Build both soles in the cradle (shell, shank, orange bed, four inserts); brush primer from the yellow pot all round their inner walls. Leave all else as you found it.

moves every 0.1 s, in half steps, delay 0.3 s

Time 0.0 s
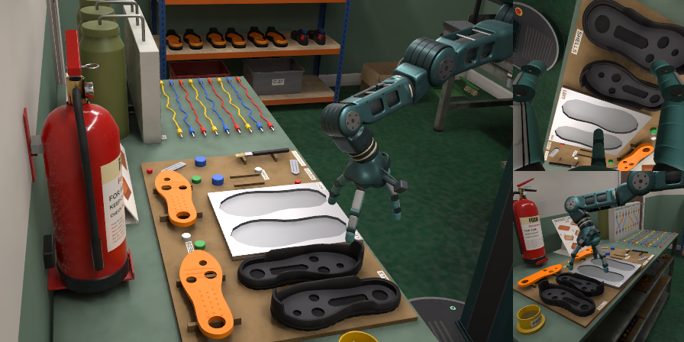C529 R564672527500600500401500486148t500416653i573542653m427542653e597594563

hold
B502500495
B508500482
B517499465
R493502504 B524499449
B529498439
B531498434
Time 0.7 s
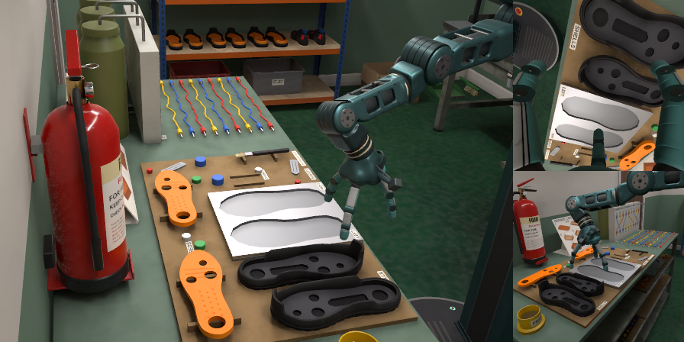C529 R560671530500600500401500489148t500416653i573542653m427542653e594594564

R499500504 B531498434
B528498441
B524499450
R504498498 B517499465
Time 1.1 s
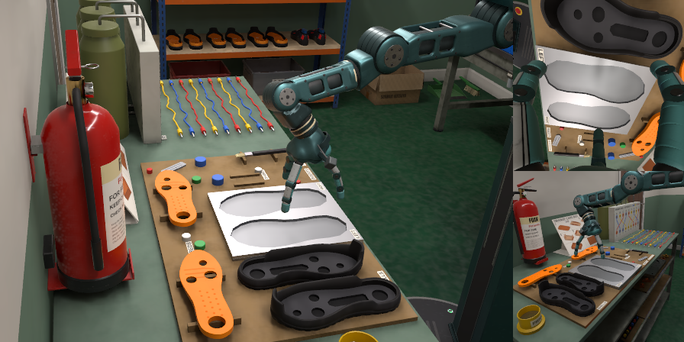C529 R532672555500600500400500508148t500416653i573542653m427542653e575594580

R503498495 B509500481
B508500500
R506498494 B518500519
B533501535
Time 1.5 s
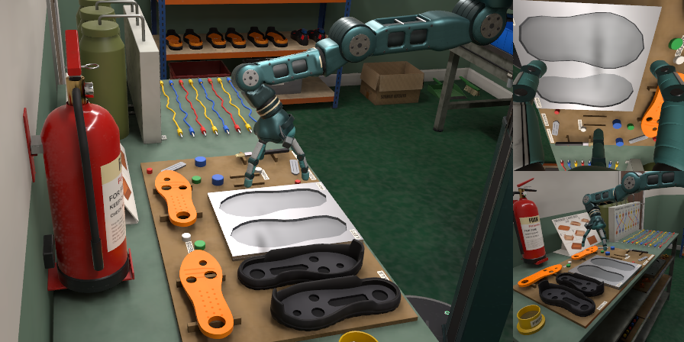C529 R516672576501600500402501522148t500416653i573542653m427542653e559594598

R492506498 B545502546
B549502548
B545502542
B532501531
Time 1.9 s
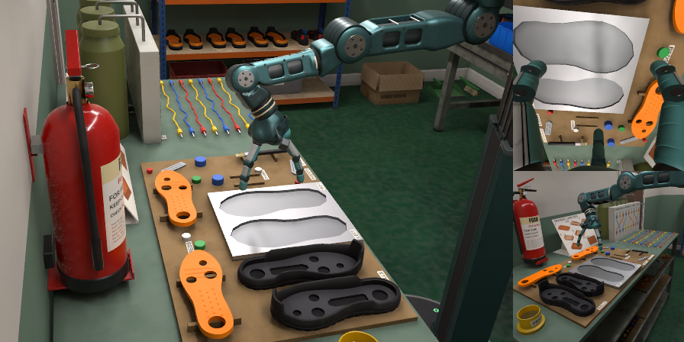C529 R512671567499600500401499515148t500416653i573542653m427542653e553595594

B515500515
R513490503
hold
hold
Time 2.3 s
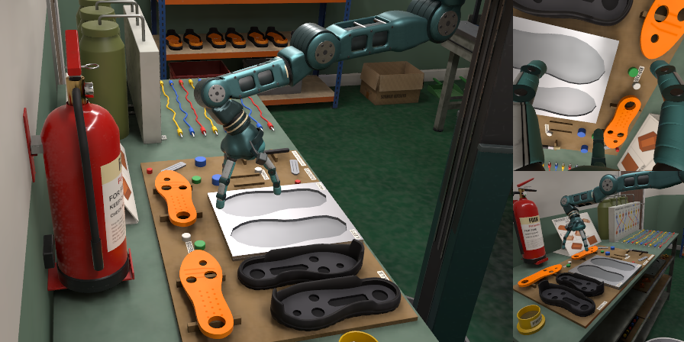C529 R499673553501600500400501504148t500416653i573542653m427542653e539595583

R494504501
hold
hold
hold
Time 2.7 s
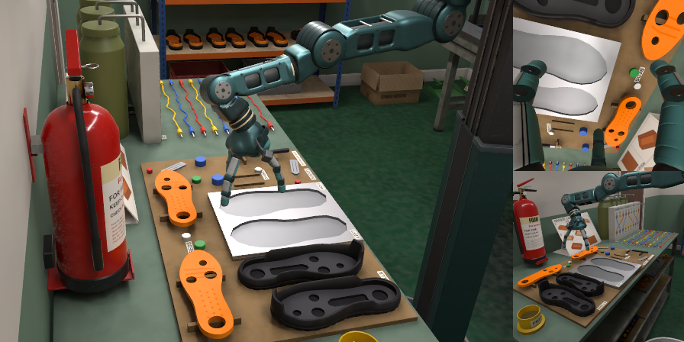C529 R501671554500600500400500504148t500416653i573542653m427542653e539595583

hold
hold
R483514492494500508500
R480516489
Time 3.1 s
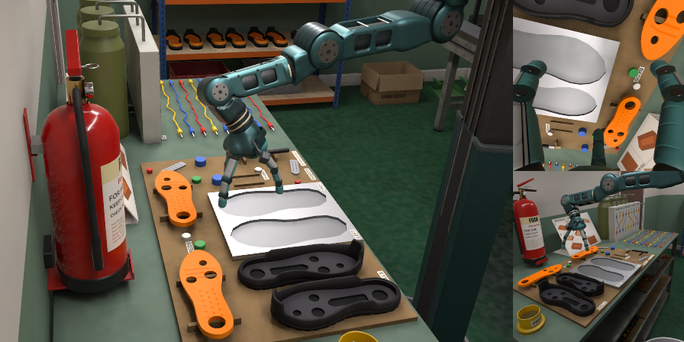C529 R500672554500600500400500504148t500416653i573542653m427542653e538595583

hold
R500500500499500502500
hold
hold
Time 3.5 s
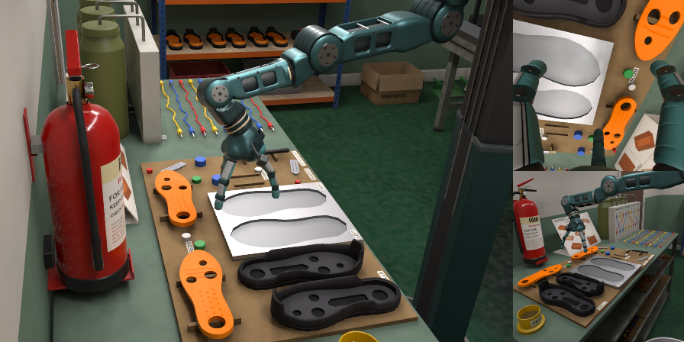C529 R498674552497600497400497504148t500416653i573542653m427542653e539597583

hold
hold
R498502496502502501500
R498506490503506505500
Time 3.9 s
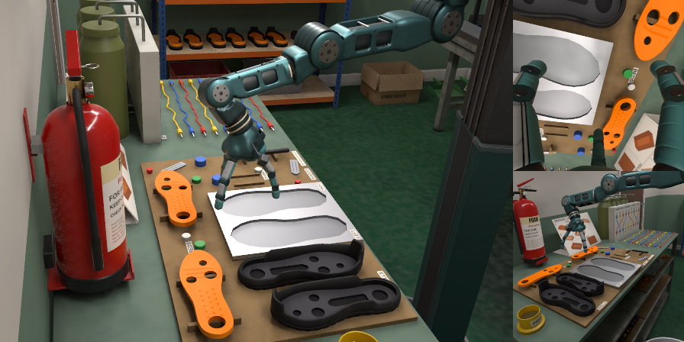C529 R498674552496600497400496504148t500416653i573542653m427542653e538595583

R497512485505510507500
R494514475507516511500
R498522465509524515500
R500524456509530518500e524544473
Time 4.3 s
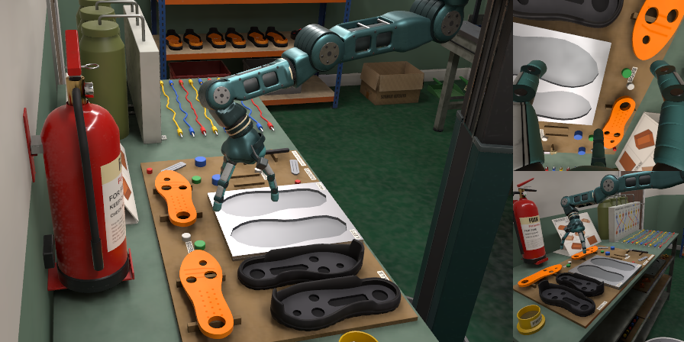C529 R497675550493600499401493508148t500416653i573542653m427542653e539598582

R505526450507534516500e534568476
R514530444506540518500
R525528438503544518500
R537526435500548516500
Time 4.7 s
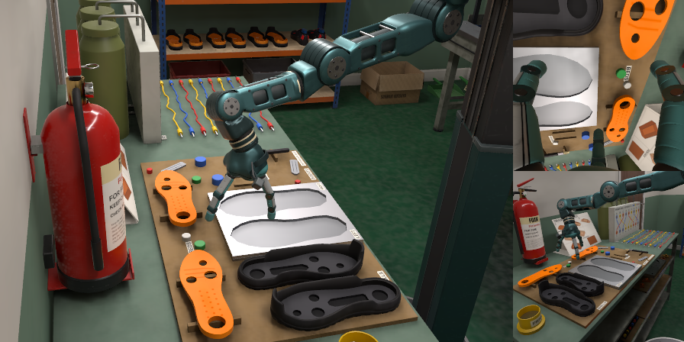C529 R497679543484598507405483524148t500416653i573542653m427542653e543602578

R551524433496552512500
R564522436491552508500
R577520439489552504500
R586518441486552499500
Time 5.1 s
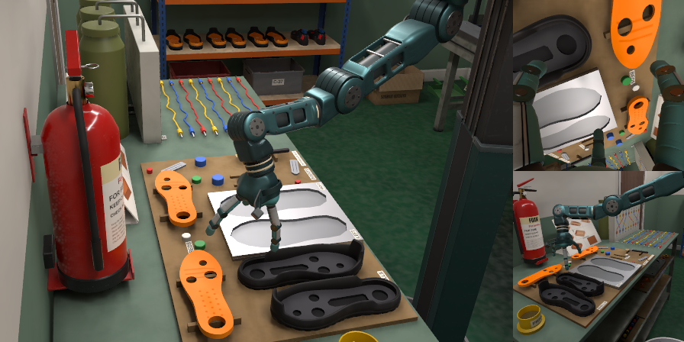C529 R503685530477596516421472554148t500416653i573542653m427542653e552617573

R592514443483548496500
R593510449481544492500
R590504455482540488500
R584502463483534486500
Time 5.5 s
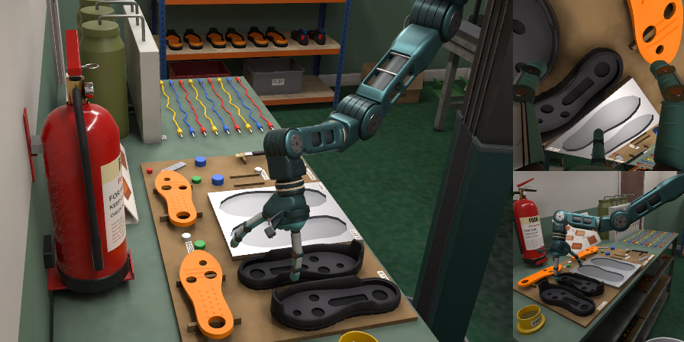C529 R520689517482597516448477582148t500416653i573542653m427542653e565632570

R576500469484528487500
R564498477486522489500
R549496483490516490500
R532498489493510492500
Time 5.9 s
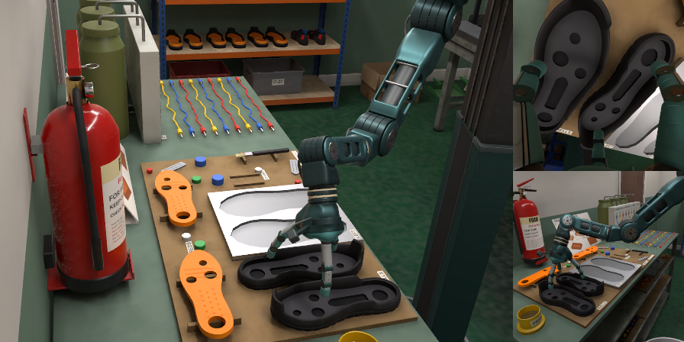C529 R540690507493600507472492596148t500416653i573542653m427542653e576643572

R517498495495506496500
R504500498498502499500
R500500500
hold
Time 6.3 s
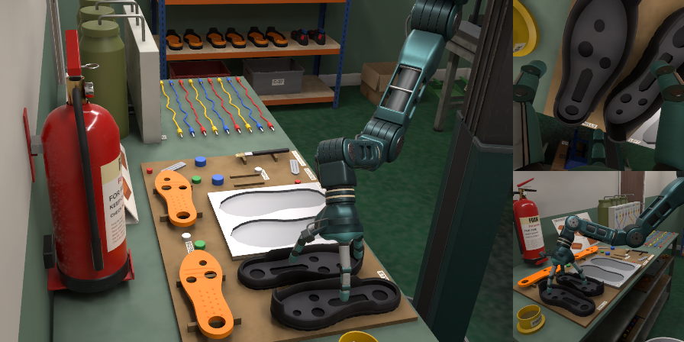C529 R549690504500600500482500598148t500416653i573542653m427542653e582648574

hold
R499514502
R499532502
R499552502
R500562500
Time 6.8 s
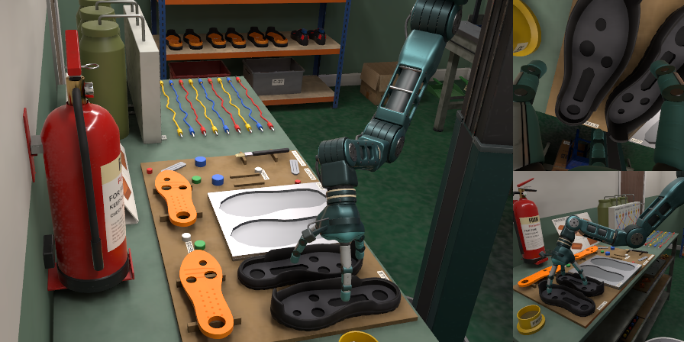C529 R550689503500600500482500598148t500416653i573542653m427542653e582648574

R502556501
R500540500
R500520500
hold
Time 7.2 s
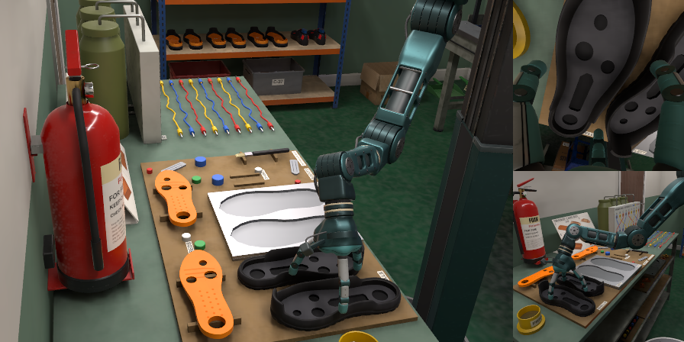C529 R549699504500600500482500598148t500416653i573542653m427542653e583649575

R499500502
hold
R500500500
hold
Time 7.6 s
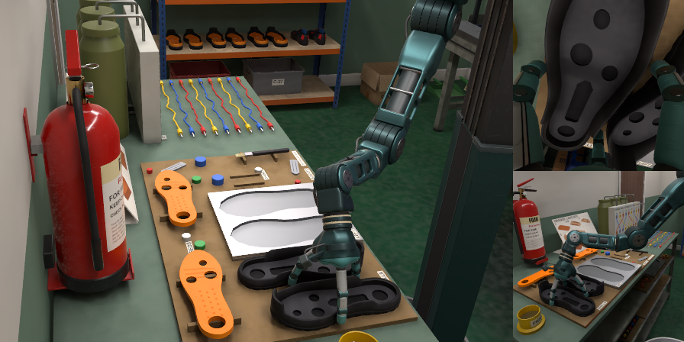C529 R549705504500600500482500598148t500416653i573542653m427542653e583650576

Rt500505500i495497500m505497500
Rt500511500i491495500m509495500
Rt500512500i490494500m510494500
Ri491495500m509495500
Rt500495500i491495500m510494500
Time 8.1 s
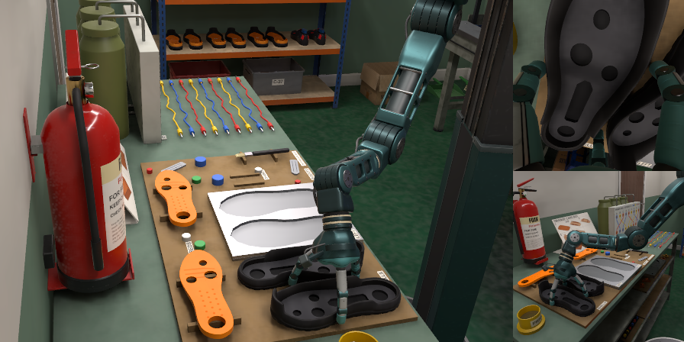C529 R549705504500600500482500598145t500419653i570540653m430540653e583650576

Ri502501500m511494500
Rm511494500
Rm511494500
Rm511494500
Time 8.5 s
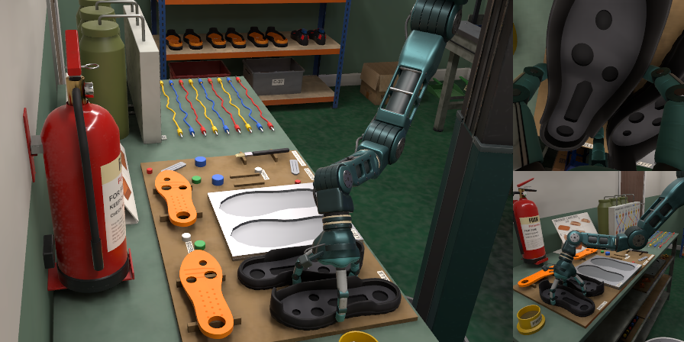C529 R549705504500600500482500598130t500421652i561535652m440535652e583650576

Rm511494500
Rt500512502i492495502m507496501
Rt500519503i482490503m514492500
Rt500525503i475485502m520488498
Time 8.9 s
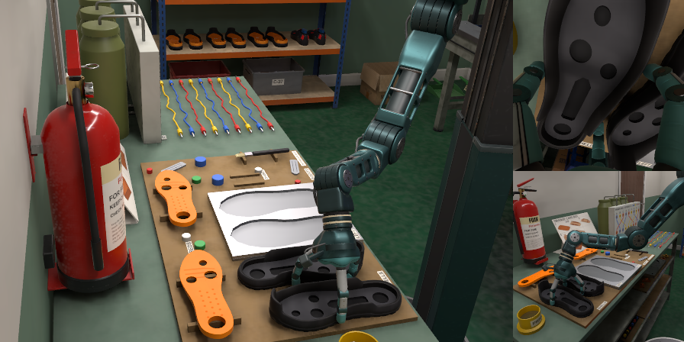C529 R549705504500600500482500598127t500418652i565538653m449529652e583650576

hold
Rt500524501i478488499m522487496
hold
Ri482489499
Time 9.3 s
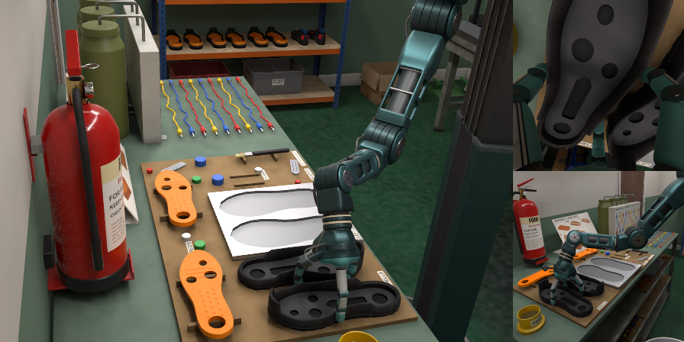C529 R549705504500600500482500598113t500424653i557533654m454526653e583650576

hold
hold
hold
Rt500519502i488493500m518488497
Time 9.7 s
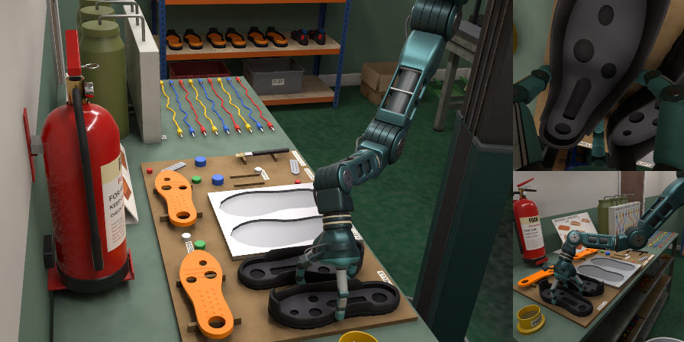C529 R549705504500600500482500598106t500428652i552530654m456525652e583650576

Rm518488497
Ri490495500m517488497
Ri491495500m517488496
Rm517488496
Rt500527498i483491496m526482492
Ri483491496m526482492
Rt499526498i484492496m525482492
Rt499525499i486493498m524482493
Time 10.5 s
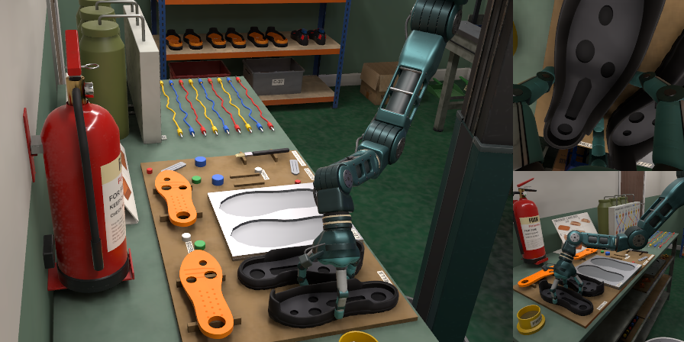C529 R549705504500600500482500598097t500432653i547527654m458524652e583650576

Rt499524499i488495498m523482493
Ri489495499m523482493
Rt499524499i491497499m522481493
Rt499524499i491497499m522481493
R500496500t499524499i492498499m521481493
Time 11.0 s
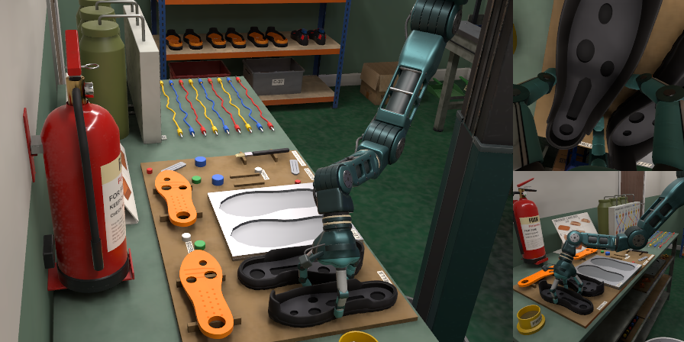C529 R549705504500600500482500598088t500435652i540523652m461523652e583650576

Rt499523499i493498499m521481493
Rt499523499i493499499m520481492
Rt499523499i494499499m520480492
Rt499523499i494499499m521480492
Rt499523499i495500499m521479491
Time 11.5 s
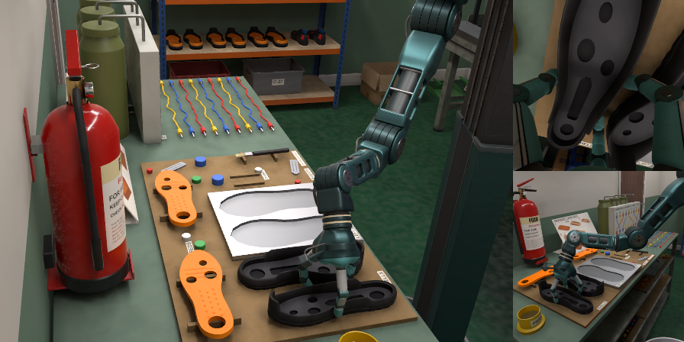C529 R549705504500600500482500598085t500437652i539523652m462522652e583650576

R500490500t499522499i494499499m519481492e500492500
R500478500t499522499i494500500m518481493e500478500
R500462500t499522499i495500500m517481493e500464500
R502450501t499522499i495500500m517480493e500458500
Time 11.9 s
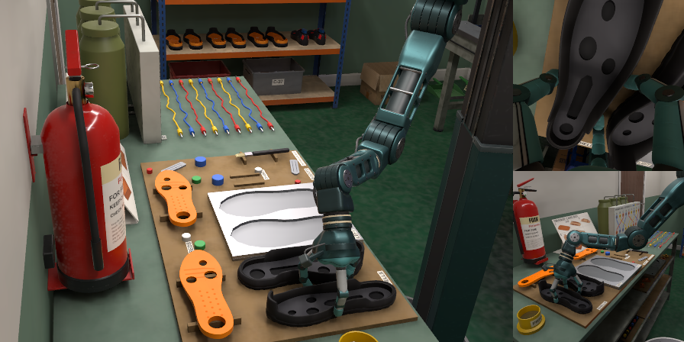C529 R549704504500600500482500598083t500438652i540523652m464521651e583649576

R500444503t499522499i494500499m517480493e500456500
R499448502t499522499i494500499m517480493e500456500
R500456500t499522499i494501499m517480493e500456500
R500458500t499522499i495501500m517479493e500456500
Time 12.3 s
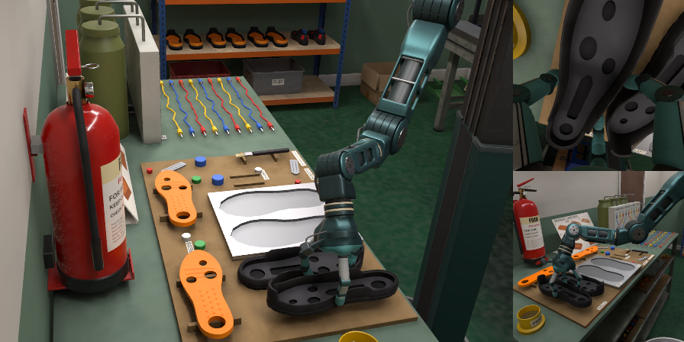C529 R549694504500600500482500598083t500438652i540523652m464521651e583641576

R500456500t499522499i495501500m517479493e500456500
R500456500t499522499i494501500m516479493e500458500
R500456500t499522499i494501500m516480494e500458500
R500456500t499522499i494501499m516479493e500458500
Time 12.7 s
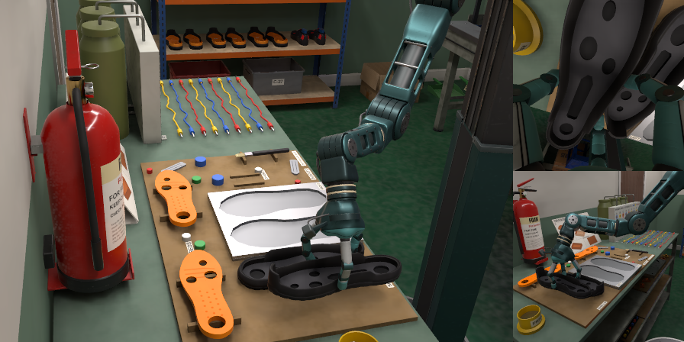C529 R549685504500600500482500598083t500438652i540523652m464521651e583631576

R500462500t499522499i494501499m516479493e500458500
R502476501t499521499i494501499m516479493e500466500
Rt499521499i494502500m516479493
Rt499521499i494502500m517479493
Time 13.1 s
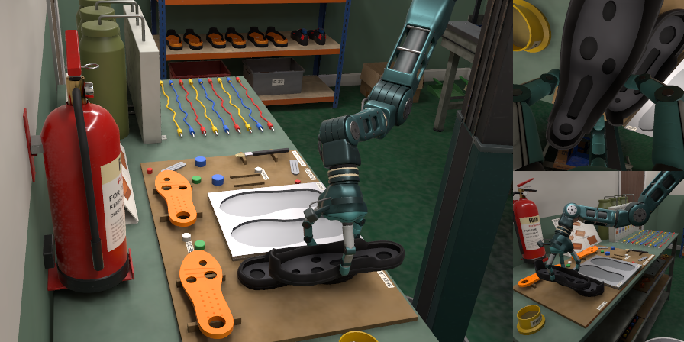C529 R549677504500600500482500598083t500439652i540523653m464521651e583625576

Rt499521499i494502500m517479493
Rt499521499i493502499m516479493
Rt499521499i493502499m516479493
R498498506t499521499i493502499m516479493
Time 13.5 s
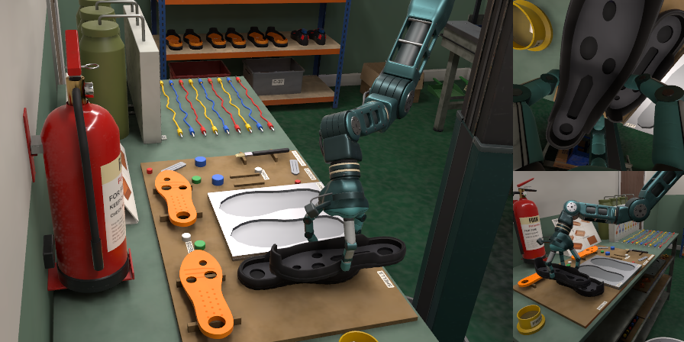C529 R549675504500600500482500598083t500439652i540523653m464521651e583620576

R491502527t499521499i493502500m517479493
R483508553t499521499i493502500m517479493
R473514584498498499500t499521499i493503500m516479493
R466518609t499521499i493503499m516480493
R463522622500496500500t499521499i493503499m516480493
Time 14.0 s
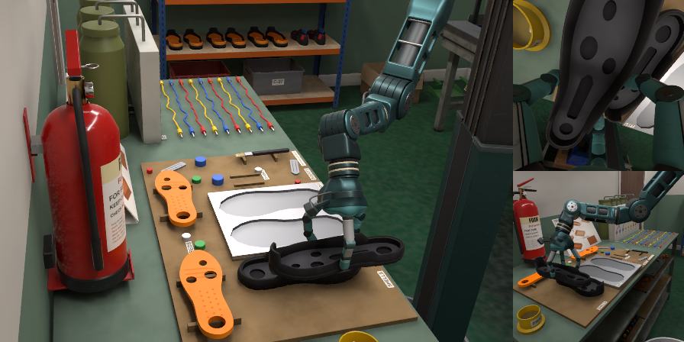C529 R549675506500600500482500598083t500439652i540523652m464521651e583621578

R463522622t499521499i493503499m516479493
R463522622t499521499i493503499m516479493
R463522619503498500500t499521499i493503500m516479493
R462522621503496500500t499521499i493503500m516479493
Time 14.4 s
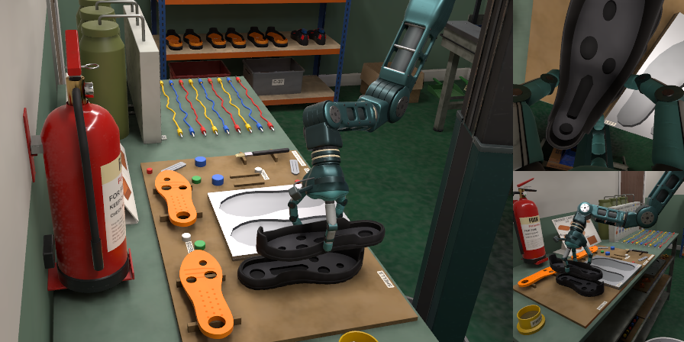C529 R541680530500600499480501598083t500439652i540523652m464521651e585631596

R462520621500496500500t499521499i493503500m516479493
R462522621t499521499i493503499m516480493
R462522621501498498500t499521499i493503499m516479493
R462522621503496500500t499521499i492503499m516479493
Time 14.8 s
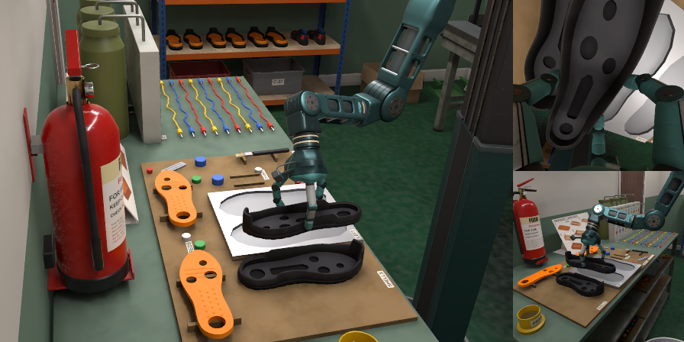C529 R533685557500600500478500598083t500439652i540523653m464521651e586635608

R463522619t499521499i493504500m516479493
R461520618502498501500t499521499i493504500m516479493
R466522606500498500500t499521499i493504500m516479493
R478528572t499521499i492504499m516480493
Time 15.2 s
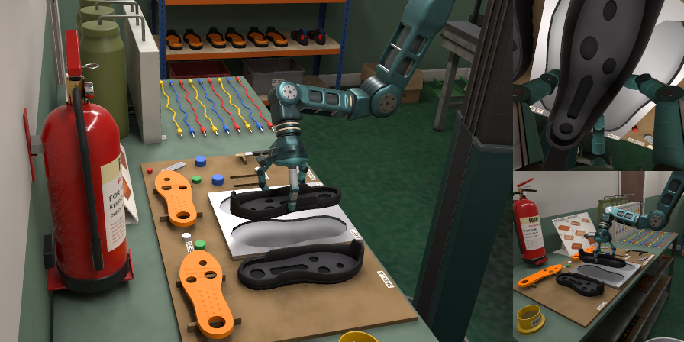C529 R525690583500600499476501597083t500439652i540523652m464521651e584635616

R490530535503498500500t499521499i492504499m516479493
R496518512t499521499i492504499m516479493
Rt499521499i492504500m516479493
Rt499521499i492504500m516479493
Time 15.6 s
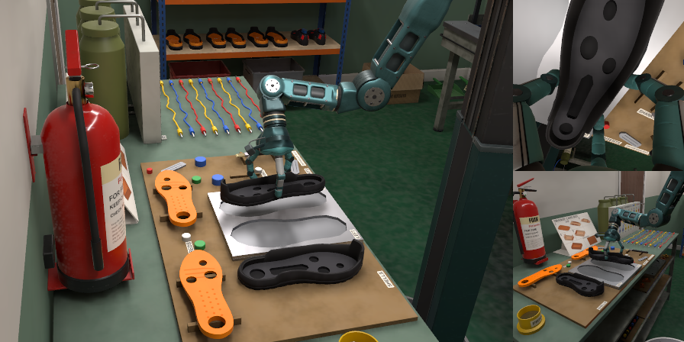C529 R519695601500600499475501597083t500439652i540523653m464521651e580634621

Rt499521499i492504500m516479493
R503502500500502500500t499521499i492504499m516479493
R510512500499508502500t499521499i492505499m516479493
R516522500497510503500t499520499i492505499m516479493
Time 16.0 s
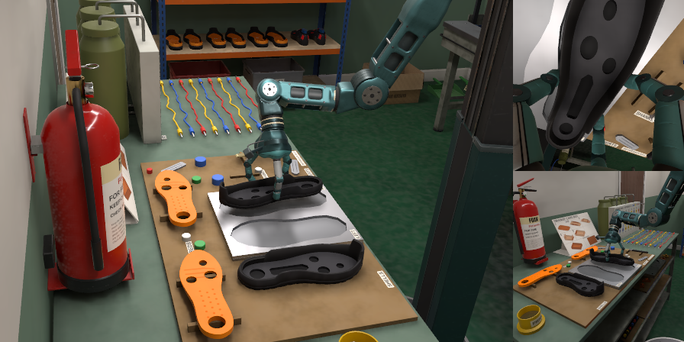C529 R518697603500600500474500597083t500439652i540523653m464521651e579634621

R512524502t499520499i492505500m516479493
R504520501500502500500t499520499i492505500m516479493
R500512500t499520499i492505500m516479493
Rt499520499i492505499m516479493
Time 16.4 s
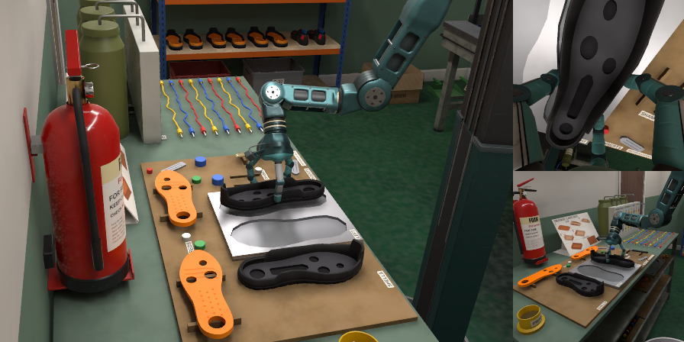C529 R520700603499600500479500598083t500439652i540523652m464521651e582635622

Rt499520499i492505499m516479493
Rt499520499i492505499m516479493
Rt499520499i492505500m516479493
Rt499518499i495501500m518484494
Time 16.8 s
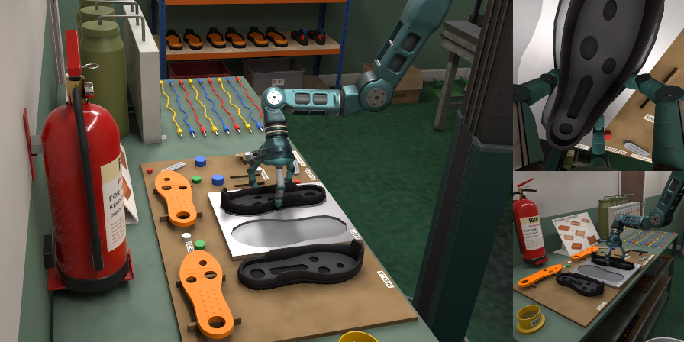C529 R520703603499600500479500598083t500439652i540523652m464521651e583635622

Rt500508500i497502500m507492498
Rt500499500i500500499m499500500
Rt500499500i501501500
Rt500499500i502501500m499501500
Rt500499500i502501500m498501500
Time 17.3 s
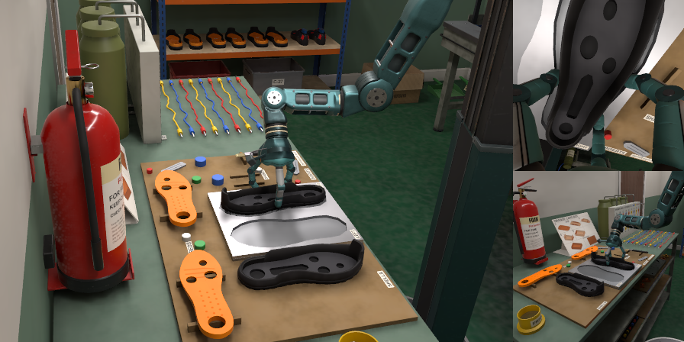C529 R520703603499600500479500598084t500438652i541524652m464521652e583635622

Rt500498500i504502500m497502500
Rt500494500i514508500m485508500
Rt500487500i521512499m474515499
Rt500485500i522513499m474515500
Rt500487500i517510499m480512499
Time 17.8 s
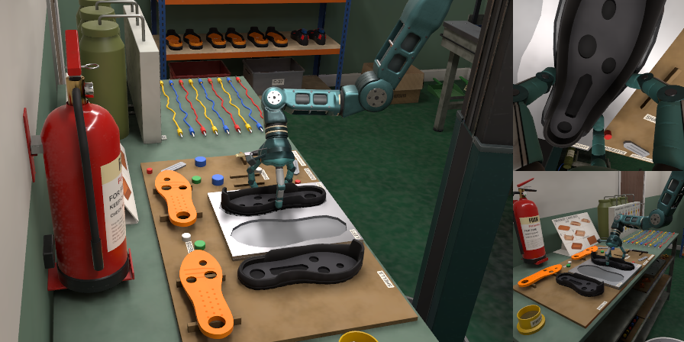C529 R520703603499600500479500598092t500432652i544525652m461523652e583635622

Rt500495501i513507500m486508500
Rt500498500
hold
hold
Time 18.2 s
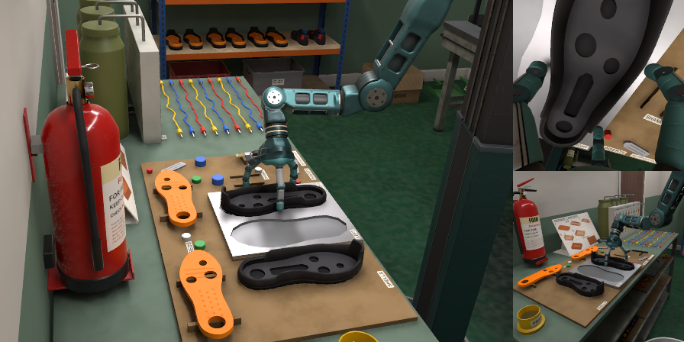C529 R520703603499600500479500598144t500416652i568539652m433539652e583635622

hold
hold
Rm501500500
hold
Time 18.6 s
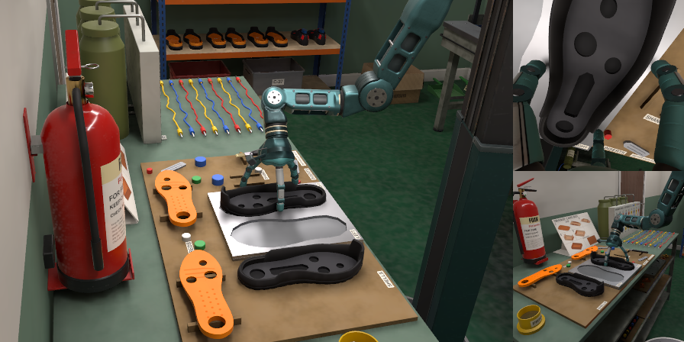C529 R520703603499600500479500598148t500415652i573542652m426543652e583635622

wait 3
R500502500
hold
hold
R500474500t500503500i498499500m502499500
R500450503500504500500t500508500i494496500m506496500
R508438519500520500500t500513500i489494500m511494500
R519440541500540500500t500512501i490494500m510494500
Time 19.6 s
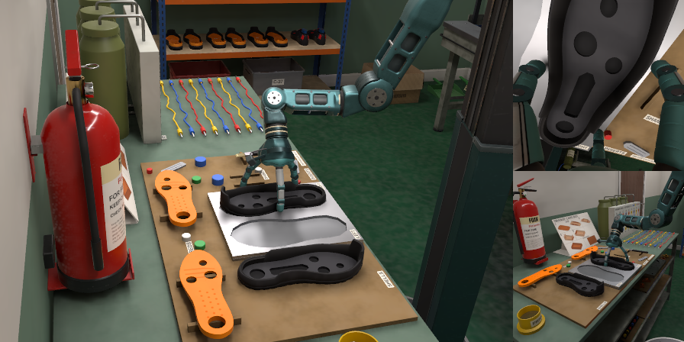C529 R521703603499600500479500598148t500415652i573542652m427542652e583635622

R526460560500556500500t500509501i490494500m510494500
R530484568498566499500t500506500i490494500m510494500
R530498571498570499500t500504500i490494500m510494500
R529502572501572498500t500505500i490494500m510494500
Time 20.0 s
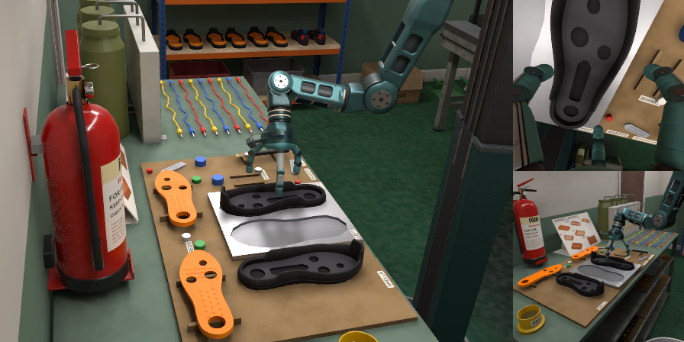C529 R522691607499600500494500600129t500427652i563537653m437536653e588637623

R528502571501572498500t500507500i490494500m510494500
R529500569501570498500t500508500i490494500m510494500
R532500569501570498500t500509500i490494500m510494500
R530500571503570500500t500509500i490494500m510494500
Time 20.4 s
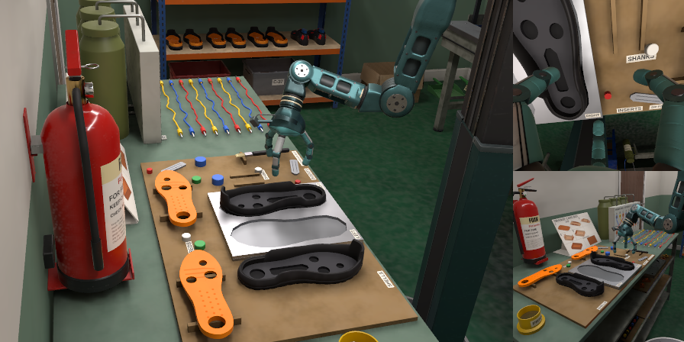C529 R529689624499600499550501587104t500435653i550529652m450529652e604640625

R530500571502570501500t500509500i490494500m510494500
R529502569500570500500t500508500i490494500m510494500
R529514567501566498500t500510500i490494500m510494500
R525528558501558498500t500512500i491495500m505497500
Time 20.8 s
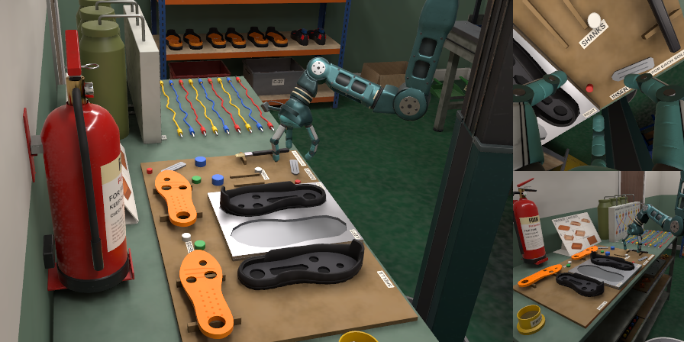C529 R535689637500600499583501555082t500445653i540523652m460523652e611641624

R515542538503538500500t500512500i495497500m504497500
R507548516503518500500t500512500i497498500m503498500
R503534505t500504499i495497499m506497499
Rt500514495i480488491m521488491
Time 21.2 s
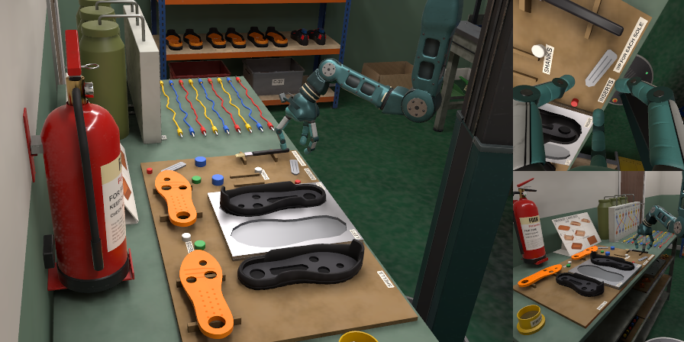C529 R541692651499600499600501509057t500456653i529517653m471517653e616641621

Rt500504500i499500500m501500500
Rt500510497i491495496m509495496
Rt500498502i510506504m490506504
hold
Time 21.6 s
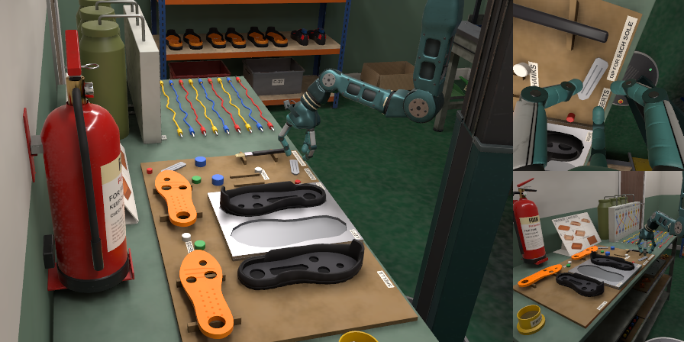C529 R542699654500600500600500501037t500468651i521512651m479512651e617641621

hold
Rt500498501
hold
hold
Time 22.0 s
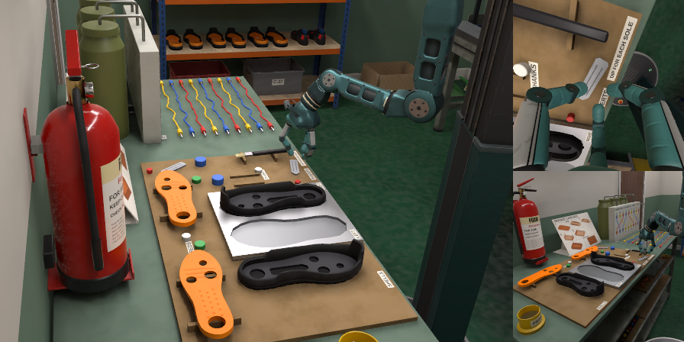C529 R542699654500600500600500501037t500472652i523513652m477513652e617641621

R494520498
R490540497500498500500
R490548497
R494544498
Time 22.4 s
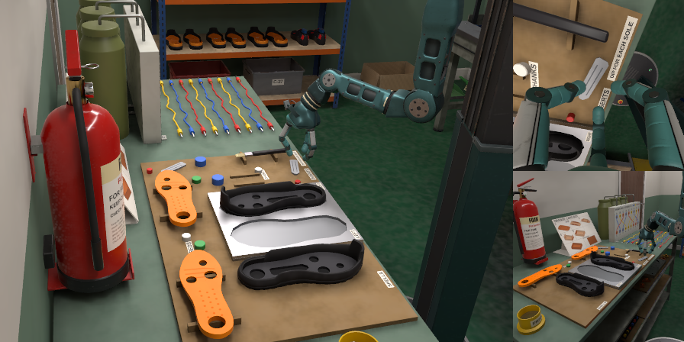C529 R542699654499600500600501501041t500471652i525514652m475514652e617641621

R498528499
hold
hold
R500502500t500502500i499499500m501499500
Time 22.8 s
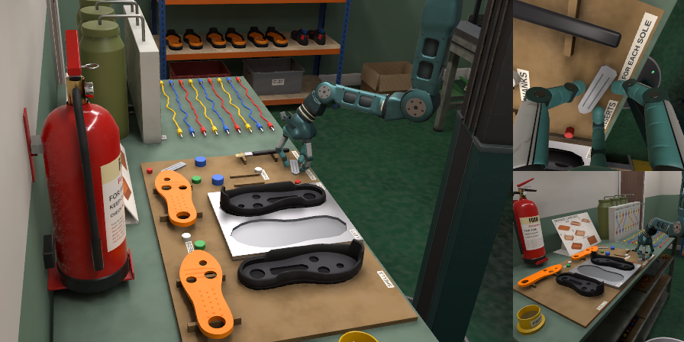C529 R540708653500600500600500502041t500471652i525514652m475515652e615641622

R500500500t500504500i497498500m503498500
hold
Rt500504500i496498500
Rt500504500i496498500m504498500
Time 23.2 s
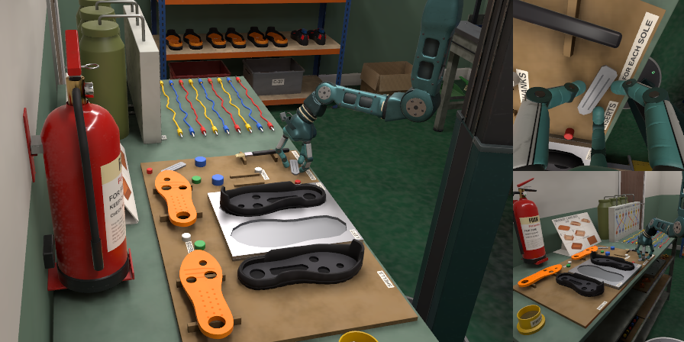C529 R540708653500600500600500502040t500472652i524514652m475514652e615641622

R500500500t500504500i496498500
Rt500499500i496498500m504498500
R500500500t500499500i496497500m504498500
Ri495497500m505497500
Ri495497500m505497500
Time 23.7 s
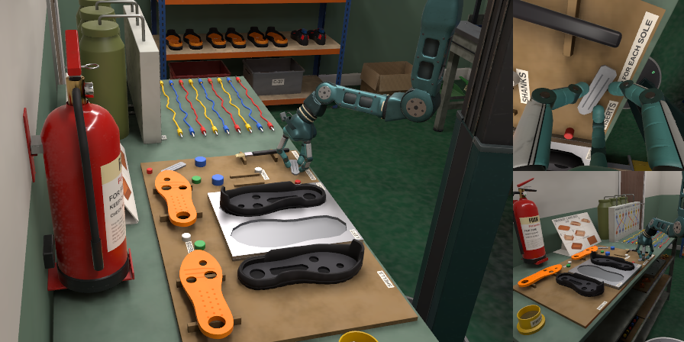C529 R540708653500600500600500502033t500476653i521512652m477513652e615641622

Ri494497500m505497500
Ri494496499m505497500
Ri493496499m505497500
Ri493496498m506497499
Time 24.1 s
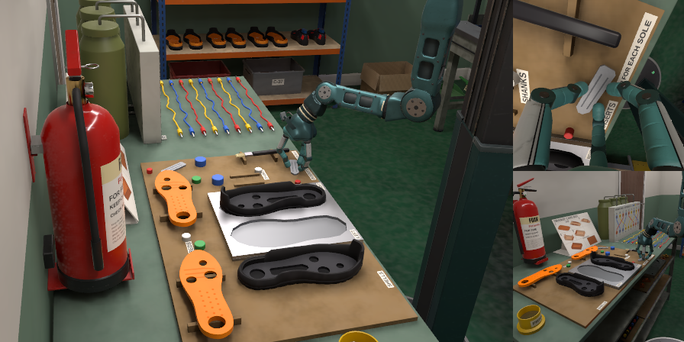C529 R540708653500600500600500502029t500474653i518511654m482510653e615641622

Ri493496499m506496499
Ri493496499m506496499
Rm506496499
Ri493496499m507496499
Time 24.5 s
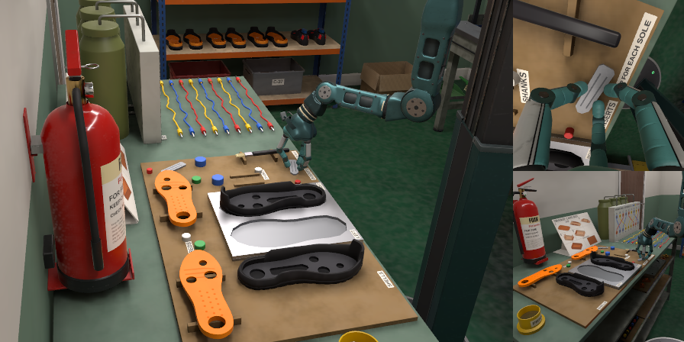C529 R540708653500600500600500502024t500473653i514508654m485509654e615641622

Ri492496498m507496499
Rm507496499
Rt500506498i493496496m506497496
R500502500t500509497i491495494m509495494
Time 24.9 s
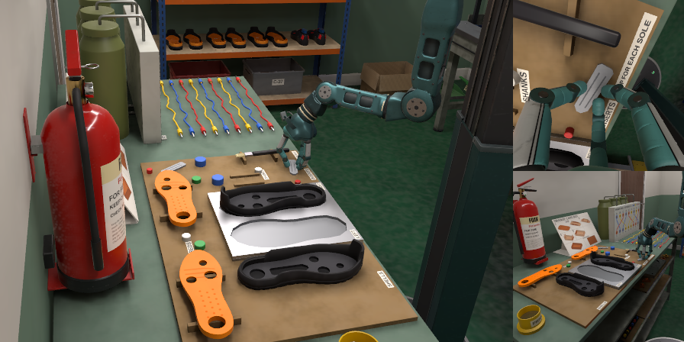C529 R540708653499600500600501502019t500472653i511506655m489506654e615641622

R500500500
hold
R500498500t500506498i493496496m507496496
R500492500t500506498i492495495m508495495
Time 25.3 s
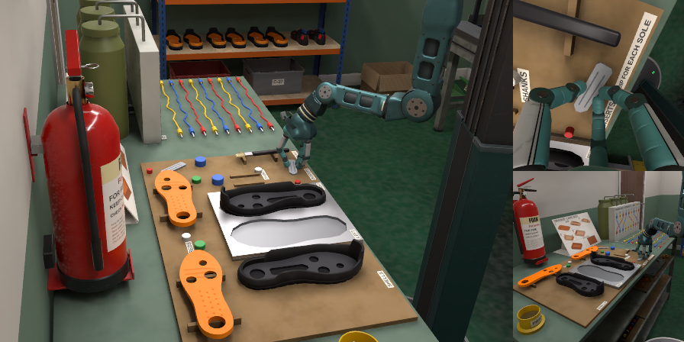C529 R540708653499600500600501502012t500473653i507504653m493504652e615641622

R500482500t500507497i491495494m509495494
R500466500501498498500t500508497i490494494m510494494
R499438502503496497500t500509496i489493493m511494493
R498418506507490498500t500510496i488493492m512493492
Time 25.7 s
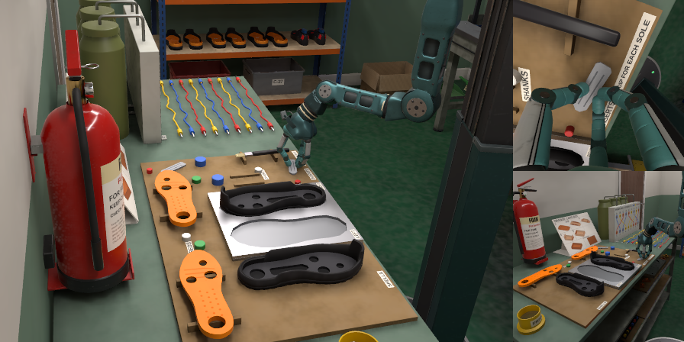C529 R540707653500600500600500502009t500476652i506504652m493504652e615641622

R497434516523470493500t500511496i487493492
R494462526538450487500
R486482530547438484500
R483492527544440484500
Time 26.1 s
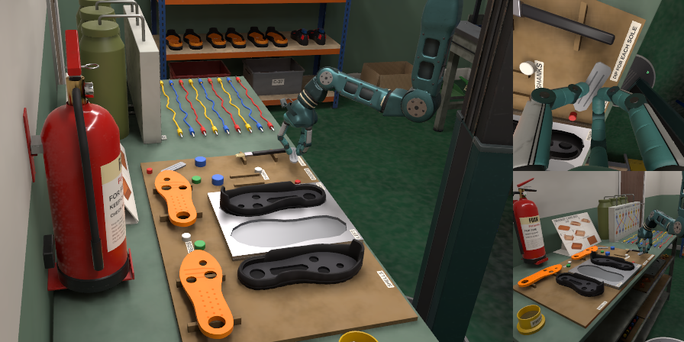C529 R540695654500600503600499506009t500476652i506503652m494504652e615641622

R489498517526462490500
R495498506508486496500
hold
R500500500
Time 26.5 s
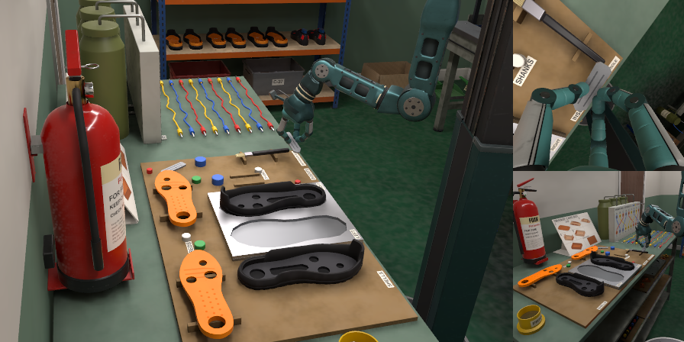C529 R538689660503594534589482542008t500476652i506503652m494503651e612641623

hold
hold
R487494507519472495500
R472488516537444489500
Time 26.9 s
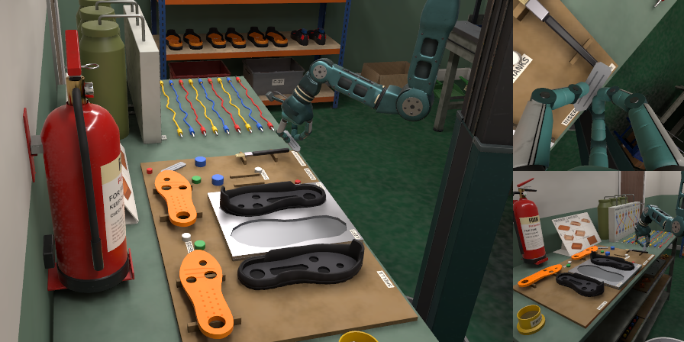C529 R537689661502593538586479547008t500476652i506503652m494503651e612641623

R462484513544432484500
R457484506542432483500
R453482498541430484500
R451480491539430483500
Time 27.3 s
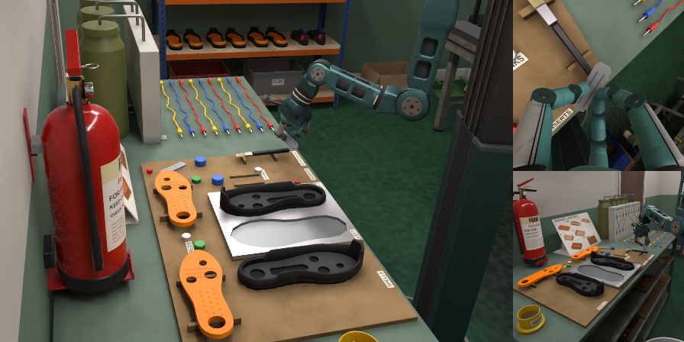C529 R533687664495585553569465563008t500476652i506503652m494503651e611641623

R448480481538430482500
R446482475537430483500
R448484466535428482500
R450486457535428479500
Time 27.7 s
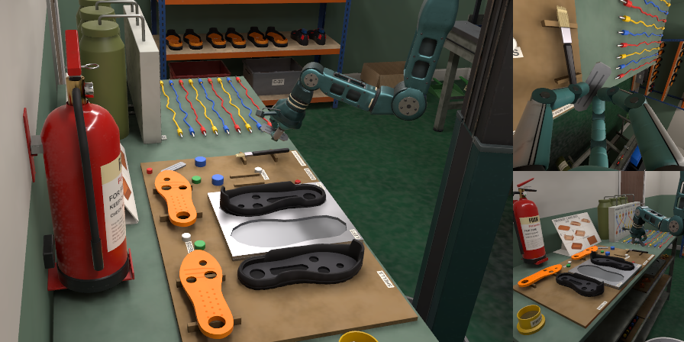C529 R522683663472568568527437573008t500476652i506503652m494503651e608641624

R452490448535428479500
R456494444533428481500
R461496437533428478500
R467500432532428477500
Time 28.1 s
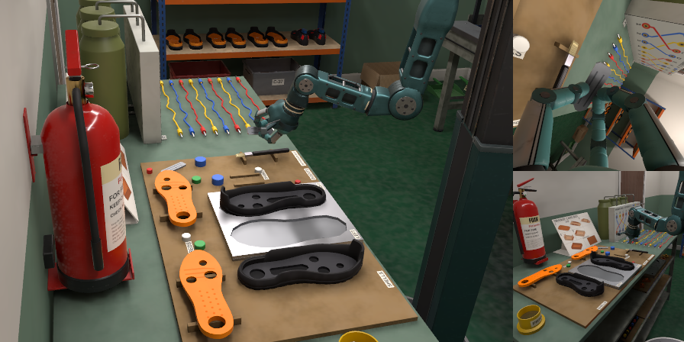C529 R509679653442555561475418551008t500476652i506503652m494503651e603640623

R474504427530428475500
R481506425531428474500
R487510423531428474500
R496514422530430473500
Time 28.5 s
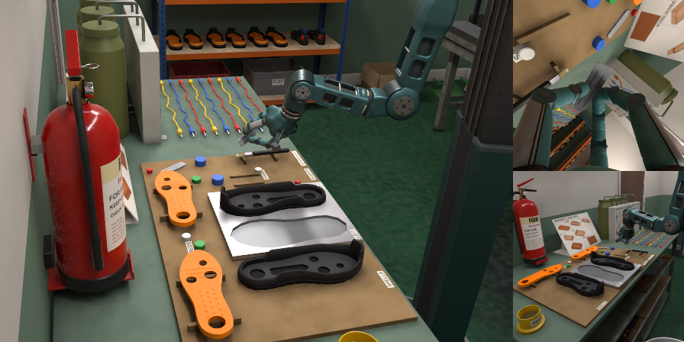C529 R501679638425554537445417508008t500476652i506503652m494503651e601640622

R506516425529430470500
R515518427529430470500
R522520431529430467500
R529520436529432467500
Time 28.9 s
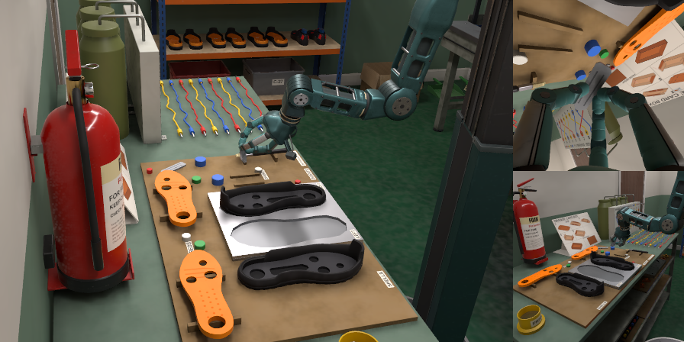C529 R500681623423563513437431465008t500476652i506503652m494503651e598639620

R535518441529432464500
R544518445530432463500
R548516454529432461500
R553512460530434460500
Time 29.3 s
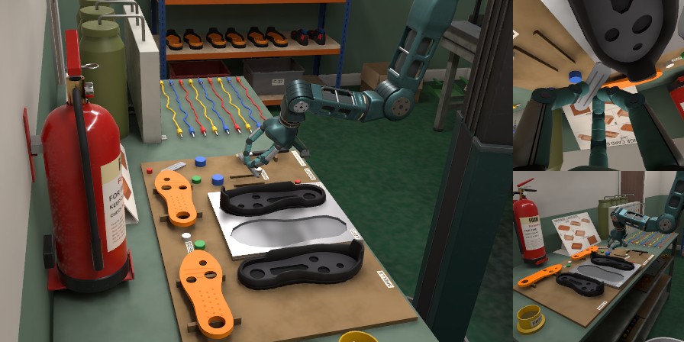C529 R507687606443582491457461419008t500476652i506503652m494503651e595639616

R556508468530436460500
R558508475530438460500
R552518483527446463500
R543530491524456468500
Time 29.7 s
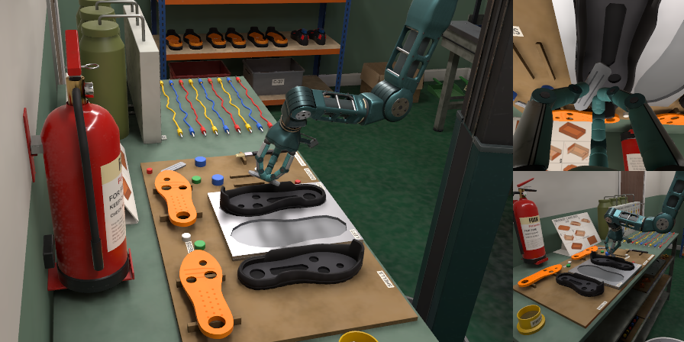C529 R519690597475596491495489401008t500476652i506503652m494503651e593638612

R527540496514474480500
R511540499505490491500
R503526500
hold
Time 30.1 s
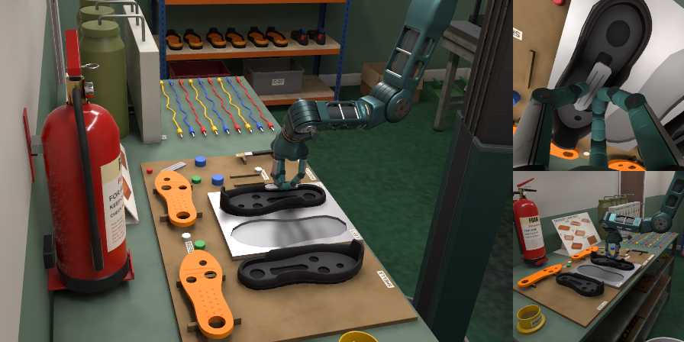C529 R528694595497600503525503403008t500476652i506503652m494503651e592637610

hold
hold
R503512500499500504500
R504522501498500509500
R504520501
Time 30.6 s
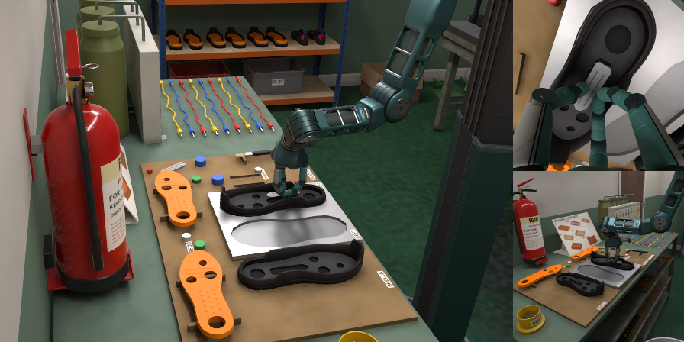C529 R529699595499600503527503404008t500476652i506503652m494503651e591637609

R502514501
R500508500
hold
hold
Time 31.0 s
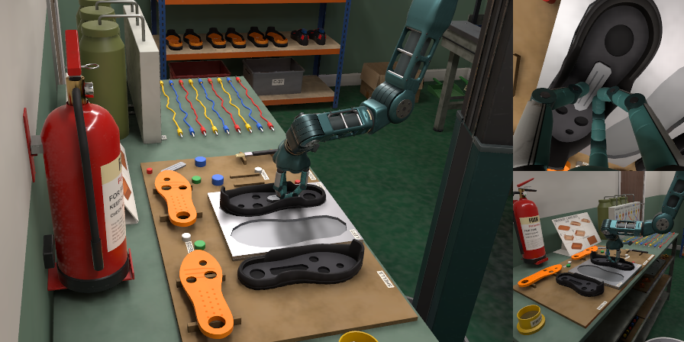C529 R529702595495600503527504404008t500476652i506503652m494503651e593638610

Rt500496499i499500500m501500500
hold
Rt500496499
Rt500493500i499500499m501499499
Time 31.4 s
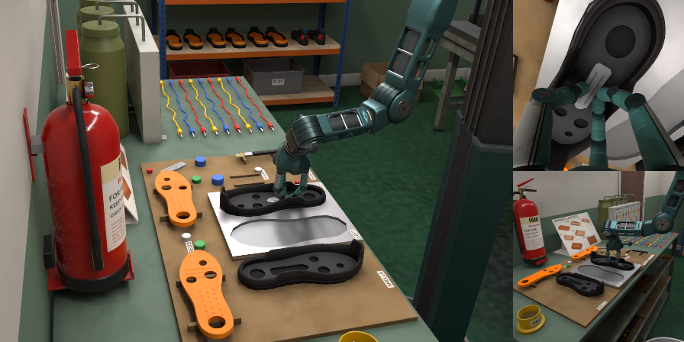C529 R529703595496600502527503404008t500476652i506503652m494503651e593638610

Rt500495501
Rt500497501
hold
hold
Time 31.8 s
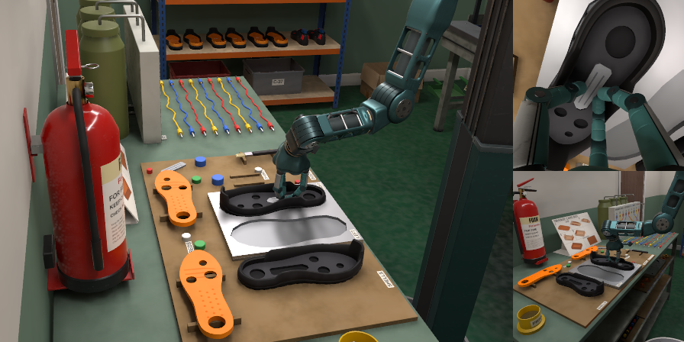C529 R529703595496600502527503404013t500471651i506504652m493504652e593638610

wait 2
R500490500
R500480500
R500484500
hold
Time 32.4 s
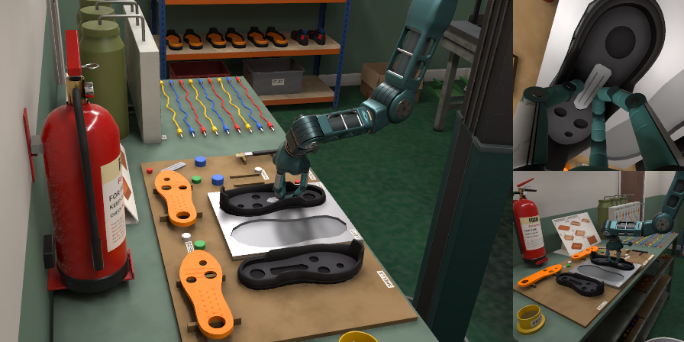C529 R529703595496600502527503404015t500468652i506504652m493504652e593638610

hold
hold
R500488500
R500476500
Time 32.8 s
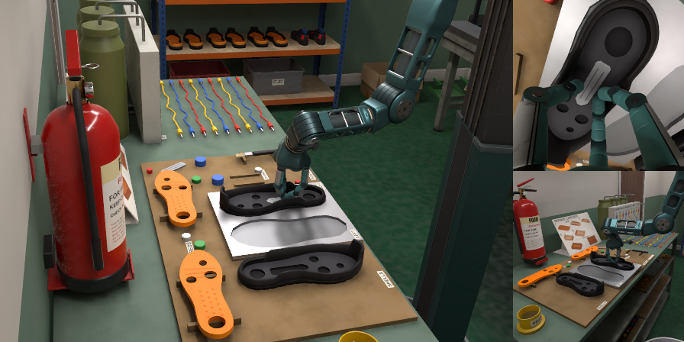C529 R529700595495600502527504404015t500468652i507504652m493504652e594638610

R500470500t500501500
R500472500
R500482500
hold
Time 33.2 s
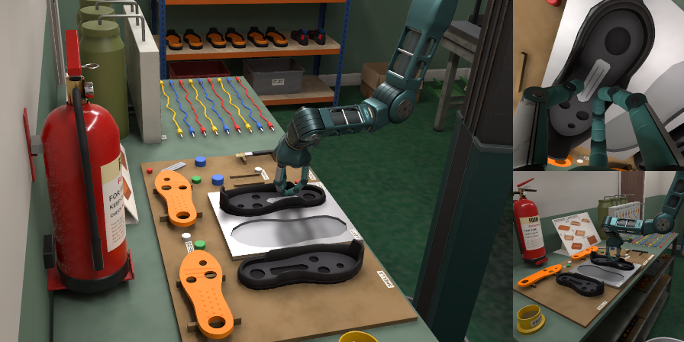C529 R529697595495600502527504404015t500468652i507504652m493504652e594638610

hold
hold
R501494483500490500500t500505500i515509500m485509500
R503488458500478500500t500499500i520512500m480511500
R506488423501458498500t500493500i523513500m477513500
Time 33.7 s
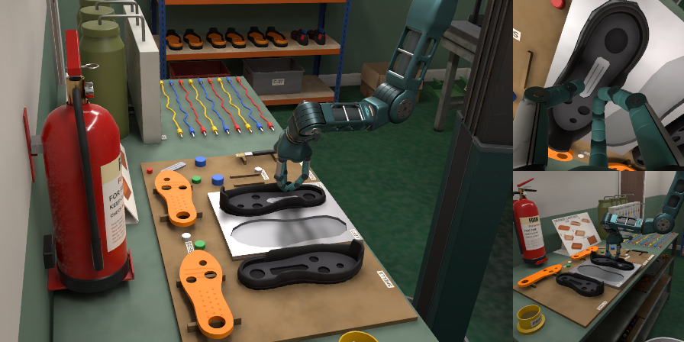C529 R530694595496600502527504404015t500469652i507504652m493504652e594638610

R511492394501442496500t500486500i520512500m480512500
R513492379501436496500t500483500i518511500m482510500
R512492376500434497500t500482500i518510500m483510500
R512492376498432496500t500482500i517510500m483510500
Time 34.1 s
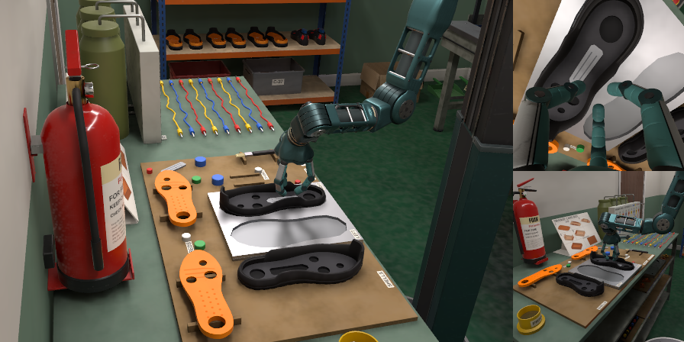C529 R530692583496600502548504412046t500466652i526515652m474515652e594637606

R511492378498432496500t500482500i517510500m483510500
R511492378498434496500t500482500i517510500m483510500
R512494386497438497500t500482500i516509500m484509500
R509502415497454497500t500481500i516509500m484509500
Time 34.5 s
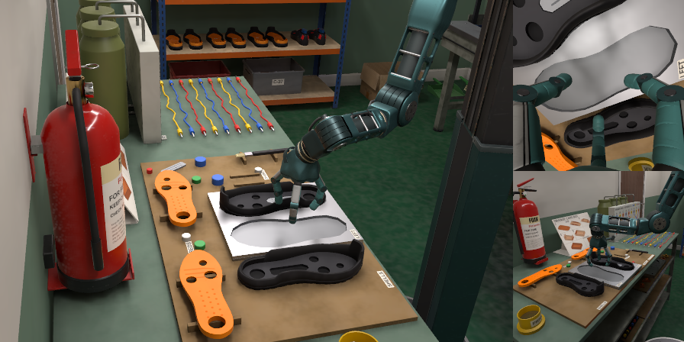C529 R533691560498600502581503441087t500447653i544526652m456526652e593635598

R506510448498472499500i513508500m487508500
R502508476497486500500t500492500
R499502494t500497500
hold
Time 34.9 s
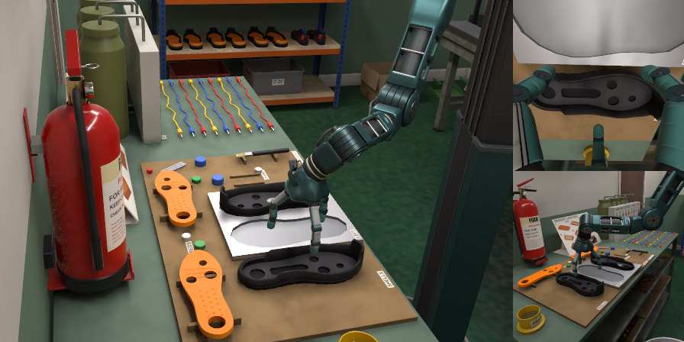C529 R535690537500600501598500481133t500424653i565537653m436537653e590630587

hold
R499528502
R497556500
R498566499
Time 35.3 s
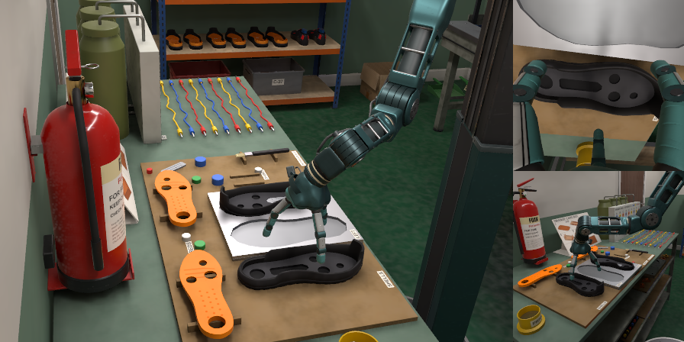C529 R536691533500600500599500487148t500416653i573542653m427542653e590629586

R500560500500502500500
R502536501
hold
hold
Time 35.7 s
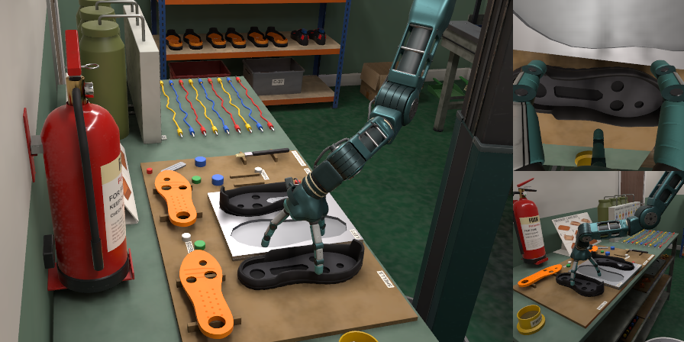C529 R535700533500600500599500487148t500416653i573542653m427542653e589628585

R502502501t500503500i497498500m502499500
Rt500508500i492496500m507496500
Rt500511500i490494500m510494500
Rt500510500i489493501m499501500
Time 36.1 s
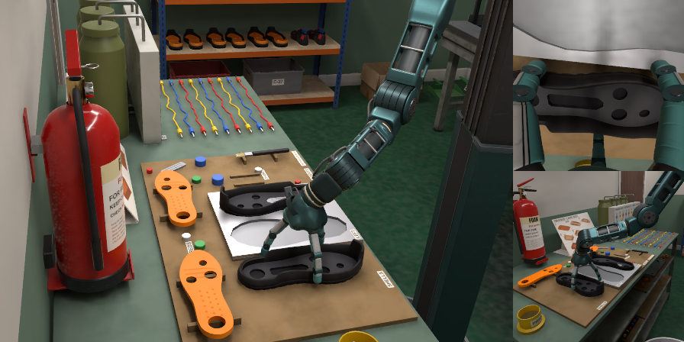C529 R536705533500600500599500486148t500416653i573542653m427542653e588627584

Rt500508500i488493501
R498500499t500507500i487493501
Rt500506500i488493501
Rt500505500i488493501
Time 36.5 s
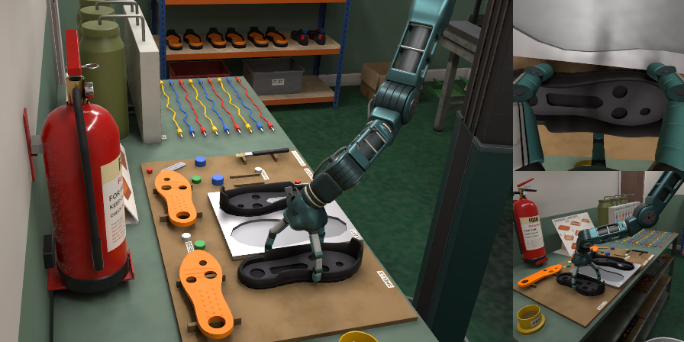C529 R536705534500600500599500486137t500427653i567538652m431540653e588627583

Rt500505500i499499501
Rt500504500
Rt500504500
Rt500504500
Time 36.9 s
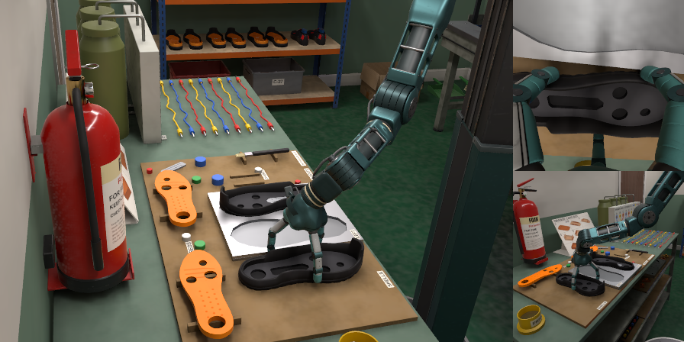C529 R536705534500600500599500486130t500433653i561535652m428542653e588627583

Rt500504500
Rt500504500
hold
hold
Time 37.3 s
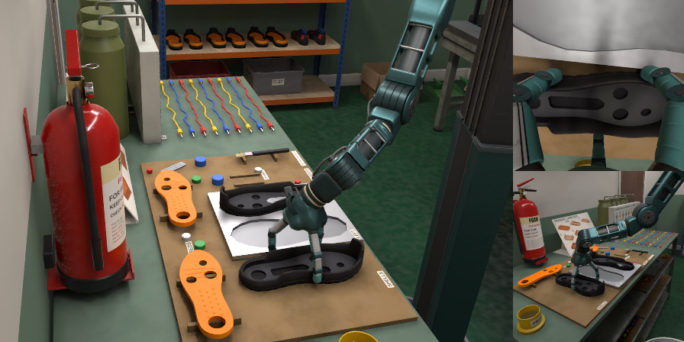C529 R535705533500600500599500486128t500437653i562536652m428542653e588627583

Rt500502500
hold
Rt500502500
Rt500495500i493496501m506497502
Rt500502501i484491502m515491505
Rt500510501i475486501m524486506
Rt500513501i474485501m524486505
Rt500511500
hold
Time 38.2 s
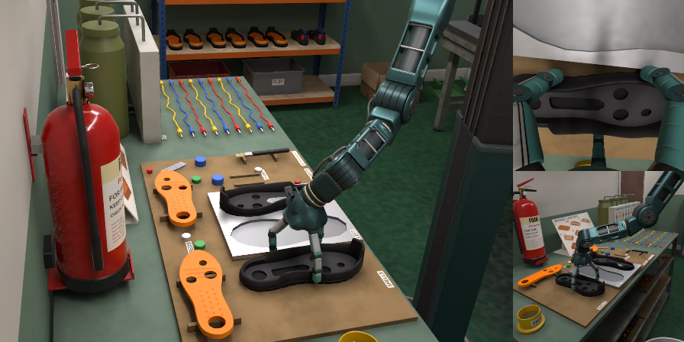C529 R536705534500600500599500486125t500438653i560535652m431540654e588627583

Ri477487500
hold
hold
hold
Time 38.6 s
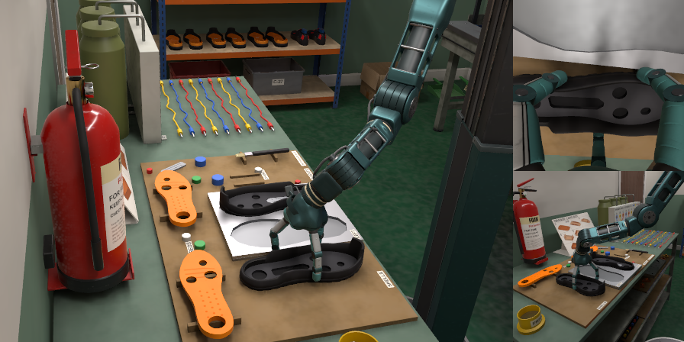C529 R536704534501600501599500486115t500444654i557533653m434538655e588627583

hold
Rm518490503
Rt500507500
Rm516490502
Ri482489499m517490502
R500500500i483489499m517490502
R499484502502508501500i484489499m517489502
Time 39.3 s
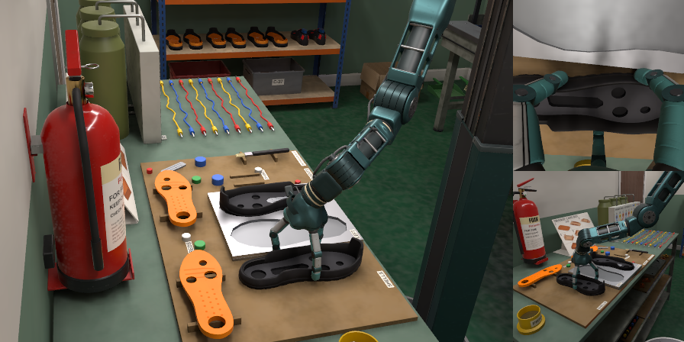C529 R536705534500600500599500486109t500445654i553531654m437536656e588627584

R499466504502518501500i485490500m517489503
R498458506499534502500i485490500m517489503
R498466512499550502500i486491500m516489503
R497476513499562502500i486491499m516489502
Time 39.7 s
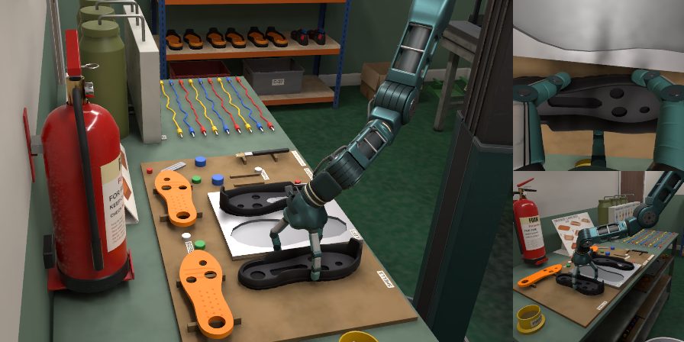C529 R536704534500600500599500484105t500448654i551529653m438536656e588627584

R497486513499566502500i487491500m516489502
R496492515499568502500i487491500m515489502
R496492515500570500500i487491500m514489502
R499494514498570499500i487491499m514489502
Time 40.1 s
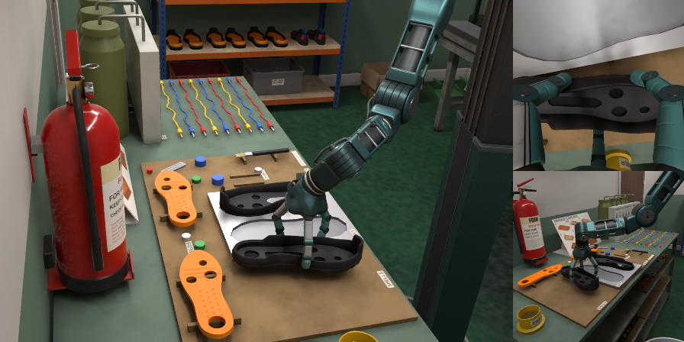C529 R535697536499600499588501452102t500449654i550529654m439535656e587626582

R499494514497568500500i488492499m514489502
R497496516497568500500i488492499m514489502
R497496516498568499500i486492499
R499496514498568499500
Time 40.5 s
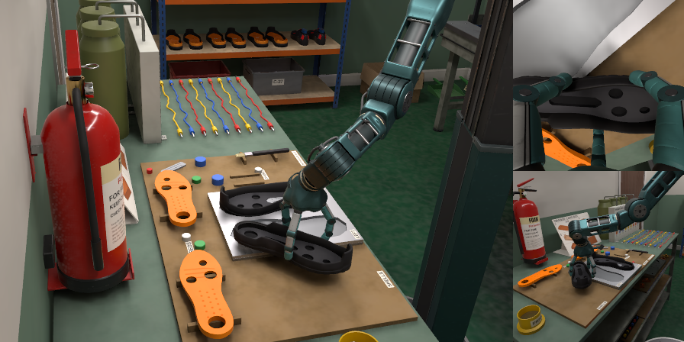C529 R535695539498600499552500415100t500450654i549528654m440535656e582620576

R497496516498568499500
R497498516498568499500m515491502
R496500517498570499500
R496500517498570499500
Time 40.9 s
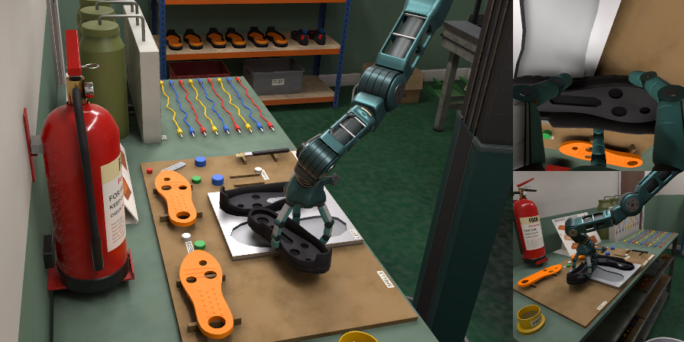C529 R534695542498600499503499400099t500450654i548528654m440535657e575614574

R496500517498568499500
R495500519500568497500
R494502521500568497500
R494504521500568497500
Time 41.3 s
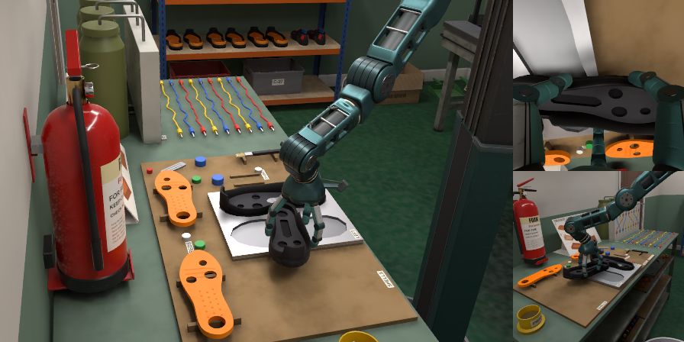C529 R534695546498600499453498412099t500450654i548527654m441534657e568610574

R494504521501568498500
R494504521500570500500
R497506523500568500500
R498506524501568498500
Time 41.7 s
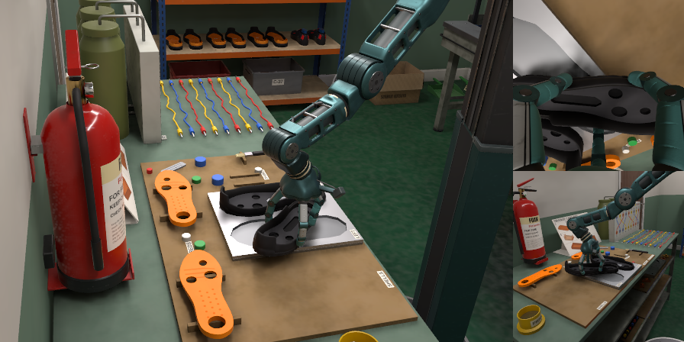C529 R533695550499600499416499446098t500450654i547527654m441534657e564610580

R497506523500564500500
R498504519500552500500
R499504514500536500500
R499502507500518500500
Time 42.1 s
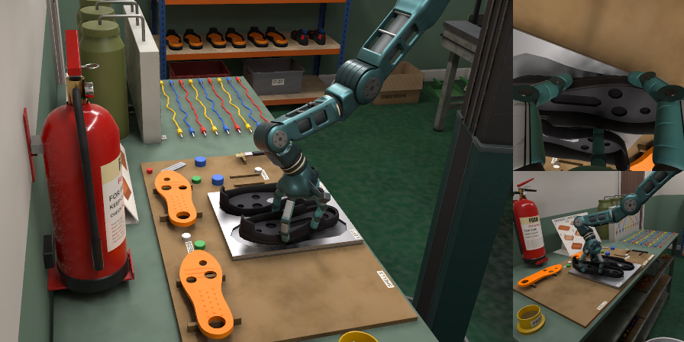C529 R532697554500600500400500494098t500450654i547527654m441534657e566617589

hold
hold
hold
R497502497500502497500
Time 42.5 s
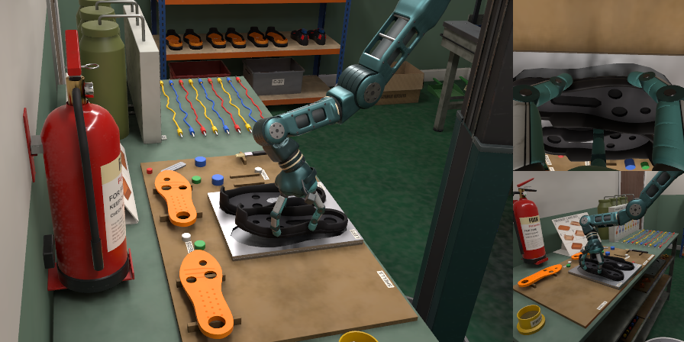C529 R531697557500600500403500522098t500451654i546527654m440534657e568622594

R491506498499504492500
R488506498499504492500
R490508497499504494500
R494512498
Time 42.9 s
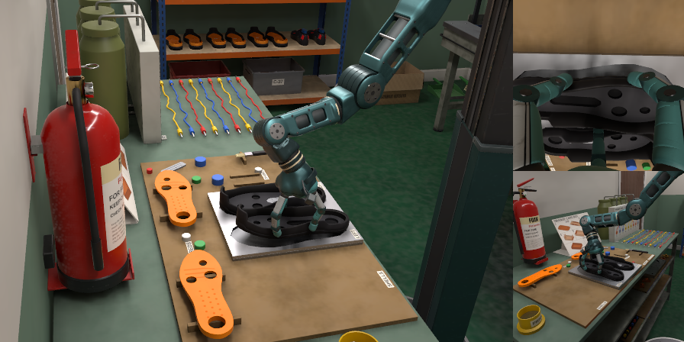C529 R531698557501600500403501523098t500451654i546527654m441534657e567621594

R500512500
R502510501
R500506500
R500504500
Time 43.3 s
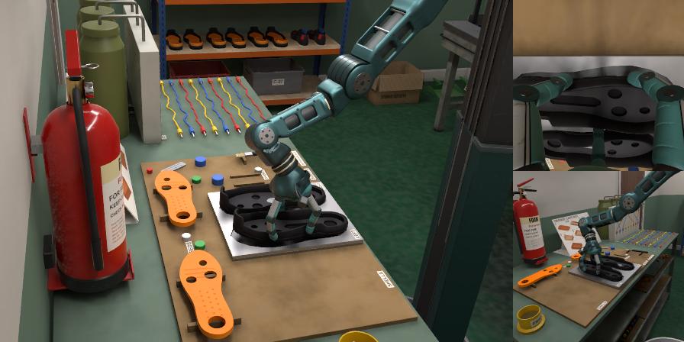C529 R529700557506600500403506526097t500451654i546527654m441534657e561615591

R500502500
hold
hold
hold
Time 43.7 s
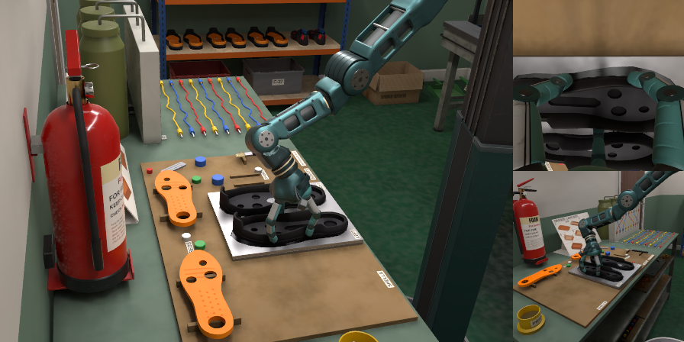C529 R529702557505600500403505525097t500451654i546527654m441534657e559613590

Rt500495500i494496500m510494501
Rt500480502i509505502m499501500
Rt500470500i523513500m489507497
Rt500471498i526515498m486508496
Rt500483497i520512496m487507496
Ri508505497m494504497
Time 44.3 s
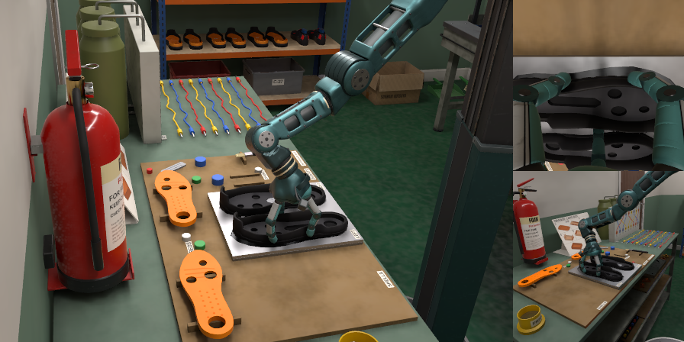C529 R529702557505600500403505525103t500444654i548528655m441534657e559613590

Rm498501499
hold
hold
hold
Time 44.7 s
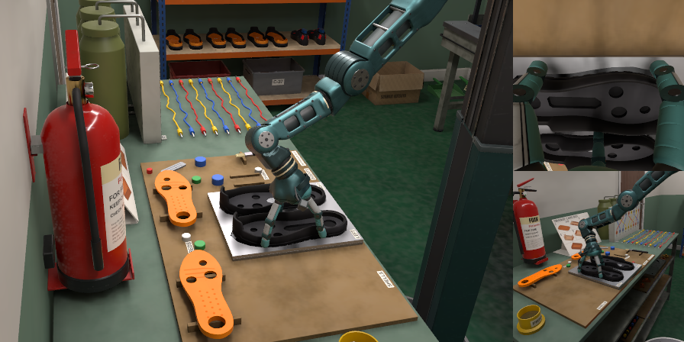C529 R529702557505600500403505525148t500416653i573542653m427542653e559613590

hold
R498486499
R491470495499498502500
R464456494490482515500
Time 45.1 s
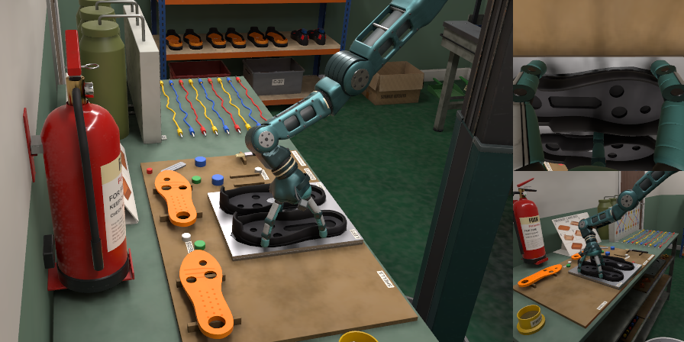C529 R529702557505600500403505525148t500416652i573542652m427542653e559613590

R432448489481464531500
R412450485477450541500
R402452485478440544500
R404450485482434545500
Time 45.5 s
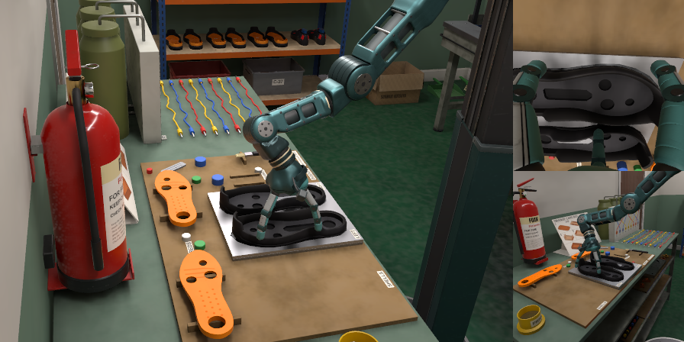C529 R524695555498600495401499516148t500416652i573542652m427542653e562616592

R410446487485432544500
R421444493490430541500
R429440499497428539500
R439440505503428538500
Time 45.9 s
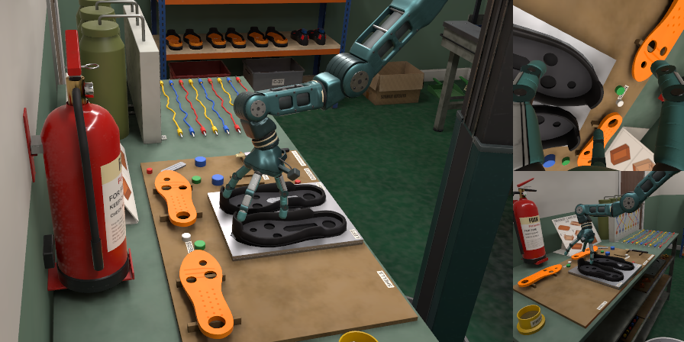C529 R500682551472591470412463470148t500416652i573542652m427542653e559614594

R446440513510428536500
R453440524516426531500
R458442533523426526500
R465444544530428524500
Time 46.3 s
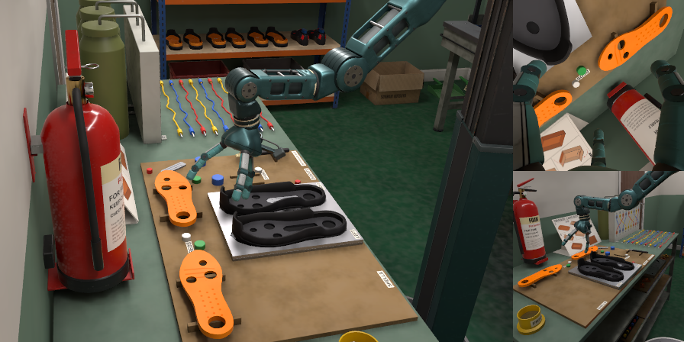C529 R486669552469583454453445431148t500416652i573542652m427542653e556612595

R469444555535430520500
R472444567541432515500
R473440578547434512500
R477438586552438509500
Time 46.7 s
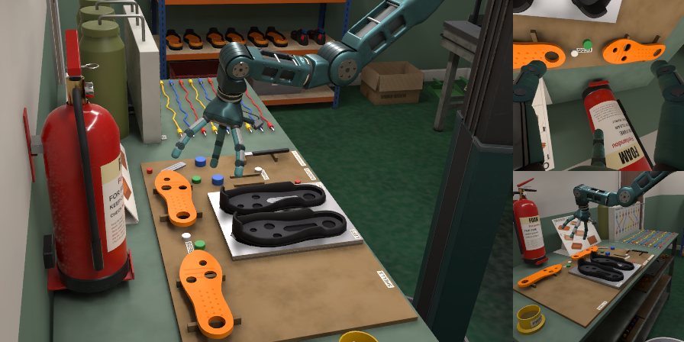C529 R479658560477587456500455411148t500416652i573542652m427542653e553609595

R480438592553446504500
R487450577544460500500
R493466553530476498500
R497482526516488500500
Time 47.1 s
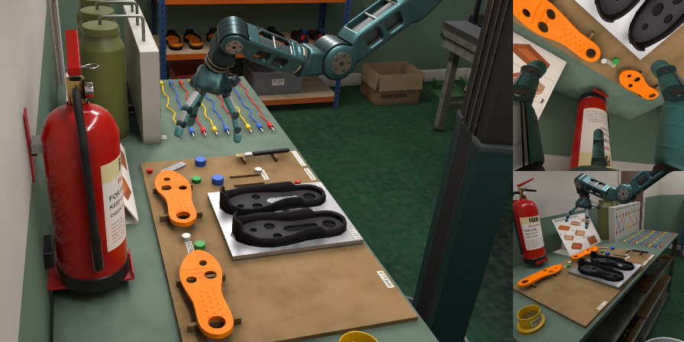C529 R474645578485597480546489412148t500416652i573542652m427542653e550606597

hold
hold
hold
hold
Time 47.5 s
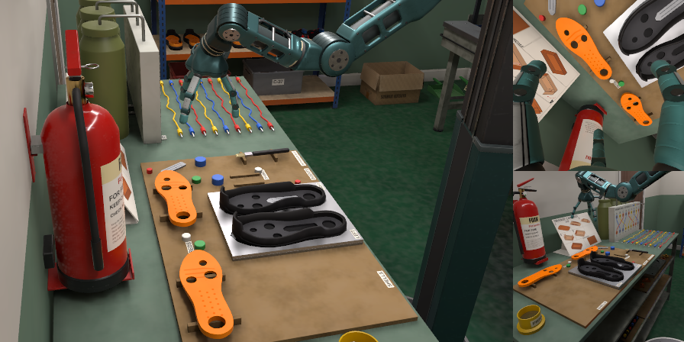C529 R472639588488599497559505420148t500416652i573542652m427542653e548604598

hold
R500504500
R500510500e500510500
R500522500e500522500
R500532500e500534500
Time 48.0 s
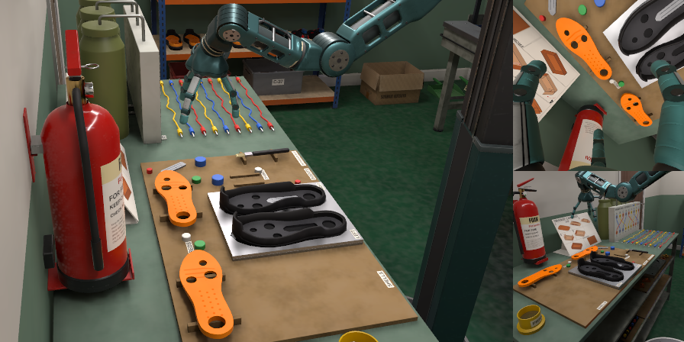C529 R472639588488599497559504420148t500416652i573542652m427542653e548604598

R500542500e500540500
R500552500e502544501
R500548500e500542500
R500544500e500542500
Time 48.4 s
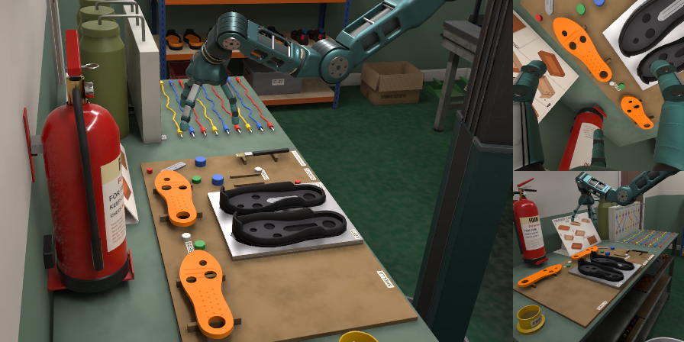C529 R472646588488599497559504420148t500416652i573542652m427542653e548611598

R500540500e500542500
R500540500e500540500
R500540500e500538500
R500534500e498536499
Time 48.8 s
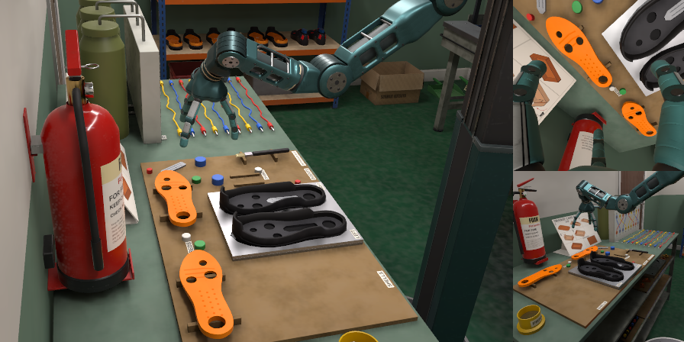C529 R472655588488599497559504420148t500416652i573542652m427542653e548618598

R500536500e498538499
R500540500e500540500
R500540500e500540500
R500540500e500540500
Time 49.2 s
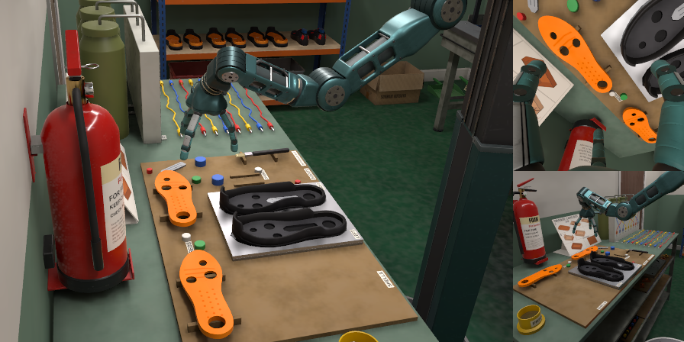C529 R472663588488599497559504420148t500416652i573542652m427542653e549626598

R500538500e500540500
R500538500e500540500
R500538500e500540500
R500540500e500540500
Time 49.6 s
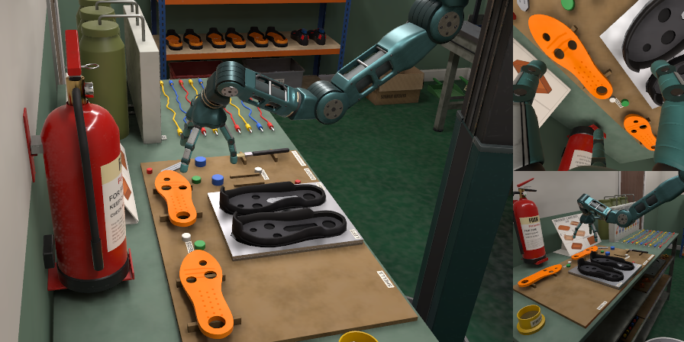C529 R472673588488599497559504420148t500416652i573542652m427542653e549637598

R500540500e500540500
R502538501e500540500
R502530501e498536499
R500520500e496528499
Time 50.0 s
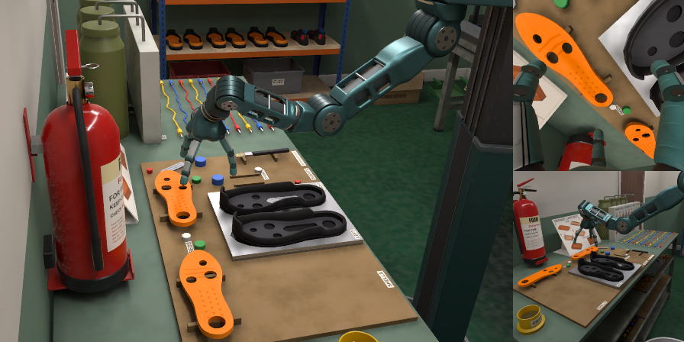C529 R472682588488599497559504420148t500416652i573542652m427542653e548646598

hold
R500502500
hold
hold
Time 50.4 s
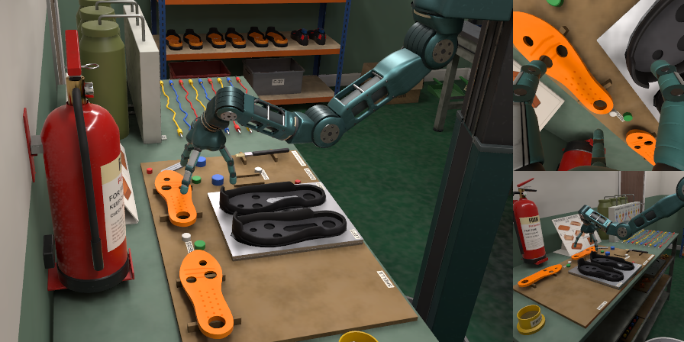C529 R472686588488599497559504420148t500416652i573542652m427542653e548651598

hold
Ri496497500
Ri489494503
Ri477486506
Ri477486505
Ri476486503
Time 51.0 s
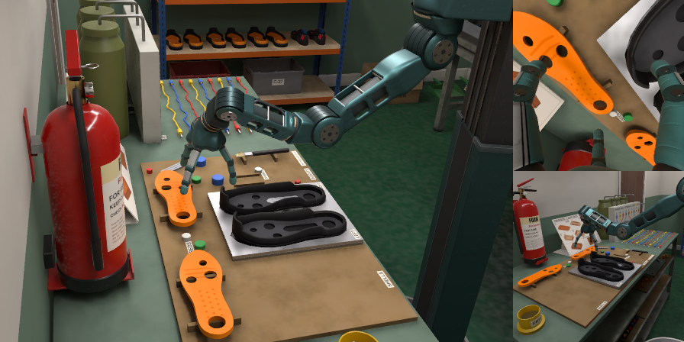C529 R472686588488599497559504420148t500416652i572542653m427542653e548651598

Ri476486500
Ri477487498
Ri477487496
Ri478487493
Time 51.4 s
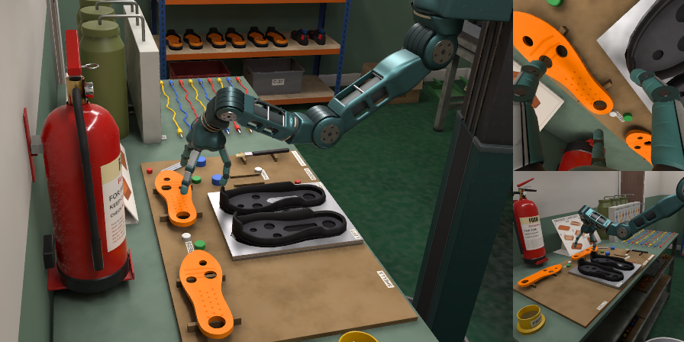C529 R472686588488599497559504420130t500416653i545526658m427542653e548651598

Ri479488491
Ri479488489
Ri481489487
R500504500i489493492
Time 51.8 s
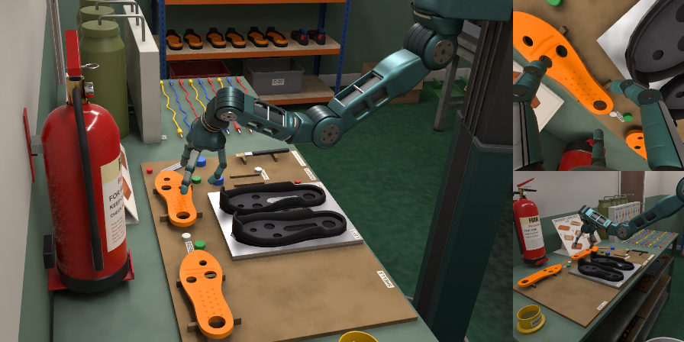C529 R472686588488599497559504420111t500416653i521512655m427542653e548651598

R499522502i489494491
R499544502i490494490
R497562503i490494490
R497570503i491495490
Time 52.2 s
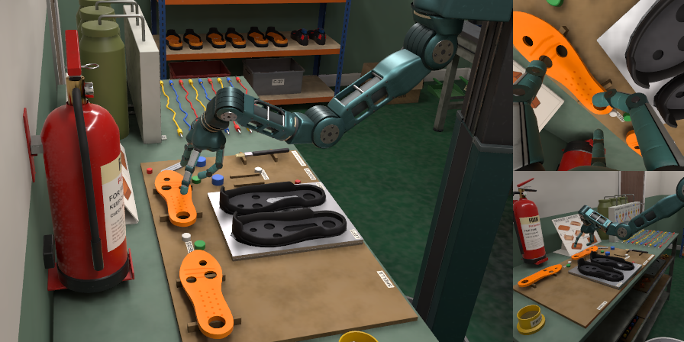C529 R472687588488599497559504420097t500416652i498499641m427542653e548652598

R499562502i492495489
R500548497500500500500
R501528493i496498492
R502512488i498499494
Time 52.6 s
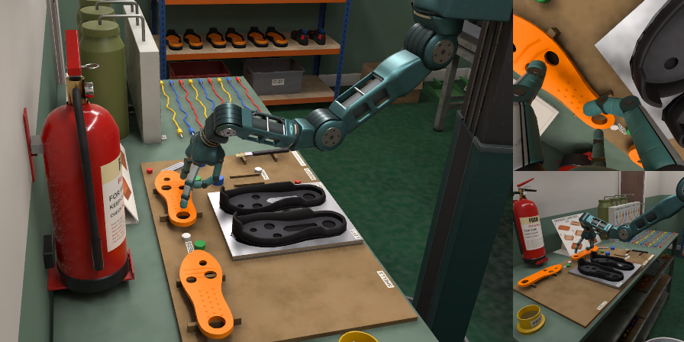C529 R472699588488599497559504420106t500416652i487493631m427542653e550654599

R500504490i499499495
Ri499499495
Ri499500495
Ri499500495
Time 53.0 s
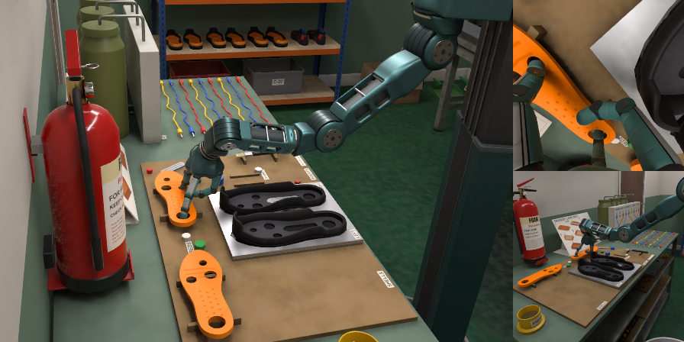C529 R472706587488599497559504420110t500415652i481489621m427542653e551655598

Rt500501500i500500495m500500499
Rt500505499i500500495m501500499
Rt500503499i500500495
Ri500500495m503498500
Ri500500495m504498500
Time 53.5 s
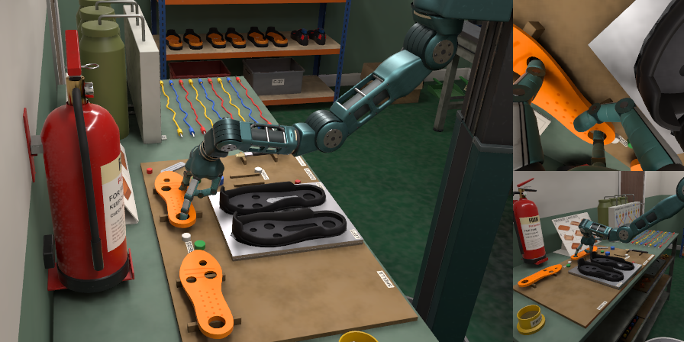C529 R472706586488599497559504420110t500416652i480489612m427542652e551655598

Ri500500495m504497500
Ri500500495m505497500
Ri501500495m505497500
Ri501501496m506497501
Ri501501496
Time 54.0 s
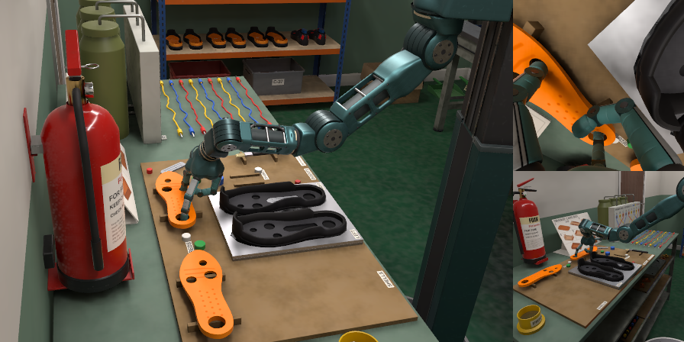C529 R472706586488599497559504420105t500418651i480489605m432539652e551655598

Rt500501500m506497501
Rm507496501
Rm506496500
Rt500502500m506497500
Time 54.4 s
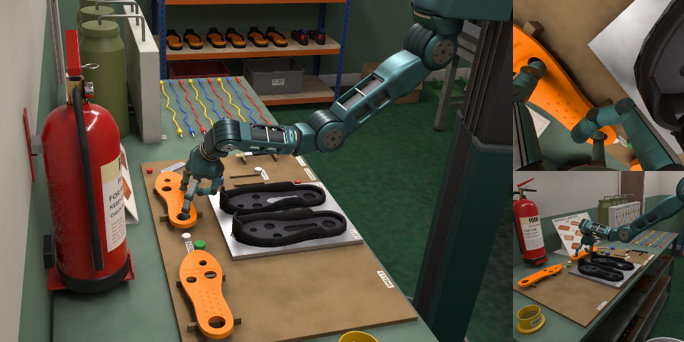C529 R472706586488599497559504420102t500417651i481489600m436537652e551655598

hold
Rm502499500
hold
hold
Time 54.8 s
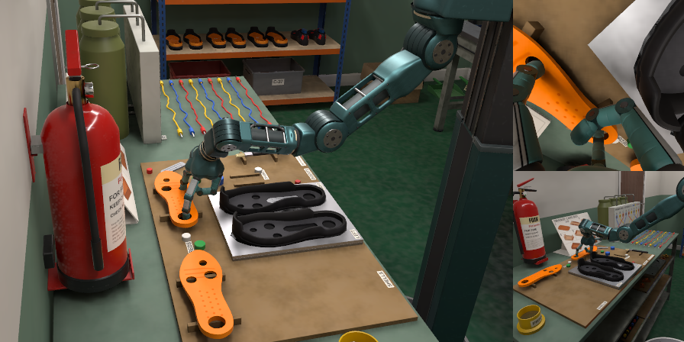C529 R472706586488599497559504420099t500416650i482489599m440535652e550655598

hold
R500496500
R500476500
R500448500
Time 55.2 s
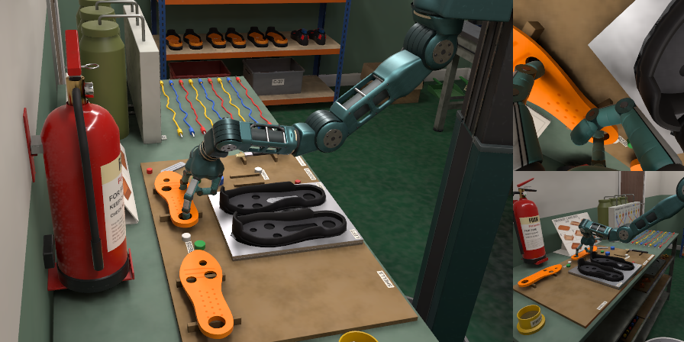C529 R472706586488599497559504420099t500417650i482489599m440535652e550655598

R500422500
R500404500500502500500
R497398497495506503500
R491406492485512509500
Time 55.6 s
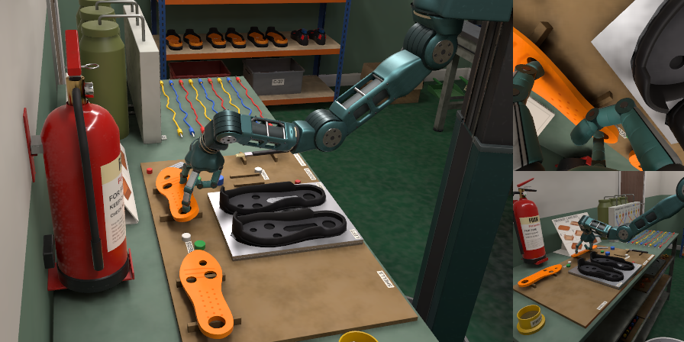C529 R472699586488599497559504420099t500417650i482489599m440535652e550654598

R479432488469530519500
R469458485455546528500
R464476487446554531500
R463478491445556530500
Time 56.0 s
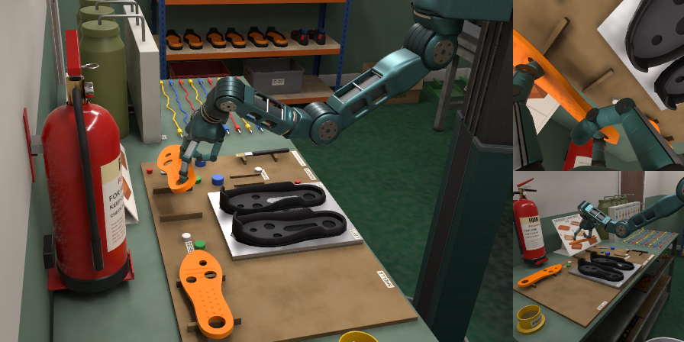C529 R470678585483598490553501415099t500417650i482489599m440535652e547649597

R466474501445558530500
R468468508445558527500
R472466519444558524500
R475464528444560524500
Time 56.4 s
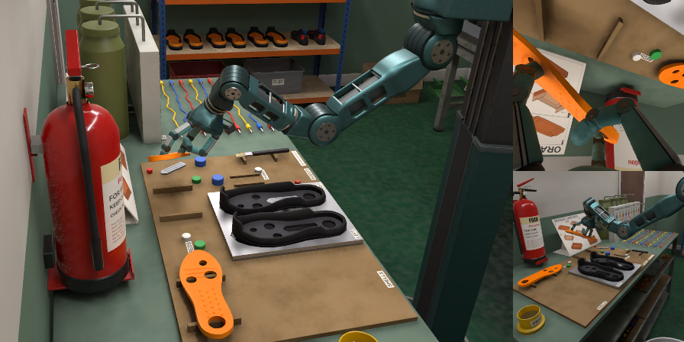C529 R462672582453582467519473406099t500417650i482489599m440535652e547651601

R481466536444560522500
R486466543442560520500
R492468548442560518500
R500472554442560515500
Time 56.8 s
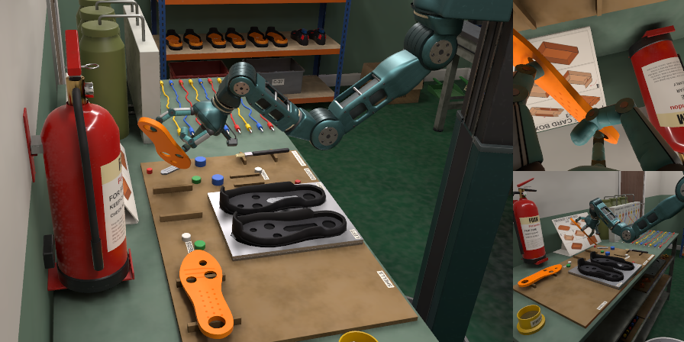C529 R455663588421552467485433428099t500417650i482489599m440535652e551658607

R509476559442560512500
R515484564442560512500
R523490564441560509500
R530496565439560505500
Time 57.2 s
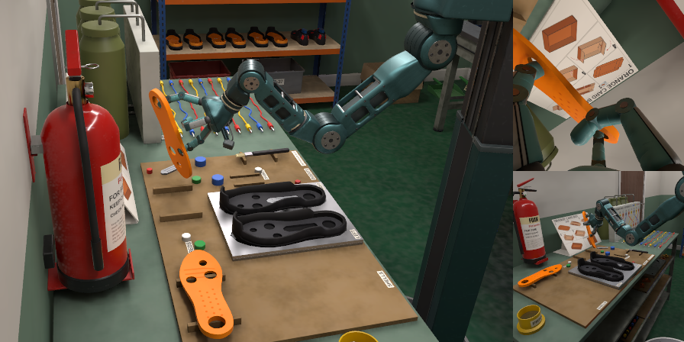C529 R454657598407534485472410467099t500417650i482489599m440535652e553661610

R538502564439560502500
R546510560439560502500
R553518555439558499500
R558522549438558497500
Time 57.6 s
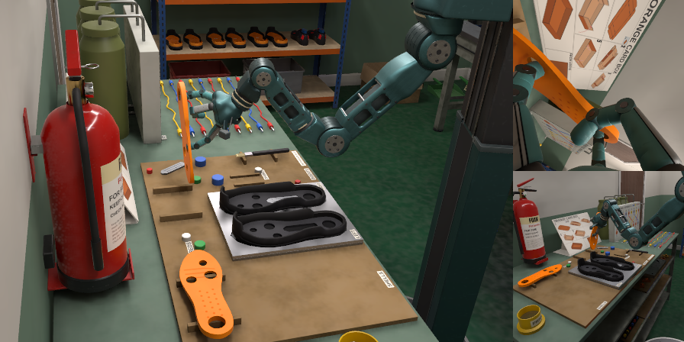C529 R459655612405529514475406522099t500417650i482489599m440535652e557666614

R564526541438558494500
R570532531438556491500
R575536522436556490500
R578536512436556487500
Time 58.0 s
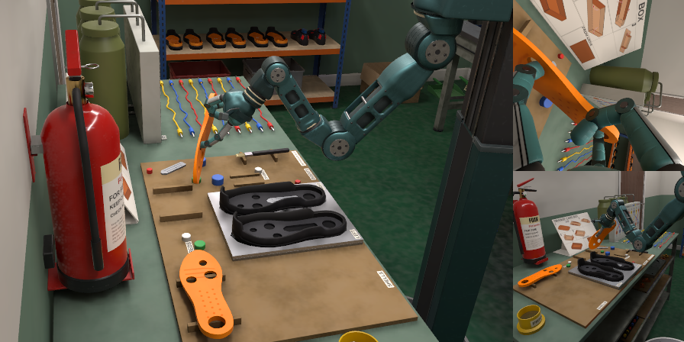C529 R471659624417542537494427568099t500417650i482489599m440535652e562670618

R583536502436554484500
R586534492435552481500
R588532481435552479500
R589528472436552477500
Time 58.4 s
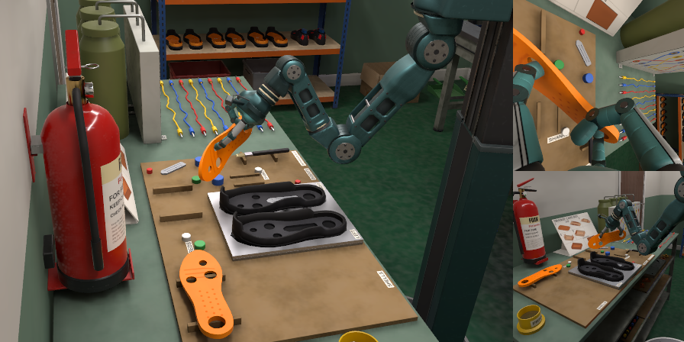C529 R488667628439568541523466591099t500417650i482489599m440535652e567674621

R593520462436550474500
R593516454436548471500
R584520452441544468500
R572528455451538465500
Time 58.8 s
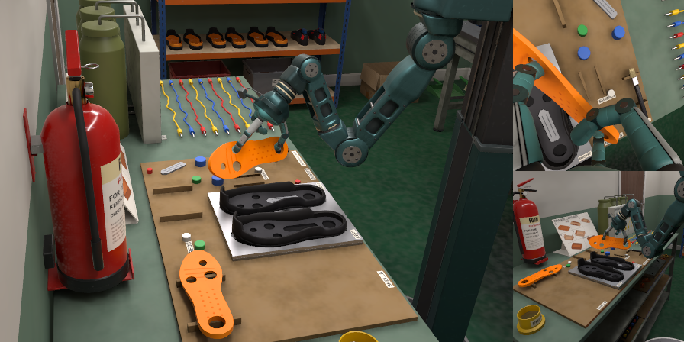C529 R508675623464591521555502584099t500417650i482489599m440535652e573678624

R546544468470524468500
R520556485487512472500
R505556494498504478500
R498548499501500483500
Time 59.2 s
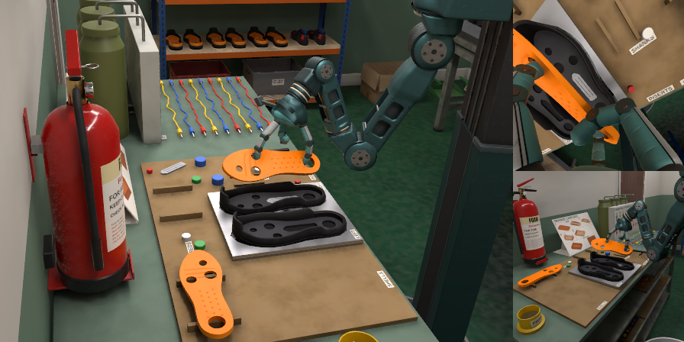C529 R527682612490599489580514558099t500417650i482489599m440535652e582682625

R500528500
R500510500
hold
hold
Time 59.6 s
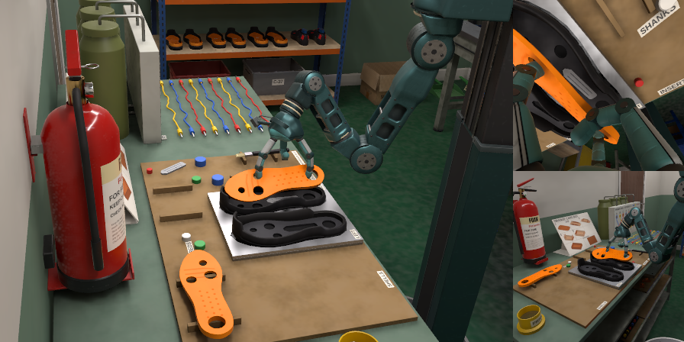C529 R527691611503599488582504557099t500417650i482489599m440535652e585683624

R498518499500502500500
R498540499498504499500
R500550500
R502548501
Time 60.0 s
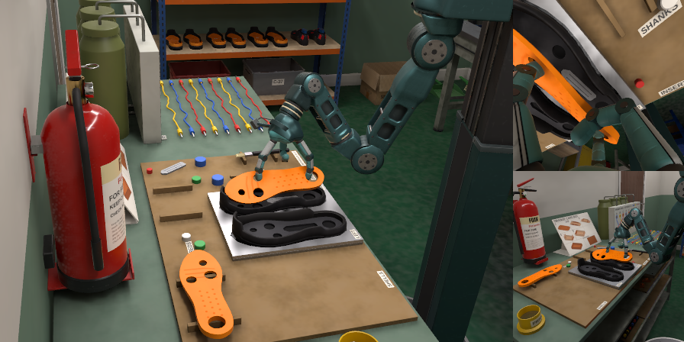C529 R527692611503599489582504557099t500417650i482489599m440535652e585683624

R502540501m498501501
R502530501
hold
R501504498
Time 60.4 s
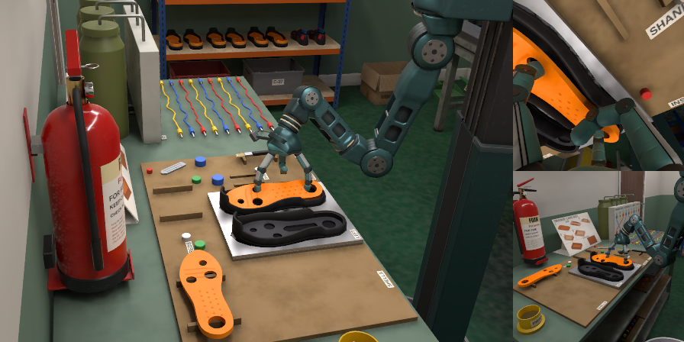C529 R528703611504599488583504555099t500417650i482489599m439535652e593686624

hold
hold
Rt500495499m495503500
Rt500498500
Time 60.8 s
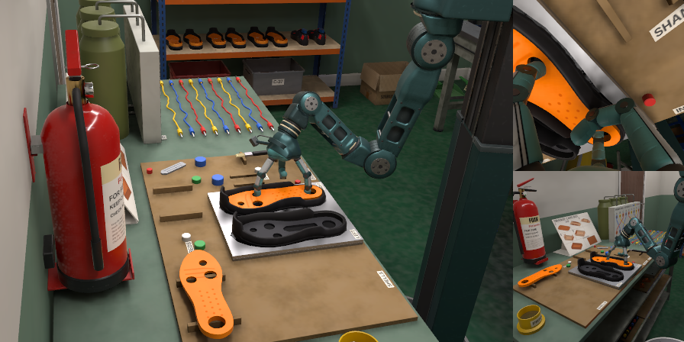C529 R527705611503599488583504555100t500418650i482489599m438536653e595686624

Rt500501501m495503500
Rt500499501
Rt500501501
Rt500504502
Rt500499501
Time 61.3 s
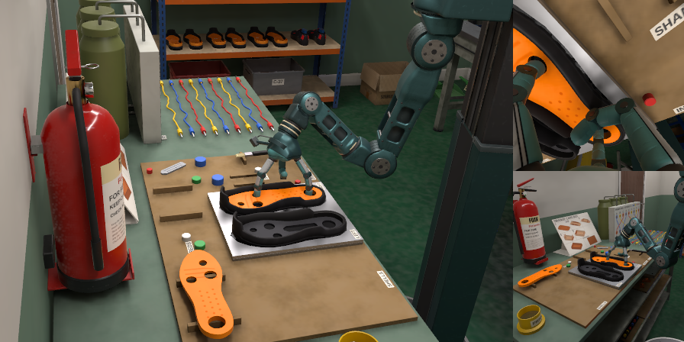C529 R528705611503599488583504555105t500416650i482489599m433539653e595686624

hold
Rt500500501
Rt500497499
Rt500498499
Rt500498499
R500498500
R500482500
R500468500
R500476500
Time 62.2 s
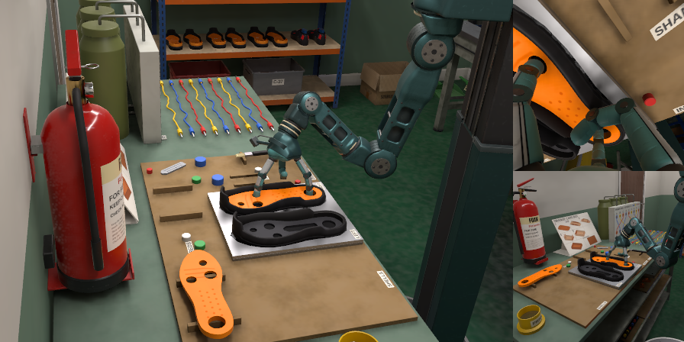C529 R528705611503599488583504555108t500413651i482489599m432539653e595686624

hold
hold
R494476501t500507501i510506528m502499500
R481458505502500501500t500512501i541523554m507496500
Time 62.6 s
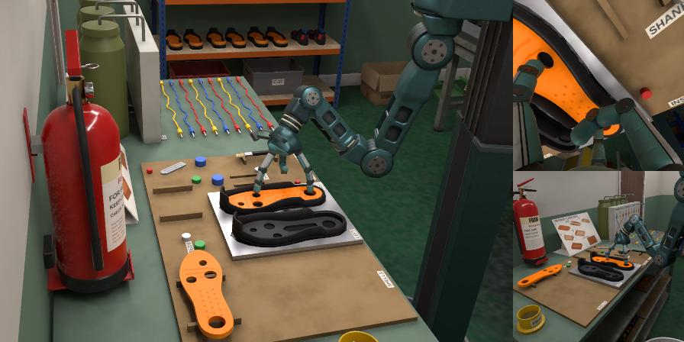C529 R528701611503599488583504555108t500413651i482489599m432539653e592685624

R439466515504502501500t500515501m510494500
R399486524507504501500t500513500m509495499
R374498529507506501500t500510500m509495499
R368506530506506502500t500510500m510494500
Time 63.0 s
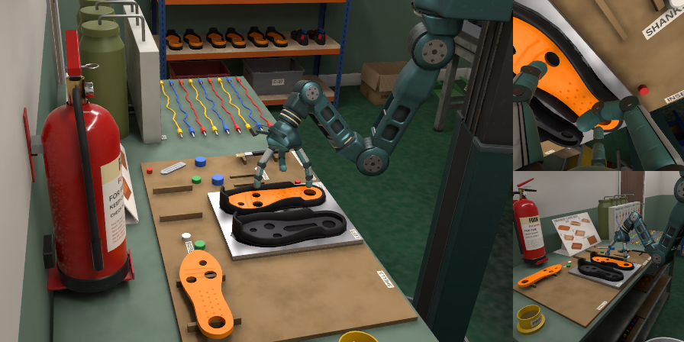C529 R526696611503599488583504555096t500419652i489494624m434538653e588684624

R368508530507506503500t500512500m511494500
R370508531509504505500t500515500m511494500
R371508530509504505500t500514500m510494500
R378510530507506503500t500512500m511494500
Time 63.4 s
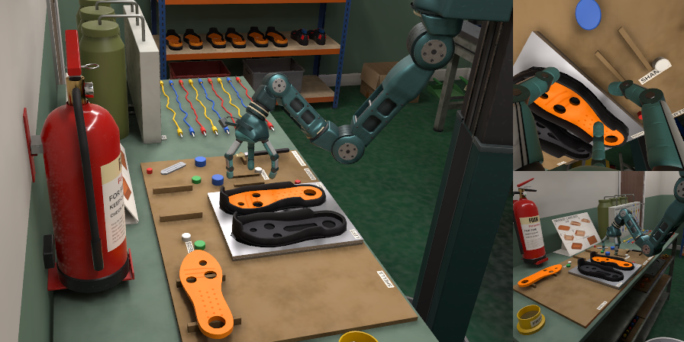C529 R498695618503600493585501552083t500436653i522513652m448530652e565672626

R407514523506504505500t500512500m510494500
R442518515t500512500m510494500
R475514506502502504500t500512500m510494500
R493504502t500513500m510494500
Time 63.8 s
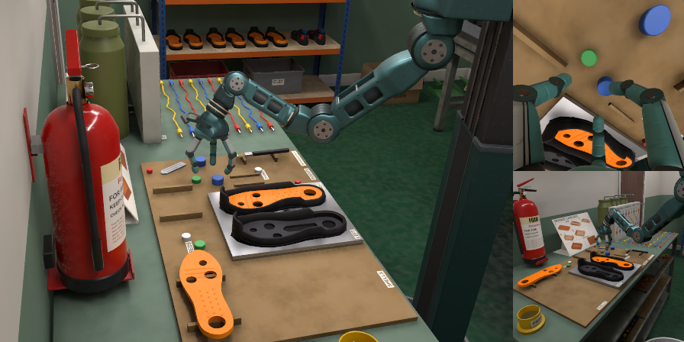C529 R472697624502600499587499549062t500453653i522513652m460523652e548657628

Rt500512500m510494500
Rt500509497i490494495m510494496
Rt500502500i501500500m501499500
Rt500502499i498499499m502499499
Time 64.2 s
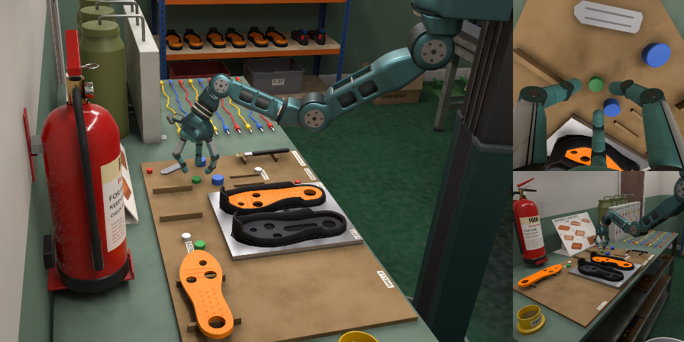C529 R467699625500600500588500548043t500468653i522513652m472516652e546655628

R500500500t500514496i487493494m515491494
Rt500501500i503502501m500500501
Rt500504499i496498499m505497499
Rt500492503i510506504m493504504
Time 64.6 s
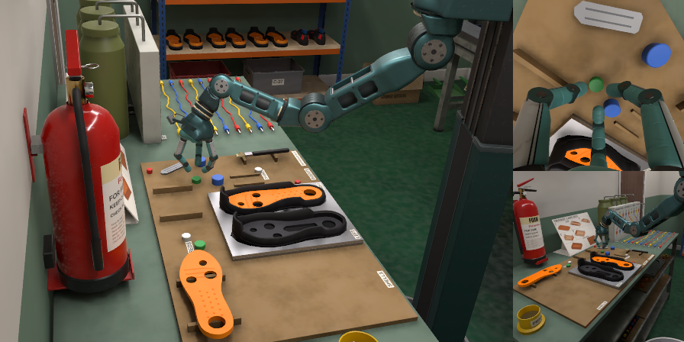C529 R467699625500600500588500548034t500473652i519511651m477514651e547655628

hold
hold
hold
hold
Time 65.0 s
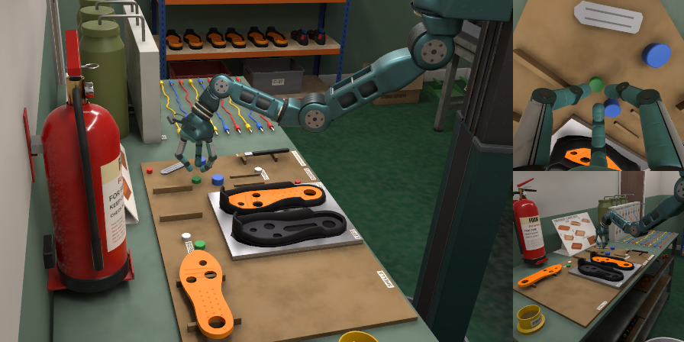C529 R467699625500600500588500548027t500477651i518510651m481511651e547655628

hold
R498520496
R497538495
R498546496500498500500
R500542497
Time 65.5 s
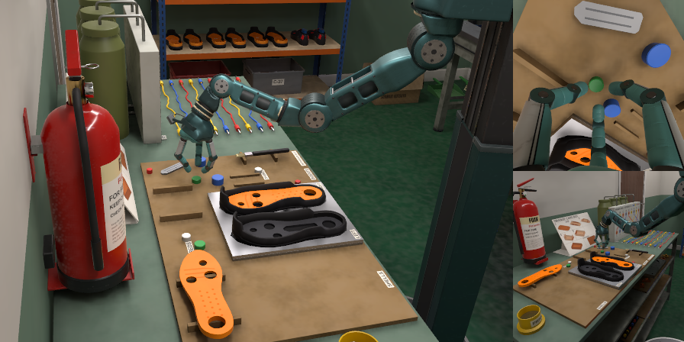C529 R467699625500600500588500548034t500474652i522513652m478512652e547655628

R501526498
hold
hold
R500500500t500505500i496498500m504498500
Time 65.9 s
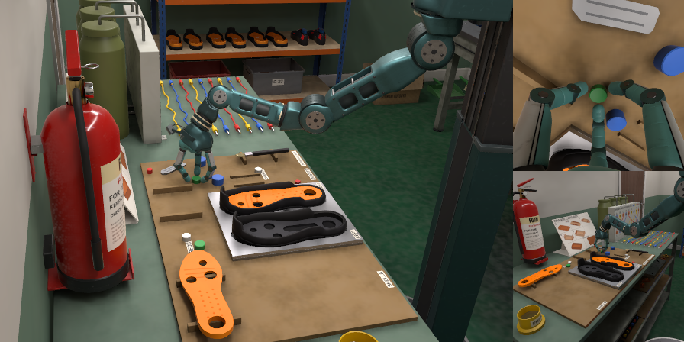C529 R466708624500600500587500549034t500474652i522513652m478512652e547656628

R502496501
R502494501t500505500
Rt500505500i496498500m504498500
R500498500t500505500i496498500m504498500
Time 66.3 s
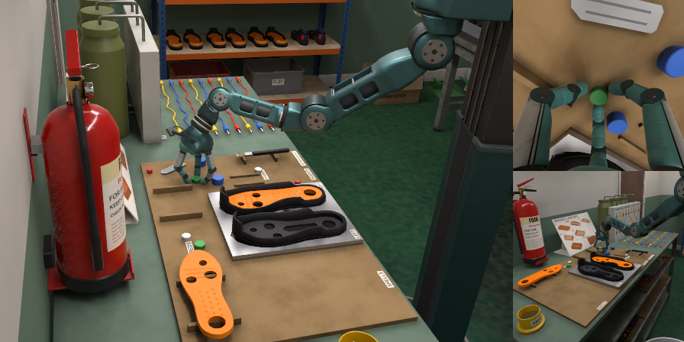C529 R466708624500600500587500549033t500475652i522513652m479512652e547656628

R500496500t500501500i499500500m501500500
R497482500t500503498i496497498m504497498
R500460500t500506496i491495495m509495495
R503430497t500509496i489494494m511494494
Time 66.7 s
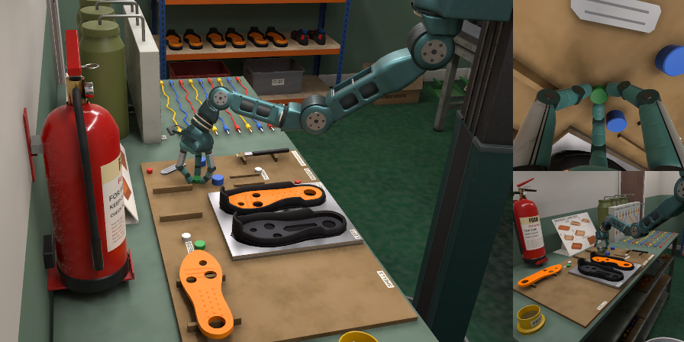C529 R466708625500600500587500549024t500481653i518511653m482510653e547656628

R513414490500496500500
R543430463500486500500
R577460436498474499500
R598484420500468497500
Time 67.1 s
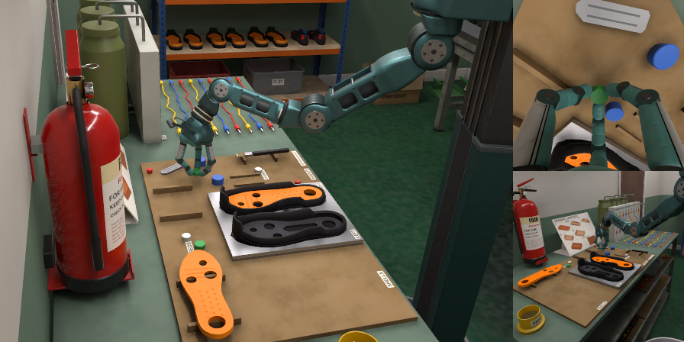C529 R466699624500600500587500549022t500481652i517510652m483510652e547655628

R605496415501466498500
R606502413500464497500
R605504415500464497500
R599512418500466497500
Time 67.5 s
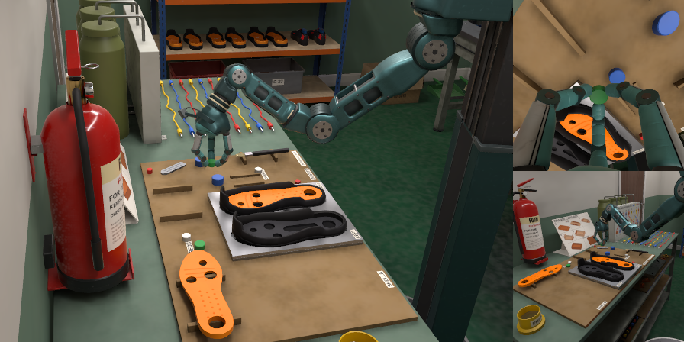C529 R480689613499600500578501562022t500481652i517510652m484510652e553663623

R590522426500470497500
R559536452500480497500
R525544479
R505532494498498499500
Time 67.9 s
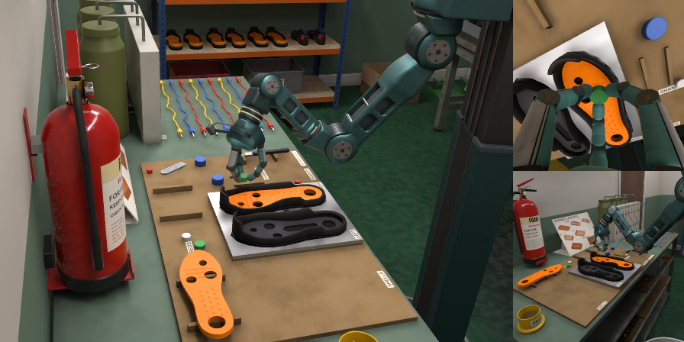C529 R502689595499600500560500580022t500481652i517510652m484510652e565673616

R500512500
hold
hold
R501512498
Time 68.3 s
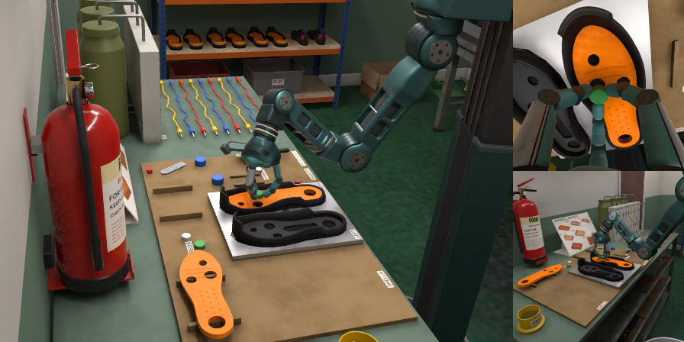C529 R510697589500600500553500585022t500481652i517510652m484510652e573677614

R500522497
R500524497
R500520497
hold
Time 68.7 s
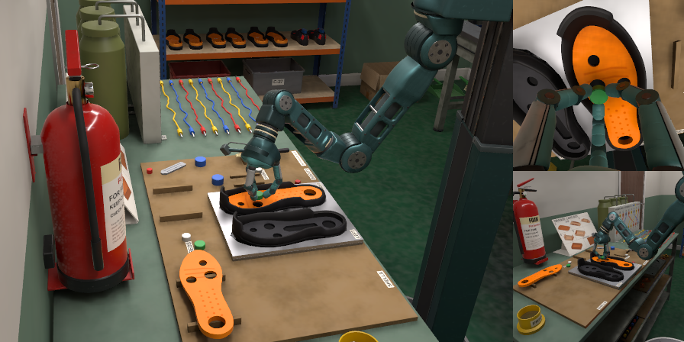C529 R510698589500600500553500585022t500481652i517510652m484510652e573677614

R500504500
hold
hold
Rt500506498i493496497m507496497
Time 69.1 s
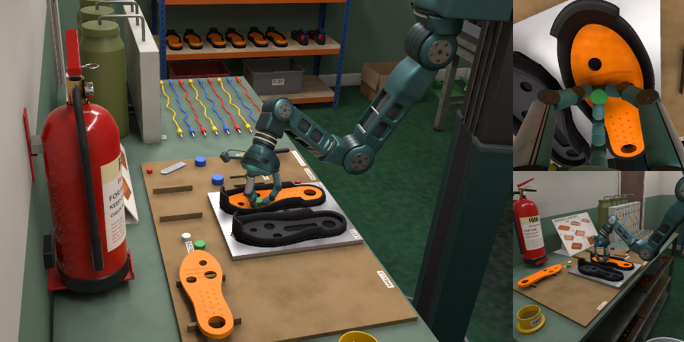C529 R510702588500600500553500585022t500481652i517510652m484510652e575678614

Rt500502499i497498499m502499499
Rt500499500i501500500m499500500
Rt500499500i501501500m499501500
Rt500498500i502501500m498501500
Rt500498500i502501500m498501500
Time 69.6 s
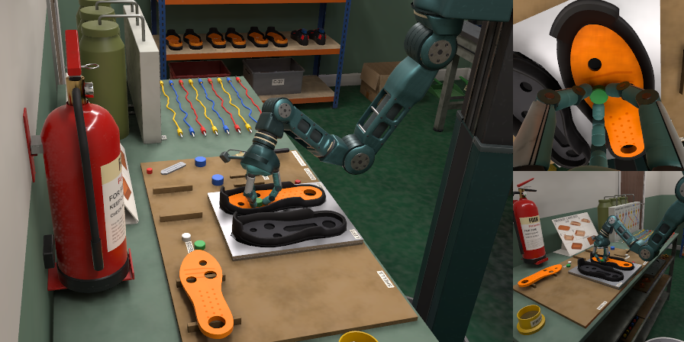C529 R510702588500600500553500585023t500481652i518510652m483510652e575678614

Rt500496500i503502500m496502500
Ri502501500
hold
hold
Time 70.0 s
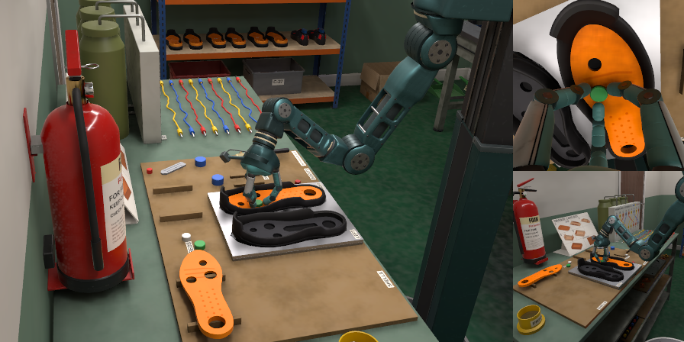C529 R510702588500600500553500585027t500478652i520511652m481511652e575678614

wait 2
R499474504
R496448517500504500500
R487434554500516500500
R479436586498524499500t500499500
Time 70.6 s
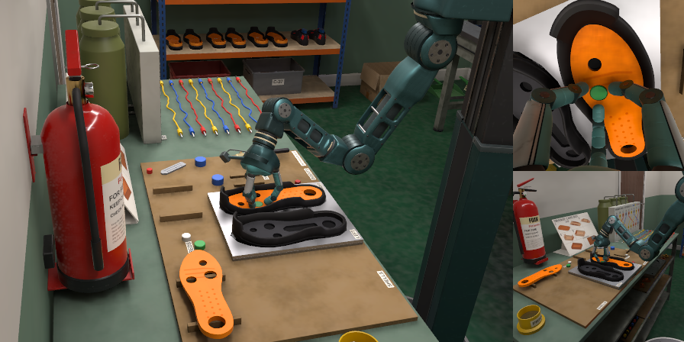C529 R510702588500600500553500585032t500475653i521512652m479512652e575678614

R479448586498522499500i501500500
R486466566501516498500
R492482535503510500500
hold
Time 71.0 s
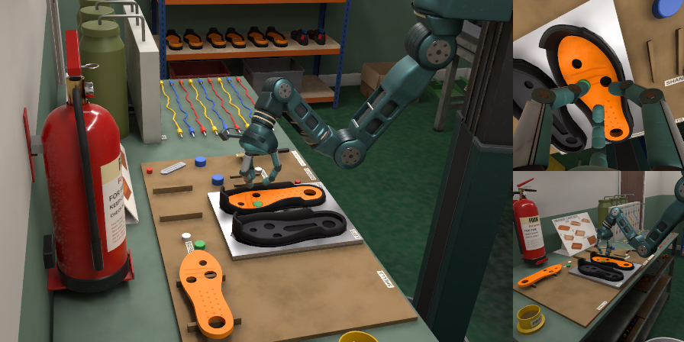C529 R508689599500600500561501579033t500475653i521512652m479512652e568675618

hold
hold
B500500499
B497500493
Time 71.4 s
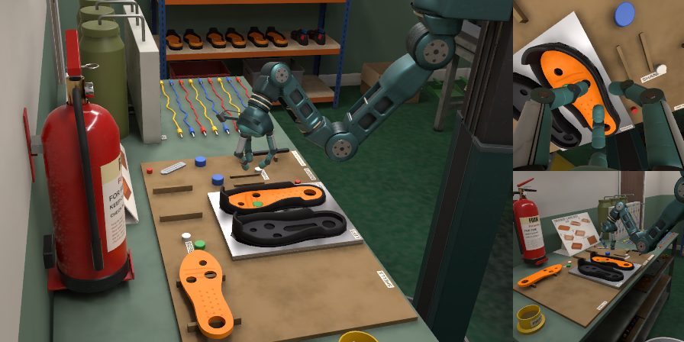C529 R506685608500600500567500574034t500474653i522513652m479512652e565673621

B491500483
B483500469
R504498501 B477501455
R505498504 B471502443
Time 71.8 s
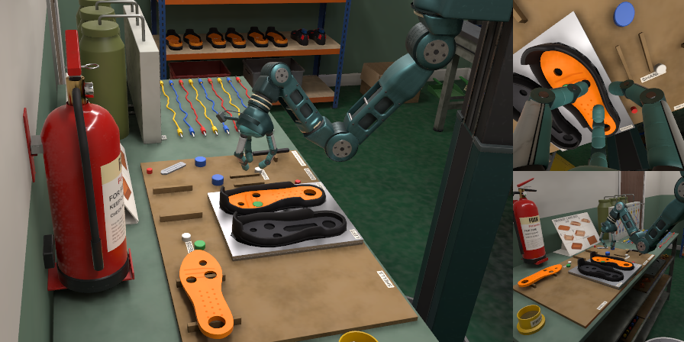C529 R506685608500600500567500574034t500474653i522513652m479512652e565673622

B467502435
B463503430
B460503424
R503498499 B458503421
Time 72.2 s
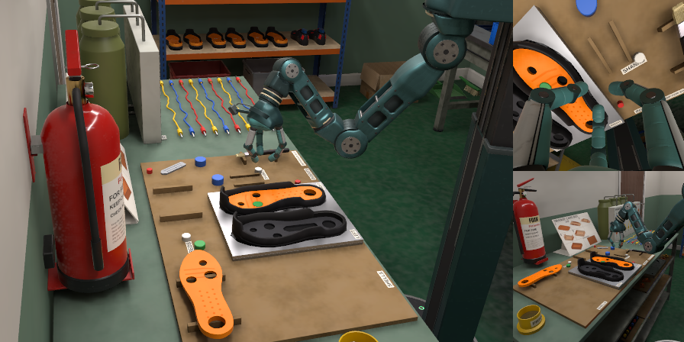C529 R516685625500600500577500564034t500474653i522513652m479512652e579673631

B458504420
B458504421
B460504426
B463503433
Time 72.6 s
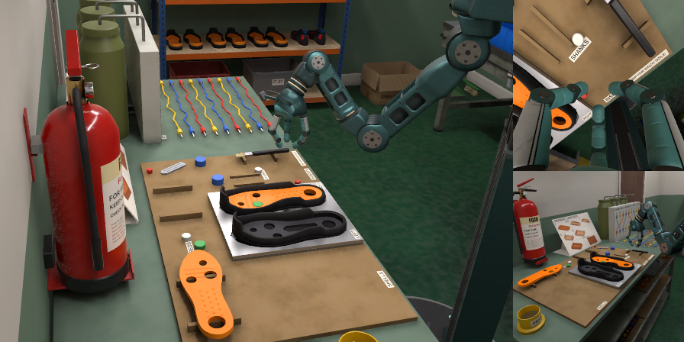C529 R534685646500600500588500548034t500474653i522513652m479512652e595673639

B467503441
B472502451
B478502461
R496502500 B484501472
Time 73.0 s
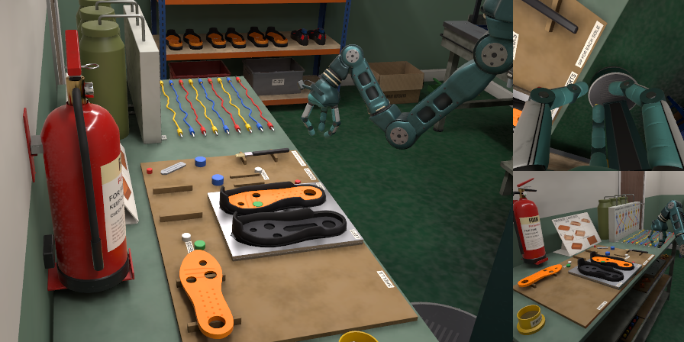C529 R560685665500600500596500527034t500474653i522513652m479512652e617673645

B491501484
R496502498 B499501494
B510501496
R496502502 B524501493
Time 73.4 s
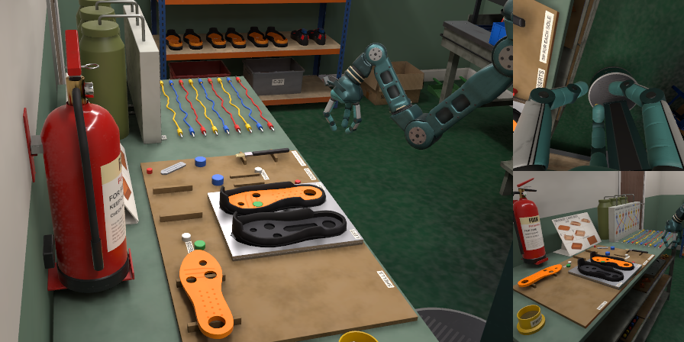C529 R576684673500600500599500514034t500474653i522513652m479512652e630673646

B537501487
B548500482
B555500479
B560499480
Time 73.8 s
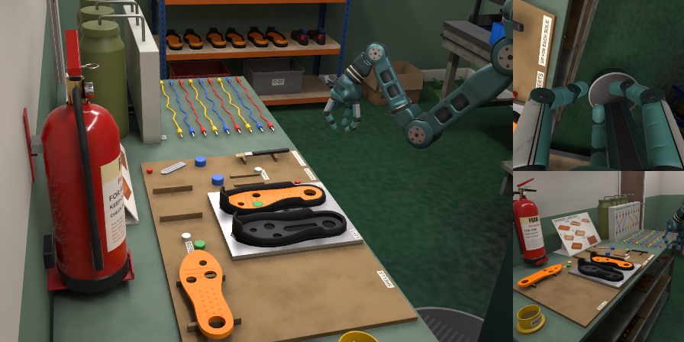C529 R572684677500600501599500513034t500474653i522513652m479512652e625673652

B563499479
B562499480
B557499482
B549499483
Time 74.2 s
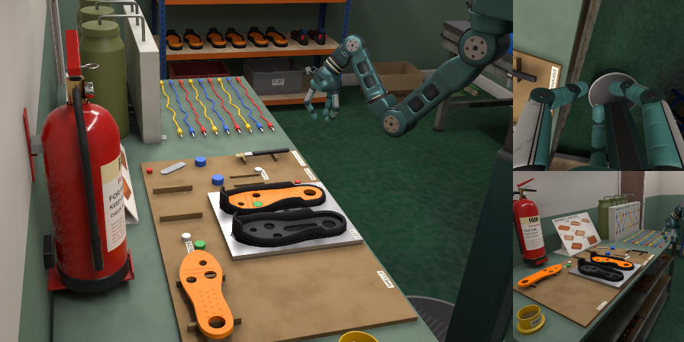C529 R560685697500600500600500509034t500474653i522513652m479512652e613673667

B539499487
B526499491
B513499495
hold
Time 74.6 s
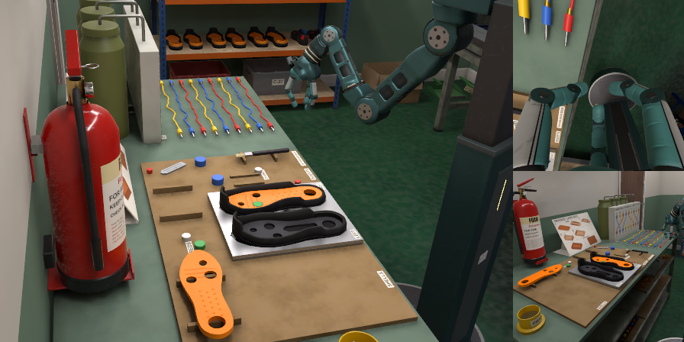C529 R545685722500600500600500504034t500474653i522513652m479512652e596673690

hold
B501499502
B503499501
B504499501
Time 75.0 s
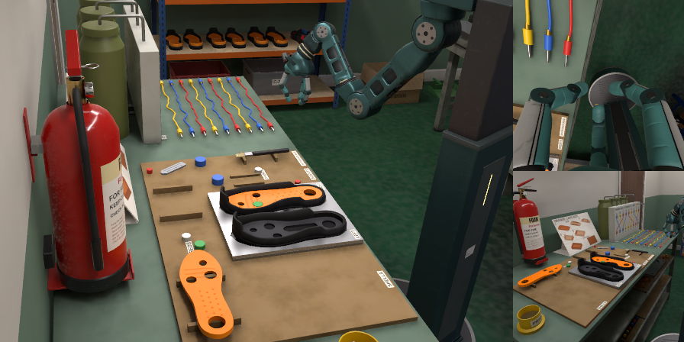C529 R543685727500600500600500502034t500474653i522513652m479512652e594673693

B505499500
B506499499
B507499499
B507499499
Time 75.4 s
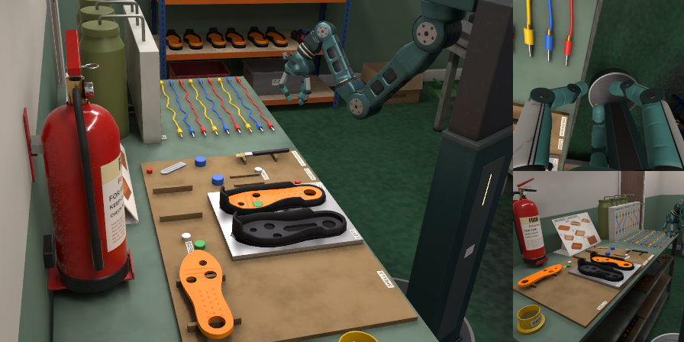C529 R542685728500600500600500502034t500474653i522513652m479512652e593673694

B508499498
B509499498
B509499498
B509499498
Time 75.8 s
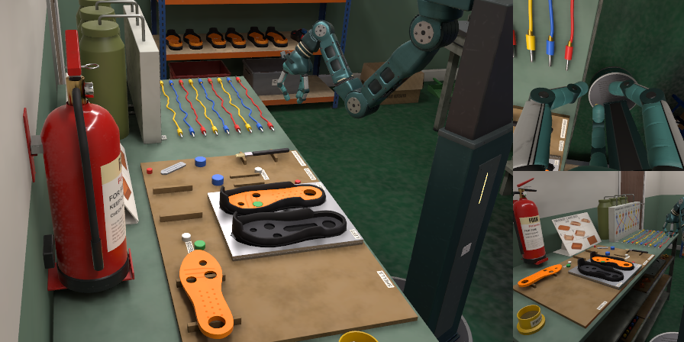C529 R541685730500600500600500502034t500474653i522513652m479512652e592673696

B510499498
B511499498
B511499499
B510499498
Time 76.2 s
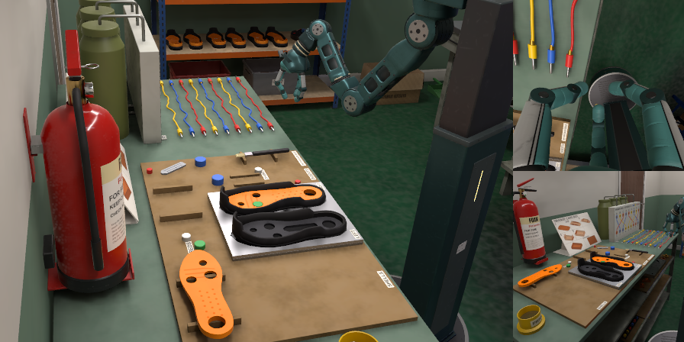C529 R539685734500600500600500501034t500474653i522513652m479512652e590673700

B510499498
B511499498
B511499498
B511499498
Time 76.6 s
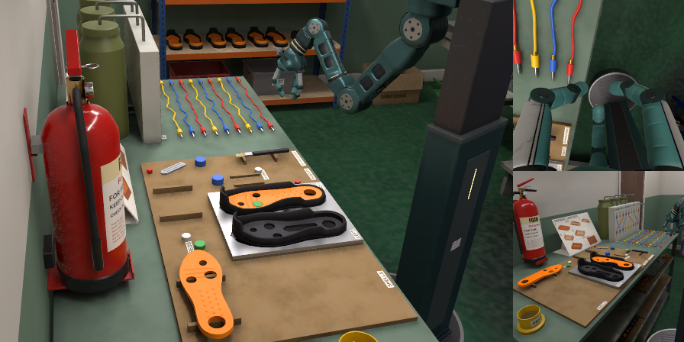C529 R537685738500600500600500500034t500474653i522513652m479512652e587673703

B510499498
B510500499
B510500498
B510500498
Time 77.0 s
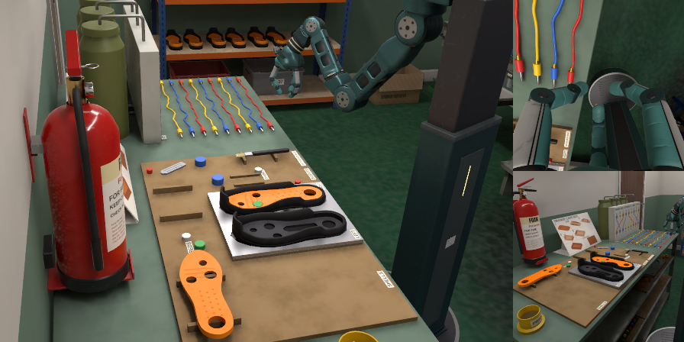C529 R535685743500600500600500499034t500474653i522513652m479512652e585673707

B509499497
B508500498
B507500498
B506500498
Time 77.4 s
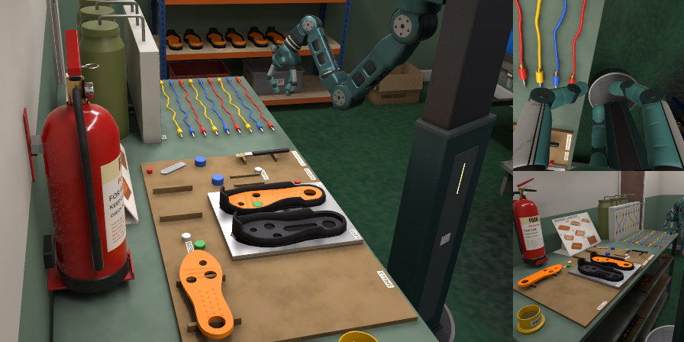C529 R532685746500600500600500499034t500474653i522513652m479512652e582673711

B506499497
B505499498
B504500499
B503500499
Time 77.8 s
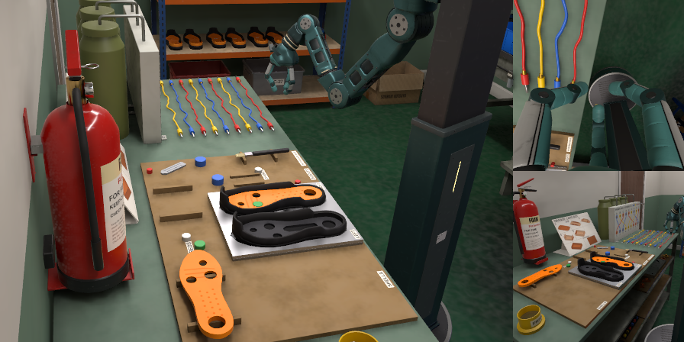C529 R531685749500600500600500498034t500474653i522513652m479512652e580673714

B503500499
hold
hold
hold
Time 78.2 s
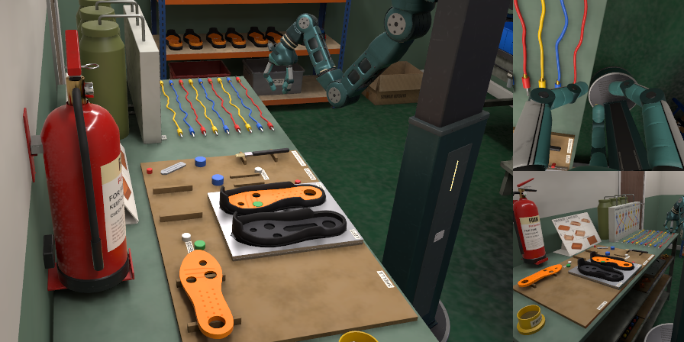C529 R530685751500600500600500498034t500474653i522513652m479512652e579673716

B500500500
hold
hold
hold
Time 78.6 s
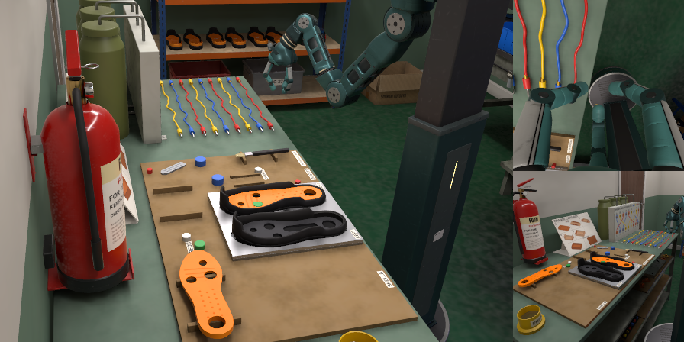C529 R530685751500600500600500498034t500474653i522513652m479512652e579673716

hold
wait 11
E510500
E535501
E568503
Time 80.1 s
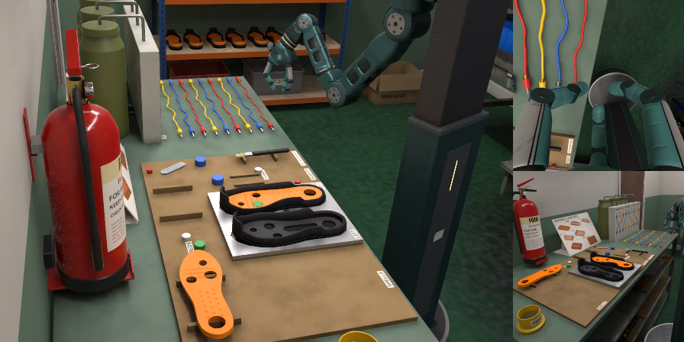C529 R530685751500600500600500498034t500474653i522513652m479512652e579673716

E600504
E621505
E625505
E611505
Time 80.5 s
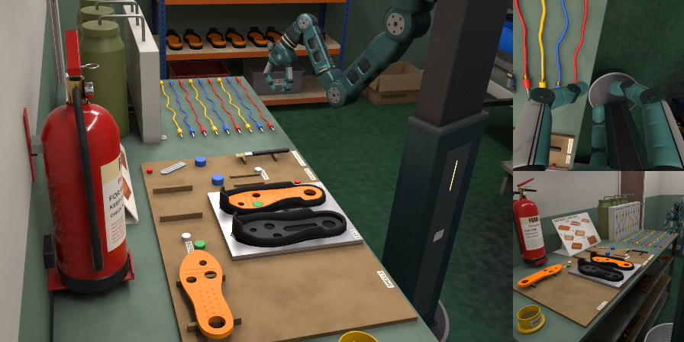C529 R530685751500600500600500498034t500474653i522513652m479512652e579673716

E580503
hold
hold
hold
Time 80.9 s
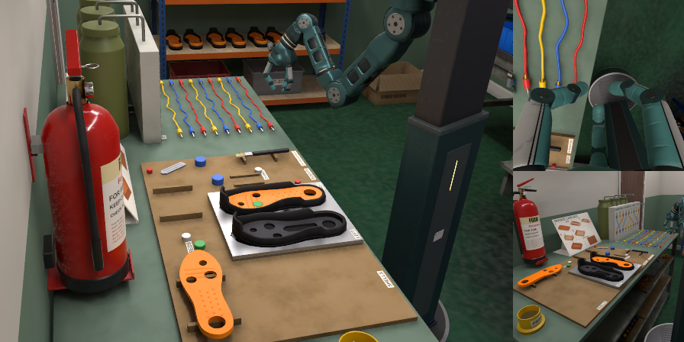C529 R530685751500600500600500498034t500474653i522513652m479512652e579673716

hold
hold
hold
hold
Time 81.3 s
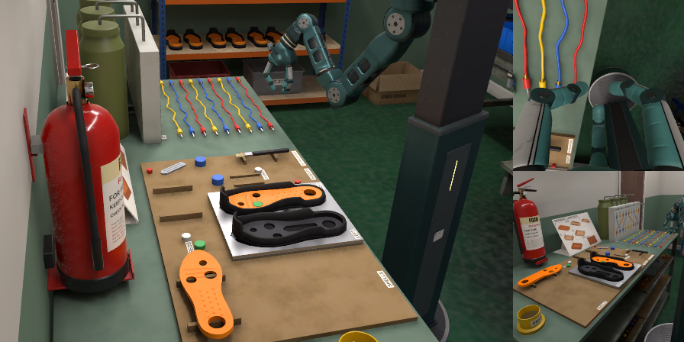C529 R530685751500600500600500498034t500474653i522513652m479512652e579673716

R498478496502500504500t500496500i503502500m496502501
R491460484507496507500
R469470449507488507500t500497500
R446492413504480505500
R433508393500474497500
R430516388497472493500
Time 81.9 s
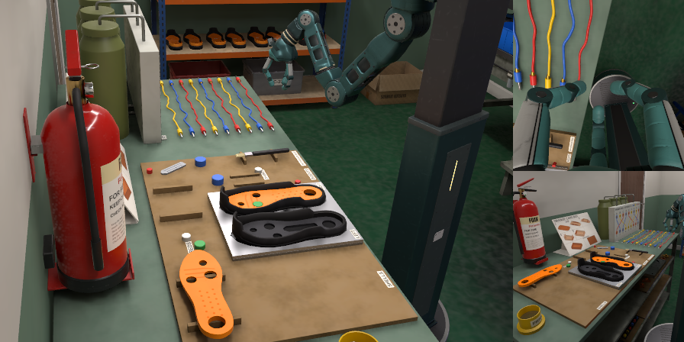C529 R528680749496600504600503500040t500471653i524514652m476514652e578672716

R427520388496474495500
R429520389497474498500
R431518389498472499500
R431518389500472500500
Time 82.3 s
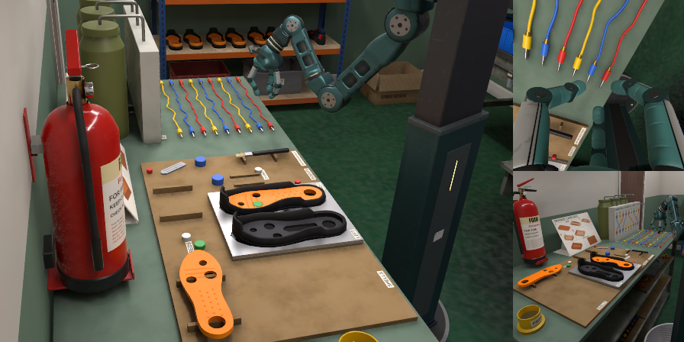C529 R514682726498600503598501519041t500471653i525514652m475514653e571673706

R430520388499474502500
R430520388497474500500
R431518389498474499500
R428518389499472502500
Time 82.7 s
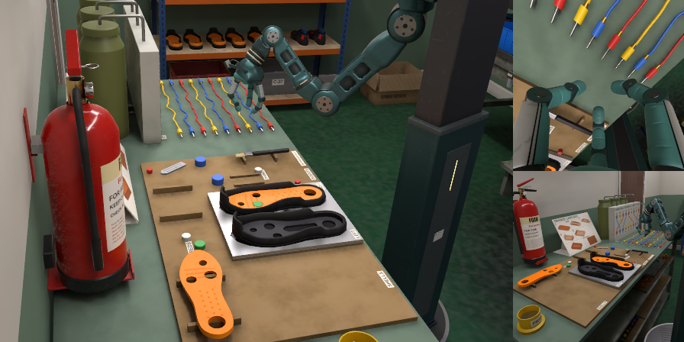C529 R497686699499600502591500541041t500471653i525514652m475514653e562671692

R428518389499472502500
R430518390497474500500
R430518390497474500500
R434520395499474502500
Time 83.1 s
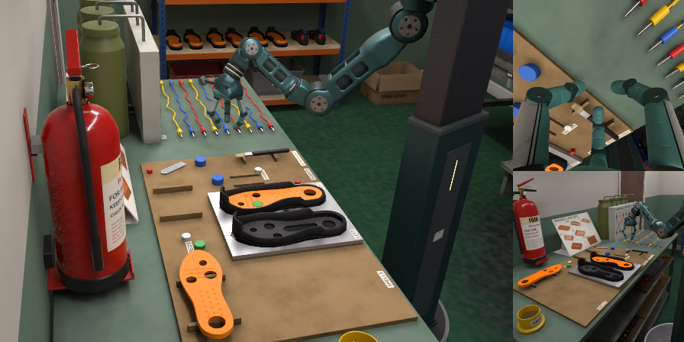C529 R483690677500600501583499556041t500471653i525514652m475514653e556667684

R450520421499480502500
R469520454499488502500
R485514482
R495504497
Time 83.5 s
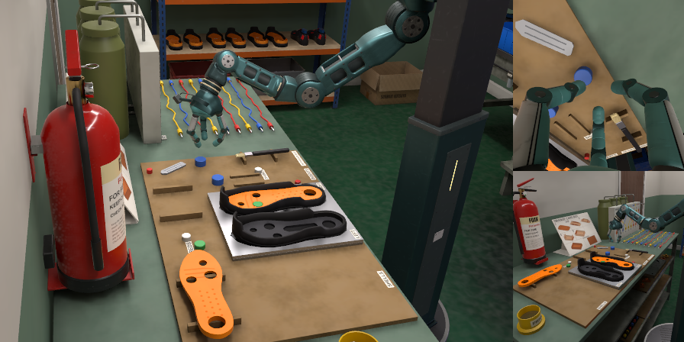C529 R469694654501600501570499571041t500471653i525514652m475514653e546657674

hold
hold
R500518503
R502538504
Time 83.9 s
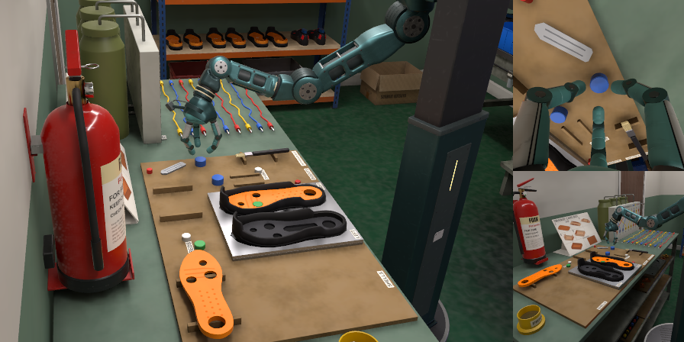C529 R467697650500600501568499573041t500471653i525514652m475514653e543652671

R502546504
R502540501499500502500
R502524501
hold
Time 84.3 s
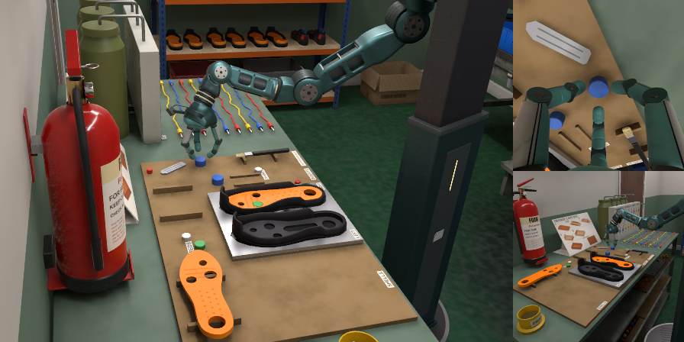C529 R467702651500600501568500573041t500471653i525514652m475514653e543653671

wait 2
Rt500505500i496498500m505497500
hold
Rt500505500i496498500
Rt500505500i496498500m505497500
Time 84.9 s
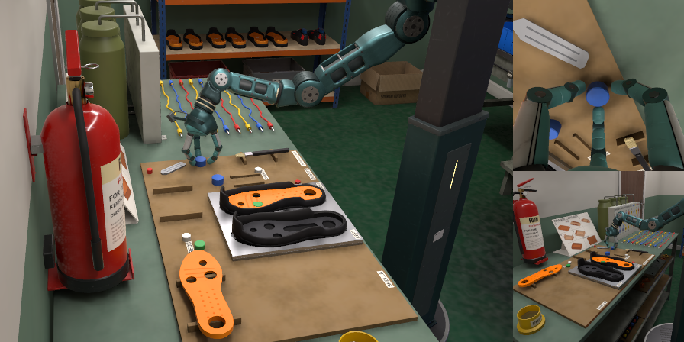C529 R467706651500600500568500573041t500471653i525514652m475514653e545655671

Rt500501500i496498500m501500500
Ri496498500
R500500500t500504499i498499499m505497498
Rt500508497i494497497m509495496
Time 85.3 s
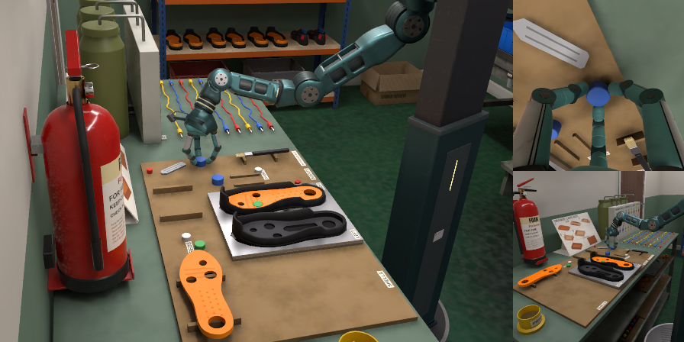C529 R467706651500600500568500573031t500476653i521512653m479512653e545655671

Rt500509496i493496496m511494495
Rt500508497m510494496
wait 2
Rm509494496
hold
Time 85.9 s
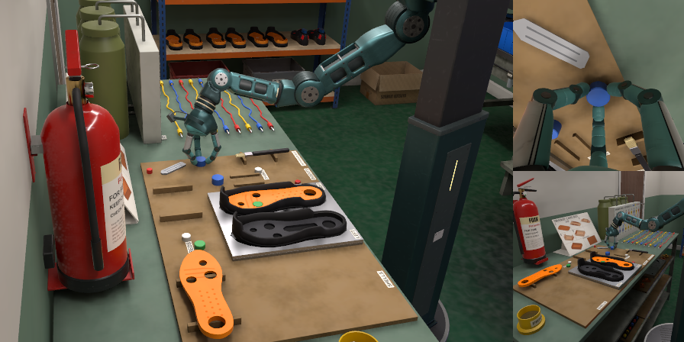C529 R467706651500600500568500573029t500477652i519511652m480512653e545655671

R500488500
R500468500
R517452490500498500500
R545444473500492500500
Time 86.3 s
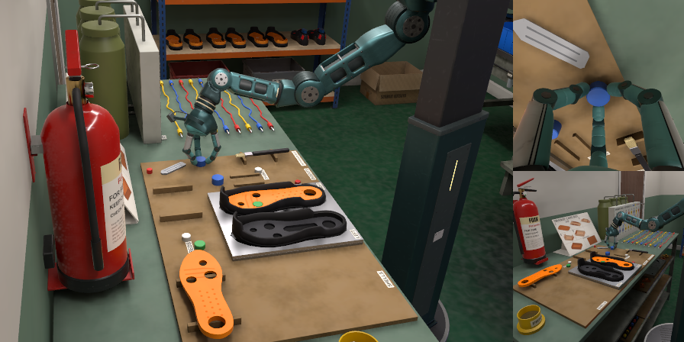C529 R467705651500600500568500573029t500477653i519511652m480512653e544655671

R574454457498486499500
R593472443498484499500t500509497i491495496m511493495
R605488437501482498500t500510496m512492494
R608494436501482498500i490494495m512492494
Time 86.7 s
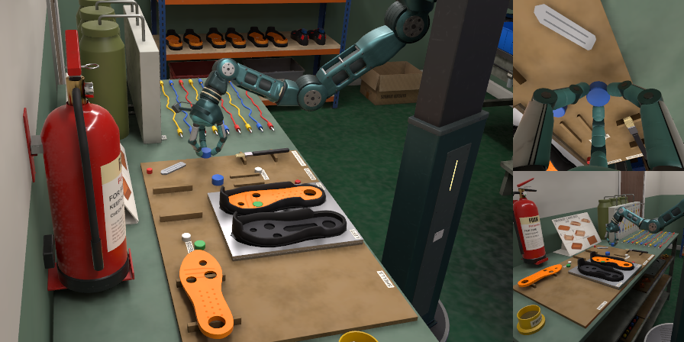C529 R473696647499600500565501576029t500477653i519511652m480512653e547657670

R609494435500480497500m512492494
R611494436500480497500m512492494
R608494436501482498500i490494496
R608494436501482498500
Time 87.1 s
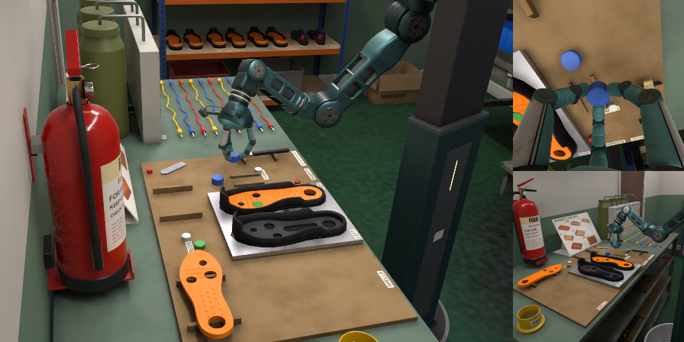C529 R495693634499600500555501584028t500477653i519511652m480511653e558668665

R609494435500480497500
R608494436500480497500
R608494436500482497500
R604494438498482499500
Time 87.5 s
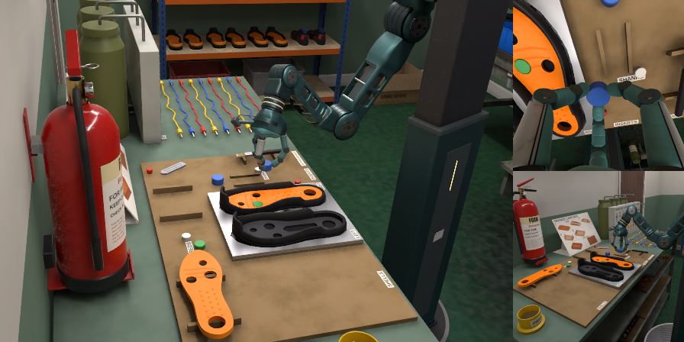C529 R518691620499600500542500591028t500477653i519511652m480511653e571675660

R584504449498484499500
R553518469501490498500
R524522487t500508497i492495497m510493496
R507514497t500507497i493496497m508494496
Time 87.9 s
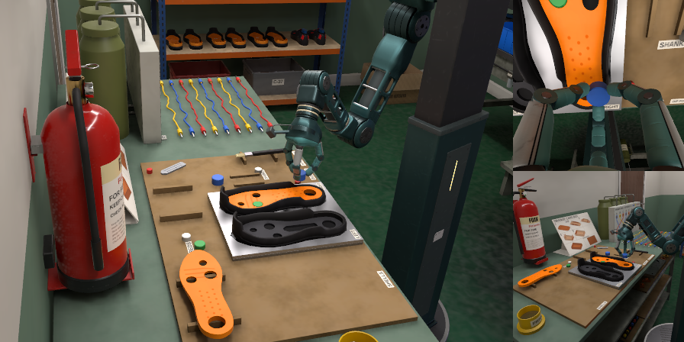C529 R541690607499600499529501596028t500477653i519511652m480511653e581679655

R500504500498500499500m508494496
Rm509494496
Rm509494496
R501506498
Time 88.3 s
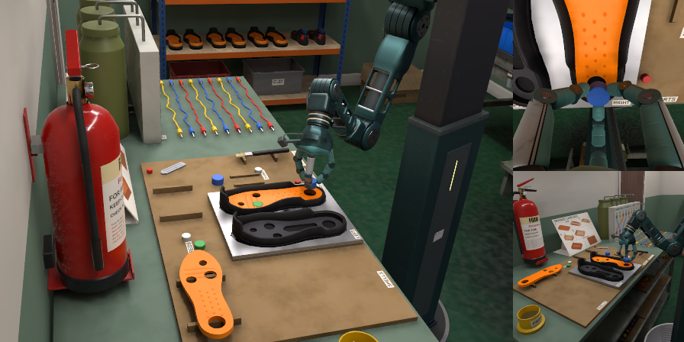C529 R546694604500600500527500596029t500477653i519511652m480512653e586681655

R501520496m508494496
R501530496500498500500m508494496
R501530498m508494496
R502520501m508493496
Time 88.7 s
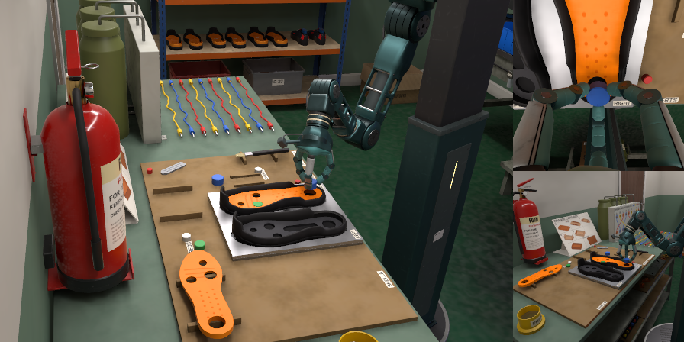C529 R546696604500600500527500596029t500477653i519511652m480512653e587681655

Rm508493496
R500502500m508493496
Rm508493496
Rm508493496
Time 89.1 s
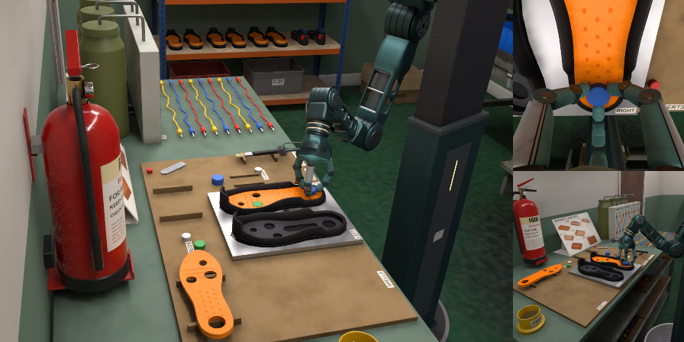C529 R546700603500600500526500597029t500477653i519511652m480512653e589682657

Rt500504499i496498499m504497499
Rt500501500i499500500m500500501
Rt500499500i501500500m499501500
Rt500498500i501501500m498501500
Rt500498499i502501499
Rt500497500i503501500m497502500
Rt500496500i504502500m495503500
Rt500497500m494503500
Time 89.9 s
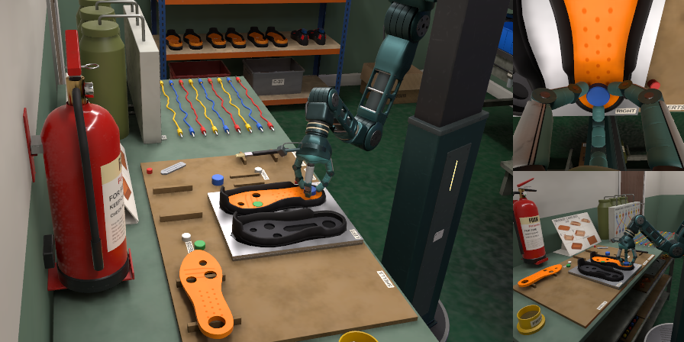C529 R546700603500600500526500597033t500475653i521512653m479512653e589682657

Rm495503500
hold
hold
hold
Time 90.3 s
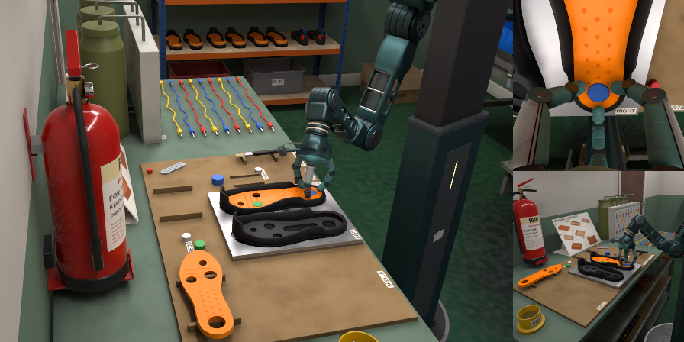C529 R546700603500600500526500597041t500471653i524514652m474515652e589682657

R497476505500502500500
R489454516500506500500
R465450551500518500500m501499500
R441460588500530500500m502499500
R427470608500538500500
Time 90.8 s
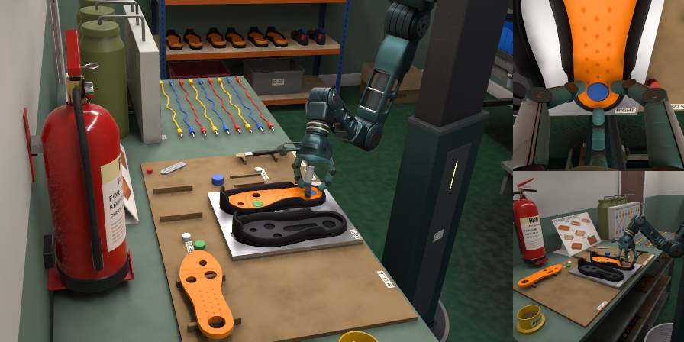C529 R546698604500600500527500596043t500471653i525514652m473516652e588682657

R424476613500540500500
R424478613502540501500
R426480607502536501500
R442484584503530500500
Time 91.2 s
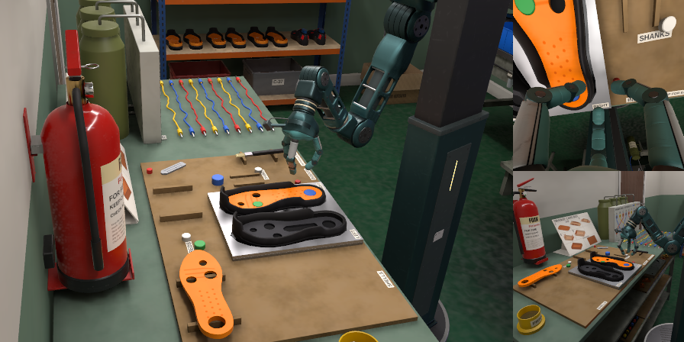C529 R533689623500600499548501588042t500471653i525514652m474515652e579680662

R460488557503520500500
R479494530502510501500
hold
R500500500
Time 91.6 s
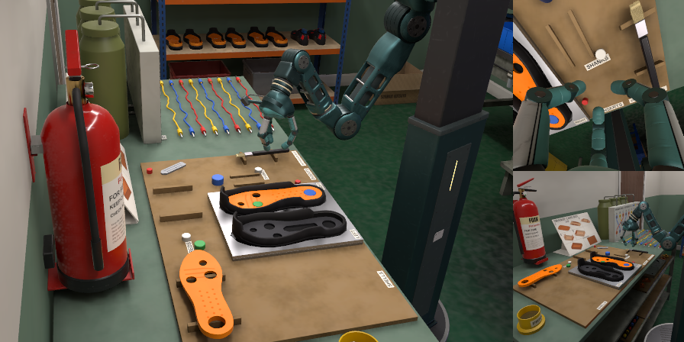C529 R519685643500600499568500573042t500471653i525514653m474515652e571677668

hold
hold
B500500505
B500500515
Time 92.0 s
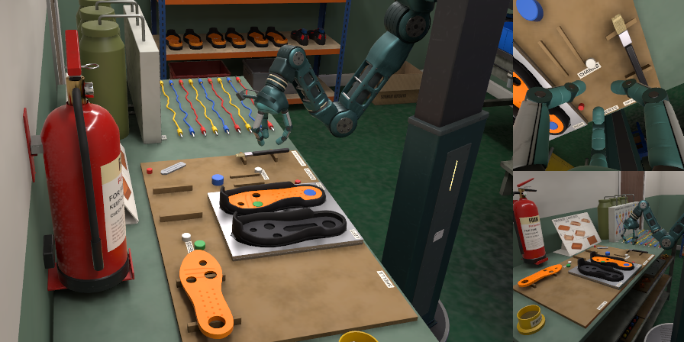C529 R517684645500600500570500571042t500471653i525514653m474515652e571677669

B500500527
R501500498 B500500537
B500500547
R501500498 B500500556
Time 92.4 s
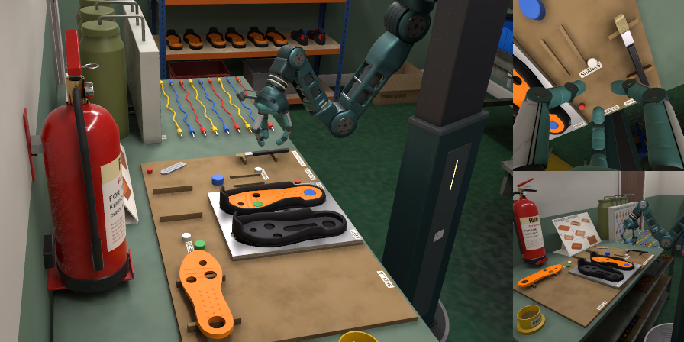C529 R518684643500600500568500573042t500471653i525514653m474515652e571677667

B500500563
B500500568
B500500573
B500500577
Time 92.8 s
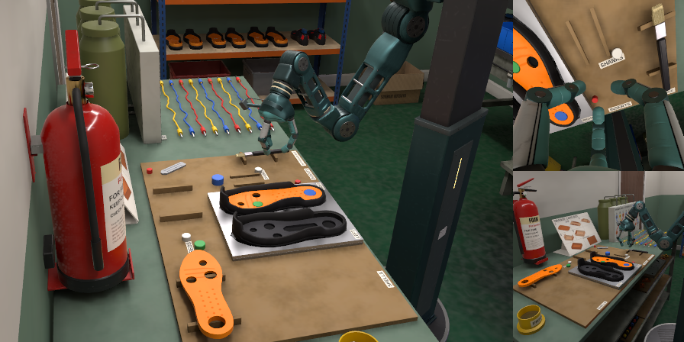C529 R521684629500600500558500581042t500471653i525514653m474515652e571677661

B500500580
B500500581
R502500499 B500500579
B500500577
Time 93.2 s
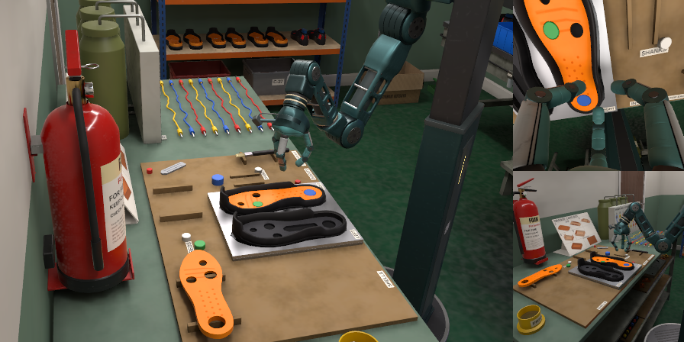C529 R533684605500600500537500593042t500471653i525514653m474515652e574677646

R500500500 B500500573
B500500568
B500500560
B500500553
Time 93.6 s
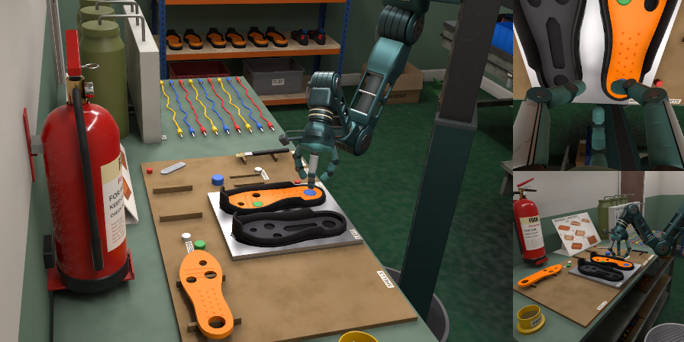C529 R547684587500600500517500599042t500471653i525514653m474515652e578677637

B500500544
B500500535
R498500502 B500500524
B500500513
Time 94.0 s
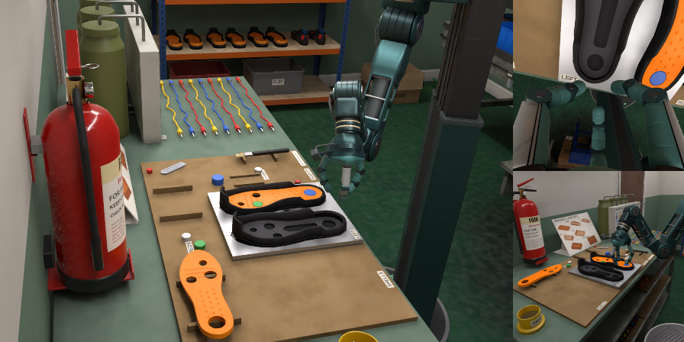C529 R564684573500600500496500600042t500471653i525514653m474515652e585677628

R498500502
hold
hold
hold
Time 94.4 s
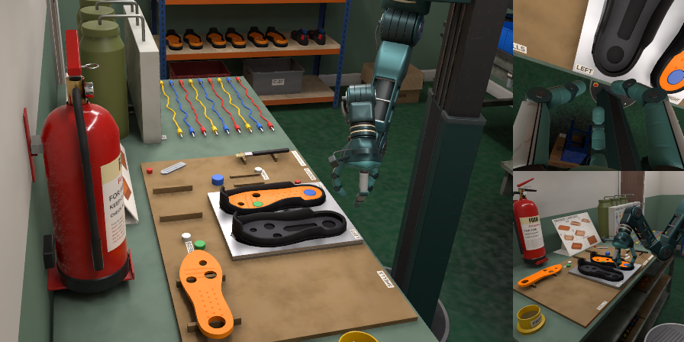C529 R570684570500600500490500600042t500471653i525514653m474515652e587677626

hold
E494500
E472500
E439500
E407500
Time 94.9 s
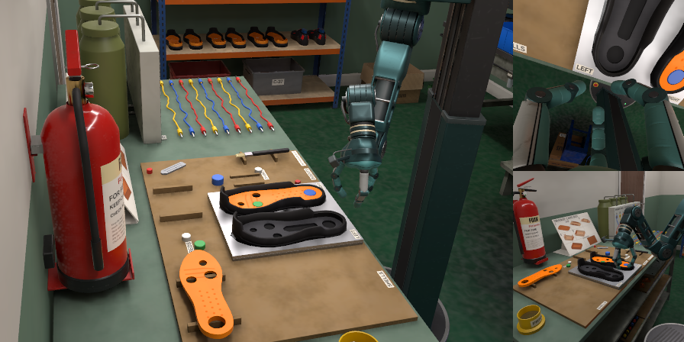C529 R570684570500600500490500600042t500471653i525514653m474515652e586677626

E386500
E382500
E397500
E428500
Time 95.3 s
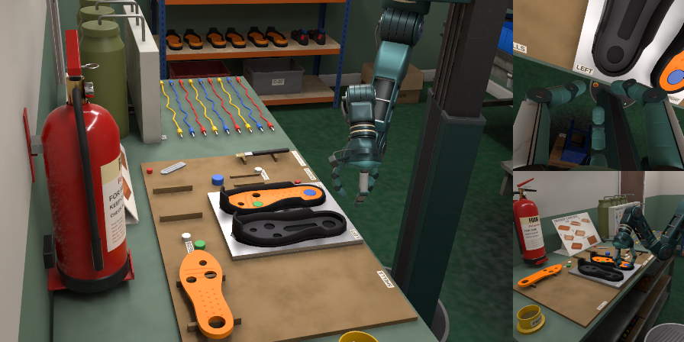C529 R570684570500600500490500600042t500471653i525514653m474515652e586677626

hold
hold
hold
hold
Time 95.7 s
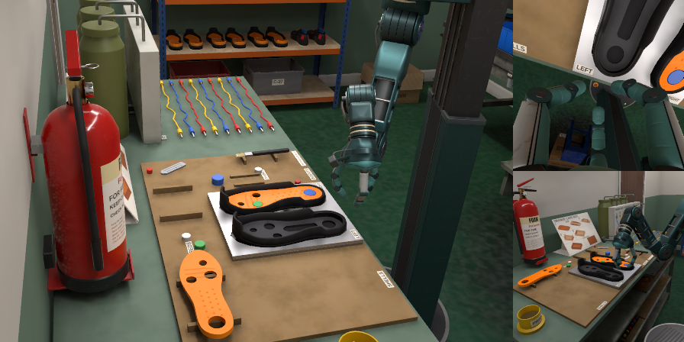C529 R570684570500600500490500600042t500471653i525514653m474515652e586677626

hold
hold
R500496500t500501500i499500500
R499480504493502502500t500505500i496497500m504498500
R493466513486504506500
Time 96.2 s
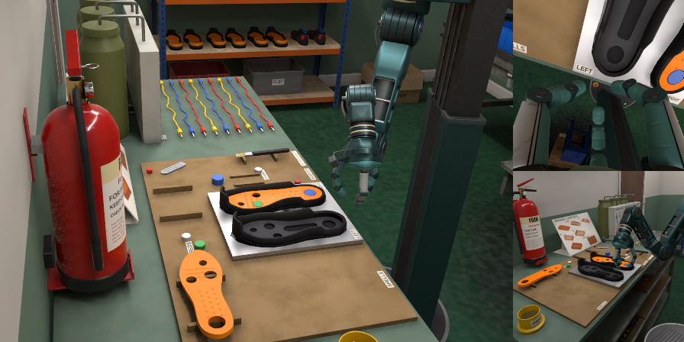C529 R570684570500600500490500600042t500471653i525514653m474515652e586677626

R471474542482514507500t500504500m504498500
R446494570483524506500t500504498i495497498m505497498
R431510589490530502500t500512495i486492493m514492493
R425520595499534499500t500502499i497498499m503498499
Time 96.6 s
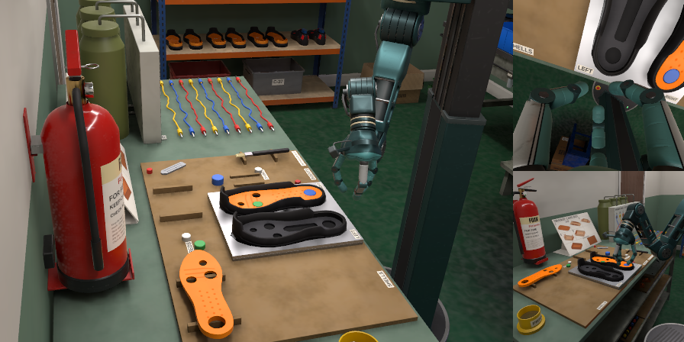C529 R568680572497600493493507599034t500475653i521512653m477513652e586677627

R423526595504534496500t500506498i493496497m507496497
R424528593508534494500t500494503i508504504m493504504
R424526593508534494500
R424526596507534496500
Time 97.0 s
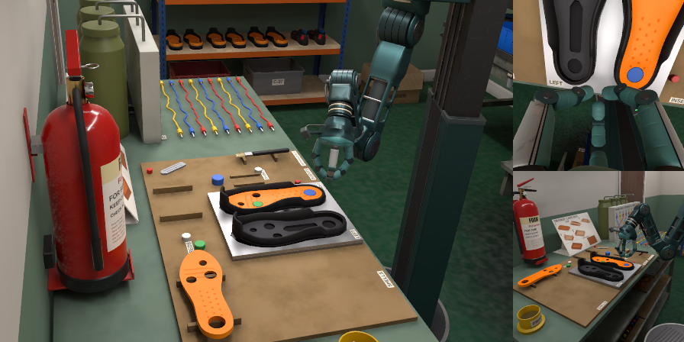C529 R551683593494599488519513597017t500482650i514508649m485509649e584683643

R424526596508534494500
R423526595508536494500
R421524593507536496500t500499500
R423526595506534497500
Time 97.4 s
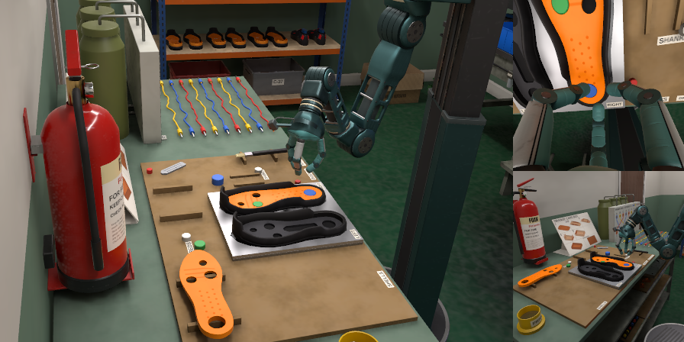C529 R537688611497600494540507591029t500477652i520511652m480512652e582684650

R425526595504534499500
R430524588504532499500
R447524563503524500500
R468524539504514501500
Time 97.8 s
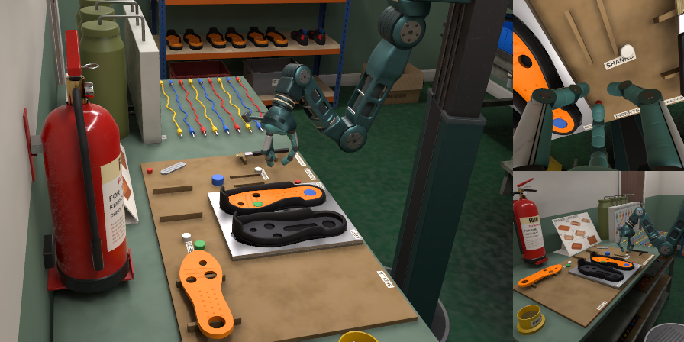C529 R519694634500600498565501576030t500477652i520512652m480512652e576683658

R486514517
hold
hold
hold
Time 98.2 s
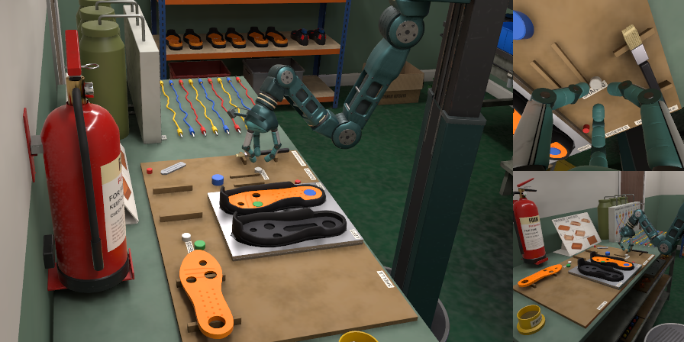C529 R511699644501600500574500567030t500476652i520512652m480512652e574683661

R500502500
Ri492495500
R500500500
hold
hold
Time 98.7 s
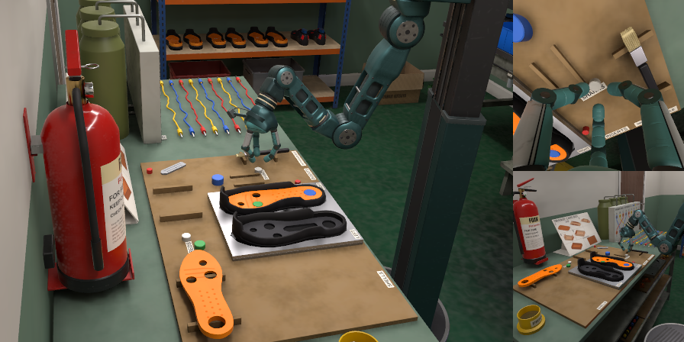C529 R511699644500600500574500567030t500476652i520512652m480512652e575683661

hold
hold
hold
hold
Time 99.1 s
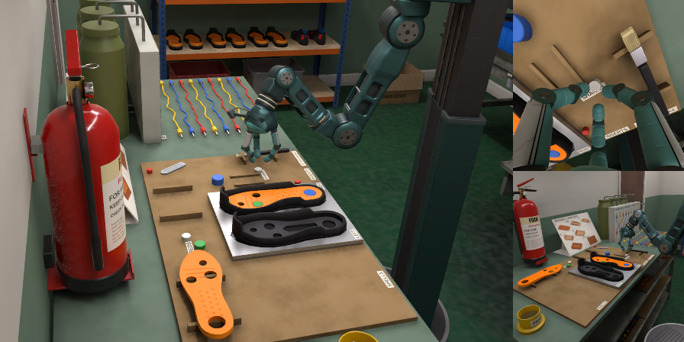C529 R511699644500600500574500567024t500476652i512507652m480512652e575683661

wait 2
R500516500
R500534500
R500542500
R499536501
R499522501
R500508500
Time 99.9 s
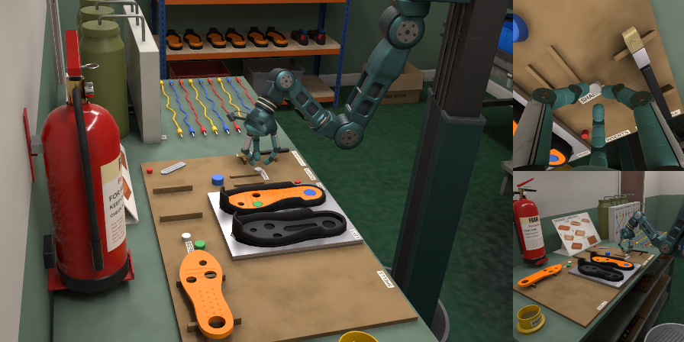C529 R511703644500600500574500567024t500476652i512507652m480512652e578684661

hold
hold
Rt500502500i498499500m502499500
Rt500504500i496498500m504498500
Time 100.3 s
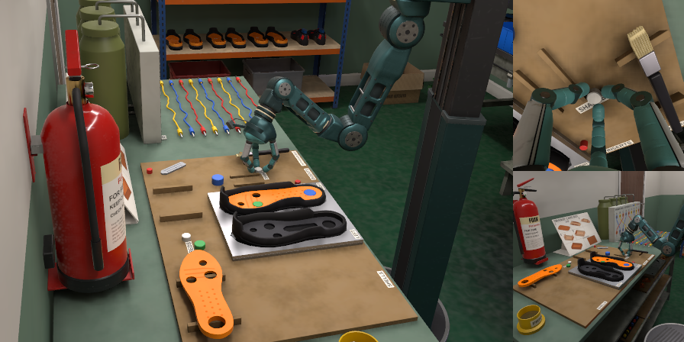C529 R510708645500600500574500567024t500476652i512507652m480512652e580684662

Rt500504500i496497500
Rt500504500i495497500m504498500
Rt500501500i498499499m501499499
Rt500504498i495497496m506497497
Rt500507497i491495494m510494495
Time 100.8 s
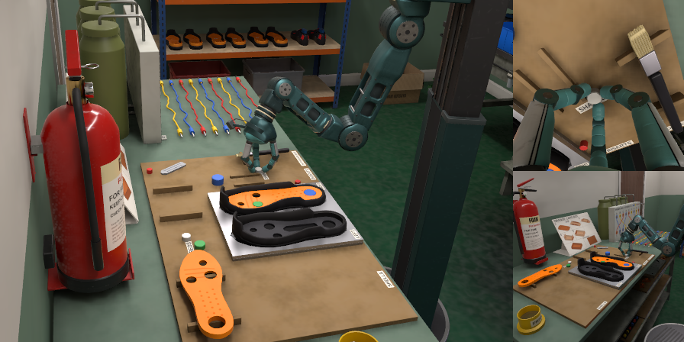C529 R511707644500600500574500567019t500479652i510506653m482511653e580684662

Rt500509496i489494493m511493494
hold
Rm510494495
Ri491495495
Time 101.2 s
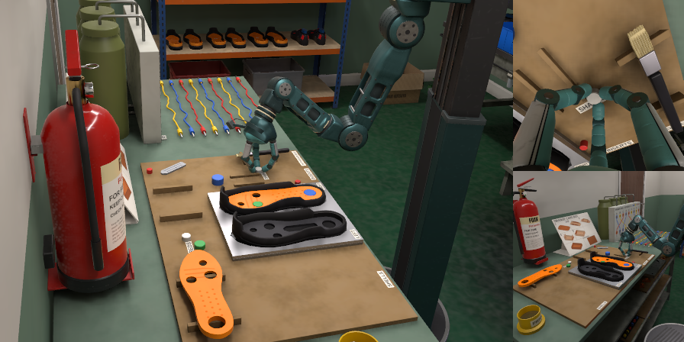C529 R511707644500600500574500567016t500480652i508505652m483510652e580684662

hold
R500496500
R499476499
R498452493500496500500
R496444463500476500500
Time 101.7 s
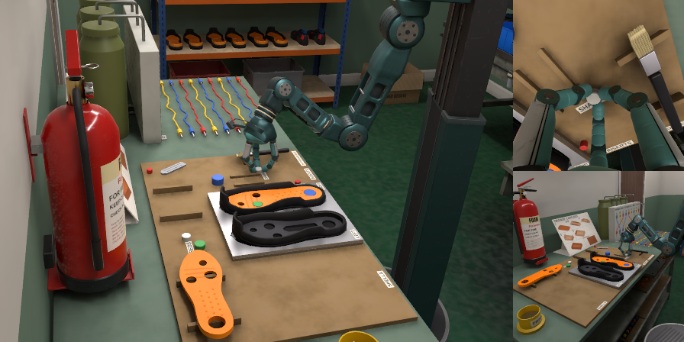C529 R511707644500600500574500567015t500481652i508505652m483510652e579684662

R496450432500454500500
R495466410500438500500
R494484400499432499500
R494492397499430499500
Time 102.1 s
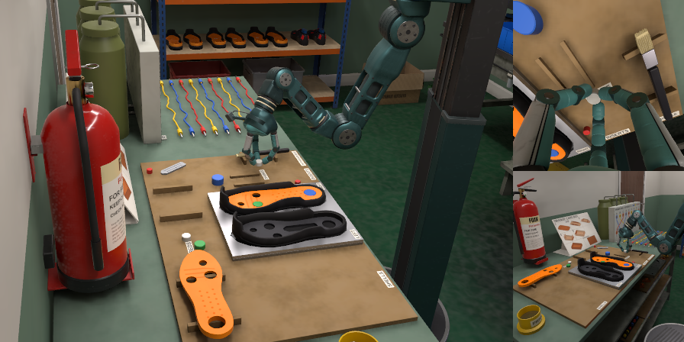C529 R510698639500600500565500576015t500481652i508505652m483510652e574683660

R494492400499430499500
R494492400499430499500
R494496405497436500500
R496510429499454501500
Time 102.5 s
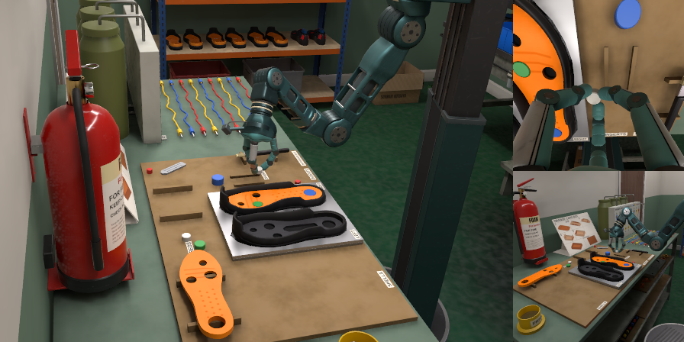C529 R509694615500600501514499599015t500481652i508505652m483510652e562675650

R498522459499472501500
R500518483
R500506497499496499500
Rm509493496
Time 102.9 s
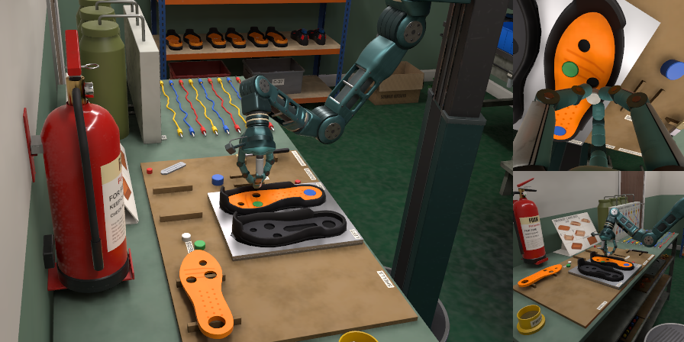C529 R508695600500600501480499598015t500481652i508505652m483510652e557670642

Ri492494495m509493496
R500502500i492494495m509493495
R497512503i492494495m509493495
R497520506i492494495m509493495
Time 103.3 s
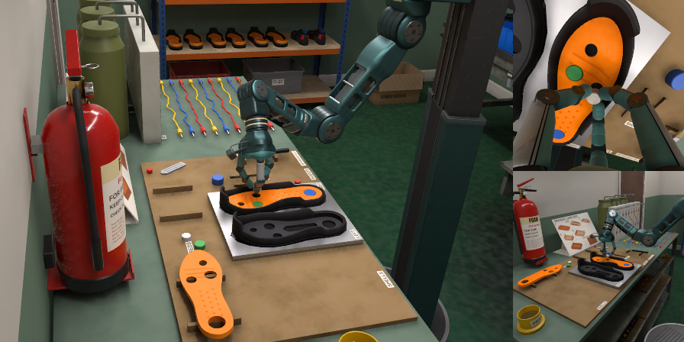C529 R508697599500600500476500597015t500481652i508505652m483510652e556670641

R497522506501502501500i492494495m509493495
R499520501i492494495m509493495
R500512500i492494495m509493495
R500504500i492494495m509493495
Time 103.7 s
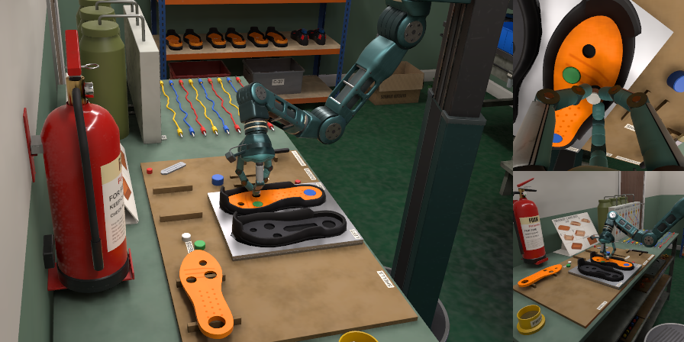C529 R507700600500600500477500597015t500481652i508505652m483510652e557671642

Ri492494495m509493495
Rt500509496i492494495m509493495
Rt500507497i494496497m507495497
Rt500502499i498499499m502498499
Rt500499500i501500500m499500500
Rt500499500i501501500
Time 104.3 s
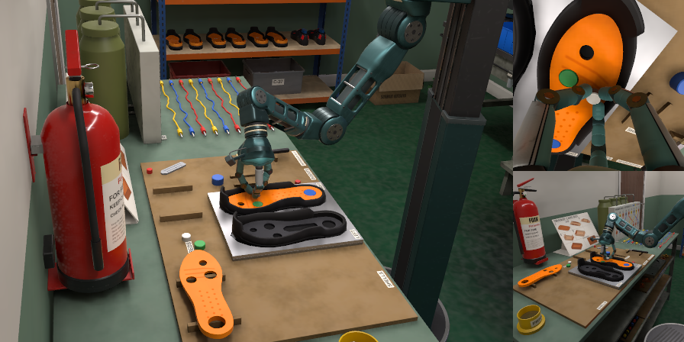C529 R507702600500600500477500597017t500479652i509505652m482510652e558671642

Rt500498500i502501500m499501500
Rt500498500i502501500m498501500
Rt500496500i503502500m496502500
Rt500497500
Rt500499500m495503500
Rt500502500
hold
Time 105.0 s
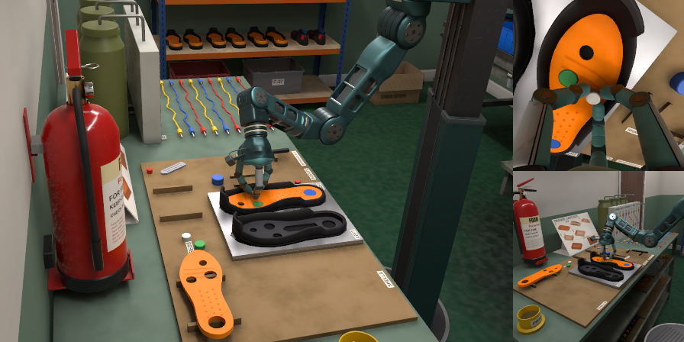C529 R507702600500600501477499597021t500477652i510506652m482511652e558671642

Rm496502502
Rm496502502
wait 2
R501498501
Rm496502502
R500498500
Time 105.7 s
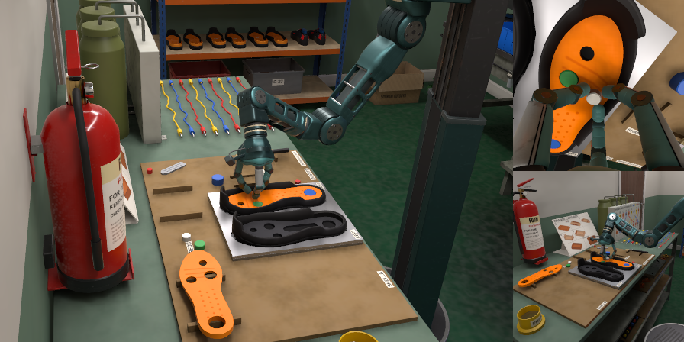C529 R507702600500600501477499597024t500477652i512507652m479512652e558671642

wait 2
Rm498501500
hold
Rm499501500
hold
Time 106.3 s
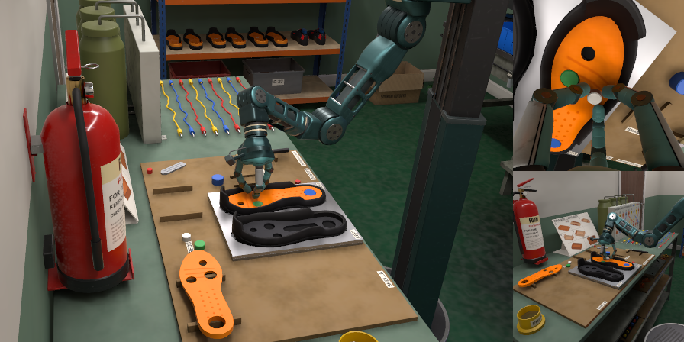C529 R507701600500600501477499597025t500477652i512507652m477513652e558671642

hold
R507490501m499500500
R514480500m501500500
R511484497i503502500
R504494499i507504500m503498500
Ri507504500
Rt500499500
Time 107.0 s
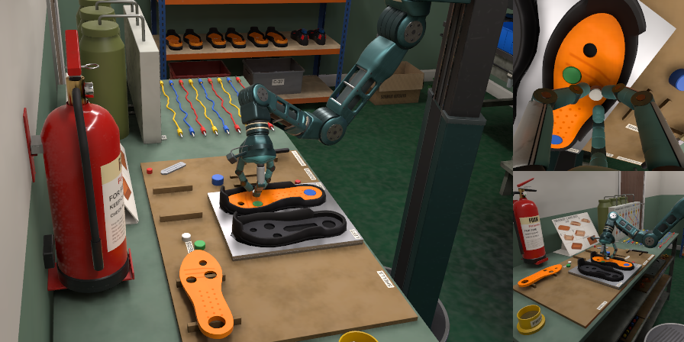C529 R509699600500600500477499597025t500477652i512507652m477513652e558671642

Rt500502500i498499501m502499500
R500502500t500505500m504498500
R500502500497498500500m504498500
Rt500505500i495497500m504498500
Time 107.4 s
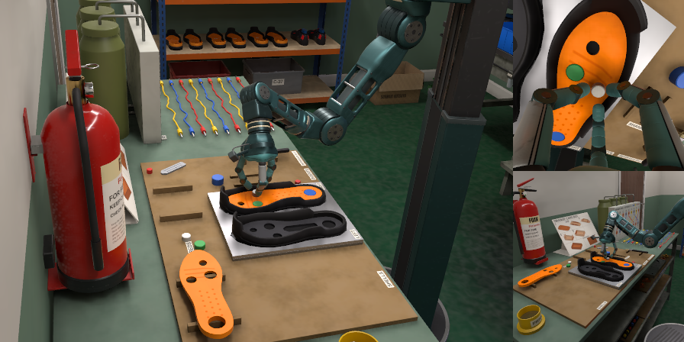C529 R509698600500600501477499597028t500477652i519511652m480512652e558671642

R500502500500500500500t500505500i495497500m504497500
Rt500505500i495497500m504497500
Rt500505500i495497499m504497500
Rt500505500i495497499m505497500
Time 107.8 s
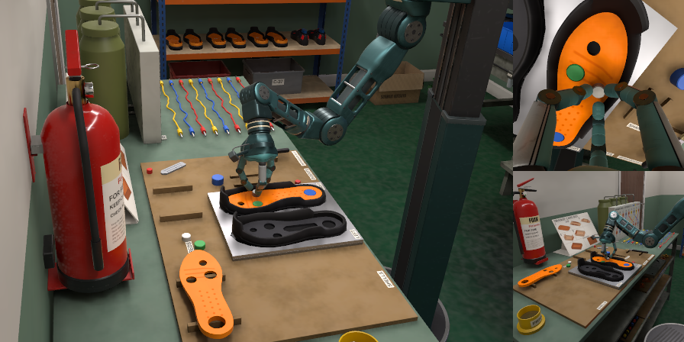C529 R509699600500600499476501597020t500482652i515509653m483510652e558671642

Rt500505500i495497500m505497500
Rt500505500i499500500m505497500
Rt500505500m501500499
Rt500502499i494497497m505497497
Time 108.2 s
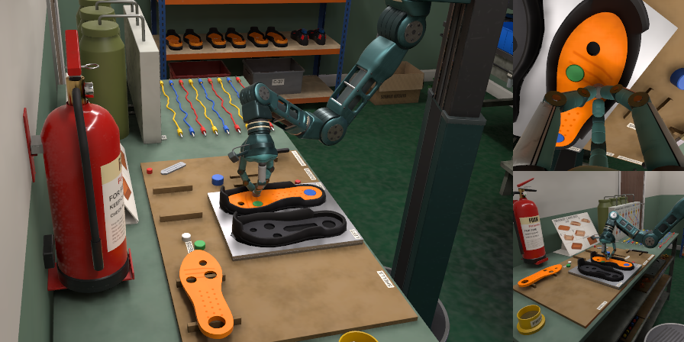C529 R509699600500600500476500597007t500489652i510506653m489506653e558671642

Rt500504497i490494495m508495495
hold
Rt500503498
R503508500t500501499i495497497m503498498
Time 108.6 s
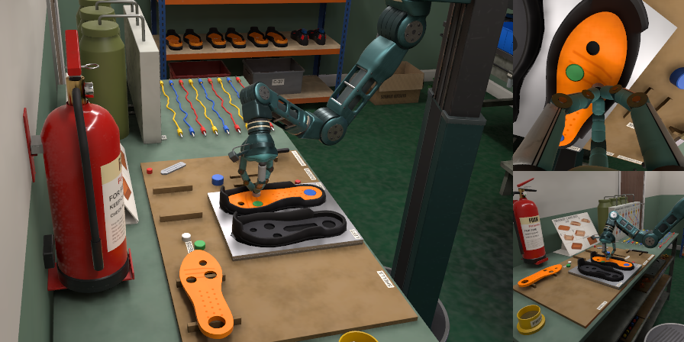C529 R509699600500600500476500597002t500494652i510506653m490506653e558671642

R503514500m503498499
R503516500
R503516500t500504498i492495496m506497497
R503520500
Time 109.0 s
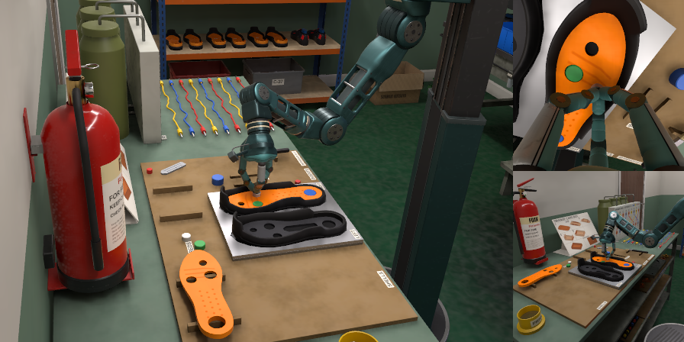C529 R509699600499600500476500597000t500493651i508504653m493504651e559671642

R503522500
R503520500
hold
Rt500503499
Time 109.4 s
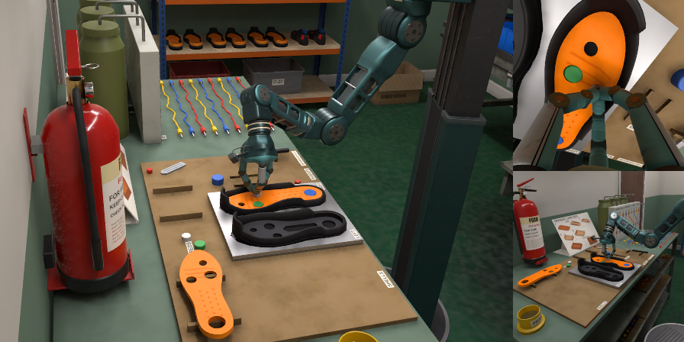C529 R509700600499600499476500597000t500493651i508504652m493504651e559672642

hold
hold
R503518503
R503522503
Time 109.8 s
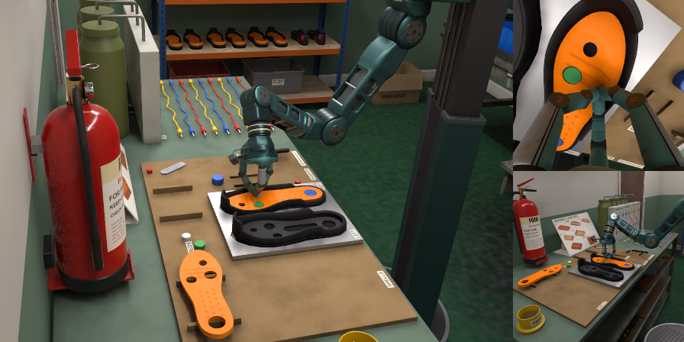C529 R509701600499600499476501597000t500493651i507504653m493504651e559672643

R506528503
R504530501
R500522500
R497516497
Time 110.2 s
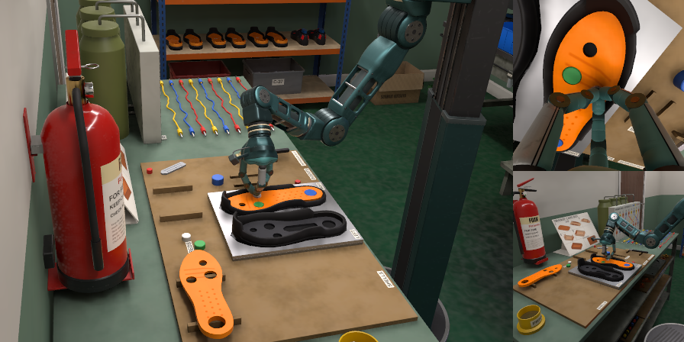C529 R509701600499600499476501597000t500493651i507504653m493504651e559672643

R500516494t500505498i490494494m507496496
R506516494i489494493m508495495
R510516498t500506497i488493492m509495495
R511516503t500507497i487492492m510494495
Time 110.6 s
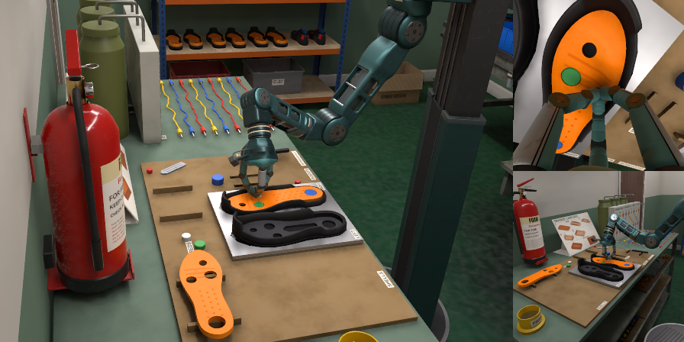C529 R509702600499600499476501597000t500494651i508504653m493504651e559672643

R509516505t500507496i485492491m511494494
R506516508t500508496i484491490m512493493
R500516508t500509495i483490489m513492492
R497516506t500510495i482490488m514492491
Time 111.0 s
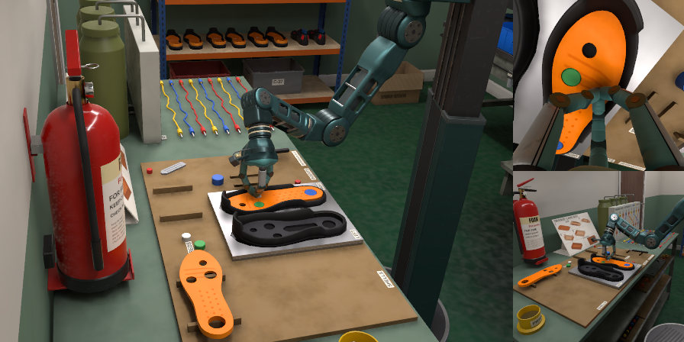C529 R509702600499600499477501597000t500494651i508505653m493504651e560673643

R497514500t500511494i482489487m515492490
R499516496i481489487m516491490
R503518497t500512493i480488486m517490489
R506520500t500498502i500500501m499501502
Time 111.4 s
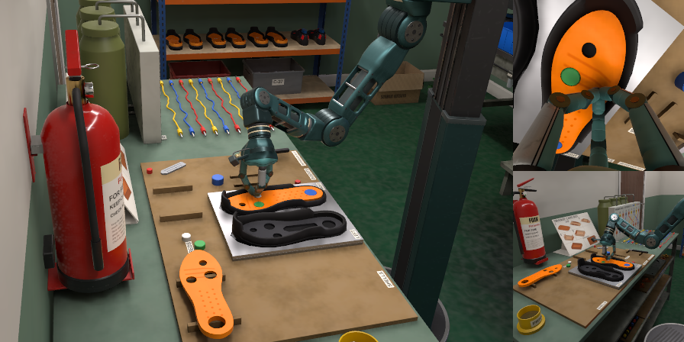C529 R509702600499600499476501597000t500494651i507504652m494504651e559672643

R507524501t500501502m501499502
R507526501
Ri500500499
Rt500504498i489494494m506496497
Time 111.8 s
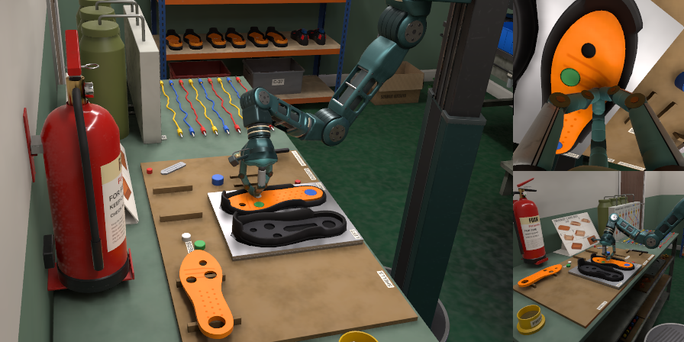C529 R509702600499600499476501597000t500494650i507504652m494504651e560672643

Rt500516490i474485482m521488485
Rt500526482i464479468m532482471
R506524500t500528479i463479464m534480467
R504506501t500520486i471483475m526485478
R504484501t500503496i490494491m508495493
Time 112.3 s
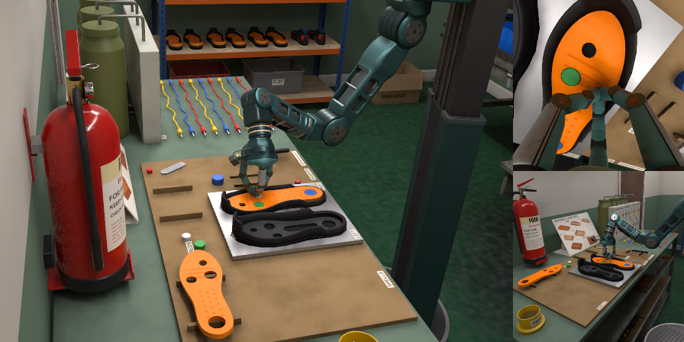C529 R509702600498600499476501597000t500494651i507504653m494504651e560673643

R504460499t500491501i505503499m494503501
R500448497t500491501i507504500m492504501
R500466500
hold
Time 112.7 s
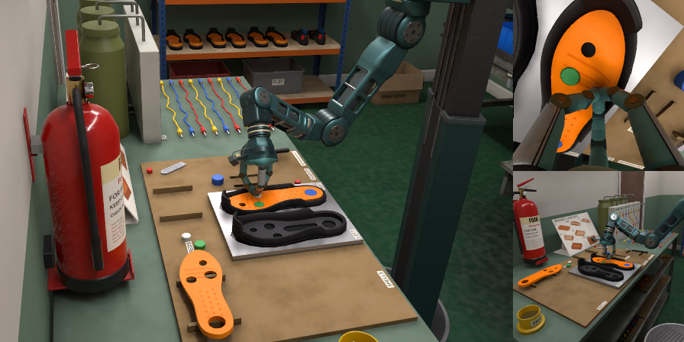C529 R509700600500600500476500597000t500493651i506504652m494504651e558672642

hold
hold
hold
hold
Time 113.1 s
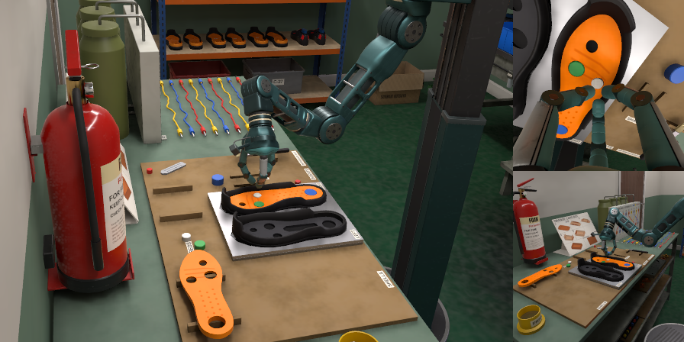C529 R510694600500600500476500597013t500485652i513507652m487508652e557670641

R497480503496502507500t500494500i505503500m495503500
R489460506490506513500
R459454519489522514500
R426458534490540510500
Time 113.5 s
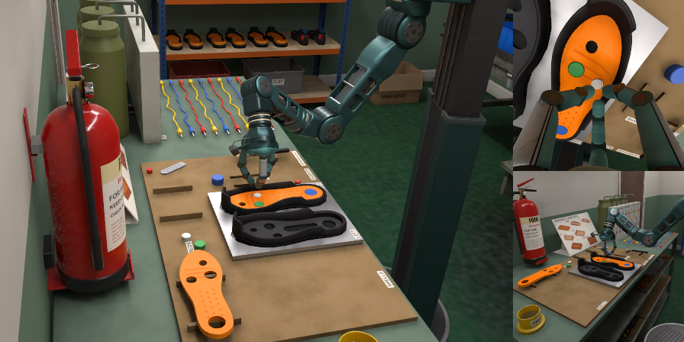C529 R510694600500600500476500597013t500485652i513507652m487508652e557670641

R399464544493552504500
R386470549496558501500
R384474552496562501500
R385474550494562503500
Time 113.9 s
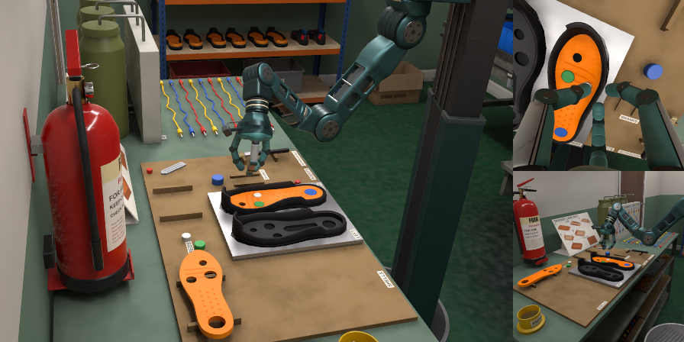C529 R501685603490599494492505600025t500479652i518510652m482510652e554669644

R385474550494562503500
R385474550493562504500
R384476552492562503500
R385476550492560503500
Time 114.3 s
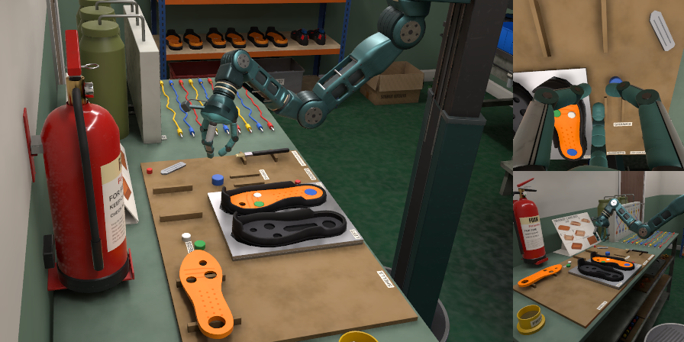C529 R473678615487599495541510591025t500479652i518510652m482511652e540657648

R385474550493560504500
R392474546493558504500
R417480537493544504500
R447488524496528504500
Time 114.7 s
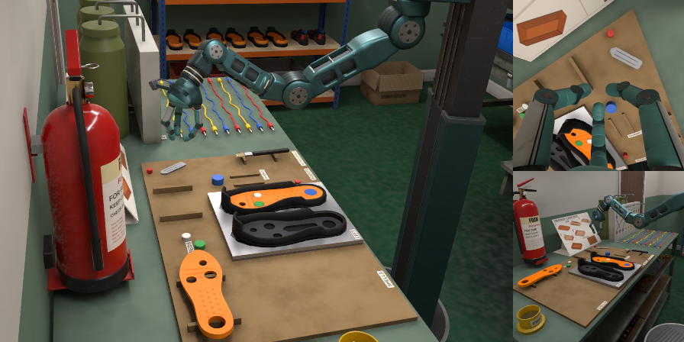C529 R448673626484599496576515563025t500479652i518510652m482511652e529641651

R473496510499514504500
R490498502
hold
R501500499500500500500
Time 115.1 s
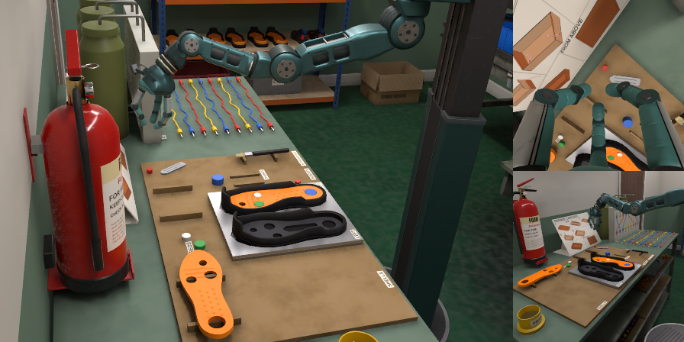C529 R433669633482598496590518539025t500479652i518510652m482511652e524628652

hold
R500502500
R500508500e500506500
R500520500e500520500
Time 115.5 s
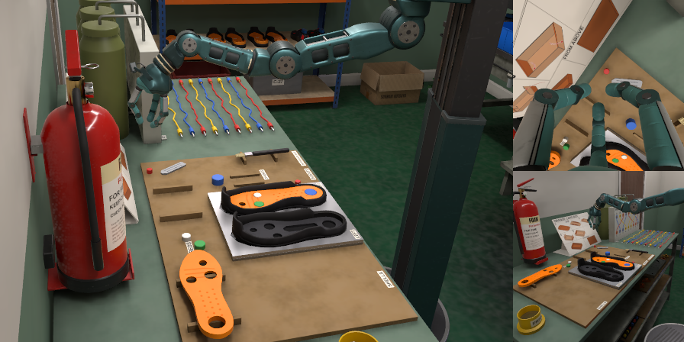C529 R432669634481598496591519537025t500479652i518510652m482511652e523627652

R500536500e500534500
R500548500e500542500
R500546500e500542500
R500542500e500540500
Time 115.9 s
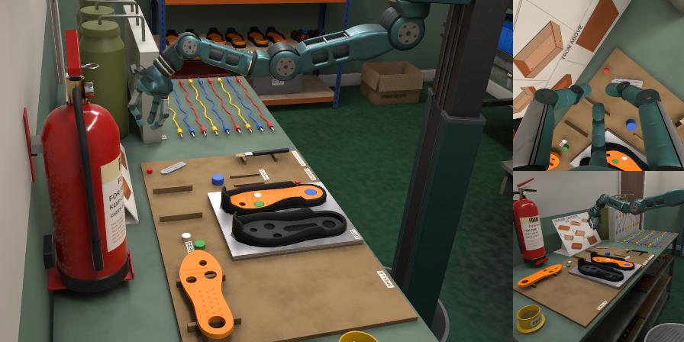C529 R432672634481598496591519537025t500479652i518510652m482511652e523631652

R500538500e500538500
R500538500e500538500
R500538500e500540500
R500542500e500542500
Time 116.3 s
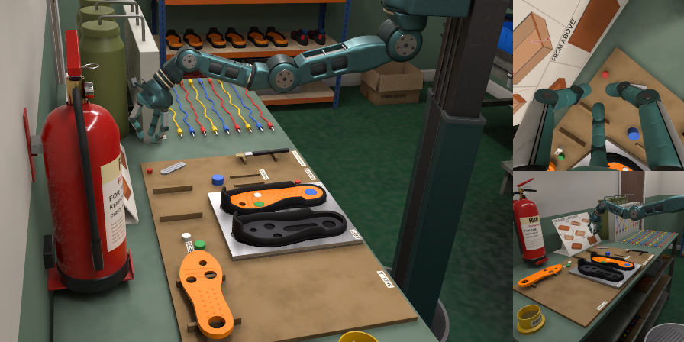C529 R432682634481598496591519537025t500479652i518510652m482511652e523640652

R500542500e500540500
R500538500e500538500
R500536500e500538500
R500532500e499538499
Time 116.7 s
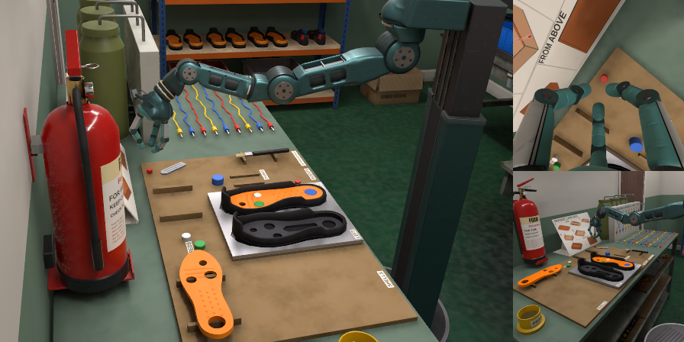C529 R432690634481598496591519537025t500479652i518510652m482511652e523647652

R500522500e499532499
R500510500
hold
hold
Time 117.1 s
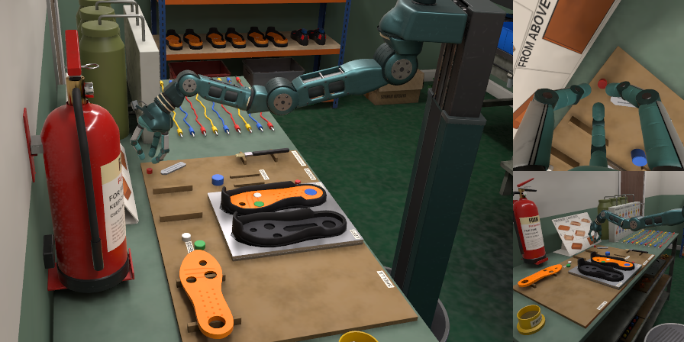C529 R432698633481598496591519537025t500479652i518510652m482511652e523655652

hold
hold
R499520501
R497536503
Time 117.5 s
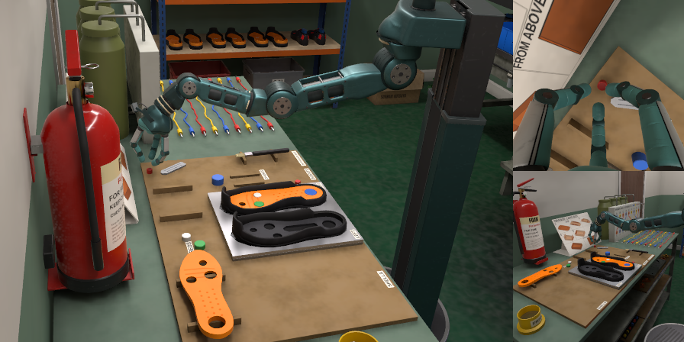C529 R432699633481598496591519537025t500479652i518510652m482511652e523657652

R499544504501500499500
R499540501
R500524500
hold
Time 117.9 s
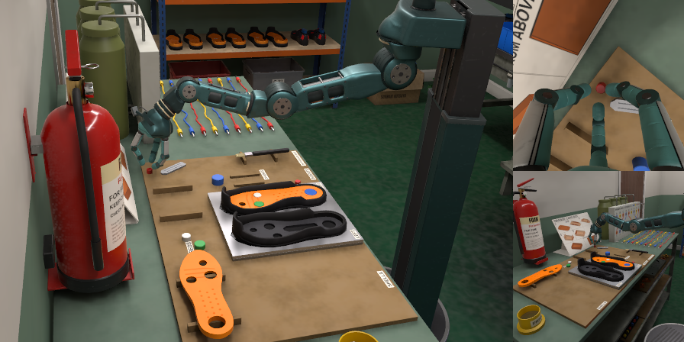C529 R432704634481598497591519537025t500479652i518510652m482511652e523657652

hold
Rm499500501
Rt500502500i498499500m500500501
R499502501t500504500i496498500m502499501
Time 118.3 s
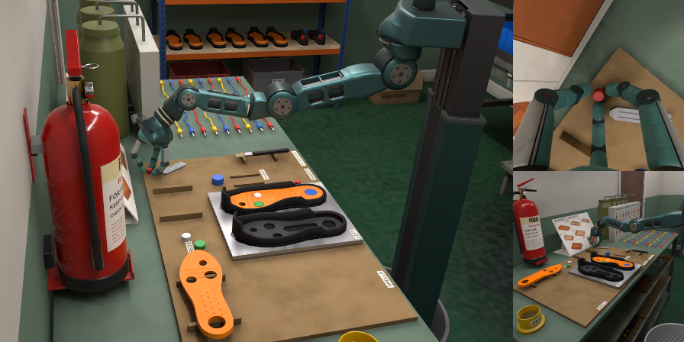C529 R432708634482598497591518537024t500479652i518510652m483510651e523657652

R499500501m503498501
Rt500504500i496498500
Rt500504500i496498500m504497500
Rt500504500i496498500m505497500
Rt500499500i499500500m505497500
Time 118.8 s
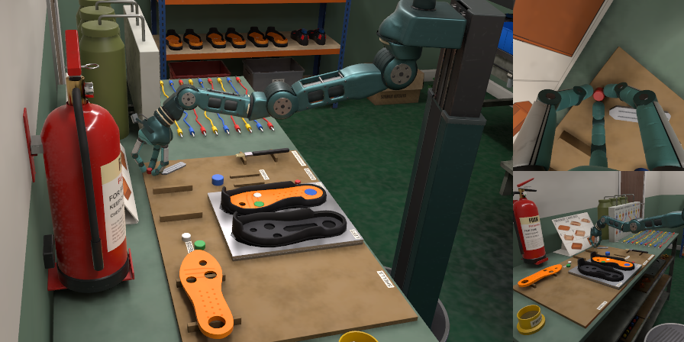C529 R432708634482598497591518537018t500483652i514508652m484509653e523657652

Rt500501500i498499499m502499499
Rt500505497i493496496m506497496
Rt500509496i489493494m509495494
Rt500507497i491495496m507496496
Ri492495496
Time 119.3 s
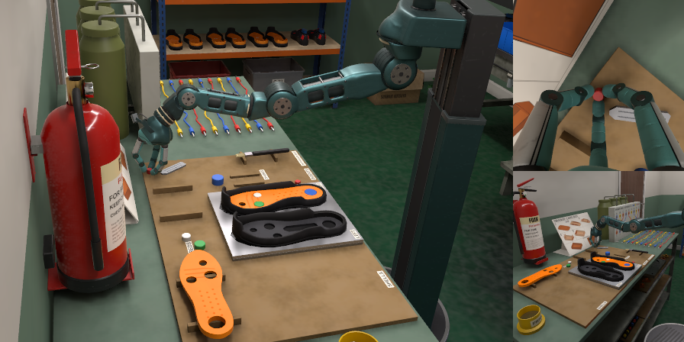C529 R432708634482598497591518537014t500484653i513508653m487508653e523657652

R500492500e501498499
R500478500e501484499
R500464500e500470500
R500454500e500462500
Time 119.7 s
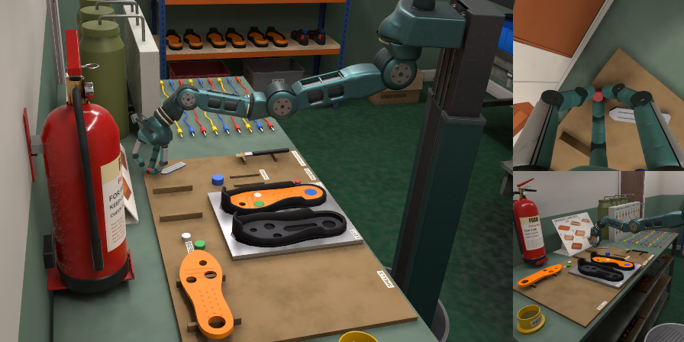C529 R431708634482598497591518537012t500485652i512507652m487507652e523657652

R501456499e500464500
R500462500e501466499
R500470500e501468499
R500470500e500468500
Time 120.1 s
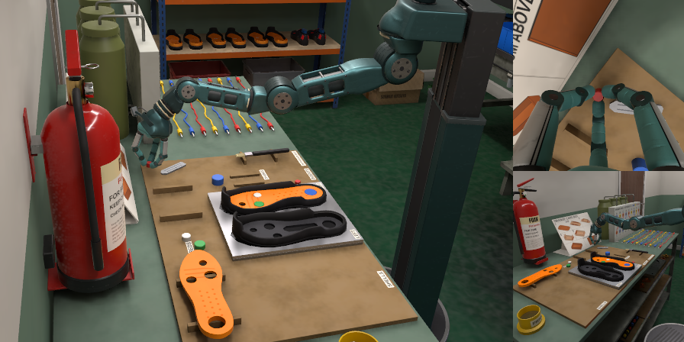C529 R431701634482598497591518537012t500485652i512507652m487507652e523652652

R500466500e500466500
R500466500e500466500
R500468500e500466500
R500466500i493494496m506496497e500466500
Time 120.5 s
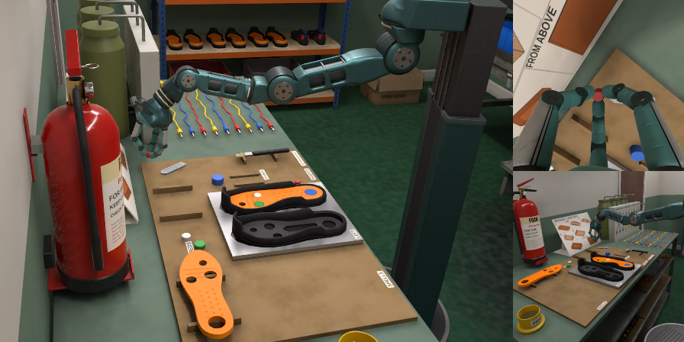C529 R431692634482598497591518537012t500485652i512507652m487507652e523643652

R500466500i493494496m506496497e501468499
R500468500i493494496m506496497e501468499
R500468500i493494496m506496497e500466500
R500470500i493494496m506496497e500468500
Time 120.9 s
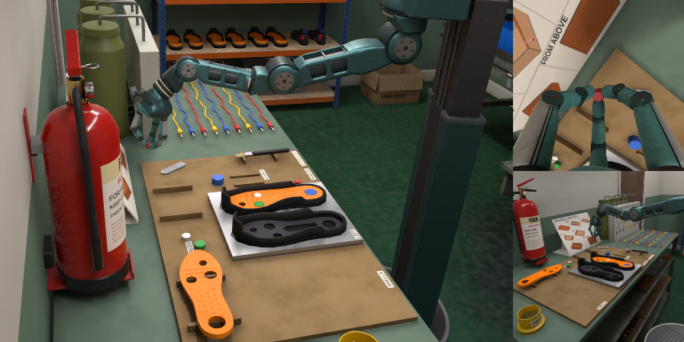C529 R431685634482598497591518537012t500485652i512507652m487507652e523636652

R500478500i493494496m506496497e503472500
Ri493494496m506496497e503482500
Ri493494496m506496497
Ri493494496m506496497
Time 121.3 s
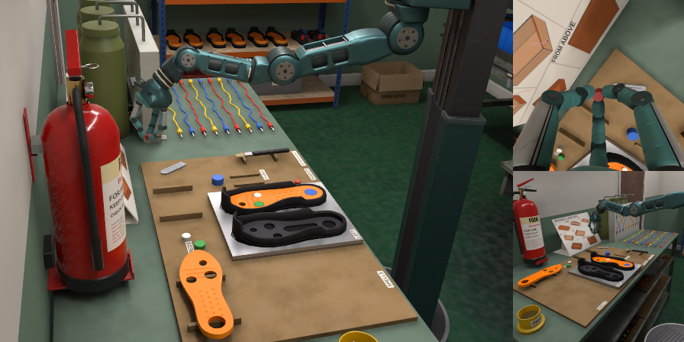C529 R431679634482598497591518537012t500485652i512507652m487507652e523630652

Ri493494496m506496497
Ri493494496m506496497
R506498497i493494496m506496497
R517500488500496500500i493494496m506496497
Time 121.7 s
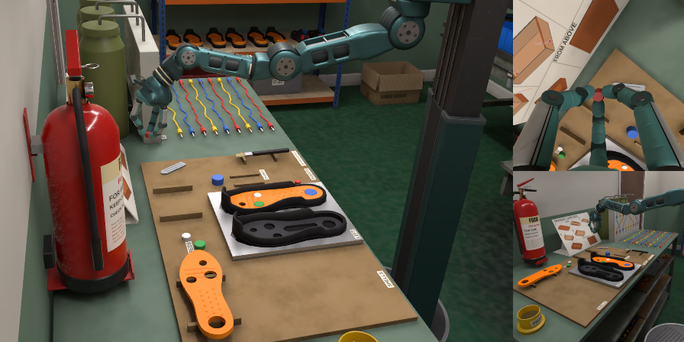C529 R432678634482598497591518537012t500485652i512507652m487507652e523628652

R536506474500490500500i493493496m506496497
R563510458500484500500i493493496m506496497
R581514445501478499500t500507497i492493495m507495496
R594514437501474499500t500508496i491492494m508494495
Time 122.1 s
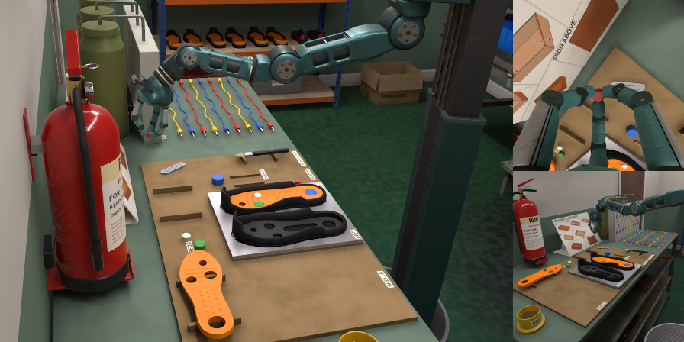C529 R433678633482598497591518538012t500485652i512507652m487507652e525631652

R599514432499474499500t500509496i490491494m509494495
R603516430499474499500i490491494m509494495
R605516429500472497500i490491494m509494495
R605514429500472497500i490491494m509494495
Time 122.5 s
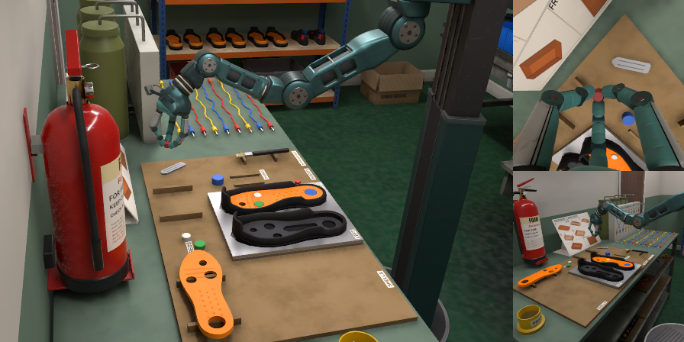C529 R449681622482598495584518552012t500485652i512507652m487507652e535650648

R603514427499472499500i490491494m509494495
R602516429499472499500i490491494m509494495
R602518432500472500500i490491494m509494495
R596524435500474500500i490491494m509494495
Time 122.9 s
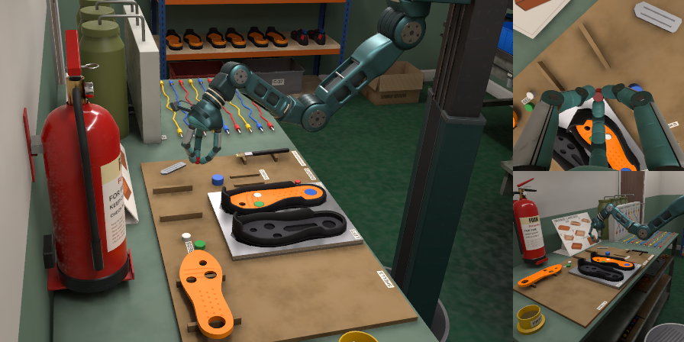C529 R474684605484598490570518569012t500486652i512507652m488507652e551666643

R584532442499478499500i490491494m509494495
R552540464499486499500t500507497i492492495m507495497
R520542485t500506497i493493496m505496497
R503528497499498499500i493493496m505496497
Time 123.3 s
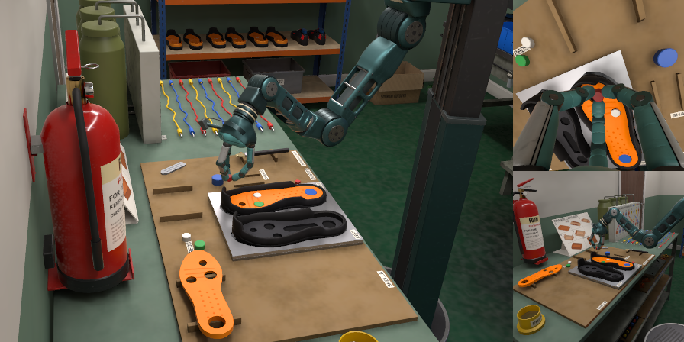C529 R493688592485598488557519580012t500486652i512507652m488507652e560672640

Ri493493496m505496497
R499500501500500500500i493493496m505496497
Ri493493496m505496497
R500500500i493493496m505496497
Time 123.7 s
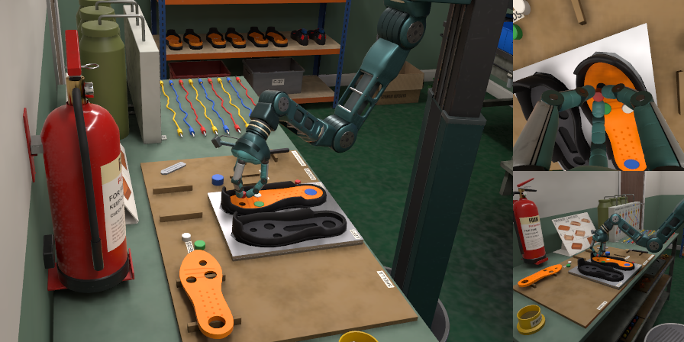C529 R500696587487598486552519584012t500485652i512507652m487507652e566676640

R500510500i493493495m505496497
R501522501i493493495m505496497
R501524501t500507497i493493495m505496497
R501520501i493493496m506495497
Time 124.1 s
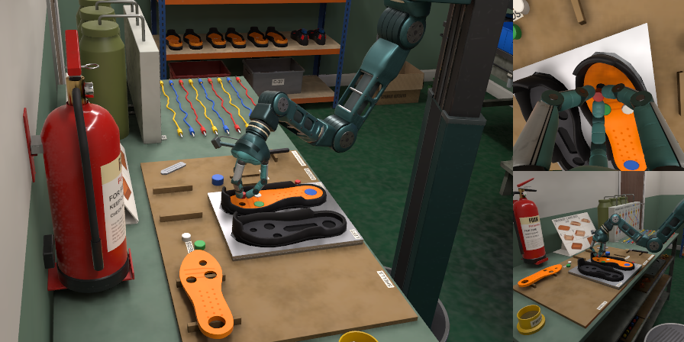C529 R500696587487598486552519584012t500485652i512507652m487507652e566676640

R500512500i493493496m506495497
Ri493492496m506495497
Ri492492495m506495496
Ri492492495m506495496
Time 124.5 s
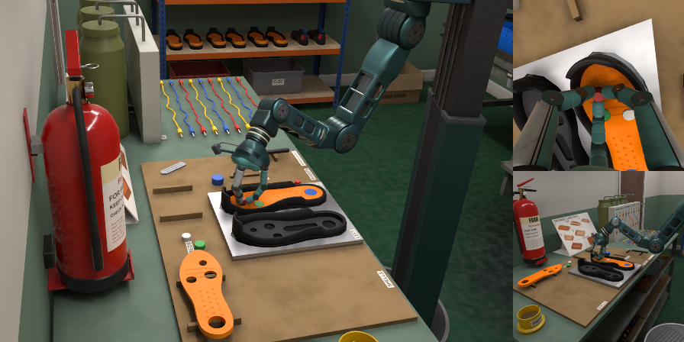C529 R500701587487598486552519584012t500485652i512507652m487507652e568677641

Rt500506498i494494497m505496498
Rt500502499i498498499m502499499
Rt500499500i501500500m499500500
Ri501501500m499501500
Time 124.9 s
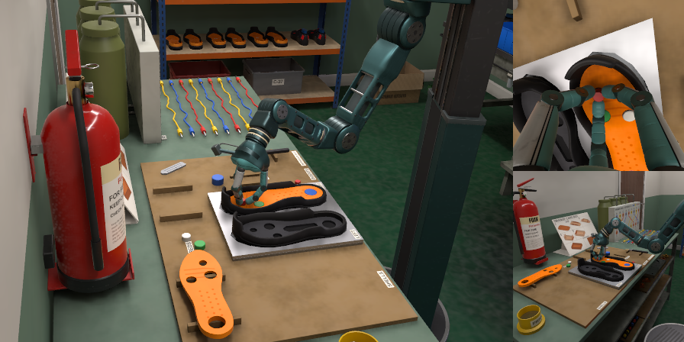C529 R500701587487598486552519584012t500485652i512507652m487507652e568677641

Rt500498500i502501500m498501500
Rt500498500i502501500m498501500
Rt500496500i503502500m497502500
Ri503502500
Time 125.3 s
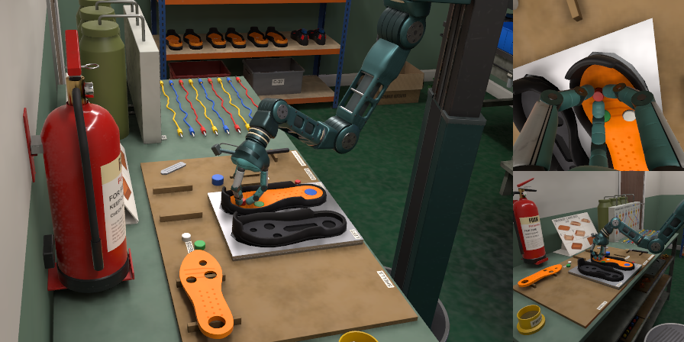C529 R500701587487598486552519584016t500484652i514508653m486508652e568677641

hold
hold
hold
hold
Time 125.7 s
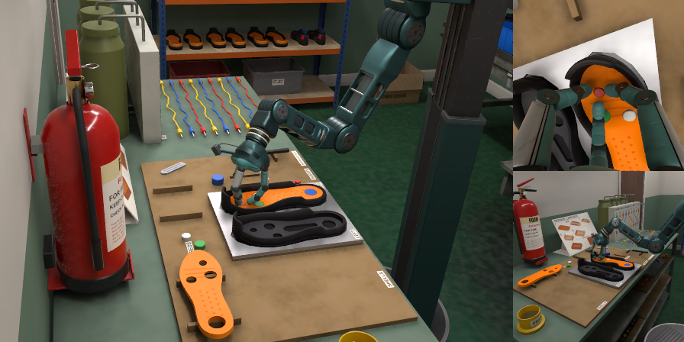C529 R500701587487598486552519584023t500480652i517510653m483510652e568677641

R500482500m499500500
R500464500
R500458500
R500462500
R500476500
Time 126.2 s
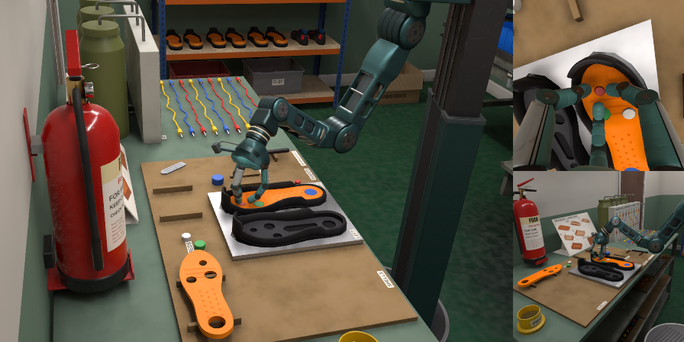C529 R500698587486598486552519584024t500480652i518510653m482510652e567677641

hold
hold
hold
R493480507500502500500t500494500i505503500m495503500
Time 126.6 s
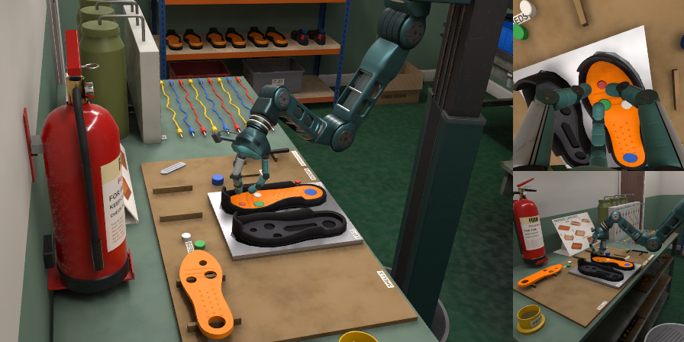C529 R500692587487598486552519584024t500480652i518510653m482510652e565675639

R481464517501506499500t500491500i508504500m493504500
R451472545503516494500m493504500
R425492572503526491500
R411498589501530490500
R408498592504532490500
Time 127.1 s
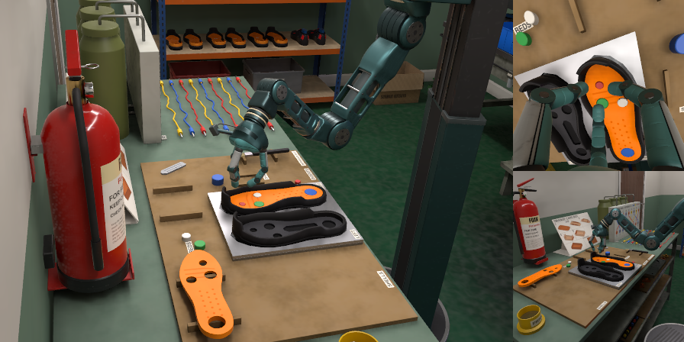C529 R496687592487598488557517581038t500472652i523514653m477514652e560672639

R407500591504532490500
R408500589505532491500
R407500591506532494500
R407498591506532494500
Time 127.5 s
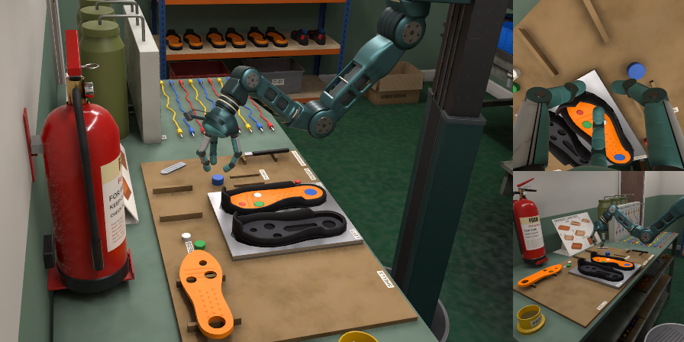C529 R479687609493599492573511568042t500471652i525515653m475515652e551667644

R408498589506532494500
R414500584507530496500
R435506562506524497500
R458510538504516499500
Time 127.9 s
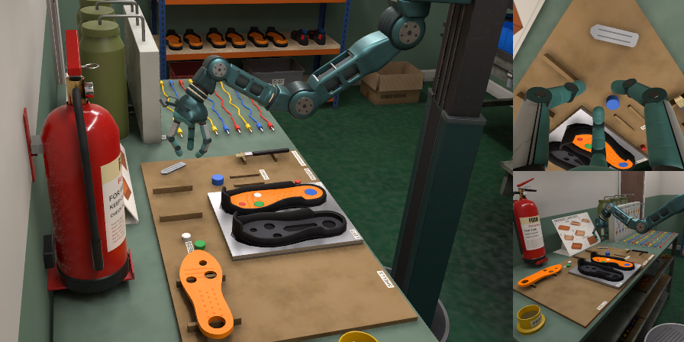C529 R459687629498600496587504549042t500471652i525515653m475515652e538655650

R481508517
hold
hold
hold
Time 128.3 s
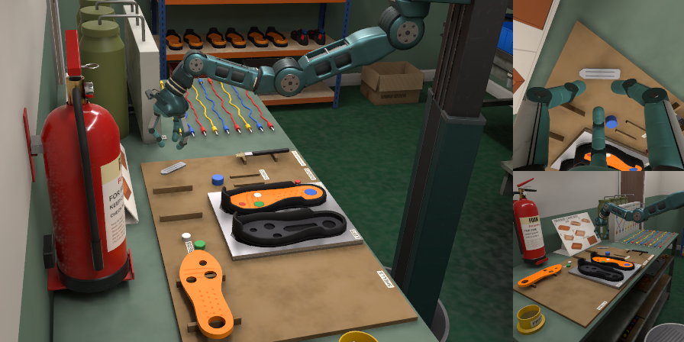C529 R446689641501600500594499535042t500471652i525515653m475515652e528640655

hold
hold
R500498497
hold
hold
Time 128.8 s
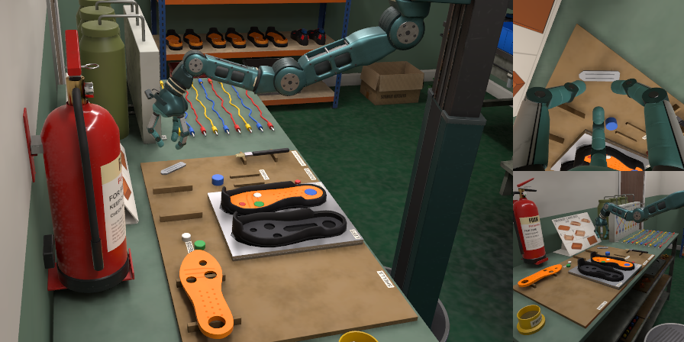C529 R446689641500600500594500535042t500471652i525515653m475515652e528640655

hold
R500506500
R500518500e500516500
R500534500e500534500
R500544500e500544500
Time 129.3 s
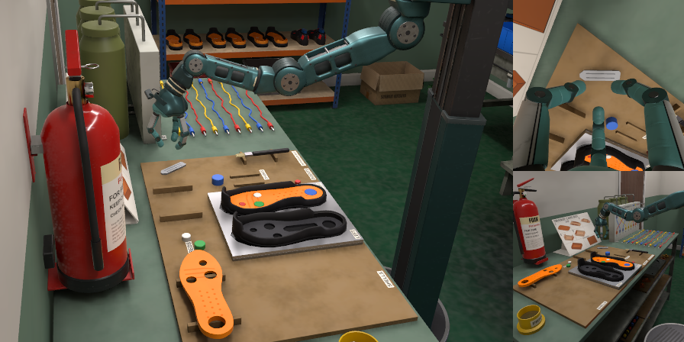C529 R446689641500600500594500535042t500471652i525515653m475515652e528640655

R500540500e500542500
R500528500e500530500
hold
hold
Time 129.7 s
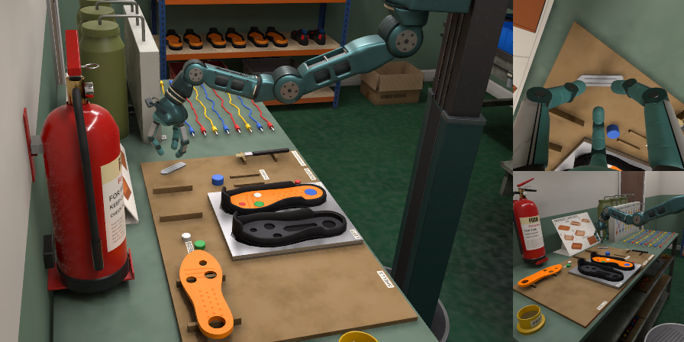C529 R446697641500600500594500535042t500471652i525515653m475515652e528648655

hold
hold
R501522504500502500500
R503540508
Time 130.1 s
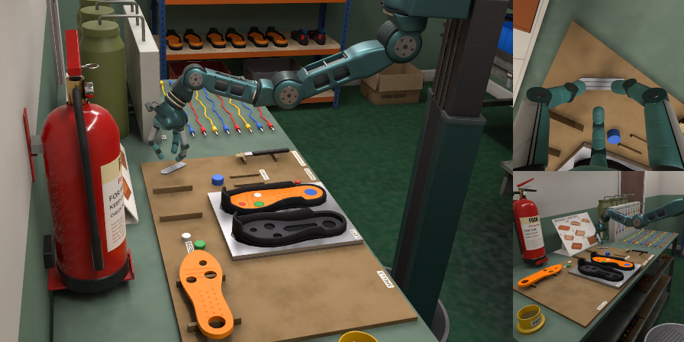C529 R446698641500600500594500535042t500471652i525515653m475515652e528650655

R503550508500502500500
R501546504
R501528501
hold
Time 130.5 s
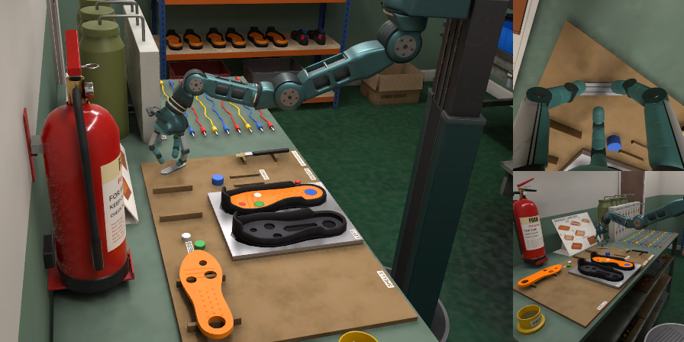C529 R447704642500600500594500534042t500471652i525515653m475515652e529651655

hold
R500502500t500505500i495497500m504498500
R500500500
Rt500505500
Rt500505500i495497500m504498500
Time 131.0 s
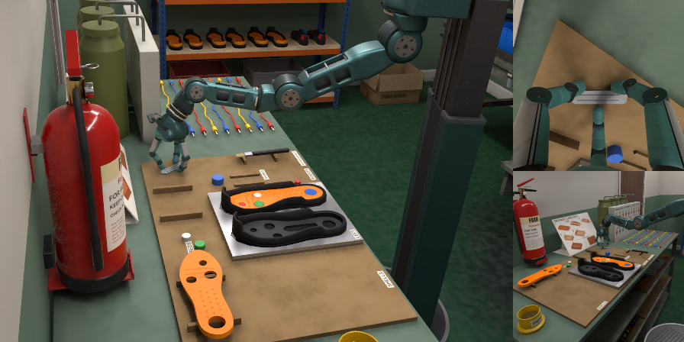C529 R447708642500600500594500534042t500471652i525515653m475515652e529652655

Rt500505500i495497500m504498500
Rt500505500i495497500m501500500
Rt500506500i494496499
Rt500506500i493496499
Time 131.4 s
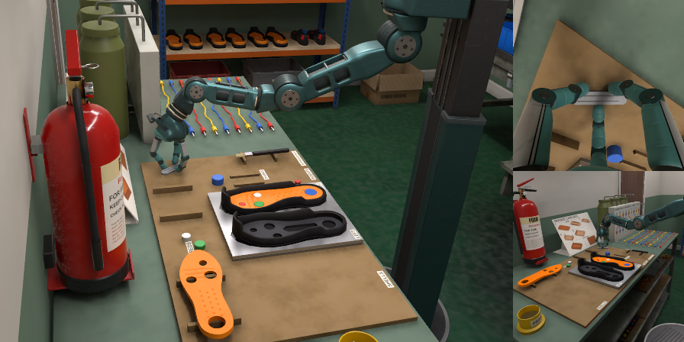C529 R447708642500600500594500533031t500477653i521512653m478513653e529652656

Rt500506499i494496499
Rt500507499i495497499
Rt500507499i494497499m501499499
Rt500506499
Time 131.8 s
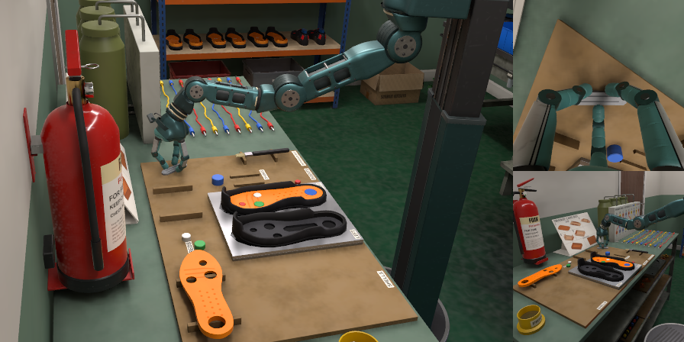C529 R447708642500600500594500534025t500482653i516509653m477513653e529652655

Rt500507499i495497500
Rt500507499i495497500m502499499
Rm502499499
Rt500507499i494497499m502499499
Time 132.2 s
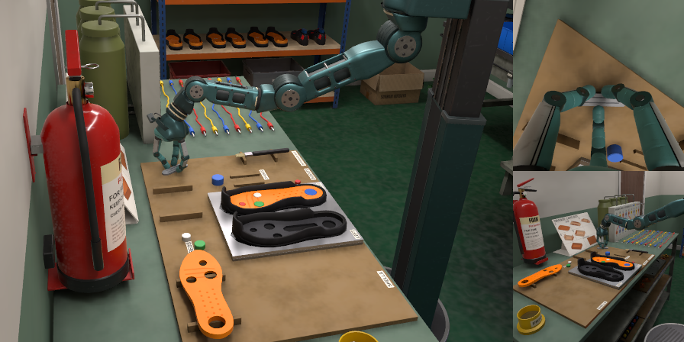C529 R447708642500600500594500534019t500487653i511506653m475514653e529652655

Rt500504498i496497497m506497498
Rt500506496i493496495m510494496
hold
Rt500506497i493496496m511494497
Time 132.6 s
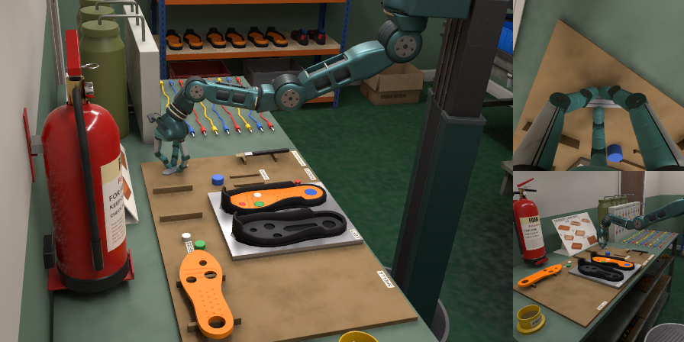C529 R447708642500600500594500534015t500491653i508505653m474515653e529652655

R499500501
hold
R499500501
R500500500t500506497i492495495m509495496
R500498500t500507497i491495495m510494496
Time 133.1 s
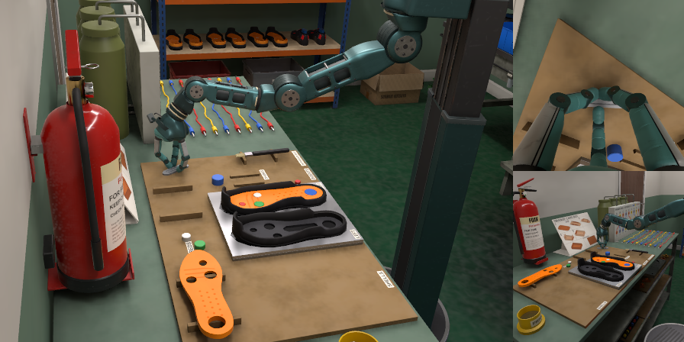C529 R447708642500600500594500534011t500493652i507504652m477513652e529652655

R500492500t500508496i490494494m511494495
R500480500504496501500t500509496i488493493m512493495
R500470500511486503500t500507496i490494494m511494495
R500468500527466507500m511494496
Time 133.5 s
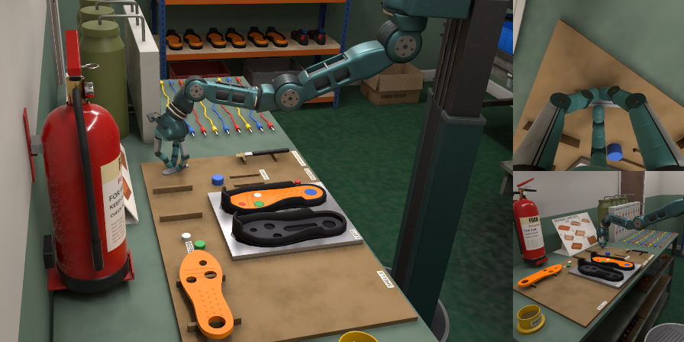C529 R447707642500600500594500534010t500493652i507504652m477513652e529652655

R499472499543448511500
R496476493551438510500
R491478489553436509500
R488474483551434510500
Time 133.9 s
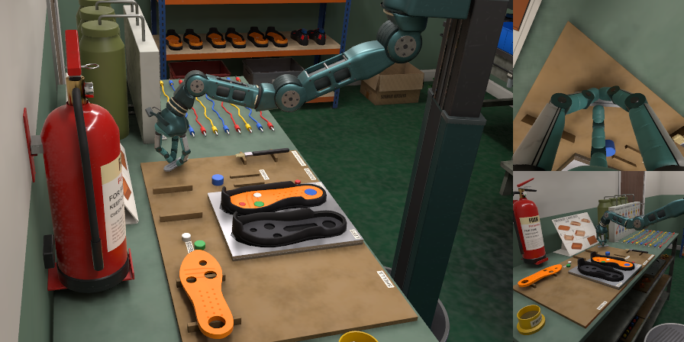C529 R447702643497599510589498545010t500494652i507504652m477513652e529652654

R487474482548438510500
R491482486530462507500
R496494496511488503500
hold
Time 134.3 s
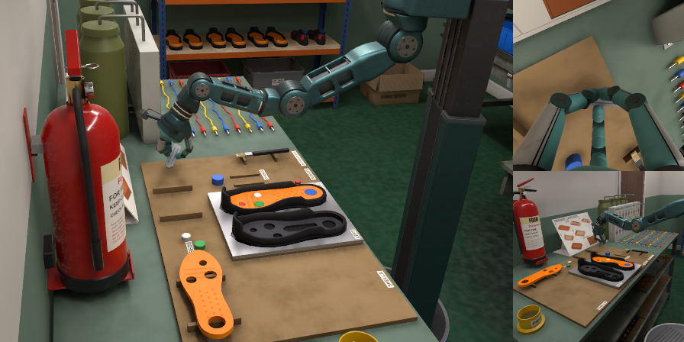C529 R444696641473586543556478580010t500494652i507504652m477513653e533655645

hold
hold
hold
hold
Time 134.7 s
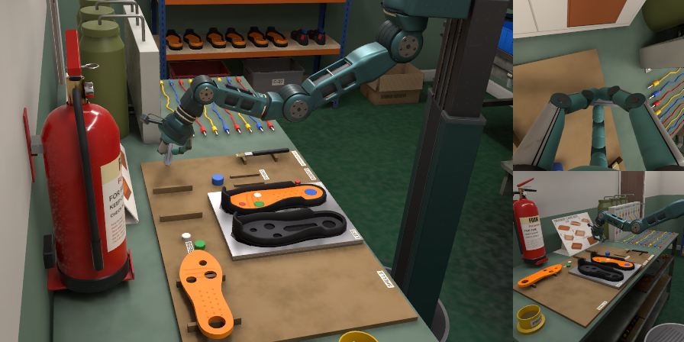C529 R443694640466581547548471583010t500494652i507504652m477513653e533656644

R501500501
hold
R501500501
hold
hold
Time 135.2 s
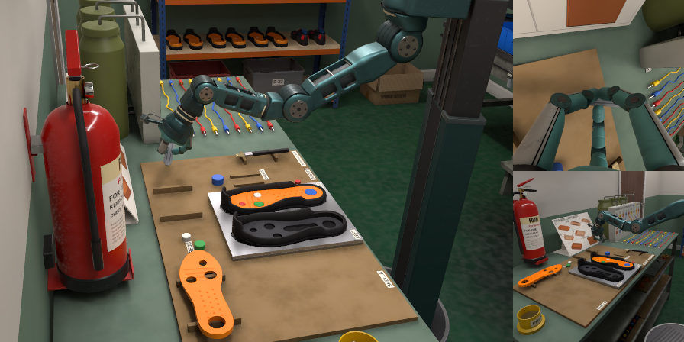C529 R443694640467582547548471583010t500494652i507504652m477513653e533656644

R494484483521472504500
R487468465543444508500
R486460451551432510500
R488460444551432510500
R492462437550434509500
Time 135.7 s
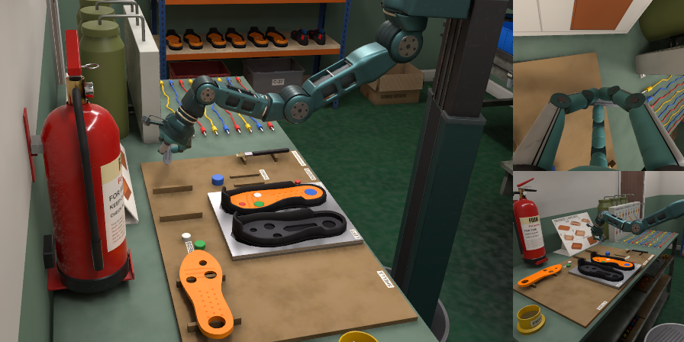C529 R441691637455573551532460586010t500494652i507504652m477513653e535657642

R494462431551434508500i489494494m511493495
R500462422551434508500i490494494m511494495
R507466415550432509500
R515472409550432509500
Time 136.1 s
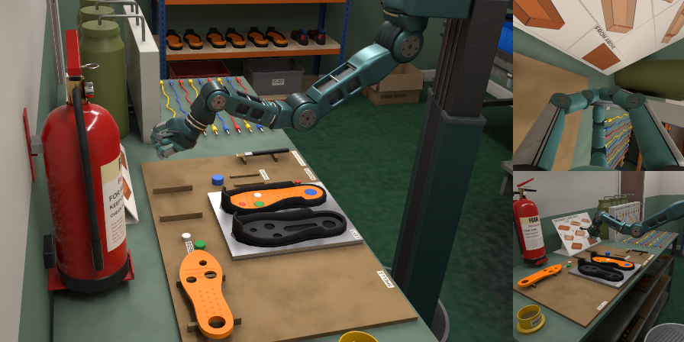C529 R439683625429553546499434575010t500494652i507504652m477513653e538659637

R522476408551434508500
R531478405551434508500
R539486404550434506500
R548492404551432505500
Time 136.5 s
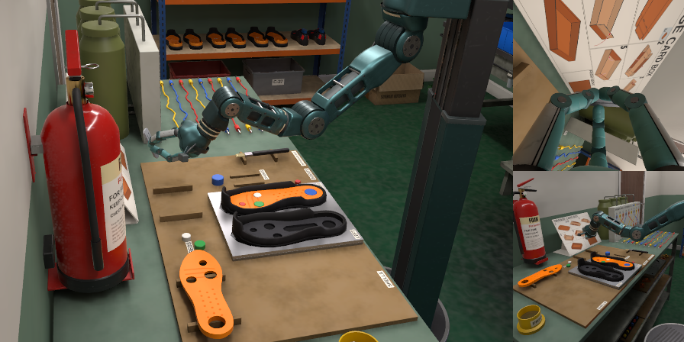C529 R441675603407533517474409532010t500494652i507504652m477513653e544663630

R556496407551432505500t500508496i489493493m512493495
R566504408551432505500t500509495i487493492m513492494
R575510414551434505500t500508496i489493493m512493495
R582514421551434505500t500507496i489494494m511493495
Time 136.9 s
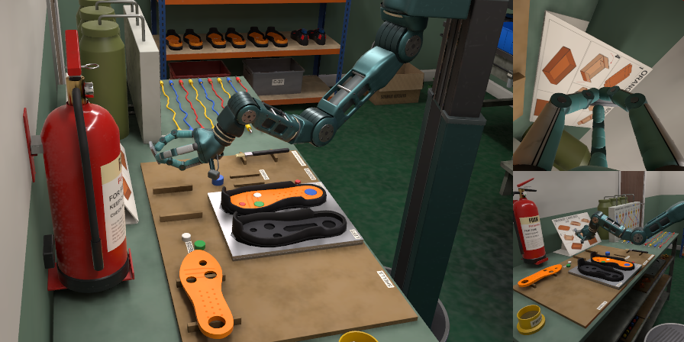C529 R451673582406529480474405482010t500494652i507504652m477513653e550666625

R588520429551434505500i490494494m511494495
R592524439551432505500
R598528450552434503500t500507497
R603530460552434503500
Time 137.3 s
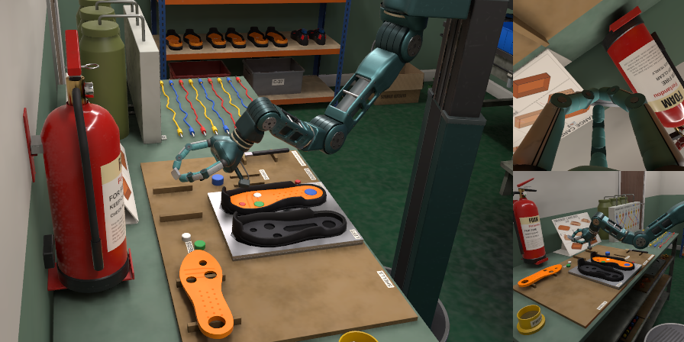C529 R466675565420538453493417444010t500494652i507504652m477513653e555668622

R604532470554434502500t500508496i489493493m512493495
R606534482554434502500t500507496i490494494m511494495
R607534495552434500500i489494494
R606534508554436499500i490494494
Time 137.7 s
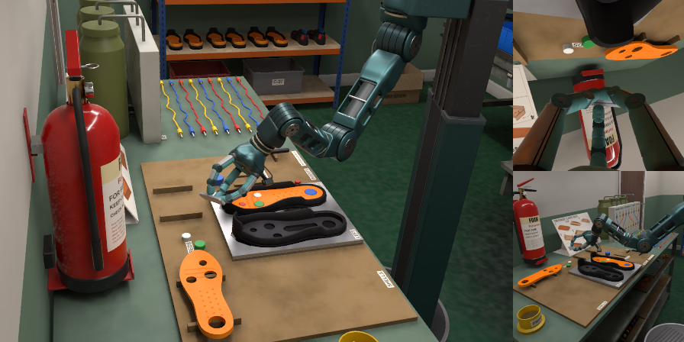C529 R489682555446558438529445422010t500494652i507504652m477513653e562672619

R602530518555436500500t500508496i489493493m512493495
R600526529555436500500t500509495i487493492m513492494
R596522539557436499500t500510494i486492491m515491493
R587520548555438498500t500509495i487493492m513492494
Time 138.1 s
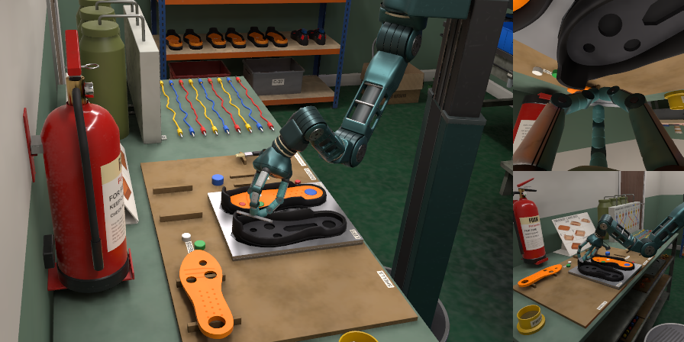C529 R515691555477584450571479432010t500494652i507504652m477513653e572676617

R577518549554442496500t500510495i486492491m515491493
R552522536544458492500
R526526519532476487500t500508496i488493493m513493495
R509518508518492490500t500507496i489494493m511493495
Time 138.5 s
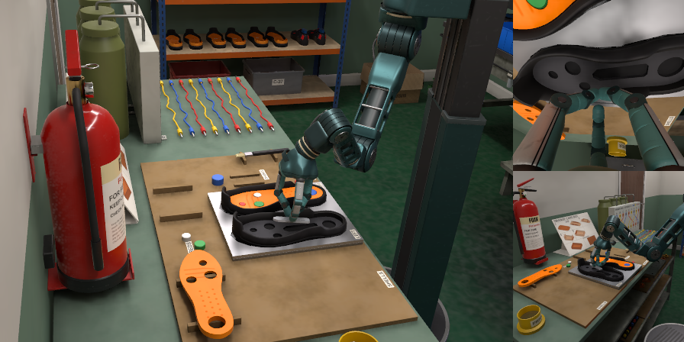C529 R533695564493597477593498462010t500494652i507504652m477513653e578679616

R500506503506498497500i490494494m511494495
hold
hold
R497512500500502500500
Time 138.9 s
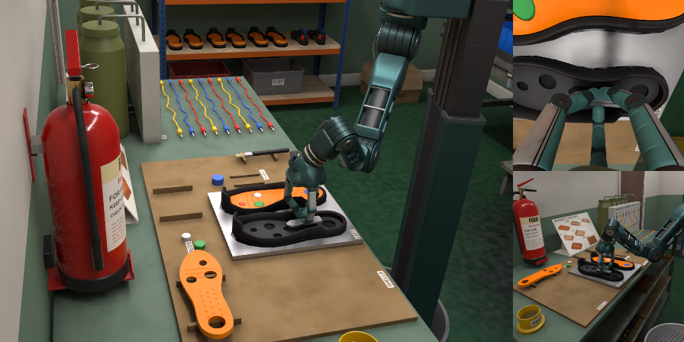C529 R538699569501600497597498477010t500494652i507504652m477513653e580678615

R494522500500504500500
R494522500
R497516500
hold
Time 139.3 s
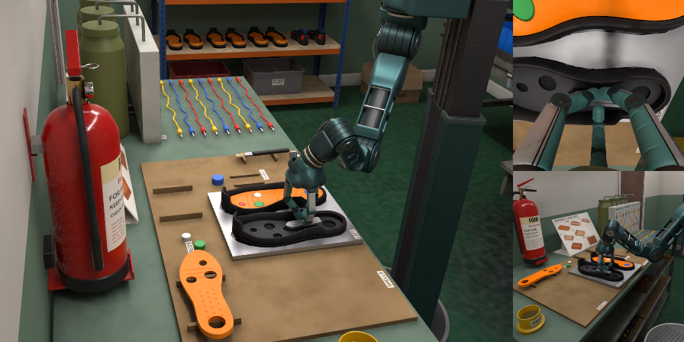C529 R538701569501600497597498476010t500494652i507504652m477513653e580679616

hold
Rt500501500i499500500m496502500
Rt500501500
Rt500501500m496502500
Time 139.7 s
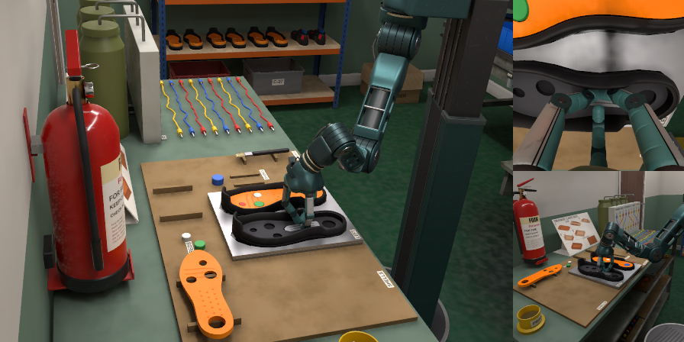C529 R537703569501600496597498475010t500494652i507504652m477513653e580680617

Rt500501499m496502500
Rm495503501
Rm494504501
Rm493504502
R500502500
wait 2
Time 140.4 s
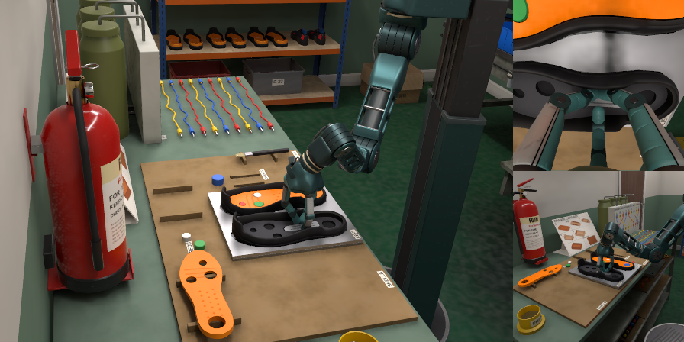C529 R537703569501600497597498475013t500492652i506504653m474515653e580680617

R500480500499500501500
R501458501494500503500
R501444501487498507500m502499499
R503448503483498512500m504498499
R501470501487500510500
R500490500
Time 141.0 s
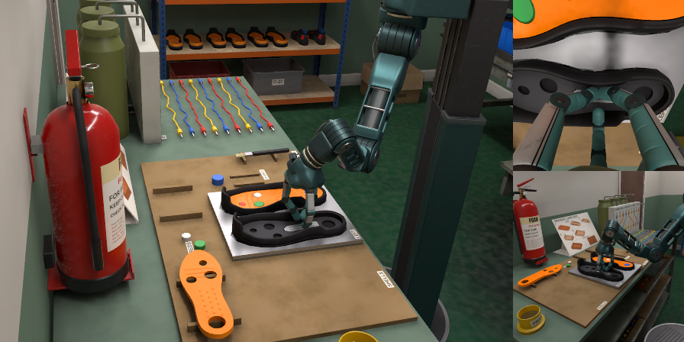C529 R537699569500600495597499475017t500492652i507504653m470517654e580679616

hold
hold
hold
R500510497506500497500t500503500i497498499m503498500
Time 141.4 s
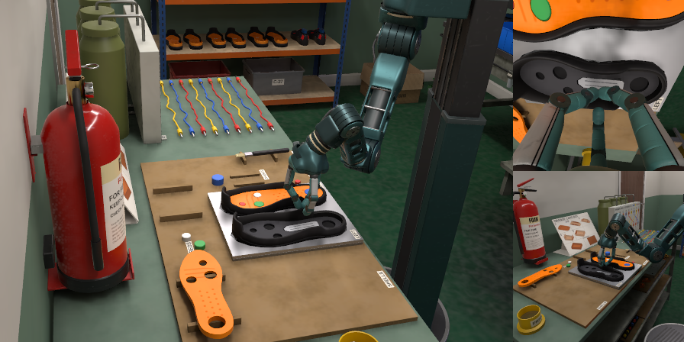C529 R538692569494599486597503475015t500492652i507504653m473515653e580680616

R500522492510500496500t500504500m505497500
R501530487511500494500
R503532486513500493500t500503499m505497500
R503530486513500496500m505497500
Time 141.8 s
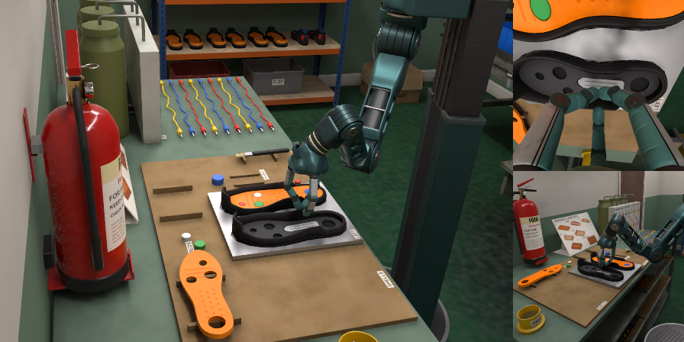C529 R538694569495599489597502475013t500492653i507504653m475515653e580679615

R500526489510500496500m505497500
R500514494506500497500m505497500
R500506500m505497500
Rm504497500
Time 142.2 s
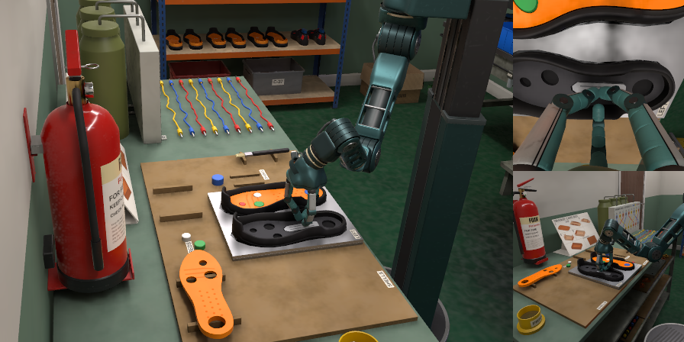C529 R538700566499600497597500475009t500493654i507504654m480512653e580677614

Rm505497500
Rm505497500
Rm505497500
Rm505497500
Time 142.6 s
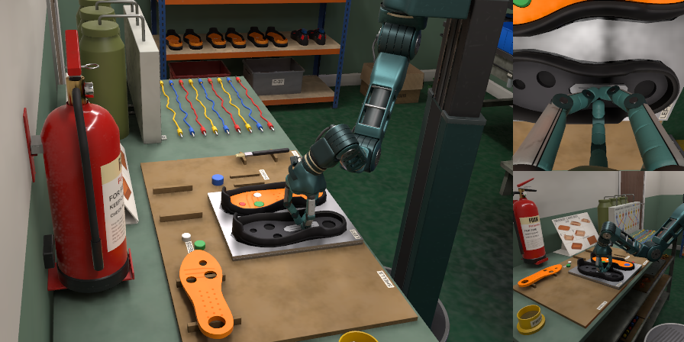C529 R538701565500600500597500475004t500493653i507504654m486508653e580677613

Rm505497500
Rm504498499
Rt500506497i493496496m505497496
R500500500m505497496
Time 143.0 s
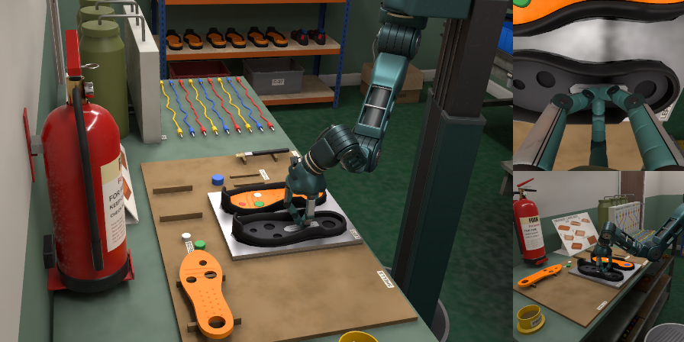C529 R538701565500600500597500475000t500493654i507504654m491505653e580677613

R500504500
R500510500t500505497
R497510500
R496506499i494497497
R494504500
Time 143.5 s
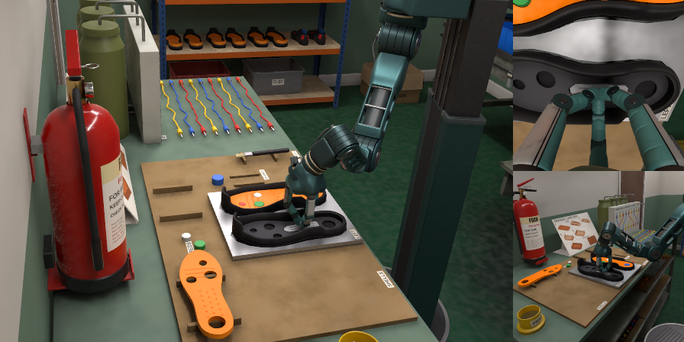C529 R538702565500600500597500475000t500493653i507504653m492504653e580677613

R494500500i495497497
R496494499t500504498
R499484499
R500466500497500503500
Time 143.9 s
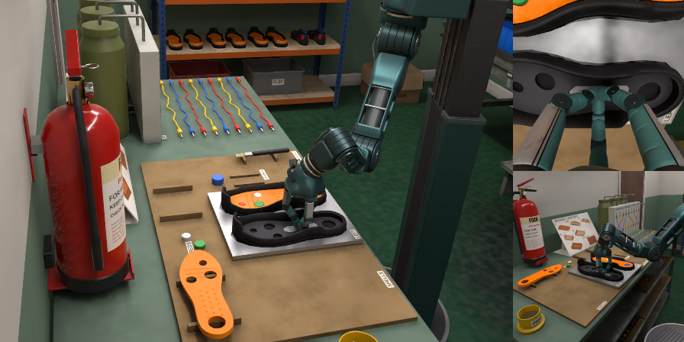C529 R537703565500600500597500475000t500493653i507504653m492504652e580677613

R501452501493500504500
R501450501489500509500i495497497
R501456501487500510500
R501476501
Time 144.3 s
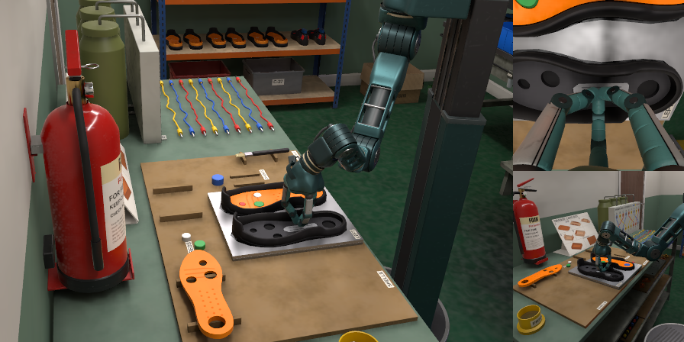C529 R537700565499600499597500475000t500493653i507504653m492504652e579676612

hold
Ri496497497
Rt500503497
R499498501497498500500
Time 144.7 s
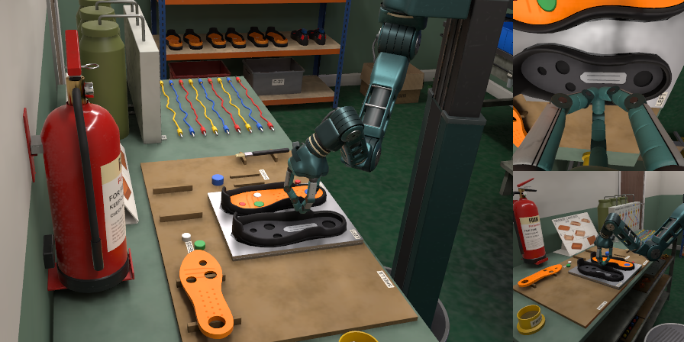C529 R537691565494599492597504475000t500493653i507504653m492504652e580676612

R492496509493494504500
R482494519493488507500
R464488532504474501500
R444482543514460494500
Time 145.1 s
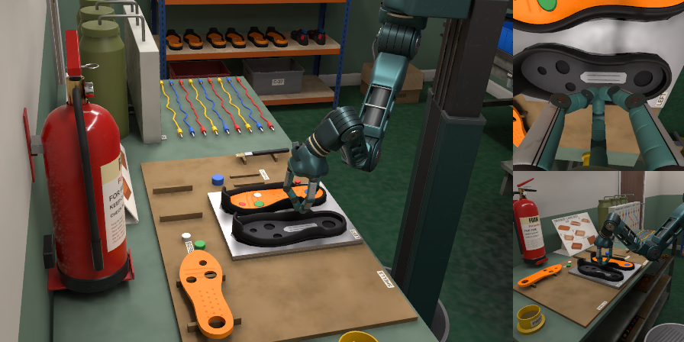C529 R537691565494599491597504476000t500493652i507504653m493504652e580676612

R433478552517454491500
R433478555514452494500
R449482545510462496500
R467488529506474497500i496498498
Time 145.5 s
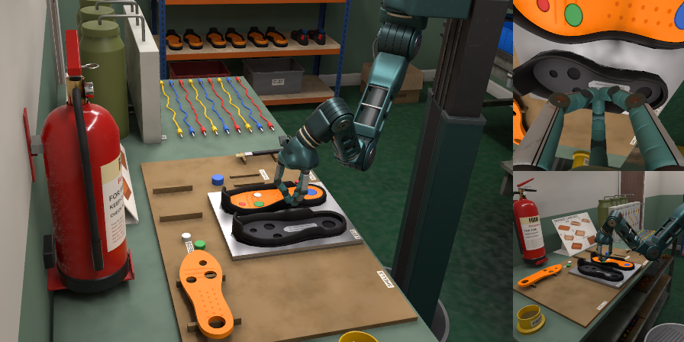C529 R529688571495600492600505494000t500492652i507504652m493504652e575677616

R483494514
R496498504500496500500
R500500500
hold
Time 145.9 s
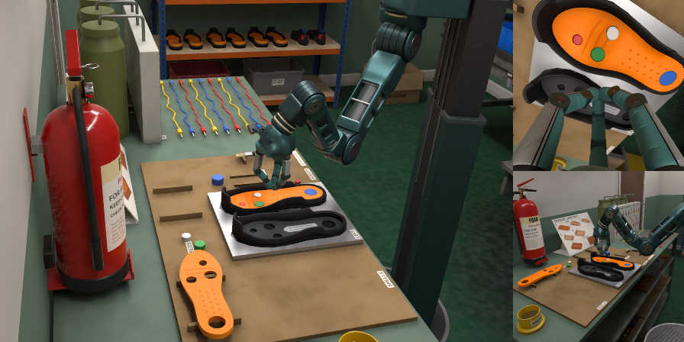C529 R518685581500600500598500522000t500492652i507504652m493504652e565675620

hold
B498500495
B493500485
B488500472
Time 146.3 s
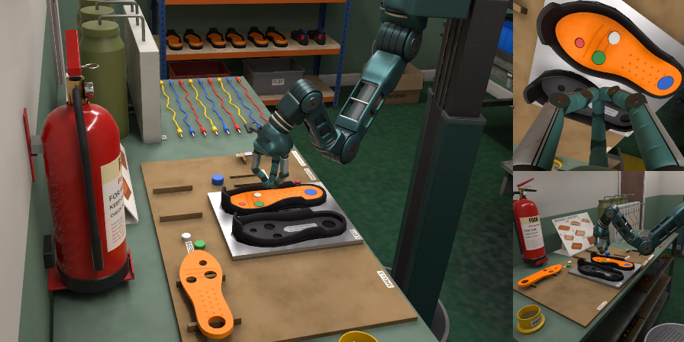C529 R517684582500600500597500524000t500492652i507504652m493504652e565675620

R503498503 B484501461
B480501452
R500500503 B476501444
B473502437
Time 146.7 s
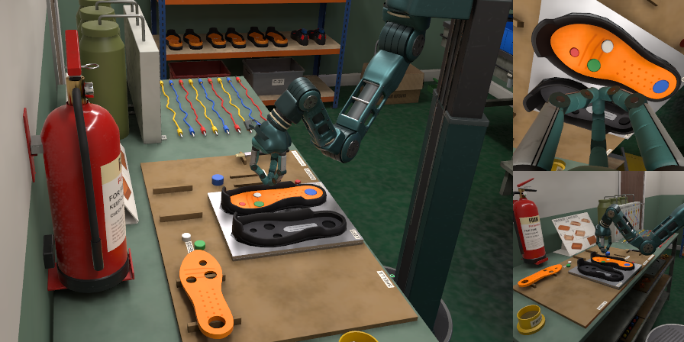C529 R516685587500600500598500519000t500492652i507504652m493504652e566675622

R500498500 B471502429
B468502425
B467502423
R502500501 B466503420
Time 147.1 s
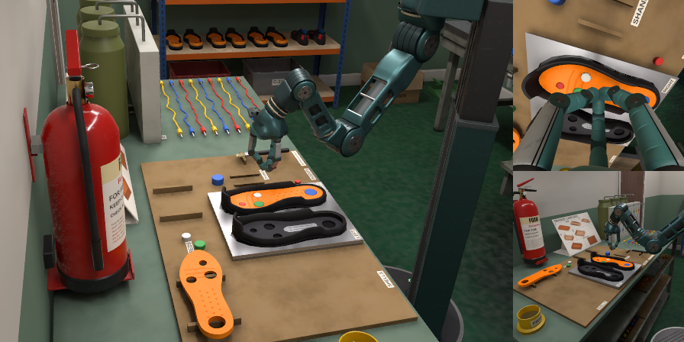C529 R515685607500600500600500501000t500492652i507504652m493504652e570675632

B467503420
B467503424
B469502428
B471502432
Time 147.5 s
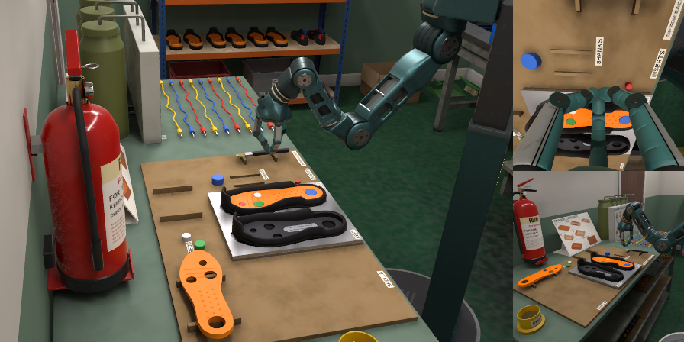C529 R520684636500600499597500474000t500492652i507504652m493504652e580675647

R498500498 B474502438
B476502445
Ri497498498 B480501454
Rt500503498 B485501464
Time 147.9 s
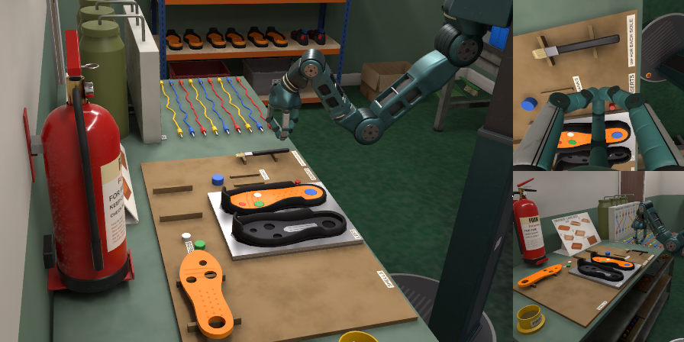C529 R529684657500600499589500455000t500492652i507504652m493504652e590675655

R498502498 B489501475
B494501485
R498502498 B496501496
B492501508
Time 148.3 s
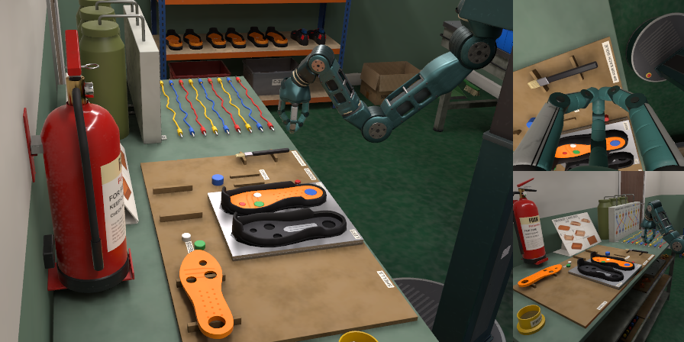C529 R536684667500600499583500445000t500492652i507504652m493504652e596675658

R500500500t500503499 B482500521
R504496496 B470500535
B459499548
R506496492 B450498559
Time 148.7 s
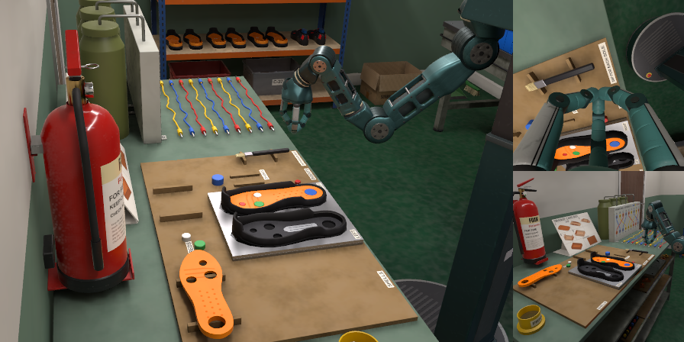C529 R537685664500600499584499445000t500492652i507504652m493504652e598675656

Ri496498498 B443497568
R502500498 B438496572
B434495577
B433495578
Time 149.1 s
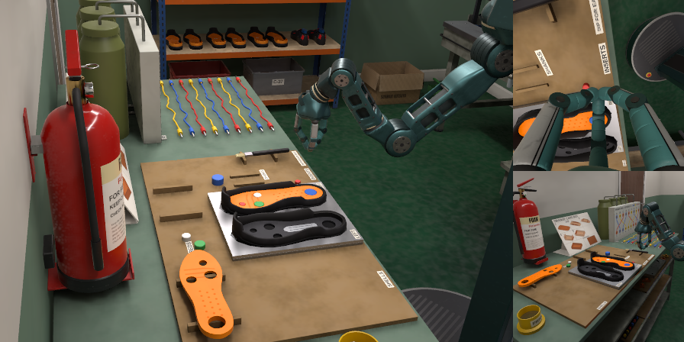C529 R549685632500600499590500457000t500492652i507504652m493504652e608674636

B433494576
Rt500504498 B436494573
B440495567
B446496557
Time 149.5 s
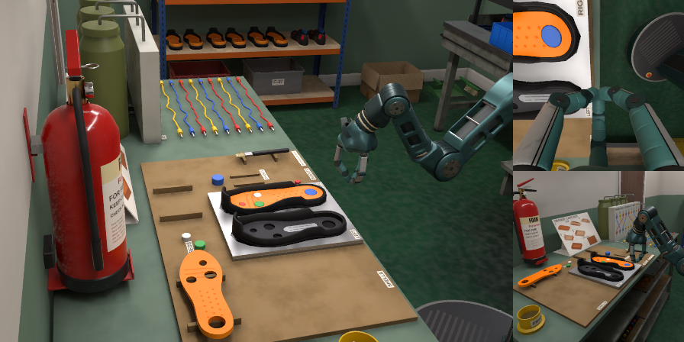C529 R575685586500600500598500478000t500492652i507504652m493504652e631675604

B453496549
B463497539
R496500502 B474498526
B485498513
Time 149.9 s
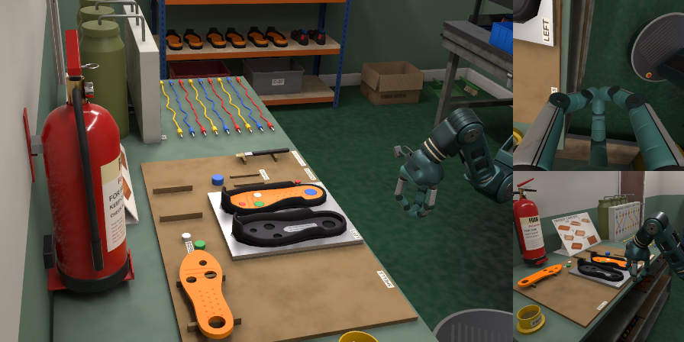C529 R610684548500600500600500500000t500492652i507504652m493504652e665675574

R491502506 B496498506
B508498507
B519499515
B529499527
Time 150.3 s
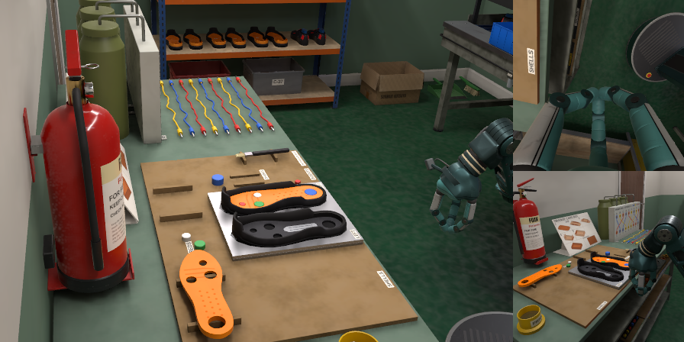C529 R620684540500600500600500505000t500492652i507504652m493504652e673675569

R497502498 B538500538
B547501545
R498502499 B555502551
B561503554
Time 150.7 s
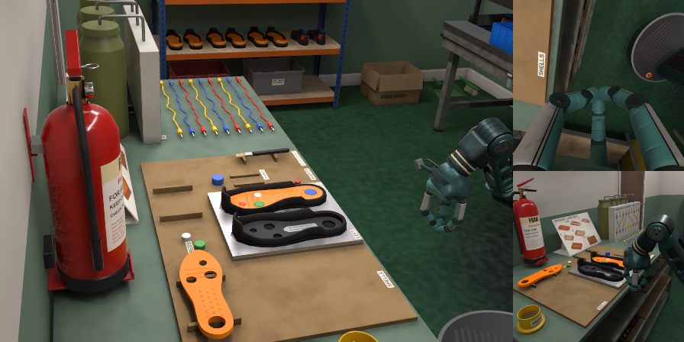C529 R612684537500600500600500509000t500492652i507504652m493504652e664675569

B565503557
B567504558
B568505560
B568505558
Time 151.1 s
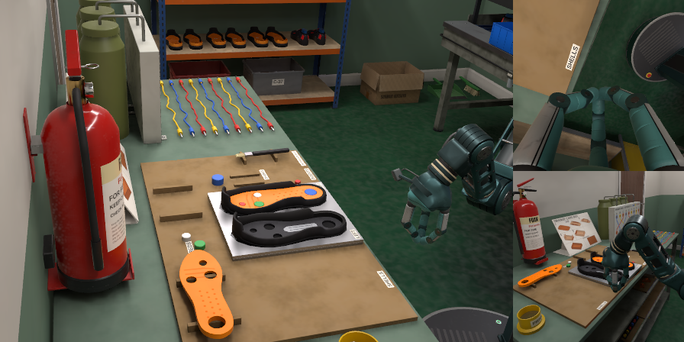C529 R599684526500600500598500522000t500492652i507504652m493504652e650675564

B566505553
B561504548
B555504542
B548503536
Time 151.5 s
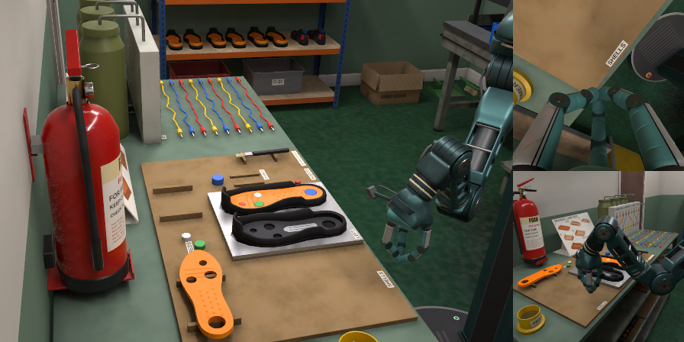C529 R582685505500600500592500539000t500492652i507504652m493504652e623675551

B540503529
B530502521
B520502512
R502498503 B509502504
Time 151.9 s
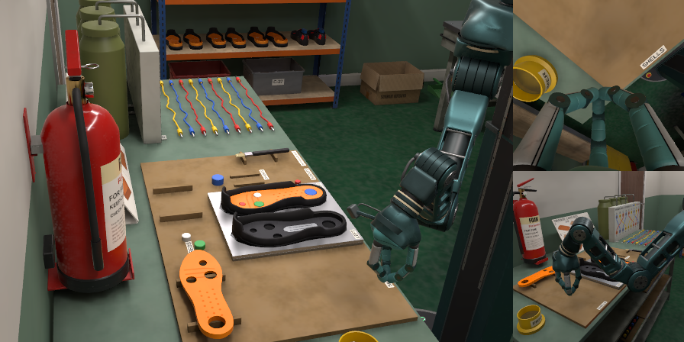C529 R574685491501600500587500550000t500492652i507504652m493504652e609675541

hold
hold
R503498501
hold
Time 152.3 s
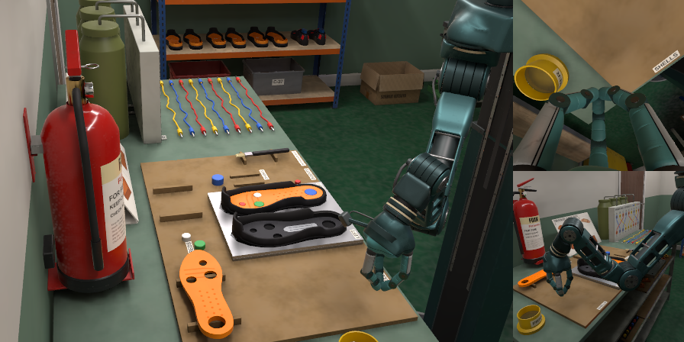C529 R571685488501600500586499552000t500492652i507504652m493504652e605675538

hold
hold
hold
B500500500
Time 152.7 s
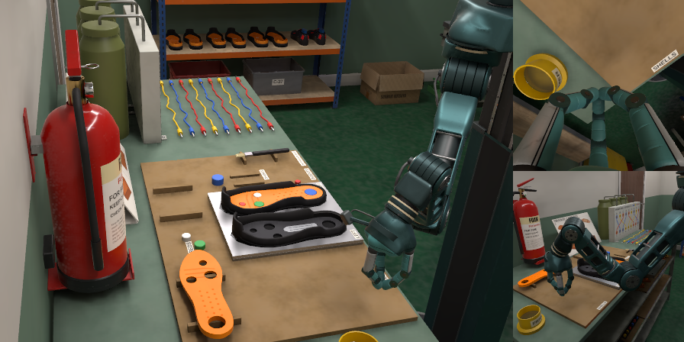C529 R571685488500600500586500552000t500492652i507504652m493504652e605675539

E487500
E460500
E426500
E394500
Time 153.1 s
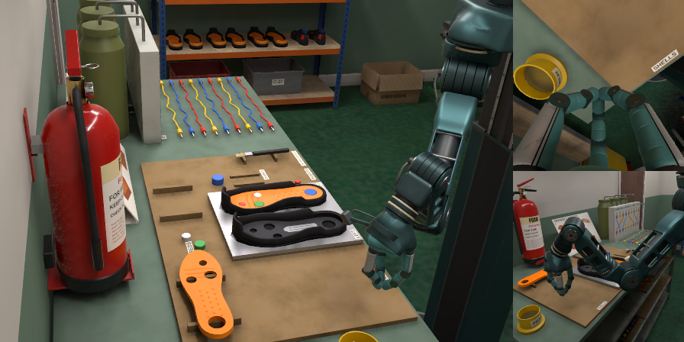C529 R572684488500600500585500552000t500492652i507504652m493504652e605675539

E374500
E367500
E378500
E403500
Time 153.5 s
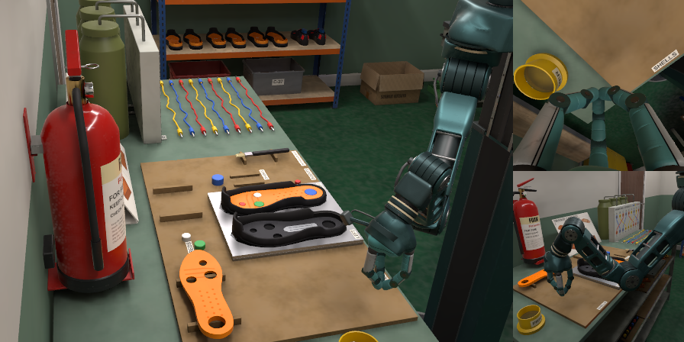C529 R571685488500600500585500552000t500492652i507504652m493504652e605675539

E439500
hold
hold
hold
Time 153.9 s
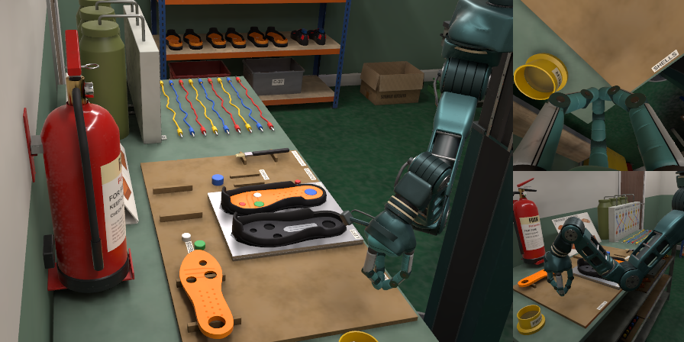C529 R571685488500600500585500552000t500492652i507504652m493504652e605675539

hold
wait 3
B505500501
B511500502
B512500501
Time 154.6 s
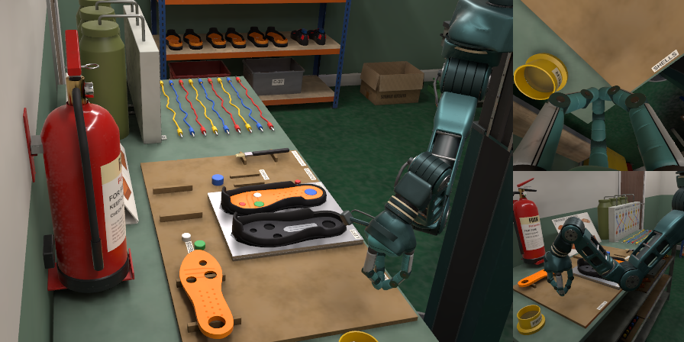C529 R571685488500600500585500552000t500492652i507504652m493504652e605675539

hold
hold
hold
hold
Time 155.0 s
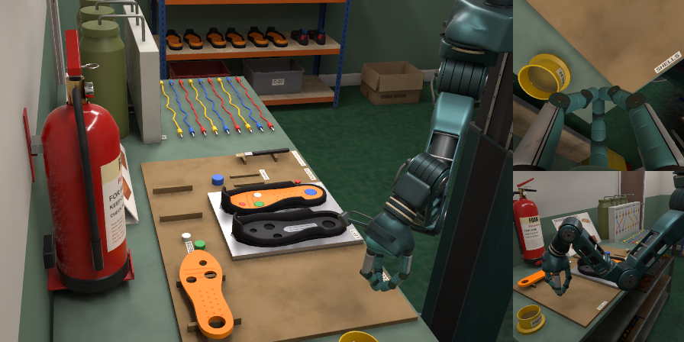C529 R568685486501600500585500553000t500492652i507504652m493504652e602675537

hold
hold
hold
hold
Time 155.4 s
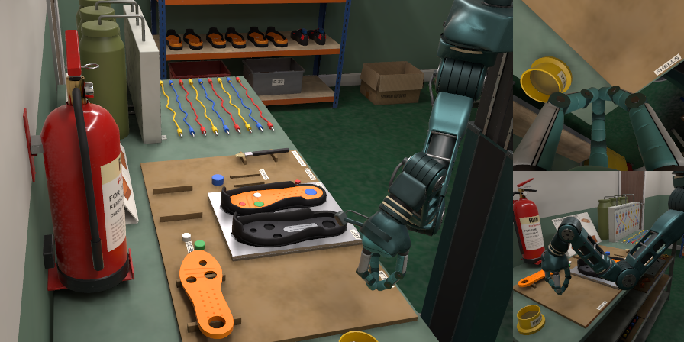C529 R569684487500600500585500552000t500492652i507504652m493504652e602675537

R498476502500502500500
R483458503500508502500t500493503i505503502m495503502
R442460505497526506500t500462508i535520508m467519508
R400476510495544507500t500438505i561535503m442534503
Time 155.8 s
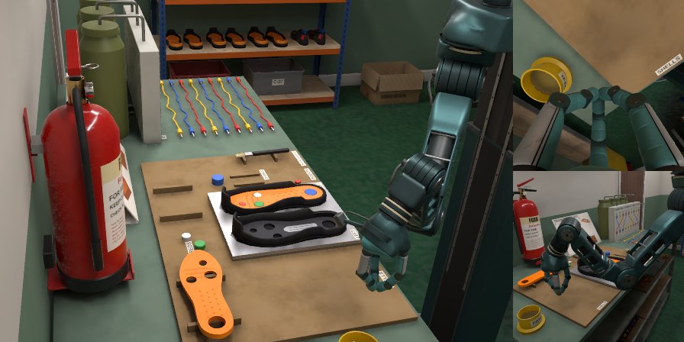C529 R569684486501600500585500552000t500492652i507504652m493504652e602674537

R377488513492552509500t500438499i561535497m441534497
R371496516490556508500t500453492i540523492
R371498514490558508500t500476493
R371498514488558508500i505503497
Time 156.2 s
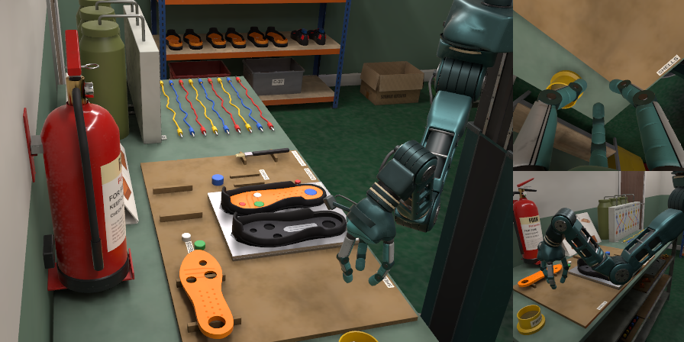C529 R553677488496600497595504531089t500447660i547527661m455526660e593667535

R371498514488556510500
R371500514486556510500t500501500
R373500513484556507500
R382498512484552507500t500502500i499500500
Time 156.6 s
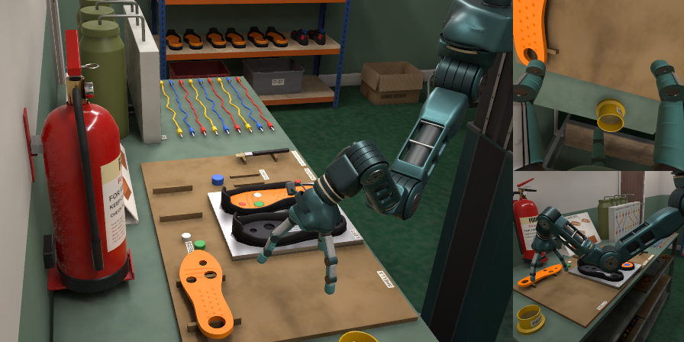C529 R525676491489599493599510489148t500414652i574543653m428542652e581658535

R407498509489542506500
R436498506491528504500t500501500
R467500502493514503500
R490500500
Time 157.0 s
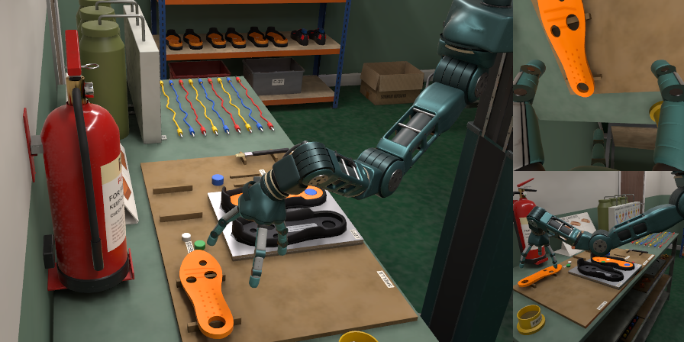C529 R499676494481598489586511451148t500415652i573542653m427542652e569642535

hold
hold
hold
R500508500e500504498
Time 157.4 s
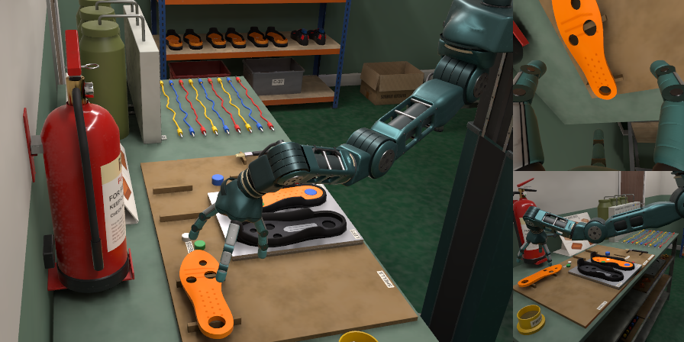C529 R493676494479597488581510442148t500416652i573542653m427542652e566637535

R500522500e500518498
R500538500e500534500
R500546500e500540500
R500538500e500534498
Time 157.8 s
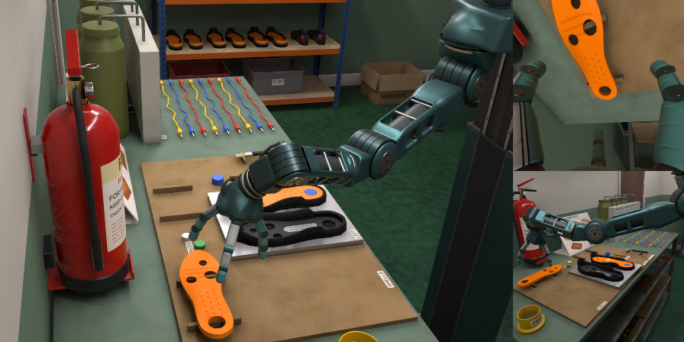C529 R493677494479597488581510443148t500416652i573542653m427542652e566638535

R500530500e500530498
R500530500e500532498
R500534500e500536498
R500536500e500538498
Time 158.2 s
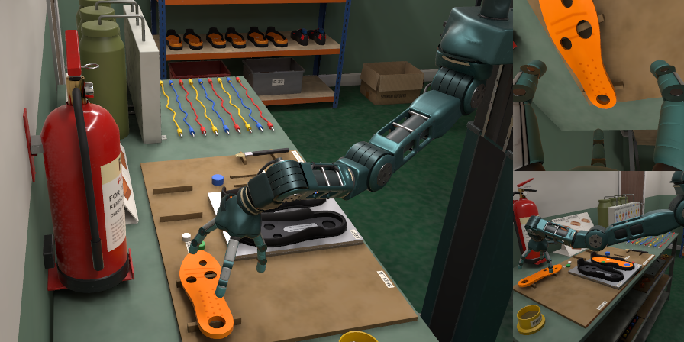C529 R493687494479597488581510443148t500416652i573542653m427542652e567647535

R500536500e500538498
R500526500e498532498
R500512500e498518498
hold
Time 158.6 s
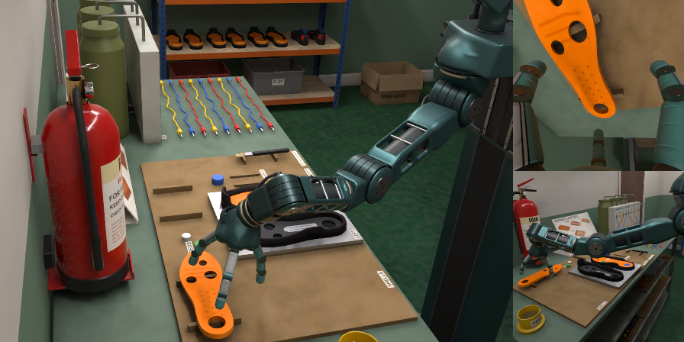C529 R493694494479597488581510443148t500416652i573542653m427542652e567653535

hold
hold
hold
Ri496498499
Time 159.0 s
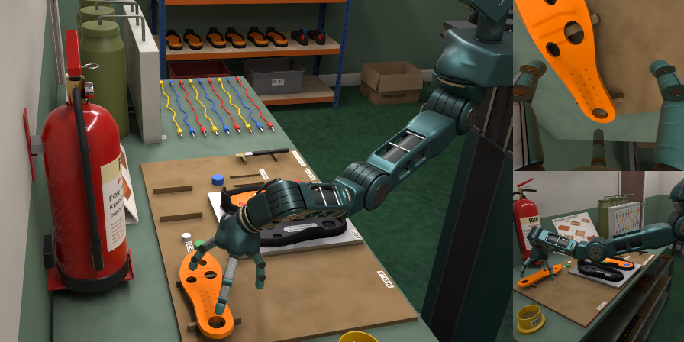C529 R493696494479597488581510443148t500416652i573542653m427542652e566657535

Ri486492503
Ri476486505
Ri477486504
Ri477486501
Ri477487499
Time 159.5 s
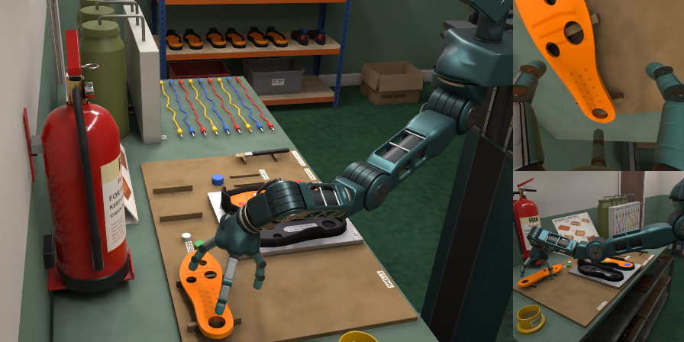C529 R493696494479597488581510443142t500416652i561535655m427542652e566657535

Ri477487497
Ri478487495
Ri478488492
Ri479488490
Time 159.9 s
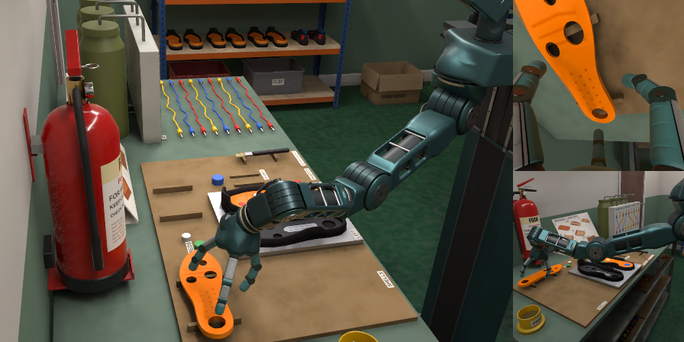C529 R493696494479597488581510443123t500416652i536521656m427542652e566657535

Ri480489489
Ri482489487
Ri483490485
Ri484491484
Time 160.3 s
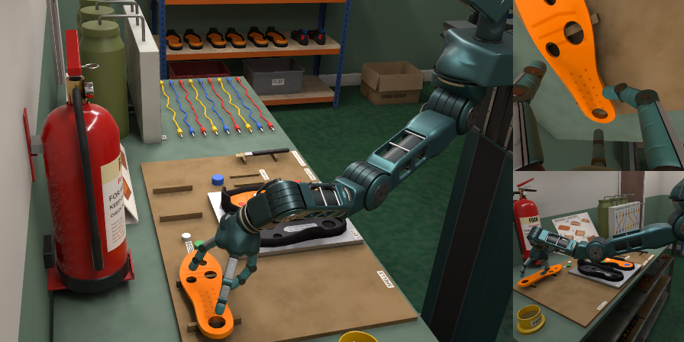C529 R493696494479597488581510443103t500416652i510506647m427542652e566657535

R500500502i486492483
Ri488493483
Ri492496485
Ri496498488
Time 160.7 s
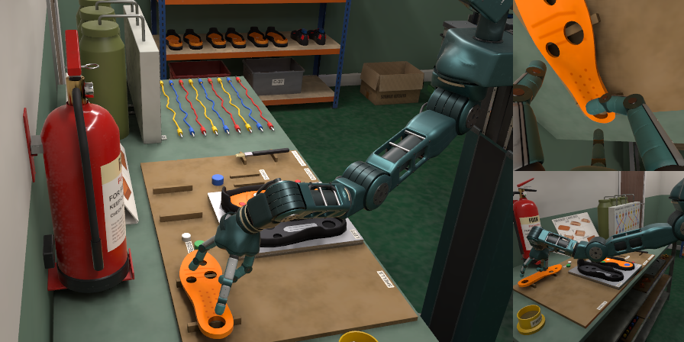C529 R493696494479597488581510443103t500416652i490494630m427542652e566657535

Ri499499490
Ri500500491
R497510504i500500495
R494528511502502500500i500500495
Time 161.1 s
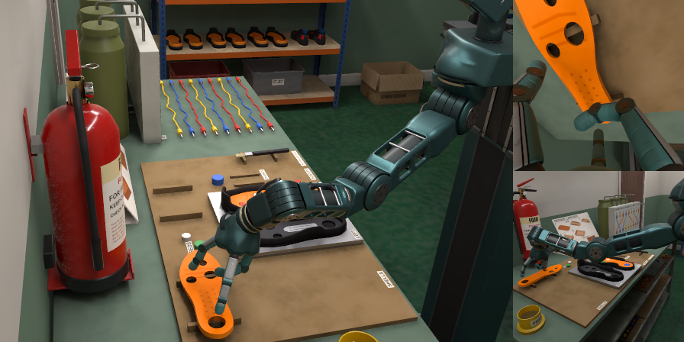C529 R493696494479597488581510443110t500416652i481489613m427542652e566657535

R493542513i500500495
R497548507
R500538498i501500495
R504520491
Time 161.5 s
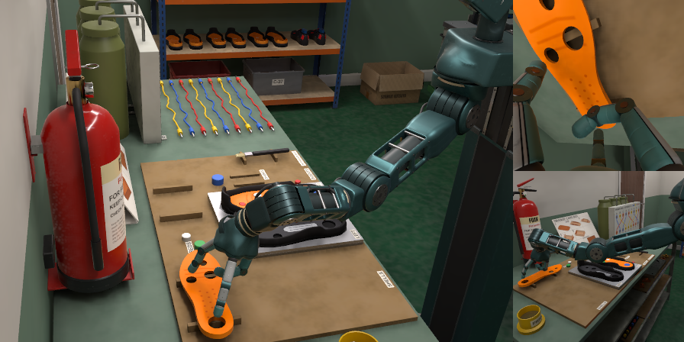C529 R492701496479597489581511442110t500416652i481489604m427542652e566659536

R506508491
hold
R502502498
hold
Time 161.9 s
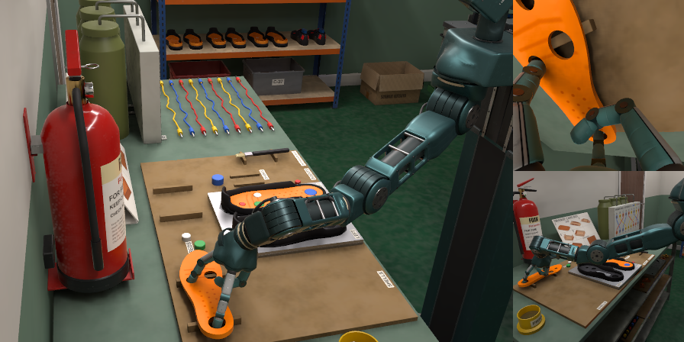C529 R492707495479597489581511442110t500416652i481489599m427542652e567660536

hold
Rt500505500m503498500
Rt500500499
Rt500497497
Rt500500498m504498500
Rt500506501m504498500
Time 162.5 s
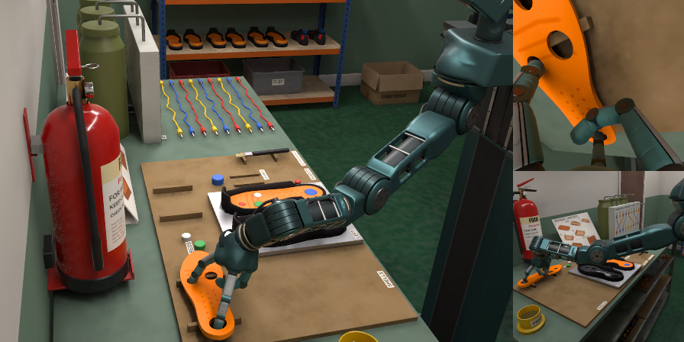C529 R493707495479597489581511442109t500416652i481489599m428542652e567660536

Rt500510502m504498500
Rt500510502m505497500
Rt500510502
Rt500511502m506497500
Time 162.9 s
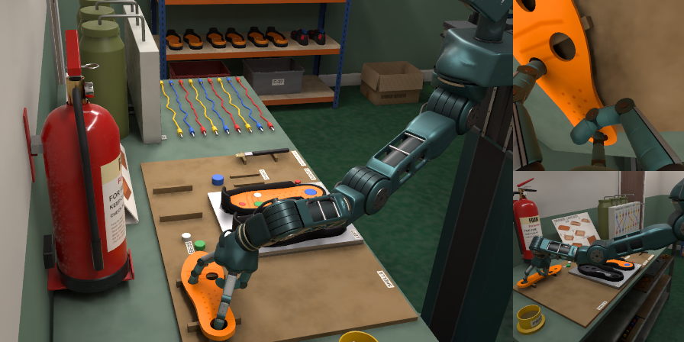C529 R493707495479597489581511442104t500417650i481489599m433539652e567660536

Rt500511502m508496501
Rm511494502
R500500500m514492503
Rt500508501
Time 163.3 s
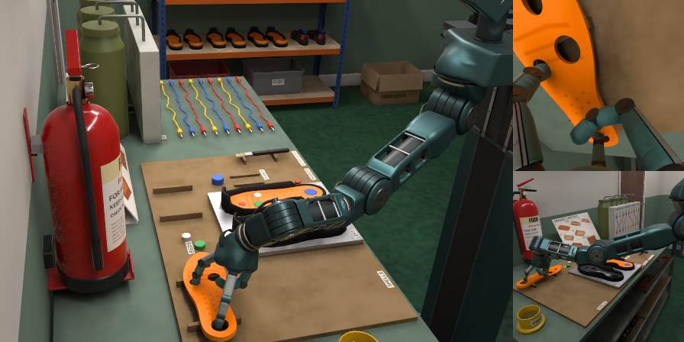C529 R493707495478597489581511442098t500425652i481489599m434538651e567660536

hold
hold
hold
hold
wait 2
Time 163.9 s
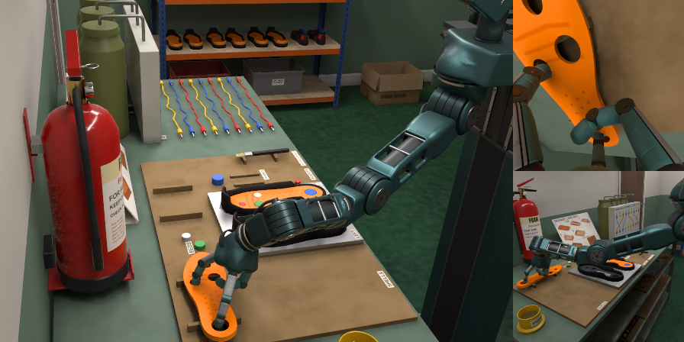C529 R493707495479597489581511442098t500425652i481489599m435537652e567660536

hold
R500496500
R500486500e500486500
R500470500e500470502
R500456500e500458500
R500448500e498456500
R500452500e498460500
R500458500e500464500
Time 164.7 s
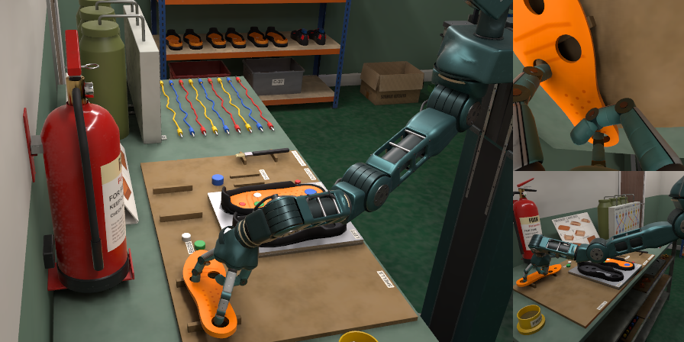C529 R492704495479597489581511442098t500425652i481489599m435537652e567657536

R500464500e500464502
R500462500e500462502
R500462500e500462502
R500462500e500462502
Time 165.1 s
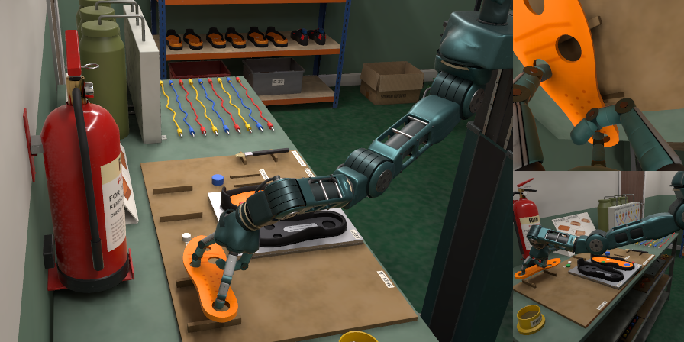C529 R492694495479597489581511442098t500425652i481489599m435537652e567648536

R500462500e500462502
R500460500e500462502
R500462500e500464502
R500468500e500466502
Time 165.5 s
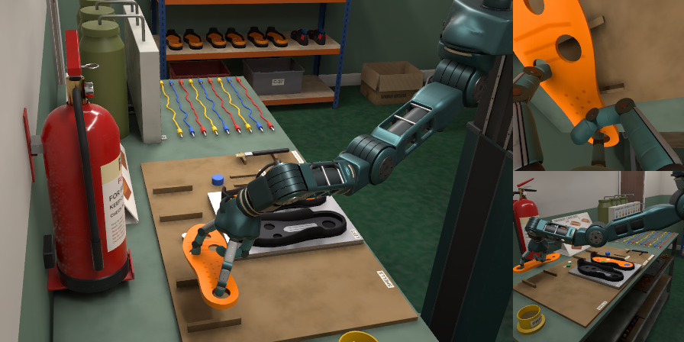C529 R492685495479597488581511442098t500425652i481489599m435537652e567638536

R500480500e502472502
Re502486502
hold
hold
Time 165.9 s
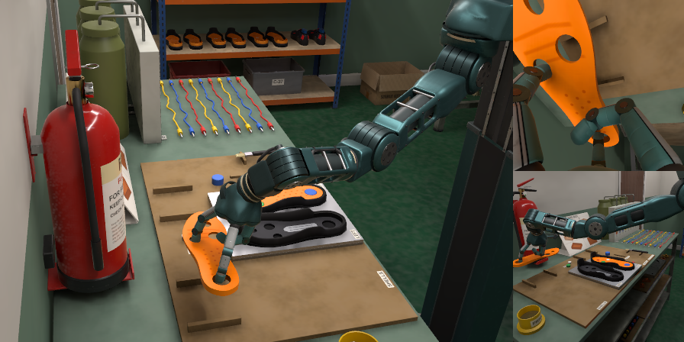C529 R492677495479597488581511442098t500425652i481489599m435537652e567631536

R500498500
hold
R499498506498506502500
R496496511495516503500
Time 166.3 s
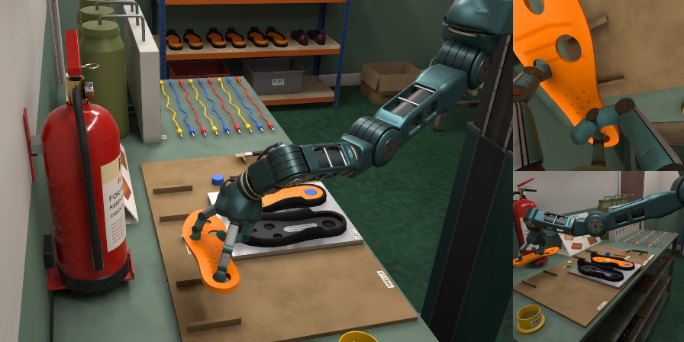C529 R492677495479597489581511442098t500425652i481489599m435537652e567630536

R490494521493532507500
R484492530488548510500
R481490537484558511500
R480488539481562513500
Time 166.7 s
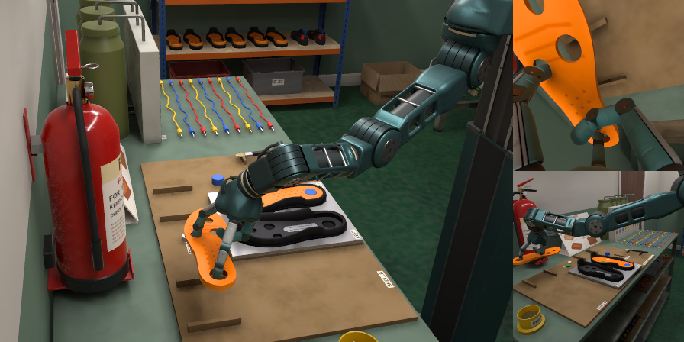C529 R492677496476596488575511435098t500425652i481489599m435538652e567631536

R480488539479560514500
R480490539477560514500
R480490539475560514500
R480488539471558513500
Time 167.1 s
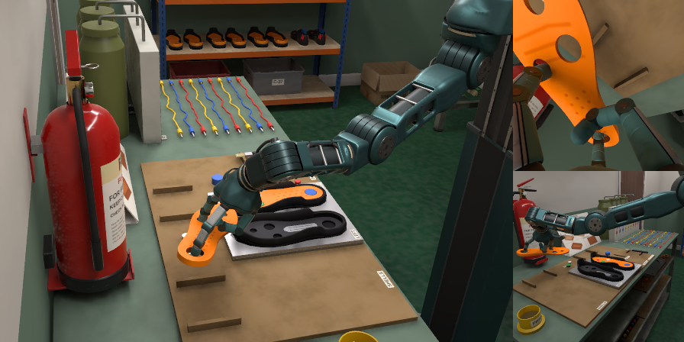C529 R487675504463592489540506409098t500425652i481489599m435537652e565630537

R483490537466554516500
R485492538463552522500
R487494536461546525500
R487494534456542526500
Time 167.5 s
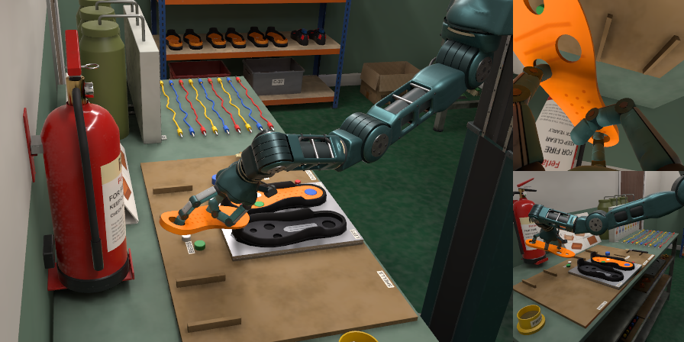C529 R483672512449585490498488401098t500425652i481489599m435537652e563630540

R489496535452540528500
R491496535450538525500
R493496537450538519500
R493496537449538513500
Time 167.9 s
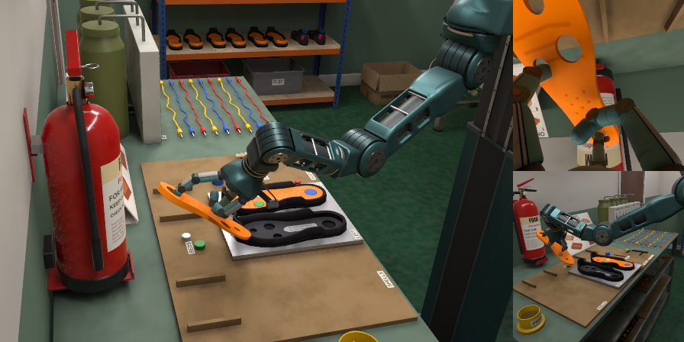C529 R479671520430570486471455415098t500425652i481489599m435537652e565643547

R495498538448536508500
R497498538446536506500
R501498539445536502500
R505498538444534496500
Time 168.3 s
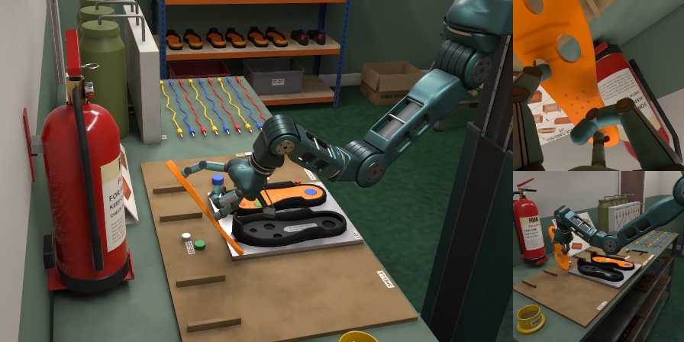C529 R477670528418555485459424449098t500425652i481489599m435537652e568655556

R507500538445534492500
R511500539445534488500
R515502537446534484500
R520504536447534480500
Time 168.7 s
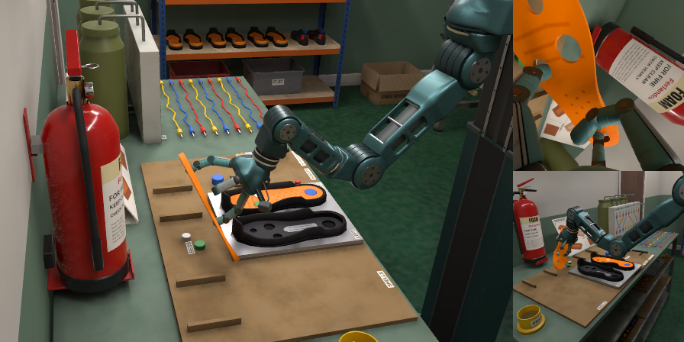C529 R478669537414549486450413502098t500425652i481489599m435537652e569662567

R524506535450536476500
R528508536450536472500
R532510535453536469500
R538510534455538467500
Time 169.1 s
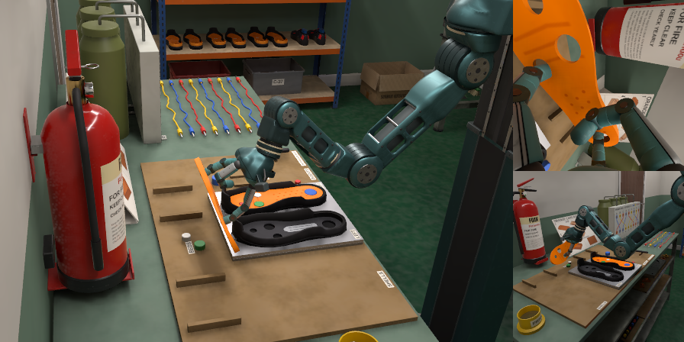C529 R481670544417555488446428543098t500425652i481489599m435537652e570665573

R543512532458538462500
R547514529461538458500
R552518528466540455500
R558520529470542452500
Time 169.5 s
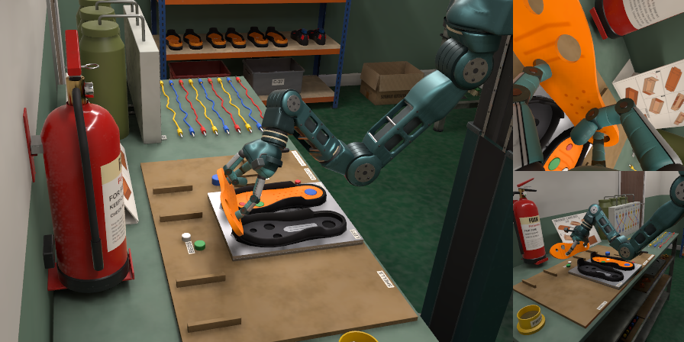C529 R491673552431571488451466580098t500425652i481489599m435537652e572668582

R560520528473542450500
R560522528477542451500
R562522528479546451500
R564522526481548452500
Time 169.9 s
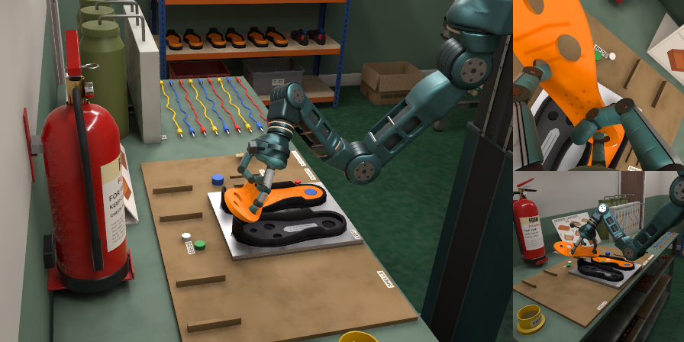C529 R503678558455588486473501596098t500425652i481489599m435537652e574671587

R566524529485550452500
R566524529487552453500
R566524529490554453500
R566524529494552454500
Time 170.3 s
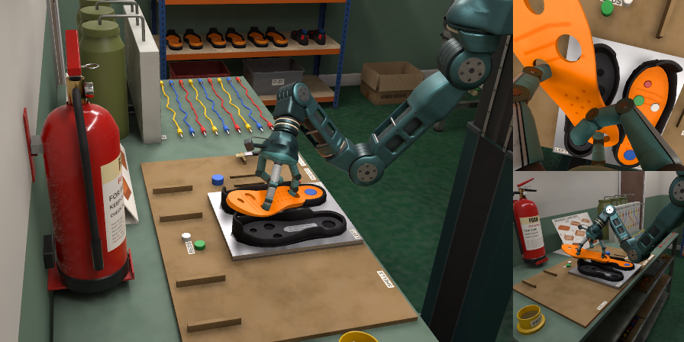C529 R516682563480597484506518598098t500425652i481489599m435537652e577673590

R555528523497542463500
R536534515501528476500
R519530508501514486500
R507516503501506494500
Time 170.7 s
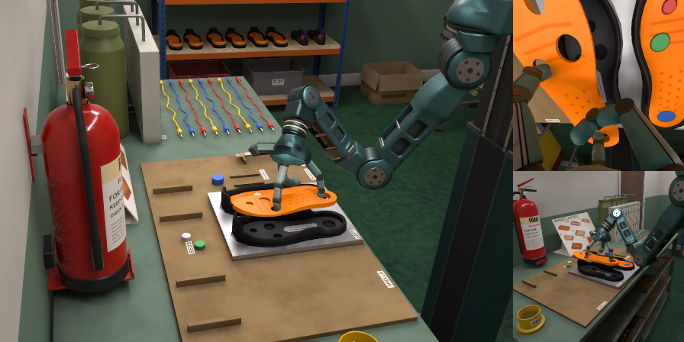C529 R532688570508598480551514585098t500425652i481489599m435537652e586678594

hold
hold
R500520500500498500500
R500540500
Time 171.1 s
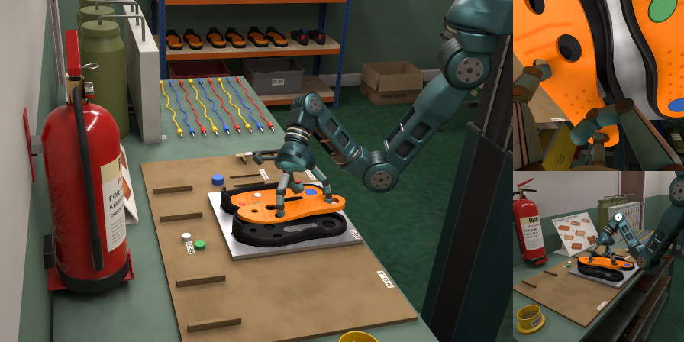C529 R535693571513597479558510581098t500425652i481489599m435537652e589680594

R500550500500498502500
R500548500
R502542500
R502530500
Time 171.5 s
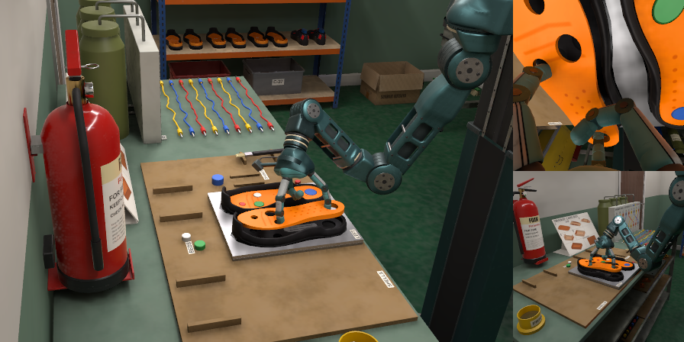C529 R534699571513597480557510582098t500425652i481489599m435537652e592682594

R502516500
hold
hold
hold
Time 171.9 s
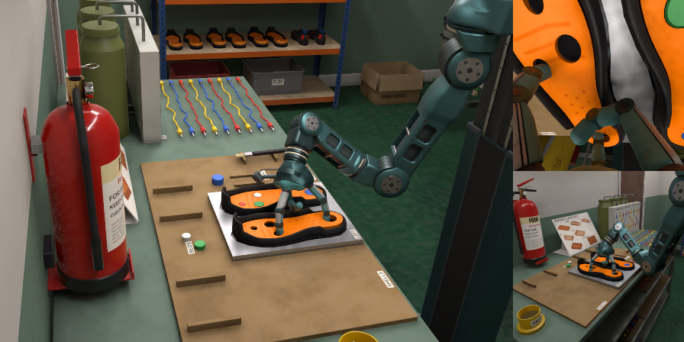C529 R535706571512597479557510582098t500425652i481489599m435537652e596683593

Rt500496500m500500502
Rm502499503
Rt500498501m503498503
Rt500499501m501499502
Rt500502501m497502500
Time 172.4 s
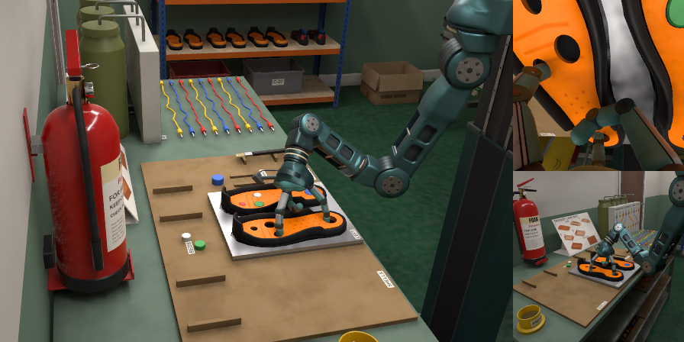C529 R535706571512597479557510582100t500422652i481489599m434538653e596683593

Rt500503500m493504498
Rm490506497
Rt500502499m495503498
Rt500500499m499501499
Rt500498499m502499500
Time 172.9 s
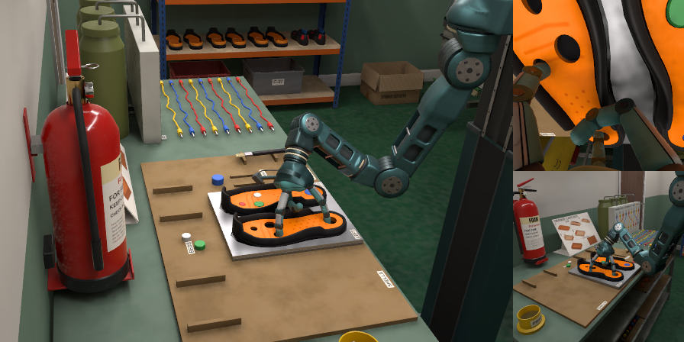C529 R535706571512597479557510582103t500422652i481489599m431540653e596683593

Rt500499501
Rt500503502
R500496500t500500501
R500482500
R500470500t500496499
R500476500t500498499
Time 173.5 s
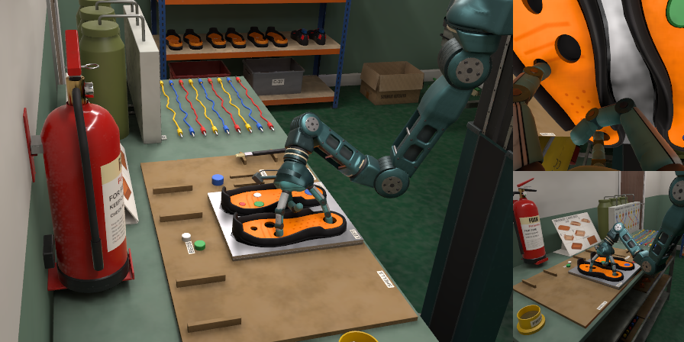C529 R535706571512597480557510582104t500423652i481489599m428541652e596683593

R500490500t500499500
hold
Rt500500501
R500496500t500503500i511506527m503498500
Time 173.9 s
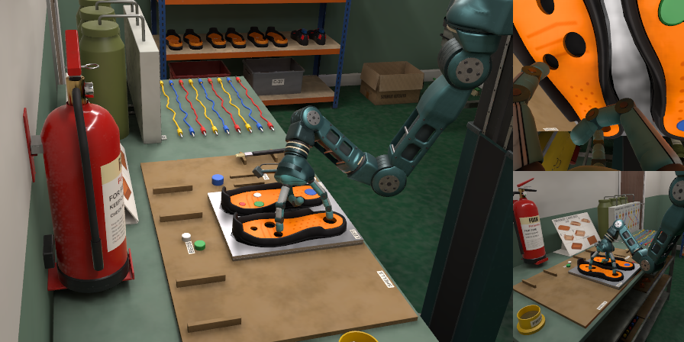C529 R535702571512597480557510582106t500420652i481489599m428541652e594682594

R500478500t500509500i541524553m508495500
R498454500499500504500t500512500m511494500
R489428496499502506500t500510500m511494500
R472418487501506506500t500507500m511494500
R435442469507512505500t500508500m511494500
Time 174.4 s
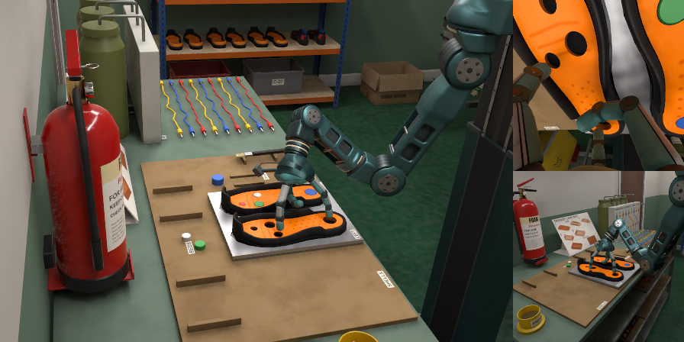C529 R535698571512597480557510582084t500426652i499499637m434538652e592681594

R401476453512516502500t500511500m511494500
R382494443514520501500t500515500m511494500
R379500442514522503500t500514500m511494500
R380502445513522505500t500512500m511494500
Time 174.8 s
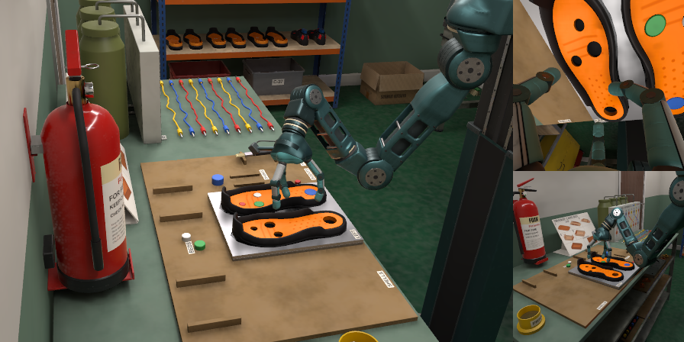C529 R525685567506598482561511578083t500437653i522513652m447531652e578674590

R382502447513522505500t500512500m510494500
R386502448513522505500t500512500m510494500
R392506449513520507500t500512500m510494500
R418532462511514506500t500513500m510494500
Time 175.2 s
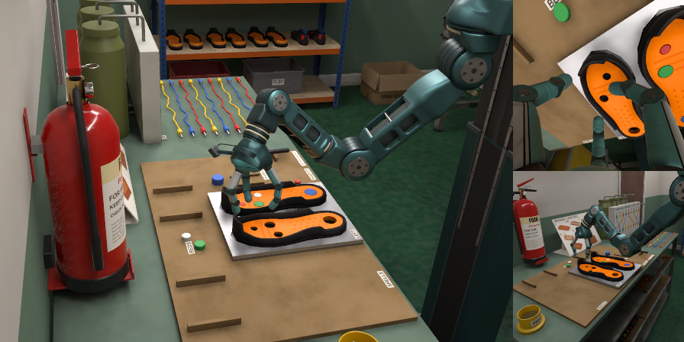C529 R502685556505599490571504570065t500452653i522513652m458524652e567664583

R448560476507510505500t500511500m510494500
R475568491t500506500m504498500
R492560499t500503500m504498500
R500540502t500503499i498499499m502499499
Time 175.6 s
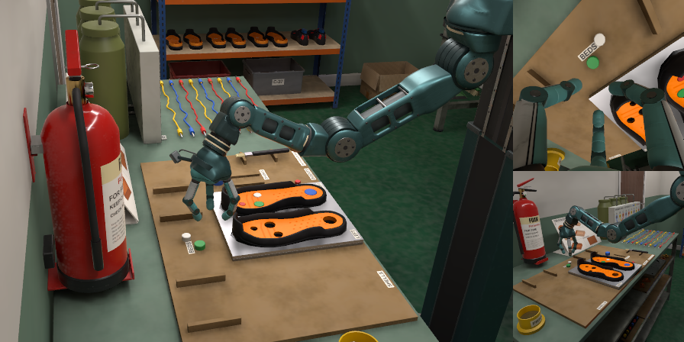C529 R479689546502600499581499559043t500469653i522513652m471517652e554645572

Rt500508497i491495497m509495497
R500504500t500501500i500500501m502499500
Rt500498501
Ri505503502
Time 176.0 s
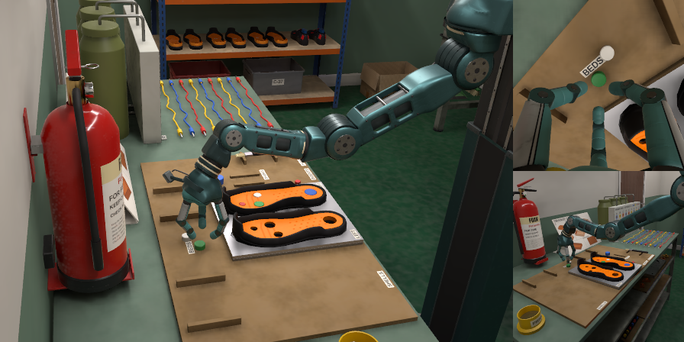C529 R477699545501600500582499558037t500474653i522513652m475514652e555646572

hold
hold
hold
R495518503
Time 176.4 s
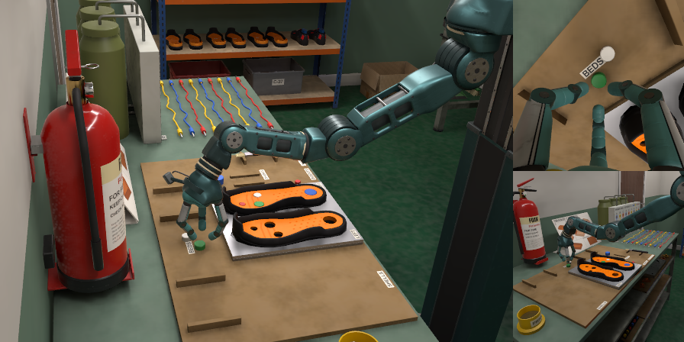C529 R477699545500600500582500558034t500475653i522512653m478513652e555647572

R491538504
R491546504
R495542503
R500526502
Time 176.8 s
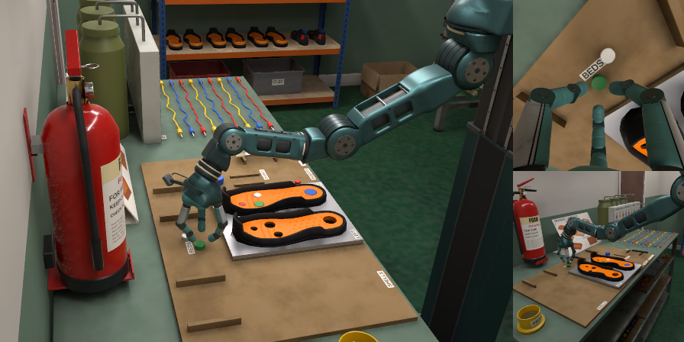C529 R476702545500600500582500558035t500474653i522513653m478513652e555646572

hold
hold
hold
R500500500t500505500i496498500m504498500
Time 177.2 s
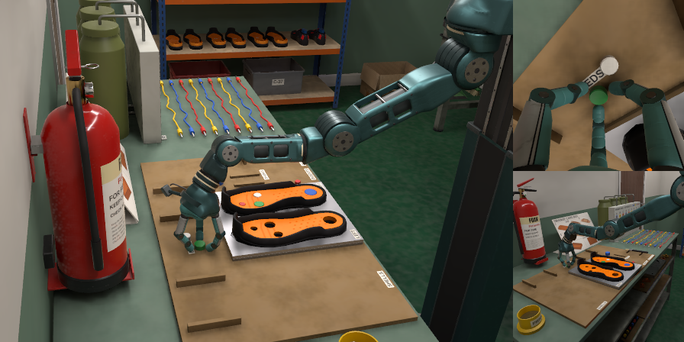C529 R476708546500600500582500558035t500475652i522513652m478513652e553644573

R500494500
Rt500505500i496497500
Rt500505500i496497500m504498500
Rt500505500i496498500m504498500
R500496500t500501500i499500500m501499500
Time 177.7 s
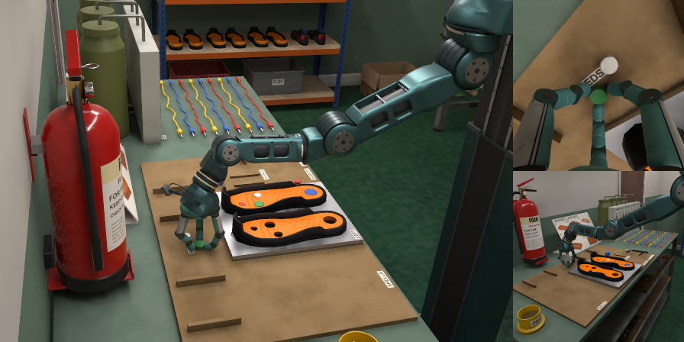C529 R475708546500600500582500558027t500479653i519511652m481511652e554644573

R500482500t500503498i495497498m504498498
R500462500t500507496i491495495m508495495
R500434500t500510495i488493493m511494494
R502412500500498500500t500509496i489494494
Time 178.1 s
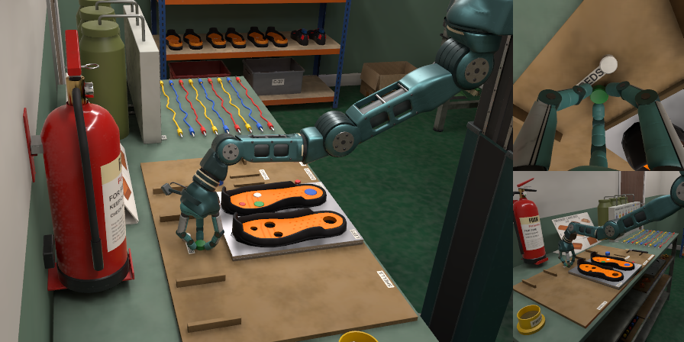C529 R476707546500600500582500558024t500480653i518510653m482511653e554644573

R517406507500490502500
R538416515499480504500i490494495
R564450528500466508500
R586482539500454510500
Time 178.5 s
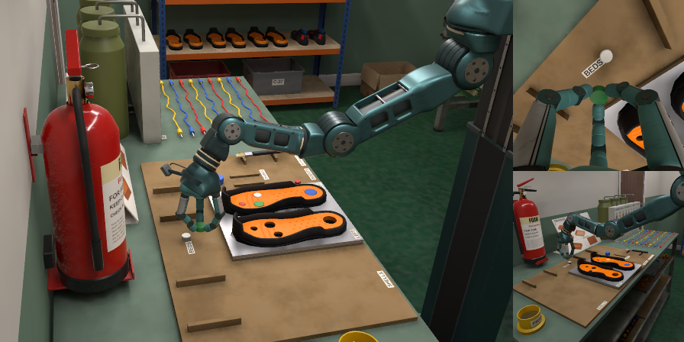C529 R476692546499600500581501559022t500482652i517510652m483510652e554644573

R603500546500446512500
R613502550501438514500
R617508551503436515500
R611516549506440513500
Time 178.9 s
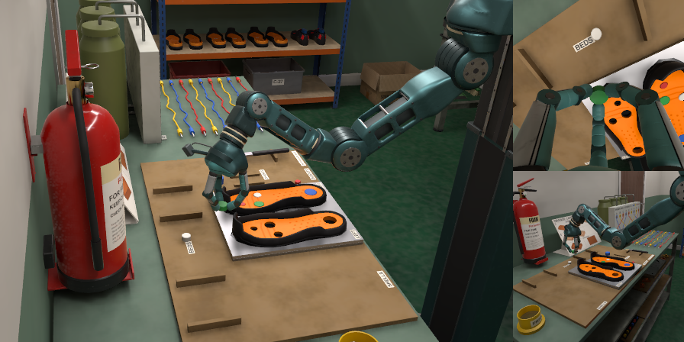C529 R491682552492600498561506579022t500482652i517510652m483510652e561656578

R584530538508452501500
R545550519507472483500
R515560507507488473500
R502556500507496473500
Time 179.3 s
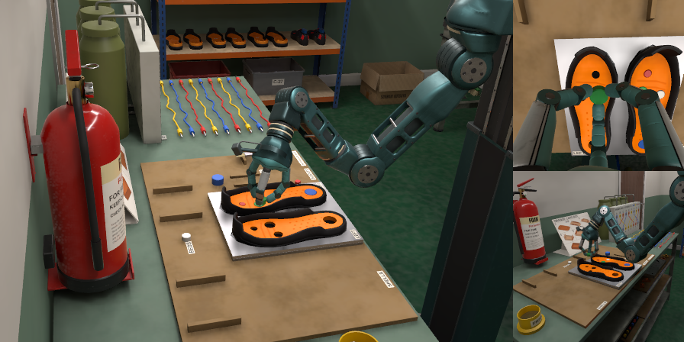C529 R514684563482598496521508597022t500482652i517510652m483510652e576672586

R498538500505500483500
R500516500
hold
R502500500500500500500
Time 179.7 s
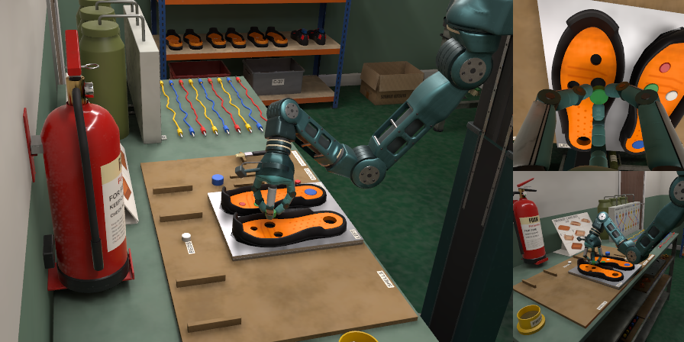C529 R518696564499600500513500599022t500482652i517510652m483510652e577673587

hold
R498506498
R498516498
R500522498
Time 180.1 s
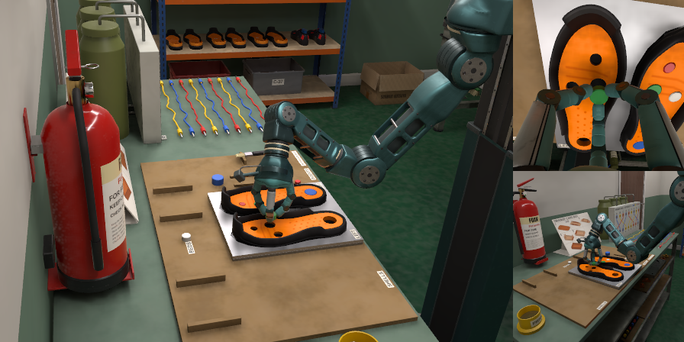C529 R518697565500600500514500599022t500482652i517510652m483510652e577673587

R500524498
R500516498
R500508500
hold
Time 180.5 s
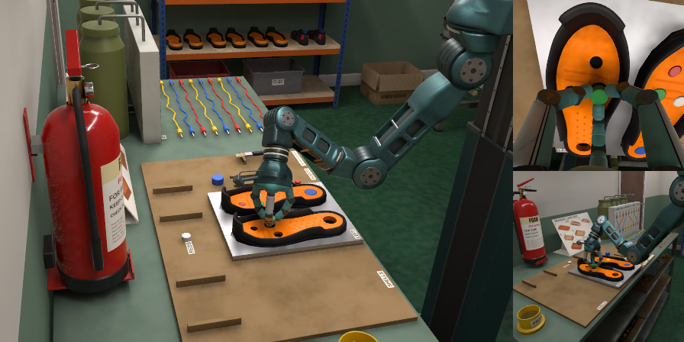C529 R518700564500600500514500599022t500482652i517510652m483510652e578674587

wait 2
Rt500504498i495497498m505497498
Rt500499500i499500500m501500500
Ri501500500m499500500
Rt500499500i501501500m498501500
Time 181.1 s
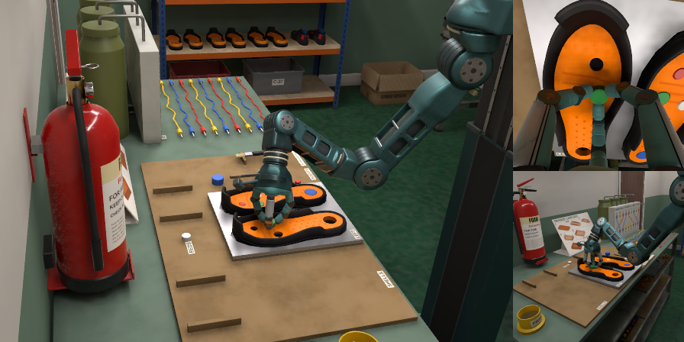C529 R518702564500600500514500599022t500482652i517510652m483510652e579674587

Rt500498500i502501500m498501500
Rt500497500i502501500m497502500
Rt500497500i503502500m496502500
Rm496502500
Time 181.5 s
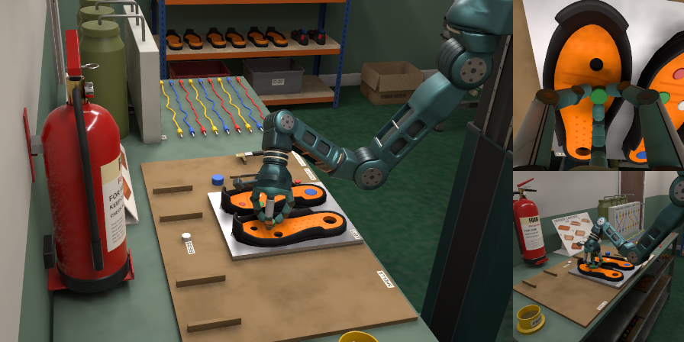C529 R518702564500600500514500599026t500480652i518511652m481511652e579674587

Rm497502500
hold
hold
hold
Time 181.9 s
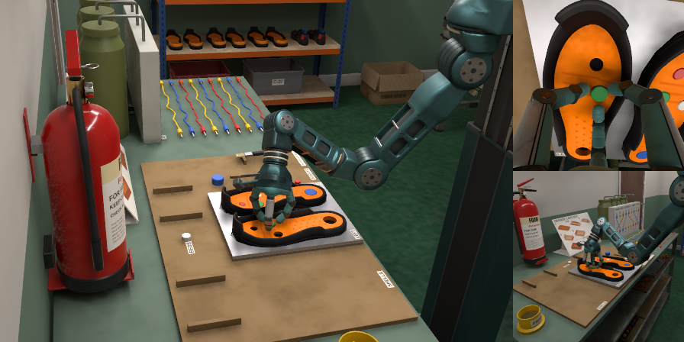C529 R518702564500600500514500599033t500476652i521512652m478513652e579674587

R500494502t500505500i496498500m502499501
R500490502
R500490502t500505500i496497500m503498501
Rt500505500i496497500m504498500
Rt500505500i496497500m504497500
Rt500505500i496497500m505497500
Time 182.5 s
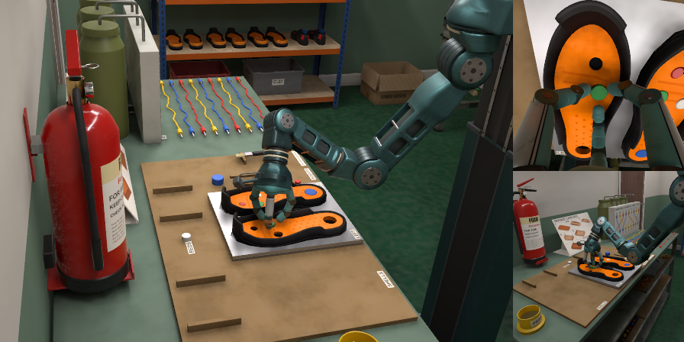C529 R518700564500600500514500599027t500481652i519511653m478513652e578674587

Rt500505500i495497500
Rt500505500i495497500m505497500
Rt500505500i495497500m505497500
Rt500505500i495497500m505497500
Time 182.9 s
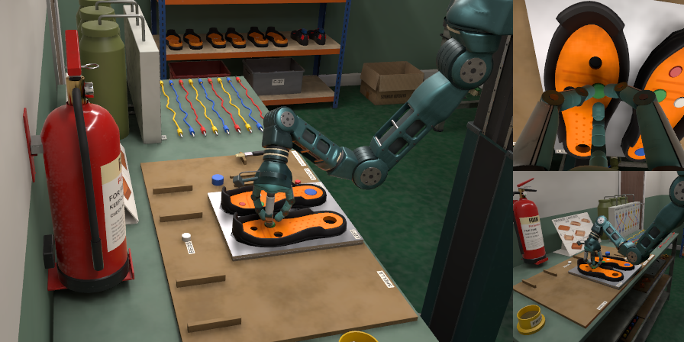C529 R518700565500600500514500599018t500486652i515509653m482510653e578674587

Rt500505500i495497500m505497500
R500502500t500504500i495497500m505497500
R502508500m505497500
R502514500m505497500
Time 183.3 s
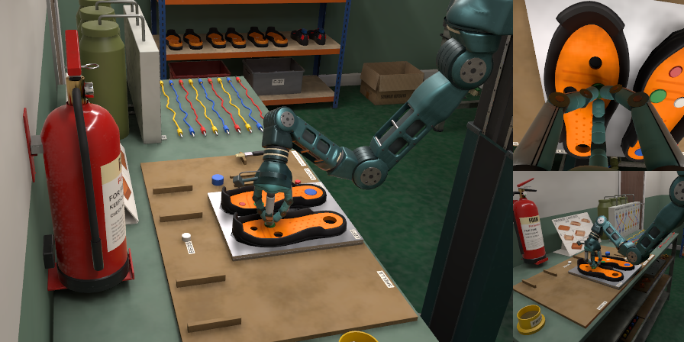C529 R518700565500600500514500599006t500492653i509505653m488507653e578674587

R500512500t500507496i490494494m508496495
R502512500t500519489i477486483m522488484
Rt500529479i465480468m533481470
Rt500532476i462478462m535480465
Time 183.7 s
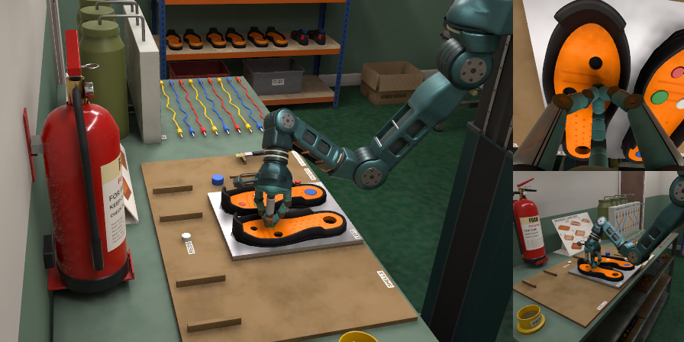C529 R518701565500600500514500599000t500493654i507504654m492505654e579674587

Ri463478463
hold
R500506500m534480467
R500490500
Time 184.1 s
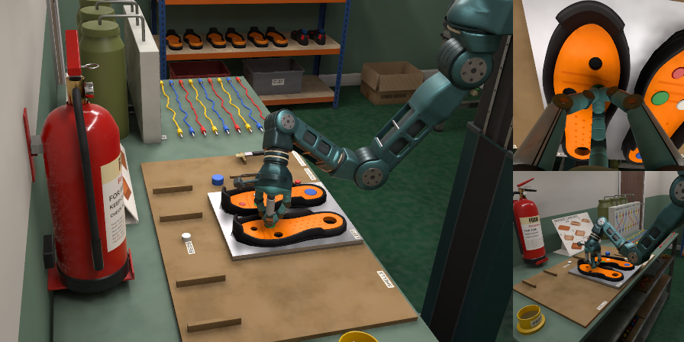C529 R518702565499600500513500599000t500495652i505503653m494503651e579674587

R500474500
R498476500
R500490500
hold
hold
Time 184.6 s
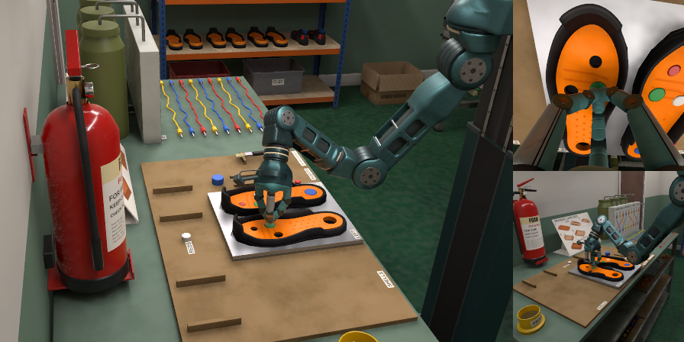C529 R518698565500600500514500599000t500495652i505503653m494503652e578673587

R500478500499500508500t500531477i464479464m533481467
R498456500495502517500t500520485i473485476m524486478
R482440497491512527500t500499495i496498493m503498494
R461440493488526532500t500483500i514508500m487508501
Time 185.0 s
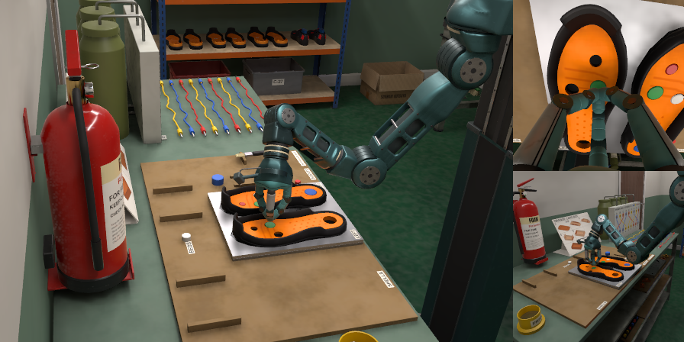C529 R518698565499600500514500599000t500495652i505503653m494503652e578673587

R432460485484542530500t500482501i516509501m485509502
R412486479479554523500
R402500478476558520500
R402502479476558520500
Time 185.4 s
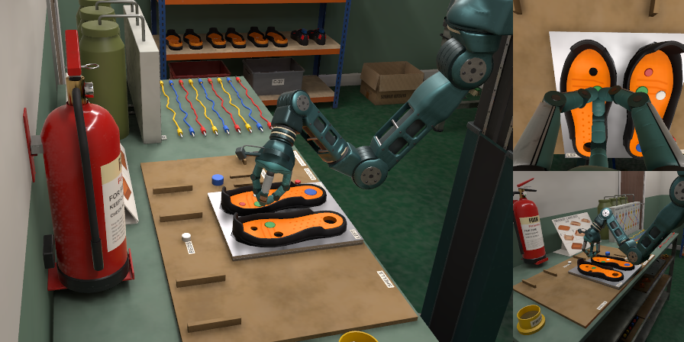C529 R509685563476597494530513594016t500482652i514508651m486508651e578674587

R402502479472558519500
R402502478470556521500t500501500i499500500
R402506478468554518500m501500500
R406514478469552514500
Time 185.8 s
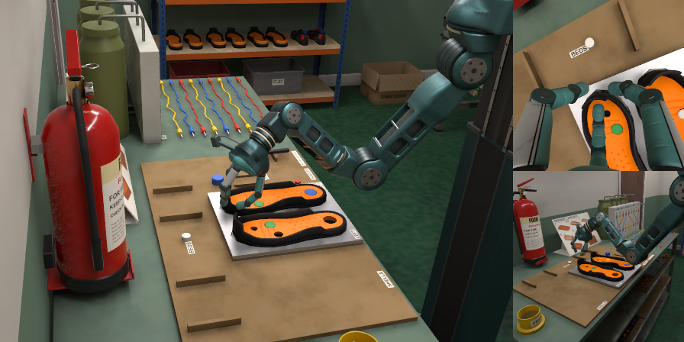C529 R488685558460591490563535569032t500476652i521512653m479512653e577673584

R432540485477538502500
R459562490490522490500
R480564496499510486500
R494552497503504486500
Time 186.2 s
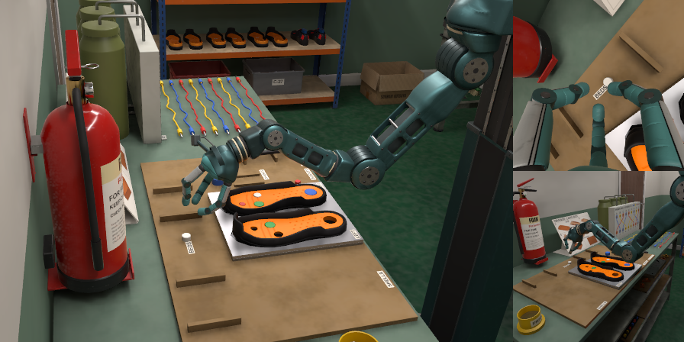C529 R470687554449585488577552537031t500476652i521512653m479512653e574670581

R500530498
R502510500
hold
hold
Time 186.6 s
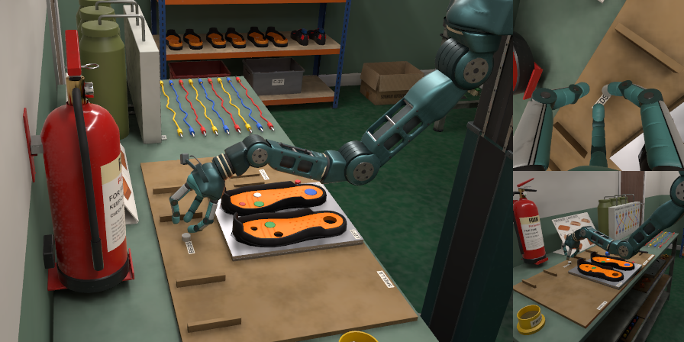C529 R467699553457590490584544531030t500477652i520512653m480512653e570666579

R498514498500500498500
R497526495501500494500
R495524495503500482500
R495518495508500471500
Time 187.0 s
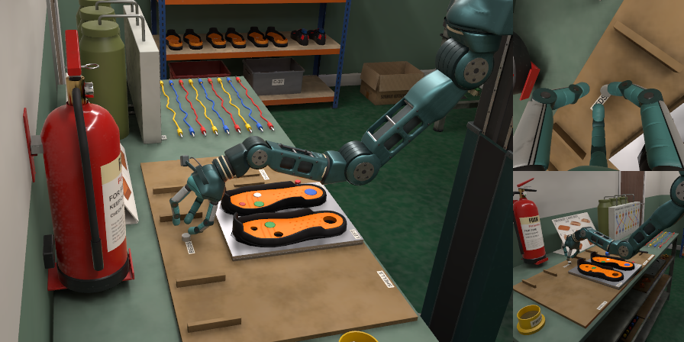C529 R467699554457590490584544531030t500477652i520512653m480512653e570666579

R496516497508500467500
R496516499508500469500
R498514500504500476500
R498510500503500482500
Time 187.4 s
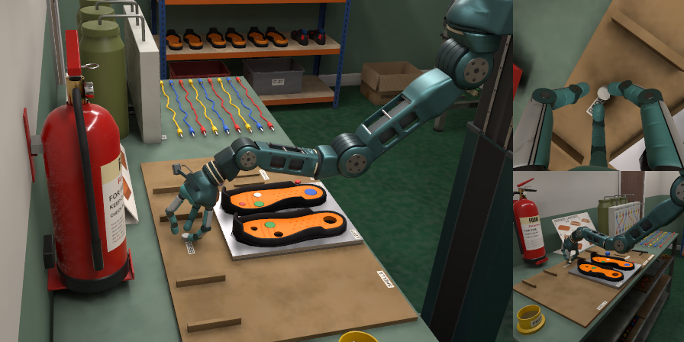C529 R466705553474596494591526532030t500477652i520512653m480512653e561657577

R500508500505500487500
R500504500504500489500
R500506500501500492500
R500506500501500494500
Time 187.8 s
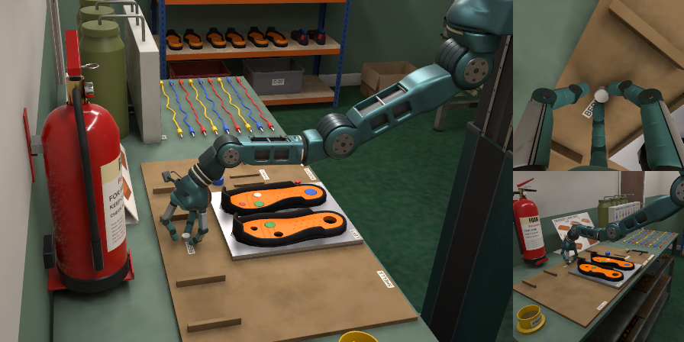C529 R466708553488599497594513533030t500477652i520512653m480512653e554647575

hold
hold
hold
R500500500t500505500i495497500m504498500
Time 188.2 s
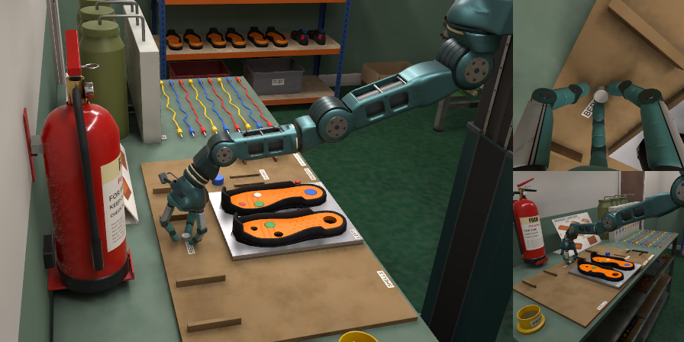C529 R466708553493600498594507533029t500477652i520512653m480511652e549634574

R500498500
R500496500t500505500m504498500
Rt500505500i495497500m504497500
Rt500505500i495497500m504497500
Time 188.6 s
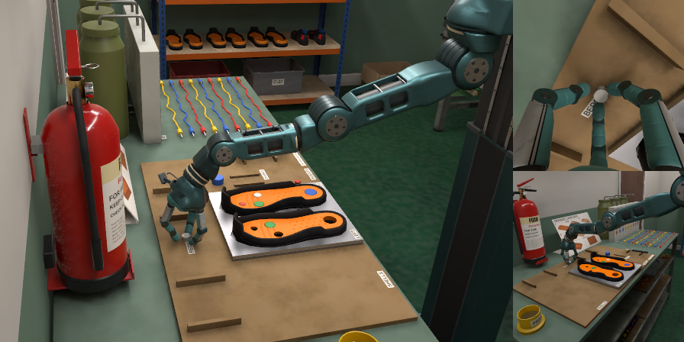C529 R466708553494600499594506533026t500479653i519511653m482511653e549635574

R500500500t500501499i498499499m502499499
Rt500503498i494497496m506497497
Rt500507496i490494494m510494494
Rt500509496i488493493m512493493
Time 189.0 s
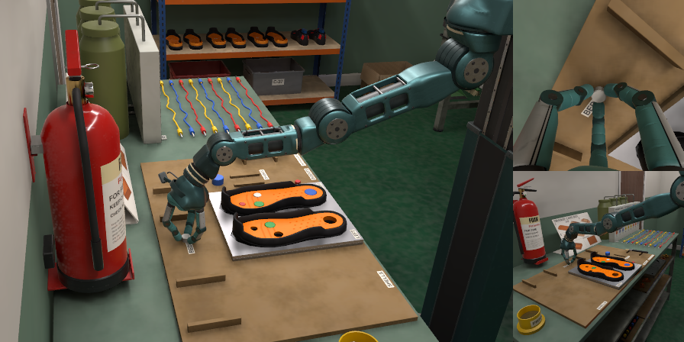C529 R466707553494600499594507533019t500483653i515509654m484509654e549637574

hold
R500498500m511494494
R500488500e502490500
R500474500e502474500
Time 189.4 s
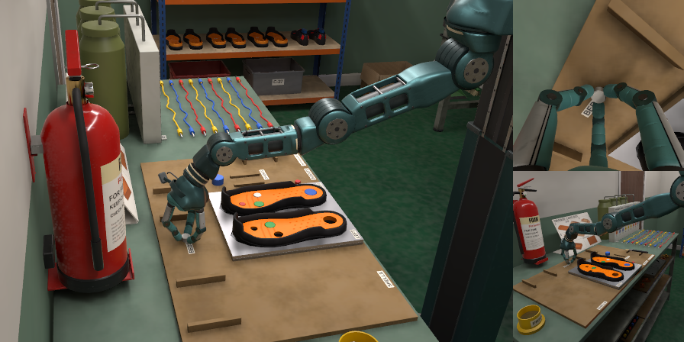C529 R466708553493600499594507533017t500483652i514508652m485509652e549637574

R500460500e502468500
R502456500e504470501
R502464500e502462500
R500480500e498466500
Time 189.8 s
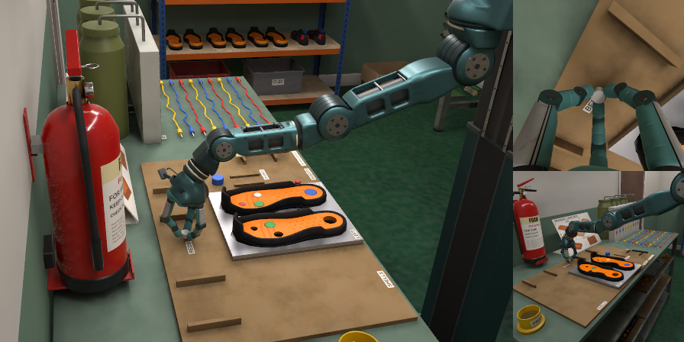C529 R466704553493600499594507533017t500484652i514508652m485509652e550634574

Re500482500
R500502500
hold
hold
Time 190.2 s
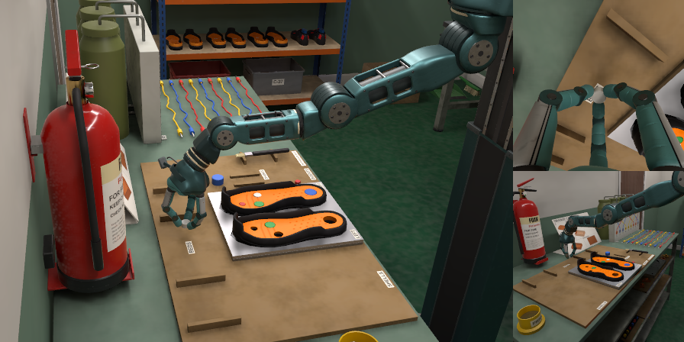C529 R466697553493600499594507533017t500484652i514508652m485509652e550627574

R500498500499500504500
R500496500498500510500
R502494500494500519500
R504490501492500529500
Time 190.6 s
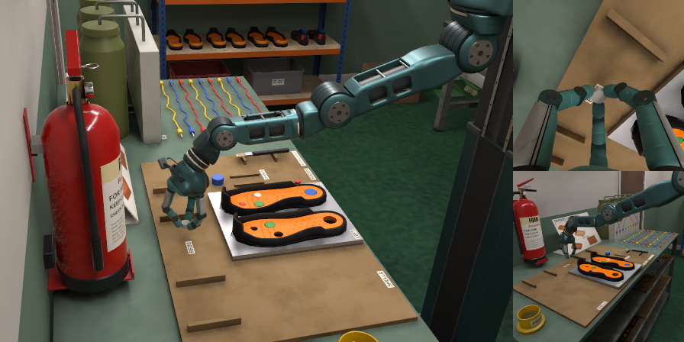C529 R466697553492600498594508533017t500484652i514508652m485509652e550628574

R506488501491500537500
R506484501489500545500
R506482501488498551500
R506482501488498553500
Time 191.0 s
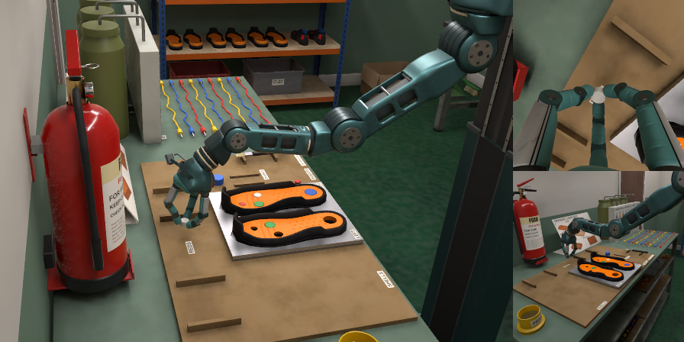C529 R466695553473596493591528532017t500484652i514508652m485509652e562648577

R526472503492494541500
R558456503501486525500
R583460503514476499500
R597478502524470470500
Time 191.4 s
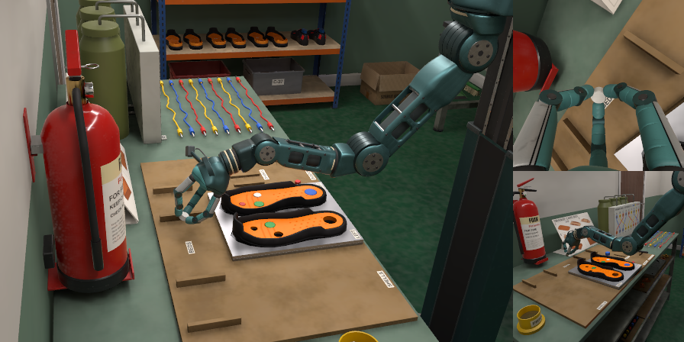C529 R467691553444582486576557530017t500484652i514508652m485509652e575660580

R607492504527466454500
R615498503526464448500
R623500505523460452500
R627498506520458459500
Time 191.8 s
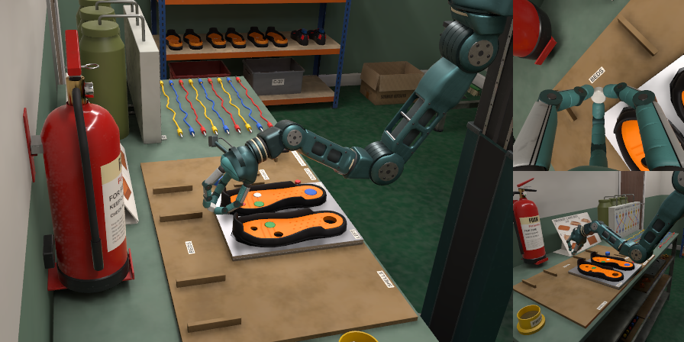C529 R486685553453587486573547550017t500484652i514508652m485509652e586668583

R615514505514462468500
R589536503509470475500
R555550502503480482500
R522552500502492490500
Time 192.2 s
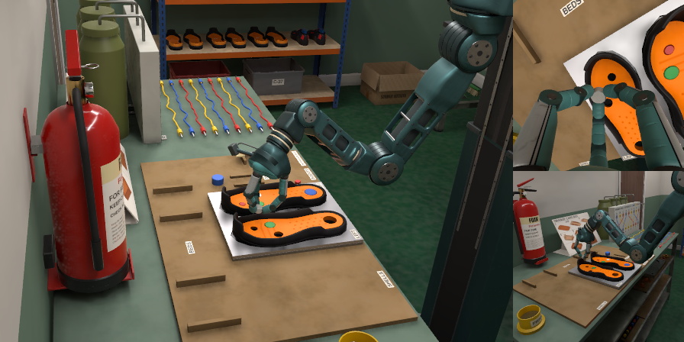C529 R513685554484599493564516575017t500484652i514508652m485509652e586668583

R504538501
R498516500
hold
hold
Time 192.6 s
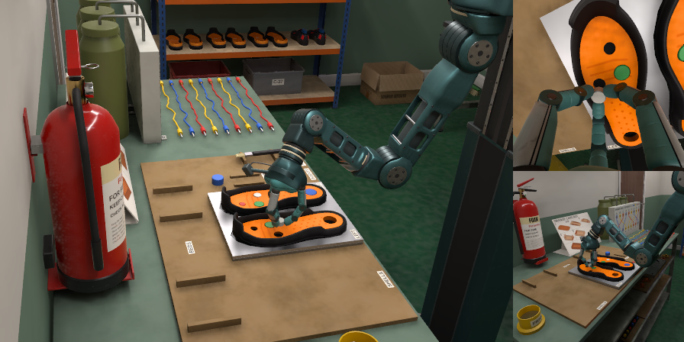C529 R523695555495600495556507583017t500484652i514508652m485509652e592671584

R500510500
R500522500
R500526500
R500520500
R500510498
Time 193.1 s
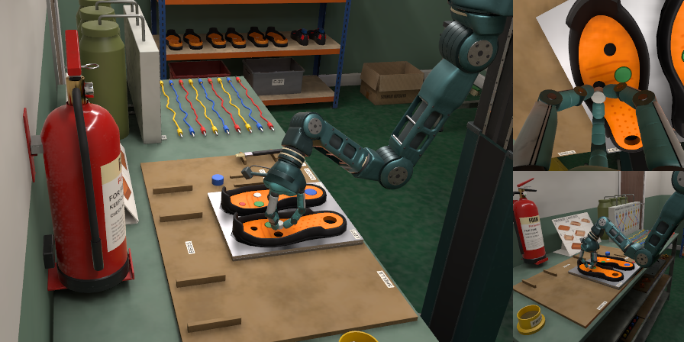C529 R523697555495600495556507582017t500484652i514508652m485509652e593671584

hold
R500500500
hold
Rt500506497i492495496m508495496
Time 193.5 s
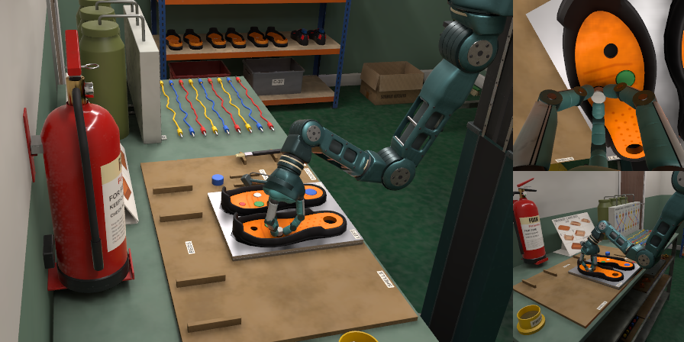C529 R523701554495600495556507582017t500484652i514508652m485509652e595672585

Rt500502499i497498499m503498499
R500500500t500499500i501500500m499500500
Rt500499500i501501500m499501500
Rt500498500i502501500m499501500
Rt500498500m498501500
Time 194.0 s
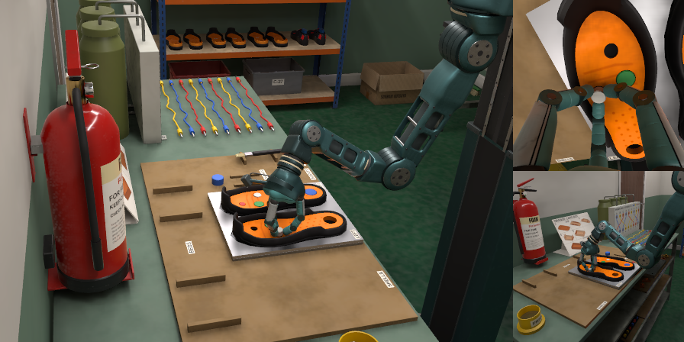C529 R523701555495600495556507582019t500483652i515509653m484509653e595672585

Rt500496500i503502500m496502500
hold
hold
hold
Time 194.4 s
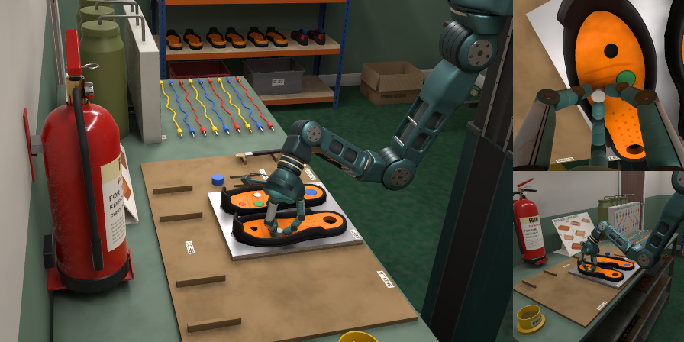C529 R523701555495600495556507582022t500481652i517510653m483510652e595672585

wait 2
R500486500
R500474500502500498500
R500480500505500495500
R498490498510500492500t500499500i501500500
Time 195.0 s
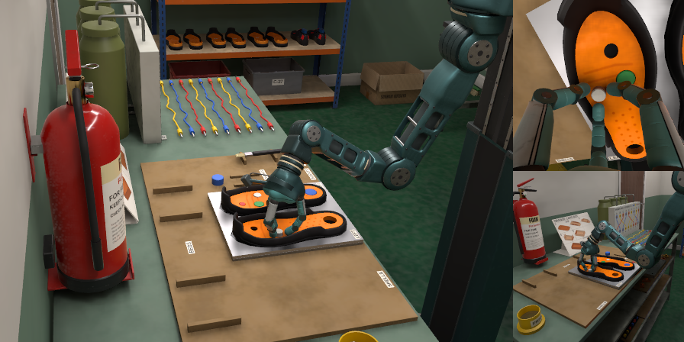C529 R523701555495600495556507582028t500478652i519511653m480511652e594672585

R498498498507500493500
hold
hold
hold
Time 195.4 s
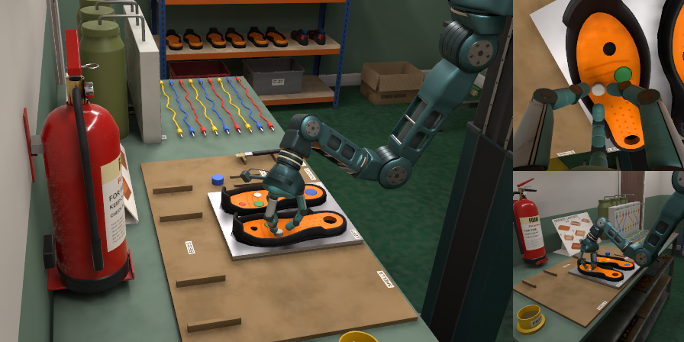C529 R523698555499600498556502583029t500478652i519511653m480512652e591670583

Rt500505500i495497500m504498500
R502502500
R500504500i495497500m504497500
R500502500t500505500i495497500m504497500
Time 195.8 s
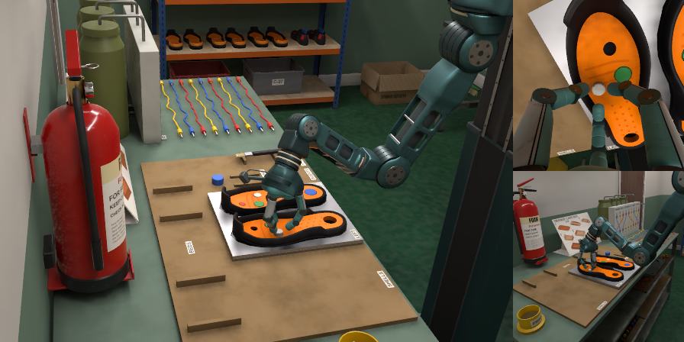C529 R523697555500600499556501583029t500477652i520511653m480512652e590670583

Ri495497500m504497500
Rt500505500i495497500m505497500
Rt500505500i495497499m505497500
Rt500505500i495497499m505497500
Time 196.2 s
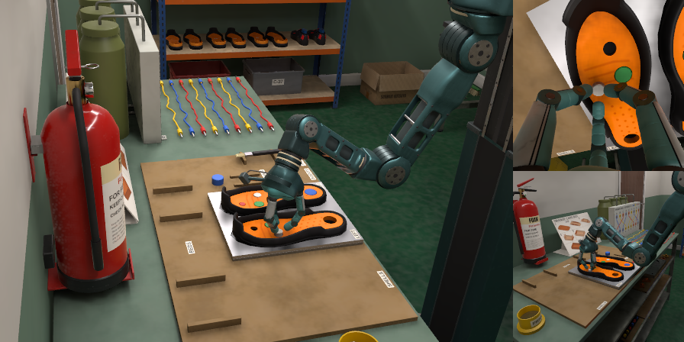C529 R523698555500600500556501583019t500482652i515508653m484509653e591670583

Rt500505500i495497500m505497500
R500502500t500505500i496498500m505497500
R500508500t500505500i496498500m505497500
R502516500t500501500i497498499m503499499
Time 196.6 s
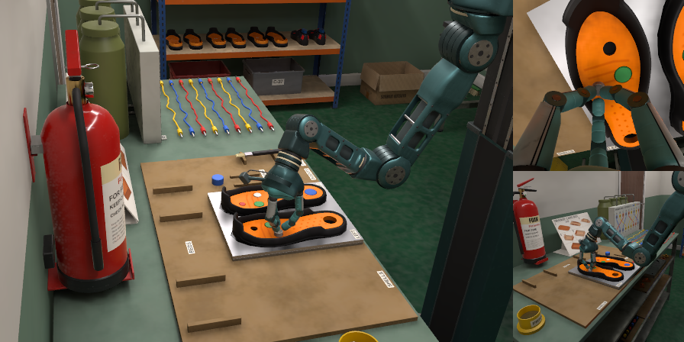C529 R523698555500600499556501583006t500489652i509505652m490506653e591670583

R502516500t500505497i493496496m507496496
R502518502502500498500t500505497i492496496
R500522502t500508497i490494495m509495495
R500526502t500508497
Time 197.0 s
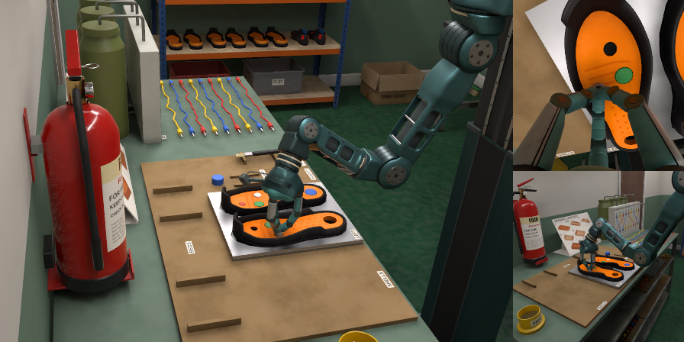C529 R523699554499600499556501583000t500492653i507504654m493504654e591670583

R502524500500500498500t500508497i490494495m510494495
Rt500508496i489494494m511494494
Rt500509495i488493493m512493493
Rt500510495i487492492m513493492
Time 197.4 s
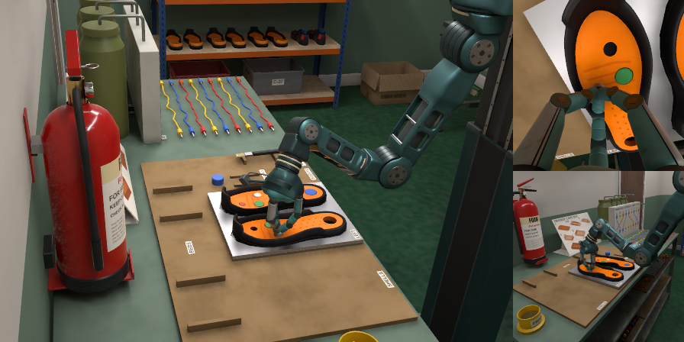C529 R523700555499600500556501583000t500492653i506503653m493504653e591671583

Rt500511494i486492491m514492491
R498512500i485491491m515491491
R496508499t500512494i484491490m516491490
R499506496t500513493i483490489m517490489
R503506494t500514492i482489488m518490488
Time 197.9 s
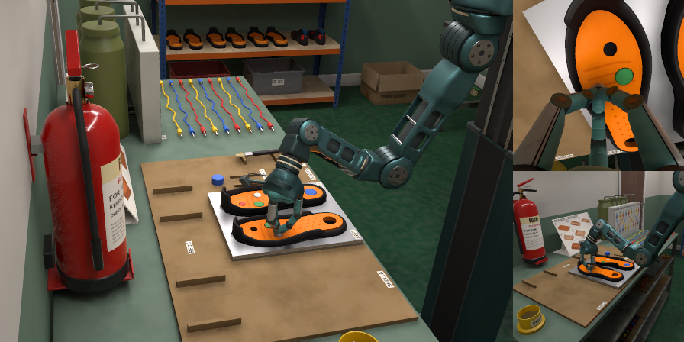C529 R523700555499600500556501583000t500493653i506503653m494504653e592671583

R509506498i481489487m519489487
R510506502t500515491i480488486m520489486
R507508507t500516491i479488485m521488486
R502508511t500517490i478487484m521488484
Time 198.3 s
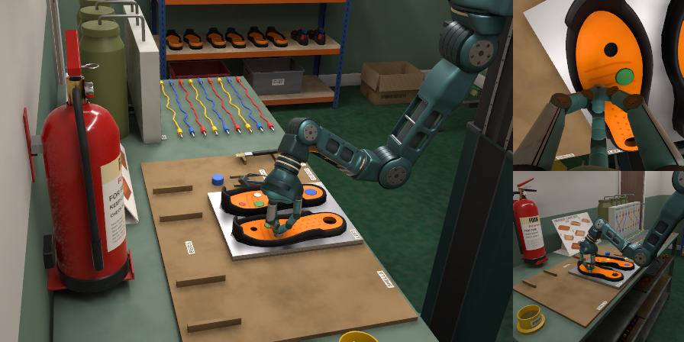C529 R523700554499600500556500583000t500493653i506503653m494504653e591670583

R497506507i477487483m522487483
R491506504t500518489i476486482m523487482
R490506498t500519488i475486481m524486481
R495508493t500520488i474485480m525486481
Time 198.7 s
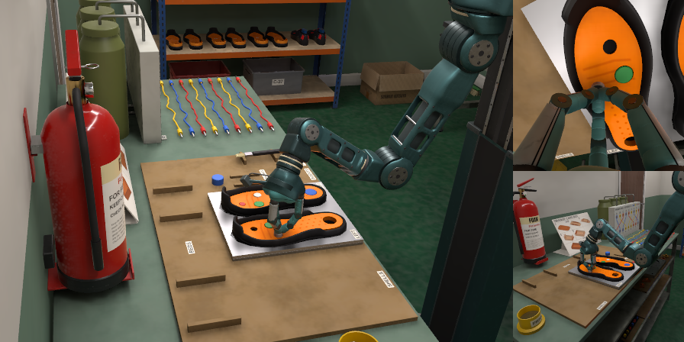C529 R524700555499600500556501583000t500493652i505503653m494503652e592671583

R503516496t500520487i473485479m526485479
R508524500t500521487i472484478
R510532500t500522486i472484477m527484478
R508536500i471483476m528484477
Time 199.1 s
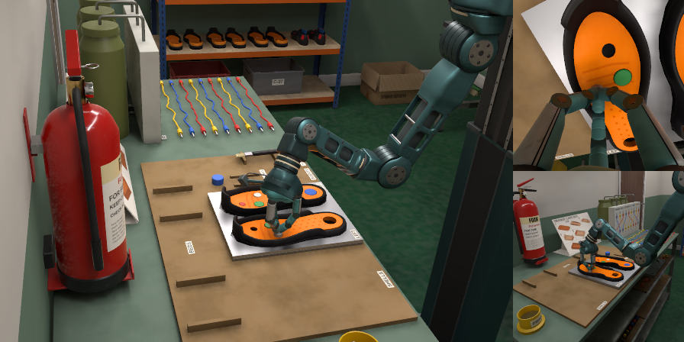C529 R522700555499600500556500583000t500493652i505503653m494503652e591670583

R502530498t500523485i470483475m529483476
R498524498t500524484i469482474m530483475
R501520494i469482472m530482473
R507518493t500525482i468481471m531482472
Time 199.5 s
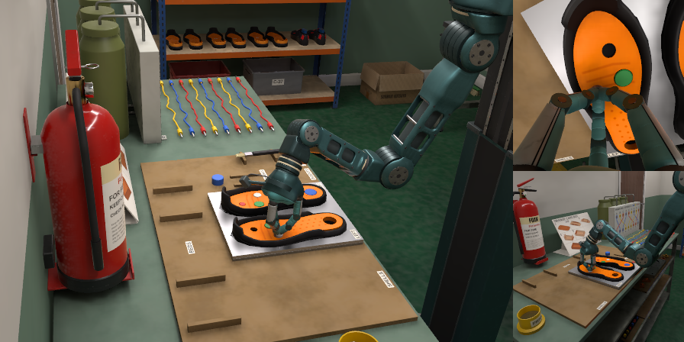C529 R523701555498600499556502583000t500494652i505503652m494503652e592671583

R511518496t500526482i467481470m532482471
R512518500t500526481i466481469m533481470
R511518504t500527481i466480468m533481469
R506518509t500528480i465480467m534480468
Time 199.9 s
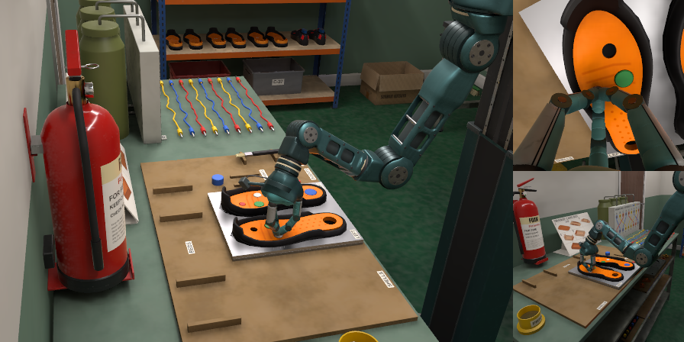C529 R523702554499600500556501583000t500494652i505503652m495503652e592671583

R500518508i464479466m535480467
R495518505t500529479i464479465m535480466
R493518503t500529478i464479464m536479465
R494518499
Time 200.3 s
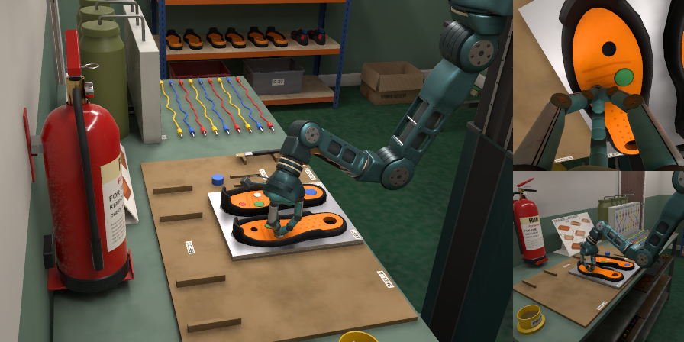C529 R524702555498600499556502583000t500494652i505503652m495503652e593671584

R498520500
R502524500
R504526501
R506528501
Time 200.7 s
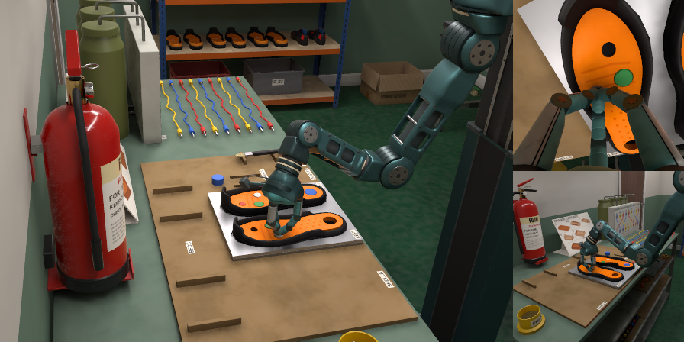C529 R523702555499600499556501583000t500494652i505503652m495503652e592671583

hold
hold
R502504500t500526481i467481469m532481470
R502482500t500513491i481489485m518489485
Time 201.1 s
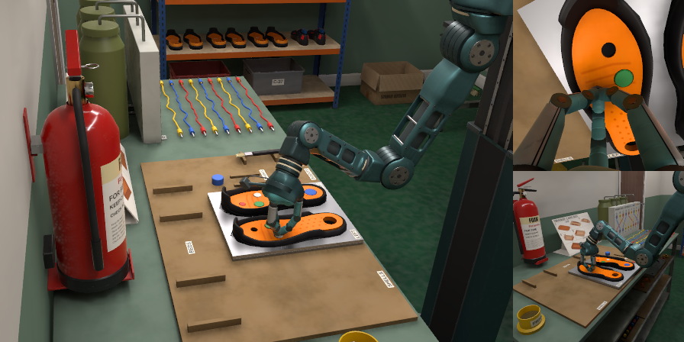C529 R523702555498600499556502583000t500494652i505503652m495503652e593671584

R496460497t500497498i501500497m500500497
R496450497t500491500i508505500m492504500
R500466500t500492501m493504501
hold
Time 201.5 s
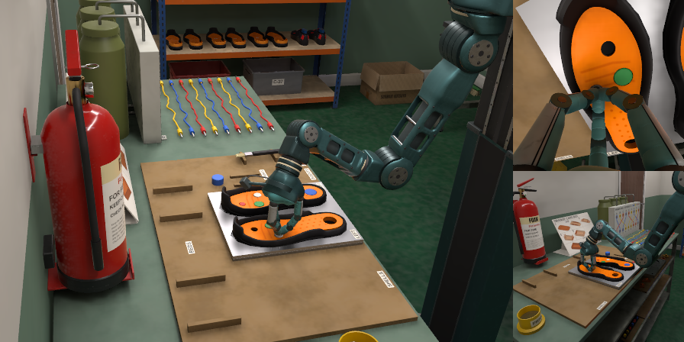C529 R524701555500600500556500583000t500494652i505503652m494503652e592671583

hold
hold
R498500500
R500496500t500497500i503502500m497502500
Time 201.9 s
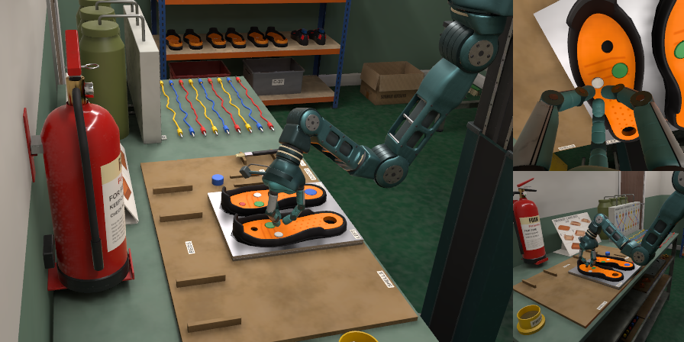C529 R523694555500600500556500583012t500485652i512507652m488507652e589669582

R499480504t500492500i507504500m492505500
R492464513500504500500t500487500i512507500m488507500
R471468543500516500500t500489500
R453480579500530500500
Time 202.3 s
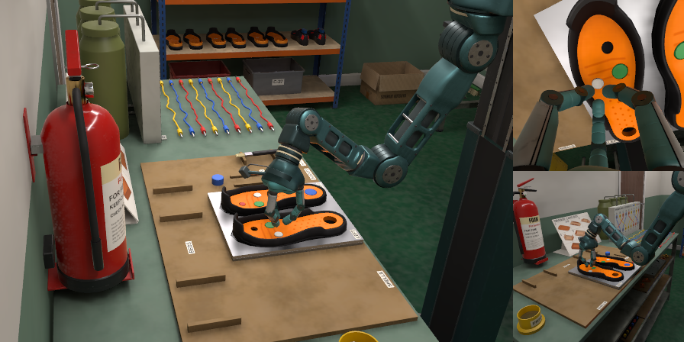C529 R523694555500600500556500583014t500484652i514508652m487508652e589669582

R443494599500536500500
R438502604500538500500
R435508606500538500500
R435508606502538500500
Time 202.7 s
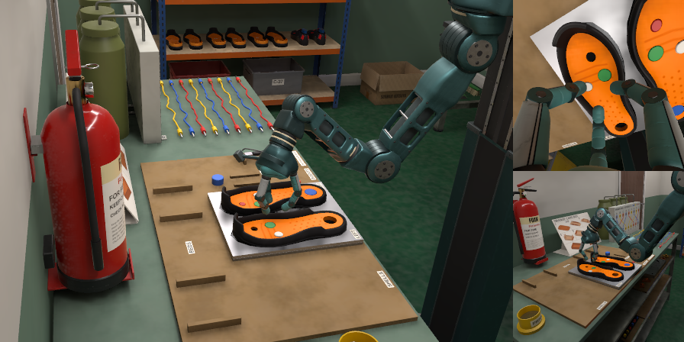C529 R518687564500600500565500576040t500471652i524514652m476514652e583667585

R437508606502538500500
R437506606502540500500
R435506606502540502500
R436508604502538502500
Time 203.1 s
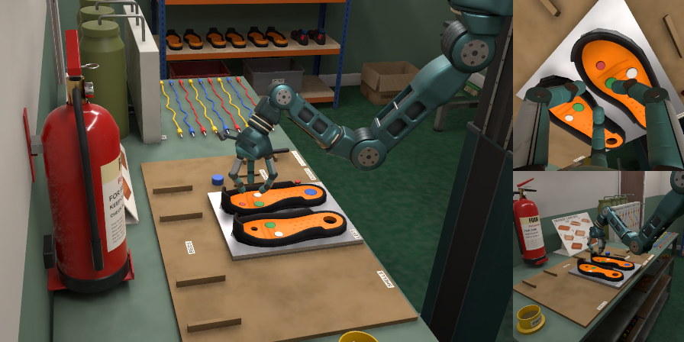C529 R504689586501600500584500554042t500471652i526515652m475515653e576662594

R438510602502538502500
R444514593500534502500
R462528562500522502500
R482536529502510502500
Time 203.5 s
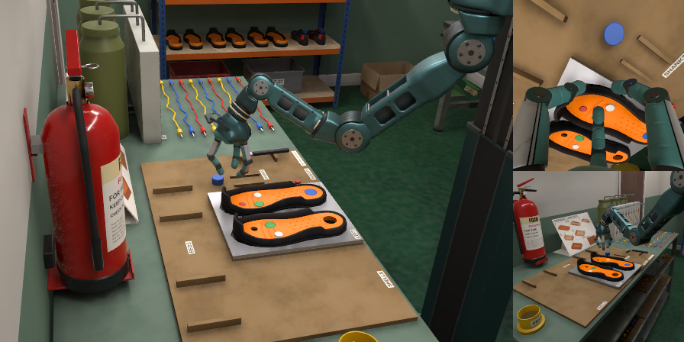C529 R490690609501600500596499528042t500471652i526515652m475515653e568654603

R495526505
hold
R501502496
hold
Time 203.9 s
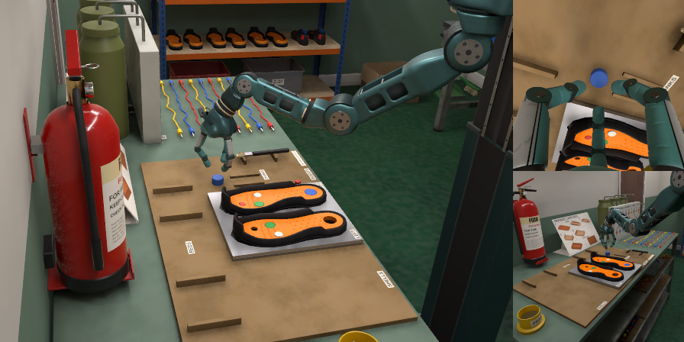C529 R482695624500600499599500510042t500471652i526515652m475515653e562647609

hold
hold
R500518502500502500500
R499538504
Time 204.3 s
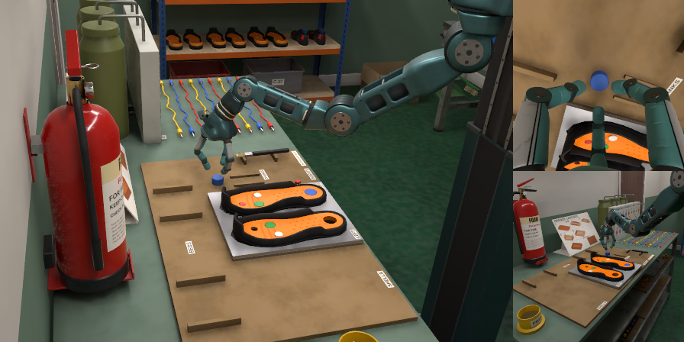C529 R482697623500600500599500510042t500471652i526515652m475515653e563648608

R499546506
R499540504
R500524502
hold
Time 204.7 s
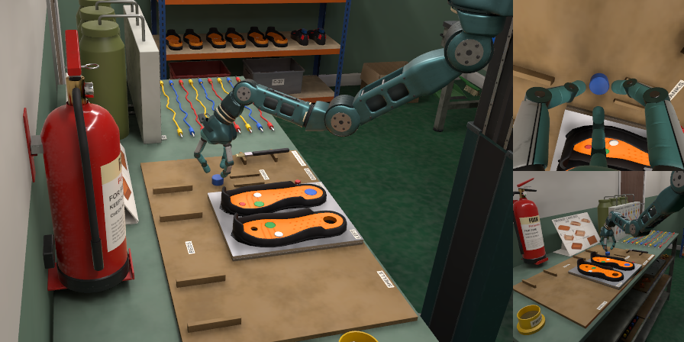C529 R482701624500600500600500510042t500471652i526515652m475515653e563648608

hold
hold
Rt500502500i498499500m502499500
Rt500505500i496498500m504497500
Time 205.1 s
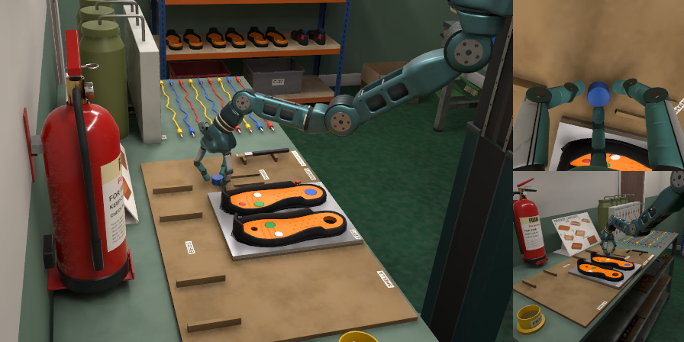C529 R481706624500600500600500509042t500471652i526515652m475515653e563648609

hold
Rt500505500i496498500m504497500
Rt500505500i496498500m505497500
Ri496498500
Rt500501499i498499499m502499499
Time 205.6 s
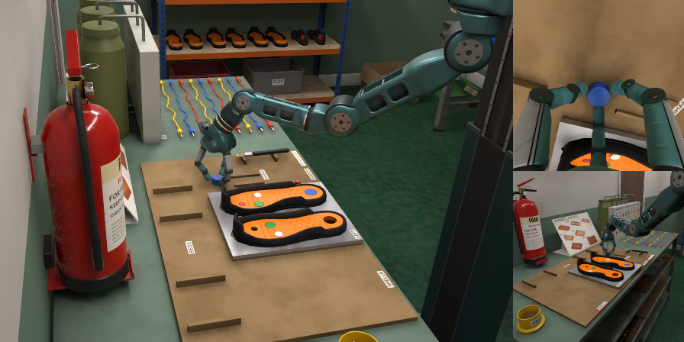C529 R481706624500600500600500509034t500475652i522513652m478513653e563648609

Rt500504498i494496497m506496497
Rt500508496i490494495m511494494
Ri489494495m511493494
Rt500508497
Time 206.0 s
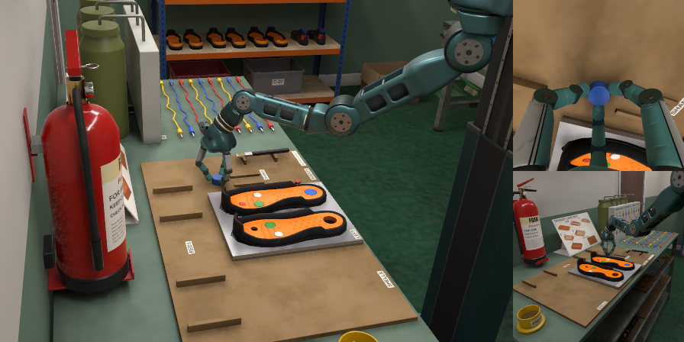C529 R481706624500600500600500509031t500477653i521512653m480512653e563648609

hold
hold
hold
R500496500
R500478500
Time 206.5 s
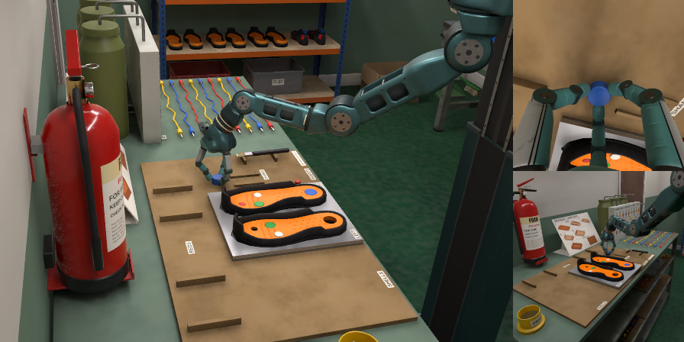C529 R481706624500600500600500509029t500478652i520512652m481511652e563648609

R503454496500498498500
R517432487500492498500
R538426473500486500500
R568452452500474500500
R594480432500464500500
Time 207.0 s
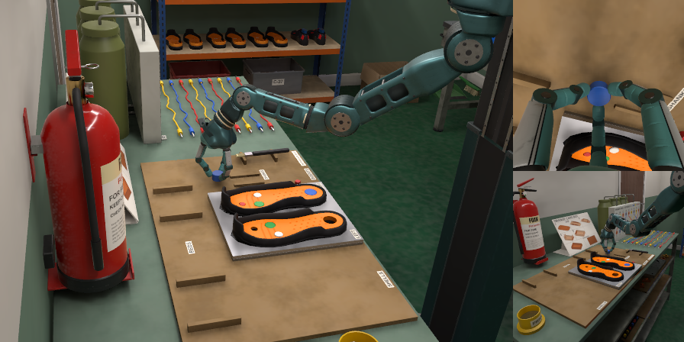C529 R482699624500600500599500511029t500478652i520512652m481511652e563648608

R606496422500458500500
R609500421498456498500
R608502423498456498500
R606502422498456498500
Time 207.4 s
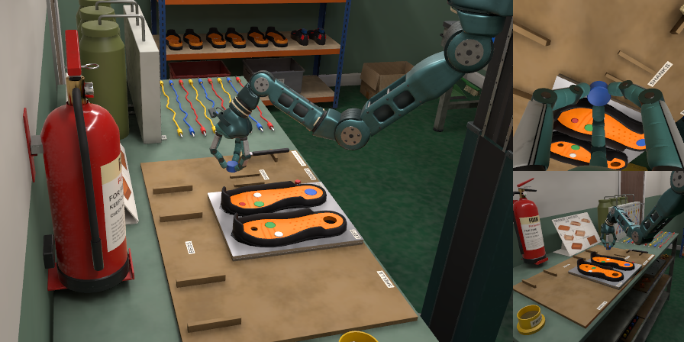C529 R495691615499600500596501527029t500478652i520512652m481511652e572658605

R606500422498458498500
R608500423500458498500
R608500423500456498500
R606500422498456500500
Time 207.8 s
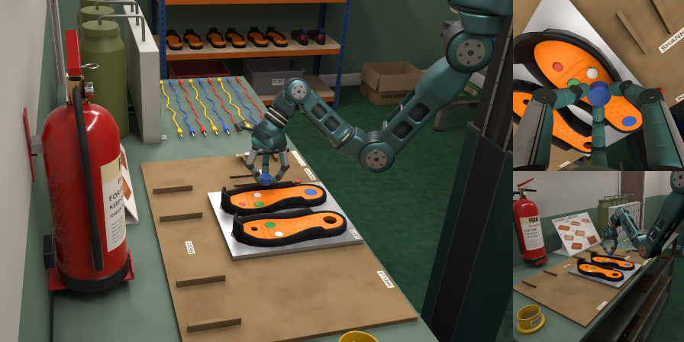C529 R518690598498600500583501556029t500478652i520512652m481511652e588669598

R606500422498458502500
R601502428499460504500
R570514450500472498500
R535526474500486490500
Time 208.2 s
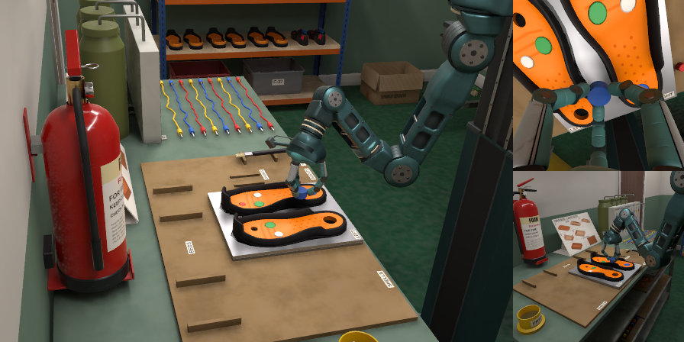C529 R540690582497600500561501579029t500478652i520512652m481511652e603675593

R510522490500494490500
hold
hold
hold
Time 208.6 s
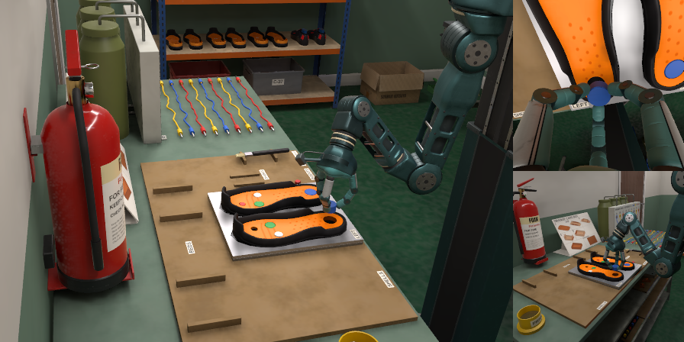C529 R556693571499600500543500590029t500478652i520512652m481511652e615678590

hold
hold
R500514498
R502528498
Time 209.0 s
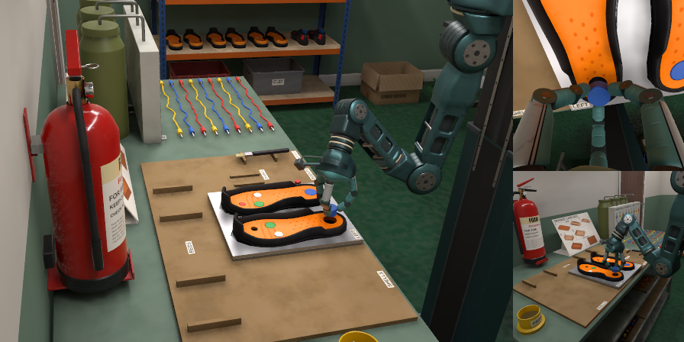C529 R556694571500600500543500590029t500478652i520512652m481511652e614678590

R504532499
R502526498500500502500
R502516500
hold
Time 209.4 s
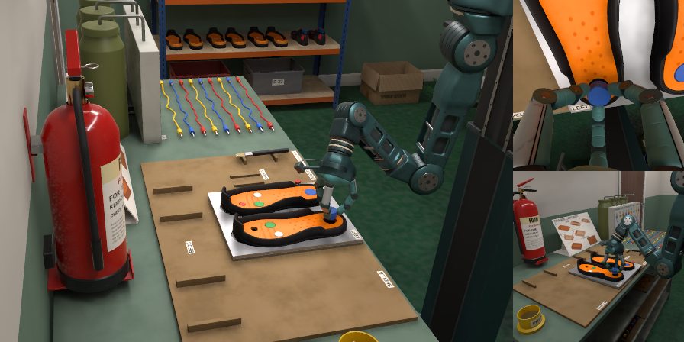C529 R556697571501600500543500590029t500478652i520512652m481511652e617678591

hold
Rt500504498i495497498m505497498
Rt500499500i500500501m501500500
Ri501500500m499500500
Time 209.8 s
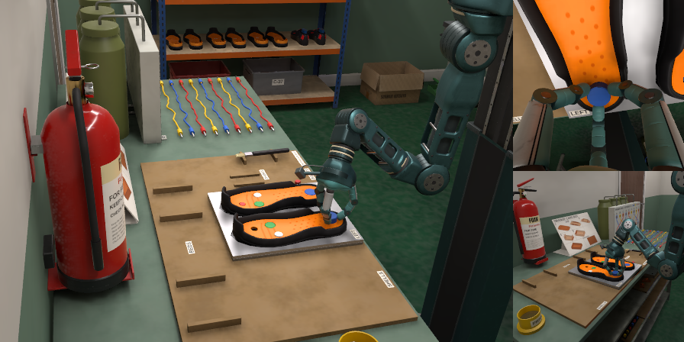C529 R557700570499600500543500590029t500478652i520512652m481511652e619678591

Rt500498500i501501500m499501500
Rt500498500i502501499m498501500
Rt500497500i502501500m498501500
Rt500497500i503502500m497502500
Ri502501500m496502500
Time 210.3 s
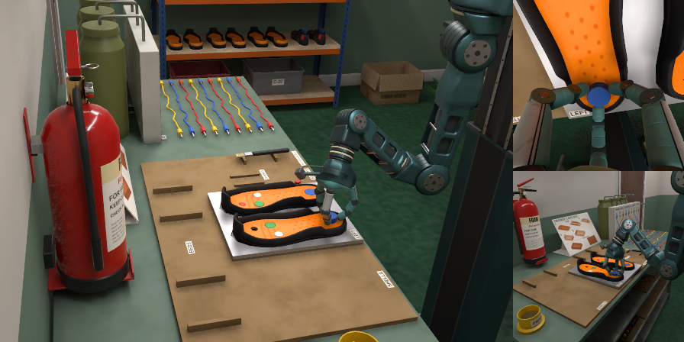C529 R557700570500600500543500590032t500476652i522513652m479512652e620678591

hold
Rm499500500
hold
hold
R498482500
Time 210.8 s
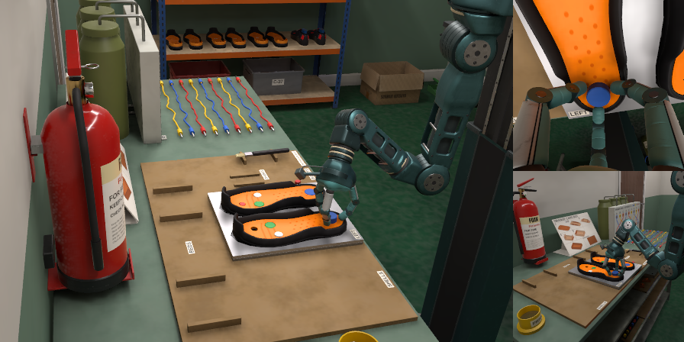C529 R557700571500600500543500590039t500472652i524514652m475514652e620678591

R498468500t500499500
R498476502m499500500
Ri501500501m499501501
hold
hold
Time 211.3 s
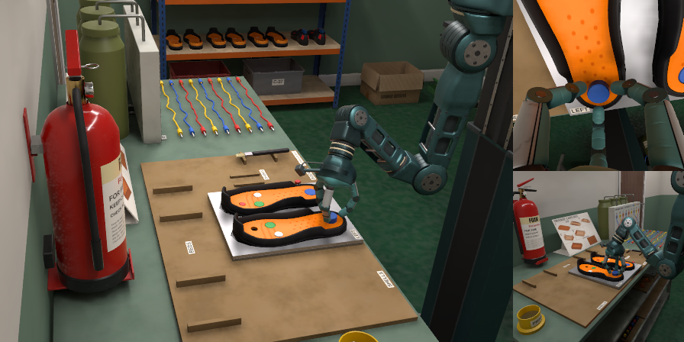C529 R556697571500600500543500590039t500472652i524514652m476514652e617678591

R500502498t500504501i496497500m504497500
R500504498i495497500
Rt500504501i495497500m505497500
Rt500506500i495497500m505497500
Rt500506500i495497500m505497500
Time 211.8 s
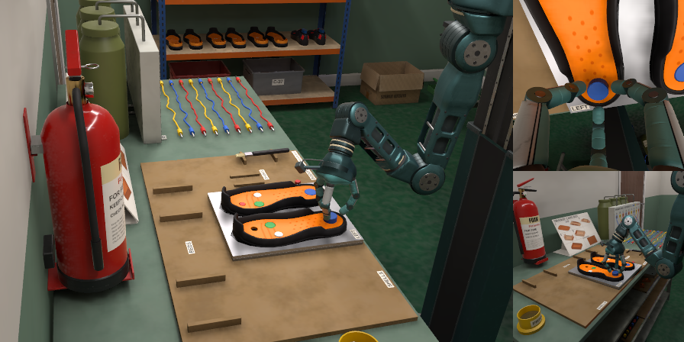C529 R556696571500600500543500590040t500472652i525514653m475514653e617678591

Rt500506500i495497500m505497500
Rt500506500i495497500m505497500
Rt500506500i495497500m505497500
Rt500506500i495497500m505497500
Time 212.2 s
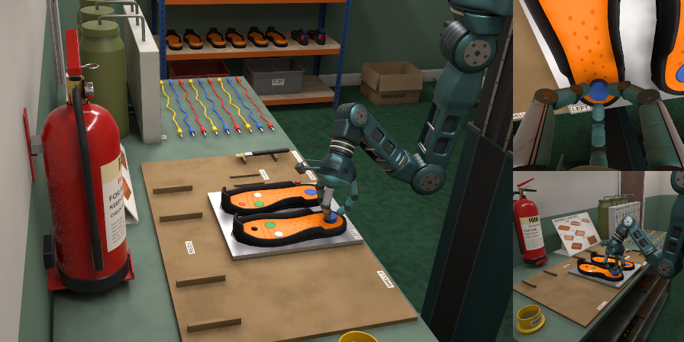C529 R556696570500600500543500590026t500479653i518511653m481511653e617678591

Rt500506499i499499499m501500499
Rt500506499m500500499
R498502500t500506499
R500508500t500505500
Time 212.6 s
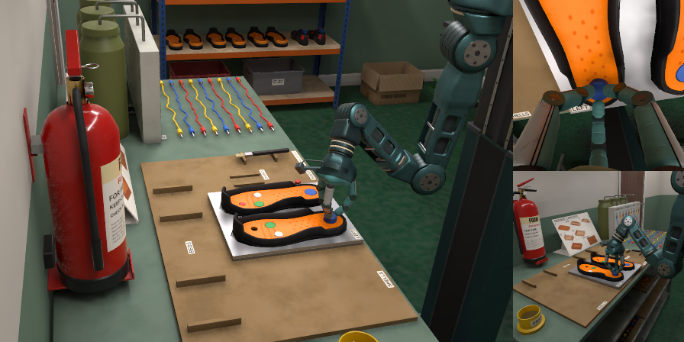C529 R556696571500600500543500590014t500486653i513508653m485508653e617678591

R502516500t500504500
R502520500t500506496i489494495m511494495
R502522500t500516489i475486484m525486484
R502524500t500524481i466480471m534480471
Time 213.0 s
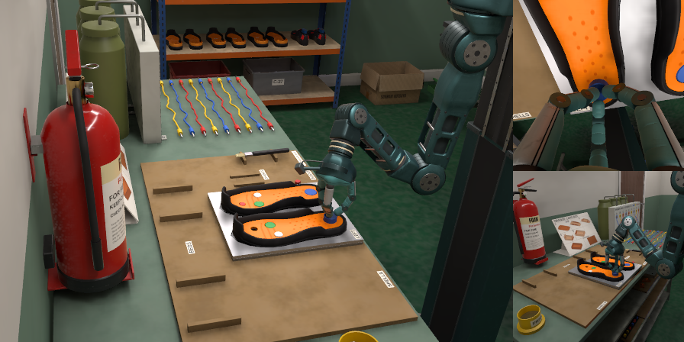C529 R556697570499600500543500590008t500494652i513507652m486508652e618678591

R502524502t500524482
R502522502
Rt500498503i501500503m499501503
hold
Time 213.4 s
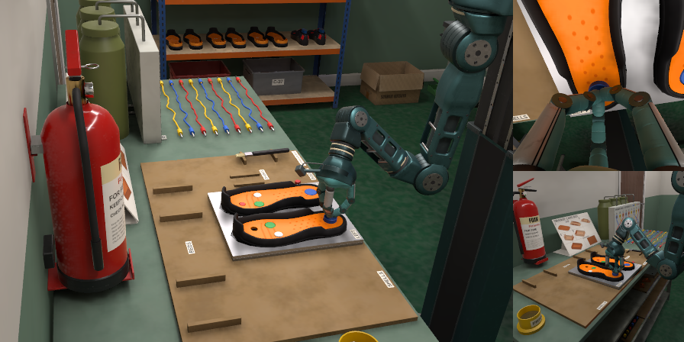C529 R556698570499600500543501590000t500498649i508504649m492504649e619678591

R500504500
R502502500t500491501i503502501m498501501
R499486504500502498500t500486501i507504501m493504501
R495468517500504500500t500485500i509505500m492505500
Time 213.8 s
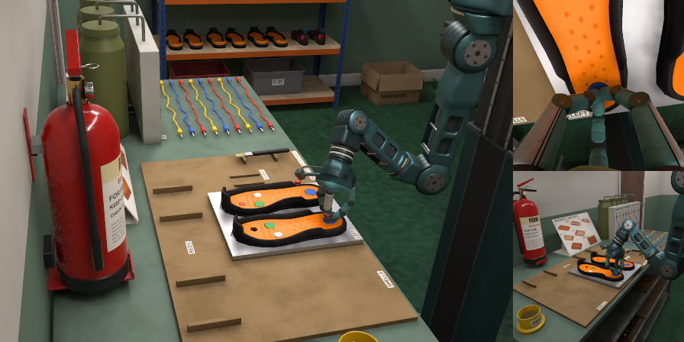C529 R556700571499600500543500590000t500496651i509505651m491505651e620678591

R483466556499510504500m493504500
R472480596499518506500t500496500
R465494620499524504500
R462502625502524502500
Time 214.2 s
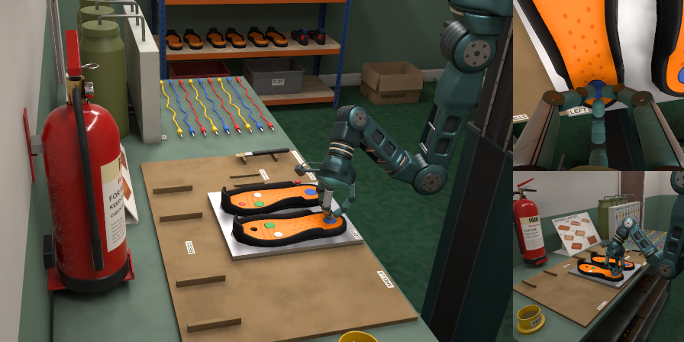C529 R556697572500600500544500590016t500484652i514508652m486508652e618678591

R462506625502524500500
R462508623502524498500
R462508623503524496500
R464508617501522496500
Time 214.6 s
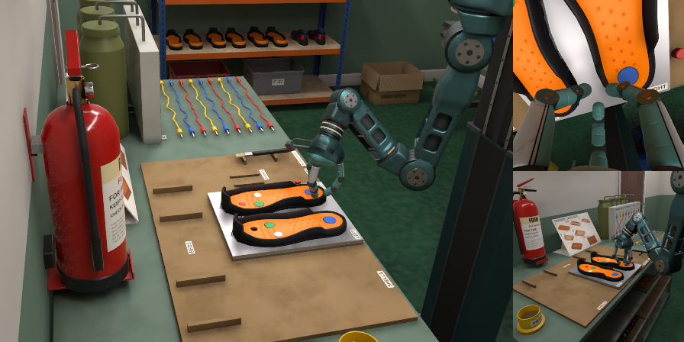C529 R549695595496600499557503582024t500480652i518510652m482510652e612677595

R471512588501518496500
R482516554501510496500
R492512523502504498500
R499504506502502500500
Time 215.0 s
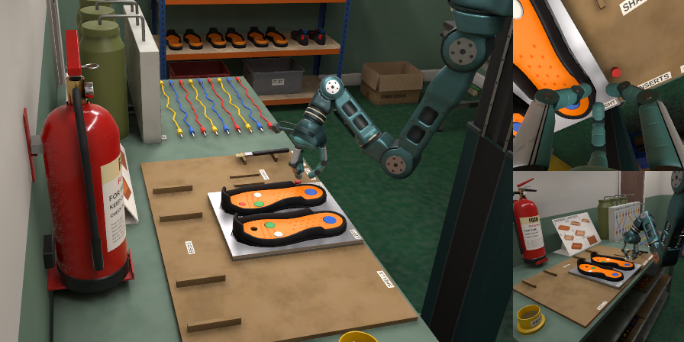C529 R541696621499600500571501571024t500480652i518510652m482510652e603674605

hold
hold
Ri494497500
hold
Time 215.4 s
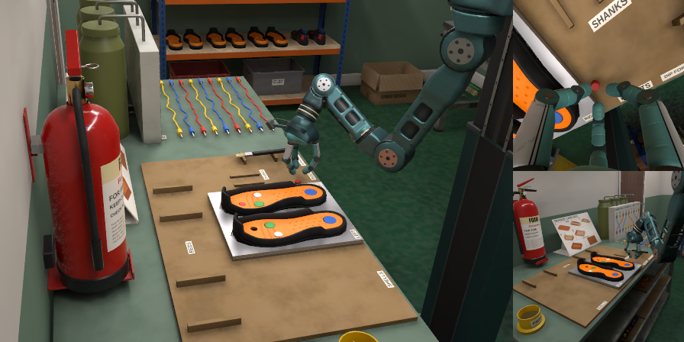C529 R539699629500600500574500567024t500480652i518510652m482510652e600673609

hold
hold
hold
hold
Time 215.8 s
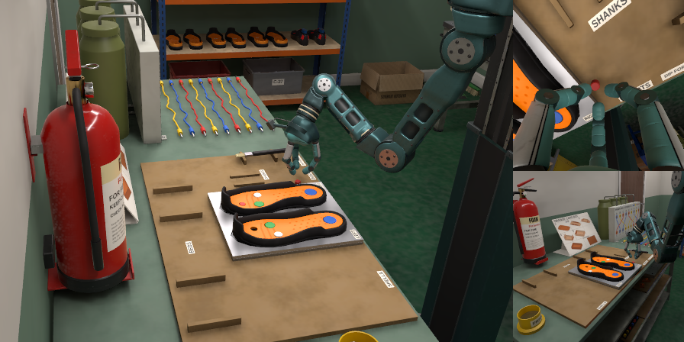C529 R539699629500600500574500567022t500480652i515509652m482510652e601673608

hold
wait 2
R500516500
R500532498
R500540498
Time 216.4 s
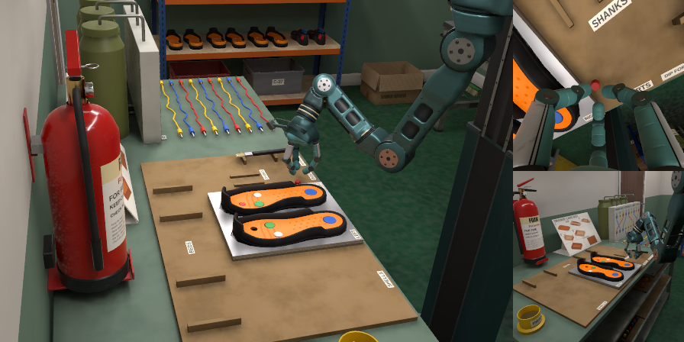C529 R539699629500600500574500567020t500480652i512507652m482510652e601673608

R500536500
R500522500
hold
hold
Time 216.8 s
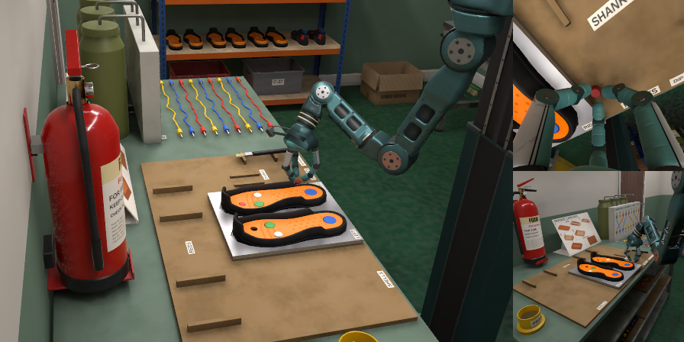C529 R539705628500600500574500567020t500480652i512507652m482510652e602674607

hold
Rt500505500i496498500m504498500
hold
Rt500505500i496498500m504498500
Rt500501500i496498500m500500501
Ri496498500m499500500
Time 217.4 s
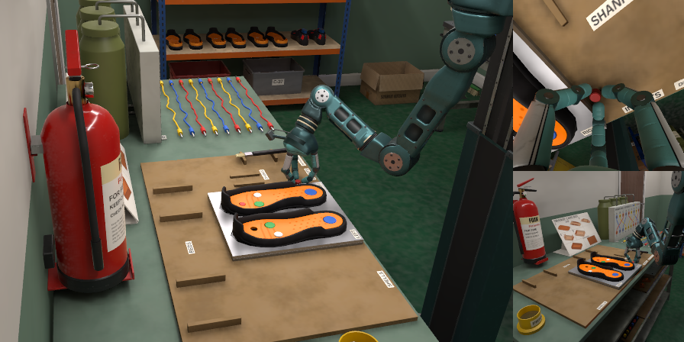C529 R539707628500600500574500567017t500482652i511506652m484510652e603674606

Rt500503498i497499498m504498498
Rt500507497i494497496m509495496
Rt500507497i494497495m510494495
hold
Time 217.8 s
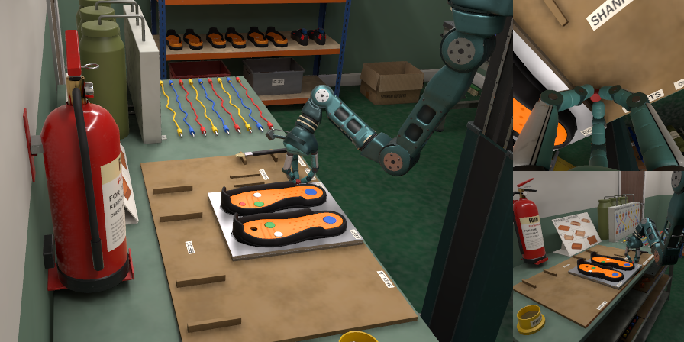C529 R539707628500600500574500567013t500483653i508505653m484509653e603674606

Rm508495496
Rm508495496
Rm508495496
R500490500502500502500
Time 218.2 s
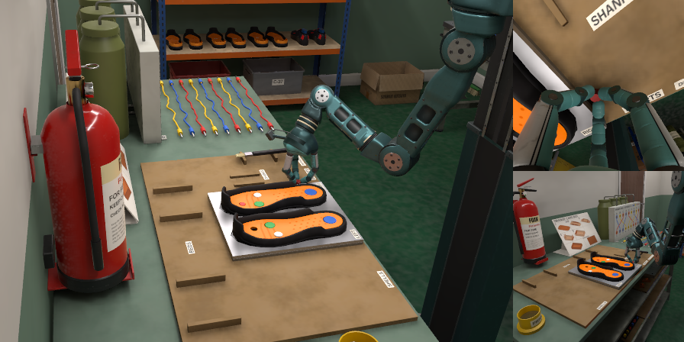C529 R539707628500600500574500567011t500485652i507504651m485508652e603674606

R500470500501500504500
R500444498502500509500t500507497i494497497m509494495
R500420498504500511500m509494495
R490420478504500509500m509494495
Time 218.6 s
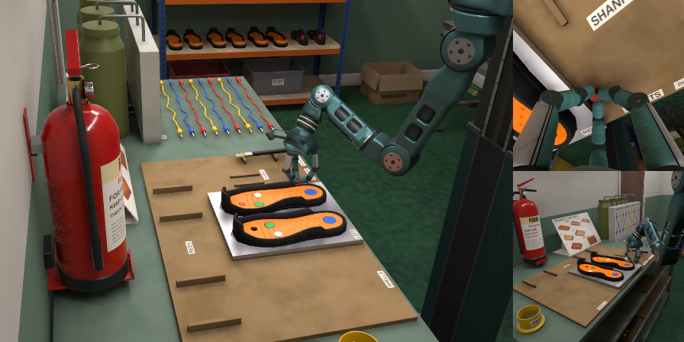C529 R539706628499600500574500567010t500485652i507504651m485508652e603674606

R472440442503500505500t500508497i492496496m510493495
R460466411m511493494
R451484393498502498500t500508496m511493494
R446496386497502495500m511492494
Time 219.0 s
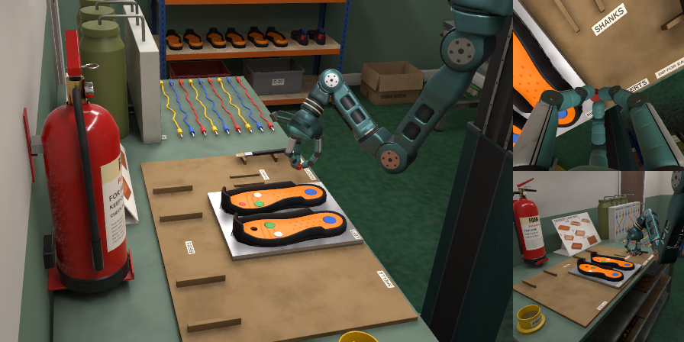C529 R538692627493600503574504567010t500485652i507504651m485508652e601673608

R446500386497502495500m511492494
R448500388496502497500
R448502388496502497500
R448500388498502498500
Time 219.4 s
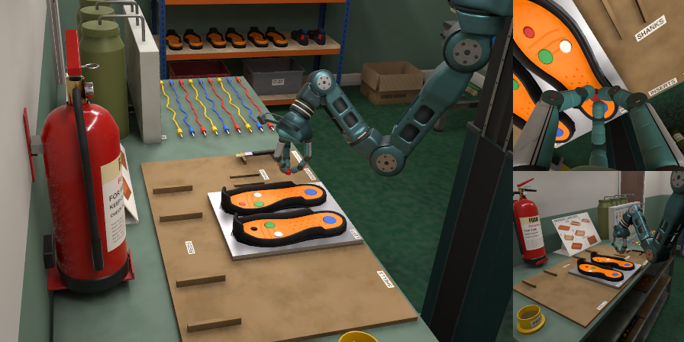C529 R527687602495600503575502566010t500485652i507504651m485508652e592671599

R448500386498502498500
R451508395496502497500m511492494
R458526411496502497500m511492494
R471538440m511492494
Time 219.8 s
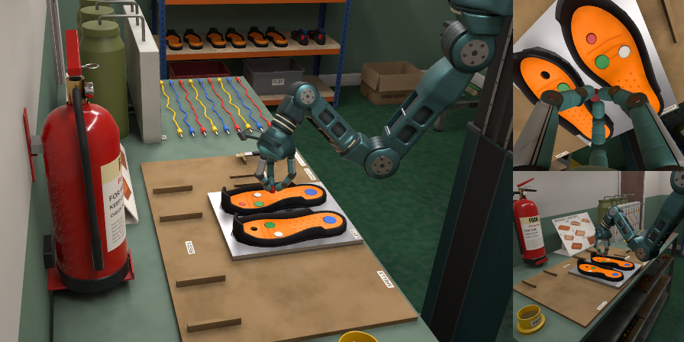C529 R517687581497600502576501565010t500485652i507504651m486508652e586668591

R487544471m511492494
R497536493m511492494
Rm511492494
R502504502m511492494
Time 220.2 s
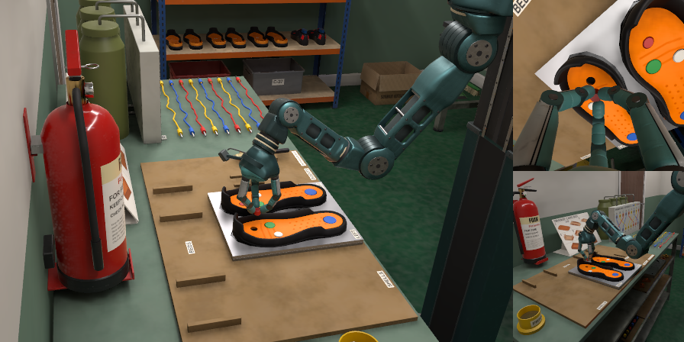C529 R508693561500600501577500564010t500485652i507504651m486508652e580664583

R500500502500500500500m511492494
Rm511492494
Rm511492494
R500506500m511492494
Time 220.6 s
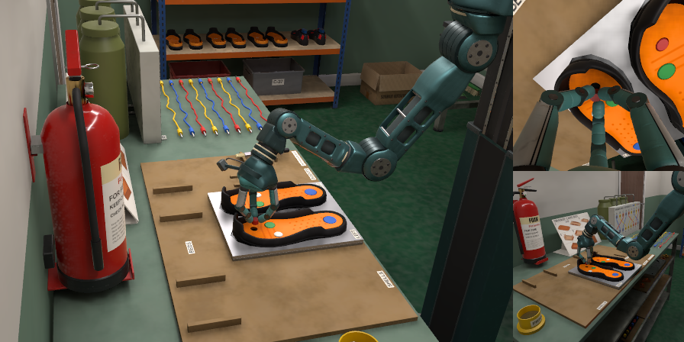C529 R508696561500600500577500564010t500485652i507504651m486508652e581665583

R498516500m511491494
R496524499m511491494
R498524500m511491494
R500516500m511491493
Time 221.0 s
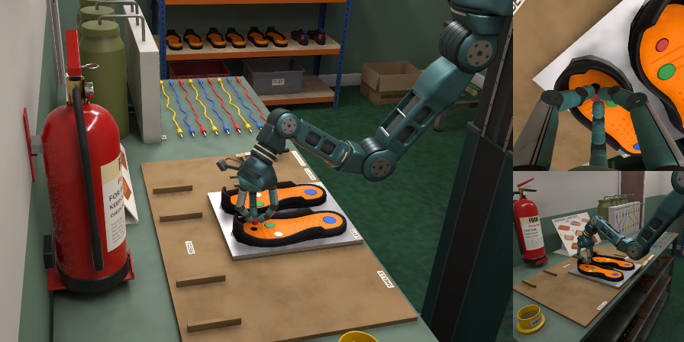C529 R508697561500600500577500564010t500485652i507504651m486508652e581665583

R500506500m511491493
Ri492496496m511491494
Ri492496496m511491494
Ri492496496m511491494
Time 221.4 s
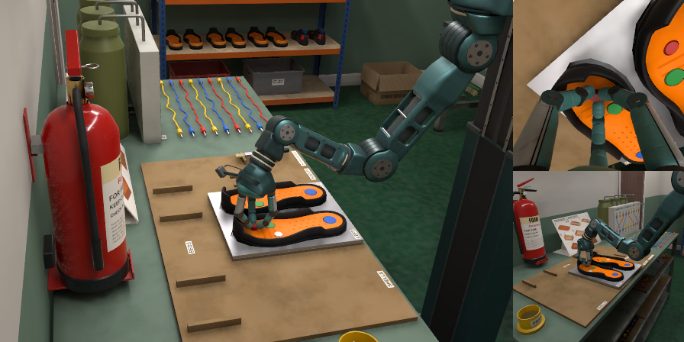C529 R507701560500600500577500564010t500485652i507504651m486508652e582666583

Rt500504498i496498498m506496497
Rt500499500i500500499m501500500
Ri501501500m499500500
Rt500498500i502501500m499501500
Rt500498500i502501500m498501500
Rt500497500i503501500m498501500
Rt500495500i503502500m497502499
hold
Rt500495501m499500500
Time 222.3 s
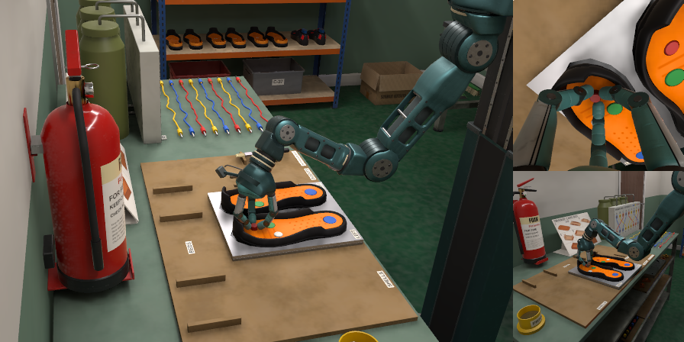C529 R507701560500600500577500564015t500483652i509505651m483510653e582666583

Rt500495501m501499500
hold
hold
R498500500
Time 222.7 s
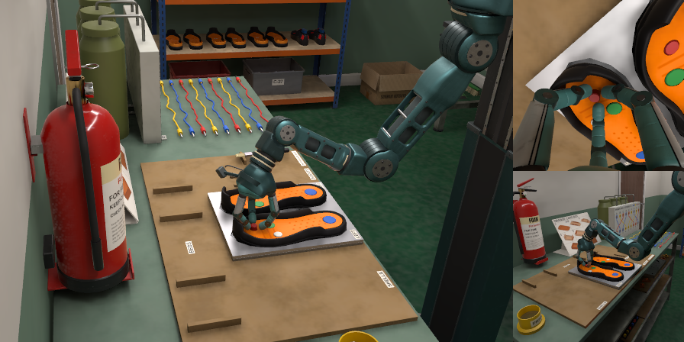C529 R508701561500600500577500564020t500479651i512507652m482510652e582666583

R498498500t500498501
Rt500498502
hold
Rt500500501
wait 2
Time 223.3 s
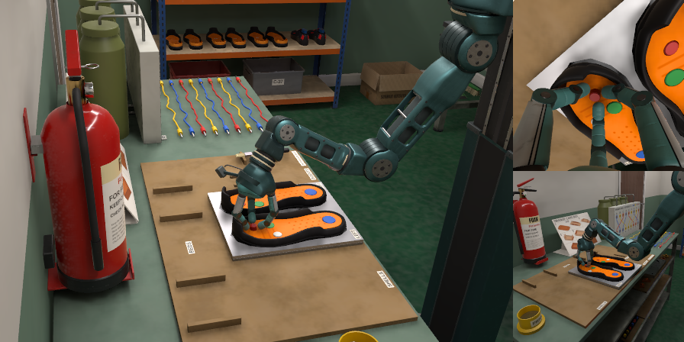C529 R507701560500600500577500564021t500478652i512507652m482510652e582666583

R501488494
R502478490t500501500
R500482492i504502500
Rt500502500i505503501
Ri505503501m500500501
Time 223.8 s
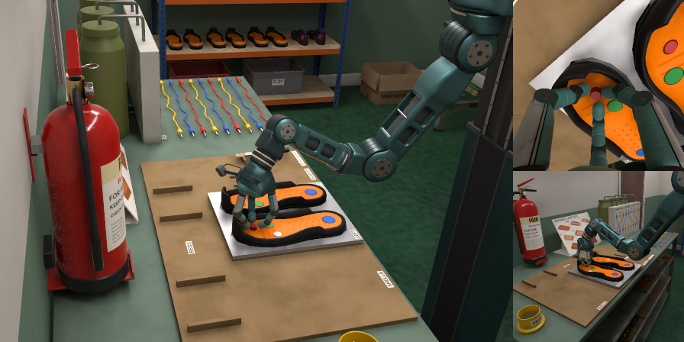C529 R507699560500600500577500564021t500478653i512507652m482510652e582665583

hold
Rt500503499i498499500m501499500
R502502498t500506500i496498500m505497500
hold
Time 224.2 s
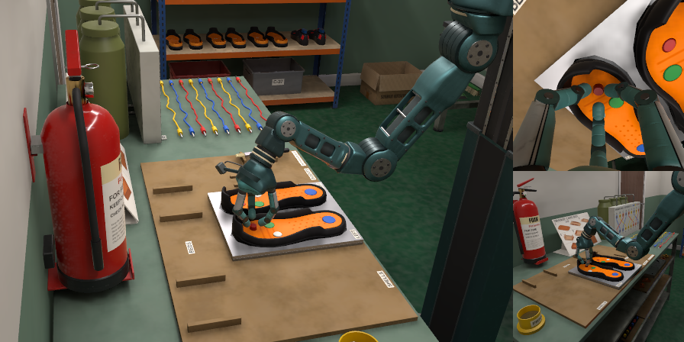C529 R507698559500600500577500564023t500479653i516510652m482510652e581665582

R500502500t500505500i496498500
Rt500505500i496498500m505497500
R500500500498500500500t500505500i496498500m505497500
R500500500t500505500i496497500m505497500
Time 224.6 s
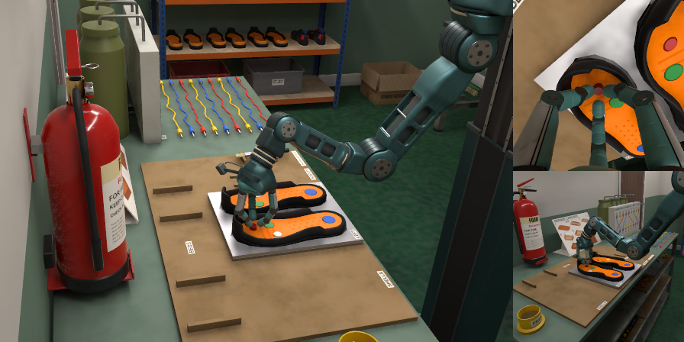C529 R508698559500600500577500564014t500485653i514508652m486508653e581665582

Rt500505500i496497500m505497500
Rt500505500i496497500m505497500
Rt500504500i495497500m505497500
Rt500504498i496498498m505497497
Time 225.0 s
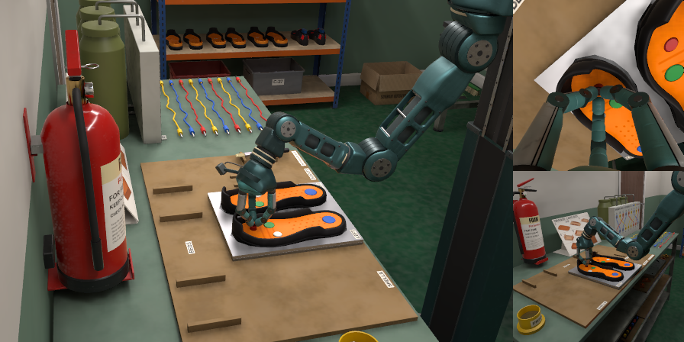C529 R508698559500600499577500564002t500491653i509505653m492505653e581665583

R500508500t500506497i493496496m507496496
R502514500i494496496
R502518500t500506497m507496496
R502522500
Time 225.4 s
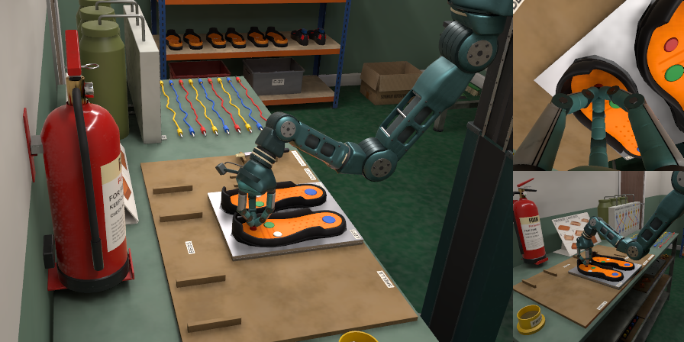C529 R507699559500600499577501564000t500493653i507504653m493504653e581665583

R500524500m507496497
R500526500
Rm506496497
R502522500
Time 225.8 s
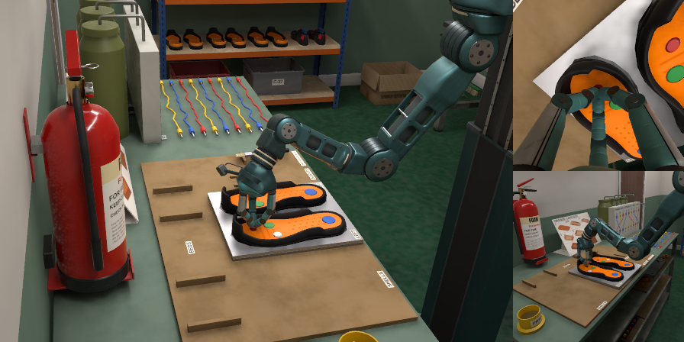C529 R508700559499600499577501564000t500493653i507504652m494504653e582665583

Rt500505497
Ri495497498m506497497
hold
R498514500
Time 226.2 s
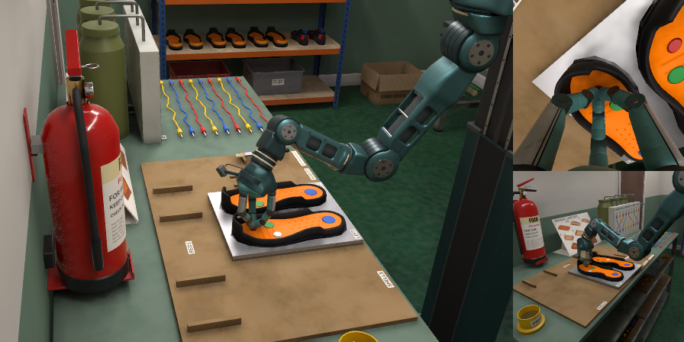C529 R508700559499600499577502564000t500493653i507504652m494504653e582666583

R494510497
R497508495
R503508494t500505498i496497498m505497498
R509508498m505497497
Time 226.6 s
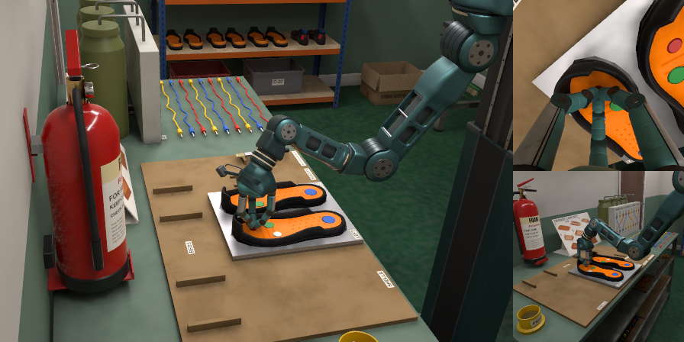C529 R507700559499600499577501564000t500493653i506504652m493504653e582666583

R510508500
R507508505
R504508509
R498508510t500507496i493496496m509495495
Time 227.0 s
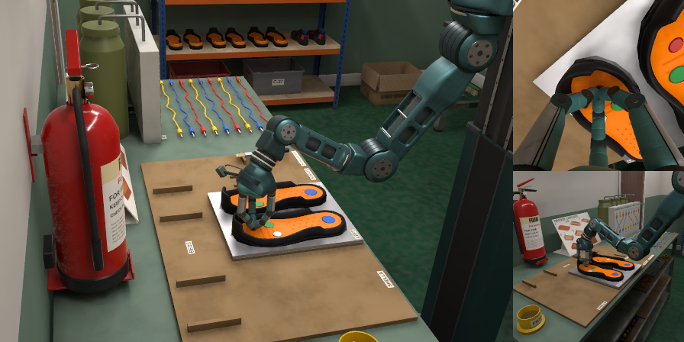C529 R508700559499600499577501564000t500493653i507504652m493504653e582666582

R493508507t500508496
R493508503i492496496
R494508499502500498500
R498516500
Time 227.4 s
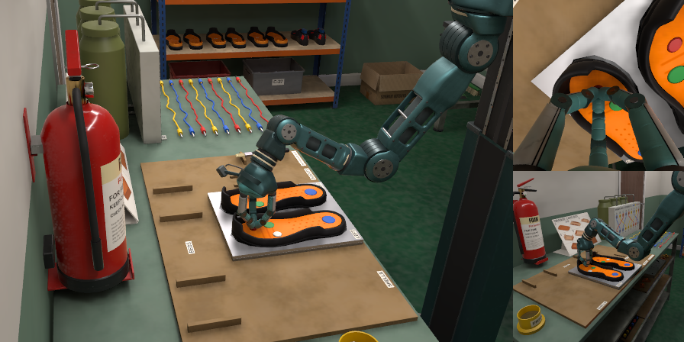C529 R508700559500600499576501564000t500493653i506504652m493504653e582666583

R504524501m510494495
R506532501t500508497i492495496
R506536501
R500528500
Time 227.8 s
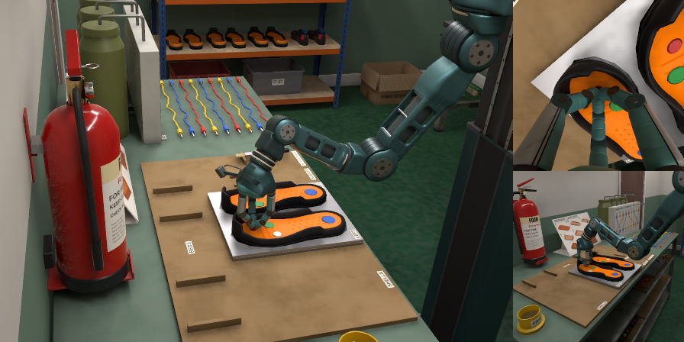C529 R507700559499600500576501564000t500493653i506504652m493504653e582665583

R496518497
R499518494
R505518493t500508496
R509516496t500509495i490494495m512493493
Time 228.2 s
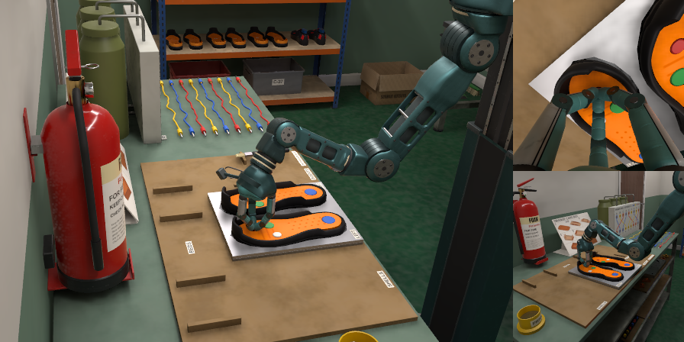C529 R507702559499600500577501564000t500493653i506504652m493504654e582666583

R512518500t500510495i489494494m513493492
R511518506m512493493
R506516509t500508496i492495496m510494494
R502516509
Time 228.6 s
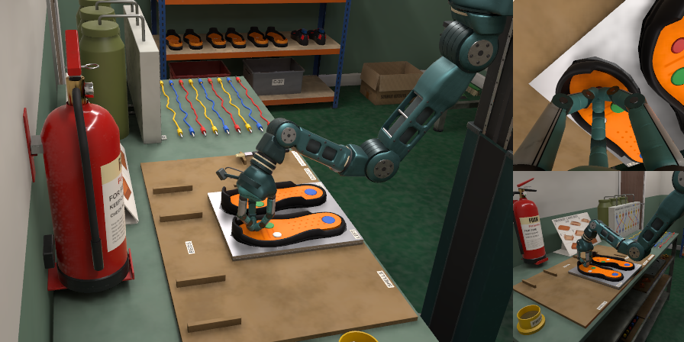C529 R508702559499600500576501564000t500493653i506503652m493504653e583666582

R497516507
R493516503
R494518497
R500520498t500509496
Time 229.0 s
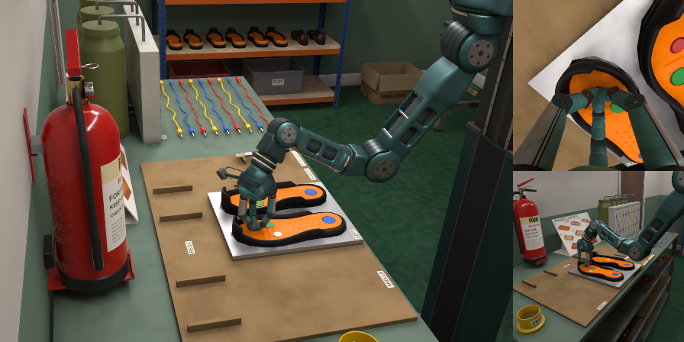C529 R508702559499600500576501565000t500493653i506503652m493504653e583666583

R506522499i490494495m512493493
R506526501t500510495m513493492
R506528499t500508496i492495496m510494494
hold
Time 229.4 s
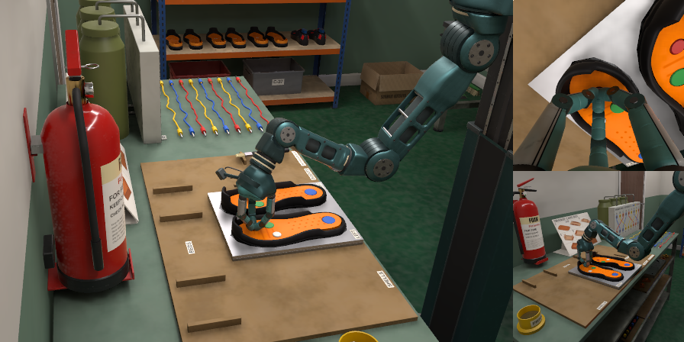C529 R507702559499600500576501564000t500493653i506503652m493504654e582666583

hold
R504506499t500507497i493496497m509495495
R502484498t500502498i498499499m504498497
R498462500t500496499i503502500m498501499
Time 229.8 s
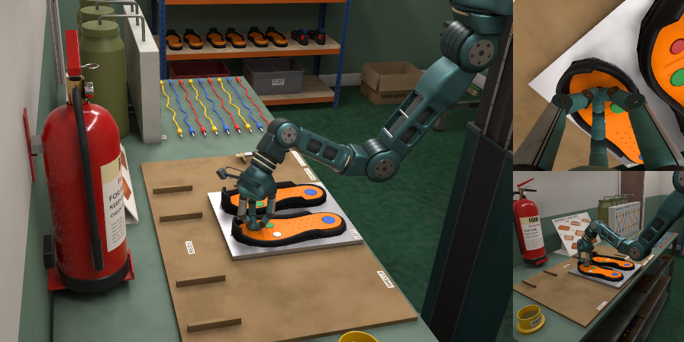C529 R508702559498600500577501564000t500493653i506503652m493504653e583666583

R498450500t500494499i504503500m496502499
R500466500
R500488500
hold
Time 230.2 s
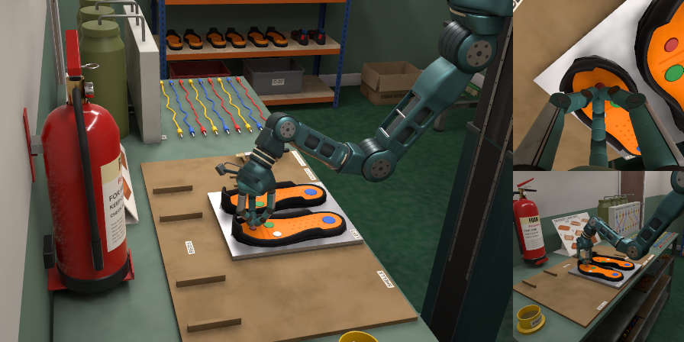C529 R507696559500600500576500564003t500490652i508505652m492505653e580665582

hold
R500500500
hold
R502488502t500495500i505503500m495503500
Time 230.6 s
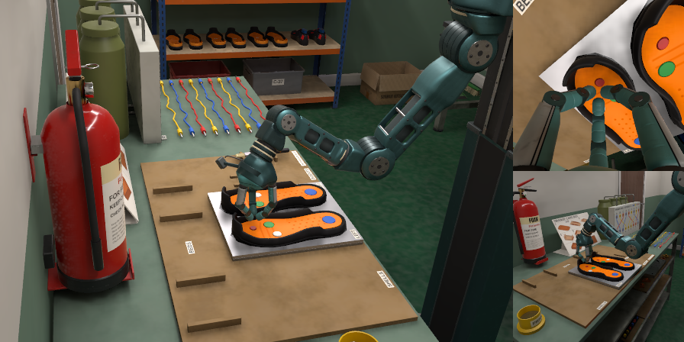C529 R507694559500600500576500564008t500487652i511506653m489506652e580664582

R501470504t500489500i510506500m490506500
R502464531t500485500i514508500m486508500
R506474574500496500500t500483500i516509500m484509500
R510488608t500482500i517510500m483510500
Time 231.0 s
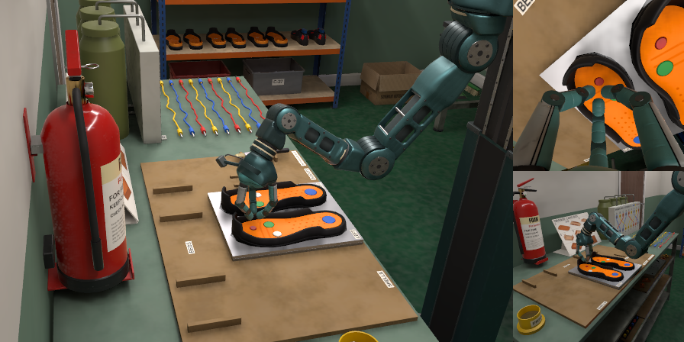C529 R508691559500600500576500564017t500482652i514508652m486508652e579663582

R514498621500496500500t500482500i517510500m483510500
R513504625500494500500t500482500i517510500m483510500
R513508625500494498500t500482500i517510500m483510500
R513508623500496498500t500485500i514508500m486508500
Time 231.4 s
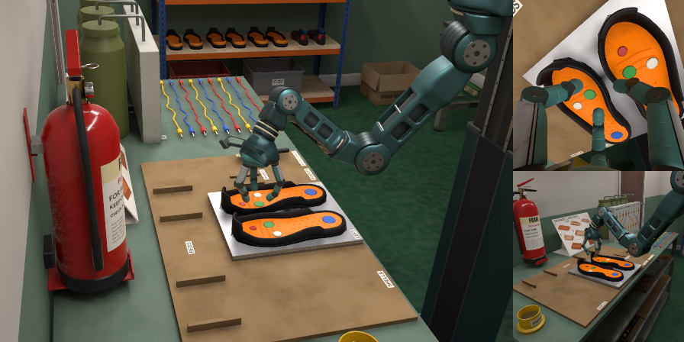C529 R509687576500600500575500566055t500463653i531518653m470518652e579664588

R513506623500496500500t500490500
R513506623500494500500
R513506625
R511506624502496500500
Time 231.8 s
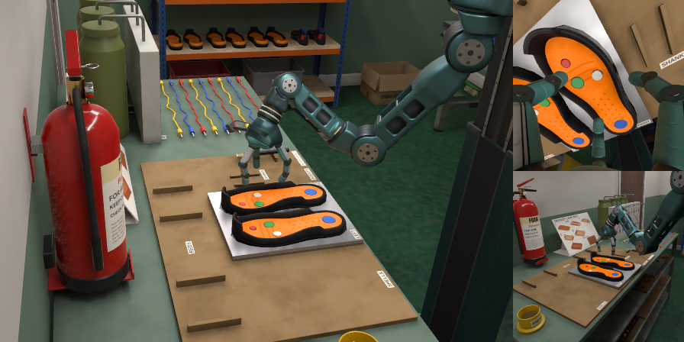C529 R513689606500600499572500569100t500441653i550529653m450529653e581664604

R511506622502494500500
R511506622
R513506623500496498500
R513506623500494500500
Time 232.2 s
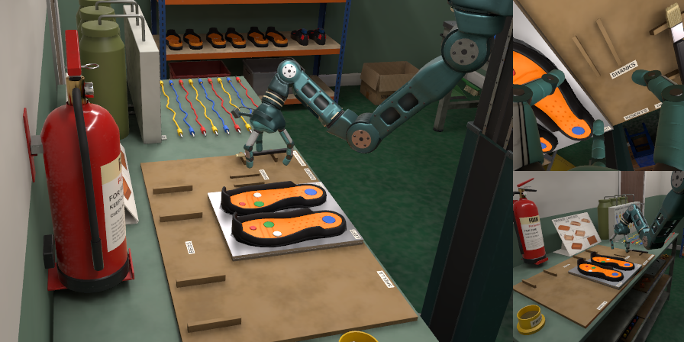C529 R515690633500600499569501572103t500440653i552530653m448530653e580660617

R512506620502494500500
R512508600
R508514565502498500500
R504514533
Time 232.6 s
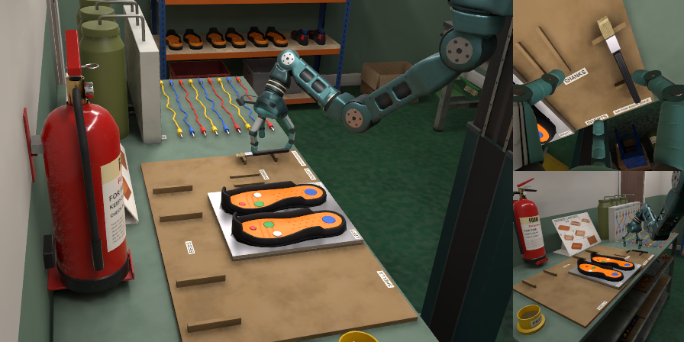C529 R518692660500600499567501575103t500440653i552530653m448530653e578651632

hold
R500502502
hold
hold
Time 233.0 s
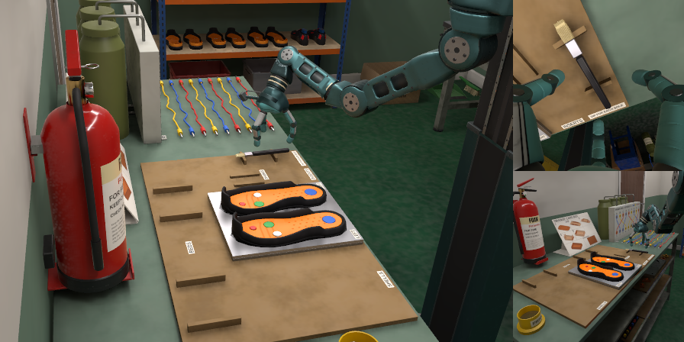C529 R519694669500600500566500575103t500440653i552530653m448530653e578647637

R496522497500506500500
R491544494500512500500
R493554495500510500500
R496548499
R498530500500502500500
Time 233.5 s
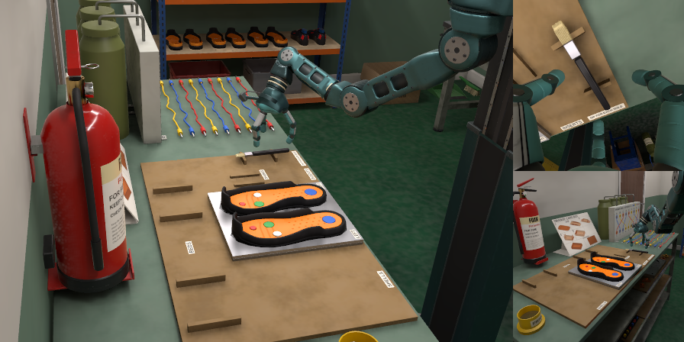C529 R519696669500600500567500574103t500440653i552530653m448530653e578647637

hold
hold
hold
hold
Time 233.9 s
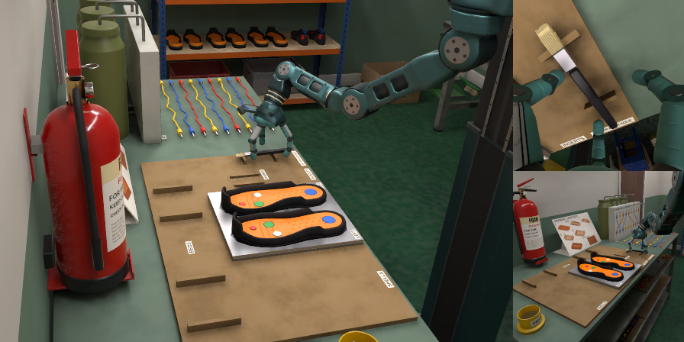C529 R518705668500600500571500571103t500440653i552530653m448530653e578648636

hold
Rt500516500i482490500m513492500
Ri485491503
Ri482490501
Ri483490499
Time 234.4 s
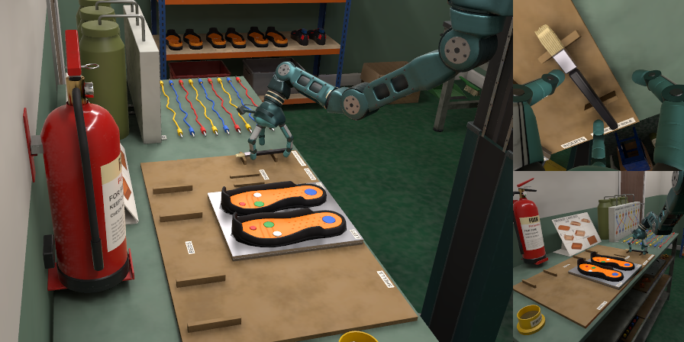C529 R518705668500600500571500571102t500440653i551530653m449530653e578648636

Ri482489497
Ri483490497
Ri484491496
Ri485491496
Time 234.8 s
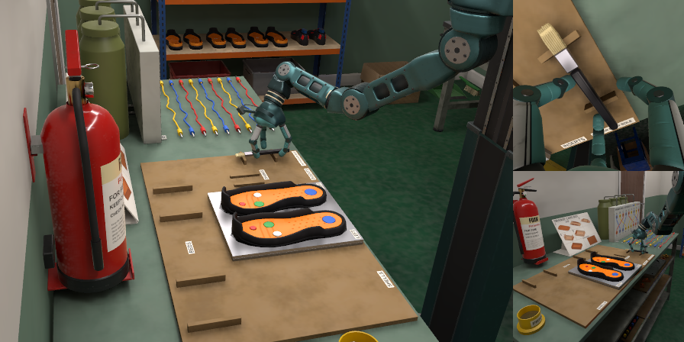C529 R518705668500600500571500571066t500455653i530517654m461523653e578648636

Ri485491495
Ri485491494
hold
Ri489494494
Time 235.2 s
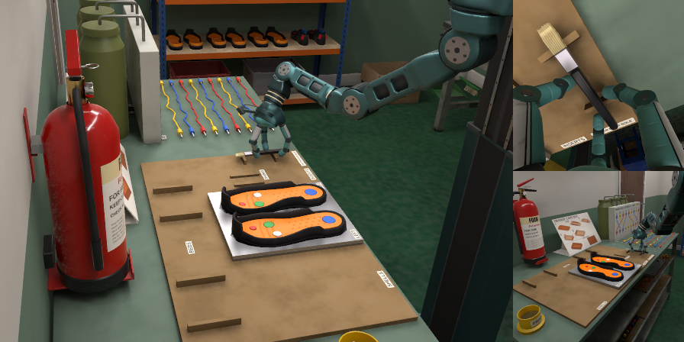C529 R518705668500600500571500571051t500456653i511506650m461522653e578648636

Ri485491490
Rt500501499m502499499
R500496500i486492490
R500476498t500502499m504498499
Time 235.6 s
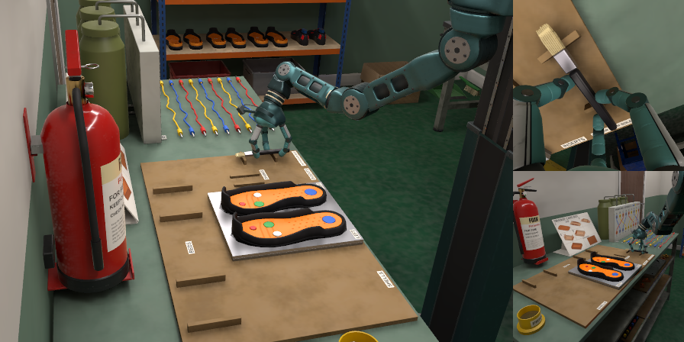C529 R518705668500600500571500571046t500455653i503501647m461523653e578648636

R501456496502498502500t500503499m505497499
R506448479507488516500
R512450459513478527500
R517466440519468538500
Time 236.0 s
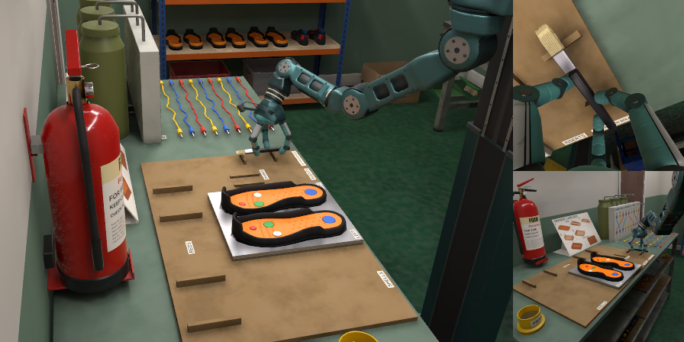C529 R518700668499600500570500571045t500455652i502501647m461523652e579649636

R520482428522462545500
R521490421524458545500
R521492419522456543500
R521492410519452538500
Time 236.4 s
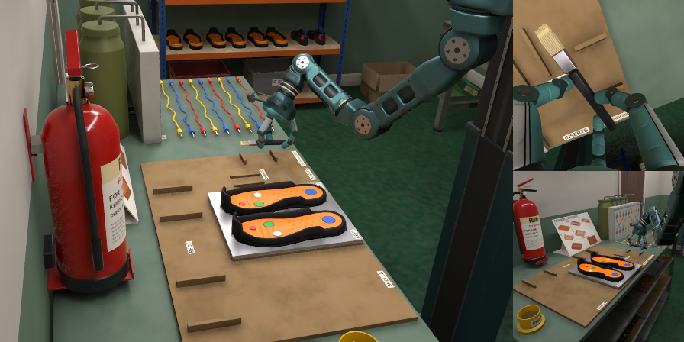C529 R520693659477597509556506583045t500455652i502501647m461523652e586659628

R522492404518450532500
R522490402518450532500
R522492402516450532500
R522492404516452534500
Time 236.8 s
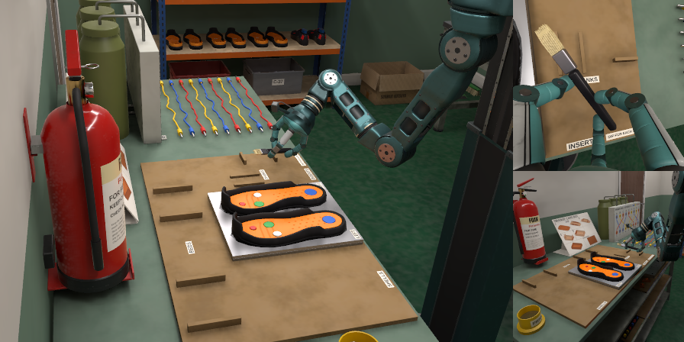C529 R523690641445583511523503597045t500455652i502501647m461523652e602672614

R522492406516454536500
R521490408516454536500
R519490408514456533500
R519490408513456529500
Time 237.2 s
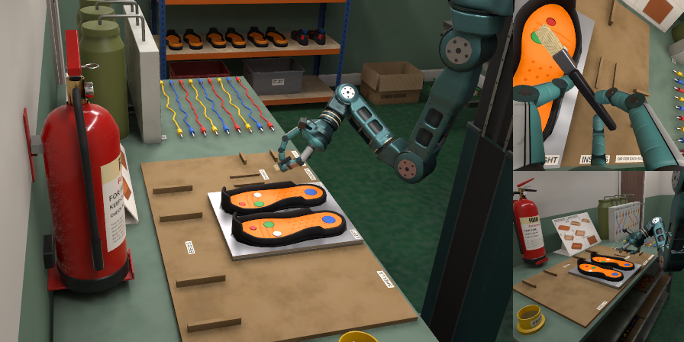C529 R528688617423563495485489598045t500455652i502501647m461523652e616677599

R519490408513456527500
R519490408511458527500
R519492408509458526500
R519490408510458524500
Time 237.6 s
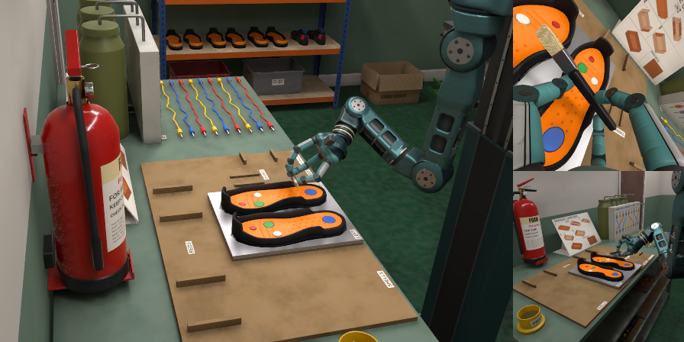C529 R532685599415548477461474588045t500455652i502501647m461523652e623678594

R517490408512460523500
R517490408512460521500
R518488406513460519500
R518488406515462519500
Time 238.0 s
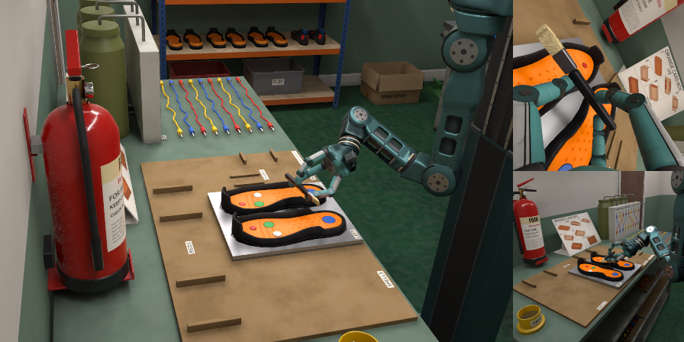C529 R537683575419534452441456568045t500455652i502501647m461523652e629678590

R518488404515462519500
R519486400519462520500
R519486400521462520500
R520486396522462523500
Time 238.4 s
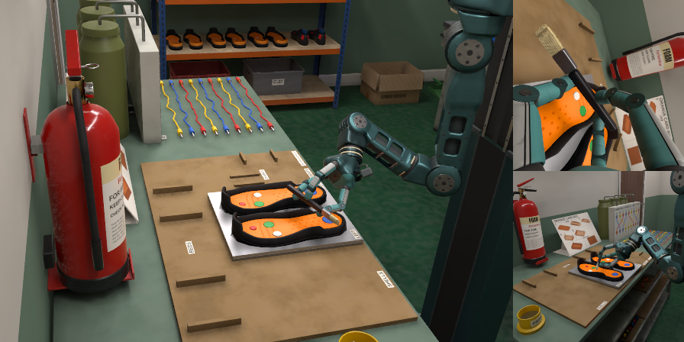C529 R540680557429530436433443547045t500455652i502501647m461523652e629678591

R520486394524464525500
R520486392525466527500
R521486390525466531500
R523484386526466535500
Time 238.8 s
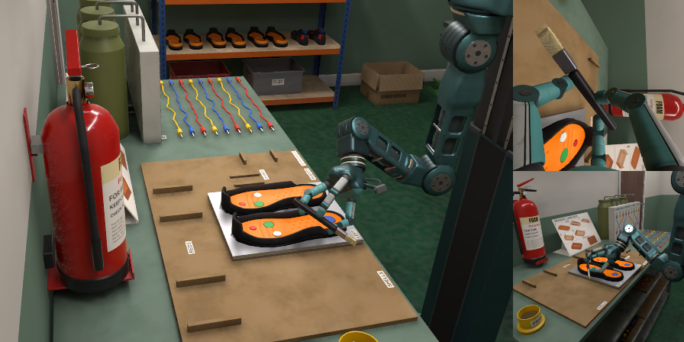C529 R545678534444531423435426518045t500455652i502501647m461523652e624678591

R524484384526466537500
R522486384527468540500
R522484382529468542500
R524484382530468544500
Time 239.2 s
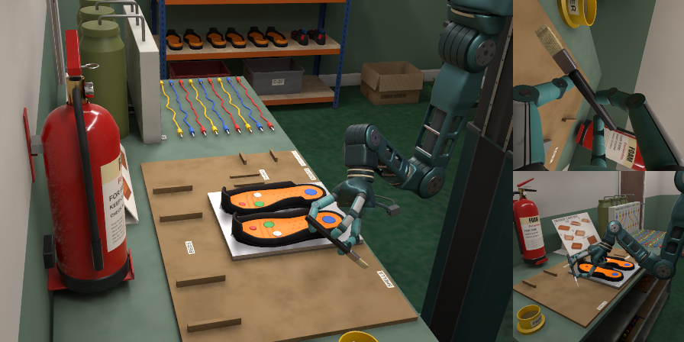C529 R551674507458534416458411485045t500455652i502501647m461523652e612677582

R524484382530468544500
R524484382528470548500
R524484382525470552500
R524486382518472556500
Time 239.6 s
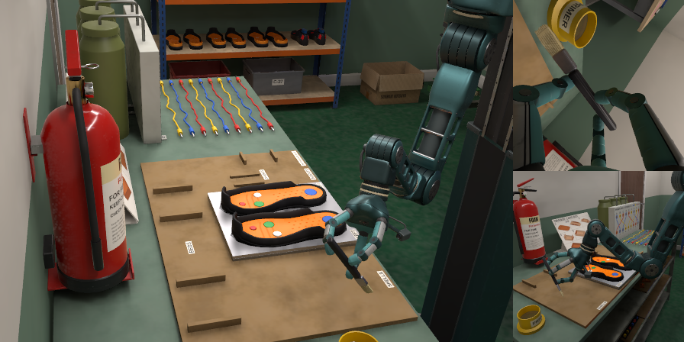C529 R555671484465540415490408461045t500455652i502501647m461523652e607673569

R523488388510474557500
R518500418504482543500
R509514453501490529500
R502514480499496514500
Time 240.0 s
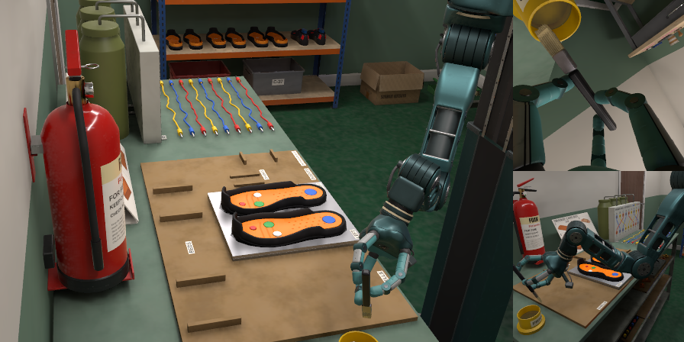C529 R560668458468540414534421450045t500455652i502501647m461523652e607666552

hold
hold
R500502502
hold
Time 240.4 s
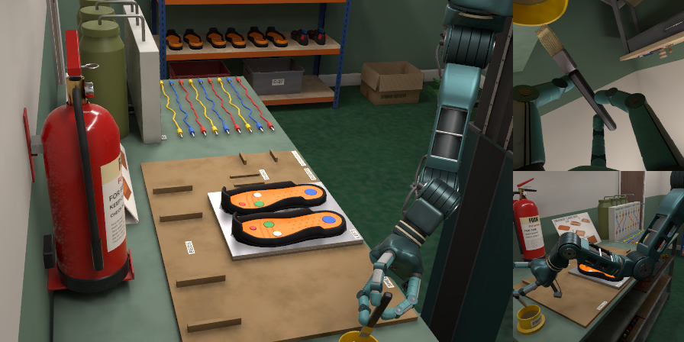C529 R563670448467536413552429452045t500455652i502501647m461523652e611664547

hold
R498518502
R498538502
R498552502
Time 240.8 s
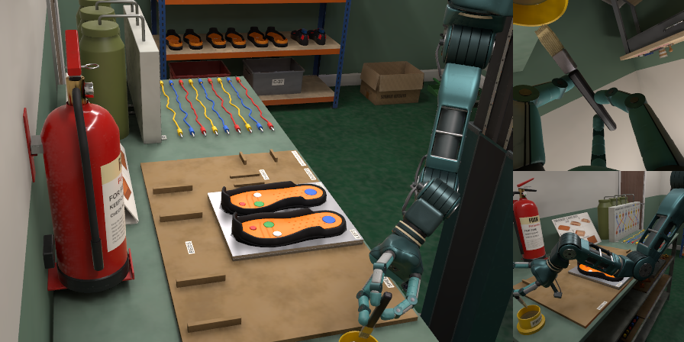C529 R563670449467536413552429452045t500455652i502501647m461523652e611665547

R498556502
R500552502
R500540502
R500520500
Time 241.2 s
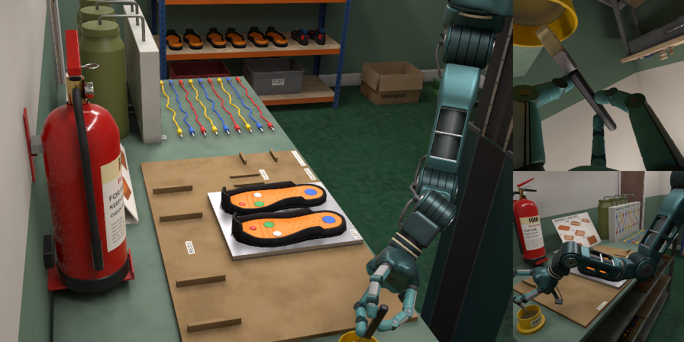C529 R562678449467536413552429452045t500455652i502501647m461523652e611666549

hold
R500500500
hold
R500496500
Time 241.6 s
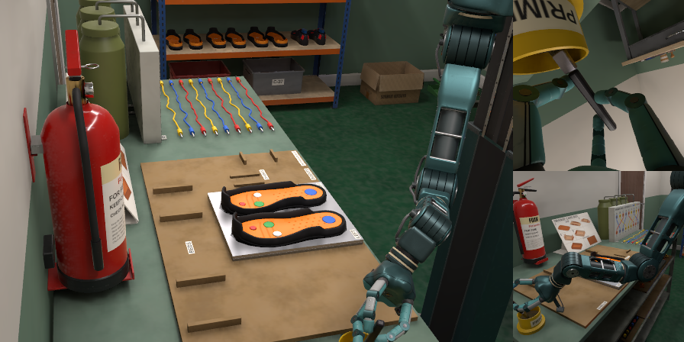C529 R562686449467535413552429452045t500455652i502501647m461523652e612667551

R500476500
R500454502
R497430506
R491416517498500498500
R472434552493500495500
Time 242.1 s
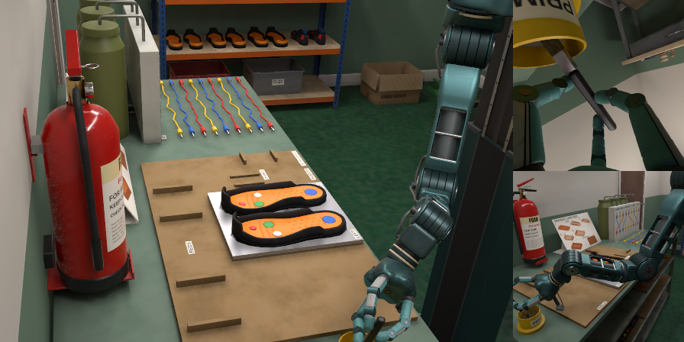C529 R562681449467536413552429452045t500455652i502501647m461523652e612667551

R453464587489502492500
R441486607487502492500
R438494612485502491500
R438498612485502491500
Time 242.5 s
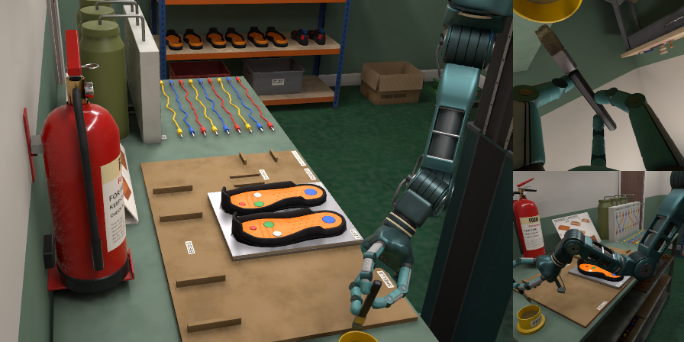C529 R558668456468534412549426454045t500455652i502501647m461523652e609666551

R440498611487500492500
R440500611488500490500
R438500612486502489500
R438498612486502489500
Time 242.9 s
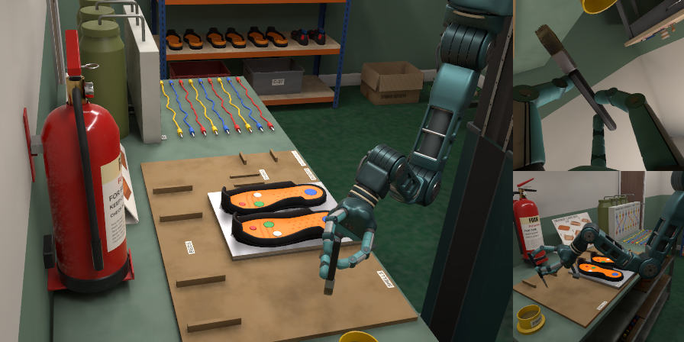C529 R545666480469527409544419461045t500455652i502501647m461523652e607672566

R438498612488500490500
R438498610488500490500
R438498610488502490500
R438498610488502490500
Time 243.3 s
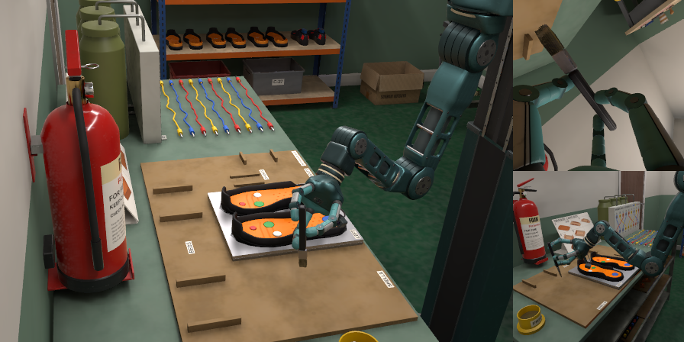C529 R530666508471520406536412470045t500455652i502501647m461523652e604675580

R438498612487500492500
R438498612488500490500
R441502609488500490500
R453524587489500492500
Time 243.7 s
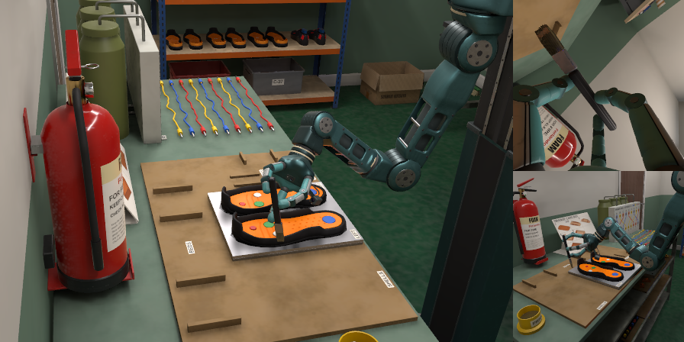C529 R519665529471514405530407478045t500455652i502501647m461523652e599674586

R466546559493500495500
R482552529
R494544509
R500526500
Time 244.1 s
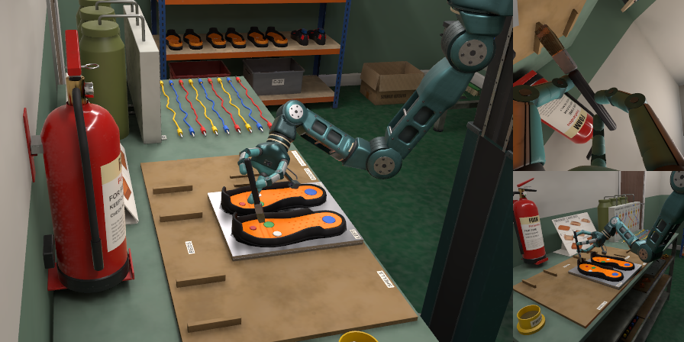C529 R507668550473507404524404486045t500455652i502501647m461523652e590670595

R502510498
hold
R500500500
hold
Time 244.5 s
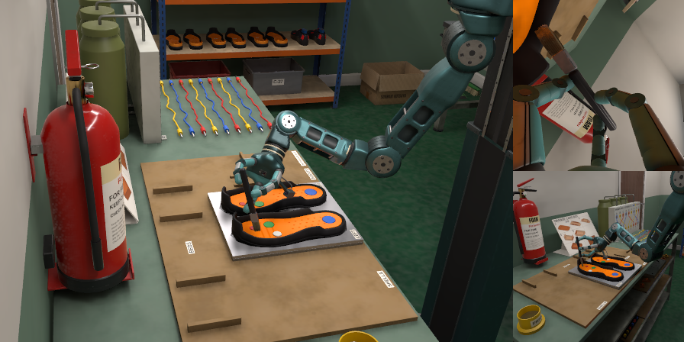C529 R506676552473507404523404487045t500455652i502501647m461523652e589670596

R499508494499500496500
R500516490498498491500
R515512485501490494500
R534504484504484501500
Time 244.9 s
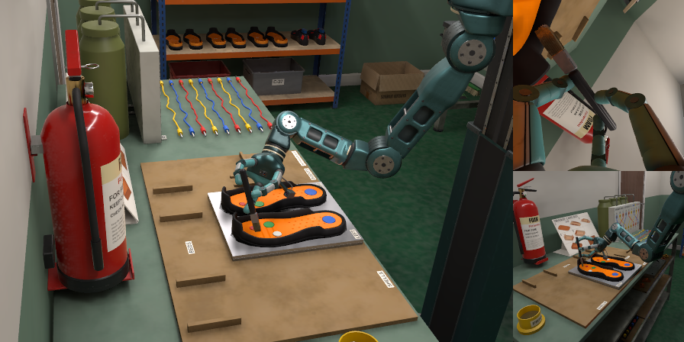C529 R506677552472507404522403487045t500455652i502501647m461523652e590670596

R545500488506480503500
R550500495505476505500
R550498503503476505500
R549498511501482504500
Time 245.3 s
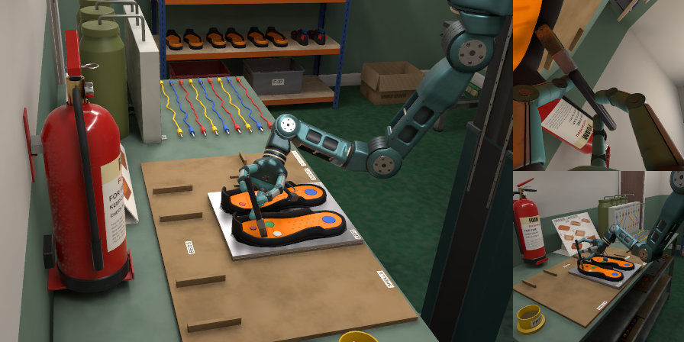C529 R512678548482509402522403487045t500455652i502501647m461523652e590670595

R548498517499488506500
R549500519499492508500
R549498521498496510500
R547496521498500510500
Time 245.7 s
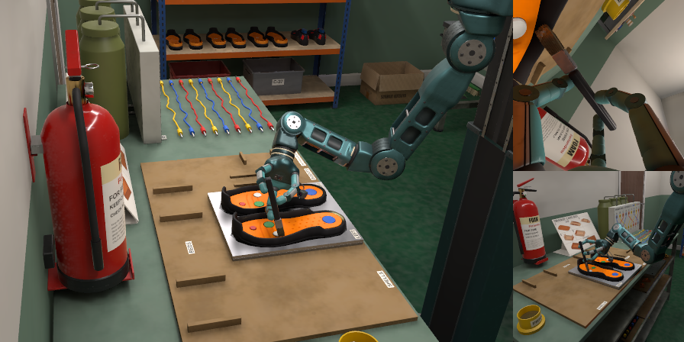C529 R522678550495510401527404489045t500455652i502501647m461523652e592671596

R545498521496500511500
R545498523493500513500
R547498523492500513500
R549498519494500511500
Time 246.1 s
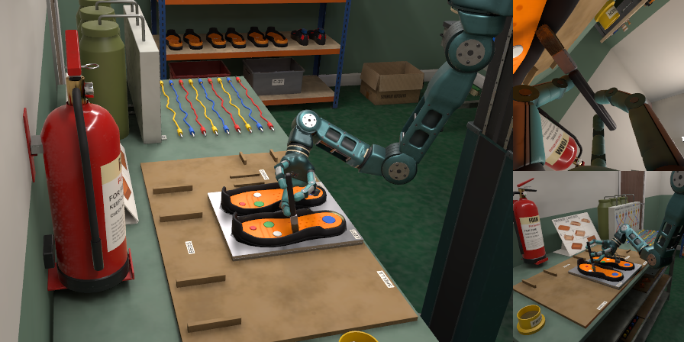C529 R533678555496508400535407491045t500455652i502501647m461523652e604675597

R550498516496500509500
R550498514497500507500
R551500512499500508500
R551500510499500508500
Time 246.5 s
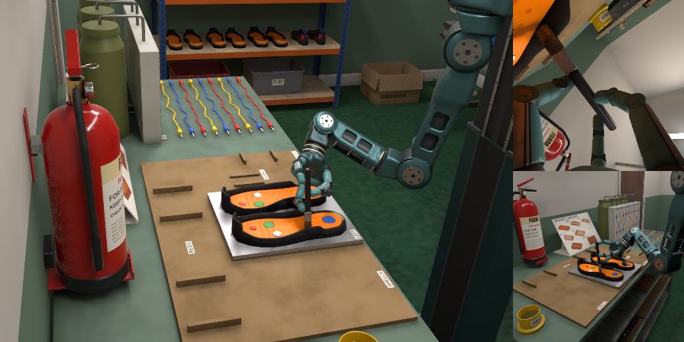C529 R544677559495504400543410494045t500455652i502501647m461523652e614677595

R551502512499502508500
R550502514499506506500
R546502517501510504500
R539500518500510502500
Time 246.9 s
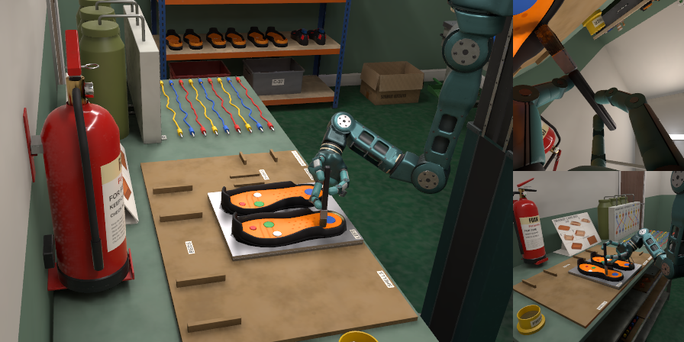C529 R555677562493502400548412495045t500455652i502501647m461523652e625678592

R531500520500512502500
R525500521500512500500
R518500524500510500500
R514500525500508502500
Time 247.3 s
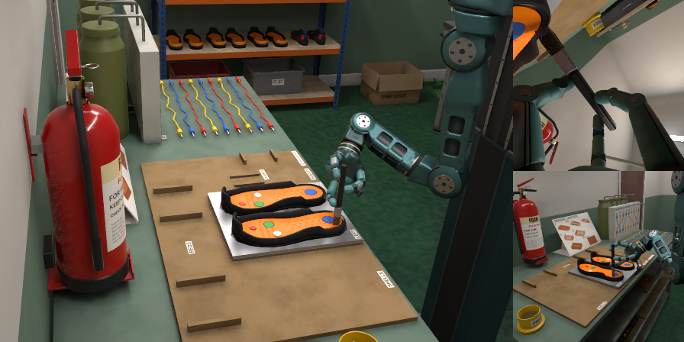C529 R562677565486502401549413491045t500455652i502501647m461523652e632678588

R509500526501504504500
R505500527501502504500
R499500528501502504500
R495500528501500506500
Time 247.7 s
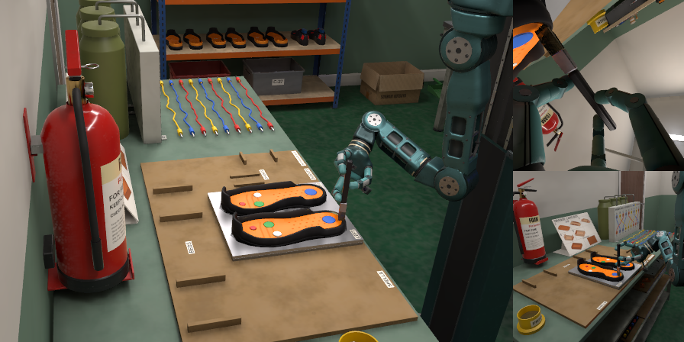C529 R566677571479503402550414487045t500455652i502501647m461523652e635678583

R487500524501498506500
R480500521503498505500
R472500517504496503500
R470500511504494503500
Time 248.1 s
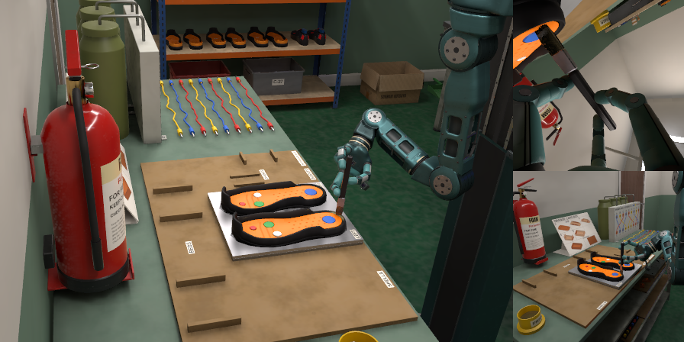C529 R566677577478502402553416486045t500455652i502501647m461523652e633678585

R465500500504492501500
R461500489507490497500
R461498482507488495500
R465498483505490495500
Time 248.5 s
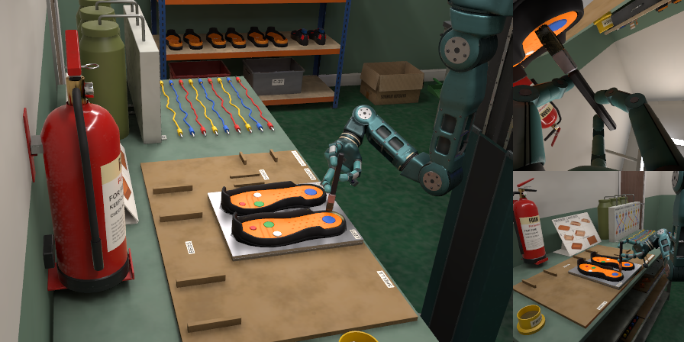C529 R560677580482504402555418486045t500455652i502501647m461523652e628678590

R479498490502494498500
R493498497
hold
hold
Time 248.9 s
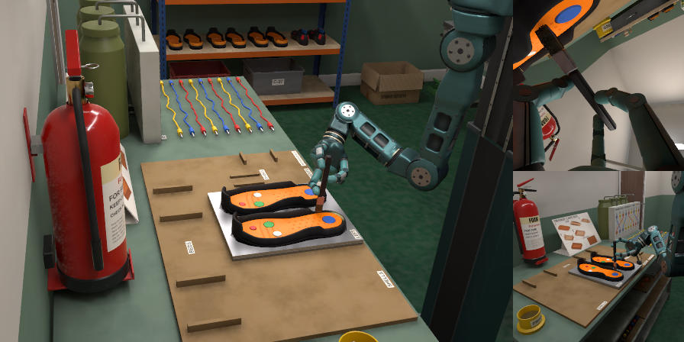C529 R552677576490509401554417487045t500455652i502501647m461523652e619678596

hold
hold
R485500495503498496500
R467500490503494494500
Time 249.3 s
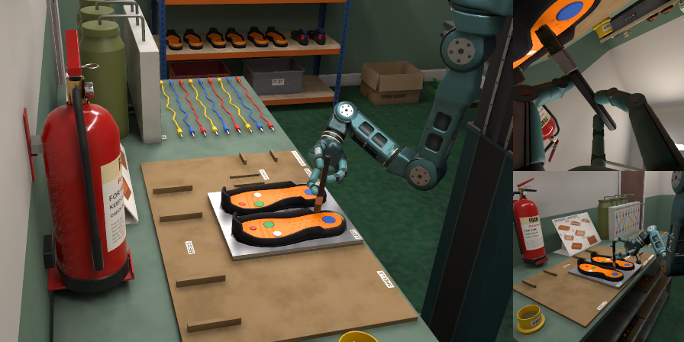C529 R552677576490509401554417487045t500455652i502501647m461523652e619678596

R456500486503494493500
R450500484503496493500
R450500482505498495500
R450502482507500497500
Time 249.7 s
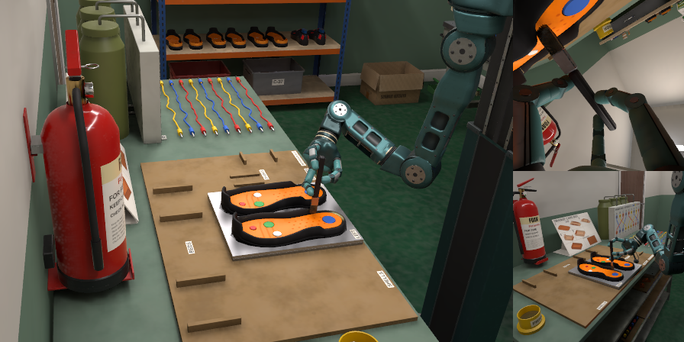C529 R548677575493510401552416488045t500455652i502501647m461523652e616678598

R450504484508502500500
R450504486508502500500t500501501m501499500
R449504488508500500500
R449504492506498501500t500502502m503499501
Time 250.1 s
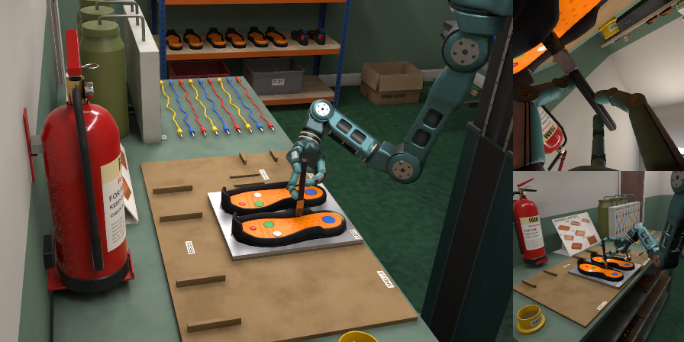C529 R536678570495515401549414485045t500455652i502501647m461523652e605675600

R450502497504496501500t500504501m504498501
R449500501504492501500m505497500
R447500500502482502500t500505498m506497499
R445502498501472506500
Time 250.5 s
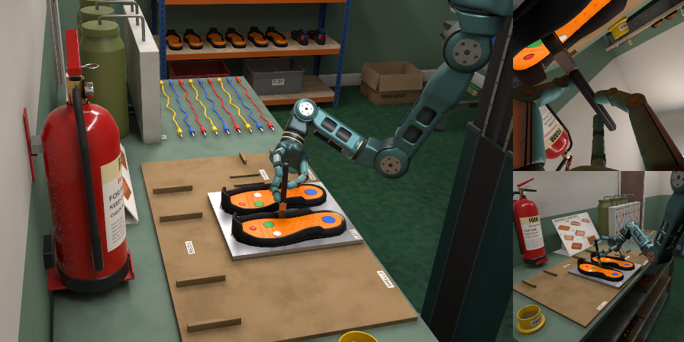C529 R526679568496519402549415482046t500455654i502501647m460523653e598673601

R445502488504460513500
R447502478507450518500
R459502472508450520500
R473502470510456520500
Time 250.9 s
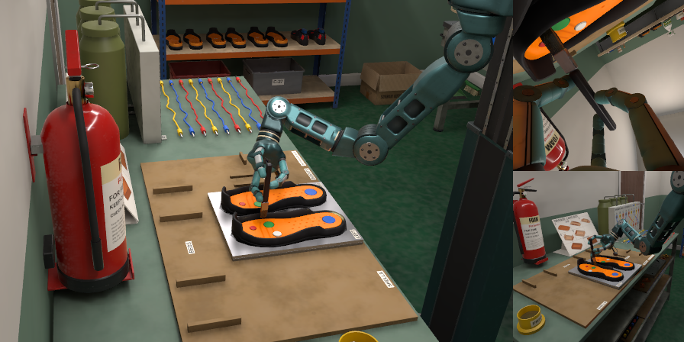C529 R515679568512520403554417490045t500455653i502501647m461523653e583666604

R485504471510466520500
R491504470509476518500
R495504471506484513500
R501502472504490513500
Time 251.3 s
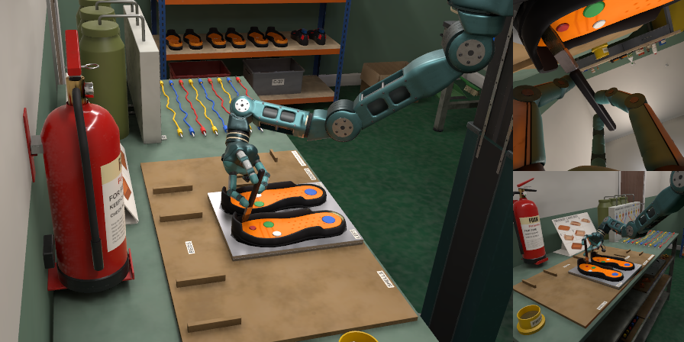C529 R508679562542529414566425507045t500455653i502501647m461523653e562649603

R509504475502494513500
R512504478500498510500
R518502481496500509500
R522504482494500509500
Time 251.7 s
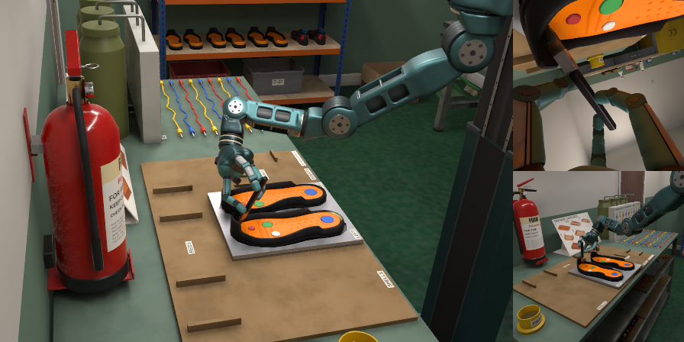C529 R508680556548537420573432512045t500455653i502501647m461523653e559645598

R527502487493500507500
R530502489493500505500
R532502494491500502500
R531500496490500500500
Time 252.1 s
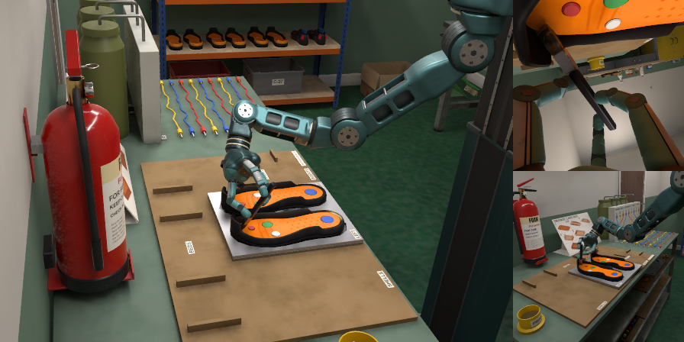C529 R512681552546538420577438514045t500455653i502501647m461523653e564652596

R531500496492502499500
R532498494492504499500
R534500494492506499500
R533500496494506497500
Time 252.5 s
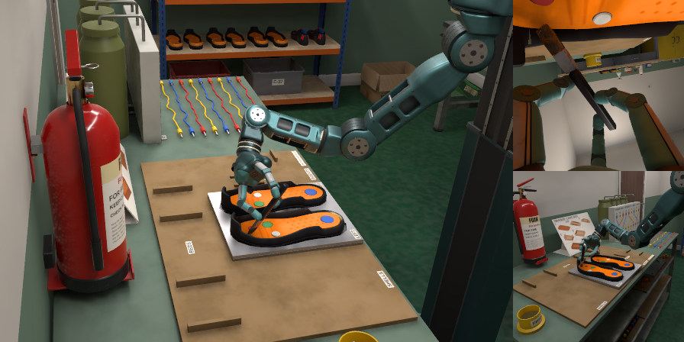C529 R520681550544534417578440518045t500455653i502501647m461523653e573660596

R521500498
hold
R500500500
hold
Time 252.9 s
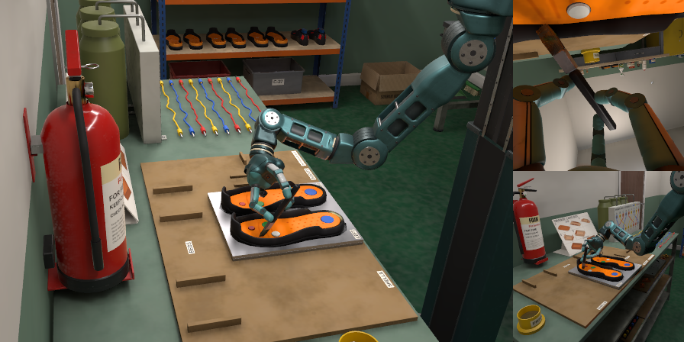C529 R526681549542530414578440517045t500455653i502501647m461523653e580665596

hold
R501496506
R500488510
R499470508
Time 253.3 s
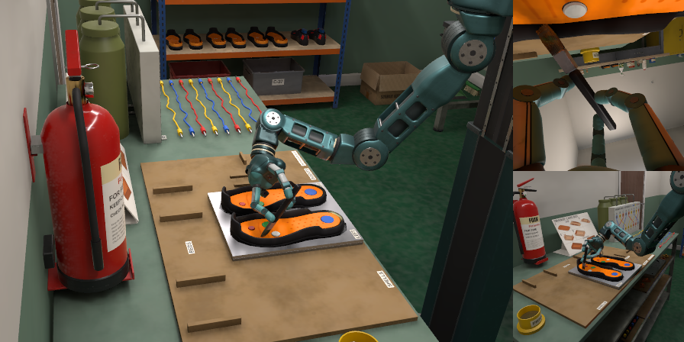C529 R526681549542530414578440517045t500455653i502501647m461523653e580665596

R501452496500502500500
R513444466504508499500
R525446431509514496500
R537466399511522494500
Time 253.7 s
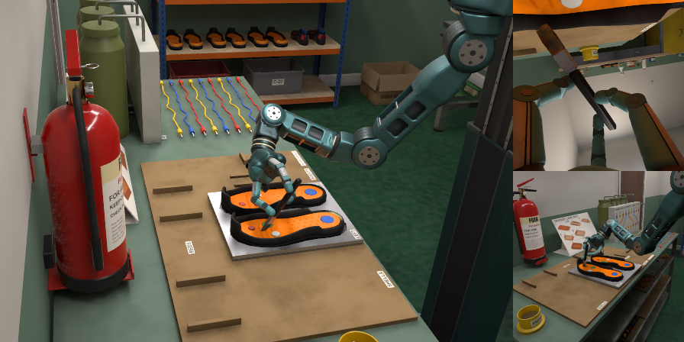C529 R526675550541530414578440517045t500455653i502501647m461523653e579664596

R545488382513528494500
R548500375513530494500
R546502374510532492500
R544502374508532491500
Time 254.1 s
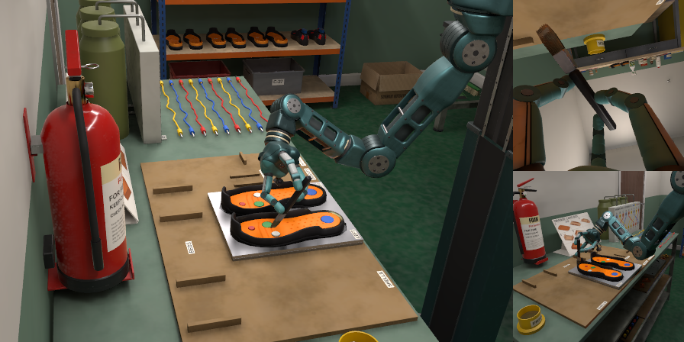C529 R531668534531535412577437502045t500455653i502501647m461523653e583667590

R546500376505532493500
R546500376503532493500
R546502374501534492500
R546502374499534494500
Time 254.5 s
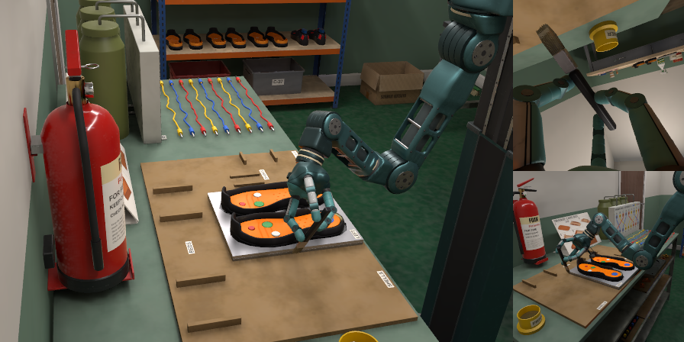C529 R541668507512541410572433480045t500455653i502501647m461523653e594671579

R546502374497534493500
R546502374493532493500
R544504376491532492500
R542516388491530494500
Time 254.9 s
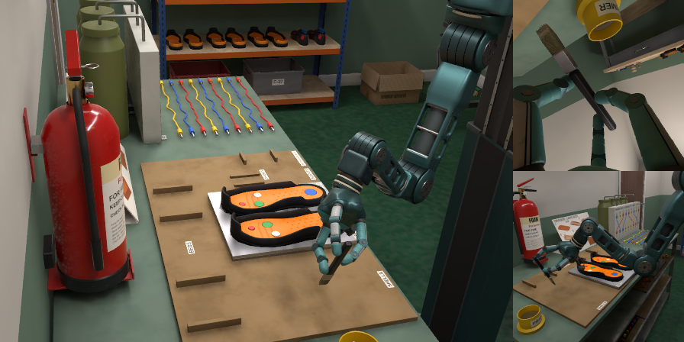C529 R550669480492542409561430463045t500455653i502501647m461523653e601671567

R536530407493524495500
R521548443494514497500
R506558479
R498556500
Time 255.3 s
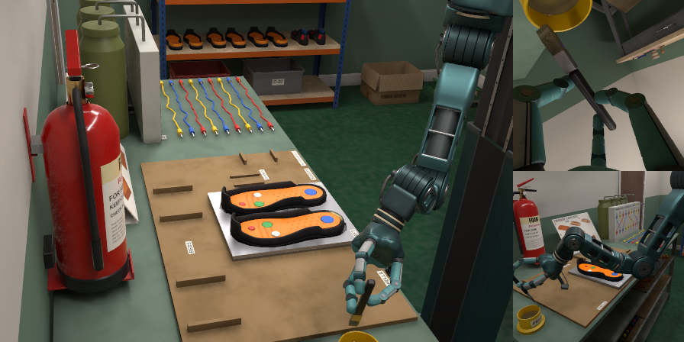C529 R559671455474537411548425454045t500455653i502501647m461523653e607667553

R497546504
R500528502
hold
hold
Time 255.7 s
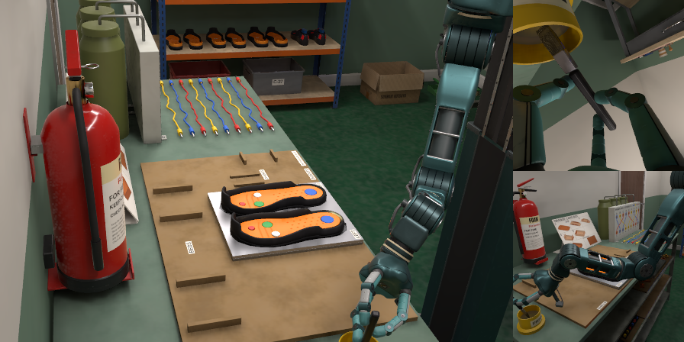C529 R561682449470536411546424454045t500455653i502501647m461523653e610666551

R500500502
hold
hold
R500476500
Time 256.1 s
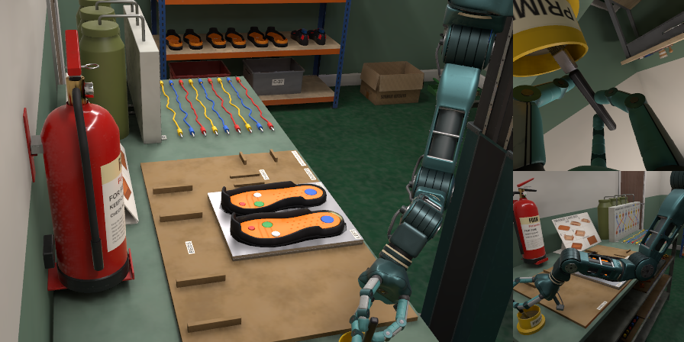C529 R561685449470536411546424454045t500455653i502501647m461523653e610667552

R499452504
R498432522498500500500
R497430550498498500500
R494450586496496499500
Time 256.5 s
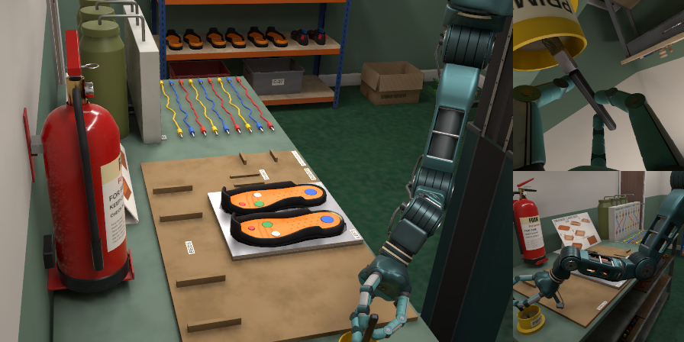C529 R561681450470536411546424454045t500455653i502501647m461523653e610667552

R490476616494492501500
R490492630492492500500
R491494633491492502500
R492496631491492502500
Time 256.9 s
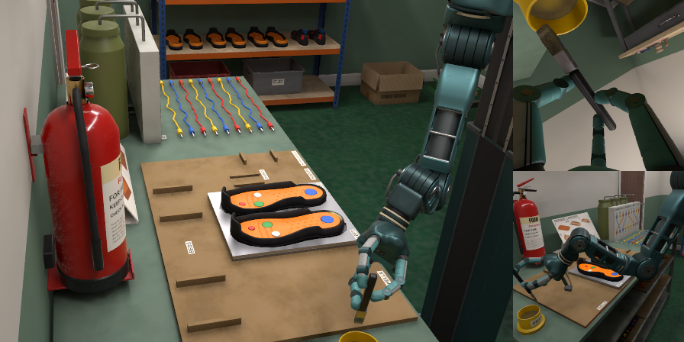C529 R560670463472534410546423456045t500455653i502501647m461523653e609669556

R492496631492492500500
R492494631492494500500
R492494629491494502500
R490494628491494502500
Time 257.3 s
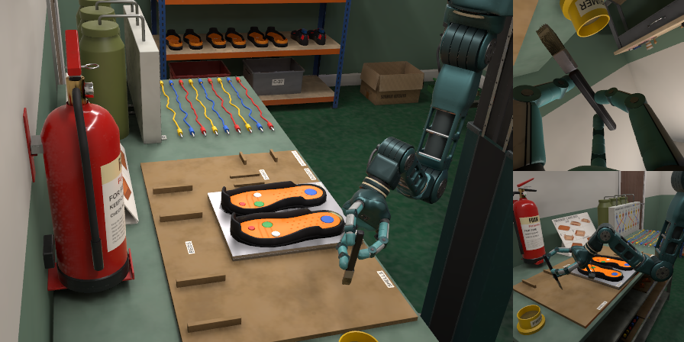C529 R558668495478528406550421465045t500455653i502501647m461523653e616677581

R490494628491494502500
R490496628492492500500
R490496628490492500500
R490496630489494502500
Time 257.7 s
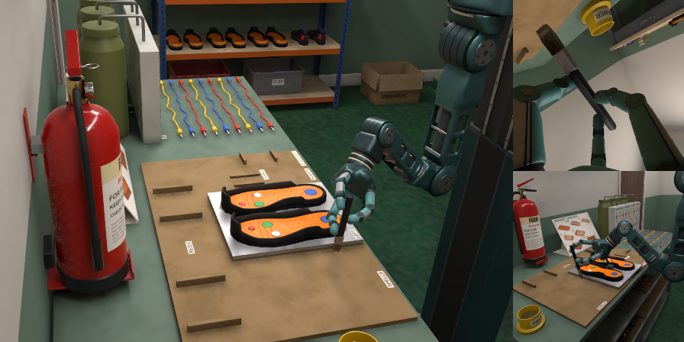C529 R556666520482523404552420471045t500455653i502501647m461523653e624678590

R490494630491494502500
R487494632492494500500
R488500626492494500500
R491520604492494500500
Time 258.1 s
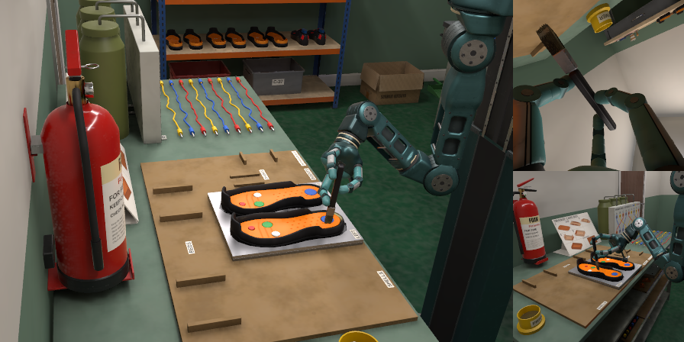C529 R554665551487515402555419480045t500455653i502501647m461523653e625678592

R494542576494496501500
R497552540
R500546512
R500528500
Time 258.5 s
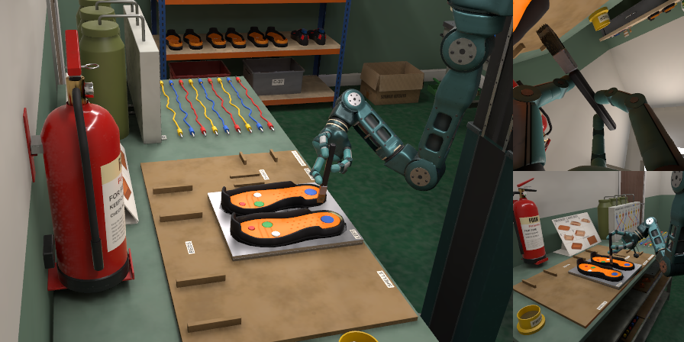C529 R553668573490509401556418487045t500455653i502501647m461523653e618678596

hold
hold
hold
R491506506497500493500
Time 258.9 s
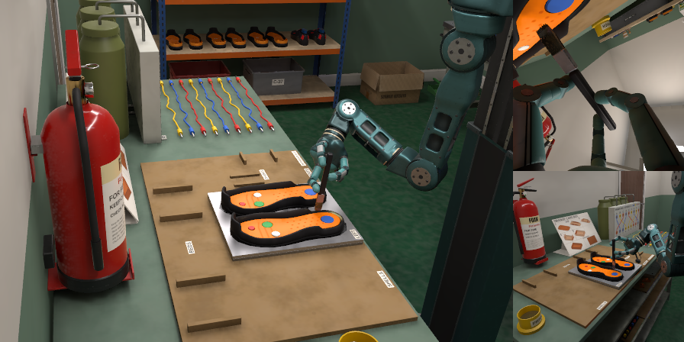C529 R553675575490509401556418487045t500455653i502501647m461523653e620678596

R482514511494500489500
R470512507496498487500
R462508497502496490500
R456504488505494495500
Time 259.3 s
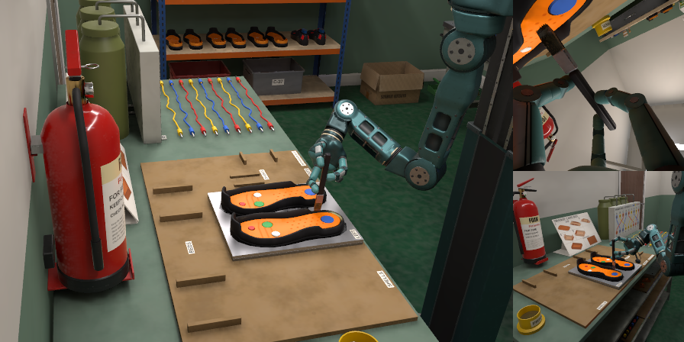C529 R551676576491508401554416488045t500455653i502501647m461523653e619678596

R455500481508496500500
R453500477510498500500
R453502477510500500500
R453504481510502500500
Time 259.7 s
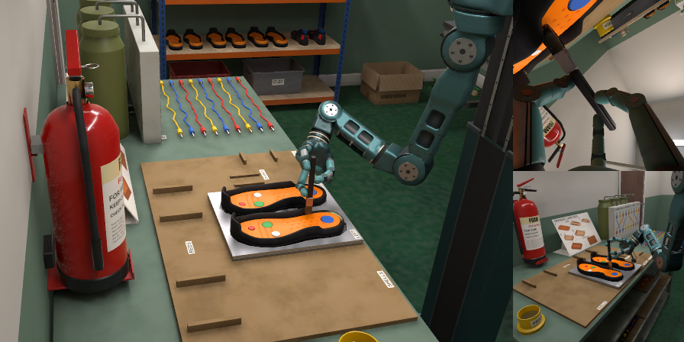C529 R542677574495510401549414489045t500456653i502501647m461523653e610676600

R452504487510502500500
R451504489508500501500
R451504491506498501500
R450502497504496503500
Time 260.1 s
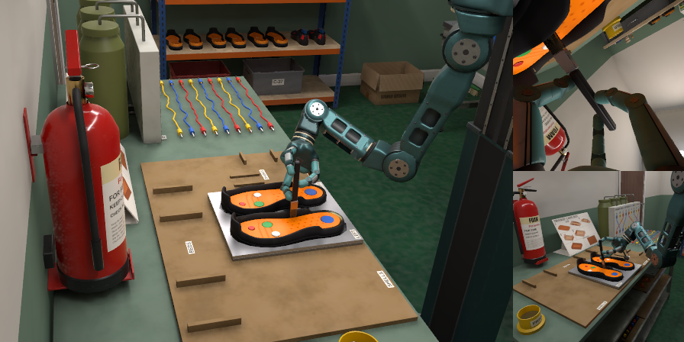C529 R533678570495516401549414483045t500455653i502501647m461523653e604675601

R449502503503490507500
R447502502502478513500
R444502495503466517500
R444502485505456519500
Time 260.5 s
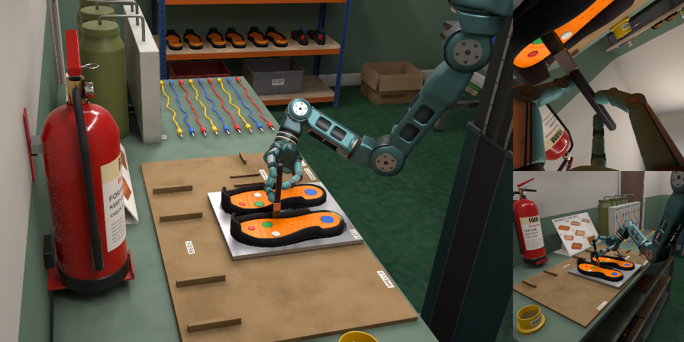C529 R523679568498519402550415482045t500455653i502501647m461523653e595672602

R450502476508450520500
R464502473511454518500
R479504472513464517500
R487504471513474517500
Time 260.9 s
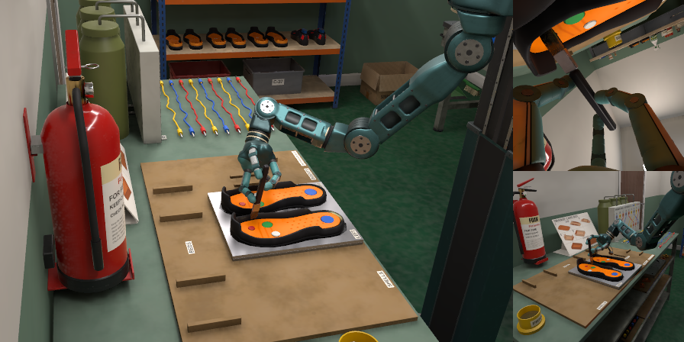C529 R512679566523522405563423497045t500456653i502501647m461523653e577661605

R491504470511480518500
R497506471509486518500
R503506472505492517500
R507506473503496517500t500499500m502499499
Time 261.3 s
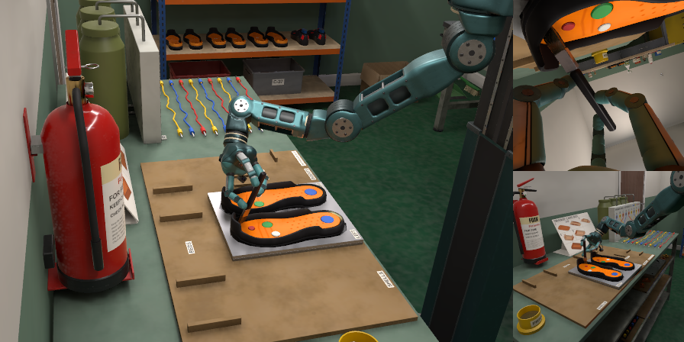C529 R508680559544535417572431509045t500456653i502501647m460523653e561647600

R511506476501498514500t500498500m503498498
R514506478497498514500t500497500m504498498
R518506479493500513500t500497500m506497497
R522506482492500511500m507496497
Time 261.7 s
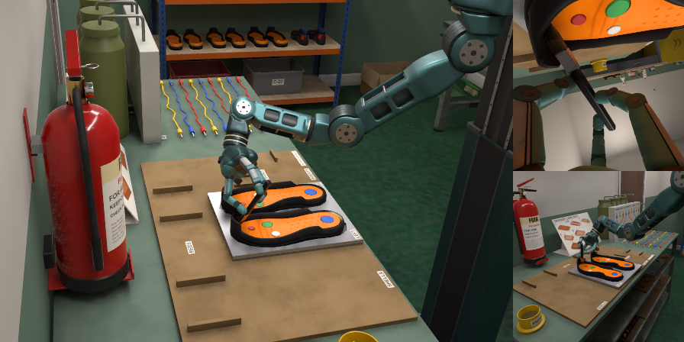C529 R509681554543543420579440510045t500456653i502501647m460523653e564652597

R526504482491498506500t500501500m508495498
R527500487489496502500
R530498491490496500500
R534498494489496492500t500505500m501499502
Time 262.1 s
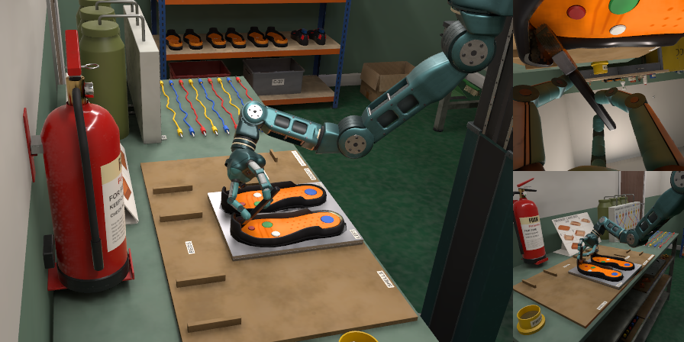C529 R514683551540543419583446512047t500453652i502501647m461523651e570658595

R534496494490494486500t500507500m502499503
R531494496493494484500t500510499
R529494497497496485500t500511498m505497501
R519496497498498491500t500512498m506496499
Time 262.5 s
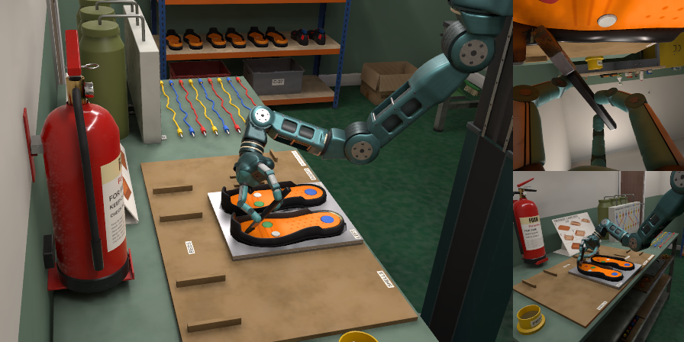C529 R520682549544536418580443518046t500454653i502501647m460523653e574661595

R506498499t500512497m508496496
hold
hold
R503498496501510484500
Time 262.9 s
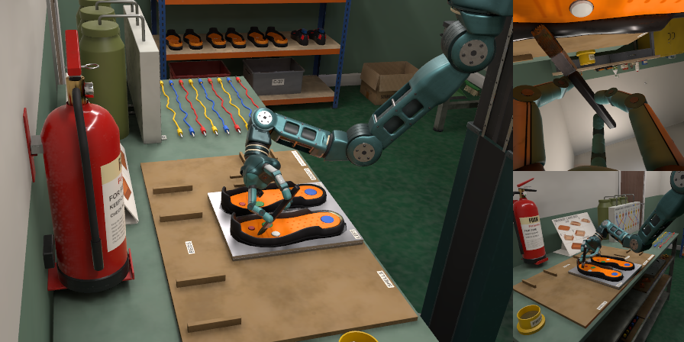C529 R524681549548531418576438521045t500455653i502501647m460523654e575661595

R504494491500520467500
R494494491498526457500
R481494492499530451500
R474494495499534449500
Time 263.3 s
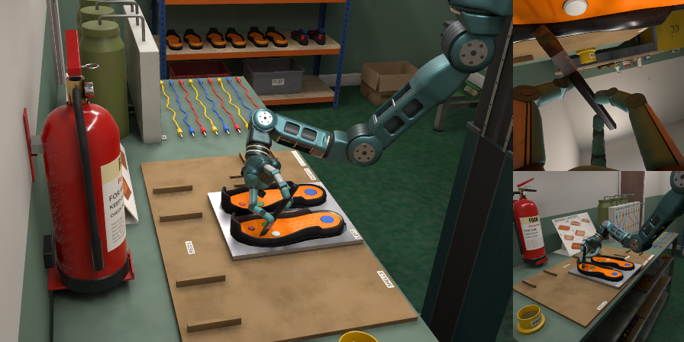C529 R525680548546528416572432517045t500456652i502501647m460523652e575662595

R476496496501540451500
R490498500504546458500
R505498505506548469500
R520500512503542484500
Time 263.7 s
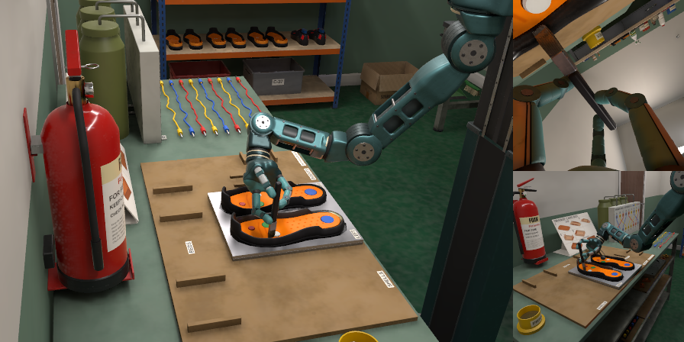C529 R520679546532512406546411504045t500456652i502501647m460523652e575661596

R529500518498532498500
R535498519497518504500
R537498517499506508500
R539498520498500510500
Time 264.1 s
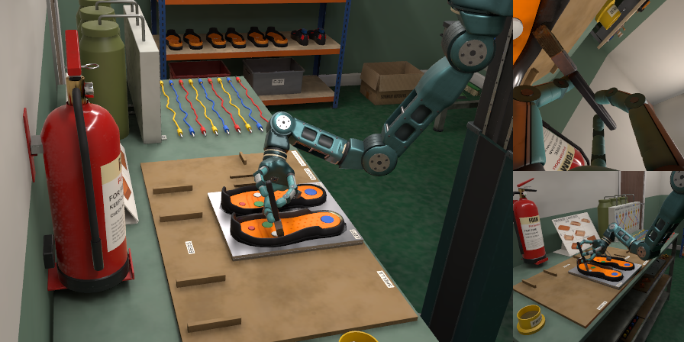C529 R521679548503511401527404490045t500456652i502501647m460523652e586668596

R543498520496500511500
R547496523494500511500
R547498523494500511500
R547498521494500511500
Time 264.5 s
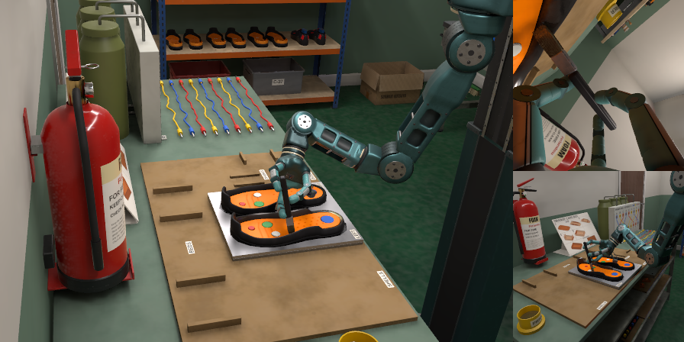C529 R529678552496510401532406490045t500456652i502501647m460523652e598674596

R547498519494500511500
R548498517496500509500
R548498513496500509500
R551500512498498510500
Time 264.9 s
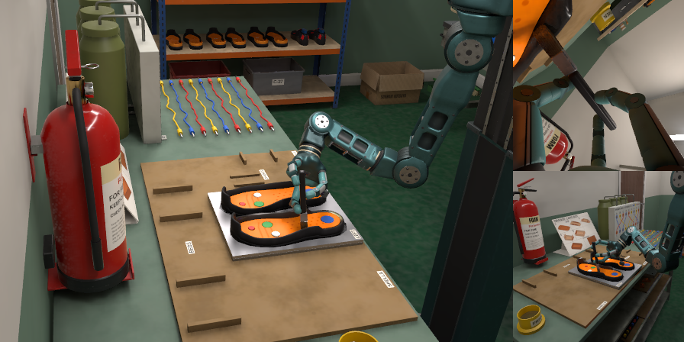C529 R539677557495505400540409493045t500456652i502501647m460523652e609677596

R551500512499498508500
R549502511499500506500
R548502513499500506500
R544502516499500504500
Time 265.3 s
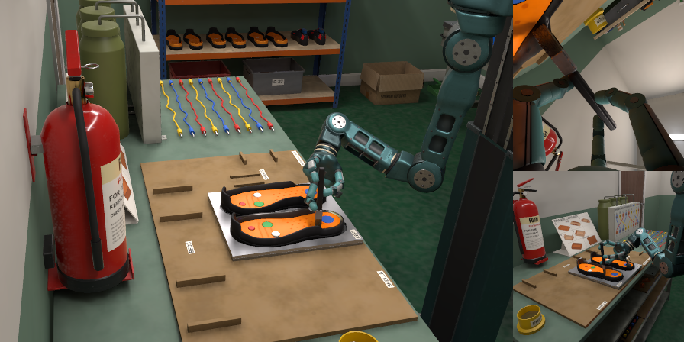C529 R550677560495503400546412495045t500456652i502501647m460523652e619678594

R537502519500502502500
R530500522500504500500
R524500523500506500500
R516500523500510500500
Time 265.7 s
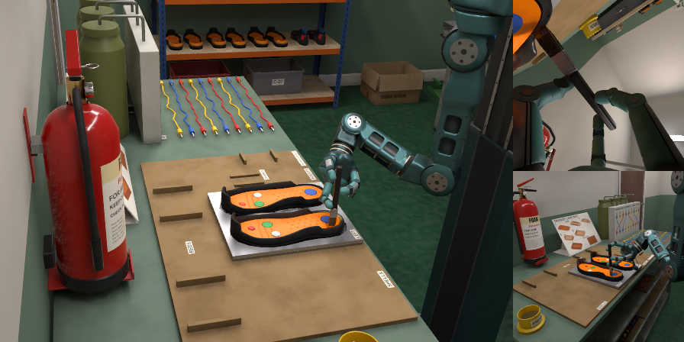C529 R560678563494502400549413495045t500456652i502501647m460523652e628678591

R511500527500512500500
R507500528500510500500
R503500527500510500500
R495500526500508500500
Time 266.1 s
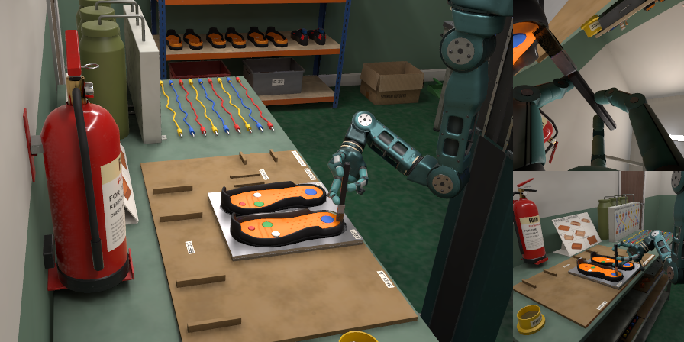C529 R565678569486503401549413491045t500456652i502501647m460523652e632678587

R491500525500506500500
R488500522500504500500
R486500520
R490500512
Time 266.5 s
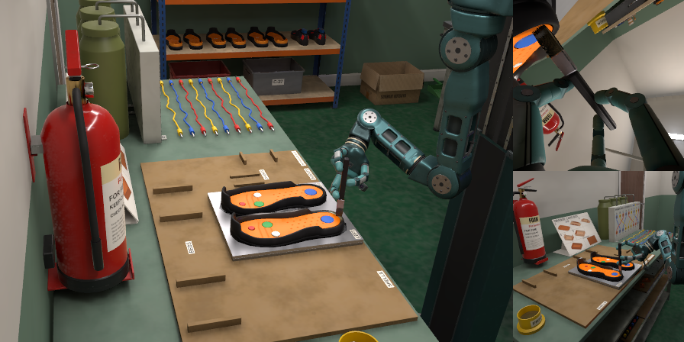C529 R564678574481503402549413488045t500456652i502501647m460523652e632678586

R495500503
hold
hold
R500500500500502500500
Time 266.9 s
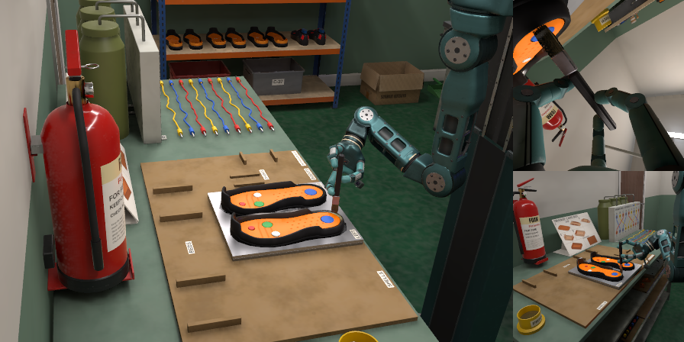C529 R562678578479502402548413488045t500456652i502501647m460523652e629678589

hold
R498498498
R495494493
R496480491
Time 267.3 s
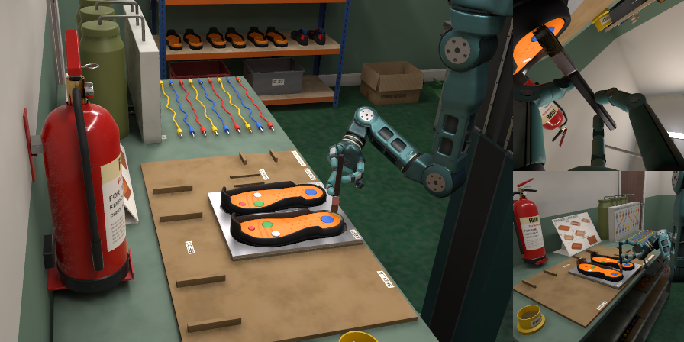C529 R562678578478503402548413487045t500456652i502501647m460523652e630678588

R497460495499500504500
R487446481504500503500
R467442451509500496500
R448456421514502488500
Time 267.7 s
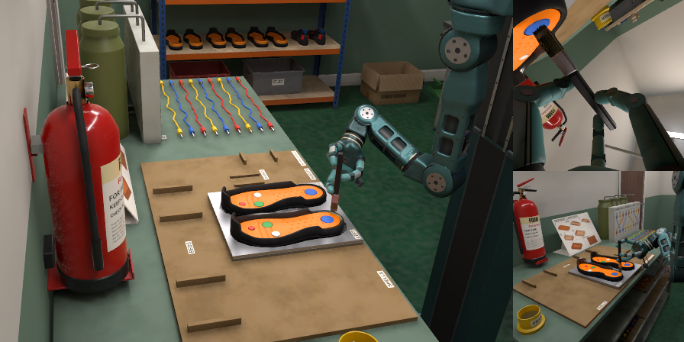C529 R561675576478502402548413487045t500456652i502501647m460523652e629678589

R433480400519504483500
R428498387522506482500
R429504381522508482500
R439504379521508484500
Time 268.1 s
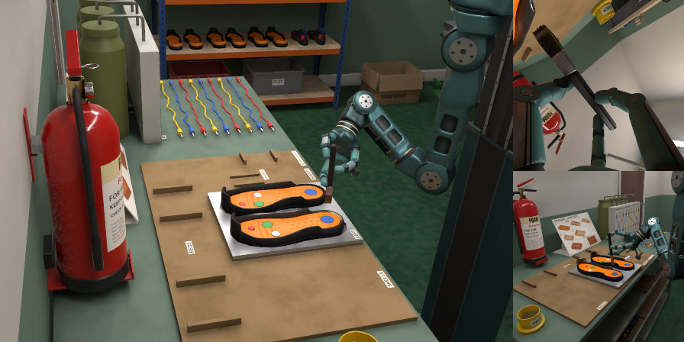C529 R551665561478514403542412478045t500456652i502501647m460523652e622678593

R455504373520508490500
R472506367517506495500
R491506364514504501500
R510508363511504506500
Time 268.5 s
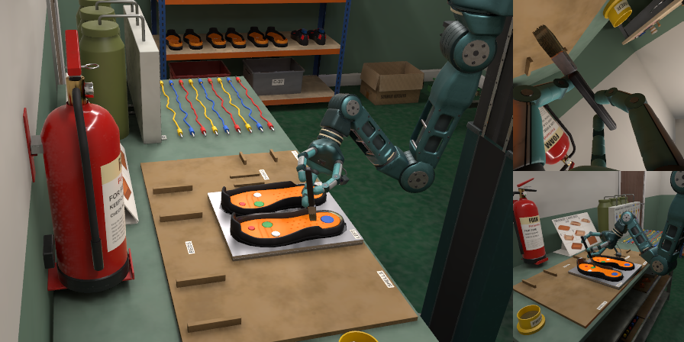C529 R539666538476529407532412464045t500456652i502501647m460523652e610677591

R525508366510502510500
R539510369508500514500
R548510373505498517500
R554510374505498519500
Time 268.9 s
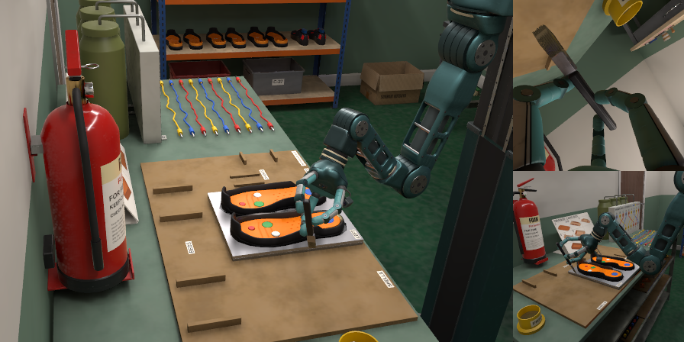C529 R538667509473537411532417455045t500456652i502501647m460523652e603674579

R556510376505498519500
R556508376505498519500
R556508376505498519500
R555516382503498519500
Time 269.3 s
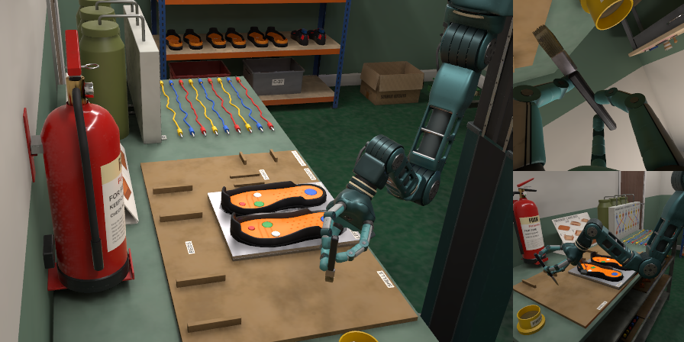C529 R549669482469537413543423452045t500456652i502501647m460523652e606673568

R549528393503498517500
R535542423504498513500
R518554461
R504560491
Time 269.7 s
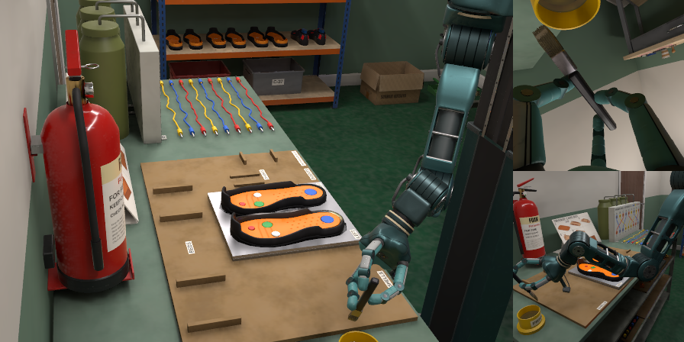C529 R561672453465535413555433451045t500456652i502501647m460523652e612667551

R500556502500500500500
R497540504
R500518502
hold
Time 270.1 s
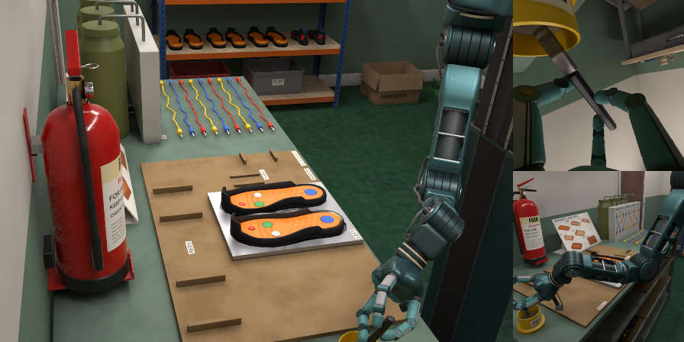C529 R564684448464534413557435450045t500456652i502501647m460523652e614667551

R500500500
hold
R500486500
R500464500
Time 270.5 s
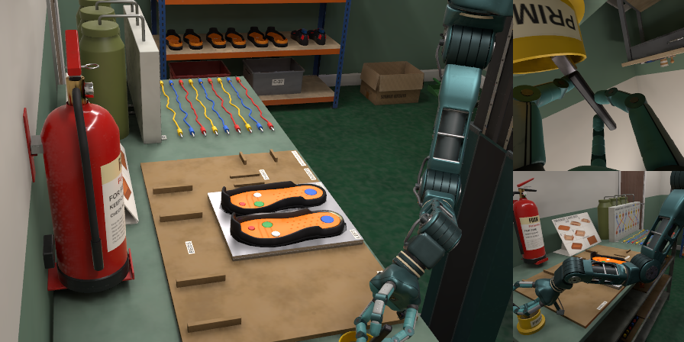C529 R564686448464534413557435450045t500456652i502501647m460523652e614667551

R497440504
R494418511
R481422537496500497500
R461452576491502494500
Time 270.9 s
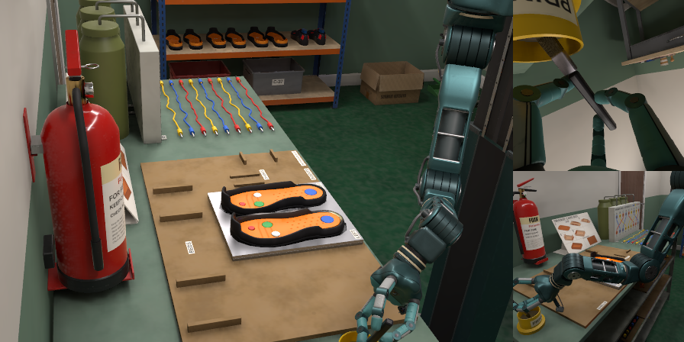C529 R564682448464535413557435450045t500456652i502501647m460523652e614667551

R445480608487502492500
R441492619488502490500
R441496619488502490500
R442498615487502492500
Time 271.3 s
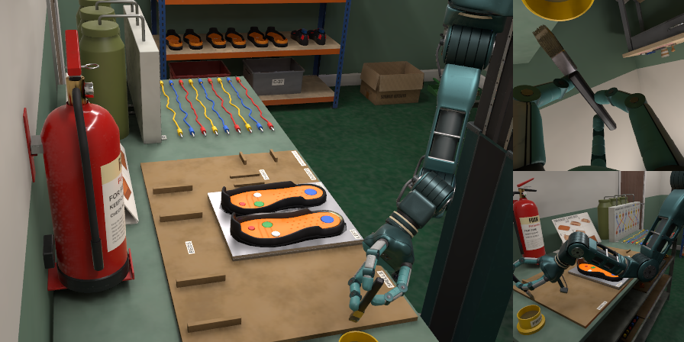C529 R558668459464532412555431453045t500456652i502501647m460523652e611668553

R442498615487500492500
R441498617487500492500
R441498617487502492500
R441498617488502490500
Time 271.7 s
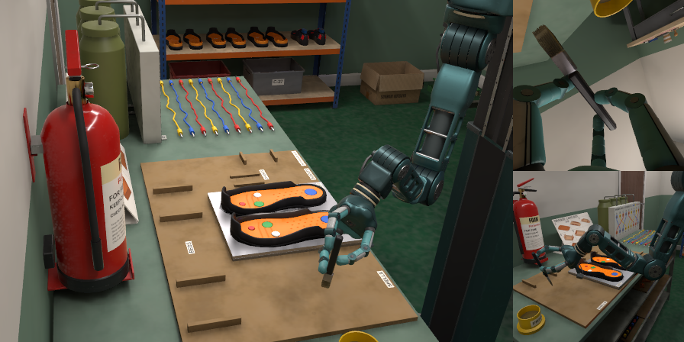C529 R544667488466526409548422460045t500456652i502501647m460523652e610675574

R441496617488502490500
R441498617488502490500
R441500617488500490500
R439498617487500492500
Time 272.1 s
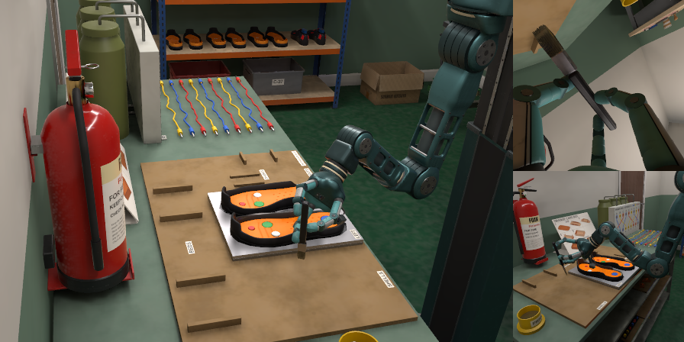C529 R533667510467520408543416466045t500456652i502501647m460523652e609676582

R439496617489500492500
R441498617490500490500
R441498617488500490500
R441498617488500490500
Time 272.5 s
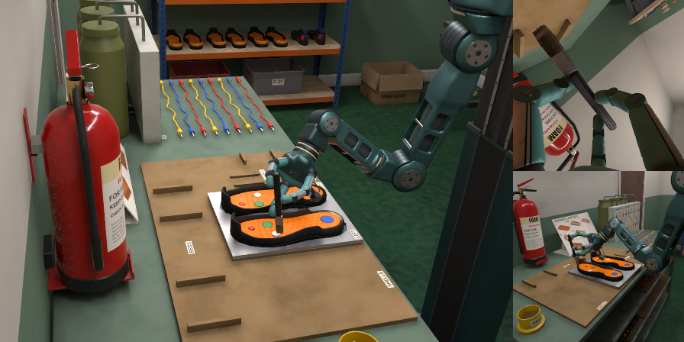C529 R519666539469513406536410475045t500456652i502501647m460523652e601675590

R441498617490500490500
R441498617490500490500
R448510604490500490500
R460534582493500493500
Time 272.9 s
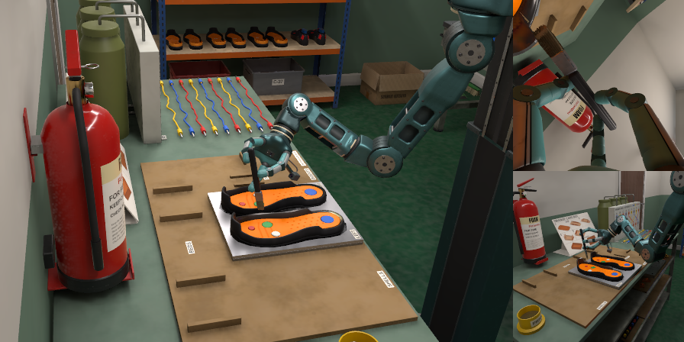C529 R506665564470507405529406484045t500456652i502501647m460523652e588669601

R474550550497502495500
R488552520498502498500
R498538502
R502518498
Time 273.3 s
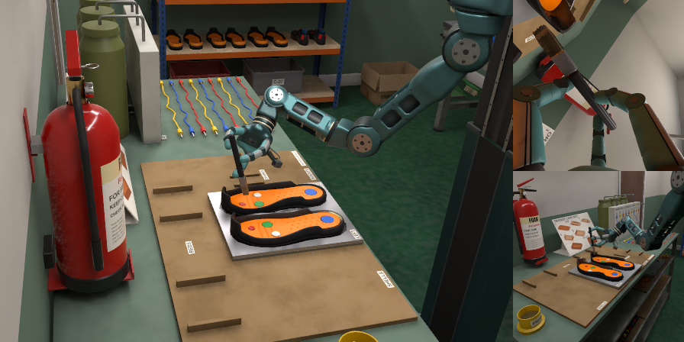C529 R497670582471503404525404489045t500456652i502501647m460523652e580662610

hold
R500500500
hold
R501504496
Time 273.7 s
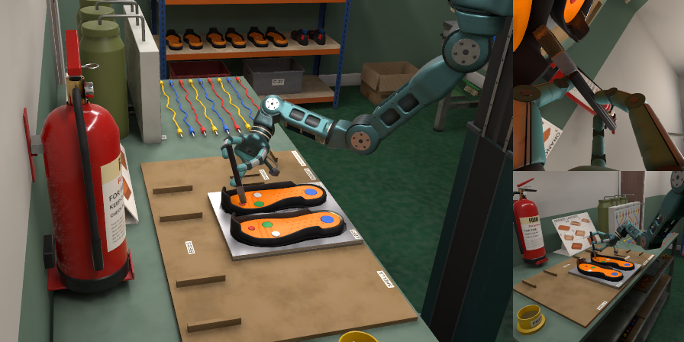C529 R497676583470503405524403490045t500456652i502501647m460523652e579662611

R504514491
R514516488502496498500
R530508491502492498500
R543500500504488499500
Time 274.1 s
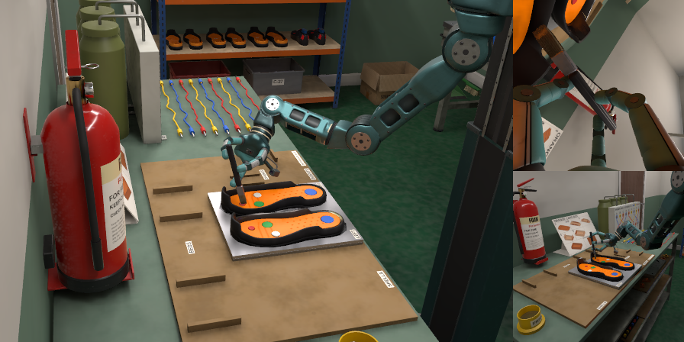C529 R497677582470503405524403490045t500456652i502501647m460523652e580662610

R550498507506488499500
R548498513508490500500
R548498517508494501500
R547500519506496503500
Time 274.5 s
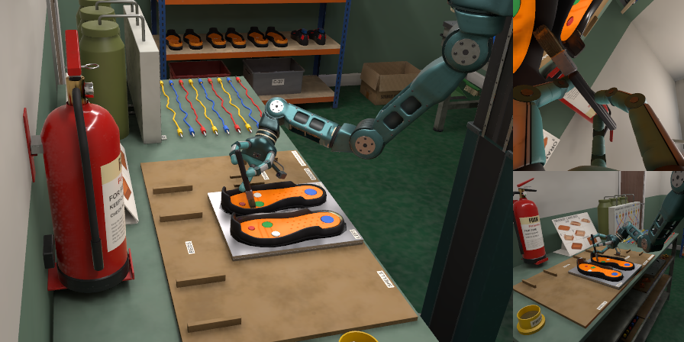C529 R504678581476506403523403488045t500456652i502501647m460523652e582664610

R545500521503498507500
R545498523500500510500
R545496523498500512500
R545496521498500512500
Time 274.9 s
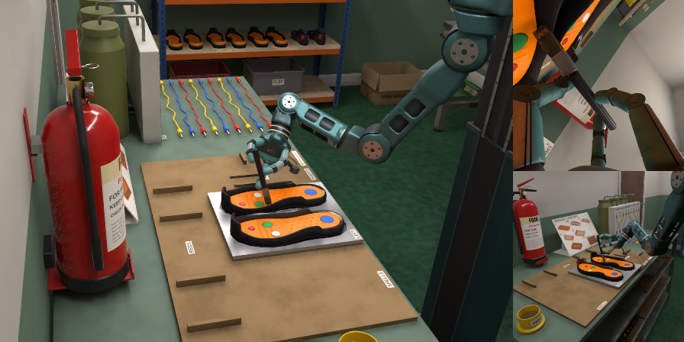C529 R514678585480511403525405484045t500456652i502501647m460523652e588667610

R547498519496500511500
R548498517496500511500
R548498513496500511500
R549498511496500511500
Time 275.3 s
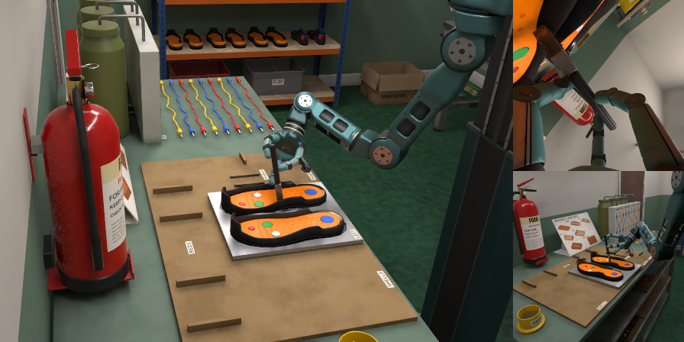C529 R525678590478507403534407485045t500456652i502501647m460523652e598672609

R549498509498502510500
R550498507500504508500
R552500506500506508500
R551502508500510508500
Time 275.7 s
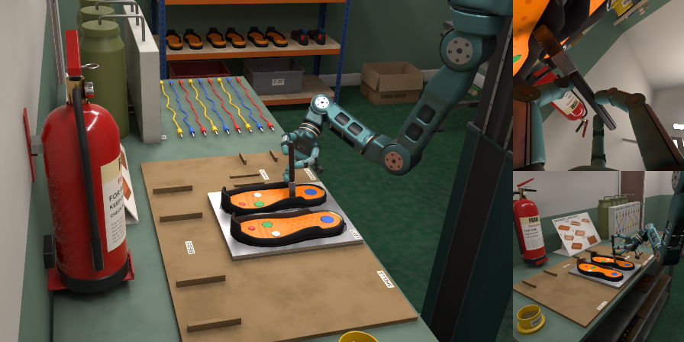C529 R536677593477504403542410487045t500456652i502501647m460523652e607675607

R551502510501516506500
R549502511501522504500
R544500512500524502500
R536500513500522502500
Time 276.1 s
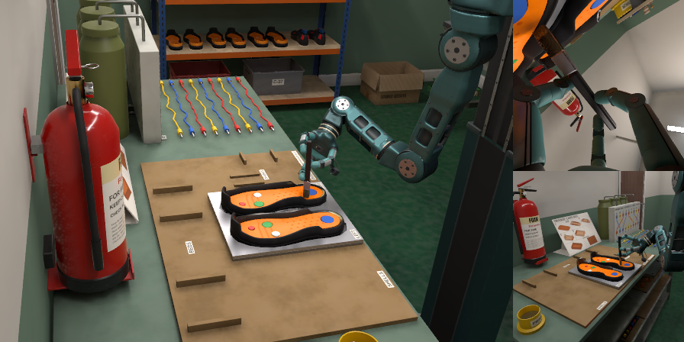C529 R547677595468503405545413482045t500456652i502501647m460523652e617677601

R528500515500520502500
R521500520500516500500
R516500523500512500500
R511500527500508500500
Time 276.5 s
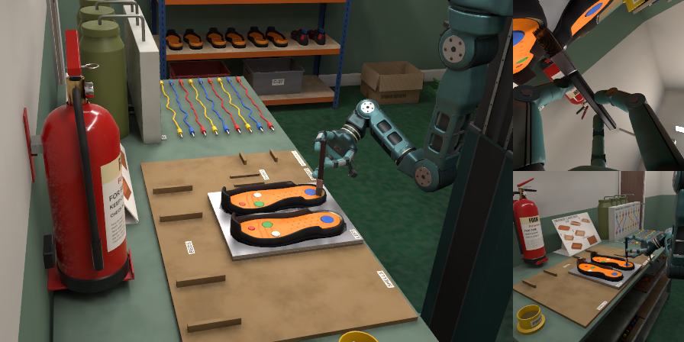C529 R555677598452503412543413474045t500456652i502501647m460523652e626678592

R505500527
R499500526
R497500526502498502500
R493500527502496502500
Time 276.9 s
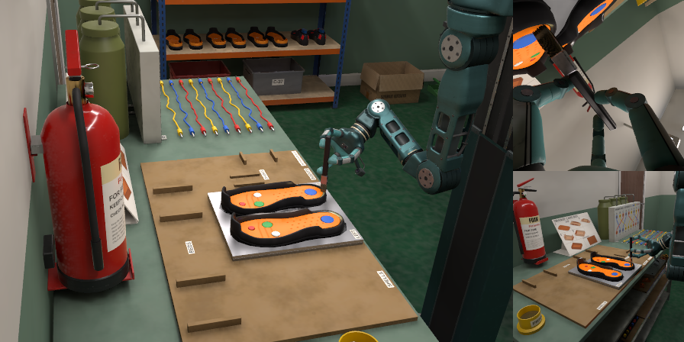C529 R557677604447503415541413471045t500456652i502501647m460523652e626678592

R487500526502492502500
R481500523501488504500
R476500518503486505500
R470500511503482505500
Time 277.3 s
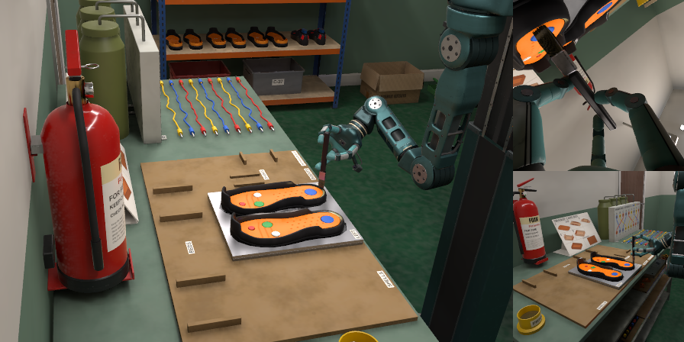C529 R555677609449503414543414472045t500456652i502501647m460523652e623678598

R463500503503476505500
R460500495503476507500
R461500489501478504500
R472500489502484502500
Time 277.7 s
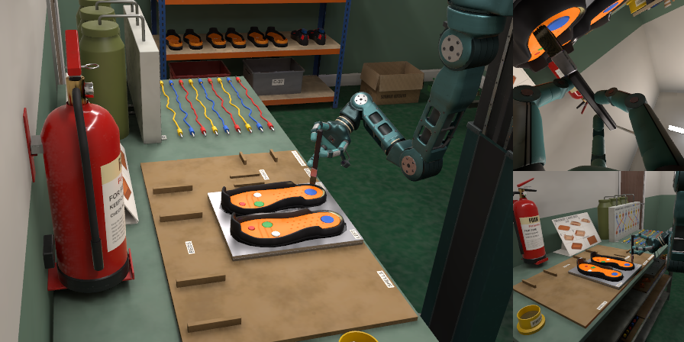C529 R549678612462503407550417477045t500456652i502501647m460523652e616676607

R487500493502492500500
hold
hold
hold
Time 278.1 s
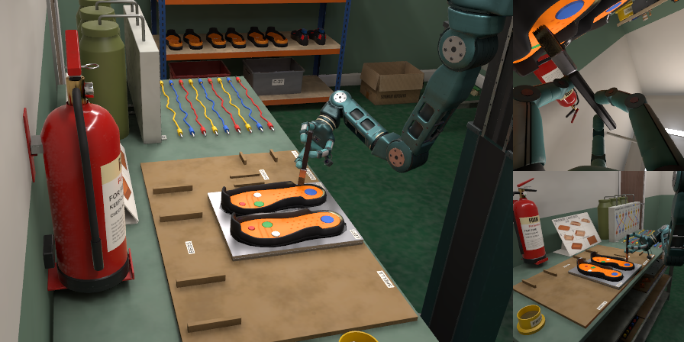C529 R544678610474503404555418483045t500456652i502501647m460523652e610674612

hold
R482500499500494500500
R464498495500486500500
R450500495500482500500
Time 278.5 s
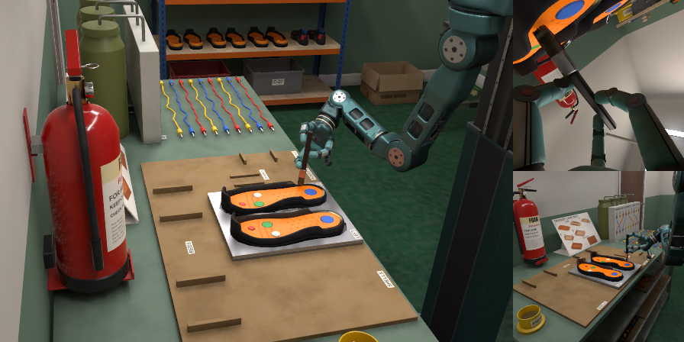C529 R544678610474503404554418483045t500456652i502501647m460523652e610674612

R446502494500480500500
R444504495500482500500
R443504497502486500500
R446504496502490500500
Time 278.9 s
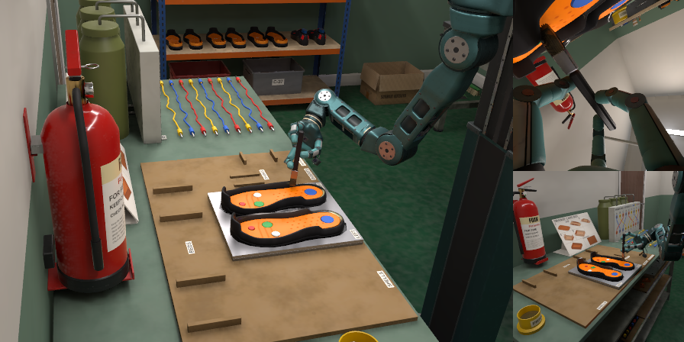C529 R535678608486502401556418490044t500458652i502501647m461523652e600670618

R448504496
R448504494502498500500
R447502492504496501500t500492501m501499501
R447500490506492501500t500488502
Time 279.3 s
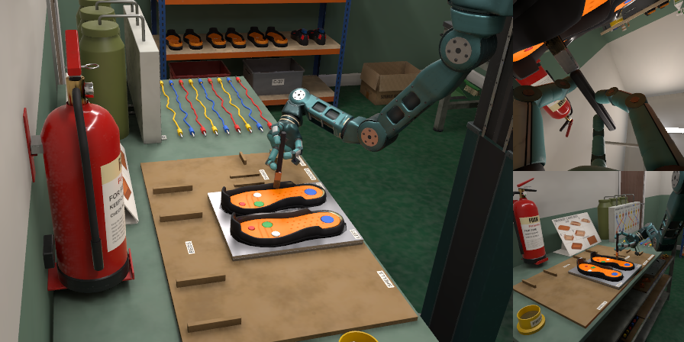C529 R525678607495502400556418495043t500460652i503502648m461523652e590664622

R448500486508490501500t500485502m502499502
R451500479512486502500t500489501m504498501
R455498471516486501500t500497500m505497500
R460498466516488503500t500503499m506497498
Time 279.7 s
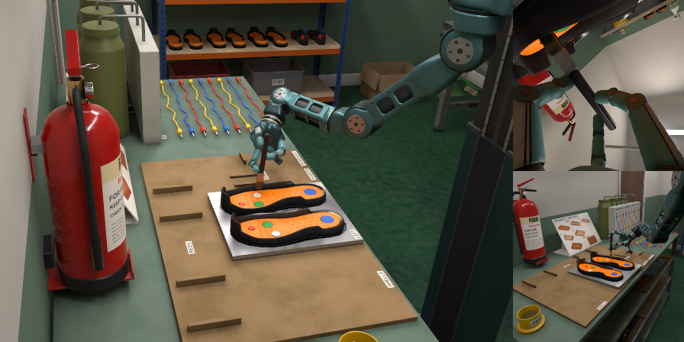C529 R514679606499505400557418496047t500452653i502501647m460523653e580657625

R462500462513492507500
R468502463511496508500
R474500467506500509500
R479500470502502511500
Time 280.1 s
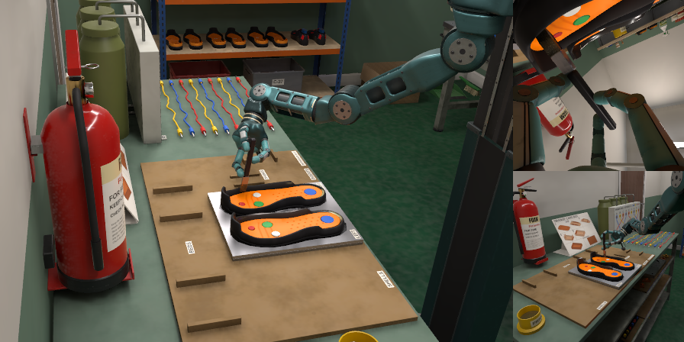C529 R504679598510516402560420493048t500450653i501501647m461523653e566645623

R481502472500502508500
R483502472501500506500t500509499m502499499
R487500471500498508500t500513498m504498498
R493500470500496512500t500516498m505497498
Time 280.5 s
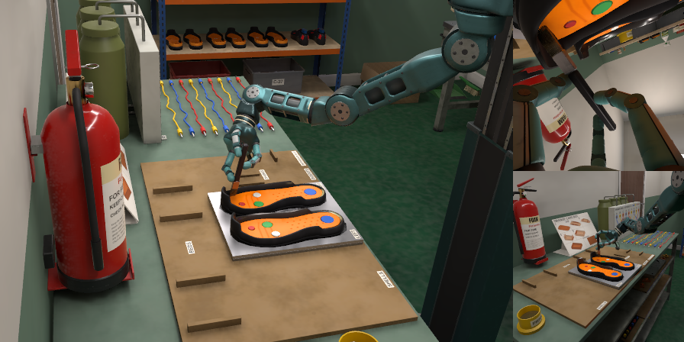C529 R499679592509519402564424491048t500451653i501501647m460523653e565646620

R500502469501492516500m507496497
R509506473503486517500t500509499m508495498
R516504481503482519500t500506499m509495499
R521506486503478519500
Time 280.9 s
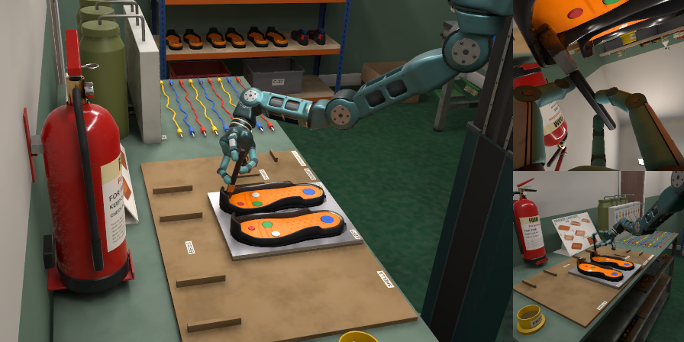C529 R497680586510521403569428492044t500458652i503502648m460523652e565647617

R522506490503478517500
R522506492501476514500
R525506495498476512500
R529502497499478506500
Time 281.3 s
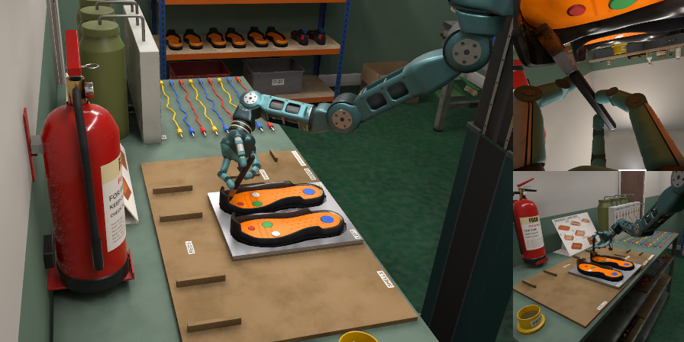C529 R501681582520525405579439500044t500458653i503502648m461523652e565648614

R531500498500478502500
R531498496505478497500
R530496493511480496500
R530498493511486496500
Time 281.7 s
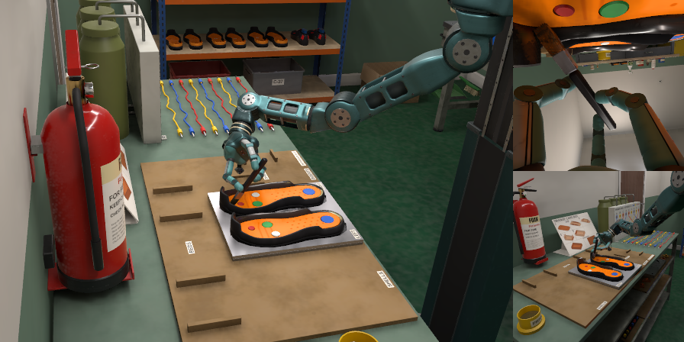C529 R508682581535527411582444515043t500458653i503502648m461523652e564647614

R531500496507490497500
R521498498
R506498499502498500500
hold
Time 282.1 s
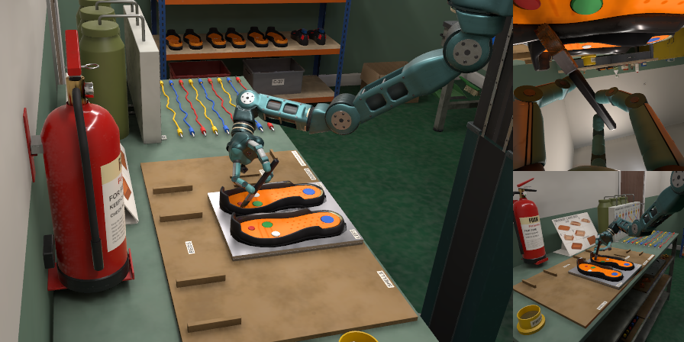C529 R515682580546532417578441521043t500458653i503502648m461523652e565649611

hold
R499496506
R500488510
R500472508
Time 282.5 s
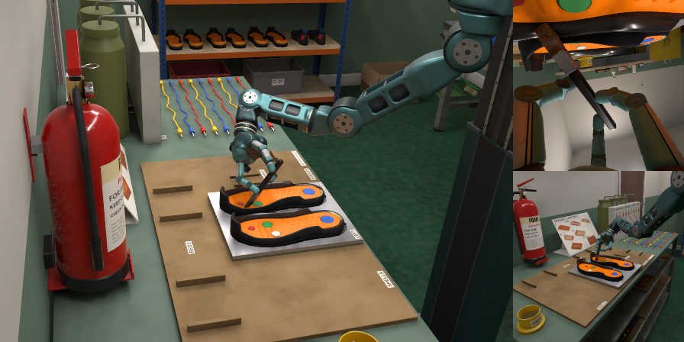C529 R516682580547533418578441521043t500458653i503502648m461523652e566650611

R497454504499504496500
R489434502497516483500
R479424502494532466500
R468438506492546454500
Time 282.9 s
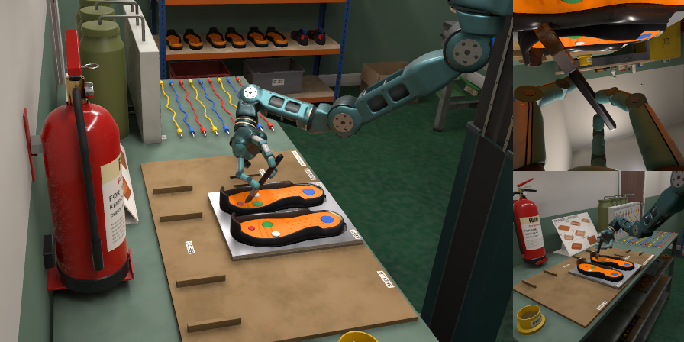C529 R516677582546533418578441521043t500458653i503502648m461523652e565649612

R459458511490554447500
R452472515488556445500
R447480521488558443500
R444484528488558445500
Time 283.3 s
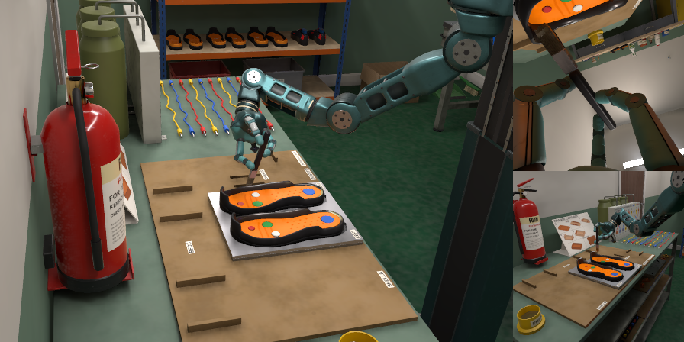C529 R510663582530519406563422504043t500458653i503502648m461523652e565648614

R442488536486558446500
R441494544486558446500
R441500552486560446500
R446506557484560446500
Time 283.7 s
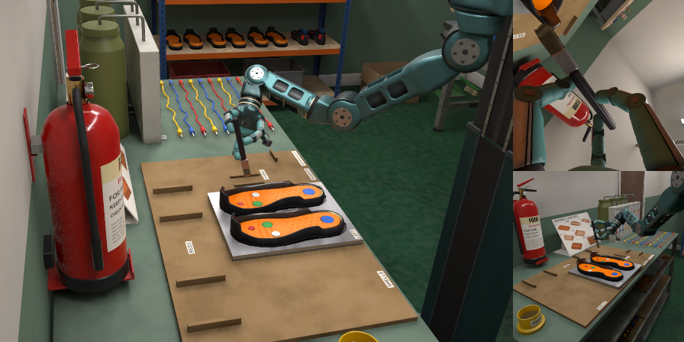C529 R497659588492505400526404493043t500458653i503502648m461523652e566648617

R449512564483560448500
R454518571483560448500
R462520574481560450500
R471526578481562450500
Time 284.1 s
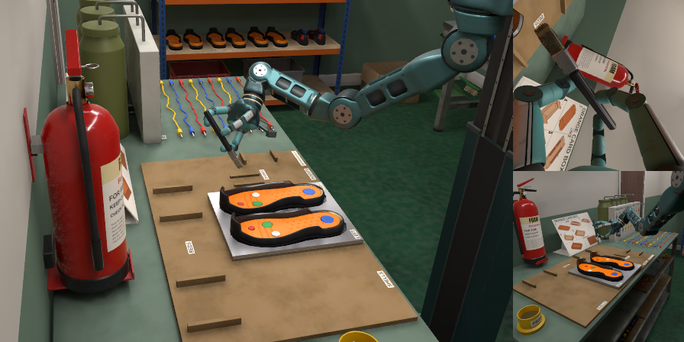C529 R483660601447506415480402505043t500458653i503502648m461523652e568648621

R477530581481562450500
R486534585479562451500
R494536586479562451500
R504540584478562453500
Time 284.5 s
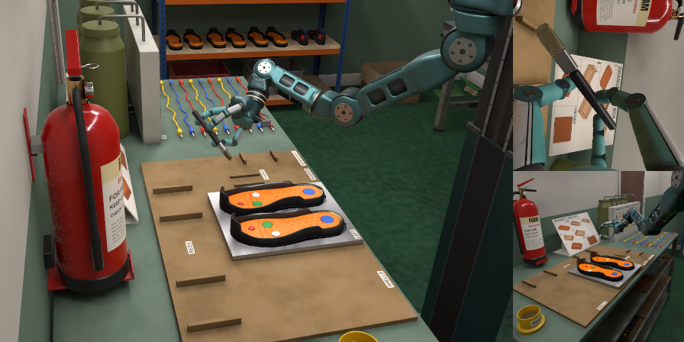C529 R476665617422520440456415529043t500458653i503502648m461523652e569648624

R513540584476562453500
R523540582476564455500
R530538579476564455500
R540540571476564455500
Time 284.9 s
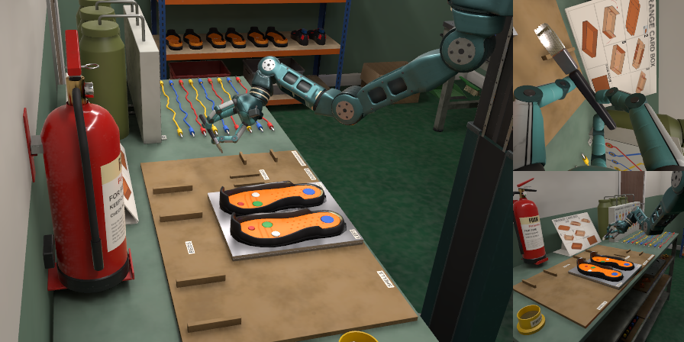C529 R475674636413543474451440564043t500458653i503502648m461523652e571648627

R546538568476564457500
R556538561473564458500
R561536554473564458500
R565532545473564458500
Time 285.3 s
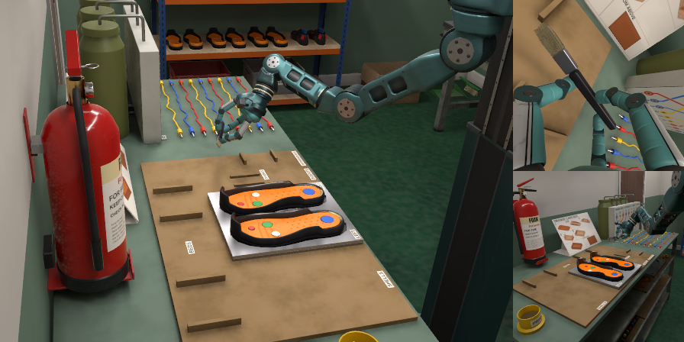C529 R482683653427568502473468591043t500458653i503502648m461523652e573648629

R566526537471564458500
R568522529471566460500
R569520521471566462500
R567520513473564462500
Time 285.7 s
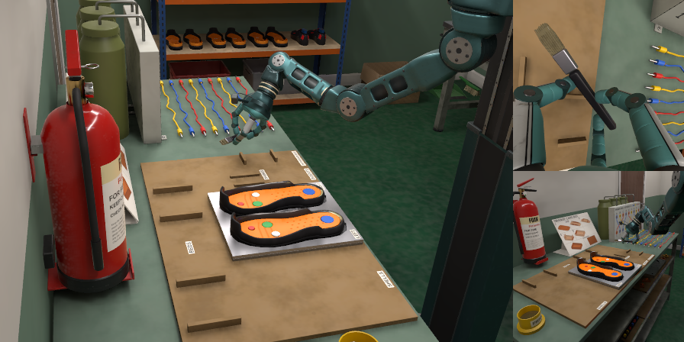C529 R498691666460591515518492598043t500458653i503502648m461523652e575647633

R562522508474560467500
R544530502480546476500
R529540499487528483500
R513540498494512491500
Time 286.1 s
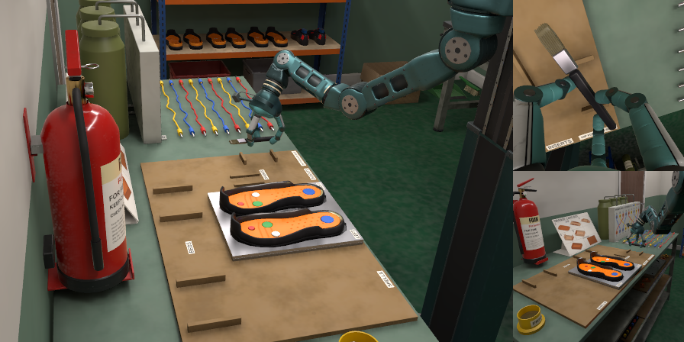C529 R512695669489599508556500583043t500458653i503502648m461523652e577647635

R504534499498504498500
R500520498
hold
R500500500500500500500
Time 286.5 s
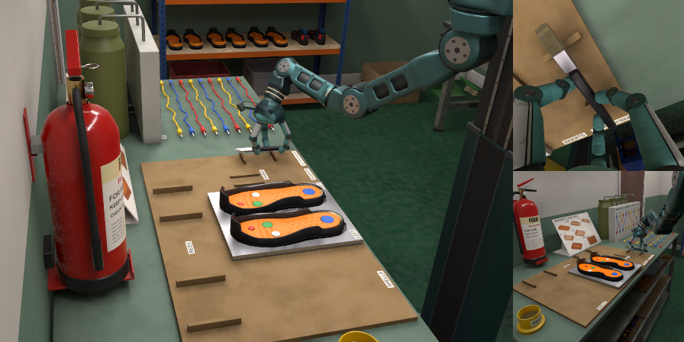C529 R517704669500600500571500571043t500458653i503502648m461523652e578648636

hold
hold
Rt500489500i505503503m491505500
Rt500475499i512507503m484509500
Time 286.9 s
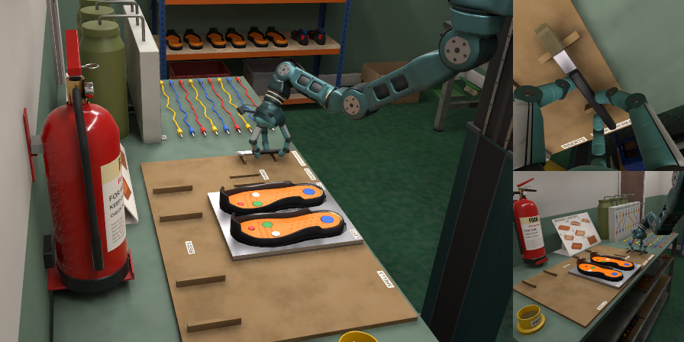C529 R517705668500600500571500571043t500458653i503502648m461523652e578648636

Rt500468497i511506501m479512498
Rt500479497i512507501m486508498
Rt500502500i509505503m500500499
Rt500513502i505503503m507496501
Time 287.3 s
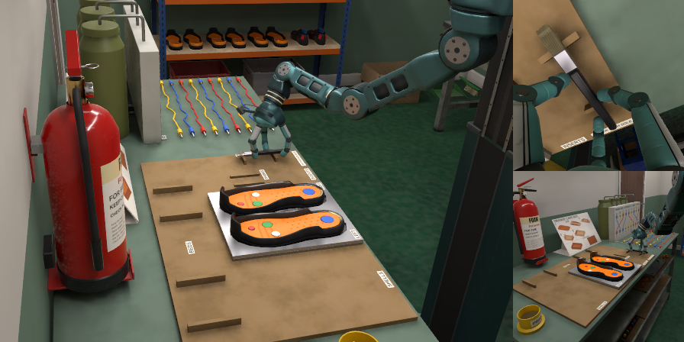C529 R517705669500600500571500571066t500442653i509505650m452528653e578648636

Rt500514502i501501502m508495501
hold
Rm503498500
hold
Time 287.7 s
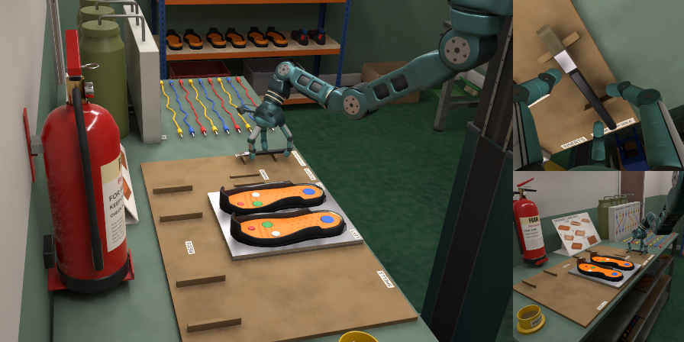C529 R517705669500600500571500571077t500440652i519511652m449530652e578648636

Rt500501500
hold
R500496500t500506500i516509501m505497500
R500482500t500501500i531518500m500500501
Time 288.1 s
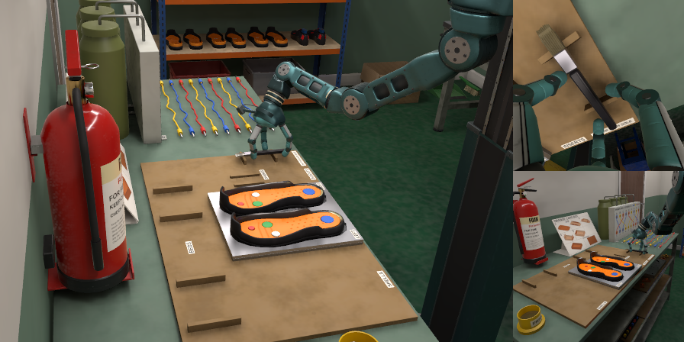C529 R517705669500600500571500571072t500443653i518510652m451528652e578648636

R500462500t500494500i533519500m495503500
R500440500t500486500i528516499m488507500
R500424500t500485500i519511499m487507500
R500416500
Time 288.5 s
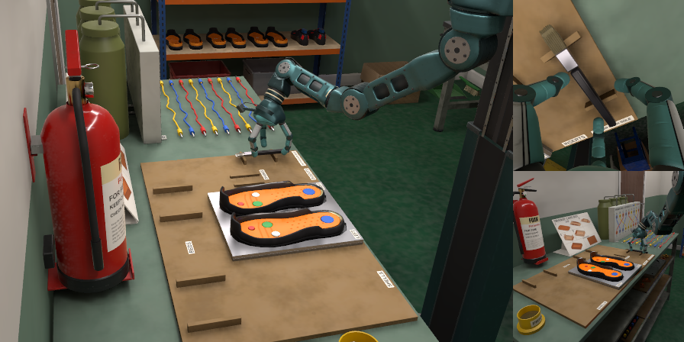C529 R517701669500600500571500571089t500445653i542524653m452528653e578648636

R500418498
R500432498
R498452500
R500476500
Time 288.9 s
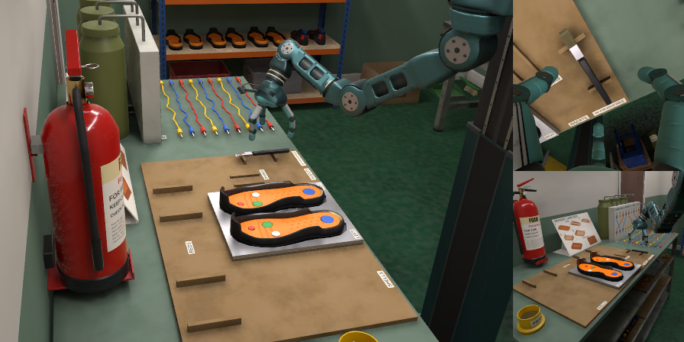C529 R517686669500600500571500571121t500431653i559534653m440535653e577646637

R500492500
hold
hold
hold
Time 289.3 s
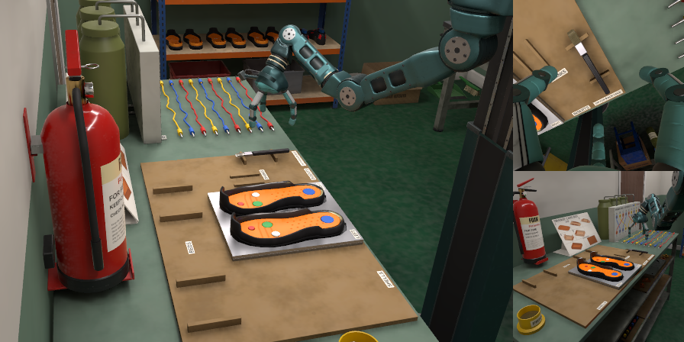C529 R517678668500600500571500571123t500430653i560535653m439535653e575643639

hold
hold
hold
hold
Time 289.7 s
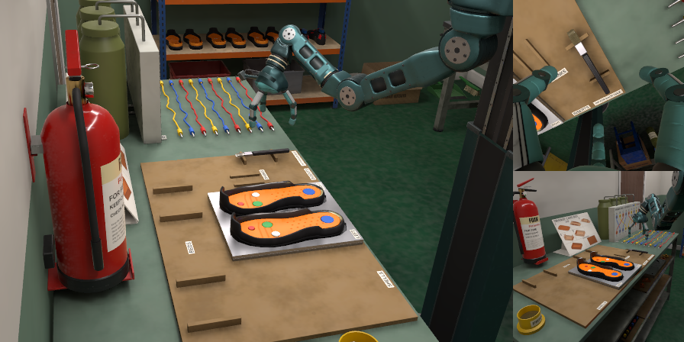C529 R517678668500600500571500571123t500430653i560535653m439535653e575643639

hold
hold
hold
hold
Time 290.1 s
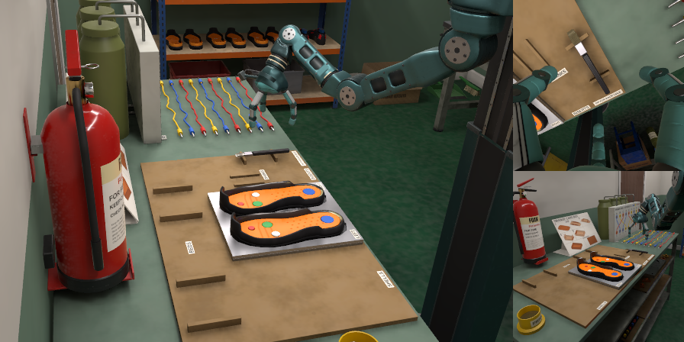C529 R517678668500600500571500571123t500430653i560535653m439535653e575643639

hold
hold
hold
hold
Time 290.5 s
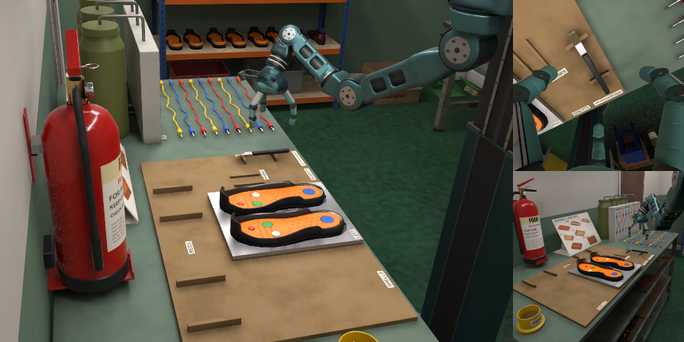C529 R517678668500600500571500571123t500430653i560535653m439535653e575643639

hold
hold
hold
hold
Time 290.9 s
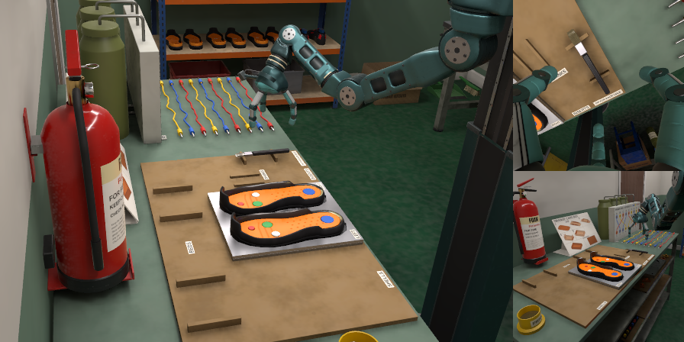C529 R517678668500600500571500571123t500430653i560535653m439535653e575643639

done
